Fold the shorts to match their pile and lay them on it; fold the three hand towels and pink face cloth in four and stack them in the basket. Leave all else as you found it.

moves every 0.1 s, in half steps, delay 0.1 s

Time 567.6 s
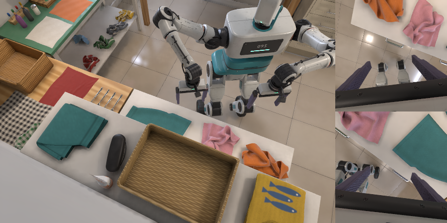C563 R520769401500600500400500492128e487682465 L607749381500600500400500492128e674692413

hold
B500500496
B500500485
B500500471
R497500501 L497500501 B500500457
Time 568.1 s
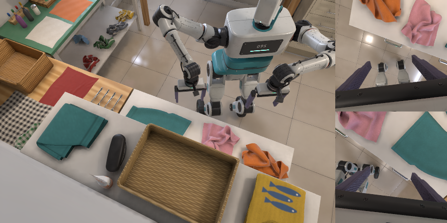C563 R514769407500600500400500498128e486682471 L601749381500600500400500498128e671692411

B500500445
R499500502 L497500501 B500500437
R499500502 B500500432
B500500429
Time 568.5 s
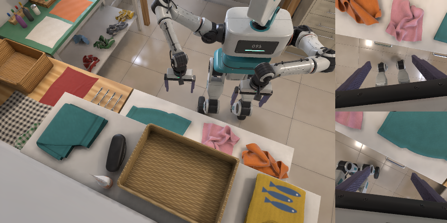C563 R501769425500600500401500515128e484682495 L581749384500600500401500515128e654692400

B500500430
B500500434
B500500441
B500500451
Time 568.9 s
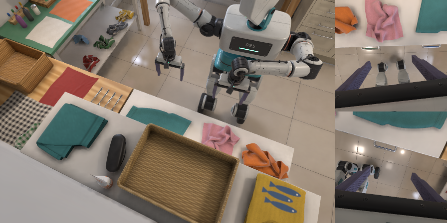C563 R490769448500600500406500535128e488682521 L560749392500600500406500535128e635692393

B500500463
R501500498 L501500498 B500500477
B500500491
R501500498 L503500497
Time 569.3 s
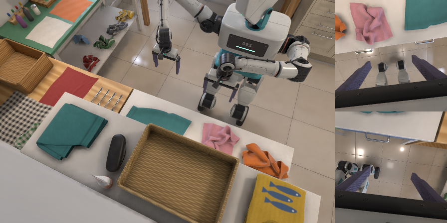C563 R487769458500600500409500543128e490682530 L553749396500600500409500542128e627692392

L503500499
hold
hold
L500500500
hold
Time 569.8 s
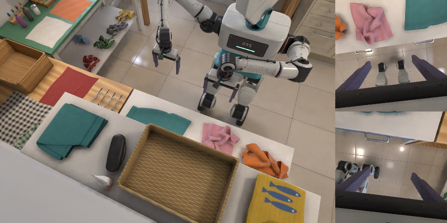C563 R487769457500600500409500542128e490682530 L553749396500600500409500542128e628692391

R496498499498502499500
R491494496496502500500
R487492495494504500500
R484490496494506500500e496516518
R481486495491506501500e494522521
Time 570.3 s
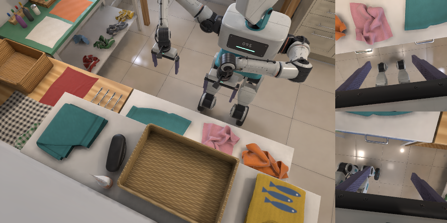C563 R485768457500600497411502545128e490684533 L553749396500600500409500542128e628692391

R477484493489506500500e495524524
R475484493487508500500e497526525
R471482491487510500500e493532523
R470482489485510499500e492536522
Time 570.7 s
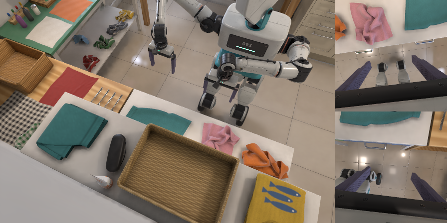C563 R478764455500599486414506550128e489691538 L553749396500600500409500542128e628692391

R470482489484508498500e492540522
R469480486484508498500e490544520
R470480484484508496500e488548515
R470480482484508496500e486552510
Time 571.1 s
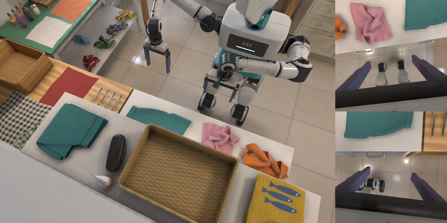C563 R473760452500597475417514554128e486701543 L553749396500600500409500542128e628692391

R470480478482508496500e485552505
R473480475482506496500e484554498
R476480472482504496500e482556491
R479478464482502496500e479556481
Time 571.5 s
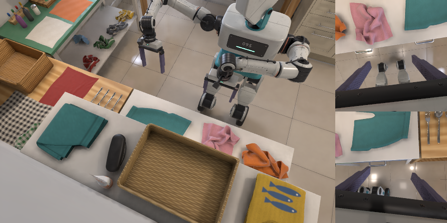C563 R466755447503593462420525555128e483713543 L553749396500600500409500542128e628692391

R481474459484500498500e478548473
R485472456485500499500e476542467
R490468453485498499500
R494462448485496499500
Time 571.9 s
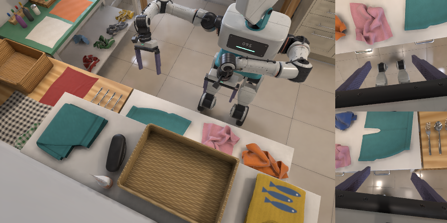C563 R462749438505587451421533552128e478722535 L553749396500600500409500542128e628692391

R497458445489494500500e478522445 Le500500500
R500452442490494503500e480512439
R504442439489494507500e483500438 Le500500500
R509440443491494507500e488490442 Le500502500
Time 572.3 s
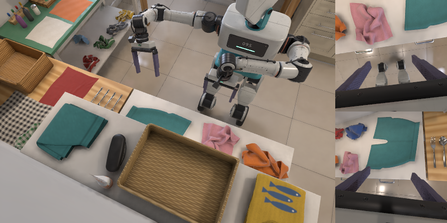C563 R462739426507583444419537545128e474725522 L553749396500600500409500542128e628692391

R510432446490494509500e492480441
R513426449491494512500e495472445
R515424454493494512500e498464444
R517420460494496515500e502458449
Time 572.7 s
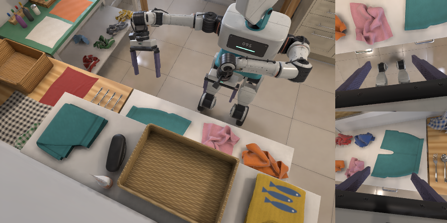C563 R465722413503579439413532538128e472719508 L553749396500600500409500542128e627692391

R520418465494496515500e506450455
R520414469494498515500e510448461
R521414474494500517500e513444464
R520416480496500518500e517444472
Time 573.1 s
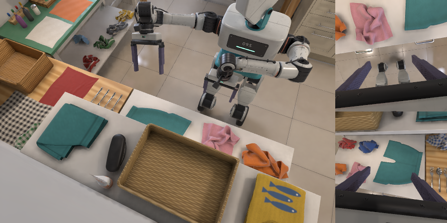C563 R468705407496577437410524536128e474707499 L553749396500600500409500542128e627692391

R521418489496502518500e519442477
R520420493496504518500e522446482
R520424497494504515500e522448487
R519430501494504515500e522452491
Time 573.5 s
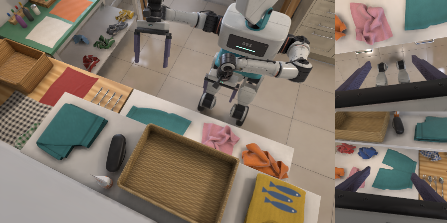C563 R473687404485574435408513537128e479695494 L553749396500600500409500542128e627692391

R518436504497504514500e523456496
R515442506498504512500e522460498
R512448507496506511500e522466500
R512456509496506511500e518472503
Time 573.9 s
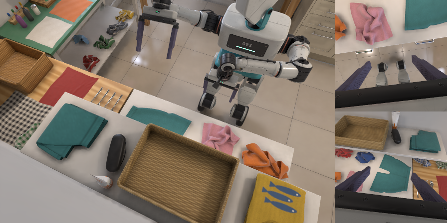C563 R477672405474570433409504540128e484685494 L553749396500600500409500542128e627692391

R510462508497504507500e515476501
R508470507498502506500e512482502
R505480504e509488504
R502490501499502502500
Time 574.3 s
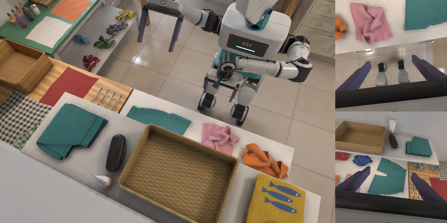C563 R479666407469567433409501542128e487681494 L553749396500600500409500542128e627692391

R502496501
R502500501499500502500
hold
hold
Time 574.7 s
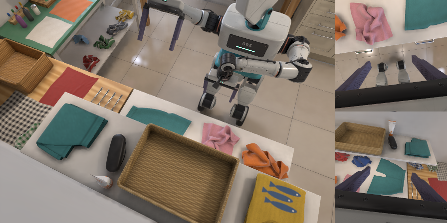C563 R479665407468567433409500543128e487681494 L553749396500600500409500542128e628692391

L516504470487500506500
L533506442472500513500
L539506431468500516500
L536504432468500516500
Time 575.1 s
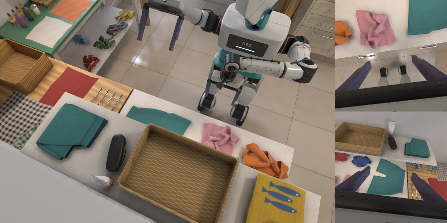C563 R479665407468567433409500542128e487681494 L558750388493599487409500542128e638691388

L536506432467500513500e568490489
L538506433467500513500e567490493
L538502433467500513500
L538502433469500514500
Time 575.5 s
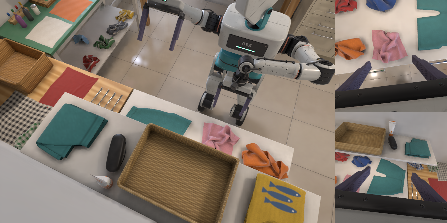C563 R479665407468567433409500542128e487681494 L566751373482591463409500542128e654689386

L538502433469500514500
L537502435467500513500
L537502435466500515500
L537502435468500516500
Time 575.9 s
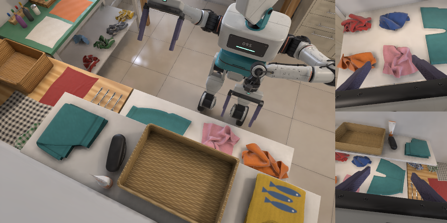C563 R479665407468567433409500542128e487681494 L574751358473577442409500543128e668693384

L537500435469500514500e557522502
L535500441470498512500
L522498465480498507500
hold
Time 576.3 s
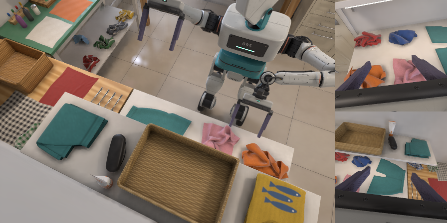C563 R479665407468567433409500542128e487681494 L582752345466559426409500542128e678698384

L501498498
L500500500500500500500
hold
R503506499500498500494 L500502500500502500494
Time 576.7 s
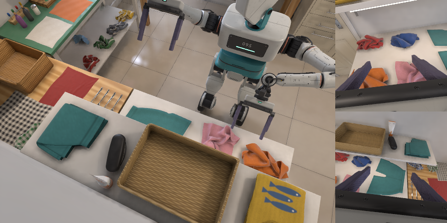C563 R479665407468567433409500542128e487681494 L582752344466557426409500542128e678698384

R514534497506486502500 L502506507503512493500
R526562493511476504488 L504514517505524487488
R533574491513472505500 L506516519506530485500
R538576491514470503485 L506518519506530483494
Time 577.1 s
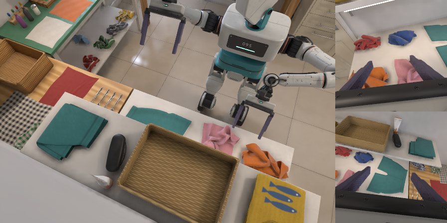C563 R484676405476570433404495528116e483687495 L583754347459562433417506556116e684699386

R535576492516468504500 L506518519506530483500
R533576491516468504494e485528505 L507518520508528484494e525496512
R533576491513470505500e485526505 L509518521508528484500e521494512
R534576494513470505494e487528501 L507516520506530483494
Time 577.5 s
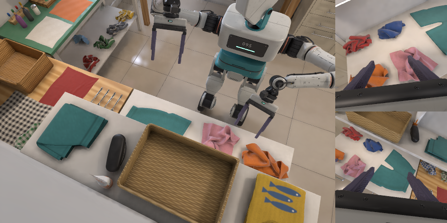C563 R491691404488576437401490507104e479694496 L584758351455570445431511571104e690699388

R534576494514470503500e488526498 L507516520506530485500
R533576491516470504494 L507516520506530485494
R533576493515470506500 L509516521506528483500
R534576494513470505494 L509518521506528483494
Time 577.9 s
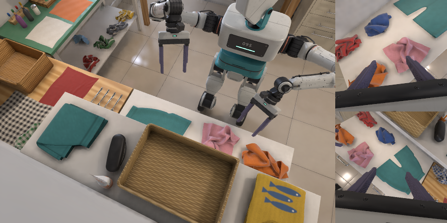C563 R500711402500583445403486479092e477699494 L587762356453579460453516587092e693699389

R534576496514470503500 L509516521506530483500
R532576495514470503494 L509516521506530483494
R533576493513470505500e499514487 L509516521506530483500
R533574493513470505494e500514483 L510518519506530483494
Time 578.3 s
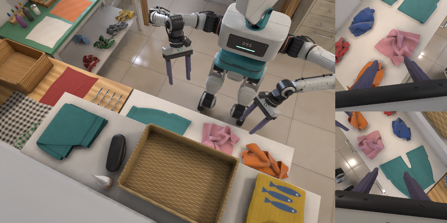C563 R507728400509589455411486456080e476704492 L589765361456586475476516596080e692700389

R532574495513472505500 L512518519506528485500
R532576495513472505494 L512516519506528485494
R532574495513470505500 L512514519506530483500
R531574497515470506494 L512516519506530483494e481494493
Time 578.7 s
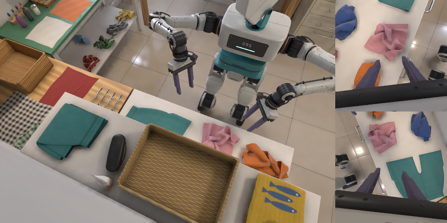C563 R514744399514593467424489436068e476709485 L591769365463592488501513599068e690701387

R529576496515470506500 L514518520506530483500
R529574496513470505494 L514516518506528483494
R530574494513472505500e509518465 L512514519506528483500
R530574494513472505494e512518462 L512514519504530484494
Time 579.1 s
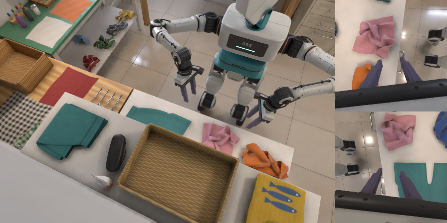C563 R521761398516597481441494419056e478713477 L594772369474596500524506597056e685701385

R529574496513470505500e516520459 L513516518506530485500
R527568495511472504500e517518460 L513514516506526485500
R516542497507484503500e512510475 L507508509504516491500
Re503506493 L502502505
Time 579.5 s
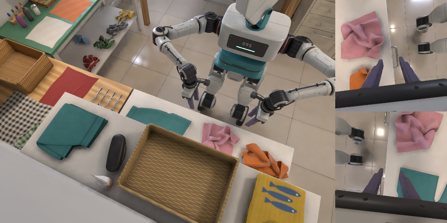C563 R526775397516598493458500409050e482717469 L597775373484598508542500591050e680701384

hold
R500498500498500499500
hold
B500500496
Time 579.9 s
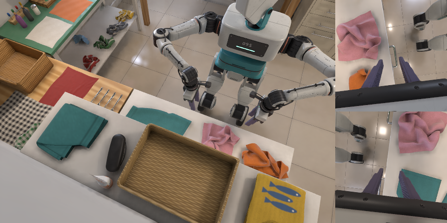C563 R526775397516598492458500409050e481717469 L597775373484598508542500591050e680701384

B500500489
B500500481
B500500473
L498500499 B500500465
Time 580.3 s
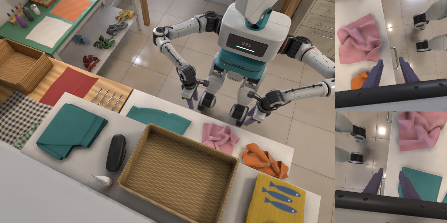C563 R521775402516598491453500412050e480717476 L590775374484598509547500588050e674701380

R499500502 B500500458
B500500452
B500500445
B500500439
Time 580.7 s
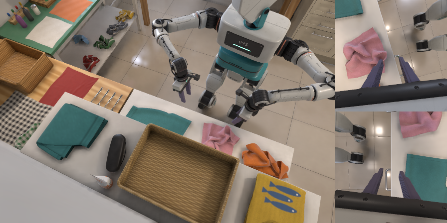C563 R509775416514598489440500420050e479717495 L573775378486598511560500580050e657701372

B500500435
R499500502 L499500502 B500500431
B500500427
B500500423
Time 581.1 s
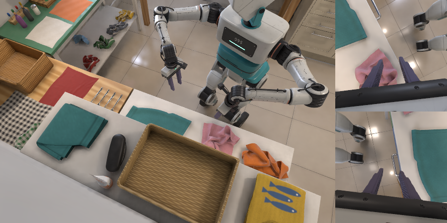C563 R497775436512598487426500432050e483717523 L553775387488598513573500568050e630701364

B500500421
B500500420
R500500500 L498500499 B500500419
B500500419
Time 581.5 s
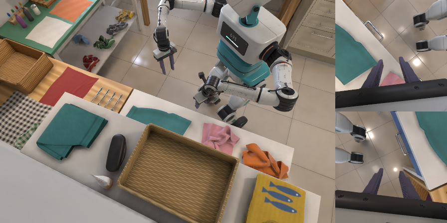C563 R486775469508598484411500455050e495717554 L526775406492598516589500545050e598701363

B500500420
B500500422
R500500500 B500500425
B500500428
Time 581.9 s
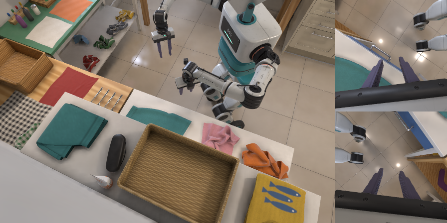C563 R484775496504598482403500475050e514717579 L510775426496598517597500525050e567701370

B500500432
B500500436
B500500442
B500500448
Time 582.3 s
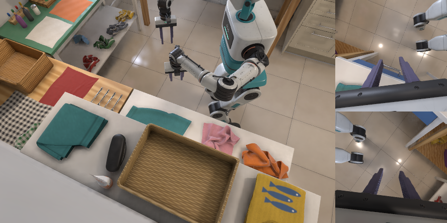C563 R488775522500598482400500496050e533717597 L498775448500598518600500504050e544701380

L501500498 B500500454
R501500498 B500500461
B500500468
R499500497 L501498498 B500500475
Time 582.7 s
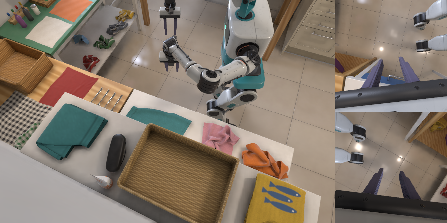C563 R494775539498598482401500511050e547717605 L493775465502598517599500490050e531701389

B500500483
L501500498 B500500492
B502500498
B510500500
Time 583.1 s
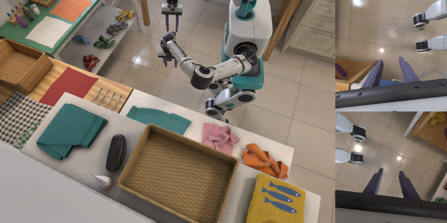C563 R495775543497598482401500514050e550717607 L493775468503598517599500486050e528701391

B521500500
B532500500
B541500500
B549500500
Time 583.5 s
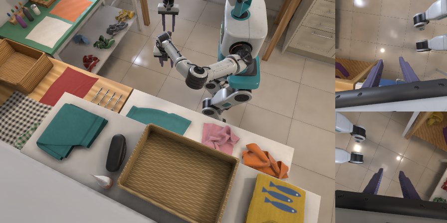C563 R483775545497598482401500514050e537717609 L480775470502598518599500487050e515701393

B555500499
B560500499
B564500500
B565500500
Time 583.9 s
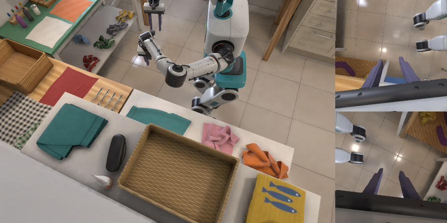C563 R460775548497598482401500514050e511717612 L457775473502598518599500486050e489701397

B565500500
B562500500
B558500500
B552500499
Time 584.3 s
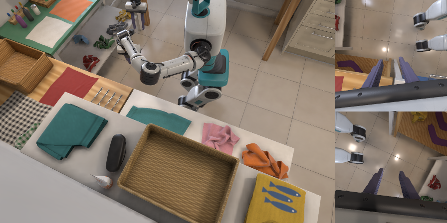C563 R428775552497598482401500514050e484717616 L426775478503598517599500486050e461701401

B545500499
B537500500
B528500500
B517500500
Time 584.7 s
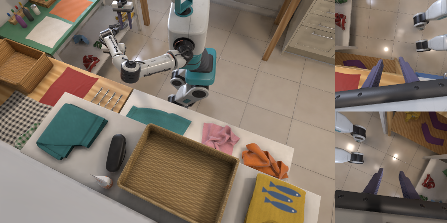C563 R413775555498598482401500514050e467717619 L410775480503598517599500486050e444701403

hold
R503498499 B500500504
B499500511
B500500520
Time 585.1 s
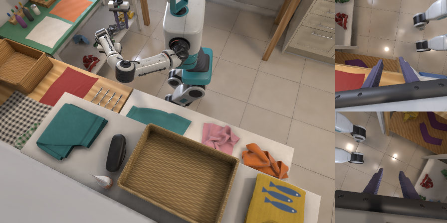C563 R410775554497598482401500513050e464717618 L408775479502598517599500487050e444701402

B501500528
L501500498 B501500535
R499500497 B501500542
B500500548
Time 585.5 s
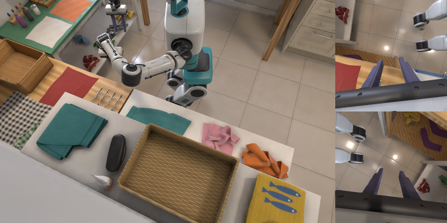C563 R405775543499598482400500504050e452717611 L410775468501598518600500496050e455701394

B500500555
L501500498 B500500561
B500500566
B500500570
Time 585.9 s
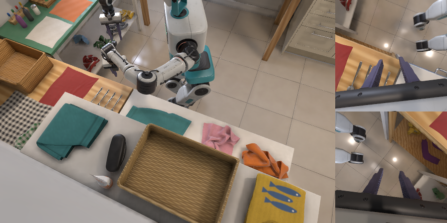C563 R400775521502598482401500486050e433717595 L418775449498598518599500514050e476701383

B500500573
B500500576
R501500498500498500500 B500500579
B500500580
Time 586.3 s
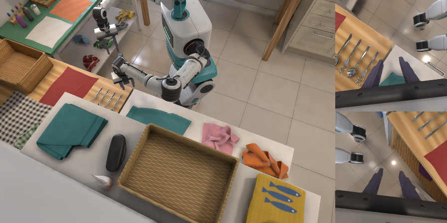C563 R399775492507598483407500463050e413717571 L433775426494598517593500537050e506701375

R500500500500500500500 B500500581
R500498500 B500500581
B500500580
B500500578
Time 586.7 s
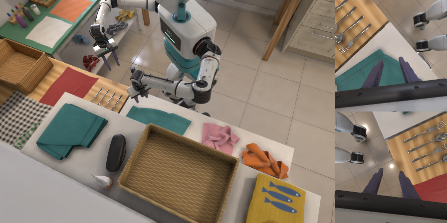C563 R407775457511598486421500438050e400717541 L459775403489598514579500561050e538701375

B500500575
B500500572
B500500568
R499500502 B500500563
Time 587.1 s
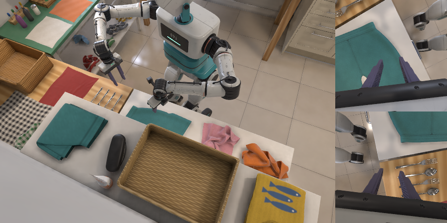C563 R419775435514598489435500424050e394717512 L480775392486598512565500576050e567701381

B500500558
B500500552
B500500545
B500500539
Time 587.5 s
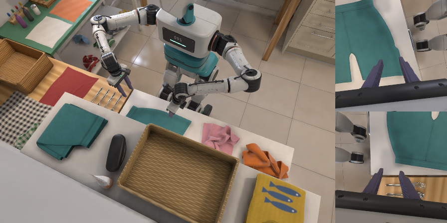C563 R433775416515598492451500413050e395717491 L501775386484598509550500587050e586701390

B500500532
L497500501 B500500524
R497500501 B500500515
B500500507
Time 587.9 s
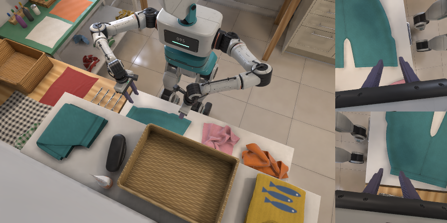C563 R440775410516598493457500409050e396717481 L510775385484598508543500590050e594701395

hold
hold
R499524497502504505500 L502524501498504495500
R500548494505508508500 L504546501495508492500
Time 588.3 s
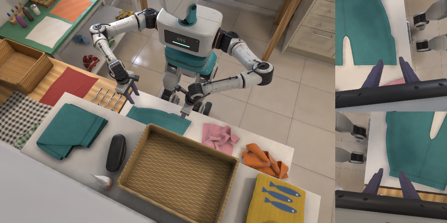C563 R440777409515599493457500410050e396718480 L511777385486599507544500590050e593702395

R501556492505508510500 L506556502495508492500
R498554493505508510500 L506554502495508492500
R500554494505508510500 L506554502493508489500e473506492
R498554493505510510500 L506554502493508489500
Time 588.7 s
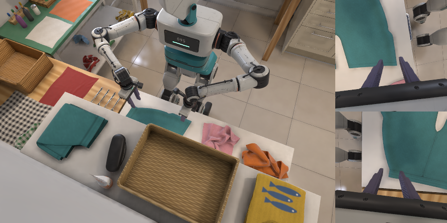C563 R440789408507600497451500413050e399722475 L512789385494600504549500587050e589704393

R500554494505510510500 L504552501493508489500
R500552494505508510500e514514480 L504550501495508492500
R499546497e509510486 L502544501498506495500
R501534498 L500536500
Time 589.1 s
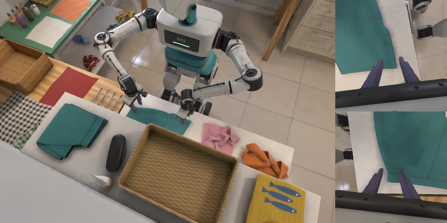C563 R440801407500600500446500416050e402725471 L513800386500600500554500584050e583707391

R500522500 L500524500
R500516500 L502514501
L502508501
hold
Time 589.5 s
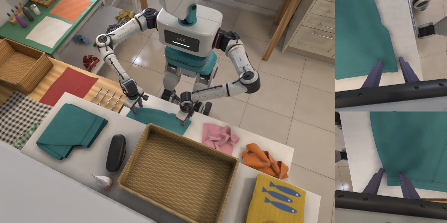C563 R440804407500600499446499416050e402726471 L513804386500600500555500584050e582709390

hold
R500506500503500499492 L502506501500500500493
hold
hold
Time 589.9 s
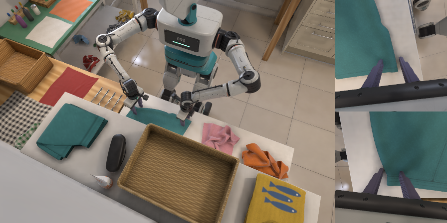C563 R440804406500600500446500416050e402726470 L513804386499600499555501584050e583709390

hold
hold
hold
R501506503501500498494 L502504501503498499494
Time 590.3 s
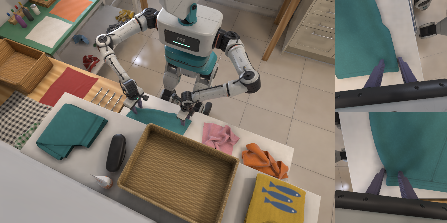C563 R440804406500600500446499416042e402726470 L512804385499600499555502584043e583709390

hold
L504504501503500499497
hold
hold
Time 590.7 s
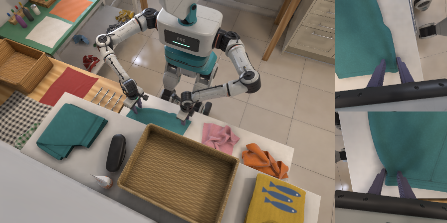C563 R440804406500600499446499416036e402726471 L512804385499600499554501584035e583709390

R500506504503500499492 L501504503501500498494
hold
hold
R499504504502500501494 L504504501503500499493
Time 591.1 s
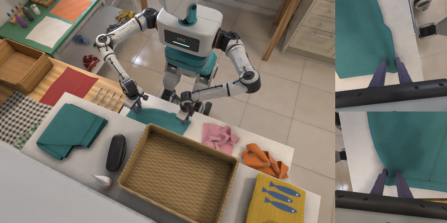C563 R440804406500600499446499416029e402726471 L512804385499600499554501584029e583709390

hold
hold
hold
R499504502503500499492 L504504501501500498493
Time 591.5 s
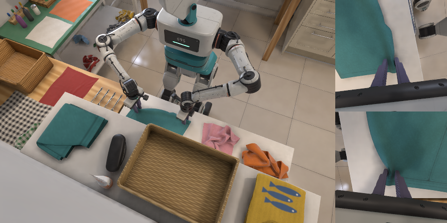C563 R440804406500600499446499416016e402726471 L512804385499600500554501584016e583709390

hold
hold
hold
R499504502500500500494 L502504501501498498494
hold
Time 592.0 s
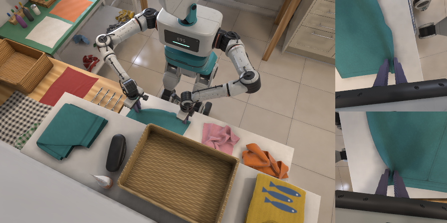C563 R440804406500600499446500416011e402726471 L512804385499600499554501584012e583709390

hold
hold
R499504502503500499496 L502504501501500498494
hold
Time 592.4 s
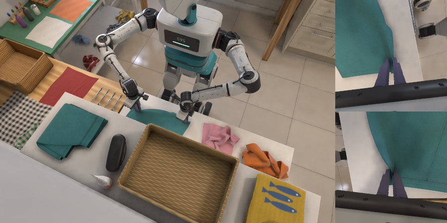C563 R440803406500600499446500416008e402726471 L512804385500600499554501584004e582709390

hold
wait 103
R503490514500498500500 L508482514502498501500
R510476525500496500500 L512460526502496501500
R511466528500494500500 L512448530500494500500e519468512
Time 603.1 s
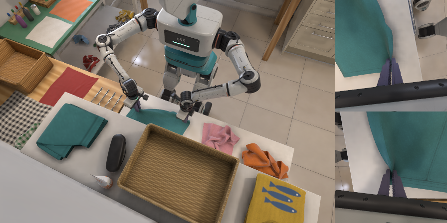C563 R441801409500600499447500415008e401725472 L513799388499600500553500585004e585707391

R512466526502494501500 L512446530501494498500e515466512
R512466526502496501500 L511448528501496498500e515470512
R514468526500494500500 L511450528501496498500
R514468531 L513450533500494500500
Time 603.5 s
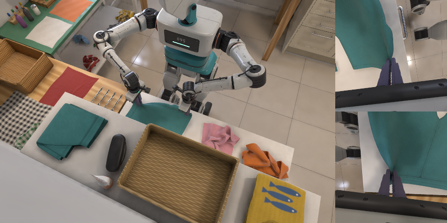C563 R444794415500600499451499413008e399722475 L516788395500600500549500587004e588700394

R516470536502496501500 L514450537500494500500
R517472539502494501500 L515452540
R517474539 L515454540503496499500
R517474539501496498500e492482514 L517454539503494499500e517474517
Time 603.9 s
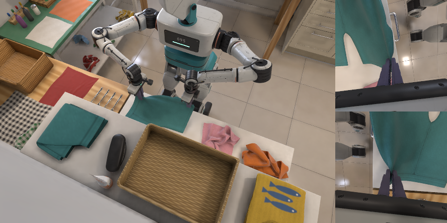C563 R448787423500600499454499411008e397719478 L519777403500600500546501589004e593695397

R518472537501494498500e494480515 L517454539e514472518
R517472539 L515454540501496498500
R516474536502496501500 L514456537
R509484522 L509474521500498500500
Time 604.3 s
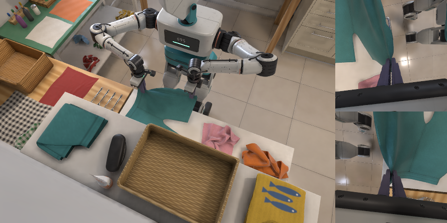C563 R451782430500600499457499410007e396715481 L522768411500600500543500590004e597690401

R504496506 L504492506
hold
hold
hold
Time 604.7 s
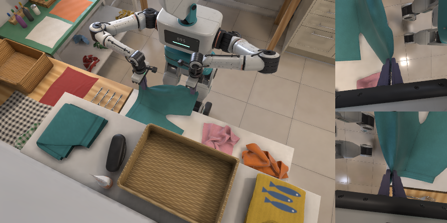C563 R452780432500600500458500409007e396715481 L523765412500600500543501590004e597689401

hold
hold
R501490503 L503482510
R503478503 L506464517
R504474506 L509458521
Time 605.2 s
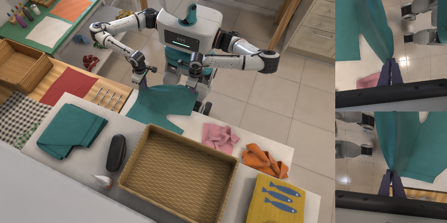C563 R452779432500600500458500409007e396714481 L524763414500600500543500590004e598688402

R505476504 L509462521
R501486503 L504476512
L501492503
hold
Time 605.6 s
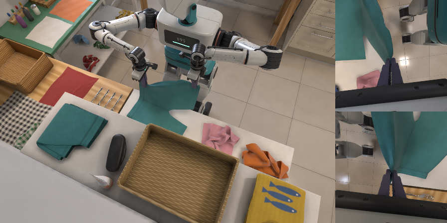C563 R453775433500600500458500409006e396712482 L525756417499600500543501590004e599686404

R500500500
L502500501
R500500500500500500490
hold
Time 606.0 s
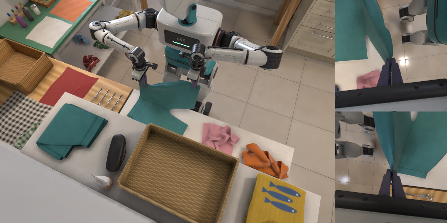C563 R453775433500600500458500409006e396712482 L525756417500600500543500590004e599686404

hold
hold
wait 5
R497504490500504500500 L490502470498502499500e494496500
R494508483500508500500 L482504440496506500500
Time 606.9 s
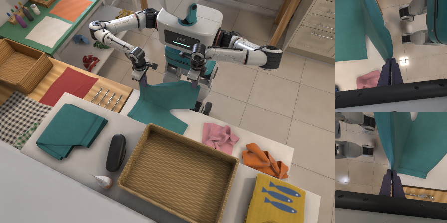C563 R453775432500600500456500410004e396713481 L524756415500600499543501590004e599686404

R491510478500508500500 L477506429493508502500
R491508478499508502500 L477508431492508503500
R491510478 L472512432492506503500
R490514477500502500500 L467518434492502503500e479508488
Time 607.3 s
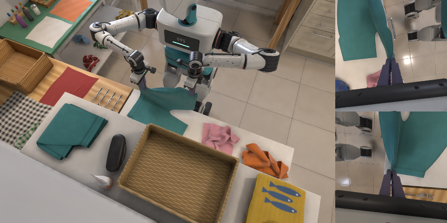C563 R451777428500600500452500412004e397714479 L519758401498600495548505588004e595689401

R486516475 L465522435490500505500e476504489
R486514475 L465522435490500505500e475508488
R486514474 L466530436490500505500e473514486
R485518471 L465536435490500505500e473516486
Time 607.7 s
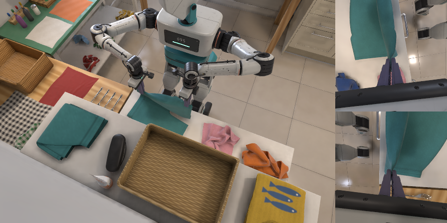C563 R448781422500600500452500412004e398716477 L511764385495599489548513587004e589691398

R483520470 L465538435490500505500
R483520470 L465540435490500505500
R483522470 L466546438490500505500
R483526470e506506489 L467554440492500505500
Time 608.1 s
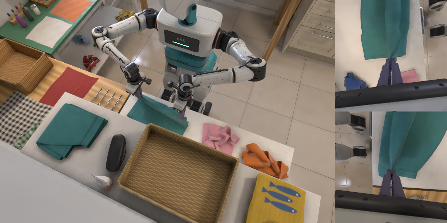C563 R444785415500600500452501412004e399718475 L503773371492598482548519586004e582696394

R485528471 L467556440492500505500
R485528471 L468554443490500505500e468526488
R486528475 L473550451490500505500e473522492
R487524478 L476546461492500505500
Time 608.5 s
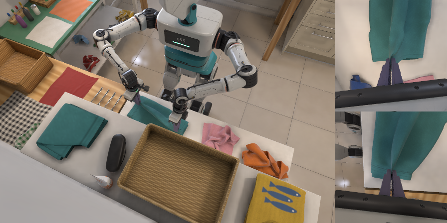C563 R441792409500600500452501412004e401721472 L496785359489597476547526584004e575703391

R490524481 L479544464492500503500
R490524481 L481544465494500504500
R488526481 L481546465
R490524481 L484544468497500501500
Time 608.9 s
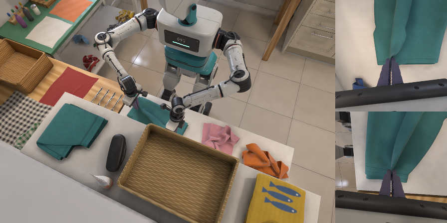C563 R439797404500600500452500412004e402724470 L492796351487595473546530583004e570710390

R493516489 L490528481
hold
hold
hold
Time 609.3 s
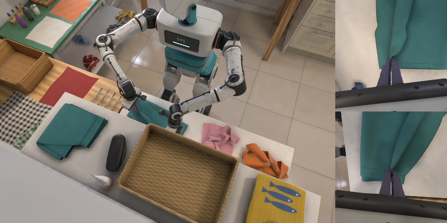C563 R438799403500600500452500412004e403725469 L491799349487595473547530583004e568712389

L501500498
R498500499500500500510 L500500496497500501508
R497500497500500500508 L498498493495500502500
R497500492500500500520 L497496492492500503520
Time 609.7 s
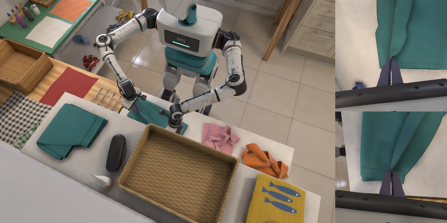C563 R437799402500600500452500412014e403725469 L490799348486594470546533582004e568712389

R497500492 L497494492490500503500
R494500487 L493496489492500503500e496494500
R487500478 L489496479e487496501
R485500471 L483496472
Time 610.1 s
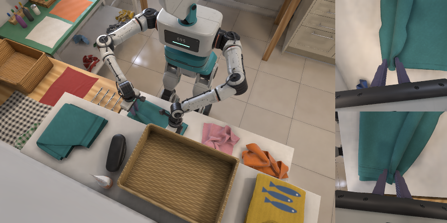C563 R436799399500600500452500412024e404725467 L489798345484593466545538581024e567711390

R485500471 L483496470
R482498468 L482496470497500501500
R481496461 L479494464490500505500
R482478468 L485480473485500507500
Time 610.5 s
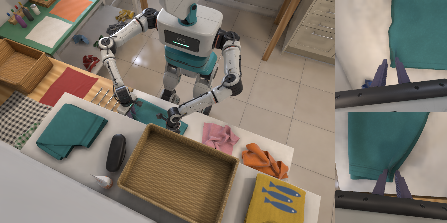C563 R432799392500600500452500412024e408726463 L484797338483591463545541580024e563713390

R491448484e510468491 L497452492487500506500
R499444497 L503446503492500503500
R501470503 L502472505
hold
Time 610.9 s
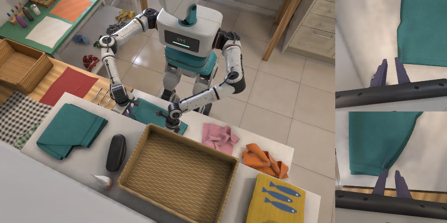C563 R431790390500600500452500412024e410721462 L484788337480588457544547577024e566709390

hold
hold
hold
R502502505497514497503 L527490519507498503500e536486501
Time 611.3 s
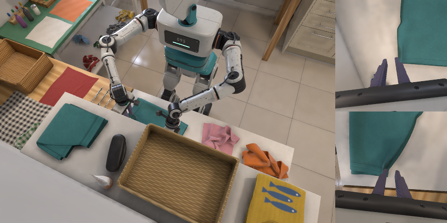C563 R431790390501600500450500413024e409721462 L485789338480589458544546577024e566709390

R506502513493528495507 L554480538515498506500e568478502
R506500517491532495500 L564472546519498505500e579480506
R506502517491530495503 L563474547521498506500e576486509
R504504517493530495500 L561476547521498506500e577494512
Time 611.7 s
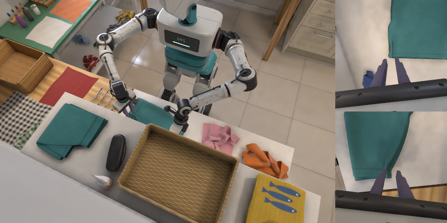C563 R432791394503600492431497427035e404721468 L499783348476593470540537584024e582705391

R506502517494532493504 L561474547519498505500e573498515
R506500517492532493500 L562474545519498505500e572498519
R504502518492530493504 L563474543519498505504
R504502517493530495500 L568482530519498505500
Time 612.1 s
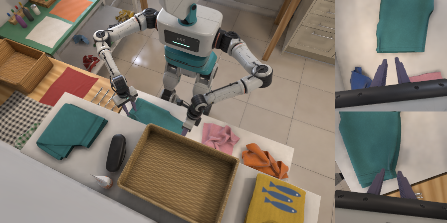C563 R433791398505599485416497447043e399721475 L513777357473595483537527589024e599705395

R504502517493532495503 L572490514518498504508
R504502517494532493500 L574494507517496506500
R504502517492530493504 L573492506515496506505
R503502516491530495500 L573492506515496506500
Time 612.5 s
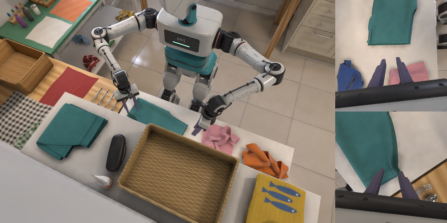C563 R434791401505598479406498466049e395722481 L527776358469595492534519592037e613709401

R503502516493532495503 L573492506515494506504
R504502517494532493500 L574494507515494506500e546514532
R504500517492530493504 L573492504515496506505e541512533
R504500517491530495500 L573490504515496506500e537514531
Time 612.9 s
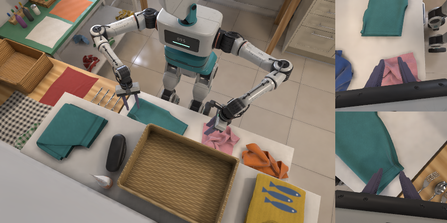C563 R435791404503596472401501490056e393723487 L544774359464593501530510595046e624713408

R503502516493532495504 L573492506515496506504
R502502518494532493500 L573492506513496505500
R504504517493530495500 L568494506513496505500
R504510512493530497500 L541496505
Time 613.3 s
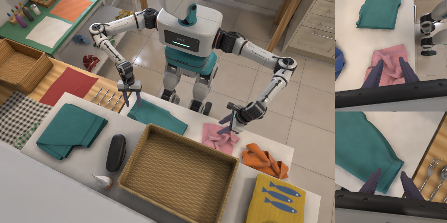C563 R436792408498594465402505517060e391724491 L561772361459591510526501597050e631717415

R503516508492528499500 L513500500
R502518507493526502500
R503518508493528502500 L498500499500500500500
R504518506493528502500e505506487
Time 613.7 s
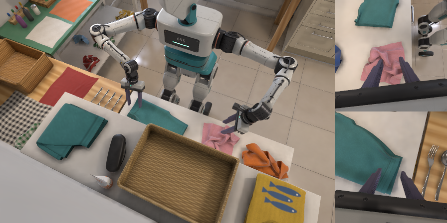C563 R437796410490591461407506537060e391727490 L561772361459591511526500596050e631717415

R502520505493524502500
R501524503496516500500
R501528503
R502522501
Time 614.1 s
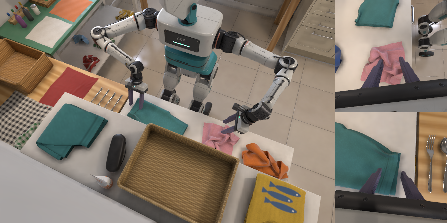C563 R437801411486590460411506546060e392729488 L561772361459591511526500596050e631717415

R500514500
R500508500
hold
hold
R500504500500500500493
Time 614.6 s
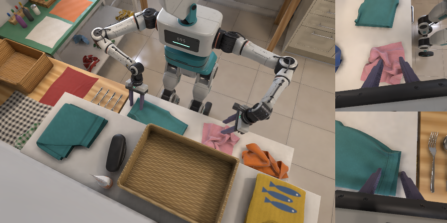C563 R437802411486590460411506546060e392730488 L561772361459591511526500596050e631717415

R500504500500500500486
R501506498
R503506497502500501487
R505504498
R505506498502500501490
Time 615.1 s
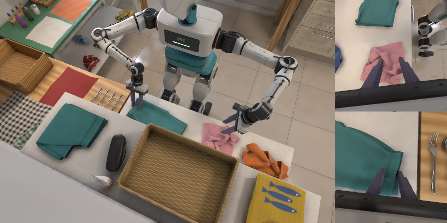C563 R438802410486590460411506546040e393730487 L561772361459591511526500596050e631717415

R505506498
R504506500500500500495
R505506498
R505508498502498501492
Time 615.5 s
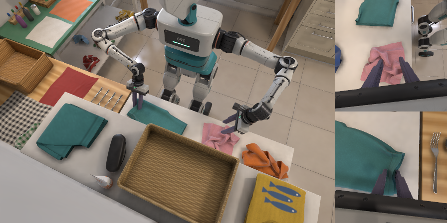C563 R439802409486590459412507546026e393731486 L561772361459591511526500596050e631717415

R508508497
R505508498502500501493
R507508498
R507508498502500501493
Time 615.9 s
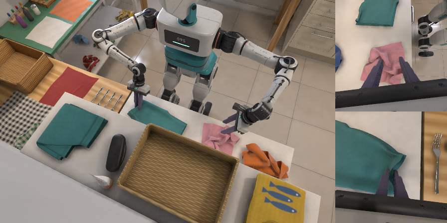C563 R440802409486590459411507546014e394731485 L561772361459591511526500596050e631717415

R507510498503500499493
R507510498503500499495
R506510500503498499495
hold
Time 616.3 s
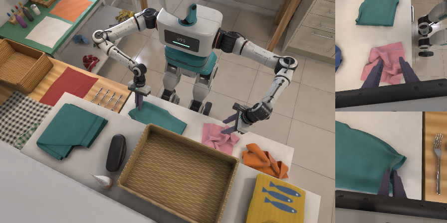C563 R441802408486590459411507546008e394731483 L561772361459591511526500596050e631717415

hold
R508486501
R514462497502500501500e506474485
R514448492
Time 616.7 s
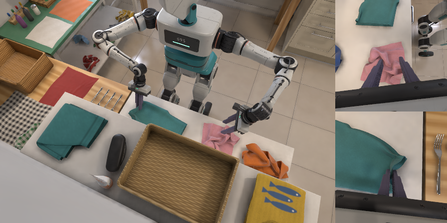C563 R442800408486590460411507545008e395729482 L561772361459591511526500596050e631718415

R516442491
R526434486
R537430480
R543428476
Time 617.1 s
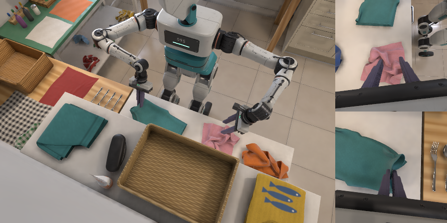C563 R448784404486590460411506546007e398722476 L561772361459591511526500596050e631718415

R543430476
R543446476499500497500e530466464
R545466476
R546474475499498497500
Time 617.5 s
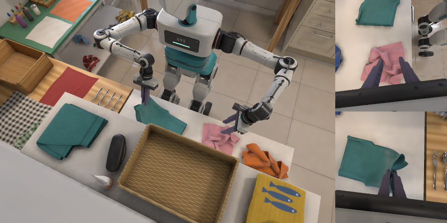C563 R457773400486591460411507546007e405715468 L561772361459591511526500596050e631717415

R546474475497498497500
R546474475
R548478475499498497500
R550492474497498497500
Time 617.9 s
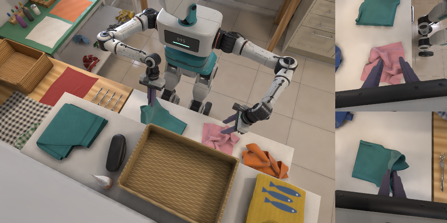C563 R467767394488590459411509545007e413713460 L561772361459591511526500596050e631717415

R551506472497498497500
R551514472497498497500e537502471
R552516470498498495500
R552514470497498497500
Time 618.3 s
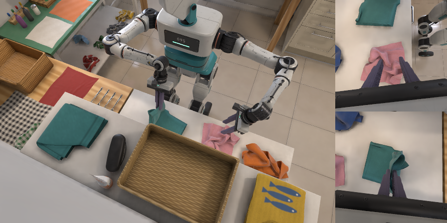C563 R480769387491590457411512543007e421713453 L561772361459591511526500596050e631717415

R551516472497496497500
R548524475495496496500
R543532478496498494500
R540536479498498495500
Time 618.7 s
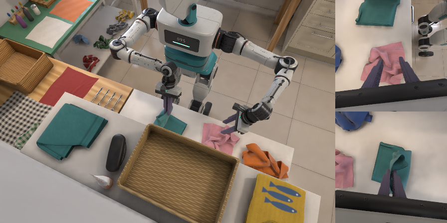C563 R491774381495589455410515541007e429717448 L561772361459591511526500596050e631717415

R538536478497498497500
R539538481497498497500e532518484
R539538481498498495500e528518487
R534540483498498495500
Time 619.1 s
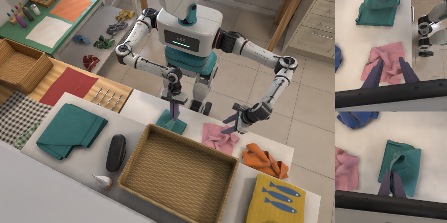C563 R499783376498589454410518540007e436722445 L561772361459591511526500596050e631717415

R530542483497498497500
R527542485497498497500
R526540486497498497500
R516526491497498497500
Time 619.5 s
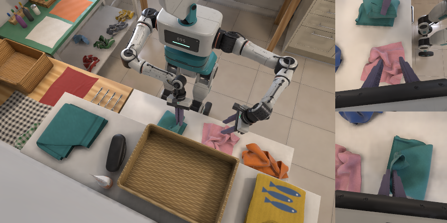C563 R505792373500588453410521539007e441728443 L561772361459591511526500596050e631717415

hold
hold
hold
hold
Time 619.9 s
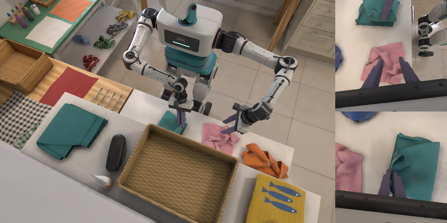C563 R506794372501588452410522538007e441729443 L561772361459591511526500596050e631717415

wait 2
R503504497500500500510
R506508496500500500514
R508508495
R510502495501498498523
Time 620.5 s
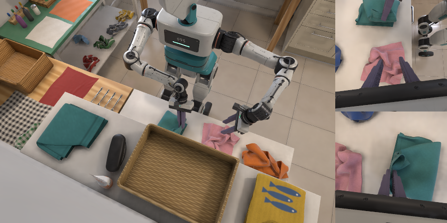C563 R507795372501588452410522538014e442730443 L561772361459591511526500596050e631717415

R510500495499498497500
R513500494497500497500
R521500491497498492500
R529500485495494490500
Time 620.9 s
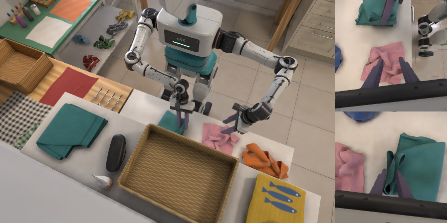C563 R510795370504587451410524537030e443731442 L561772361459591511526500596050e631717415

R530500482493492489500e502508501
R532500482492492486500e503508499
R532500484492494486500
R530500483492494486500
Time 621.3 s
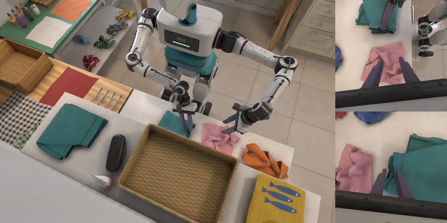C563 R517795367514584448411534531030e444733442 L561772361459591511526500596050e631718415

R530498483492494486500
R527494485493494489500
R521464489495494492500
R513438494498496495500
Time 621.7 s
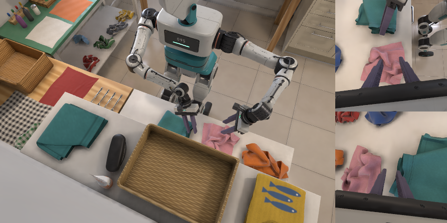C563 R523791363525579444414544524030e444735443 L561772361459591511526500596050e631717415

R505454498
hold
R500500500
R500500500
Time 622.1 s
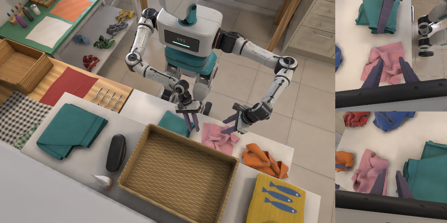C563 R524785363526579444414545523030e444732442 L561772361459591511526500596050e631717415

R493500502498502499507e490492503
R466500511497504507500
R434500522496508518515
R419502527494510521500
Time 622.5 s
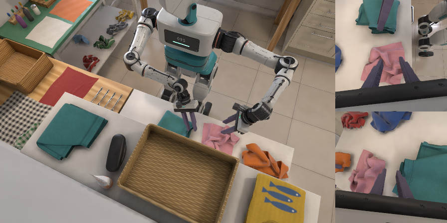C563 R514785366517579441411538526044e440730444 L561772361459591511526500596050e631717415

R419500527494510521519
R419502527497510520500e460478515
R419500527497510520508e462474516
R418500529496510522500e464482516
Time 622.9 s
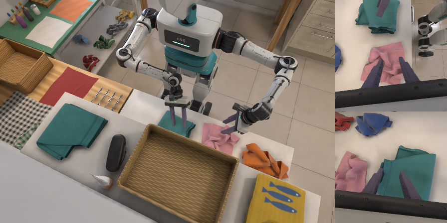C563 R496785372500578437409526531061e430726447 L561772361459591511526500596050e632717415

R421502528496510522500e468486516
R429518523495510519500e479496511
R440532518493510519500e487508506
R445540516493510519500e495512502
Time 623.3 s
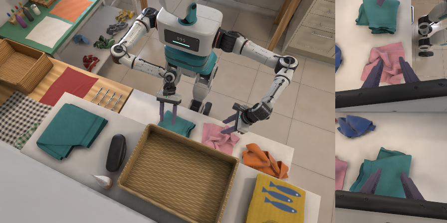C563 R481790377484573434408514537061e424725450 L561772361459591511526500596050e632717415

R451540516494510517500
R470540510496506511500
R490542503
R498534499
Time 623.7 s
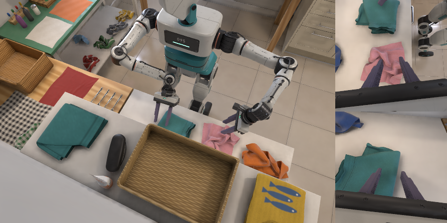C563 R476798379477570433409509540061e424730451 L561772361459591511526500596050e631717415

R502524501
R502512501
hold
hold
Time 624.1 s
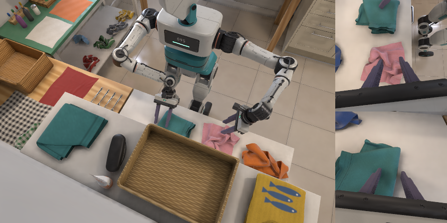C563 R476801379477570432409509540060e425732451 L561772361459591511526500596050e631717415

R502504501500500500493
hold
hold
hold
hold
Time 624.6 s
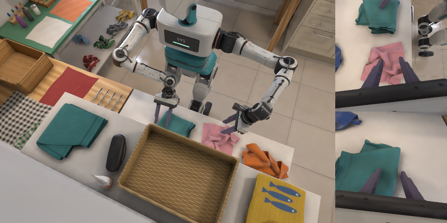C563 R476801379477569432409509540054e425732450 L561772361459591511526500596050e631718415

hold
R499504502502500501492
R500504500
R503506499502500501490
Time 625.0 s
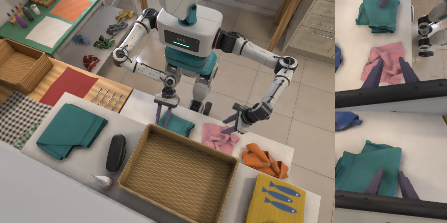C563 R477801379477569432409510540037e425732450 L561772361459591511526500596050e631717415

R505506498
R505506498504500501494
R506506496
R505506498502500501492
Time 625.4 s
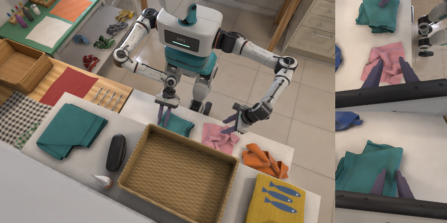C563 R478801378477570432409509540024e426732450 L561772361459591511526500596050e631717415

R507506498e508494495
R508506497503500499493e508494495
R508506497503500499500
R508506497502500501491
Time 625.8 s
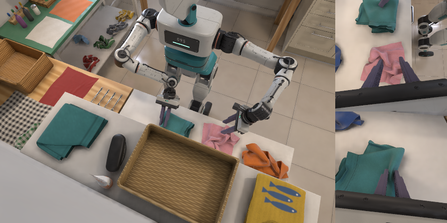C563 R479801377477570432409509540018e428731449 L561772361459591511526500596050e631718415

R507506498502500501491
R505506498501500498494
hold
hold
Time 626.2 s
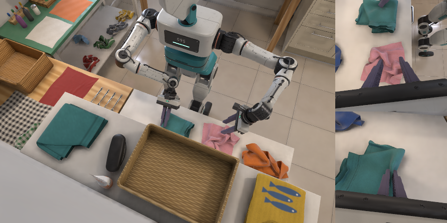C563 R479800377476570432409509541009e429731448 L561772361459591511526500596050e631718415

R504506500502498501495
R503506499502498501495
hold
R502506501
hold
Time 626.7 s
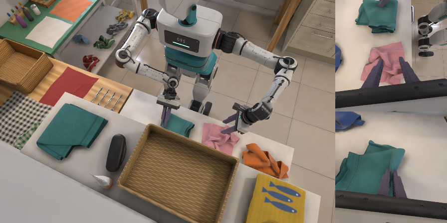C563 R480800377476570432409508540009e429731448 L561772361459591511526500596050e631718415

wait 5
R506482500
R508460501
R509446499
R509444499e501468498
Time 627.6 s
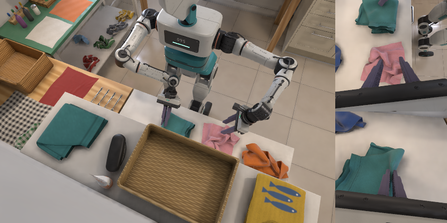C563 R481793377477570433409509540008e429728448 L561772361459591511526500596050e631718415

R510442502e503462499
R513442505501498503500
R515440506
R515440506501498503500
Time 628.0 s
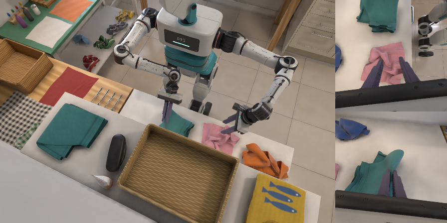C563 R484780378477570433408507539008e430720448 L561772361459591511526500596050e631717415

R513440505501498503500
R513440505500498504500e513458500
R508440512
R504440517501502503500
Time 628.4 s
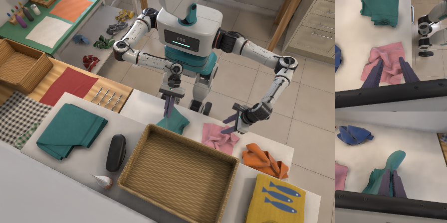C563 R486769379476570433408505538008e432712448 L561772361459591511526500596050e631718415

R501438520
R501440520501502503500
R501440520501502503500
R502444518501502503500
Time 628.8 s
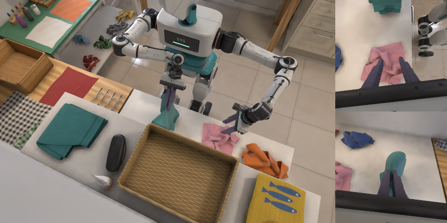C563 R487755383474571434408503539008e432705449 L561772361459591511526500596050e631717415

R500466511
hold
R500500500
hold
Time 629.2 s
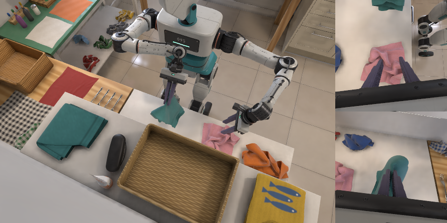C563 R487749385473571435408502540008e433703450 L561772361459591511526500596050e631717415

hold
hold
hold
hold
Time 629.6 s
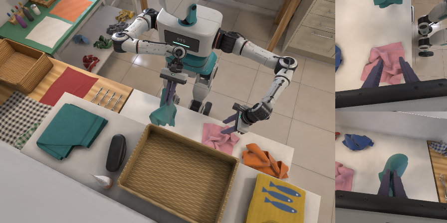C563 R487749385473571434408502540008e433703450 L561772361459591511526500596050e631717415

hold
hold
hold
hold
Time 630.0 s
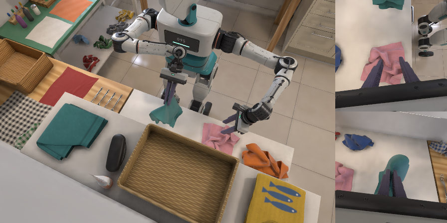C563 R487749385473571434408502540008e433703450 L561772361459591511526500596050e631717415

hold
hold
hold
hold
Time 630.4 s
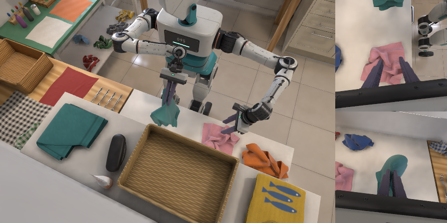C563 R487749385473571434408502540008e433703450 L561772361459591511526500596050e631717415

hold
hold
hold
hold
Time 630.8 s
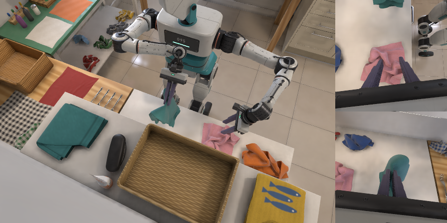C563 R487749385473571434408502540008e433703450 L561772361459591511526500596050e631717415

hold
hold
hold
hold
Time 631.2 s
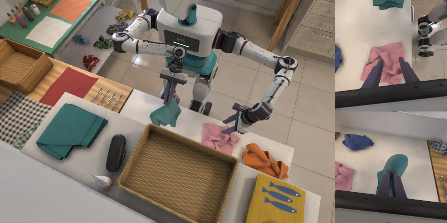C563 R487749385473571434408502540008e433703450 L561772361459591511526500596050e631717415

hold
hold
hold
hold
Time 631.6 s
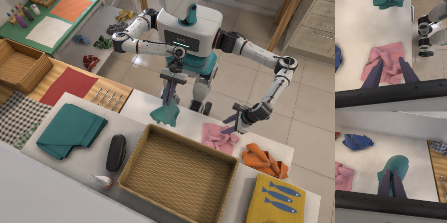C563 R487749385473571434408502540008e433703450 L561772361459591511526500596050e631717415

hold
hold
hold
hold
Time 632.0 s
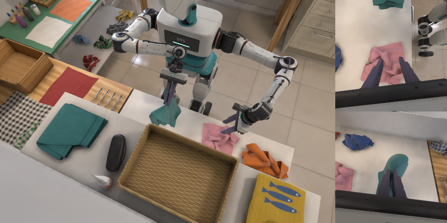C563 R487749385473571434408502540008e433703450 L561772361459591511526500596050e631717415

hold
hold
hold
hold
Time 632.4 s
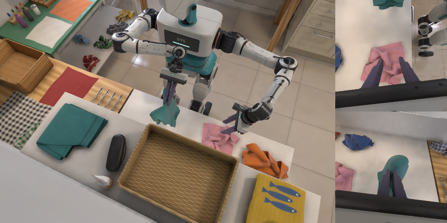C563 R487749385473571434408502540008e433703450 L561772361459591511526500596050e631717415

hold
hold
hold
hold
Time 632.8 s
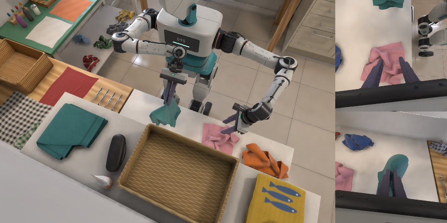C563 R487749385473571434408502540008e433703450 L561772361459591511526500596050e631717415

hold
hold
R486468508e489478513 L497502501499486502500
R473436515 L495506502498472506503
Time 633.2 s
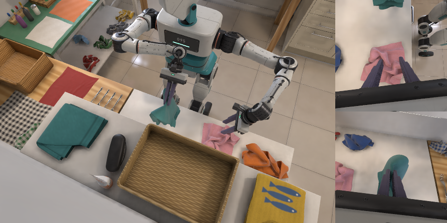C563 R487749386473571435408502540008e432701451 L561772361459591510525500597050e632718416

R467424520 L494506504497468507500
R468426518 L492506503498468510500
R468426518 L493506502499468508500
R468426518e480456535 L493506502497468507500
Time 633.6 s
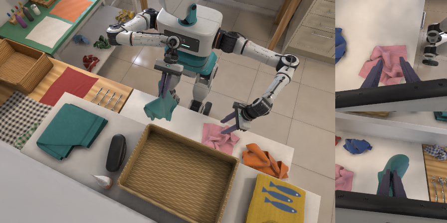C563 R479730390474571434408503540008e426695457 L559774362452588496497503600053e638722423

R468428518e481454538 L493506502497468507500
R468426518e483456540 L495506502497468507500
R462424511e485462539 L495506502497468507500
R455420506e485468539 L497506503497468507504
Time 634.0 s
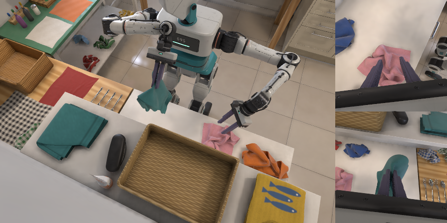C563 R471713394473571434408503540008e422685466 L558775362450585482472504596053e642726430

R453420506e487460546 L497506503497468507500
R455418506e492462544 L497506503499468508500
R455416506e494472534 L497506503499468508500
R453418506e496478526 L497508503497468507500
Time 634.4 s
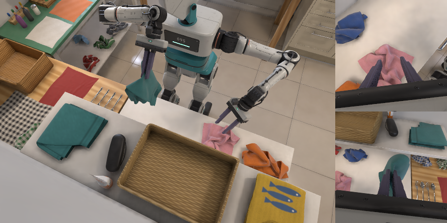C563 R462698395474571435408503540008e420678475 L557776362451582470451503587057e645729436

R453418506e502480524 L497506503497468507500
R457424505e506482519 L497506503497468507503
R473454503e504488512 L499506502497468507500
R491486501 L499506504499470508500
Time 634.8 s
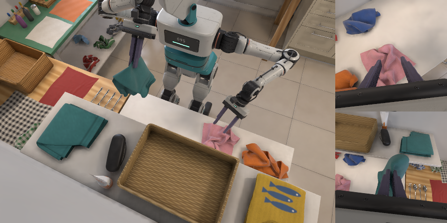C563 R452681396474571435408503540008e420674479 L557778363457578454429502570060e646731439

L499504502500482504500
hold
L500500500500500500500
hold
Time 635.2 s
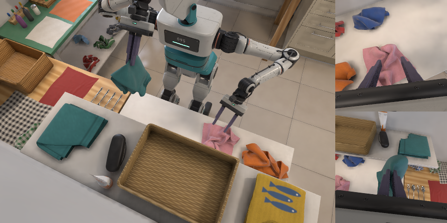C563 R452681396473571434408502540008e420674479 L557778363459577451423500564060e646731439

hold
R500496500 L500496500
R500484500e500484500 L500484500e500488500
R502466501e500466500 L500468500e500472500
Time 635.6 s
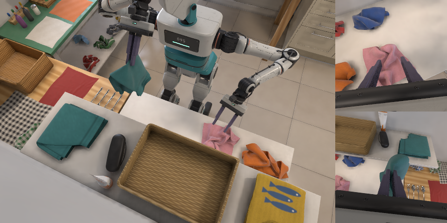C563 R452680396473571435408502540008e421673479 L557777363459577451423500564060e646730439

R502454501e502456501 L500456500e500460500
R500448500e506454500 L500448500e500458500
R500454500e503458499 L500454500e500460500
R500456500e500460500 L500458500e500458500
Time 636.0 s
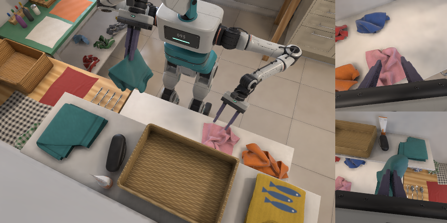C563 R452669396473571435408502540008e421663479 L557767363459577451423500564060e646721439

R500460500e500460500 L500460500e500458500
R500462500e500460500 L500462500e500460500
R500464500e498462499 L500464500e500462500
R500472500e494466500 L500472500e501462503
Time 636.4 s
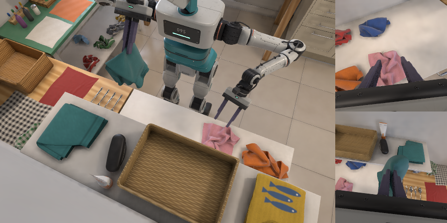C563 R452661396473571435408502540008e421654479 L557758363459577451424500564060e646712439

R499486502e494480500 Le501476503
Re497494501 L500498500
hold
hold
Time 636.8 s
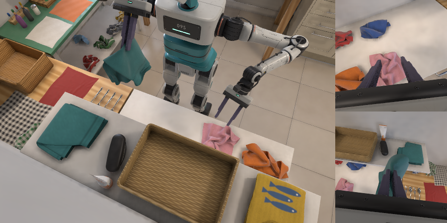C563 R452658396473571435408502540008e420652479 L557756363459577451424500564060e646709439

hold
hold
B503500500
B514500500
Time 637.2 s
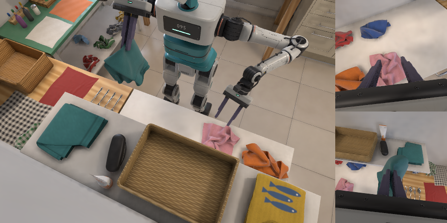C563 R452658396473571434408502540008e420652478 L556756363459577451424500564060e646709439

B530500500
B544500501
B551500501
B549500500
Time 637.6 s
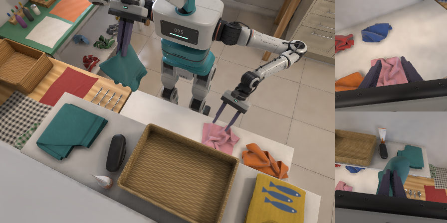C563 R446658383473571434408502540008e413652463 L550756350459577451423500564060e638709424

B541500500
B528500500
B513500500
R504496506
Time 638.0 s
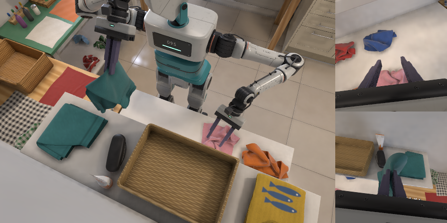C563 R438658367474571435408502540008e407652450 L543756335459577451423500564060e633709411

hold
hold
hold
hold
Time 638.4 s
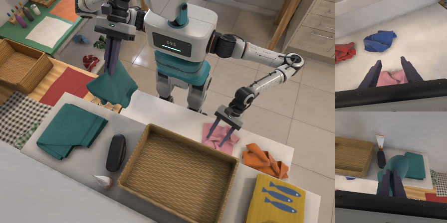C563 R439658368473571434408502540008e407651451 L544756336459577451423500564060e633709412

hold
hold
hold
hold
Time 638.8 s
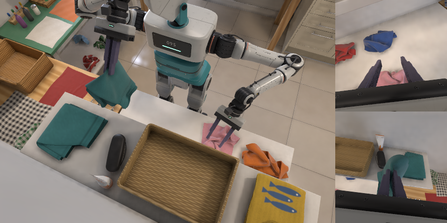C563 R439658368473571434408502540008e407651451 L544756336459577451423500564060e633709412

hold
hold
hold
hold
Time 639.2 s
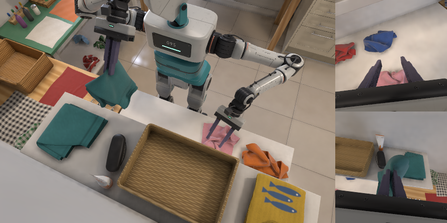C563 R439658368473571434408502540008e407652451 L544756336459577451423500564060e633709412

hold
hold
hold
hold
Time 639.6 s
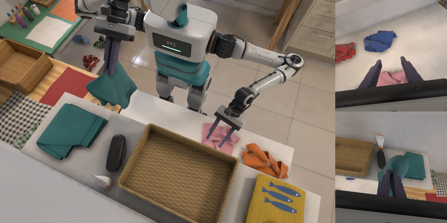C563 R439658368473571434408502540008e407652451 L544756336459577451423500564060e633709412

hold
hold
hold
hold
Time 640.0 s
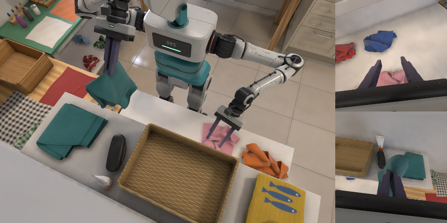C563 R439658368473571434408502540008e407651451 L544756336459577451423500564060e633709412

hold
hold
hold
hold
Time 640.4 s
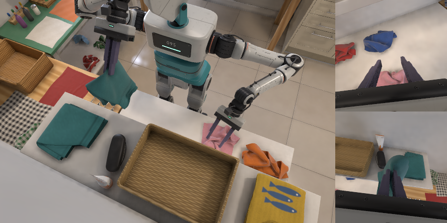C563 R439658368473571434408502540008e407651451 L544756336459577451423500564060e633709412

hold
hold
hold
hold
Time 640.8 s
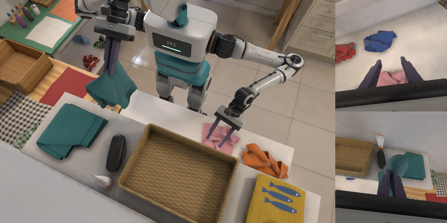C563 R439658368473571434408502540008e407651451 L544756336459577451423500564060e633709412

hold
hold
hold
hold
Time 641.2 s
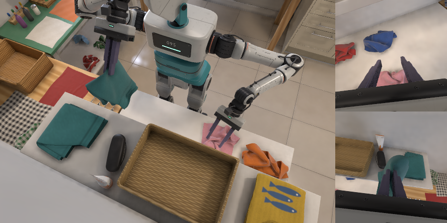C563 R439658368473571434408502540008e407651451 L544756336459577451423500564060e633709412

hold
hold
hold
hold
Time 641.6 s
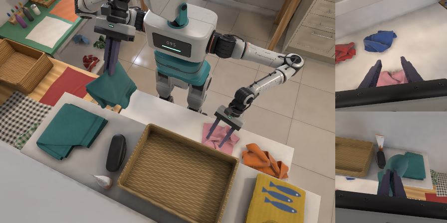C563 R439658368473571434408502540008e407651451 L544756336459577451423500564060e633709412

hold
hold
hold
hold
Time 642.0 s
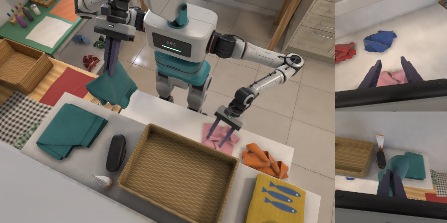C563 R439658368473571434408502540008e407651451 L544756336459577451423500564060e633709412

hold
R485504471
R471506440
R465510427
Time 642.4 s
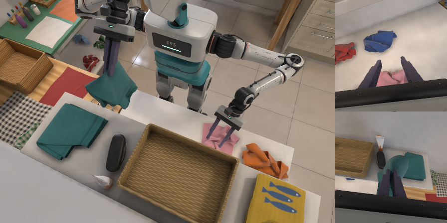C563 R436659362474571435408503540008e408653448 L544756336459577451423500564060e633709412

R467510430
R466506432
R466506432496498499500
R467506430e517508477
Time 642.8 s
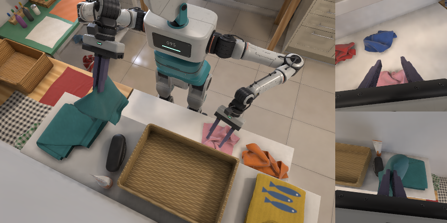C563 R428661346474571435408503539008e411656441 L544756336459577451423500564060e633709412

R467506430e527506474
R468506432e535508468
R468510437497498501500
R467524464496496499500
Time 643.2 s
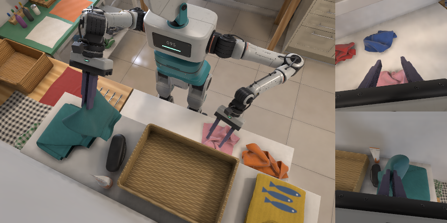C563 R421663333475571434408504539008e419658435 L544756336459577451423500564060e633709412

R468540494496494494500
R464546510495492492500
R465548513495490492500
R459548517495488490500
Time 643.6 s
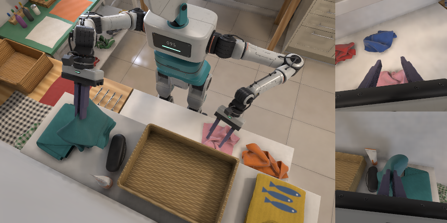C563 R413673332482569430406509533008e405666439 L543756336459577451423500564060e633709412

R449546521496486488500
R443544526495486485500e433546547
R445544526495486485500
R450544526496486488500
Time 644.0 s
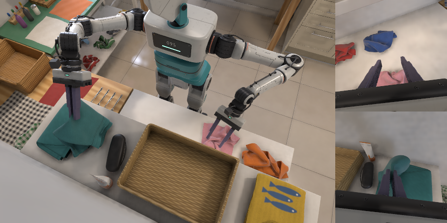C563 R402682336494568427405519524008e390677449 L544756336459577451423500564060e633709412

R453544523496486488500
R454544521496486488500
R457542518495488490500
R474526512496494494500
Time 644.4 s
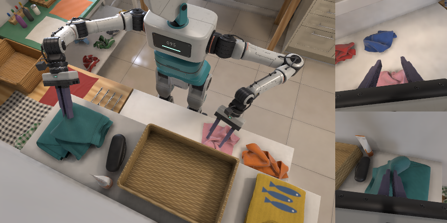C563 R392692341508565425405528513008e382688457 L544756336459577451423500564060e633709412

R492508503499498497500
hold
hold
hold
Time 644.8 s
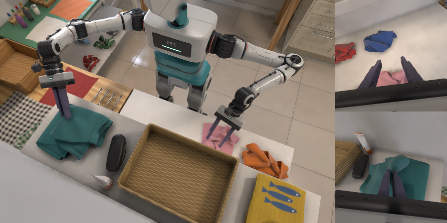C563 R390694342511564424405530511008e381689458 L544756336459577451423500564060e633709412

hold
R488512508499496497500
R473526515497490492500
R463532518495490490500
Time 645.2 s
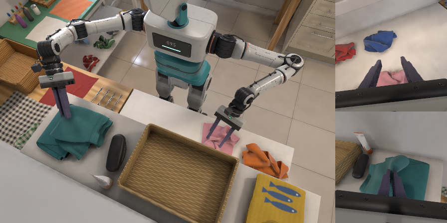C563 R387697344515563424406533508008e380692460 L544756336459577451423500564060e633709412

R465532519495490492500
R470528517496492494500
R474528514498494495500
R476528512498494493500e494510517
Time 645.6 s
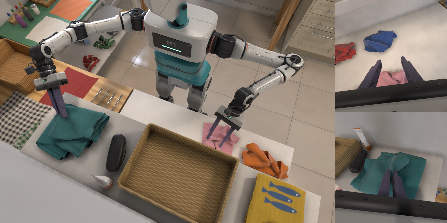C563 R381703347523560423407537502008e377698465 L544756336459577451423500564060e633709412

R476526512498494495500e494512515
R484514509499496497500
hold
hold
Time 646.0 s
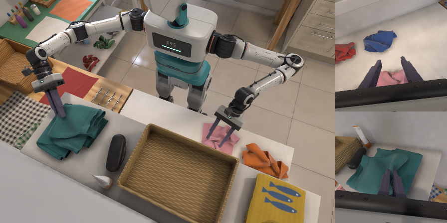C563 R377707349527558423409541498008e377700467 L544756336459577451423500564060e633709412

hold
hold
R507486498505508508500
R513468499509516516500
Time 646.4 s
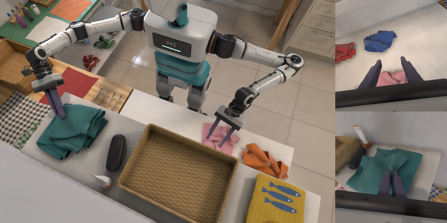C563 R377706349524560423408539501008e377698466 L543756336459577451423500564060e633709412

R518456498507520520500
R516456497507520520500
R511464498510522519500
R508472501510522519500
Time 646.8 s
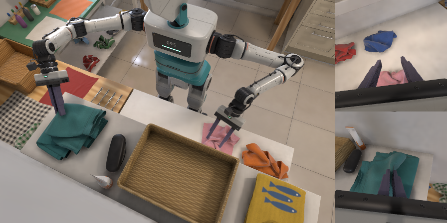C563 R381697349502567426405524519008e379690464 L544756336459577451423500564060e633709412

R506474500507522520500
R506474500507520520500
R504482501506512513500
hold
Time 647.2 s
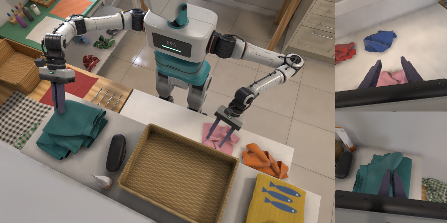C563 R382692349483570431406510533008e382683459 L544756336459577451423500564060e633709412

hold
R498502499498500499500
R500500500
hold
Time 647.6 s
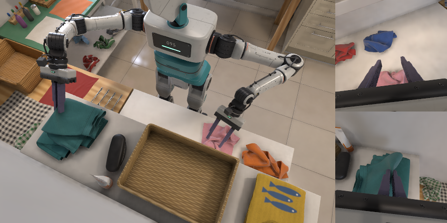C563 R382692349483570430406510533008e382683460 L544756336459577451423500564060e633709412

hold
hold
hold
R496512499502504501500
R491526496503508499500
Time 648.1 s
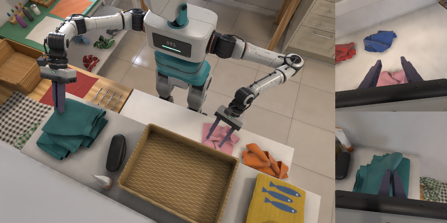C563 R381694349482570431407510535008e382683459 L544756336459577451423500564060e633709412

R489534494503510499500
R489532496500510500500e497504501
R488530498500504500500
R485530499499498497500
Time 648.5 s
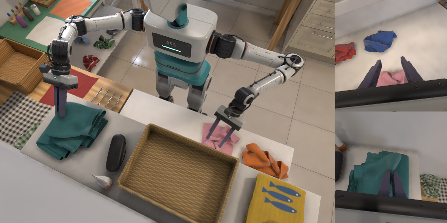C563 R379700348479571433409510539008e381685460 L544756336459577451423500564060e633709412

R485532499500496496500
R487530500499498497500
R492518499
R496506499498500499500
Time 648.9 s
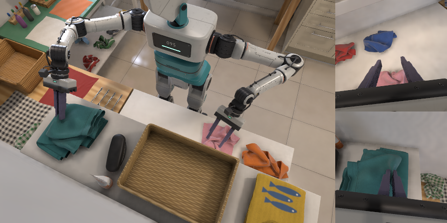C563 R376706348482571432408512537008e380689462 L544756336459577451423500564060e633709412

hold
R500500500
R500500500500500500510
R498498499501498498503
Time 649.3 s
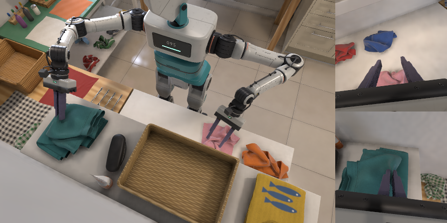C563 R376706348482571431408513537008e380689462 L544756336459577451423500564060e633709412

R497496501499498497514
R497496501499498497500
R495494502499496497520
R490494505497494497500
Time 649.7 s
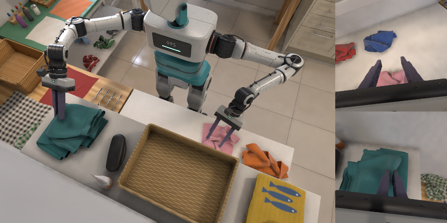C563 R375705348486570430407515534019e379689462 L544756336459577451423500564060e633709412

R484494509498494495529
R481494512498494495500
R481494512496494494500
R482492514
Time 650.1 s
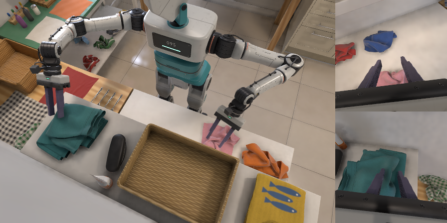C563 R371703351492569428407520530040e378691466 L544756336459577451423500564060e633709412

R478486518
R478484518
R482482519502500501506
R509462521505502504500
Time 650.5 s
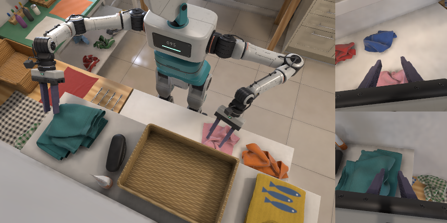C563 R367699355491570429407519530040e377690468 L544756336459577451423500564060e633709412

R539438521510504508513e514456486
R554428520512506509500e520444480
R554430520512506509519e524446475
R550430521512506509500e530446473
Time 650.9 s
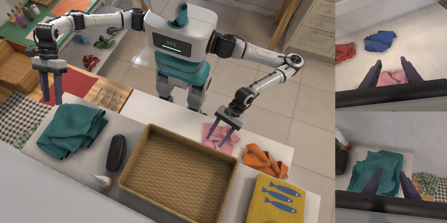C563 R379684360484574435407511535061e381680464 L544756336459577451423500564060e633709412

R545434521511504506500e531446475
R529460513507502505500
R509488504
hold
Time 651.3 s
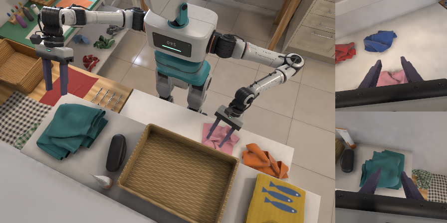C563 R384677362481576438407506537061e386672461 L544756336459577451423500564060e633709412

hold
R500516523489502507500
R501532549480506514500
R498536561477506515500
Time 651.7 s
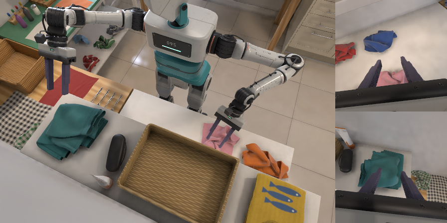C563 R384680367475570433408504539061e380677469 L544756335459577451423500564060e633709412

R502536558478504513500
R504538557480504514500
R502538556479506516500
R503546548478504513500
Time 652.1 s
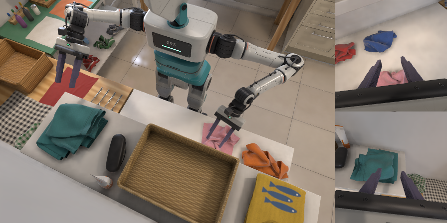C563 R384689381463551422410500543061e375688488 L544756336459577451423500564060e633709412

R504556540477500510500
R504562536477498510500
R506558534479500509500
R507534522487500506500
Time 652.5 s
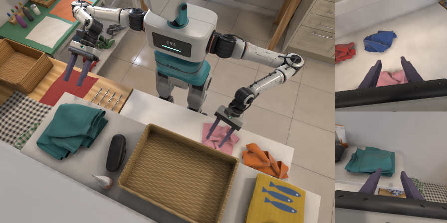C563 R385701389460536416410500543061e375698507 L544756336459577451423500564060e633709412

hold
hold
R498500499
R496500500500498500494
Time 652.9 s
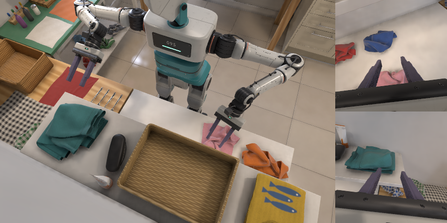C563 R386702389460534415409500542061e376699509 L544756336459577451423500564060e633709412

R485498494503486499500
R472496489504476500488
R466492489502472501500
R466492489500470500493
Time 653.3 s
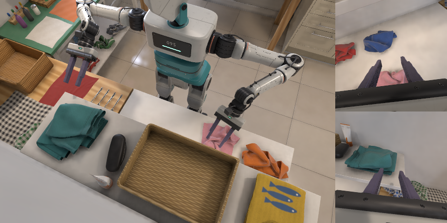C563 R380701388473536410404499528049e378701516 L544756336459577451423500564060e633709412

R466492489501470498500
R465492491503472499494
R465492491502472501500
R467492490502472501494
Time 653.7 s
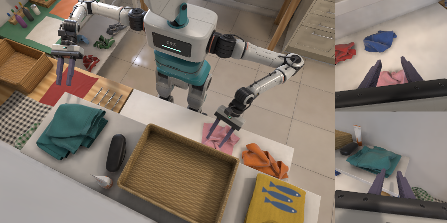C563 R371699385496537407400500504030e379701518 L544756336459577451423500564060e633709412

R467494490502472501500
R468496488500470500493
R476504478498468499500
R485516466496468499492
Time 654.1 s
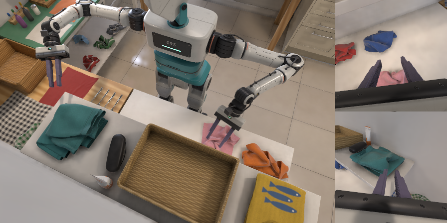C563 R365699382516537409401501483023e376700511 L544756336459577451423500564060e633709412

R489522462496470500500
R486522463496470500494e489496432
R486522463496470499500e492494420
R486520463494470500493
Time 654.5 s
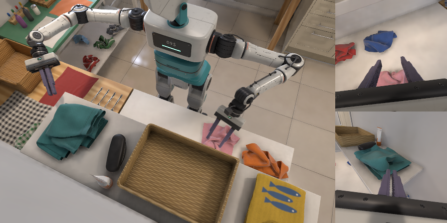C563 R362704373541534415410501457000e373700495 L544756336459577451423500564060e633709412

R486520465496472500500
R484520468496474499500
R491514479496482499500
R497508492
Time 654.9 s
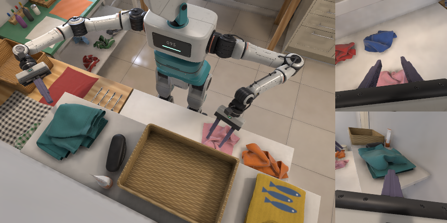C563 R360708367555530422419500442000e375700473 L544756335459577451423500564060e633709412

hold
hold
R498500499
hold
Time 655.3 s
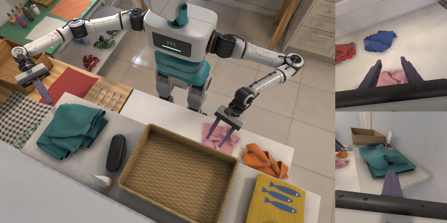C563 R360708367555531422418500443000e375700473 L544756336459577451423500564060e633709412

R503502493
R514506475e503514482
R524508460e504518472
R528510453
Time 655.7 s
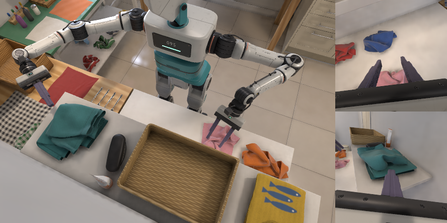C563 R363709362555531422418500443000e376703469 L544756336459577451423500564060e633710412

R529508457
R525506467
R523502472
R523502474
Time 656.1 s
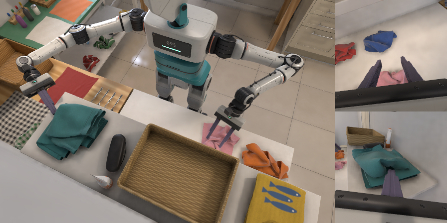C563 R369710354555531422418500443000e377704465 L544756336459577451423500564060e633709412

R524500475
R524500475
R520502480500500500525
hold
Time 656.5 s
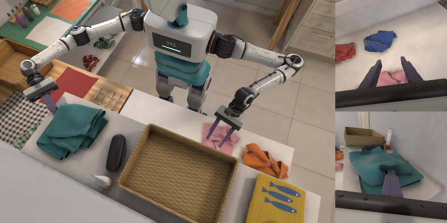C563 R374711349555531422418500442000e378704463 L544756336459577451423500564060e633709412

R501500503500500500540
R497500514500500500540
R499500519500500500540
R501500520500500500540
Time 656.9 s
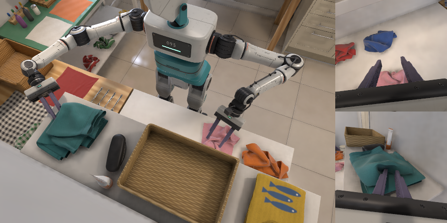C563 R374711352554531422418500443051e377705466 L544756336459577451423500564060e633709412

R501500520500500500540
R499500519500500500523
R499500519500500500524
R499500519
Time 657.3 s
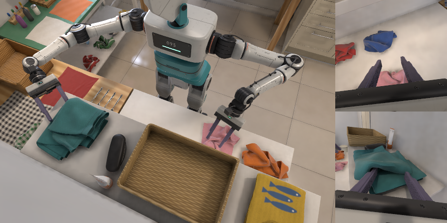C563 R374711356554531422418500443105e375706471 L544756336459577451423500564060e633709412

R499500519500498500521e496494518
R499500519
R502498518
hold
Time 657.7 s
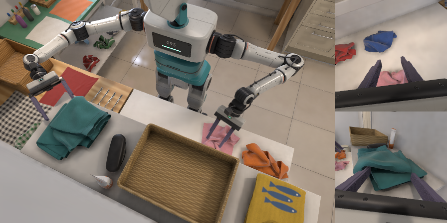C563 R374711360554531422418500443126e374705475 L544756336459577451423500564060e633709412

hold
hold
R500500500
R494500504
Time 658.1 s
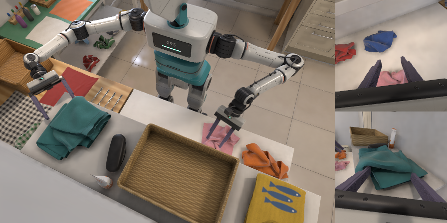C563 R374711360555531422418500442126e374705475 L544756336459577451423500564060e633709412

R478500518
R465502530
R459502534
R459502534
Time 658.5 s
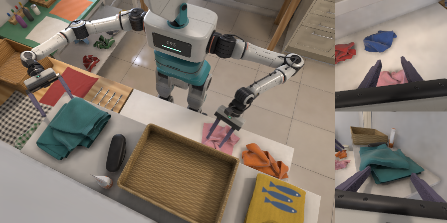C563 R367711365555531422418500442126e374705477 L544756336459577451423500564060e633709412

R459502534
R466498534502504501481
R489484534507516503500
R510472536513526505463
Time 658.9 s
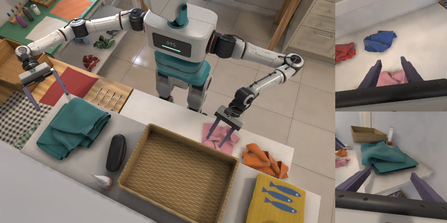C563 R361710373550533420415500447126e373704483 L543756335459577451423500564060e633709412

R519468539514530508500
R519468539512530507460
R517468539513528505467
R522470532515528506481
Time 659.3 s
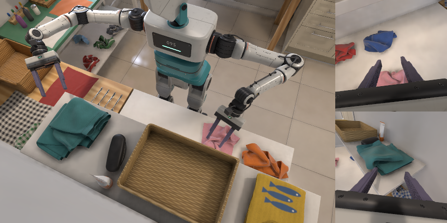C563 R365702382526545415404500471065e374701502 L544756336459577451423500564060e633709412

R539476510514530503500
R554482493513532500495
R558484488511534498500
R557484490511534498495e498478478
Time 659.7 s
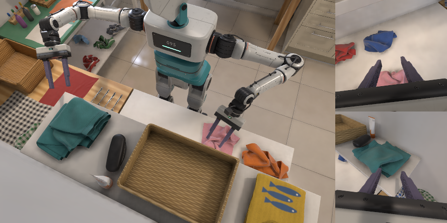C563 R377697381504553416400501496055e375698505 L544756336459577451423500564060e633709412

R557484490511532500500e497470458
R557482490511532500495e497466445
R555484489511534498500
R548486492511530500500
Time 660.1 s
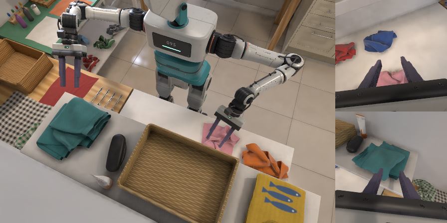C563 R388694379485560421402500519050e374691493 L544756336459577451423500564060e633709412

R527492495506516500500
hold
hold
hold
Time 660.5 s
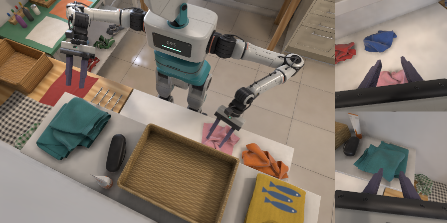C563 R391693379480562424403500526050e375688488 L543756336459577451423500564060e633709412

R514514497513506494507
R529526496526510488514
R536528496532510489500
R533528497532512489521
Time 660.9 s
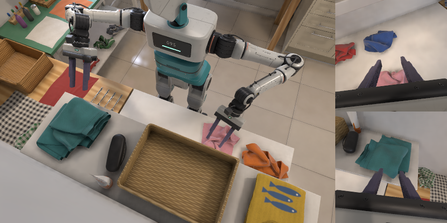C563 R397697378480574436405501531060e377683478 L544756336459577451423500564060e633709412

R532528499532512489500
R533528497530512488507
R535526498530512488500
R534526500532510489507
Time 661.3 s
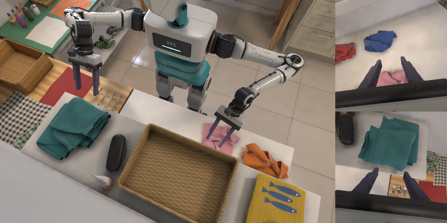C563 R405704378483590460409501541085e382678464 L544756336459577451423500564060e633709412

R535524498532510489500e533478446
R533526497528510489500e534472455
R521526495517506494500e519482477
R507530494505502498500e505498493
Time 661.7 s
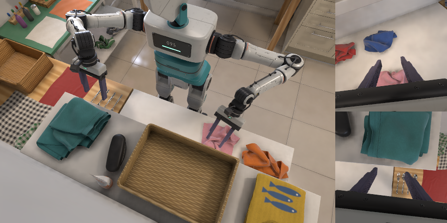C563 R411709377488597477412500547085e388673454 L544756336459577451423500564060e633709412

R501532492
R499530491
R492516488
R484504485500498500500
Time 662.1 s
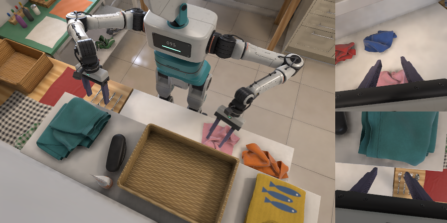C563 R410715375488597477412500547085e388676454 L544756336459577451423500564060e633709412

R480500486500496500500
R480500486500496500500
R480500486500496500500
R480500484500496500500
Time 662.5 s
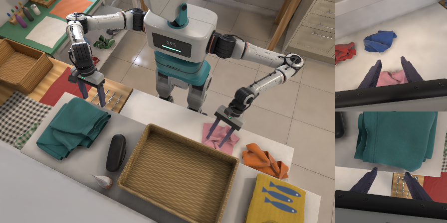C563 R405715372489597477410500544085e388676453 L544756336459577451423500564060e633709412

R480498484499496502500
R480498486499496502500
R480500486498496499500
R481498488
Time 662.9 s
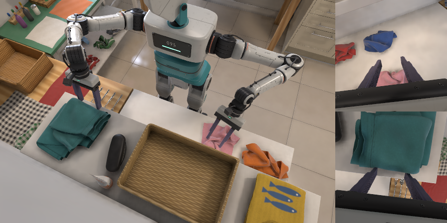C563 R401715369489597477409500541085e388677451 L544756336459577451423500564060e633709412

R495478509
R508456524499500502500
R503442516492500503500
R488436498485500507500e503472516
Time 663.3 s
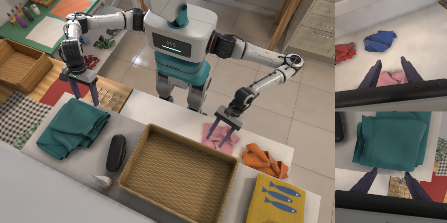C563 R400705371488595472409500541085e388674454 L544756336459577451423500564060e633709412

R481434488484502509500e505472515
R481434488482502508500e504478512
R481434488482502508500e506478513
R481436488485502507500
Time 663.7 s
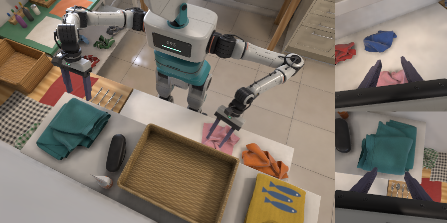C563 R396692369482590461409500542085e390668457 L544756336459577451423500564060e633709412

R489460494490500505500
R497488497
hold
hold
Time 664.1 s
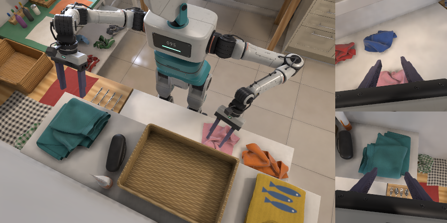C563 R395686368480588457409500542085e390667457 L544756336459577451423500564060e633709412

hold
hold
R473514475489498500488
R446528450479494499476
R435532441477492498500
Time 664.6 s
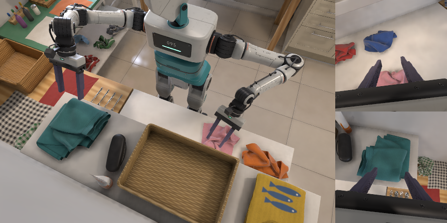C563 R389690362482585450408503540085e387671458 L544756336459577451423500564060e633709412

R436530442477492500465
R440528443475492499500e477536515
R441528446475492499500e480534514
R458536458e489532502
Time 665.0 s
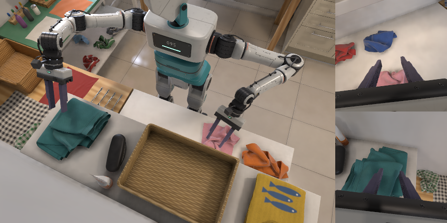C563 R375696350486575435406511533050e383680460 L544756336459577451423500564060e633709412

R476546474494500500500
R489548479
R489548483
R491542490500500500500
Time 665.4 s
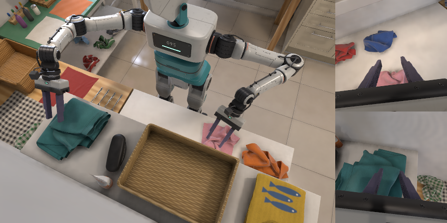C563 R371707345486573433406512532050e382685459 L544756336459577451423500564060e633709412

R497532497
R500516500
hold
hold
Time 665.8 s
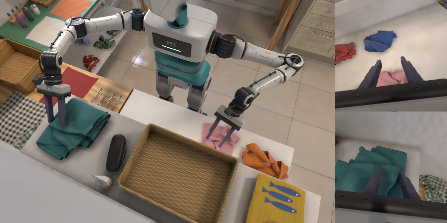C563 R371711344486573433406512532050e381687460 L544756336459577451423500564060e633709412

R500504500500500500492
R499502502
hold
R498500499
R498502499502500501497
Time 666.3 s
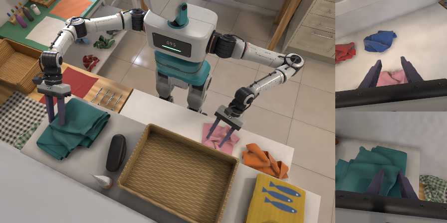C563 R371711344486573433406512532043e381687460 L544756336459577451423500564060e633709412

hold
R498502499500500500493
R497500501
hold
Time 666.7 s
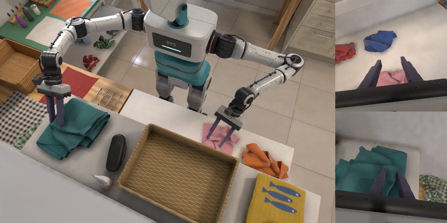C563 R371711345487573433406512532033e381687460 L544756336459577451423500564060e633709412

hold
R498500499502500501490
R498500499502500501490
hold
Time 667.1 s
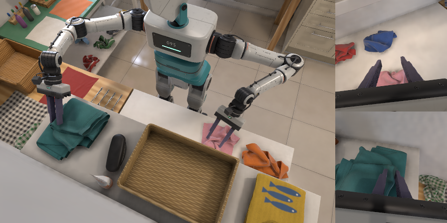C563 R371710345487574434406512532024e381687460 L544756336459577451423500564060e633709412

hold
R497500501500500500493
hold
R496500500500500500491
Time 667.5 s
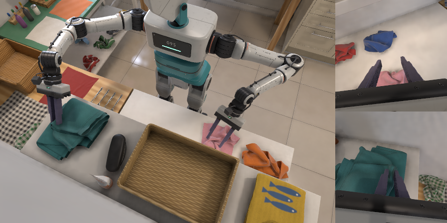C563 R371710345487574434406512532017e381687460 L544756336459577451423500564060e633709412

R498500499500500500491
R498500499
R498500499499500502495
hold
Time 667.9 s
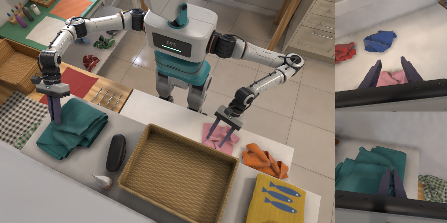C563 R370710345487573433406512532007e381687460 L544756336459577451423500564060e633709412

hold
R493500495
R489494494
R488488491
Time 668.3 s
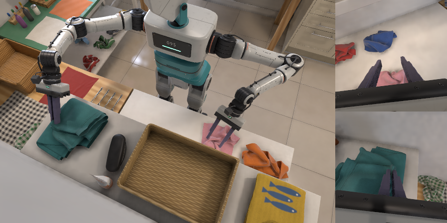C563 R370709344486573433406512532007e381687459 L544756336459577451423500564060e633709412

R488488491
R488490487
R485494484
R483498483
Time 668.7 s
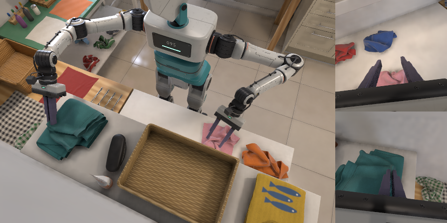C563 R366707341486573433406511532006e383686455 L544756336459577451423500564060e633709412

R483500483
R483498483
R486498482
R492498488500502500500
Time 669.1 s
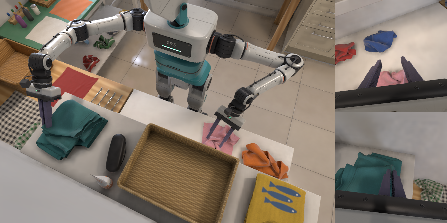C563 R363707338486573433406511532006e386685451 L544756336459577451423500564060e633709412

hold
hold
hold
R501510498500500500509
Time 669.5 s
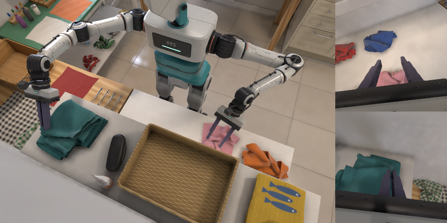C563 R363707337486573434406511532006e386685450 L544756336459577451423500564060e633709412

R503516497500500500524
R500510500
R497500501500500500527
R497496501
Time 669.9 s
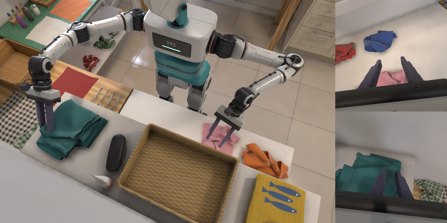C563 R363709337486573434406511533040e386686450 L544756336459577451423500564060e633709412

R497492503
R495476507
R495458513
R496450516e507470505
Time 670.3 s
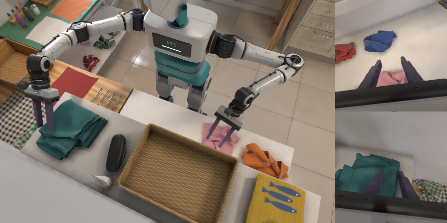C563 R362703339486573434406512533046e386684451 L544756336459577451423500564060e633709412

R502450518500500500503
R527456530504502501500
R554462544507504503505
R564464552512504502500
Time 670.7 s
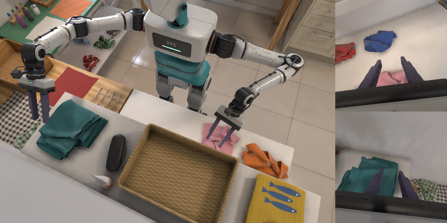C563 R366694344485574435406510534046e386678455 L544756336459577451423500564060e633709412

R566464553512504502509
R565466550510506502500
R564466552510506502500e508468514
R566464553512504502500e514462509
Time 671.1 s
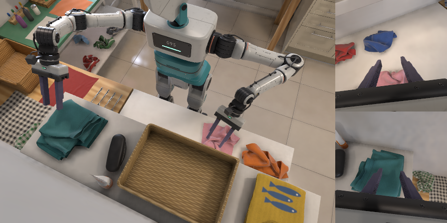C563 R382685357480579442408505539055e387672459 L544756336459577451423500564060e633709412

R568464551513504500506e518462504
R566466551513504500500e520464503
R561468549510504502500
R538480529506502500500
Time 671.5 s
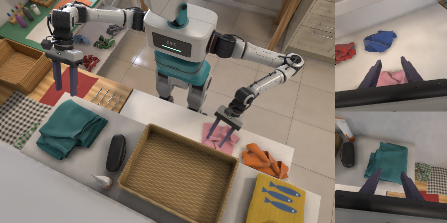C563 R396677368477583449409500542061e391664460 L544756336459577451423500564060e633709412

hold
hold
hold
R524518515502494501500
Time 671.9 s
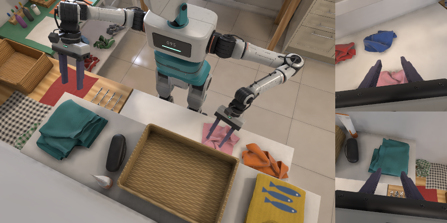C563 R398677369477584450409500542061e391663460 L544756336459577451423500564060e633709412

R547538533503486499500
R552546537503482499500
R552546537504482500500
R554546538505484498500
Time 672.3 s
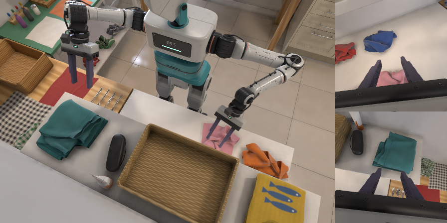C563 R407685375482584450405499533061e386668464 L544756336459577451423500564060e633709412

R554546538505484498500
R554544538505482498500e487512518
R553548535503482497500
R547558522501482498500
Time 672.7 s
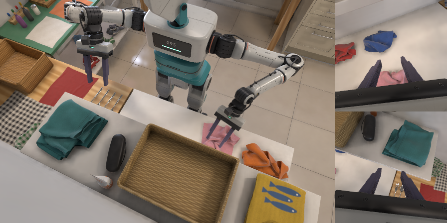C563 R421696384490586450402500519061e383672468 L544756336459577451423500564060e633709412

R542570507498482499500
R540576500498482499500
R539576500496482499500
R540576500496482499500
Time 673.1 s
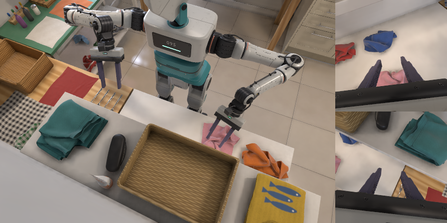C563 R430712385497585447400500505061e380679469 L544756336459577451423500564060e633709412

R540576502496482499500e490530505
R540576502496482499500e492528503
R540576502496480500500
R540574502496480500500
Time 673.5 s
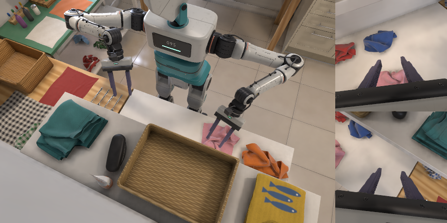C563 R438727386504583445400500493061e378687469 L544756336459577451423500564060e633709412

R539574500496484499500
R535578481496490499500
R529582462
R528582455e519532445
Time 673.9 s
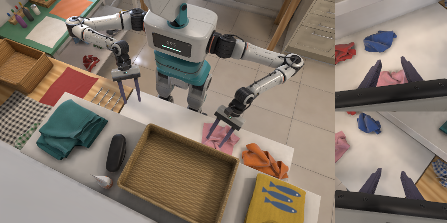C563 R447747382510582443402500482061e379695462 L544756336459577451423500564060e633709412

R528580455
R528580455
R525576456
R515546471
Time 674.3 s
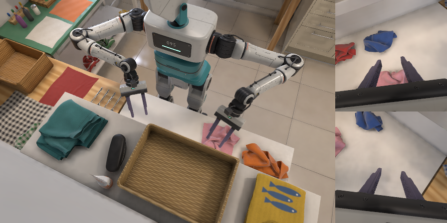C563 R453765372510582444402500482061e384704450 L544756336459577451423500564060e633709412

R504514491
hold
hold
L493524472498506499500
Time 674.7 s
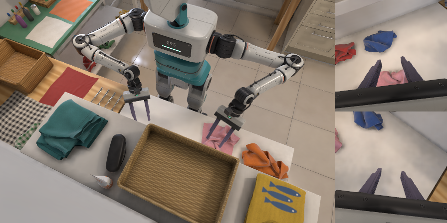C563 R454767371510582443402500482061e384705449 L544756336459577451423500564060e633709412

L489548445496512499497
L488558436496516499500
L488556436496516500500
L488554436496514500500
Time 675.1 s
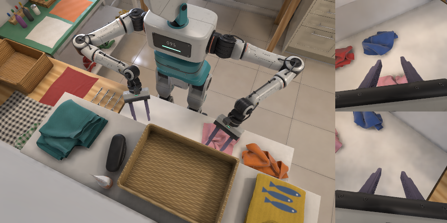C563 R454767371510582443402500483061e384705449 L541767322454576454431502572057e629705402

L488554436496514500500
L488556436496516499500
L486556435496516499500
L486556435496514500497
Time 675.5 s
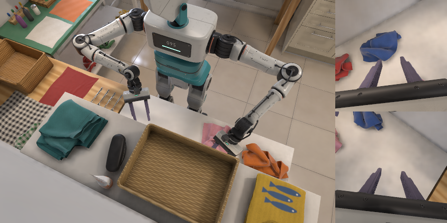C563 R454767371510582443402500483061e384705449 L538778310450575457439504579057e620702388

L488552440494512500500
L494532464496508500500
L498510489
hold
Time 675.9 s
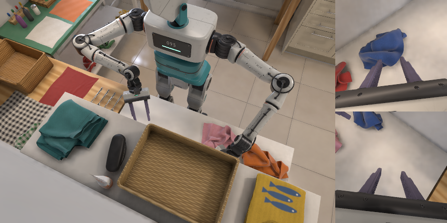C563 R454767370510582443402500483061e384705449 L536787300446574459445506584054e613704381

hold
hold
hold
hold
L488520491
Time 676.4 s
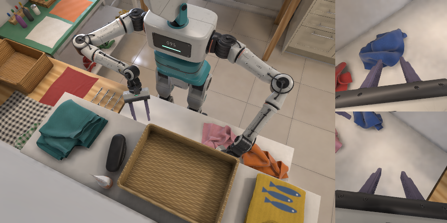C563 R454767371510582443402500483061e384705449 L536787300446574459445506583054e613704381

L475540480
L470550478501500498500
L474546479
L485534490
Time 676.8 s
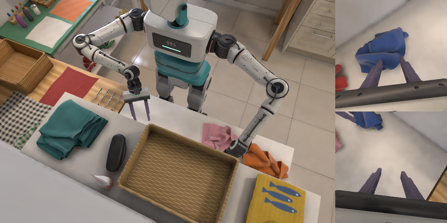C563 R454767370510582443402500483061e384705449 L531795296446574460445506584054e605709375

L495522496
L501518498
L500518500
L500510500
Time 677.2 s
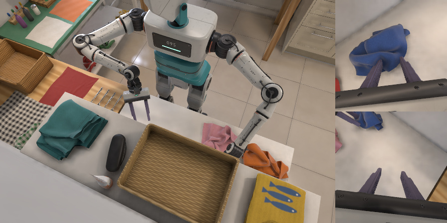C563 R454767371510582443402500483061e384705449 L530800295447574459445506583054e604711374

hold
hold
L502504501500500500492
hold
hold
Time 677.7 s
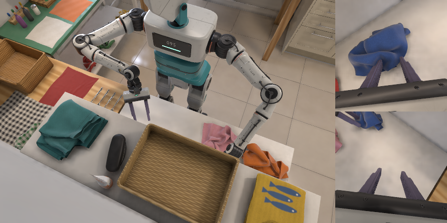C563 R454767371510582443402500483061e384705449 L530801295446574459445507583054e604712374

L500506500
hold
hold
L501504503503500499492
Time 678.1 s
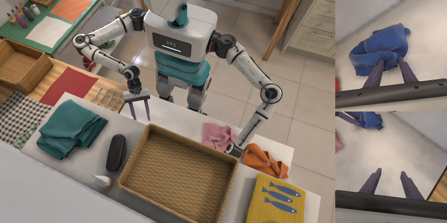C563 R454767371510582443402500483061e384705449 L530801295447574458445507583046e604712374

hold
L502506501502500501492
L503506499
L503506499503502499492
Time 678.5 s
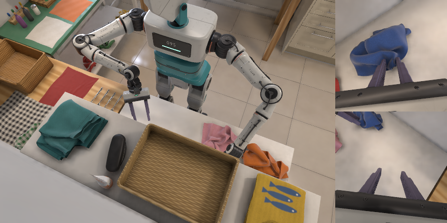C563 R454767371510582443402500483061e384705449 L530801294446573458445507583030e604712374

L503506497
L503506499502500501490
L504506500e497498497
L504506500501500498494
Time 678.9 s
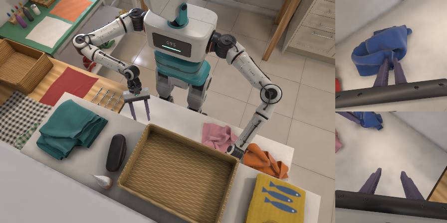C563 R454767371510582443402500483061e384705449 L530801294446573459445506583014e603712374

L505508498
L505508498501500498495
L505506498503500499495
L505506498503500499495
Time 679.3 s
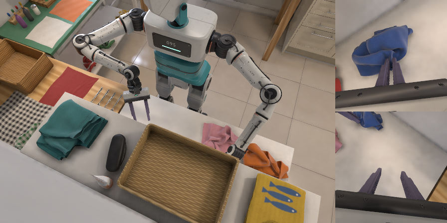C563 R454767371510582443402500483061e384705449 L531800293446574459445506583009e603712374

L504506500501500498495
hold
hold
R480494507496492499503 L484486515
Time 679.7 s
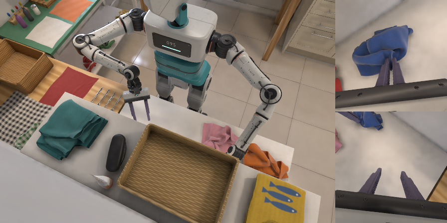C563 R454767371510582443402500483061e384705449 L531800293446574459445507584009e603712374

R460486515491484495505 L463464529
R452482520488480493500e459494591 L451450535e498454495
R453484523488480493503 L448450536e504468501
R455484522487482495500 L441464542501504503500e502486501
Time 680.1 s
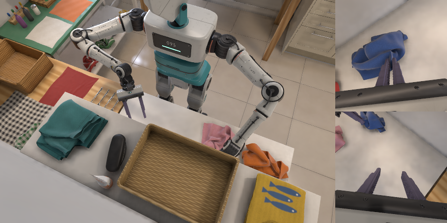C563 R444763375521576439405502469069e376704468 L521791300447574459445507584009e603703373

R454486519489482496503 L432476549502510505500e497498497
R452486520489480494500 L425478553502512505500e486496491
R452484520489480494503e494494549 L424480555503512503500e481492488
R454484521489480496500e497502571 L423480557502514505500e479490488
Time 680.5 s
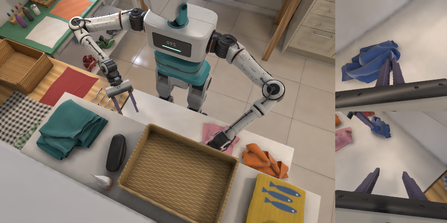C563 R435760379532571437410503457075e373703486 L508787310442573464451504587009e600702372

R454484521487480495503 L426482555502514505500
R453484523488482493500 L426480555502514505500
R453484523488482493500 L426480555503514503500
R455484522487480495500 L426480555502514505500
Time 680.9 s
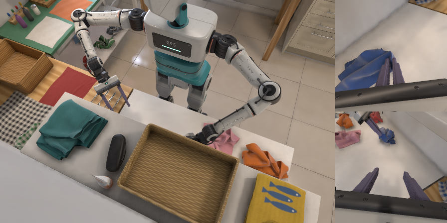C563 R425757384544563436417502445078e374705500 L491782322437572471459502591008e595701369

R458486521489480496500 L431482553500512504500
R476490512493488497500 L458490533501508503500e478494490
R494496504498496499503 L486496510
hold
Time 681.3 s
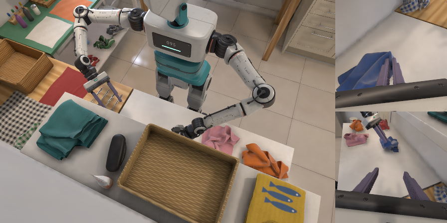C563 R417754387553557437423500436078e375704504 L479779331434571476466500594008e590700366

hold
hold
hold
hold
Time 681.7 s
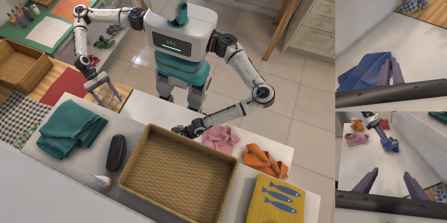C563 R418754387553558437423500436081e375705504 L480779331433571476466500594008e590700366

hold
B496500500
B484500500
B468500500
B455500500
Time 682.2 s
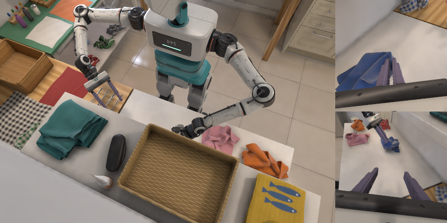C563 R420755393553558438423501436081e378705510 L482780336434571476466499594008e593700373

R500496504 B449500499
B449500499
B455500500
B466500500
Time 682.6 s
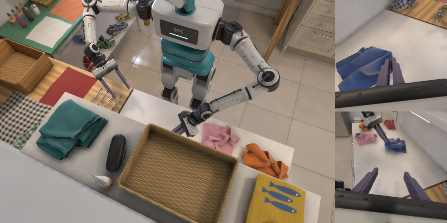C563 R429754412552558437423500436081e387705530 L491779355433571476466500594008e602700392

B482500500
hold
hold
hold
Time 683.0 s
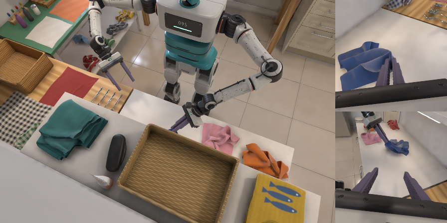C563 R432754418552558437423500436081e389705534 L494779361433571476466500594008e604700397

hold
hold
hold
hold
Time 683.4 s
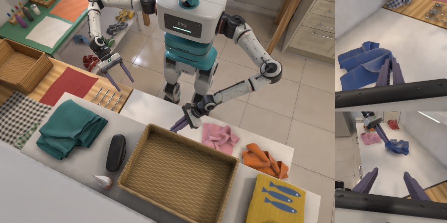C563 R432754418552558437423500436081e389705534 L494779361433571476466500594008e604700396

L500500500
L501478509
L503442525
L506416536
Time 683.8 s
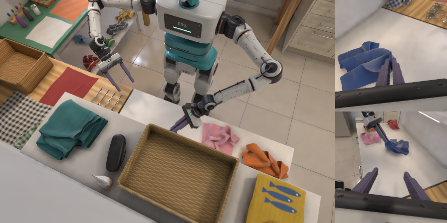C563 R432754418552558437423500436081e389705534 L494776362433571476466500594008e607698398

L505410543
L503412542e522460517
L504412540
L504412540
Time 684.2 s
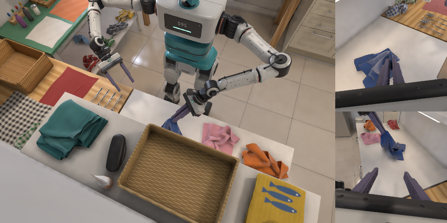C563 R432754418553558437423500436081e389705534 L495756371433571476466500594008e613690402

L504412540
L503410531499504502500
L502406518499506504500
L502406507500510506500e515478516
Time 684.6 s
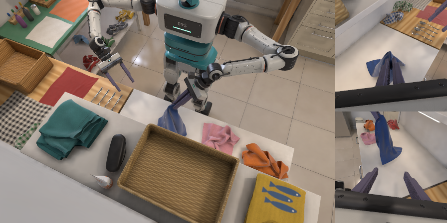C563 R432754418553558437423500436081e389705534 L496736378432570476467500594008e617685405

L500406504499510508500e513478516
L500404504498510510500
L500404504498510510500
L500406504498508510500
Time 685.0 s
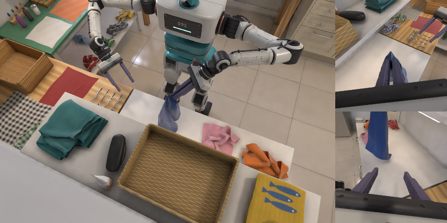C563 R432754418553558437423500436081e389705534 L497714380427565480473499596008e619681408

L502406505497508507500
L502404505497510507500e498480506
L500406504498510510500e494478504
L500406504498508510500e492478503
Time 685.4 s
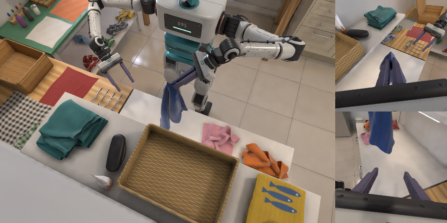C563 R432754418552558437423500436081e389705534 L497690381421560485481499598008e618677409

L502404505499508508500
L502404505497510507500
L500406504496510509500
L502406505498508510500
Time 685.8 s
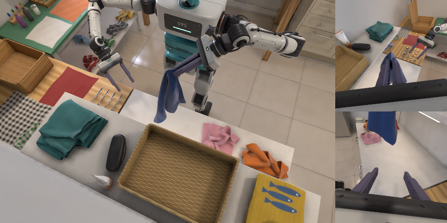C563 R432754418552558437423500436081e389705534 L498669382417554489487499599008e615672409

L502404505498508510500e478472500
L500426504497508507500e482472504
L499468502e491488501
L500494500
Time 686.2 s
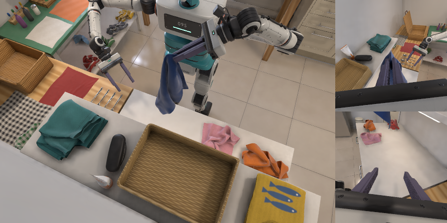C563 R432754418552558437423500436081e389705534 L498654383414550493492500600008e611667409

hold
hold
hold
hold
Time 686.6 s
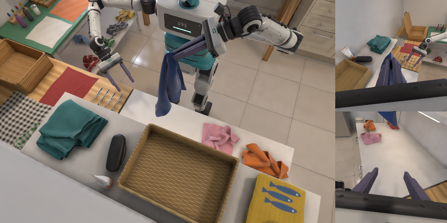C563 R432754418552558437423500436081e389705534 L498654383414550493492500600008e611668409

R513476500491498490500
R526450504481494482503
R528442506477494481500 L500500500
R528442506478494479505
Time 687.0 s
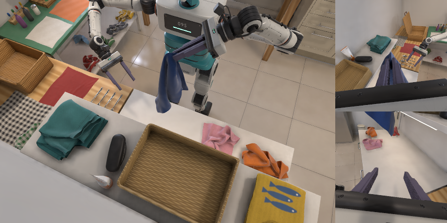C563 R436746418560545433425501434082e390705537 L498654383414550493492500600008e611668409

R528442504478494479500
R526444504480494480500
R520458503485494484500
R512472502489496489500
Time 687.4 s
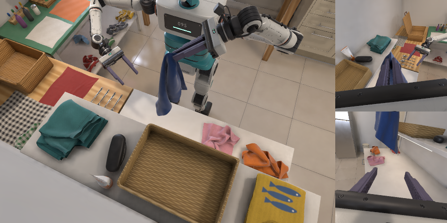C563 R442734419568526431428501430086e390706540 L498654383414550493492500600008e611668409

R510478502490498492500
R512480502492498493503
R510478502492498493500e503524503
R512476502491496490504e505538504
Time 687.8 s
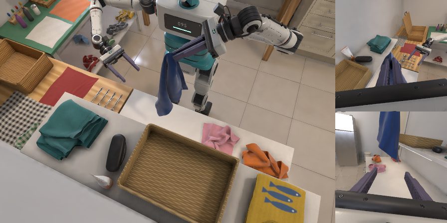C563 R444729420570517431430500429086e391708541 L498654383414550493492500600008e611668409

R514470503489496489500e507548503
R513464505486496486500e509550504
R511468504488498487500e509544504
R506480502492500493500e506524502
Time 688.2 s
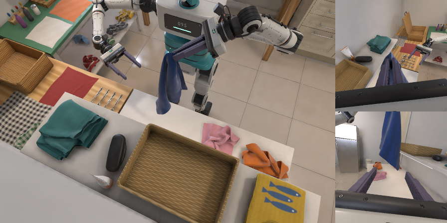C563 R446723420573506432432500427090e392718541 L498654383414550493492500600008e611668409

hold
hold
hold
hold
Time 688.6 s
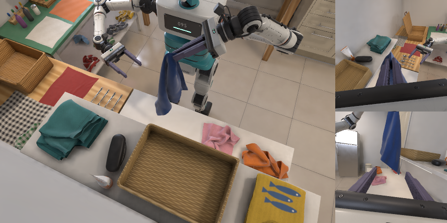C563 R447722421573503432431500427090e393719542 L498654383414550493492500600008e611668409

hold
hold
hold
hold
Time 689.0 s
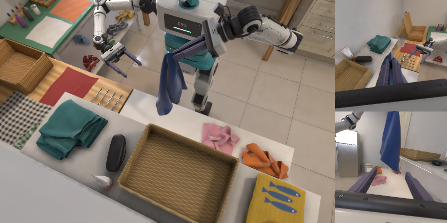C563 R447722421573503432432500427090e393719542 L498654383414550493492500600008e611668409

hold
hold
hold
hold
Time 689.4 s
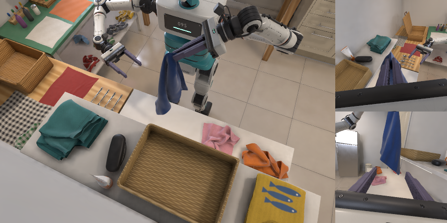C563 R447722421573503432432500427090e393719542 L498654383414550493492500600008e611668409

R506510502502502501497 L499506497501488498500
R512518502505506504500 L496512494502476494500
R514520503505508504500e503494516 L495512496502472494500
R515520506505508504500e504496512 L496512494504472495500
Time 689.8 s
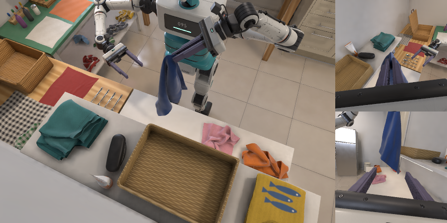C563 R449725421570506429429500430090e393718543 L498656382417553481477499597008e612665411

R514520503505508504500e502492511 L498512493504472495500
R512518502505508504493e502490507 L498514493503470493500
R514518503503508503500e502492507 L498514495503470493500
R514520503503508503500e502494507 L498514495504470495500
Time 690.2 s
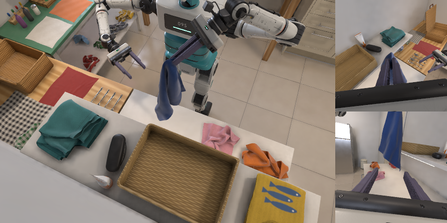C563 R452729422565510425425501434080e393716546 L497660381426557466457498590008e610660414

R514522503505508504500e502496507 L498514493504470495500
R514520503505508504495e500494504 L498514495503472493500
R514520503505508504500e499490504 L500512496503472493500
R512520502505508504500e499492502 L500512496504470495500
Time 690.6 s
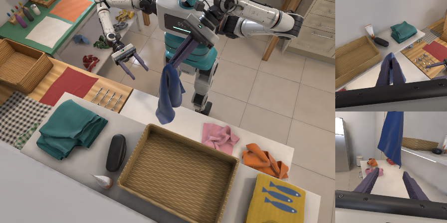C563 R455734422560515421420501439075e393715547 L496663379438562452438498579008e606653417

R514520503505506504500e498492499 L500514496504470495500
R513520505505506504495e498490499 L500514496502472494500
R511520504505508504500 L500514496503472493500
R513518505505508504500 L499514497505472493500
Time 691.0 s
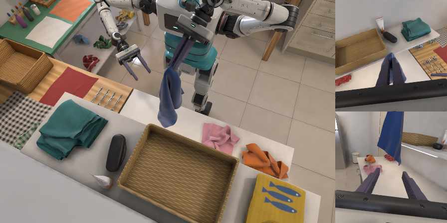C563 R458738423555519419417500444070e393713546 L496666378452566442422499563008e599646420

R507508503 L498512495503472497500
R502502501 L498512493503472499500
L498512495504472500500e463476518
L498512495504472500500
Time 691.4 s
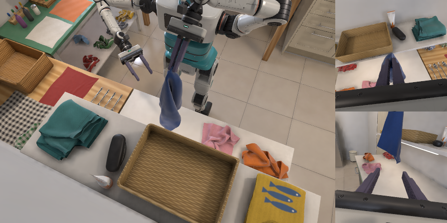C563 R459739423553521418416500446070e393711546 L496669377466569435411499545008e591641423

L498512495504472500500
L500512494504472500500
L500512496504472500500
L498512495504472500500
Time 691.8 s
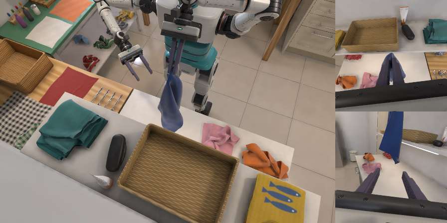C563 R459739423553521418416500446070e393711546 L495672376483571432403498523008e582638425

L498512495505472498500
L498512495505472498500
L497512497504472500500e455492511
L499512497504472500500e455494511
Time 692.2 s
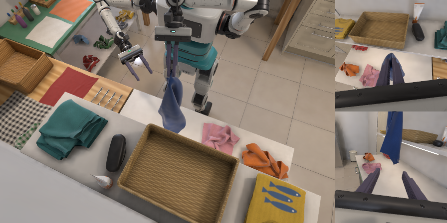C563 R459739423553521418416500446070e393711546 L495674375496574433400498504008e571636427

L499510497504472500500e454498508
L499512497504472500500e453504506
L497512497504472500500e454506504
L497514497504472500500e452508503
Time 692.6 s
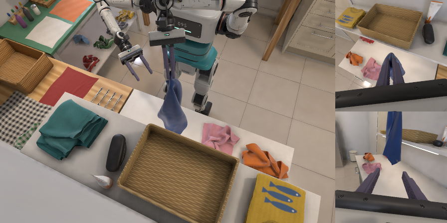C563 R459739423553521418416500446070e393711546 L494677374512577437402499480008e561637428

L499512497504472500500e454510504
L499510497504474500500e456512503
L498506499503484499500
hold
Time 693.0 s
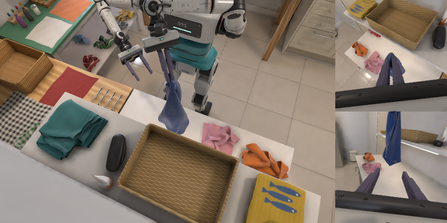C563 R459739423553521418416500446070e393711546 L494679374521579442406500466008e552639428

hold
hold
hold
hold
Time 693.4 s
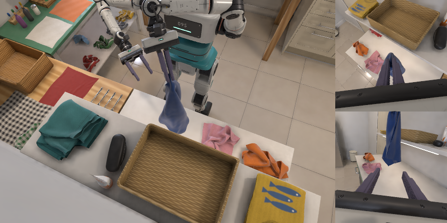C563 R459739423553521418416500446070e393711546 L494679374521579442406500466008e552639428

L501500498
hold
L501500498
hold
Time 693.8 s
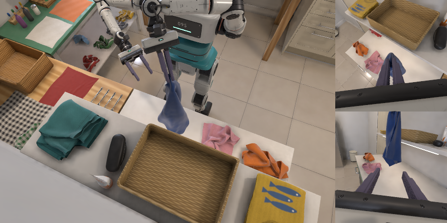C563 R459739423553521418416500446070e393711546 L494679374521579442406500466008e552639428

hold
hold
hold
hold
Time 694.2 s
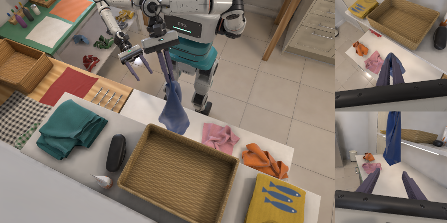C563 R459739423553521418416500446070e393711546 L494679374521579442406500466008e552639428

hold
hold
hold
hold
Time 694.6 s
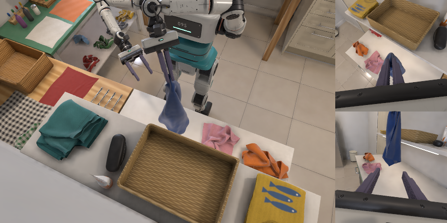C563 R459739423553521418416500446070e393711546 L494679374521579442406500466008e552639428

hold
hold
hold
hold
hold
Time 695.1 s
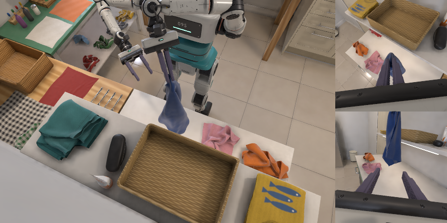C563 R459739423553521418416500446070e393711546 L494679374521579442406500466008e552639428

hold
hold
hold
hold
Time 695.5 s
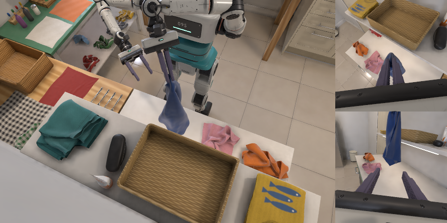C563 R459739423553521418416500446070e393711546 L494679374521579442406500466008e552639428

hold
hold
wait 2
L499498491490502498500
L497496484479504494500
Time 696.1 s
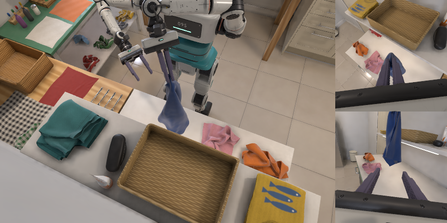C563 R459739423553521418416500446070e393711546 L494679373521577439406500467008e552639429

L496496482473506492500
L496496482473506492500
L498494482475506493500
L496494482475506493500
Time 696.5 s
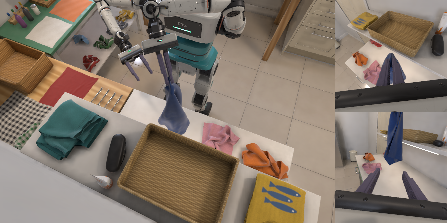C563 R459739423553521418416500446070e393711546 L493678369522564426404499471008e553637431

L496496483473506492500
L496496483473506492500
L496494483473506492500
L497494484475506493500e497504497
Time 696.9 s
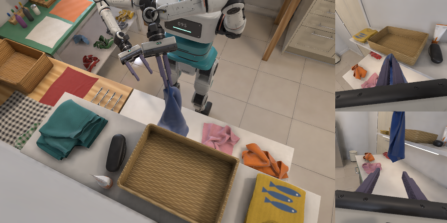C563 R459739423553521418416500446070e393711546 L492677365522544413403500476008e551636433

L497496490e500506489
L499498497496502499500
L500498500
hold
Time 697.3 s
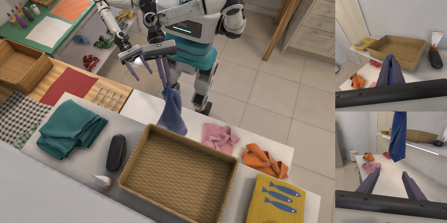C563 R459739423553521418416500446070e393711546 L492677363521538410403500478008e551637432

hold
hold
hold
hold
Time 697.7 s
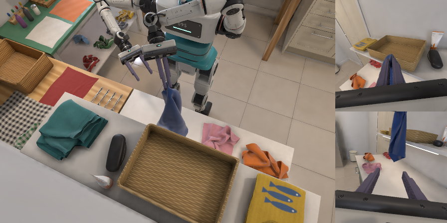C563 R459739423553521418416500446070e393711546 L492677363521538410403500478008e551637432

hold
hold
Re503512503
hold
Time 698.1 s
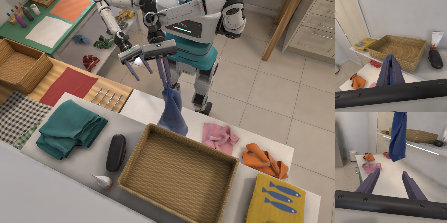C563 R459739423553521418416500445070e393712546 L492677363521538410403500477008e551637432

Re505516504
hold
Re506522507
Re508528507
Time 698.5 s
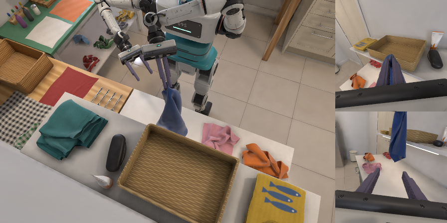C563 R459739423553521418416500445070e394716547 L492677363521538410403500478008e551637432

Re510532508
Re512536507
Re518546509
Re522554508
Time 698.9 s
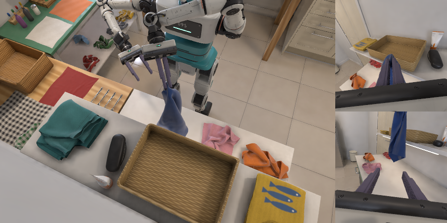C563 R459739423553521418416500445070e397724549 L492677363521538410403500478008e551637432

R500500500e529564507
Re535572505
R511500489498504499495e536576490
R528498470494512498500e544590468
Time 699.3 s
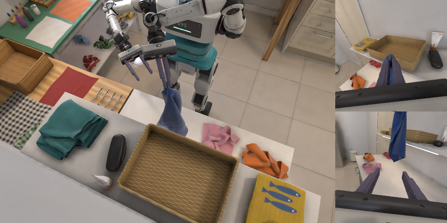C563 R459739423553521418416500446070e404740549 L492677363521538410403500478008e551637432

R542492458493518497490e560606448
R546490451493520497500e582616435
R547490449493520497491
R547490449493520497500
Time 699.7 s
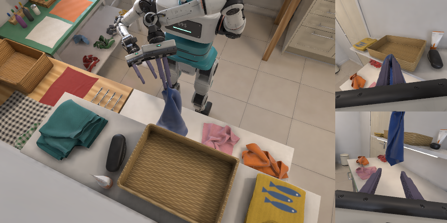C563 R470738412541514410409499459055e421764535 L492677363521538410403500477008e551637432

R546490451491522496495
R546492451491522496500
R539492459494518498500
R520496480
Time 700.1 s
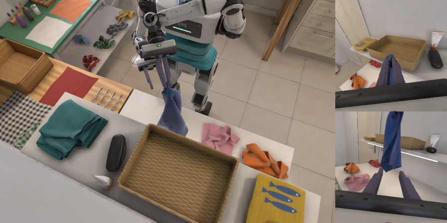C563 R479736402528508404404500472050e448778523 L492677363521538410403500477008e551637432

R503500497498502499500
R497500501
R500500500500500500500
hold
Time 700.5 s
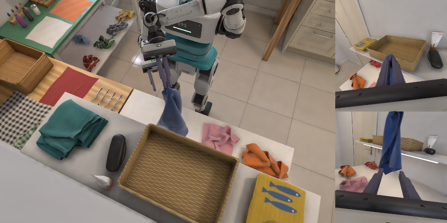C563 R480735401526507404403500474050e450778523 L492677363521538410403500478008e551637432

hold
hold
hold
hold
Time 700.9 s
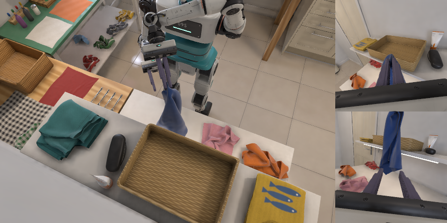C563 R481736401526507404403500474050e450778523 L492677363521538410403500478008e551637432

hold
hold
hold
hold
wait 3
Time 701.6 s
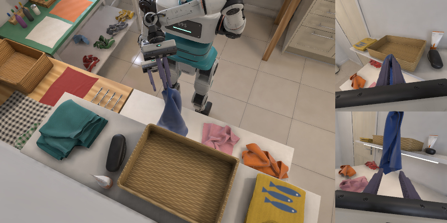C563 R481736401526507404403500474050e450778523 L492677363521538410403500477008e551637432

hold
hold
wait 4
R507498475
R515496448500500500497
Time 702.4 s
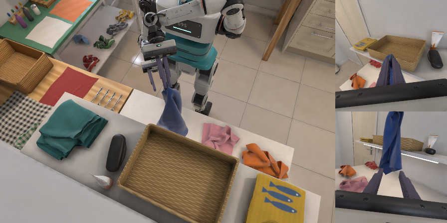C563 R482735397526507404403500474050e450778520 L492677364521538410403500478008e551637432

R520494437
R519494439
R518496441
R517496444
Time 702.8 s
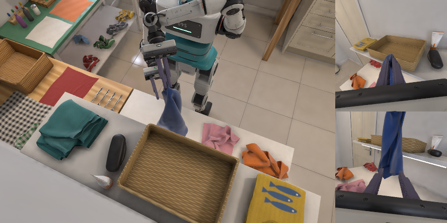C563 R485734385526507404403500474047e454778506 L492677363521538410403500477008e551637432

R511496466
hold
hold
R499500502500500500497
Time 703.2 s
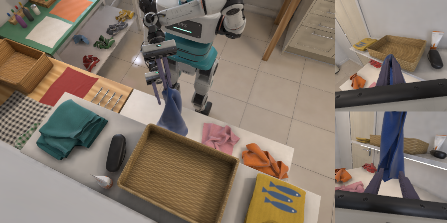C563 R487734380526507404403500474047e456777502 L492677363521538410403500478008e551637432

hold
R500500500500500500497
hold
hold
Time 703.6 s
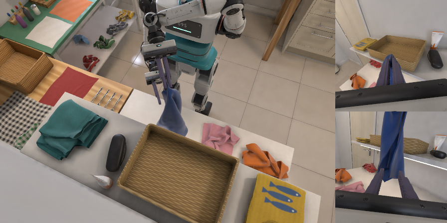C563 R487734380526507404403500474044e456777502 L492677363521538410403500478008e551637432

hold
hold
hold
R492500493
R487502484
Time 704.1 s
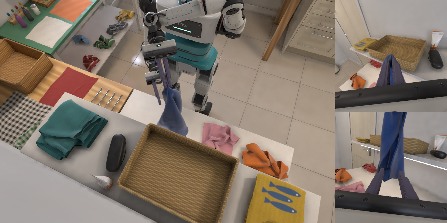C563 R486734380526507404403500474044e455777501 L492677363521538410403500477008e551637432

R491502479
R495502479
R493500485
R487500489
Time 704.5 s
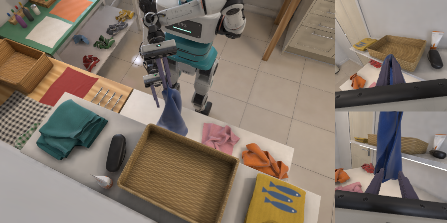C563 R484734375526507404403500474044e453776498 L492677363521538410403500477008e551637432

R483500489
R483500489
R490502486
R496502482
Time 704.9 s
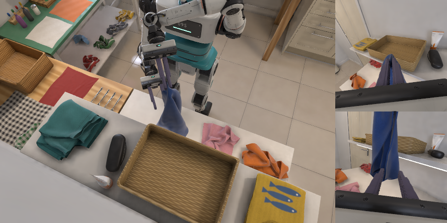C563 R481734372526507404403500474044e450775497 L492677363521538410403500478008e551637432

R499500480
R500500483
R500500489
hold
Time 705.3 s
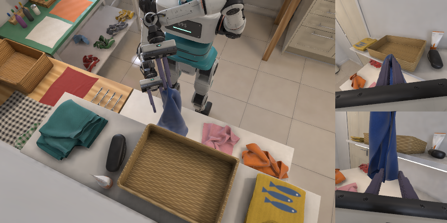C563 R481735369526507404403500474044e450774494 L492677363521538410403500477008e551637432

hold
hold
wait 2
R504502489500500500496
R506504479500500500485
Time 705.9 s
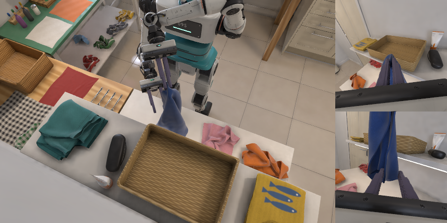C563 R481735367526507404403500474044e451773493 L492677363521538410403500477008e551637432

R506504483
R506502496500500500473
R504500500
R504500500500500500491
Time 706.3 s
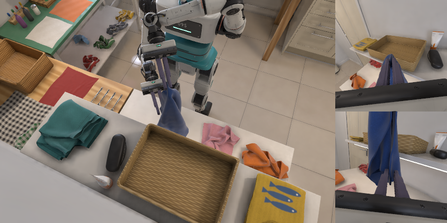C563 R482735366526507404403500474008e452773491 L492677363521538410403500477008e551637432

R504500500
R504500500
hold
hold
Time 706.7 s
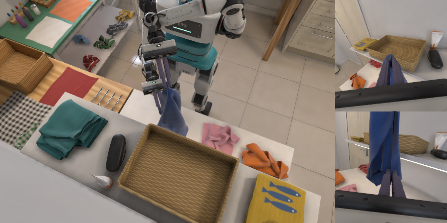C563 R483735366526507404403500474006e452773491 L492677363521538410403500477008e551637432

R500500500500500500497
hold
hold
hold
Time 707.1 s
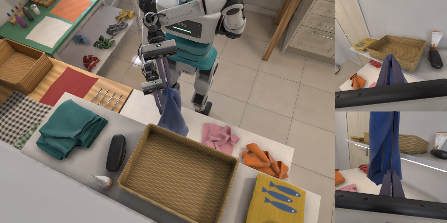C563 R483735366526507404403500474004e452773491 L492677363521538410403500477008e551637432

hold
hold
hold
hold
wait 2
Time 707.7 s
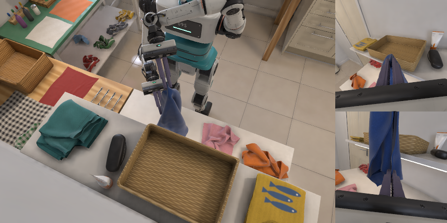C563 R483735366526507404403500474004e452773491 L492677363521538410403500477008e551637432

hold
hold
hold
hold
hold
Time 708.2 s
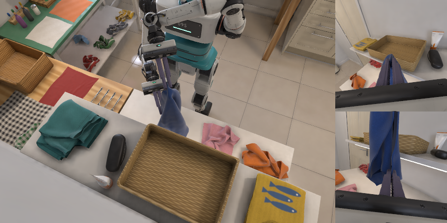C563 R483735366526507404403500474004e452773491 L492677363521538410403500477008e551637432

hold
hold
hold
R494488511506494507500e478490490 L510508497503514499500
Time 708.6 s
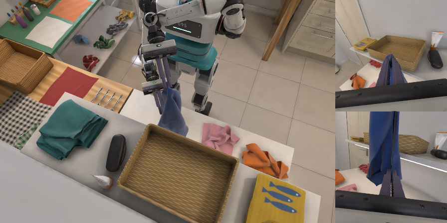C563 R483735366526508404404500474004e452773491 L492677363520538410402500479008e551637432

R488478521512488513500 L521516495505526498500e574496473
R489474524515486516500 L527520495504530500500e588506459
R487474523514486518500 L523522496506530500500
R485474524513486518500 L520520497507530498500
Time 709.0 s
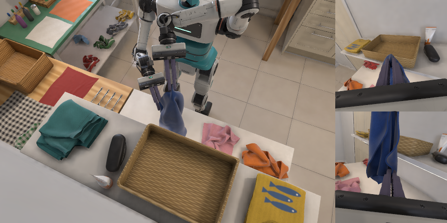C563 R480729371534521408407491464004e441767486 L498681362499541409400501502007e569637425

R485474524513486516500 L522518498505530498500
R486472525515486516500 L524520498505530498500
R486474525514486518500 L525520497507530498500e589536474
R485476524513486518500 L522520498507530498500e589550467
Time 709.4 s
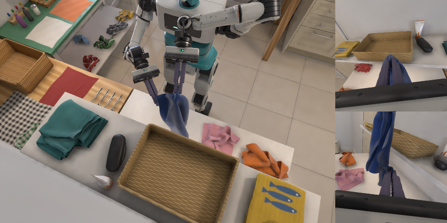C563 R476723377539535415413483453003e429757479 L503686362479546414403502525007e589642420

R485474524513486516500 L522520498507530498500
R483474523515486516500 L524520498505530498500
R484474526514486518500 L525520501505530498500
R484474526514486518500 L523520500507530498500
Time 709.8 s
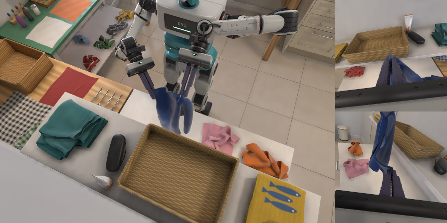C563 R473718382542548423420479444003e422746473 L507689362463549421410502544007e608654417

R484474526513486516500 L523520500507530498500
R482474525513486516500 L525520501507530498500
R485472524513486518500 L523520502504528500500
R493464519509492521500 L510516508501524503500
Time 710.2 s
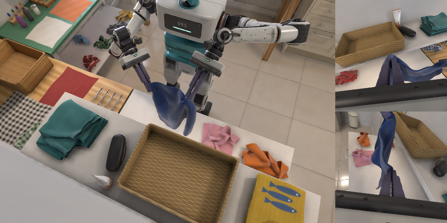C563 R469711388542562434431475433003e417733468 L513694362445552435423500564007e622668418

R502458511507500522500e492426469 L495512513499518504500
R507456511504502523500e484418479 L490510515497514503500
R507456511502502522500e487414484 L489510517497514503500
R505454510502502522500e489412489 L489512517496514505500
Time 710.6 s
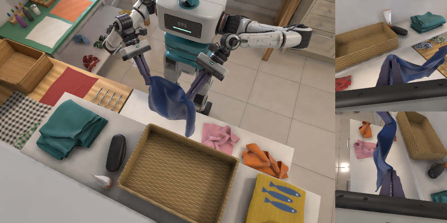C563 R470701391529570435435465433003e414716462 L511697366437550440431499572007e627674418

R507454509502500522500e497408490 L490512515496514505500
R507454509502500522500e502410494 L489512517498514506500
R507454509502502522500e508412497 L489510517498514506500
R505452510500502522500e513416499 L491510518496514505500
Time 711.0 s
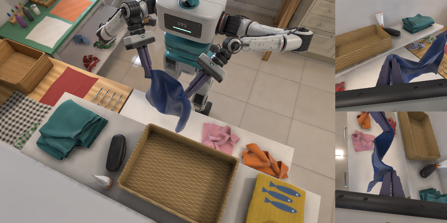C563 R472691392515576437441456433003e415695461 L509699369429545446439499579007e629678419

R505452510502500522500e516416504 L491510518496514505500
R507454511502500522500e521414508 L489512517497514503500
R507452509502502524500e526416510 L490512515499514504500
R505452508502502524500e529420513 L491512518498514506500
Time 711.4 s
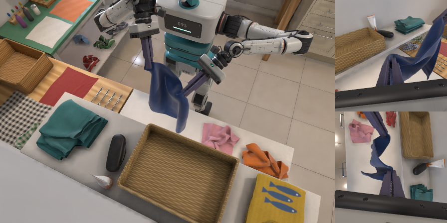C563 R473680395501579438449447432003e419677462 L507702373423542453447498585007e632682420

R505452510502502522500e530424516 L491512518496516505500
R505452510500502522500e533428519 L491510518496516505500
R505452510502500522500e539430521 L491510518496514505500
R507452511502500522500e543434523 L491512518499514504500
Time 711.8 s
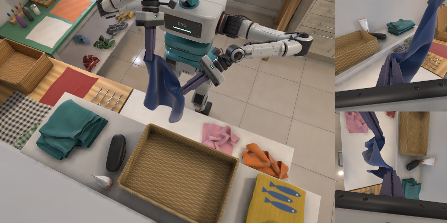C563 R474671397488579440457442431003e427660466 L505704376417538459456499590007e634686421

R507452509500502522500e547436524 L491512518499514504500
R505452508500502523500e550440525 L492510516496514505500
R505454510500502522500e548448525 L492510516496512505523
R503470508501500513500e530470516 L494506511
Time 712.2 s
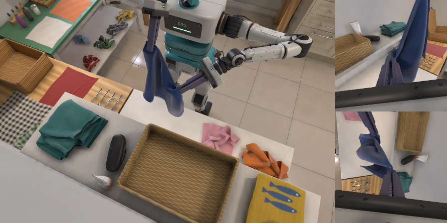C563 R475661399474577441466436431003e438647472 L503706380412534467465500594007e635689421

Re511490506
L497502501500502500500
L498500499500502500520
hold
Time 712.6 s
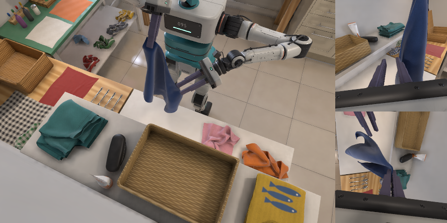C563 R475659399473577442468436431003e439646473 L503707380412534468466500594050e635689421

hold
hold
L504506501
L520530503499504504500
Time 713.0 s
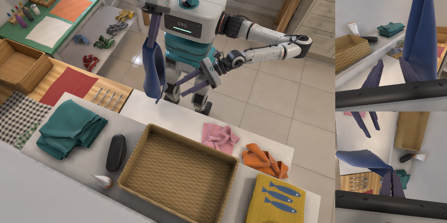C563 R475659399473577442468436431003e439646473 L503707381412534468466500594050e635690422

L540554507497508507504
L548564508498508510500
L547564507499508508506
L542560507497508507500
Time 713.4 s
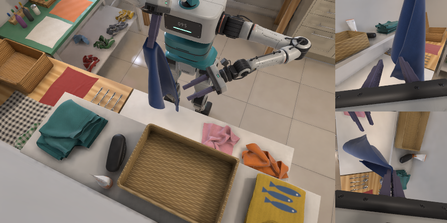C563 R476659399473577442468436431003e439646473 L514722382408528474472499596056e643703432

L540558507497508507500
L543560505498508506500e515536544
L545562506495510507500e513542545
L534550506495508507500
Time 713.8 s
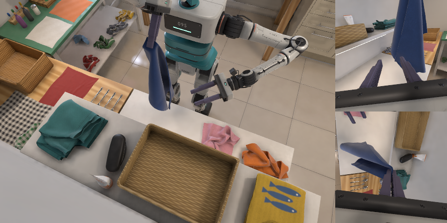C563 R475659399473577442468436431003e439646473 L522734383405522478477499597056e647713442

L516522504499504504503
hold
hold
hold
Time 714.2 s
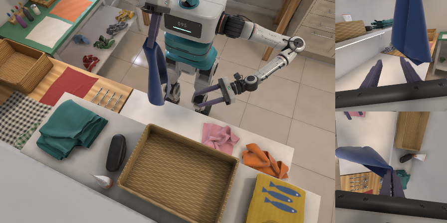C563 R475659399473577442468436431003e439646473 L524737384404520480479499598059e647716445

L499500502500500500503
hold
L500500500
hold
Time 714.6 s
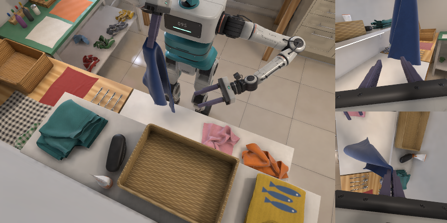C563 R475659399473577442468436431003e439646473 L524737384404520480479499598059e647716445

hold
hold
hold
R499498497
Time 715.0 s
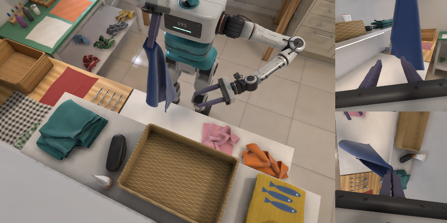C563 R475659399473577442468436431003e439646473 L524737384404520480479499598059e647716445

hold
hold
hold
L520528503499504502500e501518515
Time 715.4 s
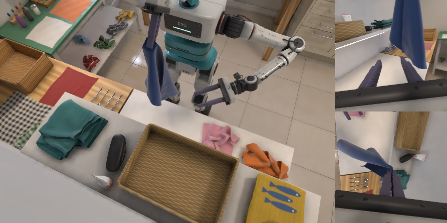C563 R475659399473577442468436431003e439646472 L524737384404520480479499598059e647715445

L538554506498508506500e504516523
L528538504e503504514
L508512501499502502500e501498503
Le501496498
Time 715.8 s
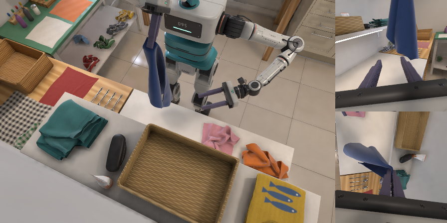C563 R475659399473577442468436431003e439646473 L530744385403517483483500599059e647718448

hold
hold
hold
R500500500
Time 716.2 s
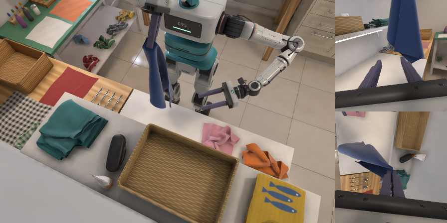C563 R475659399473577442468436431003e439646472 L529744385403517483483500599059e647717448

hold
hold
hold
hold
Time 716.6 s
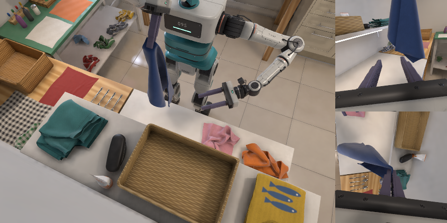C563 R475659399473577442468436431003e439646472 L529744385403518483483500599059e647717447

hold
hold
hold
hold
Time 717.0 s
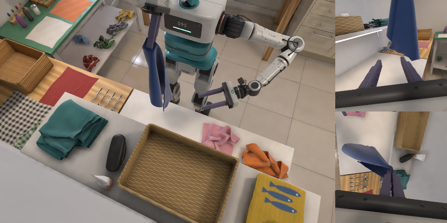C563 R475659399473577442468436431003e439646472 L529744385403518483483500599059e647717447

hold
hold
hold
hold
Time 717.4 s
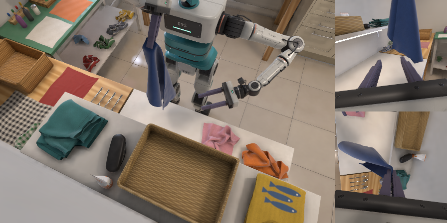C563 R475659399473577442468436431003e439646472 L529744385403518483483500599059e647717447

hold
hold
hold
hold
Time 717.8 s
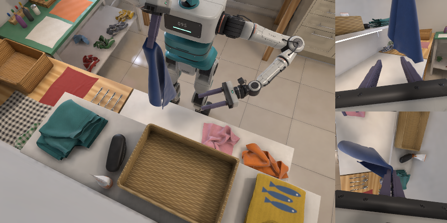C563 R475659399473577442468436431003e439646472 L529744385403518483483500599059e647717447

hold
hold
hold
hold
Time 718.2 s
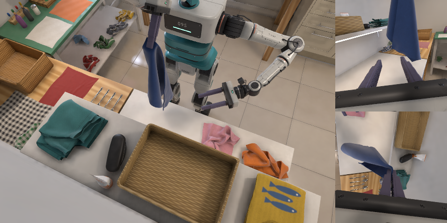C563 R475659399473577442468436431003e439646472 L529744385403518483483500599059e647717447

hold
hold
hold
hold
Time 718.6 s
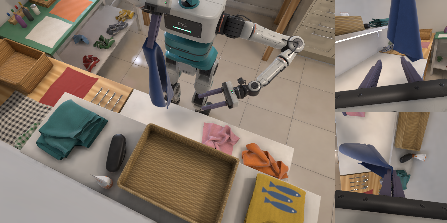C563 R475659399473577442468436431003e439646472 L529744385403518483483500599059e647717447

hold
hold
hold
hold
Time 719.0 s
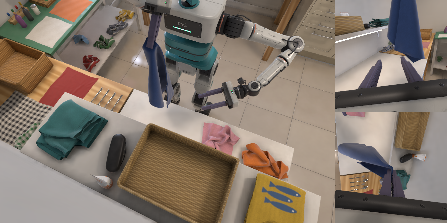C563 R475659399473577442468436431003e439646472 L529744385403518483483500599059e647717447

hold
hold
hold
hold
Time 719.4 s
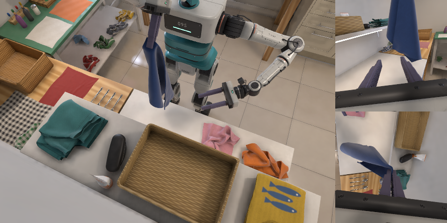C563 R475659399473577442468436431003e439646472 L529744385403518483483500599059e647717447

hold
hold
hold
hold
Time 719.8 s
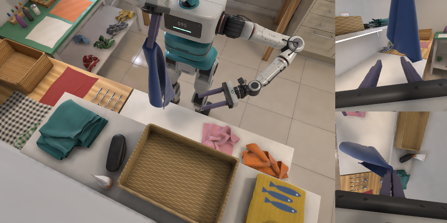C563 R475659399473577442468436431003e439646472 L529744385403518483483500599059e647717447

hold
hold
hold
hold
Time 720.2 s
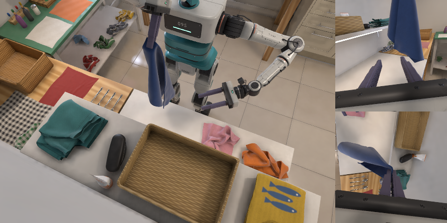C563 R475659399473577442468436431003e439646472 L529744385403518483483500599059e647717447

hold
hold
L502500501498500499500
L504502500499502497500
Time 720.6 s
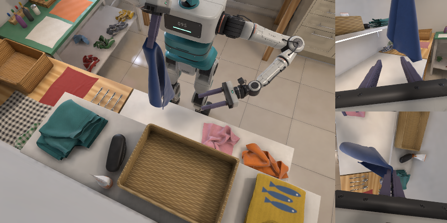C563 R475659399473577442468436431003e439646472 L530744385403518483483500599059e647717448

L504502500498502495500
L504502500498504495500e501484492
L504502501497504492500
L504502501497506492500e499478487
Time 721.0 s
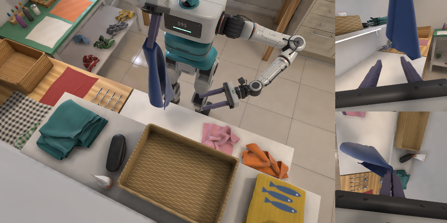C563 R475659399473577442468436431003e439646472 L531745384404522485486503599059e648715447

L504502501495508492500
L504504501495508490500e497478484
L501502503495510490500
L498502506495512490500e496472477
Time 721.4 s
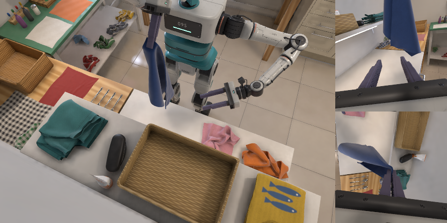C563 R475659399473577442468436431003e439646472 L531745385405529492494508599059e647710443

L495502507493514489500
L490504509495514490500
L488502510495516490500e492480469
L484502513495518490500e487480465
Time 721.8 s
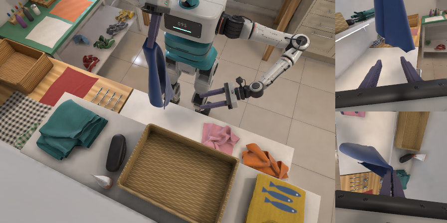C563 R475659399473577442468436431003e439646472 L529746387407537502507512599059e645705437

L480504518497520490500
L477502517497520492500
L474500518496520494500
L472500524497520497500e479500464
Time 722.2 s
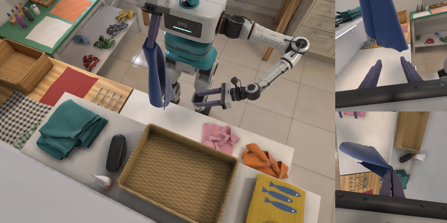C563 R475659399473577442468436431003e439646472 L524746392410542515523514596059e641702429

Re504506501 L469498525500520500500e480520469
Re500502500 L469496525502518501500e480528469
L465498530501522503500e474534467
L461496530502522505500e473544469
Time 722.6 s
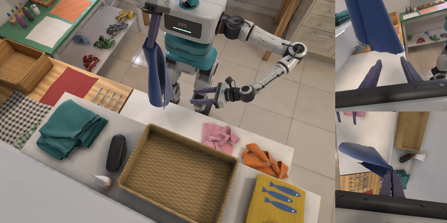C563 R475659399473577442468436431003e439646472 L517746397413541528537514592059e637706422

L467494524503516508500e475544476
L476492519503512510500e478540483
L481492516505510510500e484546492
L485494511507508511500e482552496
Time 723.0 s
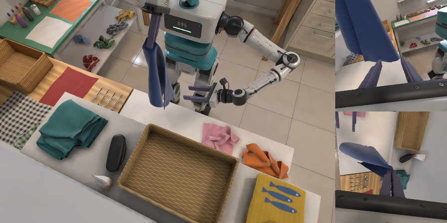C563 R475659399473577442468436431003e439646472 L512745401414535537544514589059e632716419

L489494507507506511500e485552501
L495494502507502509500e488552508
L500496500507500509500e492552516
L506498496507498511500e492550521
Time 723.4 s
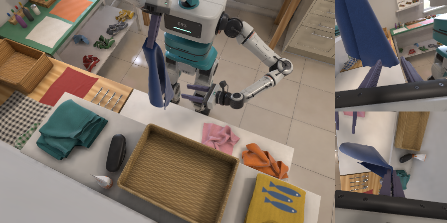C563 R475659399473577442468436431003e439646472 L511743402412526541545512589059e629728420

L512502490509496510500e495550526
L518504487510494508500e498546529
L520506486508492507500e501542532
L525510486508490507500e502538535
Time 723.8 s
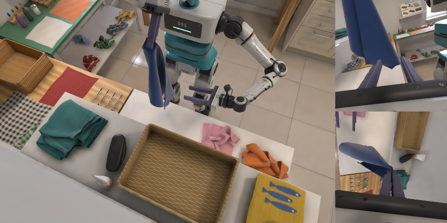C563 R475659399473577442468436431003e439646472 L515745399409517537539509592059e629738427

L527512485509490505500e501534537
L530512483507490505500e502530535
L531514486506490502500e503526533
L530516488506490502500e503522533
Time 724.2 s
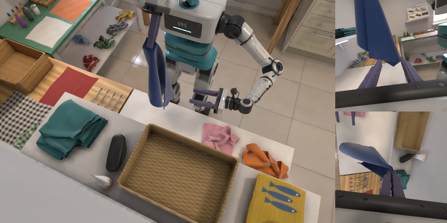C563 R475659399473577442468436431003e439646472 L522748395405513530531505595059e630745435

L530514490506492502500e501516530
L527514491506492502500e503514527
L524514492504492500500e502512522
L522510493504494500500e501510520
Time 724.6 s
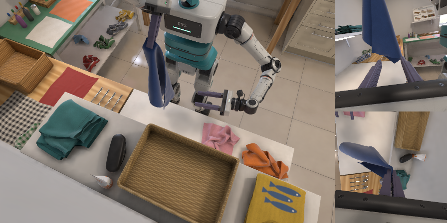C563 R475659399473577442468436431003e439646472 L528751393404511524525501597059e631748441

L517508496503496499500e501506513
L511506498502498501500
L505502498502498501500
hold
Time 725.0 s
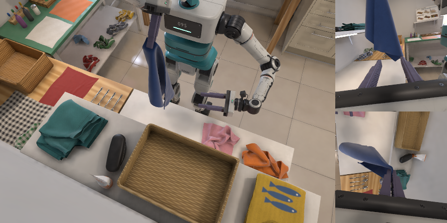C563 R475659399473577442468436431003e439646472 L530752392403510522522500597059e631749444

hold
hold
R501502496500488500500e483498511
R501506492498474499500e466500517
R499506491498470499500e458510514
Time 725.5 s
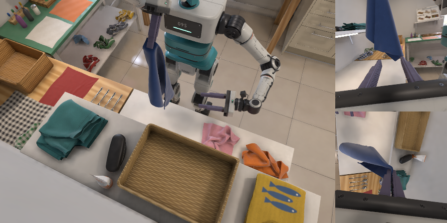C563 R476660398478576439474435428003e436646474 L530752392403510522522500597059e631749444

R501506492498470499500
R504506491498470499500
R504506491498470499500
R503506493498468499500
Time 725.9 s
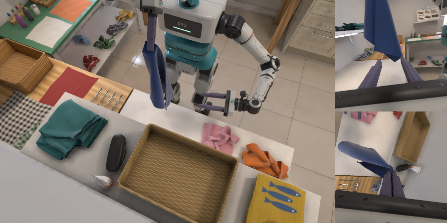C563 R476661396493575435491434425003e428651475 L530752392403510522522500597059e631749444

R500508494498468499500
R501506492498470499500
R503506493498470499500
R502506494498470499500
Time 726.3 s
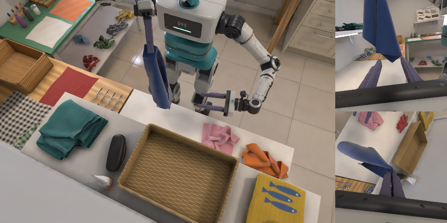C563 R476663394509574434509433426003e421657474 L530752392403510522522500597059e631749444

R502506494496470499500
R502506494498470499500
R502506494498470499500e484522498
R502506494498470499500
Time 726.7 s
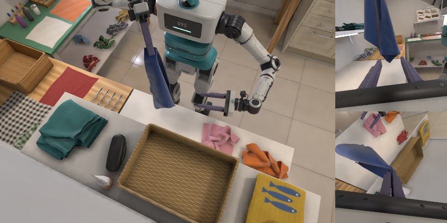C563 R477664393523573436523432430003e416663474 L530752392403510522522500597059e631749444

R501506496498470499500
R501506496498470499500
R501506496498470499500
R501506496498472499500
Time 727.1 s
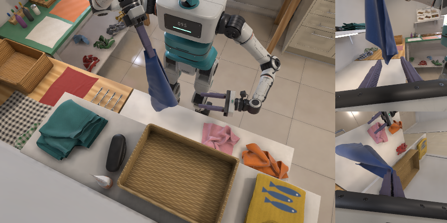C563 R477666392539572443540431440003e414668472 L530752392403510522522500597059e631749444

R501506496498472499500
R501506496498470499500
R501508496498470499500
R501506496496470499500
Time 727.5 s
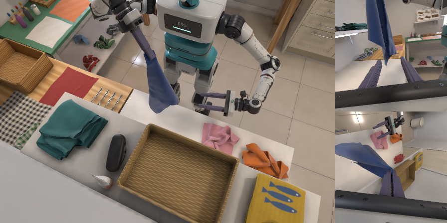C563 R477667391550571451551430450003e415672468 L530752392403510522522500597059e631749444

R501506498498472499500
R500504500498482499500
hold
hold
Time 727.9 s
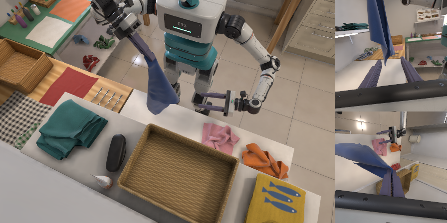C563 R477668391558570459558429460003e416674466 L530752392403510522522500597059e631749444

hold
hold
hold
hold
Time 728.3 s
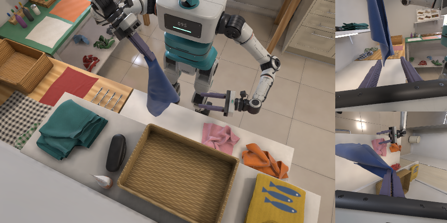C563 R477668391558570459558429460003e416674466 L530752392403510522522500597059e631749444

hold
hold
hold
hold
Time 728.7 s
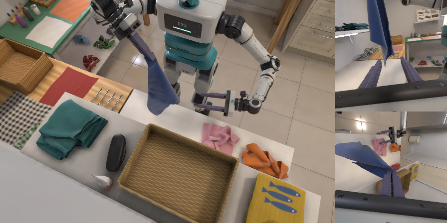C563 R477668391558570459558429460003e416674466 L530752392403510522522500597059e631749444

hold
hold
hold
hold
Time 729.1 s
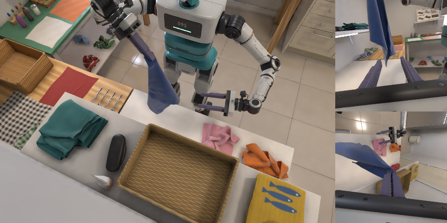C563 R477668391558570459557429460003e416674466 L530752392403510522522500597059e631749444

hold
hold
hold
hold
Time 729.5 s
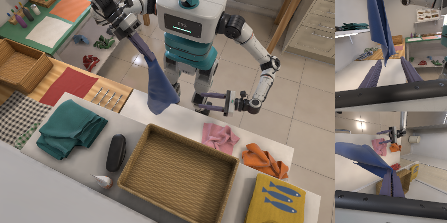C563 R477668391558570459557429460003e416674466 L530752392403510522522500597059e631749444

hold
hold
hold
hold
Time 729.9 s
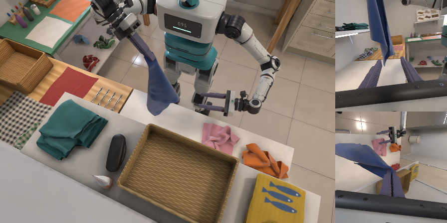C563 R477668391558570459557429460003e416674466 L530752392403510522522500597059e631749444

hold
hold
hold
hold
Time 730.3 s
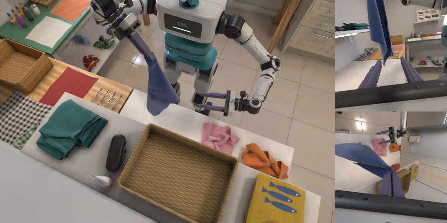C563 R477668391558570459557429460003e416674466 L530752392403510522522500597059e631749444

hold
hold
hold
hold
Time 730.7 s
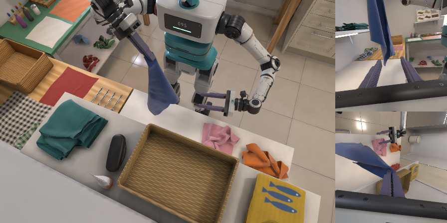C563 R477668391558570459557429460003e416674466 L530752392403510522522500597059e631749444

hold
hold
hold
hold
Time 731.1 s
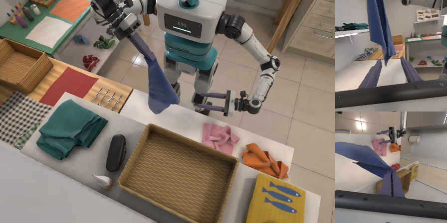C563 R477668391558570459557429460003e416674466 L530752392403510522522500597059e631749444

hold
hold
hold
hold
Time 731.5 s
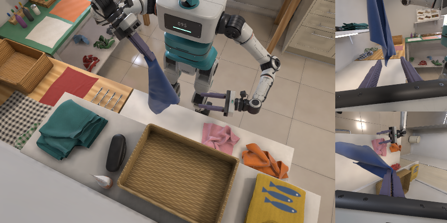C563 R477668391558570459557429460003e416674466 L530752392403510522522500597059e631749444

hold
hold
hold
hold
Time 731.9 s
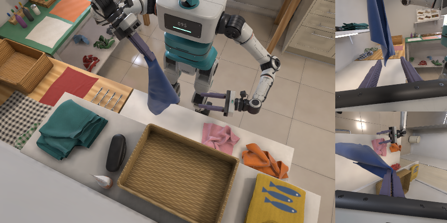C563 R477668391558570459557429460003e416674466 L530752392403510522522500597059e631749444

hold
hold
hold
hold
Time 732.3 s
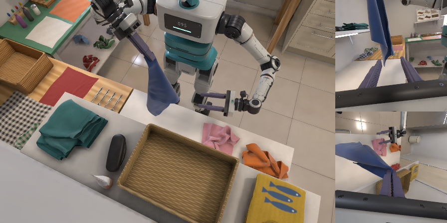C563 R477668391558570459557429460003e416674466 L530752392403510522522500597059e631749444

hold
hold
hold
hold
hold
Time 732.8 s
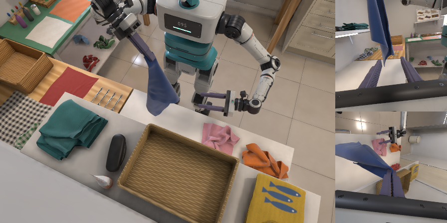C563 R477668391558570459557429460003e416674466 L530752392403510522522500597059e631749444

hold
hold
hold
hold
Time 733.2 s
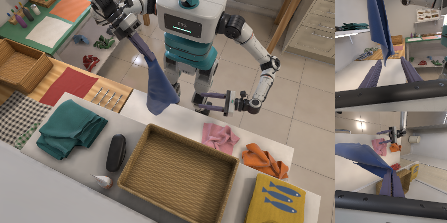C563 R477668391558570459557429460003e416674466 L530752392403510522522500597059e631749444

hold
hold
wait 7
L472504507499502502497
L442508512499502502492
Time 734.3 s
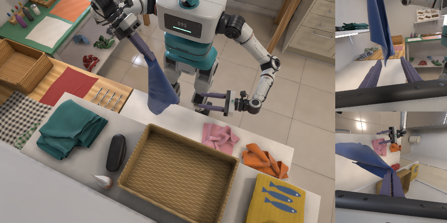C563 R477668391558570459558429460003e416674466 L528752393403510523523500597059e630750443

L429508512499502502500
L431508513501502503493
L433508513
L433508513500502500496e468518482
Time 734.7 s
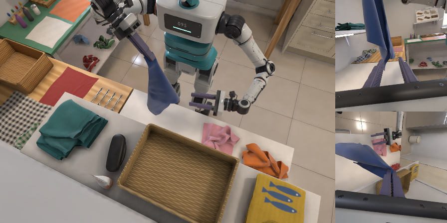C563 R477668391558570459558429460003e416674466 L514754396403508525525500597046e622756439

L431508513499502502500e467518479
Re499494504 L436508510
L463506507500500500500
hold
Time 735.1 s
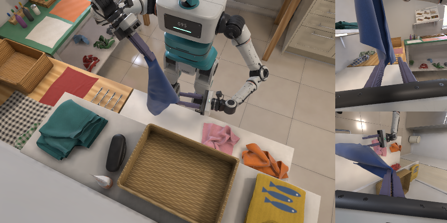C563 R477668391558570459558429460003e416674467 L500755399404507526526500596042e615759436

L500500500500500500500
hold
hold
hold
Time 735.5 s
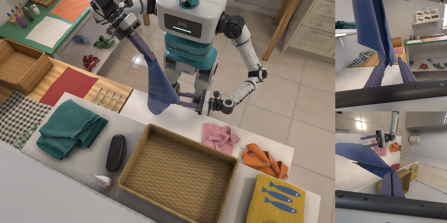C563 R477668391558570459558429460003e416674467 L500755399404507526526500596042e615759436

hold
hold
hold
hold
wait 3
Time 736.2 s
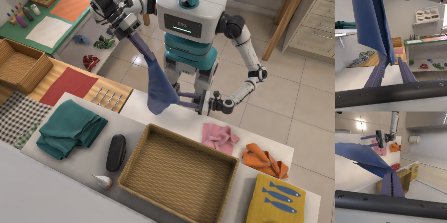C563 R477668391558570459557429460003e416674467 L500755399404507526526500596042e615759436

hold
hold
hold
hold
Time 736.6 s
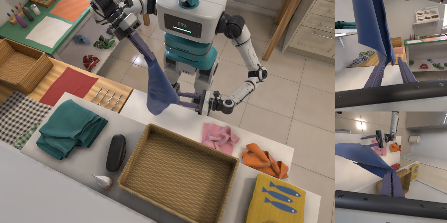C563 R477668391558570459558429460003e416674467 L500755399404507526526500596042e615759436

hold
L500500513500500500497
L496502522
L483502522
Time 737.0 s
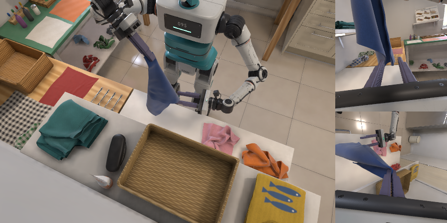C563 R477668391558570459558429460003e416674467 L499756401404507526526501597040e616759437

L470502517
L470502512
L477502510
L479502509
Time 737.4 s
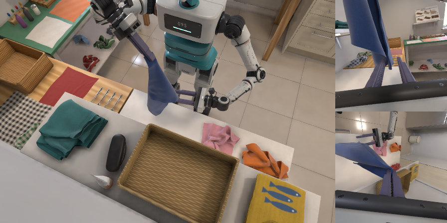C563 R477668391558570459558429460003e416674467 L493756404404507526526500596039e613761437

L481500510
L489500507
hold
hold
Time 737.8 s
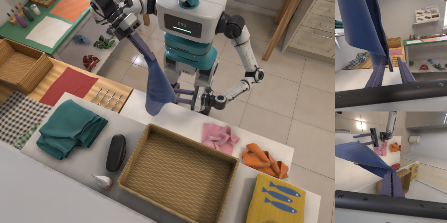C563 R477668391558570459558429460003e416674467 L491756405404507526526500596039e612762437

hold
hold
hold
L513504494
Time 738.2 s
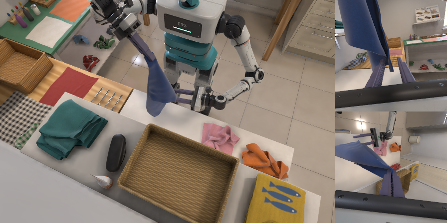C563 R477668391558570459558429460003e416674467 L491756405404507526526500596039e612762437

L528506489
L534506489
L532506489
L532506489
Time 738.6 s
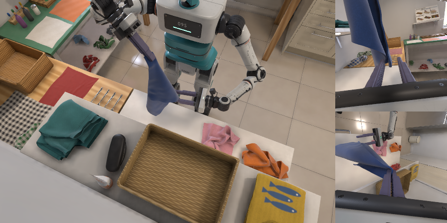C563 R477668391558570459557429460003e416674467 L499757403404507526526501596039e615761438

L530504490
L517504494
hold
hold
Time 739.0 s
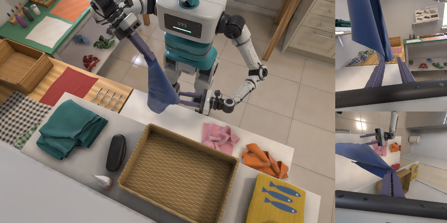C563 R477668391558570459557429460003e416674467 L502758401404507526526500596039e617760439

hold
hold
hold
hold
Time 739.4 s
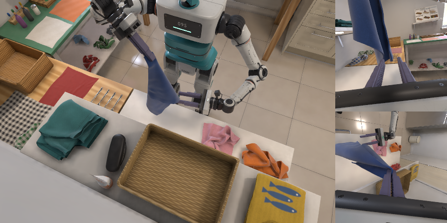C563 R477668391558570459558429460003e416674467 L502758401404507526526500596039e617760439

hold
hold
hold
hold
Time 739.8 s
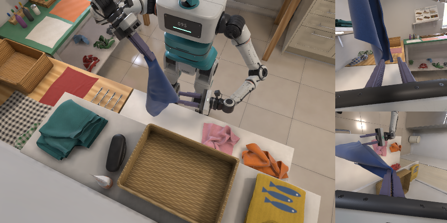C563 R477668391558570459558429460003e416674467 L502758401404507526526500596039e617760439

hold
hold
hold
hold
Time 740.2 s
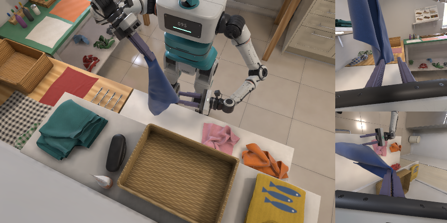C563 R477668391558570459558429460003e416674467 L502758401404507526526500596039e617760439

hold
hold
hold
hold
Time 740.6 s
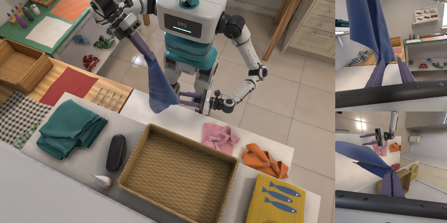C563 R477668391558570459558429460003e416674467 L502758401404507526526500596039e617760439

hold
hold
hold
hold
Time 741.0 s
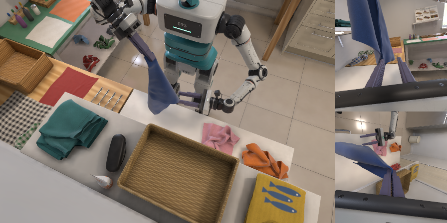C563 R477668391558570459558429460003e416674467 L502758401404507526526500596039e617760439

hold
hold
hold
hold
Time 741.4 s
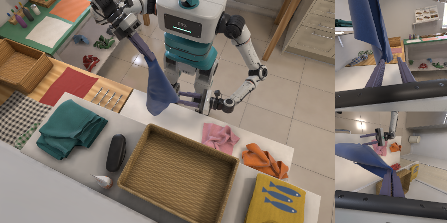C563 R477668391558570459558429460003e416674467 L502758401404507526526500596039e617760439

hold
hold
hold
hold
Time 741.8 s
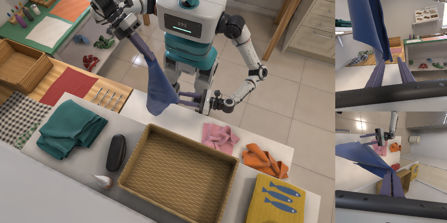C563 R477668391558570459558429460003e416674467 L502758401404507526526500596039e617760439

hold
hold
hold
hold
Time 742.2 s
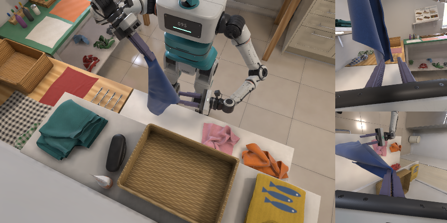C563 R477668391558570459558429460003e416674467 L502758401404507526526500596039e617760439

hold
hold
hold
hold
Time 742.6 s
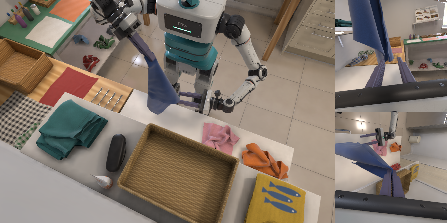C563 R477668391558570459558429460003e416674467 L502758401404507526526500596039e617760439

hold
hold
hold
hold
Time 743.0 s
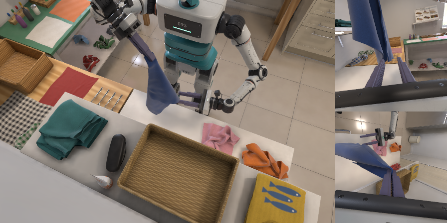C563 R477668391558570459558429460003e416674467 L502758401404507526526500596039e617760439

hold
hold
hold
hold
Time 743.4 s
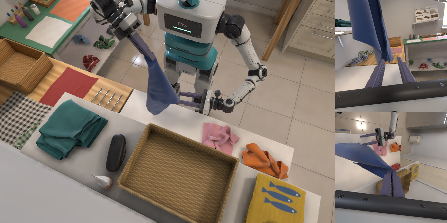C563 R477668391558570459558429460003e416674467 L502758401404507526526500596039e617760439

hold
hold
hold
hold
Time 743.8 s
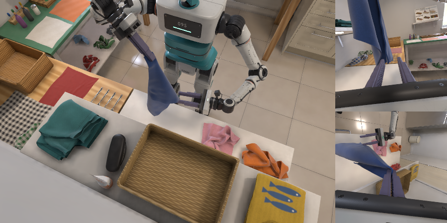C563 R477668391558570459558429460003e416674467 L502758401404507526526500596039e617760439

hold
hold
hold
hold
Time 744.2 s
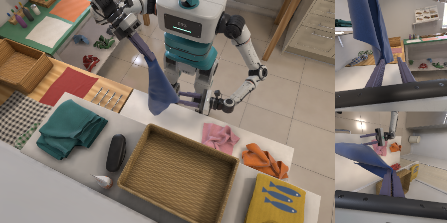C563 R477668391558570459558429460003e416674467 L502758401404507526526500596039e617760439

hold
hold
hold
hold
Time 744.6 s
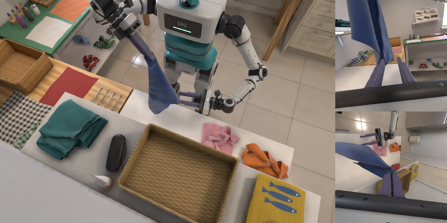C563 R477668391558570459558429460003e416674467 L502758401404507526526500596039e617760439

hold
hold
hold
hold
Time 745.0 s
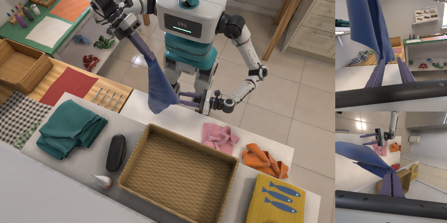C563 R477668391558570459558429460003e416674467 L502758401404507526526500596039e617760439

hold
hold
hold
hold
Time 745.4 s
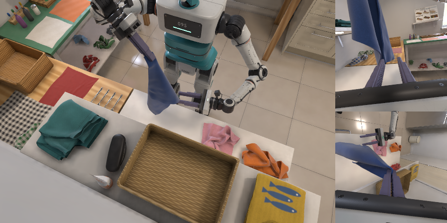C563 R477668391558570459558429460003e416674467 L502758401404507526526500596039e617760439

hold
hold
hold
hold
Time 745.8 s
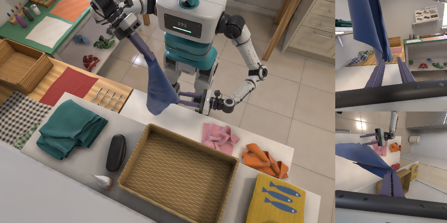C563 R477668391558570459558429460003e416674467 L502758401404507526526500596039e617760439

hold
hold
hold
hold
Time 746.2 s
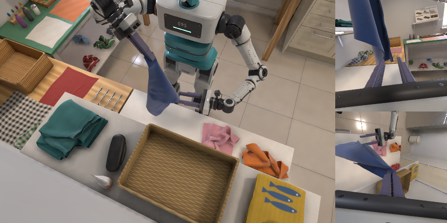C563 R477668391558570459558429460003e416674467 L502758401404507526526500596039e617760439

hold
hold
hold
hold
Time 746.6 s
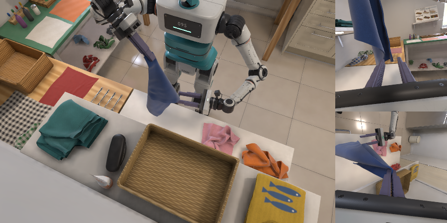C563 R477668391558570459558429460003e416674467 L502758401404507526526500596039e617760439

hold
hold
hold
hold
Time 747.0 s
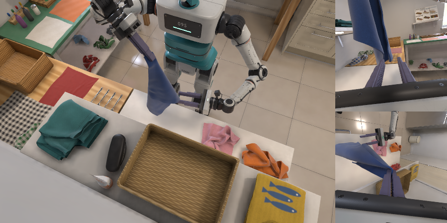C563 R477668391558570459558429460003e416674467 L502758401404507526526500596039e617760439

hold
hold
hold
hold
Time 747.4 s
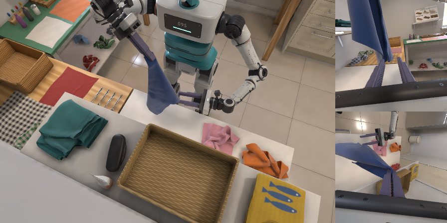C563 R477668391558570459558429460003e416674467 L502758401404507526526500596039e617760439

hold
hold
hold
hold
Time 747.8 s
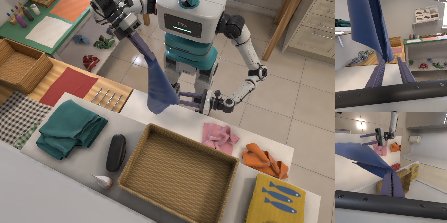C563 R477668391558570459558429460003e416674467 L502758401404507526526500596039e617760439

hold
hold
hold
hold
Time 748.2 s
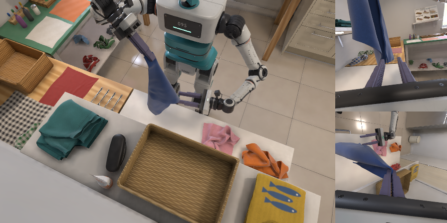C563 R477668391558570459558429460003e416674467 L502758401404507526526500596039e617760439

hold
hold
hold
hold
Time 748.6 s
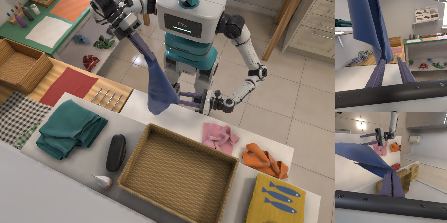C563 R477668391558570459558429460003e416674467 L502758401404507526526500596039e617760439

hold
hold
hold
hold
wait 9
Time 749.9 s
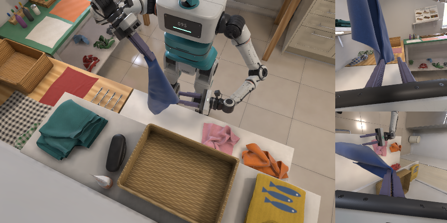C563 R477668391558570459558429460003e416674467 L502758401404507526526500596039e617760439

hold
hold
hold
hold
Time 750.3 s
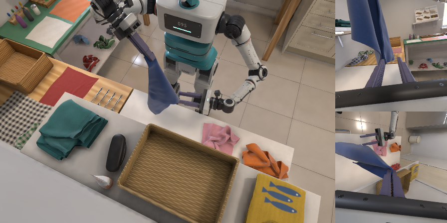C563 R477668391558570459558429460003e416674467 L502758401404507526526500596039e617760439

hold
hold
hold
hold
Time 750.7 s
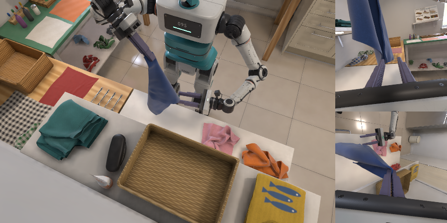C563 R477668391558570459558429460003e416674467 L502758401404507526526500596039e617760439

hold
hold
hold
hold
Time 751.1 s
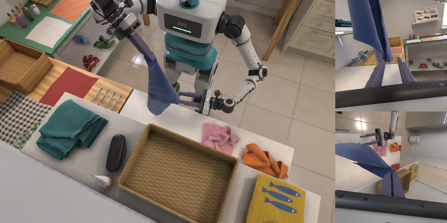C563 R477668391558570459558429460003e416674467 L502758401404507526526500596039e617760439

hold
hold
hold
hold
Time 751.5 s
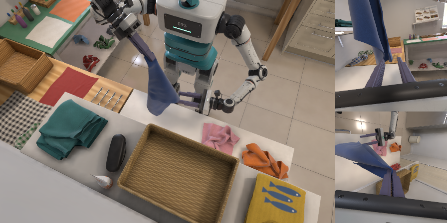C563 R477668391558570459558429460003e416674467 L502758401404507526526500596039e617760439

hold
hold
hold
hold
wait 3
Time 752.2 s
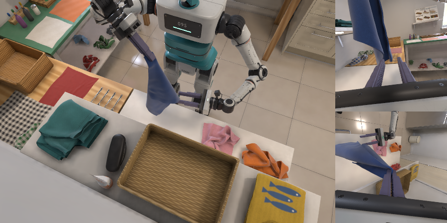C563 R477668391558570459558429460003e416674467 L502758401404507526526500596039e617760439

hold
hold
hold
hold
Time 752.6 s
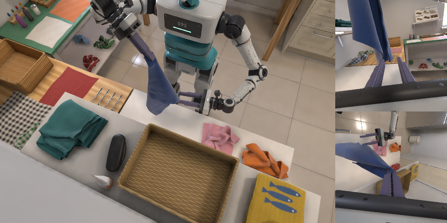C563 R477668391558570459558429460003e416674467 L502758401404507526526500596039e617760439

hold
hold
hold
hold
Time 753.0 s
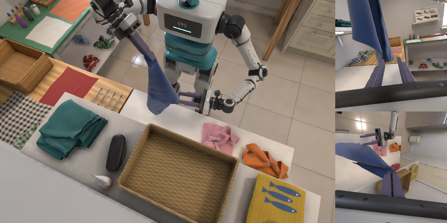C563 R477668391558570459558429460003e416674467 L502758401404507526526500596039e617760439

hold
hold
hold
hold
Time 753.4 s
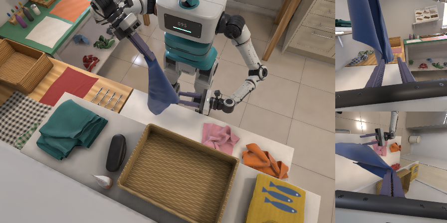C563 R477668391558570459558429460003e416674467 L502758401404507526526500596039e617760439

hold
hold
hold
hold
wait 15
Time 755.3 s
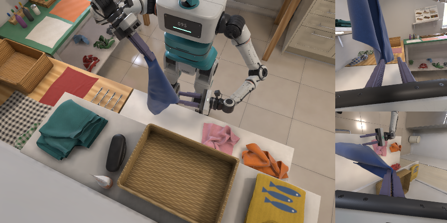C563 R477668391558570459558429460003e416674467 L502758401404507526526500596039e617760439

hold
hold
hold
hold
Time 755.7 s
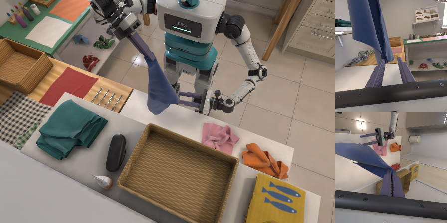C563 R477668391558570459558429460003e416674467 L502758401404507526526500596039e617760439

hold
hold
hold
hold
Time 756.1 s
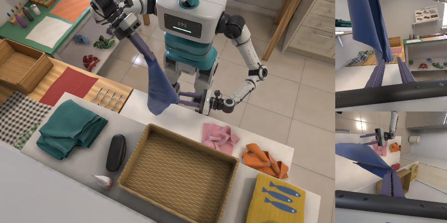C563 R477668391558570459558429460003e416674467 L502758401404507526526500596039e617760439

hold
hold
hold
hold
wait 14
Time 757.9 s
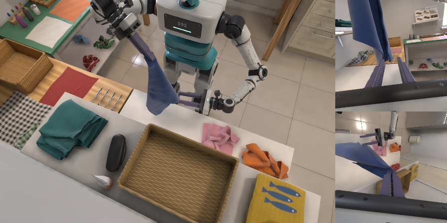C563 R477668391558570459558429460003e416674467 L502758401404507526526500596039e617760439

hold
hold
hold
hold
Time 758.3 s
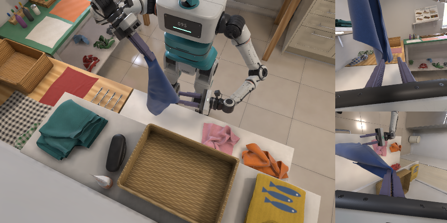C563 R477668391558570459558429460003e416674467 L502758401404507526526500596039e617760439

hold
hold
hold
hold
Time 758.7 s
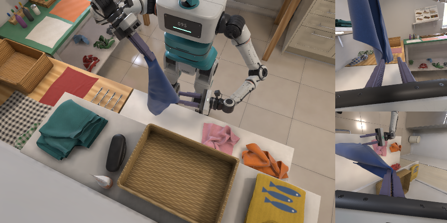C563 R477668391558570459558429460003e416674467 L502758401404507526526500596039e617760439

hold
hold
hold
hold
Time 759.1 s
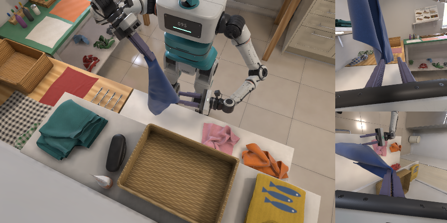C563 R477668391558570459558429460003e416674467 L502758401404507526526500596039e617760439

hold
hold
hold
hold
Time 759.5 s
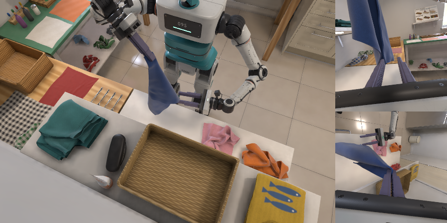C563 R477668391558570459558429460003e416674467 L502758401404507526526500596039e617760439

hold
hold
hold
hold
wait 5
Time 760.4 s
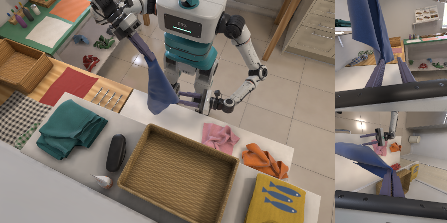C563 R477668391558570459558429460003e416674467 L502758401404507526526500596039e617760439

hold
hold
hold
hold
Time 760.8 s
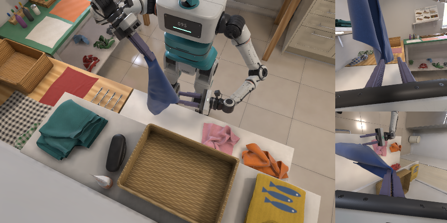C563 R477668391558570459558429460003e416674467 L502758401404507526526500596039e617760439

hold
hold
hold
hold
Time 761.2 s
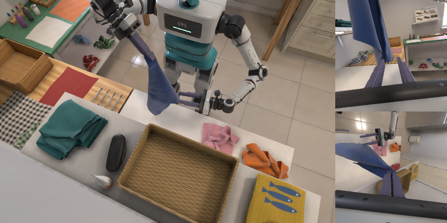C563 R477668391558570459558429460003e416674467 L502758401404507526526500596039e617760439

hold
hold
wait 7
L501520498500500500503
L502540494500500500505
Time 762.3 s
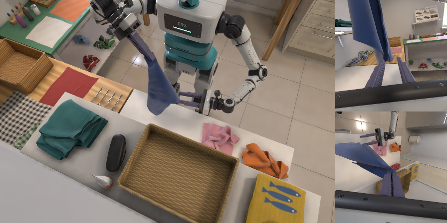C563 R477668391558570459558429460003e416674467 L502760401404507526526501596039e616761440

L501548492e490510505
L497544490e489508502
L481528499e483510500
L465514508e480512497
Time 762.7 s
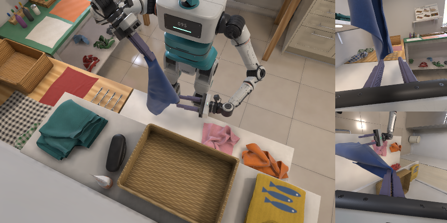C563 R477668391558570459558429460003e416674467 L501768400404507526526500596044e613763440

L458508510e478512496
L460504510e480510497
L476492508e491502495
L492478505
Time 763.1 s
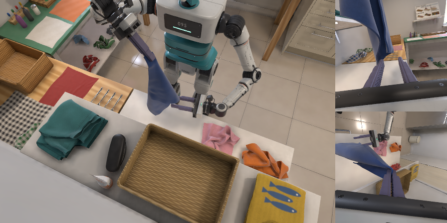C563 R477668391558570459558429460003e416674467 L492769402404507526526500596044e609765439

L499472504
L499472504
L500476506
L502480511
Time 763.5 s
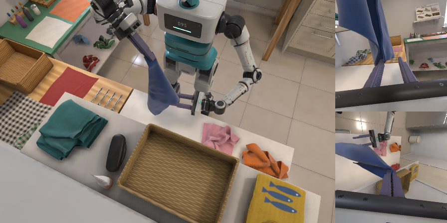C563 R477668391558570459558429460003e416674467 L492763403404507526526500596044e610764438

L503482514
L503482514
L503482514
L501484513
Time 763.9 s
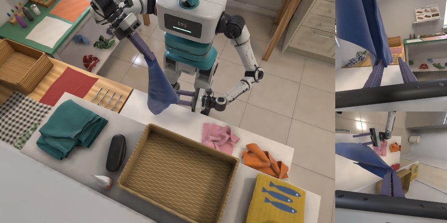C563 R477668391558570459557429460003e416674467 L493759406404507526526501597044e613762439

L501490509
hold
hold
L500500500
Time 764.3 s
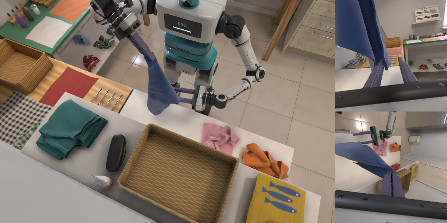C563 R477668391558570459557429460003e416674467 L493758408404507526526500596044e614762439

hold
hold
hold
hold
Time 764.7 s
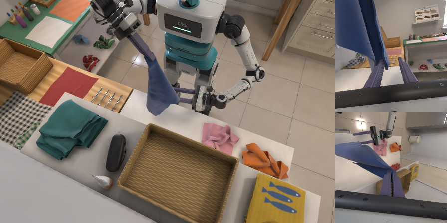C563 R477668391558570459558429460003e416674467 L493758408404507526526500596044e614762439

hold
L498498499500500500487
L497498497500500500474
L497498497
L496498499500500500464
L496498499
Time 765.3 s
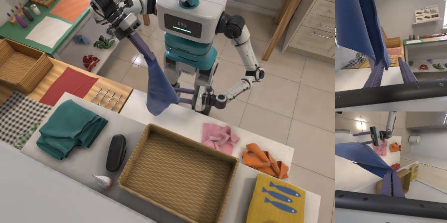C563 R477668391558570459558429460003e416674467 L492757407404507526526500596019e613762438

L499498497
L499498497500500500497
hold
L500500500500500500505
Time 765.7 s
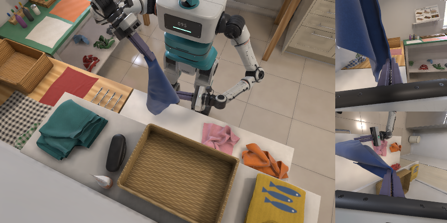C563 R477668391558570459558429460003e416674467 L492757407404507526526501596003e612762438

L500500500500500500495
hold
hold
hold
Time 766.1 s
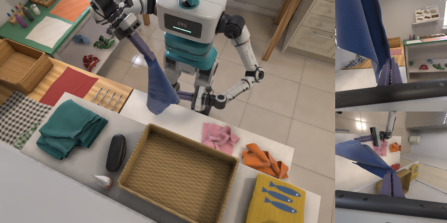C563 R477668391558570459558429460003e416674467 L492757407404507526526500596003e612762438

hold
hold
hold
hold
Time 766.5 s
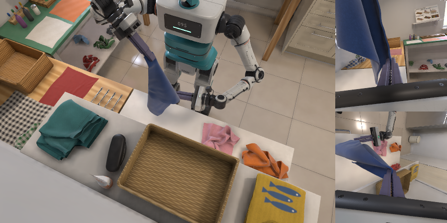C563 R477668391558570459558429460003e416674467 L492757407404507526526500596003e612762438

hold
hold
hold
hold
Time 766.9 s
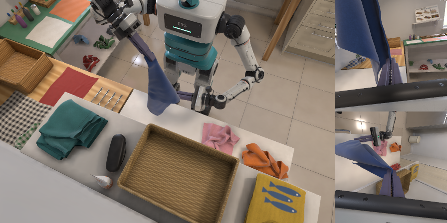C563 R477668391558570459558429460003e416674467 L492757407404507526526500596003e612762438

hold
hold
hold
hold
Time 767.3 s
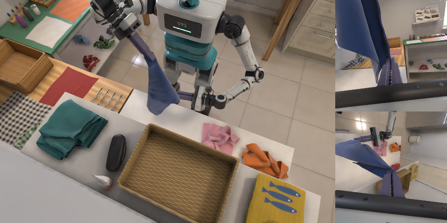C563 R477668391558570459558429460003e416674467 L492757407404507526526500596003e612762438

hold
hold
hold
hold
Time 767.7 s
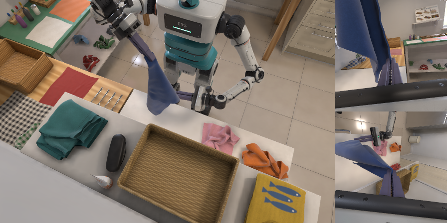C563 R477668391558570459558429460003e416674467 L492757407404507526526500596003e612762438

hold
hold
hold
R483506511506510502500 L517498496495500490500
R466514523510520502500 L533494491491500479500
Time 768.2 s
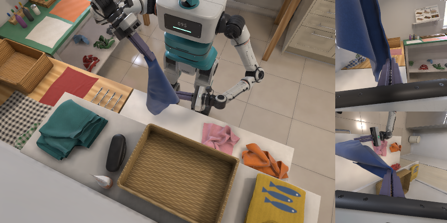C563 R476669392557571459557430457003e415674468 L493757406404510526526501596003e614761437

R462518528512524502500 L536490490488500476500
R463522529512524502500 L534490489487500478500
R466522528512524502500 L535488487487500478500
R468524528513524500500 L532486489490500477500
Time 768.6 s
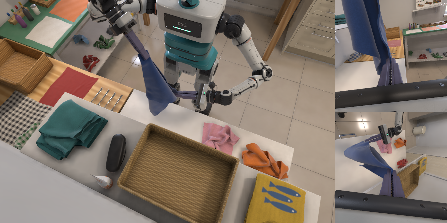C563 R469672397549575455549434443003e408675474 L500755404407528524526505596003e623750431

R468524528515524501500 L530484490490500477500
R469526527514524503500 L530482488488500476500
R470526527512524502500e481498529 L530482488487500478500
R472526528512524502500e482496530 L527480491487502478500
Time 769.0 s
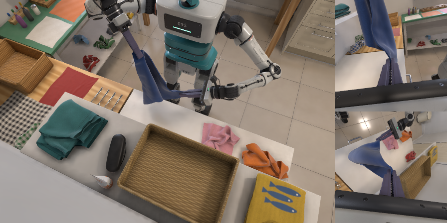C563 R462678403539580454538441429003e403676480 L507751401414546520527509596003e627739425

R472528528513524500500 L525480490488502476500
R473530526513524500500 L525480490490500477500
R476530525512524502500 L523478490489500479500
R477530526512524502500 L523476490488500476500
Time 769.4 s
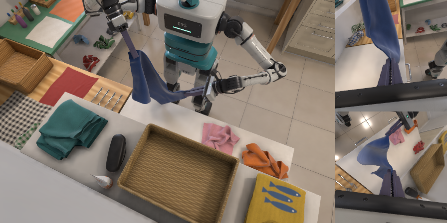C563 R455685410529584455522448417003e400677486 L513746399425564515530513595003e627732419

R477532526512524502500 L522476491488500476500
R476534525513524500500 L521476491488500476500
R477534526513522500500 L521474491488500476500
R479536526513524500500 L518472492490500477500
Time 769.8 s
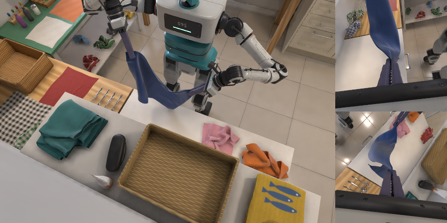C563 R450693416520589458506456410003e398678490 L518740397438578508532516593003e622726411

R482538525512524502500 L518472492489502479500
R483538523512524502500 L518472492488502476500
R485538524513524500500 L516470491488500476500
R482538525513524500500e494500515 L514468490488500476500e464456465
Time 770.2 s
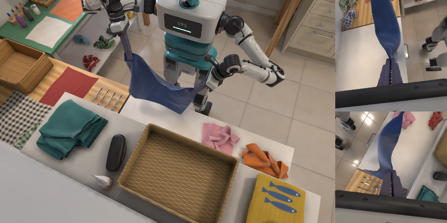C563 R446701422511592463489464407003e396680493 L522734395453588501535518592003e613720403

R485540524512524502500 L514468492488500476500e473444470
R489542524512524502500 L513466494487500478500e467442475
R489542524513524500500 L511466493487500478500e465442478
R490544522513524500500 L509464493488500476500e467438479
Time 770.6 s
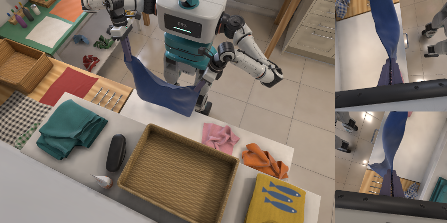C563 R444709426505595469474471408003e394680495 L525727393467594493538520590003e606708397

R492546522513524500500 L506462496488500476500e464438482
R494542521512522502500 L504464495489500479500e464446487
R497526514508514501500 L503478497494500487500e477466493
hold
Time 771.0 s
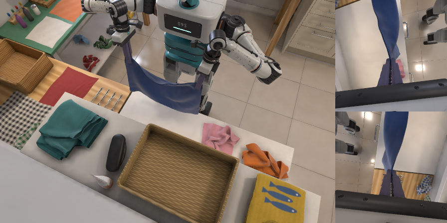C563 R442719431499597477459479411003e394682495 L526719392483597485542521588003e598696395

hold
hold
hold
hold
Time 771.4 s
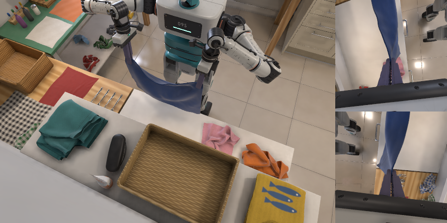C563 R442719431499598478458480411003e394682495 L526719392484597485542521588003e599696395

L499500502
hold
L497500501
hold
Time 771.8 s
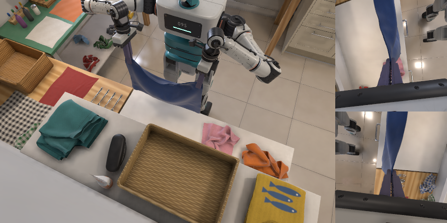C563 R442719431499598478458480411003e394682495 L526719392483597485542521588003e598696394

hold
hold
hold
hold
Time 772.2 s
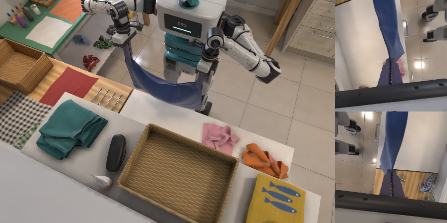C563 R442719431499598478459480411003e394682495 L526719392483597485542521588003e598696394

hold
hold
hold
hold
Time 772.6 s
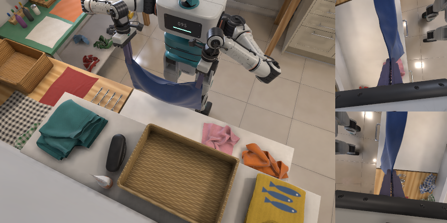C563 R442719431499598478459480411003e394682495 L526719392483597485542521588003e598696394

hold
hold
hold
hold
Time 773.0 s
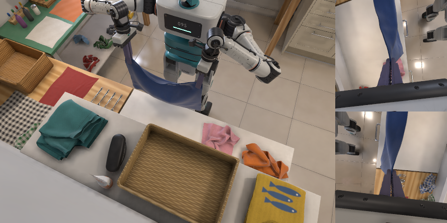C563 R442719431499598478459480411003e394682495 L526719392483597485542521588003e598696394

hold
hold
hold
hold
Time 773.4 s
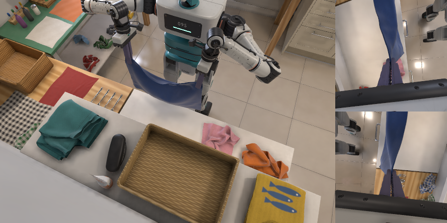C563 R442719431499598478459480411003e394682495 L526719392483597485542521588003e598696394

hold
hold
hold
hold
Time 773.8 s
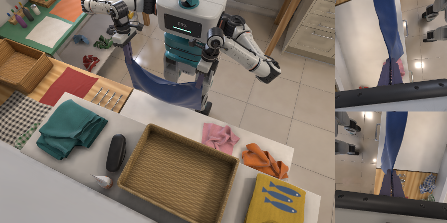C563 R442719431499598478459480411003e394682495 L526719392483597485542521588003e598696394

hold
hold
hold
hold
R499512508 L504514506e515496506
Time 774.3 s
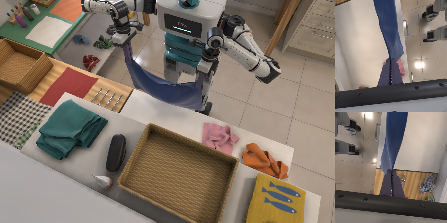C563 R442719431499598478459480411003e394682495 L526719392483597485542521588003e598696394

R498526516 L508526512e530494511
R499532521503500499500 L511530515503500499500e529490513
R499532519 L511530515e529492513
R497530518503500499500 L510532514503500499500e529492513
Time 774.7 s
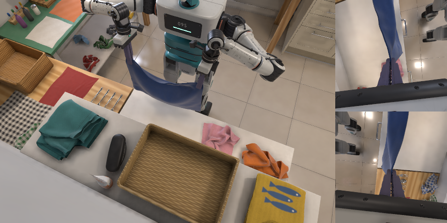C563 R442726435500598479458481411003e392685499 L528726395484598486542520589003e605695397

R499530519503500499500 L510530514e525496512
R499530519 L510530514503500499500e520500510
R497528518503500499500 L510528512
R498518512 L506516507
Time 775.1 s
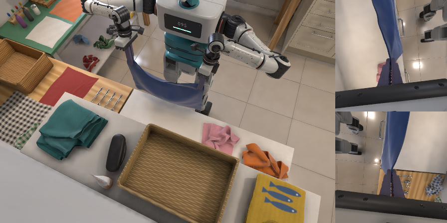C563 R442732438500598480459482411003e390689503 L530732398485598487542518589003e609695399

hold
hold
hold
hold
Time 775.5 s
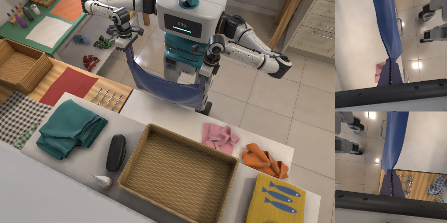C563 R441733439501598481459483411003e390689503 L530733399485598487542518589003e610695399

hold
hold
hold
hold
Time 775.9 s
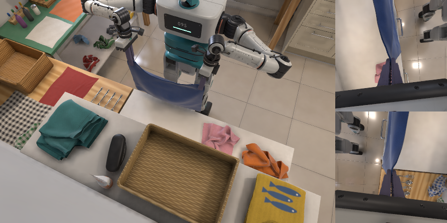C563 R441733439501598481459483411003e390689503 L530733399485598487542518589003e610695399

hold
hold
hold
hold
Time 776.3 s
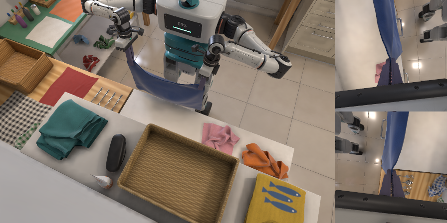C563 R441733439501598481459483411003e390689503 L530733399485598487542518589003e610695399

hold
hold
hold
hold
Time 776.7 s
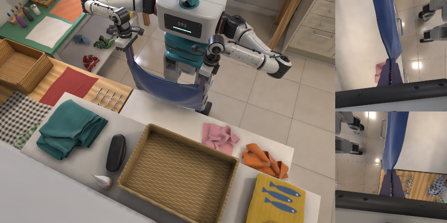C563 R441733439501598481459483411003e390689503 L530733399485598487542518589003e610695399

hold
hold
R503524510503502499500 L506524507503502499500
R506548519 L511548515505502498500
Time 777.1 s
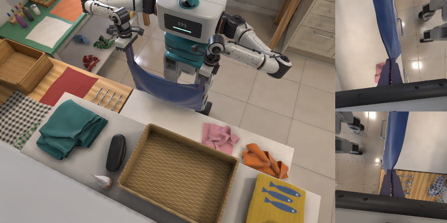C563 R442737441501598482458484411003e390690504 L531737400485598489543517589003e610696400

R507556522503500497500 L514556520
R504552517505500498500 L511552515503500499500
R493536489 L496536488503500499500
R481520461 L481520459
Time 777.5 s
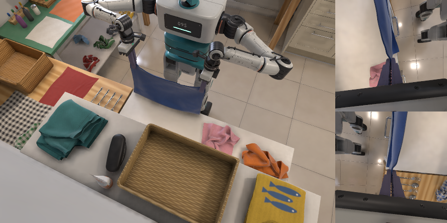C563 R442746442502599484458486411003e389695505 L532746401486599491542515589003e613701401

R476512446 L476512446
R474510445 L476510444
R474510445 L476510446
R474512445e507498475 L476512446
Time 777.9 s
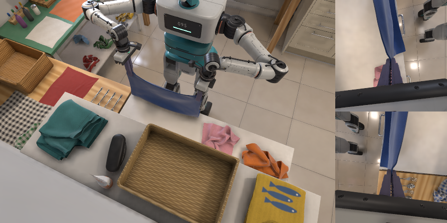C563 R436749429502599485458487410003e390697499 L526749387486599491543514589003e608703398

R472524443497500503500 L473524441496500500500
R473534441493500502500 L472536438495500502500
R473540441493500502500 L471540440492500503500e479510492
R472540438492500503500 L471540440492500503500
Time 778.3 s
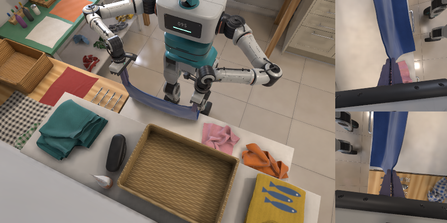C563 R430755417501598482458484411003e392699494 L520756375485598489542516589003e602705396

R472540438492500503500 L472540438492500503500
R471542440492500503500 L474540439492500503500
R474540443492500503500 L474538443492500503500
R477540448492502505500 L477538448490500505500
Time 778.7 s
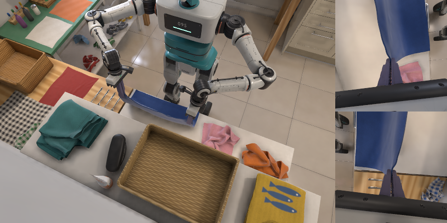C563 R423766402499597477459478412003e394703488 L514766361483597484542522588003e597709394

R478538451490502505500 L478538451490500505500
R478538451490500505500 L477538453490500505500
R477538453490500505500e510514485 L478538451490500505500
R478538451490500505500e511514483 L478540451490500505500
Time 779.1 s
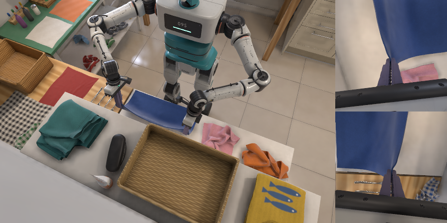C563 R418774392495595470459471413003e397707483 L509774350480595477541529586003e592713393

R478538451490500505500e512516481 L478538451490500505500
R480536456490500503500 L478536455492500505500e480514497
R487520472 L487520472494500504500e488502498
L495502490e497502501
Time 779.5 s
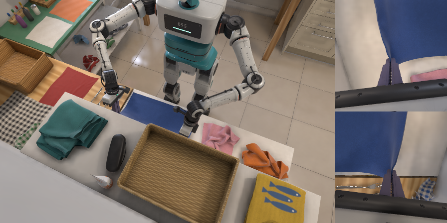C563 R415781384494594466460467415003e399710479 L505781343478594473541534585003e588716393

L500498500e502502501
hold
R500500500499500502500
R500498500
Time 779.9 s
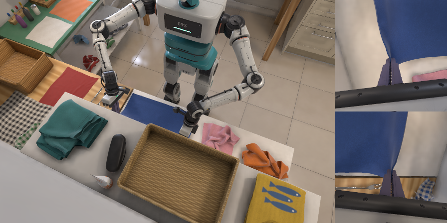C563 R415781384493594465460466415003e399710480 L505780343478594473540534585003e588716393

hold
hold
hold
R507496520501500498500 L509496521501500498500
R515490540503500499500 L517490541503500499500
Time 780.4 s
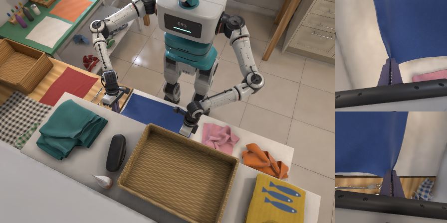C563 R415780385494594466460466415003e398710481 L505780343478594473540534585003e589716393

R518486548504500500500 L520488548503500499500
R519488546505500498500 L520490548505500498500
R519496546503500499500 L520496548503500499500
R520500548497500501500 L521498551497500501500
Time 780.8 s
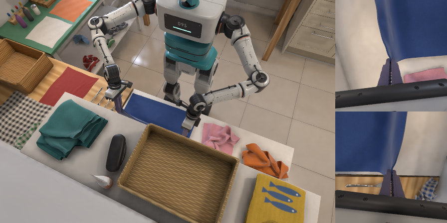C563 R420778396494594468460468414003e395709487 L510778355479594475541532586003e596715395

R521500551 L523500553
R520502550496500500500 L521502551496500500500
R518512549492500503500 L521512551492500503500
R520520550486500508500 L521520553487500506500
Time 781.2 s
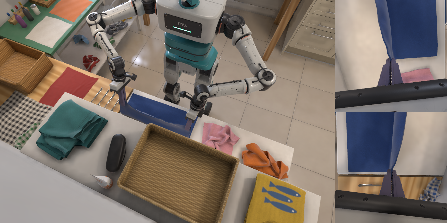C563 R424778406493593464460464415003e391710497 L514778365477593471540536584003e605716398

R521522551484500509500 L521522551485500507500
R520524550485500507500 L521524551485500507500
R517530545485500505500 L518530548485500507500
R517534541485500505500 L518536543485500507500
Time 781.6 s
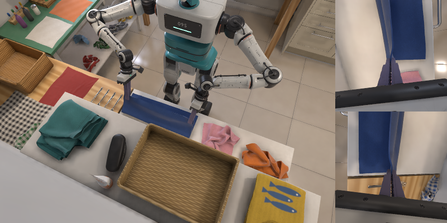C563 R428784417488588453463452420003e389714507 L519783377472588460538548579003e614720404

R517536541486500508500 L519538541486500508500e524514522
R515536540486500508500 L517536541487500506500e523516519
R514532531490500505500 L513530533490500505500
R512528524492500503500 L512528526492500503500
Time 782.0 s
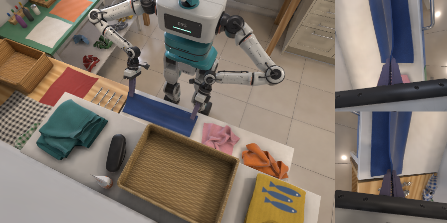C563 R432791426484582445465443426003e390719513 L523792386468582452535557574003e618724408

R510528523494500504500 L511528521493500502500
R509526521495500502500 L510524519495500502500
R506516513496500500500 L506514513
L500506504497500501500
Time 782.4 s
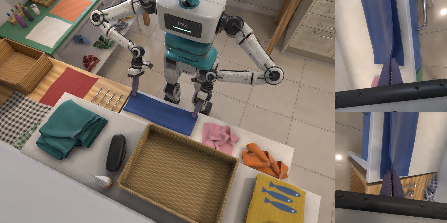C563 R435797431482578441466438429003e391723516 L525797390466579448534561571003e620727411

L500502500
hold
hold
hold
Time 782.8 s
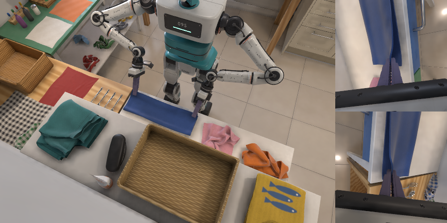C563 R435797431482578441466438429003e391723516 L525797391466578448533562571003e620727411

R496502494 L498500493
R493504489500500500510 L497502486500500500510
R495502490500500500508 L497504490500500500508
L499502497
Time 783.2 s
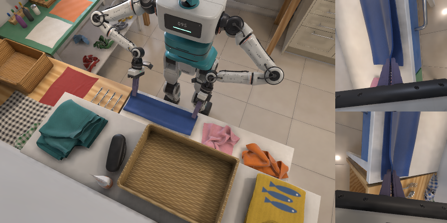C563 R434798429482578441466438429009e391723515 L525798389466578448534562571007e620727410

hold
R501500503500500500509 L500500500500500500510
L500500500
R500500500
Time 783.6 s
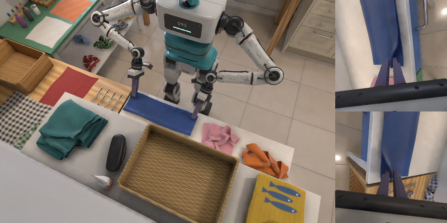C563 R434798429482578441466438429013e391723515 L525798389466578448534562571011e620727410

hold
hold
hold
R501500503 L501500503
R507498515505500498500 L507496515505500498500
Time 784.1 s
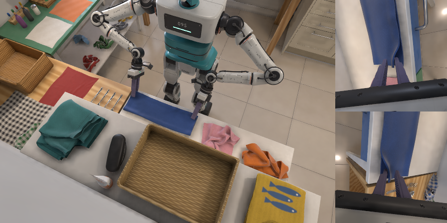C563 R434798430482579441466439428022e391723515 L525798389466579448534561571022e620727410

R513494528510500495500e496484500 L513494528510500495500
R513490533512500496500 L516492532513500494500
R513492533515500495500 L516492532514500492500
R512484526521500491500 L512484524519500490500
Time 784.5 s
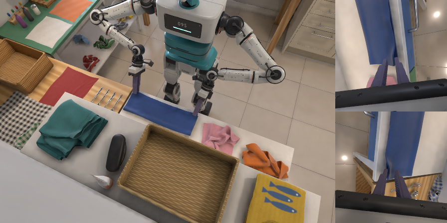C563 R437796437486585450464448422022e390720516 L528796396470585457537552577022e621725411

R508476518526500488500 L508476518526500488500
R508470514528500487500 L505470515528500487500
R506468513528500487500 L506468513528500487500
R502460505528500487500 L502458505528500487500
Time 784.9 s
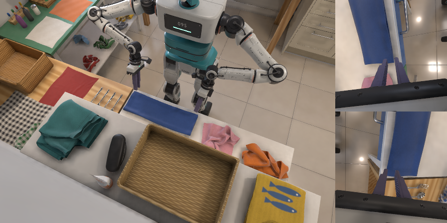C563 R438789440495595469460469414022e389714513 L530789399479595476541531586022e619720407

R500450496528500487500 L497450497528500487500
R497444492528500487500 L496446494528500487500
R498448493526500488500 L496448494526500488500e469472475
R501468496515500493500 L497468497515500493500
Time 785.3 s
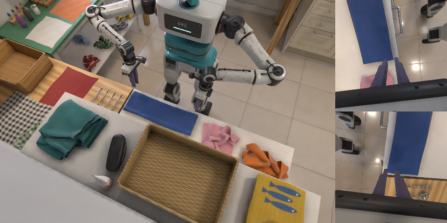C563 R438777438504599487458490410022e389708506 L529777398488599494543510590022e613714402

R500490500 L500490500
hold
R500500500500500500500
hold
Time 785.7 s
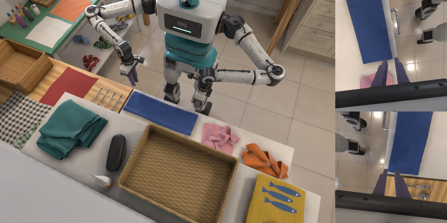C563 R438777438504599488458491410022e389707505 L529777398488599495543509590022e612713401

hold
hold
L483500500498488506504
L465500502498476512509
L459502502497472514500
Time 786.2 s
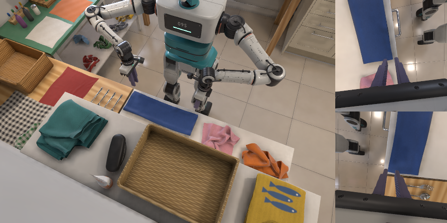C563 R438777438504599488458491410022e389707505 L526777398485599494536511592022e611714401

L461502502496472516514
L461500502496472516500
L461498500496472516505
L460500500496472516500
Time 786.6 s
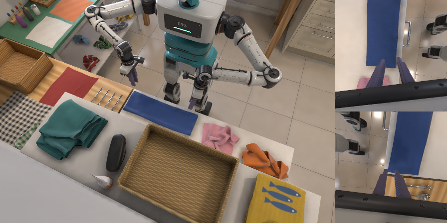C563 R438777438504599488458491410022e389707505 L518777398477596487514517598041e608717400

L460500500496472516504
L461500500497472514500
L461500500497472514505
L461500500496472516500
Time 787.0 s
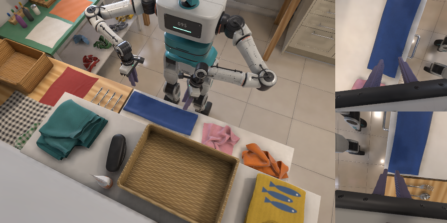C563 R438777438504599488458491410022e389707505 L508777398469592477487519597050e602721398

L463500501496472516505
L463498501496472516500
L463500501496472516505
L464500499497472514500e459518495
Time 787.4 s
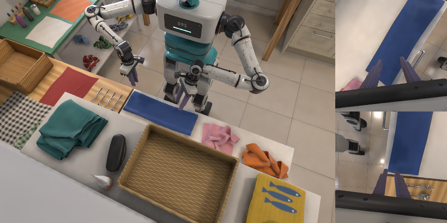C563 R438777438504599488458491410022e389707505 L500777399465588469467519592060e594726397

L462502499497472514500
L463510501496470516500
L465520502496470516504
L465524502496470516500
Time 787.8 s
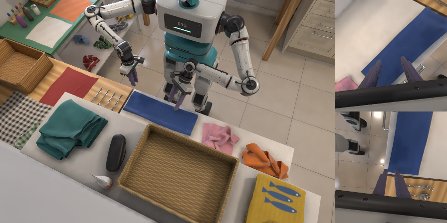C563 R438777438504599488458491410022e389707505 L491779399463583457442516580064e584733398

L464526504496470516500
L464524504494470515500
L465524502494470515504
L464524504496472516500
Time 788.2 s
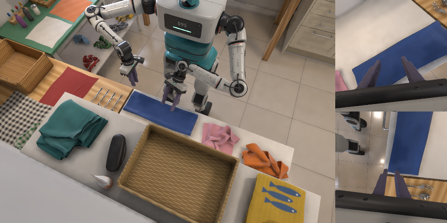C563 R438777438504599488458491410022e389707505 L483785399465577446423510563068e573742402

L466524504496472518500
L467524503496470518500e451530527
L467528503496472516500
L479542499497484507500
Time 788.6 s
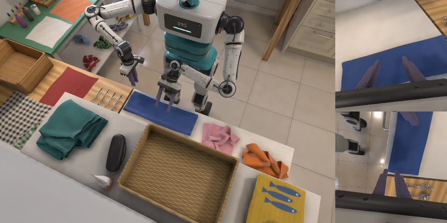C563 R438777438504599488458491410022e389707505 L476790400469572438412502547068e562750408

L493554495499496502500
L500542496
L500524500
L498512499
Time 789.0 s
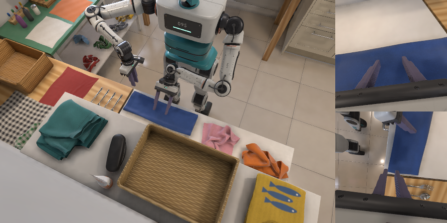C563 R438777438504599488458491410022e389707505 L475799399470570436409501542068e563753411

L500510500
L502508501
L500504500500500500503
L500504500500500500503
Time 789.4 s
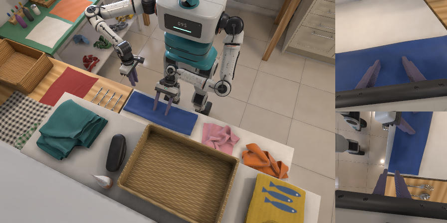C563 R438777438504599488458491410022e389707505 L474800399470570435410500543068e563754411

L502504501502500501503
L502504501503500499503
L500504500501500498500
L500502500500500500497
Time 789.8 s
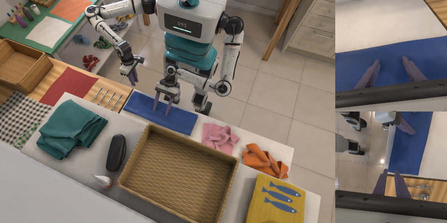C563 R438777438504599488458491410022e389707505 L475801399470570436410500543071e563754411

hold
hold
L499504502501500498490
L499504502501500498490
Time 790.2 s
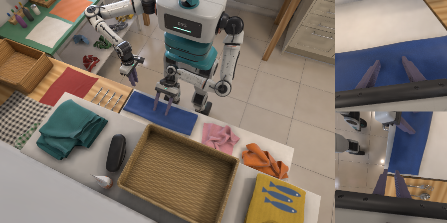C563 R438777438504599488458491410022e389707505 L475800399470570435410500543059e563754411

hold
hold
L502502501502500501490
L502502501502500501490
L500504500501500498490
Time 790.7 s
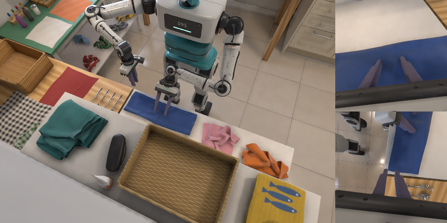C563 R438777438504599488458491410022e389707505 L475800399470570435409500543058e563754411

hold
hold
hold
L499502502502500501490
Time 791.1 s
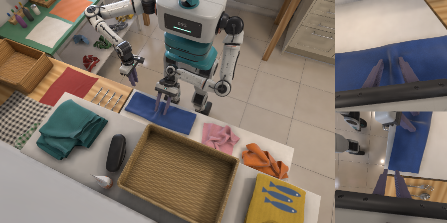C563 R438777438504599488458491410022e389707505 L474800399470570435409501542039e563754411

L499502502502500501490
L502504501
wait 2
L502504501501500498490
L502504501501500498490
L500502500500500500490
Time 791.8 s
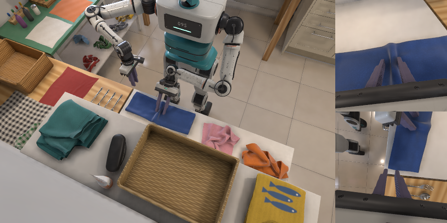C563 R438777438504599488458491410022e389707505 L474801399470570435409500542038e563754411

hold
hold
hold
L501504503503500499490
L501504503503500499490e498494495
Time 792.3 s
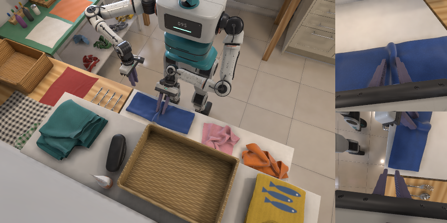C563 R438777438504599488458491410022e389707505 L475801399470570436409500542019e563754411

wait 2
L500502500
L500502500500500500490
L500502500500500500490
L500504500501502498490
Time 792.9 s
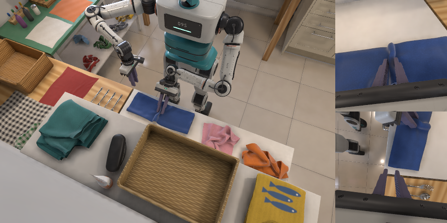C563 R438777438504599488458491410022e389707505 L475800399470570435409500542019e563753411

hold
L502502501
L502502501500500500497
hold
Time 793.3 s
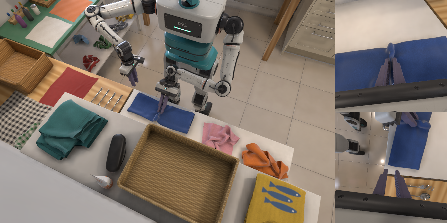C563 R438777438504599488458491410022e389707505 L475800399470570436410500543009e563753411

hold
L500504500501500498495
L500504500501500498495
hold
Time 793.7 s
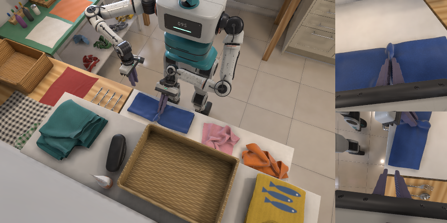C563 R438777438504599488458491410022e389707505 L474801399470570435410501543008e563753411

hold
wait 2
L500490500
L500478500
L500470500
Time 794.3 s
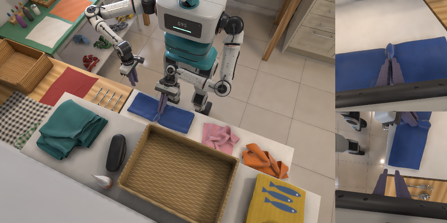C563 R438777438504599488458491410022e389707505 L475797399470570436410501543008e563752410

L500466500
L500454500
L500440500e489480485
L500434500e485476484
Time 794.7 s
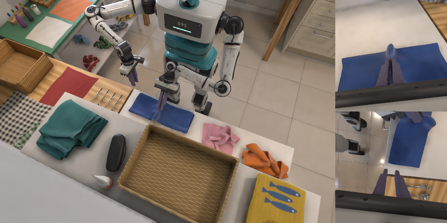C563 R438777438504599488458491410022e389707505 L475786399470570436410501543008e561749408

L500432500e483478487
L500432500e481478488
L500438500e483478489
L500462500e488486493
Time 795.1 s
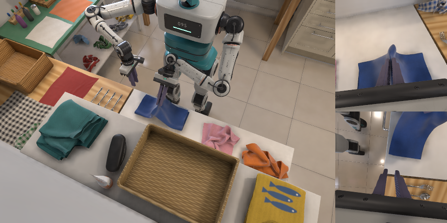C563 R438777438504599488458491410022e389707505 L475773400470571436410501543008e557744405

hold
hold
R500500500
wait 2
L500458496
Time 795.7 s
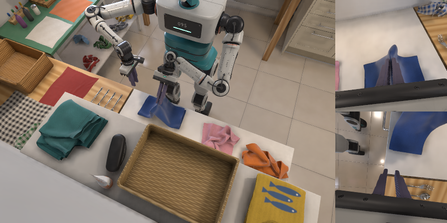C563 R438777438504599488458491410022e389707505 L475772399470570436410501543008e557744405

L500416489
L500402489e478444474
L502404488e481406461
L502402488e488384457
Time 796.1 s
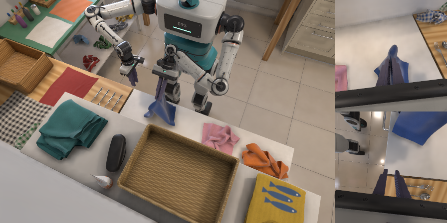C563 R438777438504599488458491410022e389707505 L475752397470570436410501543008e552731399

L503404486e496386466
L510408485e504402478
L518412481e522406481
L522414476e534396485
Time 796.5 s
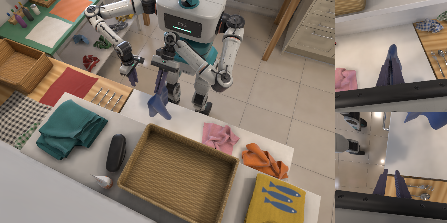C563 R438777438504599488458491410022e389707505 L478729393470570436410501543008e554707393

L522416476e544392491
L521416478e547394501
L521416478e550396510
L521414478e551398519
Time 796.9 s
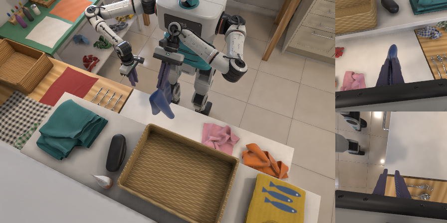C563 R438777438504599488458491410022e389707505 L482712388470570436410501543008e564683393

L521414478e550410525
L521414478e545424528
L521416478e537440527
L521418478e526458521
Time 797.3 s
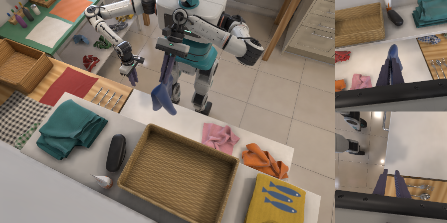C563 R438777438504599488458491410022e389707505 L487693384470571436410501543007e574666399

L520422480e517470517
L522424481
L520424480
L520424482e514462525
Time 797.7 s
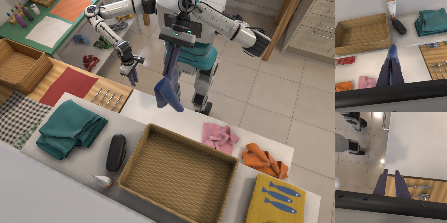C563 R438777438504599488458491410022e389707505 L491676379470571436410500543007e577660403

L520424482e514458531
L522422481e507468526
L520424480e499474521
L520424482e494474521
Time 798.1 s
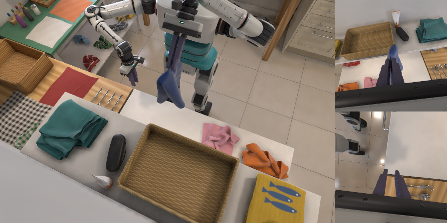C563 R438777438504599488458491410022e389707505 L496657374470571436410500543007e578652408

L519430484e490476520
L511458489e493484512
L504486495
hold
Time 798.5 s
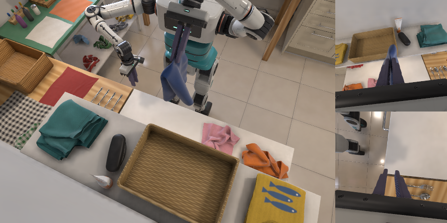C563 R438777438504599488458491410022e389707505 L499649372470571436410501543007e577649411

hold
hold
hold
hold
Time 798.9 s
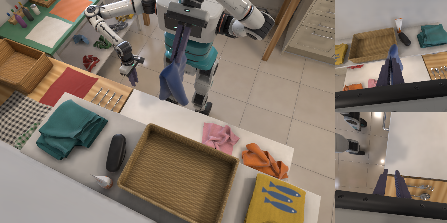C563 R438777438504599488458491410022e389707505 L499649372470570436410501543007e577649411

hold
hold
hold
hold
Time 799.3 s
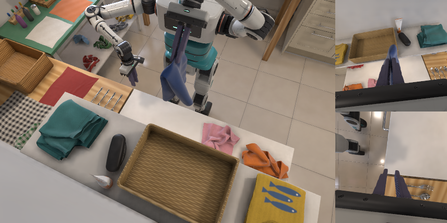C563 R438777438504599488458491410022e389707505 L499649372470570436410501543007e577649411

hold
hold
hold
hold
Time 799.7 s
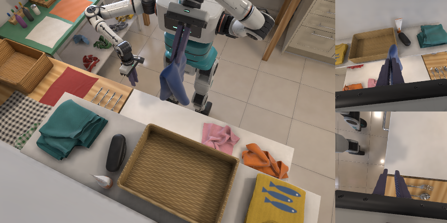C563 R438777438504599488458491410022e389707505 L499649372470570436410501543007e577649411

hold
hold
hold
hold
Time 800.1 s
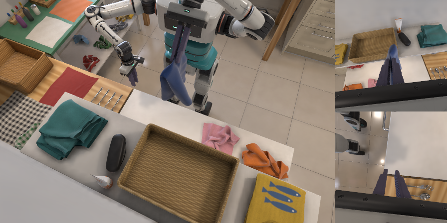C563 R438777438504599488458491410022e389707505 L499649372470570436410501543007e577649411

hold
hold
hold
hold
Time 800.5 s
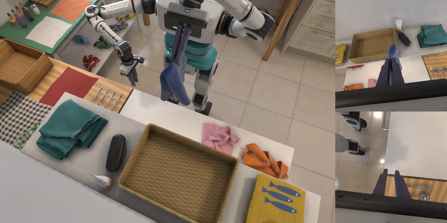C563 R438777438504599488458491410022e389707505 L499649372470570436410501543007e577649411

hold
hold
hold
hold
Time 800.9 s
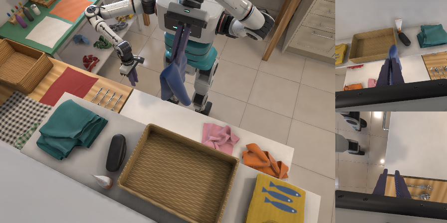C563 R438777438504599488458491410022e389707505 L499649372470570436410501543007e577649411

hold
hold
hold
hold
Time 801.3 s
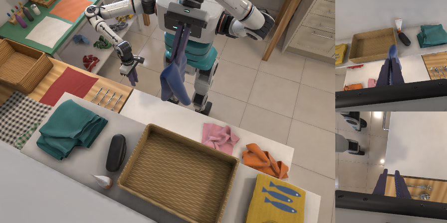C563 R438777438504599488458491410022e389707505 L499649372470570436410501543007e577649411

hold
hold
hold
hold
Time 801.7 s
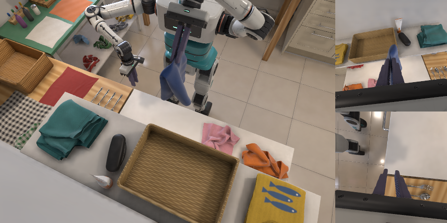C563 R438777438504599488458491410022e389707505 L499649372470570436410501543007e577649411

hold
hold
hold
hold
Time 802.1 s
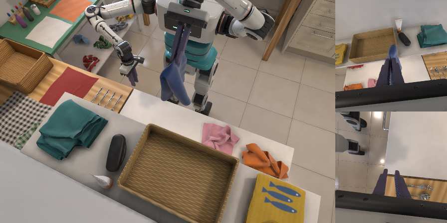C563 R438777438504599488458491410022e389707505 L499649372470570436410501543007e577649411

hold
hold
hold
hold
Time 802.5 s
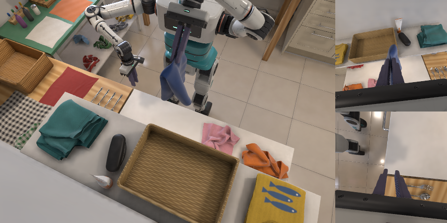C563 R438777438504599488458491410022e389707505 L499649372470570436410501543007e577649411

hold
hold
hold
hold
hold
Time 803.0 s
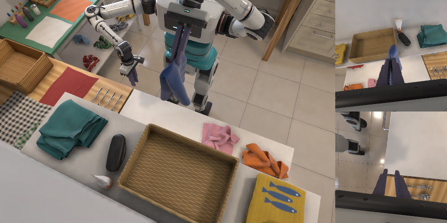C563 R438777438504599488458491410022e389707505 L499649372470570436410501543007e577649411

hold
hold
hold
B505500500
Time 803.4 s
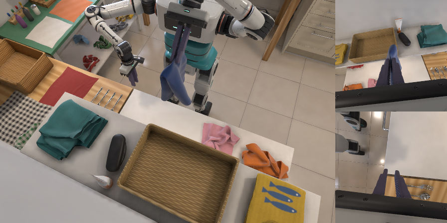C563 R438777438504599488458491410022e389707505 L499649372470570436410501543007e577649411

B518500500
L497502497 B533500500
B545500500
B552500500
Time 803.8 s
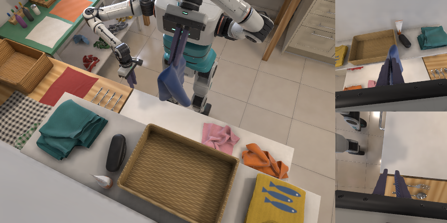C563 R434777429504599488458491410022e384707494 L494649364470570435410501543007e572649400

B551500500
B543500500
B531500500
B515500500
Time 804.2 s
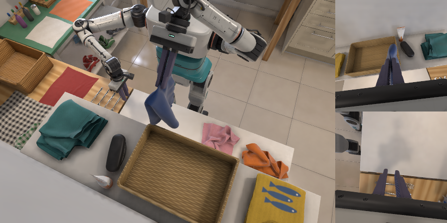C563 R424777408504599489458492410022e375707476 L484650342470571436410501543007e563649382

hold
hold
hold
hold
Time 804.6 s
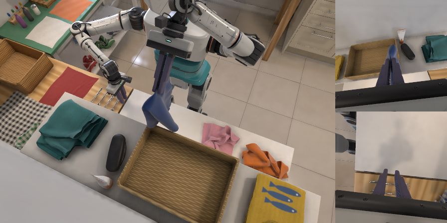C563 R424777409504599488458491410022e375707475 L485649343470570436410501543007e563649382

hold
hold
hold
hold
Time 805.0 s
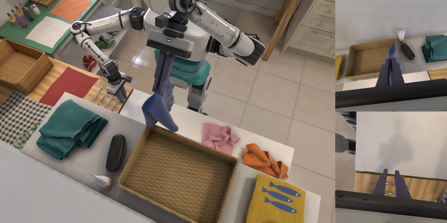C563 R424777408504599488458491410022e375707475 L484649343470570436410501543007e563649382

hold
hold
hold
hold
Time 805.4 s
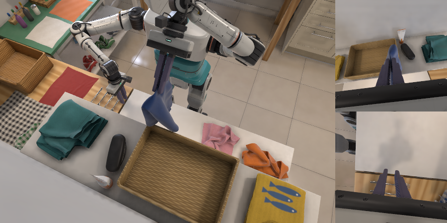C563 R424777408504599488458491410022e375707475 L484649343470570436410501543007e563649381

hold
hold
hold
hold
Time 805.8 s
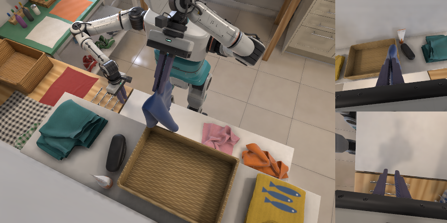C563 R424777408504599488458491410022e375707475 L484649343470570436410501543007e563649381

hold
hold
hold
hold
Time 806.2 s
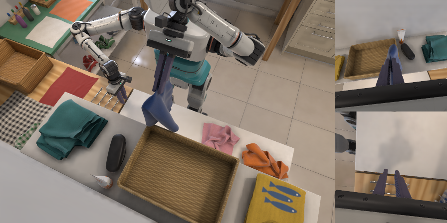C563 R424777408504599488458491410022e375707475 L484649343470570436410501543007e563649381

hold
hold
hold
hold
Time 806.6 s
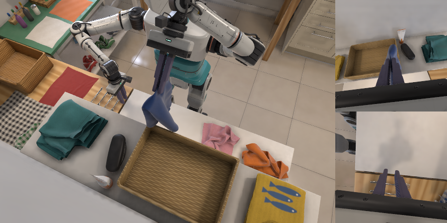C563 R424777408504599488458491410022e375707475 L484649343470570436410501543007e563649381

hold
hold
hold
hold
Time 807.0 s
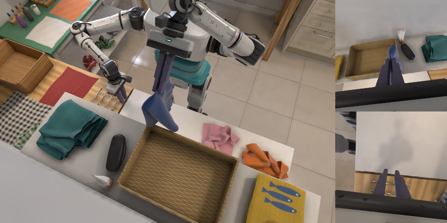C563 R424777408504599488458491410022e375707475 L484649343470570436410501543007e563649381

hold
hold
hold
hold
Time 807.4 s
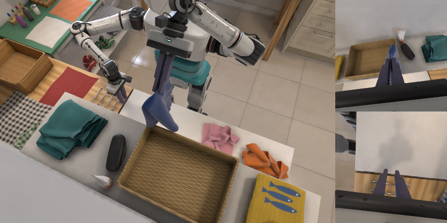C563 R424777408504599488458491410022e375707475 L484649343470570436410501543007e563649381

hold
hold
hold
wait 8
L518498468497500501500
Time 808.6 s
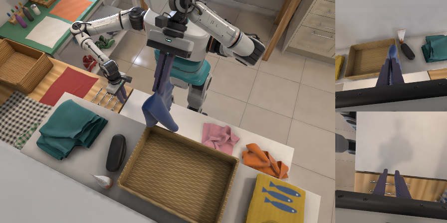C563 R424777408504599488458491410022e375707475 L484649343470570436410501543007e563649381

L535498434495500502500
L543498420494500504500
L542496424492500505500
L541496426492498503500
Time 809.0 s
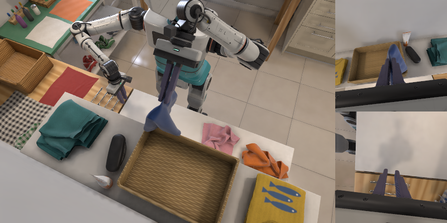C563 R424777408504599488458491410022e375707475 L493649327468567433410500543007e570654378

L541496426492498503500
L541498426492500503500e528518493
L542496424492500503500e526516495
L536498426e515514495
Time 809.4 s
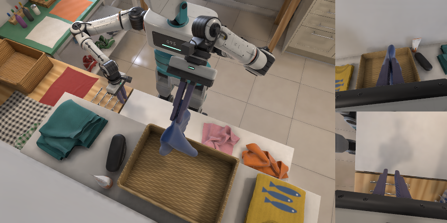C563 R424777408504599488458491410022e375707475 L501648312467563430410500543007e575658376

L532504427497498501500
L531508424
L531506424
L530506426
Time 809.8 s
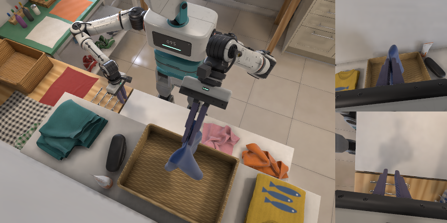C563 R424777408504599488458491410022e375707475 L508650295467562429409500542008e573660374

L529512430
L529536447
L525558469
L516542487
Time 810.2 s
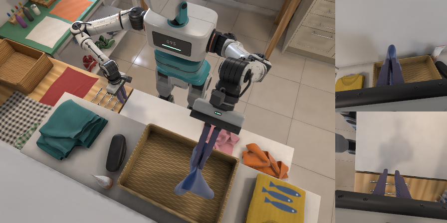C563 R424777408504599488458491410022e375707475 L514656282467562429409500542008e575666371

L505514498
hold
hold
hold
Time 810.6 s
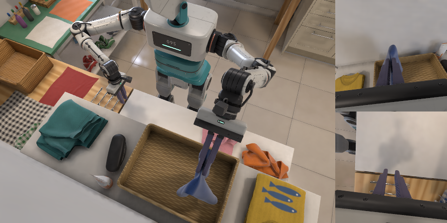C563 R424777408504599488458491410022e375707475 L515659281467562429409500542008e576667371

hold
L502498501
hold
L502500501
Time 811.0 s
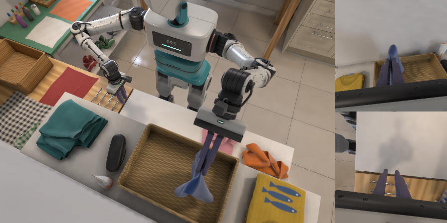C563 R424777408504599488458491410022e375707475 L516659281467562429409500542008e576667371

hold
hold
hold
hold
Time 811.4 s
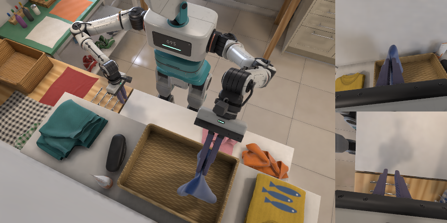C563 R424777408504599488458491410022e375707475 L516659281467562429409500542008e576667371

hold
hold
hold
hold
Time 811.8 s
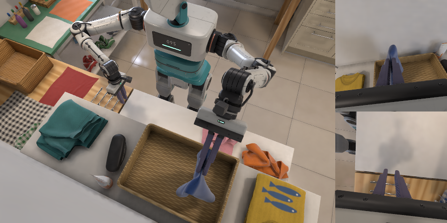C563 R424777408504599488458491410022e375707475 L516659281467562429409500542008e576667371

hold
hold
hold
hold
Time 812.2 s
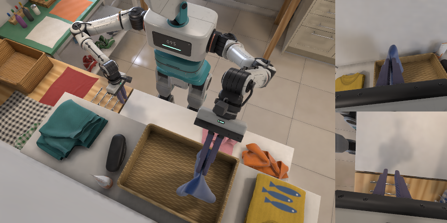C563 R424777408504599488458491410022e375707475 L516659281467562429409500542008e576667371

hold
hold
hold
hold
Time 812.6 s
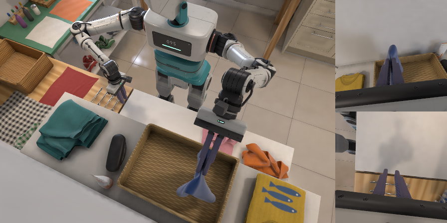C563 R424777408504599488458491410022e375707475 L516659281467562429409500542008e576667371

hold
hold
hold
hold
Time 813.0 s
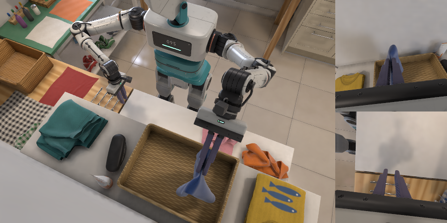C563 R424777408504599488458491410022e375707475 L516659281467562429409500542008e576667371

hold
hold
hold
hold
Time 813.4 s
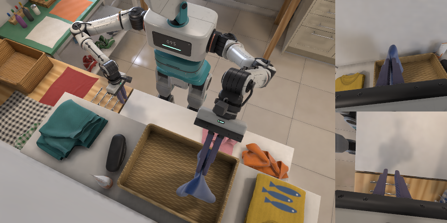C563 R424777408504599488458491410022e375707475 L516659281467562429409500542008e576667371

hold
hold
hold
hold
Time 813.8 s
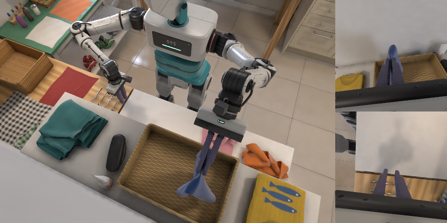C563 R424777408504599488458491410022e375707475 L516659281467562429409500542008e576667371

hold
hold
hold
hold
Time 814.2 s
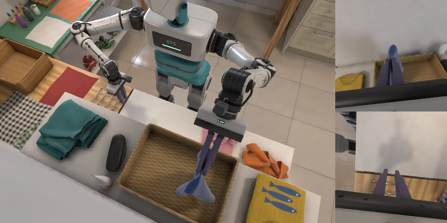C563 R424777408504599488458491410022e375707475 L516659281467562429409500542008e576667371

hold
hold
hold
hold
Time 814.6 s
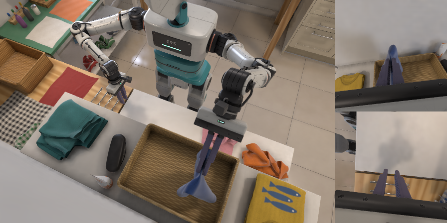C563 R424777408504599488458491410022e375707475 L516659281467562429409500542008e576667371

hold
hold
hold
L521506491
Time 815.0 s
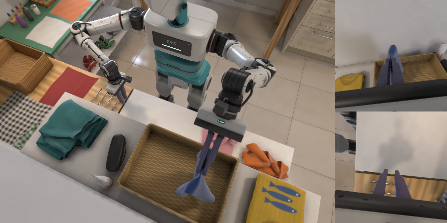C563 R424777408504599488458491410022e375707475 L516659281467562429409500542008e576667371

L541514483
L549518478
L544518480e525510503
L522518487
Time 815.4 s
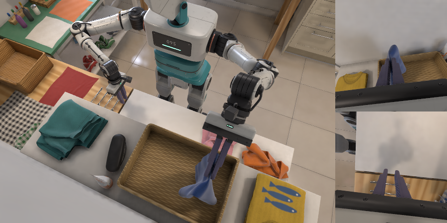C563 R424777408504599488458491410022e375707475 L525663277467562429409500542008e582670371

L501518498
L494522500
L493522502
L479524509502500501500
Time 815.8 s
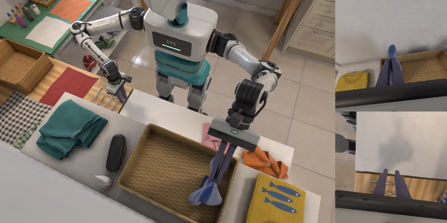C563 R424777408504599488458491410022e375707475 L525667276467562428409500542008e584672371

L466524517504500500500
L459522519505500498500
L457522518505502498500
L454530521502502494500
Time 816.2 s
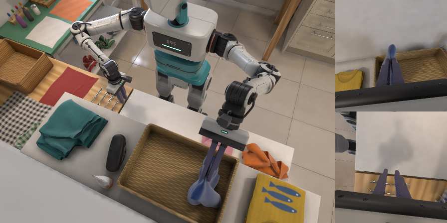C563 R424777408504599488458491410022e375707475 L517672280468564430409500542008e582674369

L451536522501500492500
L450538524502500490500e482498496
L448540523502500490500e480494497
L450542524500500487500e473502492
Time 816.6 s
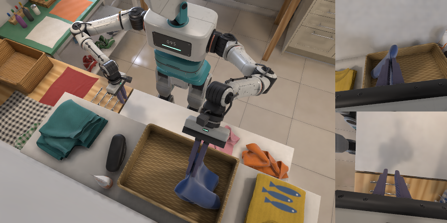C563 R424777408504599488458491410022e375707475 L505681285472567431410506542007e578674368

L451548522501500485500e469502492
L451552522499498485500
L450548524499500485500
L455548522496500482500
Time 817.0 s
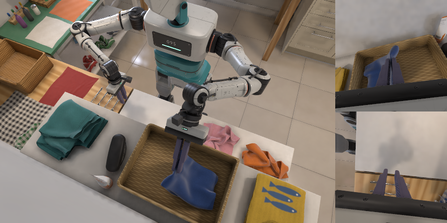C563 R424777408504599488458491410022e375707475 L494692290480569431411516542007e570674366

L459550519493500480500
L459552519491500479500
L463546518491500479500
L479528511494500487500
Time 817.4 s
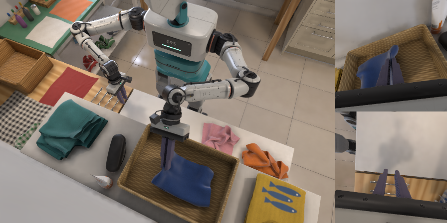C563 R424777408504599488458491410022e375707475 L486702294490567427414531540007e561676365

hold
L500500500
hold
hold
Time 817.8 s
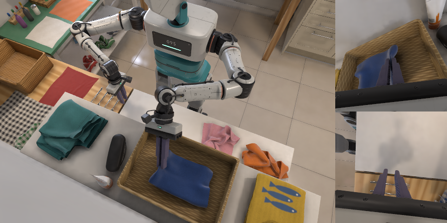C563 R424777408504599488458491410022e375707475 L484704295492567426415534540007e560676365

hold
hold
L492508505503500503500
L482516508506498507500
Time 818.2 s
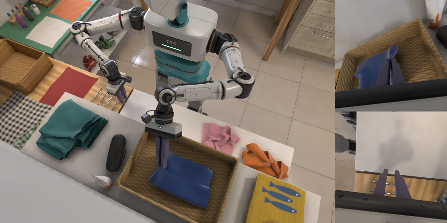C563 R424777408504599488458491410022e375707475 L483706296491568427414532540007e560677365

L477520510508498507500
L477520510508500507500
L482518508505500504500
L485514507
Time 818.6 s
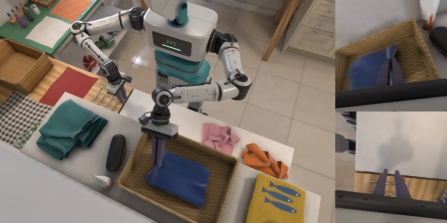C563 R424777408504599488458491410022e375707475 L479710298489570430413527541007e557678364

L486510508501500503500
L487510506e491494501
Le497496501
hold
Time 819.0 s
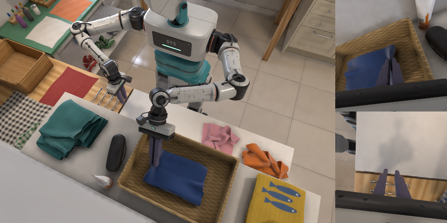C563 R424777408504599488458491410022e375707475 L476711299488571430413526541007e556678364

L500500500
hold
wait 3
L497500501
hold
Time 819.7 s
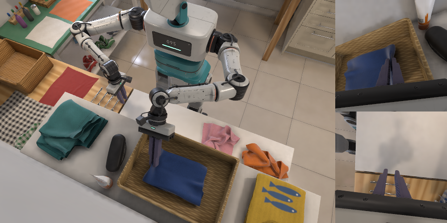C563 R424777408504599488458491410022e375707475 L476711299488571430413526541007e556678364

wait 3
L500500500500500500510
L500500500500500500508
hold
hold
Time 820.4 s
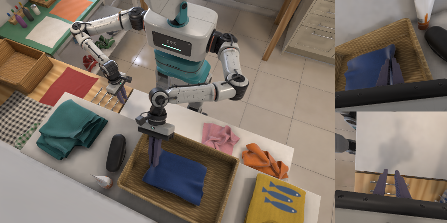C563 R424777408504599488458491410022e375707475 L476711299488571430413526541016e555678364

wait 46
L500500500500500500515
hold
hold
hold
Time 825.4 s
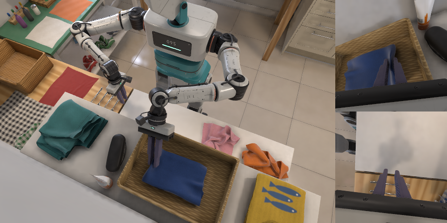C563 R424777408504599488458491410022e375707475 L476711299488571430413526541023e555678364

hold
hold
L497496503
L491490507
L486486510
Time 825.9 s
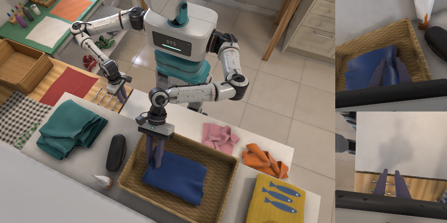C563 R424777408504599488458491410022e375707475 L475710300488571430413526541030e555678365

L483486511
L487478512501500503500
L495462513503500508500
L500452517506500513500
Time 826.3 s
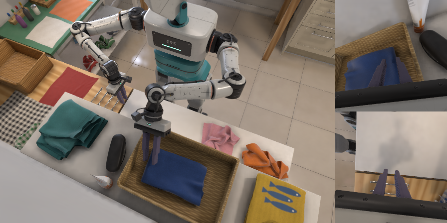C563 R424777408504599488458491410022e375707475 L472705302486571431412523541030e553676366

L504450518507500515500
L515448527505500515500
L539448543504500512500e553478507
L556448555504500512500e571480510
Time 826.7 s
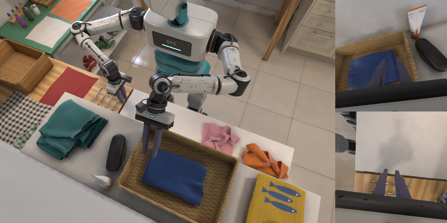C563 R424777408504599488458491410022e375707475 L477693309478572434410512542030e560672367

L561448559504500512500e572486512
L561450559504500512500
L559450559504500512500
L545462545503500508500
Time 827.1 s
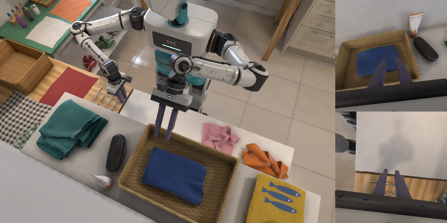C563 R424777408504599488458491410022e375707475 L490682322471571435409501542030e576670369

L522482521
hold
hold
L500500500500500500500
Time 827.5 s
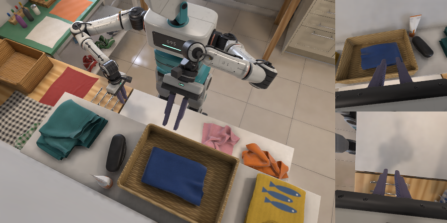C563 R424777408504599488458491410022e375707475 L493679325470571436409500542030e578669370

hold
hold
L520512469504500501503
L540524438507500505505
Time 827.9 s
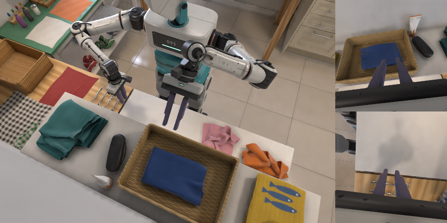C563 R424777408504599488458491410022e375707475 L493679324470571436410500543030e579671370

L550530425509500505500
L549530427509500505507e530528499
L546528430507500505500e527522502
L548528430507500505500
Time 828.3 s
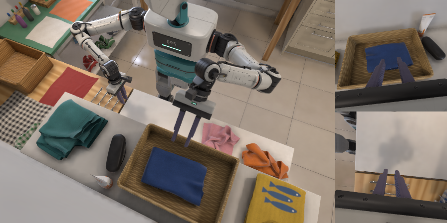C563 R424777408504599488458491410022e375707475 L504686308467574441410493542037e586677370

L548528428509500505500
L546530430507500505500
L539544436504500501500
L530560443500500500503
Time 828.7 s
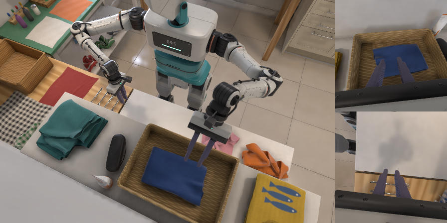C563 R424777408504599488458491410022e375707475 L515694290464576446410488542037e588682368

L527566444
L526566448
L516556468e511520500
L504546489e514514503
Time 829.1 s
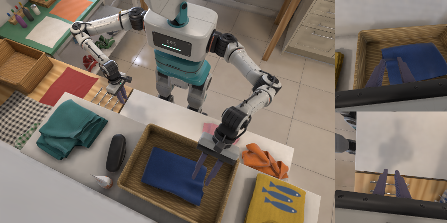C563 R424777408504599488458491410022e375707475 L520709280464576446410488542040e590688368

L498542499
L498542499
L501524498
L500508500
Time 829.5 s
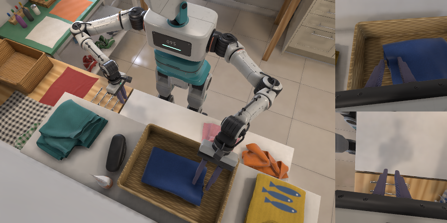C563 R424777408504599488458491410022e375707475 L520716280464576445410488542040e592692368

hold
hold
L497504501502500501493
L492504503502500501485
L492504503
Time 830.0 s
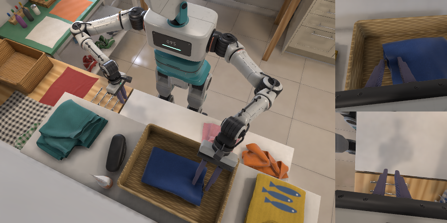C563 R424777408504599488458491410022e375707475 L520716280464576446410487542040e592692368

L490504503501500498479
L490504505
L494506504501500498490
L492508503501500498490
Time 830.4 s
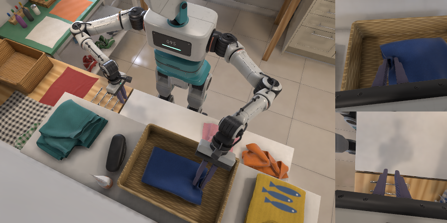C563 R424777408504599488458491410022e375707475 L518716281464576445410488542012e591692368

L492508503501500498494
L492508503
L492510503
hold
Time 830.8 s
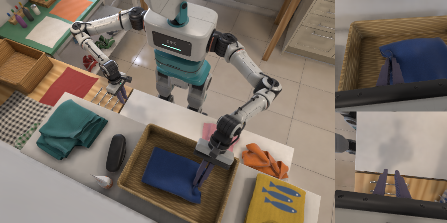C563 R424777408504599488458491410022e375707475 L517716281464575445410488542007e591692368

hold
L497510501503500499497
hold
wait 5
L494494504
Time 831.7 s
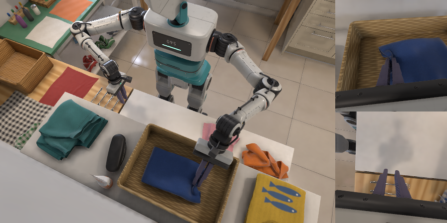C563 R424777408504599488458491410022e375707475 L516716281464575445410488542007e591692368

L490480505
L488470504
L487462506
L474448512496500494500
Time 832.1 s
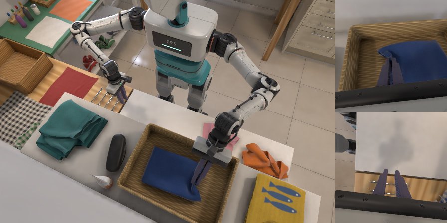C563 R424777408504599488458491410022e375707475 L514710282465576445410488542006e588689367

L461438519491500490500
L450432524490500488500e456456496
L448434523490500488500e451450499
L446440524
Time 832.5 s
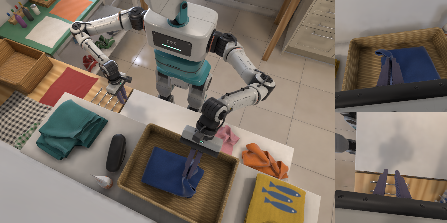C563 R424777408504599488458491410022e375707475 L502694288471574440409500543006e578680366

L443446526
L438448528
L443454528
L466472517498500499500
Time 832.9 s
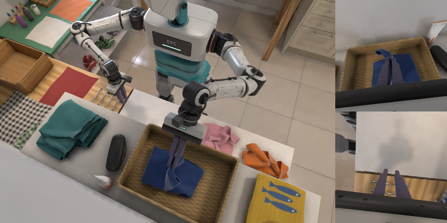C563 R424777408504599488458491410022e375707475 L491684293471575440409500542006e566672367

L490492505
L501500498
hold
hold
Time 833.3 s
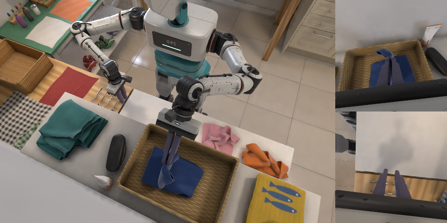C563 R424777408504599488458491410022e375707475 L490683294471574439409500542006e565672367

hold
hold
hold
hold
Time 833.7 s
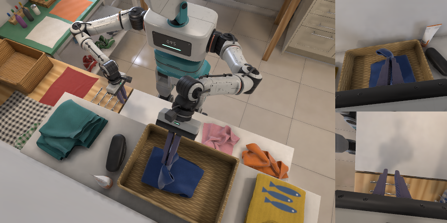C563 R424777408504599488458491410022e375707475 L490683294471574439409500542006e565672367

hold
hold
hold
hold
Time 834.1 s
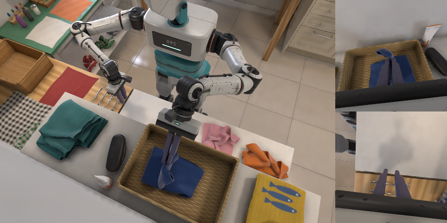C563 R424777408504599488458491410022e375707475 L490683294471574439409500542006e565672367

hold
L474480512
L448460523
L435454531497500501500
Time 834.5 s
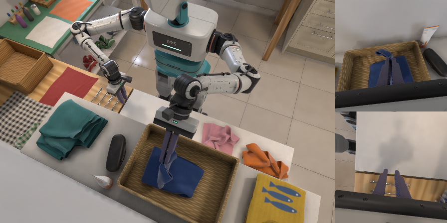C563 R424777408504599488458491410022e375707475 L482678297471574439410500543006e559669368

L437458530
L448470523e450472520
L454482521498500499500e459478519
L456486520
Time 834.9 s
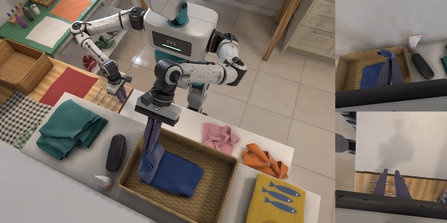C563 R424777408504599488458491410022e375707475 L472672302471573439409500542006e548663372

L464492516
L498512499
L537532482
L557542472
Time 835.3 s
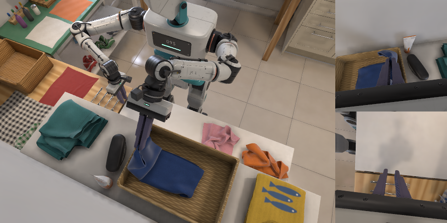C563 R424777408504599488458491410022e375707475 L473675302471573438409500542006e549664371

L557544474
L552546477
L549550478
L552552477e557526491
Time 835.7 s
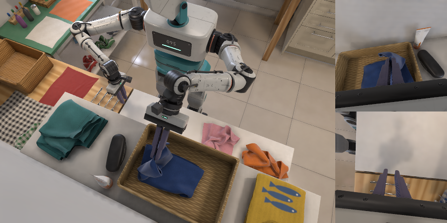C563 R424777408504599488458491410022e375707475 L485686296471573438409500543006e562672367

L552550477
L551548479
L552546477
L552546477
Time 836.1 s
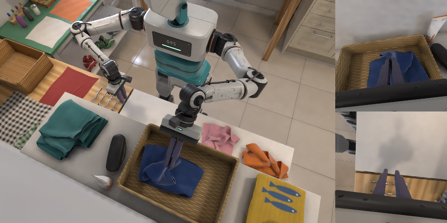C563 R424777408504599488458491410022e375707475 L496697291471573438409500542006e574679366

L549542478
L541534481
L534524485
L531518486
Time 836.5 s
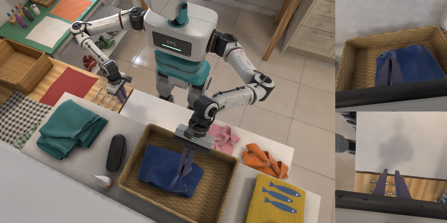C563 R424777408504599488458491410022e375707475 L504703287471573438410500543006e582684366

L528516487
L518510492
hold
L500500500
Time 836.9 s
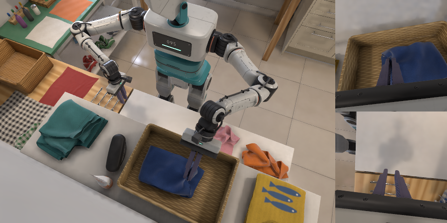C563 R424777408504599488458491410022e375707475 L508706285471573438410500543006e584686366

hold
hold
L503506497
L508510497501500498500
L510514495503500499500
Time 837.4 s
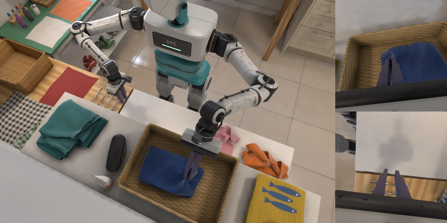C563 R424777408504599488458491410022e375707475 L508706285471573438409500543006e585686366

L510514497503500499514
L508508497
L506504496500500500529
L513502494
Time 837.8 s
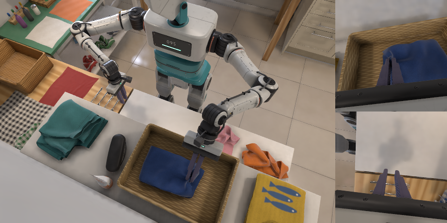C563 R424777408504599488458491410022e375707475 L511709284471574439409500543025e586687366

L518502492500500500525
L521502491e511496504
L521502491
L521502491
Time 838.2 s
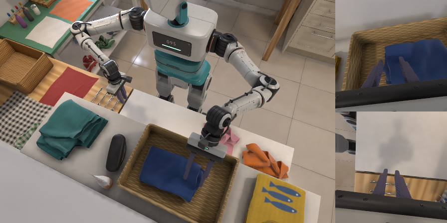C563 R424777408504599488458491410022e375707475 L514709282471574439410500543050e588687367

L518506492
L519504490
L521502491
L518502492
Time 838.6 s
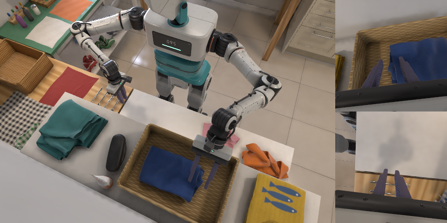C563 R424777408504599488458491410022e375707475 L519710280472574439409500542050e590688368

L517500494
L515476499
L512450507
L511438511
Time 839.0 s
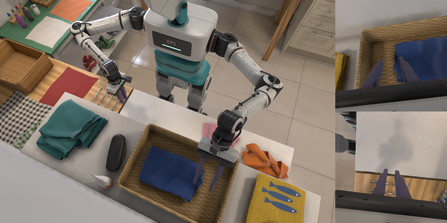C563 R424777408504599488458491410022e375707475 L522706279471574439410500543050e591687368

L514440514
L529446530
L547452552497500501500e548490527
L558454561495498502500e563494537
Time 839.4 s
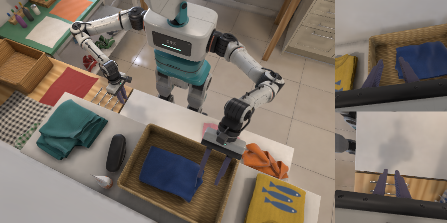C563 R424777408504599488458491410022e375707475 L529692287471573439409500543050e595683372

L558456561495500502500
L555458559497500501500
L552460556497500501500
L532474535
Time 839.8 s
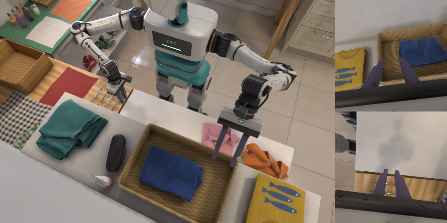C563 R424777408504599488458491410022e375707475 L542683300470570436409500542050e607683379

hold
hold
hold
hold
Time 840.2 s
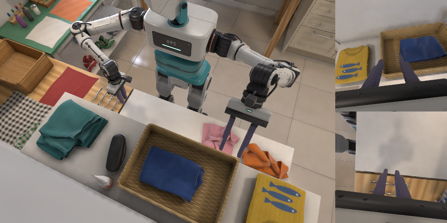C563 R424777408504599488458491410022e375707475 L543682301470571436409500542050e608683380

hold
L530510516503500499500
L561520531505498498500
L576522537507496498500
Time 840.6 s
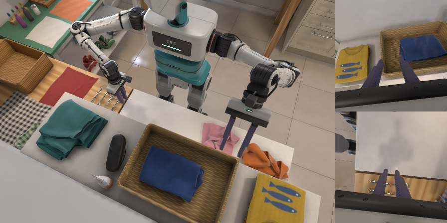C563 R424777408504599488458491410022e375707475 L549684305471572437409500542050e612686383

L574522536507498498500
L569522537506498496500
L569524537506496496500
L569522537507498498500
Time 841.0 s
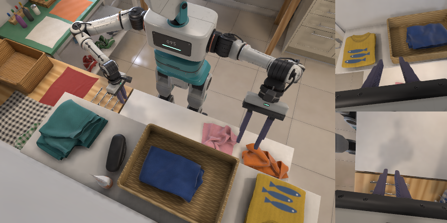C563 R424777408504599488458491410022e375707475 L566689313474575439408500539050e621691391

L569522537507498498500
L572524536508496497500
L571526533508498497500
L564542518508498497500
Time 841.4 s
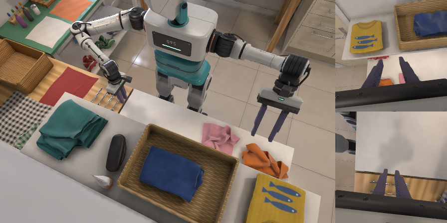C563 R424777408504599488458491410022e375707475 L580693320476578442407500538050e627697400

L557562502510498497500
L555572495510498495500
L555572495510498495500
L555570495510498497500
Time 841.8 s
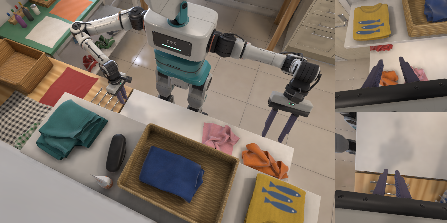C563 R424777408504599488458491410022e375707475 L593707320479582447407500537050e631701408

Re502500501 L555570495508498497500e510520525
L555570495508498495500
L555570495508498497500
L555572495510498497500
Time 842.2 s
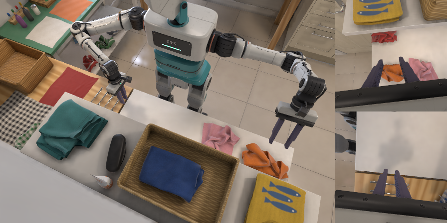C563 R424777408504599488458491410022e375707475 L606725319482587454407500536050e634705413

L555570495510498497500
L555570495508498495500
L553570494508498495500
L541570492
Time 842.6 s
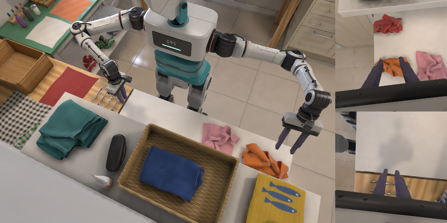C563 R424777408504599488458491410022e375707475 L617739318485590459406500535050e634705415

L528570489
L522568487
L523568485
L521570484e498506495
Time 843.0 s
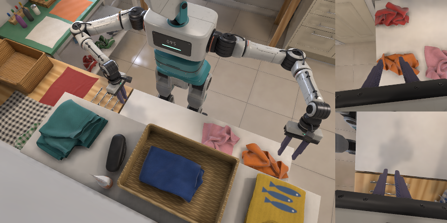C563 R424777408504599488458491410022e375707475 L624756315485591460406500534050e634705416

L520566486
L512538492
hold
hold
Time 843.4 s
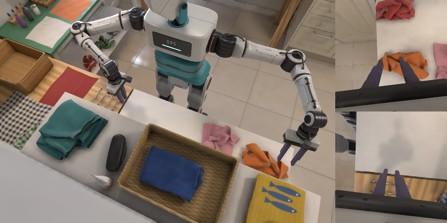C563 R424777408504599488458491410022e375707475 L627766313485591460406500534050e634706415

L502500501
hold
L500510496503500493495
L497528486509502482500
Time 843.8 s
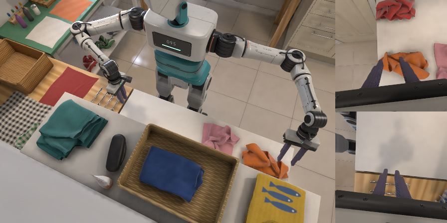C563 R424777408504599488458491410022e375707475 L627766313488591461406502534050e634705414

L496540477512504475491
L497542475512504473500
L498542478512502473488
L498540478512502473500
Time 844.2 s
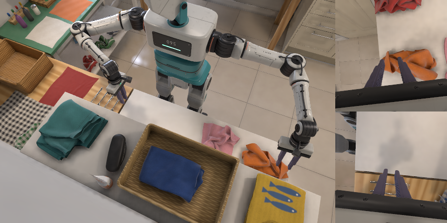C563 R424777408504599488458491410022e375707475 L626776308505595470409517538037e629703402

L498540476512504473495
L498540476512504473500
L497532484508502479500
L498514493504502491500
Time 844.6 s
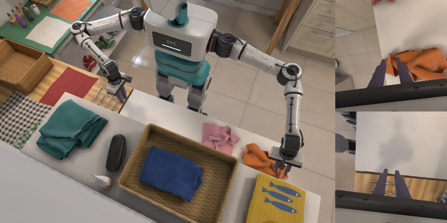C563 R424777408504599488458491410022e375707475 L626784303523595478414530542032e621703390

hold
hold
hold
L506514496500500500497
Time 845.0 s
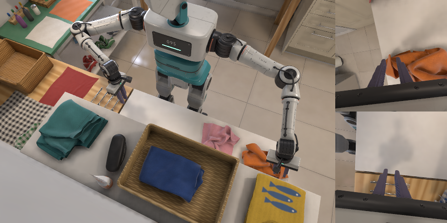C563 R424777408504599488458491410022e375707475 L626784303523595478415531543032e621703390

L512526492500500500494
L514532492
L514532492e490500486
L512534492
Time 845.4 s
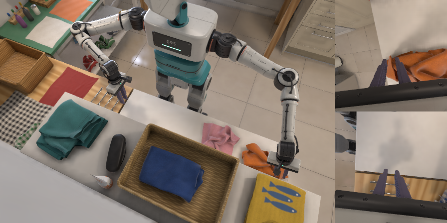C563 R424777408504599488458491410022e375707475 L629791301523595479415531543026e618704387

L508532490
L510536495
L508532495
L506520496
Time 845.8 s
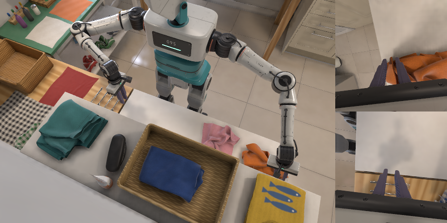C563 R424777408504599488458491410022e375707475 L630798300523595478415531543026e615706384

hold
hold
L500502500500500500492
L500502500
hold
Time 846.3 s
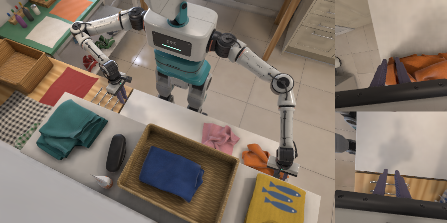C563 R424777408504599488458491410022e375707475 L631799299523595478415531543026e615706383

hold
hold
hold
L500500500500500500494
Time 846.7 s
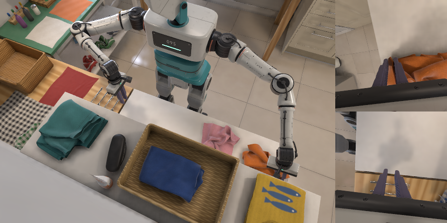C563 R424777408504599488458491410022e375707475 L631799299523595478415531543018e615706383

hold
hold
L501502498498500499495
hold
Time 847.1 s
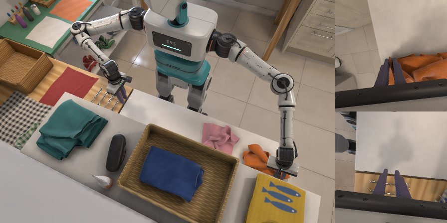C563 R424777408504599488458491410022e375707475 L631799299523595478415531542007e615706384

hold
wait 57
L498474506500500506500
L496444511497500514500
L494432515496502516500
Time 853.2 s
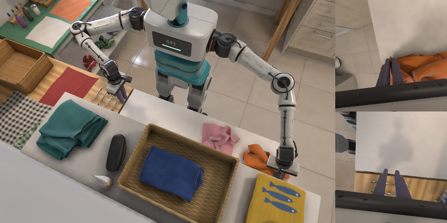C563 R424777408504599488458491410022e375707475 L630795300520595477414528542007e619704387

L492432514496502516500
L491432514496502516500
L493438512497502514500
L497462507498502510500
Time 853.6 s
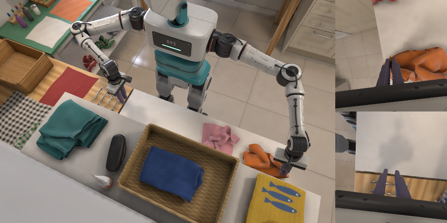C563 R424777408504599488458491410022e375707475 L629780303509596474412520543007e625702396

hold
L498500499
hold
hold
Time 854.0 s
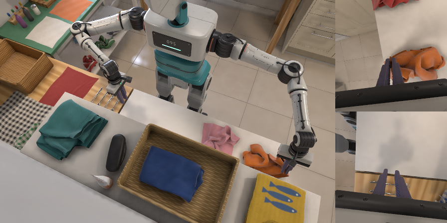C563 R424777408504599488458491410022e375707475 L628777304506596473411517543007e626702397

hold
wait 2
L502528494503498493500
L503556486503498486500
L503564482504498484500
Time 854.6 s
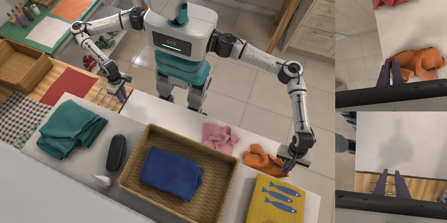C563 R424777408504599488458491410022e375707475 L629781303509596475412520543007e623703393

L504562484504498484500
L505562487504498484500e467508462
L505558487503498486503e465510463
L502532488501500492500
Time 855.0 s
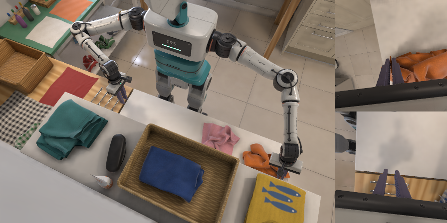C563 R424777408504599488458491410022e375707475 L630797299522595478414530542007e616705384

L500510496499500497513
hold
L501500503500500500500
hold
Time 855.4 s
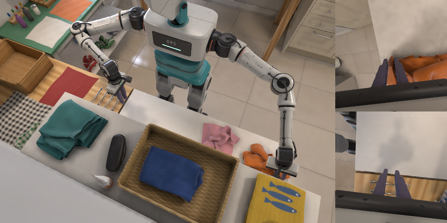C563 R424777408504599488458491410022e375707475 L630798299523595478415531542020e615706383

L500500500
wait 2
L497492501
L497484503
L502486501
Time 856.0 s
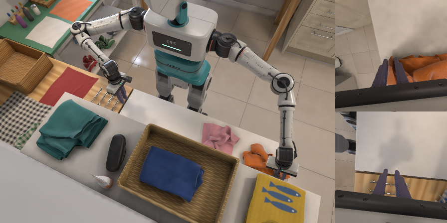C563 R424777408504599488458491410022e375707475 L629797299523595478415531542020e616705384

L508494497
L511496493
L511498493
L508502495
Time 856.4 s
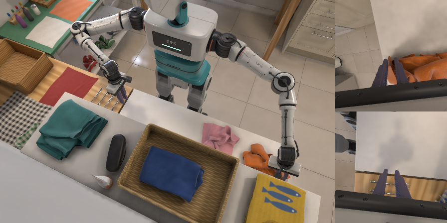C563 R424777408504599488458491410022e375707475 L631795298523595478415531542020e615705384

L506508496
L506512496
L505512498500500500493
L500508500
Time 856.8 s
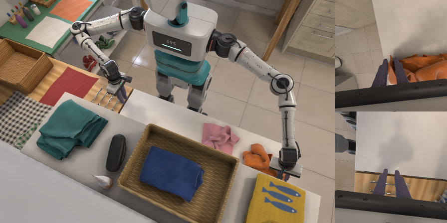C563 R424777408504599488458491410022e375707475 L633797297523595478415531542020e614706382

L493502502500500500488
L492502503
L495502502
L497502501500500500497
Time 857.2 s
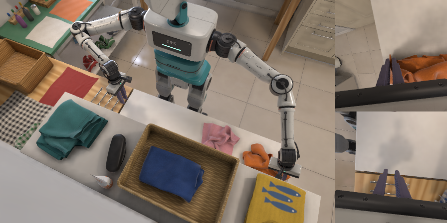C563 R424777408504599488458491410022e375707475 L632798298523595478415531542007e614706382

hold
hold
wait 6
L496470509498500506500
L492440516498502512500
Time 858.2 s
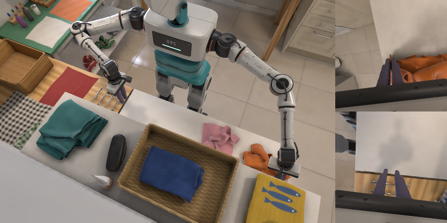C563 R424777408504599488458491410022e375707475 L631795298522595478414530542006e616705384

L492428521496502516500
L491430518496502516500
L492430516498502516500
L492436516498502516500
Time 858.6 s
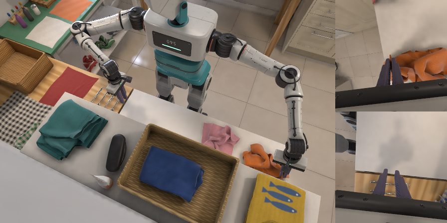C563 R424777408504599488458491410022e375707475 L629779303510596475412521543006e624702394

L496462511498500510500
L499488504
hold
hold
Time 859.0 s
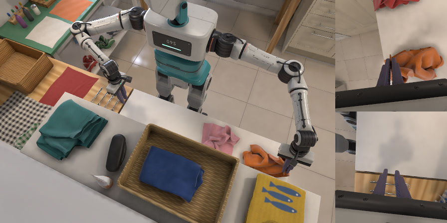C563 R424777408504599488458491410022e375707475 L629774304506596474411517543006e626702397

hold
hold
L492462510498500506500
L484422520494500511500
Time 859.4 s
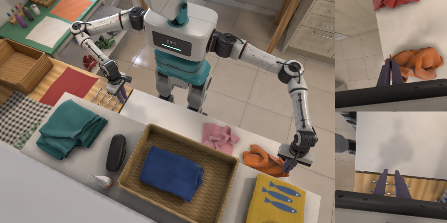C563 R424777408504599488458491410022e375707475 L628771305505596473411516543006e627702398

L482408525491498512500
L482410525494498511500
L483412522496498511500
L483412522495498513500
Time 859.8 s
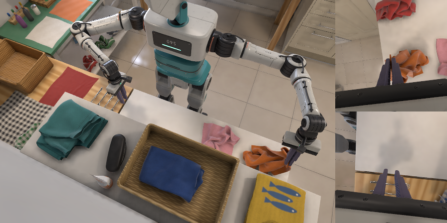C563 R424777408504599488458491410022e375707475 L624748311496594467409510540006e631702406

L483410523493500512500
L483410523494500511500e503506510
L480408520492500510500e499504502
L477406517489502511500e497500497
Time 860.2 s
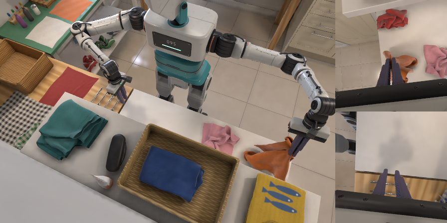C563 R424777408504599488458491410022e375708475 L619728316489591460409506540006e632703408

L477406517489502511500
L477406517489502511500
L475406514490502509500
L475406514490502509500
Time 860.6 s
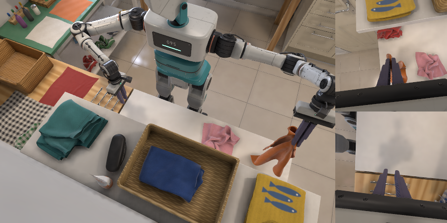C563 R424777408504599488458491410022e375708475 L614707319481586453409503541006e631701406

L477406517489502511500
L477406517488502510500
L471412515488506510500e487476482
L464420510486510508500e489476485
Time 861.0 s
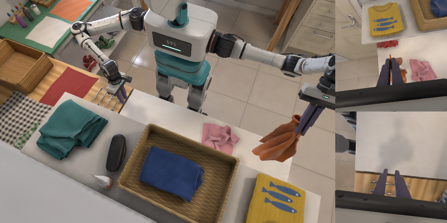C563 R424777408504599488458491410022e375707475 L609689323474581447410500543006e628696401

L460422509486512508500e488474487
L462422511486512510500
L462422511486512510500
L462424511484512509500
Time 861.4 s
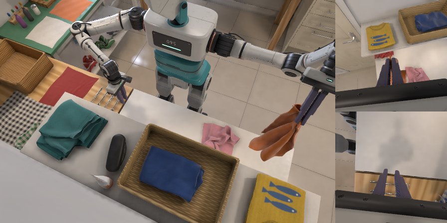C563 R424777408504599488458491410022e375707475 L600669325463571440415499552006e625690397

L462422511484512509500
L464426510486510508500
L478454507492506505500
hold
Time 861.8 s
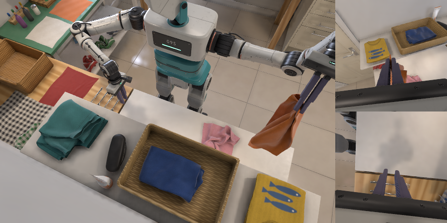C563 R424777408504599488458491410022e375707475 L594657327456565437418500557006e622684394

hold
hold
L498500499
B496500500
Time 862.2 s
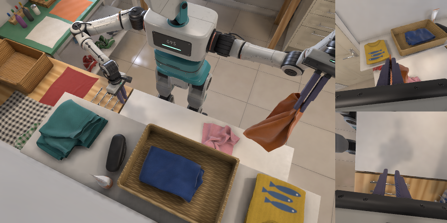C563 R424777408504599488458491410022e375707475 L594657327456564437418500557006e622684394

B484500500
B469500500
B456500500
B449500500
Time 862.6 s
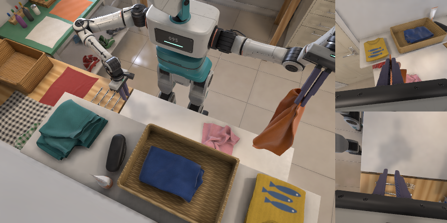C563 R430777422504599489458491410022e380707486 L600657341456564437418500557006e627684405

B449500500
B455500500
B467500500
B483500500
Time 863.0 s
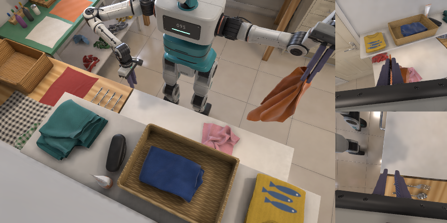C563 R438776438504599488458491410022e389707504 L608657357456564437418500557006e636685423

hold
hold
hold
hold
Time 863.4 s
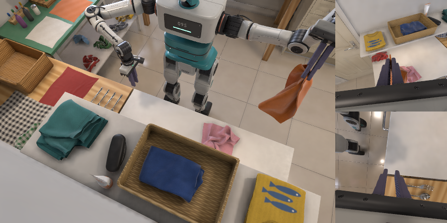C563 R438777438504599488458491410022e389707505 L608657357456564437418500557006e636684424

hold
hold
hold
hold
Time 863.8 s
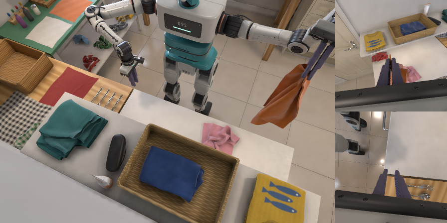C563 R438777438504599488458491410022e389707505 L608657357456564437418500557006e636684424

hold
hold
hold
hold
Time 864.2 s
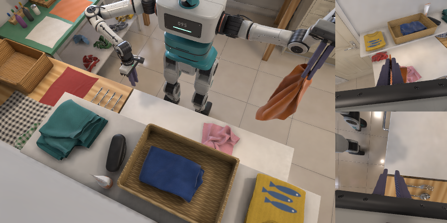C563 R438777438504599488458491410022e389707505 L608657357456564437418500557006e636684424

hold
hold
hold
hold
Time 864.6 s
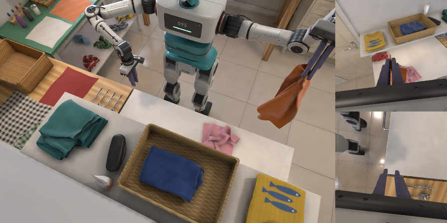C563 R438777438504599488458491410022e389707505 L608657357456564437418500557006e636684424

hold
hold
hold
hold
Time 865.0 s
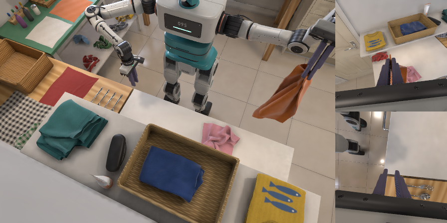C563 R438777438504599488458491410022e389707505 L608657357456564437418500557006e636684424

hold
hold
hold
hold
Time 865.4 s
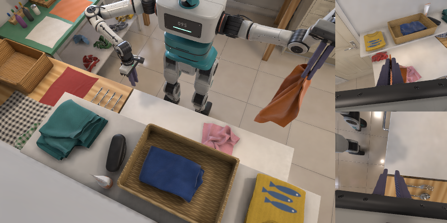C563 R438777438504599488458491410022e389707505 L608657357456564437418500557006e636684424

hold
hold
hold
hold
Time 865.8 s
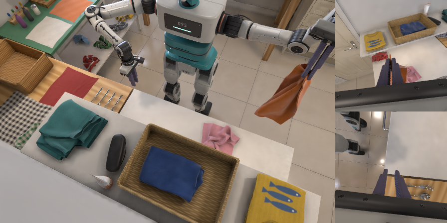C563 R438777438504599488458491410022e389707505 L608657357456564437418500557006e636684424

hold
hold
hold
hold
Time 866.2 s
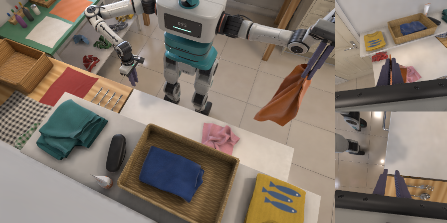C563 R438777438504599488458491410022e389707505 L608657357456564437418500557006e636684424

hold
hold
hold
hold
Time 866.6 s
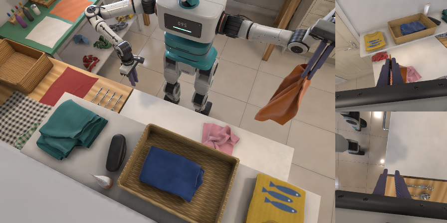C563 R438777438504599488458491410022e389707505 L608657357456564437418500557006e636684424

hold
hold
hold
hold
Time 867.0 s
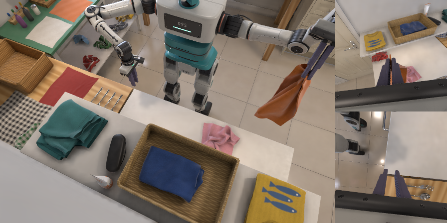C563 R438777438504599488458491410022e389707505 L608657357456564437418500557006e636684424

hold
hold
hold
hold
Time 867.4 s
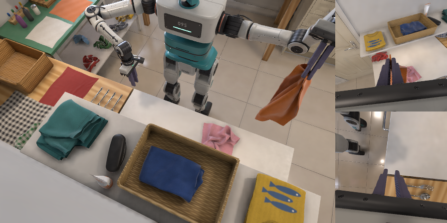C563 R438777438504599488458491410022e389707505 L608657357456564437418500557006e636684424

hold
hold
hold
hold
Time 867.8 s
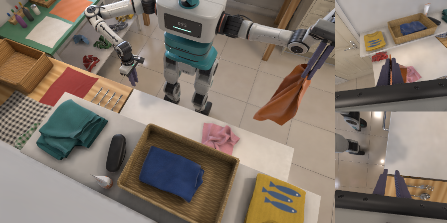C563 R438777438504599488458491410022e389707505 L608657357456564437418500557006e636684424

hold
hold
hold
hold
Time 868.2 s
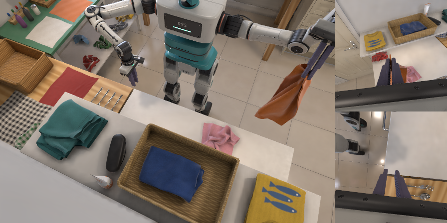C563 R438777438504599488458491410022e389707505 L608657357456564437418500557006e636684424

hold
hold
hold
hold
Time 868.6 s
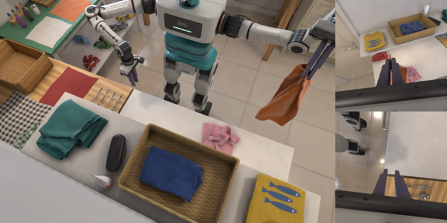C563 R438777438504599488458491410022e389707505 L608657357456564437418500557006e636684424

hold
hold
hold
hold
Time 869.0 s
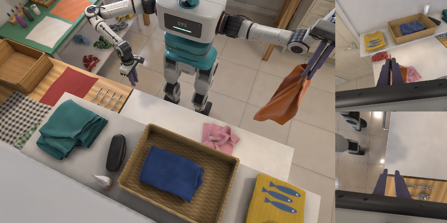C563 R438777438504599488458491410022e389707505 L608657357456564437418500557006e636684424

hold
R510492491495500490500 L474498505
R519484484490502481504 L449496511499498502500
R520482482487504478500 L437494515497496501500
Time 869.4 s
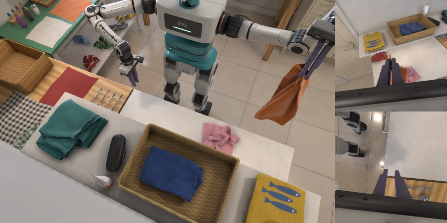C563 R440775436513598483456491411022e389707507 L601656358457564436417500556006e636685424

R522482481488502476506 L439494515
R522480481488502476500 L441496514499498502500
R522482481488502476500 L440498512
R522482481488502476500 L440496512499498502500
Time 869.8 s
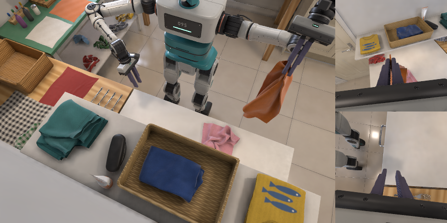C563 R446770431530592474453490412028e388708513 L587656361458563434416500554006e635684422

R522480481489502479504 L441496514
R522480481489502479500 L441496514497498501500
R522480481488502476500 L442496512497498501500
R520480482488502476500 L440496512499498502500e486482491
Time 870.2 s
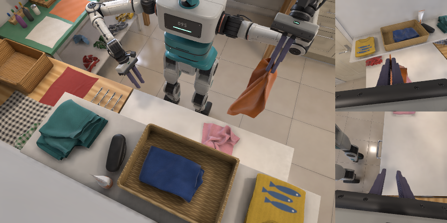C563 R450767428543584467450491414032e388710517 L576655364459562433415501552006e632682420

R520480482488502476504 L440496512499498502500e486480492
R522480481488502476500 L441496514499498502500
R522480481487502478500 L441496514499498502500
R520478482487502478500 L440496512497496501500
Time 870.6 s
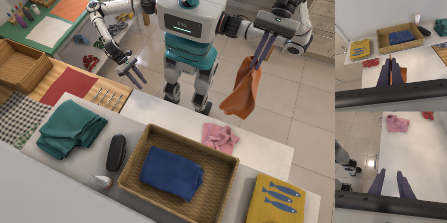C563 R455761423557570458447492415036e388711520 L561654367460561431413500550006e628678417

R520478482490502477504 L440496512
R520478482490502477500 L441496514499498502500
R520478482487502478500 L442498512499498502500
R520478482487502478500 L442498512497498501500
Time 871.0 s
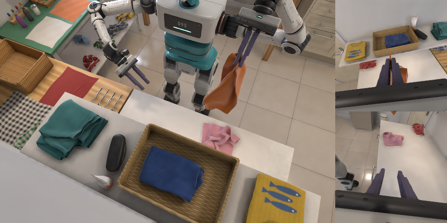C563 R459757419567555451445493417040e389714522 L548653370462560430412500548006e621672414

R518478481488502476504e502508501 L439496513497496501500
R518478481488502476500e502510501 L439496513
R520478482487504478500e504520500 L442496512499498502500
R519478484489504479500e506528500 L442496512499496502500
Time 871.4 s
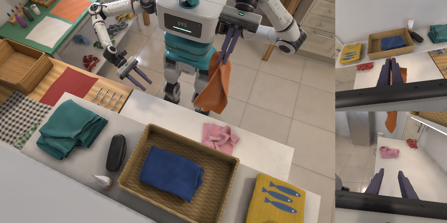C563 R464752415574538445442496419044e389717522 L534653373463559428411500546006e613667410

R517476483490502477504e507532498 L442496512497496501500e461466496
R517476483488502476500e508534497 L441496514e467462507
R519476484488502476500 L441496514497498501500e467462509
R517476483487502478500 L442494512499496502500e458468503
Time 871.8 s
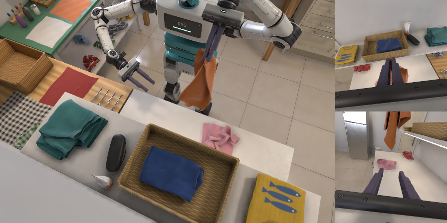C563 R468746411579519441441499420048e391725521 L521652376465558426410500543006e604659411

R515478484489502479500e518552496 L446496512499496502500e456474498
R508488490492502486500 L466498506
hold
L502500501
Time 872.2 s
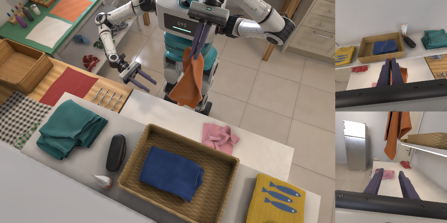C563 R469744409579510440440500420048e394732521 L515652377466558426409500542006e598655411

hold
R500500500
hold
hold
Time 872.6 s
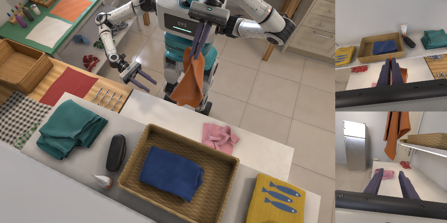C563 R469744409579510440440500420048e394732521 L515652378465558426409500542006e598655411

hold
L498500499
hold
hold
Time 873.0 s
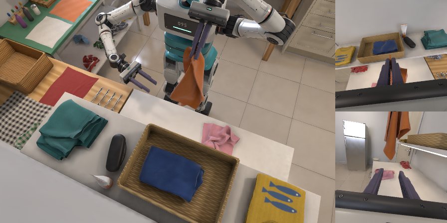C563 R469744409579510440440500420048e394732521 L515652377465558426409500542006e598655411

hold
hold
hold
hold
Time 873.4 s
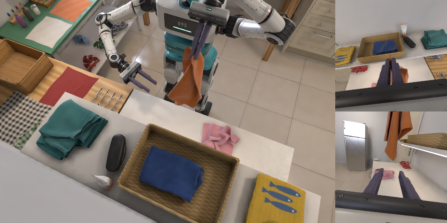C563 R469744409579510440440500420048e394732521 L515652377465558426409500542006e598655411

hold
hold
hold
hold
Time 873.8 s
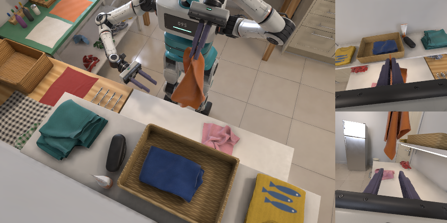C563 R469744409579510440440500420048e394732521 L515652377465558426409500542006e598655411

hold
hold
hold
hold
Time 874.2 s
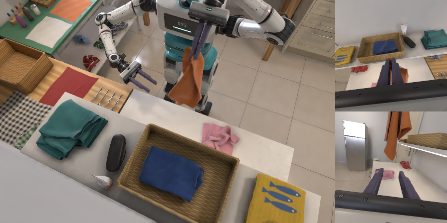C563 R469744409579510440440500420048e394732521 L515652377465558426409500542006e598655411

hold
hold
hold
hold
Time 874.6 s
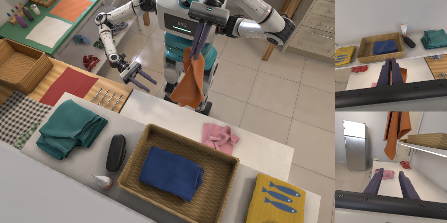C563 R469744409579510440440500420048e394732521 L515652377465558426409500542006e598655411

hold
hold
hold
hold
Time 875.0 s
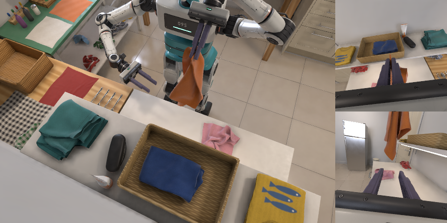C563 R469744409579510440440500420048e394732521 L515652377465558426409500542006e598655411

hold
hold
hold
hold
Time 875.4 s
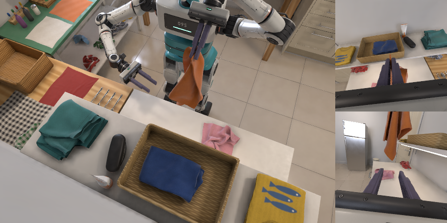C563 R469744409579510440440500420048e394732521 L515652377465558426409500542006e598655411

hold
hold
hold
hold
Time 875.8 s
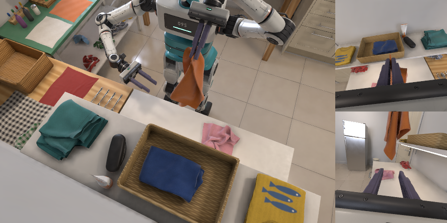C563 R469744409579510440440500420048e394732521 L515652377465558426409500542006e598655411

hold
hold
hold
hold
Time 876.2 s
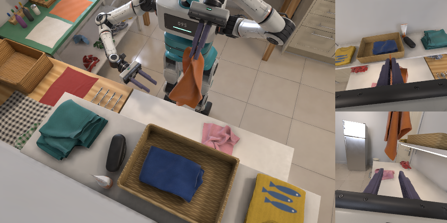C563 R469744409579510440440500420048e394732521 L515652377465558426409500542006e598655411

hold
hold
hold
hold
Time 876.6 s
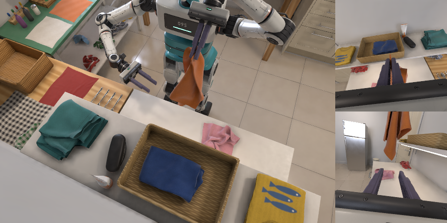C563 R469744409579510440440500420048e394732521 L515652377465558426409500542006e598655411

hold
hold
hold
hold
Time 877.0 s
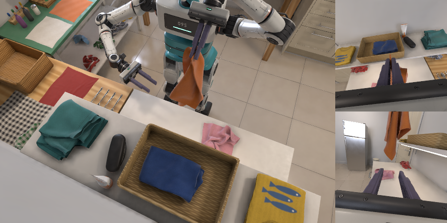C563 R469744409579510440440500420048e394732521 L515652377465558426409500542006e598655411

hold
hold
hold
hold
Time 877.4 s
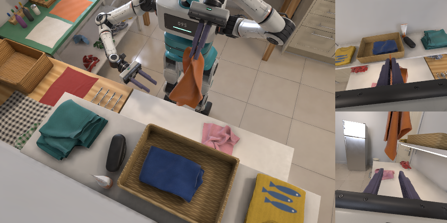C563 R469744409579510440440500420048e394732521 L515652377465558426409500542006e598655411

hold
hold
hold
hold
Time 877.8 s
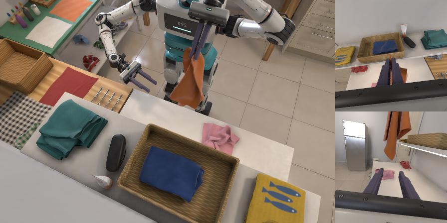C563 R469744409579510440440500420048e394732521 L515652377465558426409500542006e598655411

hold
hold
hold
hold
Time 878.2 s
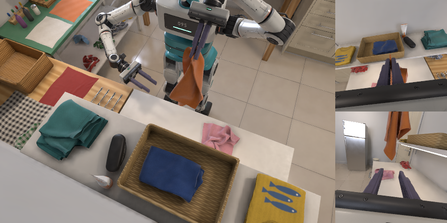C563 R469744409579510440440500420048e394732521 L515652377465558426409500542006e598655411

hold
hold
hold
hold
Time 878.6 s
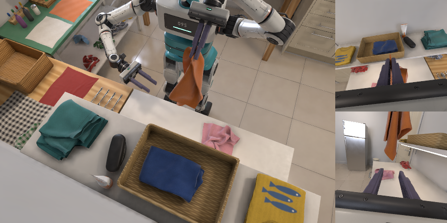C563 R469744409579510440440500420048e394732521 L515652377465558426409500542006e598655411

hold
hold
hold
hold
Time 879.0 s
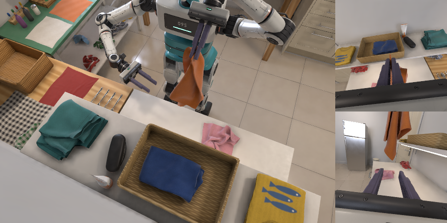C563 R469744409579510440440500420048e394732521 L515652377465558426409500542006e598655411

hold
hold
hold
hold
hold
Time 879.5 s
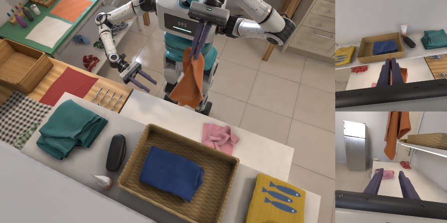C563 R469744409579510440440500420048e394732521 L515652377465558426409500542006e598655411

hold
hold
hold
R522480491500496500497e503508482
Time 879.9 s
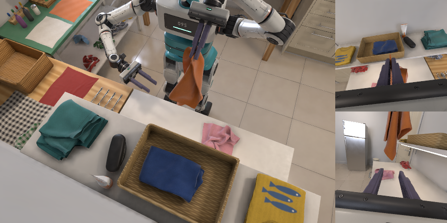C563 R469744409579510440440500420048e394732521 L515652377465558426409500542006e598655411

R547460483501492498500e504508461
R555452480501490498500
R552454481498492499500
R551454483498492499493
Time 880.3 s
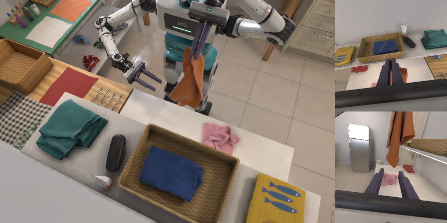C563 R480735405583509445445500417045e394732511 L515652377465558426409500542006e598655411

R553454484499490497489
R554454482499490497500
R552454481498492499496e507478443
R552454481498492499500
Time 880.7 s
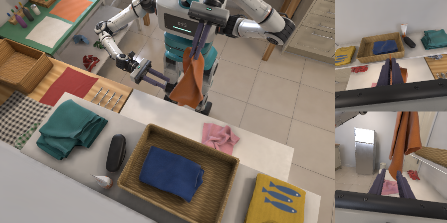C563 R493723400587508452452500412030e396729498 L515652377465558426409500542006e598655411

R549458484501492498500
R530474490
hold
R499500502498500499500 L499498502
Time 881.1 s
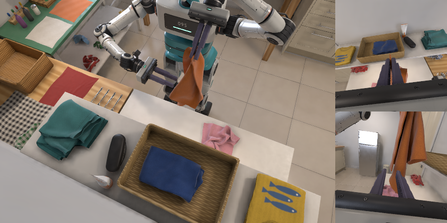C563 R498718398589507454454500411030e398726490 L515652377465558426409500542006e598655411

hold
hold
hold
hold
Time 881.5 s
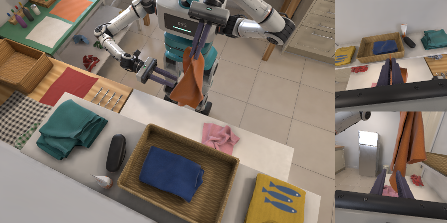C563 R499718398589507455454500411030e398727491 L515652378465558426409500542006e598655411

hold
hold
hold
hold
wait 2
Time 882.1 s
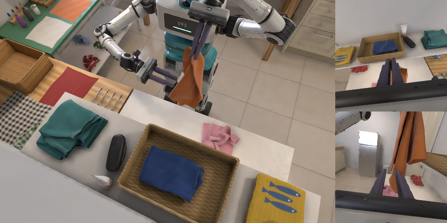C563 R499718398589507455454500411030e398727491 L515652378465558426409500542006e598655411

hold
hold
hold
hold
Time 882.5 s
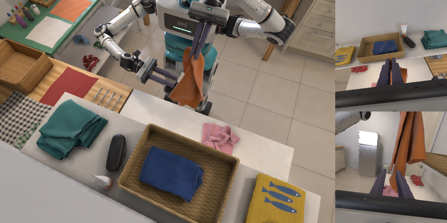C563 R498718398589507455454500411030e398727491 L515652378465558426409500542006e598655411

hold
R519498494500496500500
R538494491500492500500
R547494490500490500500
R543494488500492500500
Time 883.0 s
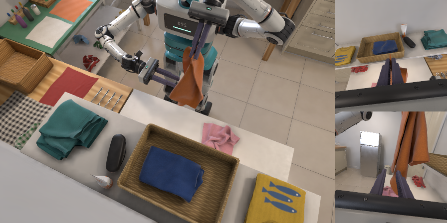C563 R504718397591507458458500409030e401728484 L515652377465558426409500542006e598655411

R533496487e517490466
R522500487
R516500485500500500500
R518500486
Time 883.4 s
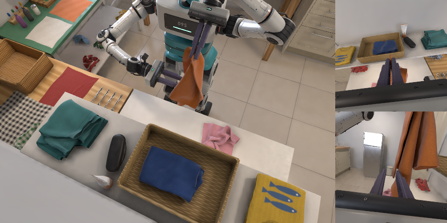C563 R511717394592507461461500408030e404727478 L515652378465558426409500542006e598655411

R522500487
R522500487
R524500488
R524500488
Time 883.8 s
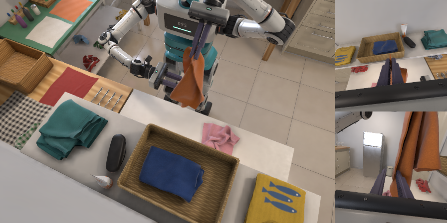C563 R515717391592507461461500408030e408726474 L515652378465558426409500542006e598655411

R524500488
R523500490
R515500493
hold
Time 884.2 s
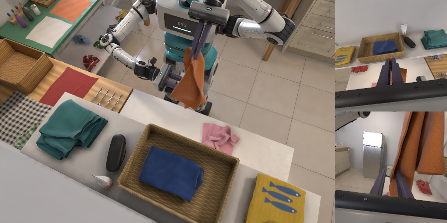C563 R521717388592507461461500408030e410726470 L515652377465558426409500542006e598655411

hold
hold
hold
hold
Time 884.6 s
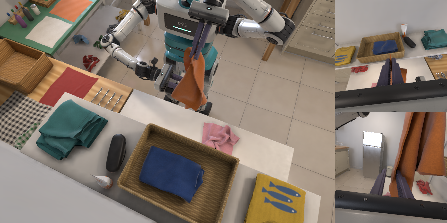C563 R521717388592507461461500408030e410726470 L515652378465558426409500542006e598655411

hold
hold
hold
hold
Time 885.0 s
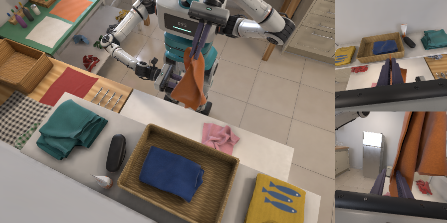C563 R521717388592507461461500408030e410726470 L515652378465558426409500542006e598655411

hold
hold
hold
hold
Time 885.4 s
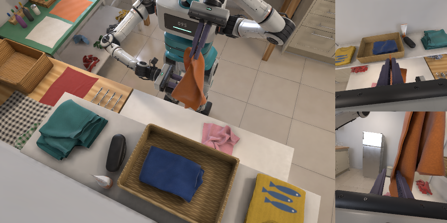C563 R521717388592507461461500408030e410726470 L515652378465558426409500542006e598655411

hold
hold
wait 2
R497500497500500500491
R495500492500500500482
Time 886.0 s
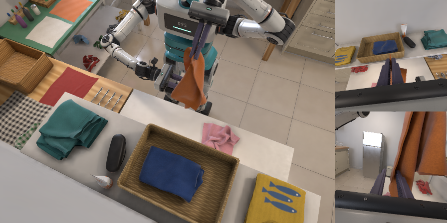C563 R520717388592507461461500408030e410726470 L515652378465558426409500542006e598655411

R495500490
R495500492500500500477e499492497
R495500492e499492497
R495500492500500500497e501498498
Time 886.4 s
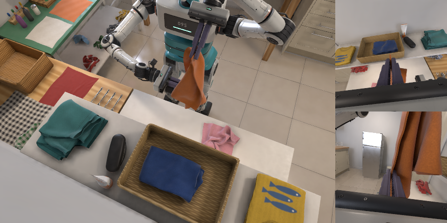C563 R519717386592507461461500408005e411725470 L515652378465558426409500542006e598655411

R498500495e503502497
R499498497500500500504e500500500
hold
R500500500500500500495
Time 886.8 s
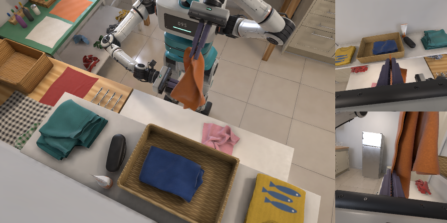C563 R519717385592507461461500408003e411726469 L515651378465558426409500542006e598655411

hold
hold
hold
hold
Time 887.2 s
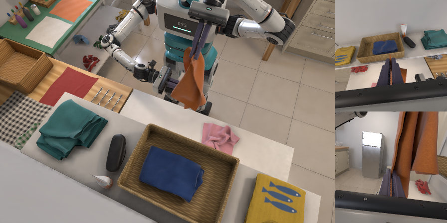C563 R519717385592507461461500408003e411726469 L515652378465558426409500542006e598655411

hold
hold
hold
hold
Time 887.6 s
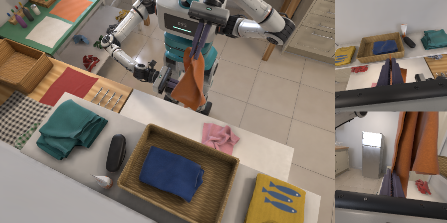C563 R519717385592507461461500408003e411726469 L515652378465558426409500542006e598655411

hold
hold
hold
hold
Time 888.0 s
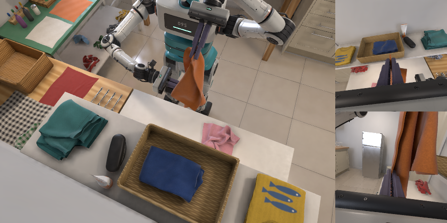C563 R519717385592507461461500408003e411726469 L515652378465558426409500542006e598655411

hold
hold
hold
hold
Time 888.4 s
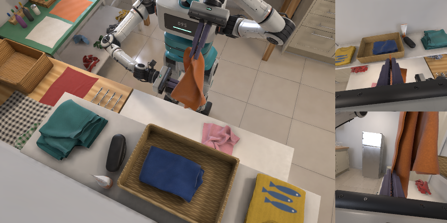C563 R519717385592507461461500408003e411726469 L515652378465558426409500542006e598655411

hold
hold
hold
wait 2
R481502512503502510500 L504508501507490503500
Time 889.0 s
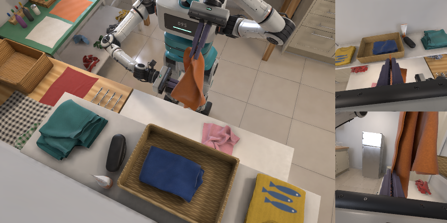C563 R519717385592507461461500408003e411726469 L515652378465558426409500542006e598655411

R463504525506502519500 L507516505512482507500e496486509
R456504531507502522500 L507520509514480508500e503482516
R459502529509502522500 L510520508516480508500e504482518
R460502526508502524500 L511522506518480509500e502482518
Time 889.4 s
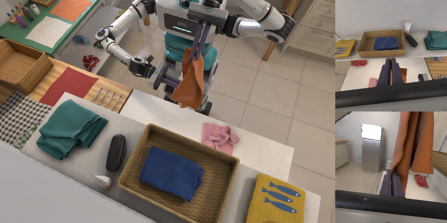C563 R511718390589520460459499409003e402713475 L516655379472563428405492530006e598652413

R462502526508502524500 L510524508518480509500e498488510
R462502526507502522500 L507524509516480508500e494494504
R460500526507502522500 L507526509516480508500e495490507
R460498526507502522500 L505526508516480508500e500486513
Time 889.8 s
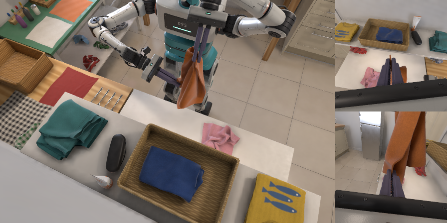C563 R503718396583537460458497409003e398700481 L518660380478570432402483514005e598650415

R463498525509502522500 L505526510516480508500e497490507
R465498525509500522500 L505528510516480508500e494498500
R463498525507502522500 L505528508516480508500
R466496523507502522500 L505528508517480506500
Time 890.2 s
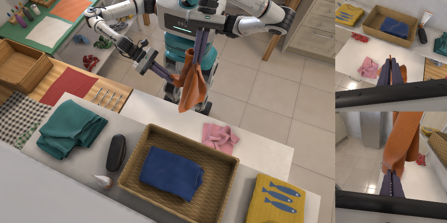C563 R493717402574555461457495410003e396691486 L519667383484578439403475494005e597649416

R466496523506502524500 L504528512517480506500
R466496523506502524500 L502530511516480508500e500496504
R466496523509502522500 L502530511516478508500e505492510
R466494523509502522500 L504530512516480508500e502496505
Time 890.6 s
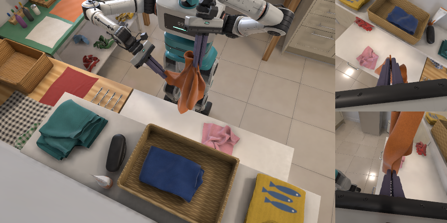C563 R485716408563569463456492410003e396683489 L520674385489584448407472475005e596648416

R468494522507502522500 L502530511516480508500e503502499
R468494522507502522500 L502530511518480509500
R466494521507502522500 L501532513518480509500
R466492521507502522500 L500532511516480508500
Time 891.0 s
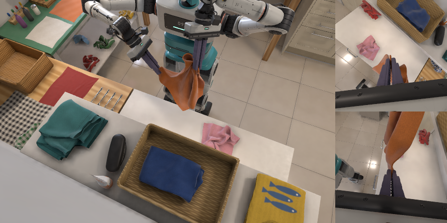C563 R478715413550580466456490411003e397677492 L521681388490590457414471458005e597649415

R469492520509502522500 L500532513516480508500
R471492521509502522500 L501534513516480508500
R471492521507504522500 L501536513516480508500
R469490520506504524500e512466507 L499536515516480508500
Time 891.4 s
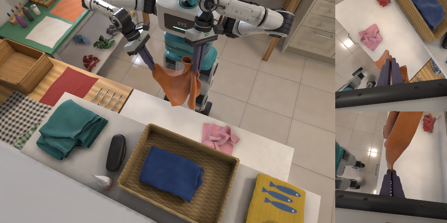C563 R471713418535589470456488411003e399671492 L521689391490594467424472442005e598652413

R469488520506502524500e516466504 L497534514516480508500
R471488521507502522500e514472503 L499536515516480508500
R471488519509502522500 L499538515518480509500
R472486517509502522500 L496538516518480509500
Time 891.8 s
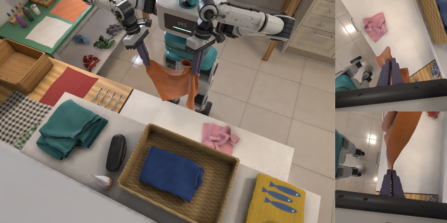C563 R465711422521594474457485411003e402665493 L520696393489596476434475429005e599655411

R474486518507502522500 L494538515516480508500
R474484518507504522500 L494540517516480508500
R475484516505502521500 L494538517516482508500e510512495
R486490510503500514500 L496522509509488504500
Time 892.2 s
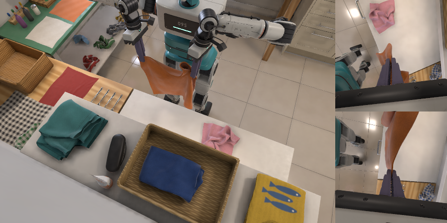C563 R459707426505598480458483411003e406659492 L519705397486598487448481417005e601658410

L499506504
hold
hold
R500500500
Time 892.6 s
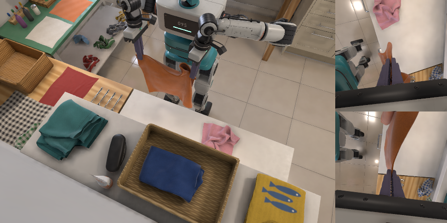C563 R458706426500598481459483411003e407659491 L519707398485598489451483415005e601658410

hold
R500502500
hold
hold
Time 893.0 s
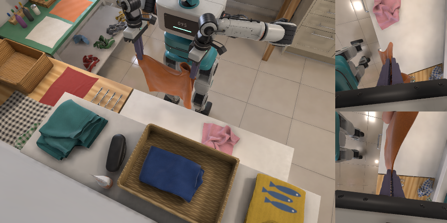C563 R458707427501598481459483411003e407659492 L519706398485598489451483415005e601658410

hold
hold
hold
hold
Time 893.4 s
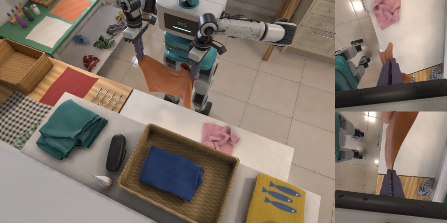C563 R458707427501598481459483411003e407659492 L519706398485598489451483415005e601658410

hold
hold
hold
hold
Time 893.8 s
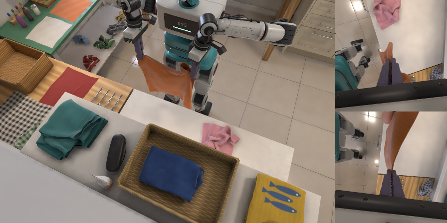C563 R458707426501598481459483411003e407659492 L519706398485598489450483415005e601658410

hold
R494508504 L503498499503500503500
R489514507 L505496498504500506500
R488516504 L505494498503500508500
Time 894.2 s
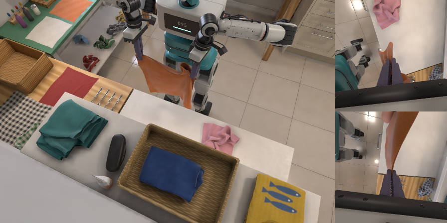C563 R457708427501598481459482411003e405660493 L519706398483598490451483415005e603659410

R488518504 L505494498503502508500
R489518507 L505494498504502506500
R487516506 L506494496504500506500
R487516506 L505494498502500505500
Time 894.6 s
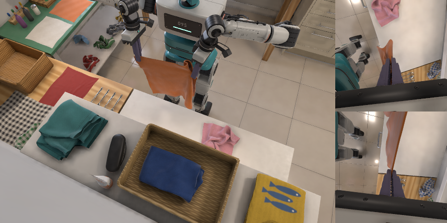C563 R454713428501598480459483411003e403662494 L520705397477597494451483415005e606662410

R487518506 L507494498502500505500
R485518507e492504514 L508494497504500506500
R484518509 L508494497504502506500
R484518509 L510492495502502505500
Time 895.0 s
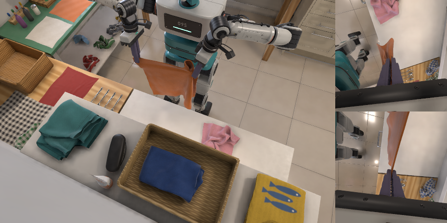C563 R452716429502598480459482411003e401664497 L521704397472596497450483415005e609664410

R485518507 L510492495502500505500
R485512505 L508496495
hold
hold
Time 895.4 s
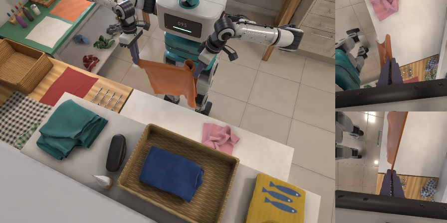C563 R451718430502598480459482411003e400666498 L521703397469595498451483415005e611665410

hold
hold
hold
hold
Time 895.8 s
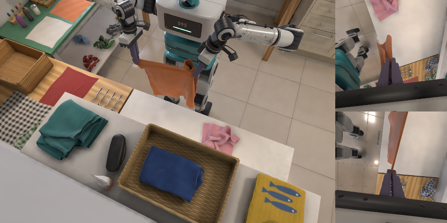C563 R451718430502598480459482411003e400666498 L521703397469595498451483415005e611665410

hold
hold
hold
hold
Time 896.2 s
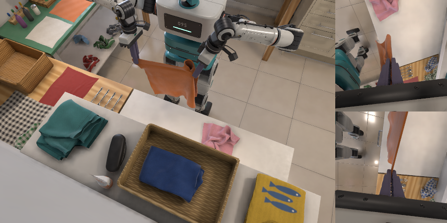C563 R451718430502598480459482411003e400666498 L521703397469595498451483415005e611665410

hold
hold
hold
hold
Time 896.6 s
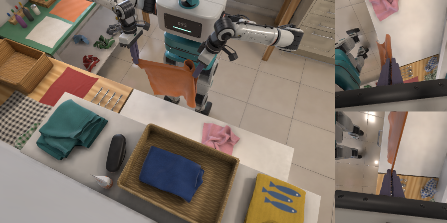C563 R451718430502598480459482411003e400666498 L521703397469595498451483415005e611665410

hold
hold
hold
hold
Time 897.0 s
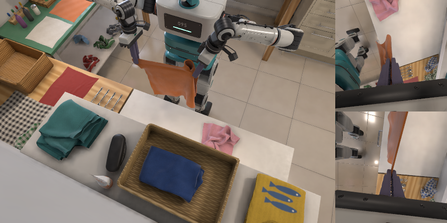C563 R451718430502598480459482411003e400666498 L521703397469595498451483415005e611665410

hold
hold
hold
hold
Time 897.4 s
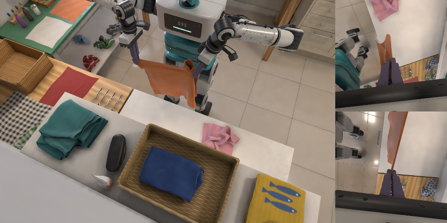C563 R451718430502598480459482411003e400666498 L521703397469595498451483415005e611665410

hold
hold
hold
hold
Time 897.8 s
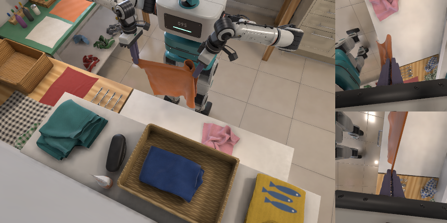C563 R451718430502598480459482411003e400666498 L521703397469595498451483415005e611665410

hold
hold
hold
hold
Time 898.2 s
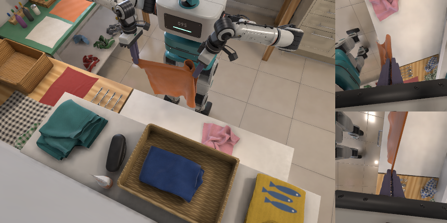C563 R451718430502598480459482411003e400666498 L521703397469595498451483415005e611665410

hold
hold
hold
hold
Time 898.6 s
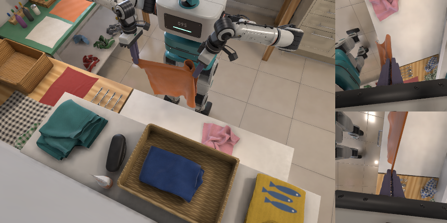C563 R451718430502598480459482411003e400666498 L521703397469595498451483415005e611665410

hold
hold
hold
hold
R489504507 L510496495
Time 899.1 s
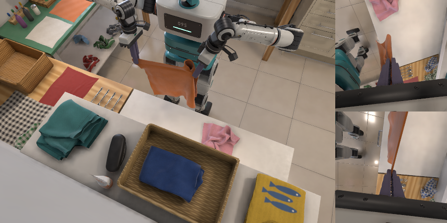C563 R451718430502598480459482411003e400666498 L521703397469595498451483415005e611665410

R486504508 L511496493
R485504507 L511496493
R485506507 L513496494
R485506507 L514496492499498497490
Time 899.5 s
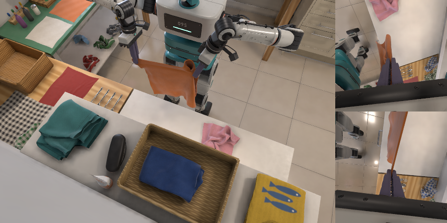C563 R450718430502598480459482411003e399666499 L522703396470595498451483415004e612666410

R492502503 L506494496
R495502502 L504496500
R495502502 L504498500
L504498500
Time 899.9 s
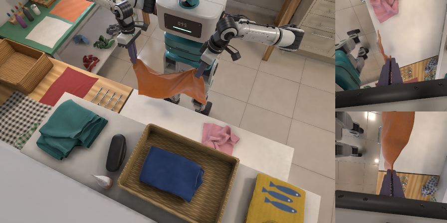C563 R448719431501598481459483411003e399667500 L524702395470595498451483415003e612666411

R497502501 L503498497
R497502501 L503498499
R497500501
hold
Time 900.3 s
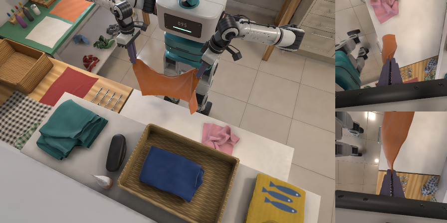C563 R447719432501598481459483411003e398667500 L525701395470595498451483415003e613666411

hold
hold
hold
hold
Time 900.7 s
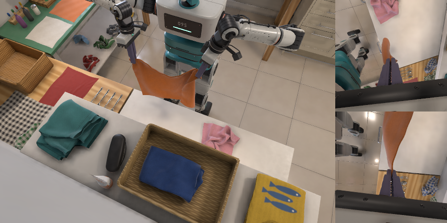C563 R447719432501598481459483411003e398667500 L525701395470595498451483415003e613666411

hold
L500502500
R497502507 L505514504499500497500
R494506515 L510528508498500493500
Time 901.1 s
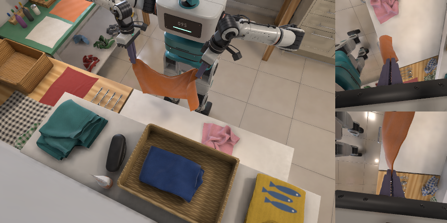C563 R447719432501598481459483411003e398668501 L525702395471596497451483415003e613666411

R493508519501500498500 L512534509498500493500
R493508519503500499500 L512534509498498493500
R494508517 L512534509498498493500
R494508517 L512532509498500493500
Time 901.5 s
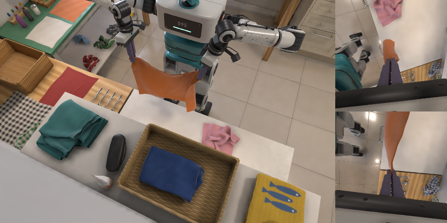C563 R445721436501598482459484410003e396669504 L528710397476597495451484414003e614668411

R491506518503500499500 L512532509498500493500
R491506518 L511534511497498492500e503500503
R493508519 L512534509497498492500e503498503
R493508519502500501500 L512532509498500493500
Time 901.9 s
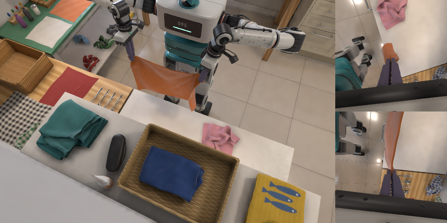C563 R444723440502598483458485410003e395672508 L530717399481598493451485414003e615669411

R494506517 L511532511498500493500
R494508515503500499500 L512530509498498493500
R496504511 L509518505
hold
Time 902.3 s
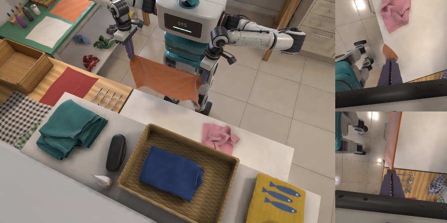C563 R443724444502599484458486410003e394673510 L532724401486599492451486414003e615670410

hold
hold
R498500499
hold
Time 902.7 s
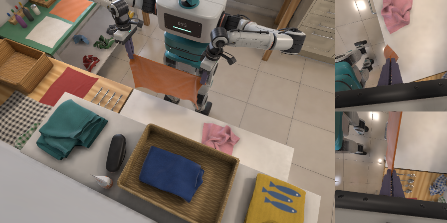C563 R443724444502599484458486410003e394673510 L532724401486599492451486414003e616670410

hold
hold
hold
hold
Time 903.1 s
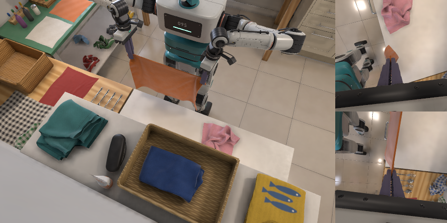C563 R443724444502599484458486410003e394673510 L532724401486599492451486414003e616670410

hold
hold
hold
hold
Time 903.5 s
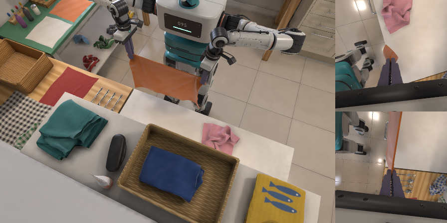C563 R443724444502599484458486410003e394673510 L532724401486599492451486414003e616670410

hold
hold
hold
hold
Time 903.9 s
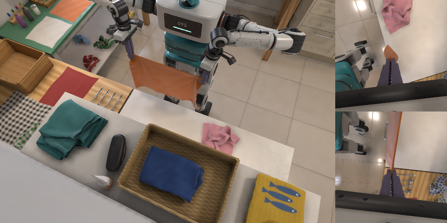C563 R443724444502599484458486410003e394673510 L532724401486599492451486414003e616670410

hold
hold
hold
hold
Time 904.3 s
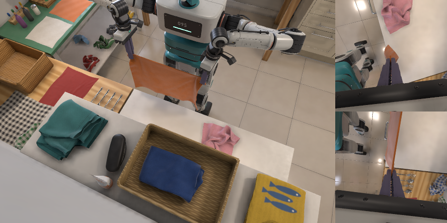C563 R443724444502599484458486410003e394673510 L532724401486599492451486414003e616670410

hold
hold
hold
hold
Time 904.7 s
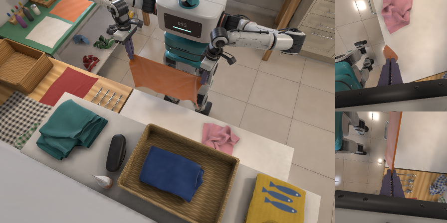C563 R443724444502599484458486410003e394673510 L532724401486599492451486414003e616670410

hold
R506512513 L506512513503500499500
R512524526503500499500 L512524526503500497500
R512528530505500498500 L517528530503500497500
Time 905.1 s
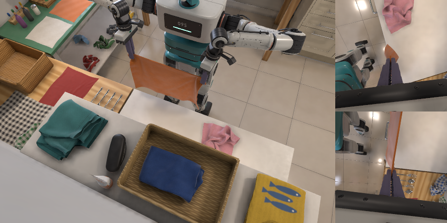C563 R444727446502599484458487410003e393674512 L533727404487599493451487414003e616671411

R512530530505500498500 L515530529505500498500
R507540520e496510511 L510540519
R502552507e496512505 L504550506
R499556502 L502554501
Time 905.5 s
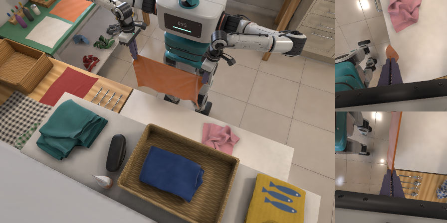C563 R446737450503599487458489410003e392677513 L535737408488599495450490414003e618674410

R497554497 L500552496
R488536476 L490536477
R478518455 L481518454497500501500e483498489
R476510446497502501500 L476510444
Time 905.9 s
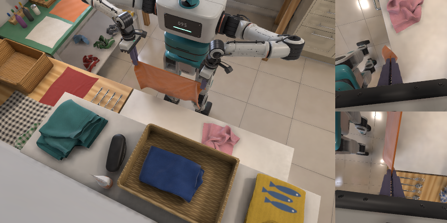C563 R443744445504599487458490410003e391680510 L533744403488599495450489414003e616676408

R474508445 L476508444497500501500
R473508447497500501500 L477508447497500501500
R474508445497500501500e505496474 L476508444
R474510445497500503500 L476508444497500501500
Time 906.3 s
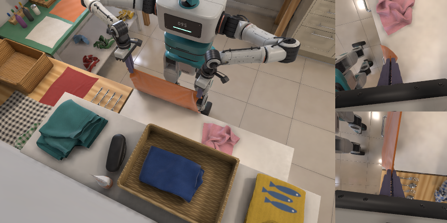C563 R438746434503599486458488410003e392680504 L528746391487599494450488414003e611676404

R474510443 L476510444
R472522443495500502500 L473522441495500502500
R469536439493500502500 L473534436492500503500
R468542437492500503500 L473540436492500503500e471508485
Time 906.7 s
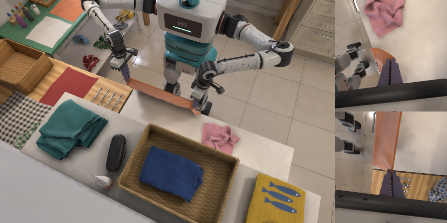C563 R432751421502599483458485410003e393682498 L522750379486599491451485414003e605678400

R471542436492500503500e508512469 L473540436493500502500
R471540436492500503500 L473540436493500502500
R470540437492500503500 L473542436492500503500
R471544442492500505500 L474542439492500505500
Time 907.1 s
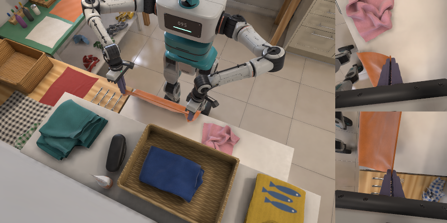C563 R426760407500598479459481411003e395686490 L515760365484598487451481415003e597681396

R474544445490500505500 L476542444490500505500
R475544448490500505500 L477542447490500505500
R472544449489500507500e508520478 L477542447489500507500
R473544447487500506500e508518478 L476542446487500506500
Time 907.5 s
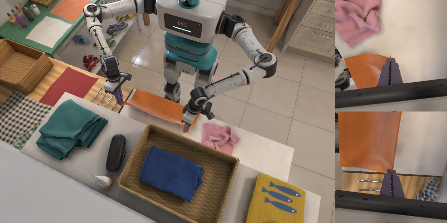C563 R420770396497596472460473412003e397691484 L510769354481596481451474417003e591687394

R475542448488500504500 L477542447488500504500
R475544448490500505500 L477542447490500505500
R476542450490502505500 L479540449490500505500
R486524469 L487524467
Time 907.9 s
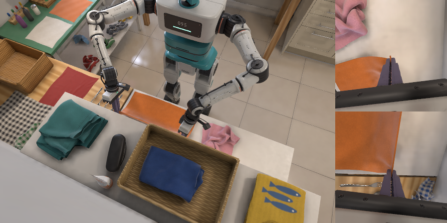C563 R415779385494594466460466415003e400697478 L505779343478594474452466419003e584693392

R493508489497500503500
L501498498
hold
hold
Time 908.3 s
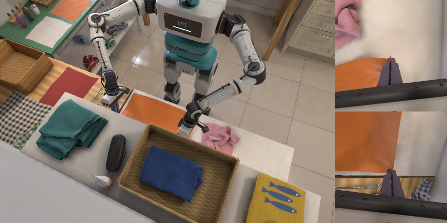C563 R415780383493593464461465415003e400698477 L504780341478594473452465419003e584694391

L501500498
hold
hold
R508494524503500499500 L509494522502500501500e514488503
R517488547505500498500 L517488545504500500500e523476507
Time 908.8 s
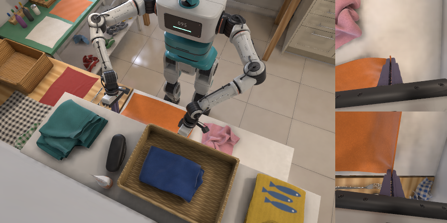C563 R416779387493594466460466415003e399697479 L505779344478594474452466419003e585693392

R518484554505500498500e484480532 L521484553505500498500e525478507
R518486554505500498500 L523486553506500496500e525484507
R521492553 L523494552
R523498553500500500500 L523498552500500500500
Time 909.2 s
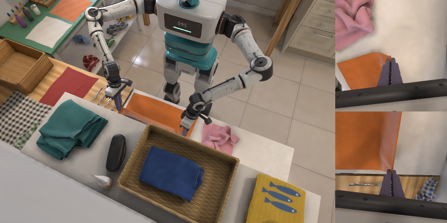C563 R420777397494594468460468414003e396694486 L509777355479595476452469418003e591689393

R523502553497500501500 L525500552497500503500
R523502552495500502500 L525502552495500502500
R523512552492500505500 L526512550490498503500
R521522551487500506500 L524522550485500505500
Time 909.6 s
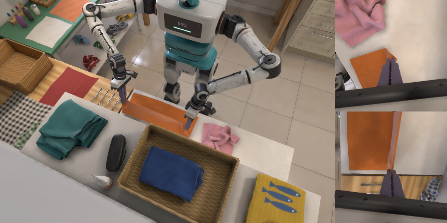C563 R425778408492593463461463416003e392694494 L515777366477593471453464420003e600689396

R523526552485500507500 L523526552485500507500e544542512
R523526552485500507500 L523526552485500507500e548562514
R521530546485500507500e493512519 L522530545485500507500e543566516
R517536541485500507500e494530521 L517534539485500507500e536564518
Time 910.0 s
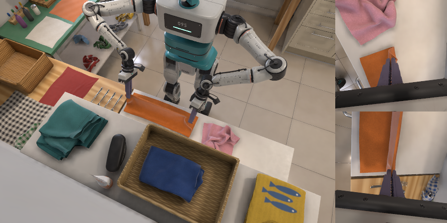C563 R430784419487587452463451421003e390698501 L520783377472588461455452425003e610700399

R516538538485500507500 L516538536486500508500e536578524
R514536535487500506500 L517536534486500508500e537586533
R515532529490500505500 L515530527488500504500e527574531
R509530521492500503500 L512528519490500503500e519560529
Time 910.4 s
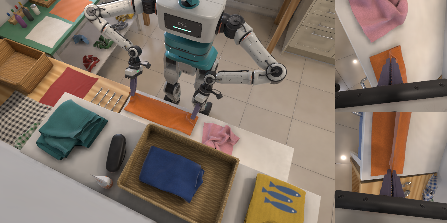C563 R434792427483581444465442426003e389707505 L523791385468582452458443430003e617717405

R506528517492500503500 L509528516492500503500e514548526
R507526515 L507526515494500504500e514538525
R505514510497500501500 L505516508e509522516
hold
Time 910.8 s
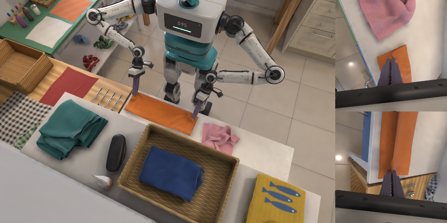C563 R435797430482579441466439429003e389711505 L525796388466579449459439432003e620725410

hold
L500500500
R498502499
R497504501503500499500 L503504503503500499500
R497506501505500498510 L503508503505500498510e501504503
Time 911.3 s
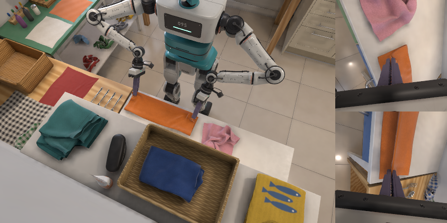C563 R435797430483579442466440428003e389711505 L525797388467580450459440432003e620725410

R498504499504500500508 L504504501503500497508e501506503
R498502499 L502502501
hold
hold
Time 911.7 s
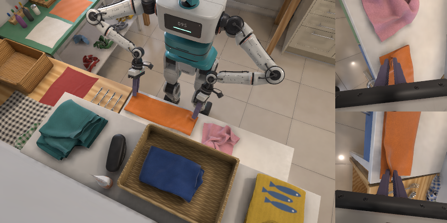C563 R435798430483581443466441427011e389711505 L526797388468581451458441431011e620726410

hold
R502500501500500500511 L500500500500500500511
hold
hold
hold
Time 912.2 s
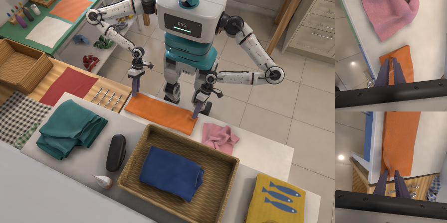C563 R435798430483581443466441427022e389711505 L526798388468581451458441431022e620726410

R501500503501500498500 L501500503502500501500
R505498515505500498500 L507496515505500498500
R511494528510500495500 L513492528510500495500e507504509
R515492534513500494500 L515492534513500494500
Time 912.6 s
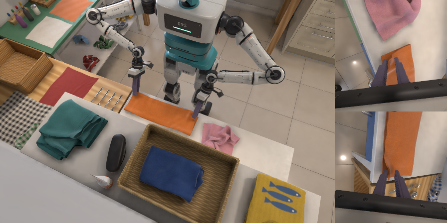C563 R437797434485584448464446424022e389710506 L527796393470584456457446427022e621726411

R516490532513500494500 L516492532513500494500
R512482524518500492500 L510484523515504489500
R508476518523500490500 L508476518519506484500
R505472515523500490500 L505470515522508482500
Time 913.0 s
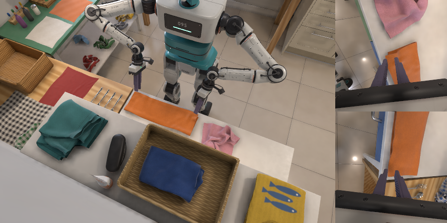C563 R439792440491591460461460417022e389704507 L530792398477592468450460423022e620724409

R506468513523500490500 L505468515522510482500
R502458505523500490500 L502460505518514481500
R499448497523500490500 L498450495514518480500
R497446492523500490500 L497444492514520480500
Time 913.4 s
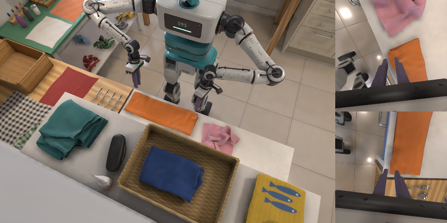C563 R439782440499597476459478412022e389697507 L530782398488598482436478426022e614719404

R497450492521500491500 L496448494514520480500
R500468496e504476489 L497468497509512488500
hold
hold
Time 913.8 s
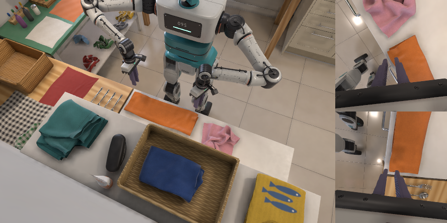C563 R439777439502599483458486410022e390692505 L530776398494599488430487430022e609716400

hold
L479500499491512496506
L458500499483524494513
R500500500501500498500 L447500499481528493500
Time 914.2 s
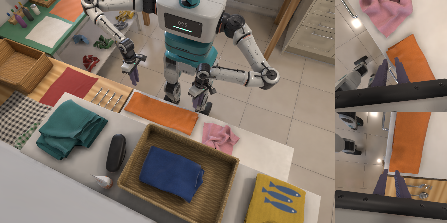C563 R439777439502599483458485410022e390692505 L525777398495598482423484438025e603717398

L449502498479528492516
L451500499479530492500e437498480
L449498500481530493506e438494483
L449500500481528493500e438498487
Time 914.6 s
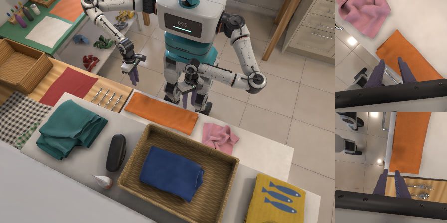C563 R439777439502599484458486410022e389692505 L514777397495595469411482459047e588717393

L449500500481528495506e443500491
L449500500481528495500e445498494
L449500500481528493507e444496496
L448498502481530493500e445494498
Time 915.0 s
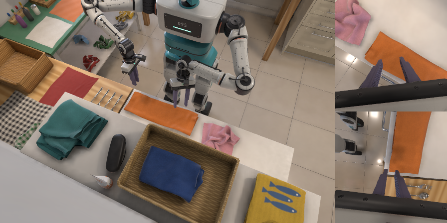C563 R439777439502599484458486410022e389692505 L502777397491590456403482482060e575716392

L448500502481530495500e451496501
L452512501481528495500e456502503
L457526501481528493505e460504504
L459530502481530493500
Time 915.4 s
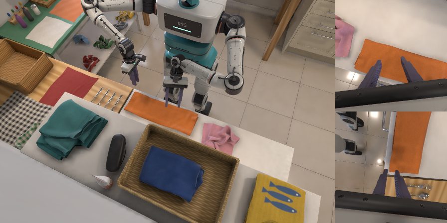C563 R439777439502599484458486410022e389692505 L492780398485583446401487507065e564716393

L459530502481528495500
L458530503482528496500
L458530503481530493505
L458530503481530493500
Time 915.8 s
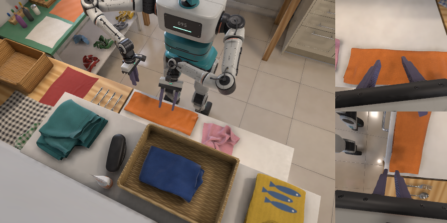C563 R439777439502599484458486410022e389692505 L482786398476575439405495530070e556719395

L461534502483526494500
L475546499491516496500e479516509
L489556496e490522509
L498542495e498518506
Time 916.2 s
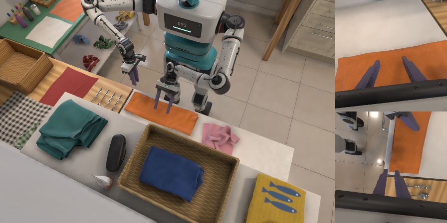C563 R439777439502599484458486410022e389692505 L476797398471571436409501542070e551722397

L501522498
L500512500
L500512500
hold
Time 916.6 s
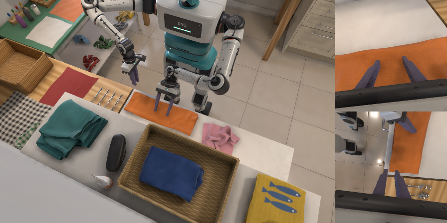C563 R439777439502599484458486410022e389692505 L476800398470571436409500542070e551725398

hold
hold
L502502501500500500490
hold
hold
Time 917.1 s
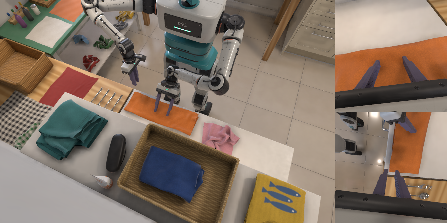C563 R439777439502599484458486410022e389692505 L476800398470571436409500542070e551725398

hold
hold
hold
L500502500500500500490
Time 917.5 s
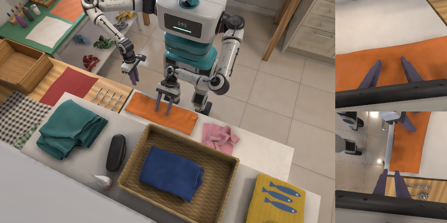C563 R439777439502599484458486410022e389692505 L476800398470571436409500542052e551725398

hold
hold
hold
L500500500500500500490
hold
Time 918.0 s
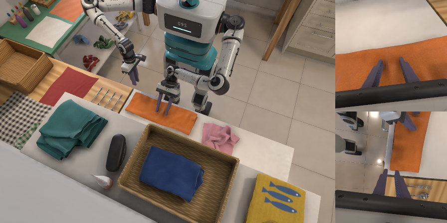C563 R439777439502599484458486410022e389692505 L476800398470571436409500542041e551725398

hold
hold
L500502500500500500490
hold
hold
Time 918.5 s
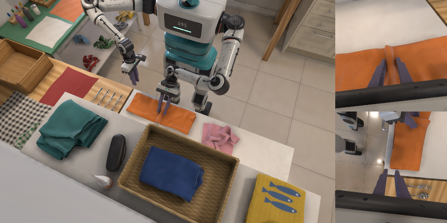C563 R439777439502599484458486410022e389692505 L476800398470570436409500542031e551725398

hold
L498502499500500500490
hold
L500500500
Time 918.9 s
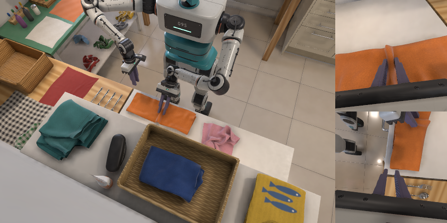C563 R439777439502599484458486410022e389692505 L476800398470570435409500542022e551725398

hold
L500502500502500501490
hold
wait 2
L498500499501500498493
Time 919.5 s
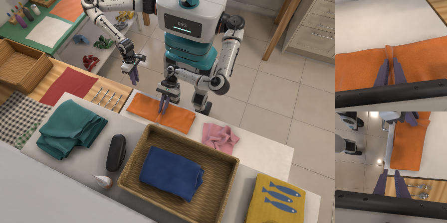C563 R439777439502599484458486410022e389692505 L476800398470571436409500542015e551725398

hold
L500502500500500500500
hold
L500502500500500500493
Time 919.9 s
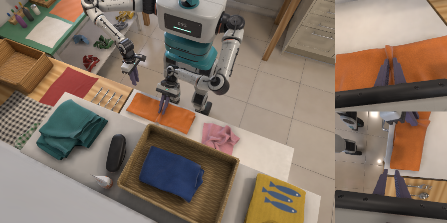C563 R439777439502599484458486410022e389692505 L476800398470571436409500542013e551725398

hold
L500500500500500500494
L500500500500500500494
L498502499500500500494
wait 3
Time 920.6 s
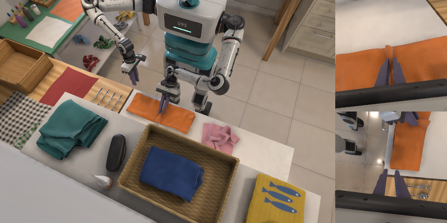C563 R439777439502599484458486410022e389692505 L476800398470571436409500542012e551725398

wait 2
L500488500
L500476500
L501470498
L498466499e500476494
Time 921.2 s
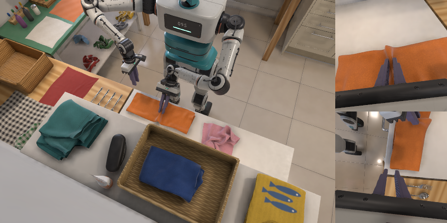C563 R439777439502599484458486410022e389692505 L476795398470571436409500542012e552723397

L498454499e499466491
L500440500
L501434498
L501432498
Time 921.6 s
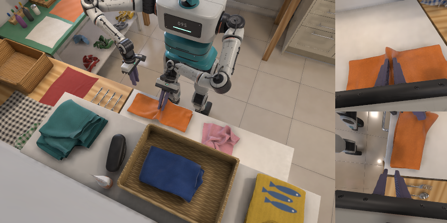C563 R439777439503599484458486410022e389692505 L476784398470571436409500542012e552716395

L500434500e503462493
L500434500e500456494
L499430497
L498424495
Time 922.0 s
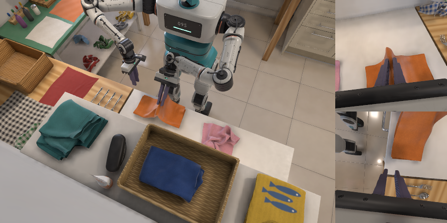C563 R439777439502599484458486410022e389692505 L476766397470571436409500542012e553707393

L497424492
L497426492
L497426492e507456498
L497424492e504452501
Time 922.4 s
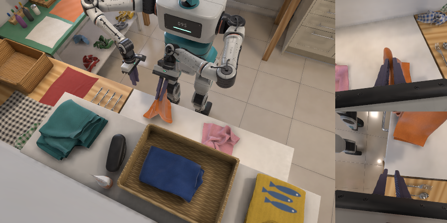C563 R439777439502599484458486410022e389692505 L476750396470571436409500542012e555698393

L496424494e503454503
L496430494
L498458495
L501486498
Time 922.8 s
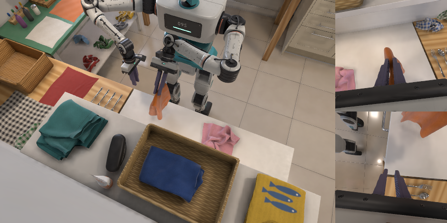C563 R439777439502599484458486410022e389692505 L475738395470571436409500542012e556690394

hold
hold
hold
hold
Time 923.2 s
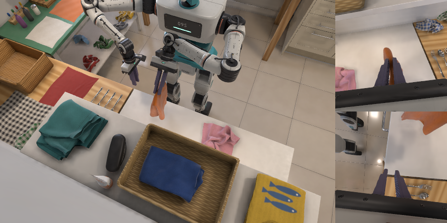C563 R439777439502599484458486410022e389692505 L475738395470571436409500542012e556690394

hold
hold
hold
hold
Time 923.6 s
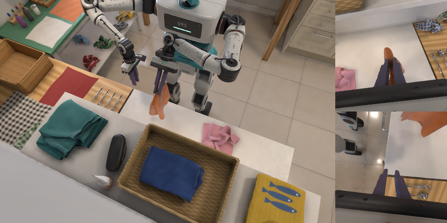C563 R439777439502599484458486410022e389692505 L475738395470571436409500542012e556690394

hold
hold
hold
L508464490
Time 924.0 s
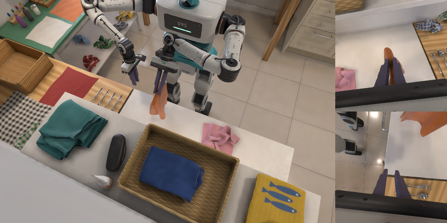C563 R439777439502599484458486410022e389692505 L475738395470571436409500542012e556690394

L518428481
L524416477e538454501
L522418476e540436509
L521416478e538438512
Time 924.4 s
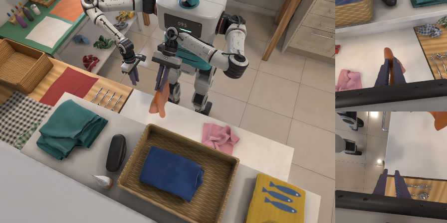C563 R439777439502599484458486410022e389692505 L479721390470571436409500542012e563680394

L521416478e534456511
L521418478e528466511
L521418478
L522416476
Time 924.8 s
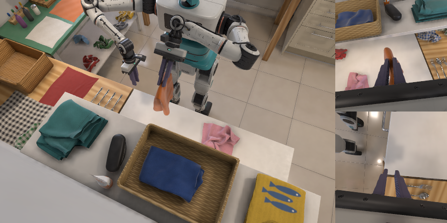C563 R439777439502599484458486410022e389692505 L485700385470571436409500543012e570672397

L522416476e530452522
L526416476497498501500e535448526
L530414477495500502500e531464520
L533412476495500502500
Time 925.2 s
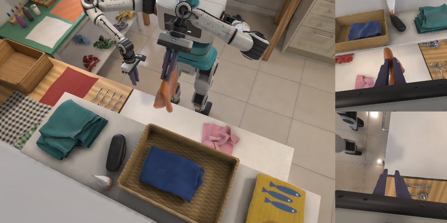C563 R439777439503599484458486410022e389692505 L490683380470570435409500542012e577663401

L533412474
L533414474495500502500
L533414476e518472520
L533412476495498502500e522458532
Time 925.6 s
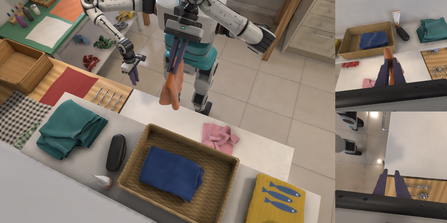C563 R439777439502599484458486410022e389692505 L497664374468568433410500543012e581657405

L533412474495498502500e518460532
L533412474493500502500e507470526
L530420477495500502500e500476522
L518450487
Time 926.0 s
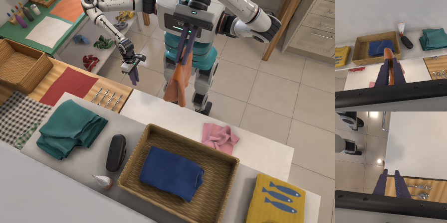C563 R439777439502599484458486410022e389692505 L505645369468565431409500542012e583650411

hold
hold
hold
L501500498
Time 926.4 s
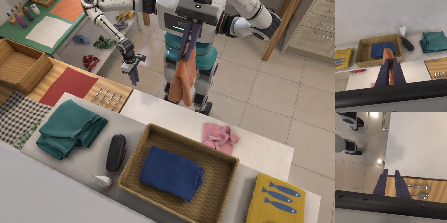C563 R439777439502599484458486410022e389692505 L505643368468564431409500542012e583649411

hold
B502500500
B509500500
B523500500
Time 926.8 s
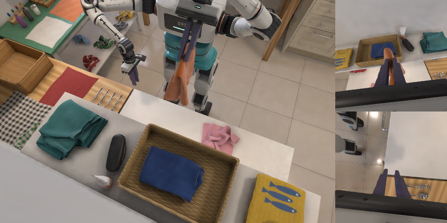C563 R439777438502599483458486410022e389692504 L505642368467564431409500542012e582649410

B538500500
B549500500
B552500500
B549500500
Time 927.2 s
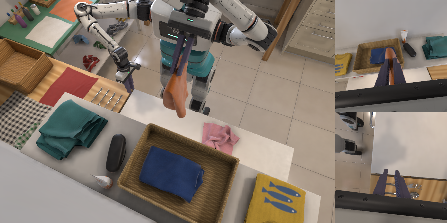C563 R429777417503599484458486410022e380692486 L495643346468565431409500542012e574649392

B540500500
B526500500
B510500499
hold
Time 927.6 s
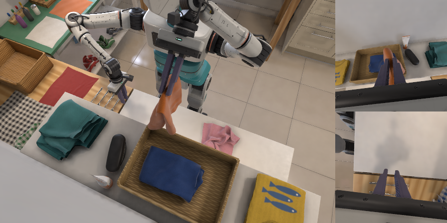C563 R424777408503599484458487410022e375692475 L490643337468565431409500542012e568649381

hold
hold
hold
hold
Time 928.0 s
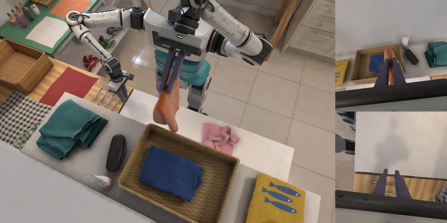C563 R425777409502599484458486410022e375692475 L491643338467564431409500542012e569649381

hold
hold
hold
hold
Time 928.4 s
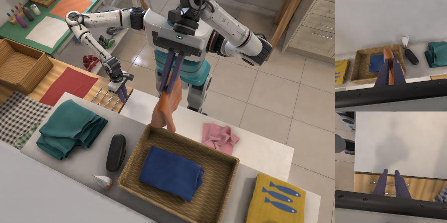C563 R425777409502599484458486410022e375692475 L491643338467564431409500542012e569649381

hold
L516498463
L532496427
L538498412
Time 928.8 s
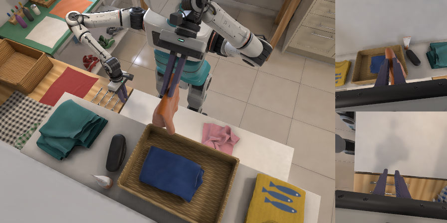C563 R425777409502599484458486410022e375692475 L495642328467565431409499543012e570651380

L537500413
L536498417
L534498416
L534498415
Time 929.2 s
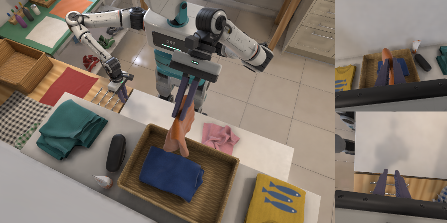C563 R425777409502599483458486410022e375692475 L502642311467565431410499543012e570654377

L536500415
L542508417e498506495
L547516420e502508494
L550520418
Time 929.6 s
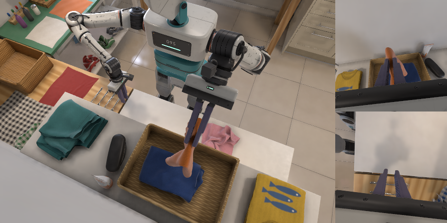C563 R425777409502599483458486410022e375692475 L511644292467565431410500543012e568656376

L547524421
L533534440
L520540463
L512526481498500499500
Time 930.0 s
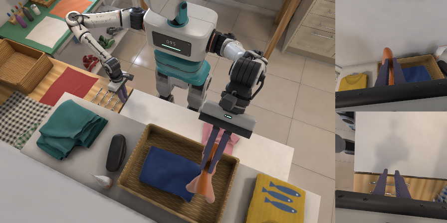C563 R425777409502599484458486410022e375692475 L519652279468565431409500542012e568660373

L504508495
hold
hold
hold
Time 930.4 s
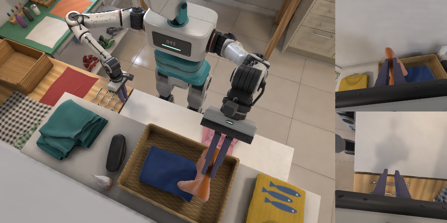C563 R425777409502599484458486410022e375692475 L519653278467564431410500543012e569661372

hold
L501498503
hold
L502500501
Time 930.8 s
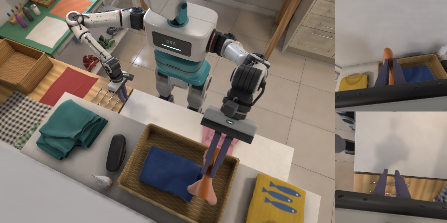C563 R425777409502599484458486410022e375692475 L520653278467564431410500543012e569661372

hold
hold
hold
hold
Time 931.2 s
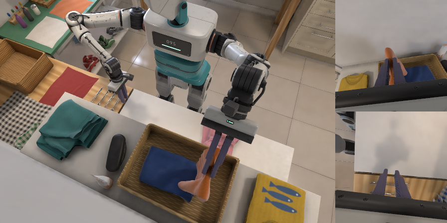C563 R425777409502599484458486410022e375692475 L520653278467564431410500543012e570661372

hold
hold
hold
hold
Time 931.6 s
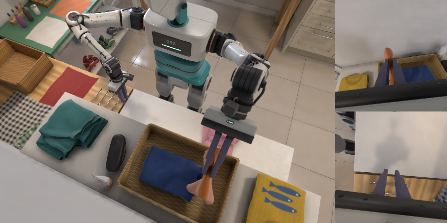C563 R425777409502599484458486410022e375692475 L520653278467564431410500543012e570661372

hold
hold
hold
hold
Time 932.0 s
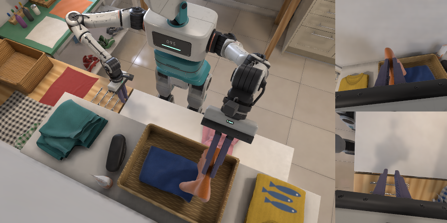C563 R425777409502599484458486410022e375692475 L520653278467564431410500543012e570661372

hold
hold
hold
hold
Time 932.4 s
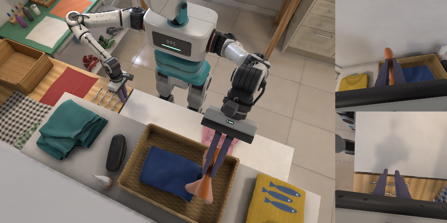C563 R425777409502599484458486410022e375692475 L520653278467564431410500543012e570661372

hold
hold
hold
hold
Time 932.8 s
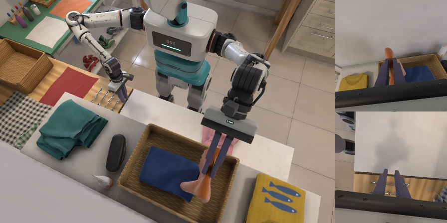C563 R425777409502599484458486410022e375692475 L520653278467564431410500543012e570661372

hold
hold
hold
hold
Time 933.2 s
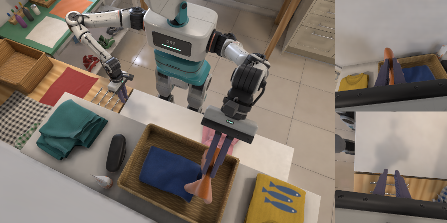C563 R425777409502599484458486410022e375692475 L520653278467564431410500543012e570661372

hold
hold
hold
hold
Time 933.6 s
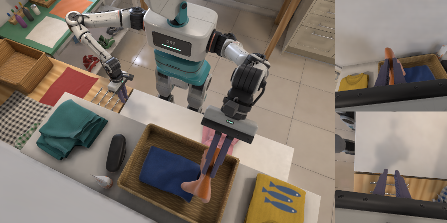C563 R425777409502599484458486410022e375692475 L520653278467564431410500543012e570661372

hold
hold
hold
hold
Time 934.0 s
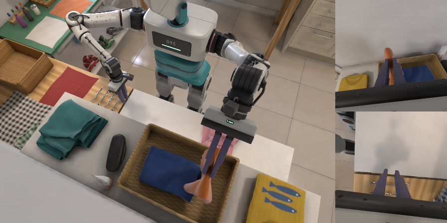C563 R425777409502599484458486410022e375692475 L520653278467564431410500543012e570661372

hold
hold
hold
hold
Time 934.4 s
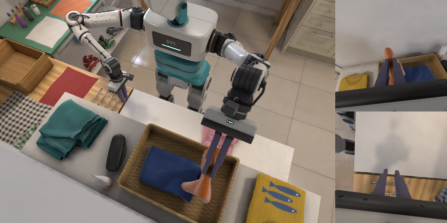C563 R425777409502599484458486410022e375692475 L520653278467564431410500543012e570661372

hold
hold
hold
hold
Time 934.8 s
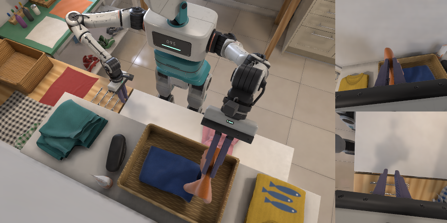C563 R425777409502599484458486410022e375692475 L520653278467564431410500543012e570661372

hold
hold
hold
hold
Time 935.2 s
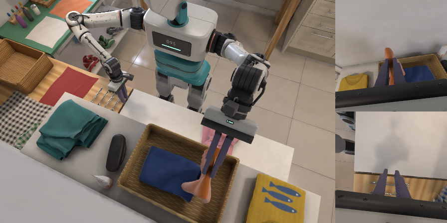C563 R425777409502599484458486410022e375692475 L520653278467564431410500543012e570661372

hold
L513500494
L525500486
L530498483
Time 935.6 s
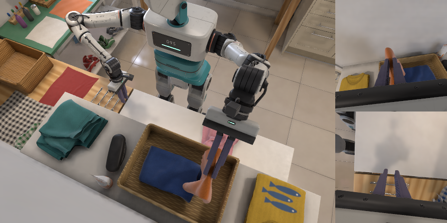C563 R425777409502599484458486410022e375692475 L522653277467564431410500543012e570661372

L529498485
L529498485
L527500485
L517508489
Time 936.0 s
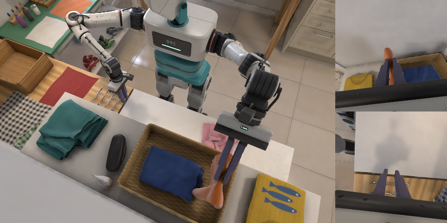C563 R425777409502599484458486410022e375692475 L529653273467564431410500543012e569660373

L506516496
L503520499
L499518502
L489514507
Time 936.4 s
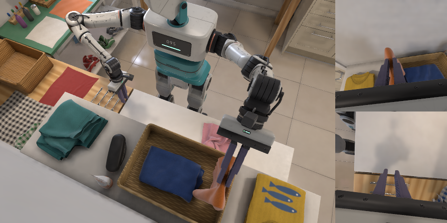C563 R425777409502599484458486410022e375692475 L530657273468564431409500542012e573664371

L474508512
L469506514
L469506514e504500501
L471508515
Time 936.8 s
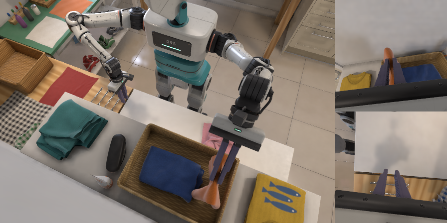C563 R425777409502599484458486410022e375692475 L523659276468564431409500542012e574665371

L470506517
L469506514
L467508513
L465516519503500499500
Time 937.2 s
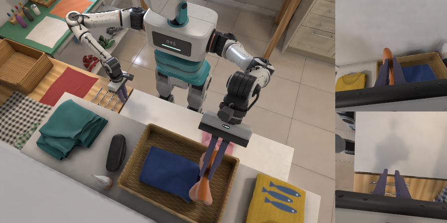C563 R425777409502599484458486410022e375692475 L516661279468564431409500542012e574666370

L462524522
L460526521504500500500
L461528519505500498500
L457532522504502495500
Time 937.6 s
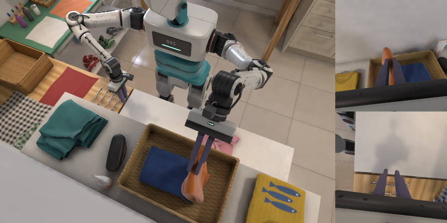C563 R425777409502599484458486410022e375692475 L508666284468567432409500542012e572667369

L455536524503500493500e488502498
L453536523503500493500
L450538524501500492500
L451546522499500491500
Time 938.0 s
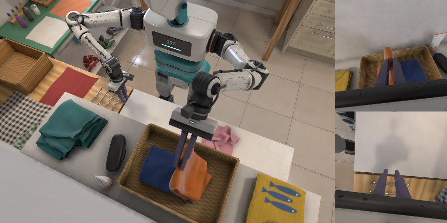C563 R425777409502599484458486410022e375692475 L496675290473569433410506542012e569668368

L452552520498500489500
L451552522498500489500
L453552523498500489500
L458550521497500490500
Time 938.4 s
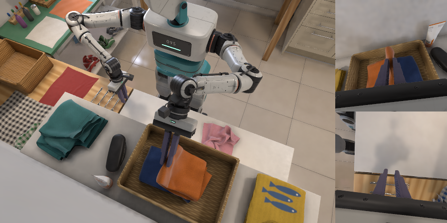C563 R425777409502599484458486410022e375692475 L486687294480570432410515542012e563671367

L461548517495500490500e477504498
L461546517494502487500
L466542517496502488500
L479526511498500493500
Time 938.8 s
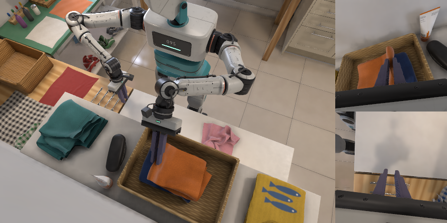C563 R425777409502599484458486410022e375692475 L478696298485569429412523542012e557672366

hold
L500500500
hold
hold
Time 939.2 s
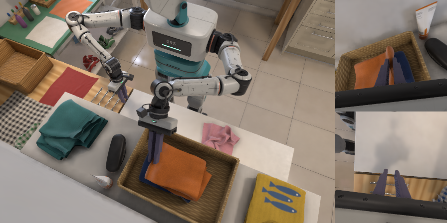C563 R425777409502599484458486410022e375692475 L477697298485569429412524542012e556672366

hold
L494512504497500497500
L488524508497498492500
L486528510497498490500
L486524510499500491500
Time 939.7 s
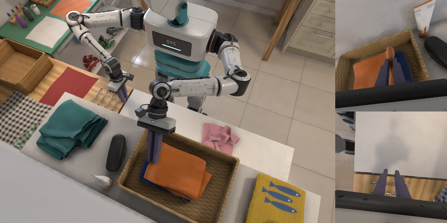C563 R425777409502599484458486410022e375692475 L476700299488568428413528541012e554673366

L492514505
hold
hold
hold
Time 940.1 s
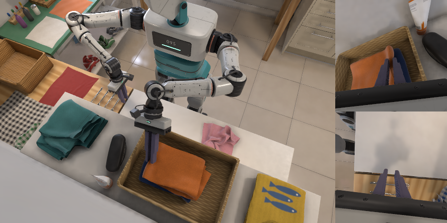C563 R425777409502599484458486410022e375692475 L474703300490568428414531541012e552674366

hold
hold
L500500500500500500510
L500500500500500500504
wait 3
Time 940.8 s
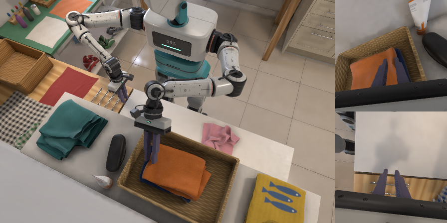C563 R425777409502599484458486410022e375692475 L474703300490568428414531541016e552674366

hold
L500500500500500500516
hold
hold
hold
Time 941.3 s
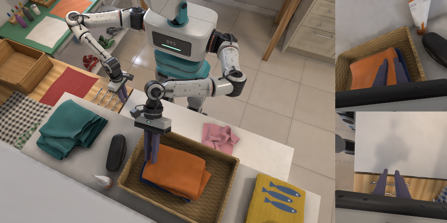C563 R425777409502599484458486410022e375692475 L474703300490568428414531541032e552674366

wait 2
L497498503
L491492507
L486488510
L486488510
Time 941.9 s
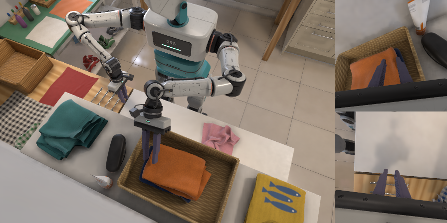C563 R425777409502599484458486410022e375692475 L473702301490568428414531541032e550673366

L492478510503500503500
L501462513506500513500
L509452516508500518500e528482506
L513450518509500521500
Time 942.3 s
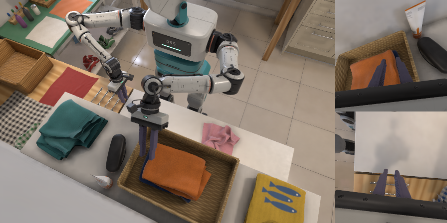C563 R425777409502599484458486410022e375692475 L472694304485570430412522542032e552670367

L531454520508500518500
L560464527506500513500
L582470531503500510500
L591472532503500508500
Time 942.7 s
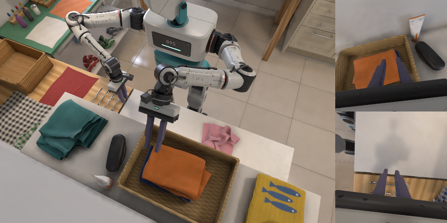C563 R425777409503599484458486410022e375692475 L482686309477571433410511542032e567669368

L591474532503500508500
L590474534503500508500e587504520
L590474534505500508500
L590474534505500508500
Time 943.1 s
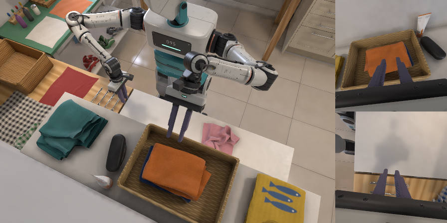C563 R425777409503599483458486410022e375692475 L504679317471570435410503543032e587671371

L588486527502500505505
L583506518
L580520513503500499509
L579524513
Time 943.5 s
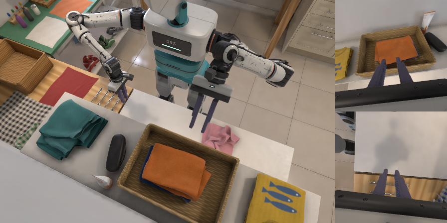C563 R425777409503599484458486410022e375692475 L521678322469570435410500543032e602678377

L579524511503498499513
L580522513
L580522513500500500504
L579524513
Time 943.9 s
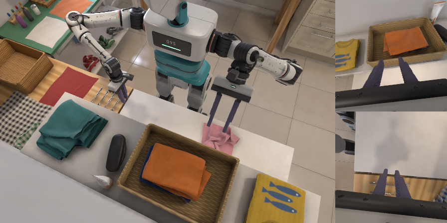C563 R425777409503599484458486410022e375692475 L539684324470570436409500542050e615686386

L560518510
L528508504
hold
hold
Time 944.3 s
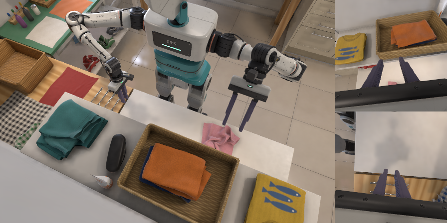C563 R425777409502599484458486410022e375692475 L549687326469570436410500543050e621690391

hold
L479502471
L457502443500500500496e469476469
L450504434501500498500
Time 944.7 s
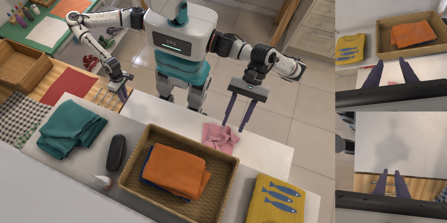C563 R425777409502599484458486410022e375692475 L544687320470571436410500543050e617688387

L452502435500500500494
L452502435
L452502435
L451504437
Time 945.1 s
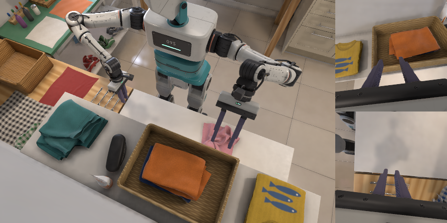C563 R425777409502599484458486410022e375692475 L535687307470571437410499543050e607684379

L451504437
L455522438506500507500
L458540437514500514500e460500476
L458550437517500517500
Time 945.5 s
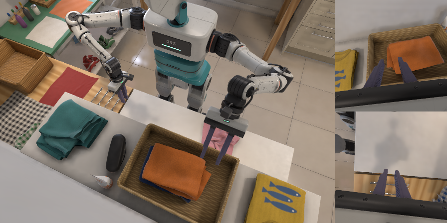C563 R425777409502599484458486410022e375692475 L523693292466574441410493543044e596682372

L460552442516500515500
L470560461510500508500
L484564481503500503500
L497540492
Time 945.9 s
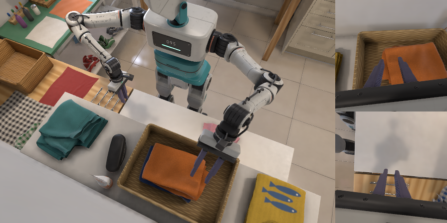C563 R425777409502599484458486410022e375692475 L517706283461576448411483542044e589686368

L501512498
hold
hold
L498508499
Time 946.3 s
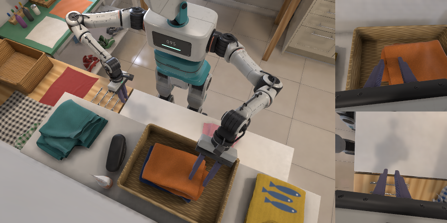C563 R425777409502599484458486410022e375692475 L517707283461576447411483542044e590687368

L498516499
L499518497
L499516497500500500491
L497512501
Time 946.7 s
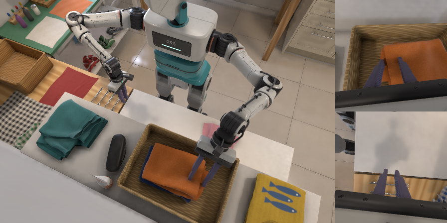C563 R425777409502599484458486410022e375692475 L516710282461576447411483542044e591689368

L495506502500500500484
L495504502
L495504502500500500490
L493502502500500500490
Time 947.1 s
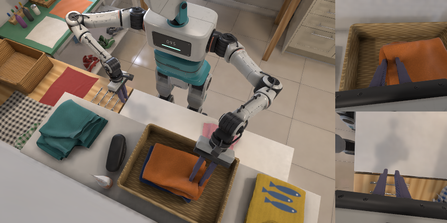C563 R425777409502599484458486410022e375692475 L515711283461575447411483542019e591689368

L495502502500500500492
L495504502
L495504502500500500493
L493504502
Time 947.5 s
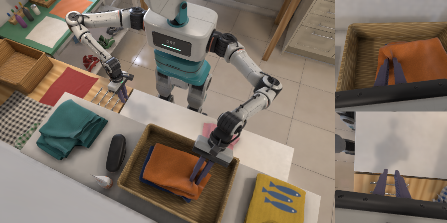C563 R425777409502599484458486410022e375692475 L514712283461575447411483542012e590689368

L493504502
hold
hold
L497502501
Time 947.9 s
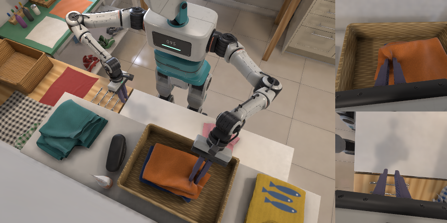C563 R425777409502599484458486410022e375692475 L513712284461575447411483541012e590689367

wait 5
L495486502
L490470503
L490462503
L492462503
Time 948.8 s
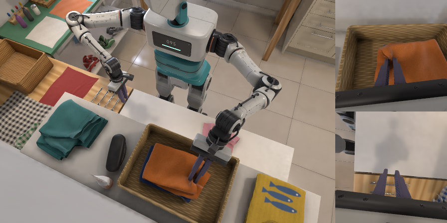C563 R425777409502599484458486410022e375692475 L512708284461575447411483542012e588687367

L497476501
hold
hold
L500500500
hold
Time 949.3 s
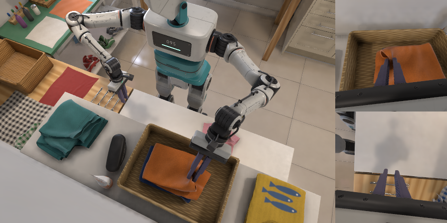C563 R425777409502599484458486410022e375692475 L511704284461575447411482542012e587686367

L500496500e501490503
L500480496498506495500
L498462493495510490500
L497456492494510487500
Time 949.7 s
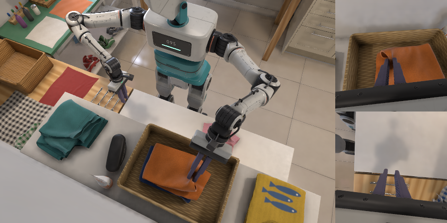C563 R425777409502599484458486410022e375692475 L511698284462576448412488547012e584682367

L499458491494510487500
L505478487
L510500485496502499500
L513508482
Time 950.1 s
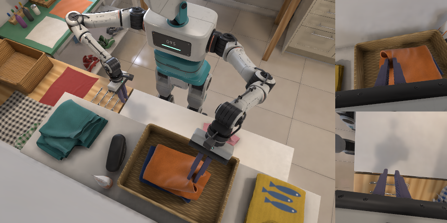C563 R425777409502599484458486410022e375692475 L512694281463576447414493550012e580679366

L513510483
L511518489
L509528493
L510534495
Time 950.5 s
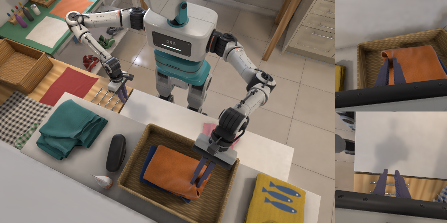C563 R425777409502599484458486410022e375692475 L515699278463576447414493550012e582682366

L510534495
L505530498
L501528503
L499528504
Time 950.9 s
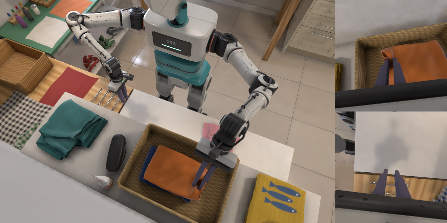C563 R425777409502599484458486410022e375692475 L516706278463576446414493550012e585686366

L499526504
L499518502503500499500
hold
L497500501
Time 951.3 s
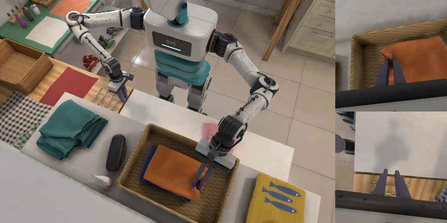C563 R425777409502599484458486410022e375692475 L516709278463577447414493550012e586687366

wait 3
L500500500500500500510
L503502499
L505502498500500500522
L508502495
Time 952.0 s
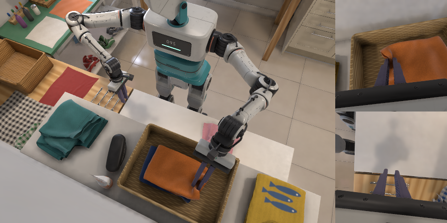C563 R425777409502599484458486410022e375692475 L516709278463577447414493550012e586687366

L513500494500500500534
L515500493
L515496495e507494505
L513480499e504486506
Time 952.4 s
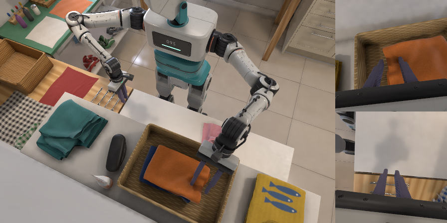C563 R425777409502599484458486410022e375692475 L519708277463577447414493550046e587687366

L509458504
L505448508
L510448512498500499500
L525456531496496499500
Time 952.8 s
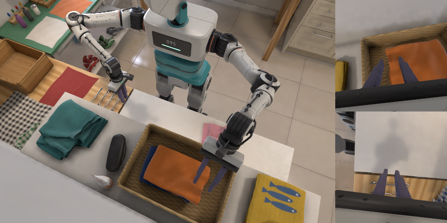C563 R425777409502599484458486410022e375692475 L521699279463576447414493550046e586683367

L539464551492494499500
L546466560490492498500
L548468561492492499500
L543468561492492499500e557498536
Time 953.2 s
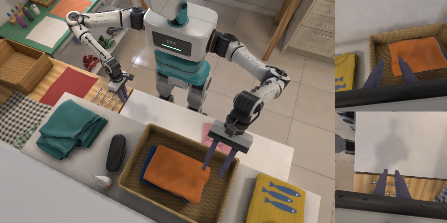C563 R425777409503599484458486410022e375692475 L531691291467573440411497545046e599684373

L545472562493494497500
L551490558496496499500
L556512549
L558524545
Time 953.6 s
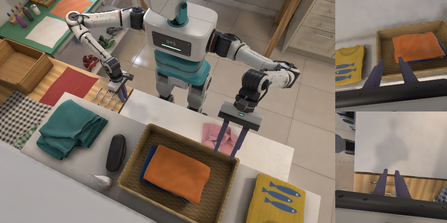C563 R425777409503599484458486410022e375692475 L542688303470570435409500542046e611686382

L558526545
L559524548
L559524548
L558524545
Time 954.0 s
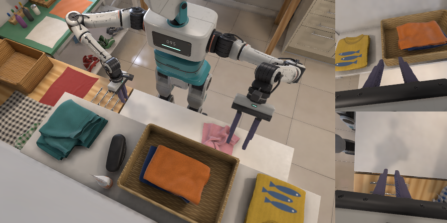C563 R425777409503599484458486410022e375692475 L555694314470570435409500542046e622693393

L555522542
L532512527
hold
hold
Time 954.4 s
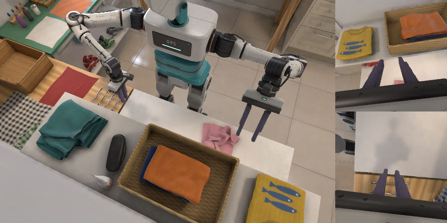C563 R425777409502599484458486410022e375692475 L563697320470570436409500542046e627697400

hold
L510538495500496500500
L520574493500492500500
L522586491500492500500
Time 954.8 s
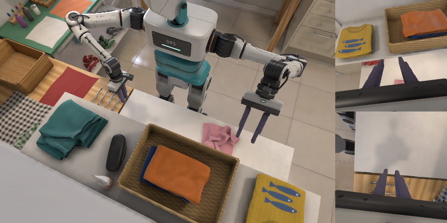C563 R425777409502599484458486410022e375692475 L565707318472571435408500539046e630700404

L521586491500492500500
L519586490500492500500
Re501500498 L520584493500492500500e511518532
L520584493500490500500
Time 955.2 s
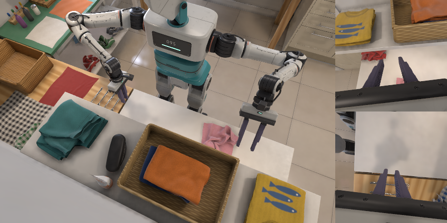C563 R425777409502599484458486410022e375692475 L570726316477570433405500533046e633704412

L521584491500490500500
L521584491500492500500
L519582488500492500500
L513574477
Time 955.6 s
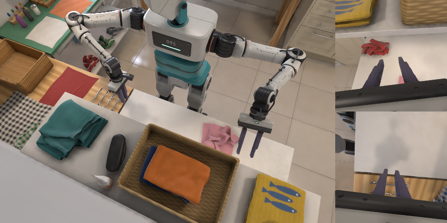C563 R425777409502599484458486410022e375692475 L574745313481571432404500527046e635704417

L505566463
L501562458
L501560458
L501560458
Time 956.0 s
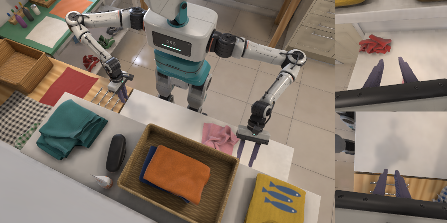C563 R425777409502599484458486410022e375692475 L574757305481571432404500527046e633703411

L502560456
L502560456
L500558455
L495552445
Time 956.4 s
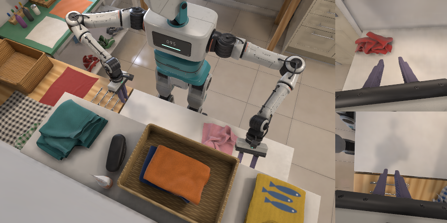C563 R425777409502599483458486410022e375692475 L574772294481571432404500527046e628703401

L492546437
L489544432500498500500e456502434
L489544432e450502434
L488540429
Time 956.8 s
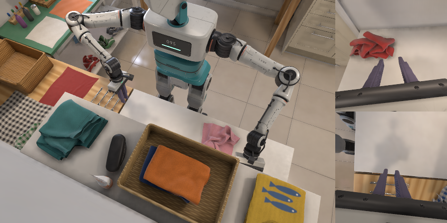C563 R425777409502599484458486410022e375692475 L572782279481571432403500526046e618704387

L490538436
L493524461
hold
L501498498
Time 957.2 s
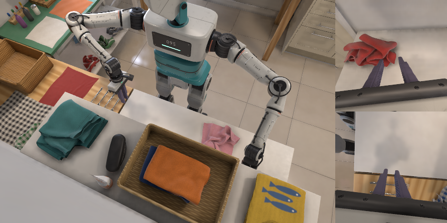C563 R425777409502599484458486410022e375692475 L570787272481571432403500526046e611706379

hold
hold
hold
hold
L501518496497498490494
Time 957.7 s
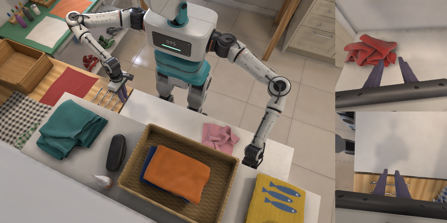C563 R425777409502599484458486410022e375692475 L571787271483571431403501526046e611706379

L504536491494494481490
L502542488493494478500
L502538488493494480500
L499526487
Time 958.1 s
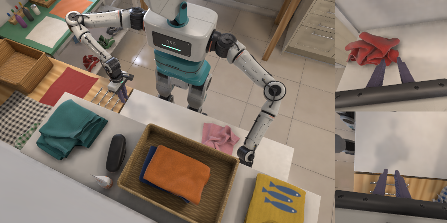C563 R425777409502599484458486410022e375692475 L571796269495569428404516521036e605711375

L496516483499498497500
L494510483
L493510485
L494512483
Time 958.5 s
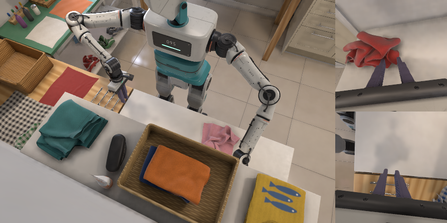C563 R425777409502599484458486410022e375692475 L570798266496569428404517521036e600713373

L496510483
L497506490
hold
hold
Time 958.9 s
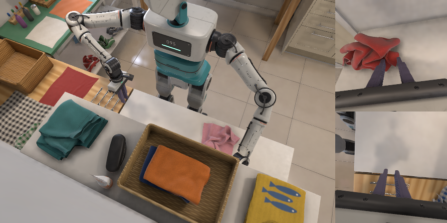C563 R425777409502599484458486410022e375692475 L569800263496569428404517521036e598714371

hold
L496500494
L492500486
L489500483
L490500486500500500494
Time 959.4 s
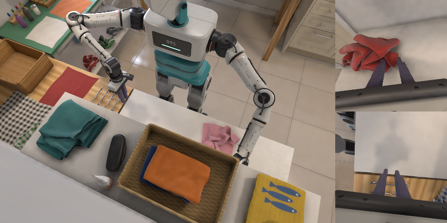C563 R425777409502599484458486410022e375692475 L567800261496569428404517521036e595715370

L494500493
L494498498498500499487
L496498500
L497498503500500500491
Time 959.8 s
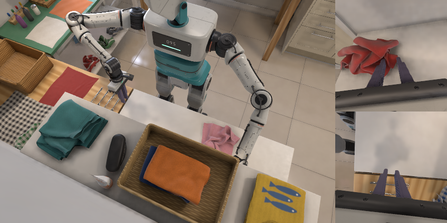C563 R425777409502599484458486410022e375692475 L566799260496568427404517521023e594715369

L497498503
L496498500500500500495
L496498500
L496496500500500500497
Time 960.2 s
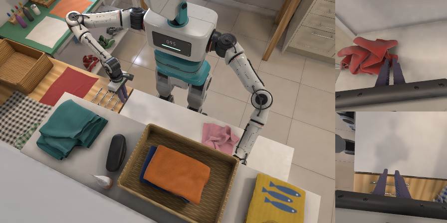C563 R425777409502599484458486410022e375692475 L566799261496568427404517521010e594715369

L497496503
L497498503
hold
hold
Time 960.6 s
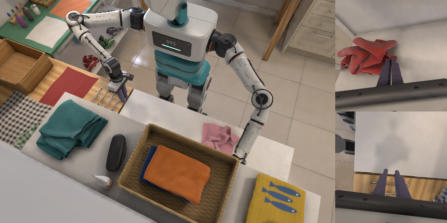C563 R425777409502599484458486410022e375692475 L565798261496568427404517521005e594715369

L500500500500500500497
hold
hold
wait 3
L503484508e510482502
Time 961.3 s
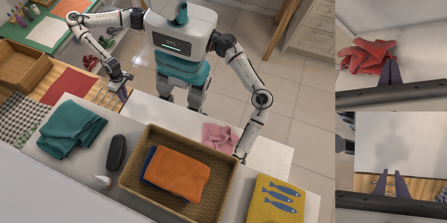C563 R425777409502599484458486410022e375692475 L565798261496568427404517521003e594715369

L507468515e526474510
L510464519
L511466521
L517466528504504501500
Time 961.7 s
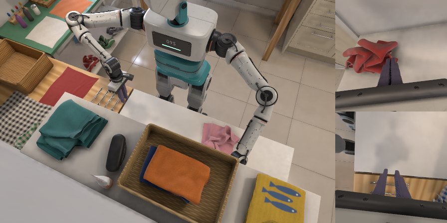C563 R425777409502599484458486410022e375692475 L567791265496568427404517521003e601709372

L525468537505508504500
L527470542506510507500
L526470544507510505500
L524470543507510505500
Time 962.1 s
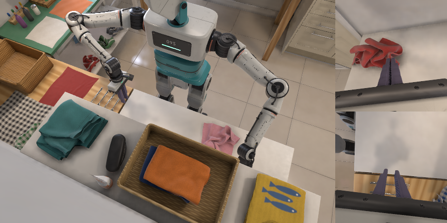C563 R425777409503599484458486410022e375692475 L573784274490571430405513527003e612705381

L527472542507510505500
L527472542507510505500
L527470542505510504500
L528468545503506503500
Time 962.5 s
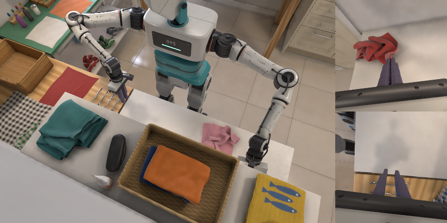C563 R425777409503599484458486410022e375692475 L578778282483573434406509534003e622703391

L529468547
L529466547
L530466545
L532468546
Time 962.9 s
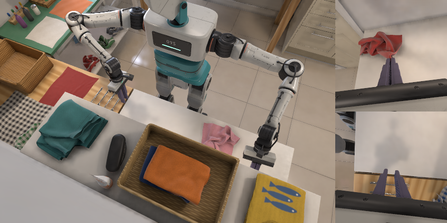C563 R425777409503599484458486410022e375692475 L586770294482574435407508535003e630703404

L532468546e522514560
L530466545
L526470544
L517482528
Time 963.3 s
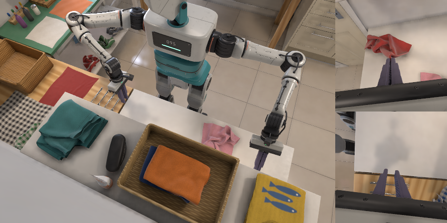C563 R425777409502599484458486410022e375692475 L592762304482574435407508535003e635706417

hold
hold
hold
hold
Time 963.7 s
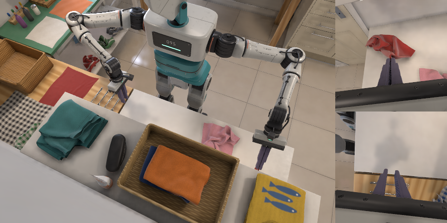C563 R425777409502599484458486410022e375692475 L593762305482574435407508535003e635706418

hold
hold
L508474514501502503500
L513446528501504503500
L514436535503506503500
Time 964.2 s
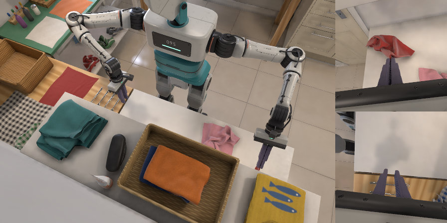C563 R425777409502599484458486410022e375692475 L595756308480574436407507537003e636706422

L513436533502504505500e504514529
L514438531502504505500e502516524
L516438532503504503500
L515438534503504503500
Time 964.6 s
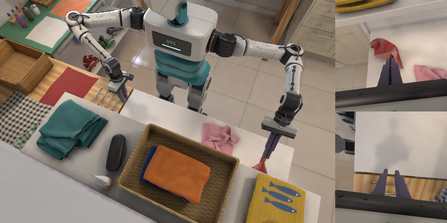C563 R425777409502599484458486410022e375692475 L598742316476574438408503540003e636709427

L513438533500504504500
L514438531500504504500
L513438528503504503500
L507438520
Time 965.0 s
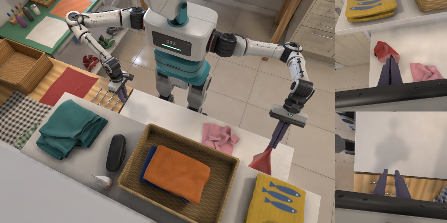C563 R425777409502599484458486410022e375692475 L602726323472574439409500542003e637709430

L501438509e497498473
L499438504
L499436504
L498436506
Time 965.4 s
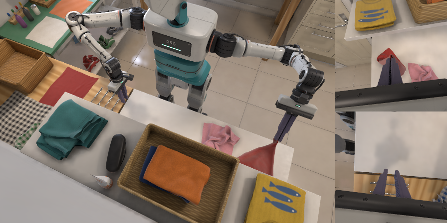C563 R425777409502599484458486410022e375692475 L601712325472575440409500542003e636708424

L499438504
L497438503
L497436503
L499436504
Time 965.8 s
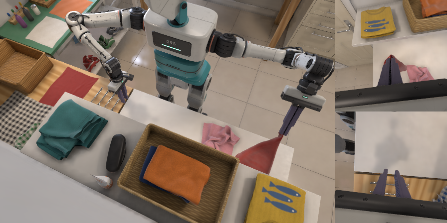C563 R425777409502599484458486410022e375692475 L601699325472575440409500542003e634704416

L498438506
L498438506
L497438503
L495444502497504503500
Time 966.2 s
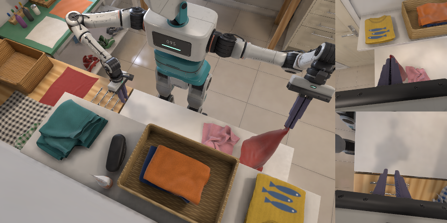C563 R425777409502599484458486410022e375692475 L600685327472575440409500542003e630699405

L491450501494506504500
L489452500492508503500
L489454500492508503500
L489454500492508503500
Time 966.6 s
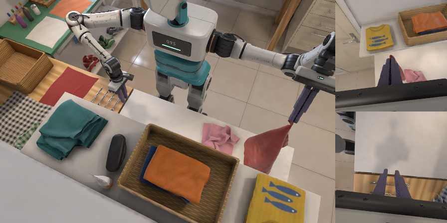C563 R425777409502599484458486410022e375692475 L598673327465570438412499548003e627695400

L490454498492508503500
L490452498492506503500
L489454500494506504500
L489454502494508504500e486474486
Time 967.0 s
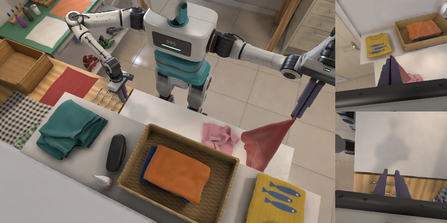C563 R425777409502599484458486410022e375692475 L596663327460566437415499553003e623690394

L491452501492508503500e489470494
L491452501492506503500e488472493
L491456501492506503500e491472496
L494474500
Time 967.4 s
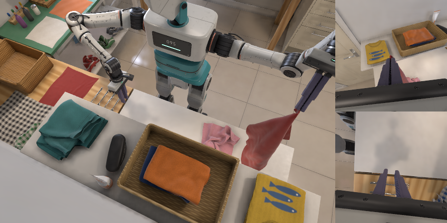C563 R425777409502599484458486410022e375692475 L594654327455562436418500557003e620684393

hold
hold
L500500500
hold
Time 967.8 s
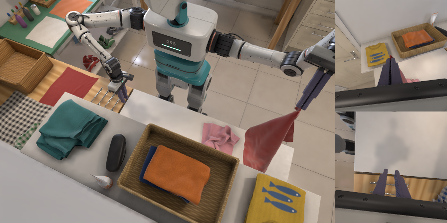C563 R425777409502599484458486410022e375692475 L594653327455562435418500557003e620683393

B496500500
B484500500
L501498503 B468500500
B456500500
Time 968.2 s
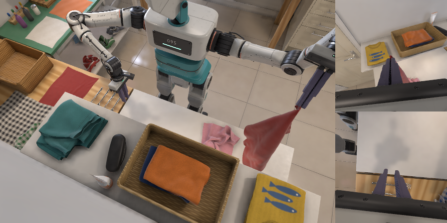C563 R427777415503599484458487410022e378692481 L596653332455562436418500557003e623683399

B449500500
B449500500
B455500500
B468500500
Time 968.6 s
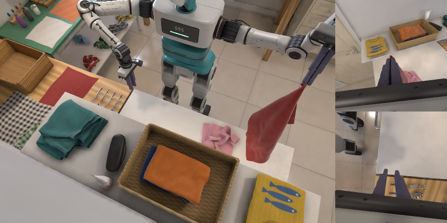C563 R438777437502599483458486410022e388692501 L607653356455561435418500557003e633683419

B484500500
hold
hold
hold
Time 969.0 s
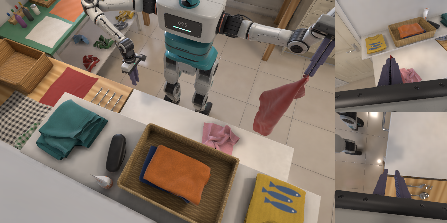C563 R439777439502599484458486410022e389692505 L608653356455562436418500557003e634683423

hold
hold
hold
hold
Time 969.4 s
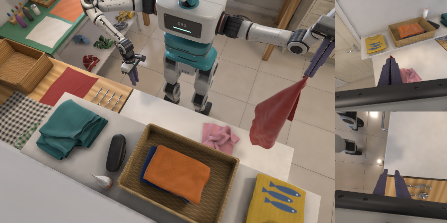C563 R439777439502599484458486410022e389692505 L608653357455562435418500557003e634683422

hold
hold
hold
hold
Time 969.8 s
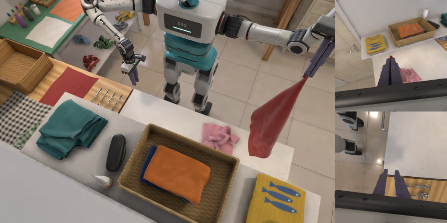C563 R439777439502599484458486410022e389692505 L608653357455562435418500557003e634683422

hold
hold
R509494493497500492500 L477498504
R519488484492500482503 L455496511500498500500
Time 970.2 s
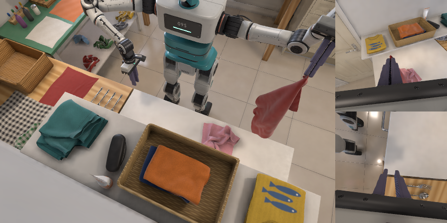C563 R440776438507598482457486411022e389692506 L605653357455562435418500557003e634683422

R520488480491502479500 L446496514
R520488482491502479500 L446498514499498502500
R522488482491500479500 L449498511499498502500
R522488481491500479500 L449498511499498502500
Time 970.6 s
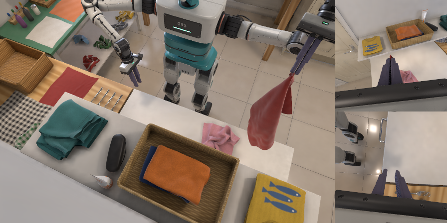C563 R444774434520595476455487412025e388695510 L594652360457561434416500555003e634683421

R520488480491500479500 L446498512
R520488482491502479503 L446498512500498500500
R522488482489502479500 L449496511
R522488482488500481500 L449496511497498501500
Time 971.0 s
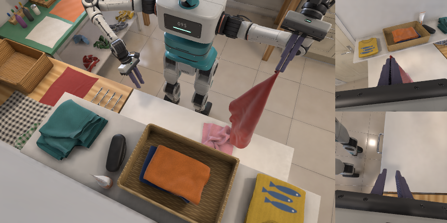C563 R449771430534588468452487413028e388697514 L583652362458561433415500553003e631682419

R520488482490500481500 L448498513
R520486480491502479500 L448498513499498502500e493486497
R520486482491502479500 L449498511e488484493
R520486482491500479503 L448496513500498500500e482484487
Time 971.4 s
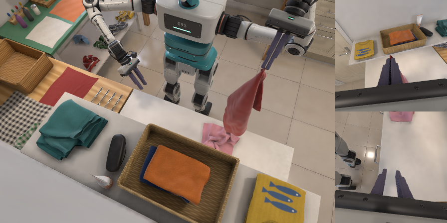C563 R454768425548579461449489415028e387700516 L570651365459560431414500551003e629679417

R522486482491500479500 L448498513e482484487
R522486482491500479504 L449498511497498501500
R520486482491500479500 L449498511
R520484482491502479500 L449498511499498502500
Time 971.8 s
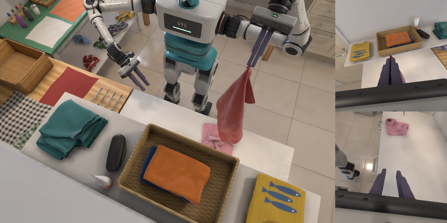C563 R458765421558569457448491415032e387703517 L560651368460559430413500550003e625676415

R519484484491502479500 L447498510
R519486484489500479500 L446498512500498500500
R520486482489500479500 L448496513e476472495
R520484482491502479503 L448496513497496501500e482470504
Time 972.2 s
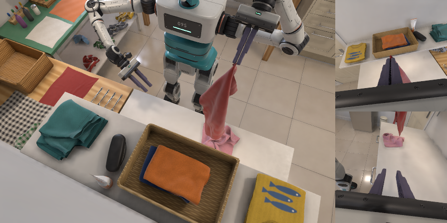C563 R462762418568555451446493416032e388707517 L548650370461559429412500548003e619671412

R519484484491502479500 L448496513e477472500
R519484484491500479505 L449498511499498502500e471476493
R518484481491500479500 L449498511499498502500e467476490
R517484483490502481500 L449498511e466474494
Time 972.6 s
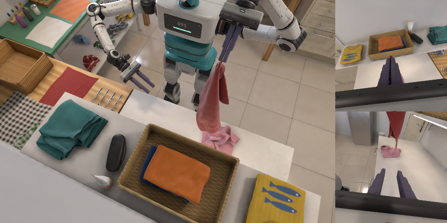C563 R467758413575540448445495417037e388713516 L536650373463558428411500546003e612665411

R519484484490502481500 L448498513498498499500e468472499
R519484484491500479500 L450496513497496501500e470466506
R517484483491500479500e513552499 L448496513e468468505
R517484483491502479503e516560502 L449498511499498502500e464474499
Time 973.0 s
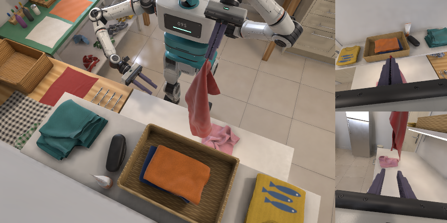C563 R471754409580523445443498418037e390722515 L523649376464557426410500544003e605658411

R516484485491502479500e519558501 L449498511e458476497
R514484486490502481500e520554499 L452498510500498500500e460478500
R508490490494502487500 L472498507
L492498503
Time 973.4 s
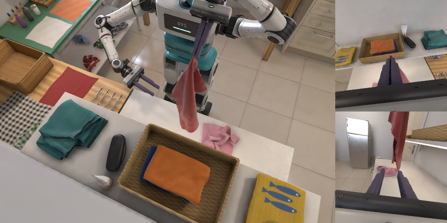C563 R473752407581511443442500418040e394733515 L515649378465558426409500543003e598654411

hold
hold
hold
hold
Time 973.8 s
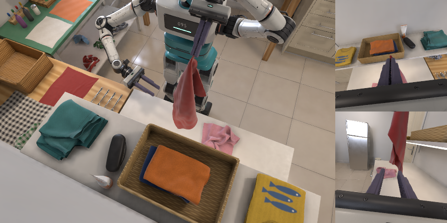C563 R473751407581510443442500418040e394733515 L515649378465558426410500543003e598654411

L500500500
hold
L499500497
hold
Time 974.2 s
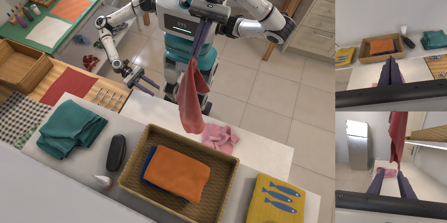C563 R473751407581511443442500418040e394733515 L515649378465558426410500543003e598654411

hold
hold
hold
hold
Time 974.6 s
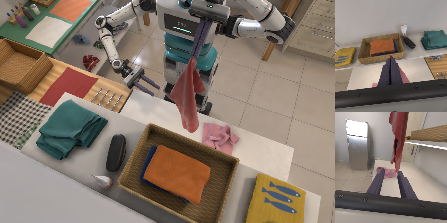C563 R473751407581511443442500418040e394733515 L515649377465558426410500543003e598654411

hold
hold
hold
hold
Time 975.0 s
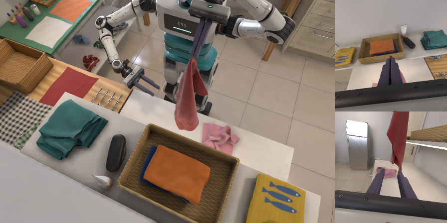C563 R473751407581511443442500418040e394733515 L515649377465558426410500543003e598654411

hold
hold
hold
hold
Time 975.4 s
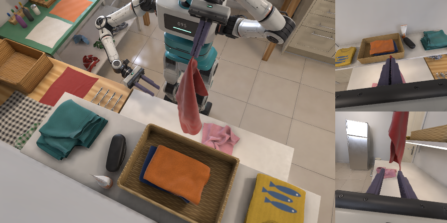C563 R473751407581511443442500418040e394733515 L515649377465558426410500543003e598654411

hold
hold
hold
hold
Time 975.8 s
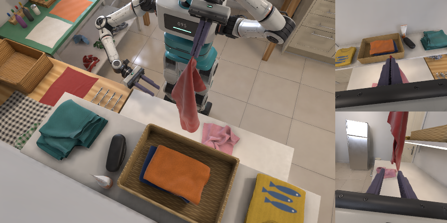C563 R473751407581511443442500418040e394733515 L515649377465558426410500543003e598654411

hold
hold
hold
hold
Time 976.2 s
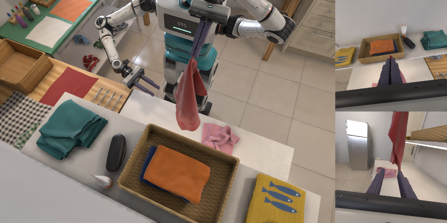C563 R473751407581511443442500418040e394733515 L515649377465558426410500543003e598654411

hold
hold
hold
hold
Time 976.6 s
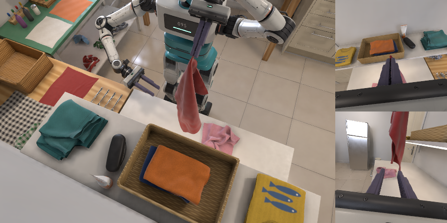C563 R473751407581511443442500418040e394733515 L515649377465558426410500543003e598654411

hold
hold
hold
hold
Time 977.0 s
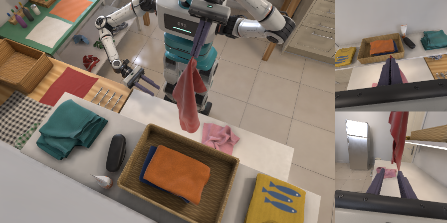C563 R473751407581511443442500418040e394733515 L515649377465558426410500543003e598654411

hold
hold
hold
hold
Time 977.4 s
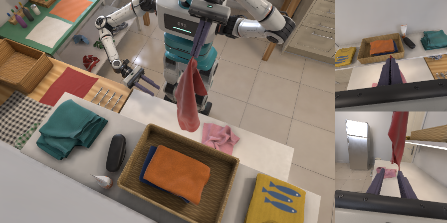C563 R473751407581511443442500418040e394733515 L515649377465558426410500543003e598654411

hold
hold
hold
hold
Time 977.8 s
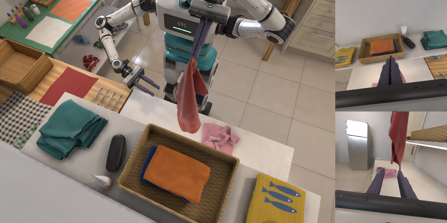C563 R473751407581511443442500418040e394733515 L515649377465558426410500543003e598654411

hold
hold
hold
hold
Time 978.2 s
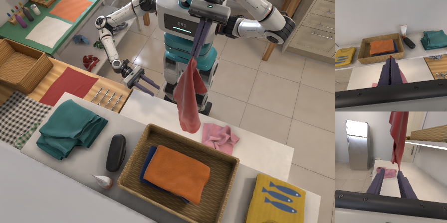C563 R473751407581511443442500418040e394733515 L515649377465558426410500543003e598654411

hold
hold
hold
hold
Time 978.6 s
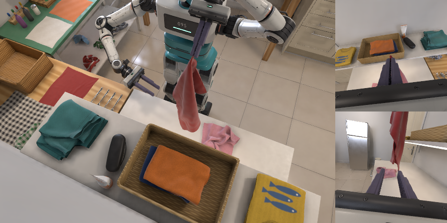C563 R473751407581511443442500418040e394733515 L515649377465558426410500543003e598654411

hold
hold
hold
hold
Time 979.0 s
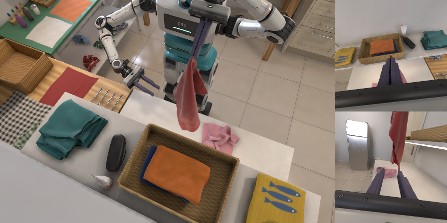C563 R473751407581511443442500418040e394733515 L515649377465558426410500543003e598654411

hold
hold
hold
hold
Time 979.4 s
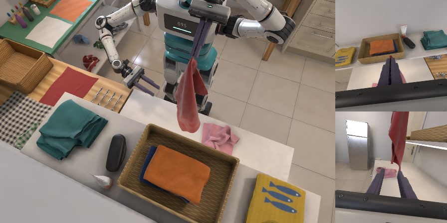C563 R473751407581511443442500418040e394733515 L515649377465558426410500543003e598654411

hold
hold
hold
hold
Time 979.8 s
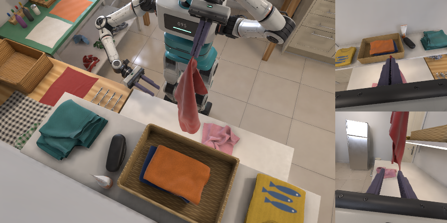C563 R473751407581511443442500418040e394733515 L515649377465558426410500543003e598654411

hold
hold
hold
hold
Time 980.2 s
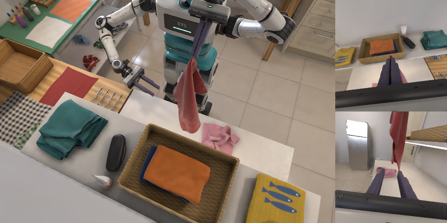C563 R473751407581511443442500418040e394733515 L515649377465558426410500543003e598654411

hold
hold
hold
hold
hold
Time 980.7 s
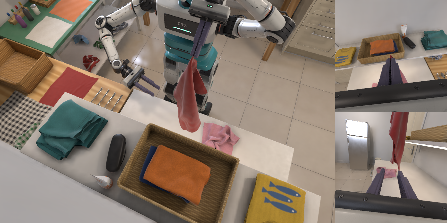C563 R473751407581511443442500418040e394733515 L515649377465558426410500543003e598654411

hold
hold
hold
hold
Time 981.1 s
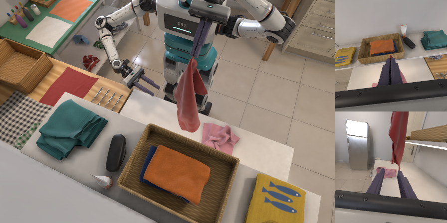C563 R473751407581511443442500418040e394733515 L515649377465558426410500543003e598654411

hold
hold
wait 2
R525502486498498499500e512520481
R550506470498498499497e523540462
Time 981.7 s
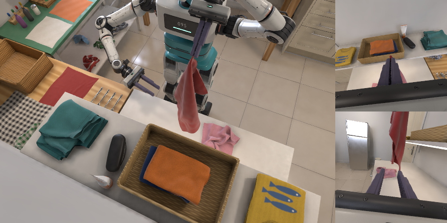C563 R475752406582510443443500418040e395735514 L515649378465558426410500543003e598654411

R556506464499498497500e530546456
R552506464e528536455
R554506465499498497500e527524452
R554506465498498499497e526516448
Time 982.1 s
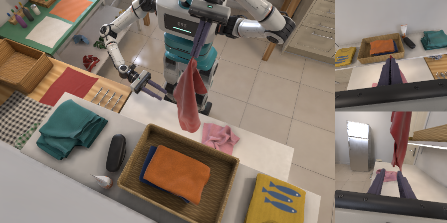C563 R488753397583508445445500417037e401743503 L515649378465558426410500543003e598654411

R554506465500498500500
R551506468501498498500
R531502480
hold
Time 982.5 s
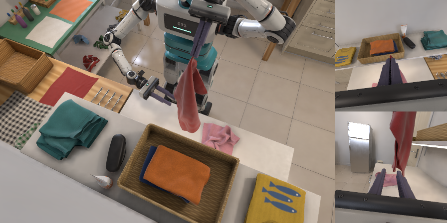C563 R498754391584507446446501416034e407746494 L515649377465558426410500543003e598654411

hold
hold
L500500500
hold
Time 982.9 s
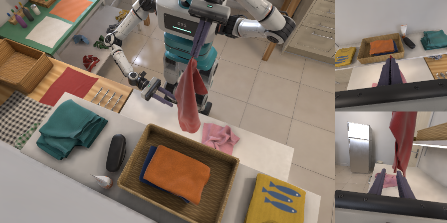C563 R498754391584507446446501416034e407746494 L515649377465558426410500543003e598654411

hold
hold
hold
hold
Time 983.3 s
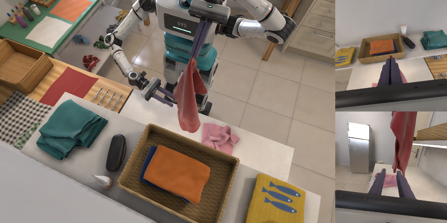C563 R498754391584507446446501416034e407746494 L515649378465558426410500543003e598654411

hold
hold
R500492494500498500497
R502486488500494500496
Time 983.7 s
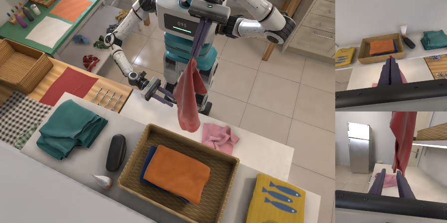C563 R498753390584507447447501415034e407746493 L515649378465558426410500543003e598654411

R502484484500494500500
R504486484500494500500
R515490484
R528496483
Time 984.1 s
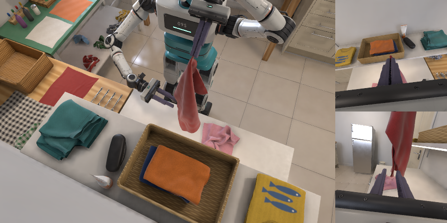C563 R500750387586507450450500413030e408744488 L515649378465558426410500543003e598654411

R532500482
R532500482e512496473
R532500482
R530500483
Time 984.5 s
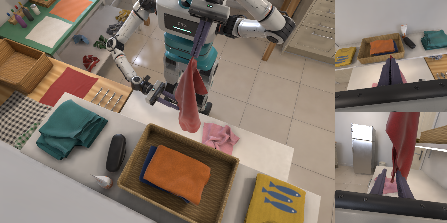C563 R508750382586507450450501413030e412744482 L515649377465558426410500543003e598654411

R519498490
hold
hold
hold
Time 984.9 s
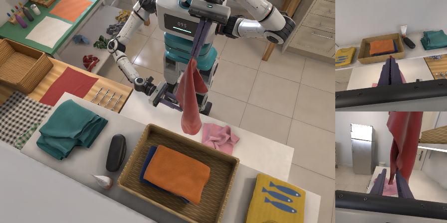C563 R509750381586507450450501414030e413744480 L515649378465558426410500543003e598654411

hold
hold
hold
hold
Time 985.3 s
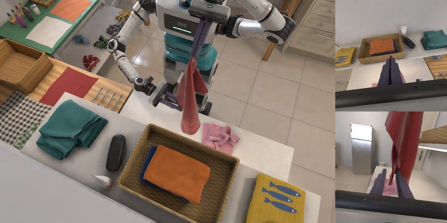C563 R509750381586507450450501414030e413744480 L515649378465558426410500543003e598654411

hold
hold
hold
hold
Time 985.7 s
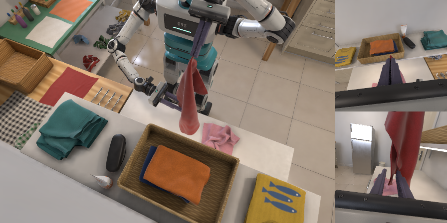C563 R509750381586507450450501414030e413744480 L515649377465558426410500543003e598654411

hold
hold
hold
hold
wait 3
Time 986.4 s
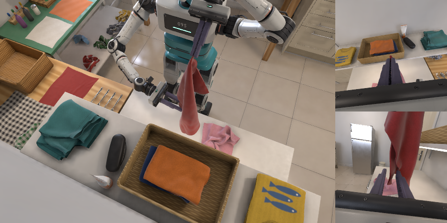C563 R509750381586507450450501414030e413744480 L515649378465558426410500543003e598654411

hold
hold
hold
hold
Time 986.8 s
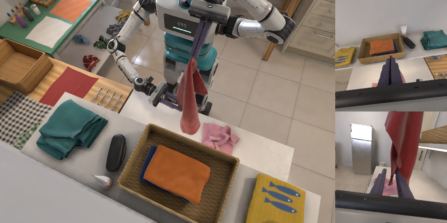C563 R509750381586507450450501414030e413744480 L515649378465558426410500543003e598654411

hold
hold
hold
hold
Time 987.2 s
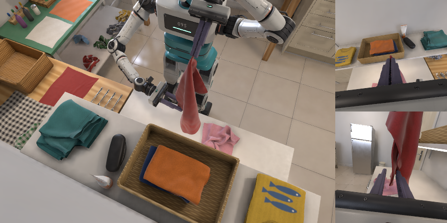C563 R509750381586507450450501414030e413744480 L515649378465558426410500543003e598654411

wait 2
R496502505
R492504510
R491504514
R493504512
R500502504
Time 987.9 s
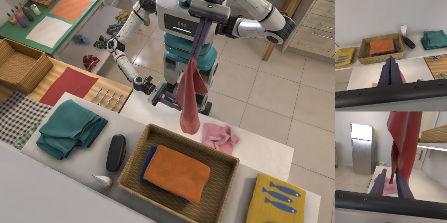C563 R507751384586507450450501414030e412745483 L515649378465558426410500543003e598654411

R508500497
R511500493
R511500493
R511500493
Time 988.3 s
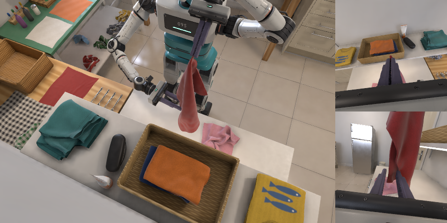C563 R509751383586507450450500414030e413745481 L515649377465558426410500543003e598654411

R510500495
R507500498
R503500499
hold
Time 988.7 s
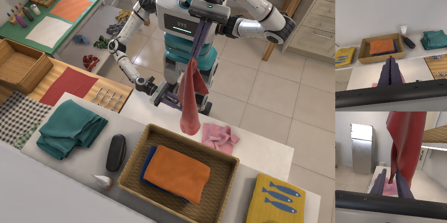C563 R511751382586507450450501414030e414745480 L515649378465558426410500543003e598654411

hold
hold
hold
hold
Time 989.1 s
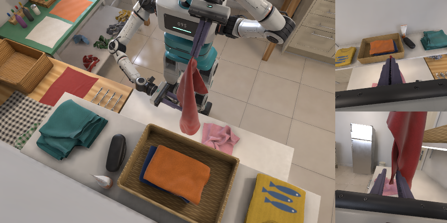C563 R511751382586507450450501414030e414745480 L515649378465558426410500543003e598654411

hold
hold
hold
hold
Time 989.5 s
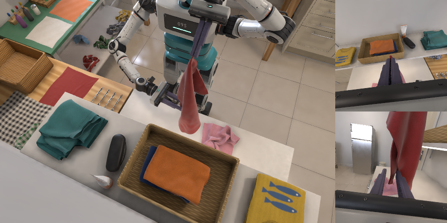C563 R511751382586507450450501414030e414745480 L515649378465558426410500543003e598654411

hold
hold
hold
hold
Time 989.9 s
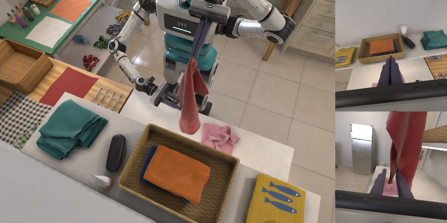C563 R511751382586507450450501414030e414745480 L515649378465558426410500543003e598654411

hold
hold
hold
hold
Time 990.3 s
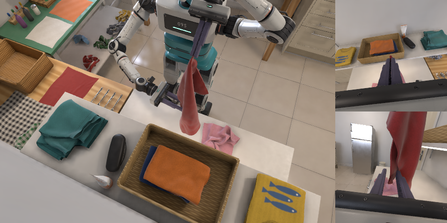C563 R511751382586507450450501414030e414745480 L515649378465558426410500543003e598654411

hold
hold
hold
hold
hold
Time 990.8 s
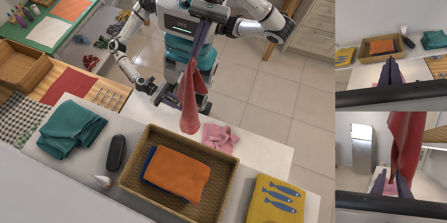C563 R511751382586507450450501414030e414745480 L515649378465558426410500543003e598654411

hold
hold
R501500498500500500491
R503498499500500500483
R503498499
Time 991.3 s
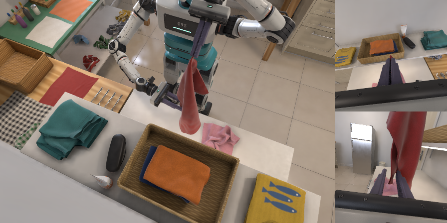C563 R511751382586507450450501414029e414745480 L515649377465558426410500543003e598654411

R503498497500500500478
R503498497
hold
R503500499
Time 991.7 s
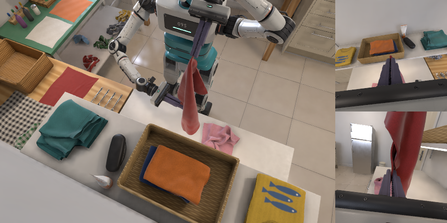C563 R512751381586507450450501414005e414745479 L515649378465558426410500543003e598654411

hold
hold
hold
hold
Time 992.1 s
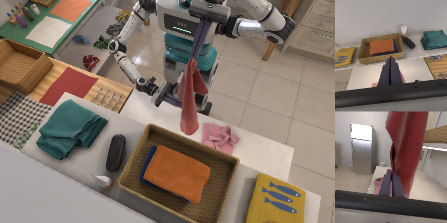C563 R512751381586507450450501414005e415745479 L515649378465558426410500543003e598654411

hold
hold
hold
hold
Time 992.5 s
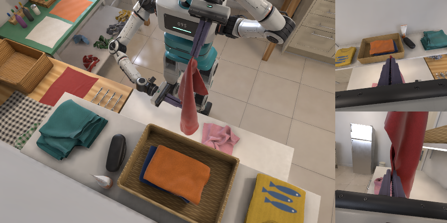C563 R512751381586507450450501414005e415745479 L515649378465558426410500543003e598654411

hold
hold
hold
hold
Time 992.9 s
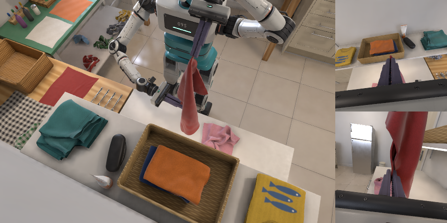C563 R512751381586507450450501414005e415745479 L515649378465558426410500543003e598654411

hold
hold
hold
hold
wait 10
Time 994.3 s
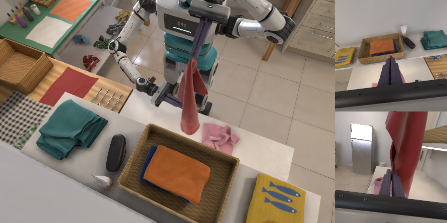C563 R512751381586507450450501414005e415745479 L515649378465558426410500543003e598654411

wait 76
R475496514503500510500 L509506499500508494500
R452492531506500519500e439428515 L517514500500518487500
R444490536509500522500 L521518501503522486500
R446490535509500521500 L520520503504522484500
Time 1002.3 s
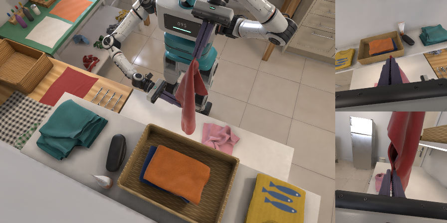C563 R502749388584521450449498414005e404733482 L519652378461562432416507554003e602657410

R447490533509500521500 L519522501504522484500
R449486534509500522500 L516524502502522484500
R451484535509500522500e467420524 L516526504502522484500
R455486530507500520495e473428526 L516524504504520484500
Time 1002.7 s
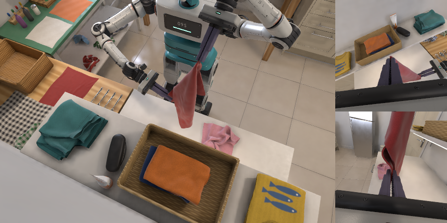C563 R491746395579537451449495414005e395715488 L522658378458568440428516568003e606661409

R472492517506498513500 L510514502502514490500
R492498505
R500500500500500500500 L500500500500500500500
hold
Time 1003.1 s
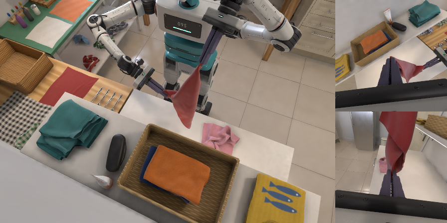C563 R488745397578541452449495414003e393710490 L523659378458569442431517571003e607663409

hold
hold
hold
hold
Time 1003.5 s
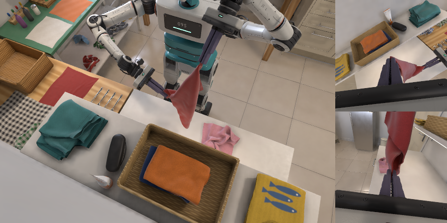C563 R488745397578541452449495414003e393710490 L523659378458569442431517571003e607663409

hold
hold
hold
hold
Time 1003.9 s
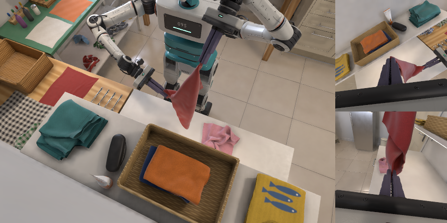C563 R488745397578541452449495414003e393710490 L523659378458569442431517571003e607663409

hold
hold
hold
hold
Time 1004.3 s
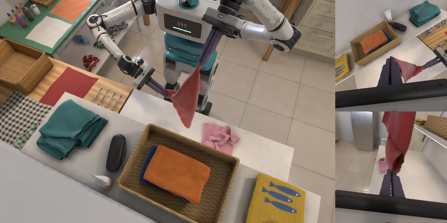C563 R489745397578541452449495414003e393710490 L523659378458569442431517571003e607663409

hold
hold
hold
hold
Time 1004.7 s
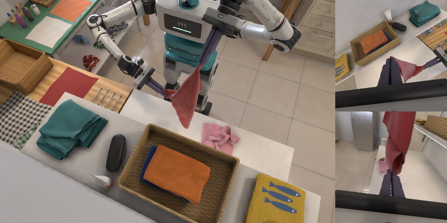C563 R489745397578541452449495414003e393710490 L523659378458569442431517571003e607663409

hold
hold
hold
hold
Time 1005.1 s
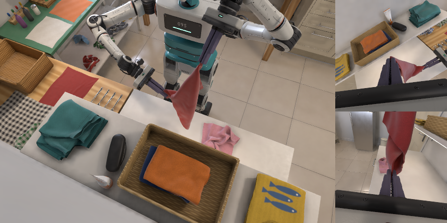C563 R489745397578541452449495414003e393710490 L523659378458569442431517571003e607663409

hold
hold
hold
hold
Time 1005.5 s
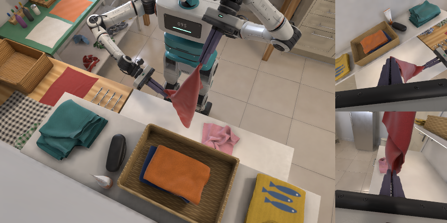C563 R489745397578541452449495414003e393710490 L523659378458569442431517571003e607663409

hold
hold
hold
hold
hold
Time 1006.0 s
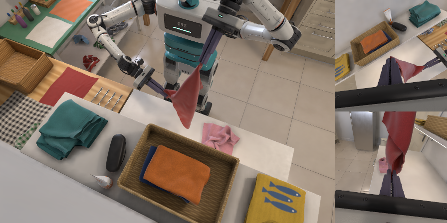C563 R488745397578541452449495414003e393710490 L523659378458569442431517571003e607663409

hold
hold
hold
hold
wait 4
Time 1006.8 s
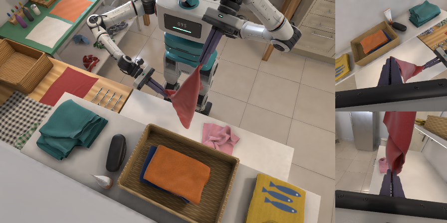C563 R488745397578541452449495414003e393710490 L523659378458569442431517571003e607663409

hold
hold
hold
hold
R480492514503500510500 L506512502500510494500
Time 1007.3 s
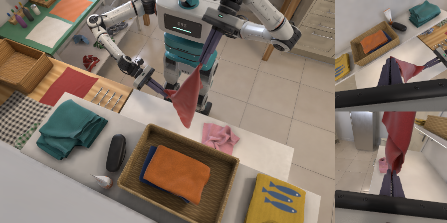C563 R488745397577541452450495414003e393710490 L523659378457570442432518571003e607663409

R460484528507500520500 L511526504502520488500
R454480532509500522500 L512530507504524484500
R454480532509500521500 L511530506504522484500
R455480530509500521500 L509532505502522484500
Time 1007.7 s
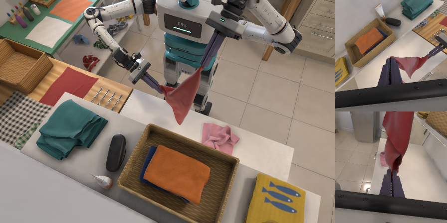C563 R479741403570555454450493414003e391700497 L526665379456575450446522581003e609666408

R457478529509500522500e495454526 L510532508502522484500
R459478529509500522500e499454521 L510532508504522484500
R459478529509500522500 L508534507504522484500
R460476528509500522500 L506536507504522484500
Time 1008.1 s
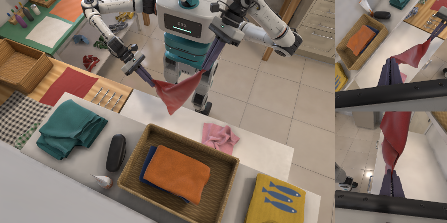C563 R468736411558570459451490413003e390691502 L528674381459582460466526590003e610669407

R460474528509500521500 L505534508502522484500
R460474528509500521500 L505534508502522484500
R462474526507500522500 L505536510504522484500
R465474525507500522500 L503538510504522484500e503506499
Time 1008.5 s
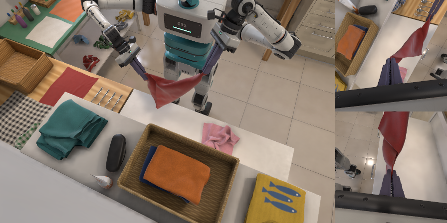C563 R461730416548580462452488413003e390685505 L529681383462587468482528595003e610672405

R465474525509500522500 L503536510501522485500e501506498
R465472525509502522500 L502536511503522486500e498510495
R467470526509502522500 L500540511504522484500
R467470524509500521500e511466500 L498542512504524484500
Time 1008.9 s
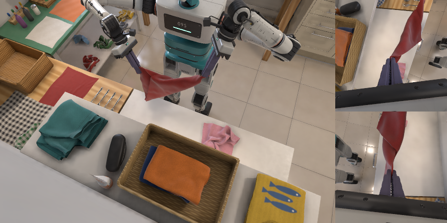C563 R452723423531590468454485413003e392679507 L529690386468592476505526596003e610674404

R468470522509500521500e511466498 L497540514502524484500
R470470523509500522500e512468496 L497542514502522484500
R470468523509500522500e515468495 L495542513504522484500e491502495
R473466522509500522500 L493542512504522484500e494496498
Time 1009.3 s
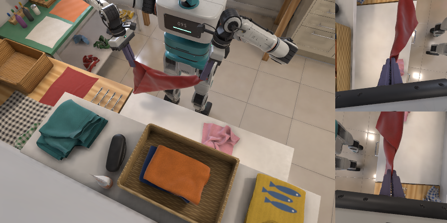C563 R446717427518595474456484412003e395671506 L528699388475595482522523595003e607675403

R474466522509500522500 L492542514503522486500e491498496
R475466521509502521500 L492544516501522485500
R478468518507502520500 L492542516501520485500
R485480511504500512500 L495524509502514490500
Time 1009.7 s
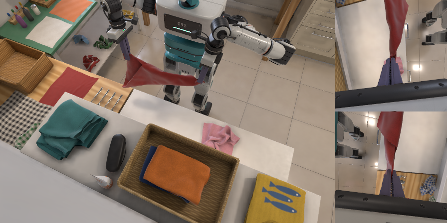C563 R440710432502598480458483411003e398665504 L526708391484598487540518590003e604676401

L499508502
hold
L500500500
hold
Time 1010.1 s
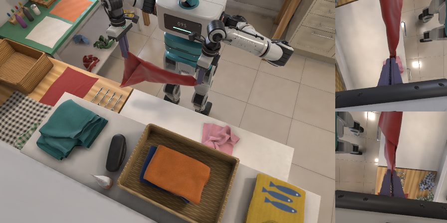C563 R440709432501598481458483411003e399664504 L526709392485598488542517589003e604676401

hold
hold
hold
hold
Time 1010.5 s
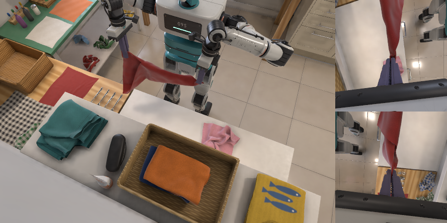C563 R440709432501598481458483411003e399664504 L526709392485598488542517589003e604676401

hold
hold
hold
hold
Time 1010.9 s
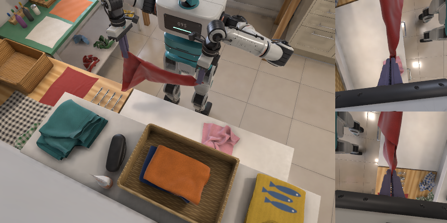C563 R440709432501598481458483411003e399664504 L526709392485598488542517589003e604676401

hold
hold
hold
hold
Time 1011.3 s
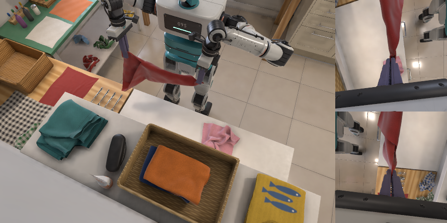C563 R440709432501598481458483411003e399664504 L526709392485598488542517589003e604676401

R500478494497500503500 L491512501505500508500
R500458487492500503500 L483524500509498516500
R503452486492500505500 L483526500510498519500
R503456486492500505500 L480524503510500519500
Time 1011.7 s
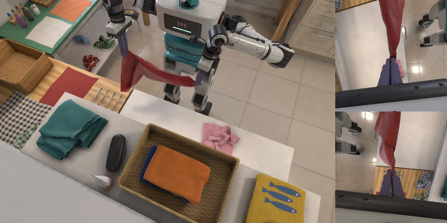C563 R440701430498597476458477412003e400662504 L523714392474596494539516591003e607680401

R503456486490500505500e513478499 L477524504510500519500
R506456485490500503500e515476501 L477524504510500519500
R506458485490500503500 L477524504513500518500
R506460483490500505500 L477522504513500518500
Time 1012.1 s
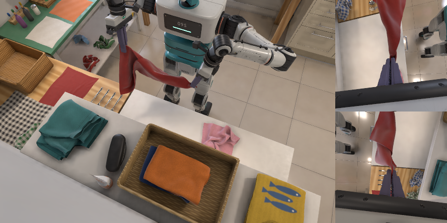C563 R441691426495595469459470414003e403657503 L517719393461592502537513592003e611686401

R506462483492500505500 L477522504510498519500
R508460486492500505500 L477522504510498519500
R508460486490500505500 L477520504510500519500
R506462483490500503500 L474518505510500519500
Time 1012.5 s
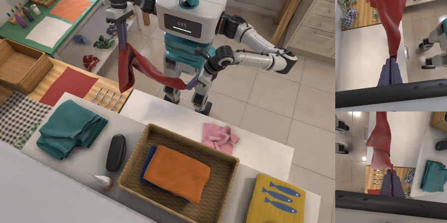C563 R443684423492593464460464416003e407653501 L513723394450586508535512593003e615692402

R506462483490498503500 L474518505510498519500
R508462484490500505500e518480498 L475518503511498517500
R510462485490500505500e520478497 L475518503511500517500
R510462485490500505500e519482494 L474518505512500519500
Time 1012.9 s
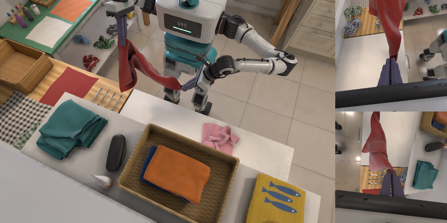C563 R444675420490590458462457418003e410650500 L507728395439578514533508594003e617697403

R509464482490500503500e519484494 L473518505512498519500
R509464482492500503500 L473518505510498519500
R511464483492500505500 L472518507510498519500
R511462483490500505500 L472518507510498519500
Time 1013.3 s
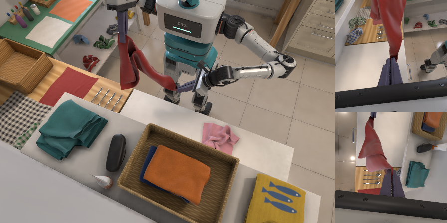C563 R446667416487587452463451421003e415646499 L501732396428567520531505595003e619702405

R513464483490500505500 L472518507511500517500e501516503
R513466482490500505500 L469516508511500517500e500516500
R513466482490500503500 L467516507510498519500e497520501
R513468482490500503500 L470514506511498517500
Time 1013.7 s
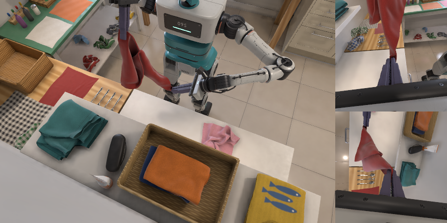C563 R450658411484583446465444425003e419643497 L493736398419553525530501596003e619707405

R509480488 L483508504507500511500
R503494497
L500500500
hold
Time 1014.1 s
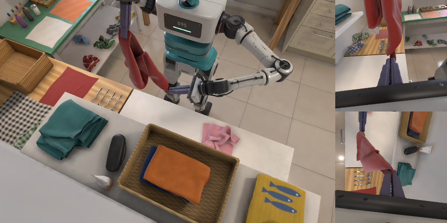C563 R451657410484582444465443426003e421642496 L492737398417550525530500596003e619709404

hold
hold
hold
hold
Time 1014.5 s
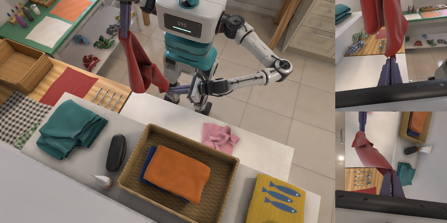C563 R451657410484582444465443426003e421642496 L492737398417550526530500595003e619709404

hold
hold
hold
hold
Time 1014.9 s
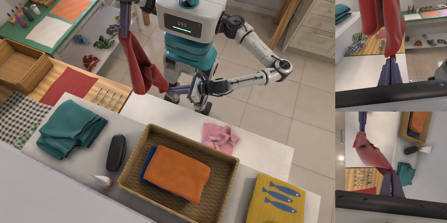C563 R451657410484582445465443426003e421642496 L492737398417550526530500595003e619709404

L500500500500498500515
hold
hold
hold
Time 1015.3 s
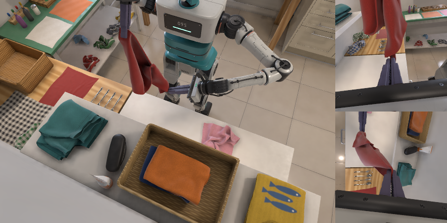C563 R451657410484582445465443426003e421642496 L492737398417550525529501596018e619708405

L500500500500500500517
hold
L500502500502500501500
L505516498505502510500
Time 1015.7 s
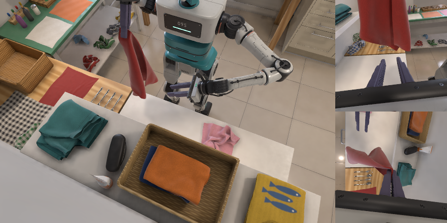C563 R450657411484582445465443426003e421642496 L492737398417550525529500596035e619709405

L513530494507502522500
L518538492507500526500
L518540492509500527500
L518540492509500527500
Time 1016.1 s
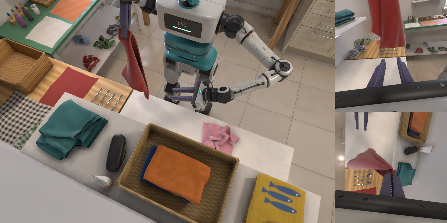C563 R451657411484582444465443426003e421642496 L495744397410532528530499595035e623717410

L516538491507500528500
L518538492507500528500
L517538494507500526500e497562525
L510524495504498517500e497544518
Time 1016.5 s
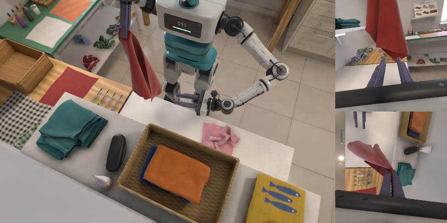C563 R450657410484582445465443426003e421642496 L499753395405511530530500595035e624729415

L503508499e499516508
hold
hold
hold
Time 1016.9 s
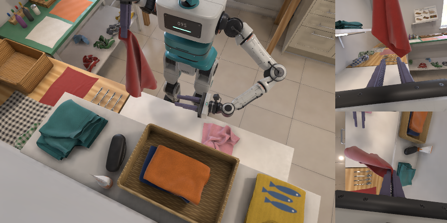C563 R450657411484582444465443426003e421642496 L499754394405509529529500596035e624731416

hold
hold
hold
hold
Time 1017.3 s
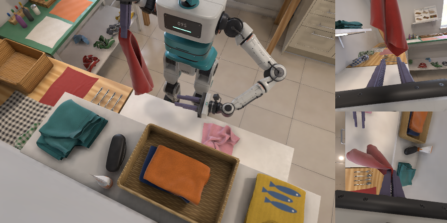C563 R450657411484582445465443426003e421642496 L499754394405509529529500596035e624731416

hold
hold
hold
hold
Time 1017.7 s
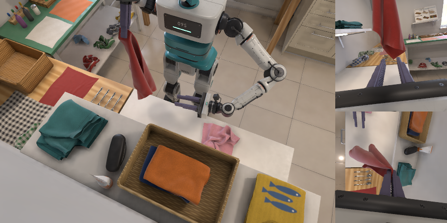C563 R450657410484582445465443426003e421642496 L499754394405509529529500596035e624731416

hold
hold
hold
hold
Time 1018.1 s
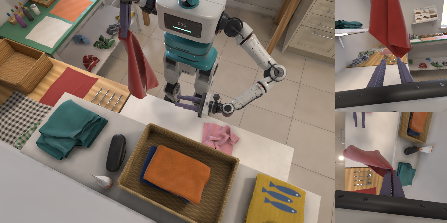C563 R450657410484582445465443426003e421642496 L499754394405509529529500596035e624731416

hold
hold
hold
hold
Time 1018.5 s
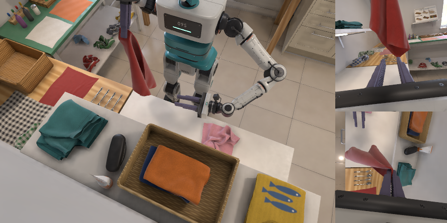C563 R451657410484582445465443426003e421642496 L499754394405509529529500596035e624731416

hold
hold
hold
hold
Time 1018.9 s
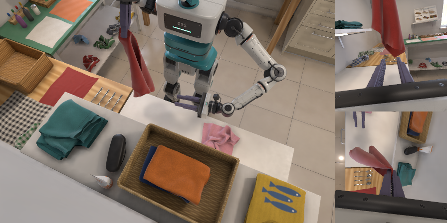C563 R451657410484582445465443426003e421642496 L499754394405509529529500596035e624731416

hold
hold
hold
hold
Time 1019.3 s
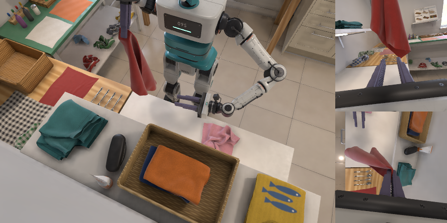C563 R450657410484582445465443426003e421642496 L499754394405509529529500596035e624731416

hold
hold
hold
hold
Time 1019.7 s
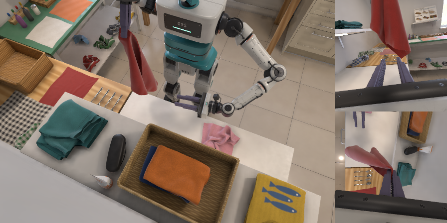C563 R450657410484582445465443426003e421642496 L499754394405509529529500596035e624731416

hold
hold
hold
hold
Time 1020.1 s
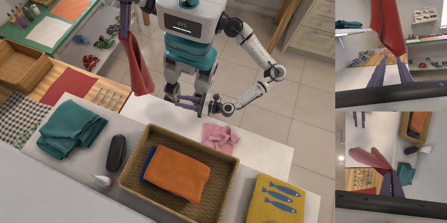C563 R450657410484582445465443426003e421642496 L499754394405509529529500596035e624731416

hold
hold
hold
hold
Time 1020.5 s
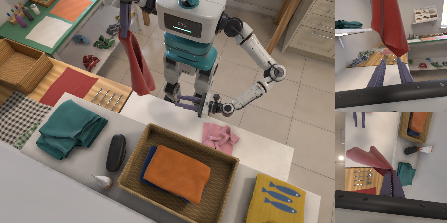C563 R451657410484582445465443426003e421642496 L499754394405509529529500596035e624731416

hold
hold
hold
hold
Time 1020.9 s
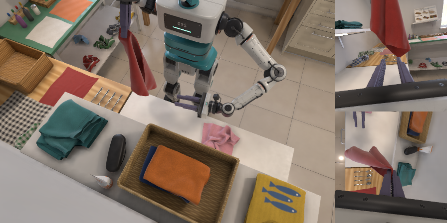C563 R450657410484582445465443426003e421642496 L499754394405509529529500596035e624731416

hold
hold
hold
hold
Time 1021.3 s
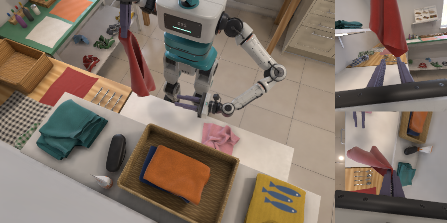C563 R450657410484582445465443426003e421642496 L499754394405509529529500596035e624731416

hold
hold
hold
hold
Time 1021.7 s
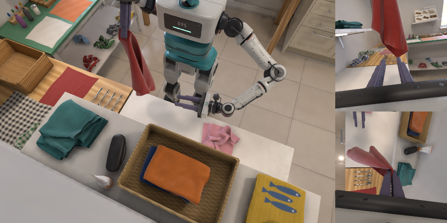C563 R450657410484582445465443426003e421642496 L499754394405509529529500596035e624731416

hold
hold
hold
hold
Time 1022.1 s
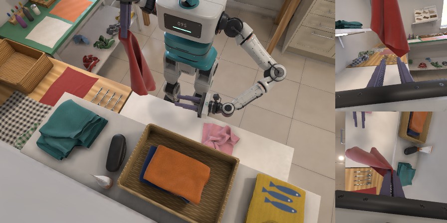C563 R450657410484582445465443426003e421642496 L499754394405509529529500596035e624731416

hold
hold
hold
hold
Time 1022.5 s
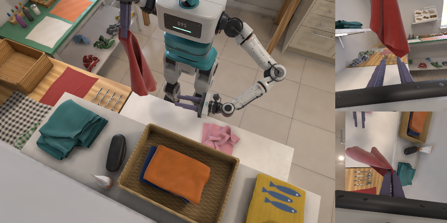C563 R451657410484582445465443426003e421642496 L499754394405509529529500596035e624731416

hold
hold
hold
hold
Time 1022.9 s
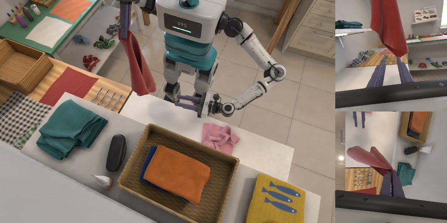C563 R450657410484582445465443426003e421642496 L499754394405509529529500596035e624731416

hold
hold
hold
hold
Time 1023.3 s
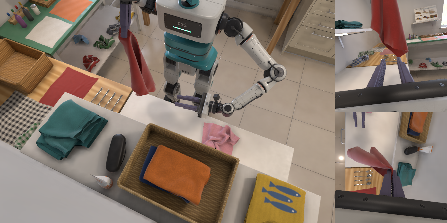C563 R450657410484582445465443426003e421642496 L499754394405509529529500596035e624731416

hold
hold
hold
hold
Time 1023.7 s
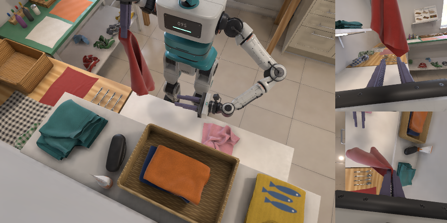C563 R450657410484582445465443426003e421642496 L499754394405509529529500596035e624731416

hold
hold
hold
hold
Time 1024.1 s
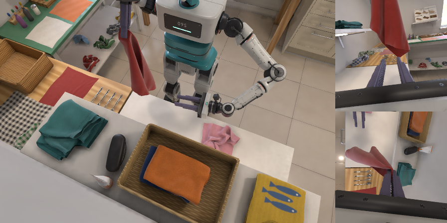C563 R450657410484582445465443426003e421642496 L499754394405509529529500596035e624731416

hold
hold
hold
hold
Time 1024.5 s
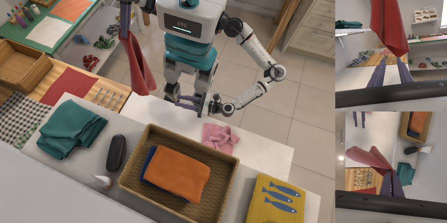C563 R450657410484582445465443426003e421642496 L499754394405509529529500596035e624731416

hold
hold
hold
hold
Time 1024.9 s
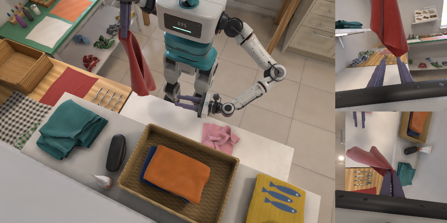C563 R450657410484582445465443426003e421642496 L499754394405509529529500596035e624731416

hold
hold
hold
hold
hold
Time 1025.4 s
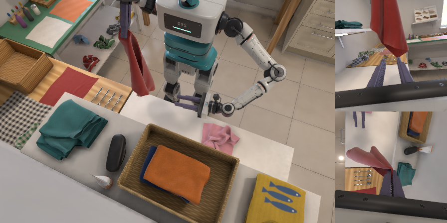C563 R450657410484582445465443426003e421642496 L499754394405509529529500596035e624731416

hold
hold
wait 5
R502500501500488500500
R504502500500478500500
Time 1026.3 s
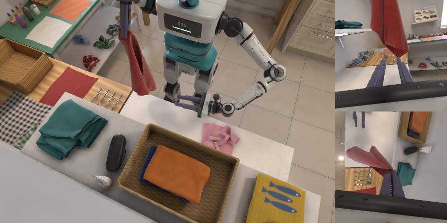C563 R451657411486582444468443425003e420642496 L499754394405509529529500596035e624731416

R504502500500476500500 L500500500
R506502502500474500500
R507502503500474500500
R506502502502474501500e488512504
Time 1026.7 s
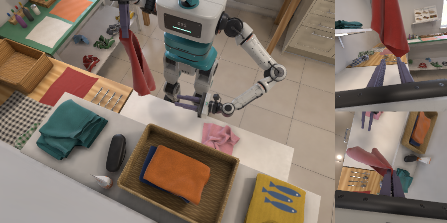C563 R452657411497582442483443420003e415646497 L499754394405509529529500596035e624731416

R504502500502474501500
R506502500500474500500
R506504502500474500500
R505504504500474500500
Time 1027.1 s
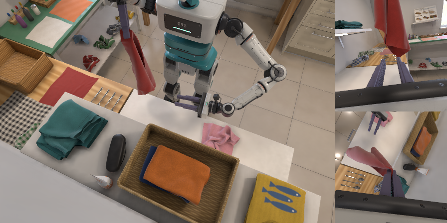C563 R453658411508582443500443418003e413649496 L499754394405509529529500596035e624731416

R506502502500476500500
R506500502502476501500
R505502504502474501500
R506504502500474500500
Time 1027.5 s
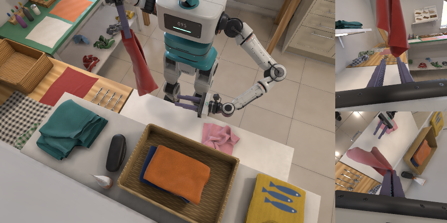C563 R455659412520583447518444419003e411652495 L500754394405509529529500596035e624731416

R506504502500474500500
R505502504500474500500e495506496
R505502504502476501500
R505502504500476500500
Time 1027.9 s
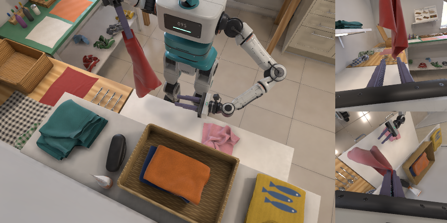C563 R455659412528583451531444423003e409654493 L499754394405509529529500596035e624731416

R505504504500474500500
R503504503502474501500
R505502504502474501500
R507502505500474500500
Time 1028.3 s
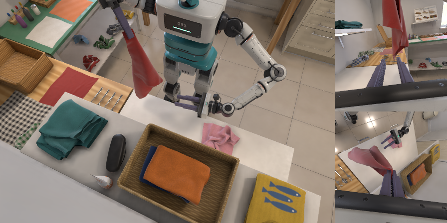C563 R457660413538583459548445432003e409656490 L499754394405509529529500596035e624731416

R505502504500474500500
R504504506502476501500
R505502504500476500500
R503502503500474500500
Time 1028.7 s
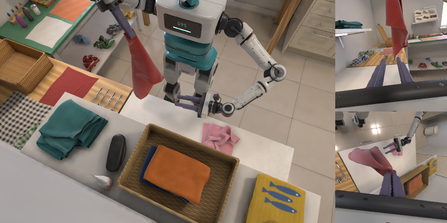C563 R457660414544583466558445440003e410658486 L499754394405509529529500596035e624731416

R502504505502474501500e509500486
R504502506500474500500
R504502506500476500500
R502502505500476500500
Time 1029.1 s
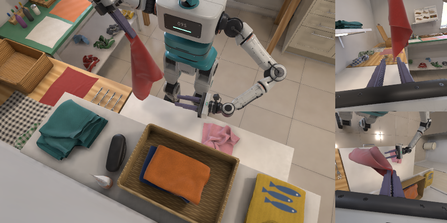C563 R458661415551583477570445454003e412659482 L499754394405509529529500596035e624731416

R502502505500474500500
R502502505502476501500
R503502503502486501500
hold
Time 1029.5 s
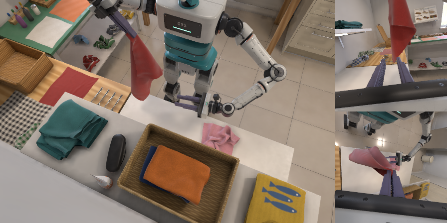C563 R459662416553583485576445464003e415659478 L499754394405509529529500596035e624731416

hold
hold
hold
hold
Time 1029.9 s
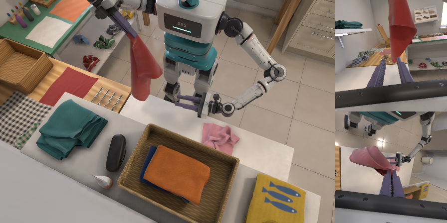C563 R459662416553583485576445464003e415659478 L499754394405509529529500596035e624731416

hold
hold
hold
hold
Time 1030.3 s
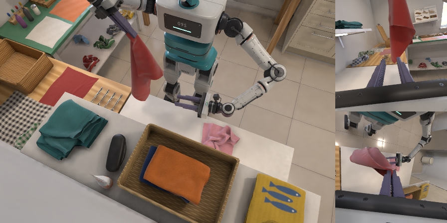C563 R459662416553583485576445464003e415659478 L499754394405509529529500596035e624731416

hold
hold
hold
hold
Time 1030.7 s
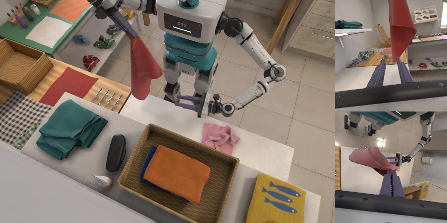C563 R459662416553583485576445464003e415659478 L499754394405509529529500596035e624731416

hold
hold
hold
hold
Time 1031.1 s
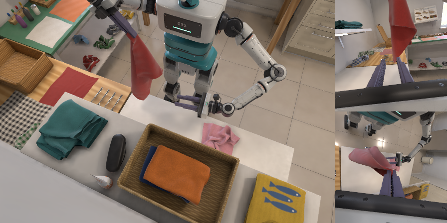C563 R459662416553583485576445464003e415659478 L499754394405509529529500596035e624731416

hold
hold
hold
hold
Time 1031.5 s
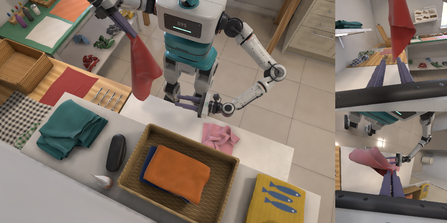C563 R459662416553583485576445464003e415659478 L499754394405509529529500596035e624731416

hold
hold
hold
hold
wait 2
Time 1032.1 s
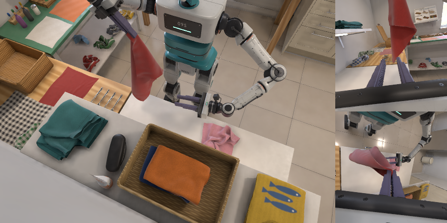C563 R459662416553583485576445464003e415659478 L499754394405509529529500596035e624731416

hold
hold
hold
hold
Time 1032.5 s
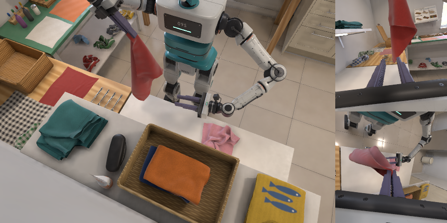C563 R459662416553583485576445464003e415659478 L499754394405509529529500596035e624731416

hold
hold
hold
hold
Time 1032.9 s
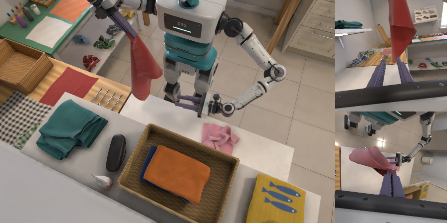C563 R459662416553583485576445464003e415659478 L499754394405509529529500596035e624731416

hold
hold
hold
hold
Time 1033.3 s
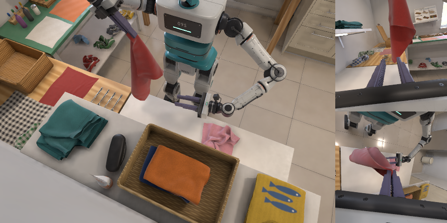C563 R459662416553583485576445464003e415659478 L499754394405509529529500596035e624731416

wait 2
L499500502
R499500497500504500500 L497498507500502500500
R498498495500510500500 L494496515
R497498497499514502500 L491496518501502503500e500512506
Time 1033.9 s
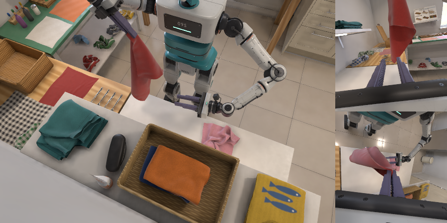C563 R459662416553583484575445462003e414659479 L499754396405509530530500595035e624731416

R497498497497514501500 L494496517e499516508
R498498495498514499500 L494496517e500512506
R498498495500514500500 L492496516500502500500e499508504
R498498495500514500500 L491496518e500510506
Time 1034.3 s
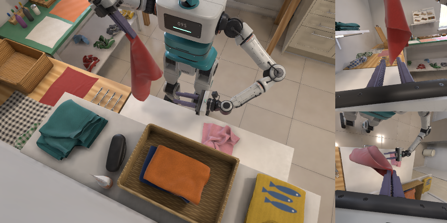C563 R458661415550583478570445454003e413659481 L497753399405508530531500595035e624734418

R498498495500514500500 L493496519501502503500
R498498495500514500500 L494496517
R498498495501516498500 L494494517499502502497e498510506
R498498495501516498500 L494496517500502500497e498512506
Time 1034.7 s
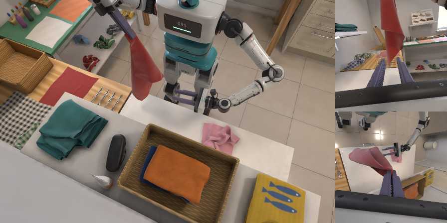C563 R458661414548583472565445447003e411658483 L496752403405507532532500595035e624736419

R498498495500514500500 L491496518500502500500e496512505
R498498495502514501500 L492496516e496512505
R498498495500514500500 L494496517501502503500e498510506
R498498495500514500500 L494496517e496510505
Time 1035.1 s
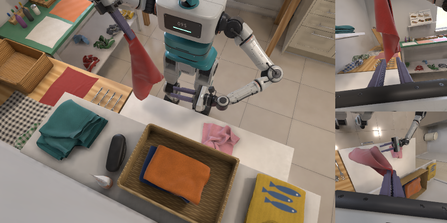C563 R457660412544584468558446440003e411658485 L494751407406506533533500594032e623738420

R497498497500514500500 L494496517e496510505
L496498511500502500500e499508504
hold
hold
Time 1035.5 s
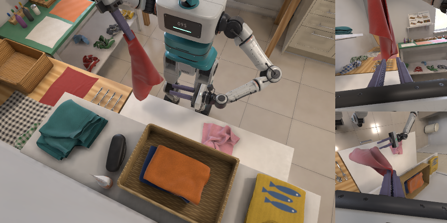C563 R457660412542584464554445436003e411657486 L493750410406505534534500594032e623740421

hold
R500500500
hold
hold
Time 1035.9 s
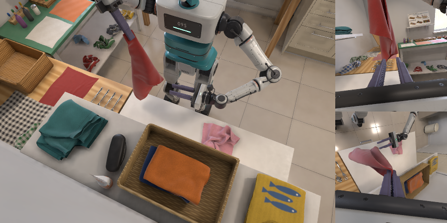C563 R457660412542583464554445436003e411657486 L493750410406505534535500594032e623740421

hold
hold
hold
hold
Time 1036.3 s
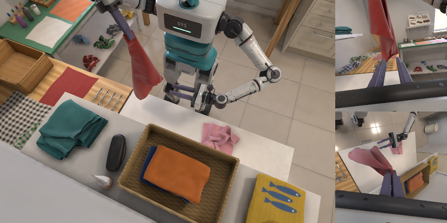C563 R457660412542583464554445436003e411657486 L493750410406505534535500594032e623740421

hold
hold
hold
hold
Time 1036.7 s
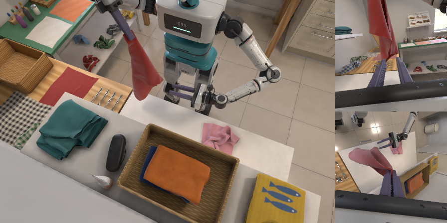C563 R457660412542583464554445436003e411657486 L493750410406505534535500594032e623740421

hold
L474508514501502503500
L448516525501506503500
L438518528500506504500
L441518527500506504500
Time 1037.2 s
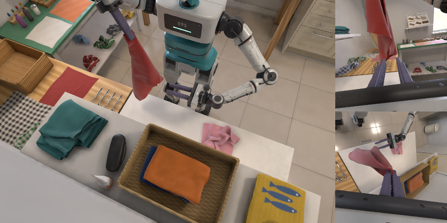C563 R457660412542584464554446436003e411657486 L484753414407503538538500593032e615746419

L453512523e460520487
L463504518
L466500515
L470498512
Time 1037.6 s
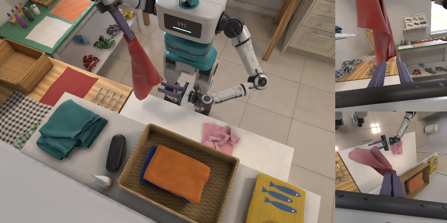C563 R457660412542584464554445436003e411657486 L474755419408502539539500592032e607750417

L483492506
L496486500
L499482497
L499482497
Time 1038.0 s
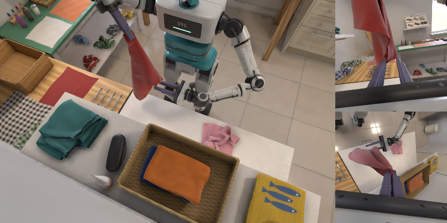C563 R457660412542583464554445436003e411657486 L472752419408502539539500592032e606750416

L502488505
L504494512
L505496515
R500500500500502500500 L503496514
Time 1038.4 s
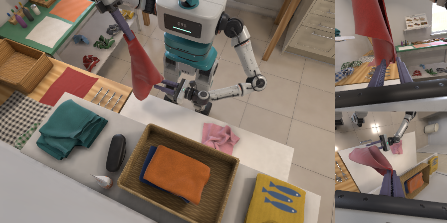C563 R457660412542583464554445436003e411657486 L473750421408502539539500592032e607749416

hold
L501500503
hold
hold
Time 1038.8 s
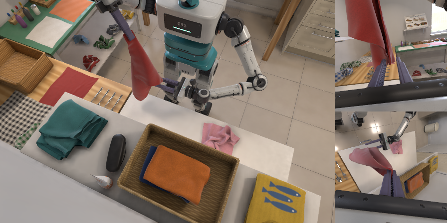C563 R457660412541583464554445436003e411657486 L473750422408502539539500592032e607749416

hold
hold
hold
hold
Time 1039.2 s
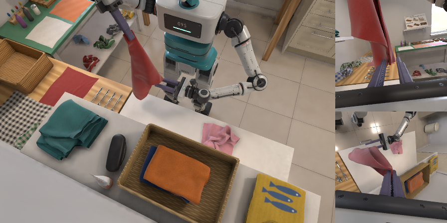C563 R457660412541583464554445436003e411657486 L473750422408502539539500592032e607749416

hold
hold
hold
hold
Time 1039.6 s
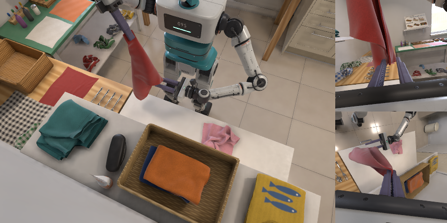C563 R457660412541583464554445436003e411657486 L473750422408502539539500592032e607749416

hold
hold
hold
hold
hold
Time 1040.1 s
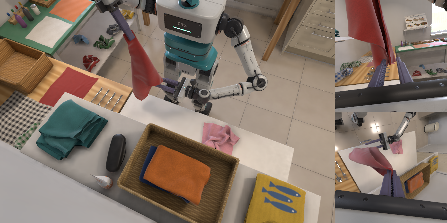C563 R457660412541583464554445436003e411657486 L473750422408502539539500592032e607749416

hold
hold
hold
hold
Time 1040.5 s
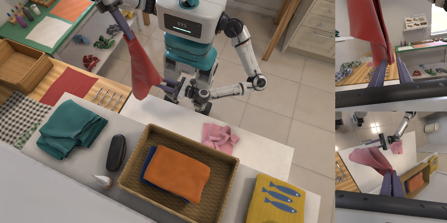C563 R457660412541583464554445436003e411657486 L473750422408502539539500592032e607749416

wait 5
L503502499
L506504496
L508504497
L508504497
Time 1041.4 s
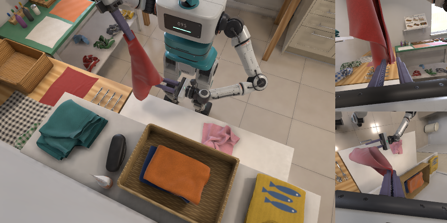C563 R457660412541583464554445436003e411657486 L474750422408502539539500592032e608749416

hold
hold
hold
hold
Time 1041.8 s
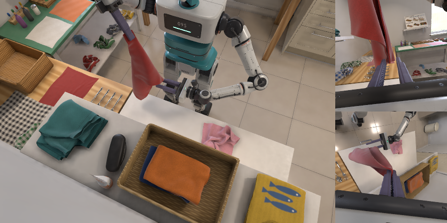C563 R457660412541583464554445436003e411657486 L474751422408502539539500592032e609749417

hold
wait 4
L497496503e498494493
Re500494504 L493492508e497492492
L491492507
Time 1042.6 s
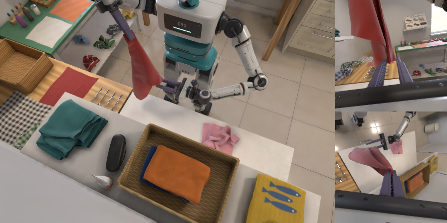C563 R457660412542584464554445436003e411657486 L474750422408502539539500592032e608748416

L493492508
L496494509
L502496511
L506498513
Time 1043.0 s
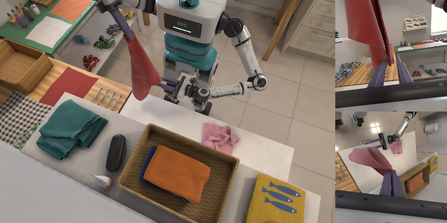C563 R457660412542583464554445436003e411657486 L473748424408502539539500592032e608748415

L506500513
L506500513
L506500513
L504498512
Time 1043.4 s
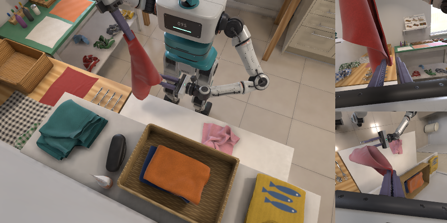C563 R457660412542583464554445436003e411657486 L474748427408502539539500592032e610748416

L504498512
hold
hold
hold
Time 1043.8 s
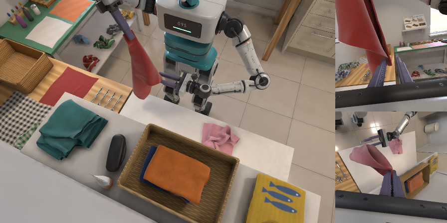C563 R457660412541583464554445436003e411657486 L475748429408502539539500592032e611747417

hold
hold
hold
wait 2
L500506500
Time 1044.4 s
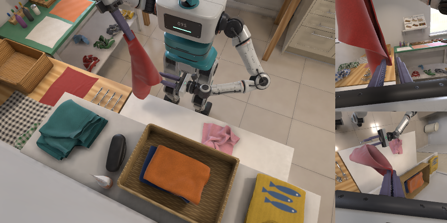C563 R457660412541583464554445436003e411657486 L475748429408502539539500592032e611747417

L500514500
L500516500
L500514500
L500508500
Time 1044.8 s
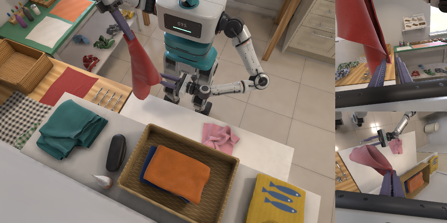C563 R457660412541583464554445436003e411657486 L475751429408502539539500592032e610749418

hold
hold
hold
hold
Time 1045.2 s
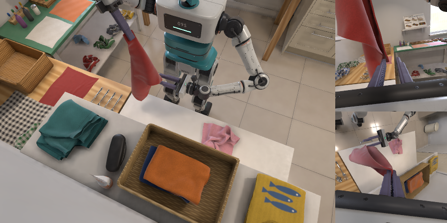C563 R457660412541583464554445436003e411657486 L475751429408502539539500592032e610749418

hold
hold
hold
hold
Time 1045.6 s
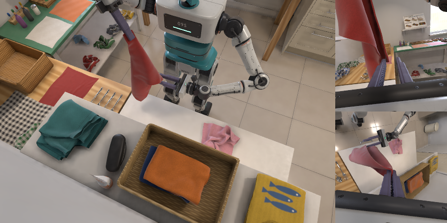C563 R457660412541583464554445436003e411657486 L475751429408502539539500592032e610749418

hold
hold
hold
hold
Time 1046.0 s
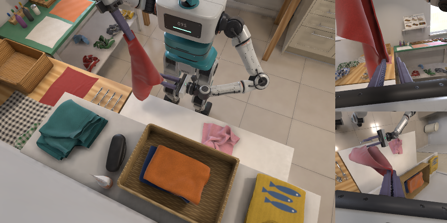C563 R457660412541583464554445436003e411657486 L475751429408502539539500592032e610749418

hold
hold
hold
hold
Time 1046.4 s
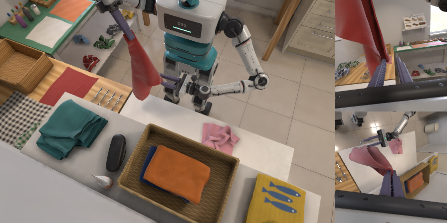C563 R457660412541583464554445436003e411657486 L475751429408502539539500592032e610749418

hold
hold
hold
hold
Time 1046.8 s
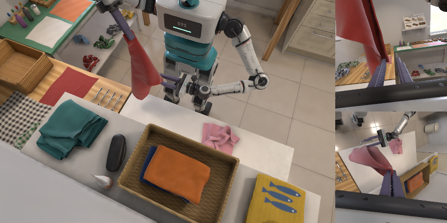C563 R457660412541583464554445436003e411657486 L475751429408502539539500592032e610749418

hold
hold
hold
hold
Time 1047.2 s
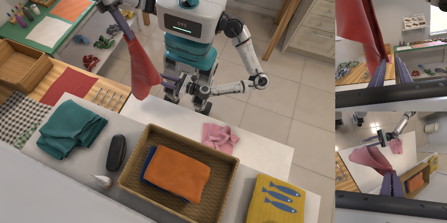C563 R457660412541583464554445436003e411657486 L475751429408502539539500592032e610749418

hold
hold
hold
hold
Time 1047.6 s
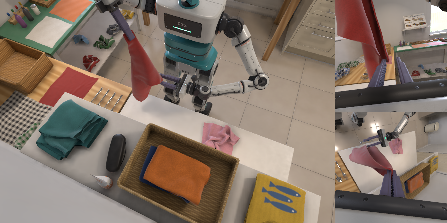C563 R457660412541583464554445436003e411657486 L475751429408502539539500592032e610749418

hold
hold
hold
hold
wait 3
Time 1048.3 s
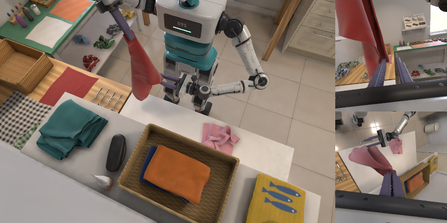C563 R457660412541583464554445436003e411657486 L475751429408502539539500592032e610749418

hold
hold
hold
hold
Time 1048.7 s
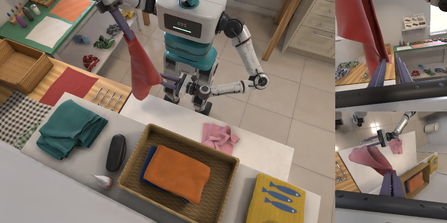C563 R457660412541583464554445436003e411657486 L475751429408502539539500592032e610749418

hold
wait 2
L496498500500496500500
L492494499500492500500
L492494499500492500500
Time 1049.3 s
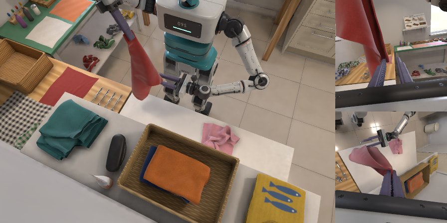C563 R457660412541583464554445436003e411657486 L474751429407502536536500593032e610749418

L489494500500492500500
L489494500500490500500
L490494498500490500500
L490494498500492500500
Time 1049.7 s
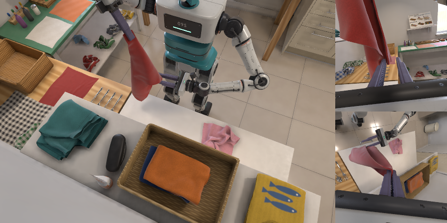C563 R457660412541583464554445436003e411657486 L471749429405502530530500595032e610748418

L492494499500492500500
L496496500
hold
hold
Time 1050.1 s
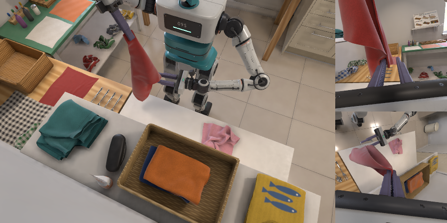C563 R457660412541583464554445436003e411657486 L470748429404502526526500596032e610747417

hold
hold
hold
hold
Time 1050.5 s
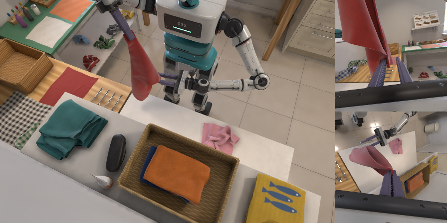C563 R457660412541583464554445436003e411657486 L470749429404502526526500596032e610748417

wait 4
L494500500500500500503
L488502498500500500504
L486502497e489498489
L487502500500500500506e489496489
L488500498
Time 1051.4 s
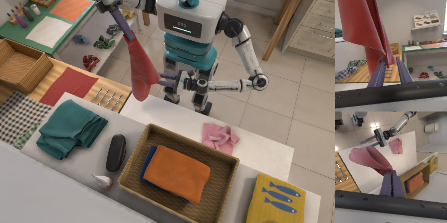C563 R457660412541584464554445436003e411657486 L468749428404502526526500596038e608747415

L488502498
L488502498
L488502498
hold
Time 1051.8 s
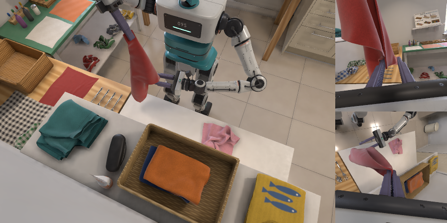C563 R457660412541583464554445436003e411657486 L465749428404502526526500596038e605748414

L498500499500500500503
hold
hold
hold
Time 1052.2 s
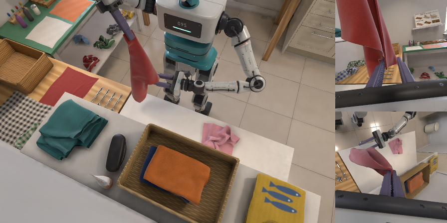C563 R457660412541583464554445436003e411657486 L465749428404502526526500596041e605748414

hold
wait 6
L500500496500500500490
L498500493500500500481
L499500491
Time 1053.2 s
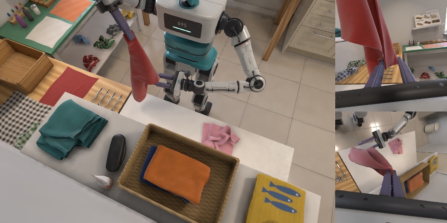C563 R457660412541583464554445436003e411657486 L464749427404502526526500596041e604748414

L499500491500500500472
L499500491
L499500491500500500494
L499500491
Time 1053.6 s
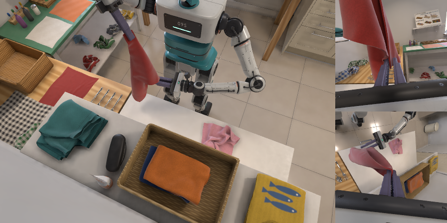C563 R457660412541583464554445436003e411657486 L464749425404502526526500596005e604749414

L498500493
L498500495
hold
hold
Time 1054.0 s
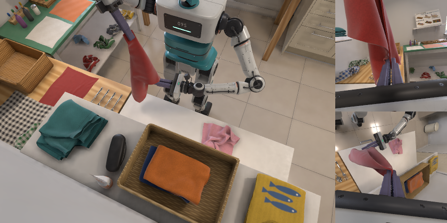C563 R457660412541583464554445436003e411657486 L464749423404502526526500596005e604749414

L502498501500500500495
hold
L500500500
hold
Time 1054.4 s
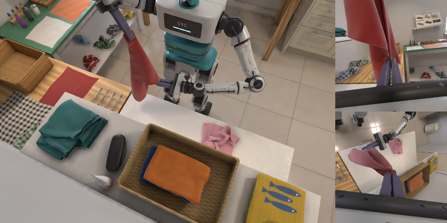C563 R457660412541583464554445436003e411657486 L464749424404502526526500596003e604749414

hold
hold
hold
hold
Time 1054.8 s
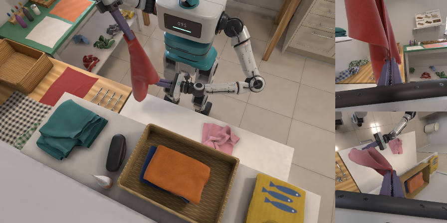C563 R457660412541583464554445436003e411657486 L464749424404502526526500596003e604749414

hold
hold
hold
hold
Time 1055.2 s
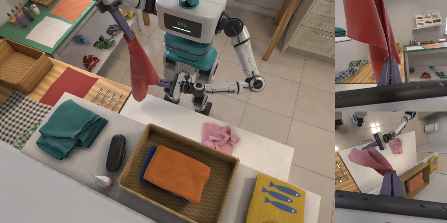C563 R457660412541583464554445436003e411657486 L464749424404502526526500596003e604749414

hold
R495502502502514501500 L513496505500500496500
R490504503502528501500 L528492511499502491500
R490504505502532501500 L534490511497504490500
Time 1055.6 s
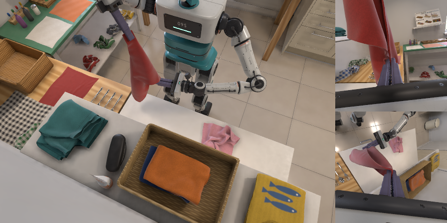C563 R455661412536584459545446429003e410656489 L468748425404506527527500596003e607744412

R488506504503532499500 L532490512495504490500
R488508504503532499500 L532490512496504488500
R487506506502532501500 L533490510498504489500
R489506507502532501500e501486526 L532490512497504490500
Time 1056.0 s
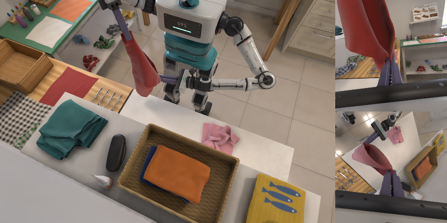C563 R453662413527585454528447420003e408656493 L474746427405514529529500596003e613733409

R490506505502532501500e504486523 L532490512495504490500e524452492
R487506506502532501500 L532490512495504490500e523452496
R487506506504532501500 L533490510497504490500e525458503
R489506507504532501500 L532490512498504489500e524464505
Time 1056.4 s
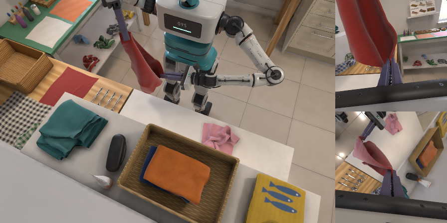C563 R450664415512586450505449414003e409653497 L483744430408523530531501595003e619723408

R489506507502532501500 L534490513498504489500e525466507
R489506507502532501500 L532490512497504490500
R489506507503530499500 L530492511497506490500
R494504504502518501500 L519496507
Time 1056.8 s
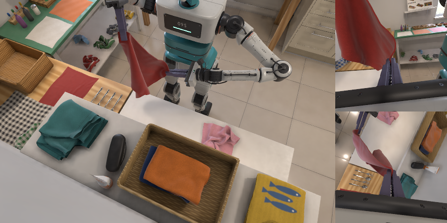C563 R448665416501586450486450414003e410650499 L490742432411531532534500594003e624716410

R497500501500506500500
hold
hold
hold
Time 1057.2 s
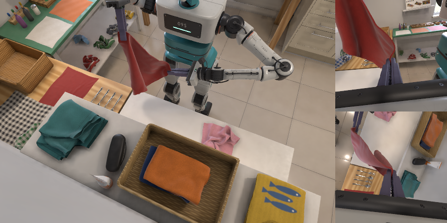C563 R448665416500586450485450415003e411650499 L490742432411531533534500594003e625716411

hold
hold
hold
hold
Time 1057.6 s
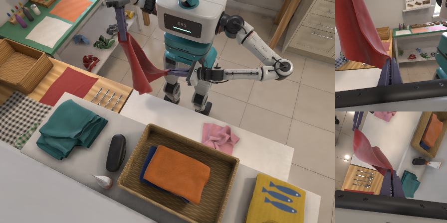C563 R448665416500586449485450415003e411650499 L490742432411531533534500594003e625716411

hold
R500500500500502500500
R496508505503502499500 L508498495496500494500
R491520514505504498500 L527496485490500486500
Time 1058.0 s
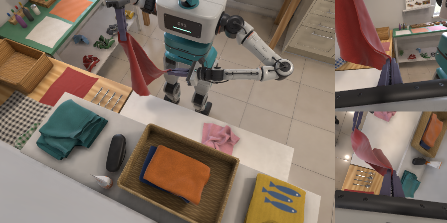C563 R447667417500587451484451414003e410650499 L491741431412534532534501594003e625715411

R487530518507506498500 L538494478489500479500
R488534521510506497500 L541492477490500477500
R490536522510506497500 L539492476489500479500
R490536520510506497500 L537490475487502478500
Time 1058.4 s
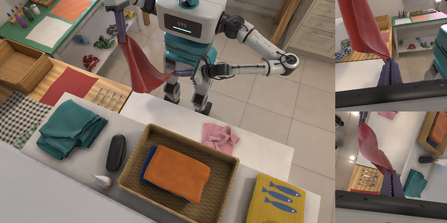C563 R445673421500589455480456412003e407653501 L499740427418549528534503594003e630708414

R492536521510506497500e488510515 L536490477487502478500
R492538521508506497500 L534490477490500477500
R494536521508506497500 L534488479490500477500
R495538519510506497500 L534488479487500478500
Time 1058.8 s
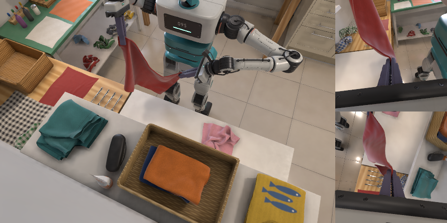C563 R443682425500592460475462411003e404656504 L507737421428565523535505594003e630704414

R495540519510506497500 L532488478487500478500
R497540520509504499500 L532488478487502478500
R497540520510504497500 L532488478488502476500e485478484
R497540520510506497500 L530486477490500477500
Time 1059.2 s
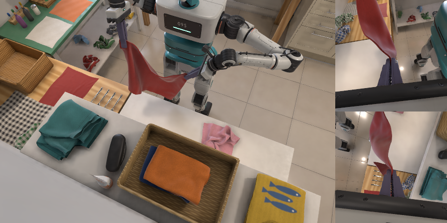C563 R442691430500594467471468410003e401659506 L514735416440578516537509593003e628700411

R497542520508506497500 L530486477489500479500
R497542520508506497500 L529486479487500478500
R499542521510506497500e491512512 L529484479488500476500
R501544520510506497500e494510511 L528482476488500476500
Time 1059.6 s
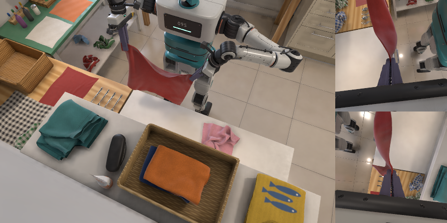C563 R442700434500596473466474409003e399663508 L521731411454589509538511592003e623696407

R501544520508506497500 L528480476487500478500
R501546520508506497500 L527480478487500478500
R503548520510504497500 L526480478487500478500
R503550520510504497500 L524478477488500476500
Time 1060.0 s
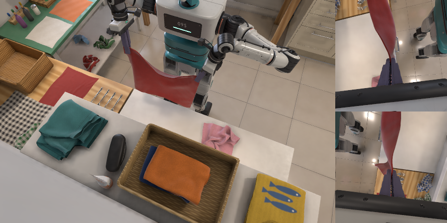C563 R442712439502598479462482409003e397666509 L528726406472596498540513591003e617691404

R505550521507506498500 L522476476490500477500e469466486
R507550522507506498500 L521476478489500479500
R507538515507504498500 L516480485489500483500
R503518508 L507492492
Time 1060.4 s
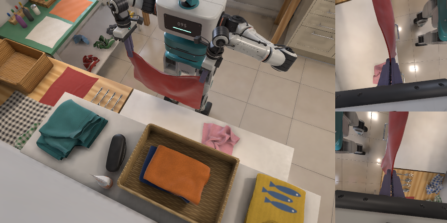C563 R443721443502599484458486410003e395670510 L532722402485599492542514590003e610685401

hold
L500500500
hold
hold
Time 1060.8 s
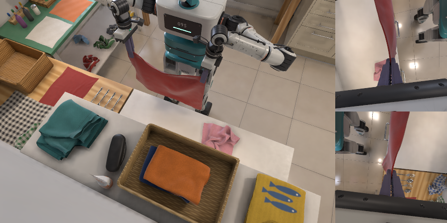C563 R444722443502599484458486410003e395670510 L532722401486599491542514590003e610685401

hold
hold
hold
hold
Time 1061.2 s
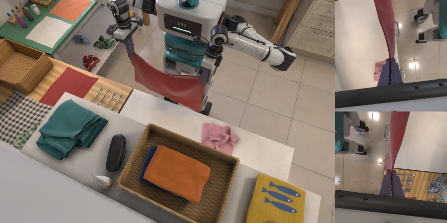C563 R444722443502599484458486410003e395670510 L532722401486599491542514590003e610685401

hold
hold
hold
hold
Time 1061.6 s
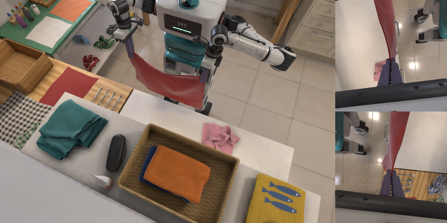C563 R444722443502599484458486410003e395670510 L532722401486599491542514590003e610685401

hold
hold
hold
hold
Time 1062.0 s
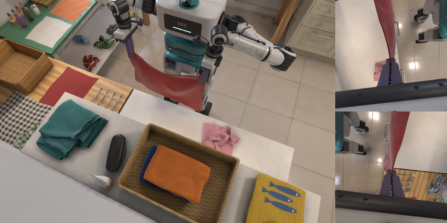C563 R444722443502599484458486410003e395670510 L532722401486599491542514590003e610685401

hold
hold
hold
R500520511503502499500e496502511 L509520510501500498500
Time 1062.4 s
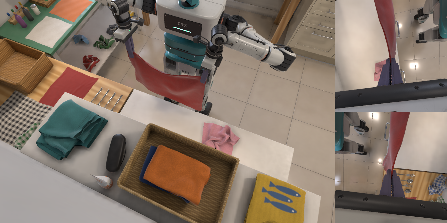C563 R444722443502599484458486410003e395670510 L532722401486599491542514590003e610685401

R502538524503502497500 L516538519503500497500
R503544531503500497500 L519544522505502498500
R502546529505500498500 L520546520
R500550517 L513552511
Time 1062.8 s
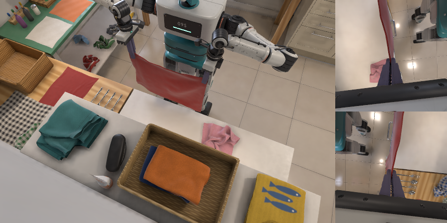C563 R444731449504599486458489410003e393674514 L536731406487599494542511590003e615689403

R500556506 L503556503
R500558500 L500558500
R497554497 L500554496
R489536479e497508492 L491534478
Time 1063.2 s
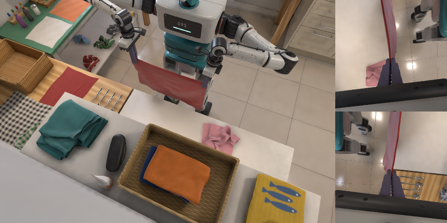C563 R444743449504599487458490410003e391679513 L536743406487599494542511590003e617694403

R481516459497500501500e503498482 L481516459
R477508448e502498477 L477510448497500501500
R475508448497500501500e503500475 L477508448
R476508450 L479506449496500500500
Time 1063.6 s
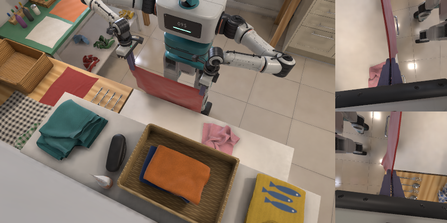C563 R439747438503599486458489410003e391679508 L531747394487599493542511590003e613696401

R476506450497500501500 L479508449496500500500
R477508448497500501500 L477508448
R477510448497500503500 L475510448497500503500
R474522445495500502500 L474522443495500502500e478502490
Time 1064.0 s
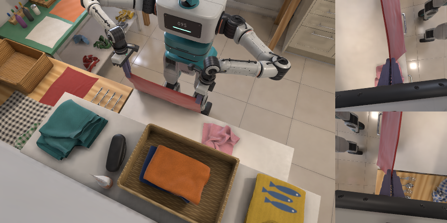C563 R434749428502599485458487410003e392680501 L526748384486599492542513590003e608697398

R473534441493500502500e507508471 L475534441493500502500
R471540440492502503500 L472538438492500503500
R471540440 L472540438492500503500
R472540438495500502500 L472542438492500503500
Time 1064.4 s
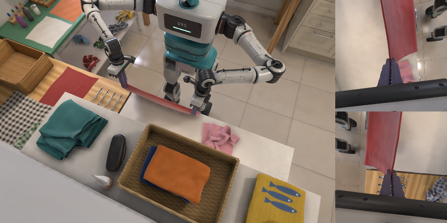C563 R427758413501598481458483411003e394683494 L519758369485598488542518589003e603699395

R472540438492500503500 L472542438492500503500
R474542445490500505500 L474540443490500505500
R476542450490500505500 L476540450490500505500
R476540450490500505500e506516479 L477540453490500505500
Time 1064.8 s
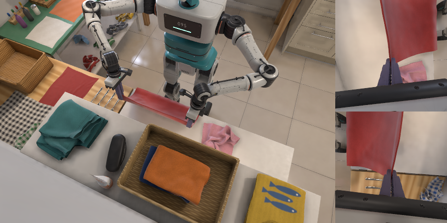C563 R422766402498597476459477412003e396688487 L514766359482597483541523588003e597704393

R476540450488500504500e508514478 L478540451490500505500
R478540451488502504500e508520479 L478540451489500507500
R478540451489502507500 L478540451487500506500
R478538451489500507500 L478540451488500504500
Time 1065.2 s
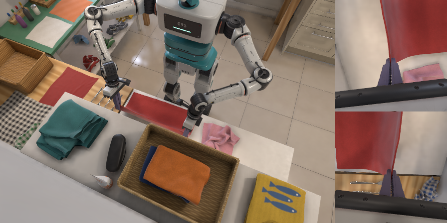C563 R417775391495595469459470414003e398692481 L509775348479595476541531586003e593708392

R478536455490500505500 L478536455490500505500
R486522474493500502500 L487520472
R495506492 L497506490
hold
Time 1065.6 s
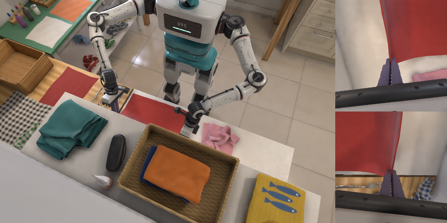C563 R414780385493593465460465415003e399696478 L506780342477593472540535584003e589711392

hold
R500500500
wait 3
R507496522503500499500 L507494520503500499500
R512490543505500498500 L512490541505500498500e520486503
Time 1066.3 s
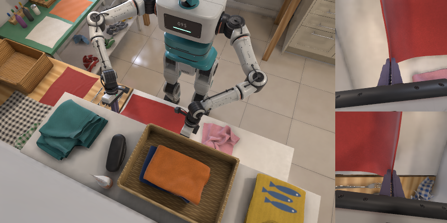C563 R415780387494594466460466415003e399696479 L507780343477593473540535585003e591711392

R513486550505500498500 L513488550505500498500
R513490550505500498500 L515490551505500498500
R517496547e486486531 L518494549503500499500
R519498546499500502500 L521498551498500499500
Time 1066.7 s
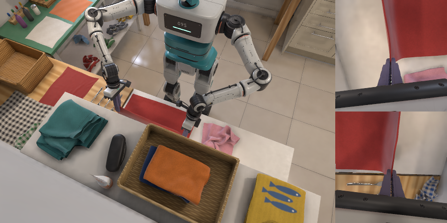C563 R417778396495595468460469414003e395693486 L509778353478594475540532586003e596709394

R520498548497500503500 L525500552497500501500
R520502548495500502500 L523502552495500502500
R521512546492500503500 L522512549490500503500
R520520544487500506500 L522522549487500506500
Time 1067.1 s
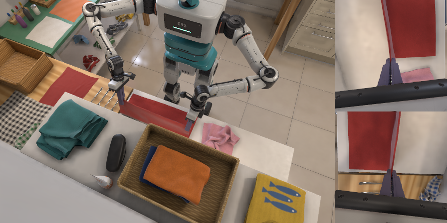C563 R423779408493593464460464416003e392693494 L515779366477593470540537584003e605710397

R520522544485500507500 L523522547485500507500
R519524546485500507500 L523524547485500507500
R517528541485500507500 L520528544485500507500
R516536536485500507500 L519534539486500508500
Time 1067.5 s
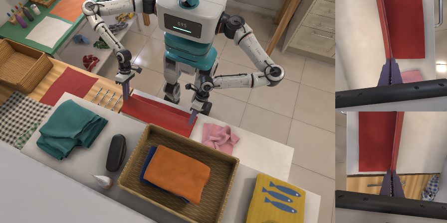C563 R427783417488588454462453420003e389698502 L520783375472588461537548580003e614714402

R515538534486500508500 L518538537487500506500
R514536531486500508500e498532510 L516536536485500505500e516520515
R510530523490500505500e499526508 L513530528488500504500
R507526515492500503500e500526506 L510526519492500503500
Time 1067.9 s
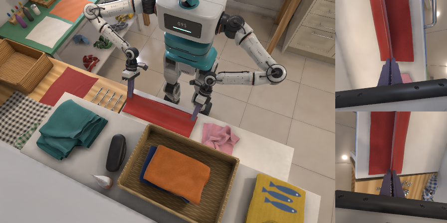C563 R430792424484582445465443426003e389705505 L524792384468581451535558574003e617719406

R506526513492500503500e501524503 L509528516495500502500
R505524510492500503500 L507526515495500502500
R502514505 L503514508495500502500
hold
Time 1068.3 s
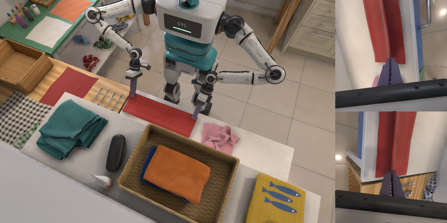C563 R432797427482579441466439429003e389710505 L525797387466578448533562571003e619722407

hold
hold
hold
R499502502 L502502501503500499500
R499506502503500499510 L502504501503500499510
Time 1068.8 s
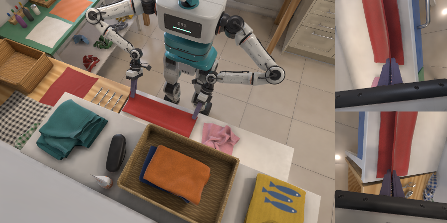C563 R432797426482579441466439428003e389710505 L525797387466579448534561571003e619722407

R499506502503500499508 L500504500503500499508
R500500500
hold
hold
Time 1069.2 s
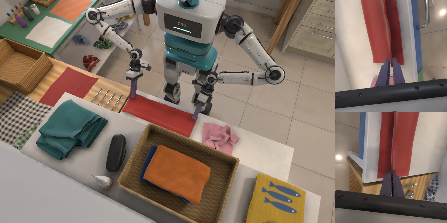C563 R431798427483580442466440428013e389710505 L525798387467580450534560572011e618722407

hold
R500500500500500500511 L500500500500500500511
hold
hold
hold
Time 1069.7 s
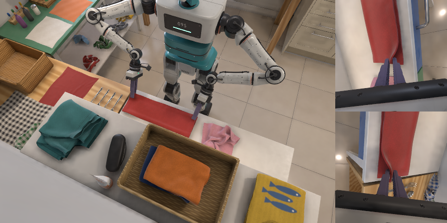C563 R431798427482580442466440428019e389710505 L525797387467580450534560572011e618722407

hold
hold
R501500503 L501500503
R508498514505500498500 L507498515505500498500
R514494526510500495500 L513494528510500495500
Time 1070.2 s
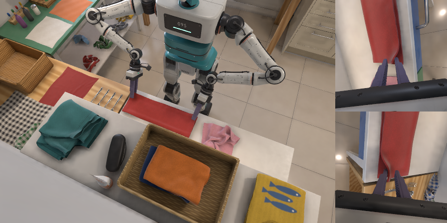C563 R432797428483581443466441427022e389709506 L526797388467581451534559573022e619722407

R515492534513500494500 L515490534511500493500
R515490534515500495500 L516490532513500494500
R510484525518500492500 L512484524518500492500
R508476518524500488500 L508476518524500488500
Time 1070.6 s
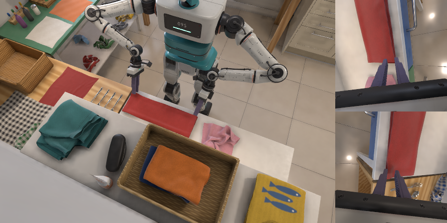C563 R435794435489588455462454420022e388706507 L530794395473588462538546580022e620718407

R507470515528500487500 L505470515526500486500
R506466513528500489500 L506468513528500487500
R502458505523500490500e504454491 L502460505526500488500
R500450496521500489500e508456486 L499450497521500491500
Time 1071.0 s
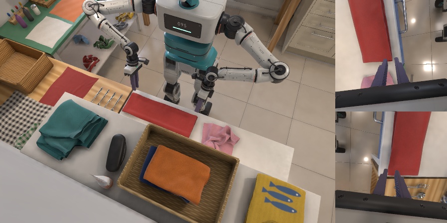C563 R436785437497596472459473413022e389696506 L530785397481596480541526587022e618712404

R497446492523500490500 L496444494521498491500
R498448493521500491500 L496448494521498491500
R500468496513500494500 L497468497513500494500
hold
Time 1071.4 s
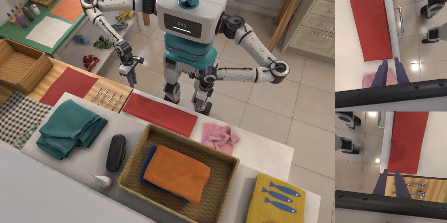C563 R436776436502599484458487410022e390690504 L530776396486599491542514590022e614708401

hold
hold
hold
L482500502500488506505
L464500504498476512511
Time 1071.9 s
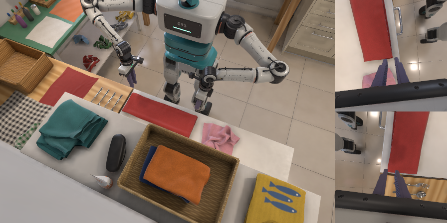C563 R436777436502599484458487410022e390690504 L529777396486599491540514590022e613708401

L458500503496472516500
L459500502498472516515e486502492
L459500502498472516500
L459500502496472516505
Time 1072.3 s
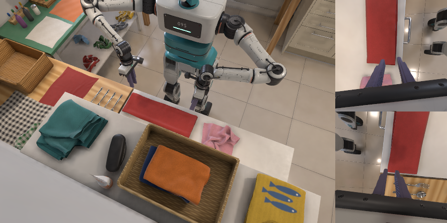C563 R436777436502599484458487410022e390690504 L520777397477596485518519596038e610709399

L460500504497472514500
L460500504499474515505
L461500502498474516500
L461500502496472516506
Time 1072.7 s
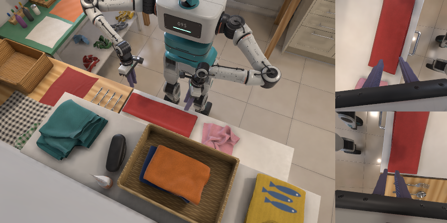C563 R436777436502599484458487410022e390690504 L510777398469592477492522597048e604713397

L461500502497472514500
L459500502498472516505
L461500500498472516500
L461498500496472516505
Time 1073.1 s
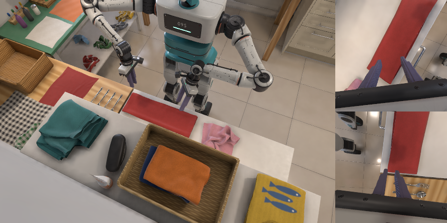C563 R436777436502599484458487410022e390690504 L502777398465589469471521593059e596718395

L461500502497472514500
L463502503499472515500
L464510499496472516500
L465520497496472516504
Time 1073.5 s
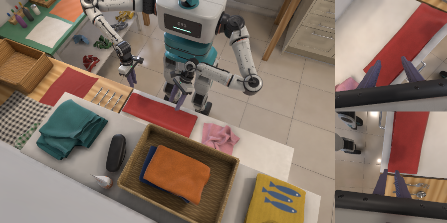C563 R436777436502599484458487410022e390690504 L493778398463583458447518583064e585725394

L462524499496470516500e451534505
L464524499496470516500
L464524499498472516500
L465524497498472516504
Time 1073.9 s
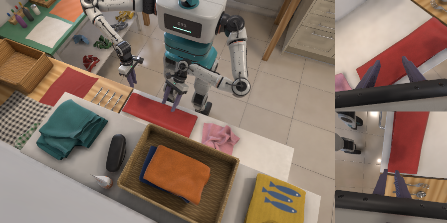C563 R436777436502599484458487410022e390690504 L484783398464578448428512568068e574733396

L467524498496470516500
L466524500496470516500
L466524500498470516500
L468528499496474516500
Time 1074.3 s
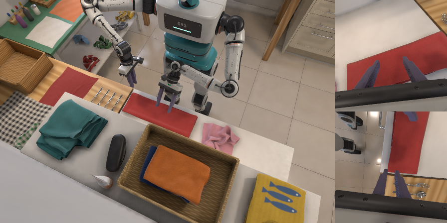C563 R436777436502599484458487410022e390690504 L478788398468573440414505551072e563742402

L478544496496484509500e478524519
L489556494499496504503e498518512
L498544495e506512507
L503524499
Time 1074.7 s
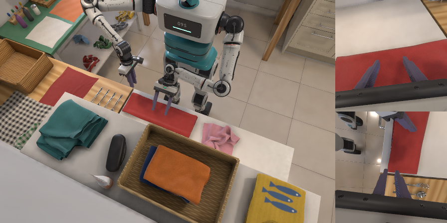C563 R436777436502599484458487410022e390690504 L474798397470570436409500542072e560746406

L502512501
L500510500
L500508500502500501497
hold
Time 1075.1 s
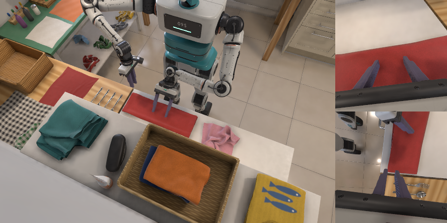C563 R436777436502599484458486410022e390690504 L474801397470570436409500542075e561747406

R500500500 L500502500501500498496
L500502500501500498509
hold
hold
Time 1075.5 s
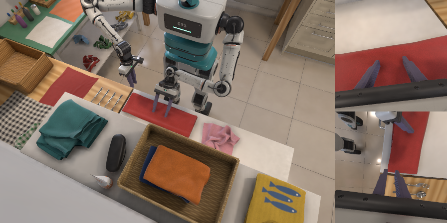C563 R436777436502599484458487410022e390690504 L474800397470571436409500542074e561747406

L500502500500500500490
hold
hold
hold
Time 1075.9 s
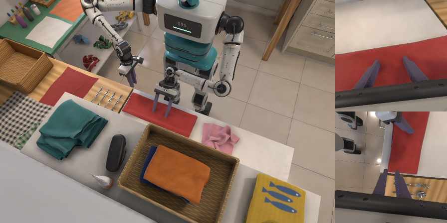C563 R436777436502599484458487410022e390690504 L474800397470570436409500542064e561747406

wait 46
L500502500500500500490
hold
hold
L500502500503500499497
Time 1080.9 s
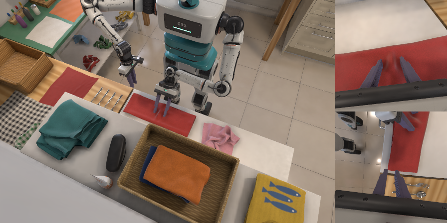C563 R436777436502599484458487410022e390690504 L474800396470570435409500542054e561747406

hold
hold
hold
L500502500500500500490
L500502500500500500490
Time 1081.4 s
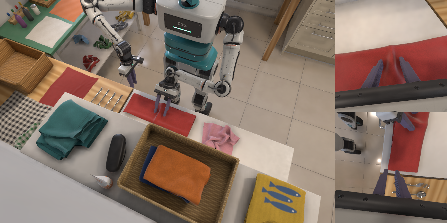C563 R436777436502599484458487410022e390690504 L474800396470571436409500542042e561747406

hold
hold
L500502500500500500490
hold
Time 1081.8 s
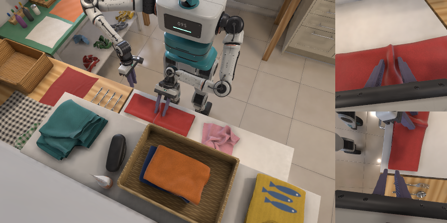C563 R436777436502599484458487410022e390690504 L474800396470570436409500542032e561747406

hold
hold
L499504502501500498490
hold
L502504501
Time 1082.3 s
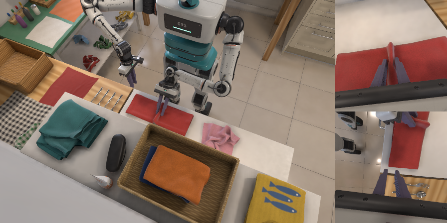C563 R436777436502599484458487410022e390690504 L474800396470570435409500542023e560747406

hold
L502504501502502501490
hold
hold
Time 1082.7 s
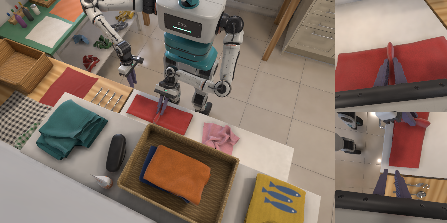C563 R436777436502599484458487410022e390690504 L474800396469570436410499543015e561747406

hold
L500504500501500498492
hold
hold
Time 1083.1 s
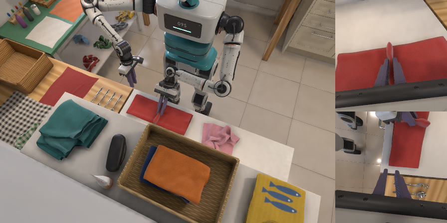C563 R436777436502599484458487410022e390690504 L474800396470570436410500543012e561747406

hold
L502504501501500498494
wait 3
L500492500
L500478500
L500470500
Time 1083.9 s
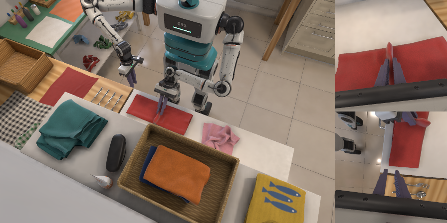C563 R436777436502599484458487410022e390690504 L474798397470571436410500543012e561747406

L500466500
L500452500e494480487
L500440500e491474484
L500434500e490474486
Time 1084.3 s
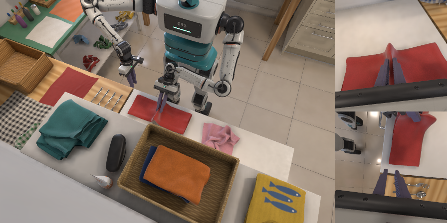C563 R436777436502599484458487410022e390690504 L474786397470571436410500543012e560743403

L500432500e487476489
L500432500e487476489
L498432499e485474490
L499430497e483470489
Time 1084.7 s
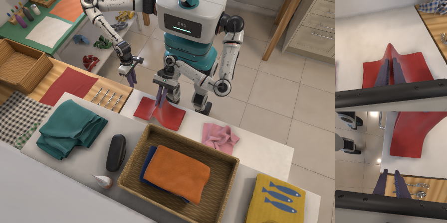C563 R436777436502599484458487410022e390690504 L474772397470571436410500543012e557737401

L500428496e483468489
L498426495e481466488
L496424494e480450484
L498424495e484430479
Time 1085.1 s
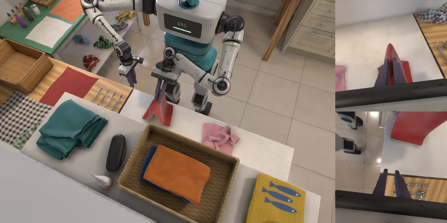C563 R436777436502599484458487410022e390690504 L473754395470571436410500543012e553728398

L498424495e489416479
L497424497e489412483
L500424496e497408486
L509422486e516400487
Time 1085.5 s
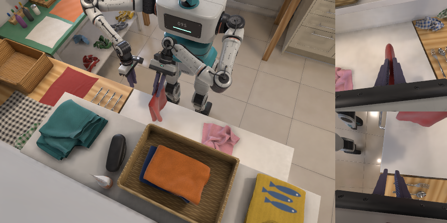C563 R436777436502599484458487410022e390690504 L473737394470571436410501543012e551709394

L520418480e534392489
L527418478e546394496
L527418478e551392506
L526418478e552396515
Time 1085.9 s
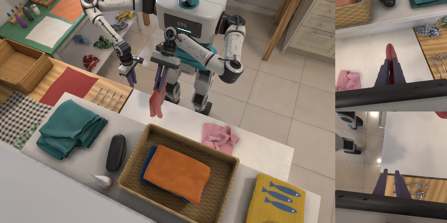C563 R436777436502599484458487410022e390690504 L478721390470571436410500543012e561685393

L525416479e549416518
L525418479e539446515
L526418478e532464512
L526418476500498500500e529466513
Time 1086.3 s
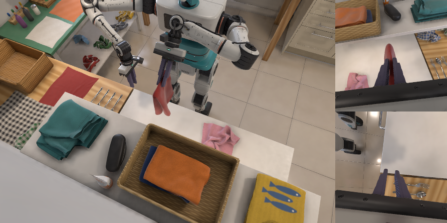C563 R436777436502599484458487410022e390690504 L484700385470571436410500543012e570671396

L526418478e533454521
L528416476497500501500e536456522
L531416475495500502500e532468518
L533418474495500502500
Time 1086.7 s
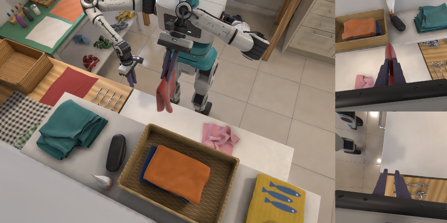C563 R436777436502599484458487410022e390690504 L490684380469570435410500543012e577663400

L533418474495498502500
L533416476495498502500
L533416476495500502500
L533418476495500502500e518472522
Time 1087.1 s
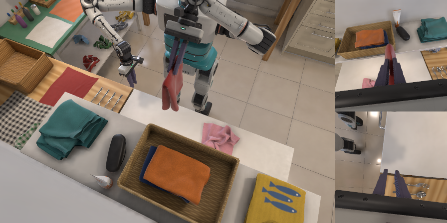C563 R436777436502599484458487410022e390690504 L498663374468567433410499543012e581658404

L533418474495498502500e522462532
L533416474493500502500e516464532
L530422477e506474524
L518454486
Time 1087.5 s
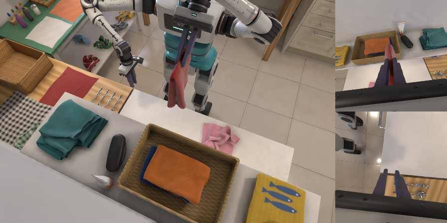C563 R436777436502599484458487410022e390690504 L505647369467565431410500543012e584651410

hold
hold
hold
hold
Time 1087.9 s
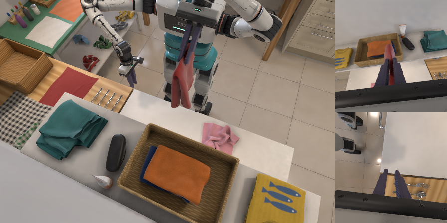C563 R436777436502599484458487410022e390690504 L505645368468565431410500543012e584650410

hold
hold
hold
hold
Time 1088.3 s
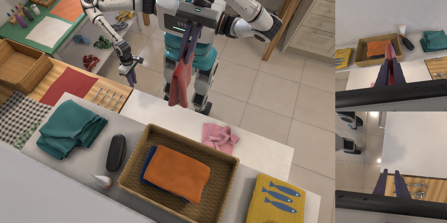C563 R436777436502599484458487410022e390690504 L505645368468565431410500543012e584650410

hold
B504500500
B515500500
B530500500
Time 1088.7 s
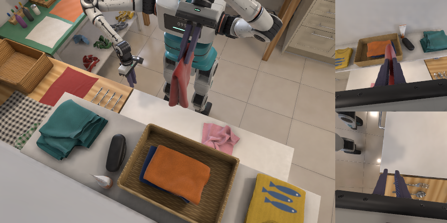C563 R434776432502599484458486410022e389690501 L504645366467564431410500543012e583650408

B543500500
B551500500
B552500500
B546500500
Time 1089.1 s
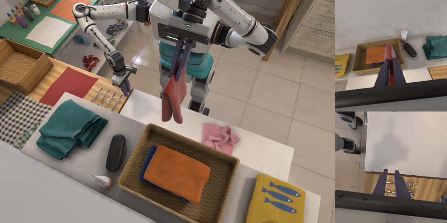C563 R424777412502599484458487410022e380690482 L494646344468565431410500543012e574650389

B534500500
L502496505 B518500500
hold
L503494510497500501500
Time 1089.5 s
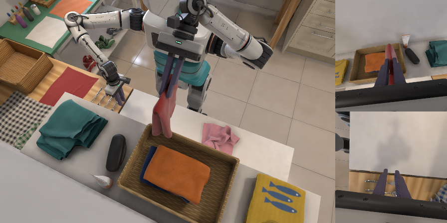C563 R421777405502599485458487410022e375690473 L491646337468565431410500543012e570650380

hold
hold
L500502496
hold
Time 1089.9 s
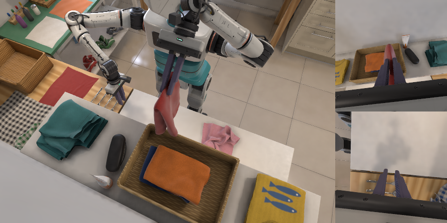C563 R422777406502599484458487410022e376690474 L491645338467564431410500543012e570650380

hold
hold
hold
hold
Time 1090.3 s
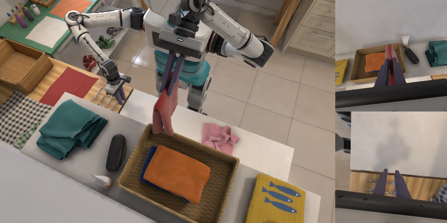C563 R422777406502599484458487410022e376690474 L491645338467564431410500543012e570650380

hold
L513498471
L524498441
L529500428
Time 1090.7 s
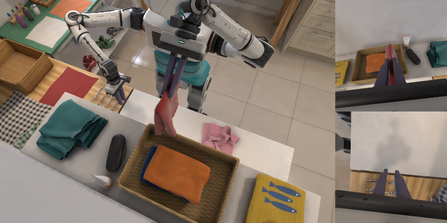C563 R422777406502599484458487410022e376690474 L494645330467565431410500543012e571652379

L529500430
L527498433
L527498433
L528498431
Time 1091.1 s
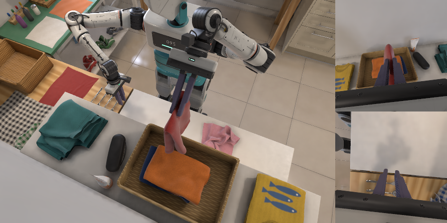C563 R422777406502599484458487410022e376690474 L501645315467565431410500543012e573655377

L528498431
L528498431
L527498433e492500499
L527502446e496500499
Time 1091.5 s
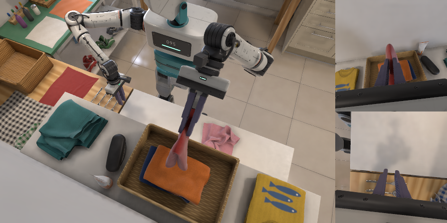C563 R422777406502599484458487410022e376690474 L506645301467565431410500543012e571656376

L526502459e501504496
L527504461e501504496
L529506462
L527506463
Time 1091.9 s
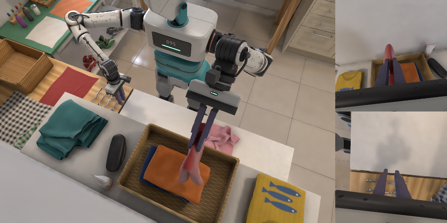C563 R422777406502599484458487410022e376690474 L513646291467564431410500543012e571657375

L525504462
L525504462
L527504463
L527504461
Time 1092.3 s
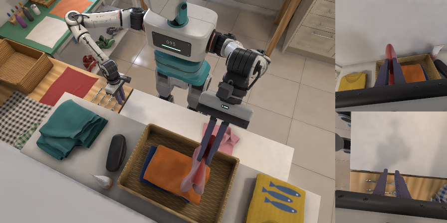C563 R422777406502599484458487410022e376690474 L519647283467564431410500543012e568658374

L524504464
L515502478
hold
hold
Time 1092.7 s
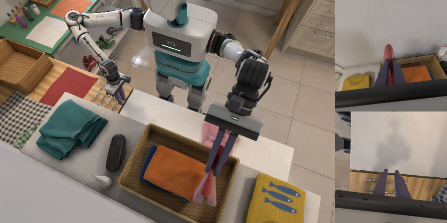C563 R422777406502599484458487410022e376690474 L521648278467564431410500543012e565657374

hold
hold
hold
hold
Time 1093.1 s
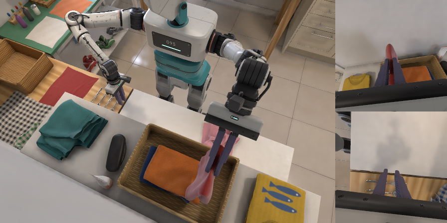C563 R422777406502599484458487410022e376690474 L521648279467564430409500543012e565657374

hold
hold
hold
hold
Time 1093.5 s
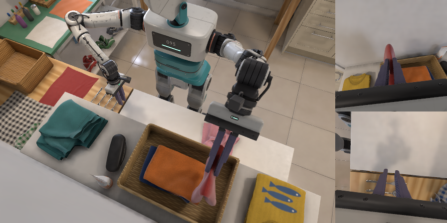C563 R422777406502599484458487410022e376690474 L521648279467564430409500542012e565657374

hold
hold
hold
hold
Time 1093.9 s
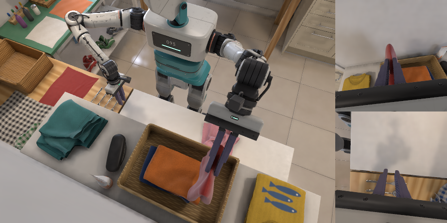C563 R422777406502599484458487410022e376690474 L521648279467564430409500542012e566657374

hold
hold
hold
hold
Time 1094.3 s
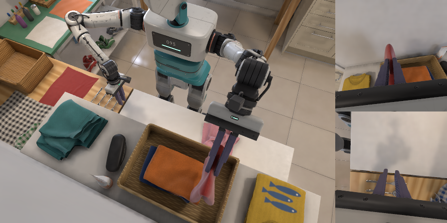C563 R422777406502599484458487410022e376690474 L521648279467564430409500542012e566657374

hold
hold
hold
hold
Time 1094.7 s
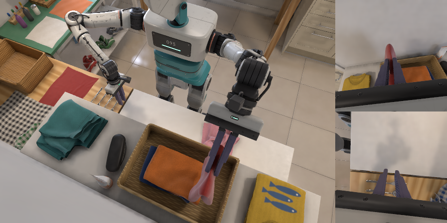C563 R422777406502599484458487410022e376690474 L521648279467564430409500542012e566657374

hold
hold
hold
hold
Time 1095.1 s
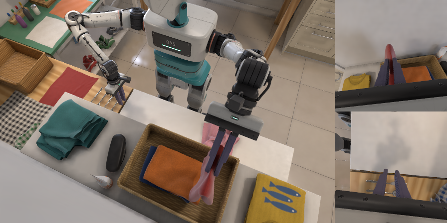C563 R422777406502599484458487410022e376690474 L521648279467564430409500542012e565657374

hold
hold
hold
hold
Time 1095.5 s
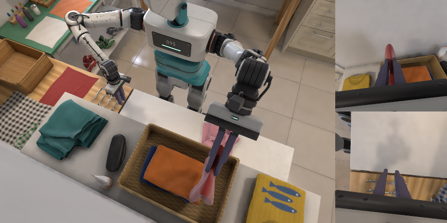C563 R422777406502599484458487410022e376690474 L521648279467564430409500543012e565657374

hold
hold
hold
hold
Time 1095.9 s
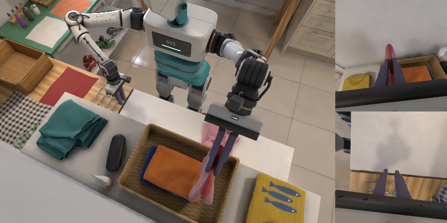C563 R422777406502599484458487410022e376690474 L521648279467564430409500542012e565657374

hold
hold
hold
hold
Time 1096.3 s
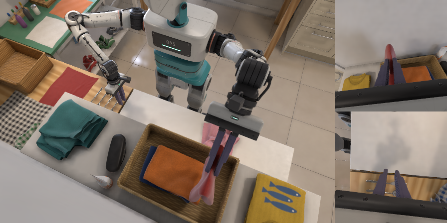C563 R422777406502599484458487410022e376690474 L521648279467564430409500543012e565657374

hold
hold
hold
hold
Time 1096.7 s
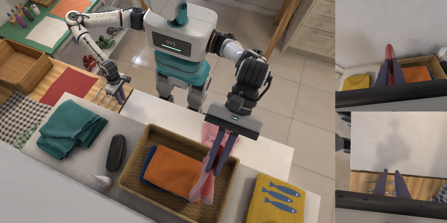C563 R422777406502599484458487410022e376690474 L521648279467564430409500542012e565657374

hold
hold
hold
hold
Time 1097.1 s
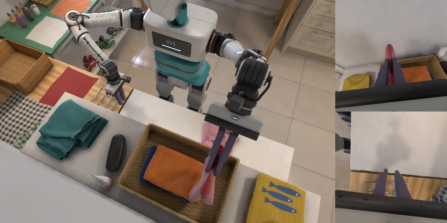C563 R422777406502599484458487410022e376690474 L521648279467564430409500542012e566657374

hold
hold
hold
hold
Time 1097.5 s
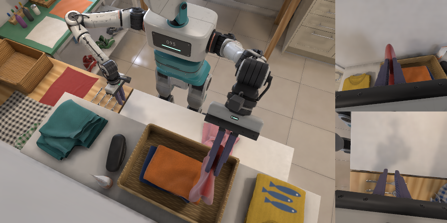C563 R422777406502599484458487410022e376690474 L521648279467564430409500542012e565657374

hold
hold
hold
hold
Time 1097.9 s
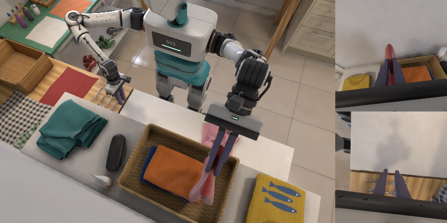C563 R422777406502599484458487410022e376690474 L521648279467564430409500542012e565657374

hold
hold
hold
hold
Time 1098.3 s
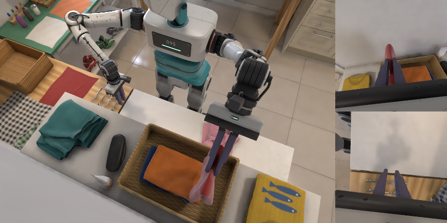C563 R422777406502599484458487410022e376690474 L521648279467564430409500542012e565657374

hold
hold
hold
hold
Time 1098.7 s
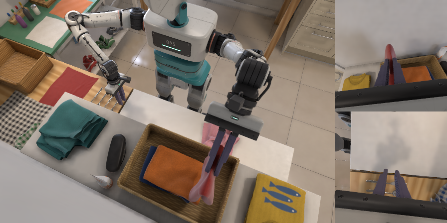C563 R422777406502599484458487410022e376690474 L521648279467564430409500542012e565657374

hold
hold
hold
L502500501
L508508497
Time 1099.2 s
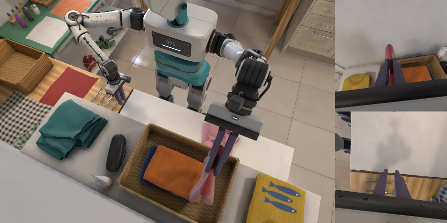C563 R422777406502599484458487410022e376690474 L521648279467564430409500542012e566657374

L516516491
L519518488
L519518488
L512518492
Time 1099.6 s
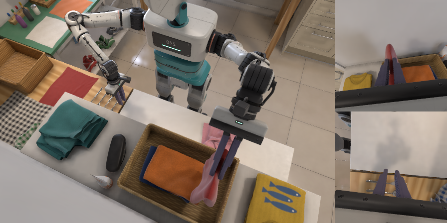C563 R422777406502599484458487410022e376690474 L525652276467564430409500543012e570660373

L506520496
L503520499
L503520499
L493518502
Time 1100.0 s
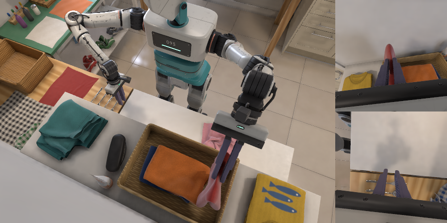C563 R422777406502599484458487410022e376690474 L526656276468564430409500542012e574664371

L483514506
L477512510
L479512511e509502499
L481514510
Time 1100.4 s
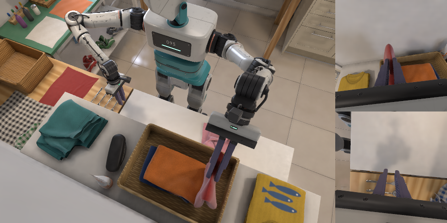C563 R421777406502599484458487410022e376690474 L522659277468564430409500542012e576666371

L479514511
L474518514503500499500
L468520516505500498500
L468522518505500498500
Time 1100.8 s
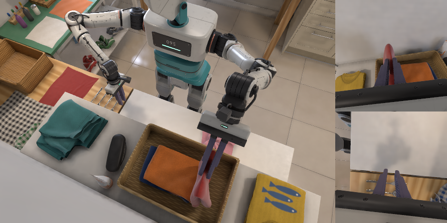C563 R422777406502599484458487410022e376690474 L515664281468566432409500542012e576667370

L466522517505500498500
L461528519503500497500
L455534522502502494500
L455536522501500492500
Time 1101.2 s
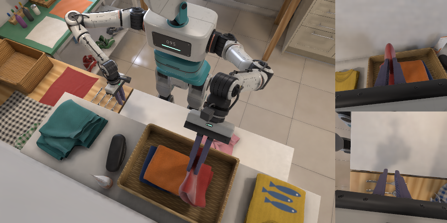C563 R422777406502599484458487410022e376690474 L508669285470568433409502542012e574669369

L454536521502500490500
L453542523500500489500e482500497
L454546521498500489500
L454544521498500489500
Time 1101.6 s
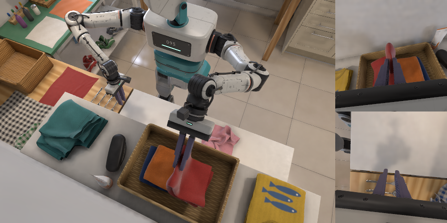C563 R422777406502599484458487410022e376690474 L497679289476570432410509542012e570669368

L455546522498500489500
L458546521496500488500
L459544519494502487500
L461542517494502487500
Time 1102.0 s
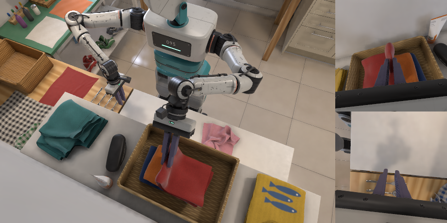C563 R422777406502599484458487410022e376690474 L488689294482569430411519542012e564671366

L463538518494500487500
L479524511497500490500
hold
L502500501500500500500
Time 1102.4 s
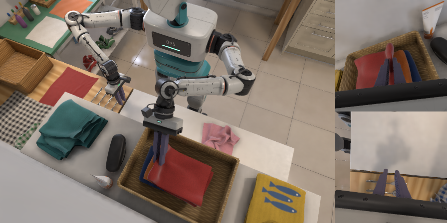C563 R421777406502599484458487410022e376690474 L483694296487569428413526541012e560672366

hold
hold
L492510503498500493500
L486520508497498486500
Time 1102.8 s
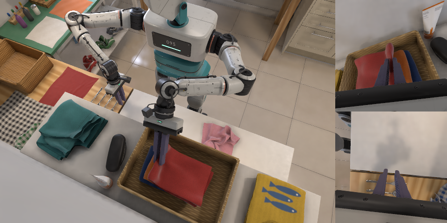C563 R422777406502599484458487410022e376690474 L482696297489568428414529541012e559672366

L484524509495498485500e473494503
L486522510495500485500
L492512505
L497504503
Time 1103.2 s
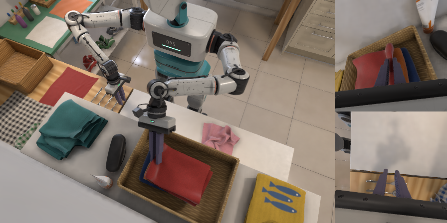C563 R422777406502599484458487410022e376690474 L479699298495567426416538539012e554672366

hold
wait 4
L500500500500500500510
L500500500500500500505
hold
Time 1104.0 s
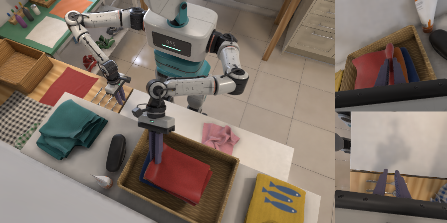C563 R422777406502599484458487410022e376690474 L479699298495567426416537540012e554672366

hold
L500500500500500500512
hold
hold
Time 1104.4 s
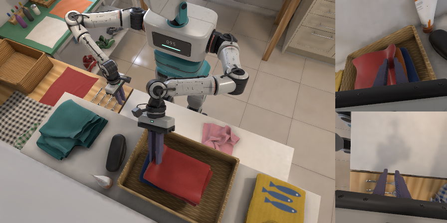C563 R422777406502599484458487410022e376690474 L479699298495567426416537540034e554672366

hold
L499498502
L492494505
L481490510
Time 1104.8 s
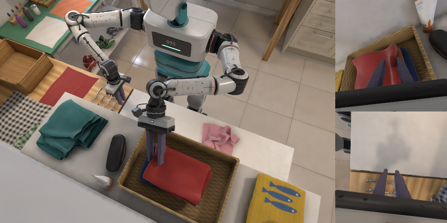C563 R422777406502599484458487410022e376690474 L478699299495567426416537540034e553671366

L478488513
L480484514
L491470514505500510500
L503456516510500523500
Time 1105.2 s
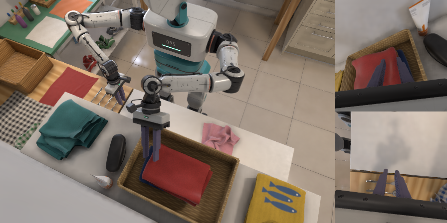C563 R421777406502599484458487410022e376690474 L475693302491568428414531540034e550670367

L509450516513500528500
L513452516513500528500
L542462518509500521500e561492502
L574472519506500513500
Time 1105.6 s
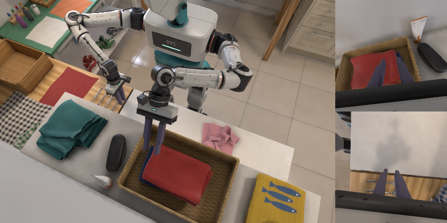C563 R421777406502599484458487410022e376690474 L482684306478571433410512542034e560668368

L588474521503500510500
L590474521503500508500
L588476521503500508500
L588476521503500508500
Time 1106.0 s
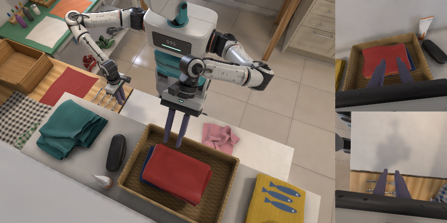C563 R422777406502599484458487410022e376690474 L499678310474571434410506542034e580670369

L588476521503500508500
L589478519504500506505e569510526
L590490506503500503500e567516527
L592502494502500501510e561524525
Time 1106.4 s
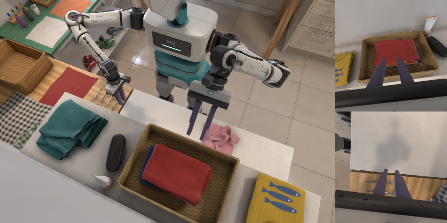C563 R422777406502599484458487410022e376690474 L519674314470570436410500543034e596674375

L594508488
L593508490501500498506
L593508490
L587508490502498501500
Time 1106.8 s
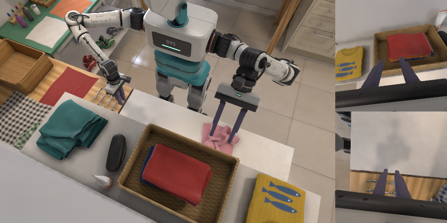C563 R422777406502599484458487410022e376690474 L540676311470570436410501543050e608681380

L554506493
hold
hold
hold
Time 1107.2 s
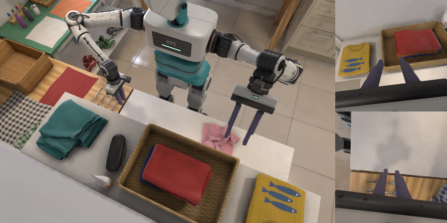C563 R421777406502599484458487410022e376690474 L547677310470571436409500542050e611683382

B499500501
B495500509
B487500523
R502498501 L505496504 B478499538
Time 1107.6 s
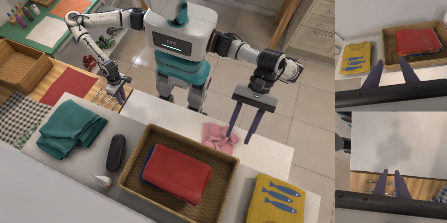C563 R425777405503599485461487409022e377690472 L553677313472571435408500539050e615683388

R504496501 B470499551
L505498504 B465498561
B462498567
R500500500 L501500503 B462497568
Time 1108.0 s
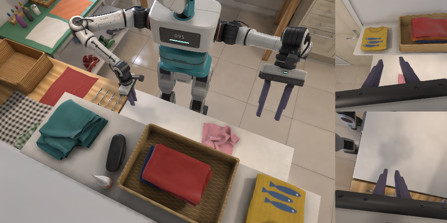C563 R444776405506599485478487403022e385690461 L588676338484571431402500522050e634683422

B464498564
B468498557
L497500497 B475499546
B483499532
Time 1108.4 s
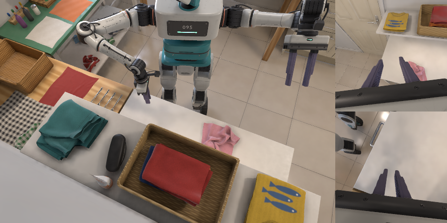C563 R463776408508599486496486401022e394690452 L616676368496571429400500504050e647683459

L496502494 B491500516
R496504499 L494504493
hold
hold
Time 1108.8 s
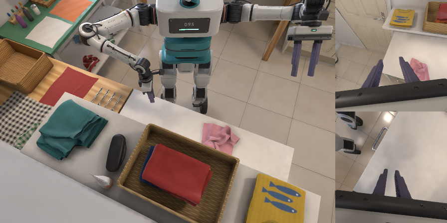C563 R465777408508599487499487401022e396690452 L619677372499571429400500502050e648683464

hold
hold
hold
hold
R520502493500504500503 L489526496504514495500
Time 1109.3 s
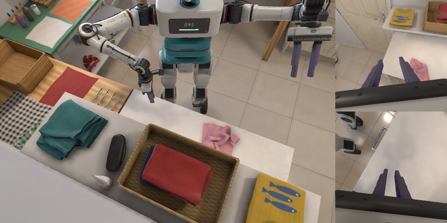C563 R465777408508599486499487401022e396690452 L619677372499571429400500502050e648683464

R537504486503506499504 L480554490506528489500
R545506483503506499500 L479568488507532488500
R545506483502508501506 L476566489509534488500
R542506484502508501500 L476564491509534488500
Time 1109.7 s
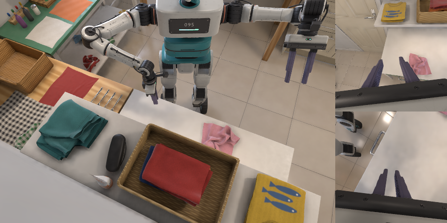C563 R473778405508599488494488401022e403690443 L615688370491574434403507522050e649687465

R542506484503506499509 L476564491506532489500
R544508485503506499500 L476564491506532489500
R544508485501508498511e539496470 L478564492509532488503
R542506484501508498500 L478564492509532488500
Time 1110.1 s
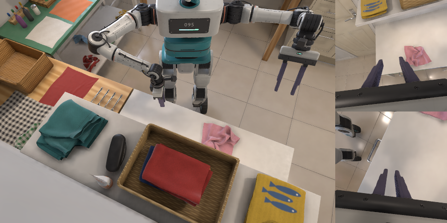C563 R484780402508599489488490401033e412690435 L609704368481580443414514549050e649691463

R541504483503506499500 L478564492507532488500e497508490
R542506484503506499500 L478564492507532488500e496504488
R544506485501508498504 L478564492509532488500
R544508485501508498500 L479566492509534488500
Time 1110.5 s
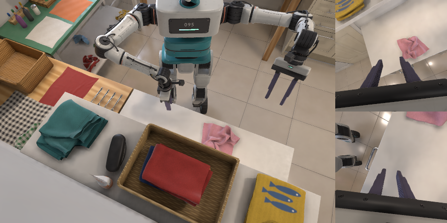C563 R492781398508599490483492402037e421691429 L604717367476585452428518567053e648692460

R542508484503506499500 L480564490506534489500
R542506484503506499500 L479564492506532489500
R542506484502508501505 L479564492507532488503
R542506484500508500500 L479564492507532488500
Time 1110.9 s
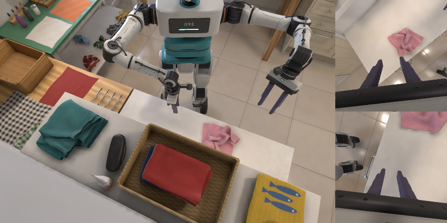C563 R503782394507599492477494403042e431693424 L599733364473590465452519586053e645695454

R544506485501508498500 L481564493509532488500
R544506485501506498500 L481564493509532488500e478504468
R542506484503506499504e543510488 L480562490507532488500
R542506484503508499500e542506490 L482560491505532487500
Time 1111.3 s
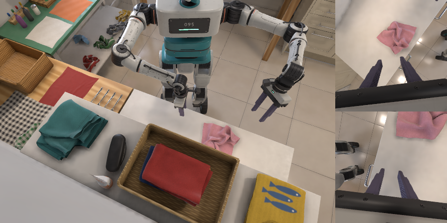C563 R512784391507599493472495404046e441695421 L595746363474594477474517595056e640697446

R543506482501508498500e544508491 L481564493507532488500
R542508484501506498500e543508493 L482564491507530488500
R542506484503506499504e545510494 L482564491507530488503
R542506484502508501500 L482562491507532488500
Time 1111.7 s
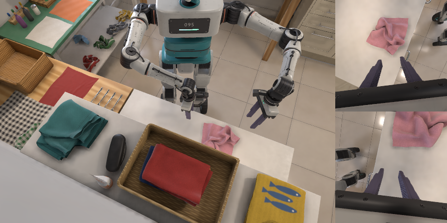C563 R521785387508600494467497406050e451697419 L591760361478597488500513599056e633700438

R544508485500508500500 L484564492507532488500
R544508485501508498500 L484564492507532488500
R542506484501506498505 L482562491506532489500
R542506484501506498500 L483562489506532489500
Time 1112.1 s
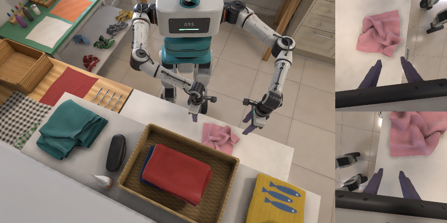C563 R531787384508600496461499408055e462701419 L587774359486599498526506596059e622705430

R540506485503506499500 L486558491506530489500
R525504490500504500500 L491534495503518493500
R510500497
L500498500
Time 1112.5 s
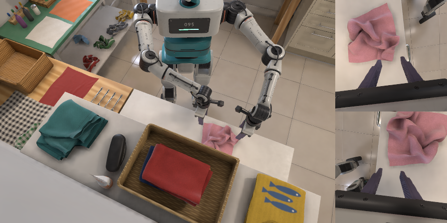C563 R537788381508600497458500409055e469703420 L585784358492600504542500591059e615708426

hold
L501500498500500500500
hold
R503504499500498500497 L496504499500506500497
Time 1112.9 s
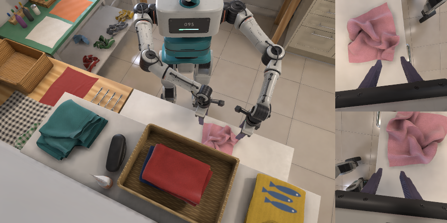C563 R538788381508600496458500409055e469703420 L585784358492600504542500591059e615708426

R508512497500492500500 L493512495500518500497
R513520494500488500500 L490520492500526500500
R514520492500486500500 L490522492500528500500
R515520495500486500492 L490520492500528500496
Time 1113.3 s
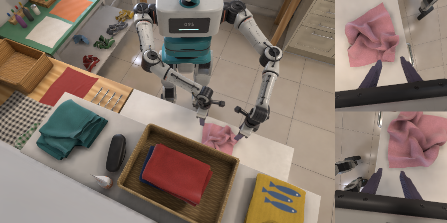C563 R539791380508600497464500407052e472706420 L583787357492600505555500583056e611710424

R513520494500486500500 L491518490498528499500
R513520494500486500497 L491518490498528499500
R514518492498488499500 L490520492500528500500
R512522496498490499500 L491524495500522500500
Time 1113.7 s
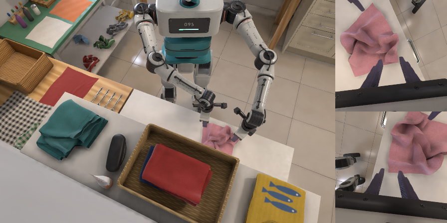C563 R543796379508600498475500403043e478710422 L581792354494600507574500567052e605713421

R505528498 L497528497
R501530498 L501530498500500500497
R500530500 L500532500
R500522500 L500526500
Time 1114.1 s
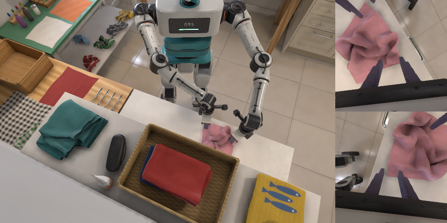C563 R543801378508600498478500403043e480715423 L580798354494600507577500564052e601716421

R500510500
hold
R500502500
hold
hold
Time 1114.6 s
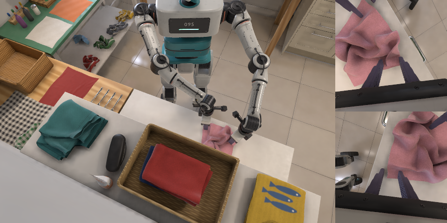C563 R543803378508600498477499403043e480715424 L580800354494600507576500565049e601717421

hold
hold
L500502500
L499502497
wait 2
L502502501
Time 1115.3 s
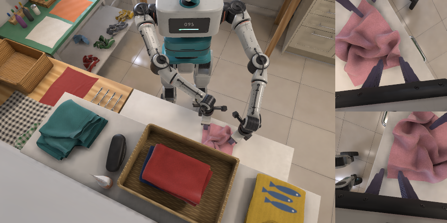C563 R543803378508600498477499403043e480715424 L580800354494600507576500565049e600717421

hold
R500502500502500501495 L502502501500500500494
R499502497 L501500503
R500502496500500500490 L503500503500500500488
R500502496 L503500503
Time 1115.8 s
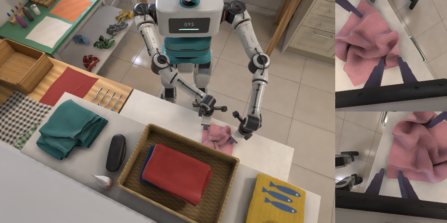C563 R543803378508600498477500403033e481716424 L581800354494600507576500565037e602717421

R500500496501500498493 L505498504501500498492
R498500495 L505496504
R498502495500500500495 L506496502500500500494
R500502496 L505498504
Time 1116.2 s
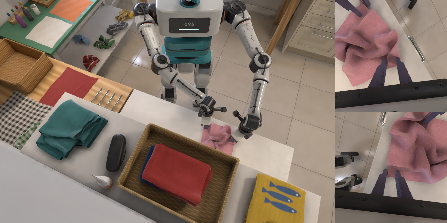C563 R543803377509600498477500403021e481716424 L582799355495600507576500565024e603717422

R500500496500500500495 L503498503500500500493
R500500496 L505498504
R500502496500500500495 L505498504500500500494
R500500496 L505496504
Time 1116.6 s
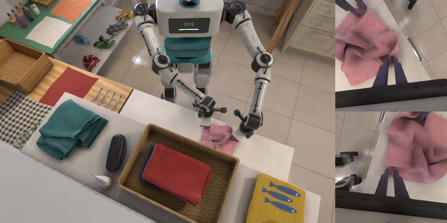C563 R543803376509600498477500403011e482716424 L583799356495600507576500565011e605716422

R500500496500500500496 L503496503500500500497
R500500496 L503498503
R499500497500500500495 L502500501500500500495
L502500501
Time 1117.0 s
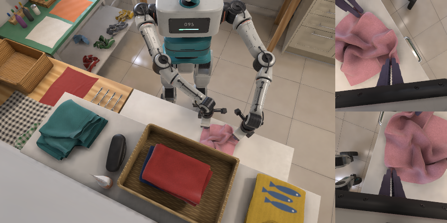C563 R543803375509600498477500403003e483716425 L583798357495600506576500564003e607716423

L502500501
hold
hold
hold
R501480498 L501480503e512482502
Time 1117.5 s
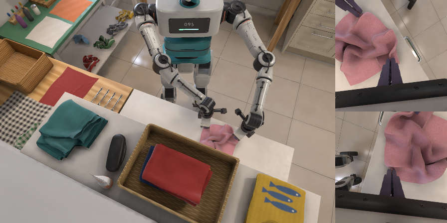C563 R543803375509600498477500403003e483716424 L584798357495600506576500565003e607716423

R500460500e489470489 L503460503
R500452500e488464491 L505450504
R500458500 L504456506
R499476502 L501474503
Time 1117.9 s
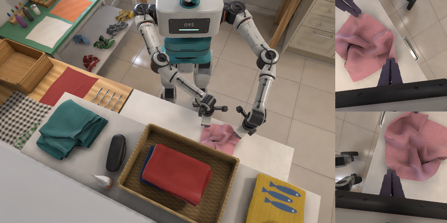C563 R543794375509600498477500403003e480710423 L584789358495600506576500565003e611710424

hold
R500500500
hold
R499494502 L499496502
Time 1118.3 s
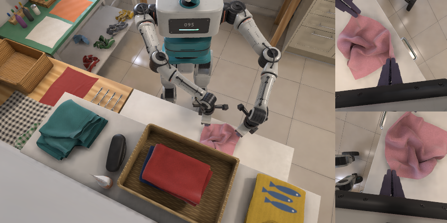C563 R543793375509600498477500403003e480709422 L584788358495600507576500565003e611710424

R489468511500502500500 L495472507500496500500
R477440521500506500500 L491446512500490500500
R471426525500506500500 L490434515500486500500
R470426527502506501500e452442492 L490434515502486501500
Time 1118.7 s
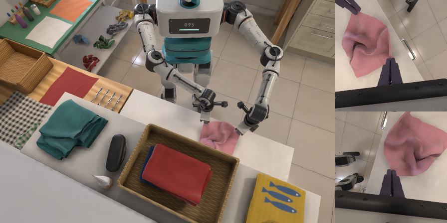C563 R539784378509600497475499403003e470701420 L583780359495600506573500568003e615706425

R473426526502506501500 L491436514502486501500
R473426526502508501500 L490436515502486501500
R472426528502508501500 L487436517500486500500e511466506
R472426528502506501500 L488436515500486500500
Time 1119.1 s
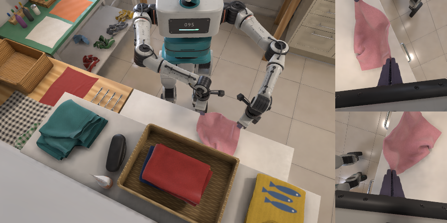C563 R534767384509600496470499405003e460690420 L581765363494600505565500576003e618699427

R472426528502506501500 L490436515502486501500
R473428526502506501500e466454511 L490436515502488501500
R473440532502504501500 L485444524499490502500
R473452539499504502500 L478452535497490501500
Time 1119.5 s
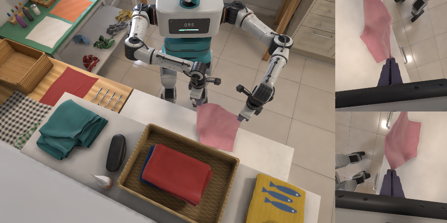C563 R527751390508600496465499406003e451680422 L578751366493600505558500582003e620693429

R471456543497504503500 L479456539497492501500
R472456541497504503500 L476456540499494504500
R472456541497504501500 L476456540499492504500
R471456543499504502500e469466520 L477456538497492501500
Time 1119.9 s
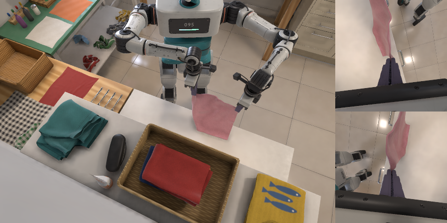C563 R521741399507600493463496407003e443674426 L573741375491600502553503585003e625690432

R471456543499504502500 L476454540497492501500
R472456541497504501500 L476456540499492502500
R472456541497504503500 L477456538499492504500e510476514
R472456541 L477456538497494503500
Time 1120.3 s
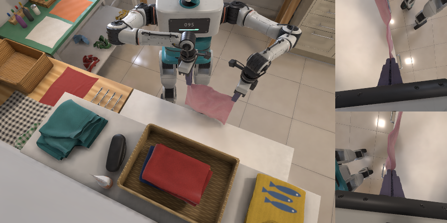C563 R515731409506599490460494409003e437667431 L568731384490599499547506588003e627685435

R473456543499502502500 L479456539497492501500
R474458540497504501500 L480458537499492502500
R483474522 L487474523499496502500
R495492507 L495492507
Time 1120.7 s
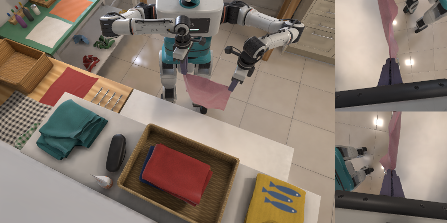C563 R509721418505599488458491410003e432662435 L563722392489599495542509590003e628682437

hold
hold
hold
hold
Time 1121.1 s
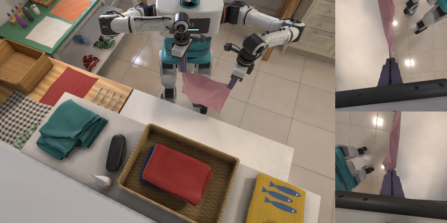C563 R509722418505599489458492410003e432662435 L563722392488599496542509590003e627682437

hold
hold
hold
hold
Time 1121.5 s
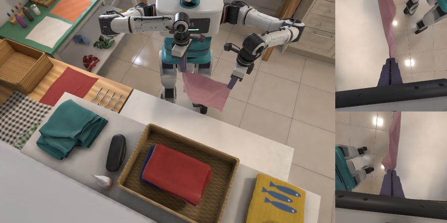C563 R509722418505599489458492410003e432662435 L563722392489599496542509590003e627682437

hold
hold
hold
hold
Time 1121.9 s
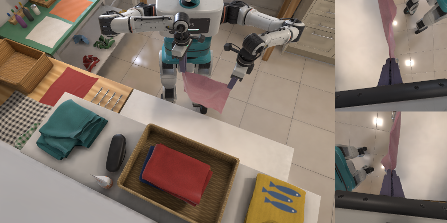C563 R509722418505599489458492410003e432662435 L563722392489599496542509590003e627682437

hold
hold
hold
hold
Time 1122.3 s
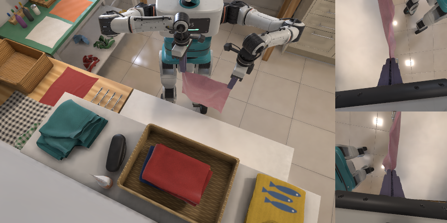C563 R509722418505599489458492410003e432662435 L563722392489599496542509590003e627682437

hold
hold
hold
hold
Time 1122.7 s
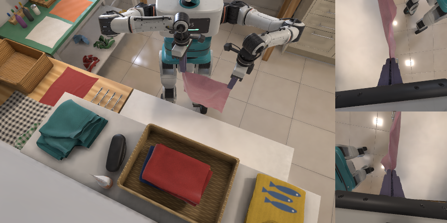C563 R509722418505599489458492410003e432662435 L563722392489599496542509590003e627682437

hold
hold
hold
hold
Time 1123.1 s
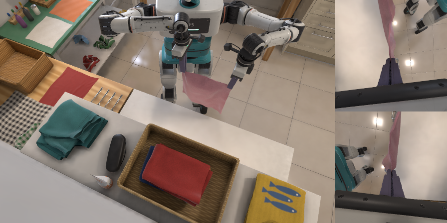C563 R509722418505599489458492410003e432662435 L563722392489599496542509590003e627682437

R499532502 L500532500
R499564502497500501500e499516491 L502564501
R500574500e500520489 L502574501
R502572501e501524485 L501572503497500501500
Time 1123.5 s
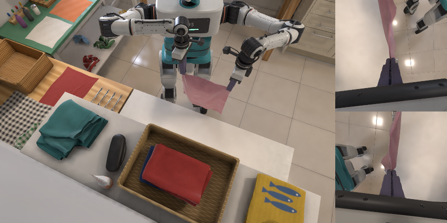C563 R509733418504599488458490410003e432665433 L564733392489599496542508590003e630687437

R501572503 L501572503
R501572503 L499572502
R499572502 L500572500
R497566497497500501500 L499568497499500502500
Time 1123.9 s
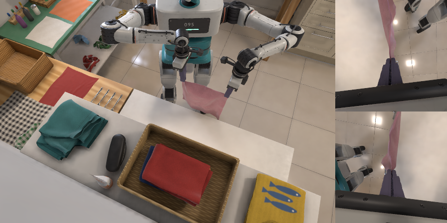C563 R509749418504599488458491410003e432672429 L564749393489599495542509590003e632694438

R490542477 L490544477497500503500e496514494
R478518455497502501500 L479518454e478500479
R472508444497502501500 L472506443496500500500
R472506443496500500500e483506504 L472506443
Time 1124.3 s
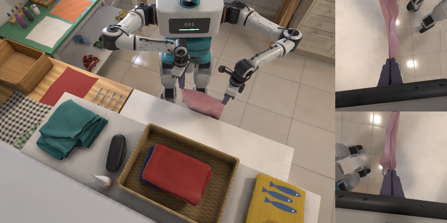C563 R506755412503599486458489410003e430677429 L561755386487599494542511590003e628696434

R474506443e485504505 L474506443496498500500
R476508444495500502500 L476508444495498502500
R474520445495500502500 L476520444494500504500
R474530445495500502500 L476530446494500504500
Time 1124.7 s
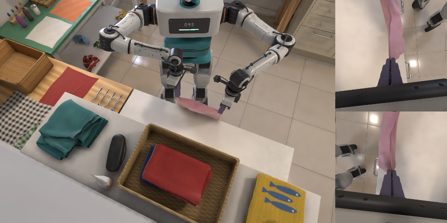C563 R499758398502599484458486410003e427679429 L554758372486599491542514590003e620697428

R476534444493500502500 L474536445493500502500
R476536444492500503500 L474536445493500502500
R476536446492500503500 L476536446492500503500
R475536448492500503500e500518496 L476534446492500503500
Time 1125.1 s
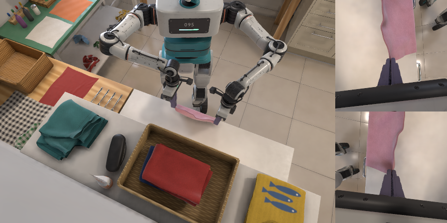C563 R494766386500598479459481411003e426684428 L548766360484598487542518589003e611702423

R477532448490502503500e501512496 L477532448490498503500
R478530451490500503500e504514495 L476532450488498504500
R478530451490500505500e504516495 L478532451490500505500
R478532451490500505500e507518494 L478530451490500505500
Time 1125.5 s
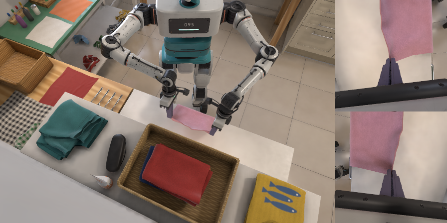C563 R488773374497596473459474412003e427688427 L543774349482596481541525588003e603706420

R478532451490500505500e507518494 L478530451490500505500
R480530452490500505500e507520494 L478530451488500504500
R479530454490500505500e507522494 L478532451488500504500
R478528455490500503500e506516496 L478530455490500505500
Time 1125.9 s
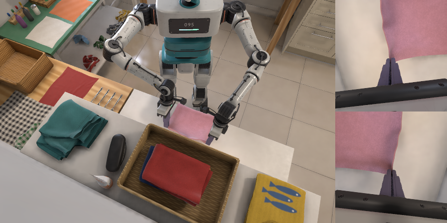C563 R484780365494594468460468414003e429693425 L539780339479595475541532586003e594711418

R487518472493500502500 L486518474
L497504490
R500498500 L503498499497500501500
hold
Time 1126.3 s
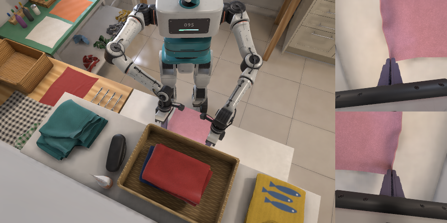C563 R482783360493593464461464415003e429694425 L537783335477593472540536585003e590712418

hold
R500500500
hold
hold
R497500492 L497500492
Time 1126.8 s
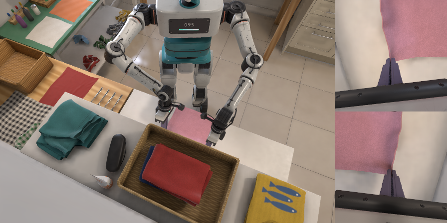C563 R482783360493593464460464415003e429694425 L537783335477593472540536584003e591713418

R490502481497500501500 L494502483
R486504475 L491502478497498501500
R486502474497500501500 L490502477
R498498495496500500500 L500498496496500500500
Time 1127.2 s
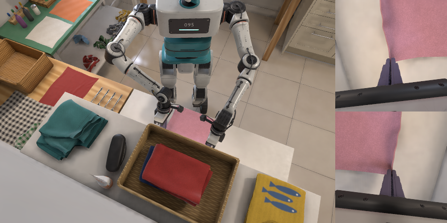C563 R479783355492593463461463416003e430695425 L535783330477593471539537584003e584713417

R513492528495500502500 L512492524493500502500
R522486549494500504500 L524486543492500503500e599488516
R524484554494500504500 L524484550494500504500
R524490556494500504500 L523490553496502505500
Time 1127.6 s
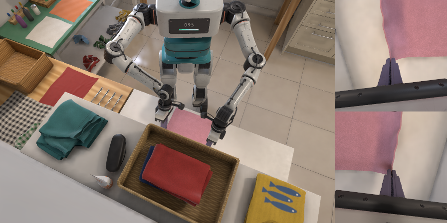C563 R484781364491590458462458418003e429692425 L539781338475591465538542582003e601711420

R523498558492502503500 L526498557494502504500
R527500559492500503500e514488497 L528500562494500504500
R528500562492500503500 L527500564494500504500
R529508560492500503500 L527508559492500503500
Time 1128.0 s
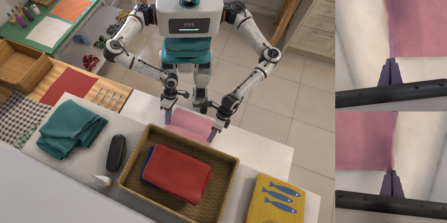C563 R489780375489588454463453420003e431690425 L544780349473588461537547580003e618711428

R526520557494500504500 L526518555492500503500e557504541
R525526552493500506500 L524526554494502504500e551506541
R523526552492500505500 L523526552492502503500e547510541
R522528549492500503500 L523528547492500503500
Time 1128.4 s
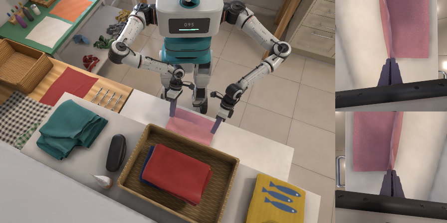C563 R494784388486584449464447423003e439693422 L550785362470585456536552577003e630713437

R519530541495500502500 L519530541494500504500
R518532537495500502500 L516534536494500504500
R516532536495500502500 L517534534495500502500
R513530533494500504500 L514530531495500502500
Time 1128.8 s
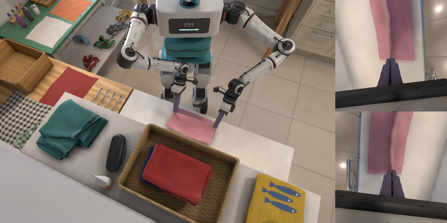C563 R499791397484582445465443426003e447700420 L554792371468582452535557574003e637717444

R512526526495500502500 L510524523495500502500
R509524521495500502500e530520499 L509522521495500502500
R507522520e532516499 L508522518495500502500
R507516515497500501500e520512499 L506516513
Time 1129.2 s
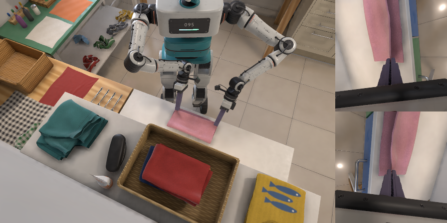C563 R502797403482579441467439428003e454705419 L557798377466579448534561572003e640720449

Re508512501 L504508506
hold
L500500500
hold
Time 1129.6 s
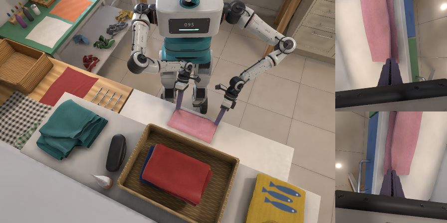C563 R502798404482579441467439428003e455706419 L557799378466579448534561572003e640720450

hold
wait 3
R505502510 L502502505
R508506518500500500510 L505504510500500500510
R508504514500500500507 L505504508500500500507
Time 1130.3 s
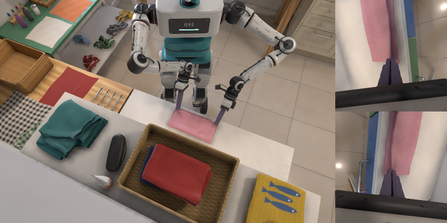C563 R503799406482579441467439428003e456707419 L558799379466579448534561572003e640720451

hold
hold
hold
hold
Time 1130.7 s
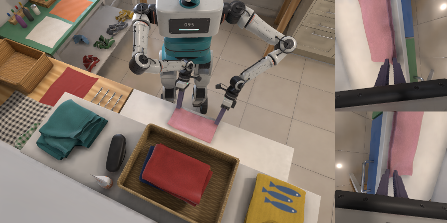C563 R503799407482579441466439428009e457708419 L558799379466579448534561572009e641720451

R500500500500500500509 L500500500500500500509
hold
hold
hold
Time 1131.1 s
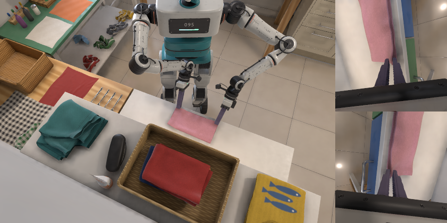C563 R503799407482579441466439428018e457708419 L558799379466579448534561572018e641720451

hold
hold
R505496510503500499500 L505496510504500500500
R509494521508500497500 L509492521508500497500
R512492526510500495500 L512492526510500495500
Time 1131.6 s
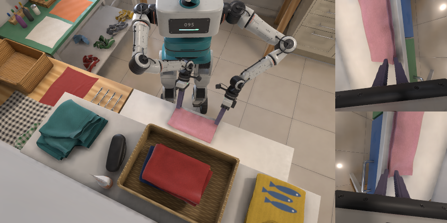C563 R504798409483581443466441427018e456707419 L559798381467581451534559573018e641719452

R510490523511500493503 L510492525510498497503
R502484518515500495500 L509486516509488505500
R494474515517500494504 L508480507510478514504
R492468514519500490500e450468502 L506476502510474519500
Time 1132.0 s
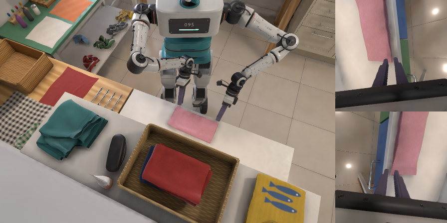C563 R505795413486586451464449422018e451704419 L561796385468583454528555579022e644717454

R488468510518498492500e448466506 L504476501509472521500
R474472505515492495500e436470512 L506476502507472520500
R459476502512486496500e422470520 L504478500507474520505
R451478499513484499500e420466525 L499486491507474520500
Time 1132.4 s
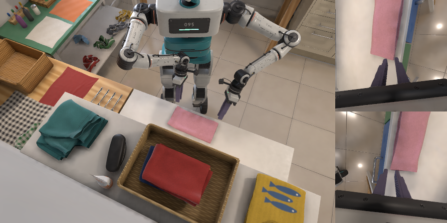C563 R501789415493592461465462415022e436697422 L562791385466581452502551586028e646716458

R452476497513482499500 L491494484507472520503
R453478499511482498500 L488502481507472520500
R453476499511482498500 L488502481507474520500
R453476499511482498500 L488502481507474520500
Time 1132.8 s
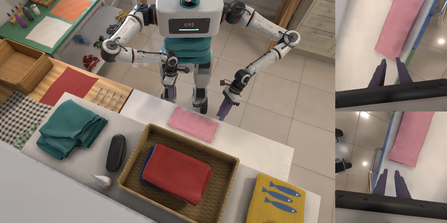C563 R490783415500595470476471407022e418691431 L560789382464578450476544586030e645718457

R453476499511482498500 L488500481507472520505
R451478499511484498500 L489500479507472520500
R451476499511484498500 L491502479507472520500
R451476499511482498500 L489502479507474520500e491510490
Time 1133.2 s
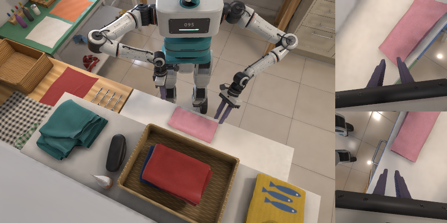C563 R478777415506598480490480402022e404688443 L557790377463576446449532580035e643722455

R456476498511482498500 L490502481508474518505
R474486501 L490500481508472518500
R491496501 L490502481507472520500
R500500500502500501500 L491502479506474519500
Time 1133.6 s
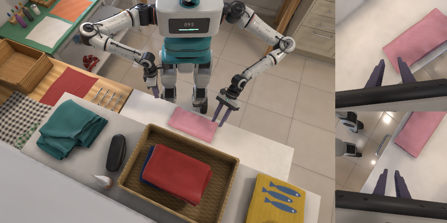C563 R472774415509599485498486401022e398688449 L555790372463574443430518569040e640725453

L489500479507474520505
L489500479507472520500
L490502481507472520500
L491500479507472520500
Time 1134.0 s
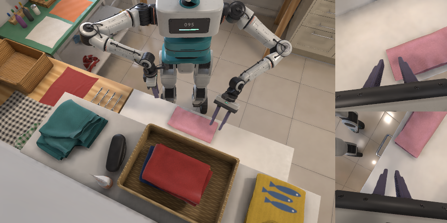C563 R472774415509599486498486401022e398687449 L553790368464572440417504555045e637730451

L490502481506474517500
L495502490503486510500
L499500497500496504503
hold
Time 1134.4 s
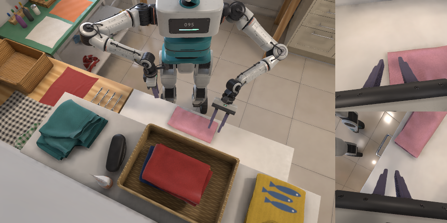C563 R472774415509599486498486401022e398687449 L551790365466571438410493542045e635733451

hold
hold
hold
hold
L499514497492500503500
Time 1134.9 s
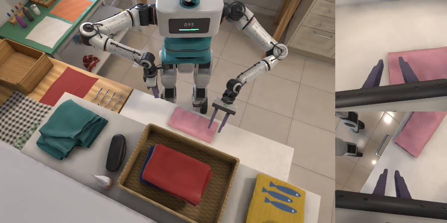C563 R472774415509599486498486401022e398687449 L551790365465570438410493542048e635733451

L497528497483498506500
L497534497479498509500
L494532498479498509500
L496524500487500506500
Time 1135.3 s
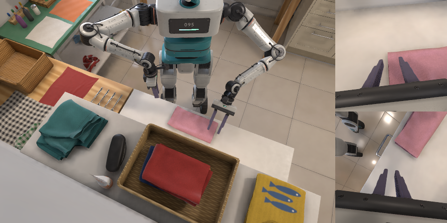C563 R472774415509599486498486401022e398687449 L551797364462559429410493542048e634741457

L499518502
L501514498
L500512500500500500494
L499508502
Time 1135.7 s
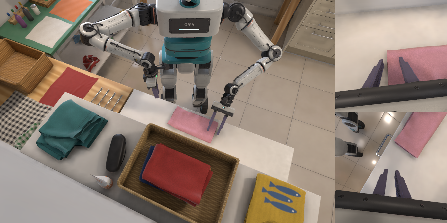C563 R472774415509599486498486401022e398687449 L551800365461557428410493543048e634744459

L497504503500500500488
L497502503
L495502502500498500493
L495502502
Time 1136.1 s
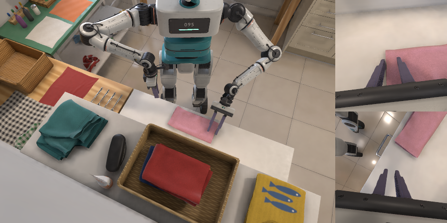C563 R472774415509599486498486401022e398687449 L550801365462557427410493542029e633745459

L495502502501500498495
L493502502e499494491
L493502502502500501494e500496494
L495502502
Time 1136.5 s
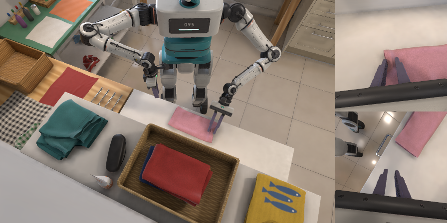C563 R472774415509599486498486401022e398688449 L549800365462557427409493542019e633744458

L495502502500500500494
L495502502
L495502502501500498494
hold
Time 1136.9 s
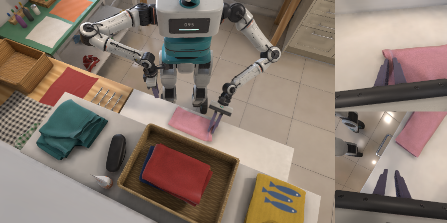C563 R472774415509599486498486401022e398688449 L548800366462557427409493542010e632745458

L497502501500502500495
L497500503500502500495
hold
hold
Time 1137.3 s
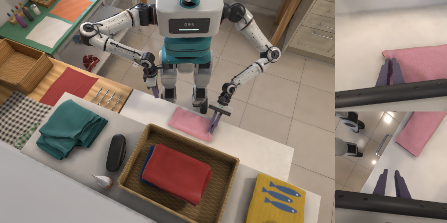C563 R472774415509599486498486401022e398688449 L547800366462557427410493542009e632745458

hold
L492482503500500496500
L487462506498500493500
L485454505497500492500
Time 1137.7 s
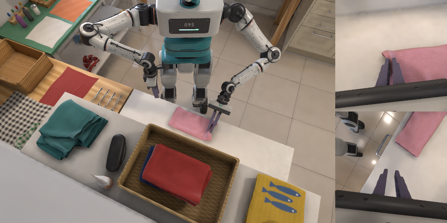C563 R472774415509599486498486401022e398688449 L545795367464558427410497542009e632744457

L488456504495500492500
L493474502
L498490499
hold
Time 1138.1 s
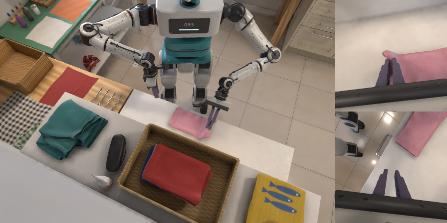C563 R472774415509599486498486401022e398688449 L544790368465557426409500543009e632743456

L500500500
L497496501
L487472506
L477446510
L474438514e493484474
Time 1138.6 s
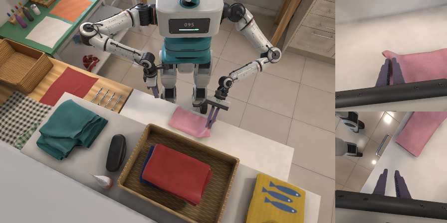C563 R472774415509599486498486401022e398688449 L542786369465557426409500542009e631742454

L472436513e492482471
L472436513
L472436513
L474436514
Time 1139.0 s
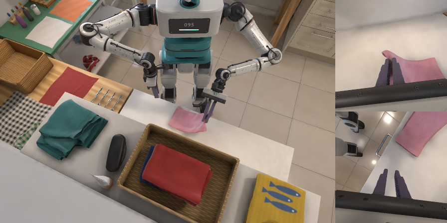C563 R472774415509599486498486401022e398688449 L535770372465557426409500542009e629739448

L474436514
L486436508501498498500
L499434504501496498500
L504432501500496500500e492472476
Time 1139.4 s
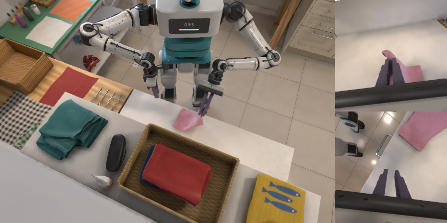C563 R472774415509599486498486401022e398688449 L532757374466558426409500541009e625736442

L504432501500494500500e493468474
L503432499e489468472
L503434499498496499500e488468474
L504434501500494500500
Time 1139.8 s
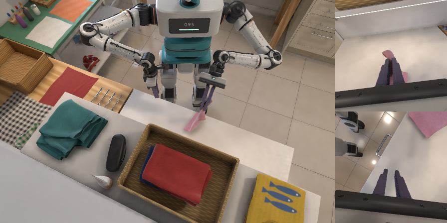C563 R472774415509599486498486401022e398688449 L533742374468558425408500539009e623728436

R500500500 L506432500500494500500
L519432494500494500500
L533430487500494500500
R500500500 L540430485500494500500
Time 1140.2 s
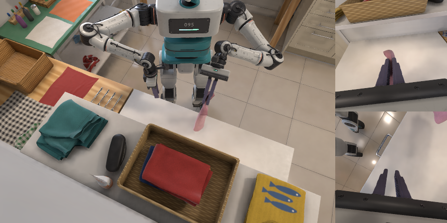C563 R472774415509599486498486401022e398688449 L536727374471558423406500535008e622721432

L540430485498492499500
L540430485498492499500
L540430485500492500500
L540430485500492500500
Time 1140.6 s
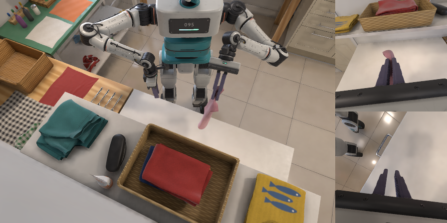C563 R472774415509599486498486401022e398688449 L544711371475557422405500530008e624712432

L538430484500492500500
L538430484498492499500e503456499
L540430485498492499500
L540430485500492500500
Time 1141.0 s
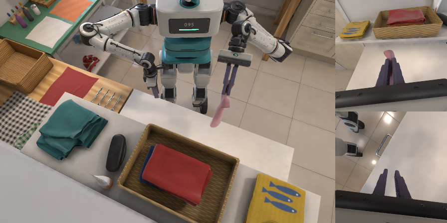C563 R472774415509599486498486401022e398687449 L553695367479557421403500525008e624703431

L540430485500492500500
L538430484498492499500
L540430485498492499500
L545430483498492499500
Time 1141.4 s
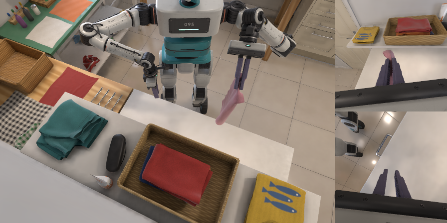C563 R472774415509599486498486401022e398687449 L563678363484557420402500520008e623694431

L548434480500492500500
L549436478500492500500
L550434480498490499500
L550434480498490499500
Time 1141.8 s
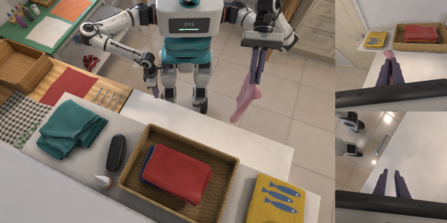C563 R472774415509599486498486401022e398687449 L573665359488558419401500515008e622685431

L549434478498492499500
L551434479498492499500
L551434479498490499500
L550434480498490499500
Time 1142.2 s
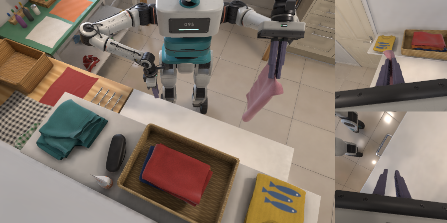C563 R472774415509599486498486401022e398687449 L584650355492558419400500509008e618675432

L548434480498492499500
L549434478498492499500
L546438479496490499500
L530462488
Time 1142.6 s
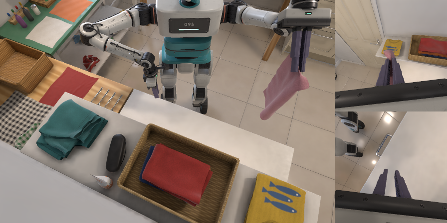C563 R472774415509599486498486401022e398687449 L595636350497558419400500504008e612662435

hold
hold
L500500500
hold
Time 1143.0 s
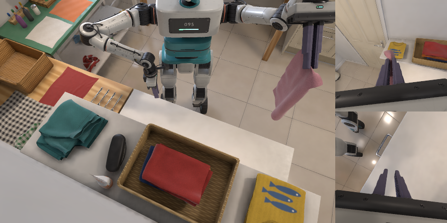C563 R472774415509599486498486401022e398687449 L597633349499557418400501502008e611662435

hold
hold
hold
L500500500502500501500
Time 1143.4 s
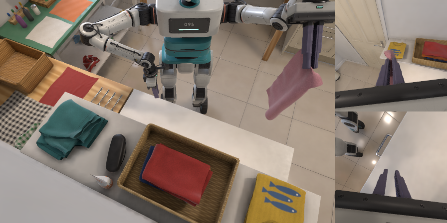C563 R472774415509599486498486401022e398687449 L597633349499557418400501502008e611662435

hold
hold
hold
hold
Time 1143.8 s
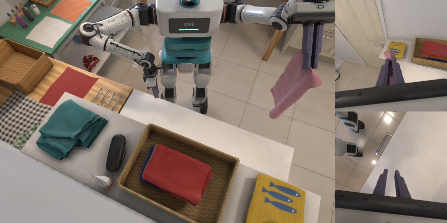C563 R472774415509599486498486401022e398687449 L597633349498558418400500502008e611661436

hold
hold
hold
hold
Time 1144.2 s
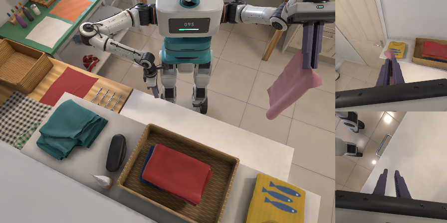C563 R472774415509599486498486401022e398687449 L597633349498558418400500502008e611661436

hold
hold
hold
hold
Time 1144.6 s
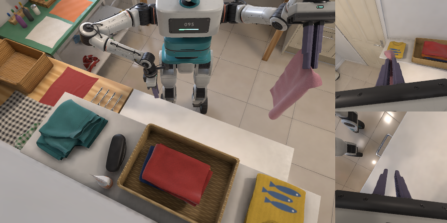C563 R472774415509599486498486401022e398687449 L597633349498558418400500502008e611661436

hold
hold
hold
hold
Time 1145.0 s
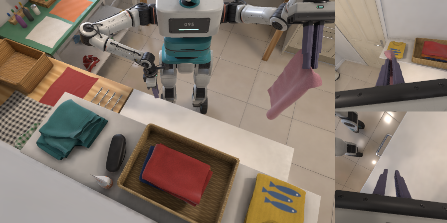C563 R472774415509599486498486401022e398687449 L597633349498558418400500502008e611661436

hold
hold
hold
hold
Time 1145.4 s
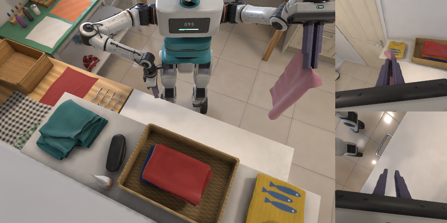C563 R472774415509599486498486401022e398687449 L597633349498558418400500502008e611661436

hold
hold
hold
hold
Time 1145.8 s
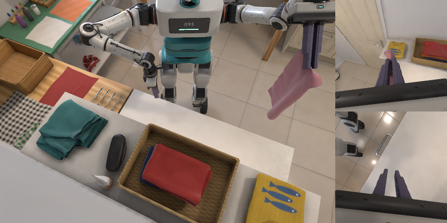C563 R472774415509599486498486401022e398687449 L597633349498558418400500502008e611661436

hold
hold
hold
hold
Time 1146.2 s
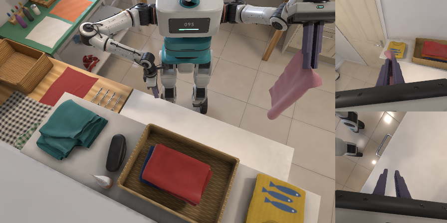C563 R472774415509599486498486401022e398687449 L597633349498558418400500502008e611661436

hold
hold
hold
hold
hold
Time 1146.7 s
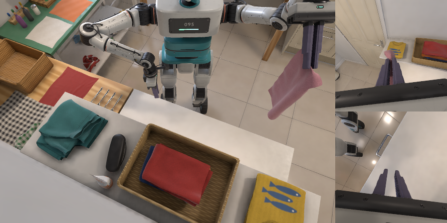C563 R472774415509599486498486401022e398687449 L597633349498558418400500502008e611661436

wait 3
B504500493
B512500480
R498500499 L496500494 B521499464
B528499450
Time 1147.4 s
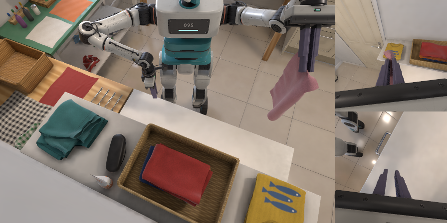C563 R466774413508599485492486401022e395687452 L588633340493557418400500508008e606661425

B534498440
R498500499 L496500499 B538498434
B539498433
L496500499500502500500 B537498435
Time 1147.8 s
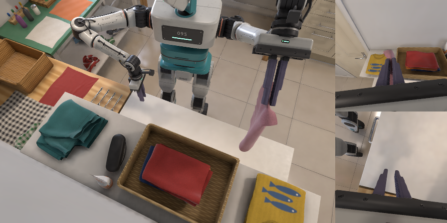C563 R444774408505599484470486406022e384687461 L545633310476558422404500530008e586661394

R499500502 L499498502 B533498442
B526498453
L505498504 B519499466
B510500482
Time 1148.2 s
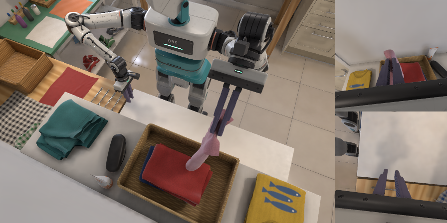C563 R431774409503599484459486410022e377687470 L519633298466558426409500542008e566661373

R503498499
R504500500 L507500503
hold
hold
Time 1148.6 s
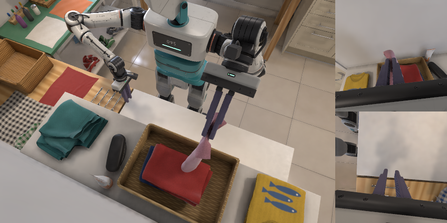C563 R431774409502599484458486410022e377687470 L519633298465558426409500543008e566661372

hold
hold
L501498503
hold
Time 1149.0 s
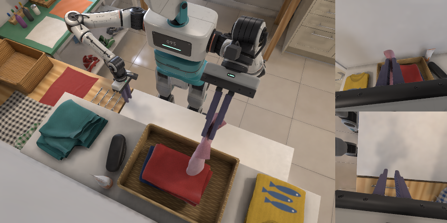C563 R431774409502599484458486410022e377687470 L519633298465558426409500542008e566661372

hold
hold
hold
hold
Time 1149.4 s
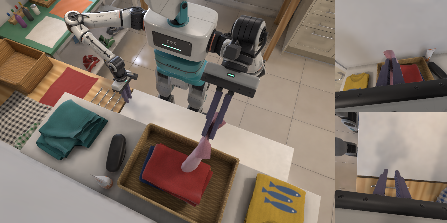C563 R431774409502599484458486410022e377687470 L518633298465558426409500543008e566661372

hold
hold
hold
hold
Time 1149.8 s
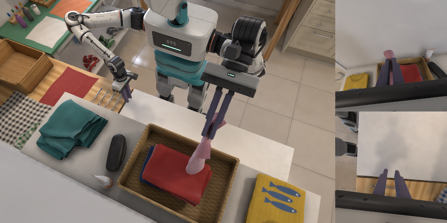C563 R431774408502599484458486410022e377687470 L518633298465558426409500543008e566661372

hold
hold
hold
hold
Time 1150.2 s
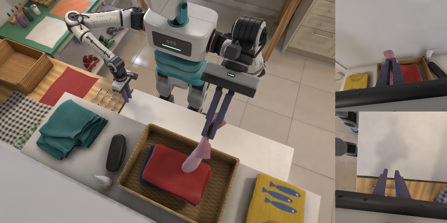C563 R431774409502599484458486410022e377687470 L518633298465558426409500543008e566661372

hold
hold
L500496477
L500498455
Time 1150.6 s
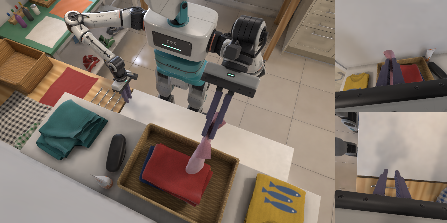C563 R431774409502599484458486410022e377687470 L519632294465558426410500543008e565660372

L496500447
L499500446
L499500451
L498500454
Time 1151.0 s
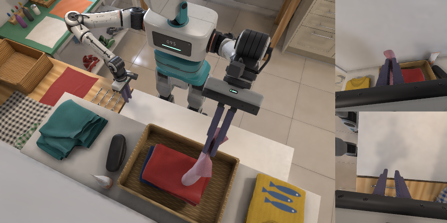C563 R431774408502599484458486410022e377687470 L518633284465558427410500543008e558654376

L496506466
L493514485
L492520493
L491524495
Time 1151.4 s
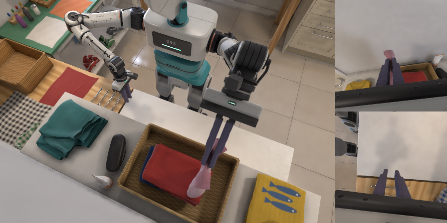C563 R431774408502599484458486410022e377687470 L517636280466558426409500542008e555654376

L479522505
L465516514499502497500
L458514521
L458514521499500497500
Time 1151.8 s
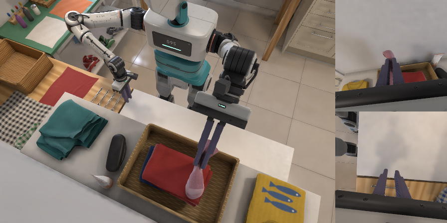C563 R431774409502599484458486410022e377687470 L510640282466557425409502542008e557661371

L458514521498500495500
L456514520
L456516520500502496500
L458520521500502496500
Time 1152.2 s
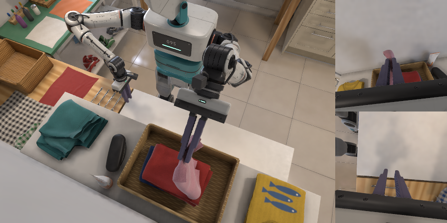C563 R430774409502599484458486410022e377687470 L501643287468557425410505542008e554665370

L456522520498500495500
L456522520498500495500e491512495
L456522520498502495500
L459520519500502496500
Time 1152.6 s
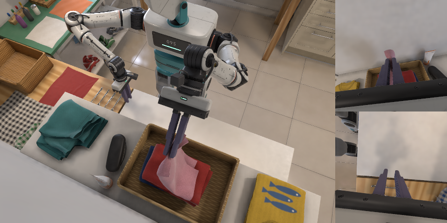C563 R430774409502599484458486410022e377687470 L491648291470557423410509542008e552668368

L461526517500500496500
L463532518498500495500
L464534516
L466534515500500496500
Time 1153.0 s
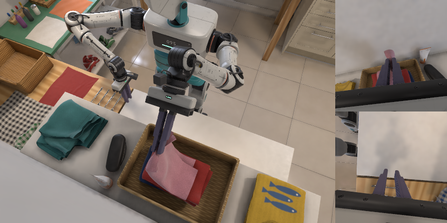C563 R431774409502599484458486410022e377687470 L483655295472557423410512542008e548672367

L466534515498500495500
L466534515
L469536514500500496500
L474538512500500496500
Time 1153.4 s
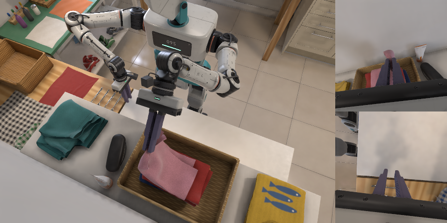C563 R431774408502599484458486410022e377687470 L476662298474557422410516542008e545676366

L477538510498500495500
L479540511498500495500
L477540510498500495500
L477540510e497516497
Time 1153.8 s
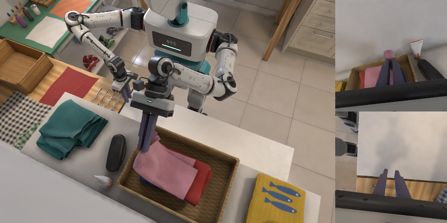C563 R431774409502599484458486410022e377687470 L470671301476556421411520541008e544681365

L484528509499500497500
L495512502
hold
hold
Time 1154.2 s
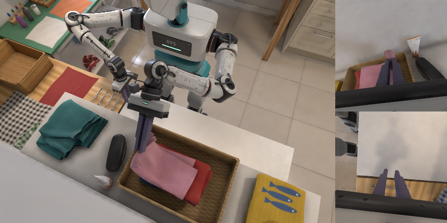C563 R431774409502599484458486410022e377687470 L468675302476556421411521541008e544682364

hold
hold
hold
L501502503
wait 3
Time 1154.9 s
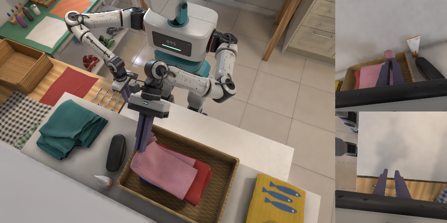C563 R431774409502599484458486410022e377687470 L468675302476556421411521541008e544683364

hold
L519464494501500503500
L540426490502500505500
L549414489503500508500
L545416487503500510500
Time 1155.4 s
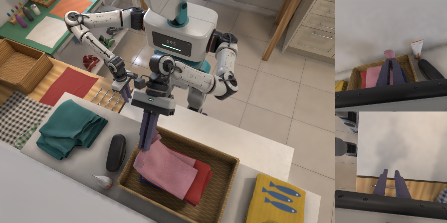C563 R431774409502599484458486410022e377687470 L477660300474557422410515542008e546676366

L545420483503500508500
L544424480503500508500
L544426480503500510500
L541430481501500509500
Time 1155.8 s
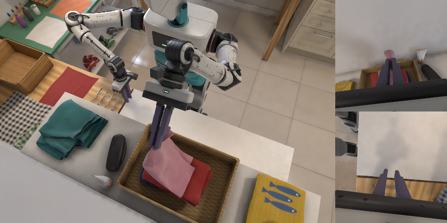C563 R430774409502599484458486410022e377687470 L485646296470558424410509542008e547665370

L523442490500500506500
L500454500500498504500
L488458504500498504500
L487462506500500504500
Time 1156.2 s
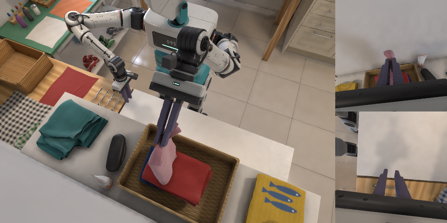C563 R430774409502599484458486410022e377687470 L487633295468558425410504543008e542655378

L484476509500500504500
L477490510
L472498511501498503500
L472500513501500503500
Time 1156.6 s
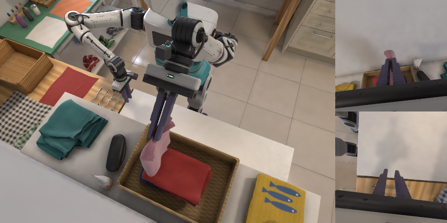C563 R430774408502599484458486410022e377687470 L482631298467557425409502542008e537650384

L472498513500500504500
L474498512502500505500
L485498507
hold
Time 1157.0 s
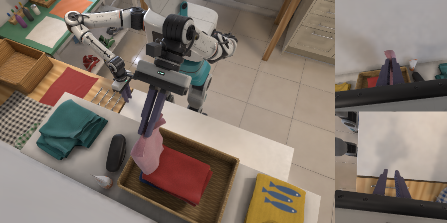C563 R430774409502599484458486410022e377687470 L477631300465557426409500542008e533649387

hold
hold
hold
hold
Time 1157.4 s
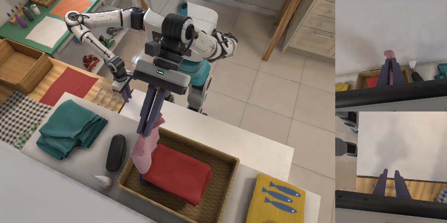C563 R431774409502599484458486410022e377687470 L477631300465557426409500542008e533649387

hold
hold
hold
hold
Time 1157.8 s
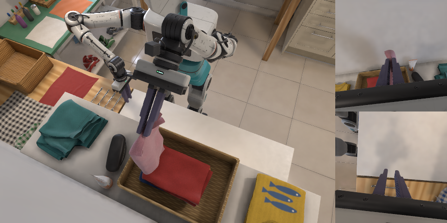C563 R431774409502599484458486410022e377687470 L477631300465557426409500542008e533649387

hold
hold
hold
hold
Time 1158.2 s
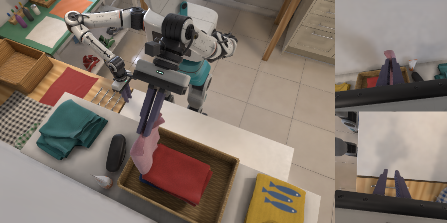C563 R431774409502599484458486410022e377687470 L477631300465557426409500542008e533649387

L500500500
hold
hold
L505508498
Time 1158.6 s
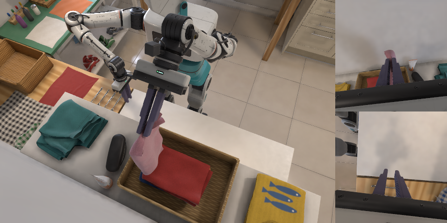C563 R431774409502599484458486410022e377687470 L477631300465557426409500542008e533649387

L513520494
L519528490
L519530490
L525524490e537526469
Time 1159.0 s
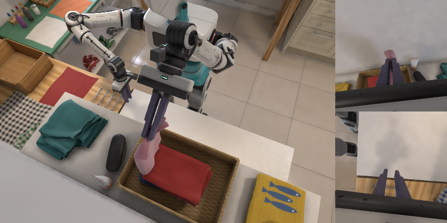C563 R431774408502599484458486410022e377687470 L481636298465557425409500542008e540657377

L535518486503500503500
L541516481
L544516480502500505500
L542514479502500505500
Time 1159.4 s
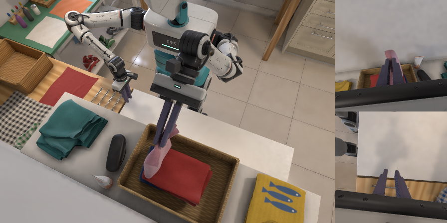C563 R431774408502599484458486410022e377687470 L491640293464557426409496542008e549662372

L542514479503500503500
L541516481503500503500
L543520482502500505500
L544522480502500505500
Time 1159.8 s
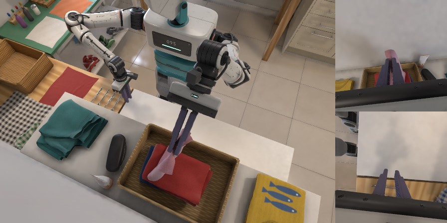C563 R430774409502599484458486410022e377687470 L500644289462557427410493542008e556667368

L544524480502500505500
L541522481
L542524479503500503500
L539526481502500505500
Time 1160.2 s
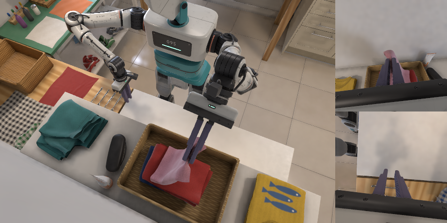C563 R430774409502599484458486410022e377687470 L509650285460557428410490542008e563672366

L536532484502500505500
L534536485503500503500
L534534485503500503500e536528494
L534534485502500505500
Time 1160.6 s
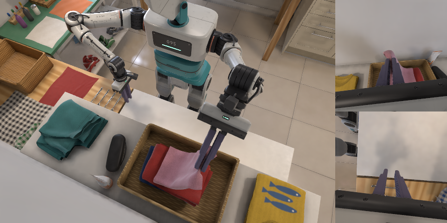C563 R430774408502599484458486410022e377687470 L517657281458557429410486542008e571679364

L534534485502500505500
L531536486502500505500
L526540488
L521540491503500503500
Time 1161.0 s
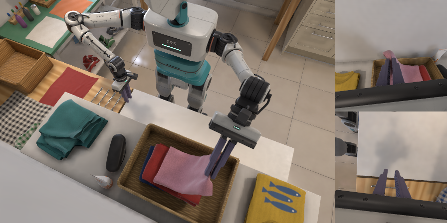C563 R431774409502599484458486410022e377687470 L524666278457557430411483542008e577686363

L521540491502500505500
L523542490502500505500
L523542490502500505500
L515528495
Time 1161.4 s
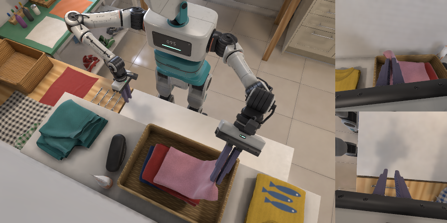C563 R431774408502599484458486410022e377687470 L528674276455556431411480541008e583694364

L505510498
hold
hold
hold
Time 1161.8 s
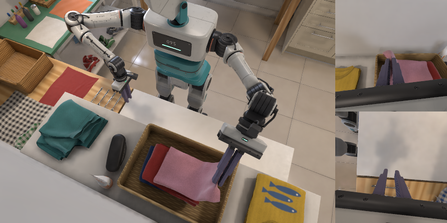C563 R431774409502599484458486410022e377687470 L529675276455556431411479541008e584695364

hold
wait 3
L478502509495500490500
L454504519491500479500
L445504522490500477500
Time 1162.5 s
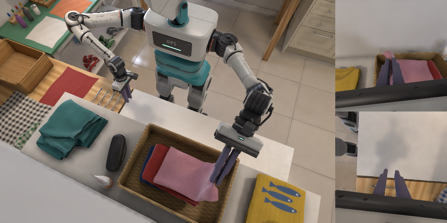C563 R431774408502599484458486410022e377687470 L524676278459557429410488542008e582695363

L447506523490500477500
L449510521488500474500
L451514522488500474500
L450516524488500474500e478494496
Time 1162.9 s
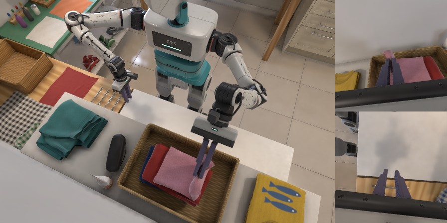C563 R431774408502599484458486410022e377687470 L511678284471557423410511542008e576694362

L448518523490500475500
L454524521491500478500
L456530520491502479500
L461534519491502479500
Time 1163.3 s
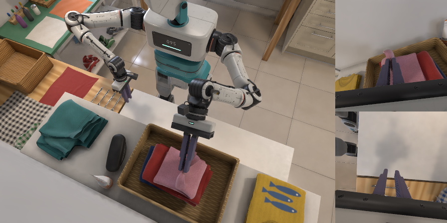C563 R430774409502599484458486410022e377687470 L501683288480555419413528541007e570694361

L463532518491500479500
L466528515492500482500
L474526512495500485500
L478526509494500487500
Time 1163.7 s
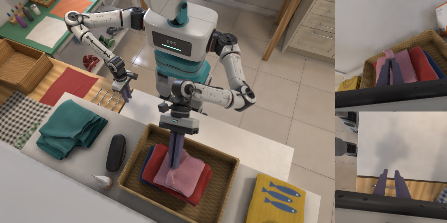C563 R431774409502599484458486410022e377687470 L494690292488552416418543538007e565696360

L479524509493500489500
L479522509495500490500
L482520508497500490500
L490512505
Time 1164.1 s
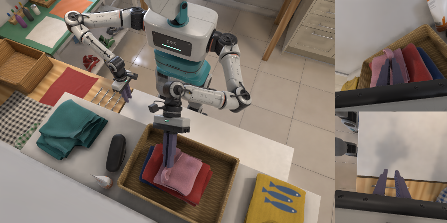C563 R431774409502599484458486410022e377687470 L490695293491550414421549537007e561697360

hold
hold
hold
hold
L497500501494500487500
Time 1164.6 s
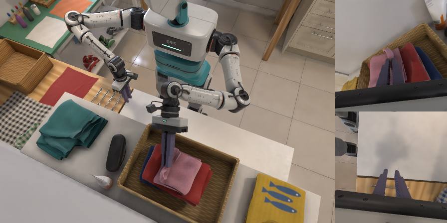C563 R431774409502599484458486410022e377687470 L490695293492550414422551536007e561697360

L495498502488500474500
L492498503485500471500
L495500502486500474505
L497500501493500485500
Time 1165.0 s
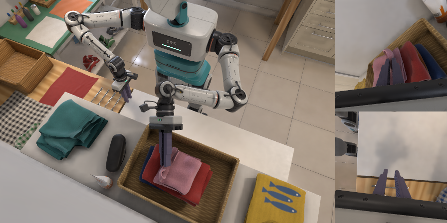C563 R430774409502599484458486410022e377687470 L488695294501542409434569531007e557696360

L500498500498500495500
hold
L502500501500500500511
hold
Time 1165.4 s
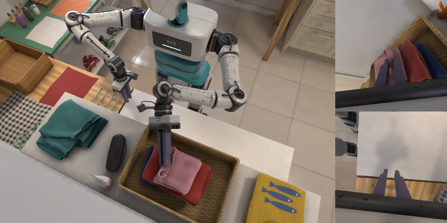C563 R431774409502599484458486410022e377687470 L488695294501541409435570530024e557695360

hold
hold
hold
L488498504
L478494509501500503500e482488502
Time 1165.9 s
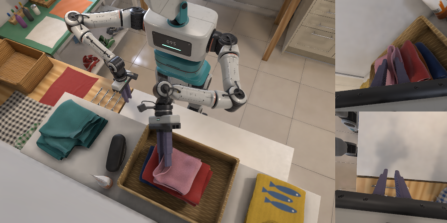C563 R431774408502599484458486410022e377687470 L487694295501541409435569530024e556695360

L474492512
L474492512501500503500
L474494512501500503500
L475492514502500505500
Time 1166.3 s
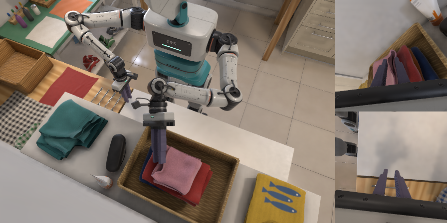C563 R431774408502599484458486410022e377687470 L481693297501542409433567531024e551693361

L477480521506500513500
L481466527509500521500
L482462532510500523500
L485462535512500526500
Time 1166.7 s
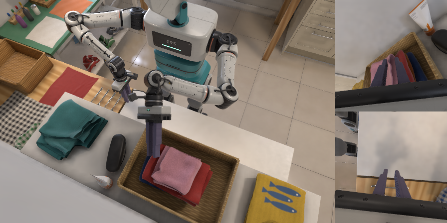C563 R431774409502599484458486410022e377687470 L477687303495547412425556535024e547690362

L502454546513500528500
L519446556513500528500
L529444558515500529500e532470501
L526450555513500528500e541456505
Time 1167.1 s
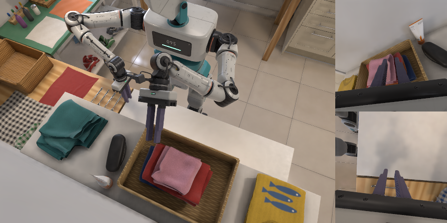C563 R431774409502599484458486410022e377687470 L481674316482554418414531540024e550686362

L517468534508500518500e528468504
hold
hold
hold
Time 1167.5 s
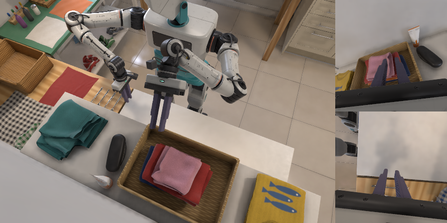C563 R430774408502599484458486410022e377687470 L482671319479555419412526541024e554682363

hold
hold
R502492505500500500518 L523496519502500505518e532488501
R503486508500500500535 L544494536503500508535e561478504
R507484511 L557492543505500510500e569474509
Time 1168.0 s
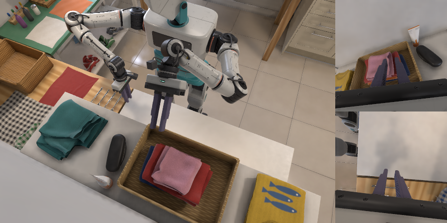C563 R431773409503599484458486410022e377687471 L485671321477555420412523541024e560679363

R505488510500500500540 L555492542507500511540e570476512
R503490510500500500534 L551494541507500509525e570474518
R505488510500500500531 L548494542505500508524e571474522
R505488510 L552492543505500510500e571476527
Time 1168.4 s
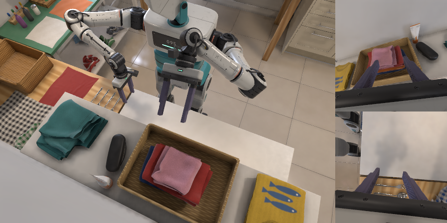C563 R432770411502599484458486410085e377686472 L497669331473556422410515542086e576674367

R505488510500500500517 L553492541507500511517e570480529
R505490510 L553494541507500509500e568482534
R505490510500500500518 L551494541507500509517e568486536
R505490510 L551492541507500509500e559496531
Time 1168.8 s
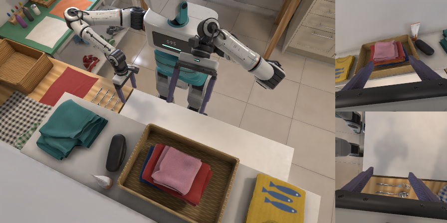C563 R433767414502599483458486410128e377685474 L511668341468557424409505542128e592670374

R505490508 L547492539505500508500
R502494505 L529496524
L511500506502500501500
hold
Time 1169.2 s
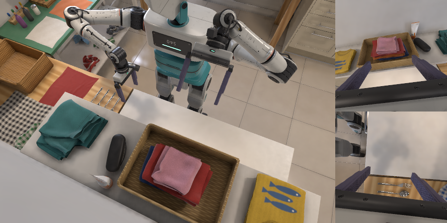C563 R434766415502599483458486410128e377684475 L517666347465557425409500542128e599671377

L498500499
hold
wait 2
R502502501
hold
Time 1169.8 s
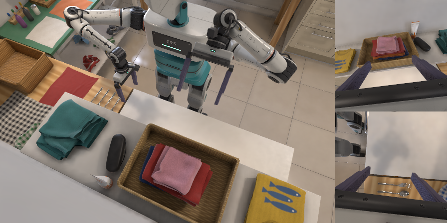C563 R434766415502599484458486410128e377684475 L517667347466557426409500542128e598671377

hold
hold
hold
hold
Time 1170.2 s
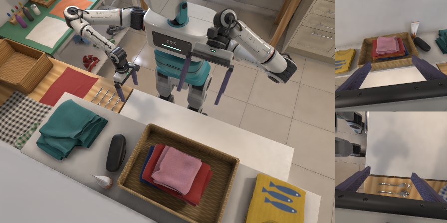C563 R434766415502599484458486410128e377684475 L517666347466557426409500542128e598671377

hold
hold
hold
hold
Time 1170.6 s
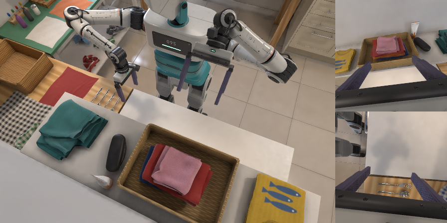C563 R434766415502599484458486410128e377684475 L517666347466557426409500542128e598671377

done
